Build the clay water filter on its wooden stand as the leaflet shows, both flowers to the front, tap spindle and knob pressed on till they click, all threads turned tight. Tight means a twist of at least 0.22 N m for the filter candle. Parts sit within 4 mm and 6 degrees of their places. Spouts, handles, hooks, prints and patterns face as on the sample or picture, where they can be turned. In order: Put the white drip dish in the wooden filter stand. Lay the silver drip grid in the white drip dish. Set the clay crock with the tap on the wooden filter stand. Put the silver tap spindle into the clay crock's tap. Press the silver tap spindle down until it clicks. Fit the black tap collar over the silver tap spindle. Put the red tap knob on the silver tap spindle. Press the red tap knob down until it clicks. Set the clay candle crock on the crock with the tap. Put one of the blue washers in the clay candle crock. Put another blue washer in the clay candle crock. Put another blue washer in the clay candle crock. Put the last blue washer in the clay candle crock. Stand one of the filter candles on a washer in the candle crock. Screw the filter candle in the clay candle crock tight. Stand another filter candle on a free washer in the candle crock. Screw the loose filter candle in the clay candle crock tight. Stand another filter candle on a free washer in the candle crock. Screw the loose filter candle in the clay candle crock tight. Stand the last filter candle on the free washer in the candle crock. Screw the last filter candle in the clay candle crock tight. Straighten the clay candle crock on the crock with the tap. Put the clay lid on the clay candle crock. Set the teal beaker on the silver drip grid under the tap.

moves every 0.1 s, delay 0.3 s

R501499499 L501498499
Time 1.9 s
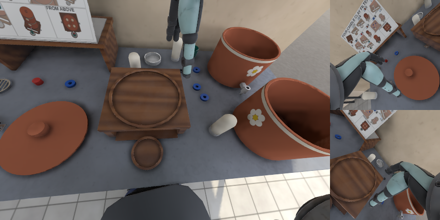C561 R508524294500600500480500598080t513490603i518589604m503590605e588484276 L408532263500600500520500402081t513510603i518411604m503410605e370526192 E487537

hold
R499500498499499502500
R496502496496499504500
R492504494493498506500e500504504
R488505493491497508500e500504504
R484505490488497511500e501507506
R481505486485497515500e502510507
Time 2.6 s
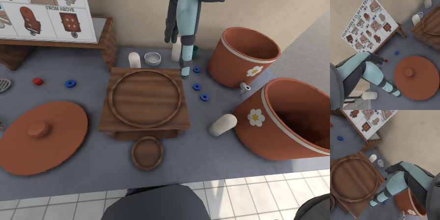C561 R507525293496600496479503598080t513490603i518589604m503590605e588485277 L408532263500600500520500402081t513510603i518411604m503410605e370526192 E487537

R478503483482498518500e503512508
R475499481478499521500e503513509
R473494480474501524500e503516510
R471486480470503526500e503516510
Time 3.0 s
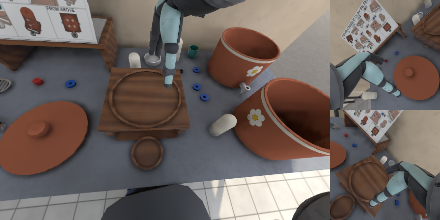C561 R498528288479595476473518594080t513490603i518589604m503590605e589489280 L408532263500600500520500402081t513510603i518411604m503410605e370526192 E487537

R471477483466506529500e505518510
R472467489462509532500e506519509
R476458499458512534500e507521509
R482450513453516535500e507524510
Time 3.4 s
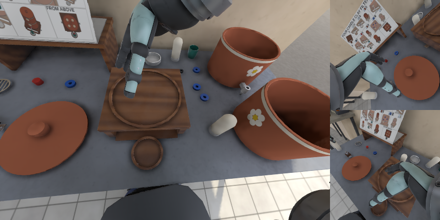C561 R484523278448564444464543583080t513490603i518589604m503590605e590495283 L408532263500600500520500402081t513510603i518411604m503410605e370526192 E487537

R489444530448520535500e507521508
R498442546442522535500e505521508
R506445558437522533500
R510451561432519530500
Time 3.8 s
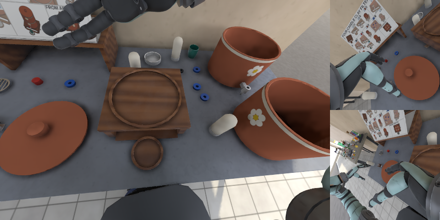C561 R473502281421489440450568554080t513490603i518589604m503590605e593502286 L408532263500600500520500402081t513510603i518411604m503410605e370526192 E487537

R510457555429512528500
R507463544428504527500
R503469534428499526500e483501509
R500476528429497525500
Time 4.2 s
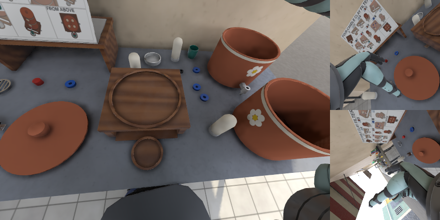C561 R476478308434426511426567503080t513490603i518589604m503590605e592507289 L408532263500600500520500402081t513510603i518411604m503410605e370526192 E487537

R500487528431498524500
R504498529435503521500e483498506
R508511530439507516500e484498505
R510523528442510512500e485500505
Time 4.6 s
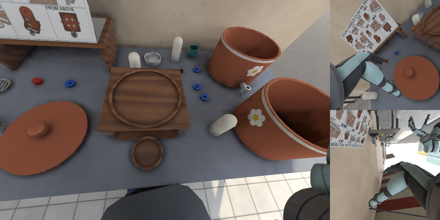C561 R477467326458458580410508457080t513490603i518589604m503590605e585505292 L408532263500600500520500402081t513510603i518411604m503410605e370526192 E487537

R513531522445512507500e486501505
R514536513449512503500e488501504
R514536503454511499500e488501504
R514534495459509496500e489503504
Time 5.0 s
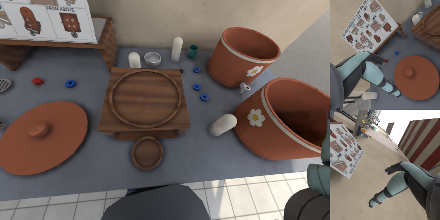C561 R481477339470533590411456487080t513490603i518589604m503590605e579504294 L408532263500600500520500402081t513510603i518411604m503410605e370526192 E487537

R513529489463506495500e491502503
R512525486467504494500e489503504
R511521484472502493500e491502503
R511518484477500492500e492504503
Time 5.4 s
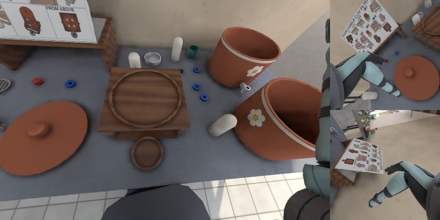C561 R487495339483583553411464529080t513490603i518589604m503590605e575505295 L408532263500600500520500402081t513510603i518411604m503410605e370526192 E487537

R510513485481499493500e493503502
R509510488485499494500e493503503
R508506491489499495500e494502502
R506503492492499496500e495502502
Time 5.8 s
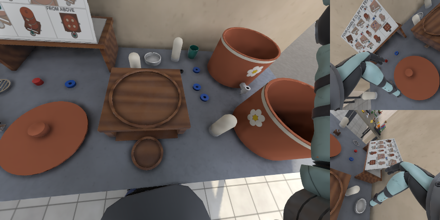C561 R492505331493598516410487541080t513490603i518589604m503590605e573506296 L408532263500600500520500402081t513510603i518411604m503410605e370526192 E487537

R504501494495499498500
R502500497
hold
hold
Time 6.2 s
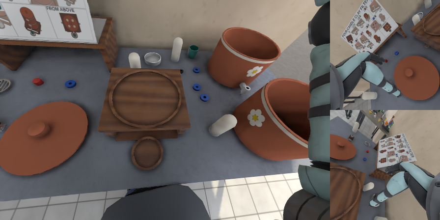C561 R494508327500600501409500540080t513490603i518589604m503590605e571507296 L408532263500600500520500402081t513510603i518411604m503410605e370526192 E487537

hold
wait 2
R502497499
R502497498
hold
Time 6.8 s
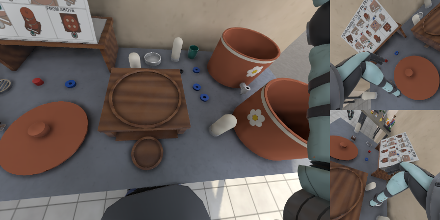C561 R494508327500600500408500540080t513490603i518589604m503590605e571507296 L408532263500600500520500402081t513510603i518411604m503410605e370526192 E487537

hold
hold
B501503499
B503511497
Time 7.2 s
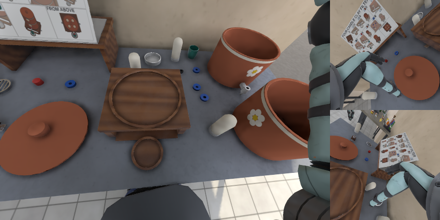C561 R495508327500600500408500540080t513490603i518589604m503590605e572506296 L408532263500600500520500402081t513510603i518411604m503410605e370526192 E487537

B507523493
B511535489
B514545486
B516553485
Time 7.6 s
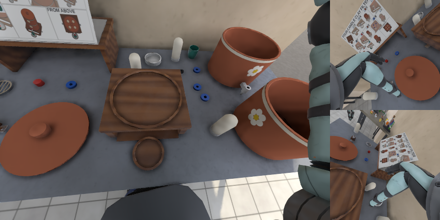C561 R494508327499600500408499540080t513490603i518589604m503590605e570507297 L408532263499600500520500402081t513510603i518411604m503410605e368526192 E487537

B518558483
B518560482
B518559482
B518557483
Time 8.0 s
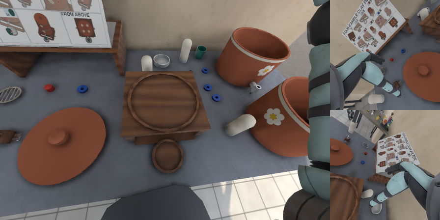C561 R495508327500600500408500540080t513490603i518589604m503590605e571506296 L408532263500600500520500402081t513510603i518411604m503410605e370526192 E487537

B516552485
B513543487
B510533490
B507523493
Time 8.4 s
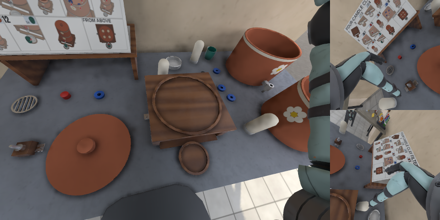C561 R495508327500600500408500540080t513490603i518589604m503590605e572506296 L408532263500600500520500402081t513510603i518411604m503410605e371526192 E487537

R505498499 B503511496
hold
hold
hold
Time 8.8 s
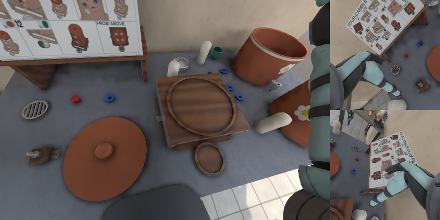C561 R495508327500600500408500540080t513490603i518589604m503590605e573506296 L409532263500600500520500402081t513510603i518411604m503410605e371526192 E487537

hold
hold
hold
hold
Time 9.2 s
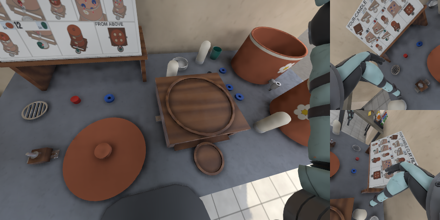C561 R495508327500600500408500540080t513490603i518589604m503590605e571506296 L408532263500600500520500402081t513510603i518411604m503410605e370526192 E487537

R506504503t500501501i500499501m500498500
R510512508501500501500t500507501i500493501m500493500
R516521515501500502500t500511501i500488501m500488500
R522528521501501503500t500514501i500490500m500488500
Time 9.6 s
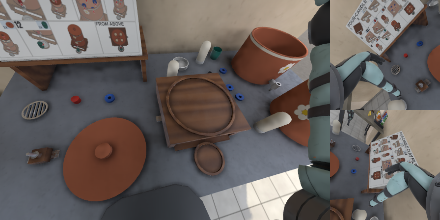C561 R495509327500600500408500540080t513490603i518589604m503589605e572507297 L408532263500600500520500402081t513510603i518411604m503410605e370526192 E487537

R526533525501501503500t500512500i500494499m500488500
R528535527501501503500t500512500i500493499m500488500
R528535527501501503500t500512500i500490500m500488500
R528535527502501503500t500511500i500489500m500488500
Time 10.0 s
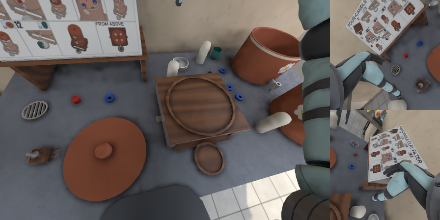C561 R504521336496600501409496541058t513504605i518575606m503575605e581517298 L408532263500600500520500402081t513510603i518411604m503410605e370526192 E487537

R528535528502501503500t500504500i500490500m500495500
R529535528502501502500t500503500i500495500m500496500
R528535527501500502500t500499500m500499500
R528534527501500503500t501512497i500492498m500495498
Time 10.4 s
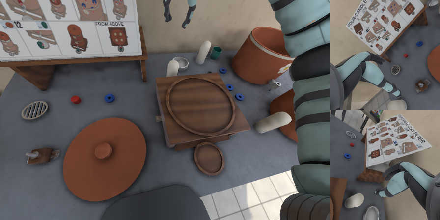C561 R515537349491600504410491542034t513516605i518563606m504562605e589530297 L408532263500600500520500402081t513510603i518411604m503410605e370526192 E487537

R528534527502501503500t500502500i500498500m500499500
R527536527502501503500t500508499i500494499m500497500
R525538526502501503500t499497501i500503501m500501501
R524539524502502502500
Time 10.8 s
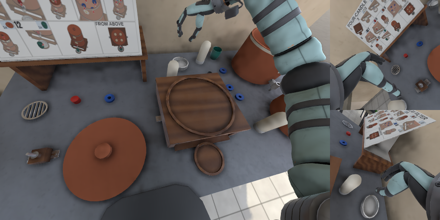C561 R528553361487599505410486542023t513522604i518557605m504558604e593540295 L408532263500600500520500402081t513510603i518411604m503410605e370526192 E487537

R520540519502501502500
R515538513502501502500i500501500
R509530507
R504519503501501501500
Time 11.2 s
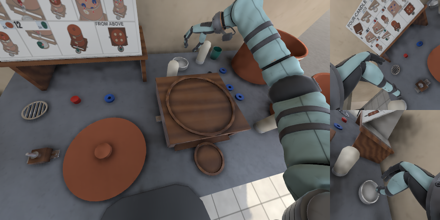C561 R538571372483598508412481543027t513520604i518560606m504559605e591549295 L408532263500600500520500402081t513510603i518411604m503410605e370526192 E487537

R501508501
hold
hold
R500498498
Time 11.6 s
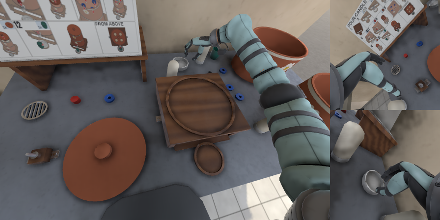C561 R540581375481598509413479544027t512519605i518560606m504559605e591554294 L408532263500600500520500402081t513510603i518411604m503410605e370526192 E487537

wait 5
R500498499
hold
hold
R500503499
R500509499
R501515499
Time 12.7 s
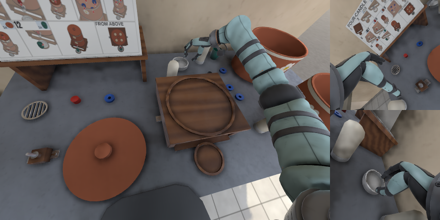C561 R540581375481598509413479544027t512519605i518560606m504559605e591554294 L408532263500600500520500402081t513510603i518411604m503410605e370526192 E487537

R502519499500499500500
R502519499
R501516499t500503500i500496500m500497500
R500510499t500506500i500494500m500495500
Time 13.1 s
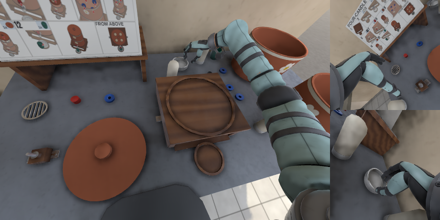C561 R540586375481598509413479544027t512519605i518560606m504559605e590558294 L408532263500600500520500402081t513510603i518411604m503410605e370526192 E487537

R500505499i500494500m500495500
Rt500505500i500494500m500495500
Rt500505500i500494500m500495500
Rt500504500i500494500m500495500
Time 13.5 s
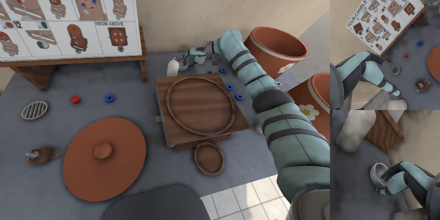C561 R540593375481598509412479543020t513523605i518555606m504556605e589560293 L408532263500600500520500402081t513510603i518411604m503410605e370526192 E487537

Rt500505500i500493500m500495500
Rt500505500i500493500m500495500
Rt500505500i500494499m500494500
Ri500497499m500494500
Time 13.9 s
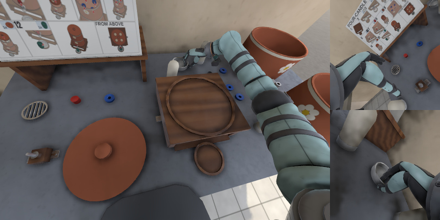C561 R540593375481598509412479543008t513528605i518548606m504550605e589560293 L408532263500600500520500402081t513510603i518411604m503410605e370526192 E487537

Rt501507498i500494498m500498499
Rt502519492i499488495m500496496
Rt503528486i498481491m500493495
Rt503528485i497480490m501491495
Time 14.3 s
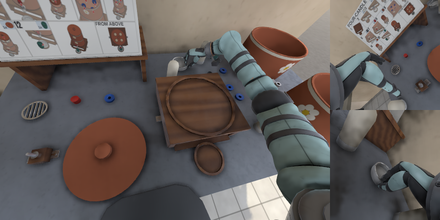C561 R540593375481598509412479543001t513530605i518544606m503545606e589560293 L408532263500600500520500402081t513510603i518411604m503410605e370526192 E487537

Rt504528485i497479489m501489494
Rt504527486 L500499498
L496503496
R501496498 L491509494
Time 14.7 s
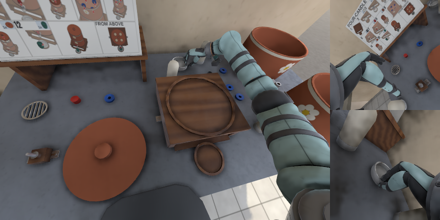C561 R540593375481598509412479543000t513534604i518544606m504546605e589560293 L408532263500600500520500402081t513510603i518411604m503410605e370526192 E487537

R500492498 L484518490
R500486498 L477525486
R500477497501499500500 L472529483
R500468495501498500500 L470532482
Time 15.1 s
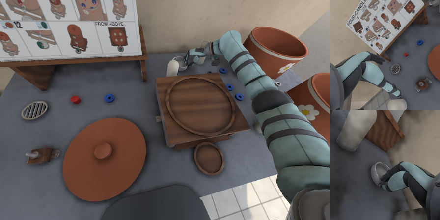C561 R540593375481598509412479543000t513533604i518543606m503546605e589560293 L405536262500600500520500402081t513510603i518411604m503410605e369533189 E487537

R499458490500496500500 L470533482
R498452484500494500500e507478502 L471533482e515550485
R497451478500494500500e511478499 L472531483e517547489
R495454472499494501500 L475527485e517539492
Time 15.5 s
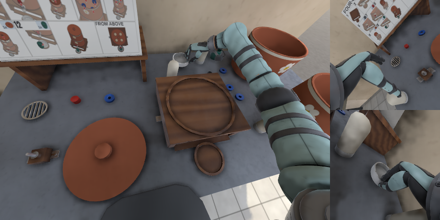C561 R540582374481598509411479541000t513533604i518543606m503546605e591554294 L393550255501600500519500402081t513510603i518411604m503410605e372555179 E487537

R495460464499493501500 L482519488e514527496
R496469457499493500500 L488512492
R500480451500494500500 L495505496
R504489447499494501500
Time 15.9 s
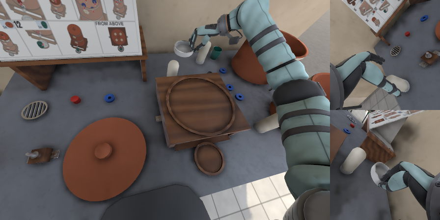C561 R538562363481598508408479533000t513533604i518543606m503546605e599546291 L381563248501600500519500402081t513510603i518411604m503410605e380573174 E487537

R509496446499494501500
R512502445499494501500
R515505446499494501500 L500498499
R517507446499494501500
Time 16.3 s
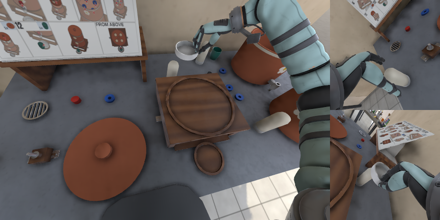C561 R538555342480598506405479524000t513533604i518543606m503546605e613543281 L378566247500600500519500402081t513510603i518411604m503410605e381575174 E487537

R518508446499495500500
R518509447498494500500e523494458
R517509449498494500500e517518465
R517509454499496500500
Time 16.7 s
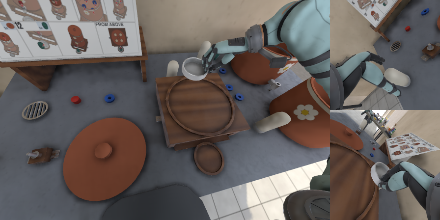C561 R544558319479598505404479517000t513533604i518543606m503546605e627537262 L378566247500600500519500402081t513510603i518411604m503410605e381575174 E487537

R515507465499497500500
R510503477
R505501488
hold
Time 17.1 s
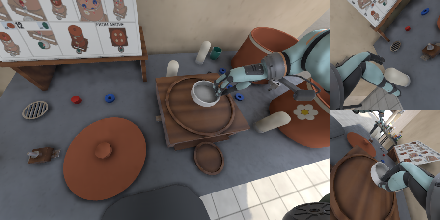C561 R551562299479598503403479511000t513533604i518543606m503546605e633546248 L378566247500600500519500402081t513510603i518411604m503410605e381575174 E487537

R501499499500499500500
R501499499500499500500
hold
hold
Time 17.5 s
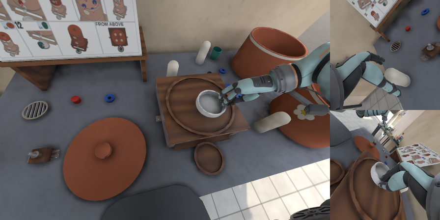C561 R553563295479598502403479510000t513533604i518543606m503546605e633549245 L378566248500600500519500402081t513510603i518411604m503410605e381575175 E487537

hold
L500498498
L500497498
hold
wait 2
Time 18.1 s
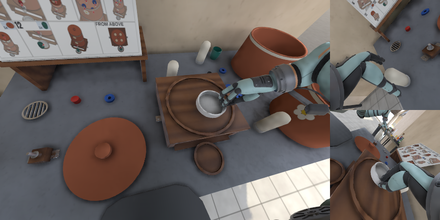C561 R553563295479598502403479509000t513533604i518543606m503546605e633549245 L378566247500600500519500402081t513510603i518411604m503410605e381575174 E487537

R500496498 L501496499e499493496
R500490498e500489499 L501490498e498475483
R501482497501500500500e500480498 L500483497501500500500e498459474
R501477497e500473496 L500477497e498452474
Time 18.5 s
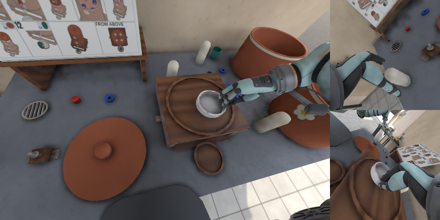C561 R553563295479598502403479509000t513533604i518543606m503546605e633548245 L378565247500600500519500402081t513510603i518411604m503410605e381574173 E487537

R501473498501500500500e500467497 L501473498501500500500e498448479
R501470499e500463497 L501470499e497446482
R500472499e500466497 L500472499e497452486
R500477499e499471497 L500477499e498460490
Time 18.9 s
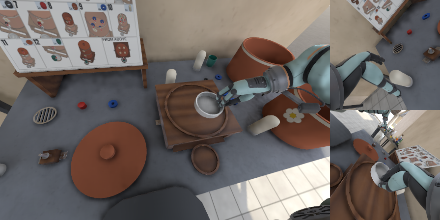C558 R552565301479598503403479508000t513533604i518543606m503546605e632549251 L377568253500600501520501402081t513510603i518411604m503410605e379565168 E487537

R500478500e499472497 L500478499e498463492
R501477500e499472498 L500477500e498462493
R501478499e499475498 L500478500e498464494
R501479499e498478499 L500479499e498466495
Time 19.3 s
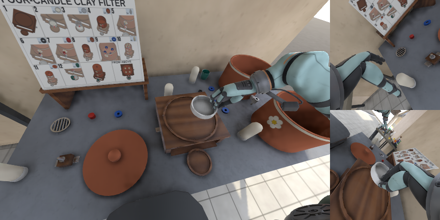C554 R550569309479598503403479508000t513533604i518543606m503546605e630551258 L376572260500600501520501402081t513510603i518411604m503410605e377561171 E487537

R500480500e498479499 L500479499e498467495
R500480500e498480499 L500480500e498466496
R500480499e497481500 L501480500e498465497
R500483500499500500500e497483500 L501483500e498467497
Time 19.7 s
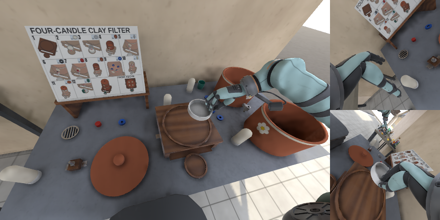C550 R548573316479598503402479507000t513533604i518543606m503546605e628553265 L374576267500600501521501402081t513510603i518411604m503410605e375558175 E487537

R500489500e497487500 L500489500499500500500e499471498
R500496500e498494500 Le499482499
hold
hold
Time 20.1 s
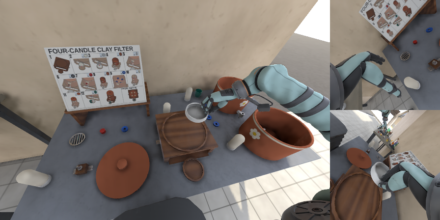C548 R546579323479598502402479507000t513533604i518543606m503546605e626557271 L372581273500600500521500402081t513510603i518411604m503410605e373556179 E487537

L500497500
hold
R501498497
R503503494
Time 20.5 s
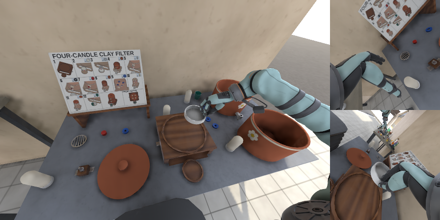C547 R546580323479598502402479507000t513533604i518543606m503546605e626558271 L372582273500600499521499402081t513510603i518411604m503410605e373555179 E487537

R506511490500501500500
R511521482
R516529473500501500500
R520533467500502500500
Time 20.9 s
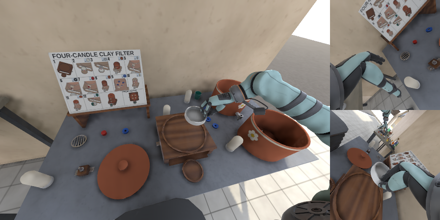C547 R547582321479598502403479508000t513533604i518543606m503546605e627558268 L372582273500600499521499402081t513510603i518411604m503410605e373555179 E487537

R520534464
R516535462499501500500
R512536461499502500500e501525453
R506537461500502500500
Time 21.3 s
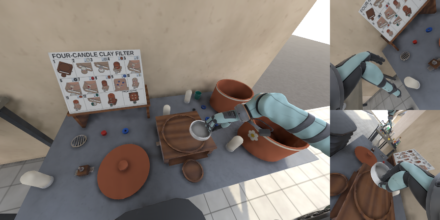C547 R555597309479598503403479510000t513533604i518543606m503546605e632565251 L372582273500600500521500402081t513510603i518411604m503410605e373555179 E487537

R501538462500502499500
R495539467499502499500
R490541475499502500500
R488543486500502500500
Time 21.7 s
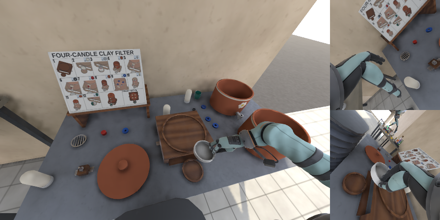C548 R558614292479598503403479513000t513533604i518543606m503546605e630575230 L372582273500600500521499402081t513510603i518411604m503410605e373555179 E487537

R489542496500502500500e481531491
R492533501500502500500
R496522502
R499510501
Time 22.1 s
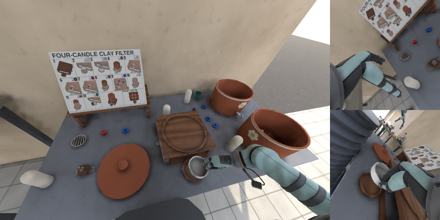C547 R553633285479598504404479517000t513533604i518543606m503546605e624588222 L372582274500600500521499402081t513510603i518411604m503410605e373555179 E487537

hold
hold
hold
hold
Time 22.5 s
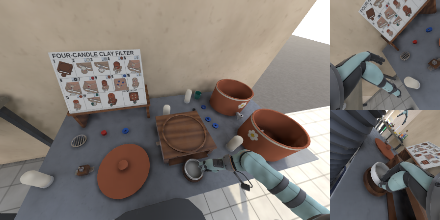C547 R552640286479598504404479518000t513533604i518543606m503546605e621592221 L372582274500600500521499402081t513510603i518411604m503410605e373555179 E487537

R501499500
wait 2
R501500500
R502502501499501500500
R502504501
R502506501498500500500
R501507501
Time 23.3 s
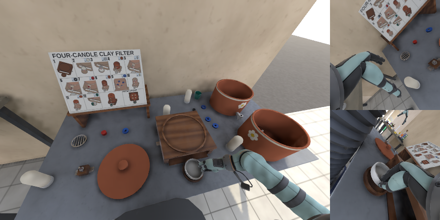C547 R552640286479598504404479518000t513533604i518543606m503546605e621592222 L372582274500600500521499402081t513510603i518411604m503410605e373555179 E487537

R501508500
R501506500
R501503500
R500500499
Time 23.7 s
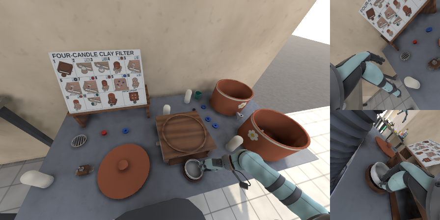C547 R553644287479598501404480519000t513533604i518543606m503546605e620594223 L372582274500600500521499402081t513510603i518411604m503410605e373555179 E487537

hold
hold
hold
Rt503527486i498478489m501488494 Li499500500m500506500
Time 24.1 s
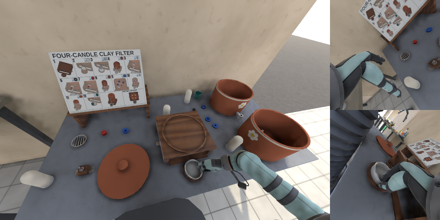C547 R553646287479598501404480519000t513533604i518543606m503546605e619594223 L372582274500600500521499402081t513510603i518411604m503410605e373555179 E487537

Li498500500m500528495
Li496500500m501547477
Li496500500m501542464
Lm503523467
R501499499500500501500
Lm500502493
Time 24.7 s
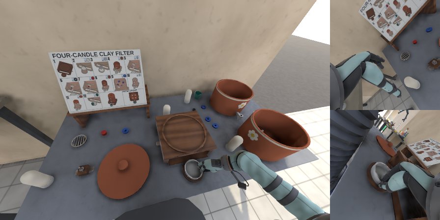C547 R553646287479598501404480519000t513533604i517543606m504545605e619594223 L372582274500600500521499402067t513510603i515411604m502450592e373555179 E487537

Lm500501495
Rt502521490i499484492m500492495 L501499500t500498501i500503501
Rt501507498i500494498m500497499 L502505502500498500500t500492501i500508499
Rt500499500i500501500m500501500 L504514505501495500500t500490498i500512493
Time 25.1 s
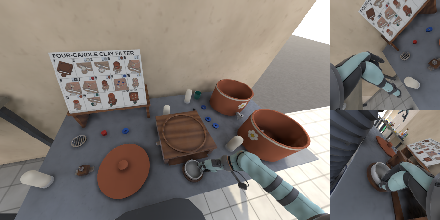C547 R553646287479598501404479519000t512533604i517543606m504545605e619594223 L372582274500600500521499402060t513511603i513412604m505463566e373555179 E487537

Rt500499500 L507527507501490499500t500488494i500512489
Rt500499500i499502500m500502500 L509538508501486498500t500492494i500510488
R500499500t500499499i500503500m500503500 L510545506501483498500i500510493
Rt500496500i500509500m500506500 L511549505501481498500t497503492i501509497
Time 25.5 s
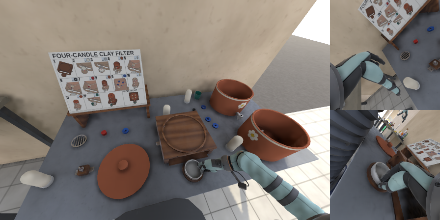C547 R553646287479598501404479519002t512531605i517544606m503547606e619594223 L373587276501600500526500404047t512503603i513425601m505464562e372555181 E487537

Rt500490499i500517498m500510499 L510550507502479498500i500502499e498523517
R501498499i500515498m500507500 L508548511502478498500t499500488i500503499e501539522
R501494499t501496500i501507499 L504544520503475497500t500493492
R500489499 L502539529503474497500t500491496i500501500
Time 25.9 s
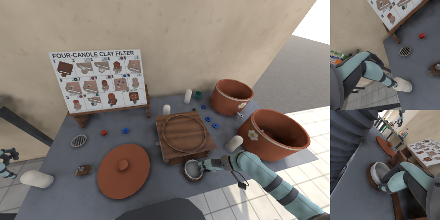C547 R553646287479598501404479519009t512528604i517547606m503551605e619594223 L377608279504600501551499414030t514493601i514437592m505464562e371561186 E487537

R499480500 L500531537503472498500t500494500i501507498m500500499
R498471502i500499501 L498522543503471498500t500499499i500501500m500499500
R494463505e510488513 L499513546504470499500t500496498i501504499
R489459508e509488520 L500507546504470499500t501486495i502510496m500500498
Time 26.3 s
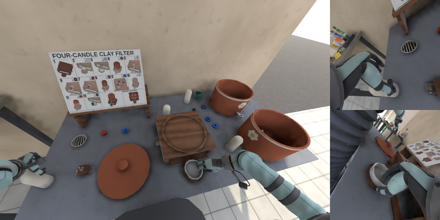C547 R553642287479598501404479519023t513522604i518558605m503557605e621592223 L379627290506600507579500439023t513487592i514438591m505464562e375583203 E487537

R485457511i500499500e509487529 L501503545504470499500t500498500i499497501m500501500
R482456514e507487537 L503503542504470500500t500502501i499494502m500500501
R480457516e504487542 L504507536504471500500
R480457517e502484544 L504510529503473500500
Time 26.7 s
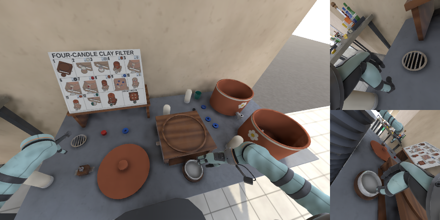C547 R549626290479598501404479519022t513522604i518557606m503557605e626586232 L378633310503599515598500480011t514478589i515446589m505463561e387598229 E487537

R482456517e500481543 L503511517502480501500t500501500
R484455517e498479542 L502509507502487501500
R487453516e498475538 L500505501502493500500
R489453515e497474534
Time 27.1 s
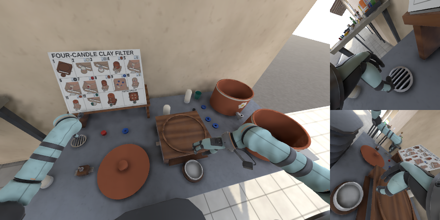C548 R541608297479598501404480519022t513522604i518557606m503557605e627578250 L380636325496598519598500521019t513483591i514438591m505463563e401600248 E487537

R491456514e495475530
R493461513e494478525
R496470510 L500499499
R498479505
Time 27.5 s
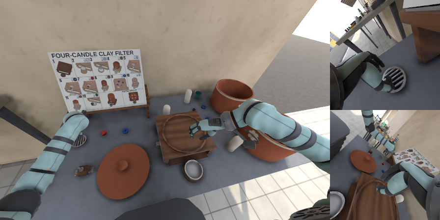C548 R535588305479598501404479519022t513522604i518557606m503557605e626566265 L380638327493598521596500529019t513483591i514438591m505463563e403600249 E487537

R499489501
hold
R500499499
hold
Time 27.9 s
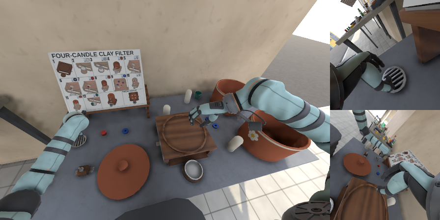C548 R534577309479598501404479519022t513522604i518557606m503557605e625560270 L380639327494598521596500529019t513483591i514438591m505463563e403600249 E487537

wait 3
R499499498
hold
hold
R500499499
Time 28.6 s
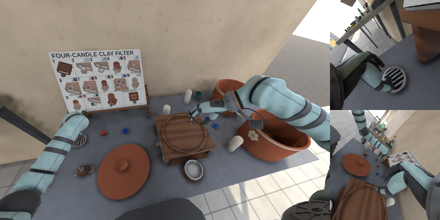C548 R533577309479598501404479519022t513522604i518557606m503557605e625560270 L380639327494598521596500529019t513483591i514438591m505463563e403600249 E487537

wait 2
L499504499
L499511499
L499516499499500500500
L499517499
L499514499
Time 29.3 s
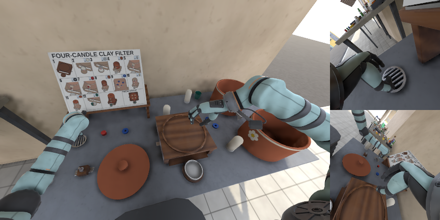C548 R533577309479598501404479519022t513522604i518557606m503557605e625560270 L380640327494598521596500529019t513483591i514438591m505463563e403600249 E487537

L500511499
L500508499
L500505499
hold
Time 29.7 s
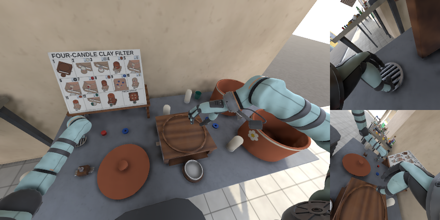C548 R533577309479598501404479519022t513522604i518557606m503557605e625560270 L379648327494598520596500529019t513483591i514438591m505463563e403601250 E487537

hold
hold
L500499499
hold
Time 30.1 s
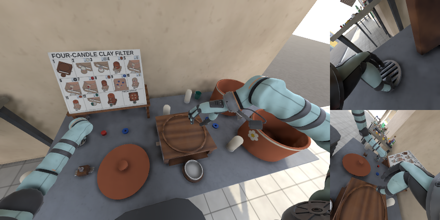C548 R533577309479598501404479519022t513522604i518557606m503557605e625560271 L379650327494598520596500529019t514483590i514438591m505463563e404601250 E487537

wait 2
L500500499
hold
L500499499t501495500i501505500
hold
Li500505500
hold
Lt500502500i500501500
L500499499t500500499i501503498m500500498
Lm500500497
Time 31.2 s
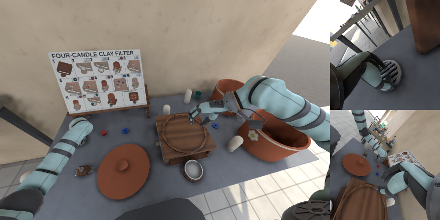C548 R533577309479598501404479519022t513522604i518557606m503557605e625560270 L379650327494598520596500529013t514479591i514443592m505463563e404601250 E487537

L500499499t500498499i500504499
Lm500500497
L500499499
Lm500500497
hold
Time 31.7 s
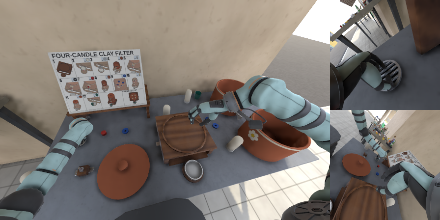C548 R533577309479598501404479519022t513522604i518557606m503557605e625560270 L379650327494598520596500529014t514480590i514443591m505463560e404601250 E487537

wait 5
L500498499
L500494499
L500490499
L500483497500503500500
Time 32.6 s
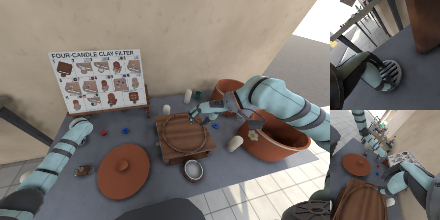C548 R533577309479598501404479519022t513522604i518557606m503557605e625560271 L379650327494598520596500529014t515479590i514443592m505463557e404601250 E487537

L500476494500507500500
L501469488501513500500
L503465481500519500500e476499470
L505464473500524500500
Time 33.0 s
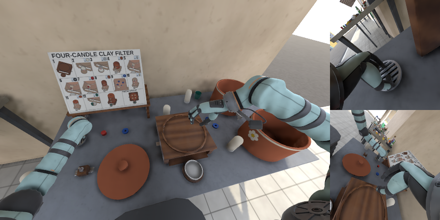C548 R533577309479598501404479519022t513522604i518557606m503557605e625560270 L380645326494598520597500526014t515479591i514443592m505463556e402601247 E487537

L505464467500527499500
L506466464500529499500
L507468462500529500500
L508471460499529500500
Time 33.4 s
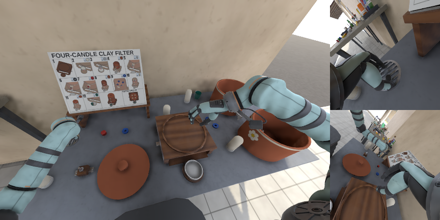C548 R533577309479598501404479519022t513522604i518557606m503557605e625560270 L381631317501598521600500495014t515479591i514443592m505463556e390600230 E487537

L508474460499528500500
L508480462500527499500
L507486467500524499500
L505491476500518500500
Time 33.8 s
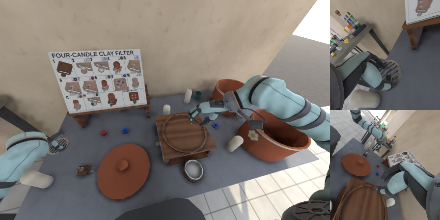C548 R533577309479598501404479519022t513522604i518557606m503557605e625560271 L385618301509598519589501454014t515479591i514443592m505463556e378589208 E487537

L503495485500512500500
L501498493500506500500
hold
hold
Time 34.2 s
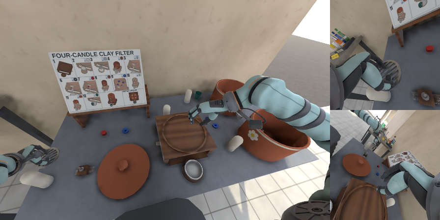C547 R533577309479598501404479519022t513522604i518557606m503557605e625561271 L388613288515598515570501428014t515479591i514443592m505463556e376581193 E487537

hold
hold
B500496500
B500490500
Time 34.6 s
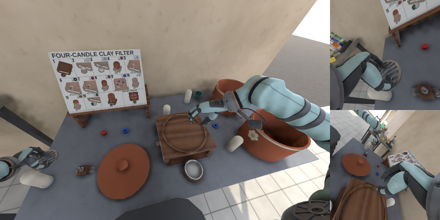C548 R533577309479598501404479519022t513522604i518557606m503557605e625560271 L388613287515598515567501426014t515479591i514443592m505463556e376581192 E487537

B500483500
B500476500
Lt498498499i501504498m500500499 B500468500
B500462499
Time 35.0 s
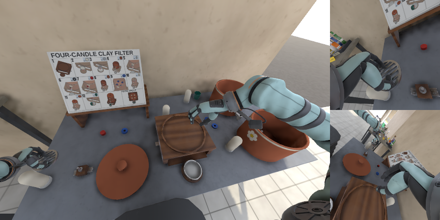C547 R534576309479598501404479519022t513522604i518557606m503557605e626560271 L388613287516598515567500426014t515479591i514443592m505463556e377581192 E487537

B500456499
B500451499
B500446500
B500441500
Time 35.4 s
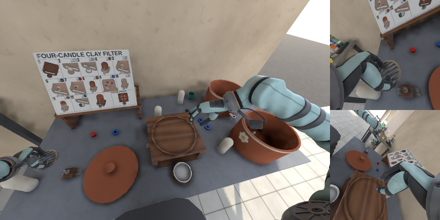C547 R534577309479598501404479519022t513522604i518557606m503557605e626560271 L388613287515598515567501426013t513479591i515443592m505463556e376581192 E487537

B499437499
B499434499
B500432499
B500430499
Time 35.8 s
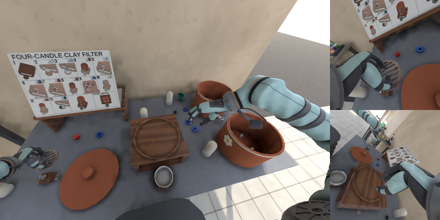C548 R534577309479598501404479519022t513522604i518557606m503557605e626560271 L388613287515598515567500426013t513479591i515443592m505463556e376581192 E487537

B500428499
B500428499
Lt501498499 B500429499
B499431499
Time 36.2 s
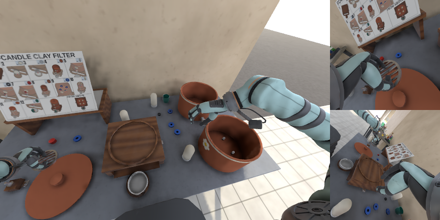C547 R533577309479598501404479519022t513522604i518557606m503557605e625560271 L388613287515598515567500426013t513479591i515443592m505463556e376581192 E487537

B499432500
B500435500
B500438499
B500442499
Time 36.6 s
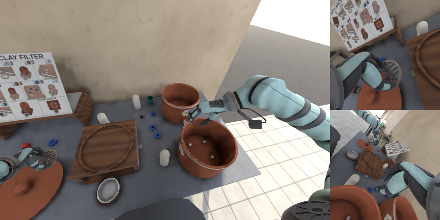C548 R533577309479598501404479519022t513522604i518557606m503557605e625560271 L388613287515598515567501426014t514479591i515443592m505463556e375581192 E487537

B500447499
B500452499
B500457500
B500464500
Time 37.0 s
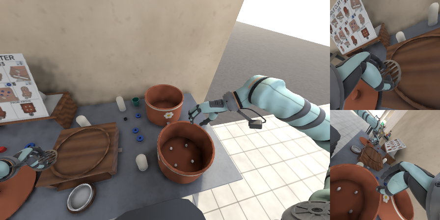C548 R533577309478598501404479519022t513522604i518557606m503557605e624560271 L388613287515598515567501426014t514479591i515443592m505463556e375581192 E487537

B500470500
B500477500
B500484500
B500492499
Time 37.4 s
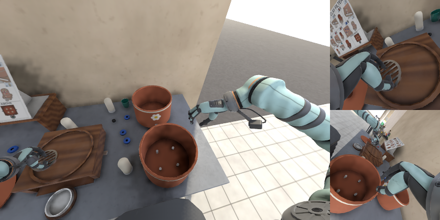C548 R533577309478598501404479519022t513522604i518557606m503557605e624560271 L387613287515598515567501426014t514479591i515443592m505463556e375581192 E487537

hold
hold
hold
hold
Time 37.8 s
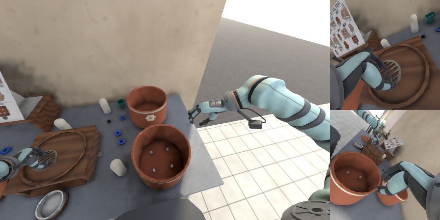C548 R533577309478598501404479519022t513522604i518557606m503557605e624560271 L387613287515598515567501426014t514479591i515443592m505463556e375581192 E487537

hold
E501501
E514511
E535528
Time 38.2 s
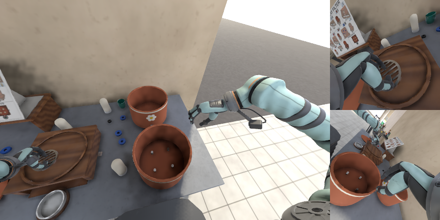C547 R533577309479598501404479519022t513522604i518557606m503557605e625560271 L388613287515598515567501426014t514479591i515443592m505463556e376581192 E487537

E551540
E548538
hold
hold
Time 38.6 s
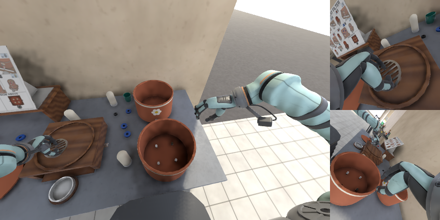C553 R542575306479598504407479530022t513522604i518557606m503557605e629558258 L396611301517598513559501419014t514479591i515443592m505463556e373579208 E494542

hold
hold
hold
hold
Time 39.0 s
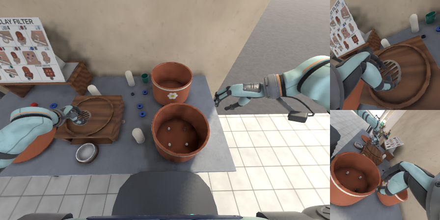C558 R551573303479598506410479539022t513522604i518557606m503557605e632557246 L404609313518598511550501413014t514479591i515443592m505463556e372577223 E500547

hold
L500500497500504500500
L500501494500509500500
L500503490500516500500
L500504487500523500500
L501504484500527500500
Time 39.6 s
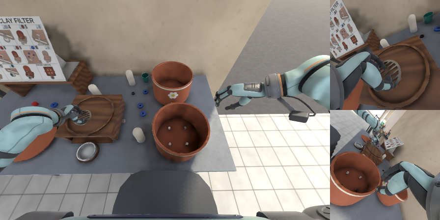C558 R551573303479598506410479539022t513522604i518557606m503557605e632557246 L404610312519598510544500410014t514479591i515443592m505463556e371576220 E500547

L502504482500528500500
L502504481500529500500e498489485
L503504481500529500500
L503504480500529500500
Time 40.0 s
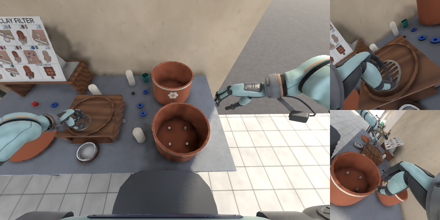C558 R551573303479598506410479539022t513522604i518557606m503557605e632557246 L405612305521598502508500400014t514479591i515443592m505463556e370570212 E500547

L503503478500530500500
L503502477500530500500e500497496
L502502476500529501500e501501497
L501502474500529501500e501501499
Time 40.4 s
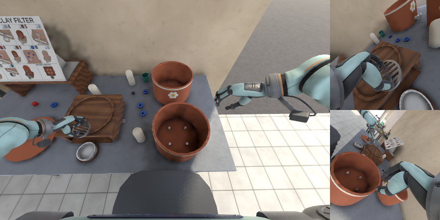C558 R551573303479598506410479539022t513522604i518557606m503557605e632557246 L406614296520598493464500407014t514479591i515444592m505463556e369566208 E500547

L500503474499530500500
L498505475499530500500
L496509477500530501500
L493517484500530501500
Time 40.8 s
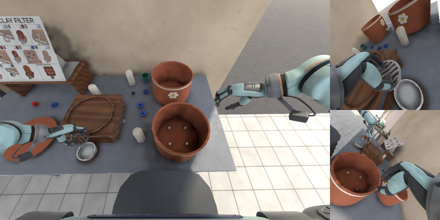C558 R551573303479598506410479539022t513522604i518557606m503557605e632557246 L406616286515598485428501431014t514479591i515444591m505463556e370566206 E500547

L491525491499530501500
L491530499499528501500t501498498i500503499
L493531504500525500500
L495525505500519500500
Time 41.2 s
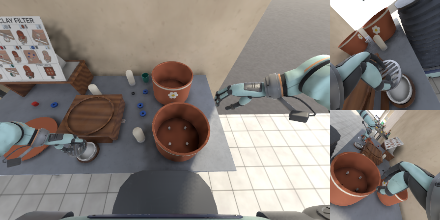C558 R551573303479598506410479539022t513522604i518557606m503557605e632557246 L403624279507598481405500469014t514479591i515444591m505463556e369568212 E500547

L498516503500512501500
L499507500500506501500
L500501499
hold
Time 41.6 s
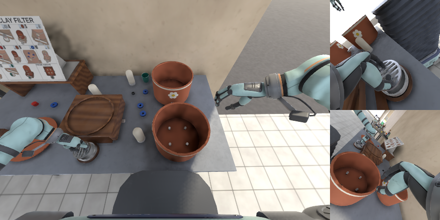C558 R551573303480598506410479539022t513522604i518557606m503557605e632557246 L400635280501598479400501497013t515479590i514443592m505463556e371574222 E500547

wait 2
L500499499
L500501499
L501503499500501500500
L501503499t499498499
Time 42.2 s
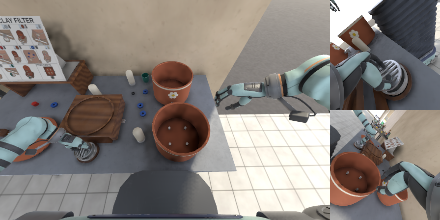C558 R551573303479598506410479539022t513522604i518557606m503557605e632557246 L400636281500598479400500499013t515479590i514443592m505463556e371575223 E500547

L501504499500501499500
L501504499
L500504499
L500504500
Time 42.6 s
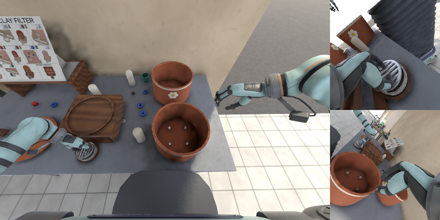C558 R551573303479598506410479539022t513522604i518557606m503557605e632557246 L400638281500598479400500500013t515479590i514443592m505463556e371576223 E500547

L500504500500501500500
L500504499
L501504499
L501504499
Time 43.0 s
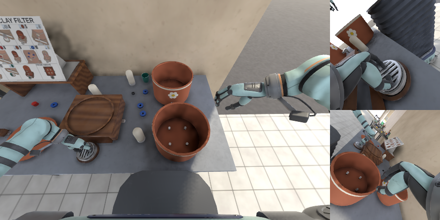C558 R551573303479598506410479539022t513522604i518557606m503557605e632557246 L400640281501598479400501501013t515479590i514443592m505463556e372578224 E500547

L500503499e504507499
L500501499e503506499
L500500499e501502500
hold
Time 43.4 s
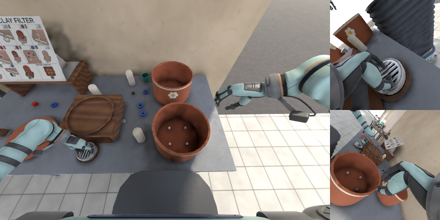C558 R551573303479598506410479539022t513522604i518557606m503557605e632557246 L400643281501598479400501501013t515479590i514443592m505463556e373580224 E500547

hold
Lt499499499
Lt499499500i500502500
Lt500501500i500499500
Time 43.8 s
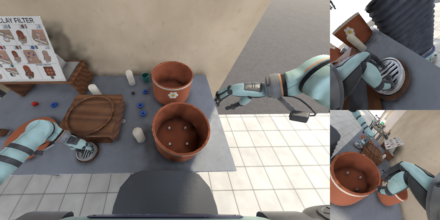C558 R551573303479598506410479539022t513522604i518557606m503557605e632557246 L400643281501598479400501501013t515479590i514443592m505463556e373581224 E500547

hold
Lt500502500i500498500
Lt500503500i500497500
Lt500502500
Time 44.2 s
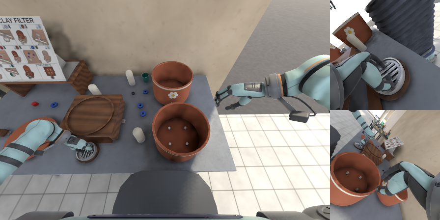C558 R551573303479598506410479539022t513522604i518557606m503557605e632557246 L400643281501598479400501501014t515480590i514443592m505463556e373581224 E500547

hold
hold
L500496499t500502500
L500491499
L500484499t500501500m500500502
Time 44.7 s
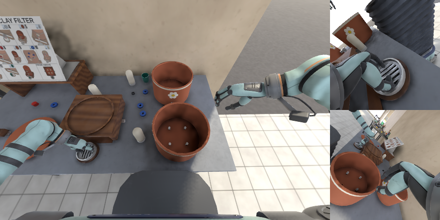C558 R551573303479598506410479539022t513522604i518557606m503557605e632557246 L400643281501598479400501501017t515481590i514440592m505463556e373581224 E500547

L500479499t500499500m500500504
L501479500m500500505
L501484499m500500504
L500491499m500500503
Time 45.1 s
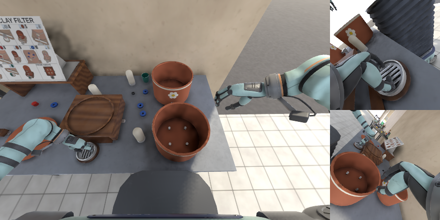C558 R551573303479598506410479539022t513522604i518557606m503557605e632557246 L400639280501598479400501501019t515483590i514440592m505463557e372577223 E500547

L499496499
Lt499500500
hold
hold
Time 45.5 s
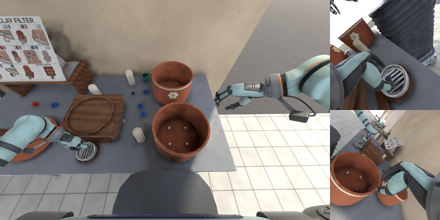C558 R551573303479598506410479539022t513522604i518557606m503557605e632557246 L400633281501598479400501501018t515482590i514440592m505463562e370574223 E500547

Lt500501502i500498502m500500502
Lt501506508i500491509m500499513
Lt501517513i501480513m499485532
Lt501525511i503476509m500459539
Lt500521505i505483503m501451528
Lt498512500i505492499m502462510
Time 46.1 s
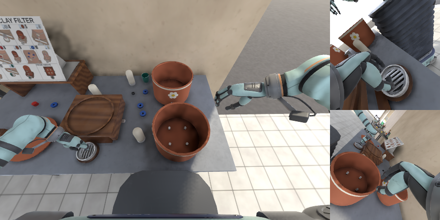C558 R551573303479598506410479539022t513522604i518557606m503557605e632557246 L400633280501598479400501501024t514485596i514433599m505463571e370574223 E500547

Lt498505498m501481500
Lt498503499m500493499
hold
Lt500501500
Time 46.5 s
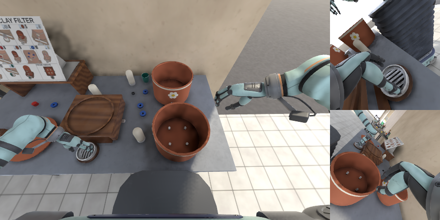C558 R551573303479598506410479539022t513522604i518557606m503557605e632557246 L400633280501598479400501501081t514509604i519412605m505414606e370574223 E500547

Rt500498501i500503501m500501500
Rt499489502i501513502m500508501
Rt500478501i502524501m501520502
Rt500473498i502526498m502527500
Rt500478497i501519497m502524499
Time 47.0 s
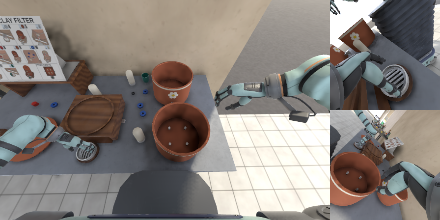C558 R551573303479598506410479539029t513519606i518561607m503559606e632557246 L400633280501598479400501501081t513511603i520413605m505410605e370574223 E500547

Rm501515498
hold
hold
hold
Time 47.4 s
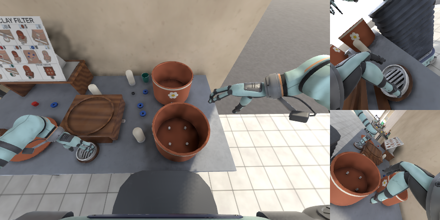C558 R551573303479598506410479539080t512491604i520587605m505588606e632557246 L400633280501598479400501501081t513511603i520413605m505410605e370574223 E500547

R499501506501499499500t500503501i500494501m500497500 L506495503502500500500t500497501i500503500m500504500
R498504515t500508501i500488501m500491500 L514490507503499500500t500491501i500509500m500509500
R496507527502498498500t500511501i500486501m500488500 L524482509505499500500t500488501i500511500m500512500
R494510538504497496500t500512500i500489500m500488500 L531475508506499500500t500488500m500512500
R493513544505496495500t500511500i500489500m500488500 L536468502507499500500t500489500i501508499m500512500
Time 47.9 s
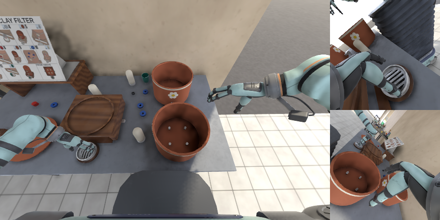C558 R550573305480598506410479538080t512491604i520585605m505588605e631558250 L402632282501598480400501501081t513509604i519415606m505413605e370574224 E500547

R492514547506495495500t500511500i500489500m500488500 L537463498508499499500t500488500i501511500m500512500e498493496
R493515547507495495500t500512500i500490500m500488500 L534459498508499499500t500487500i500512500m500512500e497491500
R493515547507495495500t500511500i500495500m500495500 L530456502508499499500t500497500i500501500m500501500e496488507
R494515548508495494500t500503500i500497500m500495500 L525456511507500500500t500495500i500502500m500502500e495486518
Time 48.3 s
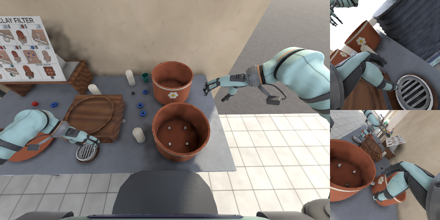C558 R548579322485598510407483532052t512506605i520569606m505572605e623564265 L416621284500599490400500500054t513494605i520428605m505428605e369571223 E500547

R495515549508495494500t500503500m500496500 L521457520507500500500t500498500i500504500m500504500e497486528
R496515549508494494500t501502499i500497499m500498499 L516460529507499499500t500496500m500505500
R497513549509494494500t501513497i500493498m500494498 L513463535507499499500t500499500i500501500m500501500
R497511549510493494500t500502500i500498500m500498500 L512467539507499499500t500494499i500502499m500502499
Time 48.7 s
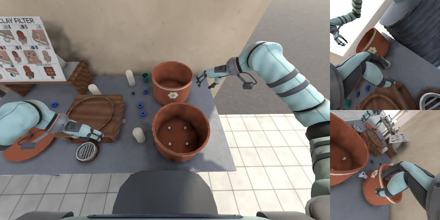C558 R545586344492598519403488523034t512515605i520562606m505563605e610569279 L428603288500600501400500499039t513486605i520435605m505434605e367565230 E500547

R497509549511493495500t501509498i500496499m500495499 L511470542507499500500t500499500i500501500m500501500
R497507546511493495500t500495501i500504501m500502501 L511474544507499500500t500496500i500503500m500503500e513501544
R497505541510493495500 L513476546507499500500t500501500i500500501m500501500e517505545
R498504529508494496500 L515480546506500500500
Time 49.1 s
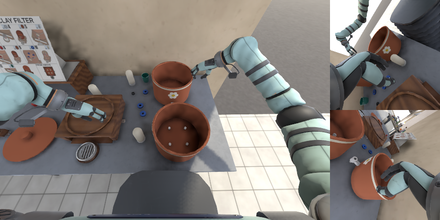C558 R544592366497596529401494511023t513522604i520557605m505559605e595568290 L434588304500599511400500498030t513482604i520439605m505438605e369559247 E500547

R499502517506496497500 L517483547506500500500i500499500
R500500507 L520487546507499500500
L523491546507499500500
L526495545506499500500
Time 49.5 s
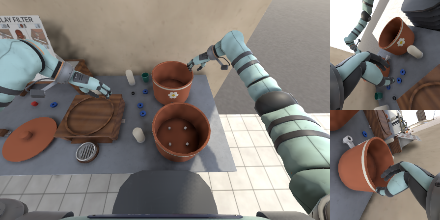C558 R542595382499592540400499500029t513519604i520560605m505560605e582564297 L440578325500598519400500498030t513482604i520439606m505440605e378560266 E500547

R501499498 L529499544506499500500
L531503543506499501500
L532507541506500501500
L534510539506500500500
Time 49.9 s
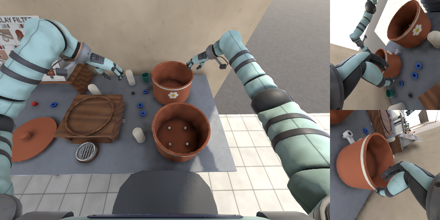C558 R542595383500591542400500500030t513518604i520561605m505560605e582564297 L450575346500596527400501496030t513482604i520439605m505440605e391561282 E500547

L535513537506499500500
L535518535506499501500
L534522533505499501500
L531527528505499500500
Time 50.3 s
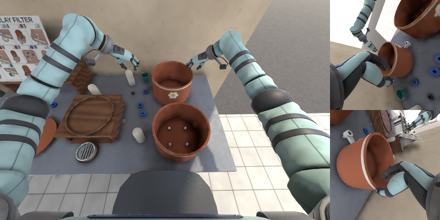C558 R542595383500591542400500500030t513518604i520561605m505560605e582564297 L464578364499594534400501496030t513482604i520439605m505440605e408562294 E500547

L526529522505500500500
L517525514
L510519506502500500500
L504510501502499500500
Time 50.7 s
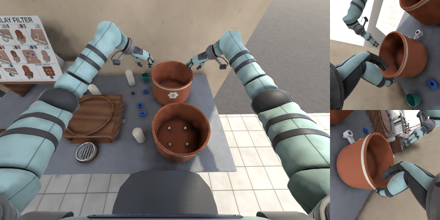C558 R542596383500591542400500500030t513518604i520561605m505560605e581564297 L478588378498592540400500495030t513482604i520439605m505440605e425564299 E500547

hold
hold
hold
R499503499 L500505499500501500500
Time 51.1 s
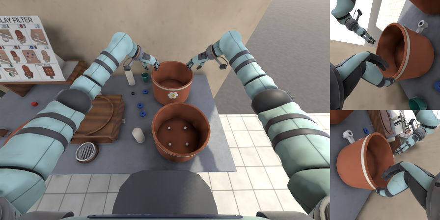C558 R542595383500591542400500500030t513518604i520561605m505560605e582564297 L482595382498591542400500494030t513482604i520439605m505440605e428566299 E500547

R499509499501500500500 L500511499
R499515499 L500516498
R499519498t500503500i500497500m500497500 L500519498t500498500i500503500m500502500
R500519498t500505500i500495500m500495500 L500520499t500496500i500505500m500504500
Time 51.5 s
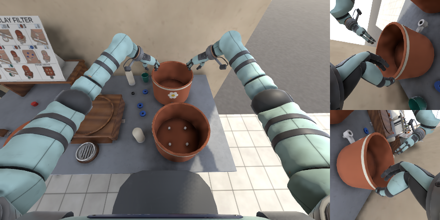C558 R542597383500591542400500500030t513518604i520561605m505560605e581565297 L482597382498591542400500495030t513482604i520439605m505440605e429567299 E500547

R500516498i500495500m500495500 L499518498t500496500i500505500
R500511498t500504500i500495500m500495500 L499511498t500496500i500505500m500504500
R499506498t500503500i500495500m500495500 L500505498t500496500i500505500m500504500
Rt500503500i500495500m500495500 L500501498i500506500m500504500
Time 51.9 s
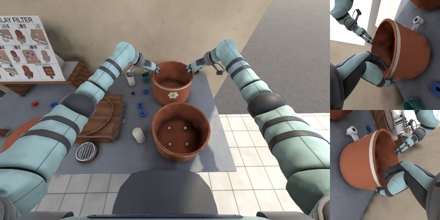C558 R542605383500590543400500500023t513521604i520557605m505557605e580569296 L482606382498591542400500495025t513480604i520443605m505442605e431571298 E500547

Rt500503500i500494500m500495500 Lt499497500i500506500m500504500
R500498498t500504500i500494500m500495500 Lt499496500i500506500m500504500
Rt499504500i500494500m500495500 Li500506499m500504500
Rt499504500i500494500m500499500 Lt500496500i500506499m500504500
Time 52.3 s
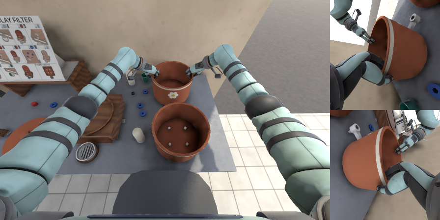C558 R542608383500590543400500500014t513525604i520551606m505551605e579569296 L482609382498591542400500495015t513476604i520449606m505447605e431572298 E500547

Rt500504500i500499499 Lt500496500i499501499m500504500
Rt501508497i499493497m500494497 Lt500496500m500505500
Rt503525489i496485493m499486493 Lt501492497i498506498m500503498
Rt506537477i494477488m498479487 Lt503475488i497515494m499511493
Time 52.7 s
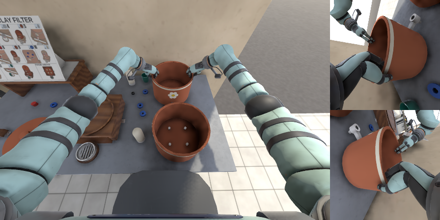C558 R542608383500590543400500500006t513528605i520547607m505548606e579569296 L482609382498591542400500495007t513472604i521453606m505452605e431572298 E500547

Rt507540472i494475486m498477485 Lt506462476i495523489m498519488
Ri495475486 Lt507460472i494524486m498521486
Li493524487
Lm498520487
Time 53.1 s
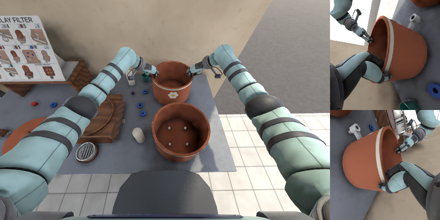C558 R542609383500590543400500500002t512531604i520545606m505546605e579569296 L482609382498591542400500495003t513469604i521454605m505453605e431572297 E500547

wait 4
L500498497
hold
hold
L499497497500501501500
R500496498
R500494498 L500494498
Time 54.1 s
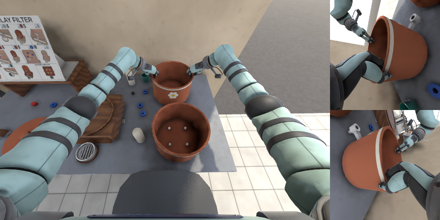C558 R542608383500590543400500500002t512531604i520545606m505546605e579569296 L482609382498591542400501495002t513468604i521454606m505453604e431572297 E500547

R500491497 L500491497
R500486497 L500486497
R501478497 L500478497
R502468496501501500500 L501469496t505461473i493525486
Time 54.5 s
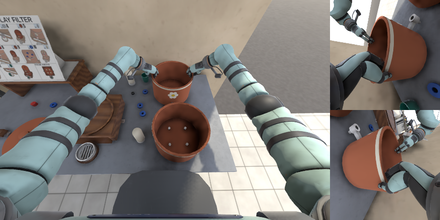C558 R542608383500591542400500500002t513531604i520546606m505546605e579569295 L482608381498591542400500496002t514468604i521454606m505453605e431571297 E500547

R503462495 L502459494
R504454494 L504454495
R506450495 L506453497
R508451495 L507454496
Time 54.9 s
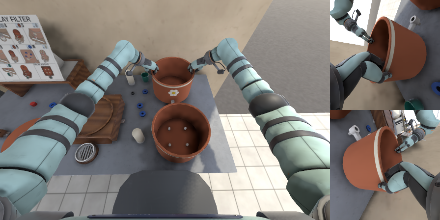C558 R542599382500591542400500500002t513531604i520546606m506547605e582566295 L482599381498591542400500496002t514468604i520454606m505453605e429567297 E500547

R509453494 L508454494
R509453492 L509454492
R509453489500501500500 L509455489
R509455484 L509457484
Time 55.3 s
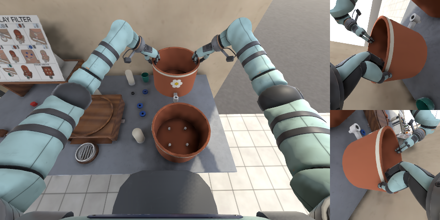C558 R546581382500591542400500500002t513531604i520546606m506546605e585558296 L486581381498591542400500496002t514468603i520454606m505453605e430559300 E500547

R508458478 L508459479
R507463472 L507464473
R506469467 L506469468500501500500t504461474
R505475462 L504476463
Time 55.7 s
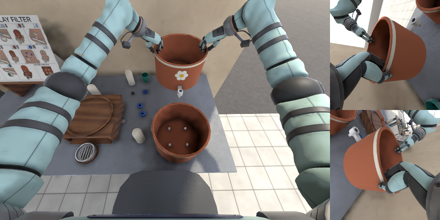C558 R550565377500591542400500501002t513531604i520545606m506546605e591551295 L490565376498591542400499496002t513468604i520454606m505453605e430551302 E500547

R504481459500501500500 L503483459
R502487457 L502489458
R501491456 L500492457
R501494458 L500494459
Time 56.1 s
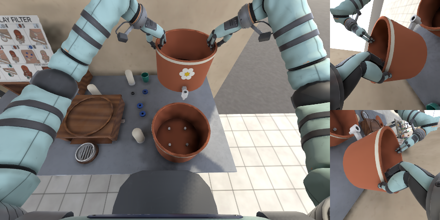C558 R552556362501590543400500502002t513531604i520545606m506546605e602551288 L492556362498591542400499497002t513468604i520454606m505453605e423550301 E500547

R500495462 L499496462
R500496470 L499497471
R500496479 L499497480
R499496489 L498496490500501500500
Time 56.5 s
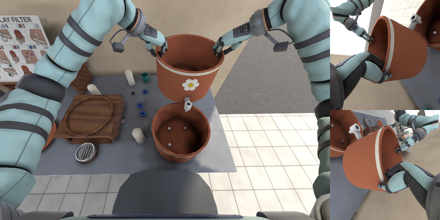C558 R553556346501590543400500502002t513531604i520545606m506546605e613552279 L493556346498590543400499497002t513468604i520454606m505453605e415552299 E500547

L498496496
hold
hold
hold
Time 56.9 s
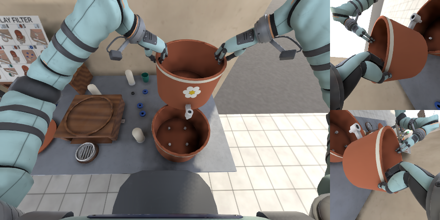C558 R553557341501591542400500502002t513531604i520545606m506546605e615553277 L493556341498591542400499498002t513468604i520454606m505453605e413552298 E500547

B500504500
B500512500
B500520500
L493494497500500499500 B500528500
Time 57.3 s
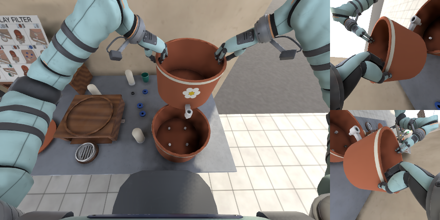C558 R553557341500591542400500502002t513531604i520545606m506546605e615552276 L493556341498591542400499498002t513468604i520454606m505453605e413552298 E500547

B500536500
B500544501
B500550501
B500555500
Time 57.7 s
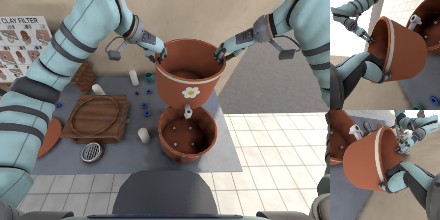C558 R552556342500591542400500502002t513531604i520545606m506546605e614552277 L492556341499591542400500498002t513468604i520454606m505453605e412552297 E500547

B500560500
B500564501
B500567501
Lt503462474i493524486 B500569500
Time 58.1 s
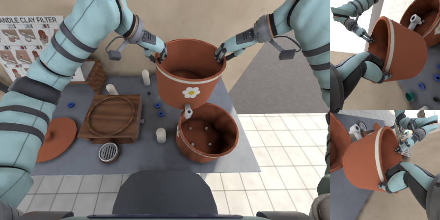C558 R553556341500591542400500502002t513531604i520545606m506546605e615552277 L493556341499591542400500498002t513468604i520454606m505453605e412552298 E500547

B500570500
B499570501
B499569501
B500566500
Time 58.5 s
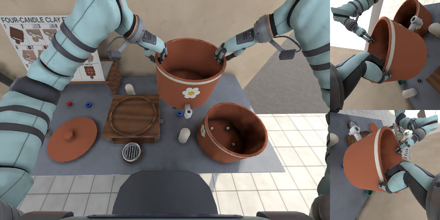C558 R553556341501591542400500502002t513531604i520545606m506546605e615552276 L493556341499591542400500498002t513469604i521454606m505453605e413552298 E500547

B500563500
B500560501
B500555501
Ri493475485m498479486 B500548500
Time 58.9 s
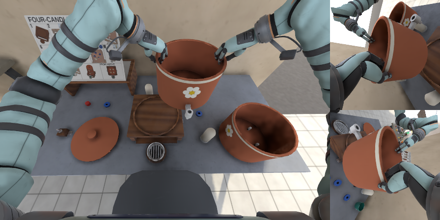C558 R553556341501591542400500502002t513531604i520545606m506546605e616553277 L493556341499591542400500498002t513469604i521454606m505453605e414552298 E500547

B500542500
B500535500
B500527500
B500519500
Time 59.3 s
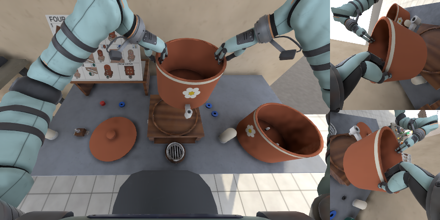C558 R553556341501591542400500502002t513531604i520545606m505546605e617553276 L493556341499591542400500498002t513469604i521454606m505453605e415552298 E500547

B500511500
hold
hold
hold
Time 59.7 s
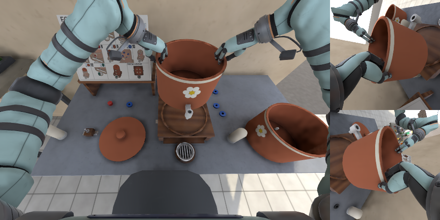C558 R553556341501591542400500502002t513531604i521545606m505546605e617553276 L493556341499591542400500498002t513469604i521454606m505453605e415552298 E500547

hold
hold
hold
R498497493 L498498492
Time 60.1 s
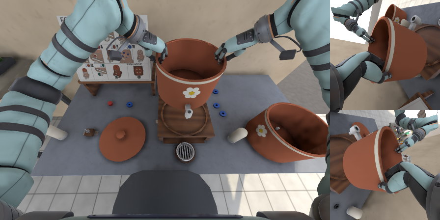C558 R553557341500591542400500502002t513531604i520545606m505546605e615552276 L493556341499591542400500498002t513469604i521454606m505453605e413552298 E500547

R500503488 L500503488
R501510482 L501510482500500500500
R501516477 L501516476
R501520473500499500500 L501520472
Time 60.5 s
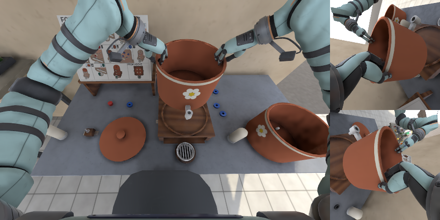C558 R553558340501591542400500502002t513531604i520545606m505546605e617554275 L493558339499591542400500498002t513469604i521454606m505454605e413553297 E500547

R502522472 L502522472500500500500
R504523475 L503523474500499500500
R504521480 L504521478e501522493
R503515486 L503515485e502519495
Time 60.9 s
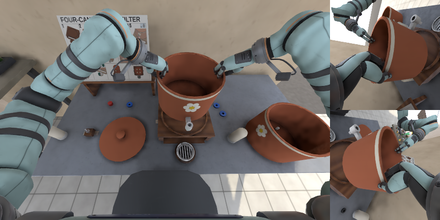C558 R554569330500590543400499501002t513531604i520545606m505546605e622560266 L494569330499591542400500497002t513469604i521454606m505454605e409561294 E500547

R501508491 L501508491e501510497
R499501494 L499501494e500503499
hold
R499494497
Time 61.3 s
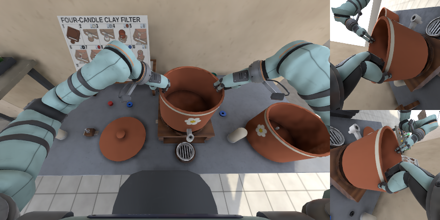C558 R556578325500591542400499501002t513531604i521545606m505546605e624565259 L496578324499591542400500496002t513469604i521454606m505454605e409569292 E500547

L499494497
hold
hold
R499496497 L499496497
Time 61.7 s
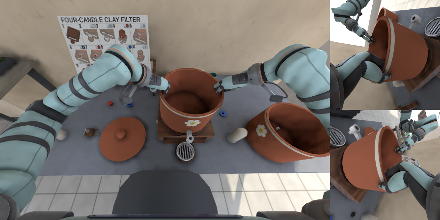C558 R556579325500591542400499501002t513531604i521545606m505546605e624566259 L496579324499591542400500496002t513469604i521454606m505454605e409569291 E500547

R499498497 L499498497
R499500498500500499500 L499501498
R499502498 L499504498
R499503498e496510502 L499505498
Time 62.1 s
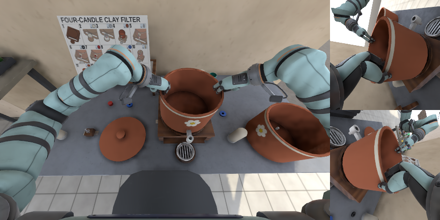C558 R556580325500591542400499501002t513531604i521545606m505546605e624566258 L496580324499591542400500496002t513469604i521454606m505454605e409570291 E500547

R499503497500500499500e496510501 L499505497500501499500
R499503497e498506500 L499504497
R499503497e498504500 L499503497500500500500
R499502497e498504501 L499502497
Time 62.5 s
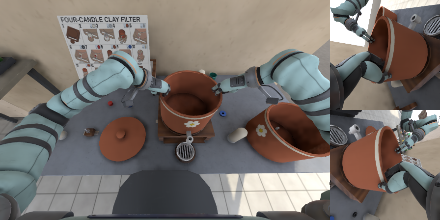C558 R556583325501591542400500501002t513531604i521545606m505546605e623569258 L496584324500591542400501497002t513469604i521454606m505454605e409573289 E500547

R499500498e499503501 L499501497
R499499498e499502501
Rm498480487e500501501
R499498498
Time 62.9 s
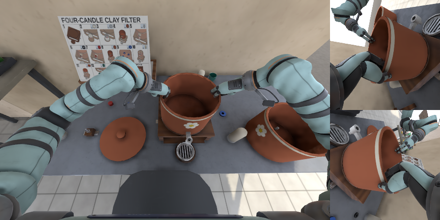C558 R556586326501591542400500501002t513531604i520545606m505546605e623571258 L496586325500591542400501496002t512469604i521455606m505454605e409575289 E500547

hold
R499494498 L499494498500500500500
hold
L499495498
hold
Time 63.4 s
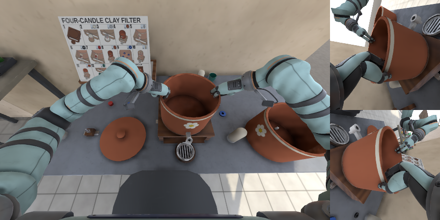C558 R556586326501591542400501501002t513531604i520545606m506546605e623571258 L496587325500591542400501496002t512469604i521455606m505454605e409575289 E500547

R499494497 L499494497
hold
hold
hold
R499493497
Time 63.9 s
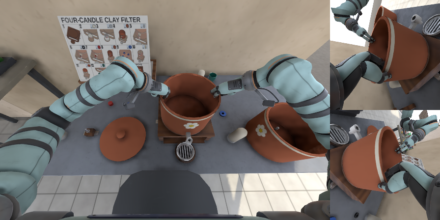C558 R556586325501591542400501501002t513531604i520545606m506546605e623571258 L496586324500591541400501496002t512469604i521455606m505454605e409575289 E500547

hold
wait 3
R499499497t503525488i496485493m499488494 L499498498t501476489i496514494m499511494
Rt500503499i500499499m500499499 Lt500498499i500501499m500501499
Rt500499500i501501500m499501500 Lt500501500i499499500m500499500
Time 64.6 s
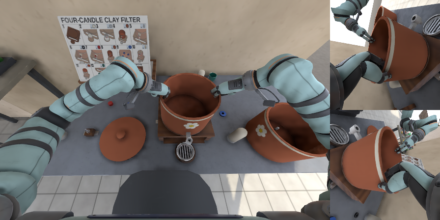C558 R556585325501591542400501501002t513531604i520545606m506546605e623571258 L496586324500591541400501496002t512469604i521455606m505454605e409575289 E500547

R499497498t500499500i501501500m498501500 L498498497t500501500i499498500m501499500
Rt500499500i500501500m499502500 Lt500501500i499498500m500498500
Rt501499500i500502500m500502500 Lt500502500i499498500m500498500
Rt500493499i500509499m500507499 Lt500506500i500491499m500492500
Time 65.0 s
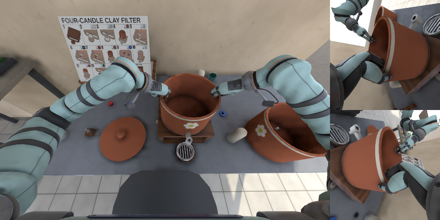C558 R556586325501591542400501501006t513528604i521547606m506548606e623571258 L496586325500591542400502496007t512472604i522453606m505452605e409575289 E500547

Rt500492500i500509500m500508500 Lt500506500i499491499
Rt500495500i500507500 Li499494500
Rt500499500 Li499498500
R499498499 L500497499
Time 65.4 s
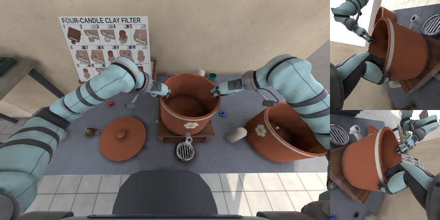C558 R556586326501591542400501501015t513524604i520552605m506552605e623571259 L496586325500591542400501496016t512475604i521447605m505447605e409575290 E500547

R499496500 L499495499
R500490500 L498489500
R501482499 L498479499
R505476498 L493473498499498500500t500505500i500495500m500495500
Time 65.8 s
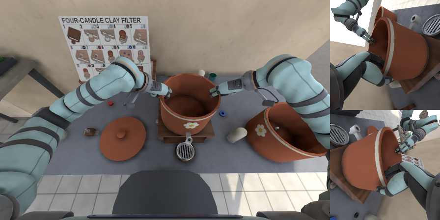C558 R556586326501591542400501501023t513522604i520557606m506557605e623571259 L496586325500591542400501496022t512478604i520443605m505443605e409574290 E500547

R513475497 L482473498498496500500
R524480497t500500501 L471478497497493500500
R535488497e510493482 L459486495496490500500e469488485
R541496498e509499480 L452494494495489499500
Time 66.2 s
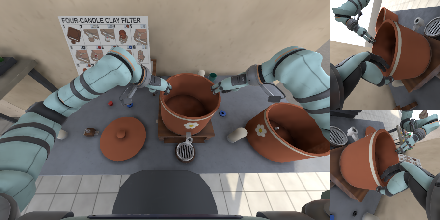C558 R558578325501591542400501501022t513522604i520557606m506557605e625564259 L494578325499591540400501494027t512480604i520441605m505441605e406566292 E500547

R541501499 L449500494495489499500
R535503501 L447505494495489499500
R526503501 L447508494495489499500
R515502500 L448510492495489499500e468498457
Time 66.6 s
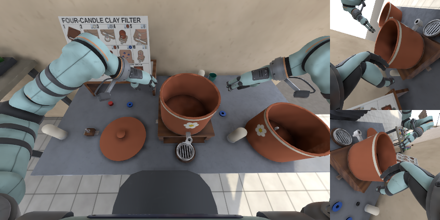C558 R574574325500591542400500501023t513522605i520557606m506557605e629562250 L476573323494594534402502480032t512483604i520439605m505438605e390562282 E500547

L449513491495489499500e472498455
L450516490495489499500e475497454
R500498499 L451518489495489499500e479498453
L453521488496489499500e484500453
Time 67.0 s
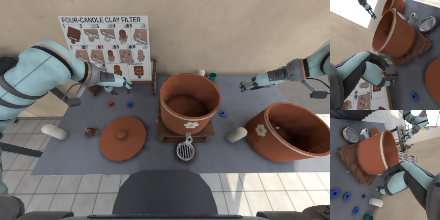C558 R584576326501591542400500500023t513522605i520557606m506557605e630563247 L453577320492596526407502464032t512483604i520438605m505438605e376561263 E500547

L454524487496489499500e488503454
L455526487496489498500e493509457
L456528488496489498500e497513460
L457530489496490498500e501515465
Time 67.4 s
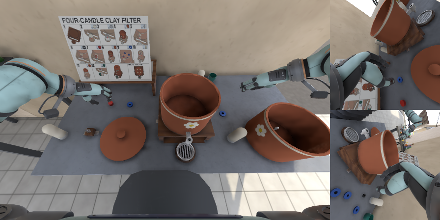C558 R584576326501591542400501501022t513522605i520557606m506557605e630563247 L433586315491598518414501449032t512483604i520438605m505438605e368561242 E500547

L458532490496490498500e503517469
R500499499 L459533491496489498500e506520474
L461535493496489498500e507520479
L465537495497490498500
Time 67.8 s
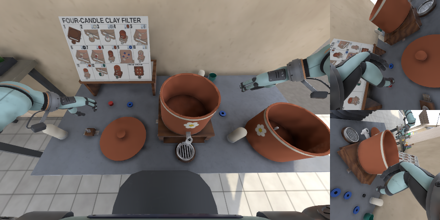C558 R584576326501591542400501501022t513522605i520557606m506557605e630563248 L414599311493599511423501437032t512483604i520438605m505438605e368568226 E500547

L472539497497491498500
L481535498498492498500
L489526498499495499500
L495515498499497500500
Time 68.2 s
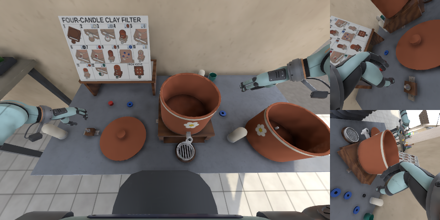C558 R584576326501591542400501501022t513522605i520557606m506557605e630562248 L398615308496600505433501426032t512483604i520438605m505438605e371576218 E500547

L499506499
hold
L500498499
hold
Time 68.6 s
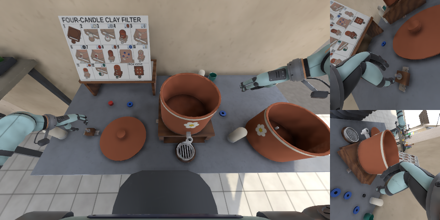C558 R584576326501591542400501501022t513522605i520557606m506557605e630562248 L394625308498600502438500421032t512483604i520438605m505438605e373580217 E500547

hold
hold
hold
hold
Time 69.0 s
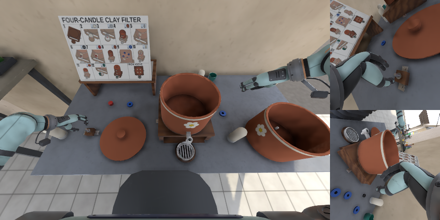C558 R584576326501591542400501501022t513522605i520557606m506557605e630562248 L394625308497600502438500421032t512483604i520438605m505438605e373580217 E500547

L501499500
hold
L500499500
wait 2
L500503499
L501510499
L501516500
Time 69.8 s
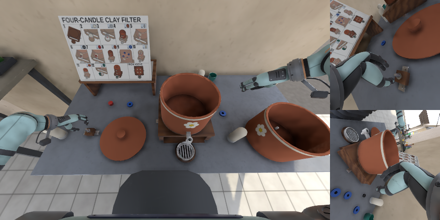C558 R584576326501591542400501501022t513522605i520557606m506557605e630562248 L394625308497600502438500421032t512483604i520438605m505438605e373580217 E500547

L500520500t500498500i500502500m500503500
L500520499t500495500i500505500m500505500
L500517499m500505500e509513501
L500512499i500505500m500505500
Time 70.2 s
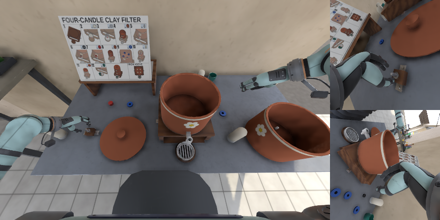C558 R584576326501591542400501501022t513522605i520557606m506557605e630562248 L394632308497600502438500421031t512482604i520439605m505439605e376584218 E500547

L500506499t500497500i500505500m500505500
L500502499t500497500i500505500m500505500
Lt500497500i500505500m500505500
Lt500497500i500505500m500505500
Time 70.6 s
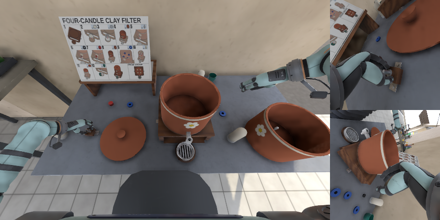C558 R584576326501591542400501501022t513522605i520557606m506557605e630563248 L394639308497600502438500421020t512478604i520445605m505445605e378588218 E500547

Lt500501500i500501500m500505500
Lt501498499i499502499m500501499
Lt501492498i499504498m500502498
Lt501486496i499506498m500504497
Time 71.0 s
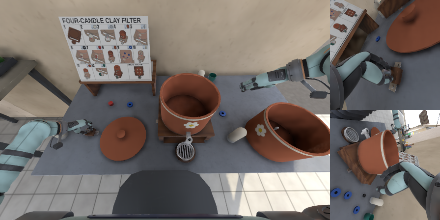C558 R584576326501591542400501501022t513522605i520557606m506557605e630563248 L394639308497600502438500421015t512477605i520448606m505450606e378588218 E500547

Lt501490498i499505499m500503499
Lm500503499
Lt501491498
Lt501489497i499506498m500505498
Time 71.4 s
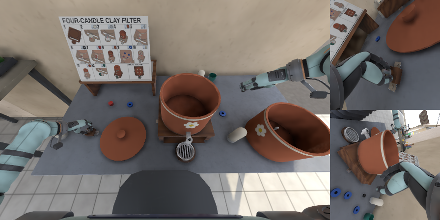C558 R584576326501591542400501501022t513522605i520557606m506557605e630563248 L394639308497600502438500421013t512475604i520449605m505451605e378588218 E500547

Lt501487497i499507498
L500497499
L500493499t501489497i499506498
L500488500t501492497i499505498m500503498
L502481500
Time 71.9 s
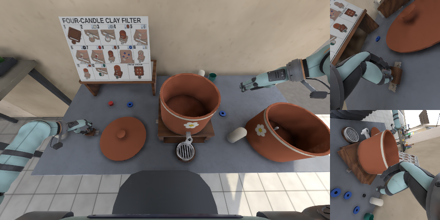C558 R584576326501591542400501501022t513522605i520557606m506557605e630563248 L394639308497600502438500421013t512475604i520448606m505451605e378588218 E500547

L506475501500502500500t501492498
L516472503500505500500
L527471505500508500500
L539476506500510499500e496495520
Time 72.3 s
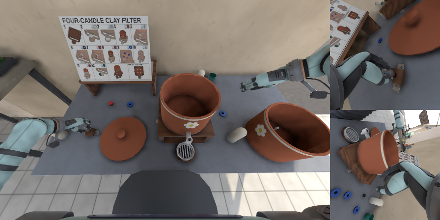C558 R584576326501591542400501501022t513522605i520557606m506557605e630563248 L395631309497600502438500422013t512475604i520449605m506450605e376584218 E500547

L548482507500511499500e500501525
L552487505500512500500t502491497e503504527
L554489502500512500500t502489497i499506498m499504499e505506528
L555491499500511499500t502488497i499507498e508509528
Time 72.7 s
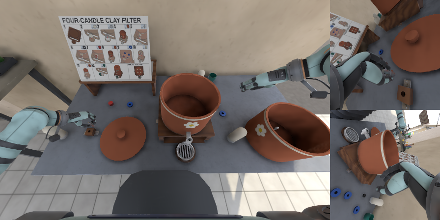C558 R584576326501591542400501501022t513522605i520557606m506557605e630562248 L411621311497600502427500431013t512476604i520449605m506451604e373581226 E500547

L555492495500510499500e510511527
L554493492500510499500m500505498e512511526
L554493489500510499500e514512527
L554493486500509499500e517513527
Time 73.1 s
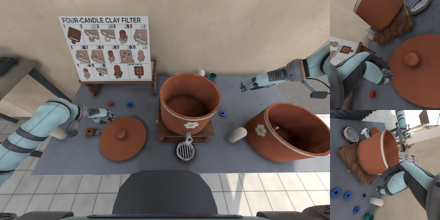C558 R584576326501591542400501501022t513522605i520557606m506557605e630562247 L435618311497600503417499444012t513475604i521448605m505451605e376584238 E500547

L553493483500508499500e519514527
L552491481500508499500e522514527
L551490480500508499500e525513528
L550489479500508499500e528511529
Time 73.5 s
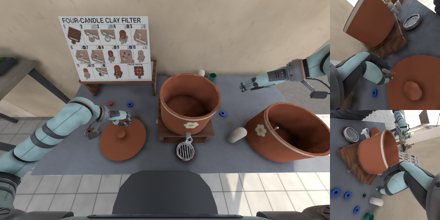C558 R584576326501591542400501501022t513522605i520557606m506557605e630562247 L458616305498600503410499456012t513475604i521448605m505451605e383589249 E500547

L549488477500507499500e530510531
L548486476500507499500e534508532
L546484476500506499500e537505533
L545480475500506499500e541500534
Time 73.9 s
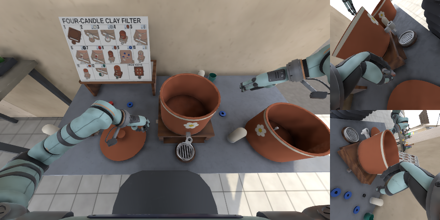C558 R584576326501591542400501501022t513522605i520557606m506557605e630563247 L480612296498600504406500466012t513475604i521448605m505451605e395594263 E500547

L544478475500506499500e544495535
L543475476499505499500e547490535
L542474478499504500500e550485533
L542476484500504500500e550484527
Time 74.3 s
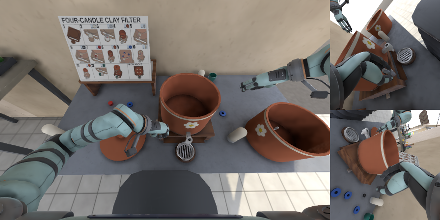C558 R584576326501591542400501501022t513522605i520557606m506557605e630562247 L500604286499600504403500475012t513475604i521448605m505451605e413594278 E500547

L541482491500504499500
L534494503500503499500
L525506514500502499500
L513512517500502499500t501488496i498508497m500503498
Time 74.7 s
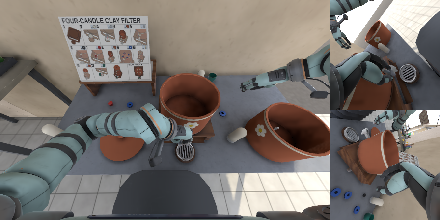C558 R584576326501591542400501501022t513522605i520557606m506557605e630562247 L519595279499600504402499481012t513475604i521448605m505451605e435587290 E500547

R498498499 L504512514
L500507507
L499501502t501490497i499507498m500503499
Lt501493498i499506498m500502500
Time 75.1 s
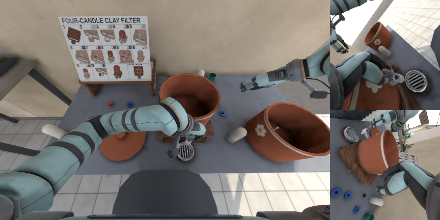C558 R583576326501591542400501501022t513522605i520557606m506557605e630562247 L526599285499600503401499484012t512474604i520448605m505451605e439589289 E500547

hold
hold
Lt501492498
hold
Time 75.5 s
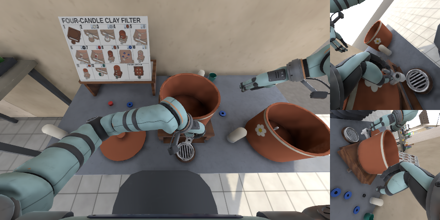C558 R583576326501591542400501501022t513522605i520557606m506557605e630562247 L526600286499600504401500484013t512475604i520448605m505450605e439590288 E500547

hold
L498499499
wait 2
L499498499
hold
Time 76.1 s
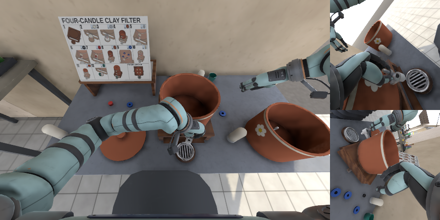C558 R583576326501591542400501501022t513522605i520557606m506557605e630562247 L526600286499600504401500484013t512475604i520448605m505451605e439590288 E500547

L499499499
L499501499500500499500
L499502499
L498503499
L498504499501500499500e499508494
L499505499e500508493
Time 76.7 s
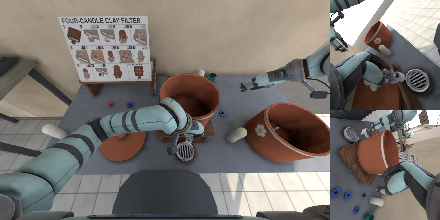C558 R583576326501591542400501501022t513522605i520557606m506557605e630562247 L526601286500600504401501484013t512475604i520448605m505451605e438591287 E500547

L499504499e500505495
L499504499
L499504498
L499504499
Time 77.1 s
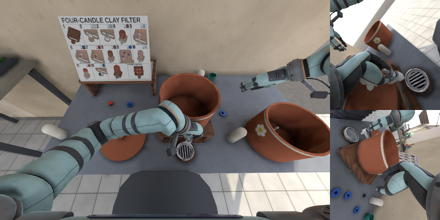C558 R583576326501591542400501501022t513522605i520557606m506557605e630562247 L526603286501600504401502484013t512475604i520448605m505451605e438594285 E500547

L499504499
L499504499
L499503499
L499502499
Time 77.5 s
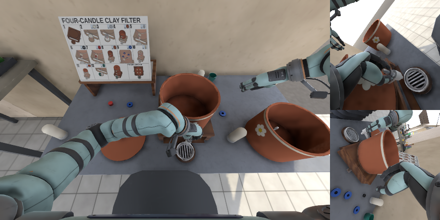C558 R583576326501591542400501501022t513522605i520557606m506557605e630562247 L526606286501600504401502484013t512475604i520448605m505451605e437595284 E500547

hold
hold
Lt502493498i499505499
Lt501497499i499502499m500501499
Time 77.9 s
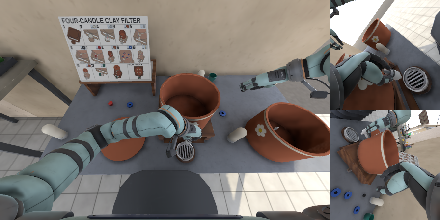C558 R583576326501591542400501501022t513522605i520557606m506557605e630562247 L526607286501600504401502484013t512475604i520448605m505451605e437596283 E500547

Lt500501500i500500499m500499500
Li500499500
Lt500502500i500498500m500498500
Lt500502500i500498500m500497500
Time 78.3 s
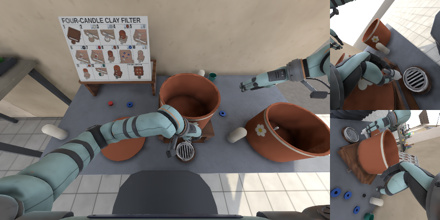C558 R583576326501591542400501501022t513522605i520557606m506557605e630562247 L526607286501600504401502484014t512476604i520447605m505450605e437596283 E500547

hold
Li500498500m500496500
Lt500499500
L500498499
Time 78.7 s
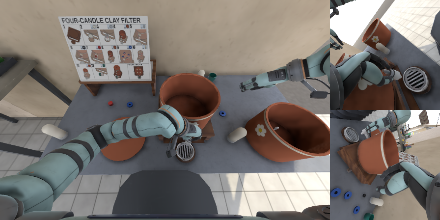C558 R583576326501591542400501501022t513522605i520557606m506557605e630562247 L526607286501600504401502484019t512478604i520445605m505447605e437596283 E500547

L499496499i500501500
L499494499t501497500i499501500m500502500
L500493499t500500501i499500500m500501500
L500493499t500496500i500504500m500505500
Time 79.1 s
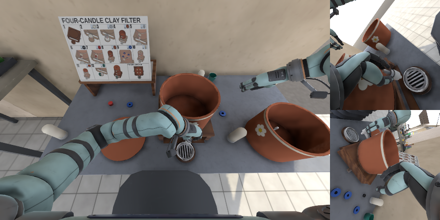C558 R583576326501591542400501501022t513522605i520557606m506557605e630562247 L526607286501600504401502484020t512477604i520444605m505444605e437596283 E500547

L500494499t500496500m500505500
Lt500495500i500504500m500505500
L499498499t500496500i500505500m500505500
Lt500496500m500505500
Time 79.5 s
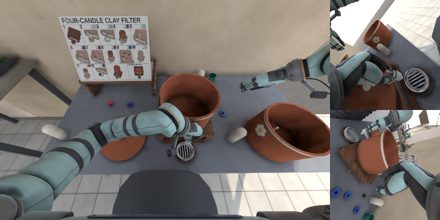C558 R583576326501591542400501501022t513522605i520557606m506557605e630562247 L526605286501600504401502484013t513474604i520447605m505449605e438594284 E500547

L499499499t500501500i500505500m500505500
L499501499t500501500i500505500m500505500
L499503499i500505500
L499504499t500497499i500501499m500501499
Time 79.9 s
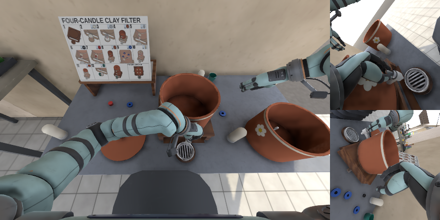C558 R583576326501591542400501501022t513522605i520557606m506557605e630562247 L526604286501600504401502484005t512471605i520452605m505454605e438594285 E500547

L499505499t501492498i499502499m500501499
L499507499t502487496i499503498m500503498
L499509499t502486495i499504498
L499511500t502487496i499505498m500504498
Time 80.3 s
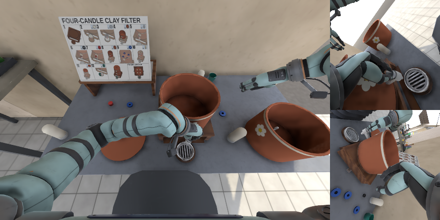C558 R583576326501591542400501501022t513522605i520557606m506557605e630563248 L526606286501600504401502484003t512472604i520455605m505458604e437595284 E500547

L499513500
L500499500500500500500
L499499500500500501500
Li498505498
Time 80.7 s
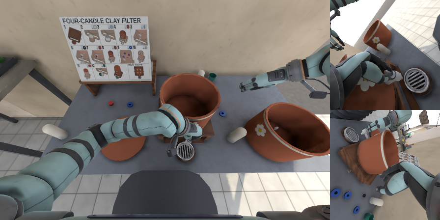C558 R584576326501591542400501501022t513522605i520557606m506557605e630563248 L527606286502600505401503484002t512471604i520455605m506459604e438595284 E500547

Lm499502499
R499498498 Lm499501500
Li498506498
L499499499
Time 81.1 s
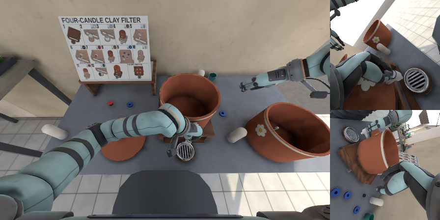C558 R584576326501591542400501501022t513522605i520557606m506557605e630562247 L526606286501600504401502484001t512471604i520454605m505460603e437595284 E500547

hold
L500499500
hold
Ri500499500m499500500 Lt501489496
R498502503499502500500t500495500i500505500m499505500 Lt501495499i500503499
R497507508498506500500t500493500i500507500m500507500 Lt500501500i500499500m500499500
R494514516497511500500
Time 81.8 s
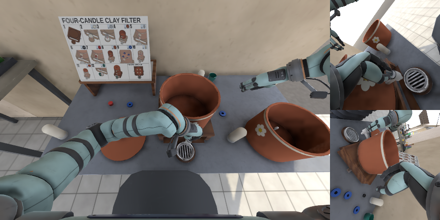C558 R584576326501591542400501501022t513522605i520557606m506557605e630563248 L526606286501600504401502484001t512470604i520454605m504460604e437595284 E500547

R492521525496517500500 Lt500501500i500497500m500498500
R490526533495522501500 L499499499t500501499i500497500m500497500
R489529537494524502500 Lt500503499i500495500m500496500
R488529538495525503500 Lt500509500i500490500m500486501
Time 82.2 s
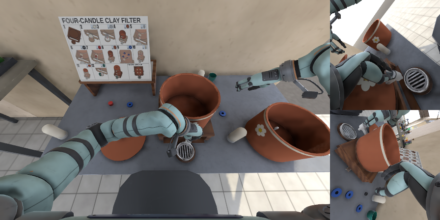C558 R582581331506592538401501513035t513516605i520563606m506563605e628565253 L526606286501600505401502484003t512473604i520454605m504460603e437595284 E500547

R489529539495526503500e475520529 Lt501510500i500490500m500484501
R489530540495526503500 L499496499t501506500m501487501
R489530540495526504500 L499492499t501501500
R490530539496526504500 L498483499
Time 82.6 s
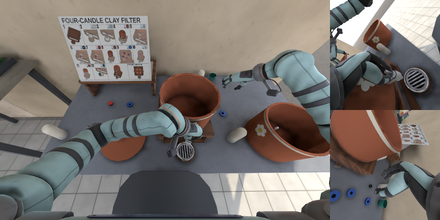C558 R578595347514596525412500547036t513515605i520564606m506564605e619572264 L526606286501600505401502484017t512478604i520446605m505450604e437595284 E500547

R490531538497526505500 L498473498
R490532537497526505500 L496465497
R490534535498526505500 L492458496
R491535530499526506500 L486454493e497465522
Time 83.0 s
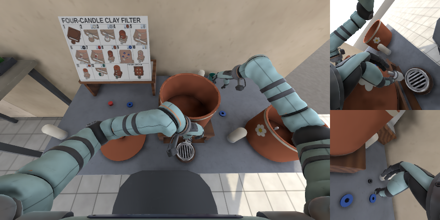C558 R574609364514598511436501577036t513515605i520564606m506564605e606578276 L526601286501600505401502484028t513481604i520441605m505441605e439590288 E500547

R492535524499524506500 L480452491e493462520
R494530515500519504500 L475453492e486459518
R496522507500514503500 L471455493e479458514
R499512502500508501500 L467459496e472463508
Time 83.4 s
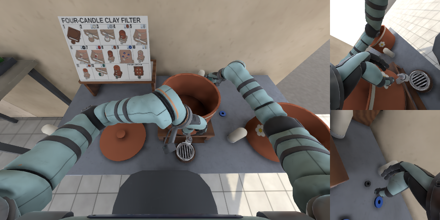C558 R571625379507600502470501595036t513515605i520564606m506564605e590581285 L522583283501600505401502484027t513481604i520441605m505441605e438574297 E500547

R499503499501503500500 L463463502e466470502
L460471511e461483495
L458481520e458497489
L456493524e457510482
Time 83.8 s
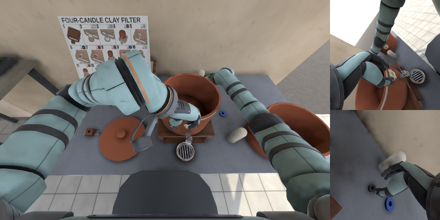C558 R569634382504600500487501599036t513515605i520564606m506564605e586582287 L509564282501600505401502484027t513481604i520441605m505441605e426557302 E500547

L455503526e458519477
R500498499 L454510524e461524473
L452515521e463526469
L452517517e466525465
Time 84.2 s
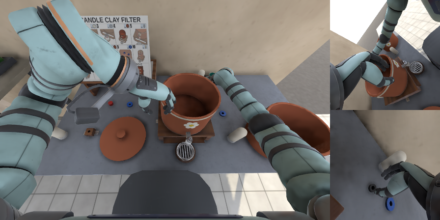C558 R569634382504600501487500599036t513515605i520564606m506564605e586582287 L491558291502600505401502484027t513481604i520441605m505441605e408560295 E500547

L451519513e469524463
L452519510e473522463
L455519508e478519465
L463515505e484514471
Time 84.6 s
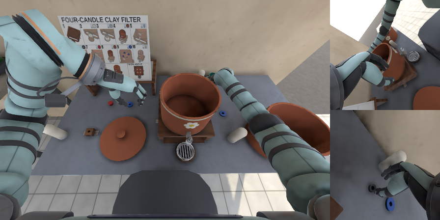C558 R570634382504600501487500599036t513515605i520564606m506564605e586582287 L471564299502600505401503484027t513481604i520441605m505441605e393571280 E500547

L474511503e491509480
L485506502e496505489
L494502500
hold
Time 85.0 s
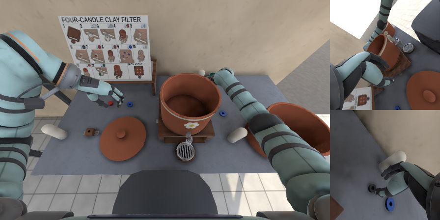C558 R570633382504600501487500599036t513515605i520564606m506564605e586582287 L453571302502600505401503484027t513481604i520441605m505441605e386577267 E500547

hold
hold
hold
hold
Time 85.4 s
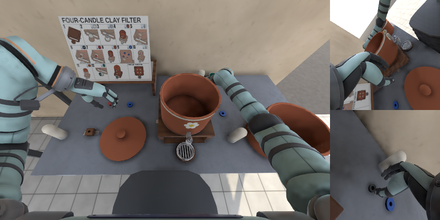C558 R570634382504600501487500599036t513515605i520564606m506564605e586582287 L451573303501600505401502484027t513481604i520441605m505441605e385578266 E500547

L501499498
R501497499 L502499499
L501499499
R500498498
hold
R500499498
R501503499
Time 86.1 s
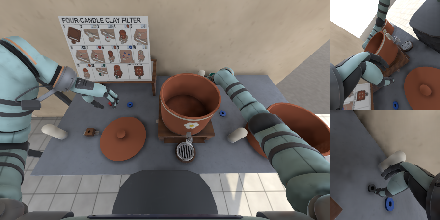C558 R570633382504600501487500599036t513515605i520564606m506564605e586582287 L451573303501600505401502484027t513481604i520441605m505441605e385578266 E500547

R502508498
R503513498
R503517498500501500500
R502517498
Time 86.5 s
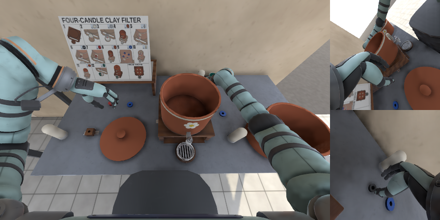C558 R570635382504600501487500599036t513515605i520564606m506564605e586583287 L451573303501600505401502484027t513481604i520441605m505441605e385578266 E500547

R501513498500500500500
R501508498
R501503498
R500500499
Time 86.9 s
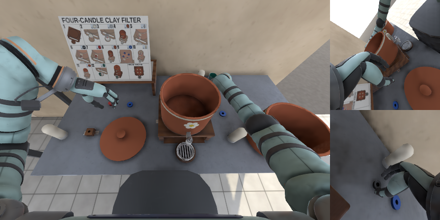C558 R571643382504600500488500599036t513515605i520564606m506564605e583584287 L451573303501600505401502484027t513481604i520441605m505441605e385578266 E500547

hold
R500498498
Rt500505500i500495500m500496500
Rt500507500i500494500m500495500
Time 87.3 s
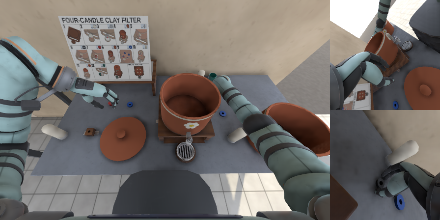C558 R571645382504600500488500599036t513515605i520564606m506564605e582584288 L451573303501600505401502484027t513481604i520441605m505441605e385578266 E500547

Rt500507500i500493500m500495500
Rt500506500i500493500m500494500
Rt500505500i500493500m500494500
Rt500505500i500493500m500494500
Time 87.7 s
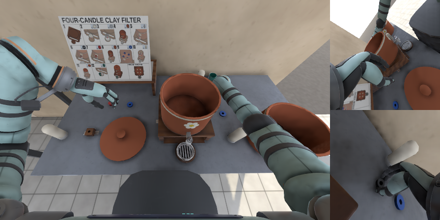C558 R571645382504600500488500599025t513521605i520558606m506559605e582584288 L451573303501600505401502484027t513481604i520441605m505441605e385578266 E500547

Rt500500499i499498499m500494499
Rt500504499i499496499m500499500
Rt501510497i499494498m500498498
Rt501515496i499493498m499497498
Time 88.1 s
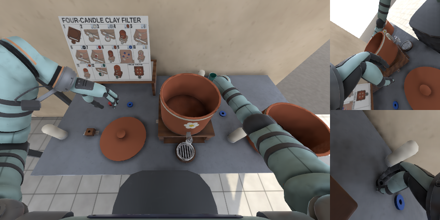C558 R571645382504600500488500599018t513522605i521554606m506553606e582584288 L451573303501600505401502484027t513481604i520441605m505441605e385578266 E500547

Rm499496498
Rt501512497
Ri498492498
Rt502511497
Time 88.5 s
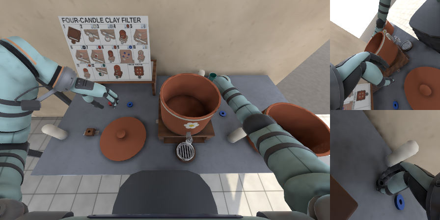C558 R571645382504600500488500599016t512524604i521553606m505553605e582584288 L451573303501600505401502484027t513481604i520441605m505441605e385578266 E500547

hold
hold
hold
R500496499
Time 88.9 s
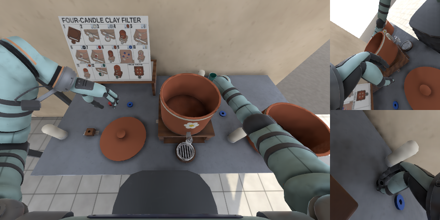C558 R571645382504600500488500599016t512524604i520553606m505553605e582584288 L451573303501600505401502484027t513481604i520441605m505441605e385578266 E500547

R500492499
R501487497
R501480494500497500500
R501472490500494500500
R504465483500490500500
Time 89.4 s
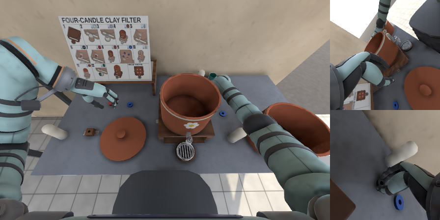C558 R571643382504600500488500599016t512524604i520553606m505553605e584584287 L451573303501600505401502484027t513481604i520441605m505441605e385578266 E500547

R506461475500486501500
R507460468500484501500
R508460463499483500500
R508461461499483500500
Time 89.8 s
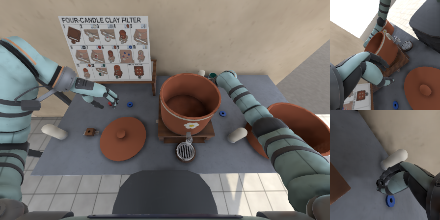C558 R572630376504600501476500597016t512524604i520553606m505553605e595584281 L451573303501600505401502484027t513481604i520441605m505441605e385578266 E500547

R508462461499483501500
R509463460499483501500
R509464459499483501500
R509465458499484501500
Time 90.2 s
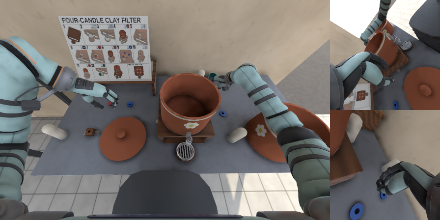C558 R575614361504600502453500588016t512524604i520553606m505553605e610580270 L451573303501600505401502484027t513481604i520441605m505441605e385578266 E500547

R509466457499484501500
R508467456499484500500
R508468456499484500500
R508469455499484501500
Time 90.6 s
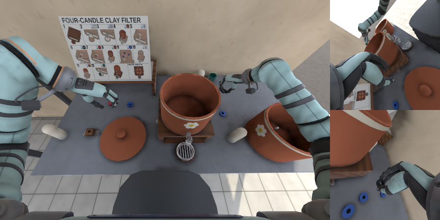C558 R579599343503600503433500574016t512524604i520553606m505553605e623571259 L451573303501600504401502484027t513481604i520441605m505441605e385578266 E500547

R507471454499485501500e515480471
R503475452499485501500e512483471
R497479452499485500500e509486473
R488486453498485500500
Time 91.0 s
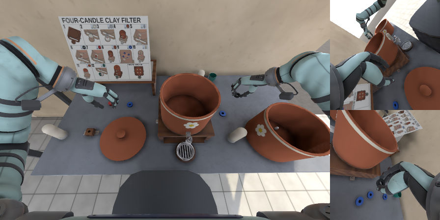C558 R583586324502600504418500557016t512524604i520553606m505553605e631561246 L451573303501600504401502484027t513481604i520441605m505441605e385578266 E500547

R479492455498485501500
R470500461499485501500
R462505467499486501500
R456509473499486501500e497506514
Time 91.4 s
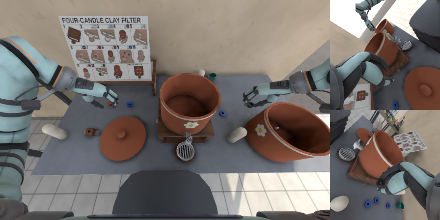C558 R579579304502600504407500537016t512524604i520553606m505553605e634557235 L451573303501600505401502484027t513481604i520441605m505441605e385578267 E500547

R452511478499486501500e494509526
R450512482500487501500e490513534
R450513485500487501500t503511497e485518541
R450515487500487501500e478524546
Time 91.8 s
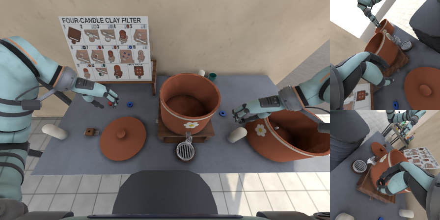C558 R562582291501600504401501516016t512524604i520553606m505553605e633559240 L451573303501600505401502484027t513481604i520441605m505441605e385578267 E500547

R451517490500488501500e471529546
R454518495500488501500e467531541
R460519499500489501500e467529533
R472516501500492501500e474523521
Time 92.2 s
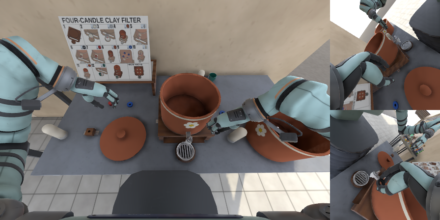C558 R541589285501600504400501497016t513524604i520553606m505553605e624568258 L451573303501600505401502484027t513481604i520441605m505441605e385578267 E500547

R483511502500495501500
R492505501
hold
hold
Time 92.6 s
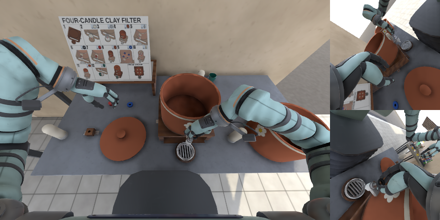C558 R527597285500600503401501483016t513524604i520553606m505553605e613578269 L451573303501600505401502484027t513481604i520441605m505441605e385578266 E500547

hold
hold
R501500499
R502502499
R503503499
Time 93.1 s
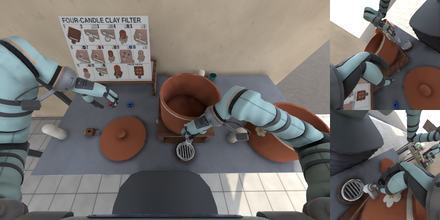C558 R526598286499600503402500482016t513524605i520553606m505553605e613579269 L451573303501600505401502484027t513481604i520441605m505441605e385578266 E500547

R503504499
R501504500t501511497i499491497
R500504500
R500504499
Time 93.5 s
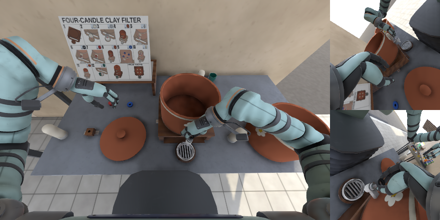C558 R526599285499600503402500482016t513524604i520553606m505553605e613580267 L451573303501600505401502484027t513481604i520441605m505441605e385578266 E500547

R500505499
R500505499
R500504499
R500503499
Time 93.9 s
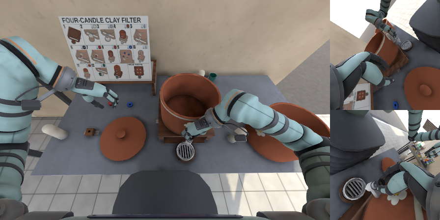C558 R527602286499600503402500482016t512524604i521553606m505553605e613581266 L451573303501600505401502484027t513481604i520441605m505441605e385578266 E500547

R500503499
hold
R500500499501500500500
hold
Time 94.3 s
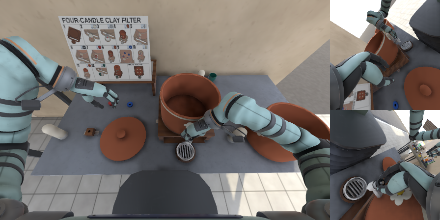C558 R526604286499600503402500482016t512524604i521552606m505553605e613583265 L451573303501600505401502484027t513481604i520441605m505441605e385578266 E500547

hold
hold
hold
hold
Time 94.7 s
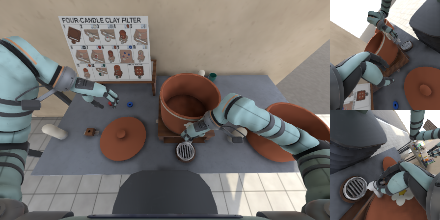C558 R526605286499600504402500482016t512524604i521552606m505553605e613583265 L451573303501600505401502484027t513481604i520441605m505441605e385578266 E500547

hold
R500499500
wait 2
Rt501508498i498494498m500498499 L496504504t500504500i500496500m500496500
Rt500502500i499498500m500499500 L491510510500499501500t500507500i500493500m500493500
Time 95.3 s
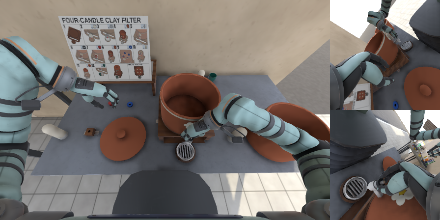C558 R526605286499600504402500482016t512524604i521552606m505553605e613583265 L451573303501600505401502484027t513481604i520441605m505441605e385578266 E500547

Rt500499500i500501500m500501500 L483519518501498501500
Rt500499500i500501500m500502500 L477526525501497501500e509522491
Rt500499500i500502500m500502500 L473530529502496501500e513525492
Rt500498500i500502500m500503500 L471532531502496501500e515523494
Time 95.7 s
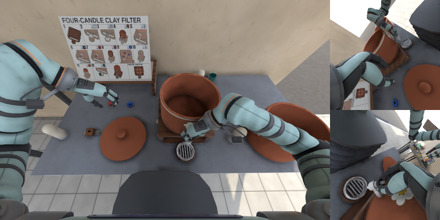C558 R526605286499600504402500482018t512523605i521554606m505553605e613583265 L447578308500600505402501482038t513486604i520435605m506435605e386581264 E500547

Rt500494499i500508499m500506500 L472533531502496501500e517521497
R501498499i500507499 L473533531502496501500e520519501
R501494499t501497500i499505499 L473535532502496502500
R500490499t501500500i499501500 L474535532503496502500
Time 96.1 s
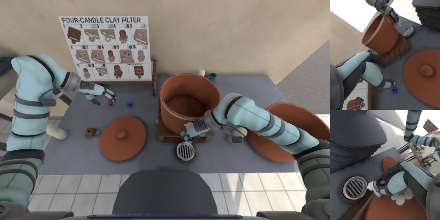C558 R526605286499600504402500482025t512520605i521557606m505557605e613583265 L435592322500600506403502477041t513488604i520434605m506434605e392591261 E500547

R500485499 L475535532503496502500
R500481498m501501500 L476535533502496502500e526508516
R500483499 L476534534502495502500
R501488499 L478533534503495502500
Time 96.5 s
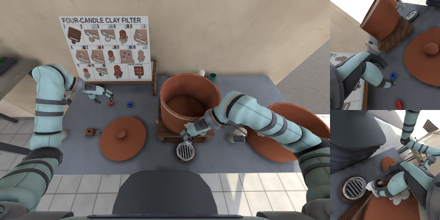C558 R527601286499600504402500482031t513517604i520562605m505560605e613580267 L423608336499600509404501472041t513488604i520434605m506434605e401597264 E500547

R501493499 L480531533503496503500
R500496499 L483528530503496503500
L489521523503496502500
L494514514
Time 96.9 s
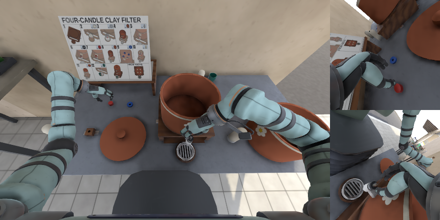C558 R527596286499600504402500482031t513517604i520561605m506561605e614576269 L413624351497599510406501466041t513488604i520434605m506434605e409596273 E500547

L497505506
L499499501501499501500
hold
hold
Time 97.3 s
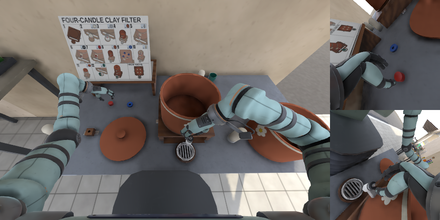C558 R527596286499600504402500482031t513517604i520561605m506561605e614576269 L410631358495599512407500463041t513488604i520434605m506434605e411592278 E500547

hold
hold
R500499499 L501498500
hold
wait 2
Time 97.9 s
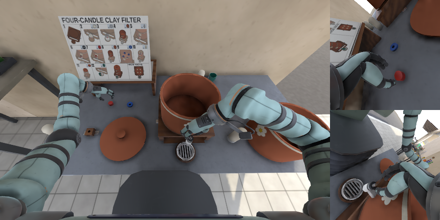C558 R527596286499600504402500482031t513517604i520561605m506561605e614576269 L410631359495599512407500462041t513488604i520434605m506434605e411592278 E500547

L500502499
L500508499
L500515500
L499519500
L500518499
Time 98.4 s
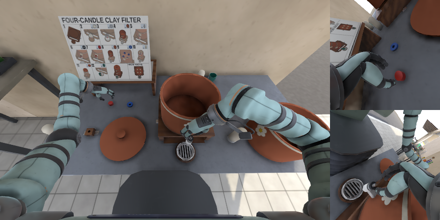C558 R526596286499600504402500482031t513517604i520561605m506561605e614576269 L410632359495599513407500462041t513488604i520434605m506434605e411592278 E500547

L500515499t500497500i500503500m500502500
L500510499t500495500i500505500m500504500
L500505499
Lt500496500i500505500m500504500
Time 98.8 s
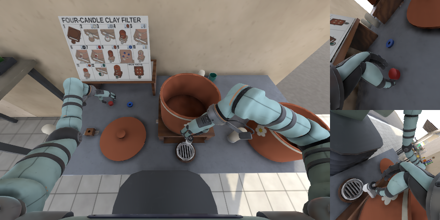C558 R527596286499600504402500482031t513517604i520561605m506561605e614576269 L410641359495599512407500462041t513488604i520434605m506434605e412592279 E500547

Lt500496500i500504500m500504500
Li500504500m500504500
L501498498t500497500i500504500m500504500
Lt500497500i500504500m500504500
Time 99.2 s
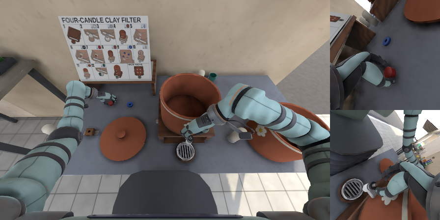C558 R527596286499600504402500482031t513517604i520561605m506561605e614576269 L410644359495599512407500462031t513483604i520440605m505438605e412591279 E500547

Lt500501500i500499500m500504500
Lm500504501
Lm500502500
Lt500495499i500503499m500500499
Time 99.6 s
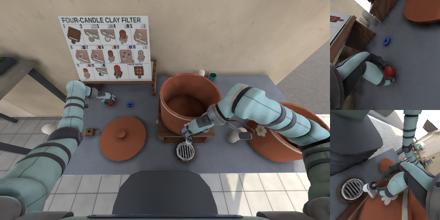C558 R527596286499600504402500482031t513517604i520561605m506561605e614576269 L410644359495599513407500462025t513481604i520443606m505443605e412592279 E500547

Lt500493499i500505499m500500499
Lt500495500i500504500
Lt500496500m500502500
Lt501494499i499504499m500503499
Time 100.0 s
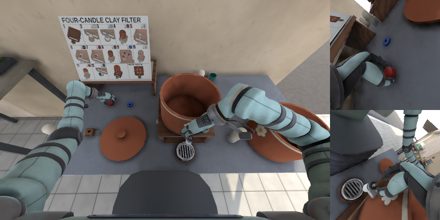C558 R527596286499600504402500482031t513517604i520561605m506561605e614576269 L410644359495599513407500462024t513481604i520443605m505445605e412592279 E500547

hold
Lt501492499i499505499m500504499
hold
Li500506499
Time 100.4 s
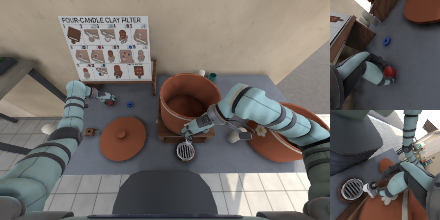C558 R526596286499600504402500482031t513517604i520561605m506561605e614576269 L410644359495599513407500462023t513480604i520443605m506445605e412592279 E500547

Lt501492498
hold
Li499505499
L500497499
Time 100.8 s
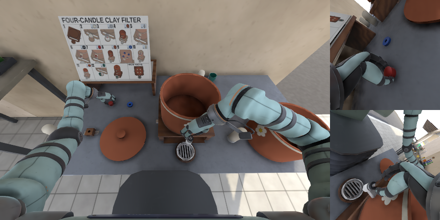C558 R526596286499600504402500482031t513517604i520561605m506561605e614576269 L410644359495599513407500462022t513480605i520444605m506446605e412592279 E500547

L500496499
L500493499
L500489498
L500484494500499500500
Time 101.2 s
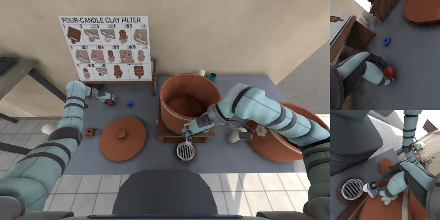C558 R527596286499600504402500482031t513517604i520561605m506561605e614576269 L410643359495599512407500462022t513479604i520444606m506446605e412592279 E500547

L498479489500497500500
L495477479500494500500
L492478469500491500500t501491498i499506498e494523469
L489482459500489500500t502490498i499507498e493525461
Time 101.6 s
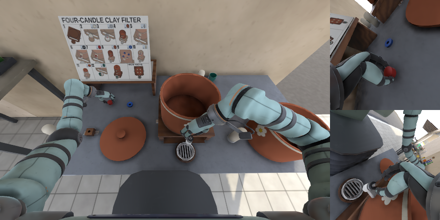C558 R526596286499600504402500482031t513517604i520561605m506561605e614576269 L409638358494599513408500461022t513479604i520444606m506446605e411594276 E500547

L487485454500487499500e491522456
L485484453500486499500e489516455
L483482453500485500500t501490498e488512457
L481481455499484500500e488508459
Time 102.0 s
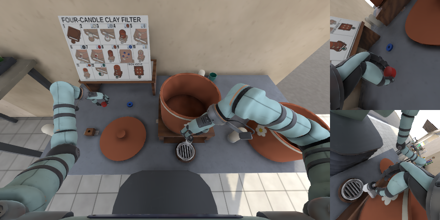C558 R527596285499600504402500482031t513517604i520561605m506561605e614576269 L405630343492599512415499448022t513479604i520444605m506446605e407605259 E500547

L481480456499484499500e487504460
L481480456500483499500e489502459
L482483454500483499500e492501458
L484487452499482500500e497501457
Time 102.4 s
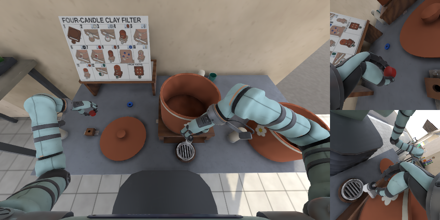C558 R527596286499600504402500482031t513517604i520561605m506561605e614576269 L398622324489599510429500430022t513479604i520444605m506446605e402609240 E500547

L486490452499481500500e503501456
L488494454499482500500e508502458
L489497457500483500500e512502462
L492498467500486500500e512501471
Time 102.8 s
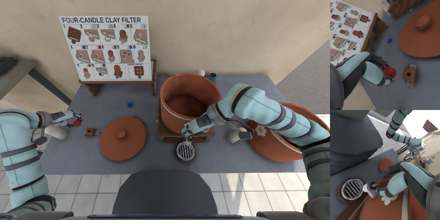C558 R527596286499600504402500482031t513517604i520561605m506561605e614576269 L390616304487599507450500413022t513479604i520444605m506446605e401610220 E500547

L495498479499491499500e508500482
L498499489499496500500e504500492
hold
hold
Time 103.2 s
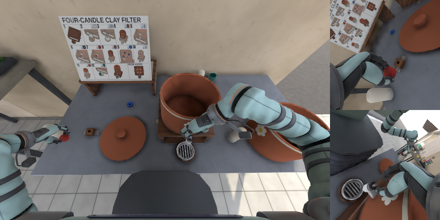C558 R527596286499600504402500482031t513517604i520561605m506561605e614576270 L386615288486599505471500404022t513479604i520444605m506446605e406610208 E500547

hold
L500499499
B498495496
B495485490
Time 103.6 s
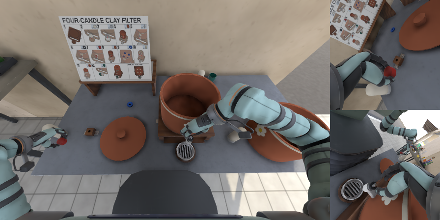C558 R527596286499600504402500482031t513517604i520561605m506561605e614576270 L386615286486599504473500404022t513479604i520444605m506446605e406610207 E500547

B491474484
B487464478
B483456472
B480449467
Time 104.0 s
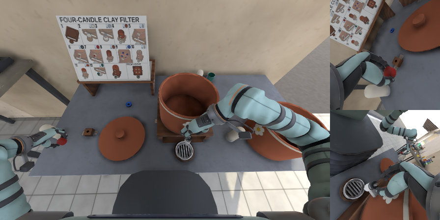C558 R527596286500600504402501482031t513517604i520561605m506561605e619576267 L387616286487599503473500404022t513479604i520444605m506446605e410610206 E500547

B478444463
B477441461
B476439461
B476440461
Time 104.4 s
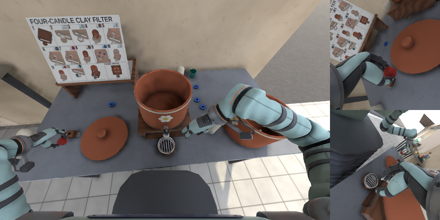C558 R527596286499600504402500482031t513517604i520561605m506561605e619576266 L386615286486599504473500404022t513479604i520444605m506446605e410610206 E500547

B477442462
B480447465
B482453469
B485460475
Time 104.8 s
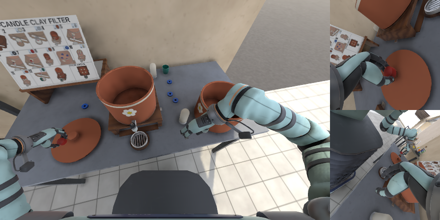C558 R526596286499600504402500482031t513517604i520561605m506561605e617576267 L386615286486599504473500404022t513479604i520444605m506446605e409610207 E500547

B489469481
B492480487
B496490493
hold
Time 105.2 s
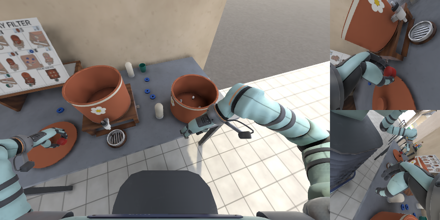C558 R526596286499600504402500482031t513517604i520561605m506561605e614576269 L385615287486599504473500404022t513479604i520444605m506446605e406610207 E500547

hold
hold
hold
hold
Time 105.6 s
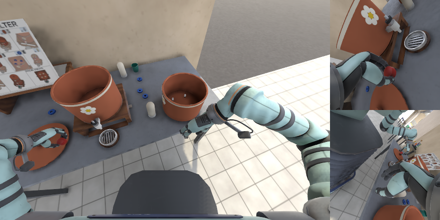C558 R526596286499600504402500482031t513517604i520561605m506561605e613576270 L385615287486599504473500404022t513479604i520444605m506446605e406610207 E500547

hold
hold
hold
L506495501500504500500i499507498m500502500
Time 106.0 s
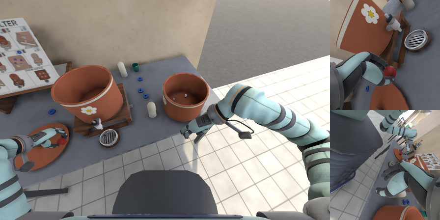C558 R526596286499600504402500482031t513517604i520561605m506561605e614576270 L386615287486599504473500404022t513479604i520444605m506446605e406610207 E500547

L513489504500508500500
L522483506500513500500
L530477508500519500500e477488510
L537473509500522499500e472485516
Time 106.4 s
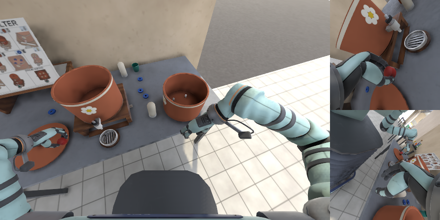C558 R527596286499600504402500482031t513517604i520561605m506561605e614576270 L388614287486599504469499405022t513479604i520444605m506446605e404609207 E500547

L540471510500524499500e469481521
L541473513500525499500e471481528
L541477516501524499500e477483536
L536484519500522499500e485488540
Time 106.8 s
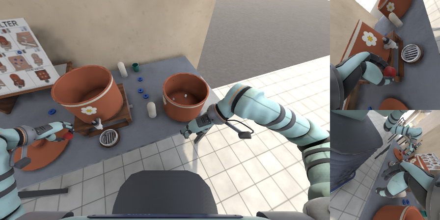C558 R527596286499600504402500482031t513517604i520561605m506561605e614576270 L401605291487599507444499417022t513479604i520444605m506446606e392602213 E500547

L530491522500520499500
L520496519500515499500
L511500513501510499500
L505500506501505499500
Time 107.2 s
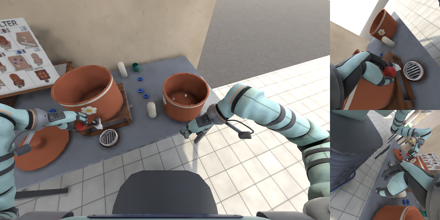C558 R527596286499600504402500482031t513517604i520561605m506561605e614576270 L418597299491599511419499442022t513479604i520444605m506446606e385596230 E500547

hold
hold
hold
L500499500
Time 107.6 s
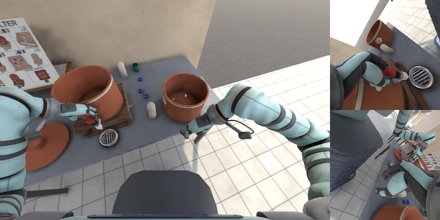C558 R527596286499600504402500482031t513517604i520561605m506561605e614576269 L422597304493599512412500452022t513479604i520444605m506446606e385596234 E500547

L500500500500500499500
L500500500499500498500
L499502500499500498500
L499503501499500498500
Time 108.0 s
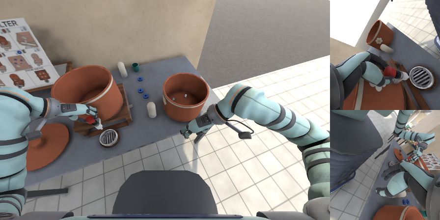C558 R527596286499600504402500482031t513517604i520561605m506561605e614576269 L422597304494599512412500452022t513479604i520444605m506446606e386597234 E500547

L500504501499500498500
L500504500500500499500
L500504499
L500504499
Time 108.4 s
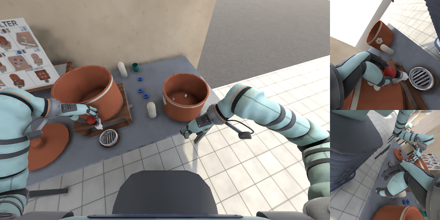C558 R527596286499600504402500482031t513517604i520561605m506561605e614576269 L422599305497599510412502452022t513479604i520444605m506446606e387598234 E500547

L500504499e506506500
L500502499
hold
hold
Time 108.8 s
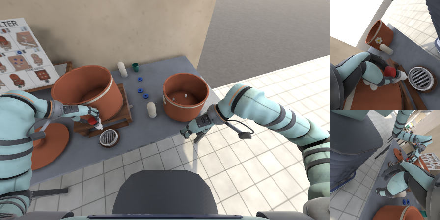C558 R527596286499600504402500482031t513517604i520561605m506561605e614576270 L421602305497599511412503452022t513479604i520444605m506446606e388600233 E500547

Lt501494499i499504499m500501499
Lt500499500i500501500m500501500
Lt500501500i500499500m500499500
Lt500502500i500499500m500498500
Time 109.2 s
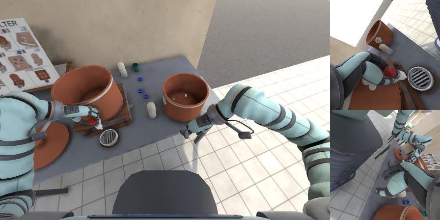C558 R527596286499600504402500482031t513517604i520561605m506561605e614576270 L421602305497599511412503452022t513479604i520444605m506446606e389600233 E500547

Lt500502500i500498500m500497500
L501499499t500502500i500497500m500497500
Lt500503500i500496500m500494500
Lt499502500
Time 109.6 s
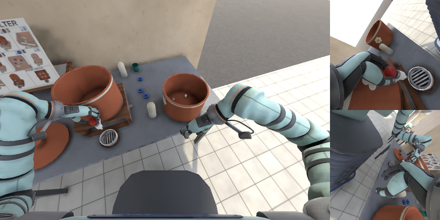C558 R527596286499600504402500482031t513517604i520561605m506561605e614576269 L421602305497599511412503452026t513482605i521442605m506444606e389600233 E500547

hold
hold
L500497499
L500493499
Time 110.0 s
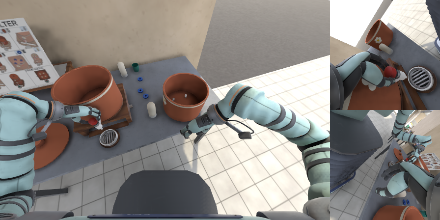C558 R527596286499600504402500482031t513517604i520561605m506561605e614576269 L422602305497599511412503452033t513484605i521438606m506438606e389600233 E500547

L500490499
L500488499
L501488498t500494500i499506500m500506500
L501491498t500488500i499512500m500512500
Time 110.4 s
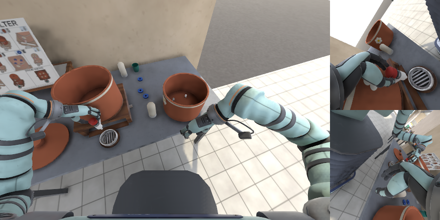C558 R527596286499600504402500482031t513517604i520561605m506561605e614576269 L421600305497599511412503452033t513484605i521438606m506438606e387598234 E500547

L501494498t500487500i500513500m500513500
Lt500494499i500504499m499503499
Lt500499499i500503499m499503499
L500500499t500498500
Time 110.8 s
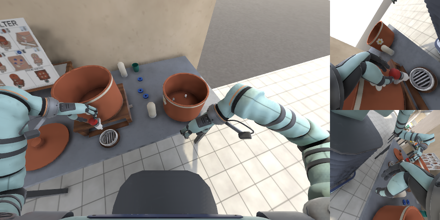C558 R527596286499600504402500482031t513517604i520561605m506561605e614576269 L422597304497599511412503452014t513474605i520448606m506448606e385596235 E500547

Lt501490497i499506499m500507498
L501500499t502481493i498510497m500510496
Lt500500501i500500501m500500501
Lt500499500i500501500m500501500
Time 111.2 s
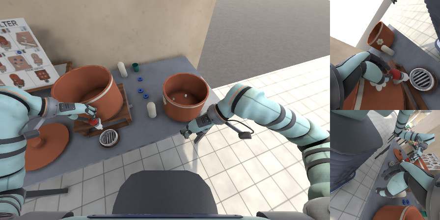C558 R527596286499600504402500482031t513517604i520561605m506561605e614576269 L422597304497599511412503452005t513470604i520451605m505452605e385596234 E500547

L500499499t499507503i501498501m500496502
hold
hold
L500499499i500499500
L500501499
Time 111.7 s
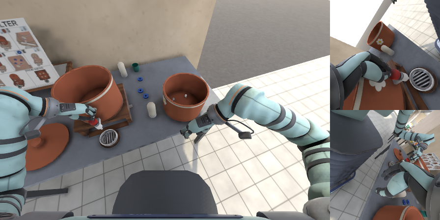C558 R527596286499600504402500482031t513517604i520561605m506561605e614576269 L422597304497599511412503452000t513467604i520454605m505453605e385596234 E500547

L501503499
L501504499e506507501
L500506499
L500507500
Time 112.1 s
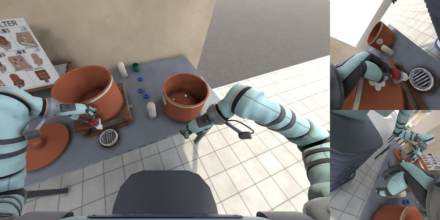C558 R527596286499600504402500482031t513517604i520561605m506561605e614576269 L422598304497599511412503452005t512470605i520453605m505452605e386597234 E500547

L499509501t501498499i501498501
L499511500i501497501
L499512500t502497499i501496502
L499500501t502496499
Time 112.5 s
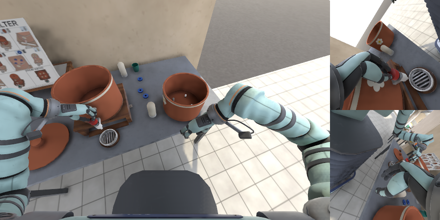C558 R526596286499600504402500482031t513517604i520561605m506561605e614576270 L422598305497599511412503452006t512472605i519454604m505452605e386598235 E500547

Lt503495499i501495502
L499501500t502496499i501495502
Lt501496500
Li501496501
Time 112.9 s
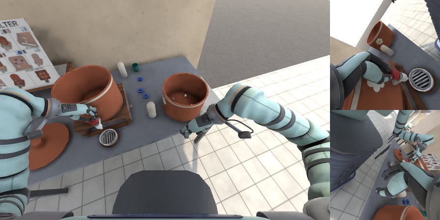C558 R526596286499600504402500482031t513517604i520561605m506561605e614576270 L422598305497599510412502452005t513471604i520453605m505452605e386597235 E500547

hold
R501499500 L500500499i501496501
R504498505502503500500t500504500i500498500m500498500 L501496499i500501500
R509497511505507501500t500500501i500499500m499500500 L502489500t501501499i499501499m500498500
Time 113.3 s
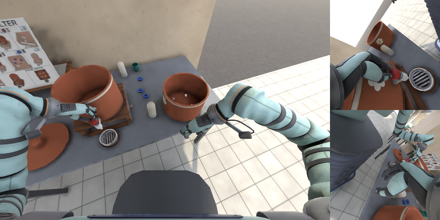C558 R526596286499600504402500482031t513517604i520561605m506561605e614576270 L422598304497599511412503452005t513469605i520451606m505452605e386597235 E500547

R517496518508511501500 L507477502501502500500t500508500i499495499m500492500
R523495525510514501500t500499500 L513468504502505501500t499514500i500489499m500488500e488479523
R526495532512515500500 L523466509502507502500e492478534
R526497537512516499500 L533468514503509501500e498479543
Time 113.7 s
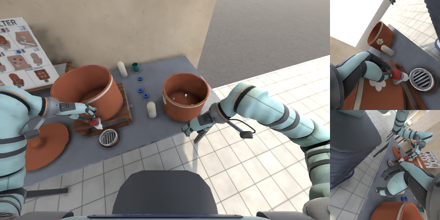C558 R529595289499600509401500489029t513519605i520560605m505561605e618575265 L422595304497599511412503452005t514468604i520450606m505451605e383593237 E500547

R524499541511515499500 L541475518504510501500i500498500e507483548
R522500543510513498500 L545481521504510501500t500502500e516488550
R520500544509512498500 L547485522504510501500e524493549
R518500544508510498500 L548489522504511501500e531496547
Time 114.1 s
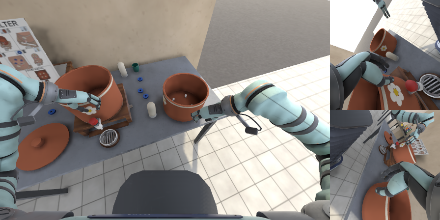C558 R540594305503597525401500512030t513518604i520560605m505561605e621575259 L434581310496599515407502463028t513481604i520439605m505440605e382584255 E500547

R517499544507508498500 L549492524505511501500e537500543
R516498544506507499500 L548495526505512500500e541502538
R514499541504505499500 L546499528505512500500e544504533
R511500535503504499500 L544502530505512500500e547506528
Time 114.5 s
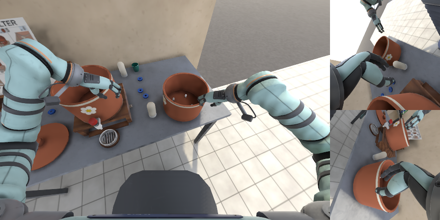C558 R549594325510593535404500528030t513518604i520560605m505561605e619577261 L454576320496598520402501478030t513482604i520439605m505439605e394580275 E500547

R507502525 L541505533505512500500e549506524
R504503514502501499500 L539507536506512500500
R501501506 L536509538506512500500
L533512539506512499500
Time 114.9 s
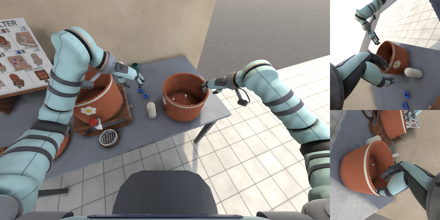C558 R555595342514591538406500535030t513518604i520560605m505561605e614579266 L473576333500596527400501496030t513482604i520439605m505439605e413581287 E500547

L531516539506512499500
L528521537506513499500
L523526532506513499500
L518529526506512499500
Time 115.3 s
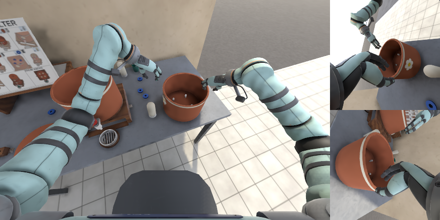C558 R556596344515591539407500535030t513518604i520560605m505561605e613579267 L489581350506594533401501514030t513482604i520439605m505439605e432580294 E500547

L512526517505508499500e515494503
L506519508504505499500e506497501
L501510502502503500500
L499502499501501500500
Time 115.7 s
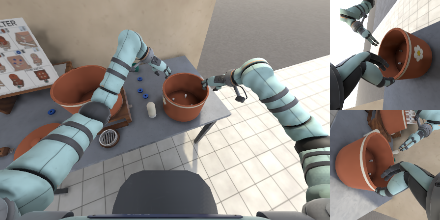C558 R556596344515591539407500535030t513518604i520560605m505561605e613579267 L499592364513592538405500532030t513482604i520439605m505439605e442576296 E500547

hold
L499499499
hold
hold
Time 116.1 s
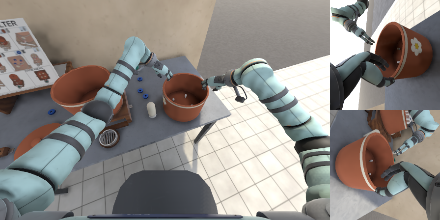C558 R556596344515591539406500535030t513518604i520560605m505561605e613579267 L500596366515591539407500535030t513482604i520439605m505439605e443576296 E500547

hold
hold
hold
R499497499 L498498498
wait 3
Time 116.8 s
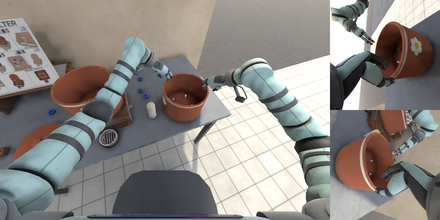C558 R556596344515591539407500535030t513518604i520560605m505561605e613579267 L500596366515591540406500535030t513482604i520439605m505439605e443576296 E500547

R499504498 L500503498
R500510498 L500509497
R500515498 L500515497e499505498
R500519498t500503500i500497500m501498500 L500518498t500497500i500502500m500503500e496503499
R500519498t500505500i500495500m501495500 L500518499t500495500i500504500m500505500
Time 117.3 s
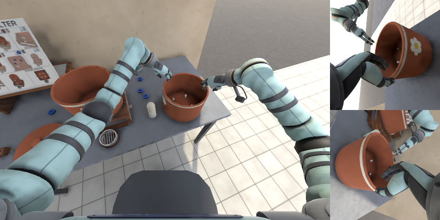C558 R556597344515591539406500535030t513518604i520560605m505561605e613580266 L500598366515591539406500535030t513482604i520439605m505439605e443578296 E500547

R499516499i500495500 L500515498i500504500m500505500
R500511499t500504500i500495500m500495500 L499511498t500496500i500504500m500505500
R500506499t500504500i500495500m500495500 L499506498t500496500i500504500m500505500
Rt500504500i500495500m500495500 Li500504500m500505500
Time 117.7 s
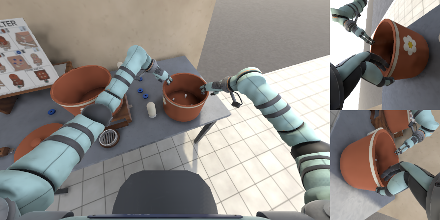C558 R556606344515591539407500535023t513521604i520557605m506558605e612585263 L500606365515591539406500535024t513479604i520442605m505443605e442580295 E500547

Rt500504500i500495500m500495500 Lt500497500i500504500m500505500
Rt500504500i500495500m500495500 L499498499t500496500i500504500m500505500
Rt500504500i500494500m500495500 Lt500496500i500504500m500505500
Rt500504500i500494500m500495500 Lt500496500i500505500m500501500
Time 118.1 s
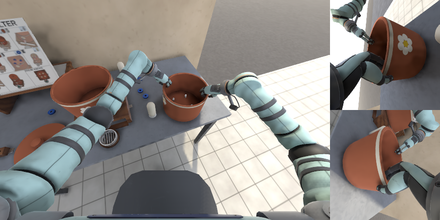C558 R556609344515591539407500535013t513526604i520551605m506552605e612586262 L500609365515591539406500535014t513475604i520447605m505449605e442581294 E500547

Rt500501500i500496500m500495500 Lt500496500i500505500
R499499499t500509497i499494498m499496498 Lt500496500i500502500
Rt503527487i496486493m498488493 Lt500499500m500502499
Rt506540474i494479488m498482487 Lt501484493i497510496m499510495
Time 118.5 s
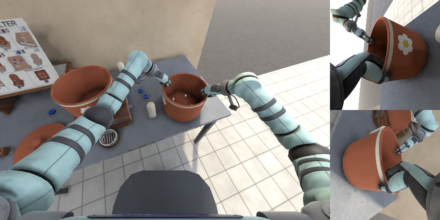C558 R556609344515591539406500535005t513529605i521546606m506547606e612586263 L500609365515591539406500535007t513470604i521451606m505452606e442581294 E500547

Rt507541470i494477486m499480486 Lt504468482i495518491m499518490
Rt508541471m500479486 Lt507460471i494524487m498522486
Ri494477486
Li491521488
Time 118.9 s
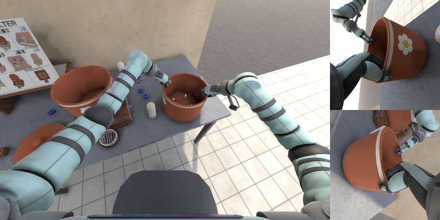C558 R556609344515591539406500535001t512531604i520545606m504546605e612586262 L500609365515591539406500535003t513468604i520452605m505453605e442581294 E500547

Rm498480487 Li493522488
Li494523487
R499497499
L499497499
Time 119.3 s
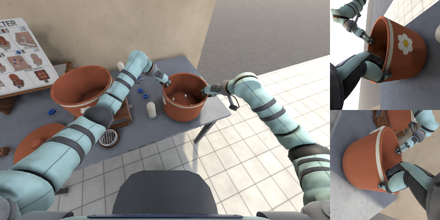C558 R556609344515591539406500535001t513531604i520545605m506546605e612586262 L500609365515591539407500536001t513467603i520453605m506453605e442581294 E500547

R499494498 L499494499
R499490498e498500503 L499490498
R499484499500499500500 L499484497500499500500
R500476499501498500500 L499475495501498499500
R502467498501496500500 L499466490501496499500
R504456498501494500500 L499456486501493500500
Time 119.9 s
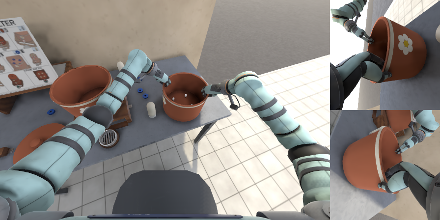C558 R556607343515591539406500535001t514532604i520545605m506546605e611585261 L500607364514591539406500535001t514467603i520453605m506453605e441580293 E500547

R506452500500492500500 L501452483500491500500
R509452501500491500500 L504452481500491500500
R511454500500491500500 L506453480500490500500
R511453499500490499500e501477513 L507453479500490499500
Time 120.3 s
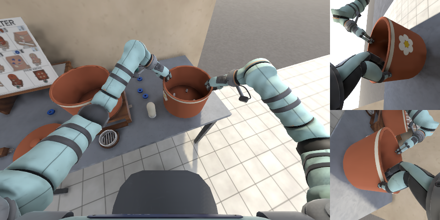C558 R558592345511591541404500526001t514532604i520545605m506546605e615576266 L500592360511591541404500526001t514467603i520453605m506453605e437578294 E500547

R511453499500490499500e499478513 L508453479500490499500
R511453499500491500500e500475512 L508453478500490500500
R510453499501491500500e500473511 L509453478500490500500
R510454498501490499500 L509453478500490499500
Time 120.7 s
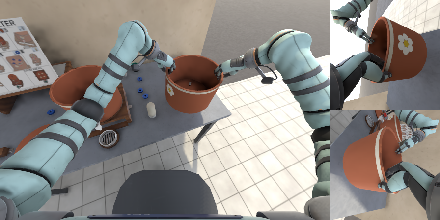C558 R563574346505591542401500511001t514532604i520545605m506546605e617565270 L504574353505591542401500512001t514467603i520453605m506453605e435573297 E500547

R510453498500490499500 L509453478500490499500t505462472
R509453498500491500500 L510453478500490500500e509470508
R508456498500491500500 L510455478500490500500e511470507
R507459498500491499500 L509458480500491500500e509469506
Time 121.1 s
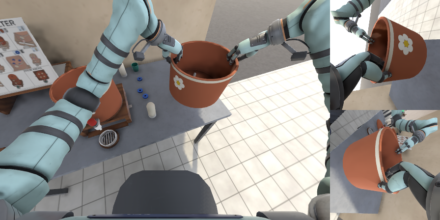C558 R568556346498591542400500496001t514532604i520545605m506546605e617553275 L508556344499591542400500497001t514467603i520453605m506453605e435561301 E500547

R505468498500494499500 L507467484500493500500e506475503
R502476498501496500500 L504477488500495500500e504483501
R500485497 L500486493e501493500
L498492496e500498500
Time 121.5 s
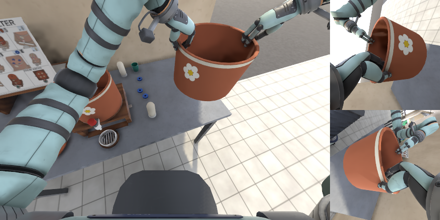C558 R572541347493591541401500484001t514532604i520545605m506546605e614542279 L512541337493591542401500484001t513467603i520453605m506453605e439548304 E500547

hold
hold
L499493496e499500499
R499487495e498489500 L499487494e490478498
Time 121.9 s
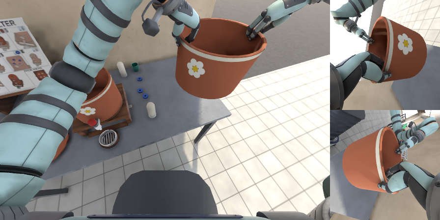C558 R572539347492591541402499482001t514532604i520545605m506546605e613540279 L513539336492591541402500482001t513467603i520453605m506453605e440545304 E500547

R498477494e498477497 L499478493501500500500e481457494
R498469493e496470496 L497470493t506461472e482449490
R498467493501500499500e494469498 L497467494e488451489
R498471495e493473500 L498470496e493458490
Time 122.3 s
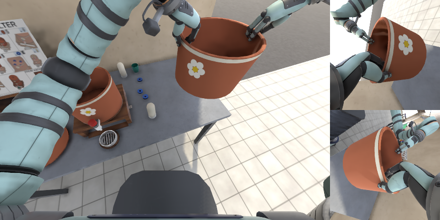C558 R572538348492591541402499482001t514531604i520545605m506546605e613539279 L513538337492591542402499482001t513467603i520453605m506453605e435539303 E500547

R498477498e492478501 L498477499e496467491
R499482500e493479500 L498482501e497472492
R499488500e495484500 L498488500e497477493
R498494498500501500500t505540472i493476486m497479486 L498494498e499490497
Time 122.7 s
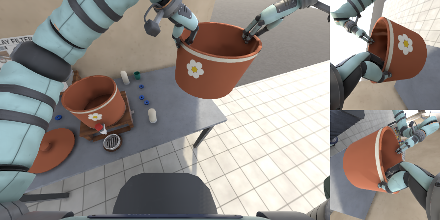C555 R572538353492590542402500482001t514531604i520545605m506546605e612537284 L513538342492590542402500482001t514467603i520453605m506453605e431531305 E500547

hold
hold
R499492496
hold
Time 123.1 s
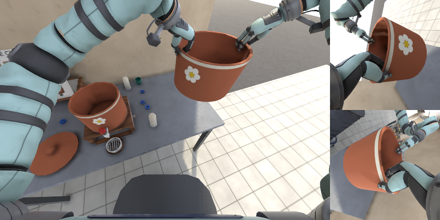C554 R572543357492591541402500482001t513531604i521545605m506546605e611540285 L513542345492591542402500482001t514467603i520453605m506453605e429531306 E500547

L498493495500500500500 B500500502
L498493495 B501499508
B503498517
B505497527
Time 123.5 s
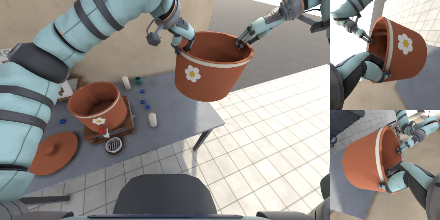C554 R572542356492591542402500482001t513532604i521545605m506546605e611539284 L513542345492591541402500482001t514467603i520453605m506453605e429531305 E500547

B506495536
B507494544
B509494552
B510494559
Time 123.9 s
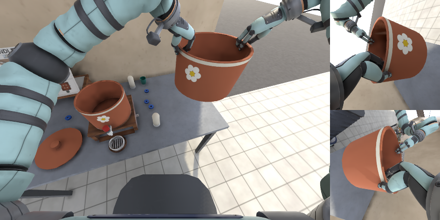C554 R572542356492591542402500482001t513532604i521545605m506546605e611539285 L513542345492591541402500482001t514467603i520453605m506453605e429531306 E500547

B511493565
B512492570
B513491574
B514491577
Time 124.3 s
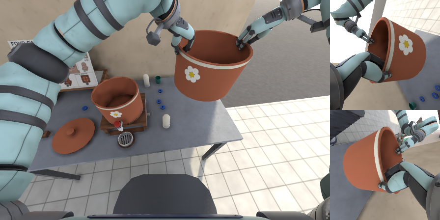C554 R572542356492591542402500482001t513532604i521545605m506546605e611539285 L513542345492591541402500482001t514467603i520453605m506453605e429531305 E500547

B514491580
B514491581
B514491581
B514491580
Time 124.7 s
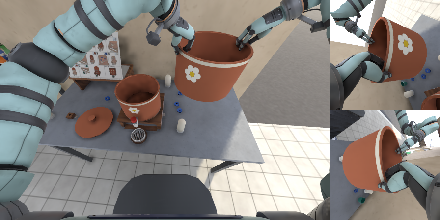C554 R572542356492591542402499482001t513532604i521545605m506546605e611539285 L513542345492591541402500482001t514467603i520453605m506453605e429531305 E500547

B513491577
B512491573
B512492570
B511492565
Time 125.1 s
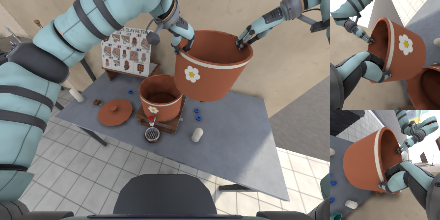C554 R572542356492591541402500482001t513532604i521545606m506546605e611539284 L513542345492591541402500482001t514467603i520453605m506453605e429531305 E500547

B510493559
B509494551
B508495544
B506496536
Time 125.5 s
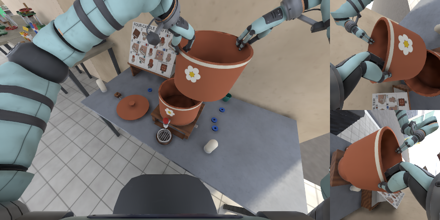C554 R572542356492591542402500482001t513532604i521545606m506546605e611539284 L513542345492591541402500482001t514467603i520453605m506453605e429531305 E500547

B504497527
B503498517
B502499508
hold
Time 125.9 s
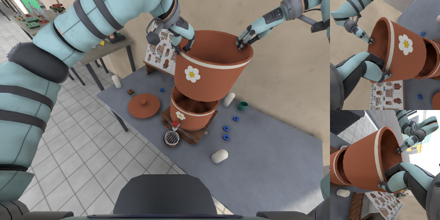C554 R572542356492591541402500482001t513532604i521545606m506546605e612539284 L513542345492591541402500482001t514467603i520453605m506453605e429530305 E500547

hold
hold
hold
hold
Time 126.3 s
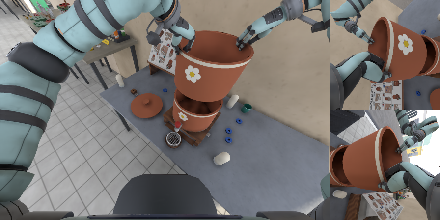C554 R572542356492591542402500482001t513532604i521545606m506546605e611539284 L513542345492591541402500482001t514467603i520453605m506453605e429530305 E500547

R498498495 L498497496
R499503495 L499503495
R500510494 L500510494
R501515493 L500515494500501500500
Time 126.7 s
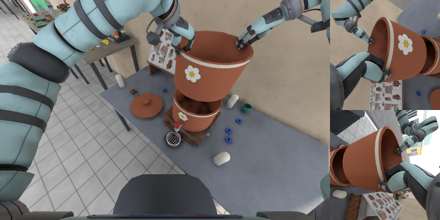C554 R572543356492591542402500482001t513531604i521545605m506546605e612540284 L513542345492591541402500482001t514467603i520453605m506453605e429531305 E500547

R501518493500501500500 L500518494
R500517493 L500517494
R499511494 L499512495
R499505495 L498506495
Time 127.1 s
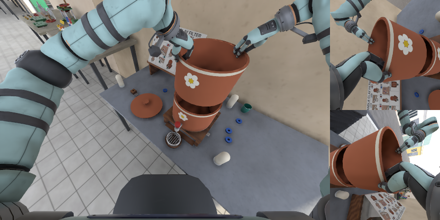C554 R573551355492591542401499483001t513532604i521545605m506546605e614545282 L514551344492591541401499483001t514467603i520453605m506453605e428536306 E500547

R498499495 L498500496
hold
R499494496
R499494496
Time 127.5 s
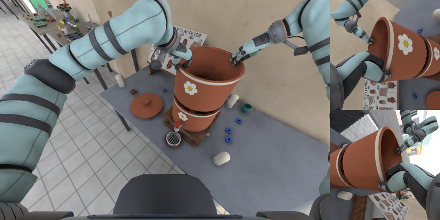C554 R573557354492591541401499483001t513531604i521545605m506546605e615549280 L514557344492591541401499483001t514467603i520453605m506453605e427540306 E500547

hold
hold
R498495496 L498496496
R498497496501501499500 L498498496501501499500
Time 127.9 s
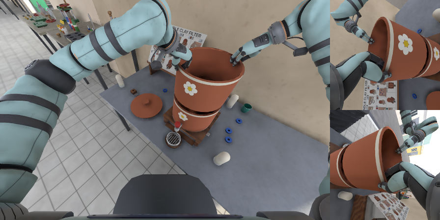C554 R573557354492591541401499483001t513531604i521545605m506546605e615549280 L514557344492591541401499483001t514467603i520453605m506453605e427540306 E500547

R498500496 L498501497
R498502496 L498504497
R498503496500500499500 L498505496
R498503496 L498505496500500499500
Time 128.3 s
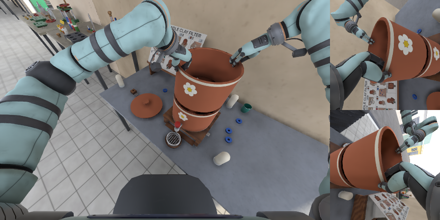C554 R573559354493591542401500484001t513531604i521545605m506546605e616550280 L514559344494591542401500484001t514467603i520453605m506453605e427542306 E500547

R498503496 L498504496
R498503496 L498503496
R499502496 L498501496
R499499496 L498499497
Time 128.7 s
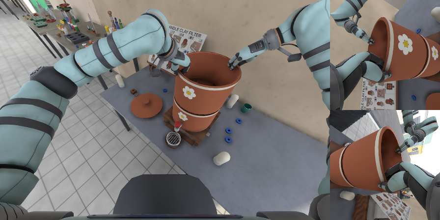C554 R573563354494591542401500484001t513531604i521545605m506546605e616552279 L514563344494591542401501484001t514467603i520453605m506453605e426545305 E500547

hold
hold
L499497497
hold
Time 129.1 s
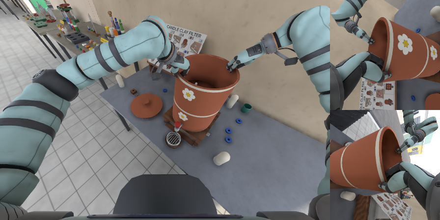C554 R573565354494591542401500484001t513532604i521545605m506546605e616553279 L514565344494591542401501484001t513467603i520453605m506453605e426547306 E500547

R499494497 L499494497
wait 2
L498494497
R499493496 L499493496
Rt506540473i493475485m497479485
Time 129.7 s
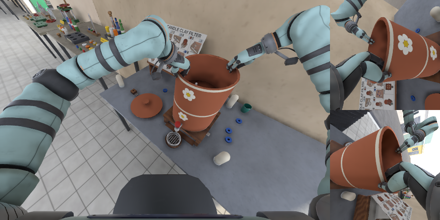C554 R573564354494591542401500484001t513532604i521545605m506546605e616553279 L514565344494591542401501484001t513467603i520453605m506453605e426546306 E500547

hold
hold
L498493496
hold
hold
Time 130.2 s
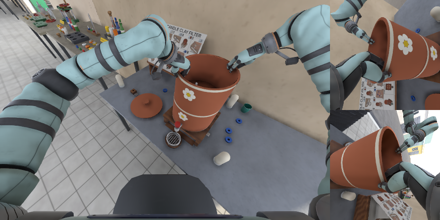C554 R573564354494591542401500484001t513531604i520545605m506546605e616553278 L514565344494591542401501484001t514467603i520453605m506453605e426546305 E500547

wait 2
R498497497t503525488i496485493m498487493 L498498497t503476487i497513494m499513493
Rt500502499i500499499m500499499 Lt500498499i500501499m500501499
Rt500499500i499501500m499501500 Lt500501500i500499500m499499500
Rt499499500i499502500m499502500 Lt499501500i500499500m498499500
Rt499499500i499502500m499502500 L499498497t499501500i500499500m499499500
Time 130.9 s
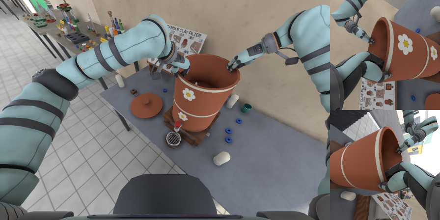C554 R573564354493591542401500484002t514531604i522545605m507546605e616553279 L514565344494591542401501484002t514467604i519452605m508453605e426546306 E500547

Ri500503500m500502500 Lt500502500i500498500m499498500
R499499499t500494500i499508500m500507500 Lt500508500i500492500m499493499
Rt500493500i500509500m500508500 Lt500508500m499493499
Rt500495500 Li500496500
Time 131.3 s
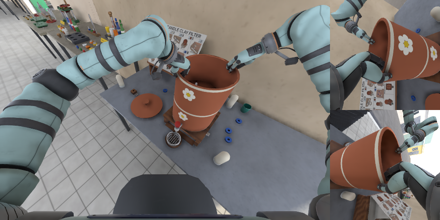C554 R573564355494591542401501484007t513528604i521548606m506548605e616553280 L514564345494591542401501484007t513470604i520450606m506450606e426546307 E500547

Ri500503500m499503500 Lm500498500
Lt499501501
hold
R499496499 L499497499
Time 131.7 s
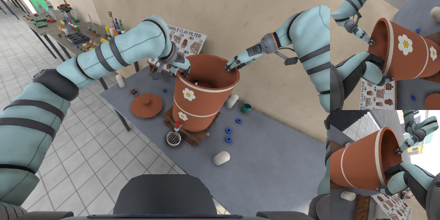C554 R573564355494591542401501484022t513522604i520556606m506556605e616553280 L514565345494591542401501484021t513477604i520443606m505443605e426546307 E500547

R498493499 L498495500
R499487500 L497489500
R500477500500501500500 L497478499500499500500
R505472501500505500500t500496500i500505500m500505500 L496473494499495501500
R516475502498510499500t500490500i500510500m500510500 L491473487497490502500
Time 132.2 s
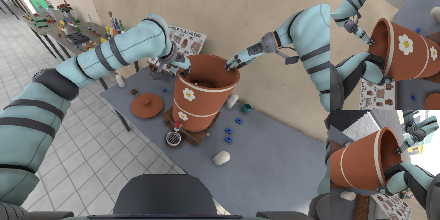C554 R573563355494591542401501484022t513522604i520557606m505556605e616552280 L514564345494591542401501484022t513478605i520443605m505443605e426545307 E500547

R527486505496514499500t500486500i500514500m500514500 L484482480494486503500
R537501507496519500500 L477497473492481504500
R543513508496521501500 L472510470491477504500
R543523506495522501500 L469521470490476504500
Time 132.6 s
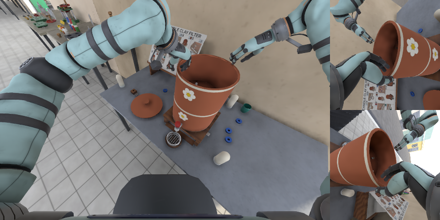C554 R579553356499592540400501494035t513516605i520563606m505563605e617545280 L511554341488592538403498474022t513478605i520443605m505443605e425534306 E500547

R542528503495522501500 L467528473489475503500
R540532500495521501500 L465531477488475502500
R537535498496521501500 L464532481489475500500
R534538496496522501500 L462534484489475500500
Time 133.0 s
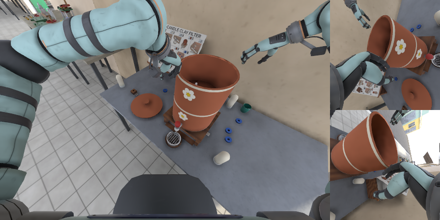C554 R598561360508595532403500526051t513507604i520571606m505571605e621547275 L498560329474595519418488444022t512478605i520443605m505443605e417527303 E500547

R531540493496522502500 L460534486489475499500
R527543492496521503500 L459532487489475498500
R523545492496521503500 L458530488490475498500
R520547492497522503500 L456530489490475497500e468515480
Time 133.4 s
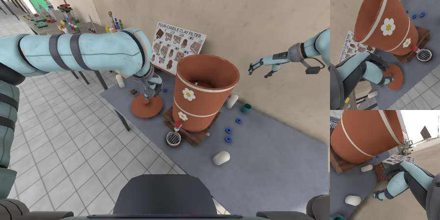C554 R614578358514597521417500556051t513507604i520571606m505571605e625553267 L483575321471596492444477421022t512478605i520443605m505443605e405528298 E500547

R516548493497522503500 L456528489491476496500
R513549493497521504500 L457525490492477496500
R510550494498521504500 L463520491493480496500
R509552494499521504500 L474514493496485497500
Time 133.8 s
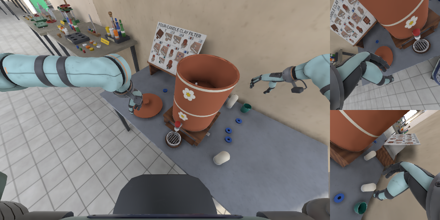C554 R625599355514598510439500580051t513507604i520571606m505571605e627560261 L465589315484594469475466409022t512478605i520443605m505443605e391533289 E500547

R507552495499521504500 L485508496498491498500
R506552496499521505500 L494502498
R504551497499521505500
R503549497500520504500
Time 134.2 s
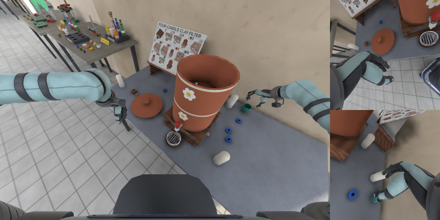C554 R630622353509600503468500595051t513507604i520571606m505571605e626570258 L452597312499591459498459409022t512478605i520443605m505443605e383535280 E500547

R501541498500517504500
R499529498500512503500 L499499499
R499516499500507501500
R499505499
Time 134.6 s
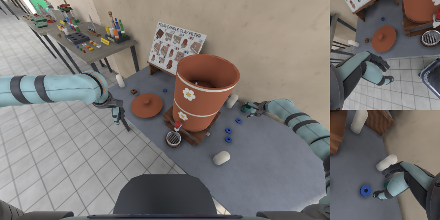C554 R632645351502600500498500600051t513507604i520571606m505571605e620580260 L451598312500591458499458409022t512478605i520443605m505443605e382535279 E500547

hold
hold
hold
hold
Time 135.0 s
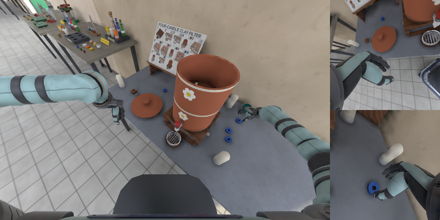C554 R632652351500600500507500600051t513507604i520571606m505571605e619582261 L451598312500591458499458409022t512478605i520443605m505443605e382535279 E500547

L500499499
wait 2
R501503499501501500500
R502508499
R502513499
R502517499
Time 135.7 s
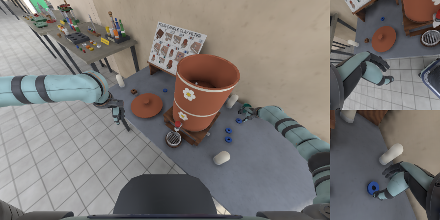C554 R632652351500600500507500600051t513507604i520571606m505571605e618582261 L451598312500591458499458409022t512478605i520443605m505443605e382535280 E500547

R502517499
R501514499
R500509499
R499504499
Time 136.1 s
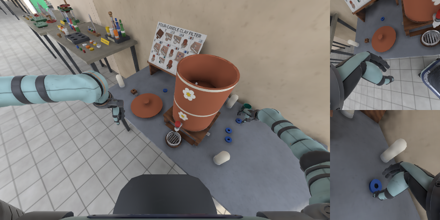C554 R633659351500600500508500600051t513507604i520571606m505571605e614586264 L451598312500591458499458409022t512478605i520443605m505443605e382535280 E500547

hold
R499499499
Rt500504500i500498500m500497500
Rt500506500i500496500m500495500
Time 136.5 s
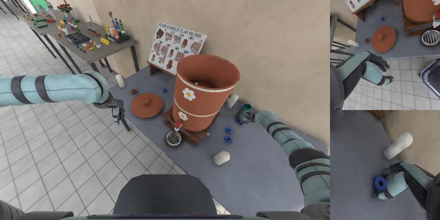C554 R633663351500600501508499600051t513507604i520571606m505571605e612588265 L451598312500591458499458409022t512478605i520443605m505443605e382535280 E500547

Ri500496500
Rt500505500i500495500m500495500
Rt500504500i500495500m500495500
Rt500504500i500495500m500495500
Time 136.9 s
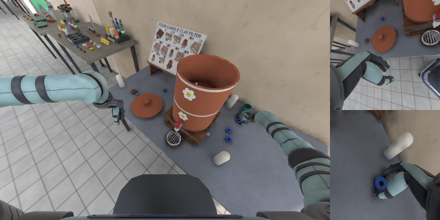C554 R633663351500600501508499600045t513511605i520569606m505568605e612588265 L451598312500591458499458409022t512478605i520443605m505443605e382535280 E500547

Rt500504500i500494500m500495500
Rt500504500i500494500m500495500
Rt500499500i500494500m500495500
Rt500504499i500498499m500499499
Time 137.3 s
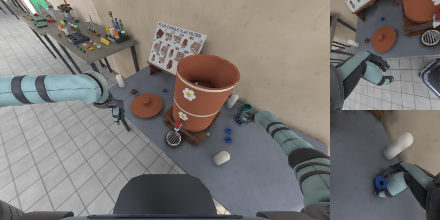C554 R633663351500600500508500600036t513514605i520563606m505562605e612588266 L451598312500591458499458409022t512478605i520443605m505443605e382535280 E500547

Rt501510499i499497499m500498499
Rt501517497i499495498m500496498
hold
Rt501515497i499492498m500494498
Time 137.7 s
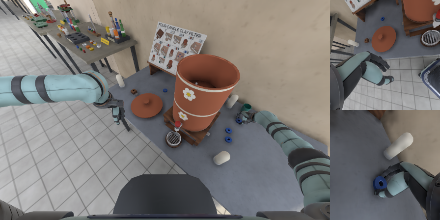C554 R633663351500600500508500600033t513514604i520560605m505560605e612588265 L451598312500591458499458409022t512478605i520443605m505443605e382535280 E500547

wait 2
R500497499
R500496499
R499493499
R499488499
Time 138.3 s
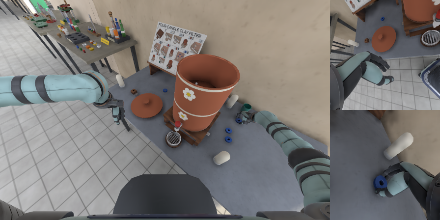C554 R633663351500600500508500600031t513516604i520560605m505560605e612588265 L451598312500591458499458409022t512478605i520443605m505443605e382535280 E500547

R500480499
R499472499
R499465498e518480491
R499463498
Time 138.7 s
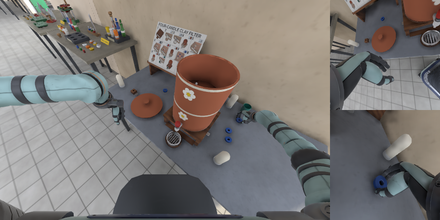C554 R633660351500600500508500600031t513516604i520560605m505560605e615586263 L451598312500591458499458409022t512478605i520443605m505443605e382535280 E500547

R499468499
R499477499
R499487499
hold
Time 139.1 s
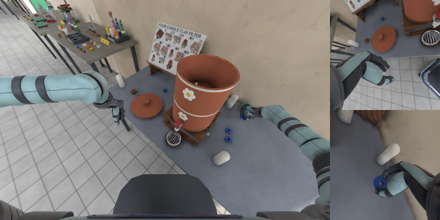C554 R633646351500600501508499600031t513516604i520560605m505560605e622578259 L451598312500591458499458409022t512478605i520443605m505443605e382535280 E500547

hold
hold
R500496499 L499497499
R500490500e497496501 L499491499e502493500
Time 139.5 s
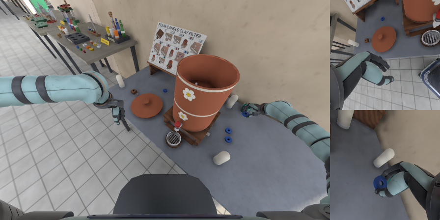C554 R633642351500600501508499600031t513516604i520560605m505560605e623576258 L451598312500591458499458409022t512478605i520443605m505443605e382535280 E500547

R499482500e495490501 L500483499e502484498
R499475499e494485500 L500477498e503477497
R499472498e495482500 L499474498e503475497
R499476498e495483501 L499476499e502477497
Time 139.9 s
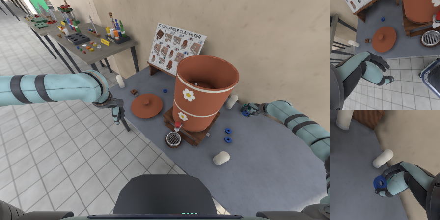C553 R633641353500600501508499600031t513516604i520560605m505560605e623577259 L451597313500591458499458409022t512478605i520443605m505443605e383535280 E500547

R499479499e494484501 L499479499e502480498
R499480500e494484502 L499481500e502481498
R499480500e494484502 L500480500e502480498
R499480499e494484501 L500481499e502481499
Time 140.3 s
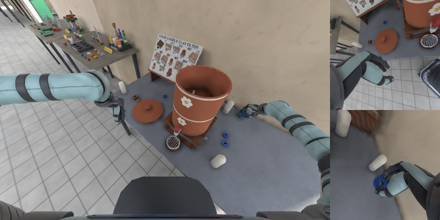C551 R633641356500600501508499600031t513516604i520560605m505560605e621579263 L451597317500591458499458409022t512478605i520443605m505443605e383534283 E500547

R499481498e494484502 L499481499e502481498
R500480498e494483502 L499480499e502480498
R499479499e494483502 L499480499e502479499
R499480499e493484503 L499481499e502480499
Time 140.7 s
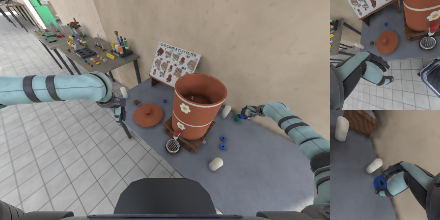C550 R633642359500600501508499600031t513516604i520560605m505560605e619581266 L451598320500591458499458409022t512478605i520443605m505443605e384534284 E500547

R499484499e492485504 L499485499e502482500
R499491499e492491504 L499492499e502488501
R499497499
hold
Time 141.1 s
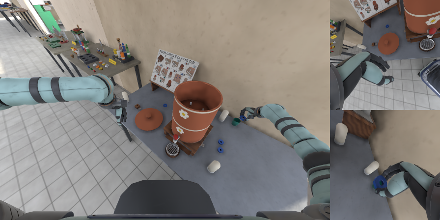C549 R633644362500600501508500600031t513516604i520560605m505560605e616583269 L451600322500591458499458409022t512478605i520443605m505443605e385535286 E500547

L500498499
hold
hold
Re502496502
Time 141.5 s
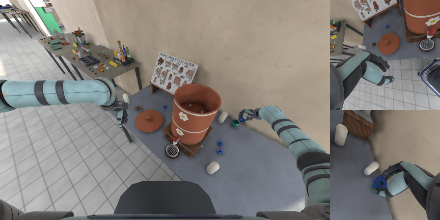C549 R633646362500600500508500600031t513516604i520560605m505560605e615584270 L451601323500591458499458409022t512478605i520443605m505443605e385536287 E500547

Re506488503
Re508482505
Re508480506
Re506480507
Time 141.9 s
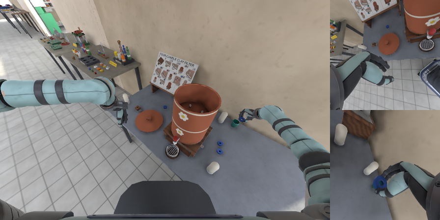C549 R633645362500600501508499600031t513516604i520560605m505560605e617582270 L451601323500591458499458409022t512478605i520443605m505443605e385536287 E500547

Re504481508
Re503482509
Re501483509
Re500484510
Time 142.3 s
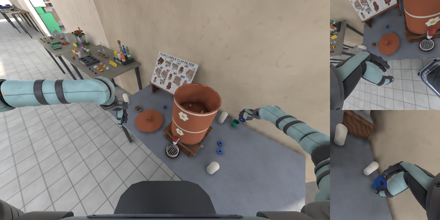C549 R633646362500600501508499600031t513516604i520560605m505560605e620573272 L451601323500591458499458409022t512478605i520443605m505443605e385536287 E500547

Re499485510
hold
hold
hold
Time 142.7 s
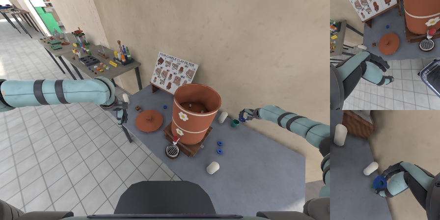C549 R633645362500600501508499600031t513516604i520560605m505560605e620566276 L451601323500591458499458409022t512478605i520443605m505443605e385536287 E500547

R493493500
R486486502
R478476505500501500500
R470468509
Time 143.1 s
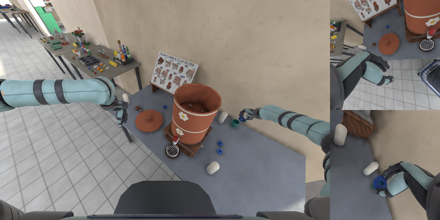C549 R632644362500600501508499600031t513516604i520560605m505560605e620564276 L451601323500591458499458409022t512478605i520443605m505443605e385536287 E500547

R467462511499501500500e498471509
R466458513499502500500
R467456514500502500500
R468456514500502500500
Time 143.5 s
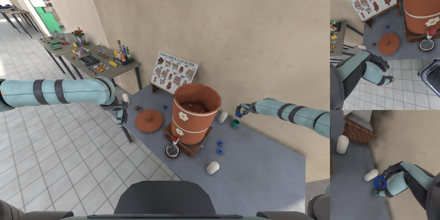C549 R621632366500600500509500600031t513516604i520560605m505560605e621553278 L451601323500591458499458409022t512478605i520443605m505443605e385536287 E500547

R469456514500502500500
R469456515500502500500
R468457515500502501500
R466458515500502500500
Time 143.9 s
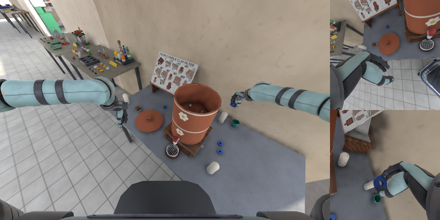C549 R607614373501600500512500599031t513516604i520560605m505560605e619544282 L451601323500591458499458409022t512478605i520443605m505443605e385536287 E500547

R463461513500503500500
R460465511500503500500e480482517
R456469507500503500500e479483517
R453473503500503500500
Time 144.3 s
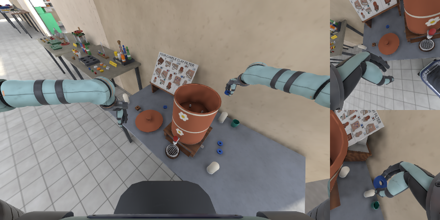C549 R593597380500600500516500599031t513516604i520560605m505560605e613537288 L451601323500591458499458409022t512478605i520443605m505443605e385536287 E500547

R451478498500503500500
R449483495500503500500
R448487492500503500500
R449493490500504500500
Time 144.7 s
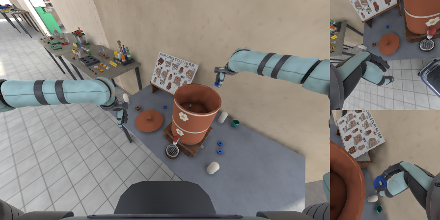C549 R573586382500600500521500598031t513516604i520560605m505560605e605531295 L451601323500591458499458409022t512478605i520443605m505443605e385536287 E500547

R454503490500504500500
R461514491500503500500e476502513
R474526493500502501500e482509511
R487535496500501501500e488516509
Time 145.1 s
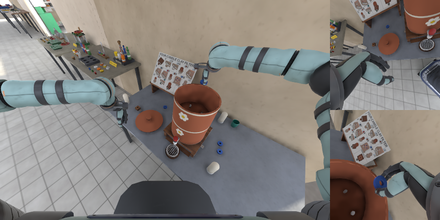C549 R551584379501600500526500597031t513516604i520560605m505560605e595528301 L451601323500591458499458409022t512478605i520443605m505443605e385536287 E500547

R496538498
R500537498500500500500
R501528498
R501517498
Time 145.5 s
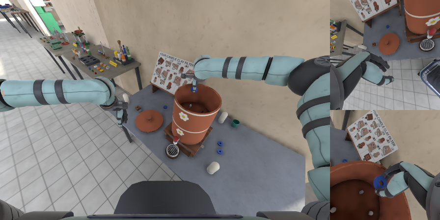C549 R543598377500600500528500596031t513516604i520560605m505560605e589533305 L451601323500591458499458409022t512478605i520443605m505443605e386536286 E500547

R501507499
R500501499
hold
hold
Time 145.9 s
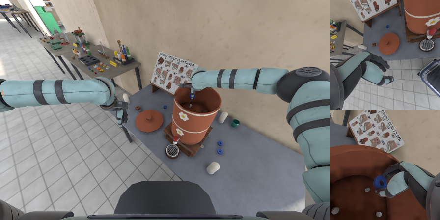C549 R543607377500600500528500596031t513516604i520560605m505560605e588539305 L451601323500591458499458409022t512478605i520443605m505443605e385536286 E500547

hold
hold
hold
R502499498
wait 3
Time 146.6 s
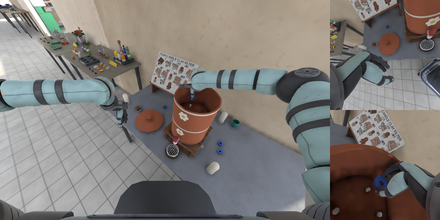C549 R543607377500600500528500596031t513516604i520560605m505560605e588539305 L451601323500591458499458409022t512478605i520443605m505443605e385536286 E500547

R501504498
R502511497
R502519497
R502523497501500500500
R502522497
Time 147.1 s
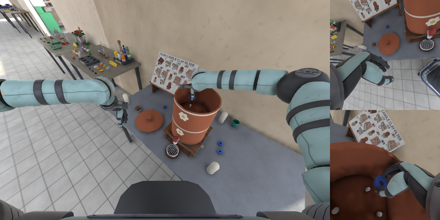C549 R544609377500600500528500596031t513516604i520560605m505560605e589540306 L451601323500591458499458409022t512478605i520443605m505443605e385536286 E500547

R502519498
R501515499
R500512498
R500509498
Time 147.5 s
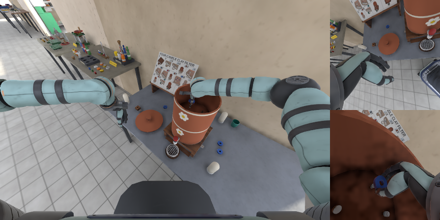C549 R544619376501600500528499596031t513516604i520560605m505560605e588546306 L451601323500591458499458409022t512478605i520443605m505443605e385536286 E500547

R500508499
R501509499
R501508499
R501505499
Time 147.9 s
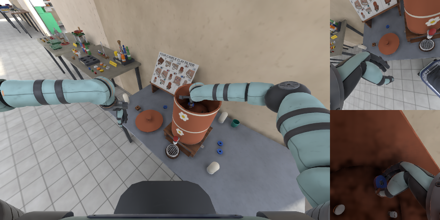C549 R544625376500600501528499596031t513516604i520560605m505560605e587550306 L451601323500591458499458409022t512478605i520443605m505443605e385536286 E500547

R501503498
hold
hold
hold
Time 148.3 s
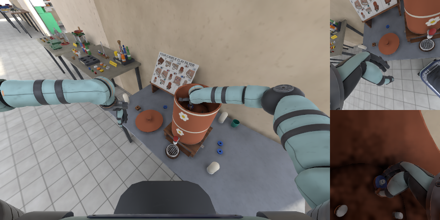C549 R544628376500600500528499596031t513516604i520560605m505560605e586552306 L451601323500591458499458409022t512478605i520443605m505443605e385536286 E500547

Rt500507499i500496500m500497500
Rt500499500i500499500m500499500
Ri500501500m500501500
Rt500498500i500501500m500501500
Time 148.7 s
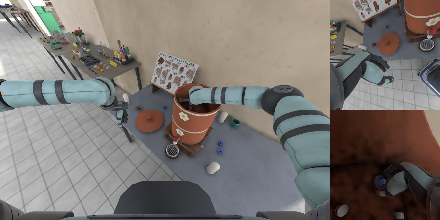C549 R544628376500600501528499596031t513516604i520560605m505560605e586552306 L451601323500591458499458409022t512478605i520443605m505443605e385536286 E500547

Rt500498500i500502500m500502500
Rt500498500i500503500m500503500
hold
Rm500503500
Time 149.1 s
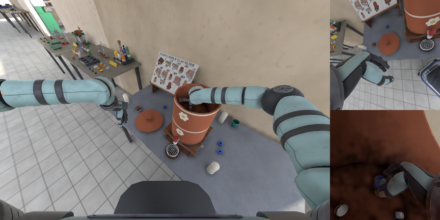C549 R544628376500600501528499596035t513514604i521562605m505561605e586552306 L451601323500591458499458409022t512478605i520443605m505443605e385536286 E500547

Ri499501500
Rt499500500
R500495499
R500488499
R501478499e501485501
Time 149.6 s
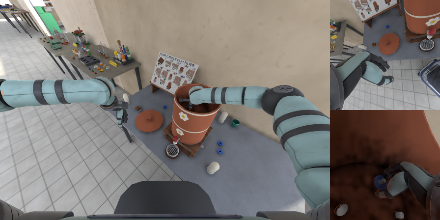C549 R544628376500600501528499596040t513512604i520565605m505565605e586552306 L451601323500591458499458409022t512478605i520443605m505443605e385536286 E500547

R501467499
R500459499
R500455498
R501453498
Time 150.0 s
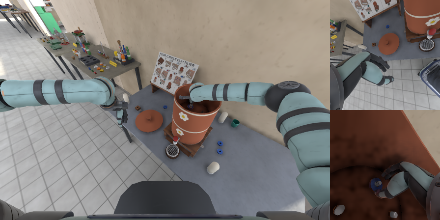C549 R545620376500600501528499596040t512512604i520565605m505565605e588546306 L451601323500591458499458409022t512478605i520443605m505443605e385536286 E500547

R501453499
R503454499t500495500i500506500m500506500
R507456497500501500500
R517461494500502500500m500505500e511478490
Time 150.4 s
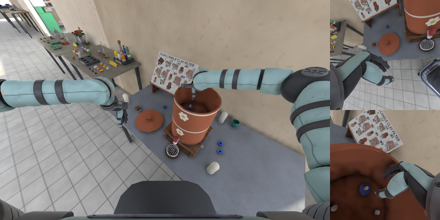C549 R545600376500600501528499596040t512512604i520565605m505565605e591535304 L451601323500591458499458409022t512478605i520443605m505443605e385536286 E500547

R530471490499503500500e519482485
R540482487499504500500e526489481
R547491485500505500500e530496478
R551498484500505500500e531498475
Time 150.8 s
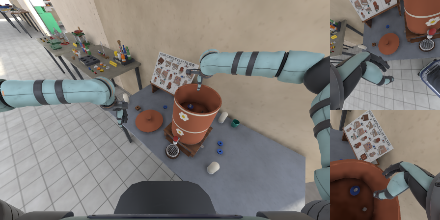C549 R552584374500600501531499595050t512508604i520571605m505571605e597526299 L451601323500591458499458409022t512478605i520443605m505443605e386536286 E500547

R552504484500505500500
R550508485500505500500
R549512485499505500500
R547517485499505500500
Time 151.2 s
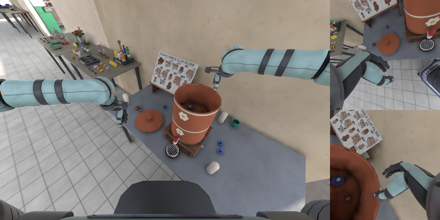C549 R573583368500600501538499593051t512508604i520571605m505571605e610524288 L451601323500591458499458409022t512478605i520443605m505443605e385536286 E500547

R543523486500505500500
R539530486500505499500
R534536486500506499500
R527540487500506500500
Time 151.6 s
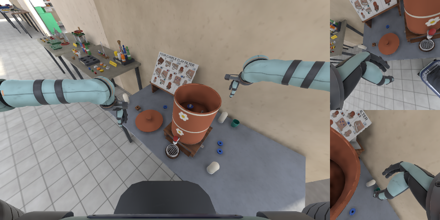C549 R594591362500600501544500590051t512508604i520571605m505571605e620528278 L451601323500591458499458409022t512478605i520443605m505443605e385536287 E500547

R520544487500505500500e503516500
R515547487500505500500e500518505
R510549487500506500500 L499499499
R506549488500506500500
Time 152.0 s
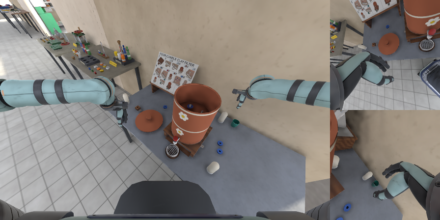C549 R606609356500600500552500586051t512508604i520571605m505571605e623534274 L451601323500591458499458409022t512478605i520443605m505443605e385536287 E500547

R504550488500506500500
R503550488501506500500
R501550488501506499500e491530511
R499550488500506499500
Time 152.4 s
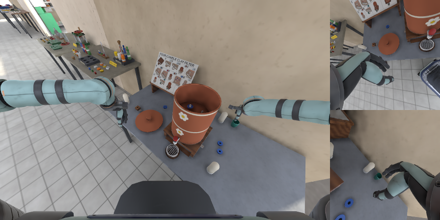C549 R610632351500600500559501581051t512508604i520571605m505571605e622545277 L451601323500591458499458409022t512478605i520443605m505443605e385536287 E500547

R498550489500506500500
R498550490500507500500
R498551491501507500500
R498549492501506500500e479539506
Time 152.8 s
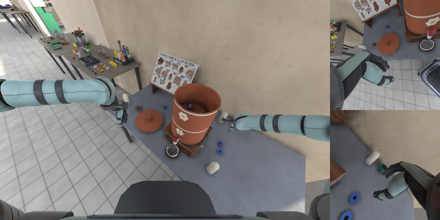C549 R610655347500600500566500575051t512508604i520571605m505571605e618559281 L451601323500591458499458409022t512478605i520443605m505443605e385536287 E500547

R498546492500506500500e476537506
R498538494500505500500e478532504
R499526497501504499500
R499514498
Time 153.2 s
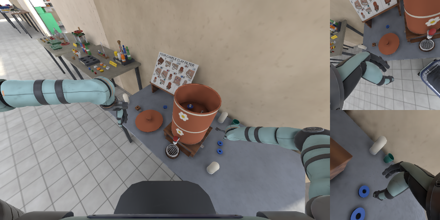C549 R609678343500600500573501568051t512508604i520571605m505571605e610576283 L451601323500591458499458409022t512478605i520443605m505443605e385536287 E500547

hold
R499499499500500500500
hold
hold
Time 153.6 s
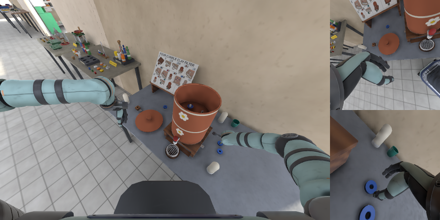C549 R609685342500600500576500565051t512508604i520571605m505571605e605583283 L451601323500591458499458409022t512478605i520443605m505443605e385536286 E500547

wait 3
R499498500
hold
hold
R500499499
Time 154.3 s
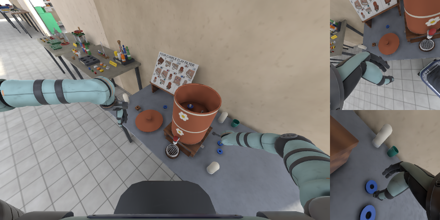C549 R609685343500600500576500565051t512508604i520571605m505571605e605583284 L451601323500591458499458409022t512478605i520443605m505443605e385536287 E500547

hold
R500503499
R500507499
R499513499
R498518499
R499517500
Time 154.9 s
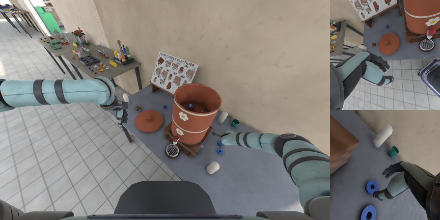C549 R609687343500600500576500565051t512508604i520571605m505571605e603585284 L451601323500591458499458409022t512478605i520443605m505443605e385536287 E500547

R499514499
R499509499
R500504499
R500501499
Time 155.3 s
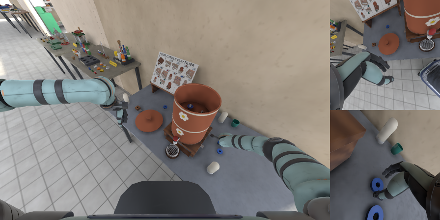C549 R609695343500600500576500565051t512508604i520571605m505571605e596592283 L451601323500591458499458409022t512478605i520443605m505443605e385536287 E500547

hold
hold
Rt500504500i500498500m500497500
Rt500506500i500495500m500495500
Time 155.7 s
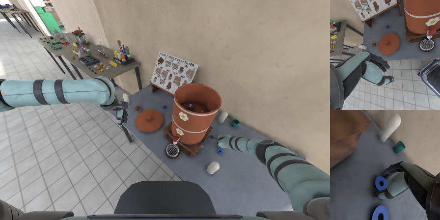C549 R609697343500600500576500565051t512508604i520571605m505571605e594594283 L451601323500591458499458409022t512478605i520443605m505443605e385536287 E500547

Rm500495500
Rt500505500i500495500m500495500
Rt500504500i500495500m500495500
Rt500504500i500495500m500495500
Rt500504500i500495500m500495500
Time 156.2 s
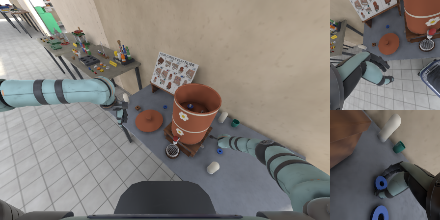C549 R609697343500600500576500565042t512513604i520567605m505567605e594594283 L451601323500591458499458409022t512478605i520443605m505443605e385536287 E500547

Rt500499500i500499500m500495500
Rt500502500i500499500m500499500
Rt501508499i500497499m500498499
Rt501514497i500494498m500496498
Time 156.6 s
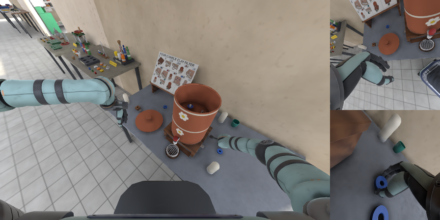C549 R609697343500600500576500565035t512514605i520562606m505561606e594594283 L451601323500591458499458409022t512478605i520443605m505443605e385536287 E500547

Rt501515497i499493499m500494498
Rt501514497i499493499m500493498
Ri499492499
hold
hold
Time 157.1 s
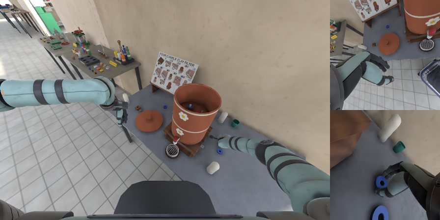C549 R609697343500600500576500565032t513517604i520561605m505561605e594594283 L451601323500591458499458409022t512478605i520443605m505443605e385536287 E500547

R500497499
R500496499
R500493499
R499488499
R499479500500498501500
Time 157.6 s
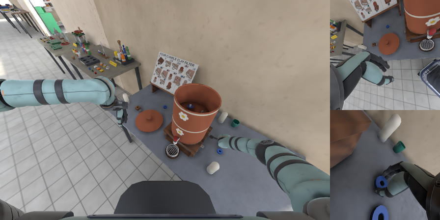C549 R609697343500600500576500565031t513517604i520561605m505561605e595593283 L451601323500591458499458409022t512478605i520443605m505443605e385536287 E500547

R499470501500495501500e523472504
R499460504500491500500
R498453506500488500500
R496449509500485500500
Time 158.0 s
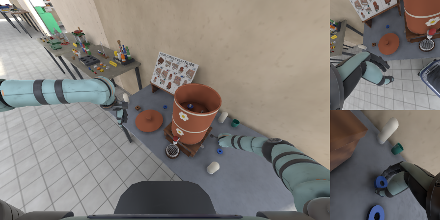C549 R608690343500600500574500567031t513517604i520561605m505561605e603585284 L451601323500591458499458409022t512478605i520443605m505443605e385536286 E500547

R494446512500484500500e521457500
R493446513499483501500e516456501
R493447513499483501500e513458499
R493446514500483500500e510460498
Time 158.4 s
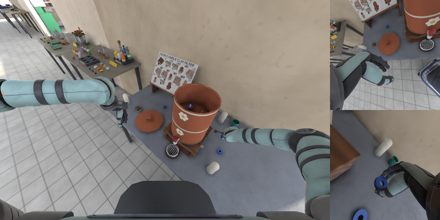C549 R607670347501600501560499580031t513517604i520561605m505561605e614568283 L451601323500591458499458409022t512478605i520443605m505443605e385536287 E500547

R492446514500482500500e507460498
R491447514500482500500
R491447514500482500500
R490447514499481501500
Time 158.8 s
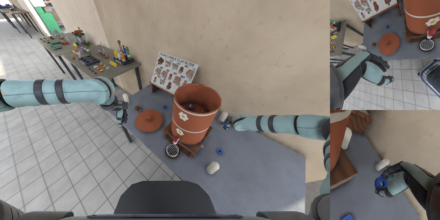C549 R604647353501600500538499593031t513517604i520560605m505561605e619550282 L451601323500591458499458409022t512478605i520443605m505443605e385536287 E500547

R489447513499481501500
R488447512500481500500e493463500
R487447510500480500500e493467499
R485447508500480500500
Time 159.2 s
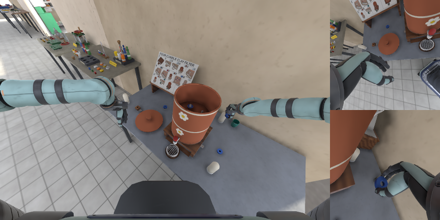C549 R600625360500600500511500599031t513517604i520560605m505561605e619534281 L451601323500591458499458409022t512478605i520443605m505443605e385536287 E500547

R482448506500479500500
R479450502500478500500
R476451498500478500500
R472454495500478500500
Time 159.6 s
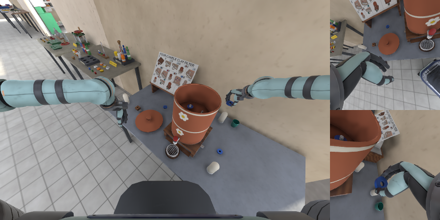C549 R594603364500600500481500598031t513517604i520560605m505561605e618524279 L451601323500591458499458409022t512478605i520443605m505443605e385536287 E500547

R466459492499478500500
R460466490499478500500
R456472489500477500500e490493510
R451480490500476501500e486495515
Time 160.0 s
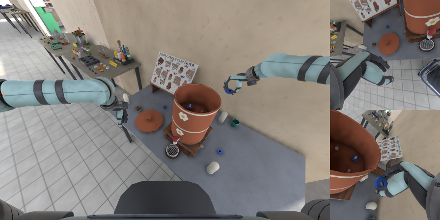C549 R583582364500600501450500587031t513517604i520560605m505561605e618521277 L451601323500591458499458409022t512478605i520443605m505443605e385536287 E500547

R449488491499476500500
R448496493499476500500
R448502496500476501500
R449510498500476501500
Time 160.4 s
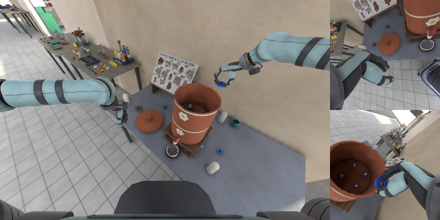C549 R563572360500600500423500564031t513517604i520560605m505561605e613519283 L451601323500591458499458409022t512478605i520443605m505443605e385536287 E500547

R452518499500476500500
R461527500500477500500e474531527
R471535500500479500500e477540524
R483541500500485501500
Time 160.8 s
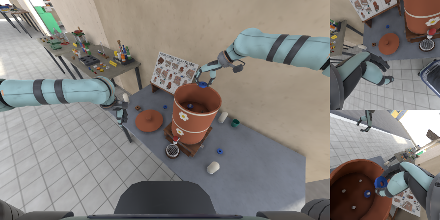C549 R541574359500600500405500532031t513517604i520560605m505561605e602525295 L451601323500591458499458409022t512478605i520443605m505443605e385535286 E500547

R492543499501491501500
R498541498501496500500
R500536498
R501527498
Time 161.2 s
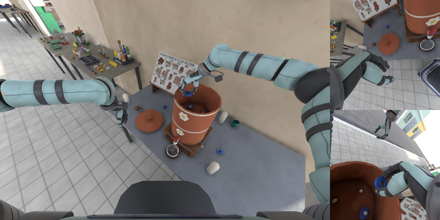C549 R530591359500600499400500505031t513517604i520560605m505561605e595541302 L451601323500591458499458409022t512478605i520443605m505443605e386536286 E500547

R500517499
R500507499
hold
hold
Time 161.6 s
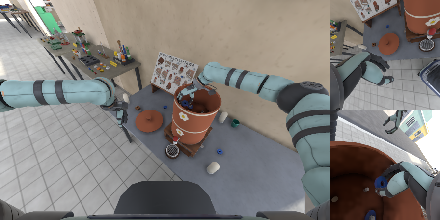C549 R529606359500600500400500502031t513517604i520560605m505561605e593549303 L451601323500591458499458409022t512478605i520443605m505443605e385536286 E500547

hold
hold
R501499499
R501499498
R501498498
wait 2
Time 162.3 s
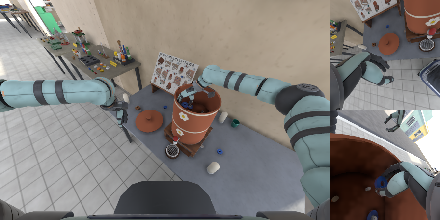C549 R529607359500600500400500503031t513517604i520560605m505561605e594549303 L451601323500591458499458409022t512478605i520443605m505443605e385536286 E500547

hold
R500505499
R500513499
R500520498e496510501
R500523498t500513497
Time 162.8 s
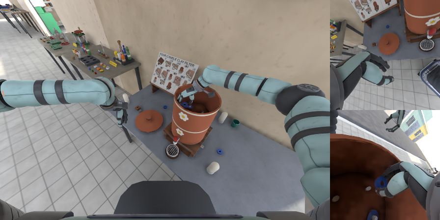C549 R529607359500600500400500503031t513517604i520560605m505561605e594550303 L451601323500591458499458409022t512478605i520443605m505443605e385536286 E500547

R500521499
R500518499
R500515498
R500512498
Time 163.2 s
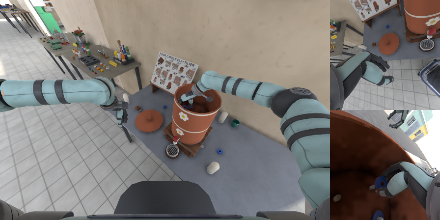C549 R529617359500600500400500503031t513517604i520560605m505561605e592554303 L451601323500591458499458409022t512478605i520443605m505443605e385536286 E500547

R500509499
R500508499
R500508499
R500507499
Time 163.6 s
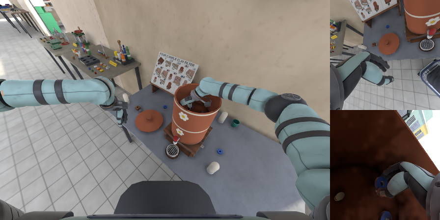C549 R529623359500600500400500503031t512517604i520560605m505561605e591559303 L451601323500591458499458409022t512478605i520443605m505443605e385536286 E500547

R500505499
R500503499
hold
R501499498
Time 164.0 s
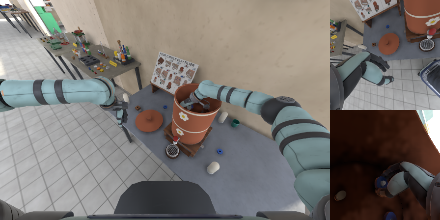C549 R529627359500600500400500503031t512517604i520560605m505561605e590561303 L451601323500591458499458409022t512478605i520443605m505443605e385536286 E500547

hold
hold
Rt500510498i499496499m500495498
Rt500503500i500498500m500498500
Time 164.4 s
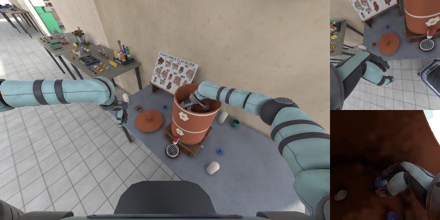C549 R529628359500600500400500503031t512517604i520560605m505561605e590561303 L451601323500591458499458409022t512478605i520443605m505443605e385536286 E500547

Rt500499500i500501500m500501500
Rt500499500i500501500m500501500
Rt500499500i500502500m500502500
Rt500498500i500503500m500502500
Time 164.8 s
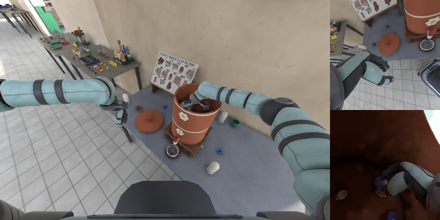C549 R529628359500600500400500503033t512516604i520560605m505562605e590561303 L451601323500591458499458409022t512478605i520443605m505443605e385536286 E500547

Rt500497500m500503500
Rt500498500i500503500m500502500
hold
hold
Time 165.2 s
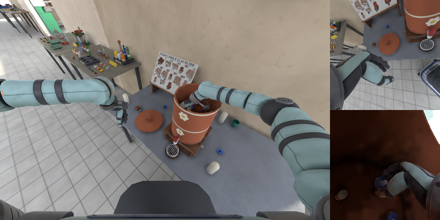C549 R529628359500600500400500503039t512513604i520564605m505565605e590561303 L451601323500591458499458409022t512478605i520443605m505443605e385536286 E500547

R500497499
R500492499
R500483499
R500471499e505482500
R501461498e506476502
R500455498e506474500
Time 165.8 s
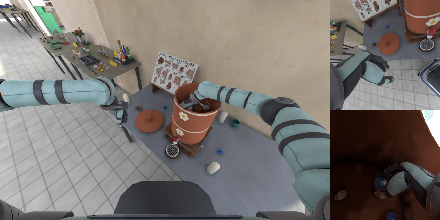C549 R529626359500600500400500503040t512513604i520565605m505566605e590560303 L451601323500591458499458409022t512478605i520443605m505443605e385536286 E500547

R500453498e505475499
R501451499e502474501
R501452500t501498500i500503500m500502500e501475500
R504453501500503501500t501494500i500506500m500506500e504476497
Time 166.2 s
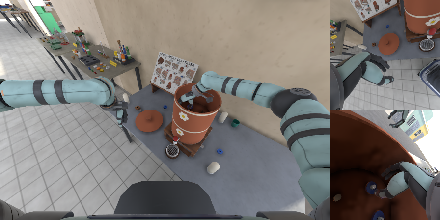C549 R529609359500600500400500503040t512513604i520565605m505566605e594548303 L451601323500591458499458409022t512478605i520443605m505443605e385535286 E500547

R510453504500507501500e507474495
R521458508500512500500e510477491
R531464513500517500500
R539470517500520500500
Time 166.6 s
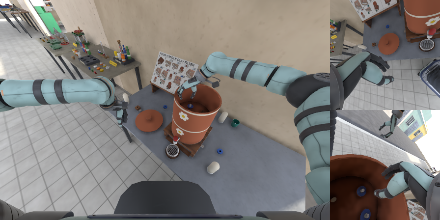C549 R531589360499600501400499506047t513509604i520569606m505569605e596536301 L451601323500591458499458409022t512478605i520443605m505443605e385535286 E500547

R544476519500521500500
R547482520500521500500
R549487519500520500500
R550494517500520499500e508495492
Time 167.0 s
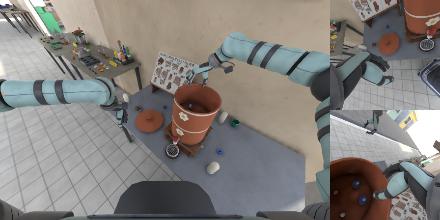C549 R545575367500600500405499532052t513507604i520571605m505571605e602530296 L451601323500591458499458409022t512478605i520443605m505443605e385536287 E500547

R550501513500520499500e509497492
R548510508500520500500e512502490
R544521502501519500500
R537532494501519499500
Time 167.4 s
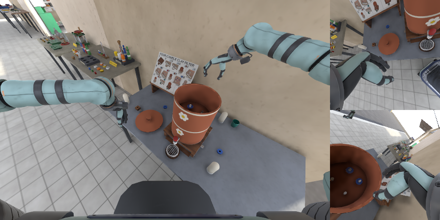C549 R566571375500600500420500560052t513507604i520571605m505571605e607528292 L451601323500591458499458409022t512478605i520443605m505443605e385536286 E500547

R529539487500519499500
R521543482500519500500
R515546479500518500500
R511547477500518500500e509500488
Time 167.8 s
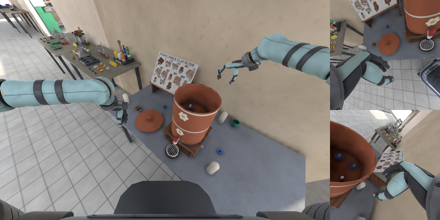C549 R584582375500600500441500580052t513507604i520571605m505571605e615531285 L451601323500591458499458409022t512478605i520443605m505443605e385536286 E500547

R508547476500518500500
R507547475500518499500
R506546474500517499500
R505546473500517500500
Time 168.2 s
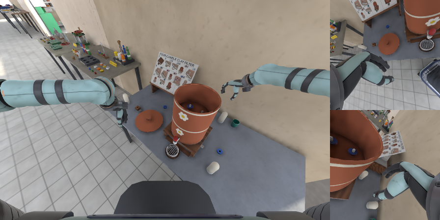C549 R591603366500600500466500594052t513507604i520571605m505571605e619531280 L451601323500591458499458409022t512478605i520443605m505443605e385536287 E500547

R505546473500517500500
R507546474501517500500
R508545474501517500500
R508546474501517500500
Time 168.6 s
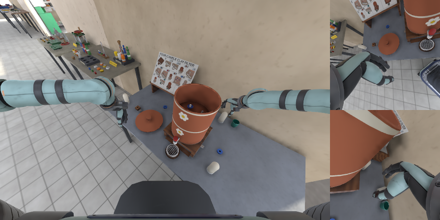C549 R594625355500600499491501600052t513507604i520571605m505571605e622539277 L451601323500591458499458409022t512478605i520443605m505443605e385536287 E500547

R508546474501517500500
R507546474500516500500
R508546474500516500500
R508547476500516500500e493536496
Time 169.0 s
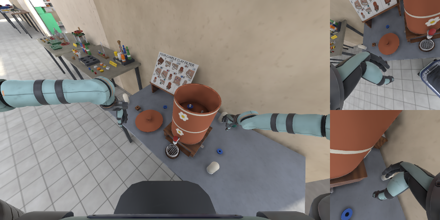C549 R597646344500600500516500599052t513507604i520571605m505571605e624555273 L451601323500591458499458409022t512478605i520443605m505443605e385536287 E500547

R508547478500515500500e490536498
R506546482501514500500e487537497
R505543485501513499500e485536498
R503532490500510499500
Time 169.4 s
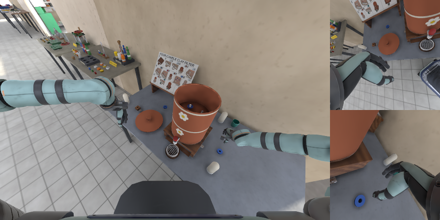C549 R601667333500600499540501592052t513507604i520571605m505571605e622571271 L451601323500591458499458409022t512478605i520443605m505443605e385536287 E500547

R501521494500507500500
R500509497
hold
R499499499
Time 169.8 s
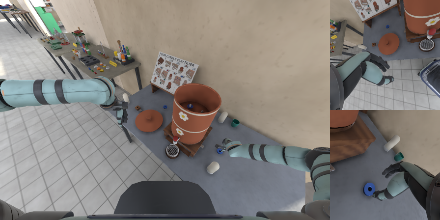C549 R603684328500600500555500584052t513507604i520571605m505571605e616583270 L451601323500591458499458409022t512478605i520443605m505443605e385536287 E500547

hold
hold
hold
hold
hold
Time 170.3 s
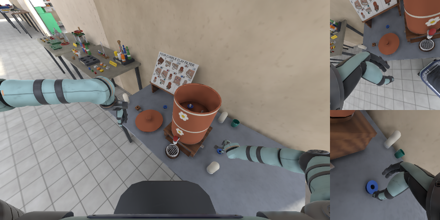C549 R603686327500600500556500583052t513507604i520571605m505571605e616584270 L451601323500591458499458409022t512478605i520443605m505443605e385536287 E500547

R499498500
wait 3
R500506499
R499513499
R499519499500500499500
R499522499
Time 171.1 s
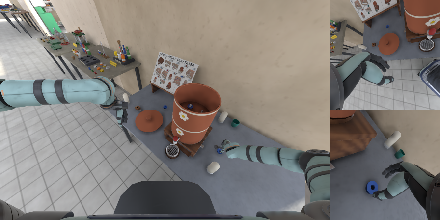C549 R603686328500600500556500583052t513507604i520571605m505571605e615585270 L451601323500591458499458409022t512478605i520443605m505443605e385536287 E500547

R500517498
R500509498
hold
hold
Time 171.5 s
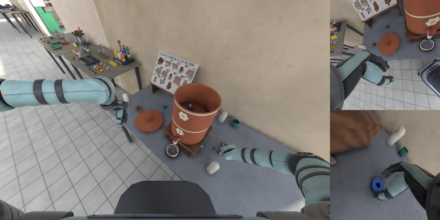C549 R602695327500600500556500583052t513507604i520571605m505571605e610591270 L451601323500591458499458409022t512478605i520443605m505443605e385536287 E500547

R500499500
Rt500506500i500495500m500495500
hold
Rt500506500i500495500m500495500
Rt500505500i500495500m500495500
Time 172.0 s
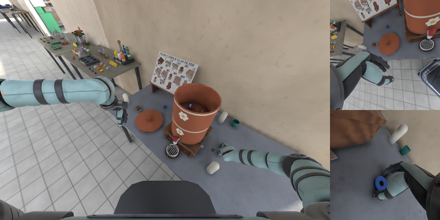C549 R603697328500600500556500583051t513507604i520571605m505571605e609592270 L451601323500591458499458409022t512478605i520443605m505443605e385536287 E500547

Ri500495500m500495500
Rt500504500i499494500m500495500
Rt499504500i499494500m500495500
Rt499499500i500497500m500498500
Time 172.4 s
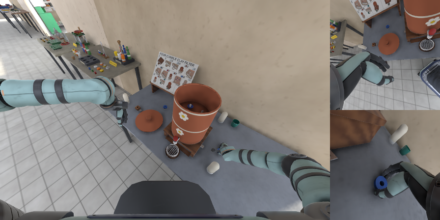C549 R603697328500600500556500583038t513514604i521565606m505565605e609592270 L451601323500591458499458409022t512478605i520443605m505443605e385536287 E500547

Rt500505499i500497499
Rt501511498i499496499m500496499
Rt502515497i499494498m500495498
Rm500494498
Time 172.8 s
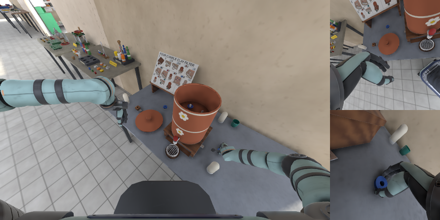C549 R603697328500600500556500583035t512514605i520561606m505562606e609592270 L451601323500591458499458409022t512478605i520443605m505443605e385536287 E500547

Rt501514498i499492499m500493498
hold
hold
hold
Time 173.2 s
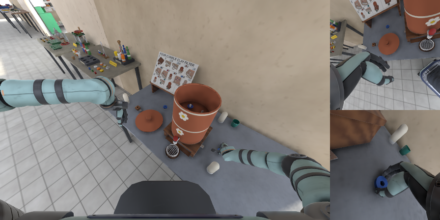C549 R603697328500600500556500583032t513517604i520561605m505561605e609592270 L451601323500591458499458409022t512478605i520443605m505443605e385536287 E500547

hold
hold
R500498499
R500497499
R500494499
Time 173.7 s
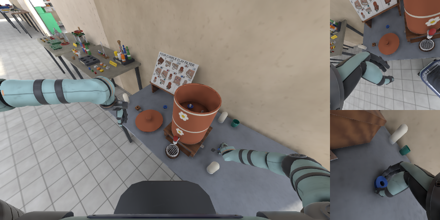C549 R603697328500600500556500583032t513516605i520560606m505561605e609592270 L451601323500591458499458409022t512478605i520443605m505443605e385536287 E500547

R499490499
R499483499e508487503
R497475499
R494467498
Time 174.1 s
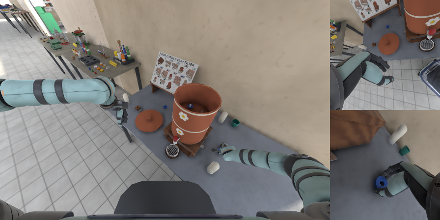C549 R602695327500600500556500583032t513516605i520560606m505561605e610591270 L451601323500591458499458409022t512478605i520443605m505443605e385536287 E500547

R489461497
R483457495e515475500
R479455494e513475501
R476455494e510478501
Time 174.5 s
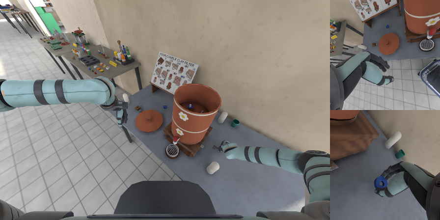C549 R600682327500600500556500583032t513516605i520560606m505561605e617582269 L451601323500591458499458409022t512478605i520443605m505443605e385536287 E500547

R474456494e507481502
R473456494e505483503
R474457493e503485504
R476459493e502486505
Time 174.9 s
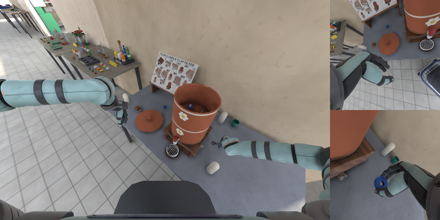C549 R590663325500600500556499583032t513516605i520560606m505561605e622572270 L451601323500591458499458409022t512478605i520443605m505443605e385536287 E500547

R478463495e500488506
R483472496e499492506
R489481497
R494491498
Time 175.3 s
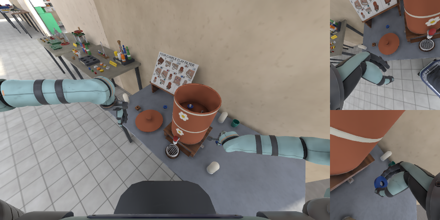C549 R579645322500600500556500583032t513516605i520560606m505561605e623565271 L451601323500591458499458409022t512478605i520443605m505443605e385536287 E500547

R498496499
hold
hold
hold
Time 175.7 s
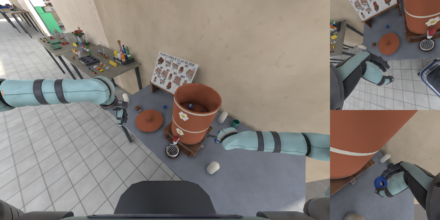C549 R576640322500600500556500583032t513516605i520560606m505561605e623564272 L451601323500591458499458409022t512478605i520443605m505443605e385536287 E500547

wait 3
B500501498
R500499499 B501505492
B503511482
B505518473
R496498500 B506523464
B507528456
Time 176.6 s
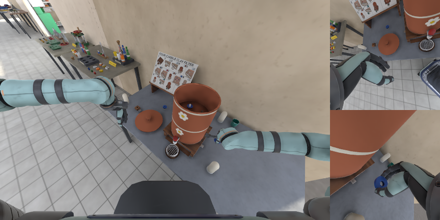C549 R576641322500600500556500583032t513516605i520560606m505561605e622564272 L451601323499591458499458409022t512478605i520443605m505443605e384536288 E500547

B509533448
B510537442
B511540436
B513544430
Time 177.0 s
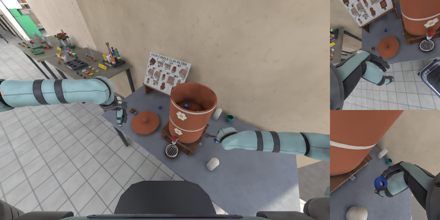C549 R576641322500600500556500583032t513516605i520560606m505561605e622564270 L451601323500591458499458409022t512478605i520443605m505443605e384536290 E500547

B514547425
B515549422
B515550421
B515550420
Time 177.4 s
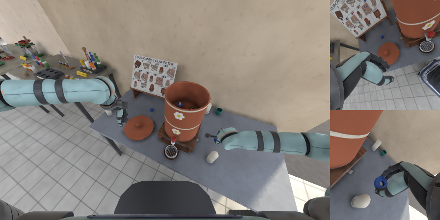C549 R576641322500600500556500583032t513516605i520560606m505561605e621564270 L451601323499591458499458409022t512478605i520443605m505443605e384536292 E500547

B515550419
B515550421
B515549423
B514546426
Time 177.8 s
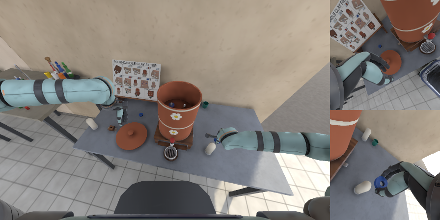C549 R577641322500600500556500583032t513516605i520560606m505561605e622564270 L451601323500591458499458409022t512478605i520443605m505443605e385536292 E500547

B513543430
R501499499 B512540436
B510537442
B508532449
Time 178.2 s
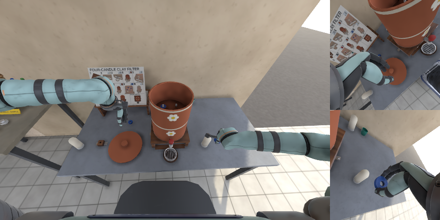C549 R577641322500600500556500583032t513516605i520560606m505561605e623564270 L451601323500591458499458409022t512478605i520443605m505443605e385536291 E500547

B507527457
B506522466
B504516474
B503510483
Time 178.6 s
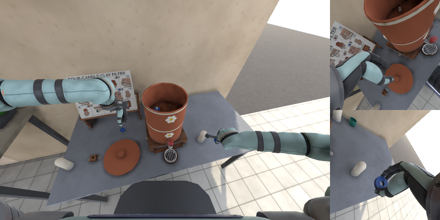C549 R577641322501600500556500583032t513516605i520560606m505561605e624564271 L451601323500591458499458409022t512478605i520443605m505443605e386536289 E500547

B502505492
hold
hold
hold
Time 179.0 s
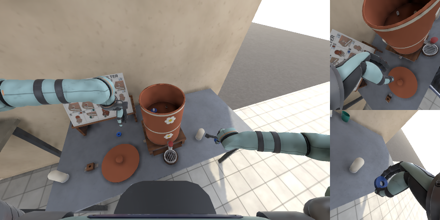C549 R577641322500600500556500583032t513516605i520560606m505561605e624564272 L451601323500591458499458409022t512478605i520443605m505443605e386535287 E500547

Rt502514497
hold
hold
Rt501510498i500495499m499496499
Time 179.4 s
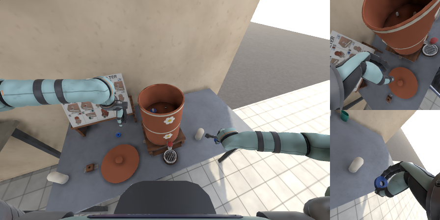C549 R576641322500600500556500583032t513516605i520560606m505561605e623564272 L451601323500591458499458409022t512478605i520443605m505443605e385536287 E500547

hold
hold
R495494503
R489489509500501500500
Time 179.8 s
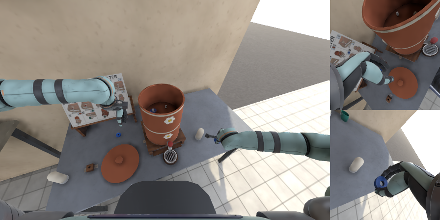C549 R576641322500600500556500583032t513516605i520560606m505561605e623564272 L451601323500591458499458409022t512478605i520443605m505443605e385536287 E500547

R483481517
R478473524500502500500
R478467529500502500500
R480463531501502500500
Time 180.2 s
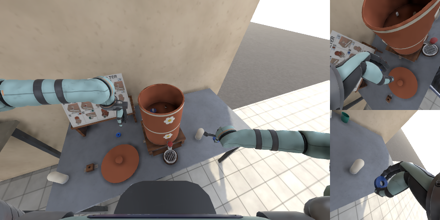C549 R573638325500600500557500582032t513516605i521560606m504561605e620564276 L451601323500591458499458409022t512478605i520443605m505443605e385536287 E500547

R482460530501502500500
R484458528500502500500
R483456526500503500500
R481456524
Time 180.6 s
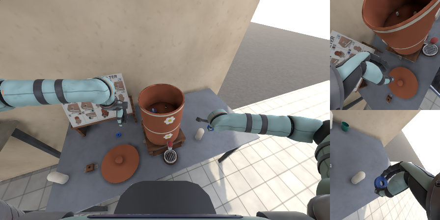C549 R564624338500600500559500581032t513516605i521560606m504561605e614559286 L451601323500591458499458409022t512478605i520443605m505443605e385536286 E500547

R478458523501502500500
R474460523501503500500
R469463522501503500500
R464466520500502500500t500511498i499494499
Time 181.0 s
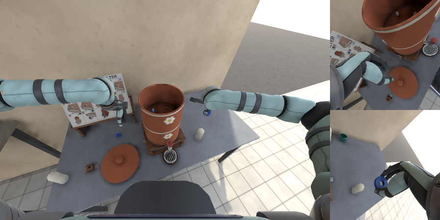C549 R556605349500600500562500579032t513516605i521560606m504561605e605551296 L451601323500591458499458409022t512478605i520443605m505443605e385535287 E500547

R460471519500502500500t500513497i499493498m501495499
R457475518501503500500t500514497m501494499
R455480517501503500500t501514497
R454484517501503500500
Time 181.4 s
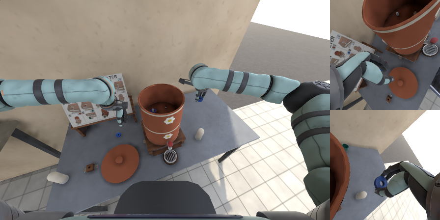C549 R542590359500600499565500576032t513516604i521560606m504561605e589543305 L451601323500591458499458409022t512478605i520443605m505443605e385535286 E500547

R453488516501503500500
R453494515501502500500
R458505513501502501500
R465517510501502501500
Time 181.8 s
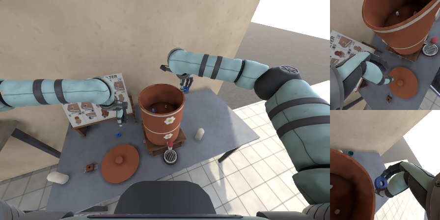C549 R522582368500600500569500573031t513517604i521560605m506562606e566538311 L451601323500591458499458409022t512478605i520443605m505443605e385535286 E500547

R478528507
R490536503502501500500
R498539501
R502537499
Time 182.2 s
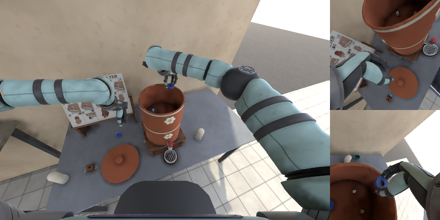C549 R505587373500600499571500570031t513517604i521560605m506562606e546543310 L451601322500591458499458409022t512478605i520443605m505443605e386535286 E500547

R502527498500500501500t502511498i499494499
R501517498t502509498i499495499m499495498
R501508498
R501501498m500496499
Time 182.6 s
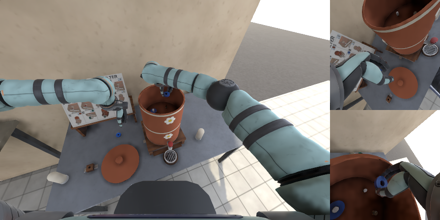C549 R503603374500600500572499570031t513517604i521560605m506562606e543552309 L451601322500591458499458409022t512478605i520443605m505443605e386535286 E500547

hold
hold
hold
hold
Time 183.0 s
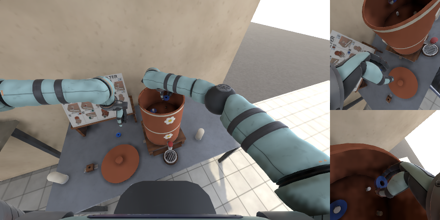C549 R503607374500600500572500570032t514516604i520560605m505561605e543553309 L451601322500591458499458409022t512478605i520443605m505443605e386535286 E500547

hold
R503498498
hold
hold
hold
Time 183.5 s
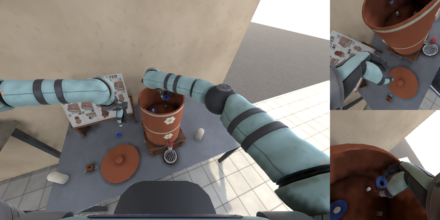C549 R503607374500600500572500570032t514516604i520560605m505561605e543553309 L451601323500591458499458409022t512478605i520443605m505443605e386535286 E500547

R501504498
R501512498
R502519497
R502523497
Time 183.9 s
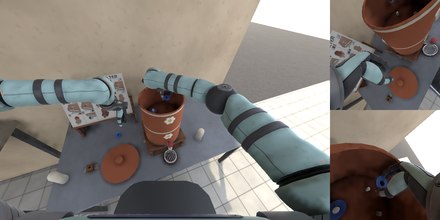C549 R503607374500600500572500570032t514516604i520560605m505561605e544554309 L451601323500591458499458409022t512478605i520443605m505443605e386535286 E500547

R501522498
R501518498500500500500
R502515498
R501512498
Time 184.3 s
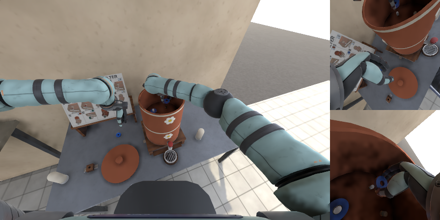C549 R503616374500600500572500569032t514516604i520560605m505561605e542559308 L451601323500591458499458409022t512478605i520443605m505443605e386535286 E500547

R501509498
R502508499
R502508499
R501507498t499510499
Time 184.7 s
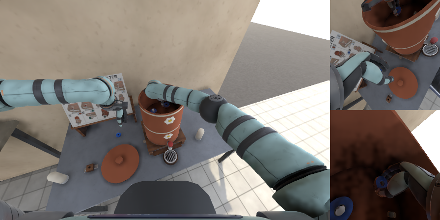C549 R503623374500600500572500570032t514516604i520561605m505561605e540562307 L451601323500591458499458409022t512478605i520443605m505443605e386535286 E500547

R502505498
R502503498
hold
Rt500512497m500495498
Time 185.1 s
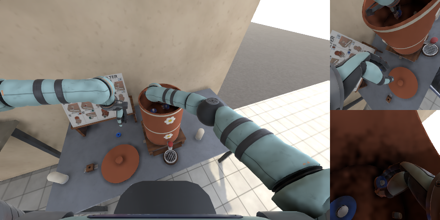C549 R503627374500600500572500570032t513516604i520560605m505561605e538564306 L451601323500591458499458409022t512478605i520443605m505443605e386535286 E500547

Rt500513497i499494499m500494498
Rt500510498i499495499m500496499
Rt500507499i499496500m500497500
Rt500503500i500499500m500499500
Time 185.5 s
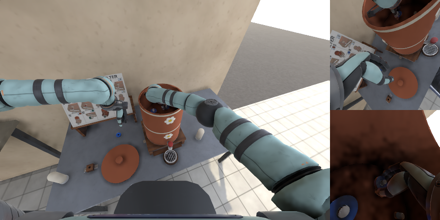C549 R503628374500600500572500570032t513516604i521560605m505561605e538565305 L451601323500591458499458409022t512478605i520443605m505443605e386535286 E500547

Rt500499500i500501500m500500499
Rt500499500m500501500
Rt500499500i500502500m500502500
Rt500498500i500503500m500503500
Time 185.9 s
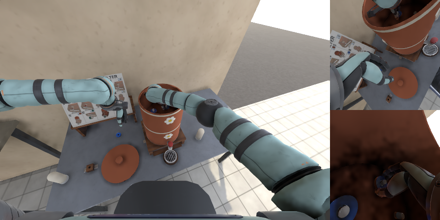C549 R503628374500600500572500569033t513515605i521561606m505562606e538565305 L451601323500591458499458409022t512478605i520443605m505443605e386535286 E500547

hold
Ri500502500m500502500
R501497498
R501492498t499500500
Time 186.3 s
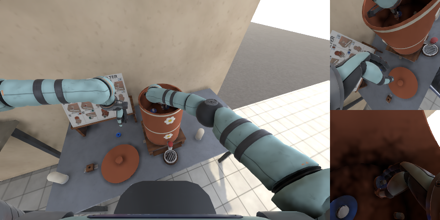C549 R503628374500600500572500569038t513513605i521564605m506564605e538565305 L451601323500591458499458409022t512478605i520443605m505443605e386535286 E500547

R501484499i499501500
R502473499
R502463498
R502458498e509476507
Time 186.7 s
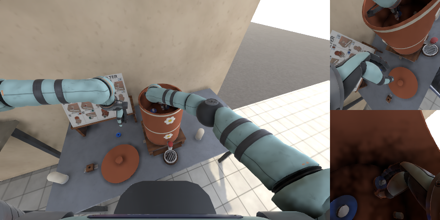C549 R503626374500600500572500570040t513512605i521565605m506565605e539563306 L451601323500591458499458409022t512478605i520443605m505443605e386535286 E500547

R501455498
R501454498
R501454498
R503454496499498500500
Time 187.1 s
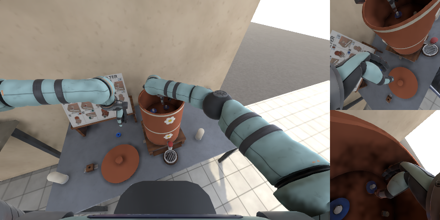C549 R503611374500600500572500570040t513512605i520566605m506565605e544554309 L451601323500591458499458409022t512478605i520443605m505443605e386535286 E500547

R504456491498496501500
R509463482497493503500
R514471472495490504500
R519483462494487505500
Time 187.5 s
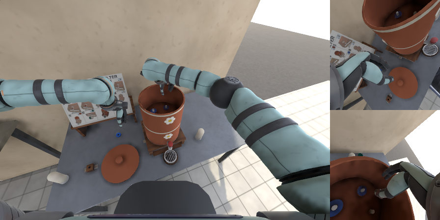C549 R504591373500600499570501571040t513512605i520566605m506565605e549544311 L451601323500591458499458409022t512478605i520443605m505443605e386535286 E500547

R523493456493486505500
R526499454492485504500
R528502455491485504500
R531505457491486503500
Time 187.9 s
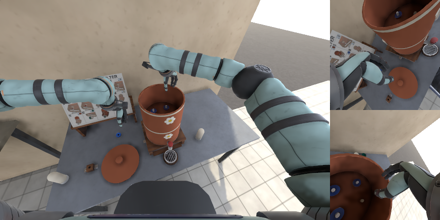C549 R509581360494600493557509582040t513512605i520566605m506565605e569539311 L451601322500591458499458409022t512478605i520443605m505443605e386535286 E500547

R533507460491486503500
R536511464491486503500e547517479
R539514468491486502500e544522476
R541519473491486501500
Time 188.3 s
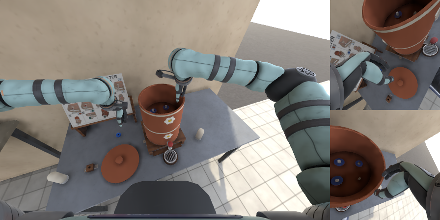C549 R521582341492598481537521590040t513512605i520566605m506565605e590541305 L451601323500591458499458409022t512478605i520443605m505443605e385536286 E500547

R540523478491486501500
R537526483492487501500
R533526487493488501500
R524521491495491500500
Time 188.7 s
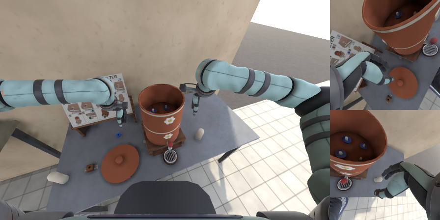C549 R538589328494594468517533593040t513512605i520566605m506565605e609550293 L451601323500591458499458409022t512478605i520443605m505443605e385536287 E500547

R515514495497495499500e509513488
R507507497498497499500
R501501499499499500500
hold
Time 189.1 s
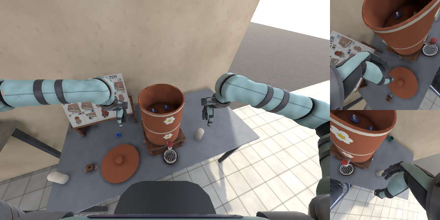C549 R550599323499591459502541591040t513512605i520566605m506565605e616558284 L451601323500591458499458409022t512478605i520443605m505443605e385536287 E500547

hold
R500499498
hold
R500498499 L500500499
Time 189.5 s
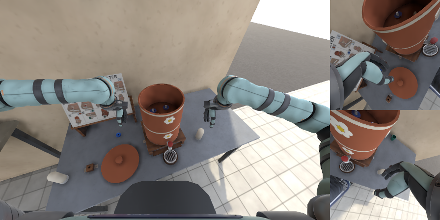C549 R552600322500591458500542591040t513512605i520566605m506565605e617558283 L451601323500591458499458409022t512478605i520443605m505443605e385535286 E500547

Re500502502 L500503499e501504501
R500498499e500503503 L500508499e500509502
Re501504503 L500512499e500514502
Re500504504 L500514499e500515502
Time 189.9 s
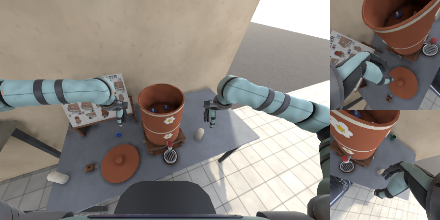C549 R552600322500591458500542591040t513512605i520566605m506565605e617558283 L451601323500591458499458409022t512478605i520443605m505443605e385535287 E500547

Re500505505 L500516499e500517502
Re501505505 L500516499e499518502
Re500505504 L500515499e499517502
Re500504504 L500512499e500514502
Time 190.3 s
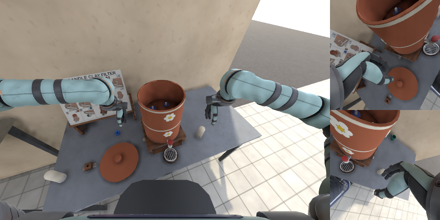C549 R552593321500591458500542591040t513512605i520566605m506565605e617553283 L451601321500591458499458409022t512478605i520443605m505443605e385535286 E500547

R500498499 L500508498e500510502
R500500498 L500505498e500508502
hold
hold
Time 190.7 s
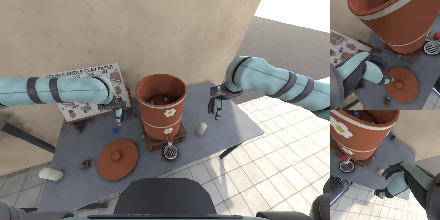C551 R552585318500591458500542591040t513512605i520566605m506565605e618547282 L451600319500591458499458409022t512478605i520443605m505443605e385534284 E500547

L499500499
L496505502501496500500t500505500i500495500m500495500
L492511505503492500500t500511500i500489500m500489500
L486520511505487500500t500514500i500486500m500486500
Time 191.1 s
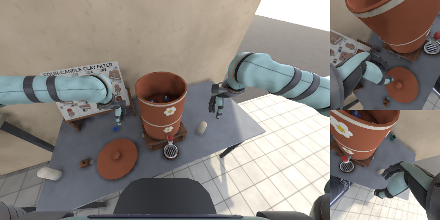C551 R552584318500591458500542591040t513512605i520566605m506565605e618546282 L451599319500591458499458409022t512478605i520443605m505443605e384533284 E500547

L480528516506482501500
L478534518507478502500
L478537518508477502500
R500499499 L478540518508477503500
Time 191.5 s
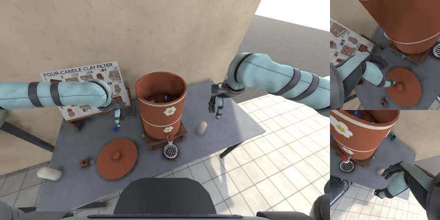C551 R552584318500591458500542591040t513512605i520566605m506565605e618546282 L445608324507593464517464408048t512490605i520430606m505430605e383538283 E500547

L479540519508478504500
L478540519507479504500
L476538519507479504500
L474536520506480505500
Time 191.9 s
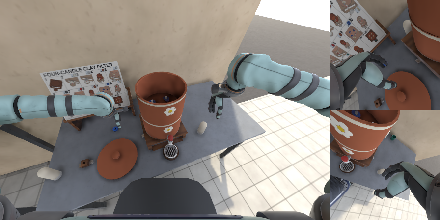C551 R552584318500591458500542591040t513512605i520566605m506565605e618546282 L436626333513597478548475416051t512493605i520429606m505428605e384547285 E500547

L472535521506481505500
L471533522505482505500
L470532522505482506500
L471533521504483506500
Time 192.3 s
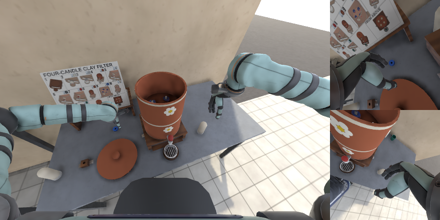C551 R552584318500591458500542591040t513512605i520566605m506565605e618546282 L425642343511599490573485433052t512493605i520429606m505428605e388558287 E500547

L473533521504484505500
L476534518503485505500
L481532514503487505500
L488525509502490504500
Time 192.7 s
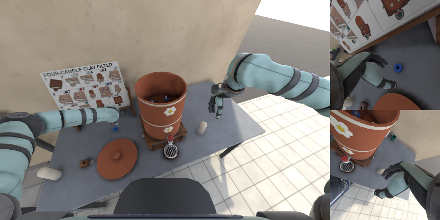C551 R552584318500591458500542591040t513512605i520566605m506565605e618546282 L412657353505600497588494453052t512493605i520429606m505428605e397570291 E500547

L493517503502494503500
L497507501502497501500
hold
L501499499
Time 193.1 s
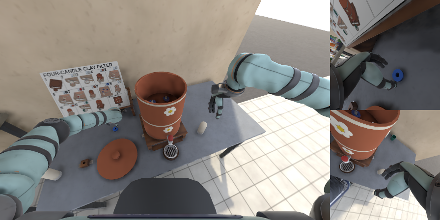C551 R552584318500591458500542591040t513512605i520566605m506565605e618546282 L405669357500600499594499467052t512493605i520429606m505428605e407580293 E500547

hold
hold
hold
L499505499
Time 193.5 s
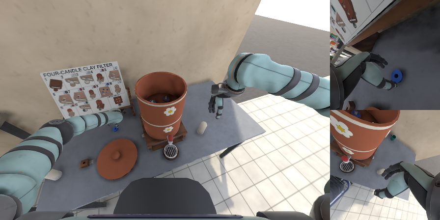C551 R552584318500591458500542591040t513512605i520566605m506565605e618546282 L405670358500600500595500468052t512493605i520429606m505428605e408580293 E500547

L499513500
L499519500
L499522500500500501500
L499516499
L500508498500500500500
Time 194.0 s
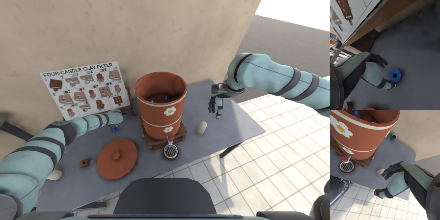C551 R552584318500591458500542591040t513512605i520566605m506565605e618546282 L405674358500600500595500468052t512493605i520429606m505428605e413585293 E500547

L500502498
hold
Lt500499500i500502500m500503501
Lt500496500i500504500m500505500
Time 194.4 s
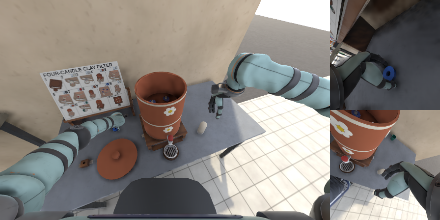C551 R552584318500591458500542591040t513512605i520566605m506565605e618546282 L405680358500600500595500468052t512493605i520429605m505429605e420589292 E500547

Li500504500
Li500505500m500505500
Lt500496500i500505500m500505500
Li500505500m500505500
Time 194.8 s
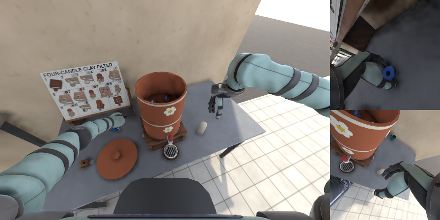C551 R552584318500591458500542591040t513512605i520566605m506565605e618546282 L405680358500600500595500468047t512491605i520431606m505432605e420589293 E500547

Li500505500m500505500
Lt500496500i500506500m500505500
Lt500496500i500506500m500505500
Lt500495500i500506500m500505500
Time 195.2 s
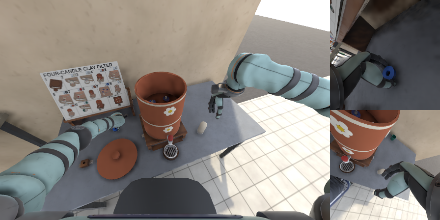C551 R552584318500591458500542591040t513512605i520566605m506565605e618546282 L405680358500600500595500468039t512489605i520436606m505438605e420589293 E500547

Lt500500499i500506500m500499500
Li500507500m500499500
Lt500495499i499503499m500503499
Lt501489499i499505499m500506499
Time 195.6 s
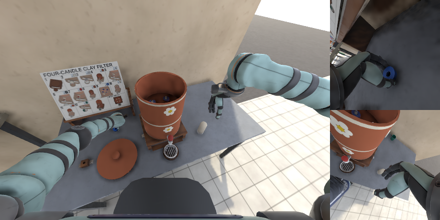C551 R552584318500591458500542591040t513512605i520566605m506565605e618546282 L405680358500600500595500468034t512488605i520441606m505441606e420589293 E500547

Lt502484498i499507498m500507498
Lt501484498i499508498m500507498
Lm500508497
hold
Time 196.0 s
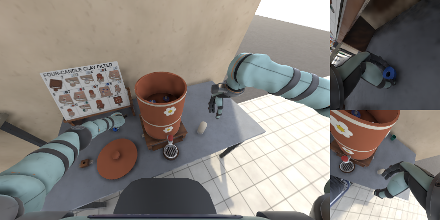C551 R552584318500591458500542591040t513512605i520566605m506565605e618546282 L405680358500600500595500468032t513486604i520442606m505441605e420589293 E500547

Lt501485497i499508498
hold
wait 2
L501498499
L501494499
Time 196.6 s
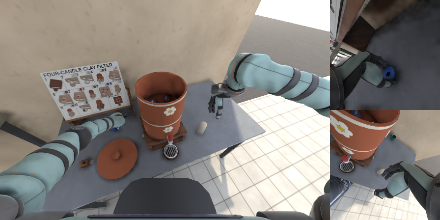C551 R552584318500591458500542591040t513512605i520566605m506565605e618546282 L405680358500600500595500468031t513486604i521442606m506442605e420589293 E500547

L500490499t501487498i499507498m499507498
L501483498500503500500t501489499i499506499m499506499e481484503
L503476497500507500500
L507470493500513500500t501488498m500506498
L513465489500519500500t501486497
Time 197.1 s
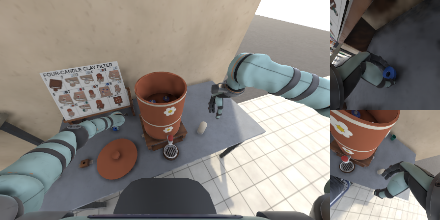C551 R552584318500591458500542591040t513512605i520566605m506565605e618546282 L405677358500600500594500466032t513486605i521442605m505442605e415586293 E500547

L520464484499524499500t501485497i499506498m500507497
L526465481499527499500t501485497i499507498m500508497
L531468479500528500500e477473493
L535470479500528500500
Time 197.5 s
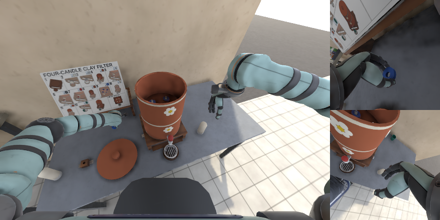C551 R552584318500591458500542591040t513512605i520566605m506565605e618546282 L411663354500600500582500443031t513486604i521443606m505442605e399573291 E500547

L537473480499528499500
L538476482499528499500
L538480485499527500500
L535484488499524500500e501489504
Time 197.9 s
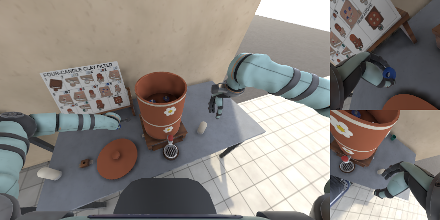C551 R552584318500591458500542591040t513512605i520566605m506565605e618546282 L425651345500600500551501414030t513486604i521443605m505442605e390562288 E500547

L527488492500518499500
L518492495500512499500
L509495497500506500500t500487498i498506499m500507498
L502497498500502500500t500489499i499505499m500506498
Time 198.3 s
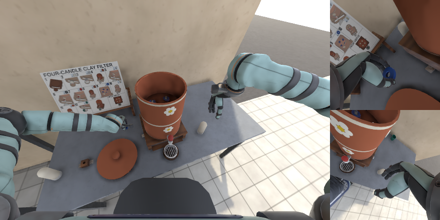C551 R552584318500591458500542591040t513512605i520566605m506565605e618546282 L440644340500600500519500402030t513486604i521443605m505442605e389558288 E500547

hold
hold
R500499499 Lt500489498
R500500499 L500496500e497507494
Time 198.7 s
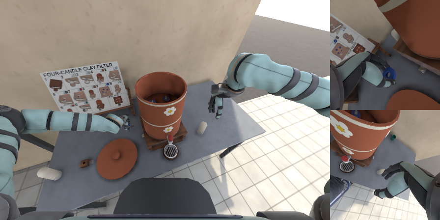C551 R552584318500591458500542591040t513512605i520566605m506565605e618546282 L442643340500600500513500401031t513486605i521443606m505442605e389558289 E500547

Re499500500 L500492500e494513487
Re499498499 L500487499e494513483
Re498497498 L500484498e496510483
Re498497497 L500482499e498506483
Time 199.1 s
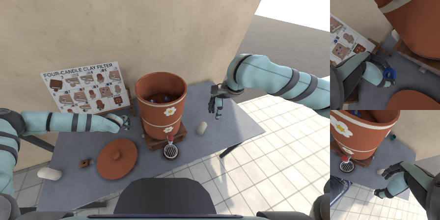C550 R552586319500591458500542591040t513512605i520566605m506565605e618547282 L442643340500600500513500401031t512486605i521443606m505442605e388561286 E500547

Re498497497 L500482499e500504484
Re498496497 L500483499e501503485
R500500499e498496497 L500485499e502505486
R500499499e498497497 L500486499e502507486
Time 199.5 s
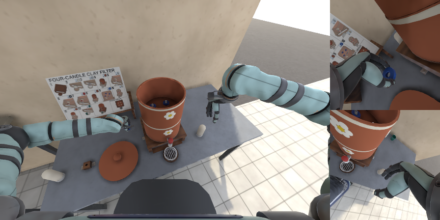C549 R552594321500591458500542591040t513512605i520566605m506565605e617554283 L442643343500600500513500401031t512486605i521443606m505442605e387572281 E500547

R500498499e499498498 L500490499e503510487
R500498499 L500494499e504514488
Le503514491
hold
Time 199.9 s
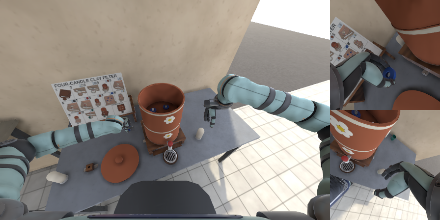C549 R552600322500591458500542591040t513512605i520566605m506565605e617558283 L442645344500600499513499401031t512486605i521443606m505442605e387582277 E500547

hold
hold
hold
L503492498500504500500
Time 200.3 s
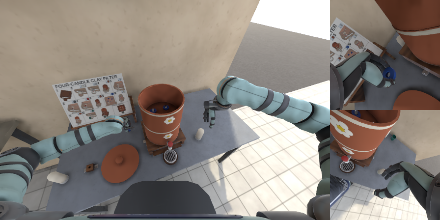C549 R552601322500591458500542591040t513512605i520566605m506565605e617559283 L442644344500600500513500401031t512486605i521443606m505442605e388585274 E500547

L507485497500510500500
L510474495500518500500
L512464492500524500500
L511457489500528500500t500487498m500507498
L510452487500530499500t501486497i498506498
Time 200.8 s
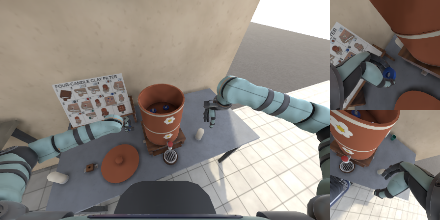C549 R552601322500591458500542591040t513512605i520566605m506565605e617559283 L444640343500600500503500400031t512486605i521443606m505442605e386581275 E500547

L508449486500531499500t501485497i498507498m500508497
L507448486500531500500
L508447487500531500500
L511446488499530499500
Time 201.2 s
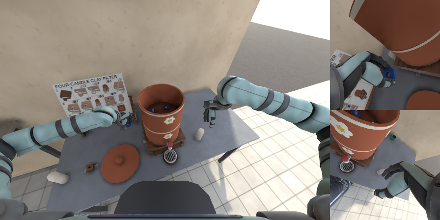C549 R552601322500591458500542591040t513512605i520566605m506565605e617559283 L449622339500600500461500408031t512486604i520443605m505442605e378565275 E500547

L517448493499529499500
L523452498499529500500
L532460506500528500500
L539469513500527500500
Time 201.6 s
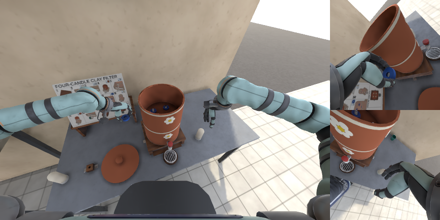C549 R552601323500591458500542591040t513512605i520566605m506565605e617559283 L453600334500600501425500434031t512486604i520443605m505442605e377550276 E500547

L544479518500526500500t500487498i499506499
L548488521500524500500t501485497i499507498
L550493521500523500500
L550495519500522500500
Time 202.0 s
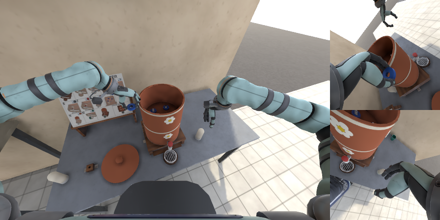C549 R552601323500591458500542591040t513512605i520566605m506565605e617559283 L467584338499600500404500471031t512486604i520443605m505442605e390549292 E500547

L551497516501521499500
L550499514501520499500
L546506512501518500500
L540515509501515500500
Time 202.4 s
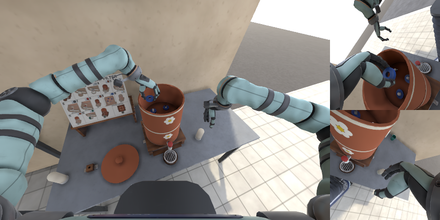C549 R552601322500591458500542591040t513512605i520566605m506565605e617558283 L489582347500600499400500506031t512486604i520444605m505442605e414550307 E500547

L527526505501510500500
L514535502501506500500
L504539500
L499537499
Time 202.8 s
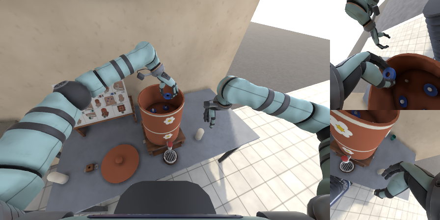C549 R551601322500591458500542591040t513512605i520566605m506565605e616558283 L508586352500600499405500532031t512486604i520444605m505442605e437553311 E500547

L498527499t500487498i499505499
L498517499t500489499m500506498
L499508499i499504499
hold
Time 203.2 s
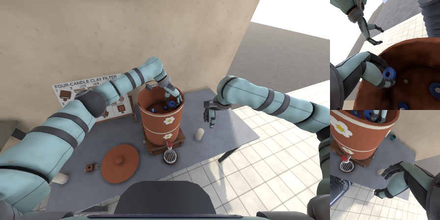C549 R551601322500591458500542591040t513512605i520566605m506565605e617558283 L511603352500600500406500535031t512486604i520443605m505442605e441561310 E500547

L499499498
hold
hold
hold
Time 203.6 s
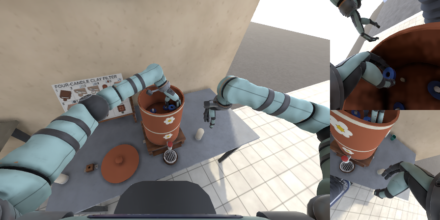C549 R551601322500591458500542591040t513512605i520566605m506565605e616558283 L511607353500600500406500535031t512486605i520443605m505442605e441563310 E500547

L499498499
L499499499
L499504498
L498511498
L497519498
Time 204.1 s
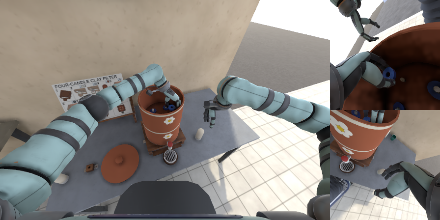C549 R552601322500591458500542591040t513512605i520566605m506565605e617558283 L511607353500600500406500535031t512486605i520443605m505442605e441563310 E500547

L496523498
L497522499
L498519499
L499515498
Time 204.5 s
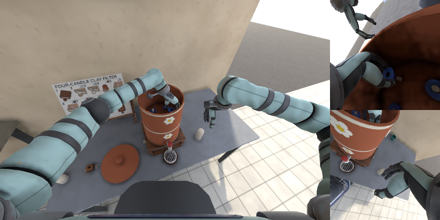C549 R552601322500591458500542591040t513512605i520566605m506565605e616558283 L510615352500600500406500535031t512486605i520443605m505442605e441567309 E500547

L499511498
L499509498
L499508498
L499508499
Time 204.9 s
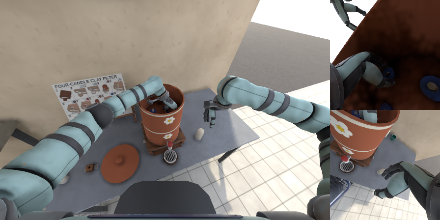C549 R551601322500591458500542591040t513512605i520566605m506565605e616558283 L510622352500600500406500535031t512486605i520443605m505442605e443571307 E500547

L498507499
L498505499
L499503499
hold
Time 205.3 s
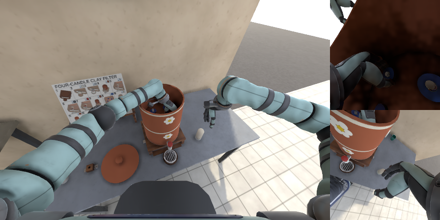C549 R552601322500591458500542591040t513512605i520566605m506565605e616558283 L510627352500600500406500535031t512486605i520443605m505442605e445573306 E500547

hold
hold
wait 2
L498498498
hold
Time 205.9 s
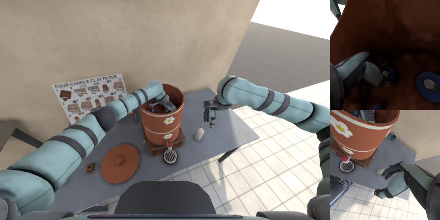C549 R551601322500591458500542591040t513512605i520566605m506565605e616558283 L510628353500600500406500535031t512486605i520443605m505442605e445573306 E500547

hold
R501504502501500500500t500498500i500503500m500503500 Lt500492499i500503500m500505499
R503512507503500500500t500492500i500508500m500509500 Lt500497500i500501500m500502500
R507521513505501500500t500490500i500510500m500511500 Lt500501500i500499500m500499500
R510529518507501500500i500508500 Lt500501500
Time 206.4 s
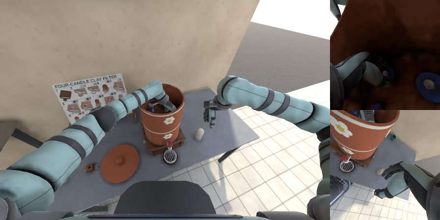C549 R552601322500591458500542591040t513512605i520566605m506565605e616559283 L510628352500600500406500535031t512486605i520443605m505442605e445573306 E500547

R512534522509501500500 Lt500502500i500498500m500498500
R514537525509501499500 Lt500503500i500498500m500498500
R513539525510501499500 Lt500504500i500496500m500496500
R512539525510501500500 L499497499t500501500i500494500m500496500
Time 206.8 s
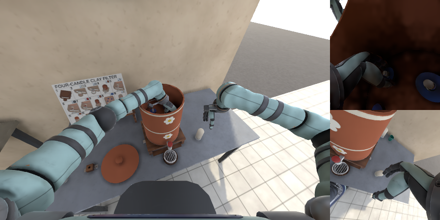C549 R556612330499594465501535594060t512503605i520576606m506576605e617569279 L510628352500600500406500535034t512488605i520441606m505440606e445573306 E500547

R512539525510502500500 L499492498t501498500e499493502
R511540525510502499500 L499484498
R509541524511501499500 L498473499
R507542522511501499500 L498465499t501498500
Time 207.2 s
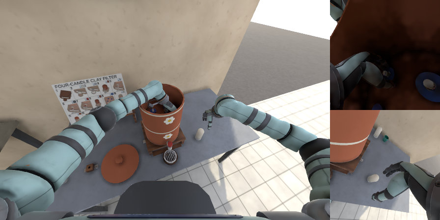C549 R562630341499597477503523597062t512502605i520577606m506577605e614581275 L510627352500600500406500535042t512490605i520436606m505436606e444572307 E500547

R506540519510501499500 L499458498
R504536514509501499500 L499455498
R502528508507501500500 L499454499
R501519504505500500500 L499454498
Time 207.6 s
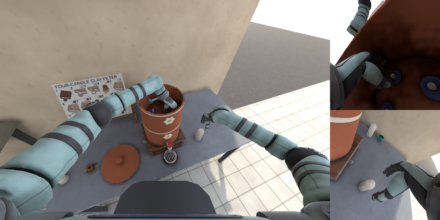C549 R566649352500600491505509599062t512502605i520577606m506577605e607591273 L509615352500600500406500535040t513488605i520435606m505435606e440566309 E500547

R500509501503500500500 L497455496500498499500
L494457493500494499500
L487462484500487500500e467480499
L479469476499482500500
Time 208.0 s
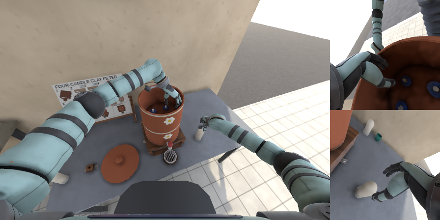C549 R567660356500600499506501600062t512502605i520577606m506577605e604595272 L510596352500600500406500535040t513487605i520434606m505435606e437557311 E500547

L472480468499478500500
L467490463499475500500
L465499460499474499500
L464504461499474499500
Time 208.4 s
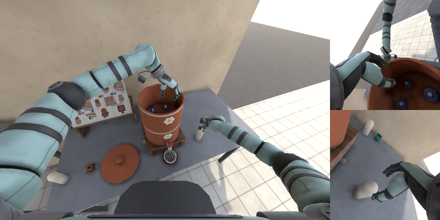C549 R567660356500600500506500600062t512502605i520577606m506577605e604595272 L503581345500600501401500513040t513487605i520434606m505435606e418549308 E500547

L463511465499474500500
L463517469499474500500
L463523475499474500500
L464529480499474500500
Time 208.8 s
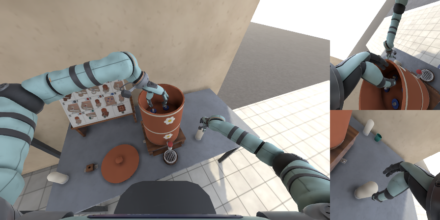C549 R568660356500600500506500600062t512502605i520577606m506577605e604595272 L488581329500600501403501474040t513487605i520434606m505435606e395545297 E500547

L465533488499474500500
L466536494499473500500
L468538500500473500500
L470539504500474500500
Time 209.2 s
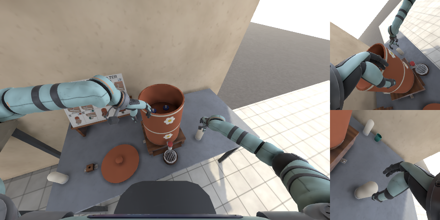C549 R568660357500600500506500600062t512502605i520577606m506577605e604595273 L472593319500600501421501439040t513487605i520434606m505435606e381547283 E500547

L472538506500475501500
L475534508500477501500
L481525507500483501500
L488516504501488501500
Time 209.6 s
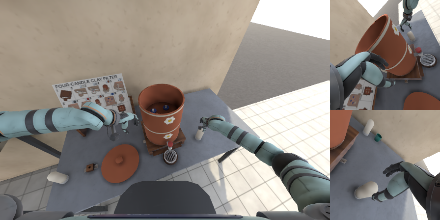C549 R568660357500600500506500600062t512502605i520577606m506577605e604595273 L458610320501600500452500413040t513487605i520434606m505435606e377556275 E500547

L495507501501494500500
hold
hold
hold
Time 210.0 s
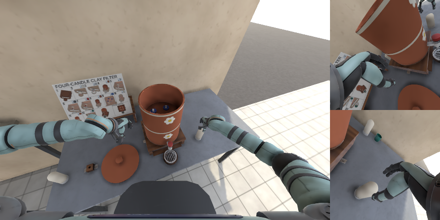C549 R568660357500600500506500600062t512502605i520577606m506577605e604595273 L451620323500600501473501404040t513487605i520434606m505435606e376561273 E500547

hold
L501499500
R499499500
L501499499
hold
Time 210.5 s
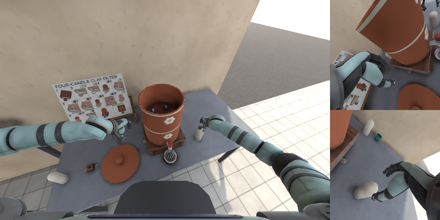C549 R568660357500600500506500600062t512502605i520577606m506577605e604595273 L451620323500600501473501404040t513487605i520434606m505435606e377561273 E500547

R500498499
hold
R501502499
R502508499
R503515498
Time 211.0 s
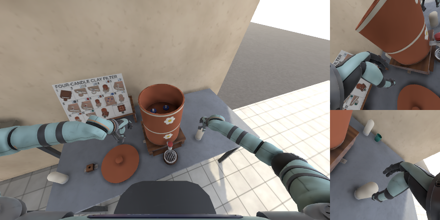C549 R567660357500600500506500600062t512502605i520577606m506577605e604595273 L451621323500600501473501404040t513487605i520434606m505435606e377562273 E500547

R503521498
R502523498
R500521498
R500517499t500505500i500496500m500495500
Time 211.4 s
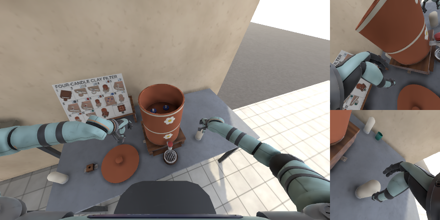C549 R568667357500600500506500600062t512502605i520577606m506577605e602598273 L451621323500600501473501404040t513487605i520434606m505435606e377562273 E500547

R500511499
R500505499i500496500m500495500
Rt500504500i500496500m500495500
Rt500504500i500496500m500495500
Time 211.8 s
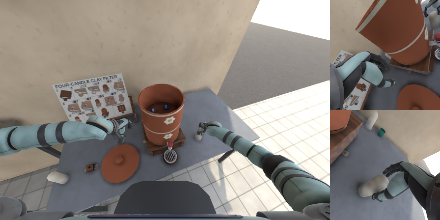C549 R568675356500600500506500600055t513506605i520574605m506573605e598600273 L451621323500600501473501404040t513487605i520434606m505435606e377562273 E500547

Rt500504500i500496500m500495500
Rt500504500i500495500m500495500
Rt500499500i500495500m500495500
Ri500495500m500498500
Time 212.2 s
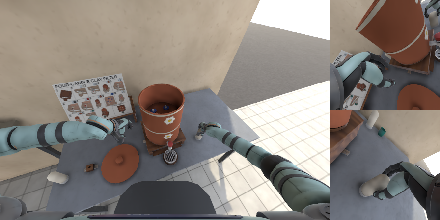C549 R568676356500600500506500600046t513509605i520569605m506568605e598601273 L451621323500600501473501404040t513487605i520434606m505435606e377562273 E500547

Ri500495500m500501500
Rt500501500i500499500m500499500
Rt501512499i500496499m500494498
Rt502523496i499491498m500489497
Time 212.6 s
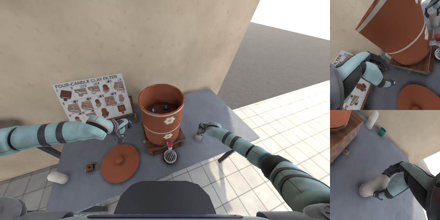C549 R568676356500600500506500600044t513508605i520564606m506565606e598601273 L451621323500600501473501404040t513487605i520434606m505435606e377562273 E500547

Rt502529494i499487497m499487496
hold
Rt502528493i499485497m499485496
R500497500
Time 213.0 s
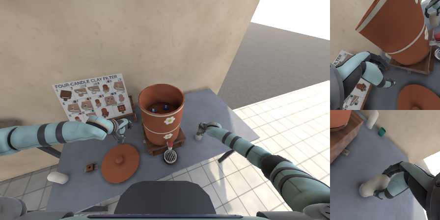C549 R568676356500600500506500600040t513511604i520564605m505563605e598601273 L451621323500600501473501404040t513487605i520434606m505435606e377562273 E500547

R500494500m500486496
R500490499
R500484498500499500500
R498476497500497500500
R496467495500493500500
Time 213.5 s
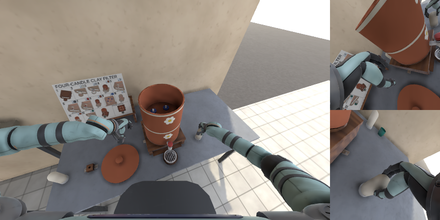C549 R568674357500600500506500600039t513511604i521563605m505563605e598600273 L451621323500600501473501404040t513487605i520434606m505435606e377562273 E500547

R494459492500489500500e523479500
R491453489500486500500e525474501
R488450487500485500500e524472501
R486449485500483500500e522470502
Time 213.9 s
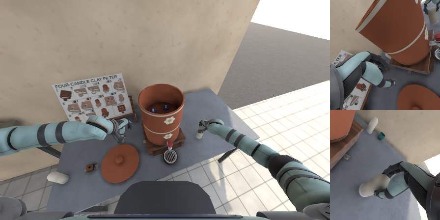C549 R567663355500600500499500600039t513511604i521563605m505563605e606594272 L451621323500600501473501404040t513487605i520434606m505435606e377562273 E500547

R485449484500482500500
R485450484499482500500
R484450484499482501500
R483449485499482501500
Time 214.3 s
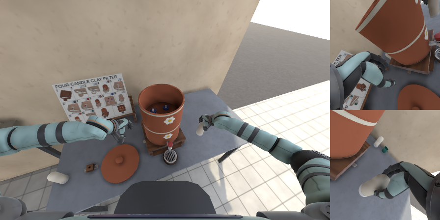C549 R562642350501600501475499597039t513511604i521563605m505563605e616582272 L451621323500600501473501404040t513487605i520434606m505435606e377562273 E500547

R483449485499482500500
R482449486500481500500
R482449488500481500500
R482449490499481501500
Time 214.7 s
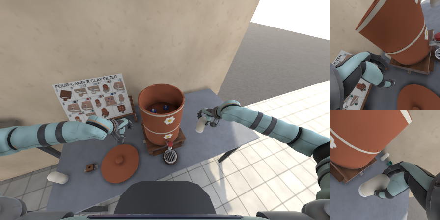C549 R555621343501600500450500587039t513511604i521563605m505563605e621568274 L451621323500600501473501404040t513487605i520434606m505435606e377562273 E500547

R482449492499480501500
R480448494500480500500
R480448497500480500500
R478449501499479501500
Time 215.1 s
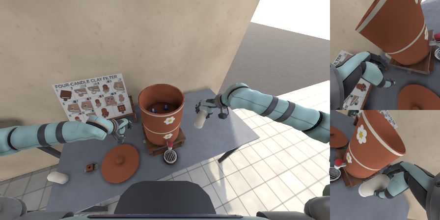C549 R547600339500600500428500569039t513511604i521563605m505563605e621557278 L451621323500600501473501404040t513487605i520434606m505435606e377562273 E500547

R475451505499479501500
R472455509500479500500
R469459512500479500500
R465465515500479500500
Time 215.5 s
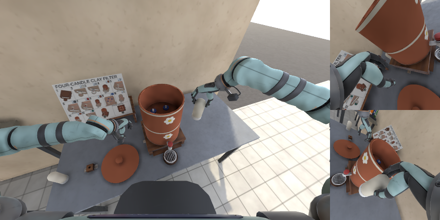C549 R538578339500600500410500544039t513511604i521563605m505563605e614548288 L451621323500600501473501404040t513487605i520434606m505435606e377562273 E500547

R461473518501478500500
R461485519501479500500
R464499518500480500500
R473508514500483500500
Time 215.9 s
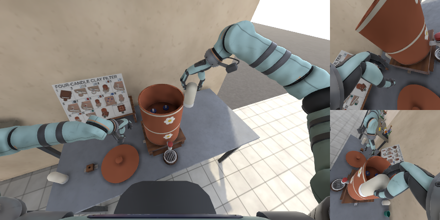C549 R524562345500600500401500513039t513511604i521563605m505563605e596542302 L451621323500600501473501404040t513487605i520434606m505435606e377562273 E500547

R484511508501488500500
R493508503501493501500
R499503500
R502500498501500500500
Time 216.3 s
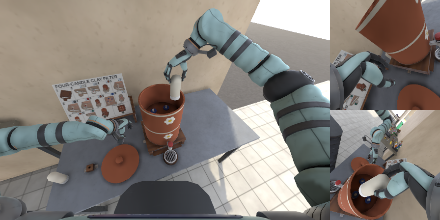C549 R510563352501600499401501484039t513511604i521563605m505563605e579542309 L452621323500600501473501404040t513487605i520434606m505435606e377562273 E500547

hold
hold
Ri497485496
hold
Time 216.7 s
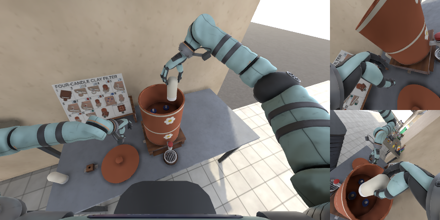C549 R509565353500600500402500480039t513511604i521563605m505563605e577543309 L451621323500600501473501404040t513487605i520434606m505435606e377562273 E500547

R501501499
R502507499
R502516499
R502526499
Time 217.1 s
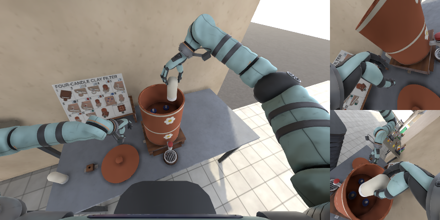C549 R509565353500600500402500480039t513511604i519563605m505563605e578543309 L451621323500600501473501404040t513487605i520434606m505435606e377562273 E500547

R502532500
R501535500
R501535499
R502534499
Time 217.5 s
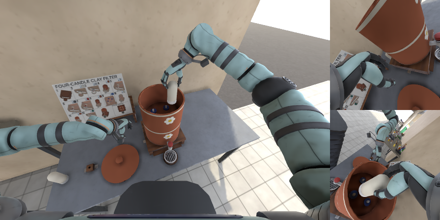C549 R509575353500600500402500480039t513511604i519563605m505562605e579550309 L451621323500600501473501404040t513487605i520434606m505435606e377562273 E500547

R502531499
R501526499
R501520499
R501516499t501528493i499485497
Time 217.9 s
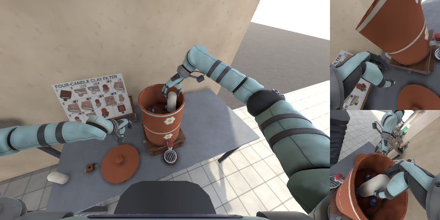C549 R509591354500600500402500480039t513511604i519563605m505562605e579560307 L451621323500600501473501404040t513487605i520434606m505435606e377562273 E500547

R501513499
R500509499
R500506499
R501504499
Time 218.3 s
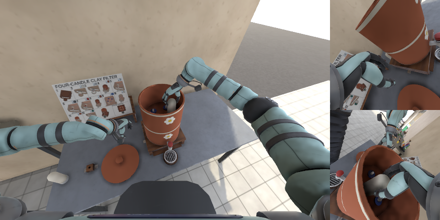C549 R509600354500600500402500480039t513511604i519563605m505563605e578565306 L451621323500600501473501404040t513487605i520434606m505435606e377562273 E500547

R501502498
hold
R500499500
hold
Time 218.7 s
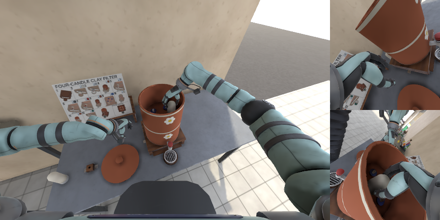C549 R509604354500600500402500480039t514510604i520563605m505562605e578566306 L451621323500600501473501404040t513487605i520434606m505435606e377562273 E500547

hold
R500498500500508500500t501526494i499487497m500489496
R500499500500518500500t501523496i499489498m500490497
R501499500500533500500t501522496i499490498
R501499501501547500500t500521497m500491498
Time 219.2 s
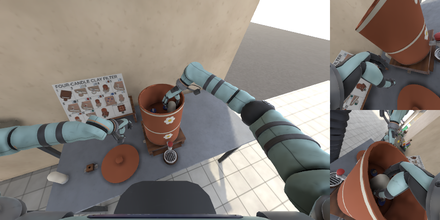C549 R509604354500600500402500482039t514510604i520563605m505562605e579566306 L451621323500600501473501404040t513487605i520434606m505435606e377562273 E500547

R501499500501553500500t500520497i499491499m500492498
R501499500500554501500t500519497e513494496
R501499500500554501500i499492499
R501499500500554501500
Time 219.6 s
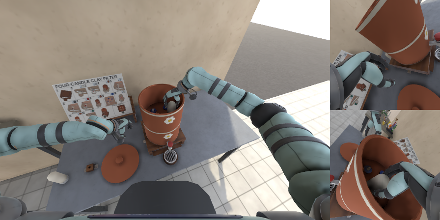C549 R510604355501600500407501537040t514510605i520563605m505561605e589565303 L451621323500600501473501404040t513487605i520434606m505435606e377562273 E500547

R501499500501555500500m500492498
R501499500501553500500
R501499500501539500500t502518498m500493498
R500498500500526499500
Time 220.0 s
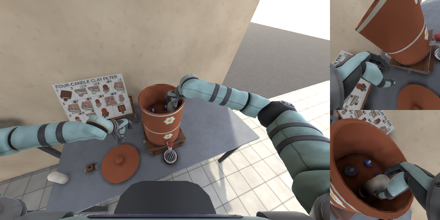C549 R510604355500600499463500593040t513509604i520562606m505562605e586563305 L451621323500600501473501404040t513487605i520434606m505435606e377562273 E500547

R501498500500520499500
R501499500500518500500t505518498i499493499
R501499499500518500500
R501499499500519499500t504514499i500495499m500495499
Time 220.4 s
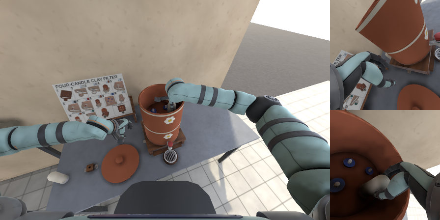C549 R510604355500600501516499599040t511509604i520562606m505562605e577562308 L451621323500600501473501404040t513487605i520434606m505435606e377562273 E500547

R500499499499526499500t501505500i500498500m500498500
R500499499499529500500t499499500i500501500m500501500
R499499499500512500500t499499500m500501500
R499499499500490499500t500498500i500502500m500502500
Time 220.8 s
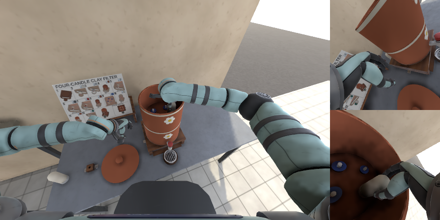C549 R511604355500600501543499590041t512508605i520562606m505562605e570559310 L451621323500600501473501404040t513487605i520434606m505435606e377562273 E500547

R500499498499469500500t501498500i500502500m500502500
R501499498499454500500t501496500i500506500m500506500
R501499498500447500500t501499500i500507500m500507500
R501499498500445500500t501502500m500505500
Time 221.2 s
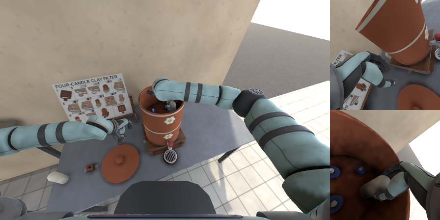C549 R510604355500600500548499588045t511506605i520564606m505565606e573560309 L452621323500600501473501404040t513487605i520434606m505435606e377562273 E500547

R501499498500445500500t501503500
R501499499500446500500t501503500
R500498500499446500500
R500498500499446501500t501503500i500499500m500497500
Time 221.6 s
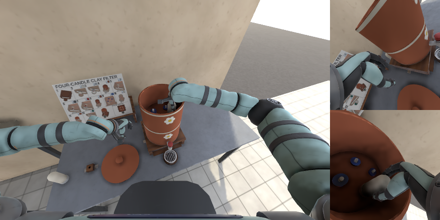C549 R510604354501600500471500596053t512506605i520571606m505571606e587565304 L451621323500600501473501404040t513487605i520434606m505435606e377562273 E500547

R500498499499445501500t500505500i500497500m500495500
R500498499499447501500t500505500m500495500
R500498499500453501500t500499500i500496500m500494500
R500498498500464501500t500499500i500495500m500494500
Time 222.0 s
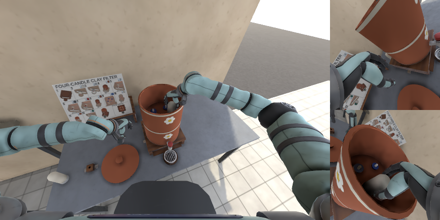C549 R510604354501600500410501544049t513508605i520571606m505570606e588565303 L451621323500600501473501404040t513487605i520434606m505435606e377562273 E500547

R500498498500486500500i500495500m500494500
R500498498500510500500m500500499
R502498498500532499500t500507500m500498499
R503498499500547500500t501514499i499496499m500496498e526500491
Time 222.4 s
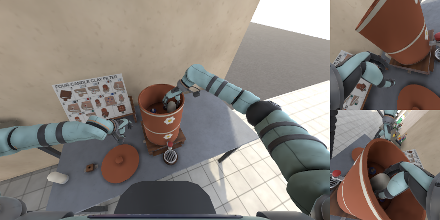C549 R510604354500600500401500485044t513508605i520566606m505564606e580565305 L451621323500600501473501404040t513487605i520434606m505435606e377562273 E500547

R502499499501553501500t502518498i499494499m500492498
R501499499501554501500t502515498
R500499499500554500500t503516498i499491499m500490498
R499499499500554500500
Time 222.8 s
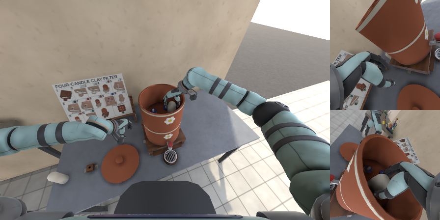C549 R510604354501600500407501537041t512511605i520564606m505563605e590564302 L451621323500600501473501404040t513487605i520434606m505435606e377562273 E500547

R499498499501554500500
R500499499501555500500
R500499499501555500500
R499498499501554500500t503513499i500494499m500493498
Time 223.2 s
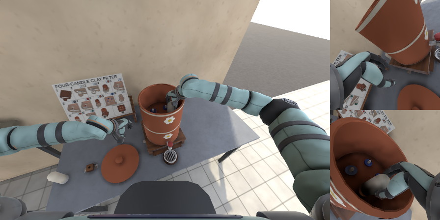C549 R510604354500600499463501593040t511511605i520564606m505562605e586561305 L451620323500600501473501404040t513487605i520434606m505435606e377561273 E500547

R499498499501547499500t501504500i500498500m500498500
R499498500500537499500t501500500i500501500m500501500
R499498500500521499500t501499500i500502500m500501500
R499498499500507499500t502499500i500503500m500502500
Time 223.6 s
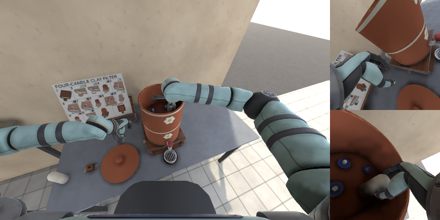C549 R510604355499600500541500591040t510510605i520563606m505562606e570557310 L451620323500600501473501404040t513487605i520434606m505435606e377561273 E500547

Rt502498500i500503500m500502500
Rt502496500i500506500m500506500
Rt501498500m500507499
Rt501501500m500504499
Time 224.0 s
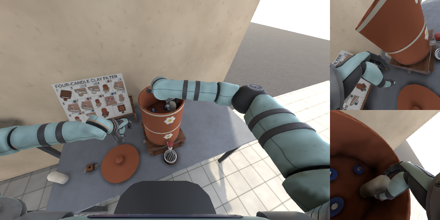C549 R510604355500600500564500577045t510508605i520566606m505565606e566554311 L451620323500600501473501404040t513487605i520434606m505435606e377561273 E500547

R502499498
Rt501502500
hold
hold
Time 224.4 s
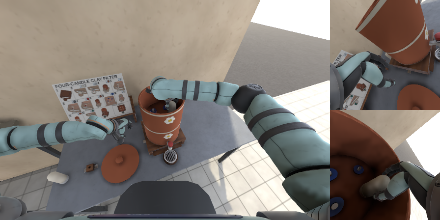C549 R510604354500600500563500577052t512506605i520571606m505571605e566554311 L451620323500600501473501404040t513487605i520434606m505435606e377561273 E500547

R502498499500493500500
R501498499500483500500
R501499498500467500500
R501499498500453500500
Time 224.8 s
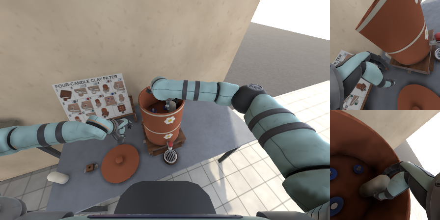C549 R511604354500600500560500580051t512507604i520571606m505571605e567555311 L451620323500600501473501404040t513487605i520434606m505435606e377561273 E500547

R502499499500447500500
R501499499500446501500
R500498499500445501500
R500498498500445500500
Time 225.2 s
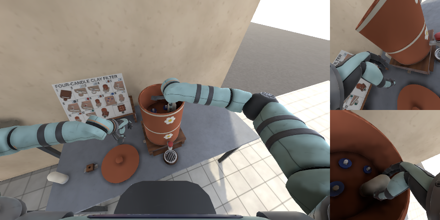C549 R510604354501600500502500600051t513507605i520571606m505571605e581561307 L452620323500600501473501404040t513487605i520434606m505435606e377561273 E500547

R500499499500445500500
R500498500499446501500t500503500i500499499m500497500
R500498499499446501500t500505500i500497499m500495500
R500498498500447501500t500505500i500496500
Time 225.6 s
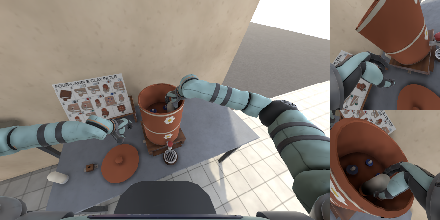C549 R510604354502600500428501569051t513507605i520571606m505571605e591563302 L451620323500600501473501404040t513487605i520434606m505435606e377561273 E500547

R500498498500453501500t500505500i500495500m500495500
R500498498500464501500t500499500i500495500m500495500
R500498499500486500500t500501500i500499500m501500500
R500498499500510500500t500507499i500498500m500498499
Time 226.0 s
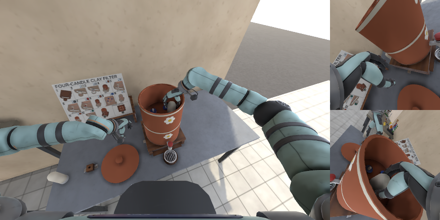C549 R510604354500600500400500499043t513511605i520567605m505566605e584565305 L451620323500600501473501404040t513487605i520434606m505435606e377561273 E500547

R502499499500532499500t500514498i499496500m500496499
R502499499500547500500t501517498i499493499m500494499e526498490
R501499498501553500500t502515498m500494499
R500499498501554500500t502516498i499491499m500492499
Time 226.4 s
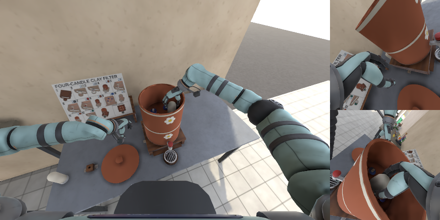C549 R510604354501600500400501508041t512511604i520566605m505565605e585564304 L451620323500600501473501404040t513487605i520434606m505435606e377561273 E500547

R500499499501554501500t503515498m500491498e500495502
R500498499501554501500
R500499499500555500500m500492498
R500499500500555500500
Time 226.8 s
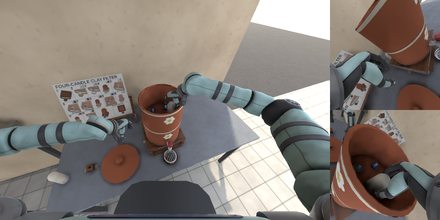C549 R510604354501600500437501577040t511512604i520565605m505564605e591561303 L451621323500600501473501404040t513487605i520434606m505435606e377562273 E500547

R500499500501554500500
R500498500501553499500t503513498i499494499m500495499
R500498500500547499500t501505500i500498500m500499500
R500498500501536499500t501500500i500501500m500501500
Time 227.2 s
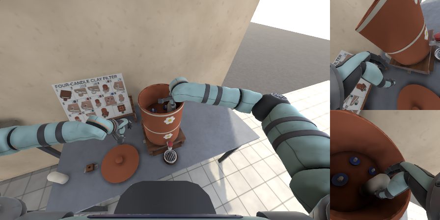C549 R510604354499600500514501599040t512511605i520565605m505564605e579559308 L451620323500600501473501404040t513487605i520434606m505435606e377561273 E500547

R500498500501514498500t501500500i500502500m500502500
R501498499500490499500t502499500i500503500m500502500
R501499499499468500500t502499500i500503500m500503500
R501499499499453499500t501497500i500504500m500504500
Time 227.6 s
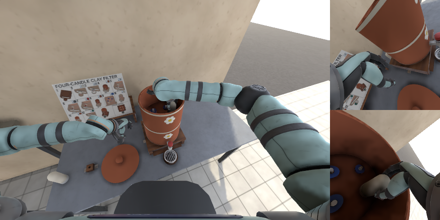C549 R511604354500600501559499581044t510509604i520566606m505565605e568554311 L451621323500600501473501404040t513487605i520434606m505435606e377561273 E500547

R502499498500447499500t500497500
R502498498500446500500
R500498499500445500500t501500500i500501500m500501500
R500499499500445500500t501501500m500501500
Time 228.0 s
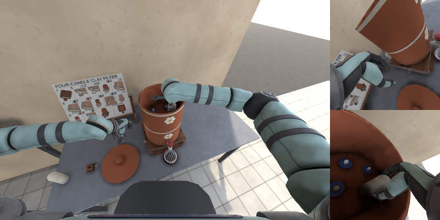C549 R510604354501600500502500600050t512507605i520570606m505569605e581561307 L452620323500600501473501404040t513487605i520434606m505435606e377561273 E500547

R500499499500445501500t501502500
R500499499499446501500t500503500i500498500m500497500
R500498499499446501500t500505500i500495500m500495500
R500498499500447501500t500505500m500495500
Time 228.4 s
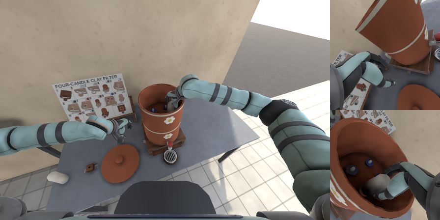C549 R510604354501600500428501569051t513507605i520570606m505570605e591563302 L451620323500600501473501404040t513487605i520434606m505435606e377561273 E500547

R500498499500453501500t500505500i500495500m500495500
R500498498500463500500t500499500i500499500m500499500
R500498498500486500500t500505499i500497499m500498499
R501498499500510500500t500512499i499495499m500495499
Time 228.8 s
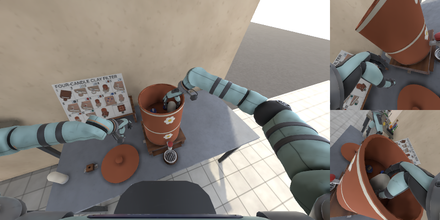C549 R510604354500600500400500500043t513511605i520567606m505566605e584564305 L451620323500600501473501404040t513487605i520434606m505435606e377561273 E500547

R502498499501532500500t500517498i499493499m500494499
R502498499501547500500t501516498
R501498499500553500500t501517497i499492499m500493498
R500499499500554501500t502516497i499491499m500492498
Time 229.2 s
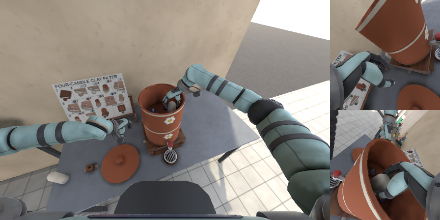C549 R510604354501600500400501508041t512512605i520565605m505564605e586564304 L451620323500600501473501404040t513487605i520434606m505435606e377561273 E500547

R500499499501554501500e500494501
R500498499501554500500
R500498500501555500500
R500498500501555500500
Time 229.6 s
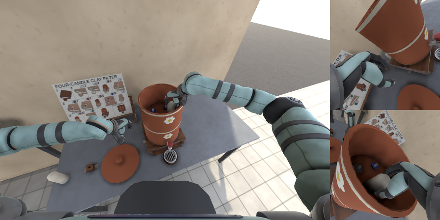C549 R510604354500600500437501578040t511512604i520565605m506564605e591560303 L451621323500600501473501404040t513487605i520434606m505435606e377562273 E500547

R501498499500554500500
R501498500500553500500t503513499i499494500m500495499
R500498500501547499500t501504500i500498500m500498500
R501498499501538498500t501500500i500501500m500501500
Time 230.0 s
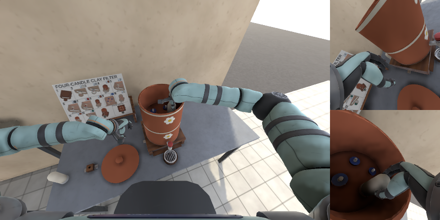C549 R510604354499600500514501599040t511511604i520565605m506564605e579558308 L451621323500600501473501404040t513487605i520434606m505435606e377562273 E500547

R501498499500521499500t501499500i500502500m500502500
R501498500500507499500t501499500i500502500m500502500
R501498499t501498500i500503500m500502500
Rt501497500i500504500m500503500
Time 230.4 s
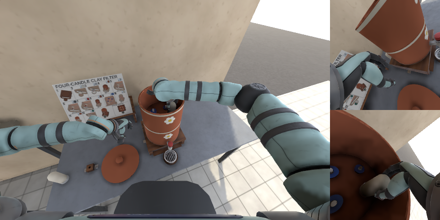C549 R511604354500600501563500578044t510509604i520566606m506565605e567553311 L451621323500600501473501404040t513487605i520434606m505435606e377562273 E500547

Rm500503500
R501498499500497500500t501499500i500502500m500503500
R501498499500490500500t501501500
R501499499499479500500t501502500
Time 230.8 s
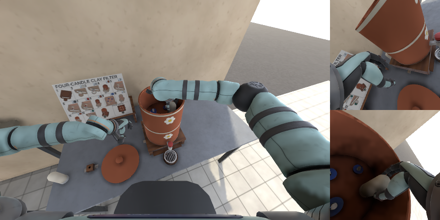C549 R511604354500600501564499577050t511506604i520569606m506568605e566552311 L451621323500600501473501404040t513487605i520434606m505435606e377562273 E500547

R501499499499463500500m500501500
R501499498500451500500t501501500
R502499498500446500500
R501499499500445501500e537507487
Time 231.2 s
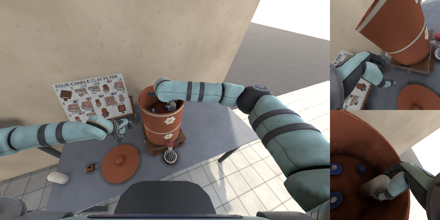C549 R511604354501600500535500594050t512507604i520570606m506570605e574556309 L452621323500600501473501404040t513487605i520434606m505435606e377562273 E500547

R500498499500445501500
R500498499500445500500
R500498499500446501500
R500498499499446501500t500505500i500496500m500495500
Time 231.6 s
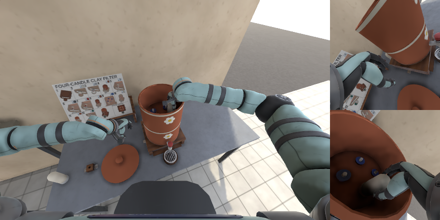C549 R510604354501600500456501590050t512508604i520570606m506570605e589560304 L451620323500600501473501404040t513487605i520434606m505435606e376561273 E500547

R500498499499446501500
R500498499500449501500t500505500i500496500m500495500
R500498499500456501500t500499500i500495500m500495500
R500498498500469500500t500502500i500498500m500499500
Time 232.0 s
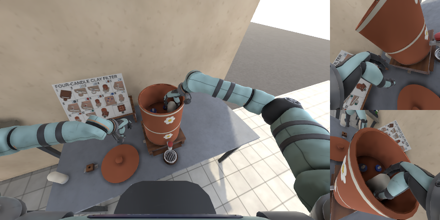C549 R510604354501600500404501529044t513510604i520567606m506567605e589562304 L451620323500600501473501404040t513487605i520434606m505435606e377561273 E500547

R500499498500493500500t500509499i500496499m500497499
R501499498500517500500t500516498i499494499m500495498
R502498498501537500500t500517498i499494499
R502498499501549500500t502518498i499493499m500494499
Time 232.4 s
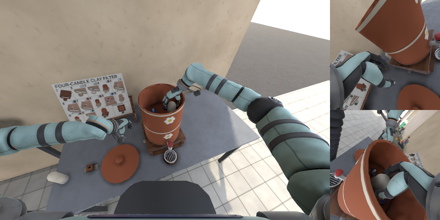C549 R510604354500600500401500487042t513510604i520566606m506565605e582563306 L452620323500600501473501404040t513487605i520434606m505435606e377561273 E500547

R501499499500554501500t503516498i499492499m499493499e518490494
R500499499500554501500
R500499499501554500500i499491499m500492498
R500499500501554500500
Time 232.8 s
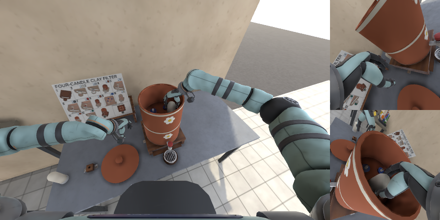C549 R510604354501600500414501552040t511513605i520566605m506565605e591560303 L451620323500600501473501404040t513487605i520434606m505435606e376562273 E500547

R500498500501555500500
R500499500501555500500
R500499500501554500500
R500498500501552499500t502510499i499496499m500496499
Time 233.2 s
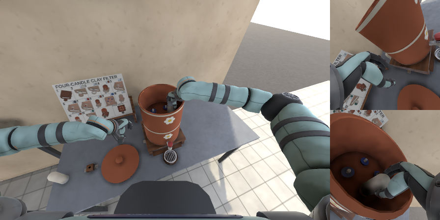C549 R510605354500600499479501598040t512512605i520565605m506564605e586557306 L451621323500600501473501404040t513487605i520434606m505435606e377562273 E500547

R500498500500545499500t501502500i500499500m500499500
R501498500500530499500t501500500i500501500m500501500
R501498500501506499500t501499500i500502500m500502500
R501498499500483499500t502499500i500503500m500503500
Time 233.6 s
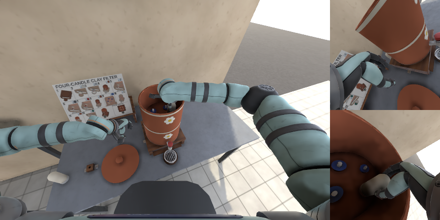C549 R511605354499600500552500585041t510510605i520565605m506564605e570553311 L451621323500600501473501404040t513487605i520434606m505435606e377562273 E500547

R501499499499463499500t502499500i500504500m500503500
R502499499500451500500t501497500i500504500m500503500
R502499498500446500500
R501498498500445500500
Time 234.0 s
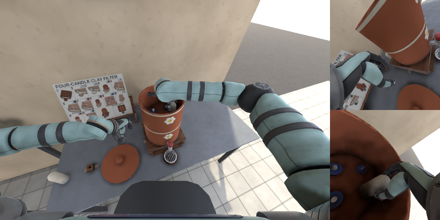C549 R511605354500600500535500594047t512508605i520568605m506567605e574555310 L452621323500600501473501404040t513487605i520434606m505435606e377562273 E500547

R500498499500445500500t500501500m500502500
R500499499500445500500t501501500
R500499499500446501500
R500498499499446501500t501504500i500495500m500495500
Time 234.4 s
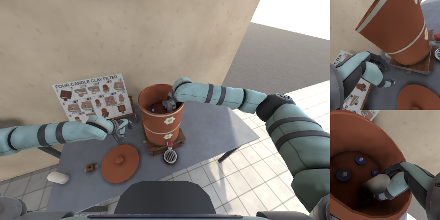C549 R510605354501600500456501590051t512506604i520570605m506570605e588559304 L451621323500600501473501404040t513487605i520434606m505435606e377562273 E500547

R501498500499445501500t500505500
R500498499500448501500t500505500i500495500m500495500
R499498498500456501500t500505500i500499500m500495500
R500498498500470500500t500501500m500499500
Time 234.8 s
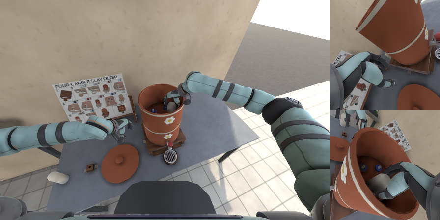C549 R510605354501600500404501529045t513510605i520567605m506567605e589562304 L451621323500600501473501404040t513487605i520434606m505435606e377562273 E500547

R500498498500493500500t500507499i500497499m500498499
R501498498500517500500t500513498i499494499m500495498
R502499498501537500500t501517498i499493500m500494499
R502499499501549500500i499494500
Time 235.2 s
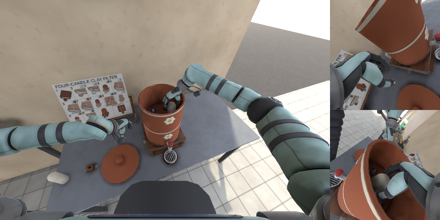C549 R510605354500600500401500487043t513510605i520566605m506565605e582563306 L451621323500600501473501404040t513487605i520434606m505435606e377562273 E500547

R501498499500554500500t503516498i499492499m499493499
R500499499500554501500m499492498
R500499499501554501500
R500498499501555500500
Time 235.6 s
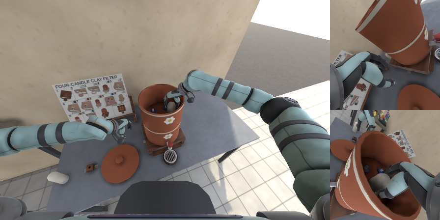C549 R510605354501600500414501551040t512513604i520566605m505565605e591558303 L451621323500600501473501404040t513487605i520434606m505435606e376562273 E500547

R500499500501555500500
R500499500501555500500
R500498500501555500500
R500498500501551499500t501510499i500495500m500496500
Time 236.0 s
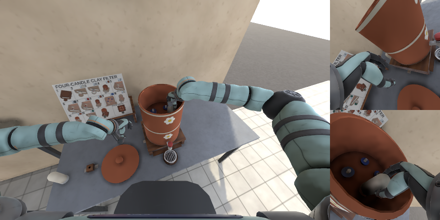C549 R510605354500600500479500598040t512512605i520565605m505564605e586555306 L451621323500600501473501404040t513487605i520434606m505435606e377562273 E500547

R500498500500544499500t500502500i500499500m500499500
R501498500500533499500t501500500i500501500m500501500
R501498500501517499500t502499500i500502500m500502500
Rt502499500i500503500m500502500
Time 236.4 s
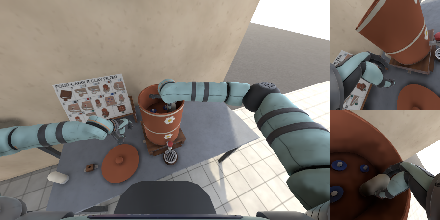C549 R511605354499600500551500586041t510511605i520565605m505564605e570551311 L451621323500600501473501404040t513487605i520434606m505435606e377562273 E500547

Rt502498500i500503500m500503500
Rt502497500i500503500m500503500
R501498499499497499500
R501499499499490500500
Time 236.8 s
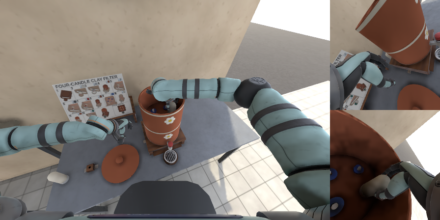C549 R511605354500600501564499577047t511508604i520568605m505567605e566549311 L452621323500600501473501404040t513487605i520434606m505435606e377562273 E500547

R501499499500479500500t500501500i500501500m500502500
R501499498500463500500
R501499498500451500500
R501499499500446501500t500501500
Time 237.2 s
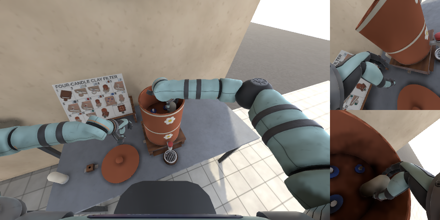C549 R511605354500600500550500587050t512506604i520570605m505569605e570551311 L452621323500600501473501404040t513487605i520434606m505435606e377562273 E500547

R501498499500445501500m501500500
R501498499500446500500
R500499499500446500500
R499499499499445501500
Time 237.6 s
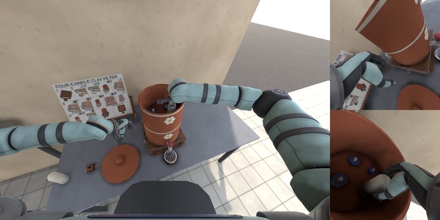C549 R510605354501600500475500597050t512507605i520570605m505570605e586557306 L451621323500600501473501404040t513487605i520434606m505435606e377562273 E500547

R500498499499446501500t500504500i500496500m500496500
R500497499500446501500t500505500i500495500m500495500
R500498499500449501500t500505500i500495500m500495500
R500498498500455501500t500505500i500495500m500495500
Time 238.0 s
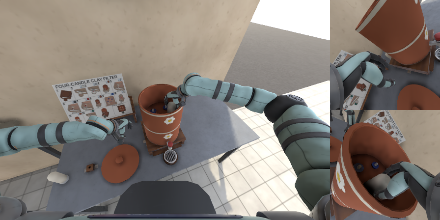C549 R510605354502600500412502548049t512508605i520570605m506569605e591559303 L451621323500600501473501404040t513487605i520434606m505435606e377562273 E500547

R500498498500469501500t500502500i500499500m500499500
R500498498500493500500t500507499i500496499m500497499
R501498498500517500500t501514498i500494499m500495498
R502499499500538500500t501516497i499493499m500494498
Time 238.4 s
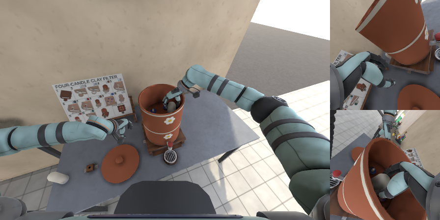C549 R510605354500600500401500486042t513511605i520566605m506565606e582562306 L451621323500600501473501404040t513487605i520434606m505435606e377562273 E500547

R502499499500550500500t502517497i499492499m499493498
R501498499501554500500m499493499
R500499499501554500500
R500499499501554501500t502515498
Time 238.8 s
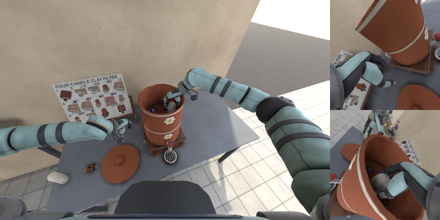C549 R510605354501600500406501533040t512513604i520566605m506565605e590559304 L451621323500600501473501404040t513487605i520434606m505435606e377562273 E500547

R500498499501554501500
R500498500500555500500
R500498500501555500500
R500498500501554499500
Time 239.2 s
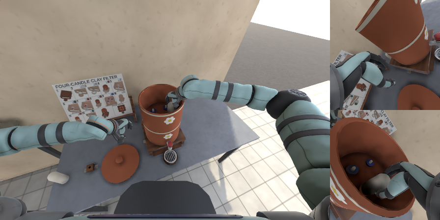C549 R510605354500600500459500591040t511512604i520566605m505565605e589554305 L451621323500600501473501404040t513487605i520434606m505435606e377562273 E500547

R501498500501551499500t502510499i499496500m500496499
R501498500501545499500t501502500i500499500m500499500
R501498500501530499500t501500500i500501500m500501500
R501498500500507499500t501499500i500502500m500502500
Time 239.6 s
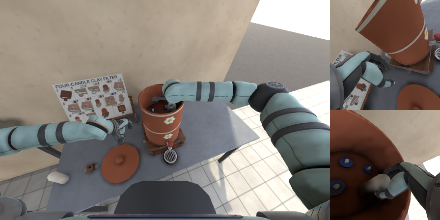C549 R511605354499600500538500593040t511511604i520565605m505564605e573550311 L451621323500600501473501404040t513487605i520434606m505435606e377562273 E500547

R501498499500484500500t501499500i500503500m500503500
R501499499500463500500t501498500i500503500m500503500
R501499499500450500500t501497500i500503500m500503500
R502499498500446500500
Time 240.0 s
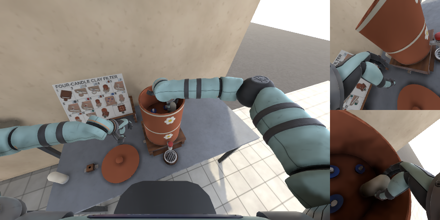C549 R511605354500600500550500586045t511509604i520567605m505566605e570549311 L452621323500600501473501404040t513487605i520434606m505435606e378562273 E500547

R501498498500445500500t501500500i500502500m500502500
R500498499500445500500m500502500
R500499499500445500500
R500499499500446500500t501501500
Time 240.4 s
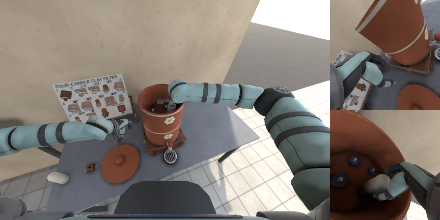C549 R510605354501600500475500597050t512506604i520570605m505569605e586555306 L451621323500600501473501404040t513487605i520434606m505435606e377562273 E500547

R500498499500446501500t501505500i500495500m500495500
R500498499499446501500t501506500
R500498499499448501500i500495500m500495500
R500498499500455501500t500501500i500499500m500495500
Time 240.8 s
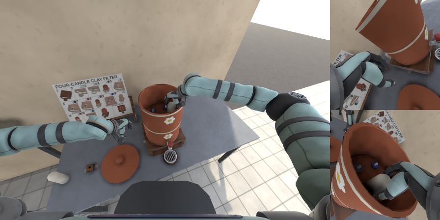C549 R510605354502600500412501548049t512508604i520569605m505569605e591557304 L451621323500600501473501404040t513487605i520434606m505435606e377562273 E500547

R500498498500470501500t500503500i500498500m500498500
R500498498500493500500t500510499i500495499m500497499
R501498498501517500500t500516498i499492499m500495498
R502498498501537500500
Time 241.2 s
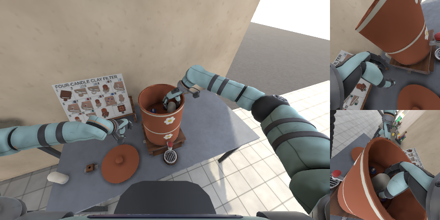C549 R510605354500600500401500486043t513510604i520567605m505565606e582561306 L451621323500600501473501404040t513487605i520434606m505435606e377562273 E500547

R501499499500549500500t501517497i499493499m500494498
R501499499500554500500i499492499m500493498
R500498499501554501500t503516498
R500498499501554501500t503515498
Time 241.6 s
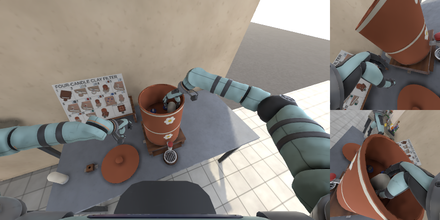C549 R510605354501600500406501533040t512513604i520566605m505565605e590558304 L451621323500600501473501404040t513487605i520434606m505435606e377562273 E500547

R500498500500554500500
R500498500501555500500
R500498500501555500500
R500498500501555500500
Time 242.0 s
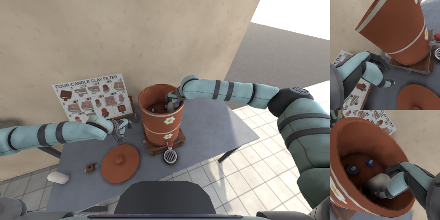C549 R510605354500600499459501591040t512512604i520565605m505564605e589552305 L451621323500600501473501404040t513487605i520434606m505435606e377562273 E500547

R500498500501552499500t502510499i500495500m500496500
R500498500501544498500t501502500i500499500m500499500
R501498500501533499500t501500500i500501500m500501500
R501498500500517499500t501499500i500502500m500502500
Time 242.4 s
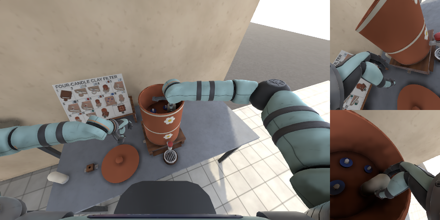C549 R511605354499600500538501592040t511511605i520565605m505564605e573548311 L451621323500600501473501404040t513487605i520434606m505435606e377562273 E500547

Rt502499500i500503500m500503500
Rt502499500i500504500m500503500
Rt502498500m500503500
R501498499500497500500i500502500
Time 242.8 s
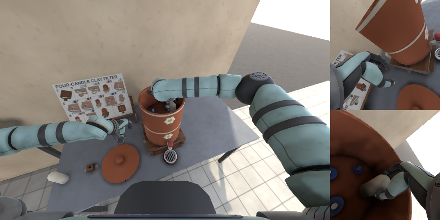C549 R511605354500600500564500577045t511509604i520567605m505566605e565545312 L452621323500600501473501404040t513487605i520434606m505435606e377562273 E500547

R501498499500490500500
R501499498500478500500
R501500498500463500500m500501500
R501499499499451500500t500501500i500501500
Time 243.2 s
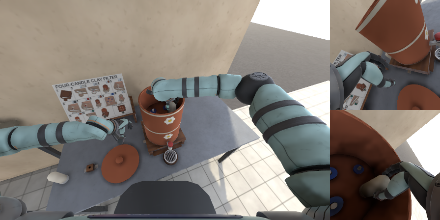C549 R511605354500600500558500581050t512507604i520570605m505569605e566545311 L451621323500600501473501404040t513487605i520434606m505435606e377562273 E500547

R501498499500446500500m500501500
R501499498500446501500
R501499498500446501500
R500499499500445501500
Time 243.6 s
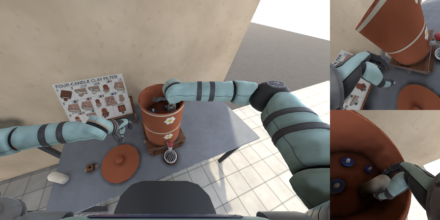C549 R510605354501600500495500600050t513507604i520570605m505570605e582552308 L451621323500600501473501404040t513487605i520434606m505435606e377562273 E500547

R500499499500445500500
R500498500500446501500t500505500i500496500m501496500
R500498500499446501500i500495500m501495500
R500498499499449501500t500505500i500495500
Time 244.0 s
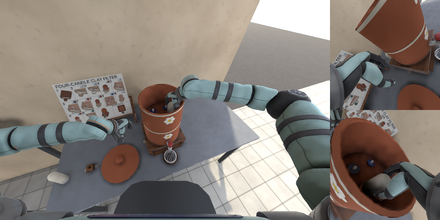C549 R510605354502600500424501564050t513508604i520571605m505570605e592555304 L451621323500600501473501404040t513487605i520434606m505435606e377562273 E500547

R500498498500455501500t500499500i500495500m500495500
R500498497500469501500t500502500i500498500m500499500
R500498498500493500500t500508499i500496499m500497499
R501498498501517499500t501515498i500494499m500495499
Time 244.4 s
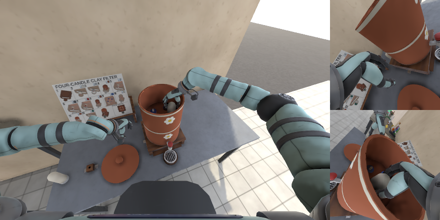C549 R510605354500600500400500495043t513511605i520567605m506566605e584560306 L451621323500600501473501404040t513487605i520434606m505435606e377562273 E500547

R502498498501538499500t501517497
R502498499500550500500t502517497i499493499m499493498
R501498499500553501500i499492499
R500498499501554501500t503515498
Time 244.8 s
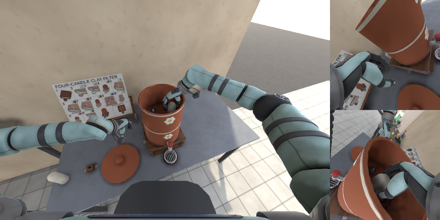C549 R510605354502600500401502514040t511512604i521566605m506565605e587558305 L451621323500600501473501404040t513487605i520434606m505435606e377562273 E500547

R500498499501555501500i499491499
R500498499501555501500
R500498500501555500500
R500498500501551500500
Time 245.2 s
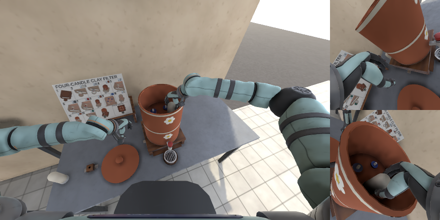C549 R510605354501600499442501581040t512512604i520566605m505565605e591551305 L451621323500600501473501404040t513487605i520434606m505435606e377562273 E500547

R500498500501543500500
R500497500501535499500t502510499i499496500m500496500
R500497500501528499500t501502500i500499500m500499500
R500498500501517499500t501500500i500501500m500501500
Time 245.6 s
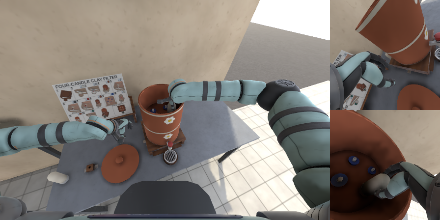C549 R511605354499600499512501599040t512511604i520565605m505564605e579548309 L451621323500600501473501404040t513487605i520434606m505435606e377562273 E500547

R500498500501500499500t501499500i500502500m500502500
R500498499500482500500t501499500i500503500m500503500
R501498499500467500500t501498500i500503500m500503500
R502499499500457500500t501498500i500503500m500503500
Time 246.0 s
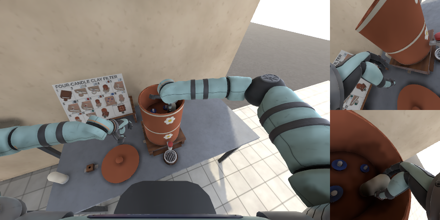C549 R511605354501600500534500594044t511509604i520566605m505565605e573546311 L451621323500600501473501404040t513487605i520434606m505435606e377562273 E500547

R502499499500453500500t501498500
R501498499500453500500t500499500i500502500m500502500
R500498498500453501500t500501500
R500499499500453501500
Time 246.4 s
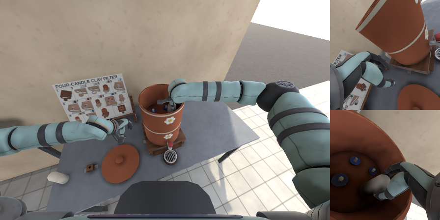C549 R510605354501600500476500597049t512507604i520569605m505569605e586551307 L451621323500600501473501404040t513487605i520434606m505435606e377562273 E500547

R500499499500453500500
R500498499499453500500t500505500i500495500m501496500
R501498499499453501500m501495500
R501498499500454501500t500505500i500495500m500495500
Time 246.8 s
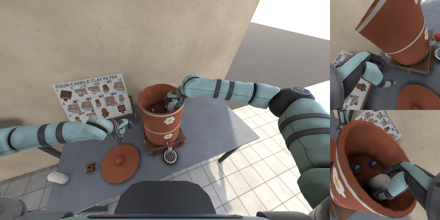C549 R510605354501600500419501558050t512508604i520570605m505570605e592553304 L451621323500600501473501404040t513487605i520434606m505435606e377562273 E500547

R500499498500458501500t500499500i500499500m500495500
R500499498500468500500t500504500i500497500m500498500
R500498498501483500500t501511499i499495499m500497499
Rt501517498i499492499m500495499
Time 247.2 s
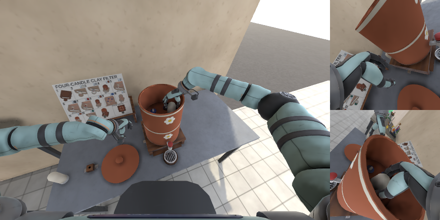C549 R510605354500600500400500495043t513510605i520567605m505566605e584558306 L451621323500600501473501404040t513487605i520434606m505435606e377562273 E500547

R501498498500500500500i499493499
Rt500517497i499492499m500493498
R500499498500503500500t501522495i499489498m500490497
R500499498500510500500t502527493i499486497m500487496
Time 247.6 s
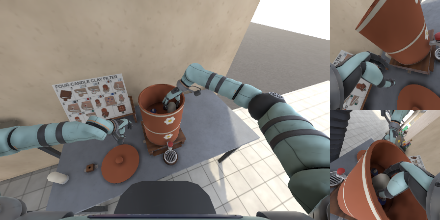C549 R510605354500600500402500480041t513512605i520566605m505565605e581559307 L451621323500600501473501404040t513487605i520434606m505435606e377562273 E500547

R500498498500518500500t502528493
R501498499500525500500t503529493i499486498
R501498499500528500500m500487497
R500498499501529500500
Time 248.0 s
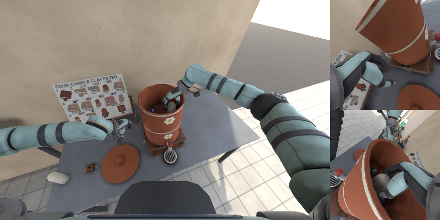C549 R510605354500600500400500495039t511512604i520565605m505564605e584559306 L451621323500600501473501404040t513487605i520434606m505435606e377562273 E500547

R500498499501530501500
R500498499500530501500
R500499499500530500500t505529492i497486497m499487496
R500498499500530500500
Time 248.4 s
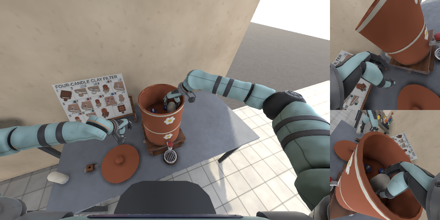C549 R510605354500600501407500538039t511512605i521564605m506564605e591554304 L451621323500600501473501404040t513487605i520434606m505435606e377562273 E500547

R500498499500530500500
R500498500500530500500
R500498500500530500500
R500498500500530500500
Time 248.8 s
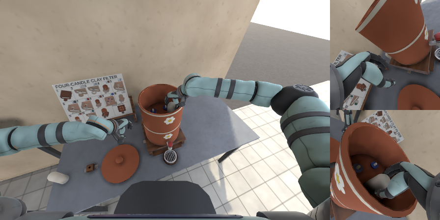C549 R510605354501600500433500574039t511512605i520564605m505564605e591549304 L451621323500600501473501404040t513487605i520434606m505435606e377562273 E500547

R500498500500530500500
R500498500500530500500
R501498500500531500500
R501498500500531500500e475491508
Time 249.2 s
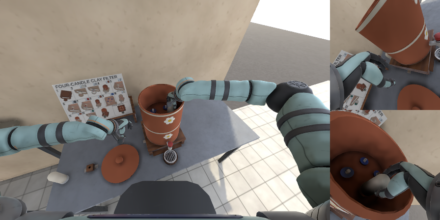C549 R510605354500600500472500596039t512512605i520564605m505564605e586548307 L451621323500600501473501404040t513487605i520434606m505435606e377562273 E500547

R501498500500527499500
R501498500500520499500t508529492
R502498500500514499500
R502498500500511500500t512529492
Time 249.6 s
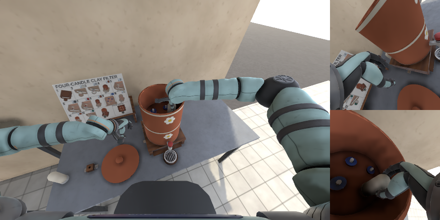C549 R510605354500600500515500599039t508512604i521564605m505564605e578545310 L451621323500600501473501404040t513487605i520434606m505435606e377562273 E500547

R501499499500497500500
hold
hold
Rt511529492
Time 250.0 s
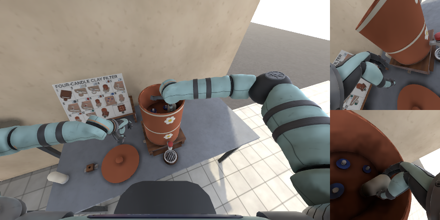C549 R510605354500600501524499597039t508512604i521563605m505564605e575544310 L451621323500600501473501404040t513487605i520434606m505435606e377562273 E500547

hold
R501498500500503500500
R501498500500508500500
R500498501500512500500t512530492i497487497
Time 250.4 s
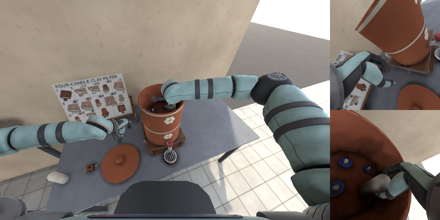C549 R510605354500600500522500598039t509512604i521564605m505564605e575544310 L451621323500600501473501404040t513487605i520434606m505435606e377562273 E500547

R500498501500513500500
R501498501500511500500
R501498501500507500500t515530492
hold
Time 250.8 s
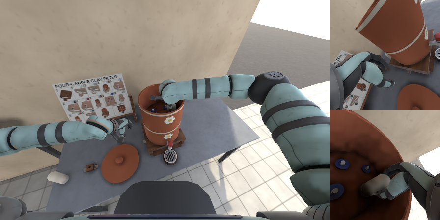C549 R510605355500600500534500594039t508512604i521563605m505564605e572543311 L451621323500600501473501404040t513487605i520434606m505435606e377562273 E500547

Rt517530492
hold
R501499499500500500500
Rt518531491
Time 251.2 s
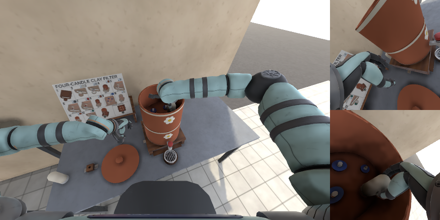C549 R510605355500600500538500592039t508512604i520563605m506564605e571543311 L451621323500600501473501404040t513487605i520434606m505435606e377562273 E500547

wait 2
Rt513522495i498490498m499491497
Rt504506500i499497500m500497500
Rt500499500i500501500m500501500
Rt500499500i500502500m500502500
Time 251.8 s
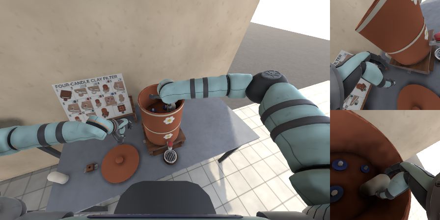C549 R510605354500600501537500593039t509511604i520564605m506563605e571543311 L451621323500600501473501404040t513487605i520434606m505435606e377562273 E500547

Rt501499500i500502500m500502500
Rt501499500i500503500m500503500
Rt502495500i500506500m500506500
Rt504496500i500504500m500505500
Rt503499500m500503500
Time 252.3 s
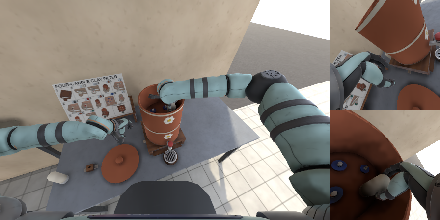C549 R510605354500600500538500592044t508509604i520566605m506566605e571543311 L451621323500600501473501404040t513487605i520434606m505435606e377562273 E500547

Rt502502500
hold
Rt501502500
hold
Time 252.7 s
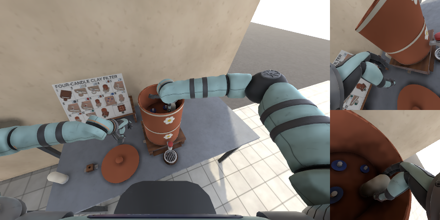C549 R510605354500600500538500592050t512507604i520570605m506571605e571543311 L451621323500600501473501404040t513487605i520434606m505435606e377562273 E500547

hold
R501492500500502500500 L494502497500497500500t500502500i500497500m500497500
R501484500 L486506495500494500500t500508500i500492500m500491500
R501474499 L475513492500489500500t500511500i500490500m500489500
R502466498 L466520491500485500500
R504462494498498500500 L461526491500483500500
R509463490496496501500 L459529493500481501500
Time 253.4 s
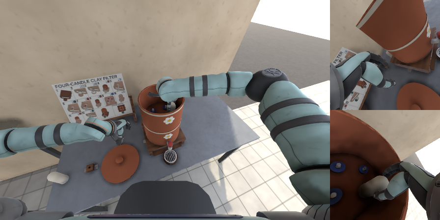C549 R510601354500600500540500592050t512507604i520570605m506571605e571539310 L447623322501600501480501402049t513491605i520429606m505429606e374562268 E500547

R517472482493494502500 L460531495500480501500
R525483475491492503500 L460531496500481501500
R532495470490490503500 L459530497500481500500e498506488
R535505467489490503500 L457527498500480500500e499505491
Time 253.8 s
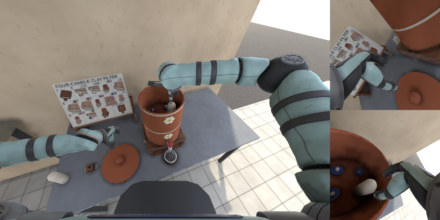C549 R513586352499600497536504593050t512508604i520570605m506571605e578530308 L430635319501600500507500400062t513498605i520424606m505423606e371564259 E500547

R536512468488491503500 L455525498500480501500e499505492
R536517470488491502500 L454523497500480501500
R537520473489490501500 L453520495500480501500
R538522476490491501500 L452518493500480501500
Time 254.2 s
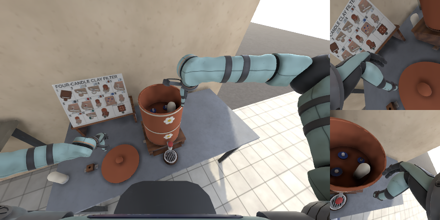C549 R526585338495598482522519596050t512508604i520570605m506571605e596531301 L410649318501600500536500407062t513498605i520424606m505423606e370566254 E500547

R537523480490492501500 L451514491500480500500
R533521484491492501500 L451511488500480500500
R525515489493494500500 L452508484500479501500e497495493
R517510493496497500500 L452504479500479501500e497493494
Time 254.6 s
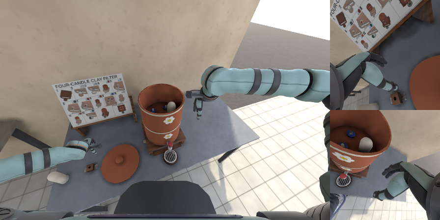C549 R542594327497594466508534594050t512508604i520570605m506571605e612538290 L389658316500600500562500422062t513498605i520424606m505423606e369568250 E500547

R508505496498499500500 L453500475500479501500e496490490
R502500498 L455496472500479501500e496489490
L459494467500479500500e496486490
L462493465500479500500
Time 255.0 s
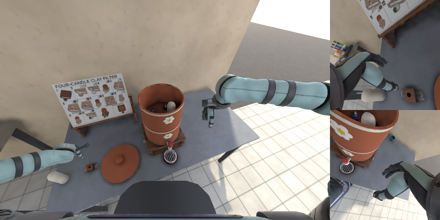C549 R551600323499591458501542591050t512508604i520570605m506571605e617540285 L367662309501600500583500445062t513498605i520424606m505423606e367564246 E500547

L465494465500480501500
L471497467500482501500
L479499475500486500500
L487500483499490500500
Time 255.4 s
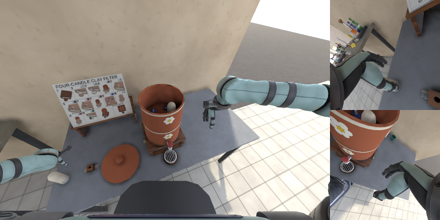C549 R551601323499591458501542591050t512508604i520570605m506571605e617540285 L349660295501600501597500474062t513498605i520424606m505423606e366558241 E500547

L494500491
L499499497500498500500
hold
hold
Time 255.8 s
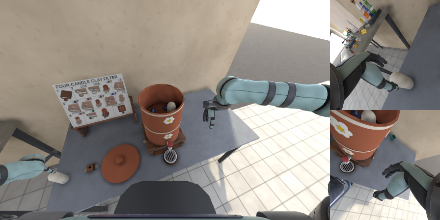C549 R551601323499591458501542591050t512508604i520570605m506571605e617540285 L341661286500600500600500493062t513498605i520424606m505423606e366557240 E500547

hold
L502505499
L503512498500501501500
L503518497
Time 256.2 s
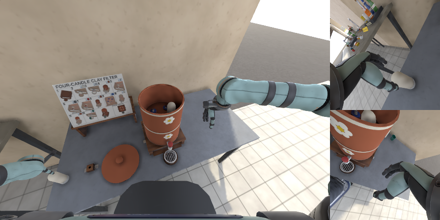C549 R551601323499591458501542591050t512508604i520570605m506571605e617540285 L340661285501600500600499494062t513498605i520424606m505423606e366557239 E500547

L502522498
L502523498
L501520499t500499500i500501500m500502500
L501513499t500497500i500504500m500505500
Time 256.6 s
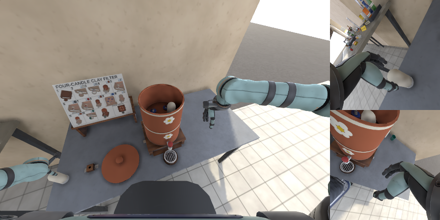C549 R551601323499591458501542591050t512508604i520570605m506571605e617540285 L341669285500600500600500493062t513498605i520424606m505423606e367565240 E500547

L501507499
Lt500497500i500503500m500505500
Lt500497500i500504500m500505500
Lt500497500i500504500m500505500
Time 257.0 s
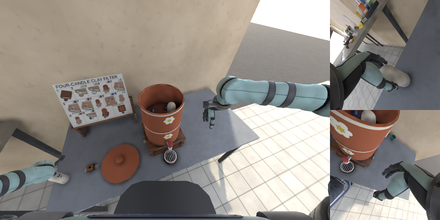C549 R551601323499591458501542591050t512508604i520570605m506571605e617540285 L341676285500600500600500493056t513496605i520427606m505427606e369571240 E500547

Lt500497500i500504500m500506500
Lt500497500i500504500m500501500
Lt500497500i500505500
Lt500497500i500505500
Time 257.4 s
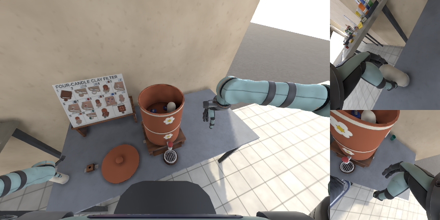C549 R551601323499591458501542591050t512508604i520570605m506571605e617540285 L341676285500600500600500493048t513493605i520431606m505433606e369572240 E500547

Lt500496500i500506500
Lt500496500i500501500
Lt500495499i499504499m500504499
Lt501485498i499509498m500509498
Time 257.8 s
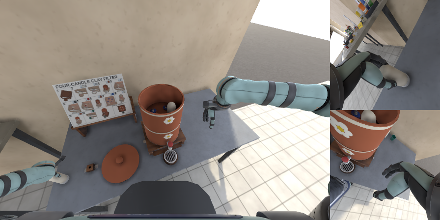C549 R551601323499591458501542591050t512508604i520570605m506571605e617540285 L341676285500600500600500493044t513490605i520436606m505432606e369572240 E500547

Lt502475495i498515497m500513496
Lt502473494
L501497499t502475494i499514497m500512497
L501496499t501480496i499512498m500509498
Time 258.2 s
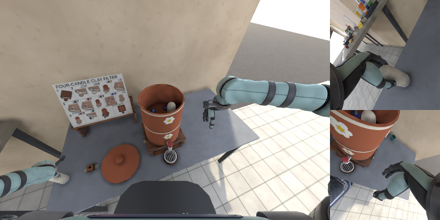C549 R551601323499591458501542591050t512508604i520570605m506571605e617540285 L341676285500600500600500493040t513489605i520437605m505435605e369572240 E500547

L501492499
L501486500m500510498
L503478503500501500500
L506470507500503500500t502479496e494475503
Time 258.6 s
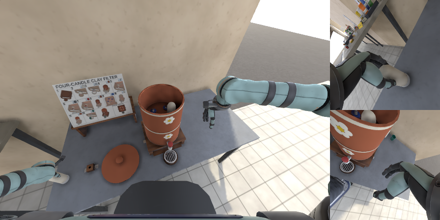C549 R551601323499591458501542591050t512508604i520570605m506571605e617540285 L341675285500600500600500493040t513489604i520437606m505435605e369571240 E500547

L512463516500505500500t502476495i498514497m500512497
L517460524500507500500t502473494i498515496m500513496
L522461530499508500500t502472493i498516496
L525464535500508500500m500513496
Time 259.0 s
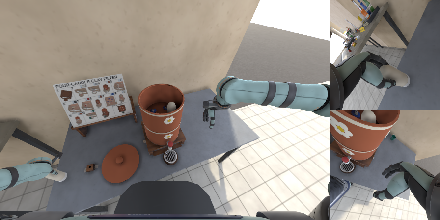C549 R551601323499591458501542591050t512508604i520570605m506571605e617540285 L344663289500600500599501489039t513489604i520438606m505435605e366560241 E500547

L526467537500508499500i498515496
L527468538500508499500
L528469538500509500500
L528470538500509500500
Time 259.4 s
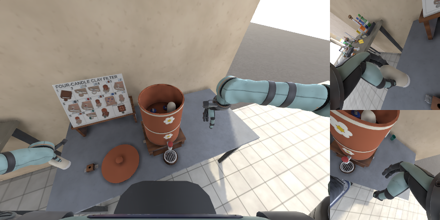C549 R551601323499591458501542591050t512508604i520570605m506571605e617540285 L354648303500600500597500477039t513488604i520438606m505436605e366554244 E500547

L529470538500509500500
L530470538501509500500
L530470538501508500500
L530470537500508500500
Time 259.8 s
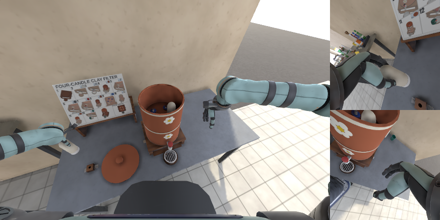C549 R551601323499591458501542591050t512508604i520570605m506571605e617540285 L366636320500600499593500464039t513489605i520438605m505436605e367554251 E500547

L530470537500509500500
L531470536500509500500
L531469535501509500500
L532468534501509500500
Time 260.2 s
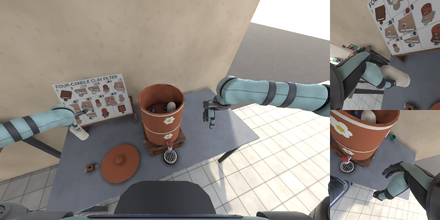C549 R551601323499591458501542591050t512508604i520570605m506571605e617540285 L379623337500600499588500452039t513489605i520438605m505436605e370556261 E500547

L532467531500509500500
L533465529500509500500e515495528
L534464527501509500500e515493526
L535463524501510500500e517494526
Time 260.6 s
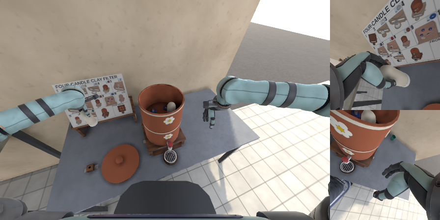C549 R551601322499591458501542591050t512508604i520570605m506571605e617540285 L393610352499600499581500441039t513488605i520438605m505436605e376558273 E500547

L537462519500510500500e517491524
L538461515500509499500
L540462510500509500500
L541462505501509500500
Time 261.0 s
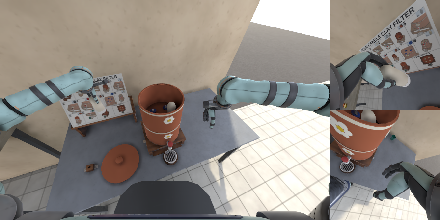C549 R551600322499591458501542591050t512508604i520570605m506571605e617540284 L408595363499600500571500430039t513488605i520438605m505436605e383554284 E500547

L543464500501510500500
L546467495500510500500
L547470490500510499500
L548473488500510499500
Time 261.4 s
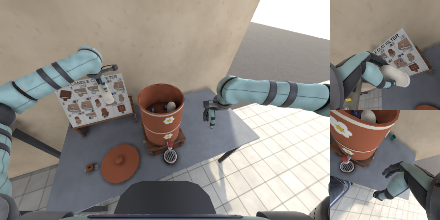C549 R551600322499591458501542591050t512508604i520570605m506571605e617540284 L426579366499600500560501420039t513488605i520438605m505436605e390548292 E500547

L549477486500509500500
L550480484500509500500
L550482482500510500500
L551485481500510499500e526489514
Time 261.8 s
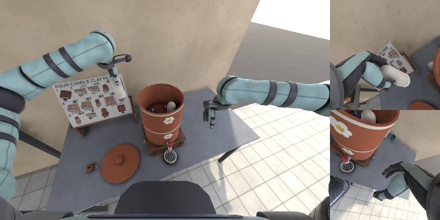C549 R551600322499591458501542591050t512508604i520570605m506571605e617540284 L447568362499600500548500412039t513489605i520438605m505436605e398541299 E500547

L551489481499510499500e528493515
L550493481499510500500e530494513
L548499482500510500500e529498512
L543503483500509499500e527502510
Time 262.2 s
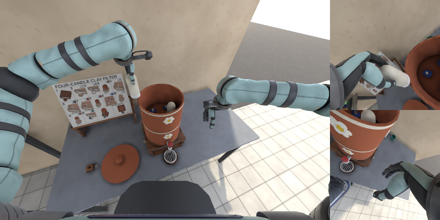C549 R551601322499591458501542591050t512508604i520570605m506571605e617540284 L469562354499600500534500406039t513489605i520438605m505436605e409535305 E500547

L531506486500507499500
L518506491500505499500
L508503495
hold
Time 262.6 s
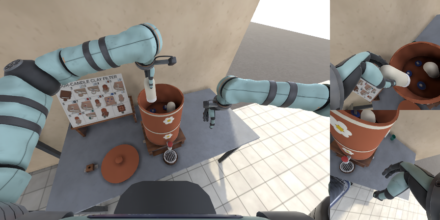C549 R551601322499591458501542591050t512508604i520570605m506571605e616540284 L487564347499600500522500402039t513488605i520438605m505436605e420535309 E500547

hold
hold
hold
hold
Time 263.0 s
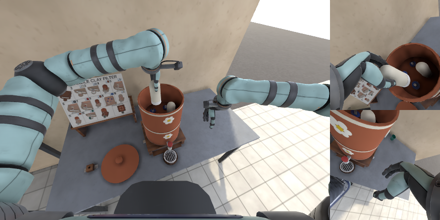C549 R551601322499591458501542591050t512508604i520570605m506571605e617540284 L490565347500600500520500402039t513488605i520438605m505436605e422536309 E500547

Lt503472493
L498498498
L497498498
hold
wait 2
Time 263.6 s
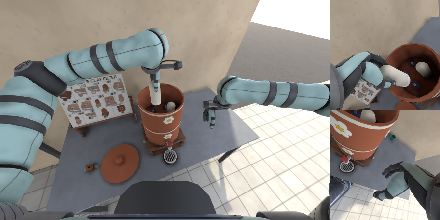C549 R551601322499591458501542591050t512508604i520570605m506571605e617540284 L490565346500600500520500402039t513489605i520438605m505436605e422536309 E500547

L499504499
L499512499
L498522498
L497530499e496527500
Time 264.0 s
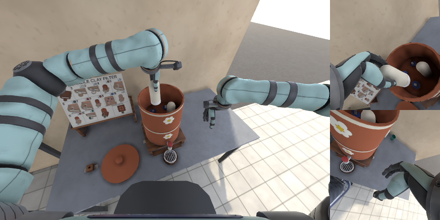C549 R551601322499591458501542591050t512508604i520570605m506571605e617540284 L489566347500600500520500402039t513489605i520438605m505436605e421536309 E500547

L497534499e499531500
L497536498
L497535499
L498532499
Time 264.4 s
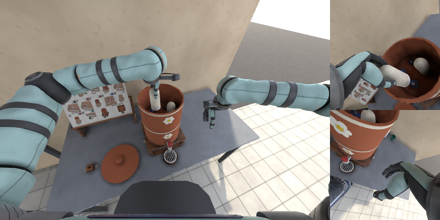C549 R551601322499591458501542591050t512508604i520570605m506571605e617540284 L489579347500600500520500402039t513489605i520438605m505436605e420546309 E500547

L498529498
L498524498
L499519499
L499515499
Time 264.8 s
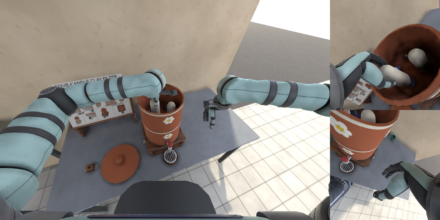C549 R551600322499591458501542591050t512508604i520570605m506571605e617540284 L488594347500600500520500402039t513489605i520438605m505436605e419557308 E500547

L499511499
L499508500
L499505500
L499502499
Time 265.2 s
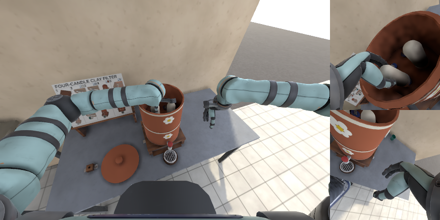C549 R551600322499591458501542591050t512508604i520570605m506571605e617540284 L488602347500600500520500402039t513489605i520438605m505436605e419562307 E500547

L498501499
hold
hold
Lt500471493m500511497
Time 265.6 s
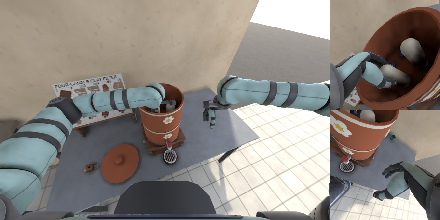C549 R551600322499591458501542591050t512508604i520570605m506571605e616540285 L488604347500600500520500402039t515489605i520438605m505437605e419563307 E500547

L498500499500501500500t499473494i498514497m500510498
L498500499500508501500t499476495i498513497m500509498
L498501499500518500500t498478496i499512498m500508498
L498501499500533500500t498480496i499511498m500507498
L498501499500547500500t498481497i499510498
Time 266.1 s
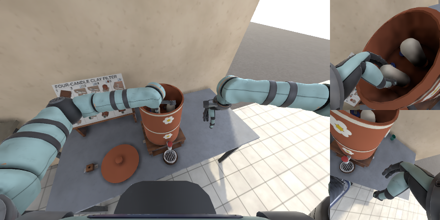C549 R551600322499591458501542591050t512508604i520570605m506571605e616540285 L488604347500600500517500402039t515489605i520438605m505436605e418563307 E500547

L498501498500553500500t499482497
L498501499501552499500m501507499
L498500499501540499500t499483497
L498500499500526499500i498510498m500506499
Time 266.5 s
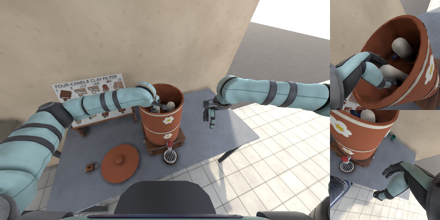C549 R551600323499591458501542591050t512508604i520570605m506571605e616540285 L489604347499600499463499407040t514489604i521438606m505436605e408566302 E500547

L498500500500519500500
L498500500500518500500
L498500500500518500500i499510498
L498500500500521500500t498484498
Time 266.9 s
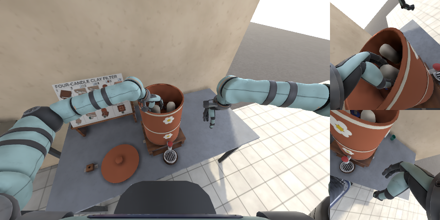C549 R551600323499591458501542591050t512508604i520570605m506571605e617540285 L489604347500600500421500439040t514489604i521438605m505435605e404566300 E500547

L498501499500534500500e511506504
L498501499500544500500
L498500499500538500500
L499500499500526500500
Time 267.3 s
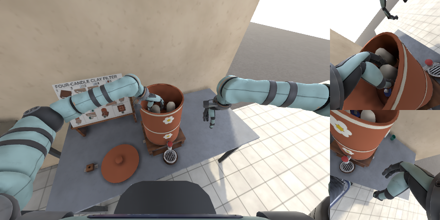C549 R551600323499591458501542591050t512508604i520570605m506571605e617540285 L489604346500600500406500466040t514489604i521438605m505435605e407567301 E500547

L499500499500520500500
L498500499500519500500
L499500499500518500500
L499501499500519500500t500488499i498507499m500505499
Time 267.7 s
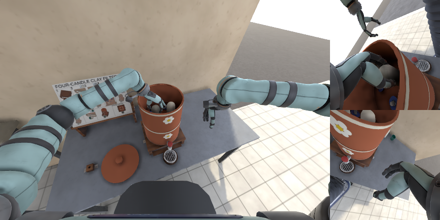C549 R551600323499591458501542591050t512508604i520570605m506571605e617540285 L488604346500600500401500516040t513489604i521438605m505435605e413567304 E500547

L498501499500526501500t500496500i499502500m500502500
L499501499500529501500t500501500i500499500m500499500
L499501501500513500500t500501500i501499500m500499500
L499500501500491500500t500502500i501498500m500498500
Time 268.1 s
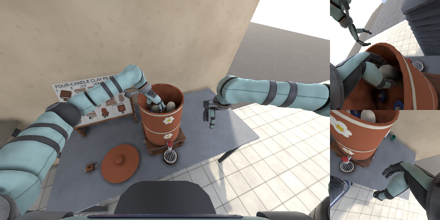C549 R551600323499591458501542591050t512508604i520570605m506571605e617540285 L488604346500600500410500544040t512489604i520438605m505435605e421566307 E500547

L498499500500469500500t500502500i500498500m500498500
L498499499500453500500t500504500i499495500m500495500
L498498499501447500500t500501500i499494500m500496500
L499497499501446500500i499495500
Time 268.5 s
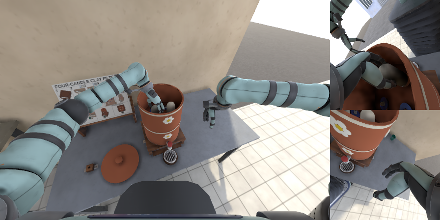C549 R551601322499591458501542591050t512508604i520570605m506571605e616540284 L488605346499600500412500548045t513491605i522434606m505433606e418566305 E500547

L500498499500446499500t500499500i499498500e478495490
L500498499500446499500t500499500i499500500
L500498500501446499500i500501500
L500498500501446499500t500497500i500502500m500503500
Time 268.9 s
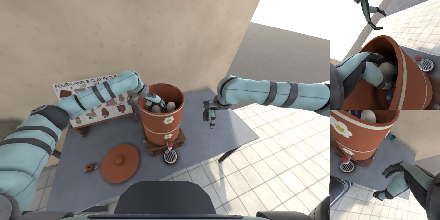C549 R551600322499591458501542591050t512508604i520570605m506571605e617540284 L488605346498600500404498471052t513493605i520428606m505429606e406565300 E500547

L500498500500446500500t500495500i500504500m500505500
L500498500500447500500t500495500m500505500
L500498500501453500500t500495500i500504500m500505500
L500498499501463501500t500501500i500505500m500506500
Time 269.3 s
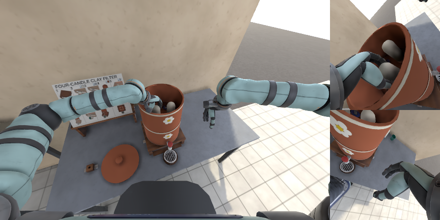C549 R551601322499591458501542591050t512508604i520570605m506571605e617540285 L488605346500600499455499411049t513491605i520430606m505430606e408563302 E500547

L499498499501486501500i500505500m500506500
L499498500500510501500t501500500i500501500m500501500
L499499499499531501500t502492499i500502499m500502498
L499499498499546500500t501485499i500504499m500504498
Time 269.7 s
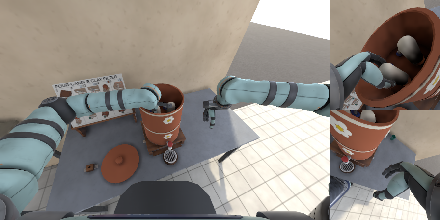C549 R551601322499591458501542591050t512508604i520570605m506571605e617540284 L488605347501600500514500401043t511490605i520434606m505435606e417561306 E500547

L499499498500553500500t501482498i499507499m500507498
L500499498501555500500t500484498i499508499m500508498
L500499499500555499500i499510499m500509498e489504493
L500499499499554499500
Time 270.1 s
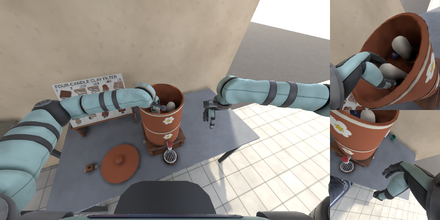C549 R551601322499591458501542591050t512508604i520570605m506571605e617540284 L488605346499600499463499407041t513488604i520434605m505436605e407564301 E500547

L500499498500554499500t499486498
L499499498500554499500
L499499498500554500500
L499499498500554500500t500489498i500507499m500507498
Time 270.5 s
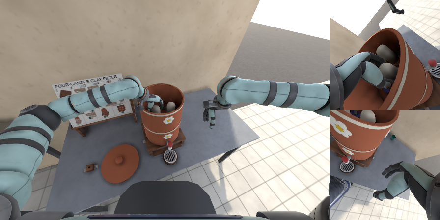C549 R551600322499591458501542591050t512508604i520570605m506571605e617540284 L488605346499600500407499464040t513488605i520434606m505435605e406565300 E500547

L499499498500547500500t500496500i500502500m500503500
L499498498500537500500t501500500i500499500m500499500
L498498498500521500500t501501500i500498500
L498499498500507500500t501501500i500498500m500498500
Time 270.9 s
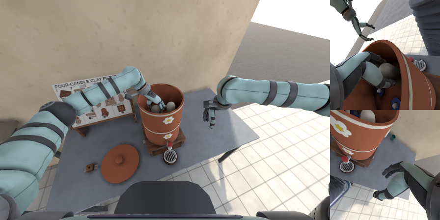C549 R551600322499591458501542591050t512508604i520570605m506571605e617540284 L488605346500600500409500542040t511488604i520435606m505435605e420564306 E500547

Lt500502500i500498500m500497500
Lt500504500i500496500m500496500
hold
L499498499500498500500t500501500i500498500
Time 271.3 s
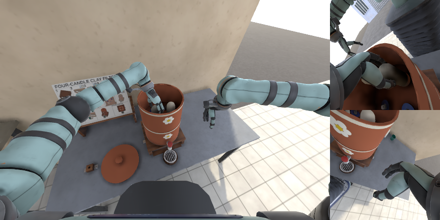C549 R551600322499591458501542591050t512508604i520570605m506571605e617540284 L488605346500600499423501564045t512490605i520432606m505433606e425563308 E500547

L500498499500491500500t501500500
L500499499501480500500t501499500m501499500
L499499499501464501500
L498498499500451500500
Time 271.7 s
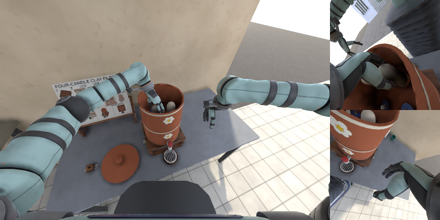C549 R551600322499591458501542591050t512508604i520570605m506571605e617540284 L488605346500600499421500562051t512493605i520429606m505430606e424563308 E500547

L498498499500446499500
L499499499500446499500e472498487
L500499499501446499500
L500498499501446500500
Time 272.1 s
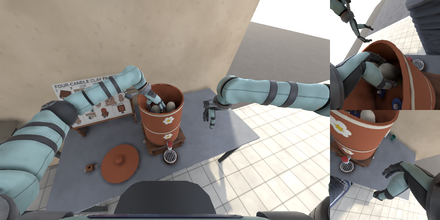C549 R551600322499591458501542591050t512508604i520570605m506571605e617540284 L488605346499600500400499508051t512492605i520429606m506429606e409564302 E500547

L500498500500446499500
L500498500500446499500t500496500i500503500m500504500
L500498500500446500500t500495500i500504500m500505500
L499498500501448500500t500495500i500504500m500505500
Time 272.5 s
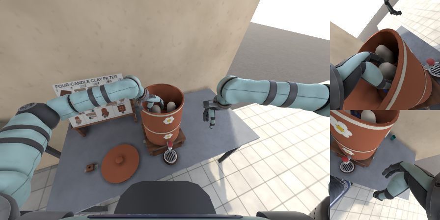C549 R551600322499591458501542591050t512508604i520570605m506571605e617540285 L488605346499600500426499433051t512492605i520429606m506429606e404561301 E500547

L499498500501454500500t500496500i500505500m500506500
L500498499501468501500t501501500i500505500m500506500
L500498499500491501500i500503500m500501500
L500499499499514501500t502494500m500502499
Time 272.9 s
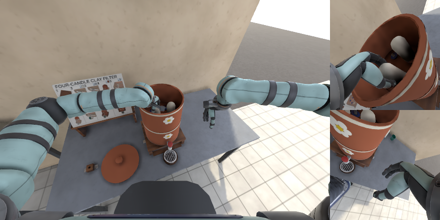C549 R551601322499591458501542591050t512508604i520570605m506571605e617540285 L488605347501600500495500400043t511489605i520433606m506434606e415559306 E500547

L500499499499535501500t502487499i499504499m500505498
L500499498500548500500t502482498i499506499m500507498
L499499498500553499500
L499499498500555500500t501483497i499508499m500509498
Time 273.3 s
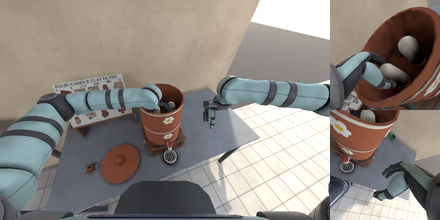C549 R551601322499591458501542591050t512508604i520570605m506571605e617540284 L488605346500600499497499400042t512490605i520435606m505436606e412560305 E500547

L500499499500555500500t500485497e491504494
L500499499500554499500i499510498
L500499498499554499500
L499499498499554500500
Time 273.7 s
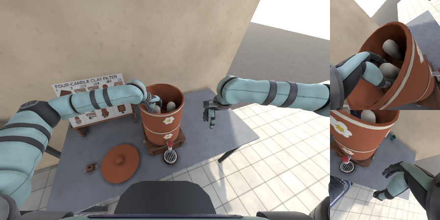C549 R551601322499591458501542591050t512508604i520570605m506571605e617540284 L488605346499600500426499433040t513487605i520434606m505435606e404562300 E500547

L499499498500554500500
L499498498500552500500t500490499i500506500m500506499
L499498497500546500500t500498500i500501500m500502500
L498498497500532500500t500501500i500499500m500499500
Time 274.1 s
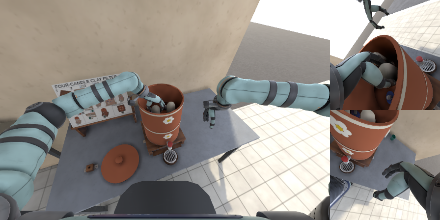C549 R551601322499591458501542591050t512508604i520570605m506571605e617540284 L488605346499600500400499508040t512488604i520435605m505435606e412564304 E500547

L498498498500509500500t501501500i500499500m500499500
L498499498500486500500t501501500i500498500m500498500
L498499498501464501500t501502500i500497500m500498500
L498499499501451501500t501503500i500497500m500496500
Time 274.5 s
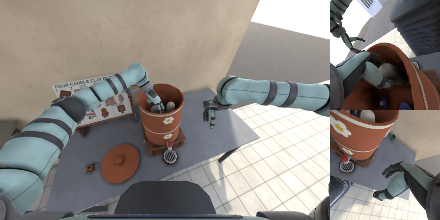C549 R551601322499591458501542591050t512508604i520570605m506571605e616540284 L488605346500600500420500560043t512489604i520433605m505434606e423562307 E500547

L499498500500446499500
L500498500500445499500
L500498500501446499500e479490491
L500498499501446499500
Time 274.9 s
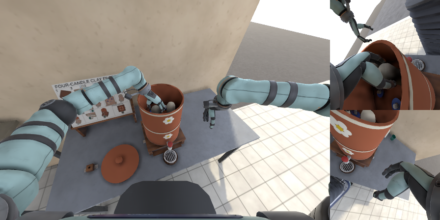C549 R551600322499591458501542591050t512508604i520570605m506571605e617540284 L488605346498600500400498508049t512492604i520430605m505430606e409563303 E500547

L501498498500446499500t500499500
L501498499500446499500t500495500i500504500m500505499
L500498500501445500500t500494500i500505500m500506499
L499498500501447500500t500495500i500505500
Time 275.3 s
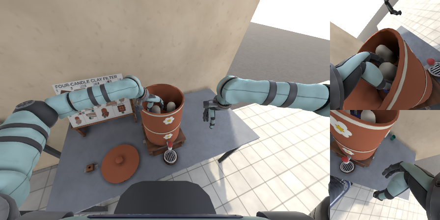C549 R551601322499591458501542591050t512508604i520570605m506571605e617540284 L488605346499600499426499432050t512493604i520430605m505429606e404559301 E500547

L499498500501455500500t500499500i500499500m500505500
L499498499501468501500t502496500i500501500m500501500
L500498499500491501500t502489499i499504499m500503499
L500498499499514501500t503483498i499508499m500505499
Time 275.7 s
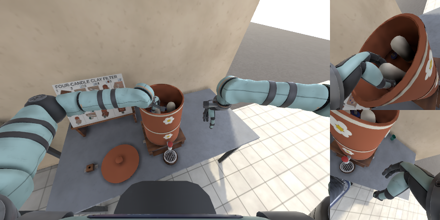C549 R551601322499591458501542591050t512508604i520570605m506571605e617540285 L488605347501600500496500400043t511489604i520434606m505434605e415558306 E500547

L499499499499535500500m500506498
L499499499500548500500t502483497i500507499m500507498
L500499499500554500500i500508499
L500499499500555500500
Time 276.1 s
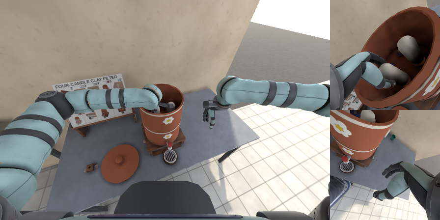C549 R551601322499591458501542591050t512508604i520570605m506571605e617540285 L488605347500600499497499400041t512488604i520435605m505435605e412559305 E500547

L500498499500554499500
L500498498500554499500
L500499498499554499500e513511505
L500499498499554500500
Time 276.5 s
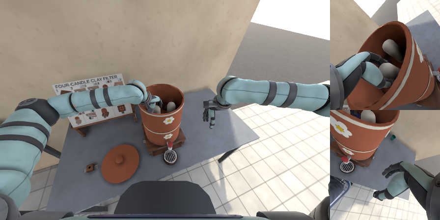C549 R551601322499591458501542591050t512508604i520570605m506571605e617540284 L488605347499600500426499433040t513487604i520434605m505435605e404559300 E500547

L500499497500555500500
L500498497500553500500t501491499i499506499m500505499
L499498497500545500500t501498500i500501500m500501500
L499498497500534500500t501501500i500499500m500499500
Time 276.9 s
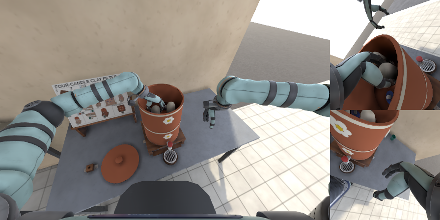C549 R551601322499591458501542591050t512508604i520570605m506571605e617540284 L488605346499600500400499508040t512487604i520434605m505435605e412563304 E500547

L498498497500518500500t501501500i500498500m500499500
Lt500501500i500498500m500498500
Lt500502500i500497500m500497500
L499499499t500503500m500497500
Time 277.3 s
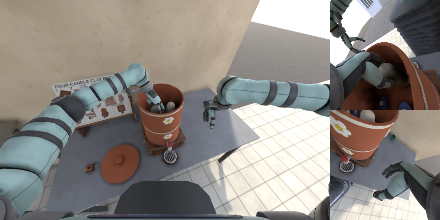C549 R551601322499591458501542591050t512508604i520570605m506571605e616540284 L488605346500600499422500563043t513489604i520433605m505434605e424561308 E500547

Lt500502500
L500499499500498500500
L500499499500491500500
L499499499501480500500
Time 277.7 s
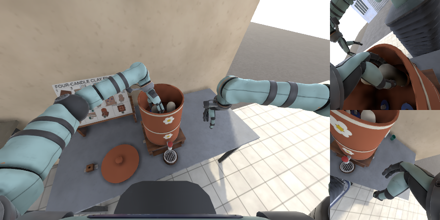C549 R551600322499591458501542591050t512508604i520570605m506571605e617540284 L488605346500600500423500564049t512491604i520430605m505431605e425561309 E500547

L498498499501464500500
L498498499500451500500
L498498499500446500500
L499498499501446499500
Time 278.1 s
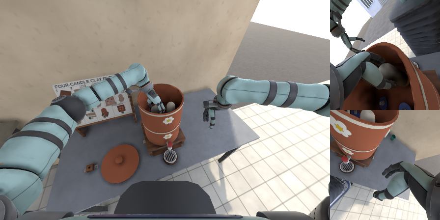C549 R551601322499591458501542591050t512508604i520570605m506571605e616540284 L488605346499600500411499545049t512492604i520430605m505430605e416563306 E500547

L500498499501446499500
L501498499500446499500
L501498499500446499500
L500498500501446499500t500495500i500504500m500504500
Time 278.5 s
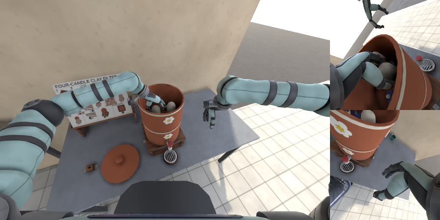C549 R551600322499591458501542591050t512508604i520570605m506571605e617540284 L488605346498600500406499467049t512492604i520430605m505430605e404559301 E500547

L499498500501445500500t500494500i500505500m500505500
L499498500500448500500i500505500m500505500
L499498500501455500500t501500500i499500500m500505500
L500498500501467501500t502496500i499501500m500501500
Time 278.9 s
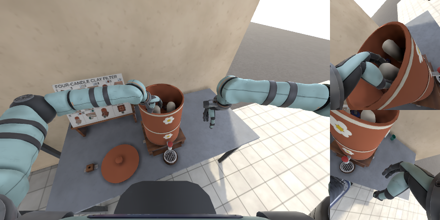C549 R551601322499591458501542591050t512508604i520570605m506571605e617540284 L488605346500600499459499409045t512490604i520432605m505432605e408556304 E500547

L500498500500490501500t502489499i499504500m500503499
L499498499500514501500t503483497i500507499m500505498
L499499499500535501500t503483497
L499499499499549500500t502483498i500508499m500506499
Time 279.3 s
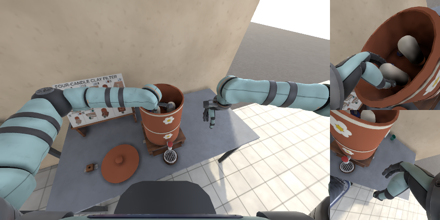C549 R551601322499591458501542591050t512508604i520570605m506571605e617540284 L488605347500600500514500401043t511490604i520434605m505435605e417554308 E500547

L499499499499554500500m500507499
L500499499500555500500
L500499499500554499500
L500499499500554499500
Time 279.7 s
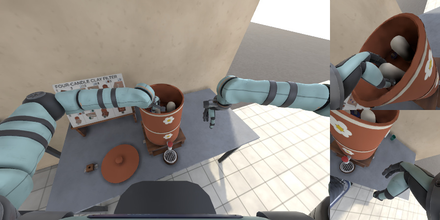C549 R551600322499591458501542591050t512508604i520570605m506571605e617540284 L488605346499600499459499409040t513487604i520434605m505435605e406557302 E500547

L500499499500554500500
L500499498500554500500
L500499498500555499500
L500499497500553499500t500490499i499506500m500505499
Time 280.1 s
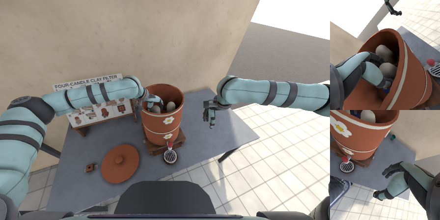C549 R551601322499591458501542591050t512508604i520570605m506571605e617540284 L488605346499600500406499467040t513487605i520433605m505434605e406558302 E500547

L499499497500545500500t500498500i500501500m500501500
L499499497500532500500t501501500i500499500m500499500
L499499497500509500500t501501500i500498500m500499500
L499499498501486501500t501501500i500498500m500498500
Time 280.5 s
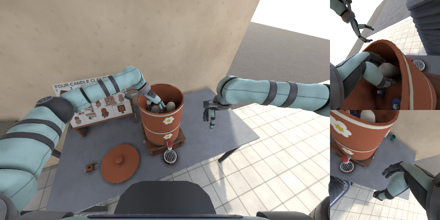C549 R551601322499591458501542591050t512508604i520570605m506571605e617540284 L488605346500600500410500544041t512487605i520433606m505434605e420561307 E500547

L498499498501465501500t501501500i500497500m500497500
L498498499500451500500t501503500i500497500m500496500
L499498499500446499500i500499500
L499498500501445499500
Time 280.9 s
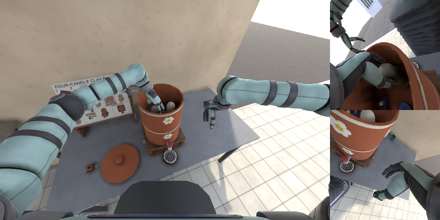C549 R551601322499591458501542591050t512508604i520570605m506571605e616540284 L488605346499600500411499546045t512490605i520431606m505432606e416561306 E500547

L500498500501445499500m501500500
L501498499500446499500
L501498499500446499500
L500498499500446500500t500497500i500503500m500504500
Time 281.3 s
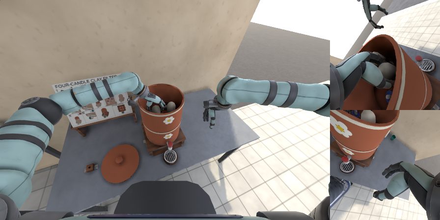C549 R551600322499591458501542591050t512508604i520570605m506571605e617540284 L488605347499600500406499467050t513492605i520429606m505429605e404556301 E500547

L500498499501445500500t500496500i500504500m500505500
L499498500501447500500i500504500m500505500
L499497500501455500500t500496500i500505500m500505500
L500498499501468501500t500501500i500505500m500505500
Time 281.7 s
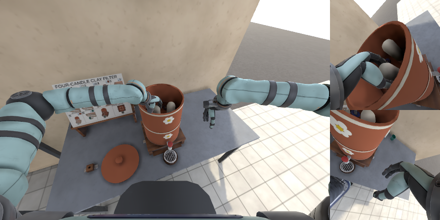C549 R551601322499591458501542591050t512508604i520570605m506571605e617540285 L488605346499600499459499409047t513491605i520431606m505431606e409553304 E500547

L500498499500491501500i500501500m500501500
L500498499500514500500t502493499i500502499m500502499
L499499498500535500500t502486498i499504499m500505498
L499499498500548500500t501483498i499506499m500507498
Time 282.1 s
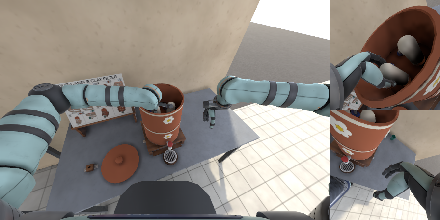C549 R551601322499591458501542591050t512508604i520570605m506571605e617540284 L488605347500600500514500401043t512491605i520435606m505435606e417551308 E500547

L499498499500553500500t500485498i499507499
L499499499500555500500t499485498i500509499m500509498
L499499499500555500500
L499499499500554500500e500508499
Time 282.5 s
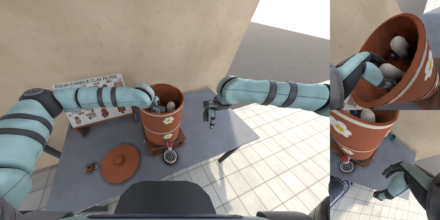C549 R551600322499591458501542591050t512508604i520570605m506571605e617540284 L488605346499600500459499409041t514488604i520435605m505435605e406554303 E500547

L499499499499554499500
L499499498499554499500
L499499498499554499500
L499499498499553500500t499490499i499506500m500506499
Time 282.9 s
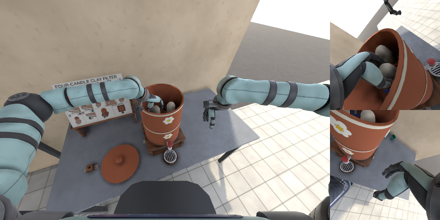C549 R551600322499591458501542591050t512508604i520570605m506571605e617540284 L488605346498600501406499467040t514488605i521435605m505435605e405557302 E500547

L499499498499546500500t500498500i500501500m500502500
L499498498500534500500t501501500i500499500m500499500
L498499498501518500500t501501500i500499500m500499500
Lt500502500i500498500m500498500
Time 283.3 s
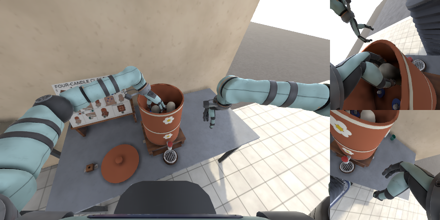C549 R551600322499591458501542591050t512508604i520570605m506571605e617540284 L488605346500600500411500545041t513488605i521435606m505435606e420560308 E500547

Lt500502500i500497500m500498500
Lt500503500i500496500m500496500
Li500497500
L500498499500496500500t500501500
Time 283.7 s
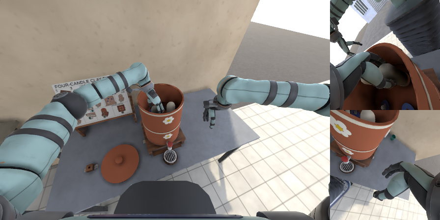C549 R551600322499591458501542591050t512508604i520570605m506571605e617540284 L488605346500600500424500564045t513491605i521432606m505433606e424559309 E500547

L500498499500489500500
L499499499500477500500
L499499499500461500500t499499500
L499498499500450500500i499500500
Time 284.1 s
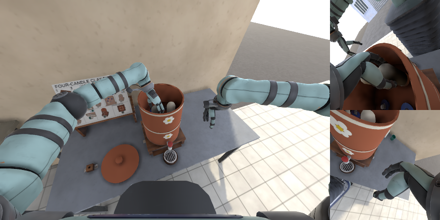C549 R551600322499591458501542591050t512508604i520570605m506571605e617540284 L488605346500600500421500561051t513493605i521429606m505429606e422560308 E500547

L498498499500446500500
L499498499501446499500
L500498499501447499500
L501498499500447499500
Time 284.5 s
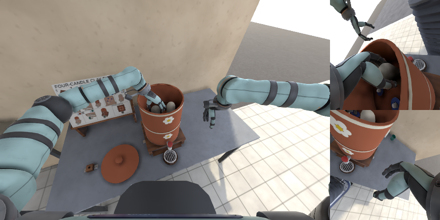C549 R551600322499591458501542591050t512508604i520570605m506571605e617540284 L488605346498600500400498503050t513492605i520429606m505429606e408558303 E500547

L501498499500446499500
L500498500501445499500t500495500i500504500m500505500
L500498500501445500500
L499498500501448500500i500504500m500506500
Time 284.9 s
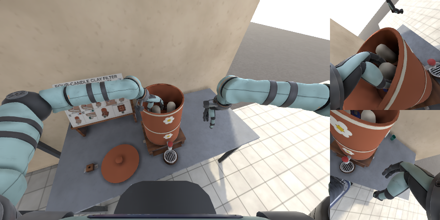C549 R551600322499591458501542591050t512508604i520570605m506571605e617540285 L488605346499600499429499430050t513492605i520429606m505429606e405552302 E500547

L499498500501456501500t500501500i500505500m500506500
L500498500500472501500i500505500m500501500
L500498499500495501500t501498500i500501500m500502499
L499498499500519501500t502490499i500501499m500504498
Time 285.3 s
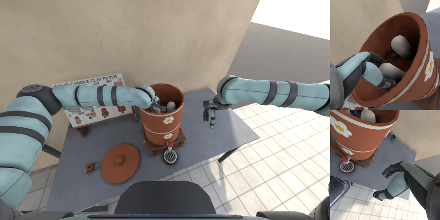C549 R551600322499591458501542591050t512508604i520570605m506571605e617540284 L488605346501600500499500400043t512489605i520433606m505434606e416550308 E500547

L498499499500539500500t502484498i500504499m500507498e471507488
L498499498500550500500t501482497i500506499m500507498
L499498499500554500500i499507499m500508498
L500499499500555500500t499485498i499508499m500509498
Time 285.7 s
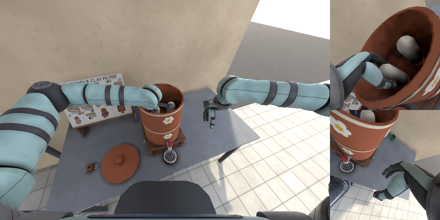C549 R551600322499591458501542591050t512508604i520570605m506571605e616540284 L488605346499600499493499400042t513490605i520435605m505436605e411551306 E500547

L500499499500554499500
L499499499499554499500
L499499499499554499500
L499499499500554499500
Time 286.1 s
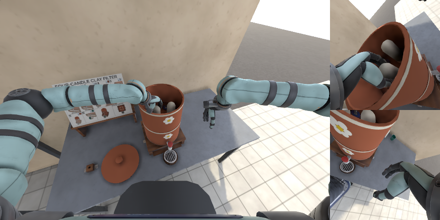C549 R551601322499591458501542591050t512508604i520570605m506571605e617540284 L488606346498600500423499436040t513487604i520434605m505435605e404552302 E500547

L499499498500554499500
L499499498499551500500t499492499i500505500m500505499
L499499498500544500500t500499500i500501500m500501500
L499498498500528500500t501501500i500499500m500499500
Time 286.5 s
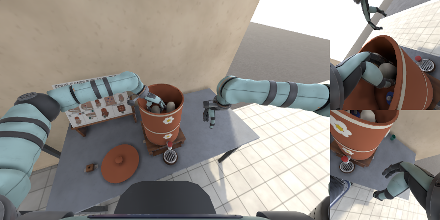C549 R551601322499591458501542591050t512508604i520570605m506571605e617540284 L488606346499600500401499512040t513487605i520434605m505435605e412558305 E500547

L499498498500504500500t501501500i500498500m500499500
L499499498501481501500t500502500i500498500m500498500
L498499499501461501500t500502500i500497500m500497500
L498498499500449500500t500503500m500497500
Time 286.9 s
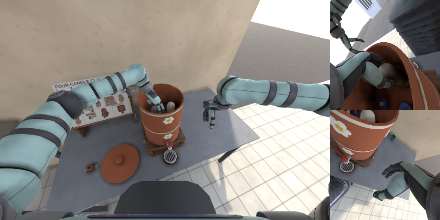C549 R551601322499591458501542591050t512508604i520570605m506571605e616540284 L488605346500600499420501560044t513490605i520433605m505434606e422558308 E500547

L498498499500446499500t500502500m500497500
L499498499501446499500t500501500
L500498499501448499500
L501498499500448499500
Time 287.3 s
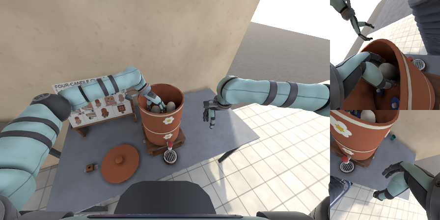C549 R551600322499591458501542591050t512508604i520570605m506571605e617540284 L488606346499600500400499503049t513492605i520430605m505431606e408556303 E500547

L501498499500447500500
L500498500500446500500t500495500i500504500m500505500
L500498500501445499500i500505500
L499498500501448500500t500495500i500505500m500505500
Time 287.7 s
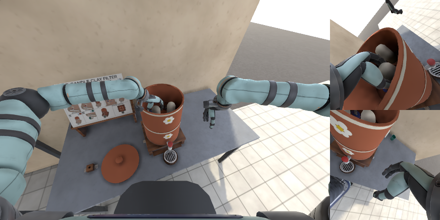C549 R551601322499591458501542591050t512508604i520570605m506571605e617540285 L488606346499600499428499431050t513493605i520430605m505429606e405549303 E500547

L499498500501455501500t500496500i499500500m500506500
L499498499501470501500t501500500i500499500
L500498499501493501500t501497500i500502500m500501500
L500499499500516501500t502491499i500505499m500503498
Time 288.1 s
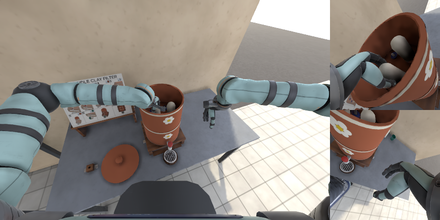C549 R551601322499591458501542591050t512508604i520570605m506571605e617540284 L488606347501600499497499400043t512490605i520434606m505434606e416547308 E500547

L499499499499537500500t502484498i499508499m500506498
L499499499499550500500t502483498i499507499m500507498
L499498499500554500500i499508499m500508498e473503487
L499499498500554500500
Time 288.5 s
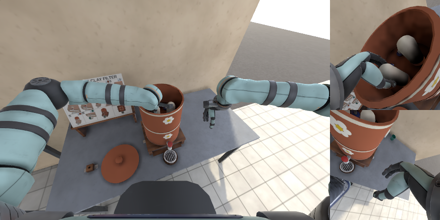C549 R551601322499591458501542591050t512508604i520570605m506571605e616540284 L488606347499600500495500400041t512489605i520435605m505435605e412548306 E500547

L500499498500553499500t500485497i499509499
L500499499500552499500
L499499499500552499500
L499498498499553499500
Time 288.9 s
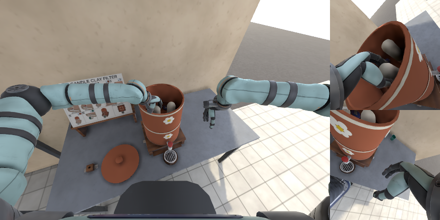C549 R551601322499591458501542591050t512508604i520570605m506571605e617540284 L488606346498600499425498434040t513487605i520434605m505435605e404549302 E500547

L499499498499555500500
L499499498500553500500t500491499i500506499m500506499
L499498497500545500500t500498500i500502500m500502500
L499498497500534500500t501501500i500499500m500499500
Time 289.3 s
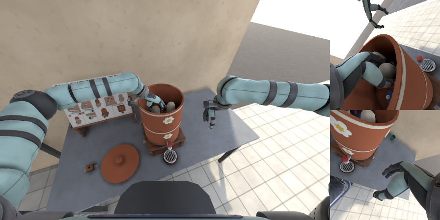C549 R551600322499591458501542591050t512508604i520570605m506571605e617540284 L488606346499600500400499507040t513487604i520434605m505435605e412556305 E500547

L498498498500518500500t501501500i500498500m500499500
L498498498t501501500i500498500m500498500
Lt500502500i500497500m500497500
Lt500503500i500497500m500496500
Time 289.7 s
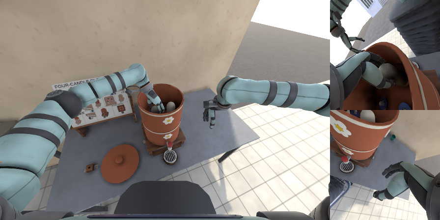C549 R551601322499591458501542591050t512508604i520570605m506571605e616540284 L488605346500600500422501563043t513490604i520433605m505434606e424557309 E500547

L499499499500498500500i500498500m500497500
L500499499500491500500
L500499499500480500500
L499499499501464500500m501500500
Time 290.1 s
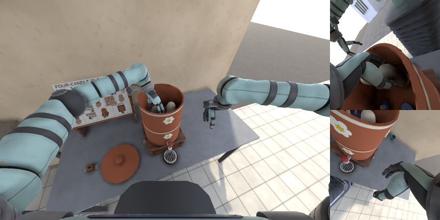C549 R551600322499591458501542591050t512508604i520570605m506571605e617540284 L488605346500600500423500564049t513492604i520430605m505430606e424557309 E500547

L498499499501451500500t500499500
L498498499500446500500e465485487
L499498499500446500500
L499498499501447500500
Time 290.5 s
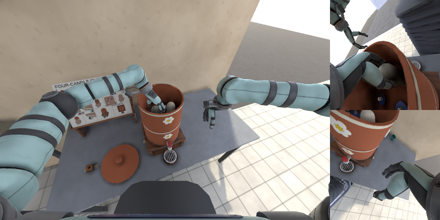C549 R551601322499591458501542591050t512508604i520570605m506571605e617540284 L488606346499600500404499528050t513493604i520430605m505430606e411557305 E500547

L500498499501449499500
L501498499500449499500
L501498500500448499500t500497500i500503500m500503500
L500498500501447499500t500495500i500505500m500505500
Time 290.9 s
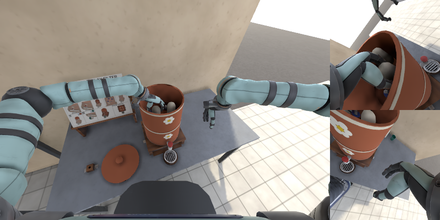C549 R551601322499591458501542591050t512508604i520570605m506571605e617540285 L488606346498600500414498450050t513492604i520429605m506430605e405546303 E500547

L499498500501447500500m500505500
L499498500501453501500t500495500i500505500m500506500
L499498500501464501500t501498500i500501500m500501500
L500498500501486501500t501492499i500503500m500503499
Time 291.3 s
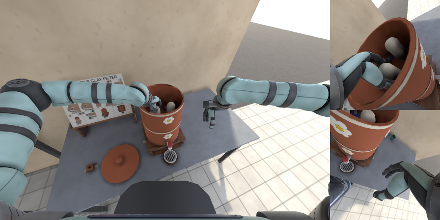C549 R551601322499591458501542591050t512508604i520570605m506571605e617540284 L488606346500600499474499403044t513489605i520432605m506433606e413545307 E500547

L500498499500509501500t502485498i499505499m499505498
L499498499500531500500t503483498i499506499m499506498
L499499499500547500500t503482497i499507499m500508498
L499498499500553500500t502483497i500508499
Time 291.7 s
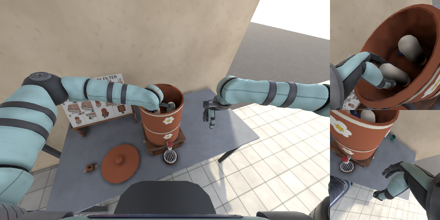C549 R551601322499591458501542591050t512508604i520570605m506571605e616540285 L488606347500600500510500401042t512489604i520434606m506435605e417544309 E500547

L500499499499555500500
L500499499500554500500
L500498499500552500500
L500499499500552500500
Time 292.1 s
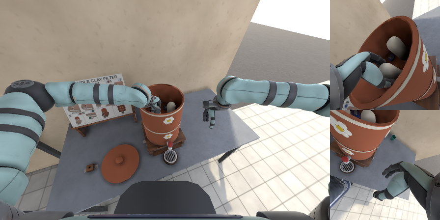C549 R551601322499591458501542591050t512508604i520570605m506571605e617540284 L488606346499600499445499417040t514487604i520434605m505435605e406546303 E500547

L500498498499553499500
L500498498499554499500
L499498497500554499500t500488498i499507499m500507498
L499498497500548499500t500495500i500503500m500503500
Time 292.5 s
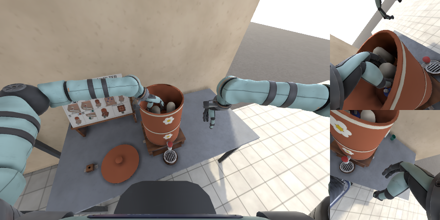C549 R551601322499591458501542591050t512508604i520570605m506571605e617540284 L488606347498600500402498481040t514487604i520434605m505435605e407552304 E500547

L499498497500538500500t501501500i500499500m501500500
L499498497501516500500t501501500m500499500
L499498498501493501500t501501500i500498500m500498500
L498499498500470501500t500501500i500497500m500497500
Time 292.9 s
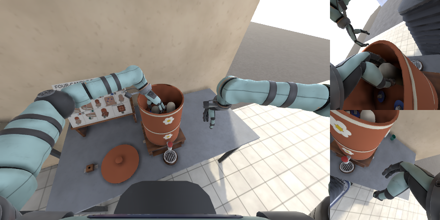C549 R551601322499591458501542591050t512508604i520570605m506571605e617540284 L488606346500600499415501553042t513488604i520433605m505434606e422557308 E500547

L498499498500454500500t501503500i500497500m500496500e463494488
L498498499500447500500
L499498500501445500500t500502500
L500498500501447499500t499500500
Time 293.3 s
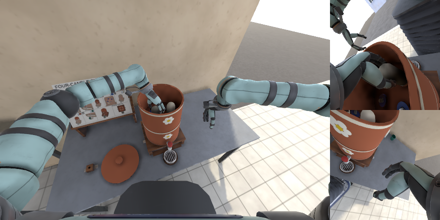C549 R551601322499591458501542591050t512508604i520570605m506571605e617540284 L488606346499600500406499534046t513490605i520431605m505432606e413555306 E500547

L500498499500450499500
L500499498500451499500
L501498498501450499500m500501500
L500497500501447499500t500495500i500505500m500505500
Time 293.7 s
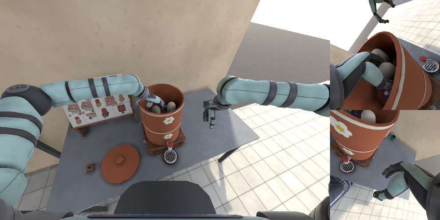C549 R551601322499591458501542591050t512508604i520570605m506571605e617540284 L488606347498600500410498456050t513492605i520430605m505429605e405544303 E500547

L499498500501446500500
L500498500501450500500t500495500i500505500m500505500
L500498500501458500500t500501500i499500500m500505500e534491512
L499498499500472501500t501500500i500499500m500506500
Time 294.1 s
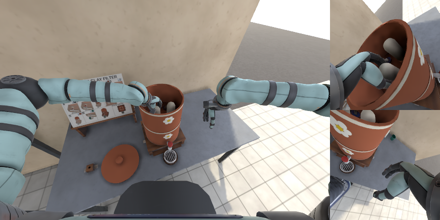C549 R551601322499591458501542591050t512508604i520570605m506571605e617540285 L488606347500600499467499406045t513490605i520432605m505432606e412542306 E500547

L499498499500488501500t501495500i500502500m500501500
Lt502488499i500506499m500503498
Lt502482498i499508499m500506498
hold
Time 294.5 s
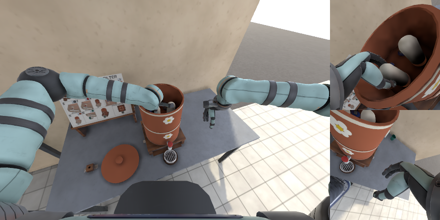C549 R551600322499591458501542591050t512508604i520570605m506571605e616540284 L487605347500600500518500402044t512491605i520433605m505436606e421539309 E500547

L500498499500504500500t503476495i499511498m500510497
L500498500500512500500t503473493i499513497m499512496
L500498500500520500500t503471493i499515498m499514496
L500498499500526500500i499514497
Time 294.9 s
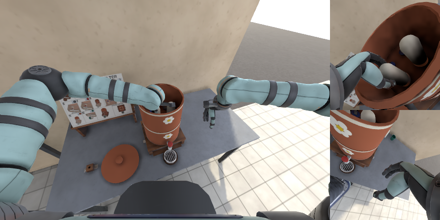C549 R551600322499591458501542591050t512508604i520570605m506571605e617540285 L488606347500600500518500402040t512489605i520435605m506436605e421539309 E500547

L500498499500529500500
L500498499500530500500t503471492
L500498499500530500500
L500498498500530499500
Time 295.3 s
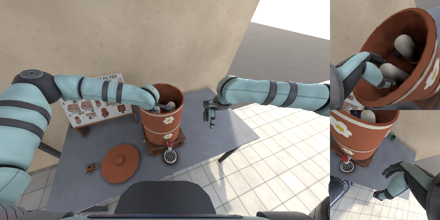C549 R551600322499591458501542591050t512508604i520570605m506571605e617540284 L488606347500600500486500401039t512488605i520436605m505436605e413542307 E500547

L500498498500530499500
L500498498500530500500
L500498498500530500500
L500498498501530500500
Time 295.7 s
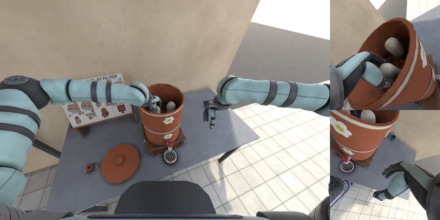C549 R551600322499591458501542591050t512508604i520570605m506571605e617540284 L488606347500600500444500417039t512488604i520435605m504436605e406543303 E500547

L500498498501530500500
L500498498500530500500
L500498497500530500500
L500498497500531500500t499473493i499516497
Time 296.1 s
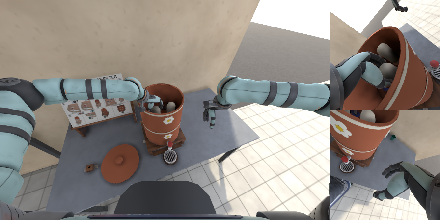C549 R551600322499591458501542591050t512508604i520570605m506571605e617540284 L488606346500600500414500450039t513487604i520435605m504436605e405544302 E500547

L500498497500531500500
L500498496501531500500
L499498495501526500500t494473493m501512496
L499498498500494500500t491473492
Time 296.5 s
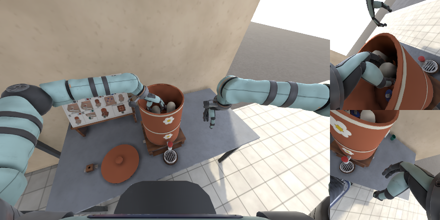C549 R551600322499591458501542591050t512508604i520570605m506571605e617540284 L488606346500600499400500492039t517487604i519434605m504437605e408551304 E500547

Lt488473492m502511496
L498498497
hold
hold
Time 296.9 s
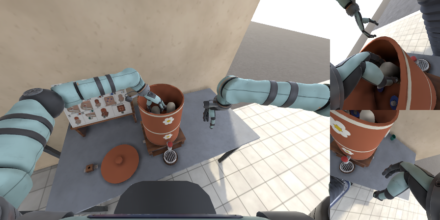C549 R551600322499591458501542591050t512508604i520570605m506571605e617540283 L488605346501600500400501503039t518487604i520435605m504437605e408552304 E500547

L499498498500504501500
L499498496500507501500t491473492
L499498496500508500500
L499498497500507500500
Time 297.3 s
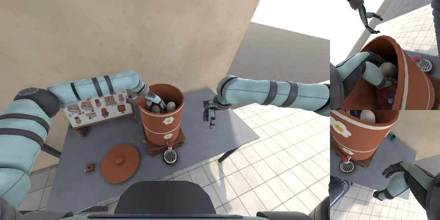C549 R551600322499591458501542591050t512508604i520570605m506571605e617540284 L488606347500600500400500502039t516487604i520434605m505437605e409552304 E500547

hold
Lt489473492
hold
Lt488472492
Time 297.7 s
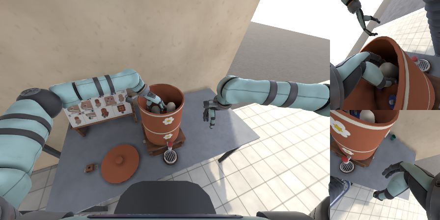C549 R551600322499591458501542591050t512508604i520570605m506571605e617540284 L488606346500600499400500510039t516487604i519434605m504437605e410553304 E500547

L500498497
Lt494482496i500511498m501508498
Lt498495500i500502500m500502500
Lt501500500i500499500m500499500
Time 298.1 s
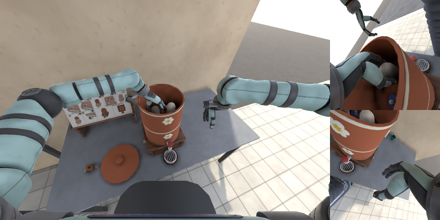C549 R551600322499591458501542591050t512508604i520570605m506571605e617540284 L488606346500600499400500510039t516487605i519435605m504437605e410553305 E500547

Lt500501500i500498500m500498500
L500498498500502500500t499501500i500498500m500498500
Lt499501500i500497500m500497500
Lt498504500i500495500m500494500
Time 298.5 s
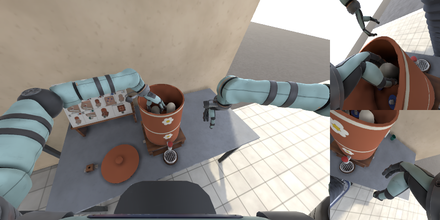C549 R551600322499591458501542591050t512508604i520570605m506571605e617540284 L488605346500600500401500511042t517490605i519434605m504436605e410553305 E500547

Lt497503499i500497500m501495500
Lt497501500i501499500
hold
Lt499499500
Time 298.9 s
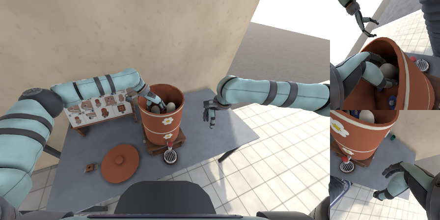C549 R551600322499591458501542591050t512508604i520570605m506571605e617540284 L488605346500600499401500512050t516493605i519429605m504431605e411553305 E500547

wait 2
L499492499
L499484499
L499474499
L499465498t499503500i500497500m500497500
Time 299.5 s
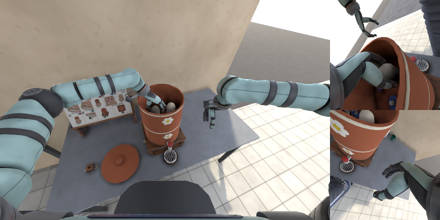C549 R551600322499591458501542591050t512508604i520570605m506571605e617540284 L488605346500600499401500512050t513492604i520429605m505430605e410553305 E500547

L500459498t499506500i500494500m500494500e499475500
L500460499
L500468499t500503500
L500478499
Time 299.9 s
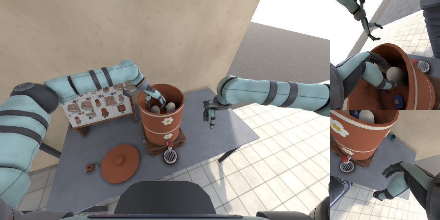C549 R551600322499591458501542591050t512508604i520570605m506571605e617540284 L488593346500600500401500512053t513494604i520428606m505428605e410544305 E500547

L499488499
hold
hold
hold
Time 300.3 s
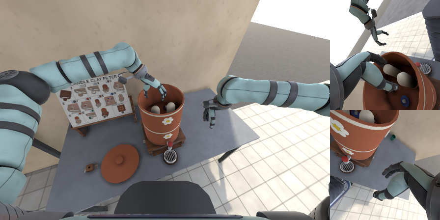C549 R551600322499591458501542591050t512508604i520570605m506571605e617540284 L488581346500600500401500512062t513498605i520423605m505424605e410539305 E500547

B501497499
B504490496
B507479492
B511468488
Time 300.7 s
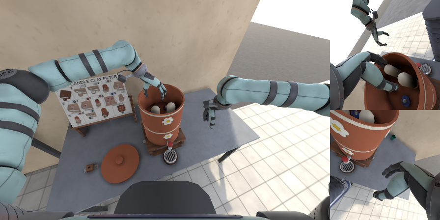C549 R551600322499591458501542591050t512508604i520570605m506571605e617540284 L488581346500600499401500512062t513498605i520423605m505424605e410539305 E500547

B515458485
B517450482
L505499500 B519444480
B520440479
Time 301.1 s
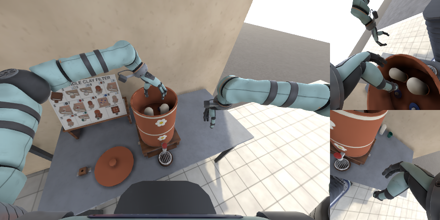C549 R553600323500591458501542591050t512508604i520570605m506571605e620540285 L489581347501600500401501512062t513498605i520423605m505424605e413539306 E500547

B521438478
B520439478
B519443479
B518448481
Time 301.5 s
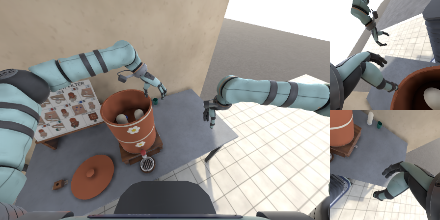C549 R551600322499591458501542591050t512508604i520570605m506571605e617540284 L488581346500600499401500512062t513498605i520423605m505424605e410539305 E500547

B516454483
B513462486
B509473490
B506484494
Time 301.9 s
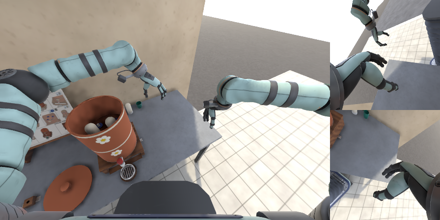C549 R550601322499591458501542591050t512508604i520570605m506571605e615540284 L488581346500600499401500512062t513498605i520423605m505424605e408539304 E500547

B503493497
B505493497
B511486494
B518476490
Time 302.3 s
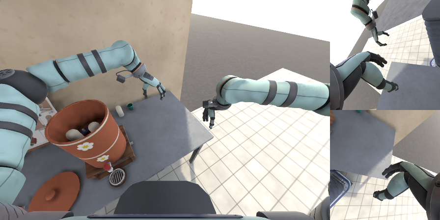C549 R550600322499591458501542591050t512508604i520570605m506571605e614539284 L487581346500600499401500512062t513498605i520423605m505424605e407539304 E500547

B524467486
B529460483
B534454480
B536450478
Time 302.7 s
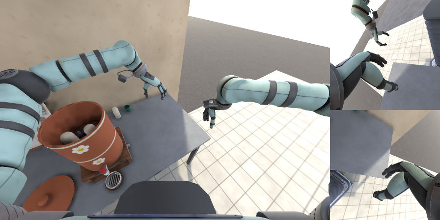C548 R553600323500591458502542591050t512508604i520570605m506571605e620540286 L490581347501600500401501512062t513498605i520423605m505424605e414539307 E500547

B537448477
B537448477
B536450478
B534453480
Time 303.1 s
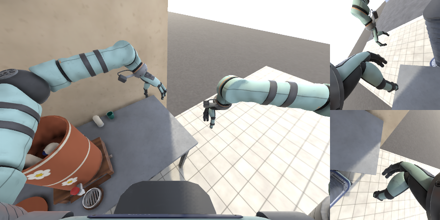C549 R551600322499591458501542591050t512508604i520570605m506571605e616540284 L488581346500600499401500512062t513498605i520423605m505424605e410539304 E500547

B531458482
B526465485
B520473488
B513481492
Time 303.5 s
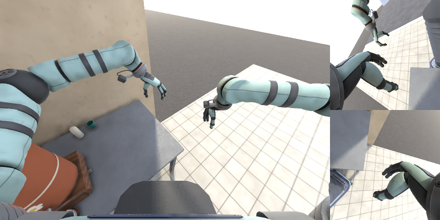C549 R551601322499591458501542591050t512508604i520570605m506571605e616540283 L488581346500600499401500512062t513498605i520423605m505424605e409539304 E500547

B506491496
hold
hold
hold
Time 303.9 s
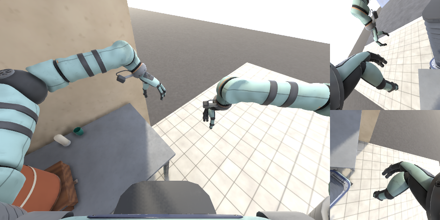C549 R550600321499591458501542591050t512508604i520570605m506571605e615539283 L487581345500600499401500512062t513498605i520423605m505424605e407539303 E500547

hold
hold
hold
hold
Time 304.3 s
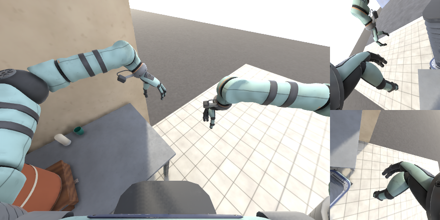C549 R551600322499591458501542591050t512508604i520570605m506571605e618540285 L488581346500600500401500512062t513498605i520423605m505424605e411539306 E500547

hold
hold
hold
E512502
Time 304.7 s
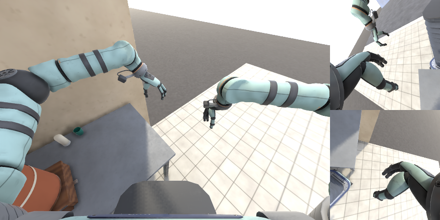C549 R551600322499591458501542591050t512508604i520570605m506571605e616540284 L488581346500600499401500512062t513498605i520423605m505424605e409539305 E500547

E538505
E569508
E590510
E592510
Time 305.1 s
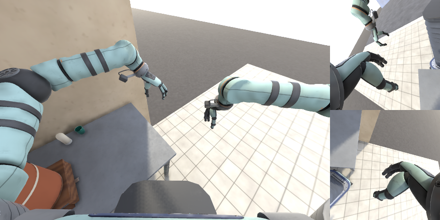C549 R556600320497591458506542590050t512508604i520570605m506571605e620540278 L494581347500600499401500517062t513498605i520423605m505424605e414539310 E503547

E573507
hold
hold
hold
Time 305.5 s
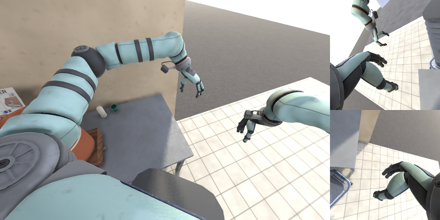C551 R585599294482591462538542582050t512508604i520570605m506571605e630539232 L538580341500600500414500552062t513498605i520423605m505424605e449538336 E524550

hold
hold
hold
hold
R499500499 L499500499
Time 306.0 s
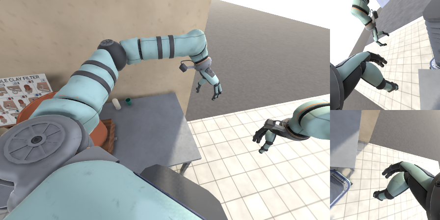C552 R589599288479591463544542579050t512508604i520570605m506571605e630539224 L545580339500600500418500557062t513498605i520423605m505424605e457538339 E528550

R499503499e500504501 L499503499e502510501
R499507499e500508501 L499508499e502519502
R499512500e501513502 L499513499e502525502
R499516500e501515503 L500515500e502526502
R499521499e501518503 L499520500e502528503
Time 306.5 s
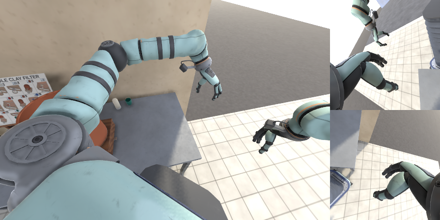C552 R589599288479591463544542580050t512508604i520570605m506571605e630538224 L545580338500600500418500557062t513498605i520423605m505424605e457540340 E528550

R499524499e502522503 L499524499e501531504
R499523500e502523503 L499523499e501531504
R499520500e502521503 L499520499e501527504
R499517499e502520503 L499518500e501524504
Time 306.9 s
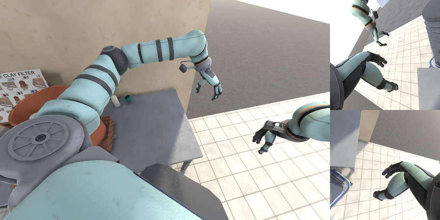C553 R588601286479591463544542579050t512508604i520570605m506571605e629538223 L544581337500600499418500557062t513498605i520423605m505424605e456544339 E528550

R499518499499500500500e502521503 L499518499499500500500e502524504
R499518499e502519503 L499518499e502523504
R500517499e502518503 L499517499e501522504
R500517499e503518502 L499517499e501522505
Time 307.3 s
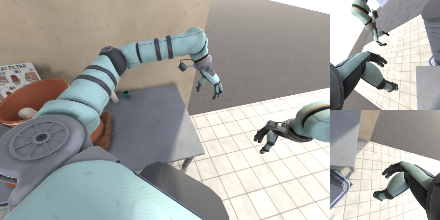C554 R587600283479590463543543579050t512508604i520570605m506571605e629537221 L543581334500600499418500557062t513498605i520423605m505424605e454545338 E528550

R499518499e503520503 L499518499e501524505
R499517499e503520503 L499517500e501523505
R499516500e503519503 L499516500e501521505
R499516499e503519504 L499517499e502522505
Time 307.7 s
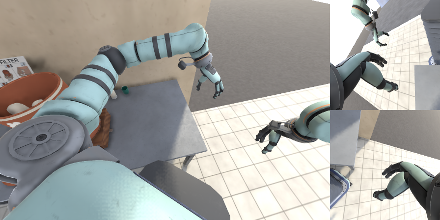C555 R585600280479590462543543579050t512508604i520570605m506571605e628536219 L541580331500600499418500557062t513498605i520423605m505424605e452546337 E528550

R499516499e503519503 L499517499e502522506
R499518499e504520504 L499518499e502524506
R499520500e504521504 L499520499e502525506
R499518500e504520504 L499518499e501523506
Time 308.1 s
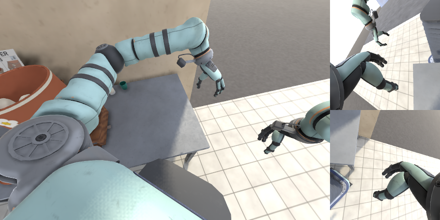C557 R583598277479590462543543579050t512508604i520570605m506571605e628535217 L539579328500600499418500557062t513498605i520423605m505424605e450546335 E528550

R499517499e504520504 L499517499e502522507
R499519499e504522504 L499518499e502524507
R499518499e504522504 L499518499e502524507
R500517500e504520504 L499517499e502522507
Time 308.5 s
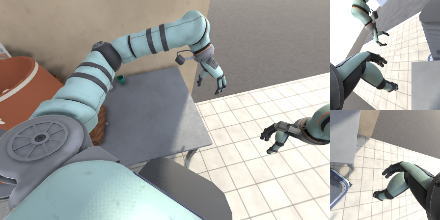C559 R581597273480590462543543579050t512508604i520570605m506571605e627533214 L536578323499600499418500557062t513498605i520423605m505424605e447546333 E528550

R499516499e504520504 L499516499e502522508
R499517499e504522504 L499517499e502524508
R499516499e504521504 L499516499e502523508
R499513499e504519504 L499512498e502520508
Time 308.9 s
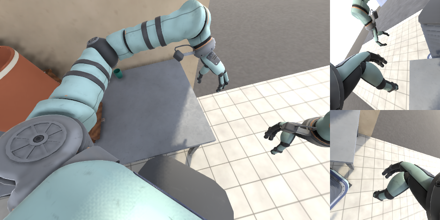C561 R578594268480590462543543580050t512508604i520570605m506571605e627531211 L533575318499600499417500556062t513498605i520423605m505424605e444545331 E528550

R499508498e504515503 L499507498e502516508
R499503499501500500500 L499502498501500500500e502510505
R499499499 Le501504501
hold
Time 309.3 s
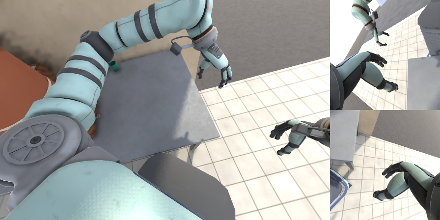C563 R575589263480590462542543580050t512508604i520570605m506571605e626528207 L530570313500600499417500556062t513498605i520423605m505424605e441542329 E528550

hold
L499501500
hold
L497501502500499500500
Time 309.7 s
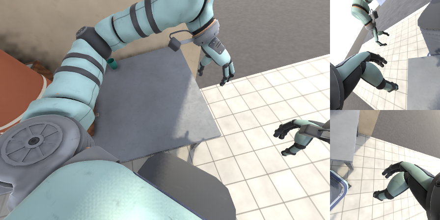C563 R575588262480591463542542580050t512508604i520570605m506571605e626527207 L530569312500600500417500556062t513498605i520423605m505424605e441542329 E528550

L491503505500495500500
L486508513500490500500
L482515524500485500500
L482522531500481500500
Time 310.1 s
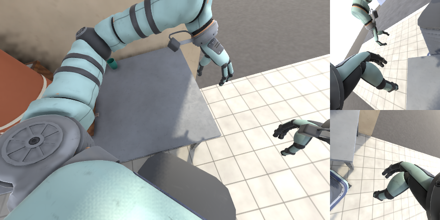C563 R575589262480591463542542580050t512508604i520570605m506571605e626527207 L528570314499600500415500553062t513498605i520423605m505424605e439542329 E528550

L487528536500478500500
L493531539500477500500
L498533540501477500500
L501533540501477500500
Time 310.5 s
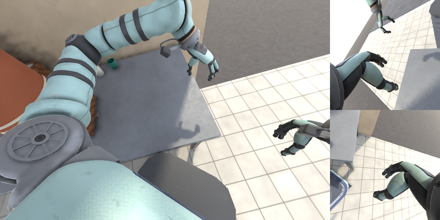C563 R575589262480591463542542580050t512508604i520570605m506571605e626527207 L522579327500600499404500528062t513498605i520423605m505424605e429545327 E528550

L502533540501477500500
L500532542501477500500
L497530543501477500500
L493527543501477500500
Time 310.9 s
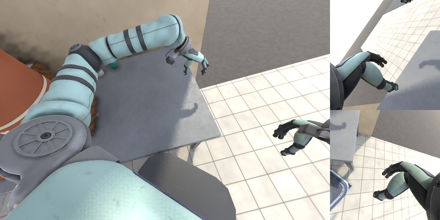C563 R575589262480591463542542580050t512508604i520570605m506571605e626527207 L522594345500600499400500494062t513498605i520423605m505424605e428552326 E528550

L488523543501477500500
L482520543501477500500
L476516542501477500500
L470511540501477500500
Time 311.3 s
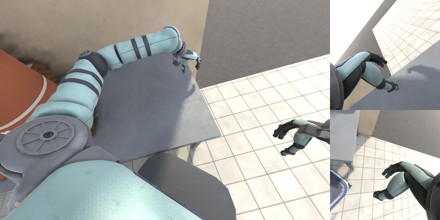C564 R575589262480591463542542580050t512508604i520570605m506571605e626527207 L519606364500600498408499460062t513498605i520423605m505424605e430557325 E528550

L465507538501477500500
L462504536501477501500
L459501533501477501500
L457498530501477500500
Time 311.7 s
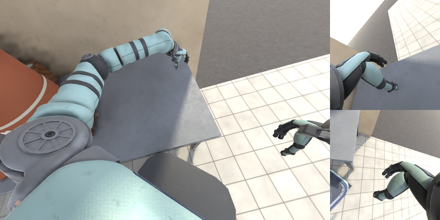C564 R575589262480591463542542580050t512508604i520570605m506571605e626527207 L506612382500600499427499432062t513498605i520423605m505424605e429558324 E528550

L455496527501477500500
L453494524501477500500
L452493521500477501500e491491499
L451492518500477501500e491490499
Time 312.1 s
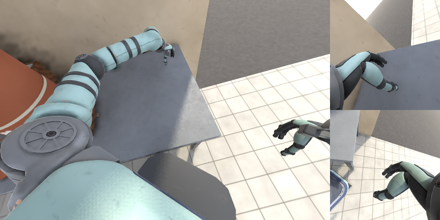C564 R575589262480591463542542580050t512508604i520570605m506571605e626527206 L487612396500600499455499411062t513498605i520423605m505424605e424557323 E528550

L450490515501478500500
L449488512501478500500
L449488509500477501500
L449487507500477501500
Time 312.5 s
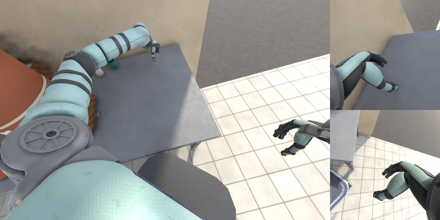C564 R575588262480591463542542580050t512508604i520570605m506571605e626527206 L466609404501600499488500401062t513498605i520423605m505424605e418553322 E528550

L449487504500478501500
L449486501500478501500
L448485498500477500500
L448485495500477500500
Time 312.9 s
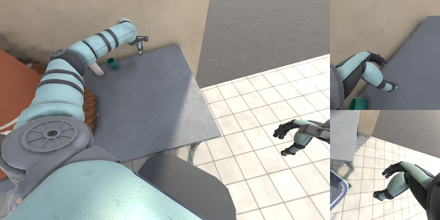C564 R575588262480591463542542580050t512508604i520570605m506571605e626527206 L443604408500600499522499402062t513498605i520423605m505424605e413549320 E528550

L449485493500478501500
L450485492500478501500
L450485490500477501500
L450484488500477501500e495490498
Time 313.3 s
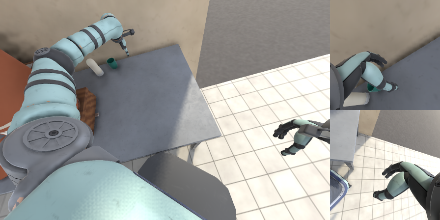C564 R575588262480591463542542580050t512508604i520570605m506571605e626527206 L421599407501600500554499416062t513498605i520423605m505424605e407545317 E528550

L450484487500478500500
L450485486500478500500
L451486484500477501500
L453487484500478501500
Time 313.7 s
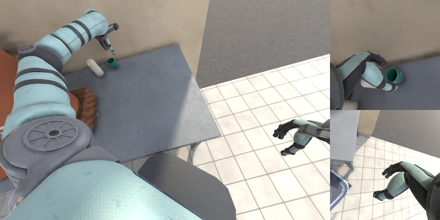C564 R575589263480591463542542580050t512508604i520570605m506571605e626527207 L398593403501600500579499439062t513498605i520423605m505424605e403540314 E528550

L455489483500479501500
L462493484500482501500
L473496488500487501500
L485497492500492501500
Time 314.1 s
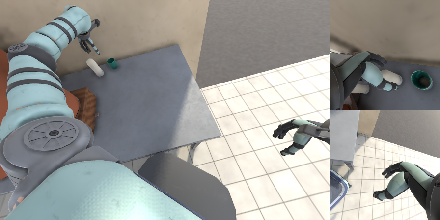C564 R575589263480591463542542580050t512508604i520570605m506571605e626527207 L377588396500600500595499469062t513498605i520423605m505424605e401539313 E528550

L494498496
L499498498500499500500
hold
hold
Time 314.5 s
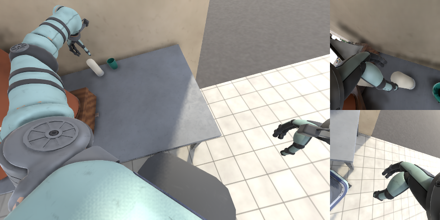C564 R575589263480591463542542580050t512508604i520570605m506571605e626527207 L369588393500600500598500482062t513498605i520423605m505424605e402539314 E528550

hold
hold
L502498498
L503497498
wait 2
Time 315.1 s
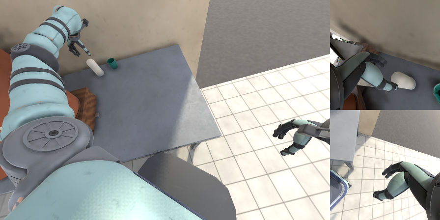C564 R575589263480591463542542580050t512508604i520570605m506571605e626527207 L369588393500600500598500482062t513498605i520423605m505424605e402539314 E528550

L501499497
L501504496
L501510496
L501516496
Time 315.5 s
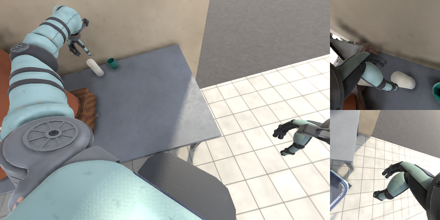C564 R575589263480591463542542580050t512508604i520570605m506571605e626527207 L370588393500600500598500482062t513498605i520423605m505424605e402539314 E528550

L502521496
L501521496
L500519497t500497500i500502500m500503500
L501512498t500495500i500504500m500505500
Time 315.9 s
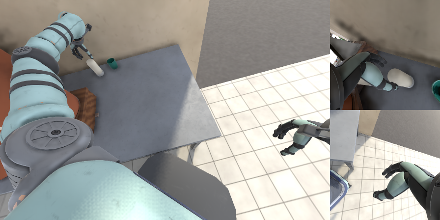C564 R575589263480591463542542580050t512508604i520570605m506571605e626527207 L370595392500600500598500482062t513498605i520423605m505424605e401542313 E528550

L501506498t500495500i500504500
L501502498t500495500i500504500m500505500
Lt500496500i500504500m500505500
Lt500496500i500505500m500505500
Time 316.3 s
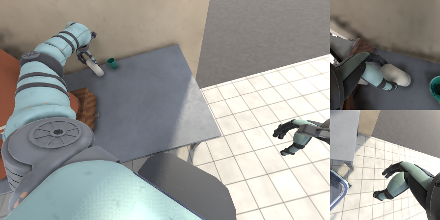C564 R575589263480591463542542580050t512508604i520570605m506571605e626527207 L370602392500600500598500482054t513494605i520427605m505428605e402545313 E528550

Lt500496500i500505500m500505500
Lt500496500i500505500m500505500
Lt500501500i500505500m501500500
Lt500496500i500502500m500502500
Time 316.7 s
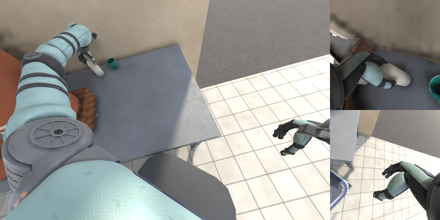C564 R575589263480591463542542580050t512508604i520570605m506571605e626527207 L370602392500600500598500482044t513490605i520432605m505433605e402545313 E528550

Lt501485498i499506499m500507498
Lt502474494i499510498m500512496
Lt502472493i499513497m500513495
Lt502472493i499515497m500515496
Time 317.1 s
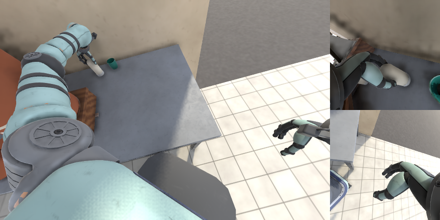C564 R575589263480591463542542580050t512508604i520570605m506571605e626527207 L370602392500600500598500482042t513489605i520434606m505435606e402545314 E528550

hold
hold
L500497498
L500495498
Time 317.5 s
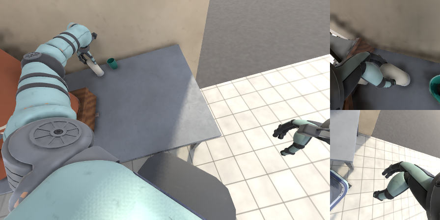C564 R575589263480591463542542580050t512508604i520570605m506571605e626527207 L370602392500600500598500482039t513487605i521435605m506435605e402545313 E528550

L501491499
L501486499
L503478500500501500500
L507469502500503500500
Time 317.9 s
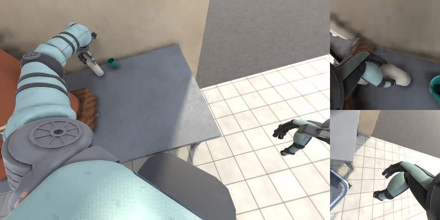C564 R575589262480591463542542580050t512508604i520570605m506571605e626527206 L370601392500600500598500482039t513487605i521435605m506436605e402545313 E528550

L513461507500505500500
L519457512500507500500
L526456516500508500500
L531458518500509500500
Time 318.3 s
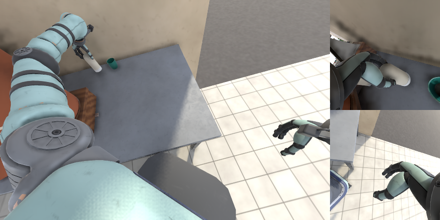C564 R575589262480591463542542580050t512508604i520570605m506571605e626527207 L373589394500600500598500478039t513487605i521435605m506436605e402540314 E528550

L535461519500510501500
L538463518501510501500
L541466515501510500500
L543469513500510500500t503472493m499514496
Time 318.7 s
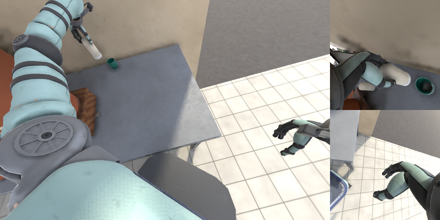C564 R575589262480591463542542580050t512508604i520570605m506571605e626527207 L386572403500600499594500465039t513487605i521435605m506436605e410535319 E528550

L546473510500511500500e526487509
L550477505500511500500
L551482499501511500500
L552487494501512500500
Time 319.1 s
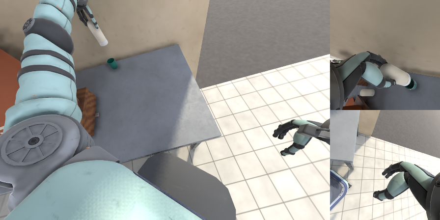C564 R575589262480591463542542580050t512508604i520570605m506571605e626527206 L404559409500600499587500451039t513488605i521435605m505436605e421529324 E528550

L552493488500512499500
L552497483499512499500
L550499478499512499500e496501499
L549501474500513499500e493500497
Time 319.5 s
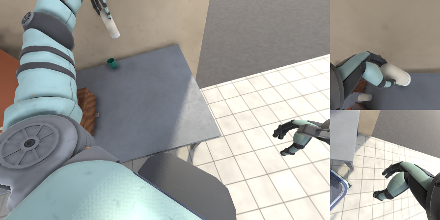C564 R575589262480591463542542580050t512508604i520570605m506571605e626527206 L427554408499600500577501436039t514488605i521435605m505436605e421529323 E528550

L546501469500513499500
L544501466499513499500
L542500464499514499500
L540498462499514499500
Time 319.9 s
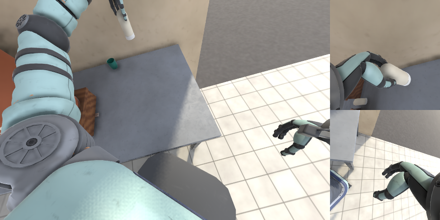C564 R575589262480591463542542580050t512508604i520570605m506571605e626527206 L448555398499600501563501422039t514488605i521435605m505436605e417529322 E528550

L538495460499514499500
L536492458499514499500
L533489456499515500500
L532487455499515500500
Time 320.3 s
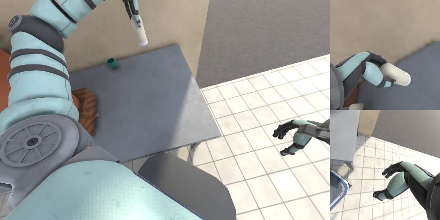C564 R575589262480591463542542580050t512508604i520570605m506571605e626527207 L466555382500600501545501411039t514488605i521435605m505436605e415527321 E528550

L530484455499515499500
L528482455499516499500
L526481454499516499500
L525479453499517500500
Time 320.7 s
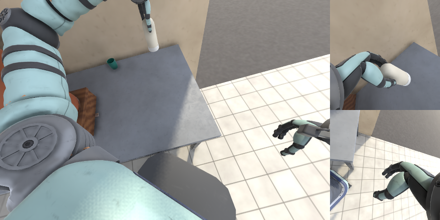C563 R575589262480591463542542580050t512508604i520570605m506571605e626527207 L480550363499600501524501403039t514488605i521435605m505436605e415523320 E528550

L524477454499517500500
L523477454498517500500
L521477456498516500500
L518478459499515499500e514490502
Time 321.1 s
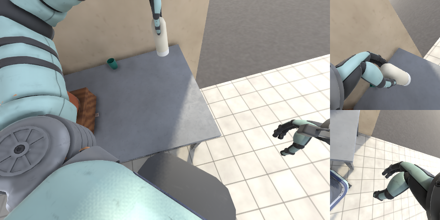C563 R575589263480591463542542580050t512508604i520570605m506571605e626527207 L492542344500600501499501400039t514488605i521435605m505436605e419517320 E528550

L513482469499512499500
L508488480499508500500
L504493489499504500500
hold
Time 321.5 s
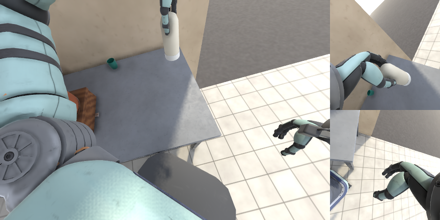C564 R575588262480591463542542580050t512508604i520570605m506571605e626527207 L499533327500600500477500403039t514488605i521435605m505436605e424510320 E528550

hold
hold
hold
hold
L498498500
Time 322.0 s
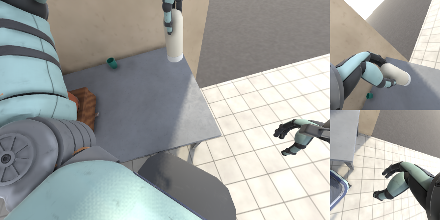C564 R575588262480591463542542580050t512508604i520570605m506571605e626527206 L500531324500600499474499404039t514488605i521435605m505436605e425509320 E528550

hold
hold
hold
R499497499e499499501 L499496498e500498499
R499492499e499494500 L499491497t501471492e496487495
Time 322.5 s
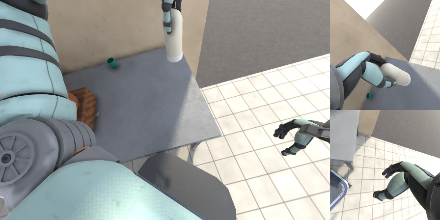C564 R575588262480591463542542580050t512508604i520570605m506571605e626527206 L500531325500600499474499404039t514488605i521435605m505436605e425509320 E528550

R499485499e497488499 L499485497501500499500e494477490
R499480498501500499500e496482497 L498479497e494472489
R499476498e495478497 L498475497e495469489
R499473499e495475496 L499472498e497467489
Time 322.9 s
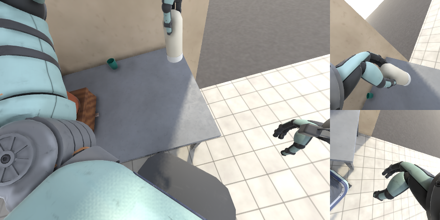C563 R575589263480591463542542580050t512508604i520570605m506571605e626527207 L501532325500600500474500404039t513487605i521435605m505436605e423506318 E528550

R499470499e495473496 L500470499e498468489
R500475500e495477497 L500475500501500500500e499473491
R500479500e496480498 L500479499e499477493
R499481500e496481498 L500480499e499479494
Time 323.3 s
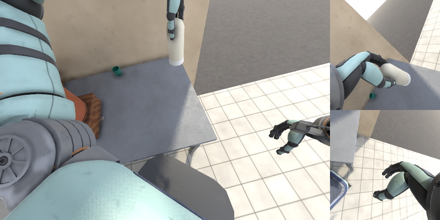C560 R578590269480591464543541580050t512508604i520570605m506571605e627528210 L504533331500600500473500404039t513487605i521435605m505436605e425504320 E528550

R499481499e496482498 L499480499e499480495
R500480498e496481497 L499479499e499479495
R500479499e496479498 L499478499e499477494
R499480499e496480499 L499480499e499478495
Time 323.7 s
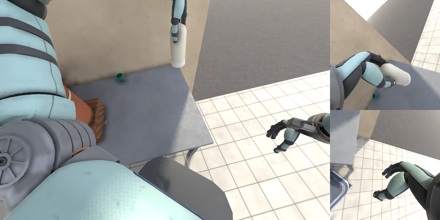C558 R581591273480591464543541580050t512508604i520570605m506571605e627529213 L507534336500600501473501404039t513487605i521435605m505436605e427504321 E528550

R499479500e496480498 L500479500e500478495
R499479500e496480498 L500478500e500478495
R500480499e497481499 L499480500e500479495
R500481499e497482499 L499481499e500480496
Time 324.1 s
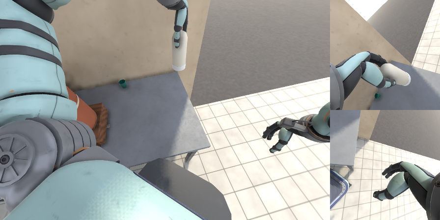C556 R584593278480591464544541580050t512508604i520570605m506571605e628530216 L510537341500600501472501404039t513487605i521435605m505436605e429505324 E528550

R499479499e497480499 L500479499e501478496
R499478499500500500500e497478499 L500477500499501500500e501476495
R500481499e497480500 L500480500e501478496
R500485500e497483500 L499485499500500500500e501481498
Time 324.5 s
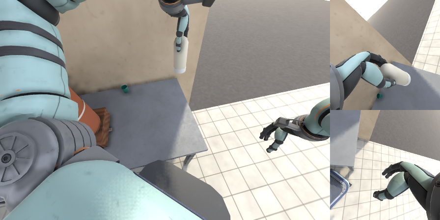C555 R586595281480591464544542580050t512508604i520570605m506571605e628531219 L512538344500600501472501404039t513487605i521435605m505436605e431505325 E528550

R500490500e498488501 L499491499e500487499
L500496500e501493499
R499499499
R499498500500500500500
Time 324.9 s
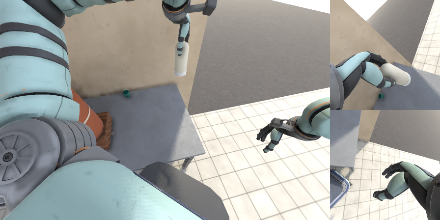C553 R588598285480591464544542580050t512508604i520570605m506571605e629534222 L514541348500600500472500404039t513487605i521435605m505436605e432506327 E528550

hold
hold
R499497498500500500500 B499501500
B495506503
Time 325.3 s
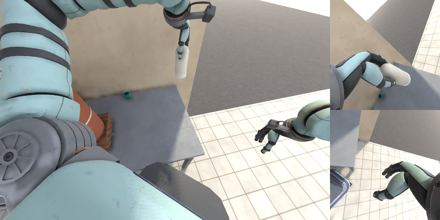C553 R587599285480591463544542580050t512508604i520570605m506571605e629534222 L514542348500600500472500404039t513487605i521435605m505436605e433506327 E528550

B488515508
B480525514
B473534518
B467542522
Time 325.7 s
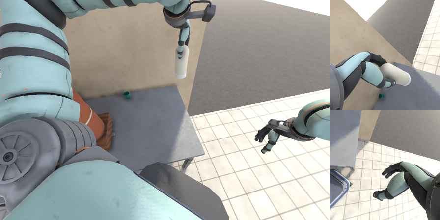C553 R587599284479591463543542579050t512508604i520570605m506571605e625534222 L514542348500600500472500404039t513487605i521435605m505436605e429506326 E528550

B463546524
B461548525
B462548525
B464546525
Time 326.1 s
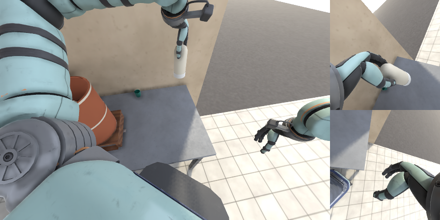C553 R586598284480591463544542580050t512508604i520570605m506571605e624534222 L513542348500600500472500404039t513487605i521435605m505436605e426506325 E528550

B467541523
B472534519
B478527514
Lt503472492i497514498 B486517509
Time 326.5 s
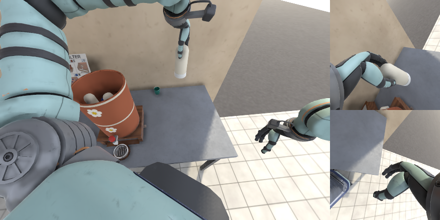C553 R588598285480591463544542579050t512508604i520570605m506571605e627534222 L514542348500600500472500404039t513487605i521435605m505436605e430506326 E528550

R505500499 L505498498500500501500 B494508504
B498507503
B495516507
B490529512
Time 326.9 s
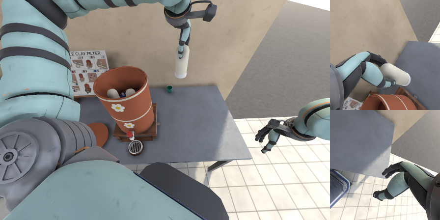C553 R589598285480591463544542579050t512508604i520570605m506571605e632534222 L515542349501600500472500404039t514487605i520435605m505436605e436506327 E528550

L487497500 B486540517
B482549521
B479555524
Lt500472492i499515497 B478558525
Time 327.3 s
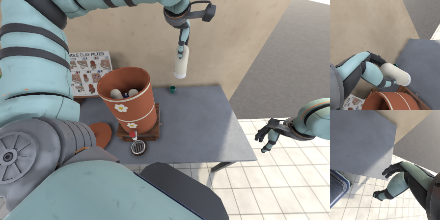C553 R586599285478590463543543579050t512508604i520570605m506571605e621534224 L513542348498600500472499404039t515487604i519434606m505436605e423506327 E528550

B479558525
B480555524
B482550522
B484543518
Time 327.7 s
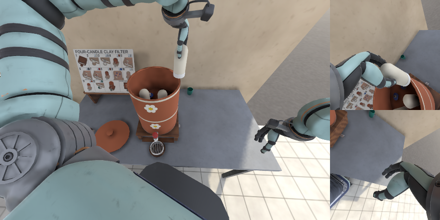C553 R588598284480591463544542579050t512508604i520570605m506571605e627534223 L514542348500600500472500404039t514487604i519434606m505436605e430506326 E528550

B488533514
B492521510
B496510505
hold
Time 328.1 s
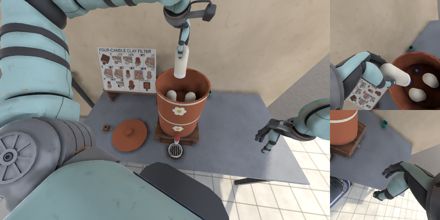C553 R588598284480591463544542579050t512508604i520570605m506571605e629534222 L514542348500600499472500404039t514487604i520435606m505436605e432506326 E528550

hold
hold
hold
hold
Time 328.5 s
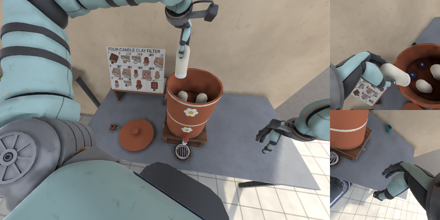C553 R589598285480591463544542579050t512508604i520570605m506571605e630534221 L515542348500600500472500404039t513487604i520435606m505436605e435506327 E528550

Lt500472492
hold
hold
hold
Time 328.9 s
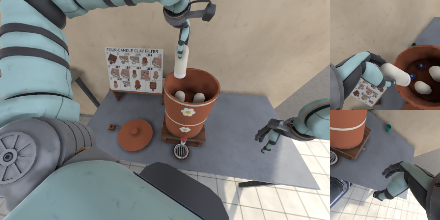C553 R588598285480591463544542579050t512508604i520570605m506571605e629534222 L514542348500600500472500404039t513487604i520435606m505436605e433506327 E528550

L504502505
L505505512
L509509520
L513511525
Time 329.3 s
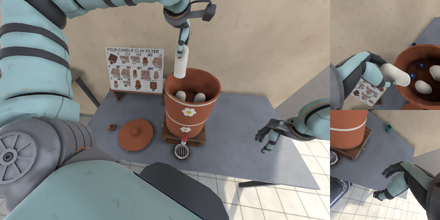C553 R588598285480591463544542579050t512508604i520570605m506571605e629534222 L514542349500600500472500404039t512487604i520435606m505436605e433507327 E528550

L512509523
L509505516
L505501507
hold
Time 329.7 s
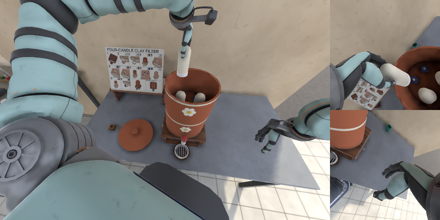C553 R588598285480591463544542579050t512508604i520570605m506571605e629534222 L519547358499600499472499404039t512487604i520435606m505435605e439511331 E528550

hold
hold
hold
hold
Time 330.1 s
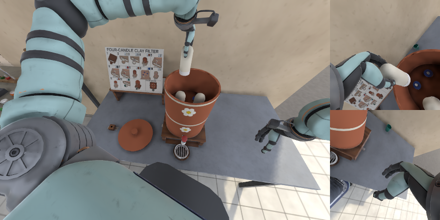C553 R587598285480591463544542579050t512508604i520570605m506571605e629534222 L521548361500600500472499404039t512487604i520435606m505435606e440512331 E528550

L499505499
L499513498
L498522498
L498530499
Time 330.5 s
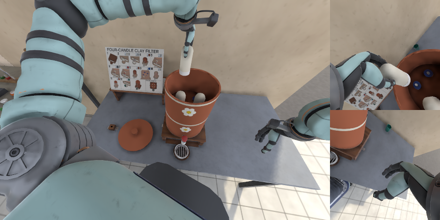C553 R588598285480591463544542579050t512508604i520570605m506571605e629534222 L521548361500600500472500404039t512487604i520435606m505435606e440513331 E528550

L498534499t503472493
L498536499
L497535498
L498533498
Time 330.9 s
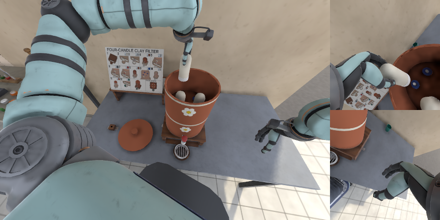C553 R588598285480591463544542579050t512508604i520570605m506571605e629534222 L521560361500600500472500404039t512487604i520435606m505435606e439518333 E528550

L499529499
L498525499
L498519499
L499514499
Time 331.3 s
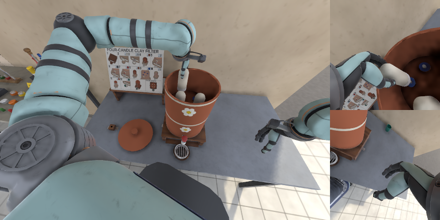C553 R588598285480591463544542579050t512508604i520570605m506571605e629534222 L520576361500600500472500404039t513487604i520435605m505436606e439526335 E528550

L499511499
L499508500
L499506500
L499503500
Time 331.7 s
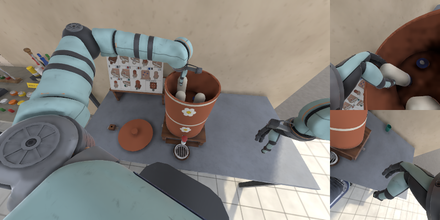C553 R588598285480591463544542579050t512508604i520570605m506571605e629534222 L520585361500600500472500404039t513487604i520435605m505436605e439530336 E528550

hold
hold
hold
L499501501500508500500t502474494i499511498m500511497
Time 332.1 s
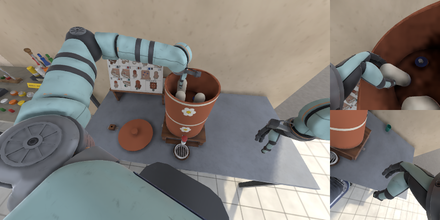C553 R588598285480591463544542580050t512508604i520570605m506571605e629534222 L520587362500600500472500404039t513488605i520436605m505436605e439531337 E528550

L499501501500518500500t501477495i499510498m500510497
L499501500500533500500t501478496i500509499m500509498
L499501500500547500500t501480496i500508499m500508498
L500502500500554500500
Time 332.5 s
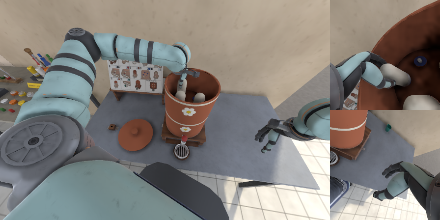C553 R588598285480591463544542580050t512508604i520570605m506571605e629534222 L520587362500600500460500409040t513488605i520436605m505437605e437532337 E528550

L500501500500555500500t500482497m500508498
L500501500500554499500i499508499
L501502500500554499500
L500501499500555500500t500483497
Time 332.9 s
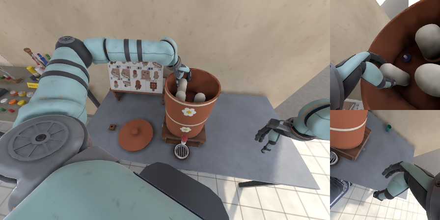C553 R588598285480591463544542579050t512508604i520570605m506571605e629534222 L521587362499600500408499461040t513488604i521435605m505436605e429537335 E528550

L500501498499555500500
L500502498499555500500
L500502498500554500500t499487498i499506499m500506499
L500501497500548500500t500496500i500502500m500502500
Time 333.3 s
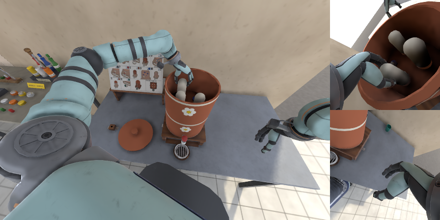C553 R588598285480591463544542579050t512508604i520570605m506571605e629534222 L521587361499600500408499540040t514488604i520435605m505436605e438545337 E528550

L499501497500537500500t500501500i500499500m500499500e540504499
L498501498500514500500t500501500i500498500
L497501499500491500500t500501500i500498500m500498500
L497499499500469500500t500501500i500497500m500497500
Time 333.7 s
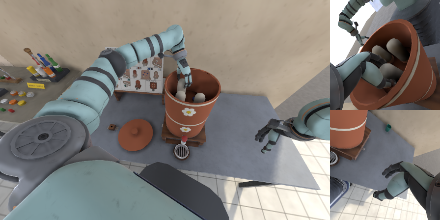C553 R588598285480591463544542579050t512508604i520570605m506571605e629534222 L521587361500600500455500589042t513490604i520435605m505436605e456547338 E528550

L497498499500453500500t500503500i500496500m500495500
L498498500500447500500
L499498500500446499500t500501500
L500498500501445499500
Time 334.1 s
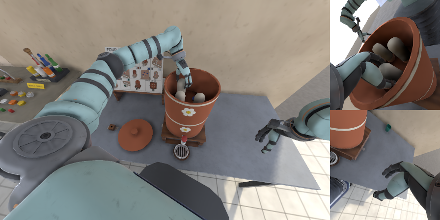C553 R587598284480591463544542579050t512508604i520570605m506571605e629534221 L520588360499600500424499565047t513492604i520431605m505432605e445549338 E528550

L501498499500445499500t500499500
L501498499500446499500
L500498499500447499500t500496500i500503500m500503500
L500498499500446499500t500494500i500505500m500505500
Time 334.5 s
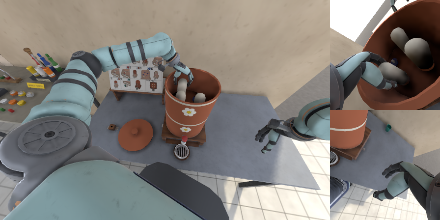C553 R588598285480591463544542579050t512508604i520570605m506571605e629534222 L521588361499600500401499488051t513493604i520429605m505430605e430544335 E528550

L499498499500447499500
L500497500501453500500t499495500i500505500m500505500
L500497500501464500500t500498500i499501500m500501500
L500498500501486500500t501492499i499503499m500503499
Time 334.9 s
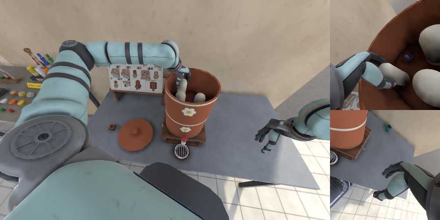C553 R588598285480591463544542579050t512508604i520570605m506571605e629534222 L520588361500600499440499420043t513489604i520433605m505433605e432537336 E528550

L499498500500509501500t503485498i499505499m500505498
L499498499500531501500t503483497i500506499m500506498
L499499499500547500500t502483497i500507499m500507498
L499498499500553500500m500507499
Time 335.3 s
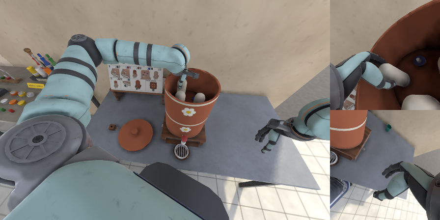C553 R587598285480591463544542579050t512508604i520570605m506571605e629534222 L520588361500600500459500409041t512489604i520434605m505435605e436536337 E528550

L500498499500554500500t501484498i499508499
L500498499500554499500
L500498499499554499500
L500499498499555500500
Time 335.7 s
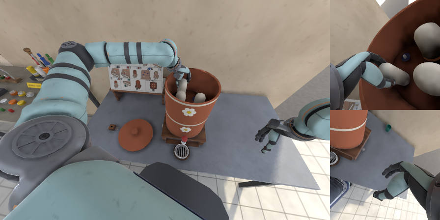C553 R588598285480591463544542579050t512508604i520570605m506571605e629534221 L521588361499600500408499461040t514487604i520434605m505435605e428540334 E528550

L500499498500555500500
L500499498500555500500
L499499497500553500500t500489498i500507499m500506498
L499498497500547500500t500496500i500502500m500502500
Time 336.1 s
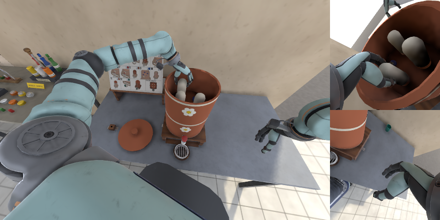C553 R588598285480591463544542579050t512508604i520570605m506571605e629534221 L521588361500600500409500541040t514487605i520434605m505434605e438548337 E528550

L499498497501538501500t501500500i500499500m500499500
L499498498501521501500t501501500i500498500m500498500
L498499498501507501500t500501500i500498500m500498500
Lt499501500i500497500m500497500
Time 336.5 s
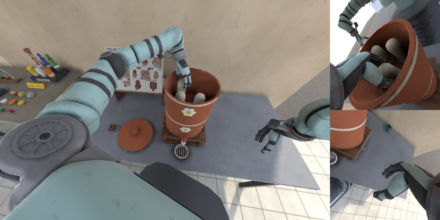C553 R587598284480591463544542579050t512508604i520570605m506571605e628534221 L520588360501600500456501590042t513489605i520433605m505434605e456548338 E528550

Lt499502500i500497500m500496500
L499499499500500500500t500503500i500499500m500497500
Lt500502500
L500498499500496500500
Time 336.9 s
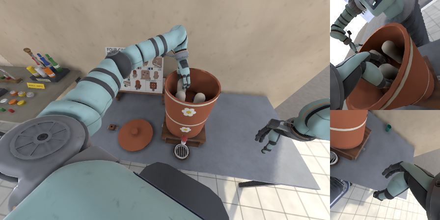C553 R588598284480591463544542579050t512508604i520570605m506571605e629534222 L520588361500600500462500592048t513491605i520430605m505431605e458548338 E528550

L500498499500488500500m501500500
L499499499500475500500e478509500
L498499499500459500500i500499500
L498498500500449500500t500499500
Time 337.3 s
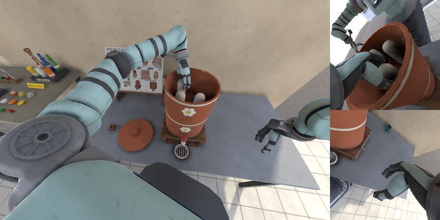C553 R587598285479591463544542579050t512508604i520570605m506571605e628534222 L521588361500600500455500589050t513493605i520430605m505429605e456548338 E528550

L498498500500446500500
L499498500501446499500
L500499499501446499500
L500499499500446499500
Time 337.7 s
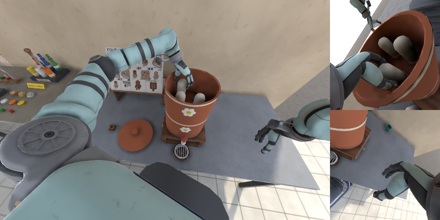C553 R588598285480591463544542579050t512508604i520570605m506571605e629534222 L521588361499600500408499538050t513492605i520429605m505429605e438550337 E528550

L500498499500447499500
L500498499500446499500t499496500i500505500m500505500
L500498499500446499500
L500498500501450499500t500496500i500505500m500505500
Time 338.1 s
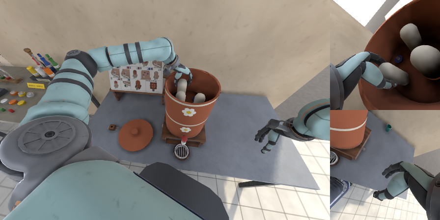C553 R588598285480591463544542579050t512508604i520570605m506571605e629534222 L521588361499600500409499459050t513492605i520429605m506429605e428543335 E528550

L500498500501457500500t500496500i500499500
L500498499501474500500t501495499i500501500
L500498500500497500500t502489499i500505500m500504499
L499499500500521501500t503484497i499508499m500507498
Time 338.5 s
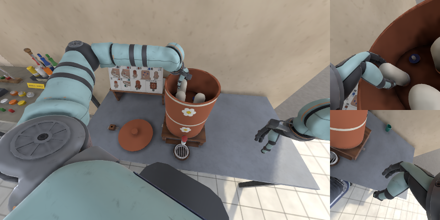C553 R588598285480591463544542579050t512508604i520570605m506571605e629534222 L520588361500600500460500409043t512490605i520433605m506434606e436538337 E528550

L499499499500540501500t503484498i499506499
L499499499499551500500t502483497i499507499m500507498
L500499499500554500500i500508499m500508498
L500498499500554500500
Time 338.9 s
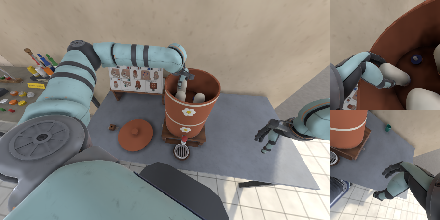C553 R588598285480591463544542579050t512508604i520570605m506571605e629534222 L521588361499600500439500421041t513488604i520434605m505435605e432540336 E528550

L500498499500554500500
L500499498500554500500
L500499498500555500500
L500499497500555500500
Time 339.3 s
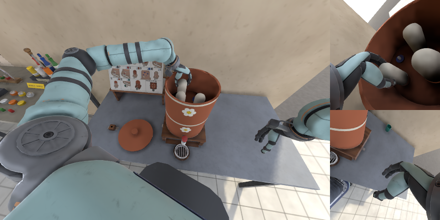C553 R588598285480591463544542579050t512508604i520570605m506571605e629534222 L521588361499600500400499490040t514487604i520434605m505435605e429545335 E528550

L499499497500555500500
L499498497500550500500t500492499i499504499m500504499
L499498497500542500500t501500500i501500500m500501500
L498498498501525500500t501501500i500499500m500499500
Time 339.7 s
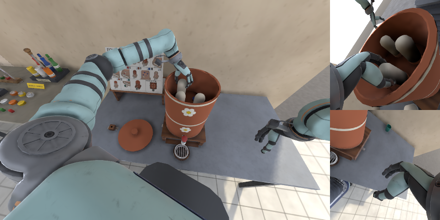C553 R588598285480591463544542579050t512508604i520570605m506571605e629534221 L521588361500600500426500567040t513487604i520434605m505435605e446550338 E528550

L498498498501502501500t501501500i500498500m500498500
L498499498500479501500t500501500i500497500m500497500
L498499499500459501500t500502500i500497500m500497500
L498499500501449500500m500497500
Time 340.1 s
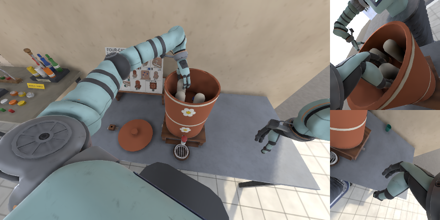C553 R587599284480591463544542579050t512508604i520570605m506571605e628534221 L520588361500600500454500589044t513490604i520433605m505434605e455549338 E528550

L499498500501446500500
L500498500500445499500i500499500
L500498500500445499500e467482493
L500498499500445499500t499500500
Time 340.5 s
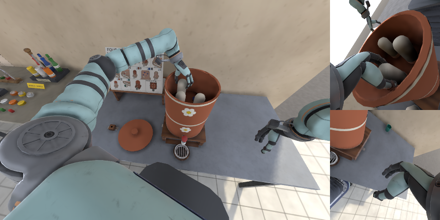C553 R588598285480591463544542579050t512508604i520570605m506571605e629534221 L521588361499600500408498539049t513492604i520430605m505430605e438550337 E528550

L500498498500446499500
L500498498501446499500t499494500i500506500m500505500
L500498499501446499500
L500498500500450499500t500495500m500505500
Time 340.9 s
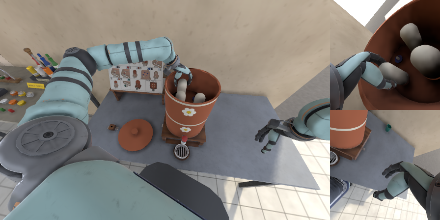C553 R588598285480591463544542579050t512508604i520570605m506571605e629534222 L520588361499600500409498459050t513492604i520430605m505430605e428541335 E528550

L500498500500457499500t501500500i499500500m500501500
L500497500501474500500t502493500i499502500m500502500
L500498499501498500500t502487499i499505500m500504499
L499499499500521500500t502483497i499507499m500506498
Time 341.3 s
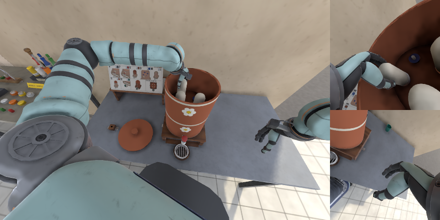C553 R588598285480591463544542579050t512508604i520570605m506571605e629534222 L520588361500600499460500408043t511489604i520434605m505434605e436536337 E528550

L499499499499540501500
L500499499499551501500t501484497i500508499m500507498
L500499499500554500500i500509499
L500499499500554499500m500508499
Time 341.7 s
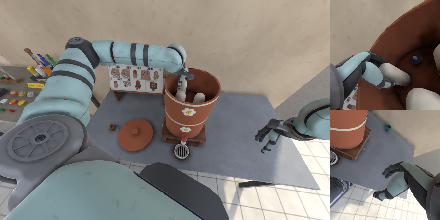C553 R588598285480591463544542579050t512508604i520570605m506571605e629534222 L520588361499600500439499421040t512487604i520434605m505435605e432538336 E528550

L500499499500554499500
L500499498499554500500
L500499498499554500500
L499499498500555500500
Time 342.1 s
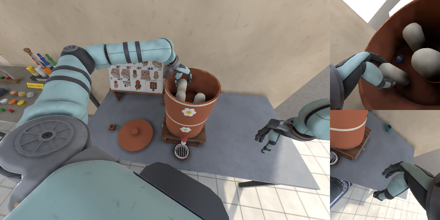C553 R588598285480591463544542579050t512508604i520570605m506571605e629534222 L521588361499600501400499491040t512487604i520434605m505435605e429544335 E528550

L499499497500555500500
L499499497500550500500t501492499i499505499m500504499
L499499498501543500500t501500500i501500500m500501500
L498498498501530501500t501501500i500499500m500499500
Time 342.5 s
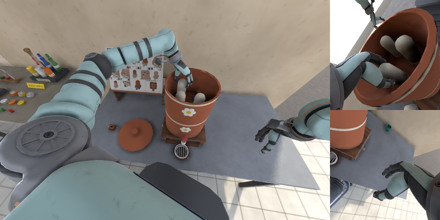C553 R587598285480591463544542579050t512508604i520570605m506571605e629534221 L521588361500600500426500567040t511487604i520434605m505435605e445549338 E528550

L498498498501513501500t500501500i500498500m500498500
Lt500501500i500497500m500497500
Lt500502500i500497500m500497500
Lt500503500i500497500m500497500
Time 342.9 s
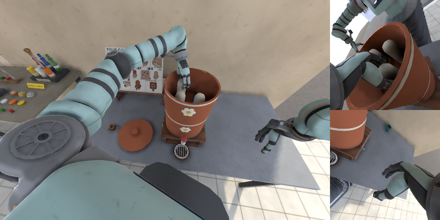C553 R587598284480591463544542579050t512508604i520570605m506571605e628534222 L520588361500600500462500592044t512490604i520433605m505434605e458548338 E528550

Lt500502500
L500499499500499500500
L500499499500492500500m500499500
L499498499500483500500t501500500
L498498499500467500500
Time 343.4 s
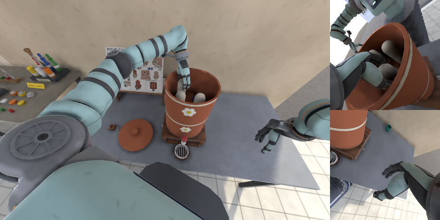C553 R588598285480591463544542579050t512508604i520570605m506571605e629534222 L520588361500600500462500592050t512492604i520430605m505430605e458548338 E528550

L498499499500453500500
L498499500500447500500e452498495
L499498500500446499500
L500498500501446499500
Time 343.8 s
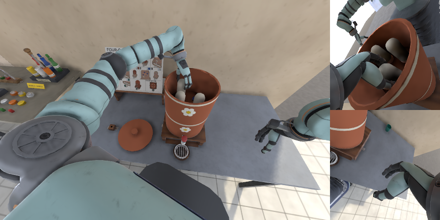C553 R587598284479591463544542579050t512508604i520570605m506571605e628534221 L520588361499600500431499572050t513492604i520429605m505429605e445550338 E528550

L500498499501446499500
L500498499500446499500
L500499498500446499500t500496500i500503500m500503500
L500499499500446499500t500494500i500505500m500505500
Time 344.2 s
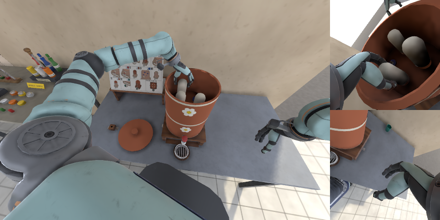C553 R588598285480591463544542579050t512508604i520570605m506571605e629534222 L521588361498600500400498499050t513492604i520429605m505429605e430543335 E528550

L500498500500447499500i500505500m500505500
L500497500501453499500t500495500i500505500m500505500
L500497500501463500500t501498500i499501500m500501500
L500498500501486500500t502492499i499502500m500503499
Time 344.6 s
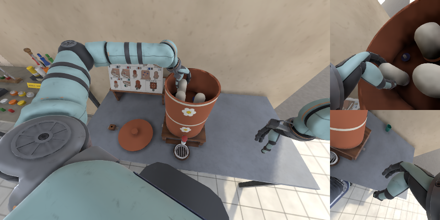C553 R588598285480591463544542579050t512508604i520570605m506571605e629534222 L520589361499600499432499427044t513489604i520432605m505433605e432537336 E528550

L500498499500510501500t502485498i499505499m500505498
L499498499500531501500t503483497i499506499m500505498
L499498499500546500500t502483498i500508499m500507499
L499498499500553500500m500507499
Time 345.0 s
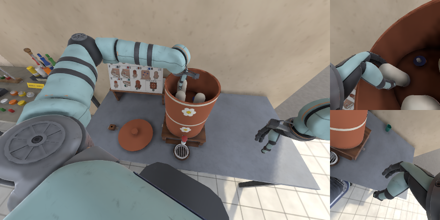C553 R588598285480591463544542579050t512508604i520570605m506571605e629534222 L520588361500600500463500407042t512489604i520434605m505435605e436535336 E528550

L500498499500555500500
L500499499499554500500i499509499
L500499499499554500500
L500499498500555499500
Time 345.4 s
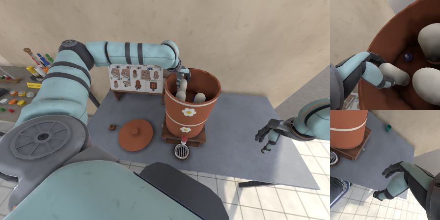C553 R588598285480591463544542579050t512508604i520570605m506571605e629534222 L521588361499600500412499452040t513487605i520434605m505434605e428540334 E528550

L500499498500554499500
L499499498500554500500
L499499497500553500500t500488498i499507499m500506499
L499499497500547500500t500496500i500502500m500502500
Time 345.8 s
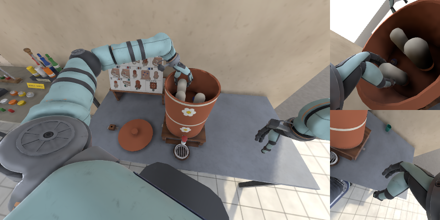C553 R588598285480591463544542579050t512508604i520570605m506571605e629534222 L521588361500600500405500531040t513487605i520434605m505435605e437548337 E528550

L499498498501536500500t501500500i500499500m500499500
L499498498501514501500t501501500i500498500
L498499498501490501500t500501500i500498500m500498500e493506500
L498499499500468501500t500502500i500497500m500497500
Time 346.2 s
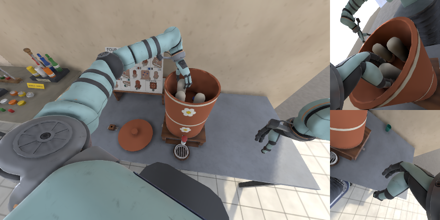C553 R587598284480591463544542579050t512508604i520570605m506571605e628534221 L520588361501600499451501587042t513488605i520434605m505434606e456548338 E528550

L498499499500453500500t500503500i500497500m500496500
L498498500501447500500
L499498500500445500500t500501500
L500498500500445499500
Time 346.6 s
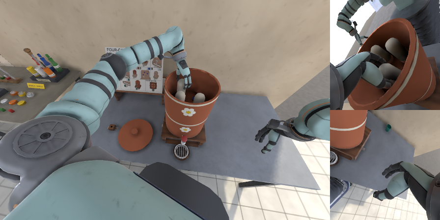C553 R587598284480591463544542579050t512508604i520570605m506571605e629534221 L520588361499600500431500572047t513491605i520431605m505432605e445551338 E528550

L500498499501446499500
L500498499501446499500
L500498499500446499500t500497500i500503500m500503500
L500498499500446499500t500495500i500505500m500505500
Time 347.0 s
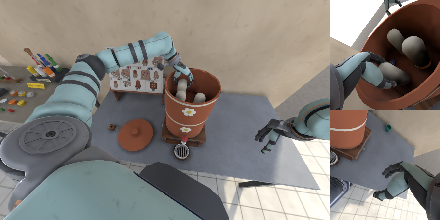C553 R588598285480591463544542579050t512508604i520570605m506571605e629534222 L521588361498600500400498499050t513492605i520429605m505430605e430546335 E528550

L500498499500447499500i500505500m500505500
L500498499501453499500t500496500i500505500m500505500
L500498500501464500500t500501500i500499500m500503500
L500498500501486500500t501495499i500502500m500502499
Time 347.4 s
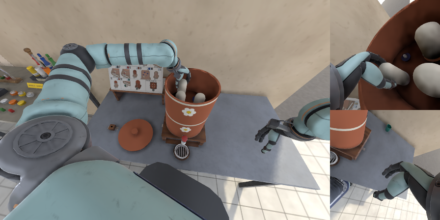C553 R588598285480591463544542579050t512508604i520570605m506571605e629534222 L520588361499600499432499427044t513490605i520432605m505433606e432539336 E528550

L499498499500509500500t502487498i500505499m500504498
L499499498499531500500t503482497i499507499m500505498
L499499499500547500500t502484498m500506499
L499498499500553500500t502484498i499508499m500508499
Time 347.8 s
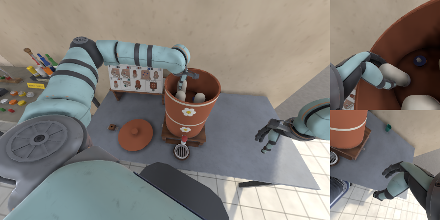C553 R587598285480591463544542579050t512508604i520570605m506571605e629534222 L520588361500600500463500407042t512490604i520434605m505435605e435538337 E528550

L500498499500554500500t501484498
L501499499500554500500t500485498i500510499
L500499498500554500500
L499499498500554500500
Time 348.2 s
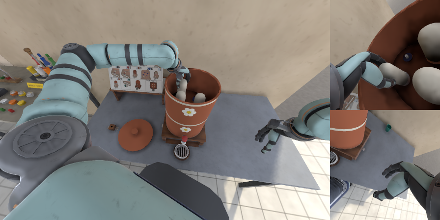C553 R588598285480591463544542579050t512508604i520570605m506571605e629534222 L521588361499600500412499452040t514487604i520434605m505435605e428542335 E528550

L499499498500554500500
L499499497500555500500
L499499497500553500500t500489498i499507499m501506498
L499499498500546500500t500496500i500502500m500502500
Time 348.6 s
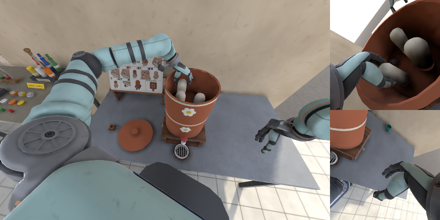C553 R588598285480591463544542579050t512508604i520570605m506571605e629534222 L520588361499600500405499531040t513487605i520434605m505435606e437549337 E528550

L498499498500537500500t501500500i500499500m500499500
L498498498501522501500t501501500i500498500m500498500
L498499498501508501500t501501500i500498500m500498500
Lt500502500i500497500m500497500
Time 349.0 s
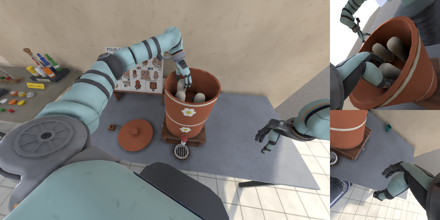C553 R587598284480591463544542579050t512508604i520570605m506571605e629534221 L521588361501600500450501587042t513489605i520434605m505435606e456549338 E528550

Lt500503500i500496500m500496500
L499498499t500503500i500497500
Lt500501500
L500498499500495500500
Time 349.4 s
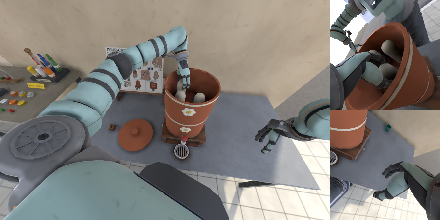C553 R587598284480591463544542579050t512508604i520570605m506571605e629534222 L520588361500600500462500593047t513491605i520431605m505432606e458549338 E528550

L500499499500488500500
L499499499500475500500m501500500
L498499500500459500500
L498498500500449500500
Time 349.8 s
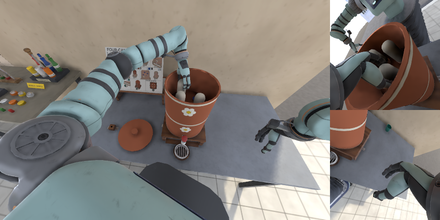C553 R587598285480591463544542579050t512508604i520570605m506571605e629534222 L521588361500600500457500590051t513493605i520429605m505429606e456549338 E528550

L498498500500446499500
L499498499501446499500e459487493
L500498499501446499500
L500498499500446499500
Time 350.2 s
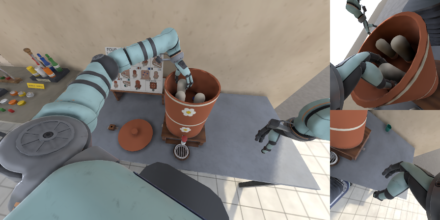C553 R588598284480591463544542579050t512508604i520570605m506571605e629534221 L521588361499600500412499548051t513493605i520429605m506430606e438550337 E528550

L500498499500446499500
L500498499500446499500t500495500i500505500m500505500
L500498500500446499500
L500498500501450499500i500505500m500505500
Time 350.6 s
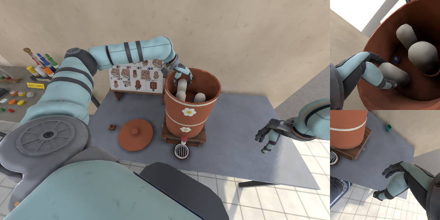C553 R588598285480591463544542579050t512508604i520570605m506571605e629534222 L520589361499600500405499469051t513493605i520429605m506430606e428540335 E528550

L500498500501457500500t499500500i500505500m500506500
L500497500501474500500i499505500m500501500
L500498499501498500500t501496500i499501500m500502499
L499498498500521500500t502488499i499502499m500503498
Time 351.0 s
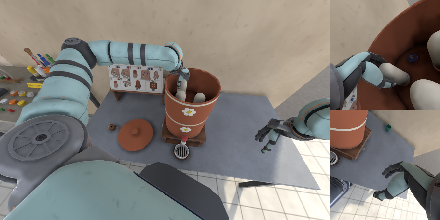C553 R588598285480591463544542579050t512508604i520570605m506571605e629534222 L520588361500600500453500412043t512490605i521434606m506434606e436536336 E528550

L498498498499540501500t503483498i500505499m499506498
L499499499499551501500t502483498i500507499m499507499
L500499499500554500500i499509499m500509498
L500499499500554499500t500485497
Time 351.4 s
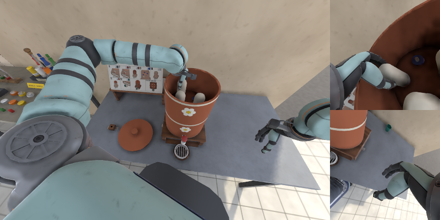C553 R587598285480591463544542579050t512508604i520570605m506571605e629534222 L520588361500600500446500416042t512489605i520434605m506435605e432537335 E528550

L500499499500554499500
L500498499500554499500t499485497i500509499
L499499498500554500500
L499499498500555500500
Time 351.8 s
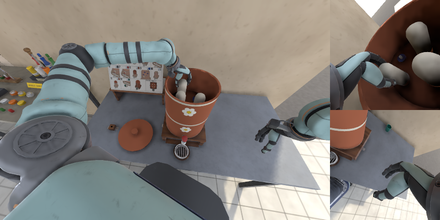C553 R588598285480591463544542579050t512508604i520570605m506571605e629534222 L521588361499600500402499480040t514488605i520434605m505435605e429543335 E528550

L499498498500555500500
L499498498500550500500t500493499i499504499m500504499
L499498498500543500500t501500500i499500500m500501500
L498498498501525501500t501501500i500499500m500499500
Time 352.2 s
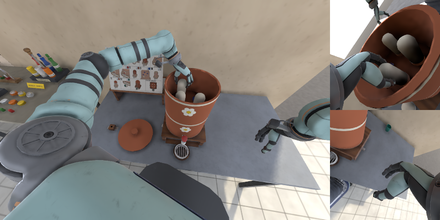C553 R587598285480591463544542579050t512508604i520570605m506571605e629534222 L521588361500600500419500559040t512488604i520435605m505435605e445549338 E528550

L498498498501502501500t500501500i500498500m500498500
L498499499500479501500t500501500i500498500m500498500
L498499499500459501500t500502500i500497500m500497500
L498498499501448500500t500503500i500497500m500497500
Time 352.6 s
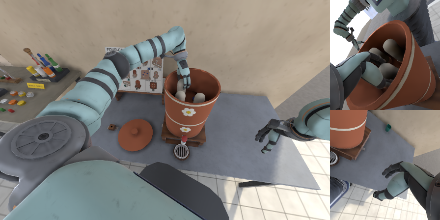C553 R587598284480591463544542579050t512508604i520570605m506571605e628534221 L520588360500600500457500590044t513490604i520433605m505434605e455548338 E528550

L499498500501446499500t500502500m500497500e453493494
L500498500500445499500
L500498500500445499500t500499500
L500499499500446499500
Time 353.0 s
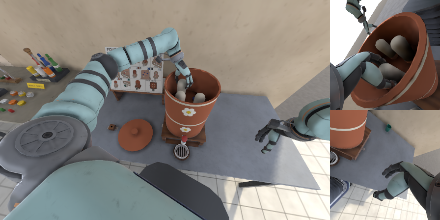C553 R588598284480591463544542579050t512508604i520570605m506571605e629534221 L521588361499600500412499548049t512492604i520430605m505431605e437548337 E528550

L500498499500446499500
L500498499500446499500t500494500i500505500m500505500
L500498499501446499500
L500498499501450500500t500495500i500505500m500505500
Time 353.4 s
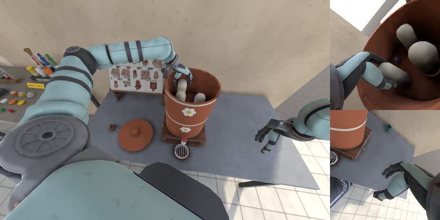C553 R588598285480591463544542579050t512508604i520570605m506571605e629534222 L520589361499600500405499469050t513492604i520430605m505429605e428539335 E528550

L500497500501457500500t500501500i500499500m500505500
L500498500501474500500t501498500i500501500m500501500
L500498499501498500500t502491499i499504499m500503499
L499498499500521500500t503483498i499507499m500505498
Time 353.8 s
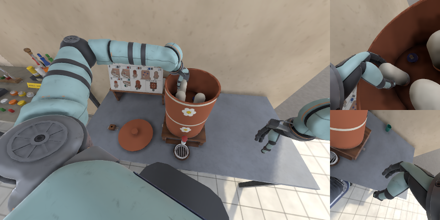C553 R588598285480591463544542579050t512508604i520570605m506571605e629534222 L520589361500600500453500412043t511489604i520434605m505434605e437534336 E528550

L499499499499540501500t503483497i499507499
L499499499499551500500t502483497i500508499m500507498
L500499499500554500500t501484497
L500499499500554500500t500485498
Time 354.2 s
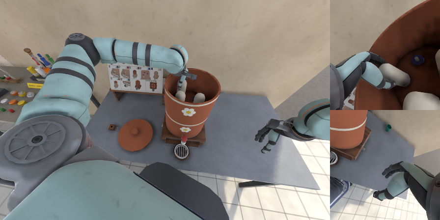C553 R588598285480591463544542579050t512508604i520570605m506571605e629534222 L520589361500600500446500416041t513488604i520435605m505435605e432536336 E528550

L500499499500554500500
L500499498500554499500
L499499498499555499500
L499499498499555500500
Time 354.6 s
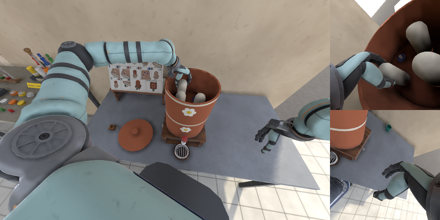C553 R588598285480591463544542579050t512508604i520570605m506571605e629534222 L521589361499600500402499480040t513487604i520434605m505435605e430542335 E528550

L499499498500555500500
L499499497501550500500t500492499i499504499m500504499
L499498497501542500500t501500500i500501500m500501500
L498498498500529501500t500501500i500499500m500499500
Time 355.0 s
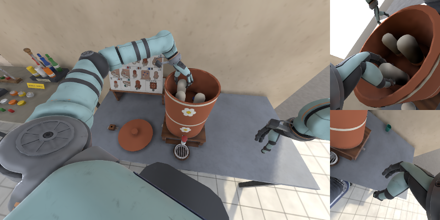C553 R588598285480591463544542579050t512508604i520570605m506571605e629534222 L521589361500600499419500559040t512487604i520434605m505435605e445548338 E528550

L498499498500514501500t500501500i500498500m500498500
Lt500501500i500497500m500497500
Lt500502500i500497500m500497500
Lt500503500m500497500
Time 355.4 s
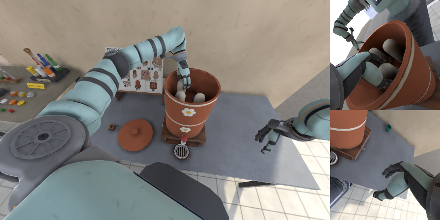C553 R587598284480591463544542579050t512508604i520570605m506571605e628534221 L520589361500600499461501592044t512490604i520433605m505434605e458548338 E528550

Lt500502500
L500498499501498500500i500499500
L500498499501492500500
L499499499500483500500t501500500
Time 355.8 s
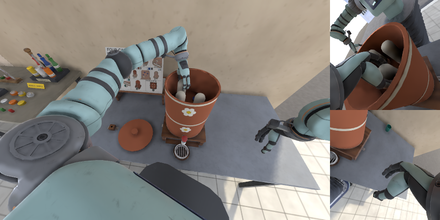C553 R588598285480591463544542579050t512508604i520570605m506571605e629534222 L520589361500600500462500593049t512492605i520430605m505430605e459548338 E528550

L498499499500467500500
L498499500500453500500
L499498500500447499500
L499498500500446499500
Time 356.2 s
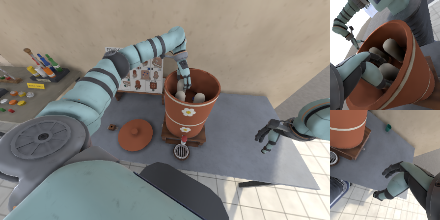C553 R587598285479591463544542579050t512508604i520570605m506571605e628534222 L520589361499600500445499583050t512493605i520430605m505430605e450549338 E528550

L499498499501446499500
L500498499501446499500
L501498499500446499500
L500498499500446499500t500497500i500503500m500503500
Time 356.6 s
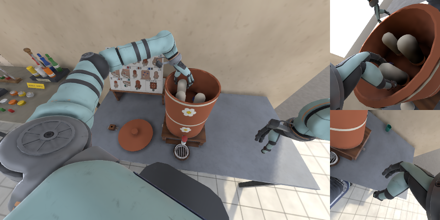C553 R588598285480591463544542579050t512508604i520570605m506571605e629534222 L521589361498600500402498519050t513493605i520430605m505430605e432546336 E528550

L500498499500446499500t500495500i500506500m500505500
L500498500500447499500t500495500
L500497500501453499500t500495500i500502500m500505500
L499497500501464500500t501498500m500501500
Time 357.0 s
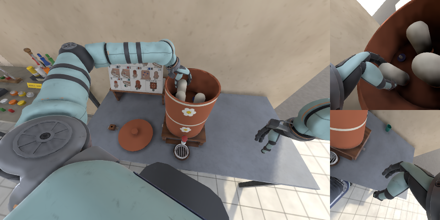C553 R588598285480591463544542579050t512508604i520570605m506571605e629534222 L520589361499600500419499442047t513491605i520431605m505431605e430538335 E528550

L499498500501486500500t502491499i499503500m500503499
L500498499501509501500t502485498i499506499m500505498
L499498499500531501500t502483498i499507500m500506499
L499499499499547500500t502483497i500508499m500507499
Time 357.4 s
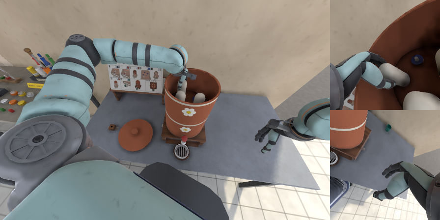C553 R588598285480591463544542579050t512508604i520570605m506571605e629534222 L520589361500600500466500406043t512490605i520434605m505434605e437535337 E528550

L499499499500553500500
L500499499500554500500i499509499
L500499499500554500500t500485498m500508498
L500498499500554500500
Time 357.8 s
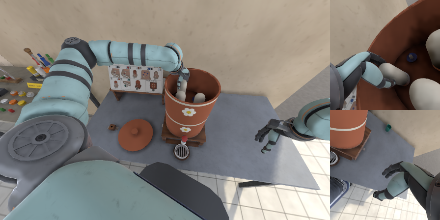C553 R588598285480591463544542579050t512508604i520570605m506571605e629534222 L521589361499600500424499435040t513487604i520434605m505434605e429538335 E528550

L500498499500555500500
L500499498499555500500
L499499498500555500500
L499499497500553500500t500488498i500507499m500506499
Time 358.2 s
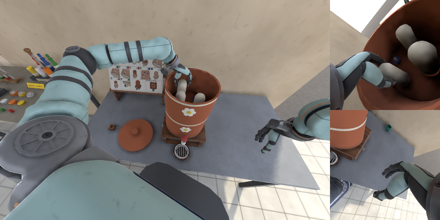C553 R588598285480591463544542579050t512508604i520570605m506571605e629534222 L521589361499600500401499511040t514487605i520434605m505435605e433546336 E528550

L499498497500547500500t500496500i500502500m500502500
L499498498500536500500t501500500i500499500m500499500
L499498498501513500500t501501500i500498500
L498499498501490501500t500501500i500498500m500498500e493507500
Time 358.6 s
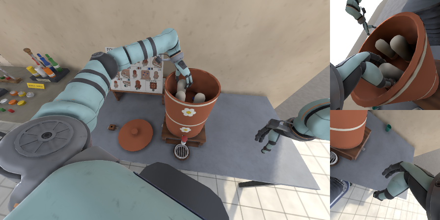C553 R587598285480591463544542579050t512508604i520570605m506571605e629534221 L520589361500600499439501579041t513488605i520434605m505435605e452548338 E528550

L498499499501468501500t500502500i500497500m500497500
L498499499500453501500t501503500i500497500m500496500
L498498500500447500500
L499498500501445499500t500501500
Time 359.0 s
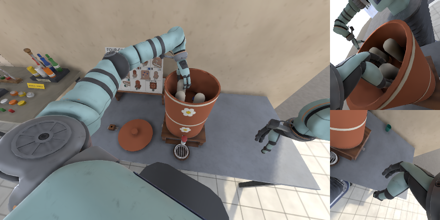C553 R587598284479591463544542579050t512508604i520570605m506571605e628534221 L520589361500600500445500583046t513491605i520432606m505433605e450550338 E528550

L500498500501445499500t499500500
L500498499500446499500
L501498499500446499500
L500498499500446499500t500498500i500502500m500503500
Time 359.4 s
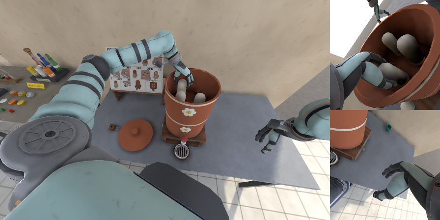C553 R588598285480591463544542579050t512508604i520570605m506571605e629534221 L521589361498600500402498519051t514493605i520430606m505430605e432548335 E528550

L500498499500446499500t500496500i500505500m500505500
L500498499501447499500
L500498500501453499500t500496500i500505500m500505500
L499498500501462500500t500501500i500502500m500502500
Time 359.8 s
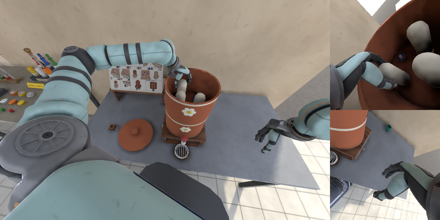C553 R588598285480591463544542579050t512508604i520570605m506571605e629534222 L520589361499600499419499442048t513492605i520431606m505431605e430540335 E528550

L499498499501478500500t501494500i500502500
Lt501488499i499504499m500503499
Lt502483497i499506499m500506498
hold
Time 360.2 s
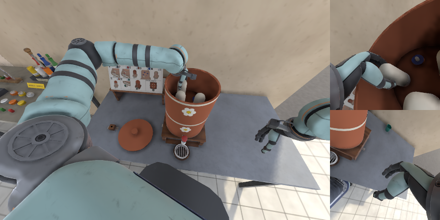C553 R588598285480591463544542579050t512508604i520570605m506571605e629534222 L520589361500600500469500405043t512491605i520434606m505435605e438537337 E528550

Lt502484497i499509499m500508498
hold
L500498500499504500500t503477495i499512498m500511497
L499498499499511500500t503472493i499514497m500513496
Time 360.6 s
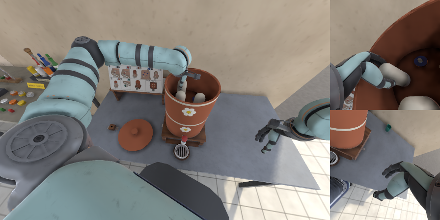C553 R588598285480591463544542579050t512508604i520570605m506571605e629534222 L520589361500600501471501404040t512488604i520435605m505436605e439537337 E528550

L499498499500519500500t503471493
L500498499500526500500
L500498499500524500500m500512497
L500498499500517500500
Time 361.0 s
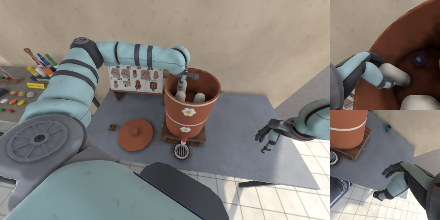C553 R588598285480591463544542579050t512508604i520570605m506571605e629534222 L520589361500600500460500408039t513488604i521436605m505437605e435538336 E528550

L500498499500512500500
L500498499500510500500
L500498499500510500500
L500498499500497500500
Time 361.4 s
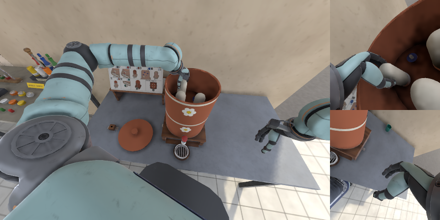C553 R588598285480591463544542579050t512508604i520570605m506571605e629534222 L521589361500600500434500425039t514488605i521436605m505437605e431540335 E528550

L500498499500493500500
hold
hold
hold
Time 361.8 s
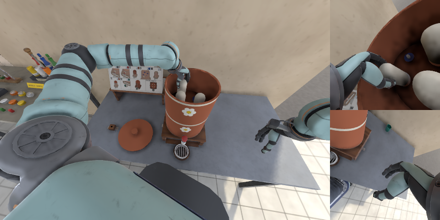C553 R588598285480591463544542579050t512508604i520570605m506571605e629534222 L521589361500600500431500427039t513488605i521436605m505437605e431540335 E528550

L499498498500506500500
L499497498500512500500
L500497498500514500500
L500498498500513500500
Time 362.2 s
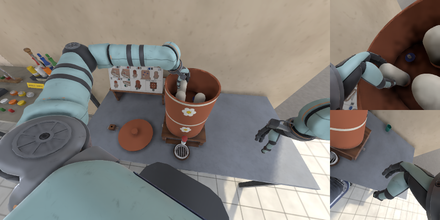C553 R588598285480591463544542579050t512508604i520570605m506571605e629534222 L521589361500600500429500430039t513488605i521436605m505437605e430540335 E528550

hold
L499497498500502500500
hold
hold
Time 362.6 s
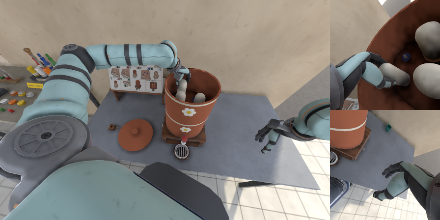C553 R588598285480591463544542579050t512508604i520570605m506571605e629534221 L521589361500600500418500443039t514488605i521436605m505437605e429541334 E528550

L500497498500505500500
L500498498500510500500
L499498498500510500500
L499498498500509500500
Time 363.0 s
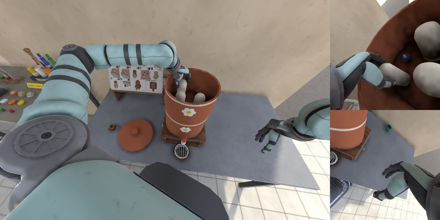C553 R587598284480591463544542579050t512508604i520570605m506571605e629534221 L520589361500600500416500445039t514488605i521436605m505436605e428541334 E528550

hold
L500497498500502500500
hold
hold
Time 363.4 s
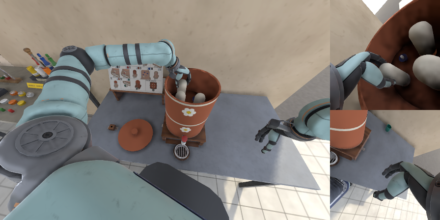C553 R587598284480591463544542579050t512508604i520570605m506571605e629534221 L520589361500600500410500456039t514488605i521435605m505436605e427542334 E528550

L500498498500504500500
L500498498500508500500
L499497498500509500500
L499497498500508500500
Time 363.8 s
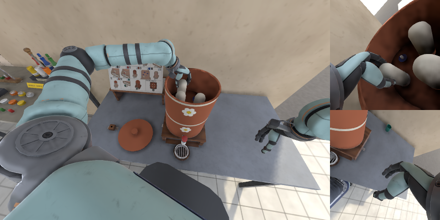C553 R588598284480591463544542579050t512508604i520570605m506571605e629534221 L521589361500600500409500459039t514488605i521435605m505436605e428542334 E528550

L500498498500505500500t501472493i498515497m500513496
hold
hold
hold
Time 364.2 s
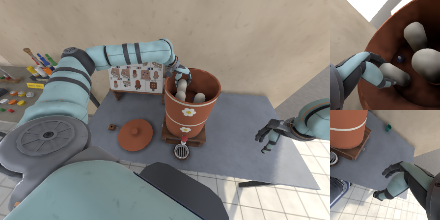C553 R587598284480591463544542579050t512508604i520570605m506571605e629534221 L521589361500600500405500469039t514488605i521435605m505436605e427543334 E528550

L499497498500503500500
L499497498500506500500
L500498498500507500500
L499498498500506500500
L499497498500504500500
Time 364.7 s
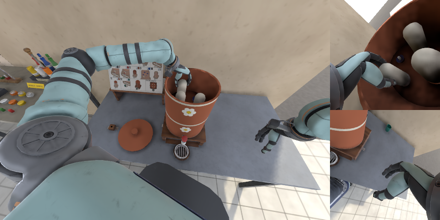C553 R588598284480591463544542579050t512508604i520570605m506571605e629534221 L521589361500600500404500472039t514488605i521435605m505436605e428544334 E528550

hold
hold
L499498498500504500500
L499498498500509500500
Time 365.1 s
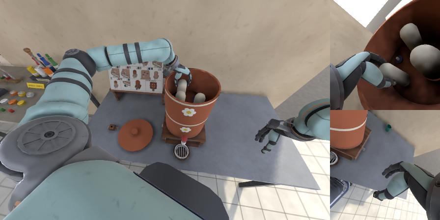C553 R587598284480591463544542579050t512508604i520570605m506571605e629534221 L521589361500600500402500479039t513488605i521435605m505436605e428544334 E528550

L499497498500510500500
L499497498500509500500
hold
hold
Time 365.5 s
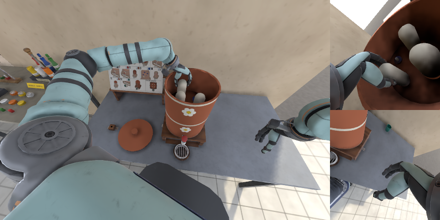C553 R587598284480591463544542579050t512508604i520570605m506571605e629534221 L521589361500600500401500487039t514487605i521435605m505436605e429546334 E528550

hold
L499498497500505500500
L499498497500509500500
L499498498500509500500
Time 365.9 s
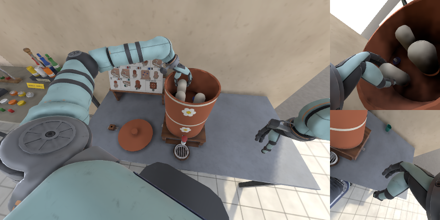C553 R587598284480591463544542579050t512508604i520570605m506571605e629534221 L520589361500600500400500493039t514487605i521435605m505436605e429546334 E528550

L499498498500508500500t500473493i498515497
hold
L500497497500502500500
hold
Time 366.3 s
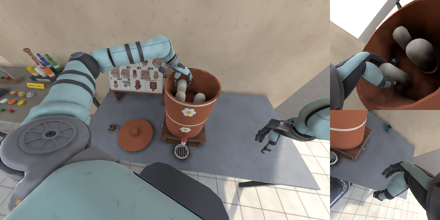C553 R587598284480591463544542579050t512508604i520570605m506571605e629534221 L521589361500600500400501504039t514487605i520435605m505436605e430547335 E528550

hold
L499498498501503500500
L499498498501505500500
L499498497500505501500t498473493m501513496
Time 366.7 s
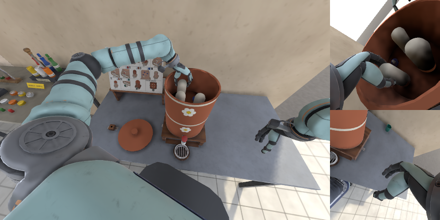C553 R587598284480591463544542579050t512508604i520570605m506571605e629534221 L521589361500600499400501507039t514488605i520435605m504436605e431548335 E528550

L499498498500504501500
L499498498500503500500
hold
hold
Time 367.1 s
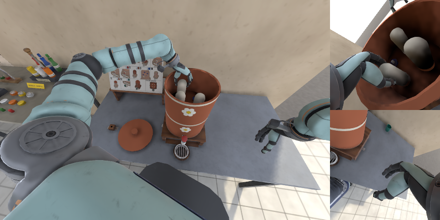C553 R587598284480591463544542579050t512508604i520570605m506571605e629534221 L521589361500600500401500512039t514488605i520435605m505436605e432548335 E528550

L499498498500500500500
hold
hold
hold
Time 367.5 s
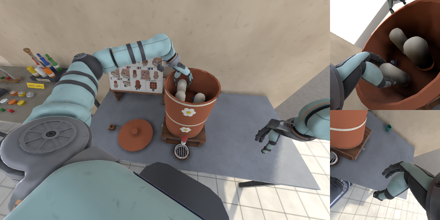C553 R587598284480591463544542579050t512508604i520570605m506571605e629534221 L521589361500600500401500513039t514488605i520435605m505436605e432548335 E528550

Lt497476495i499513498m500511497
Lt498490499i499505500m500505499
Lt500501500i500499500m500499500
hold
Lt500501500i500498500m501498500
Lt500502500i500498500m500498500
Lt500505500i500496500m500496500
Lt499504500i500496500m500495500
Lt499501500i500498500
Lm501499500
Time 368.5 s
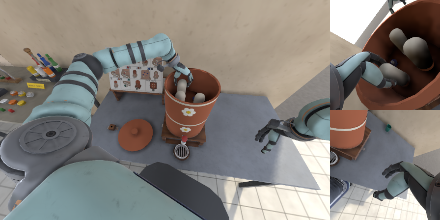C553 R588598285480591463544542579050t512508604i520570605m506571605e629534222 L521589361500600500401500513046t514491605i520432606m505433606e432548335 E528550

hold
hold
Lt499496500i500503500m500504500
Li500504500m500505500
Lt500496500i500504500m500505500
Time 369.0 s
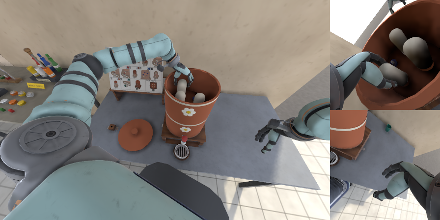C553 R588598285480591463544542579050t512508604i520570605m506571605e629534222 L521589361500600500401500513051t513493605i520429606m505429606e432548336 E528550

Lt500496500i500505500m500506500
Lt500501500i500505500m500501500
Lt500498499i500501499m500502499
Lt501487498i500505499m500507498
Lt502476495i499510498m500512496
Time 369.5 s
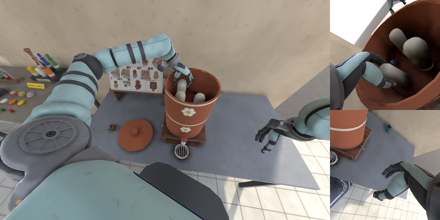C553 R588598285480591463544542579050t512508604i520570605m506571605e629534222 L521589361500600500401500513043t513490605i520435606m505434606e432548336 E528550

Lt502472494i499513498m500514496
hold
Lt502473493i498515497m499515496
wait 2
L500498499500507500500
L500498498500513500500
L500498498500514500500
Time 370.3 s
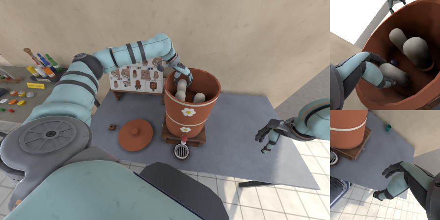C553 R588598285480591463544542579050t512508604i520570605m506571605e629534222 L521589361500600500401500513039t513487604i520435605m505435605e432548336 E528550

L499498498500512500500t499472493m501514496
L499498497500507500500
Lt495472493
hold
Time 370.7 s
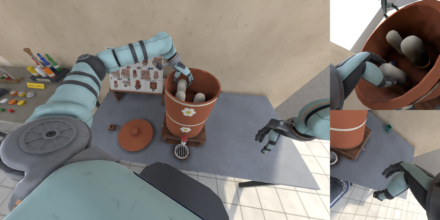C553 R588598284480591463544542579050t512508604i520570605m506571605e629534221 L521589361500600500405500530039t517487605i519435605m504436605e435550336 E528550

hold
L499498498500500500500
Lt494472493
hold
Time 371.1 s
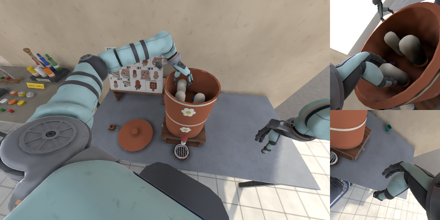C553 R587598284480591463544542579050t512508604i520570605m506571605e629534221 L521589361500600500406500533039t516488605i519435605m504436605e436550336 E528550

hold
L499498499500500500500
Lt494472492i500514497
hold
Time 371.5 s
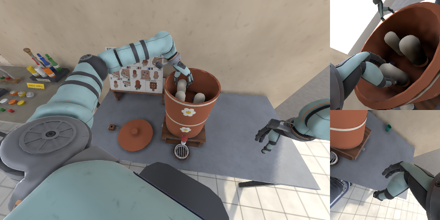C553 R587598284480591463544542579050t512508604i520570605m506571605e629534221 L521589361500600500405500532039t516488605i519435605m504436605e436550336 E528550

hold
Lt495480496i500510499m501510498
Lt498494500i500503500m500503500
Lt500501500i500499500m500499500
Lt500501500i500499500
Lt499502500i500498500m500498500
Lt499502500i500498500m500498500
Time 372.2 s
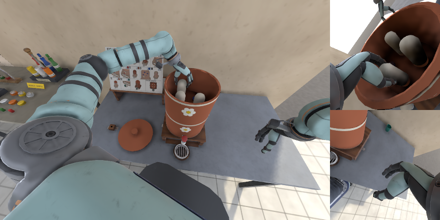C553 R588598285480591463544542579050t512508604i520570605m506571605e629534222 L521588361500600500405500532042t516489605i519434605m504435606e436550336 E528550

Lt499505500i500495500m500495500
Lt498503500i500496500
Lt498501500i501499500m501497500
hold
hold
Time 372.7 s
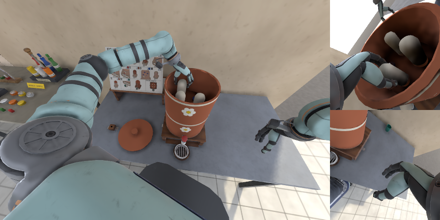C553 R588598285480591463544542579050t512508604i520570605m506571605e629534222 L521588361500600500405500532051t515493605i519429605m504430606e436550336 E528550

Lt499499500
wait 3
Re501513500
Re502526499
Re502531498
Re501532498
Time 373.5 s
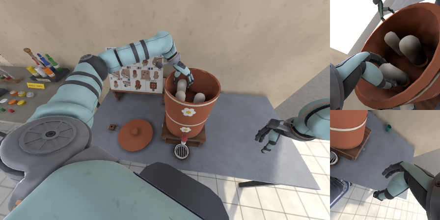C553 R588598285480591463544542579050t512508604i520570605m506571605e629536221 L521589361500600500405500532050t513492605i520430605m505429606e436550336 E528550

Re498532501
Re497528502
hold
hold
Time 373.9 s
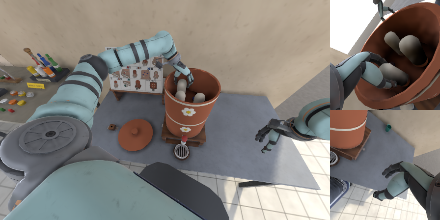C553 R588598285479591463544542579050t512508604i520570605m506571605e629550221 L521588361500600500405500532050t513492605i520430605m505429606e436550336 E528550

hold
R507497496501498500500t500497500i500503500m500503500 L500492498500501500500
R516495493502496499500t500494500i500507500m500506500 L499484498
R529491490503494498500 L499473498501501500500
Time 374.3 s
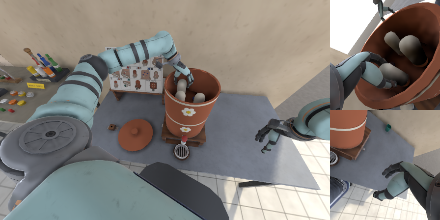C553 R588598285480591463544542579050t512508604i520570605m506571605e629553221 L521588361500600500405500532050t513492605i520430605m505429606e436550336 E528550

R540488489503492498500 L500464498
R547484491504490498500e502495468 L500459498
R550482495505490498500 L500460498
R551482497504490498500 L500468499
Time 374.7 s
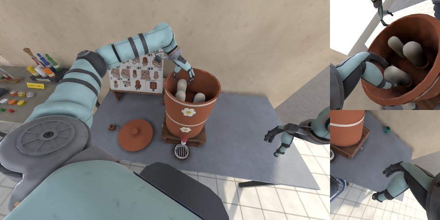C553 R600595281485592465537538585061t512502604i520577605m506576605e631550209 L521578361500600500406500534050t513492605i520430605m505429606e436544337 E528550

R551482497504490499500 L499478500
R551484495504490499500 L499488500
R551486492504491498500
R550491488504491498500
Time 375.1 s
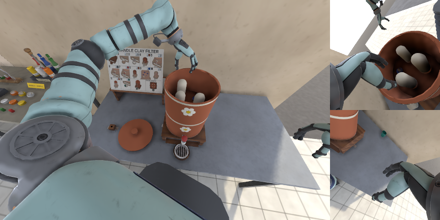C553 R622588280491595469524532592062t512502604i520577605m506576605e630548199 L521565361500600500406500534050t513492605i520430605m505429606e438538337 E528550

R549496482504491498500e498506488
R547501476504492498500
R543506470504492499500
R538509464503492499500
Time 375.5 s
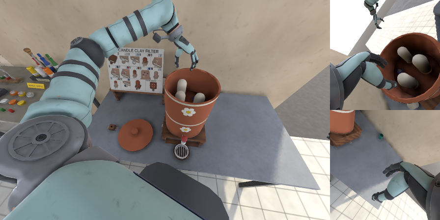C553 R645584275496597475512526596062t512502604i520577605m506576605e630547193 L521564361500600500406500534050t513492605i520430605m505429606e438537337 E528550

R533511460503492499500
R527513456503493499500
R522513453503493499500
R518511450502493499500
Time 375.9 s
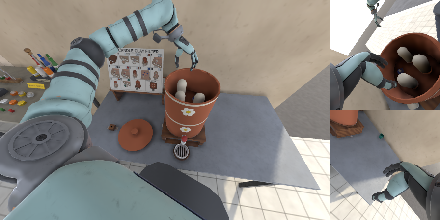C553 R663589260499598480500520598062t512502604i520577605m506576605e628548185 L521564361500600500406500534050t513492605i520430605m505429606e438537337 E528550

R513510448502494500500e490502475
R509508449502494500500e489506476
R505507452501494500500
R502504463500496500500
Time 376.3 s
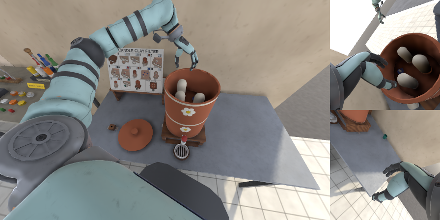C553 R672594239501599485491515598062t512502604i520577605m506576605e623548173 L521564361500600500406500534050t513492605i520430605m505429606e438537337 E528550

R500503476500498500500
R499500489500499500500
R498499497
hold
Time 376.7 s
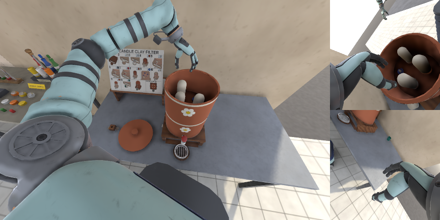C553 R674598224502599488485513598062t512502604i520577605m506576605e620551166 L521565361500600500406500534050t513492605i520430605m505429606e438538338 E528550

hold
hold
hold
R498498500
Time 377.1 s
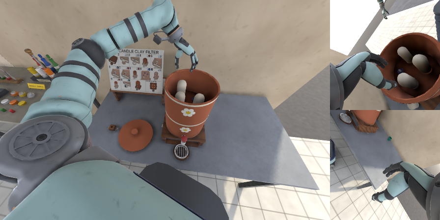C553 R674598223502599487484513598062t512502604i520577605m506576605e619551165 L521565361500600500406500534050t513492605i520430605m505429606e438538337 E528550

R497497501 L497499500
R497497501
R497498500
L498498499
hold
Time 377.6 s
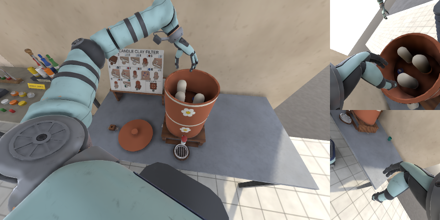C553 R674598223502599487484513598062t512502604i520577605m506576605e619551165 L521565361500600500406500534050t513492605i520430605m505429606e438538337 E528550

B500500501
B499498505
B498496512
B497493520
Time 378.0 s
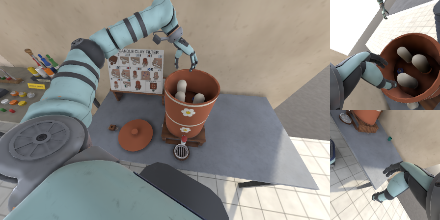C553 R674598223502599487484513598062t512502604i520577605m506576605e619551165 L520565361500600500406500534050t513492605i520430605m505429606e438538337 E528550

B497491527
B496488534
B494486541
B493483548
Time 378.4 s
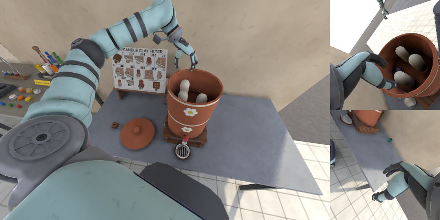C553 R674598223502599487484513598062t512502604i520577605m506576605e620551165 L521565361500600500406500534050t513492605i520430605m505429606e438538337 E528550

B493481554
B493479560
B492478565
B491476569
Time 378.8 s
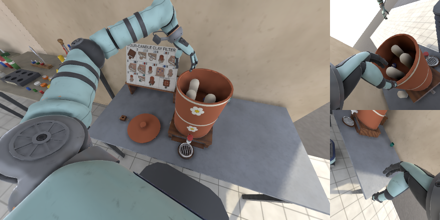C553 R674598223502599487484513598062t512502604i520577605m506576605e620551165 L520565361500600500406500534050t513492605i520430605m505429606e438538337 E528550

B491474573
B491473577
B491473580
B490472581
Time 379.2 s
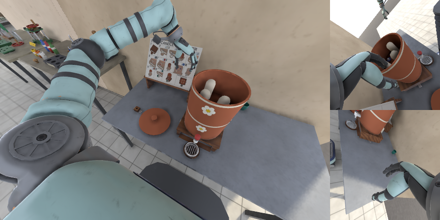C553 R674598223502599487484513598062t512502604i520577605m506576605e620551165 L521565361500600500406500534050t513492605i520430605m505429606e438538337 E528550

B490471582
B490471582
B490471582
B490472582
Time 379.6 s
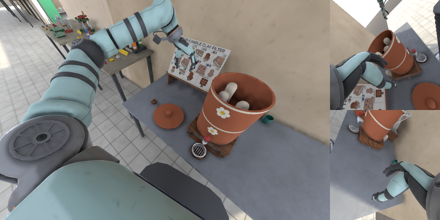C553 R674598223502599487484513598062t512502604i520577605m506576605e620551165 L521565361500600500406500534050t513492605i520430605m505429606e438538337 E528550

B491472580
B491473577
B491474575
B491476571
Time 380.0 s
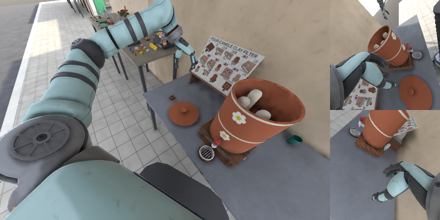C553 R674598223502599487484513598062t512502604i520577605m506576605e620551166 L521564361500600500406500534050t513492605i520430605m505429606e438538338 E528550

B492477567
B493479561
B493480556
B493482551
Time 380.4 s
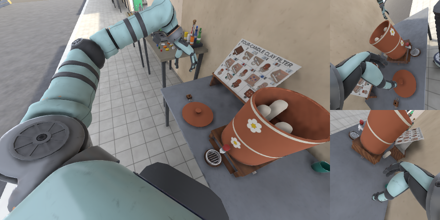C553 R674598223502599487484513598062t512502604i520577605m506576605e619551166 L520565361500600500406500534050t513492605i520430605m505429606e438538338 E528550

B494485544
B495488537
B496490530
B497492523
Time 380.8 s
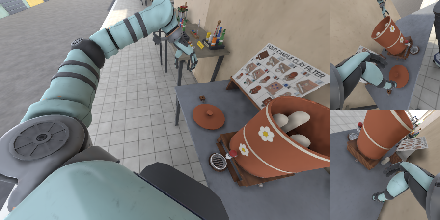C553 R674598223502599487484513598062t512502604i520577605m506576605e619551166 L520565361500600500406500534050t513492605i520430605m505429606e437538338 E528550

B498494515
B499497508
hold
hold
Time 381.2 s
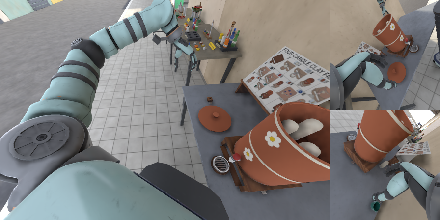C553 R674598223502599487484513598062t512502604i520577605m506576605e619551165 L520565361500600500406500534050t513492605i520430605m505429606e438538338 E528550

hold
E489499
E465497
E434493
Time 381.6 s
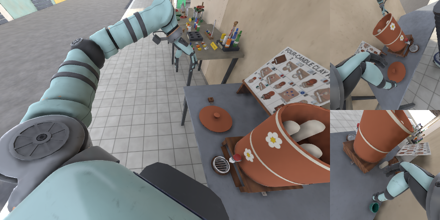C553 R674598223502599487484513598062t512502604i520577605m506576605e619551165 L520565361500600500406500534050t513492605i520430605m505429606e438538337 E528550

E411491
E407490
E425492
hold
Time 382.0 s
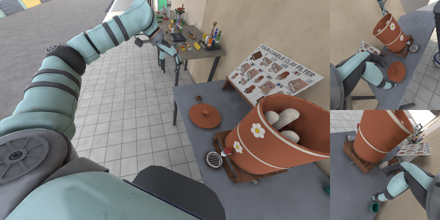C552 R671598262505599488463513592062t512502604i520577605m506576605e630552193 L490565362500600500401500512050t513492605i520430605m505429606e415538320 E515549

hold
hold
hold
hold
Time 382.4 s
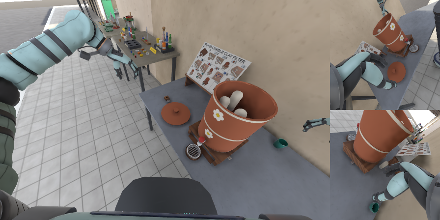C551 R657599303508599490441513580062t512502604i520577605m506576605e635552226 L457565355500600500401500487050t513492605i520430605m505429606e395539295 E501547

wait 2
R499499499 L499500499
R499503499e500507502 L499504499e501508502
R499508499e500515502 L499509499e501516503
R499514499e500520502 L499515499e500522504
R499519499e500523502 L499520500e499525504
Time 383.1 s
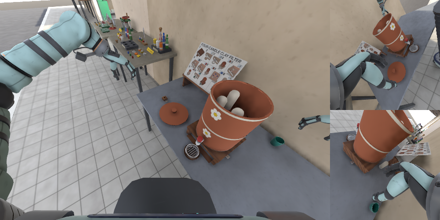C550 R656599304508599490440513579062t512502604i520577605m506576605e635553228 L456566354500600500401500486050t513492605i520430605m505429606e394540295 E500547

R499522499e500525502 L499524500499500500500e498527504
R498521499499500500500e500525502 L499521499e498526504
R498520499e500525502 L498521499e497527504
R499520499e500525502 L498521499e497527504
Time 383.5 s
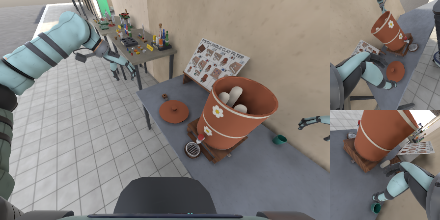C552 R656600302508599490440513579062t512502604i520577605m506576605e635556226 L456567352500600500401500486050t513492605i520430605m505429606e394543294 E500547

R499520499e500524502 L499520499e497526505
R499519499e500524502 L499520499e497525505
R499521499e499525502 L499521499e497526505
R499520499e499524502 L499520499e497524505
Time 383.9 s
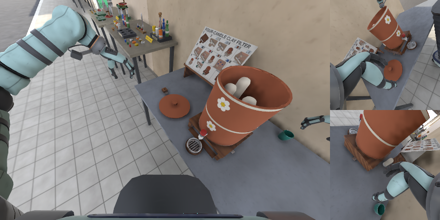C554 R656599297508599489440514579062t512502604i520577605m506576605e635556221 L456567348499600499401499486050t513492605i520430605m505429606e392544291 E500547

R499518499e499522502 L499519499e497523505
R499518498e499522502 L499519499e497523505
R499518499e499523502 L499519499e497523505
R499517499e499522502 L499518499e497523505
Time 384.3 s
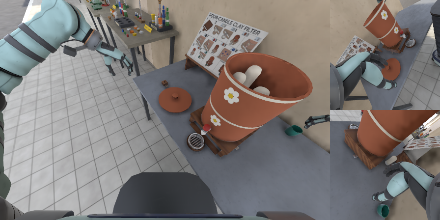C556 R656598292508599489440514579062t512502604i520577605m506576605e635555216 L456565343499600499401499486050t513492605i520430605m505429606e390543288 E500547

R499517499e499521502 L499516498e497522505
R499517499e499521502 L499516498e497521505
R499517498e499522502 L499517498e497522505
R499515498e499521502 L499516498e497521506
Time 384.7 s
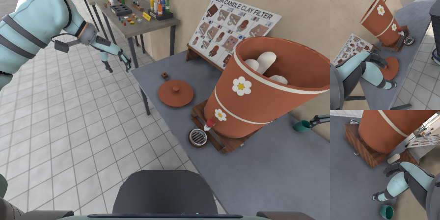C559 R656596287508599489440514579062t512502604i520577605m506576605e634554211 L456563338499600499401499486050t513492605i520430605m505429606e388542284 E500547

R499513499e499521502 L499513498e497520506
R499510499501500500500e499520502 L499510498e497519506
R499505498e499513501 L499504498501500500500e498512504
R499500498 L499499498
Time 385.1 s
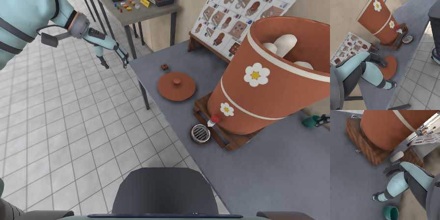C562 R656593281508599489440514579062t512502604i520577605m506576605e634553206 L456560331499600499401499486050t513492605i520430605m505429606e387540280 E500547

hold
hold
hold
L499501500
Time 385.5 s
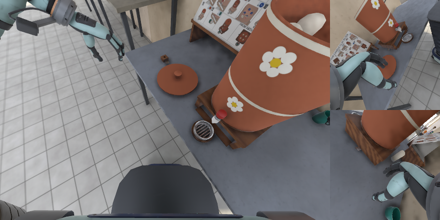C563 R656588277508599490440513579062t512502604i520577605m506576605e633550202 L456555327499600501401499486050t513492605i520430605m505429606e386536277 E500547

R498500502
R496503505501499500500
R493507512501498500500
R490514522501497501500
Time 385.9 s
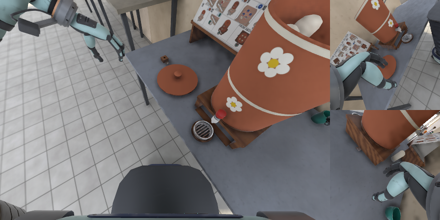C563 R656589278508599489440513579062t512502604i520577605m506576605e633550203 L456555328499600500401499486050t513492605i520430605m505429606e386537277 E500547

R489518530501496501500
R488515539502496501500
R486508544503496501500
R483499547503495501500
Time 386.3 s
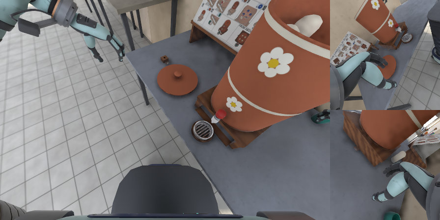C563 R653594285507599491437512577062t512502604i520577605m506576605e634552210 L456555328499600500401499486050t513492605i520430605m505429606e386537278 E500547

R479493547502495501500
R475488546502496501500
R472485545503496502500
R471484543503495502500
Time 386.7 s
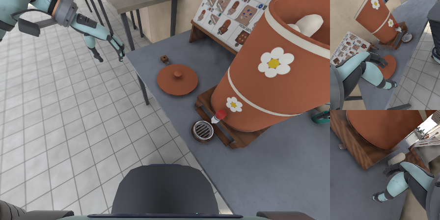C563 R647597305506600494432509573062t512502604i520577605m506576605e634553228 L456555328499600500401499486050t513492605i520430605m505429606e386537277 E500547

R469483543502495502500
R468483542502495501500
R468485540503495501500
R468490536503495502500
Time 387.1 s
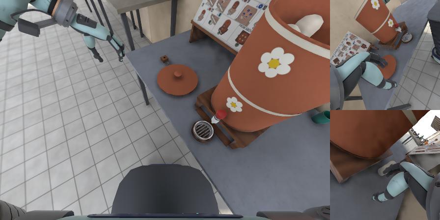C563 R635592325503600496427505568062t512502604i520577605m506576605e630554246 L456555328499600500401499486050t513492605i520430605m505429606e386537277 E500547

R472494531502496502500
R480498522501497501500
R487500513501498500500
R494500505
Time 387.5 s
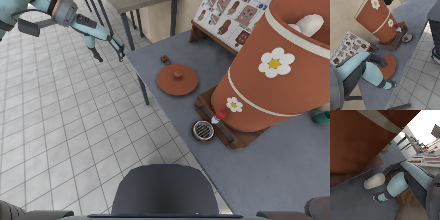C563 R622587342501600499422501562062t512502604i520577605m506576605e623555262 L456555327499600500401499486050t513492605i520430605m505429606e386537277 E500547

hold
hold
hold
hold
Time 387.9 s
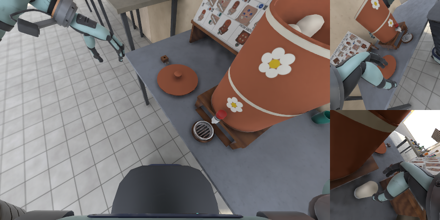C563 R617587347501600500420501560062t512502604i520577605m506576605e620556266 L456555327499600500401499486050t513492605i520430605m505429606e386537277 E500547

hold
R500504499
R501511500501500501500
R501519500
R501523500500500500500
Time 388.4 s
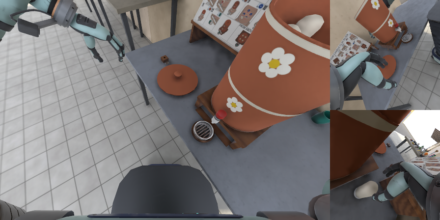C563 R617588347501600500420501560062t512502604i520577605m506576605e620556266 L456555327499600500401499486050t513492605i520430605m505429606e386537277 E500547

R501523499
R500519499t501505500i500497500m500497500
R499513499t501507500i500495500m500495500
R499507498i500495500m500495500
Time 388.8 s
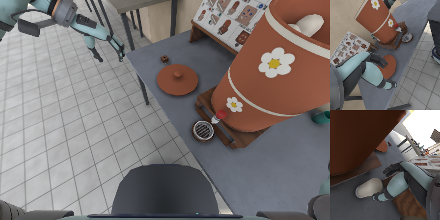C563 R618597348500600500420500560062t512502604i520577605m506576605e619561266 L456555327499600500401499486050t513492605i520430605m505429606e386537277 E500547

R499502498t500506500i500495500m500495500
Rt500505500i500495500m500495500
Rt500505500i500495500m500495500
Rt500499500i500495500m500495500
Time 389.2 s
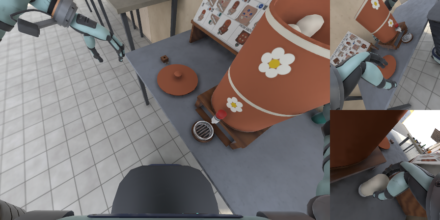C563 R618603348500600500420500560051t513508604i520572605m506572605e618563266 L456555327499600500401499486050t513492605i520430605m505429606e386537277 E500547

Ri500495500m500495500
Ri499500500m500495500
Rt500501500i499500500m499500500
Rt500512499i499495499m500497499
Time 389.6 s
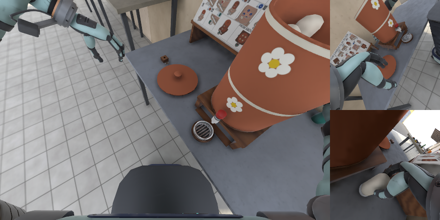C563 R618603348500600500420500560044t513510604i520567605m506566605e618563266 L456555327499600500401499486050t513492605i520430605m505429606e386537277 E500547

Rt501523497i499489499m500492498
Rt502529494i499486497m500487496
Rt502527494
Rt502528493i499484496m499485495
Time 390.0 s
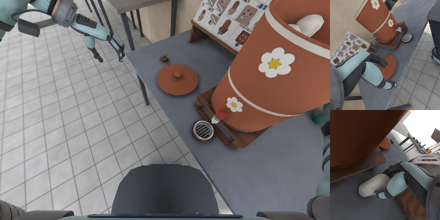C563 R618603348500600500420500560041t513511604i520565605m505564605e618563266 L456555327499600500401499486050t513492605i520430605m505429606e386537277 E500547

Ri499485497m499486496
hold
R499497499
R499494499
R500490498
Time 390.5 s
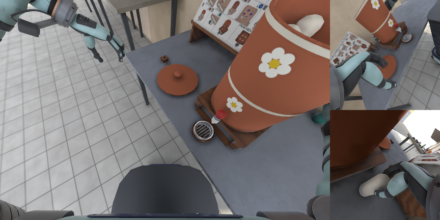C563 R618603348500600500420500560039t513512605i521564605m505563605e618563266 L456555327499600500401499486050t513492605i520430605m505429606e386537277 E500547

R501485495
R504482491
R510482483
R517484475
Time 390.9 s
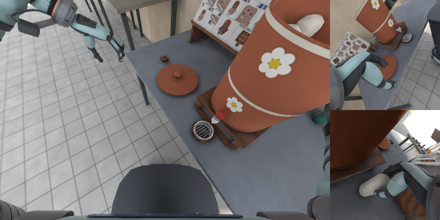C563 R618600347500600500420500560039t513512605i521564605m505563605e619562265 L456555327499600500401499486050t513492605i520430605m505429606e386537277 E500547

R524488469
R530491465
R533493464
R532492464
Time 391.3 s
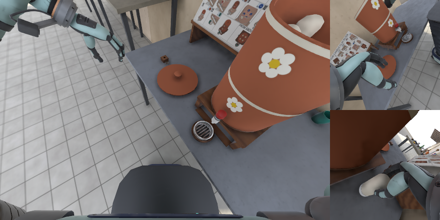C563 R626594338500600501420500560039t513512605i521564605m505563605e625559257 L456555327499600500401499486050t513492605i520430605m505429606e386537277 E500547

R529492465
R525493468
R517495476
R510497483
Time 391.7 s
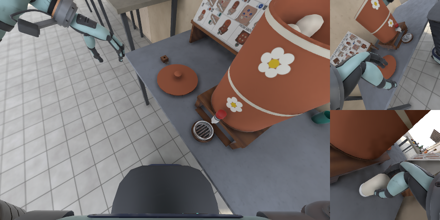C563 R640591323500600501420499560039t513512605i521564605m505563605e631555245 L456555327499600500401499486050t513492605i520430605m505429606e386537277 E500547

R504497491
hold
R499498499
hold
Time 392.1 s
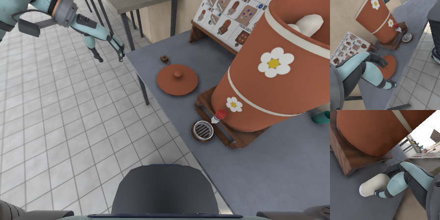C563 R645591316500600500420500560039t513512605i521564605m505563605e632553239 L456555328499600500401499486050t513492605i520430605m505429606e386537277 E500547

R499497498
R499493498t503528493i498484497 L499494498
R499487498e498494503 L499488497e502492499
R498481498501500500500e496488503 L499482497501500499500e503484497
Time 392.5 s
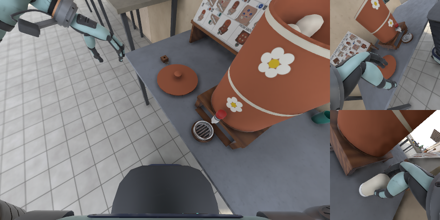C563 R645591315500600500420500560039t513512605i521564605m505563605e632553239 L456555327499600500401499486050t513492605i520430605m505429606e386537277 E500547

R498476498e495482503 L499477497e505479495
R498473497e495479505 L499474497e506477497
R499472498e495479506 L498474499e507476498
R499475499e495480506 L499477500e506478498
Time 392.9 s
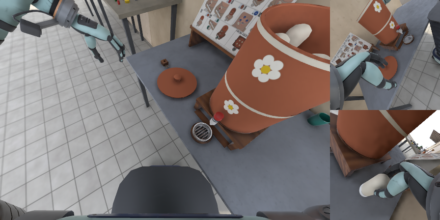C561 R645591319500600501420499560039t513512605i520564605m505563605e632555243 L456555331500600501401500486050t513492605i520430605m505429606e386537279 E500547

R499478500e495481505 L499480500e506480498
R498480499e495482505 L499481499e505482498
R498479499e495482504 L499480498e506481498
R499480498e495482505 L498481498e505482498
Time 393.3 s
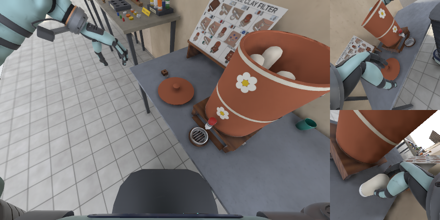C558 R646592325500600501420499560039t513512605i520564605m505563605e630557250 L456556337500600501401500486050t513492605i520430605m505429606e389538284 E500547

R499480498e494482505 L498481499e506482498
R499478499e494480506 L499480500e506480498
R498479499e494480505 L499481499e506480498
R498479499e494479505 L499481499e506481498
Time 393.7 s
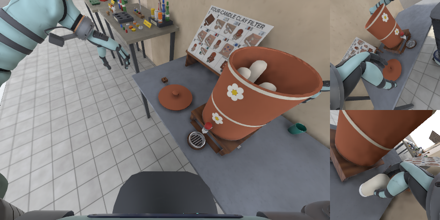C556 R646594330500600501420499560039t513512605i520564605m505563605e628559256 L456558342500600501401500486050t513492605i520430605m505429606e390540287 E500547

R499477499e494477506 L499478499e506479498
R499478499e494478506 L499479499e506480499
R499480499e494480506 L499482499e506482499
R498479499e494480506 L499481499e506482499
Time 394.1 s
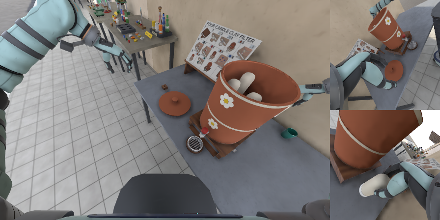C554 R646596335499600501420499560039t513512605i520564605m505563605e626560263 L456560347500600501401500486050t513492605i520430605m505429606e392542291 E500547

R498478499e493478506 L498480500e506481499
R498480499e493477507 L499481499500500500500e506480499
R498484499e492478507 L499485499e505482499
R498489498e495486507 L498490499
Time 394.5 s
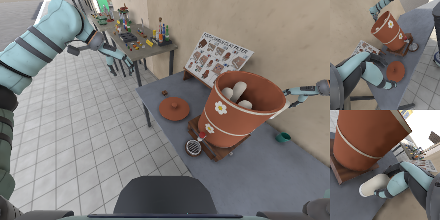C552 R646598339499600501420499560039t513512605i520564605m505563605e624561268 L456562351500600501401500486050t513492605i520430605m505429606e394543294 E500547

R499494499499500499500 L499496499500500500500
L499500500
hold
hold
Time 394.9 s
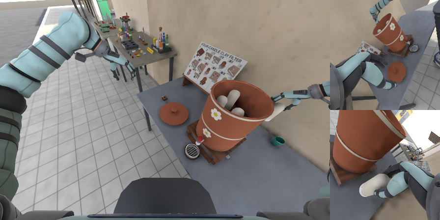C550 R646601342500600500420500560039t513512605i520564605m505563605e622562273 L456566354500600501401500486050t513492605i520430605m505429606e395546296 E500547

hold
R498496497
B501500495
B502501484
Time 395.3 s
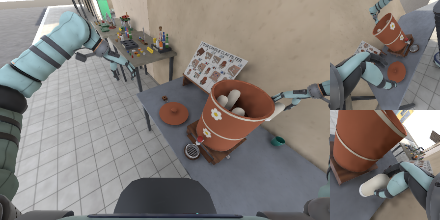C551 R646601341500600500420500560039t513512605i520564605m505563605e622562273 L456566354500600500401500486050t513492605i520430605m505429606e395545295 E500547

Ri497484496m501487496 B503502471
B504502459
L499498498 B506503448
B507503439
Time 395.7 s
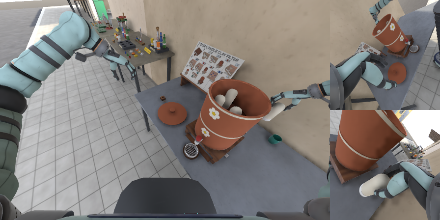C551 R646601342500600500420500560039t513512605i520564605m505563605e622562273 L456566354500600500401500486050t513492605i520430605m505429606e395545296 E500547

B508504432
B509504428
B509504425
B509504424
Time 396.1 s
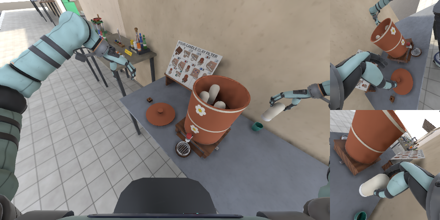C551 R646601342500600500420500560039t513511605i519564605m506563605e622562273 L456566354500600500401500486050t513492605i520430605m505429606e395545295 E500547

B509504426
B508504431
B507503437
L498498498500500500500 B506503444
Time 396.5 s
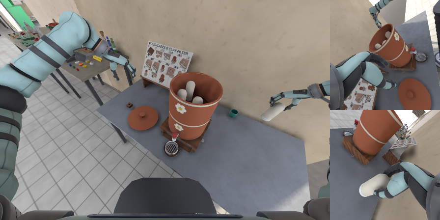C551 R646601341500600500420500560039t513511605i519564605m506563605e622562273 L456566354500600500401500486050t513492605i520430605m505429606e395545295 E500547

B505503454
B504502465
B503501478
B501500491
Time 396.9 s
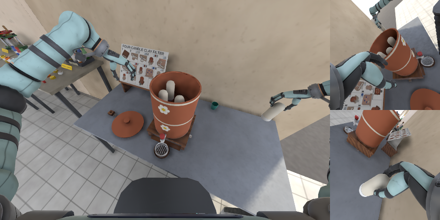C551 R646601341500600500420500560039t513511605i519564605m506563605e622562273 L456566354500600500401500486050t513492605i520430605m505429606e395545295 E500547

hold
L499498498
hold
hold
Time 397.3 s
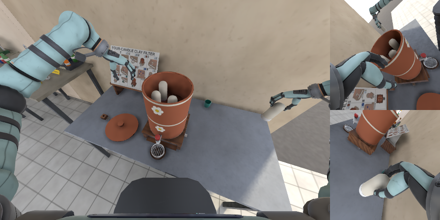C551 R646601341500600500420500560039t513511605i519564605m506563605e622562272 L456566354500600500401500486050t513492605i520430605m505429606e395545295 E500547

hold
R491494500500499500500
R482490500500498500500
R471484499500496500500
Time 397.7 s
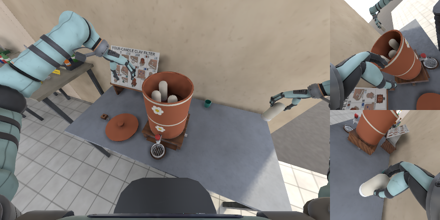C551 R646601342500600500420500560039t513511605i519564605m506563605e622562273 L456566354500600500401500486050t513492605i520430605m505429606e395545295 E500547

R461478499500495500500
R454474498500494500500
R451472498500493501500t501529493i499485497m500488497
R451471497500492501500
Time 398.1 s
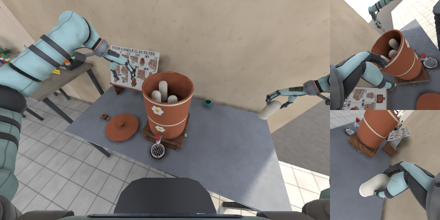C551 R634595342501600500417501556039t514511605i519564605m506563605e624565268 L456566354500600500401500486050t513492605i520430605m505429606e395545295 E500547

R451470496500492501500
R452470496500492501500
R452470496500491501500
R452471497500491501500
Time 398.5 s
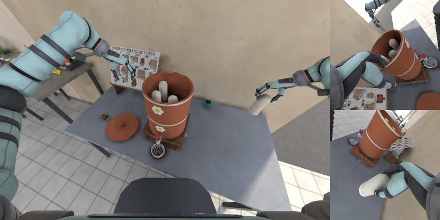C551 R614584342501600500411501547039t512512605i520564605m506564605e625564266 L456566354500600500401500486050t513492605i520430605m505429606e395545295 E500547

R451471498500491501500
R451471499500491501500
R450472501500490501500
R450473503501490501500e481492529
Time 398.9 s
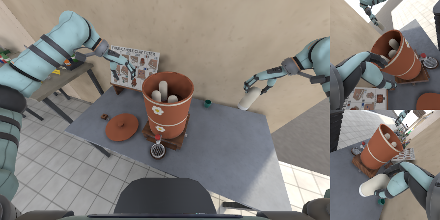C551 R593572341501600500406501534039t512512605i520564605m506564605e624559271 L456566354500600500401500486050t513492605i520430605m505429606e395545295 E500547

R450474504501490501500e477492531
R451475506500490501500
R451475508500489501500
R451476510500489500500t503528492m499487496
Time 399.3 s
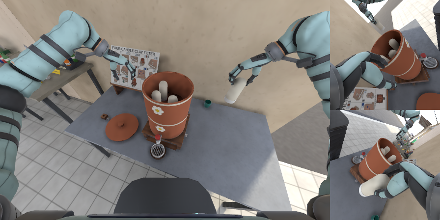C551 R571562342501600500402501520039t512512605i520564605m506564605e617554282 L456566354500600500401500486050t513492605i520430605m505429606e396545295 E500547

R452476512500489500500
R452477514501489501500
R452479516501489501500
R453482518501489501500
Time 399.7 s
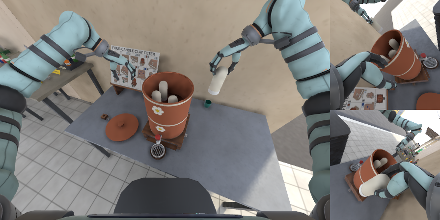C551 R550552348501600499400501503039t512512604i520564605m505564605e602546296 L456566354500600500401500486050t513492605i520430605m505429606e396545295 E500547

R454486519501488500500
R458495518501488500500
R464504516501490500500
R476509510501492501500
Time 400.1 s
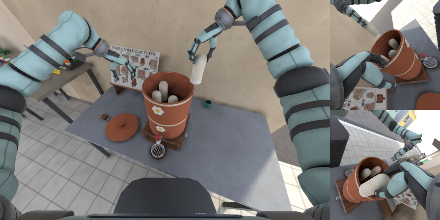C551 R530545356500600499401500485039t512512604i520564605m505564605e580537306 L456566354500600500401500486050t513492605i520430605m505429606e396545295 E500547

R487510505501494501500
R496506501
hold
hold
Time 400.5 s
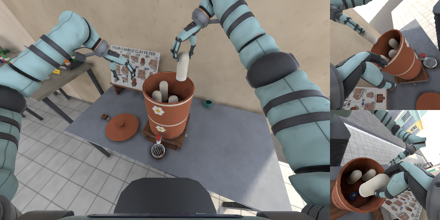C551 R518548361500600499404500472039t513512604i520564605m505564605e564533309 L456566354500600500401500486050t513492605i520430605m505429606e396545295 E500547

R502498498
Rt504528493i498484496
hold
hold
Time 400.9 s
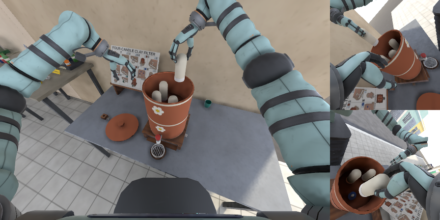C551 R518549362500600500404500472039t513512604i520564605m505564605e563533309 L456566354500600500401500486050t513492605i520430605m505429606e396545295 E500547

hold
R502498497
R504499497
hold
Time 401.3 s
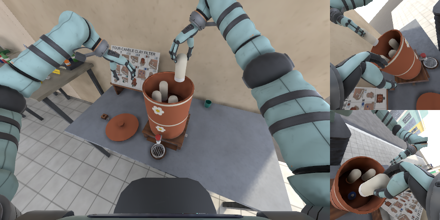C551 R518549362500600500404500472039t514512604i519564605m505563605e564533309 L456566354500600500401500486050t513492605i520430605m505429606e396545295 E500547

hold
hold
R501504498
R501512498t501528493
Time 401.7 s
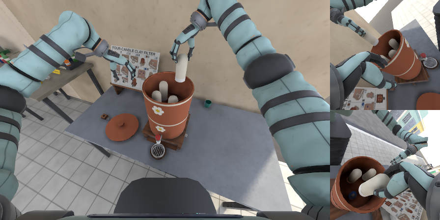C551 R518549362500600500404500472039t514512604i519564605m505563605e564534309 L456566354500600500401500486050t513492605i520430605m505429606e396545295 E500547

R502522498
R502530499
R502534500
R502535499
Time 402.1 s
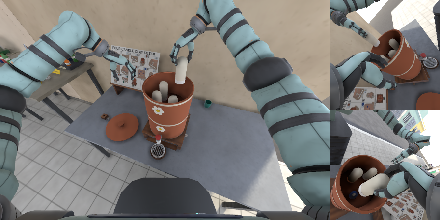C551 R519555362500600500404500472039t514512604i519564605m505563605e566539309 L456566354500600500401500486050t513492605i520430605m505429606e396545295 E500547

R501534499
R501532499
R501528498
R501524498
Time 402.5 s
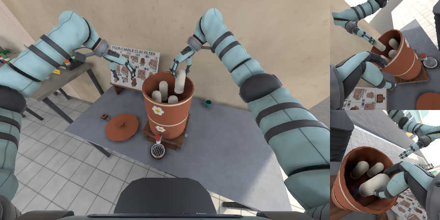C551 R519571362500600500404500472039t514512604i519564605m505563605e569550309 L456566354500600500401500486050t513492605i520430605m505429606e396545295 E500547

R501519499
R501514499
R500510498
R500508498t500528493
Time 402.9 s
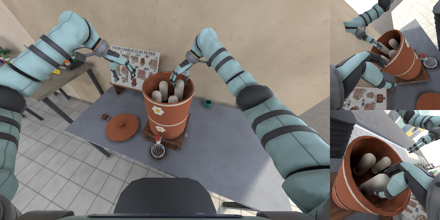C551 R519583363500600500404500472039t514512604i519564605m505563605e569557308 L456566354500600500401500486050t513492605i520430605m505429606e396545295 E500547

R501505498
R501502499
R501500499
hold
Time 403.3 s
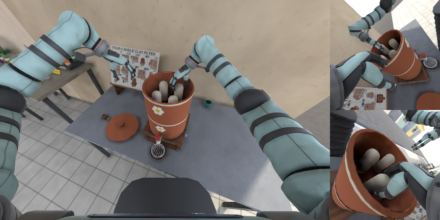C551 R519588363500600500404500472039t513512604i519564605m505563605e569560307 L456566354500600500401500486050t513492605i520430605m505429606e396545295 E500547

hold
R501499499500507500500t501526494i499486498m501488497e503508498
R501499499500518500500t501524495i499487498m501490497
R502500500500534499500t501522496i499488498m500491498
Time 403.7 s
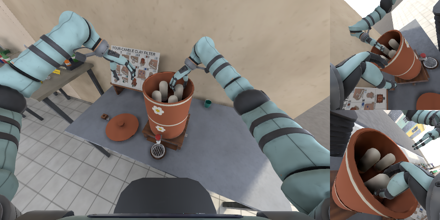C551 R519588363500600500404500472039t513512604i519564605m505563605e569560308 L456566354500600500401500486050t513492605i520430605m505429606e396545296 E500547

R502500500500547499500t501520496i498489498
R503500500501553500500t501519497m500492498
R503500500501554501500i498490498e524511488
R503500499500554501500t502518497
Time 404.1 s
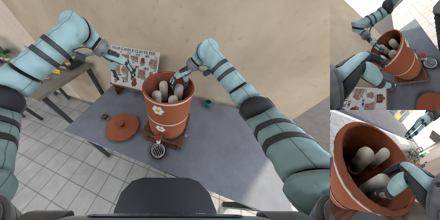C551 R519588363501600500402501519040t512511604i520564605m506563605e579567304 L456565354500600500401500486050t513492605i520430605m505429606e396545295 E500547

R502500499500555500500m500493498
R502500499500555500500t502517497e494495504
R502500499501553500500t501513498i499493499m500495499
R502500499501546500500t500505500i500498500m500498500
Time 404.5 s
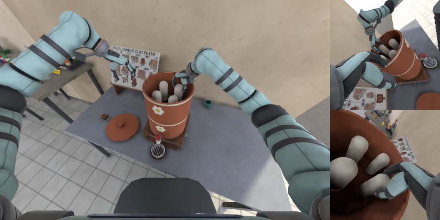C551 R519588363501600499447501585040t512511604i520564605m506563605e587568301 L456566354500600500401500486050t513492605i520430605m505429606e396545296 E500547

R502499499500536500500t499500500i500501500m500501500
R501499499500514500500t500499500i500502500m500502500
R499500498500490499500t500499500i500502500m500502500
R500499498500468500500t501499500i500503500m500503500
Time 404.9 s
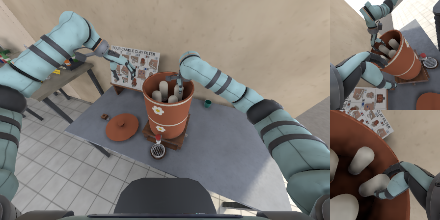C551 R520588363500600500513500599042t512509604i520565605m506564605e580565304 L456566354500600500401500486050t513492605i520430605m505429606e396545296 E500547

R500499498500453500500t501497500i500505500m500506500
R501498498500447500500t501498500
R501498499500446500500t501500500m499503500
R500498499500445501500e495505500
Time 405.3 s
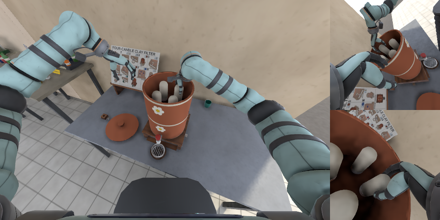C551 R519589363501600500473501596048t512507604i520568605m506568605e585568301 L456566354500600500401500486050t513492605i520430605m505429606e396545295 E500547

R499498499500445501500t500504500i500497500m499497500
R500498499500446501500t500506500i500495500m500495500
R500498498500447500500t500506500i500495500m500495500
R500498498500453500500t500505500i500495500m500495500
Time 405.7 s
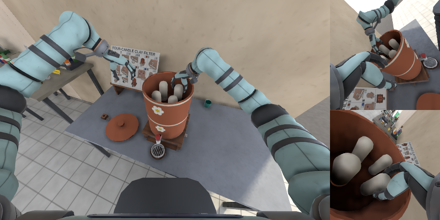C551 R519589363501600500411501546050t513507604i520570605m505570605e584569301 L456566354500600500401500486050t513492605i520430605m505429606e396545295 E500547

R500497498500464500500t499500500i500499500m500499500
R500498497501487500500t500506500i499498500m500497499
R501498498501510500500t500512498i499495499m500495498
R502498499500532500500t501517497i499493499m500494498
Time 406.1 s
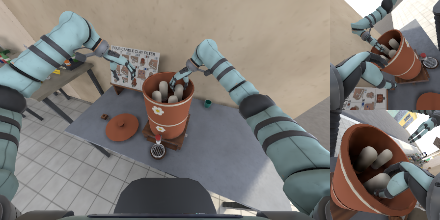C551 R519589362500600499402500479043t513511604i520567605m505566606e572561307 L456566354500600500401500486050t513492605i520430605m505429606e396545295 E500547

R502498499500547500500t501516498e530520487
R501498499501554500500t501516498i499492499m500493499
R500498499501555501500m500492499
R500498499500554501500e514502494
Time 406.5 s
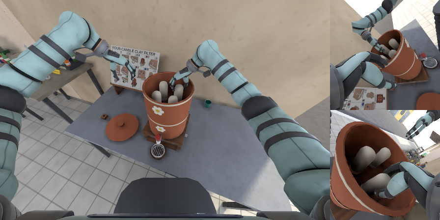C551 R519589363501600500402501519040t513513604i520566605m505566605e580567303 L456566354500600500401500486050t513492605i520430605m505429606e396545295 E500547

R500498499500553501500
R500499500500554501500
R501498500500553500500t502512498i499494499m500494498
R501498500500547500500t501505500i500498500m500499500
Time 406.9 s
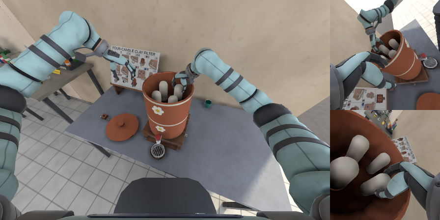C551 R519588363501600500447500585040t512512605i520566605m505565605e587567301 L456566354500600500401500486050t513492605i520430605m505429606e396545295 E500547

R501498500501536500500t499500500i500501500m500501500
R501498499501514499500t500499500i500502500m500502500
R501498499500491499500i500503500m500503500
R501499499499469500500t501499500i500503500m500503500
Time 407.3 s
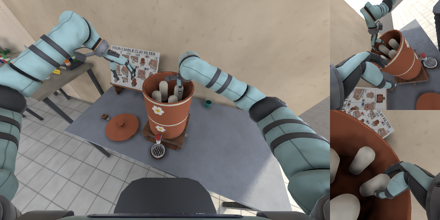C551 R520588363500600500512500599043t511510605i520565605m506565605e581563304 L456566354500600500401500486050t513492605i520430605m505429606e396545295 E500547

R501499499499453500500t501498500i500504500m500504500
R501499499500447500500t500498500e514512491
R501498499500445501500i500501500
R501498499500445500500
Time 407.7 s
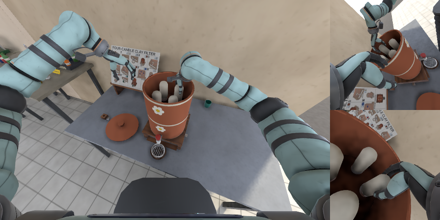C551 R519588363501600500473500596048t512508605i520569605m506569605e586565302 L456566354500600500401500486050t513492605i520430605m505429606e396545295 E500547

R500499499500446500500t501503500i500497500m500497500e485501506
R499499498499446501500t501505500i500495500m500495500
R500498498499447501500i500495500m500495500
R500497498501453500500t500504500i500495500m500495500
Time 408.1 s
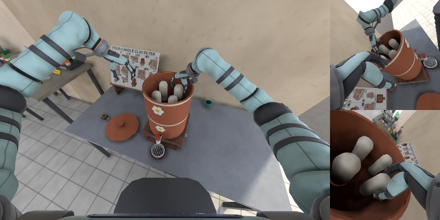C551 R519588363501600500411501546050t512507605i520570605m506570605e585567301 L456566354500600500401500486050t513492605i520430605m505429606e396545295 E500547

R500498498501464500500t500500499i500499500m500499500
R501498497500487500500t500506499i500498500m500498499
R501498497500510500500t500512498i499495499m500495498
R502498498500532499500t501517498i499493499m500494498
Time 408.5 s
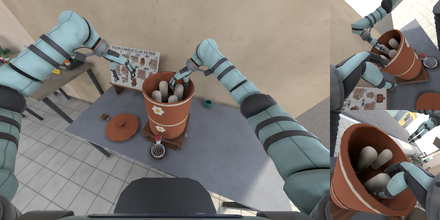C551 R519588362500600500402500479043t513510605i520566605m505566606e572561306 L456566354500600500401500486050t513492605i520430605m505429606e396545295 E500547

R502498499500547500500
R501498499501553500500t502516498i499492499m500492499e530514486
R501498499501554500500
R500498499501555501500
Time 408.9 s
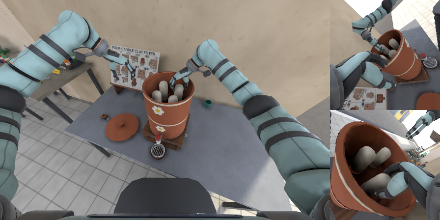C551 R519588362501600499402501519040t512512604i520566605m505565605e581565303 L456566354500600500401500486050t513492605i520430605m505429606e396545295 E500547

R500499499501555501500e504496500
R500498500500554501500
R500498500500553501500t502512499i499494500m500494499
R501498500501547500500t501504500i500498500m500498500
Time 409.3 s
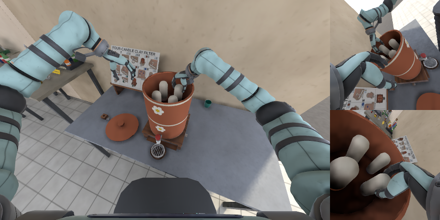C551 R519588363501600500447500585040t512512604i520566605m506565605e588566301 L456566354500600500401500486050t513492605i520430605m505429606e396545295 E500547

R501498500501537499500t500501500i500501500m500501500
R501498499500521499500t500500499i500502500m500502500
R501498499500508500500t501500500i500503500m500503500
Rt501499500i500504500m500503500
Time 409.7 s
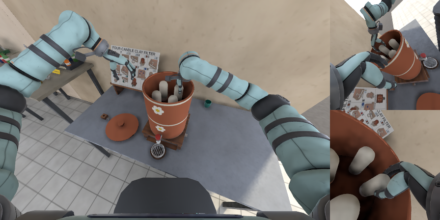C551 R520588363500600500513500599042t512510605i520565605m506565606e581561305 L456565354500600500401500486050t513492605i520430605m505429606e396545296 E500547

Rt501498500i500504500m500504500
Rt501498500
hold
R499499499t501500500m500501500
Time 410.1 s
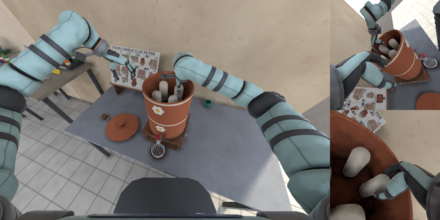C551 R520588363500600500520500598048t512508604i520569605m506568605e580560305 L456565354500600500401500486050t513492605i520430605m505429606e396545295 E500547

hold
Rt500501500
Rt500501500
hold
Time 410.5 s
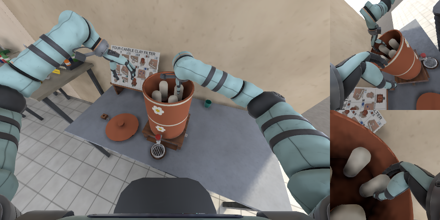C551 R519588363500600500520500598050t513507604i520571605m506570605e580560305 L456565354500600500401500486050t513492605i520430605m505429606e396545295 E500547

hold
R500498499500492500500
R500498499500482500500
R501499498500467500500
R501499498500453500500
R501499499500447500500
R501499499500446500500e506511494
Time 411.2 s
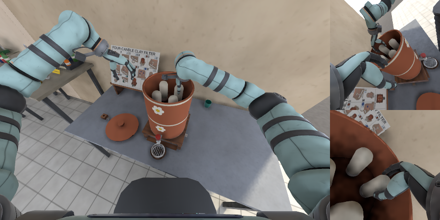C551 R519588363500600500500500600050t513507604i520571605m506570605e584562303 L456566354500600500401500486050t513492605i520430605m505429606e396545295 E500547

R500498499500446501500
R500498499499445501500t500503500i500497500m500497500
R500498498500445500500t500505500i500495500m500495500
R499498498501447500500t500505500m500495500
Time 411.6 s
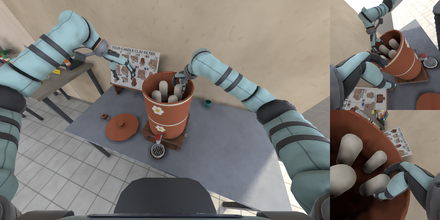C551 R519589363501600500429501571050t513508604i520571605m506570605e587566301 L456565354500600500401500486050t513492605i520430605m505429606e396545295 E500547

R499499498500453500500t500505500i500495500m500495500
R500498498500464500500t500499500i500499500m500495500
R500498498501486500500t499504500i499498500m500498500
R501498498501510500500t500510499i499496499m500496498
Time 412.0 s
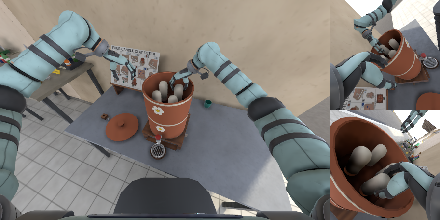C551 R519588363500600500400500499043t513510604i520567606m506566606e576561306 L456566354500600500401500486050t513492605i520430605m505429606e396545295 E500547

R502499498500532499500t500517498i499493499m500495498
R502499499500547499500t501517498e531517487
R501498499500553500500t502517497i499492499m499493498
R500499499501554501500
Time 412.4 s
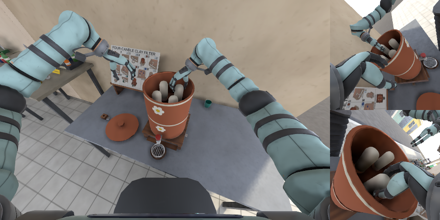C551 R519588362500600500400500491041t512510604i520565605m506564605e578562305 L456566354500600500401500486050t513492605i520430605m505429606e396545295 E500547

R500499499501554501500
R500498499500554501500e503495500
R500499500500554501500
R500499500500553500500t502512499i500494499m500495499
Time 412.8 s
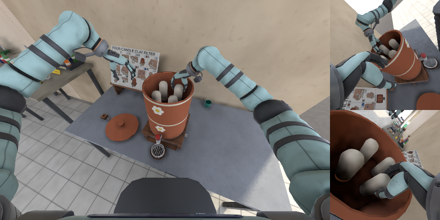C551 R519589363501600500424501565040t512512604i520565605m505564605e589564301 L456566354500600500401500486050t513492605i520430605m505429606e395545295 E500547

R500498499500547500500t501505500i500498500m500499500
R500498500501537499500t501500500i500501500m500501500
R500498500500514499500t501499500i500502500m500502500
R500498499500490499500t501499500i500503500m500502500
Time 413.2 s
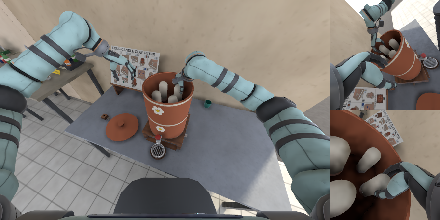C551 R519589363500600500492500600041t511511604i520565605m505564605e584561304 L456566354500600500401500486050t513492605i520430605m505429606e396545296 E500547

R501499499499468499500t501499500i500504500m500503500
R501499499499453500500t501498500i500504500m500503500
R502498498500447500500t500498500m500503500
R502498499500446500500t500499500
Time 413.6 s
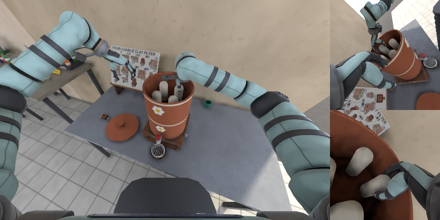C551 R519589363500600500500500600046t512508604i520567605m505566605e585561303 L456566354500600500401500486050t513492605i520430605m505429606e396545295 E500547

R501499499500446501500t500501500m500502500
R499499499500446501500t501504500i500497500m501497500e484506505
R499498499500446500500t501506500i500495500m501495500
R499498498500447500500t501506500i500495500
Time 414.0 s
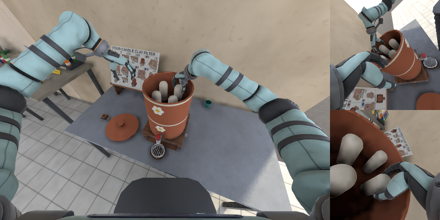C551 R519589363501600500429501571050t512507604i520570605m505569605e588564301 L456566354500600500401500486050t513492605i520430605m505429606e395545295 E500547

R500498498500453500500t500501500i500495500m500495500
R500498498500464500500i500499500m499500500
R500498498500486500500t499507500i499497500m500498500
R501498498501509500500t500514499i499495500m500496499
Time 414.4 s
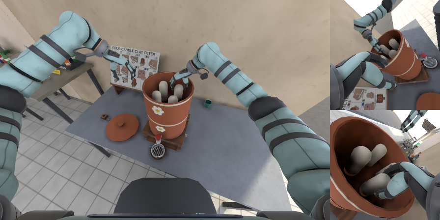C551 R519589363500600500400500499043t513510604i520566605m506565605e576561306 L456566354500600500401500486050t513492605i520430605m505429606e396545295 E500547

R502498499501532499500t500518498i499494499m500493498
R502499499500548499500
R501499499500553500500t502517497i499491498m500492498e531511487
R500499499501553501500
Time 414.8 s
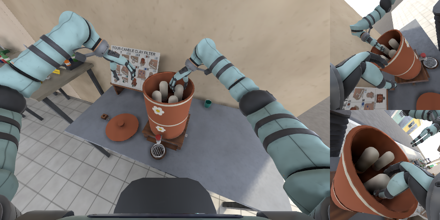C551 R519589363500600500400500491041t512511605i520565606m505564605e579562305 L456566354500600500401500486050t513492605i520430605m505429606e396545295 E500547

R500499499501554501500
R500499499500554501500i499492499
R500498499500554500500
R500498499500553500500t502513499i500494500m500495499e481490510
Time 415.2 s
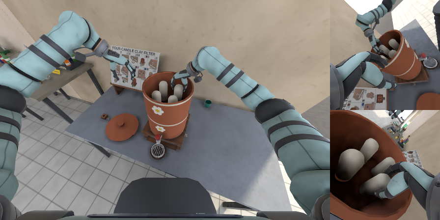C551 R519589363501600500424501565040t512512604i520565605m505564605e589563301 L456566354500600500401500486050t513492605i520430605m505429606e396545295 E500547

R500498499501547500500t501504500i500498500m500498500
R500498500501536499500t500499500i500501500m500501500
R500498500500514499500t501499500i500502500m500501500
R500498499500491499500t501499500i500503500m500502500
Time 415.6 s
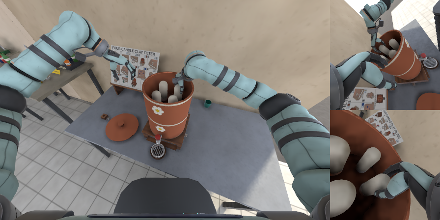C551 R519589363499600499493501600041t511511604i520565605m505564605e584559304 L456566354500600500401500486050t513492605i520430605m505429606e396545295 E500547

R500499499500468500500t502499500i500503500m500503500
R501499498499453500500t501498500i500503500m500504500
R502499499500447500500
R501498499500446500500t500499500i500502500m500503500
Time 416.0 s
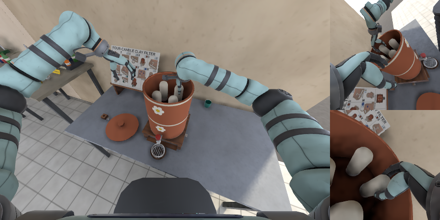C551 R519589363500600500500500600045t511508604i520567605m505566605e586559304 L456566354500600500401500486050t513492605i520430605m505429606e396545295 E500547

R500498499500446500500t501501500
R500499499500445501500t501503500i500497500m500497500
R500499499500445501500t501505500i500495500m500495500
R500498499500447500500t500505500i500495500m500495500
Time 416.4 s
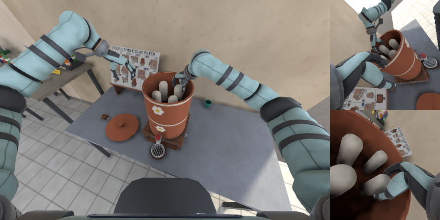C551 R519589363501600499429501571050t512507605i520570605m505570605e589563301 L456566354500600500401500486050t513492605i520430605m505429606e395545295 E500547

R500498498501453500500t500505500i500495500m500495500
R500498497501463500500t500499500i500499500m500495500
R500498497500479500500t500504500i499498500m500499500
R501498497500493500500t500510499i499495499m500497499
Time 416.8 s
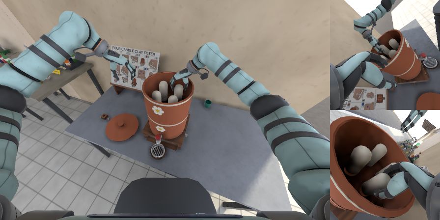C551 R519589363500600499400500499043t513510605i520566606m505565605e577560306 L456566354500600500401500486050t513492605i520430605m505429606e396545295 E500547

Rt501517498i499493499m500495498
hold
R501498498500501500500t501517497i500492499m500493498
R500498498500508500500m500492498
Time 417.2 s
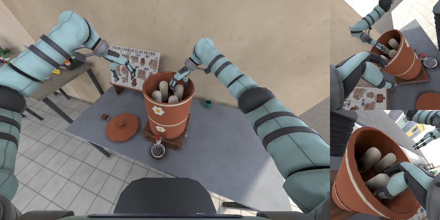C551 R519589362500600500404500472041t513511605i520565605m505564605e572558307 L456566354500600500401500486050t513492605i520430605m505429606e396545295 E500547

R500498498500517500500
R501498499500533500500i499492499
R501498499500547500500e533515487
R501498499501553500500
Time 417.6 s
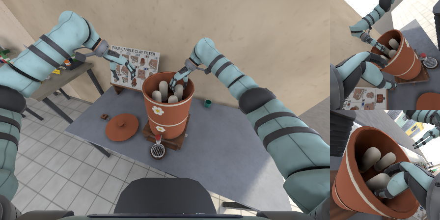C551 R519589362500600500402500481040t512512604i521565605m505564605e575559306 L456566354500600500401500486050t513492605i520430605m505429606e396545295 E500547

R501498499501554500500
R500498499500554501500
R500498499500554501500e503492501
R500498499500554500500t504517498
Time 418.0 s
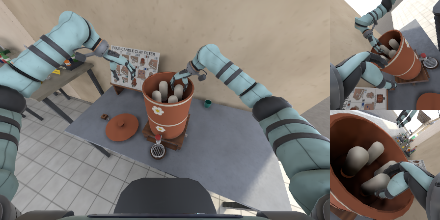C551 R519589363501600500412501548040t512512604i521565605m506564605e589562301 L456566354500600500401500486050t513492605i520430605m505429606e395545295 E500547

R500498499500553500500t503513499i499494499m500495499
R500498499501547500500t501504500i500498500m500498500
R500498499501536499500t500499500i500501500m500501500
R500498499500514499500i500502500m500501500
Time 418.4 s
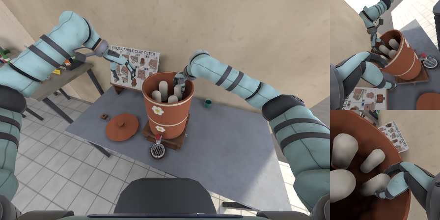C551 R519589363500600499475501597040t511511604i520565605m505564605e587558303 L456566354500600500401500486050t513492605i520430605m505429606e396545295 E500547

R500498498500491499500t501499500i500502500m500502500
R501498498499468499500t501498500i500503500m500502500
R501499498499453499500t501496500i500504500m500504500
R501499498500447500500t500497500
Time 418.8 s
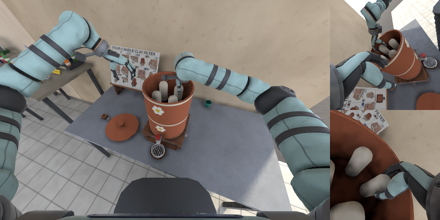C551 R519589363499600500511500599044t510509604i521566605m505565605e584556305 L456566354500600500401500486050t513492605i520430605m505429606e396545295 E500547

R501499499500446500500t501500500m500503500
R501498499500445501500
R500498499500445501500t502503500i499497500m500497500e485509504
R499499499500446500500t501505500i499495500m500495500
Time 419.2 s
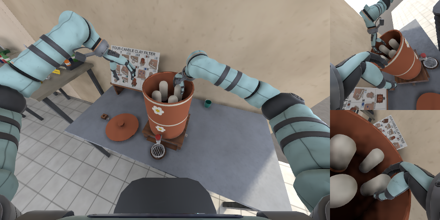C551 R519589362501600500445501584051t511506604i521570605m505569605e591560301 L456566354500600500401500486050t513492605i520430605m505429606e396545295 E500547

R499499498500447500500t501505500m500495500
R500498498500453500500t500505500i500495500m500495500
R500498498500464500500t500501500i500499500m500499500
R500498498501486500500t500506499i500497499m500497499
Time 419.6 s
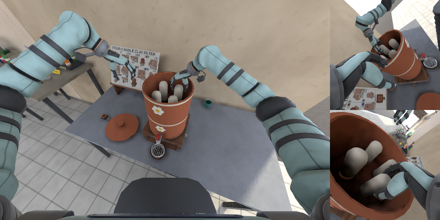C551 R519589362501600500401501517044t513510604i520567606m505567605e581561304 L456566354500600500401500486050t513492605i520430605m505429606e396545295 E500547

R501498498501510500500t500513498i500495499m500495498
R502498498500532500500t500517498i500494499m500494498
R502498499500547500500
R501498499500553500500t502517498i499492499m500492498
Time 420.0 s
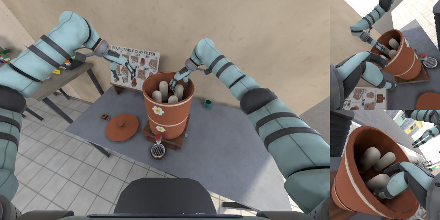C551 R519589362500600500402500480042t513510604i520565605m505565605e576559306 L456566354500600500401500486050t513492605i520430605m505429606e396545295 E500547

R500498499501555500500t502516498e524500491
R500498499501555501500t502515498
R500498499501554501500
R500498499500554500500
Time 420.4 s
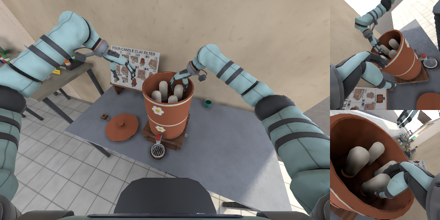C551 R519589362501600499412501548040t512512604i521565605m506565605e589561301 L456566354500600500401500486050t513492605i520430605m505429606e395545295 E500547

R501498499500553500500t502512498i499494499m500494499
R501498499501547500500t501504500i500498500m500498500
R501498499501536500500t500499500i500501500m500501500
R501498499501514499500t500499500i500502500m500501500
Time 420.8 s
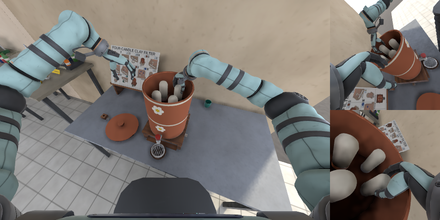C551 R519589362500600499474501597040t512512605i521565605m506565605e588555303 L456565354500600500401500486050t513492605i520430605m505429606e396545295 E500547

R501498499500491499500t500499500i500502500m500502500
R500499498500469500500t501498500i500503500m500503500
R501499498500453500500t500497500i500504500m500504500
R501498499500446500500i500503500
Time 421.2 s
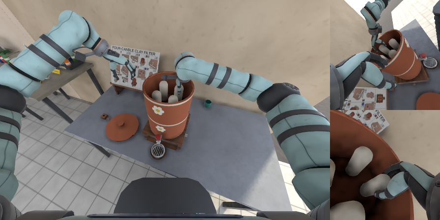C551 R519589362500600500511500599044t511510605i521566605m506566605e585553305 L456565354500600500401500486050t513492605i520430605m505429606e396545295 E500547

R501498499500445500500t500499500
R501499499500446500500t501500500i499501500e497513498
R500498499500446501500t501503500i499497500m500497500
R499498499500446501500t501505500i499495500m500495500
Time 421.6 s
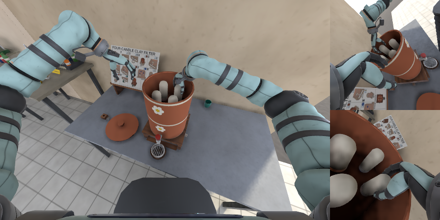C551 R519589362501600500445501583050t512507605i521570605m506570605e591558301 L456565354500600500401500486050t513492605i520430605m505429606e396545295 E500547

R499499499500447500500i500495500m500495500
R500499498500453500500t500505500i500495500m500495500
R500498497500464500500t500499500i501500500m500498500
R500498497501486500500t500505500i500498500
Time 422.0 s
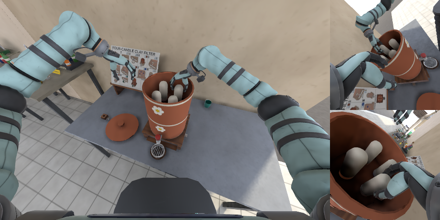C551 R519589362500600500402500518044t513510605i520567605m506567605e582560305 L456566354500600500401500486050t513492605i520430605m505429606e396545295 E500547

R501498498501510500500t500512499i499496500m500495499
R502498499500532500500t500517498i499493499m500493498
R501498499500547500500t501515498
R501498499500553500500t502516498i499491499m500491498
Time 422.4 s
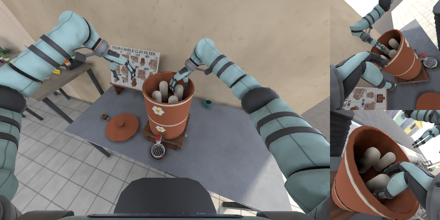C551 R519589362500600500402500480043t513510605i520565605m505565605e577558306 L456566354500600500401500486050t513492605i520430605m505429606e396545295 E500547

R500498499500554500500e524498491
R500499499501555500500
R501499499501555501500
R501498499501554501500
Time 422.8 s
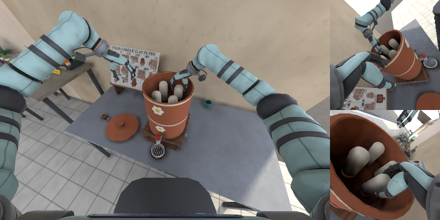C551 R519589362501600499412501548040t512512605i520565605m506565605e590559302 L456566354500600500401500486050t513492605i520430605m505429606e396545295 E500547

R501498499501553500500t502512498i499494499m499494498
R501498499501547500500t501504500i500498500m500498500
R501498499501537500500t500499500i500501500m500501500
R501498499501522499500t500499500i500501500
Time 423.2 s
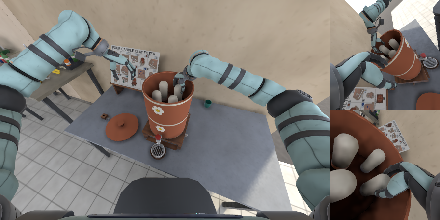C551 R519589362500600499474501597040t512512605i520565606m506565605e588553303 L456565354500600500401500486050t513492605i520430605m505429606e396545295 E500547

R501498499500508499500t500499500i500502500m500502500
Rt500498500i500503500m500503500
Rt501496500i500505500m500505500
Rt501497500
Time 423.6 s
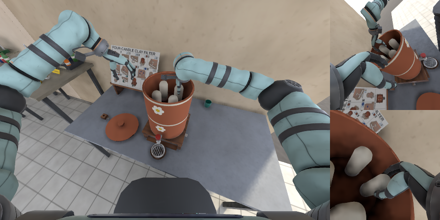C551 R519589363500600500520500598044t512509605i521566606m505566606e582550306 L456565354500600500401500486050t513492605i520430605m505429606e396545295 E500547

R500499498500499500500t501500500m500502500
R500499498500492500500
R500498499500483500500
R501498499500467500500
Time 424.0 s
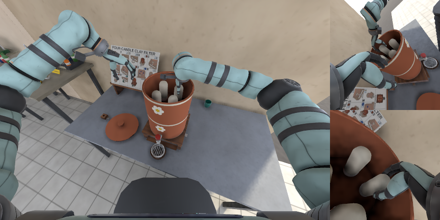C551 R519589363500600500520500598052t512506605i521571606m505571606e582550306 L456565354500600500401500486050t513492605i520430605m505429606e396545295 E500547

R501499498500453500500i499500500
R501499498500447501500
R501499499500446501500
R501499499500446501500
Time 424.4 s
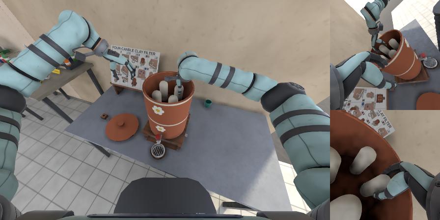C551 R519589362501600499483501598051t512507605i521571606m506571606e590554303 L456565354500600500401500486050t513492605i520430605m505429606e396545295 E500547

R500499499500446500500t500502500i500499500m500497500
R499498499500445500500t500504500i500496500m500495500e472507510
R499498499500447500500m500495500
R499498498500453501500t500504500i500496500m500495500
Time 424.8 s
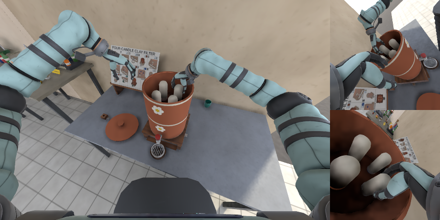C551 R519589362501600500417501555050t513508605i520571606m505571606e589559302 L456565354500600500401500486050t513492605i520430605m505429606e395545295 E500547

R500498497500464501500t500499500i500495500m500499500
R500498497501486500500i500495500
R500498498501510499500t499500500i500499500m500499500
R502498499500532499500t500509499i500499499m500496499
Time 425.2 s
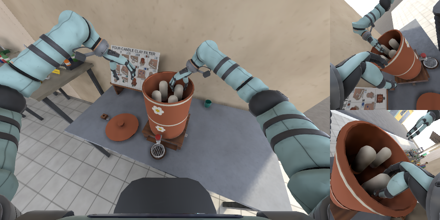C551 R519589362499600499401499484043t513510605i520567606m505565606e575557307 L456566354500600500401500486050t513492605i520430605m505429606e396545295 E500547

R502499499500547500500t501515498i500497499m500493498
R502499499500553500500t502517498i499493499m500492498
R501499498500554500500t502515498i499492499
R500499498501554501500t502515498i499491499m500490498
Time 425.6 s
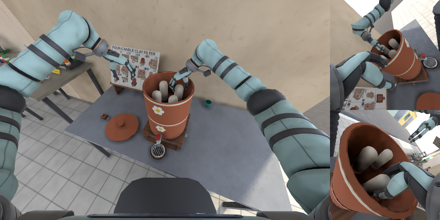C551 R519589362501600500400501509042t512510605i520565605m505565605e585559303 L456565354500600500401500486050t513492605i520430605m505429606e396545295 E500547

R500499499501554501500
R501498499500555500500e490488506
R501498499500554500500t502511499i499494499m500493498
R500498499501547500500t500504500i500498500m500497500
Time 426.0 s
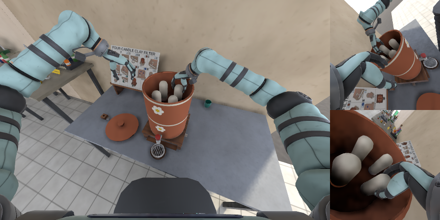C551 R519589362500600500438500579040t511512604i520564605m506565605e592554301 L456565354500600500401500486050t513492605i520430605m505429606e396545295 E500547

R500498498501536499500t499500500i500501500m500501500
R501498498501514499500t500499500i500502500m500502500
R501498499501490499500t501498500i500502500m500502500
R501499499500468499500t501498500i500502500m500502500
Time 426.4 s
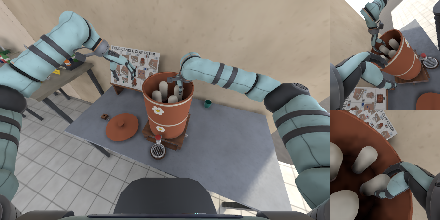C551 R519589363499600500507500600042t511510605i520565605m506565606e584550305 L456566354500600500401500486050t513492605i520430605m505429606e396545295 E500547

R501499498499454500500t500497500i500503500m500503500
R501498498500447500500t500498500i500504500m500503500
R501498499500445500500t501500500
R501499500500446501500
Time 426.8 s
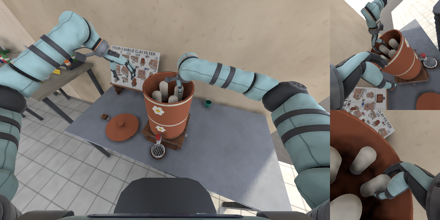C551 R519589362501600500483501598047t511508605i520567605m506568606e590553303 L456566354500600500401500486050t513492605i520430605m505429606e396545295 E500547

R500498500500446501500t501503500i500497500m500496500
R499498499500446500500t501505500i500495500m500495500
R499498498500447500500t501505500m500494500
R499499497500453501500t501505500i500495500m500494500
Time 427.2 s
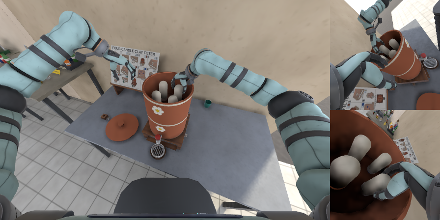C551 R519589363501600500417501555050t512508605i520571605m506570606e590558302 L456566354500600500401500486050t513492605i520430605m505429606e396545295 E500547

R500498497500463501500t500499500i500495500m500499500
R500498498501486500500t499500500i500499500m500498499
R501498498501510499500t500507499i499498499m500496498
R502499498500532499500t500514498i499496499m500494498
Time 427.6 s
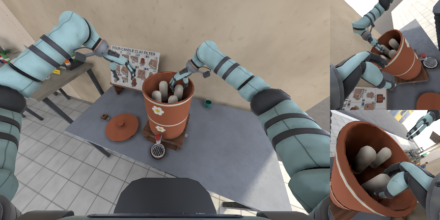C551 R519589362499600499401499485042t513510605i520565606m506565606e576556307 L456566354500600500401500486050t513492605i520430605m505429606e396545295 E500547

R502499499500547500500t502518497i499494499m499493498
R502498499501554500500
R501498499501555501500i499492499m500491498e525495491
R500499499500554501500t502515498
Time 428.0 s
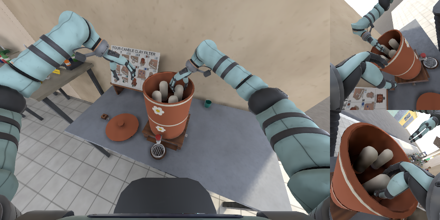C551 R519589362501600500400501509041t512511604i520565605m506565605e586558304 L456566354500600500401500486050t513492605i520430605m505429606e396545295 E500547

R500499499500554501500
R501498499501554500500
R501498499501553500500t502512499i499494499m500493499
R500498499501547500500t500504500i500498500m500498500
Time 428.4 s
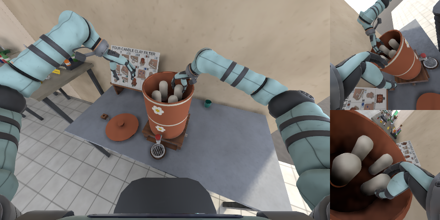C551 R519589362501600499438501579040t512512604i520565605m506565605e592553302 L456565354500600500401500486050t513492605i520430605m505429606e396545295 E500547

R500498499501537500500t499500500i500501500m500501500
R501498499501515500500t500499500i500502500m500502500
R501498499500491499500t501499500i500502500m500502500
R501499498499468500500t501499500i500503500m500503500
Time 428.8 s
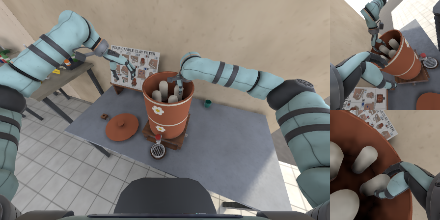C551 R519589363500600500507500600042t512511604i520565605m506565606e584547306 L456565354500600500401500486050t513492605i520430605m505429606e396545295 E500547

R501499498500453500500t501497500i500504500m500504500
R501498498500447500500m500503500
R501498499500445500500t500499500
R500498499500445501500
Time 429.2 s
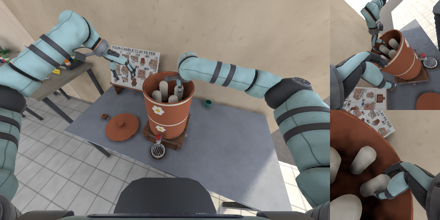C551 R519589362500600499483501598046t512509604i520568605m506568605e590551303 L456565354500600500401500486050t513492605i520430605m505429606e396545295 E500547

R499498499500446501500t500504500i500497500m500497500
R499499499500446501500t500506500i500495500m500495500
R499499498500447501500i500495500m500495500
R500498498501453501500t500501500i500495500m500495500
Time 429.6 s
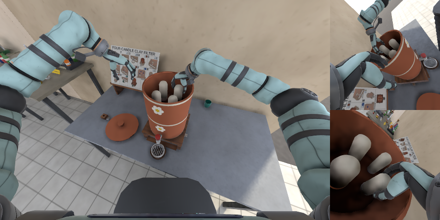C551 R519589362501600499416501555050t512507604i520570605m506570605e590556302 L456565354500600500401500486050t513492605i520430605m505429606e396545295 E500547

R500498498501462500500t500501500i500499500m500499500
R500498497500478499500t500507500i499498500m500497499
Rt500514498i499495499m500495498
R501498498t500517497i499493499m500494498
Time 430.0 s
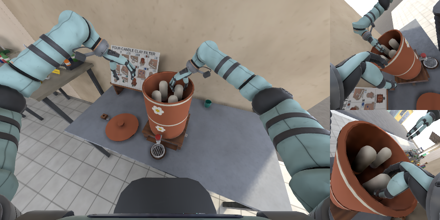C551 R519589362499600500401499484043t513510605i521566605m506566606e576555307 L456566354500600500401500486050t513492605i520430605m505429606e396545295 E500547

hold
R500498498501501500500t500516497i499493499m500492498
R500498498501508500500
R500498499500518500500
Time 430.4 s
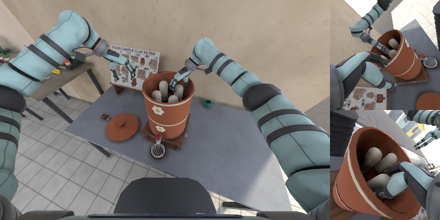C551 R519589362500600500404500472040t513512604i520565605m506565605e574554307 L456565354500600500401500486050t513492605i520430605m505429606e396545295 E500547

R500498499500533500500
R501498499500547500500
R501498499500553500500
R501498499501554501500e524492491
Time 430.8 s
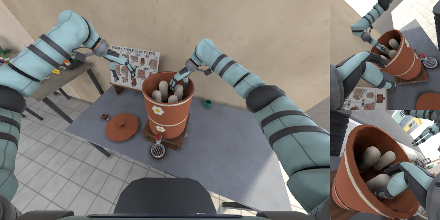C551 R519589362501600500400501492040t513512604i520564605m506565605e582556305 L456565354500600500401500486050t513492605i520430605m505429606e396545295 E500547

R501498499501553501500
R501498499500554500500
R501498499500554500500
R501498500501553500500t501512499i500494500m500494499
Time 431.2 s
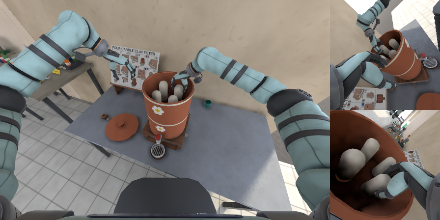C551 R519589362501600500424500565040t512512604i520565605m506565605e593553301 L456566354500600500401500486050t513492605i520430605m505429606e396545295 E500547

R501498500501547500500t500504500i500498500m500498500
R502497499500537500500t500499500i500501500m500501500
R502498499500514499500i499502500m500501500
R501498499500491499500t500499500i499502500m500502500
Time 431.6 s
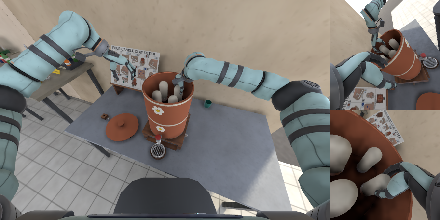C551 R519589362500600500492500600041t511512604i520565605m506566605e587546305 L456566354500600500401500486050t513492605i520430605m505429606e396545295 E500547

R501498498500469500500t500498500i500503500m500503500
R501499498500453500500t500497500i500503500m500503500
R502499499500446500500
R501498499500445500500t501499500i500502500
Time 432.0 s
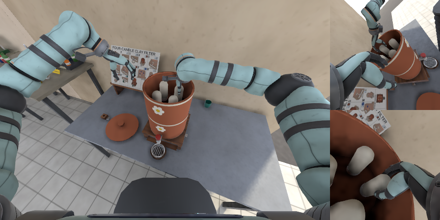C551 R519589362500600500501500600045t512510604i520567605m506568605e588547304 L456566354500600500401500486050t513492605i520430605m505429606e396545295 E500547

R500498499500446500500m500501500
R500499499500446501500t501504500i500497500m500497500
R500498499500446501500t501506500i500495500m500495500
R500498499500447500500m500495500
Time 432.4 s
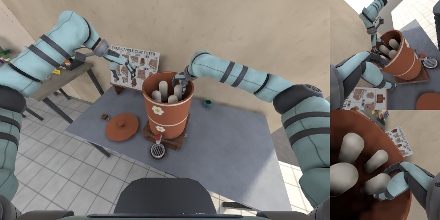C551 R519589362501600500429501571050t512507604i520570605m506570605e592553302 L456566354500600500401500486050t513492605i520430605m505429606e395545295 E500547

R499498498500453500500t500505500i500498500m500495500
R499498497500464500500t500503500m500499500
R500498497500486500500t500509499i500495499m500497499
R501499498500510500500t500515498i499493499m500495498
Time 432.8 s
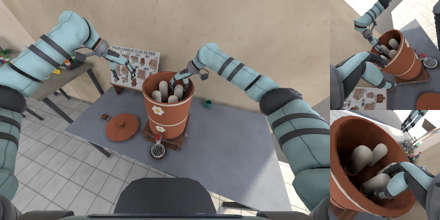C551 R519589362500600500400500499043t513511604i520567606m506566605e580555306 L456566354500600500401500486050t513492605i520430605m505429606e396545295 E500547

R501499498500532499500t501517497m500495498
R501498498501546499500t501512498i499496499m500496499
R501498499501545501500t501503500i500499500m500499500
R500498499501534502500t501498500i501500500m500500501
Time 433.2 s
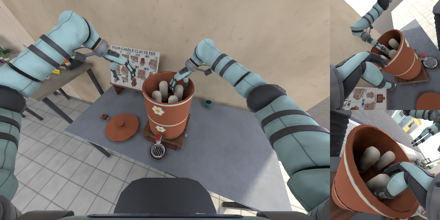C551 R519589362500600499400500491041t512512604i520565605m506565605e582555305 L456566354500600500401500486050t513492605i520430605m505429606e396545295 E500547

R500498499500513501500t501497500i500501500m500501500
R500498499500490500500t501497500i500502500m500501500
R500499498500469499500t501497500i500502500m500502500
R500499498500456500500t501504500i500497500m500497500
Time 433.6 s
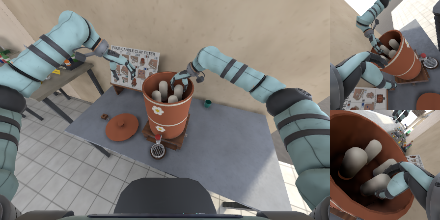C551 R519589362500600500411500546043t511510604i521567605m506567605e591554302 L456566354500600500401500486050t513492605i520430605m505429606e396545295 E500547

R500499498500455500500t501506500i500495500m500495500
R500498498500463500500i500495500m500495500
R500498498500479500500t500503500i499499500m500499499
Rt500509500i499497500m500497499
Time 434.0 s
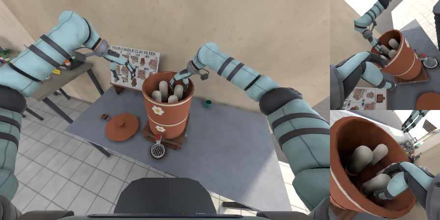C551 R519589362500600500400500499044t512510604i520567605m506567605e580555306 L456566354500600500401500486050t513492605i520430605m505429606e396545295 E500547

Rt500515498i499495499m500495498
Rt500517497i499493499m500493498
Rt500519497i499492499m500492498
R500498498500507500500t501526494i499488498m500488497
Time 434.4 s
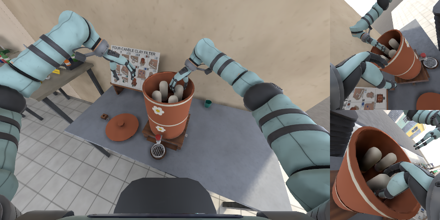C551 R519589362500600500404500472042t513511605i520565605m505565605e574554307 L456566354500600500401500486050t513492605i520430605m505429606e396545295 E500547

R500498498500516500500i499487498m500487497
R500498498501523500500t502529492i499486497m499486496
R501498499501528500500
R501498499500530501500
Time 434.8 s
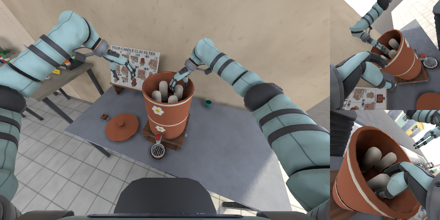C551 R519589362500600500402500480040t512512604i520565605m505565605e578555306 L456566354500600500401500486050t513492605i520430605m505429606e396545295 E500547

R500498499500530501500
R500498499500529500500
R500498499500529500500
R500498499500530500500
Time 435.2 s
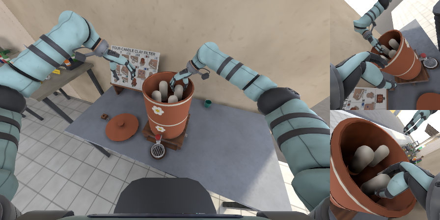C551 R519589362500600500402500522039t512513604i521564605m505565605e588555303 L456566354500600500401500486050t513492605i520430605m505429606e396545295 E500547

R501498499500530500500
R501498499500530501500
R501498499500530501500
R501498499500530500500
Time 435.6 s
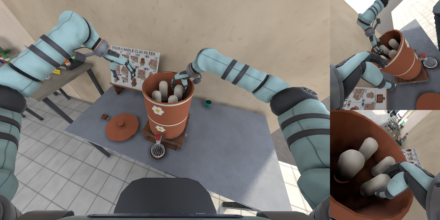C551 R519589362501600500421501562039t512513604i521564605m505565605e593551301 L456566354500600500401500486050t513492605i520430605m505429606e396545295 E500547

R501498500500530500500
R501498500500530500500
R501498499500529500500
R501498499500524500500
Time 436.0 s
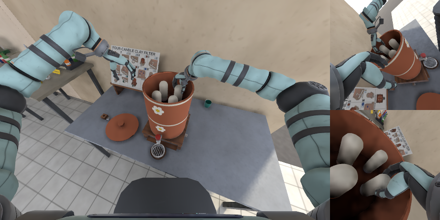C551 R519589362500600500456500590039t512513604i521564605m505565605e592547302 L456566354500600500401500486050t513492605i520430605m505429606e396545295 E500547

R502498500500517500500
R502498499500510500500t507529492m500486496
hold
Rt509529493i497487498
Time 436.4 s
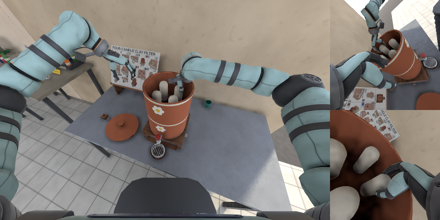C551 R519589362500600500493500600039t508513604i521564605m505565605e587544305 L456566354500600500401500486050t513492605i520430605m505429606e396545295 E500547

R502499499500500500500
hold
Rt510529492
hold
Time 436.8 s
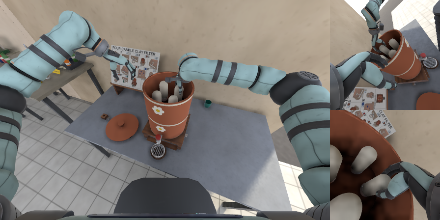C551 R519589362500600500498500600039t509513604i522564605m506565605e587544305 L456566354500600500401500486050t513492605i520430605m505429606e396545295 E500547

hold
Rt507520497i497491499m499491498
Rt501505500i499498500m500498500
Rt499499500i500501500m500501500
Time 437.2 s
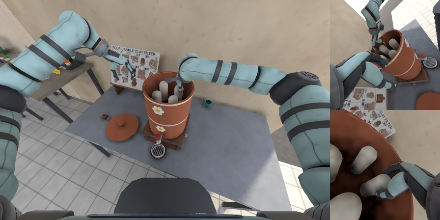C551 R519589363500600500498500600040t509512604i521564606m506565605e587544305 L456566354500600500401500486050t513492605i520430605m505429606e396545295 E500547

Rt500499500i500501500m500501500
Rt500499500i500502500m500502500
Rt501498500i500502500m500502500
Rt501494500i500506500m500506500
R500498498t503496500i499505500m500503500
Rt503499500i499503500
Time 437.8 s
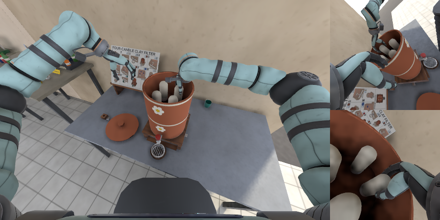C551 R519590363500600500498500600044t509510604i522566606m506567606e587544305 L456566354500600500401500486050t513492605i520430605m505429606e396545295 E500547

Rm499500500
Rt501502500
hold
Rt501501500
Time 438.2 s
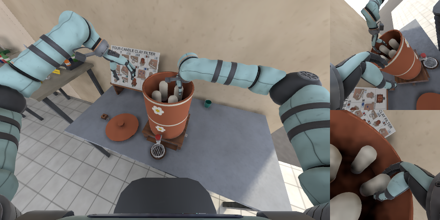C551 R519589362501600500499500600052t512506604i521571606m506571606e587543305 L456566354500600500401500486050t513492605i520430605m505429606e396545295 E500547

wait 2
R501492499 L505499501502503500500t500498500i500504500m500504500
R501484499 L510499504505507501500t500492500i500505500m500505500
R501474499 L516500509510512501500t500490500i500505500m500506500
R501466498500499500500 L522501513513516500500t500497500i500505500m500506500
R502465497500495498500 L526502516516519499500t500496500i500505500m500506500
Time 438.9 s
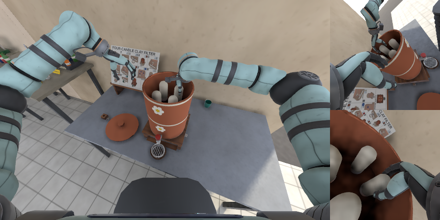C551 R519587362501600500499500600050t513508604i521571606m505571606e587542305 L458566355500600502401500489047t513491605i520432605m505431606e398545297 E500547

R502469495501490496500t500503500i499498500m500497500 L528504517517520498500t500496499i500502500m500503499
R503477491501483494500t500508500i499493500m500495500 L526504516516519497500t501486497i499506499m500506498
R506485488501478492500t500505500i500490500m500495500 L522504514514517497500t500497499i500502499m500502499
R508490486503475491500t500504500i500495500m500495500 L516503509511513497500t500502500i500501500m500499500
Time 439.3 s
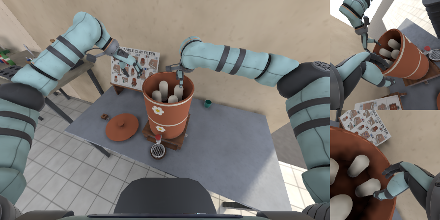C551 R519574362503600500493500600050t513508604i521571606m505571606e587534304 L467567362504597522401500515033t513484605i520438605m505438606e407550302 E500547

R510494485504473491500t500504500i500496500m500494500 L510501505507509497500i500498501m500498501
R511495484504473491500 L504500502504504499500
R513496483505473491500t500499500m500499500
R513497482506473492500t500507499i500495499m500496499 L500498498500500500500
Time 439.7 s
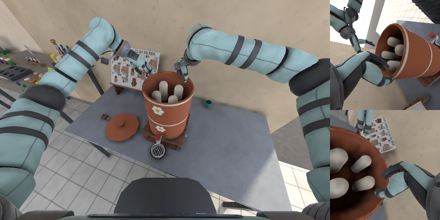C551 R522569357514599507460499592037t513514605i520563606m505564606e594534300 L476569368515592537407500537027t513480604i520440605m505440605e414553305 E500547

R514499481507474493500t500502500i500499500m500499500
R513501482507475494500t500506499i500497499m500497499
R512502483507477495500t500499500i500502500m500501500
R509503487505483497500
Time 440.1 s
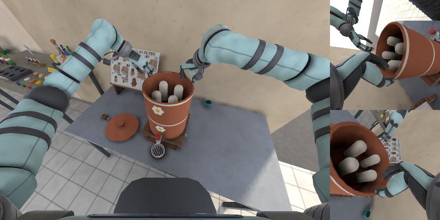C551 R528567351520595523427500568029t513518604i520559605m505560605e604537294 L477569369517591539408500540029t513481604i520439606m505439605e415554305 E500547

R505502492503489498500 L499499499
R502501496502494499500
hold
hold
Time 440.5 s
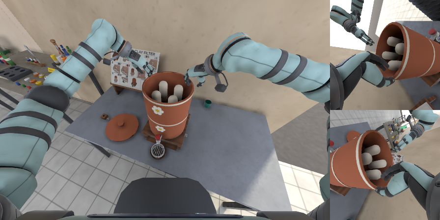C551 R532569345517591537410499543029t513519604i520560605m505560605e611541289 L477569369516591539408500539029t513481604i520439606m505439605e414554305 E500547

hold
hold
hold
hold
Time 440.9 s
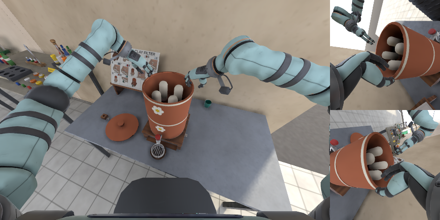C551 R533569345516591539408499540030t513518604i520561605m505560605e612541288 L477569369516591539408500539029t513481604i520439606m505439605e415554305 E500547

hold
L500498499
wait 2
R499503498 L500504498
R498509498500500499500 L500510498
R498516499 L500516498
R498520499t500502500i500497500m500498500 L500519498t500498501i500504500m500503500
R499520499t500504500i500495500m500495500 L500519498t500496501i500507500m500505500
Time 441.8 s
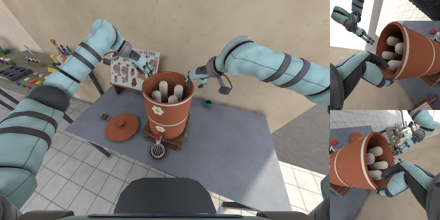C551 R532571345516591539408500540030t513518604i520561605m505560605e612542289 L477571369516591539408500539029t513481604i520439606m505439605e414555305 E500547

R500517499i500495500 L499516499m500505500
R500511498t500504500i500495500m500495500 L500511498t500495500i500507500m500505500
R500506498t500503500i500495500m500495500 L500506498t500495500i500507500m500505500
Rt500503500i500495500m500495500 Lt500494500i500507500m500505500
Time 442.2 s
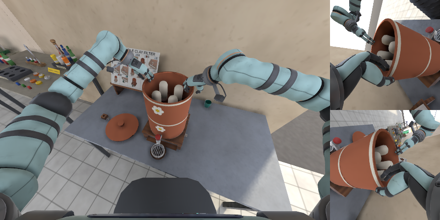C551 R532579345517591539408500540024t513521604i520557605m505557605e612547288 L477579369516591539408500539023t513479605i520444606m505443605e414560304 E500547

Rt500503500i500495500m500495500 Lt499494500i500507500m500505500
Rt500503500i500495500m500495500 Lt499494500i500507500m500505500
Rt500504500i500495500m500495500 L500499499t500494500i500502499m500506500
Rt500504500i500494500m501500500 Lt500499500i500502499m500504500
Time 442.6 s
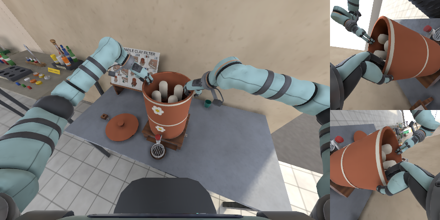C551 R532582345517591539408500540014t513524604i520551605m505551605e612549288 L477582369516591539408500539010t513473605i520451606m505449605e414562303 E500547

Rt500504500i500500499m500500499 Lt502481492i497513495m499508495
R500499499t500504500 Lt505465480i495521490m499515490
Rt500501500i499499499m500499500 Lt508456467i492526485m498520485
Rt501515494i497487496m499491496 Lt508456468m499519487
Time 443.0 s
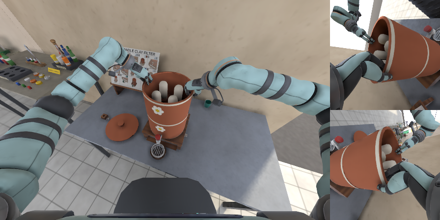C551 R532582345517591539408500540007t513528604i521548606m506549606e612549288 L477582369517591539408500539005t512471606i520454607m505453606e414562304 E500547

Rt504531483i495479491m499483491 Lt508457469
Rt507540472i494474486m498478486
L499498498501500500500
hold
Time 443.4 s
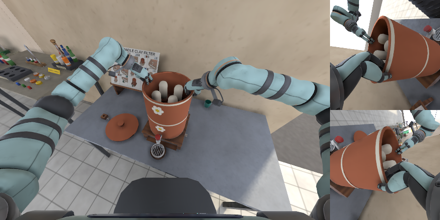C551 R532582345517591539408500540004t513531604i520547606m505548605e612549288 L477582369517591538408500539001t513468604i521455606m505454604e414562303 E500547

hold
R500497498m498480487
R500496498 L499496498
R500495498 L499495498
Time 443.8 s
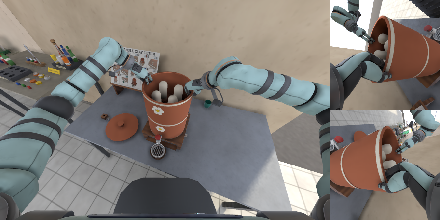C551 R532582345517591539408500540002t513532604i520546606m505547605e612549288 L477582368517591539408500539001t513468604i521455606m506454604e414562303 E500547

R500494499500499500500 L499494498
R500493499 L499493497500499500500
R501493500500499500500 L499493496500498500500
R501493500501498500500 L499493495501498500500
R501493500501498500500 L499493495501498500500
R501494499501498500500 L499494495501498500500
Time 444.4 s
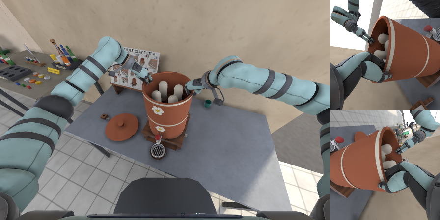C551 R532582344516591538408500539002t514532604i520546606m505547605e612548287 L477582368516591538408500538001t513468604i521455606m506453605e413562302 E500547

R501494499 L499494495501498500500
R500496498500499500500 L499496495
R500497498 L499497496
R500498498 L499498496
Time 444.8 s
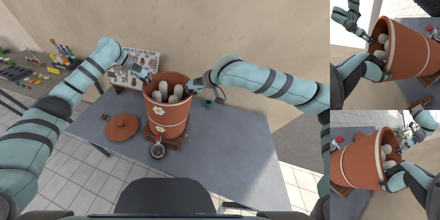C551 R533582345515591539407500535002t514532604i520546606m505547605e612549286 L477582367515591540407500536001t513468604i521455606m506453605e412562301 E500547

R500499497 L499499496
L499499497500500500500
hold
hold
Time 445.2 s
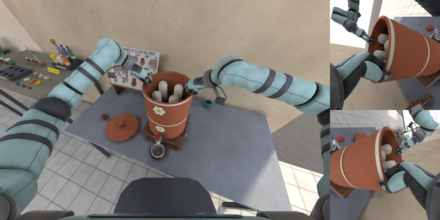C551 R533582346514591539406500535002t513532604i520546606m505547605e612549287 L477582367515590540406500535001t513468604i521455606m506454604e412563302 E500547

hold
Rt502522489i497487494m499489494 Lt503475489i496514494m499510495
Rt500501500i500499500m500499500 Lt499500500i500501500m500501500
Rt500499500i500501500m500501500 Lt500501500i499499500m500499500
Rt500499500i499502500m500501500 Lt499501500i499499500m499499500
Rt500499499i499502499m500502499 Lt500501499i499498499m500498499
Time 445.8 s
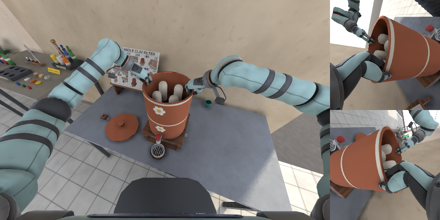C551 R533582346514591539406500535003t513531604i521546606m505547605e612549287 L477582367515590540406500535002t513469605i523455606m507453605e412563302 E500547

Rt500498499i500502499m500502499 Lt500502499i500495500m500498499
Rt500492500i500509499m500509500 Lt500507499i499491498m500491500
Rt500493501 Lt500508500i500486498
R499498499i500505500m500504500 Lt500505500i499489497m499495501
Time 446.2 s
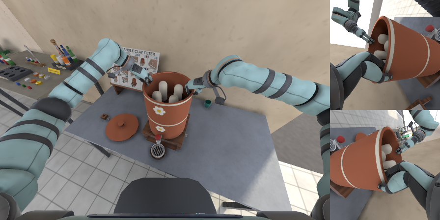C551 R533582346514591539406500535008t513529604i520549606m505550605e612549288 L477582367515590540406500535007t513472605i521453607m506451605e412563302 E500547

Li500496499
R500496499m500499500 L500495498
R500491499 L500490499i500502501
R500484498 L499483499500499500500
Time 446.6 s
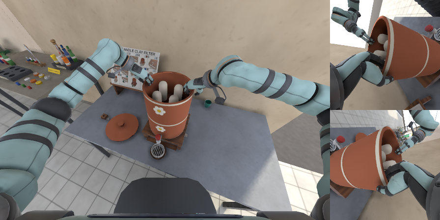C551 R533582346515591539406500535022t513522604i520557605m505557605e612549288 L476582367515591540406500535024t513478604i520441605m506443605e412563302 E500547

R500477497500501499500 L498474498500498500500
R503473491498505498500 L492471496499494500500t500506501i500494500m500493500
R507472483496510498500 L482473494497488501500t500512501i500488500m500488500
R512478473493515498500 L471483492495483501500t500516500i500484500m500484500
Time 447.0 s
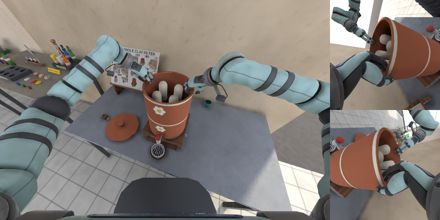C551 R533578346515591539406500535022t513522604i520557605m505557605e612545288 L476577367514591540406500534023t513479604i520443606m505443605e411559303 E500547

R517487463490520498500 L460497491494479500500m500488500
R520498459489523498500 L456513492494476500500
R520510461488525498500 L458526495494475500500
R518524468487525499500 L465536499493476500500
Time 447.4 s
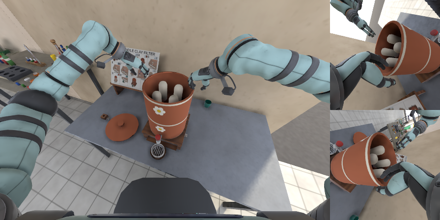C551 R537568337523593528414506551022t513522604i520557605m505557605e615534284 L466569365506593537401500514049t513491605i520429606m505430606e401554298 E500547

R515537478487525500500 L472543503493477499500
R511545487487525502500 L477547504494477498500
R508549494488525503500 L479548504495477498500
R507550497489525503500 L480549502495478498500
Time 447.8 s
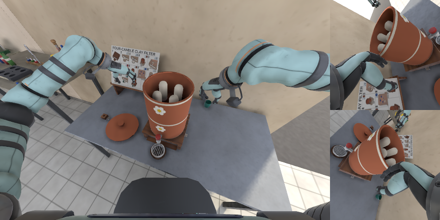C551 R546575322530595502438518576022t513522604i520557605m505557605e618530281 L449582364494596527403500477057t513495604i520426606m505425605e391560290 E500547

R506551498490526504500 L479549500496478497500
R506550499491525505500 L478548499496479497500
R506547500492523505500 L477548499496479497500
R505538500493520505500 L477548498497479497500
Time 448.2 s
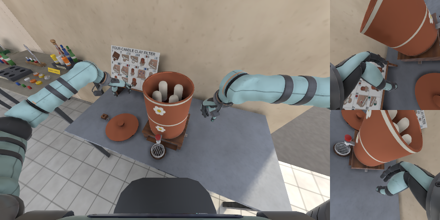C551 R549598318521594474470532590022t513522604i520557605m505557605e617540283 L439604365490598516416500445057t513496604i520426606m505425605e388569283 E500547

R504526500496514504500 L477548498497480496500
R502515499498508502500 L478548497497481496500
L478548497498481496500
L480548497498481496500
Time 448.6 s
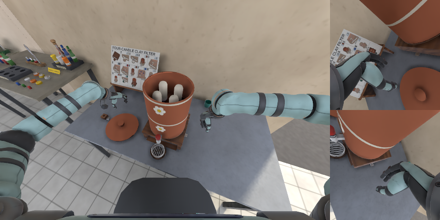C551 R551617318503591458497542591022t513522604i520557605m505557605e616549284 L429626365492599507438500422057t513496604i520426606m505425605e388578278 E500547

L484547497499482496500
L489539498499485497500
L494527499500490498500
L497515499500494499500
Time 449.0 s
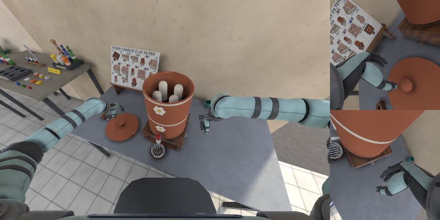C551 R551619318500590457501543590022t513522604i520557605m505557605e616550284 L420648364498600501463500407057t513496604i520426606m505425605e392588274 E500547

L499505499
R500499499
hold
hold
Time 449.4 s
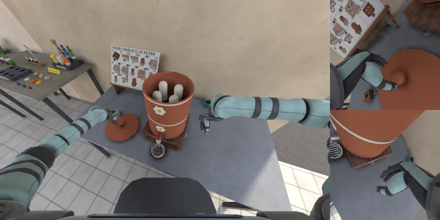C551 R551619318500590457501543590022t513522604i520557605m505557605e616550284 L418660364501600500476500403057t513496604i520426606m505425605e395592274 E500547

hold
hold
L501498500
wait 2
L501498499
hold
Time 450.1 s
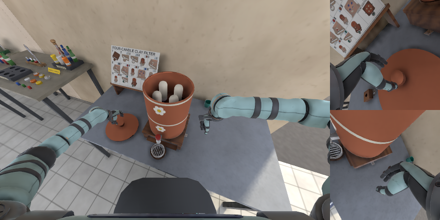C551 R551619318500590457501543590022t513522604i520557605m505557605e616550284 L418660364501600500476500403057t513496604i520426606m505425605e395592274 E500547

hold
L500504498
L500510496
L500517496
L500521497
L500521498500499501500
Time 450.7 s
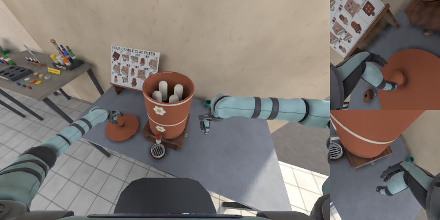C551 R551619318500590457501543590022t513522604i520557605m505557605e616550284 L418661364500600500476500403057t513496604i520426606m505425605e396593274 E500547

L500518498t500496500i500502500m500503500
L500513498t500494500i500504500m500505500
L501507499t500494500m500505500
L500502499t500495500i500504500m500505500
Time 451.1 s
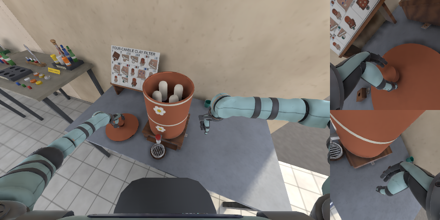C551 R551619318500590457501543590022t513522604i520557605m505557605e616550284 L418671363500600500476500403057t513495604i520426606m505425605e401596275 E500547

Lt500495500i500504500m500505500
Li500504500m500505500
Lt500496500i500505500m500505500
Lt500496500i500505500m500506500
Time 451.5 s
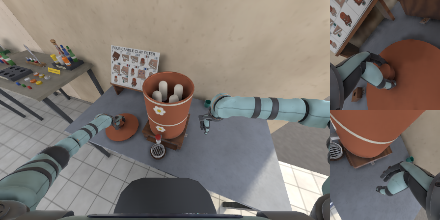C551 R551619318500590457501543590022t513522604i520557605m505557605e616550284 L418674363500600500476500403045t513489604i520431606m505432606e403597276 E500547

Lt500501500i500506500m500506500
Li500506500m500500499
Lt500499500i500501500m500502499
Lt501486498i499505499m500506498
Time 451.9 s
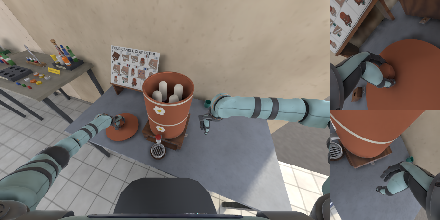C551 R551619318500590457501543590022t513522604i520557605m505557605e616550284 L418674363500600500476500403037t513486604i520436606m505437606e403597276 E500547

Lt502477495i499509498m500511497
Lt502478495m500511497
Lt502478495i499511498m500512497
Li498511497
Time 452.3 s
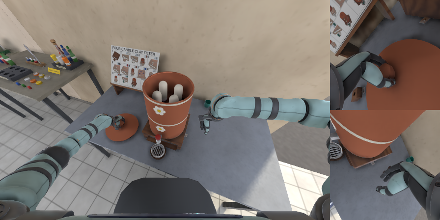C551 R551619318500590457501543590022t513522604i520557605m505557605e616550284 L418674363500600500476500403033t513484604i520439606m505438605e403597276 E500547

Lm499512496
L501495499t502478494m499512496
L501491499
L500486500t502475493i498512497m500513496
L500478500501501500500t502472491i498514496m500515495
L501470498t502471490i498515496m500516494
L502457497500502500500
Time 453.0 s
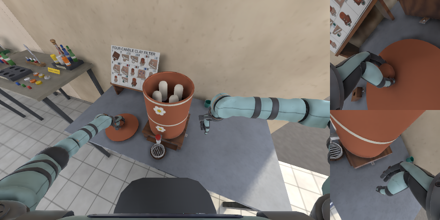C551 R551619318500590457501543590022t513522604i520557605m505557605e616550283 L418673362500600500476500403033t513484604i520439605m505438605e402596275 E500547

L502449497500503500500
L502445496500505499500t501472491
L503444494500506499500
L503442494500506500500
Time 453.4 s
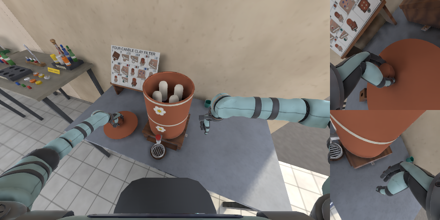C551 R551619318500590457501543590022t513522604i520557605m505557605e616550283 L418660362499600500474500403032t514483604i520439605m505438606e393591272 E500547

L504441493500506500500
L505441493500506500500
L506441493500505500500
L506442492500505499500
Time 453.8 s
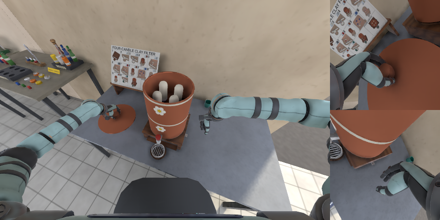C551 R551619318500590457501543590022t513522604i520557605m505557605e617550283 L419637360499600500466500406032t513483604i520439605m505438606e384580270 E500547

L507442492499505499500
L508442493499505500500
L509442493500505500500
L511442493500506500500
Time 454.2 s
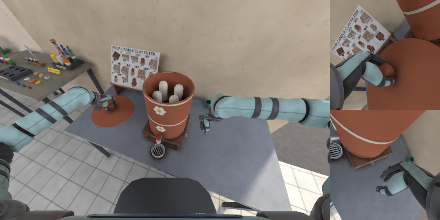C551 R551619318500590457501543590022t513522604i520557605m505557605e616550283 L421614357500600500459500409032t513483604i520439605m505438606e378568270 E500547

L513443494500505500500
L517444495500505499500
L520445495500505499500
L526448497500505500500
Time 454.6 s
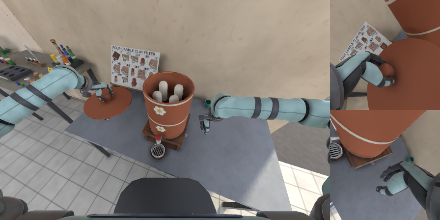C551 R551619318500590457501543590022t513522604i520557605m505557605e617550283 L425592355499600500452500412032t513483604i520439605m505438606e377557272 E500547

L532453499500504500500
L539461501500504500500
L544467502500504500500
L549475503500504499500
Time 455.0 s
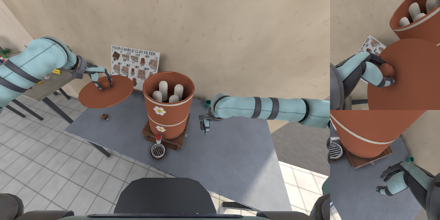C551 R551619318500590457501543590022t513522604i520557605m505557605e617550284 L434571353499600500446500416032t513483604i520439605m505438606e381548279 E500547

L551482503501504499500
L552487502501504500500
L553490502500504500500
L553492501500504500500
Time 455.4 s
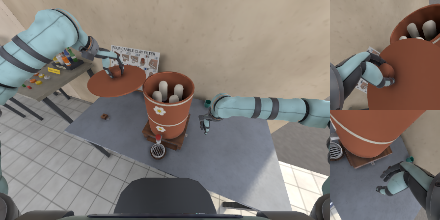C551 R551619318500590457501543590022t513522604i520557605m505557605e616550283 L454560355500600499441499419032t513483604i520439605m505438606e391543292 E500547

L553494500501504499500
L553497500501504499500
L552500500501503499500
L547504499501503500500
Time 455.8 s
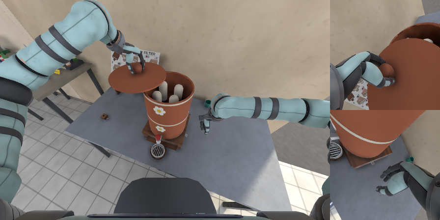C551 R551619318500590457501543590022t513522604i520557605m505557605e616550283 L477558356499600499436499423032t513483604i520439605m505438606e407540302 E500547

L541508499501503500500
L529509498500502499500t501472491i499515496
L516507498500501499500
L505503498501501499500
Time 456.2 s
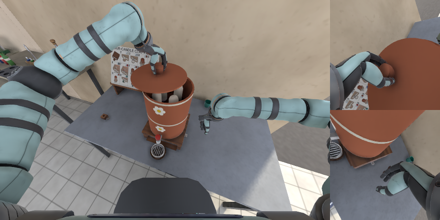C551 R551620318500590457501543590022t513522604i520557605m505557605e616550283 L498560357499600500432499427032t513483604i520439605m505438606e422541308 E500547

hold
hold
hold
hold
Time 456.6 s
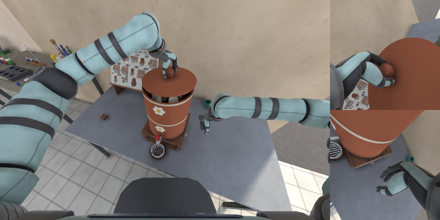C551 R551620318500590457501543590022t513522604i520557605m505557605e616550283 L505564357500600500431500428032t512483604i521439605m505438606e426543309 E500547

hold
hold
hold
L498495497
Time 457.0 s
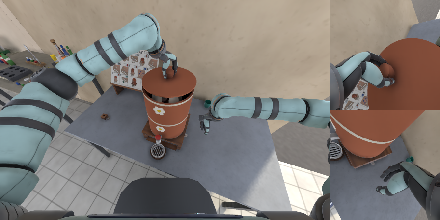C551 R551620318500590457501543590022t513522604i520557605m505557605e616550283 L505564357500600500431500428032t512483604i521440605m505438606e426543309 E500547

hold
L498496498
hold
L499495498
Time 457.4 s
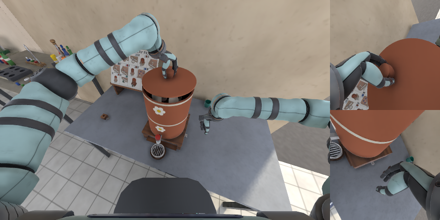C551 R551620318500590457501543590022t513522604i520557605m505557605e616550283 L505564357500600500431500428032t512483604i521440605m505438606e425543309 E500547

L499496498
L499497497
L498500496501500501500
L498502496503500501500
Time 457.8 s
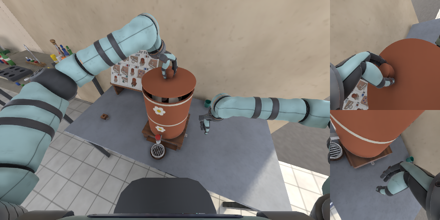C551 R551620318500590457501543590022t513522604i520557605m505557605e616550283 L505564357500600500431500428032t512483604i521440605m505438606e425543309 E500547

L498504497
L498505497502500500500
L498505497
L499504498t503472491i497515496e502510500
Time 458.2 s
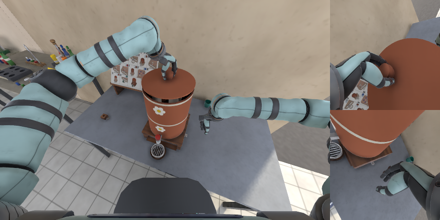C551 R551620318500590457501543590022t513522604i520557605m505557605e616550283 L505567356499600503431501428032t512483604i521440605m505438606e424544308 E500547

L499503498e502509500
L499501498e501504500
L499499498e501501500
Le501500500
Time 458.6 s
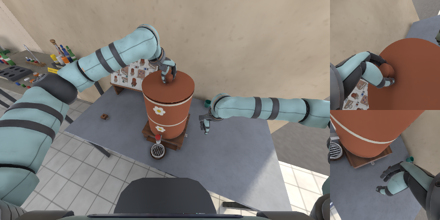C551 R551620318500590457501543590022t513522604i520557605m505557605e616550283 L504571356499600504431502428032t512483604i520439605m505438606e424548308 E500547

hold
hold
L499496499
hold
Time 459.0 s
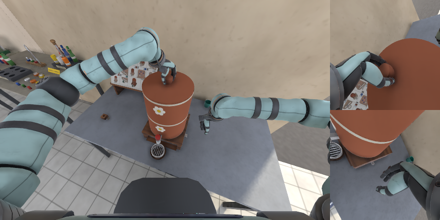C551 R551620318500590457501543590022t513522604i520557605m505557605e616550284 L504572357499600504431502428032t513483604i520439605m505438606e424549308 E500547

hold
L499496498
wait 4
L499498498t501479495i499511498m500512497
Lt500494499i500503499m500504499
Lt500501500i500499500m500499500
Lt500501500i500499500m500499500
Lt500501500i499498500m500498500
L499499499t500502500i499498500m500498500
Lt500506500i500494500m500494500
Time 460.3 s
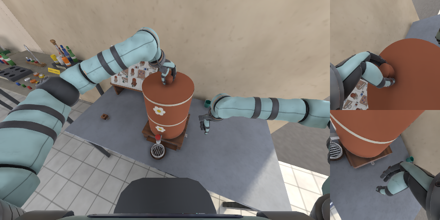C551 R551620318500590457501543590022t513522604i520557605m505557605e616550284 L504571357499600504431502428035t513485604i520438606m505437606e424549309 E500547

Lt500510500i500490500m500491499
Lt500507500i500492500m500493499
Li500496500
L499497499
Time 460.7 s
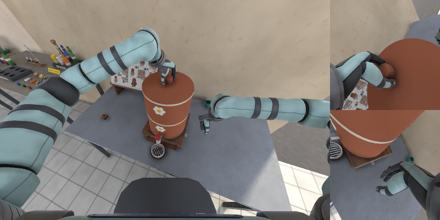C551 R551620318500590457501543590022t513522604i520557605m505557605e616550284 L504572357499600504431502428047t513491604i520431606m505431606e424549309 E500547

L499492498
L499485498t500499500
L500473498
L500463499
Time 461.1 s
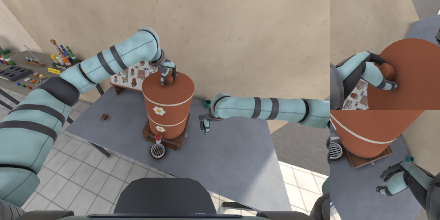C551 R551620318500590457501543590022t513522604i520557605m505557605e616550284 L504570357499600504431502428055t513495604i520427606m505427605e424548309 E500547

L499457499
L497456498
L492461496499499501500
L484471493499497501500
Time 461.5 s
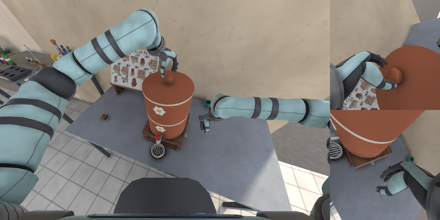C551 R551620318500590457501543590022t513522604i520557605m505557605e616550284 L504556357499600504431502428054t513494604i520427606m505427605e426539309 E500547

L473488489498495501500
L464503487497494502500
L459516485497494502500
L457524485496493503500
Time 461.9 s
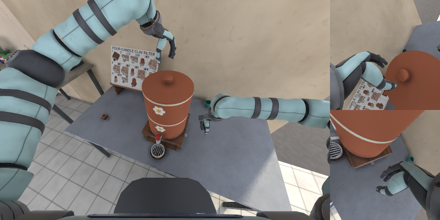C551 R551620318500590457501543590022t513522604i520557605m505557605e615550284 L498545354497600502434500425054t513494604i520427606m505427605e421531307 E500547

L458529484495492503500
L460530484495492503500
L461531485495492503500e468516482
L461531485495491503500
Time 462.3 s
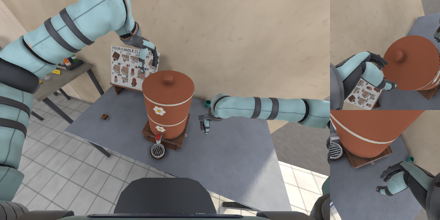C551 R551620318500590457501543590022t513522604i520557605m505557605e616550284 L480555348494600496442494419054t513494604i520427606m505427605e406534301 E500547

L462532484495491502500
L464533484494491502500
L465534484494491503500
L467536483494490502500
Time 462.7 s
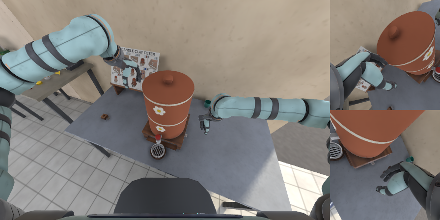C551 R551620318500590457501543590022t513522604i520557605m505557605e616550284 L463569341492599489454486412054t513494604i520427606m505427605e392540292 E500547

L469537483494490502500
L470537483494490502500
L471538482494489502500
L472539482493489502500
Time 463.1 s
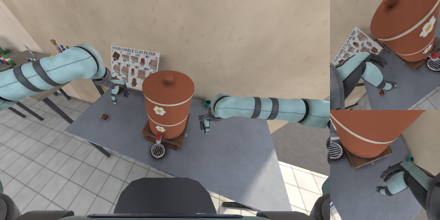C551 R551620318500590457501543590022t513522604i520557605m505557605e616550284 L449585334491597479467477408054t513494604i520427606m505427605e382544282 E500547

L473540482493489501500
L474539482493489501500
L476537482493489501500
L479533484494490500500
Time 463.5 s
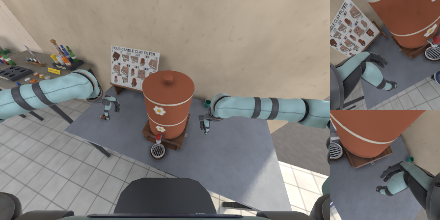C551 R551620318500590457501543590022t513522604i520557605m505557605e616550284 L436603327494594468484467407054t513494604i520427606m505427605e376548273 E500547

L484524488496492500500
L490515492498495500500
L496506496499497500500
hold
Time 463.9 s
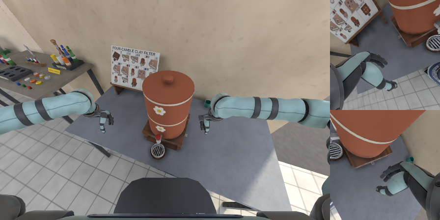C551 R551620318500590457501543590022t513522604i520557605m505557605e616550284 L427617320499591459497459409054t513494604i520427606m505427605e373551267 E500547

hold
hold
hold
L501499499
L502499500
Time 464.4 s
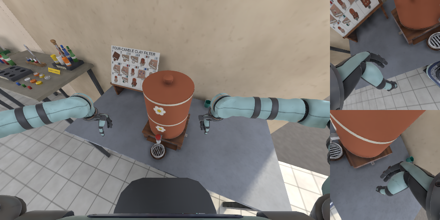C551 R551620318500590457501543590022t513522604i520557605m505557605e616550284 L426619319500591458500458409054t513494604i520427606m505427605e373552267 E500547

hold
hold
hold
R501500499 L500500499
R500505499e500506501 L500505499e500509501
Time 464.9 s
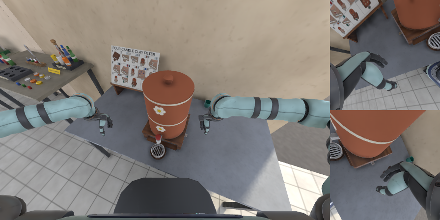C551 R551620318500590457501543590022t513522604i520557605m505557605e616550284 L426620319500591458500458409054t513494604i520427606m505427605e373552267 E500547

R500511499e500513502 L500511499e500514502
R500517499e501518503 L501516499499500500500e500517503
R501521500e501520504 L501520499e500519504
R501524500e501523504 L500524499e499522504
R500522499e501524504 L500522499e499521503
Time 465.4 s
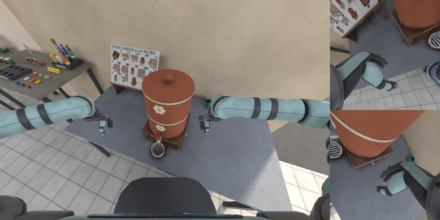C551 R551620317500590457501543590022t513522604i520557605m505557605e616552284 L426620319500591458500458409054t513494604i520427606m505427605e373554267 E500547

R500517499500500500500e501520504 L500517499e499518503
R500515499e501518504 L500515499e499516503
R500515498e501518504 L500515499e499516504
R500515499e502518504 L500515499e499517504
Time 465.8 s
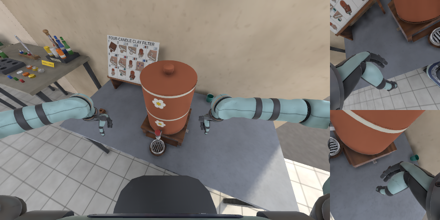C553 R551621314500590457501543590022t513522604i520557605m505557605e617552281 L426621315500590457500457410054t513494604i520427606m505427605e372553264 E500547

R500518499e502520505 L501518499e499519504
R501518499499500500500e502521505 L500518499e499519504
R501519499e502521505 L500518499e499519504
R500519499e502521505 L501519499e499519505
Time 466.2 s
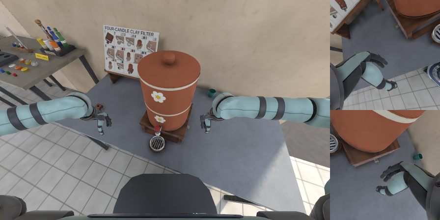C555 R551620310500590457501543590022t513522604i520557605m505557605e618551280 L426620311500590457500457410054t513494604i520427606m505427605e371551261 E500547

R500517499e502521505 L500517499e499518505
R500517499e502521506 L500517499e499518505
R500519499e502522506 L500519499e499519505
R500518499e502522506 L500518499e499519505
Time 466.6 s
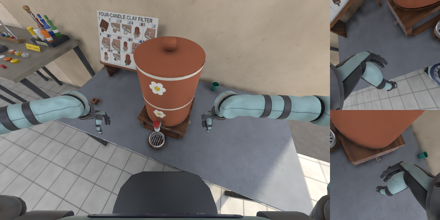C557 R551618305500590456501544590022t513522604i520557605m505557605e618550276 L426618306500590457500457410054t513494604i520427606m505427605e371548257 E500547

R500517499e502521506 L500517499e498519505
R500518499e503522506 L500517499e499519505
R500517499e503522506 L500517498e499517505
R500513499501500500500e503519506 L500513499e498514504
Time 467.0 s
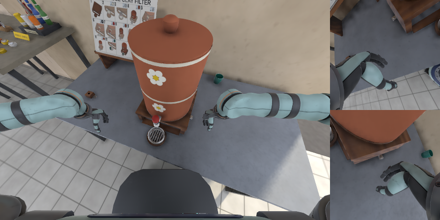C560 R551616299500590456501544590022t513522604i520557605m505557605e620548273 L426616300500590457500457410054t513494604i520427606m505427605e370545253 E500547

R501507499e503514505 L501507499e499511503
L501501498501500500500
L500498499
hold
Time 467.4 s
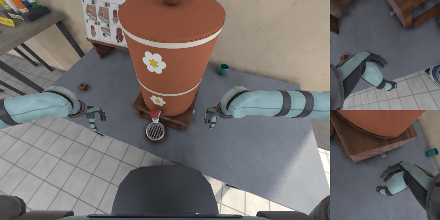C563 R551611293500590457501543590022t513522604i520557605m505557605e621544269 L426611293500590457500457410054t513494604i520427606m505427605e369539248 E500547

hold
hold
R502499507502497499500t500498500i500502500m500502500
R506496515504493497500t500492500i500508500m500508500
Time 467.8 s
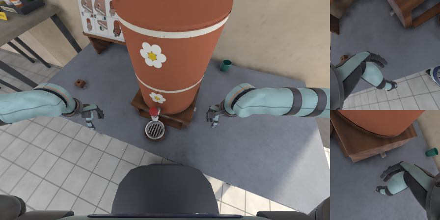C563 R551609292500590457501543590022t513522604i520557605m505557605e621542268 L426609293500591458500458409054t513494604i520427606m505427605e369537247 E500547

R510492526506488494500t500487500i500513500m500513500
R513490536508484491500t500484500i500516500m500517500
R516488543509482491500t500482500i500517500m500518500
R518488546510482492500t500486500i500513500m500513500
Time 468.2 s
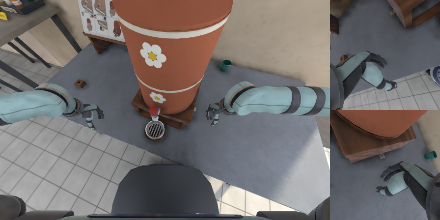C563 R553608297506592461495539592031t513517604i520562605m505561605e621541269 L426609293500591458500458409054t513494604i520427606m505427605e369537246 E500547

R520488547510483492500
R521489546510484493500m500503500
R521490546511485494500
R521492546511486494500
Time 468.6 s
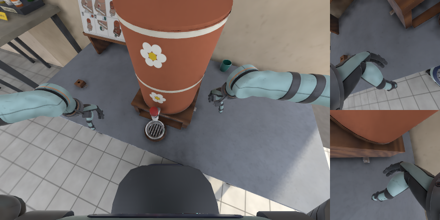C563 R561603317527594478475529592070t513498605i520581605m506581605e620540270 L426609293500591458500458409054t513494604i520427606m505427605e369537246 E500547

R522493547510487494500
R522493547510488495500
R523494547510488496500
R523495547510489497500
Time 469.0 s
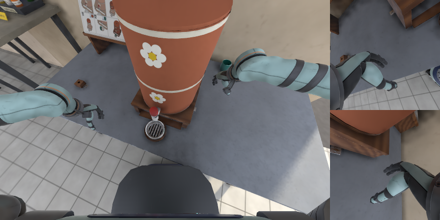C563 R570600338538592498457519588074t513496605i520582605m506583605e619542271 L426609293500591458500458409054t513494604i520427606m505427605e369537246 E500547

R523496547510490498500
R523498547509490498500
R523500547509491498500
R523502546508491498500
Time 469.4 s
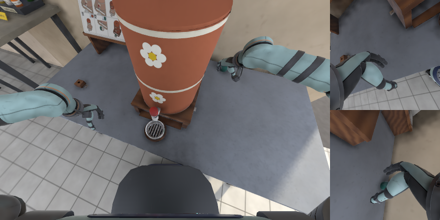C563 R580597360542589518443511582074t513496605i520582605m506583605e616545274 L426609293500591458500458409054t513494604i520427606m505427605e369537246 E500547

R522506543508492498500
R519509539507494499500
R514510527506496499500
R508509516504497499500
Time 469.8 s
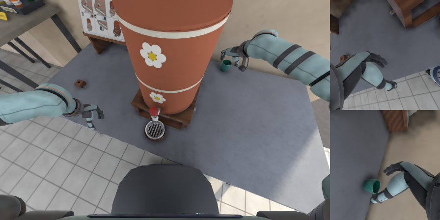C563 R591598381541585533432504574074t513496605i520582605m506583605e608551281 L426609292500591458500458409054t513494604i520427606m505427605e369537246 E500547

R504505506
hold
R499499498501500500500
hold
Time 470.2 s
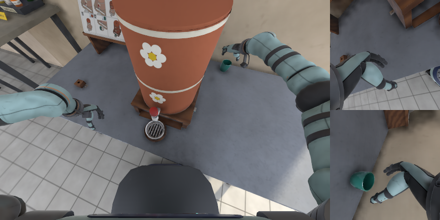C564 R596602392539582541428500569074t513496605i520582605m506583605e599555287 L426609292500591458500458409054t513494604i520427606m505427605e369536246 E500547

hold
hold
hold
hold
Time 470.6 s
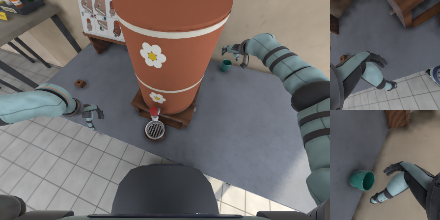C564 R596603392540582541428500569074t513496605i520582605m506583605e599555287 L426609292500591458500458409054t513494604i520427606m505427605e369537246 E500547

R499498498
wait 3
R500503497
R500509496
R500516496
R500520496t500503500i500497500m500497500
R500520496t500505500i500495500m500495500
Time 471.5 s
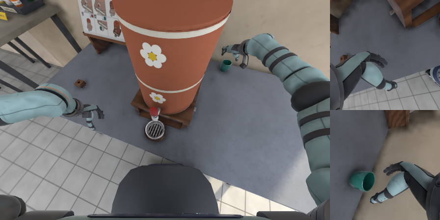C563 R596604392540582541428500569074t513496605i520582605m506583605e599556287 L426609292500591458500458409054t513494604i520427606m505427605e369537246 E500547

R500517497i500495500m500495500
R500511498t500504500i500495500m500495500
R499506498t500504500i500495500m500495500
Rt500504500i500495500m500495500
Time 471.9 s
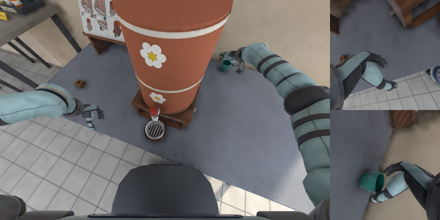C564 R596613391539582541428500569066t513500605i520578605m506579605e597561287 L426609292500591458500458409054t513494604i520427606m505427605e369537246 E500547

Rt500504500i500495500m500495500
Rt500504500i500495500m500495500
Rt500504500i500495500m500495500
Rt500504500i500495500m500495500
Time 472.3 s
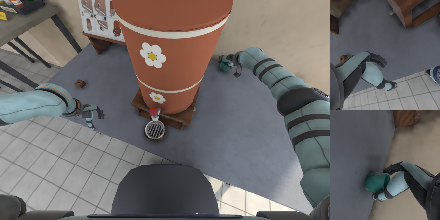C564 R596616391539582541428500569056t513504605i520572605m505573605e596562287 L426609292500591458500458409054t513494604i520427606m505427605e369537246 E500547

Rt500501500i500499500m500499500
Rt500506500i499498500m500498500
Rt500512499i499496499m500496499
Rt501515499i499494500m500494499
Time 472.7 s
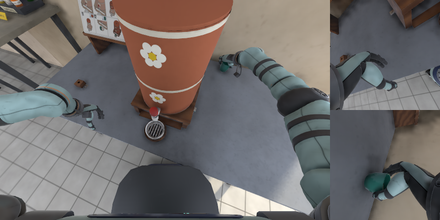C564 R596616391539582541428500569050t513506605i520568605m505569605e596562287 L426609292500591458500458409054t513494604i520427606m505427605e369537246 E500547

hold
Rt501514498i499491499m500492498
Rt500514499
hold
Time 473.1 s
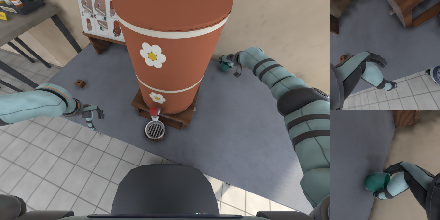C564 R596616391539582541428500569048t513508604i520568606m505569605e596562287 L426609292500591458500458409054t513494604i520427606m505427605e369537246 E500547

R500497498m500493499
R500495497
R500492497
R500487497
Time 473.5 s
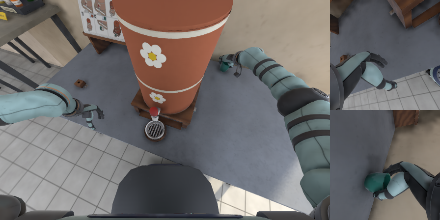C564 R596616391539582541428500569047t512507604i520567605m505568605e596562287 L426609292500591458500458409054t513494604i520427606m505427605e369537246 E500547

R499482495e509489498
R500476489
R500470482
R500468475
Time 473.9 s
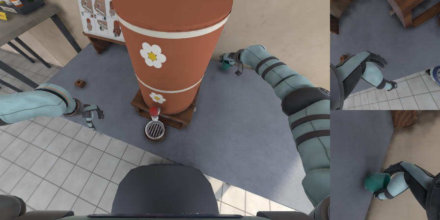C564 R596612390540582541428500569047t512507604i520567605m505568605e599559286 L426609292500591458500458409054t513494604i520427606m505427605e369536246 E500547

R500470471
R499475474
R499483480
R499490488
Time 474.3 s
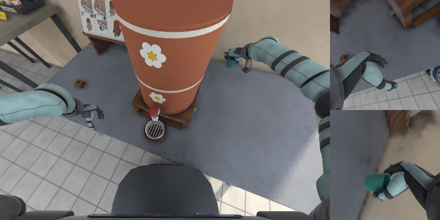C564 R596599381540582542428500569047t512507604i520567605m505568605e612550277 L426609292500591458500458409054t513494604i520427606m505427605e369536246 E500547

hold
R499497498
hold
hold
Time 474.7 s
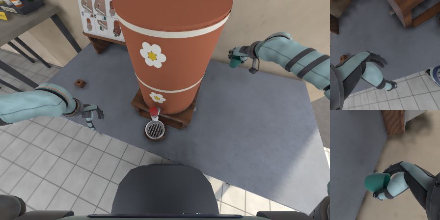C564 R596595376540582541428500569047t512507604i520567605m505568605e617547273 L426609292500591458500458409054t513494604i520427606m505427605e369537246 E500547

hold
R500498499
hold
R500498500
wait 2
R500498498
B499500500
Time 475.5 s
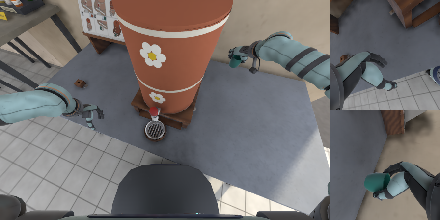C564 R596595376540582541428500569047t512507604i520567605m505568605e616547273 L426609292500591458500458409054t513494604i520427606m505427605e369536246 E500547

B493503500
B481508500
B468513500
B457517500
B449520501
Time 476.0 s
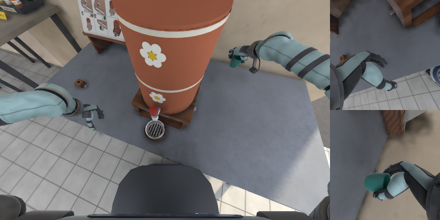C564 R596595375539582541428500569047t512507604i520567605m505568605e615547270 L426609292500590457500457410054t513494604i520427606m505427605e367536243 E500547

B445521501
B445521501
B449520500
B456517500
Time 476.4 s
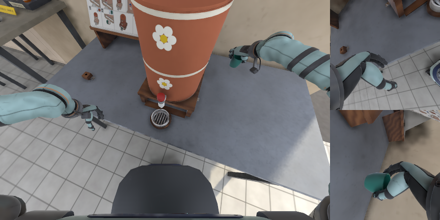C564 R596594375540582542428500569047t512507604i520567605m505568605e616547270 L426609292500591458500458409054t513494604i520427606m505427605e367536243 E500547

B466513500
B479509500
hold
hold
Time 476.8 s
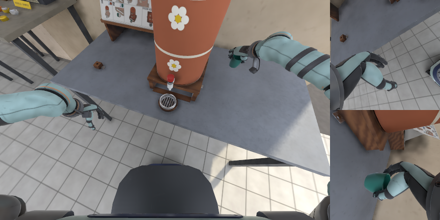C563 R596594377540582542428500569047t512507604i520567605m505568605e616548273 L426609293500591458500458409054t513494604i520427606m505427605e369537246 E500547

hold
hold
hold
hold
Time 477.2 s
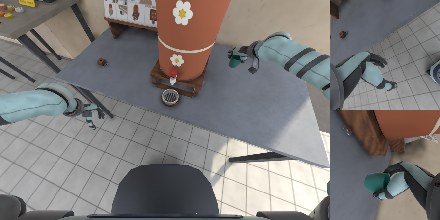C564 R596595376540582541428500569047t512507604i520567605m505568605e616547273 L426609293500591458500458409054t513494604i520427606m505427605e369537246 E500547

hold
hold
hold
hold
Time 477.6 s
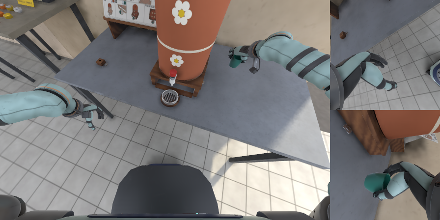C563 R596594376540582542428500569047t512507604i520567605m505568605e617547274 L426609292500591458500458409054t513494604i520427606m505427605e369537247 E500547

R494497493
R486496487
R478494480
R471491472
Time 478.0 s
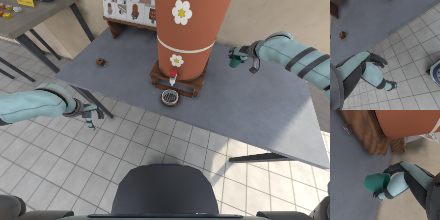C564 R596595376540582541428500569047t512507604i520567605m505567605e617547273 L426609292500591458500458409054t513494604i520427606m505427605e368536246 E500547

R468487466t501516499i500493500m499494499
R467484462
R467484460
R467486460
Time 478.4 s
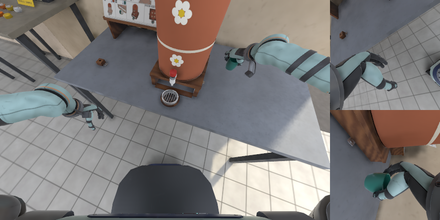C564 R585592366540582542428500569047t512507604i520567605m505568605e621545268 L426609292500591458500458409054t513494604i520427606m505427605e369537246 E500547

R465489462
R462493463
R460497464
R459499466
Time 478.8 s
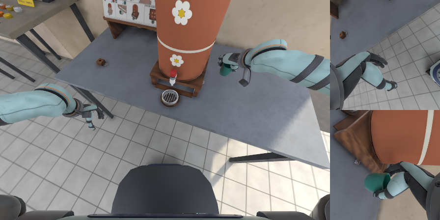C563 R571586350540582542428499569047t513508605i520568606m505568605e623542265 L426609292500591458500458409054t513494604i520427606m505427605e369537246 E500547

R457502468
R456505470
R456507472e472516529
R455507474
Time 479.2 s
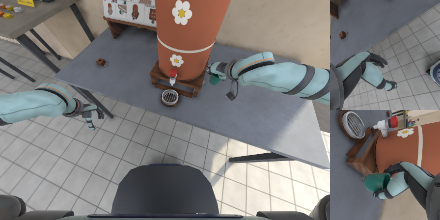C563 R553586335540582542428499569047t513508605i520568606m505568605e618546271 L426609293500591458500458409054t513494604i520427606m505427605e369537246 E500547

R454509476
R453511478
R453513481
R454515485
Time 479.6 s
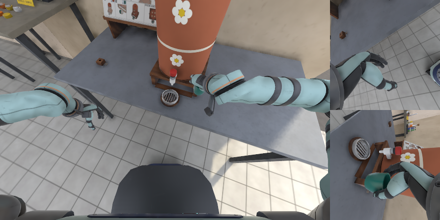C564 R533589323540582542428500569047t513508605i520568606m505568605e604554284 L426609292500591458500458409054t513494604i520427606m505427605e369536246 E500547

R457518492
R462520500
R476519513
R490517525e492500501
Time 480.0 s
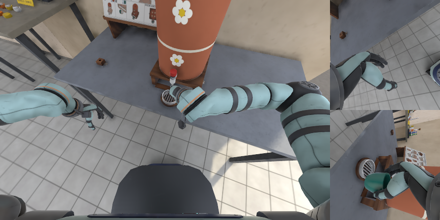C564 R513596316540582541428500570047t513508605i520568606m505568605e583564292 L426609292500591458500458409054t513494604i520427606m505427605e369536246 E500547

R502512531e504493501
R510506533
R511503527
R508500517
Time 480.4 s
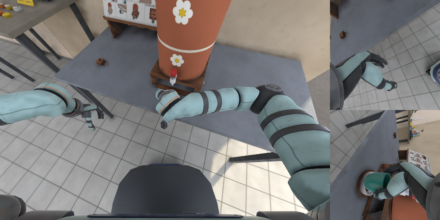C564 R503605324540582541428500570047t513508605i520568606m505568605e577566293 L426609292500591458500458409054t513494604i520427606m505427605e369537246 E500547

R505499508
hold
hold
hold
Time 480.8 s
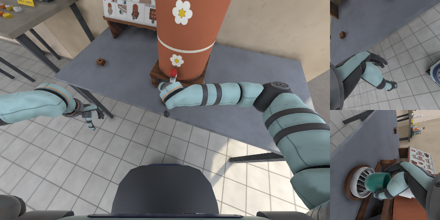C564 R507607333540582541428500570047t513508605i520568606m505568605e580564293 L426609292500591458500458409054t513494604i520427606m505427605e369536246 E500547

hold
hold
R502498499
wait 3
R501500499
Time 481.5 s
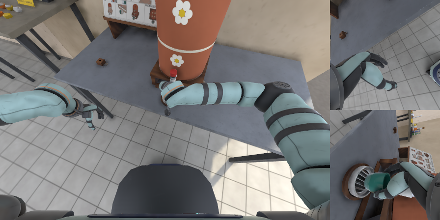C564 R507607334540582541428500569047t513508605i520568606m505568605e580564293 L426609292500591458500458409054t513494604i520427606m505427605e369536246 E500547

R502501499500500501500
R503503500t500514499i499491499m501493499
R503505500
R501506499
R501506499
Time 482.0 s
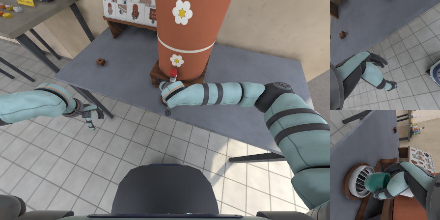C564 R507608334539582541428499569047t513508605i520568606m505568605e581564293 L426609292500591458500458409054t513494604i520427606m505427605e369536246 E500547

R501505499
R500502499500500501500
hold
hold
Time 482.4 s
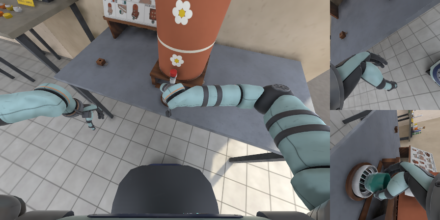C564 R508611334539582541428499569047t512508605i520568606m506568606e581566292 L426609292500591458500458409054t513494604i520427606m505427605e369536246 E500547

hold
R501499499t500508500i499496500m500497500
Rt499500500i500499500m500499500
Rt500499500i500501500m500501500
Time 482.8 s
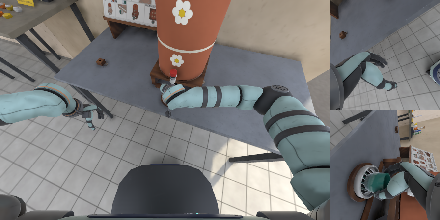C564 R508612334538583541428499569047t512508605i520567606m506568606e581566292 L426609292500591458500458409054t513494604i520427606m505427605e369536246 E500547

Rt500499500i500502500m500502500
Rt500498500i500503500m500502500
Rt500498500i500503500m500503500
Rt500492500i500509500m500509500
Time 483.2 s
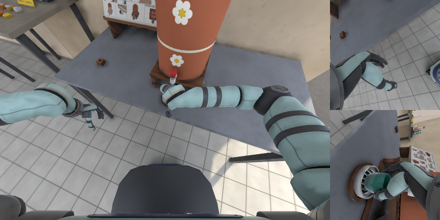C564 R508612334538583541428499569052t512505605i520570606m506570606e581567292 L426609292500591458500458409054t513494604i520427606m505427605e369536246 E500547

Rt501494500i500509500m500509500
hold
hold
R499498496
R494497492
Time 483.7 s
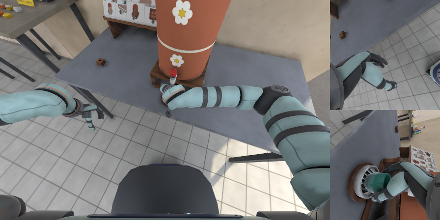C564 R508612334539583541428499569067t513499605i520579606m506579606e581567292 L426609292500591458500458409054t513494604i520427606m505427605e369537246 E500547

R488495485
R481493478e481504503
R475493472e475506503
R472492469e471509502
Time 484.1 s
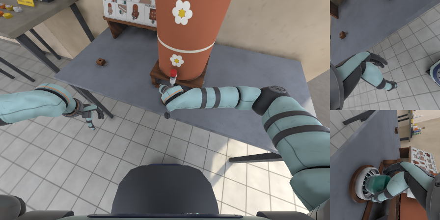C564 R505611331538583541428499569068t513499605i520580606m506580606e579568292 L426609292500591458500458409054t513494604i520427606m505427605e369536246 E500547

R473492469e469511500
R474492470e470510498
R479493475
R485494482
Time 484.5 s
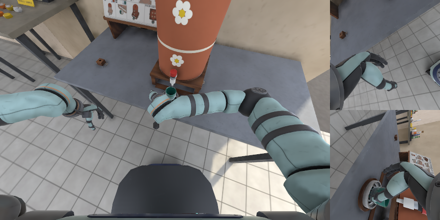C564 R493609319539583541428499569068t513499605i520580606m506580606e567571293 L426609292500591458500458409054t513494604i520427606m505427605e369537246 E500547

R492496489
hold
hold
R501499499
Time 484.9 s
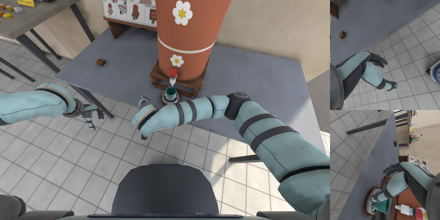C563 R486607311539583541428499569068t513499605i520580606m506580606e558575292 L426609293500591458500458409054t513494604i520427606m505427605e369537247 E500547

hold
hold
hold
hold
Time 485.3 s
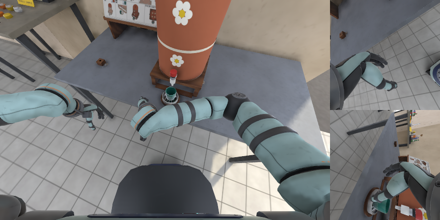C563 R486607311539583541428499569068t513499605i520580606m506580606e558575292 L426609293500591458500458409054t513494604i520427606m505427605e369537246 E500547

hold
hold
hold
hold
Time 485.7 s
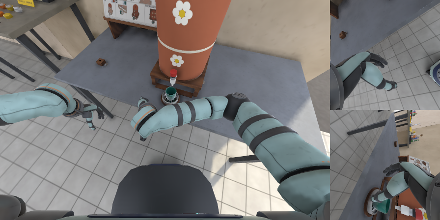C563 R486607311538583541428499569068t513499605i520580606m506580606e558575292 L426609293500591458500458409054t513494604i520427606m505427605e369537246 E500547

hold
hold
hold
hold
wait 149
done
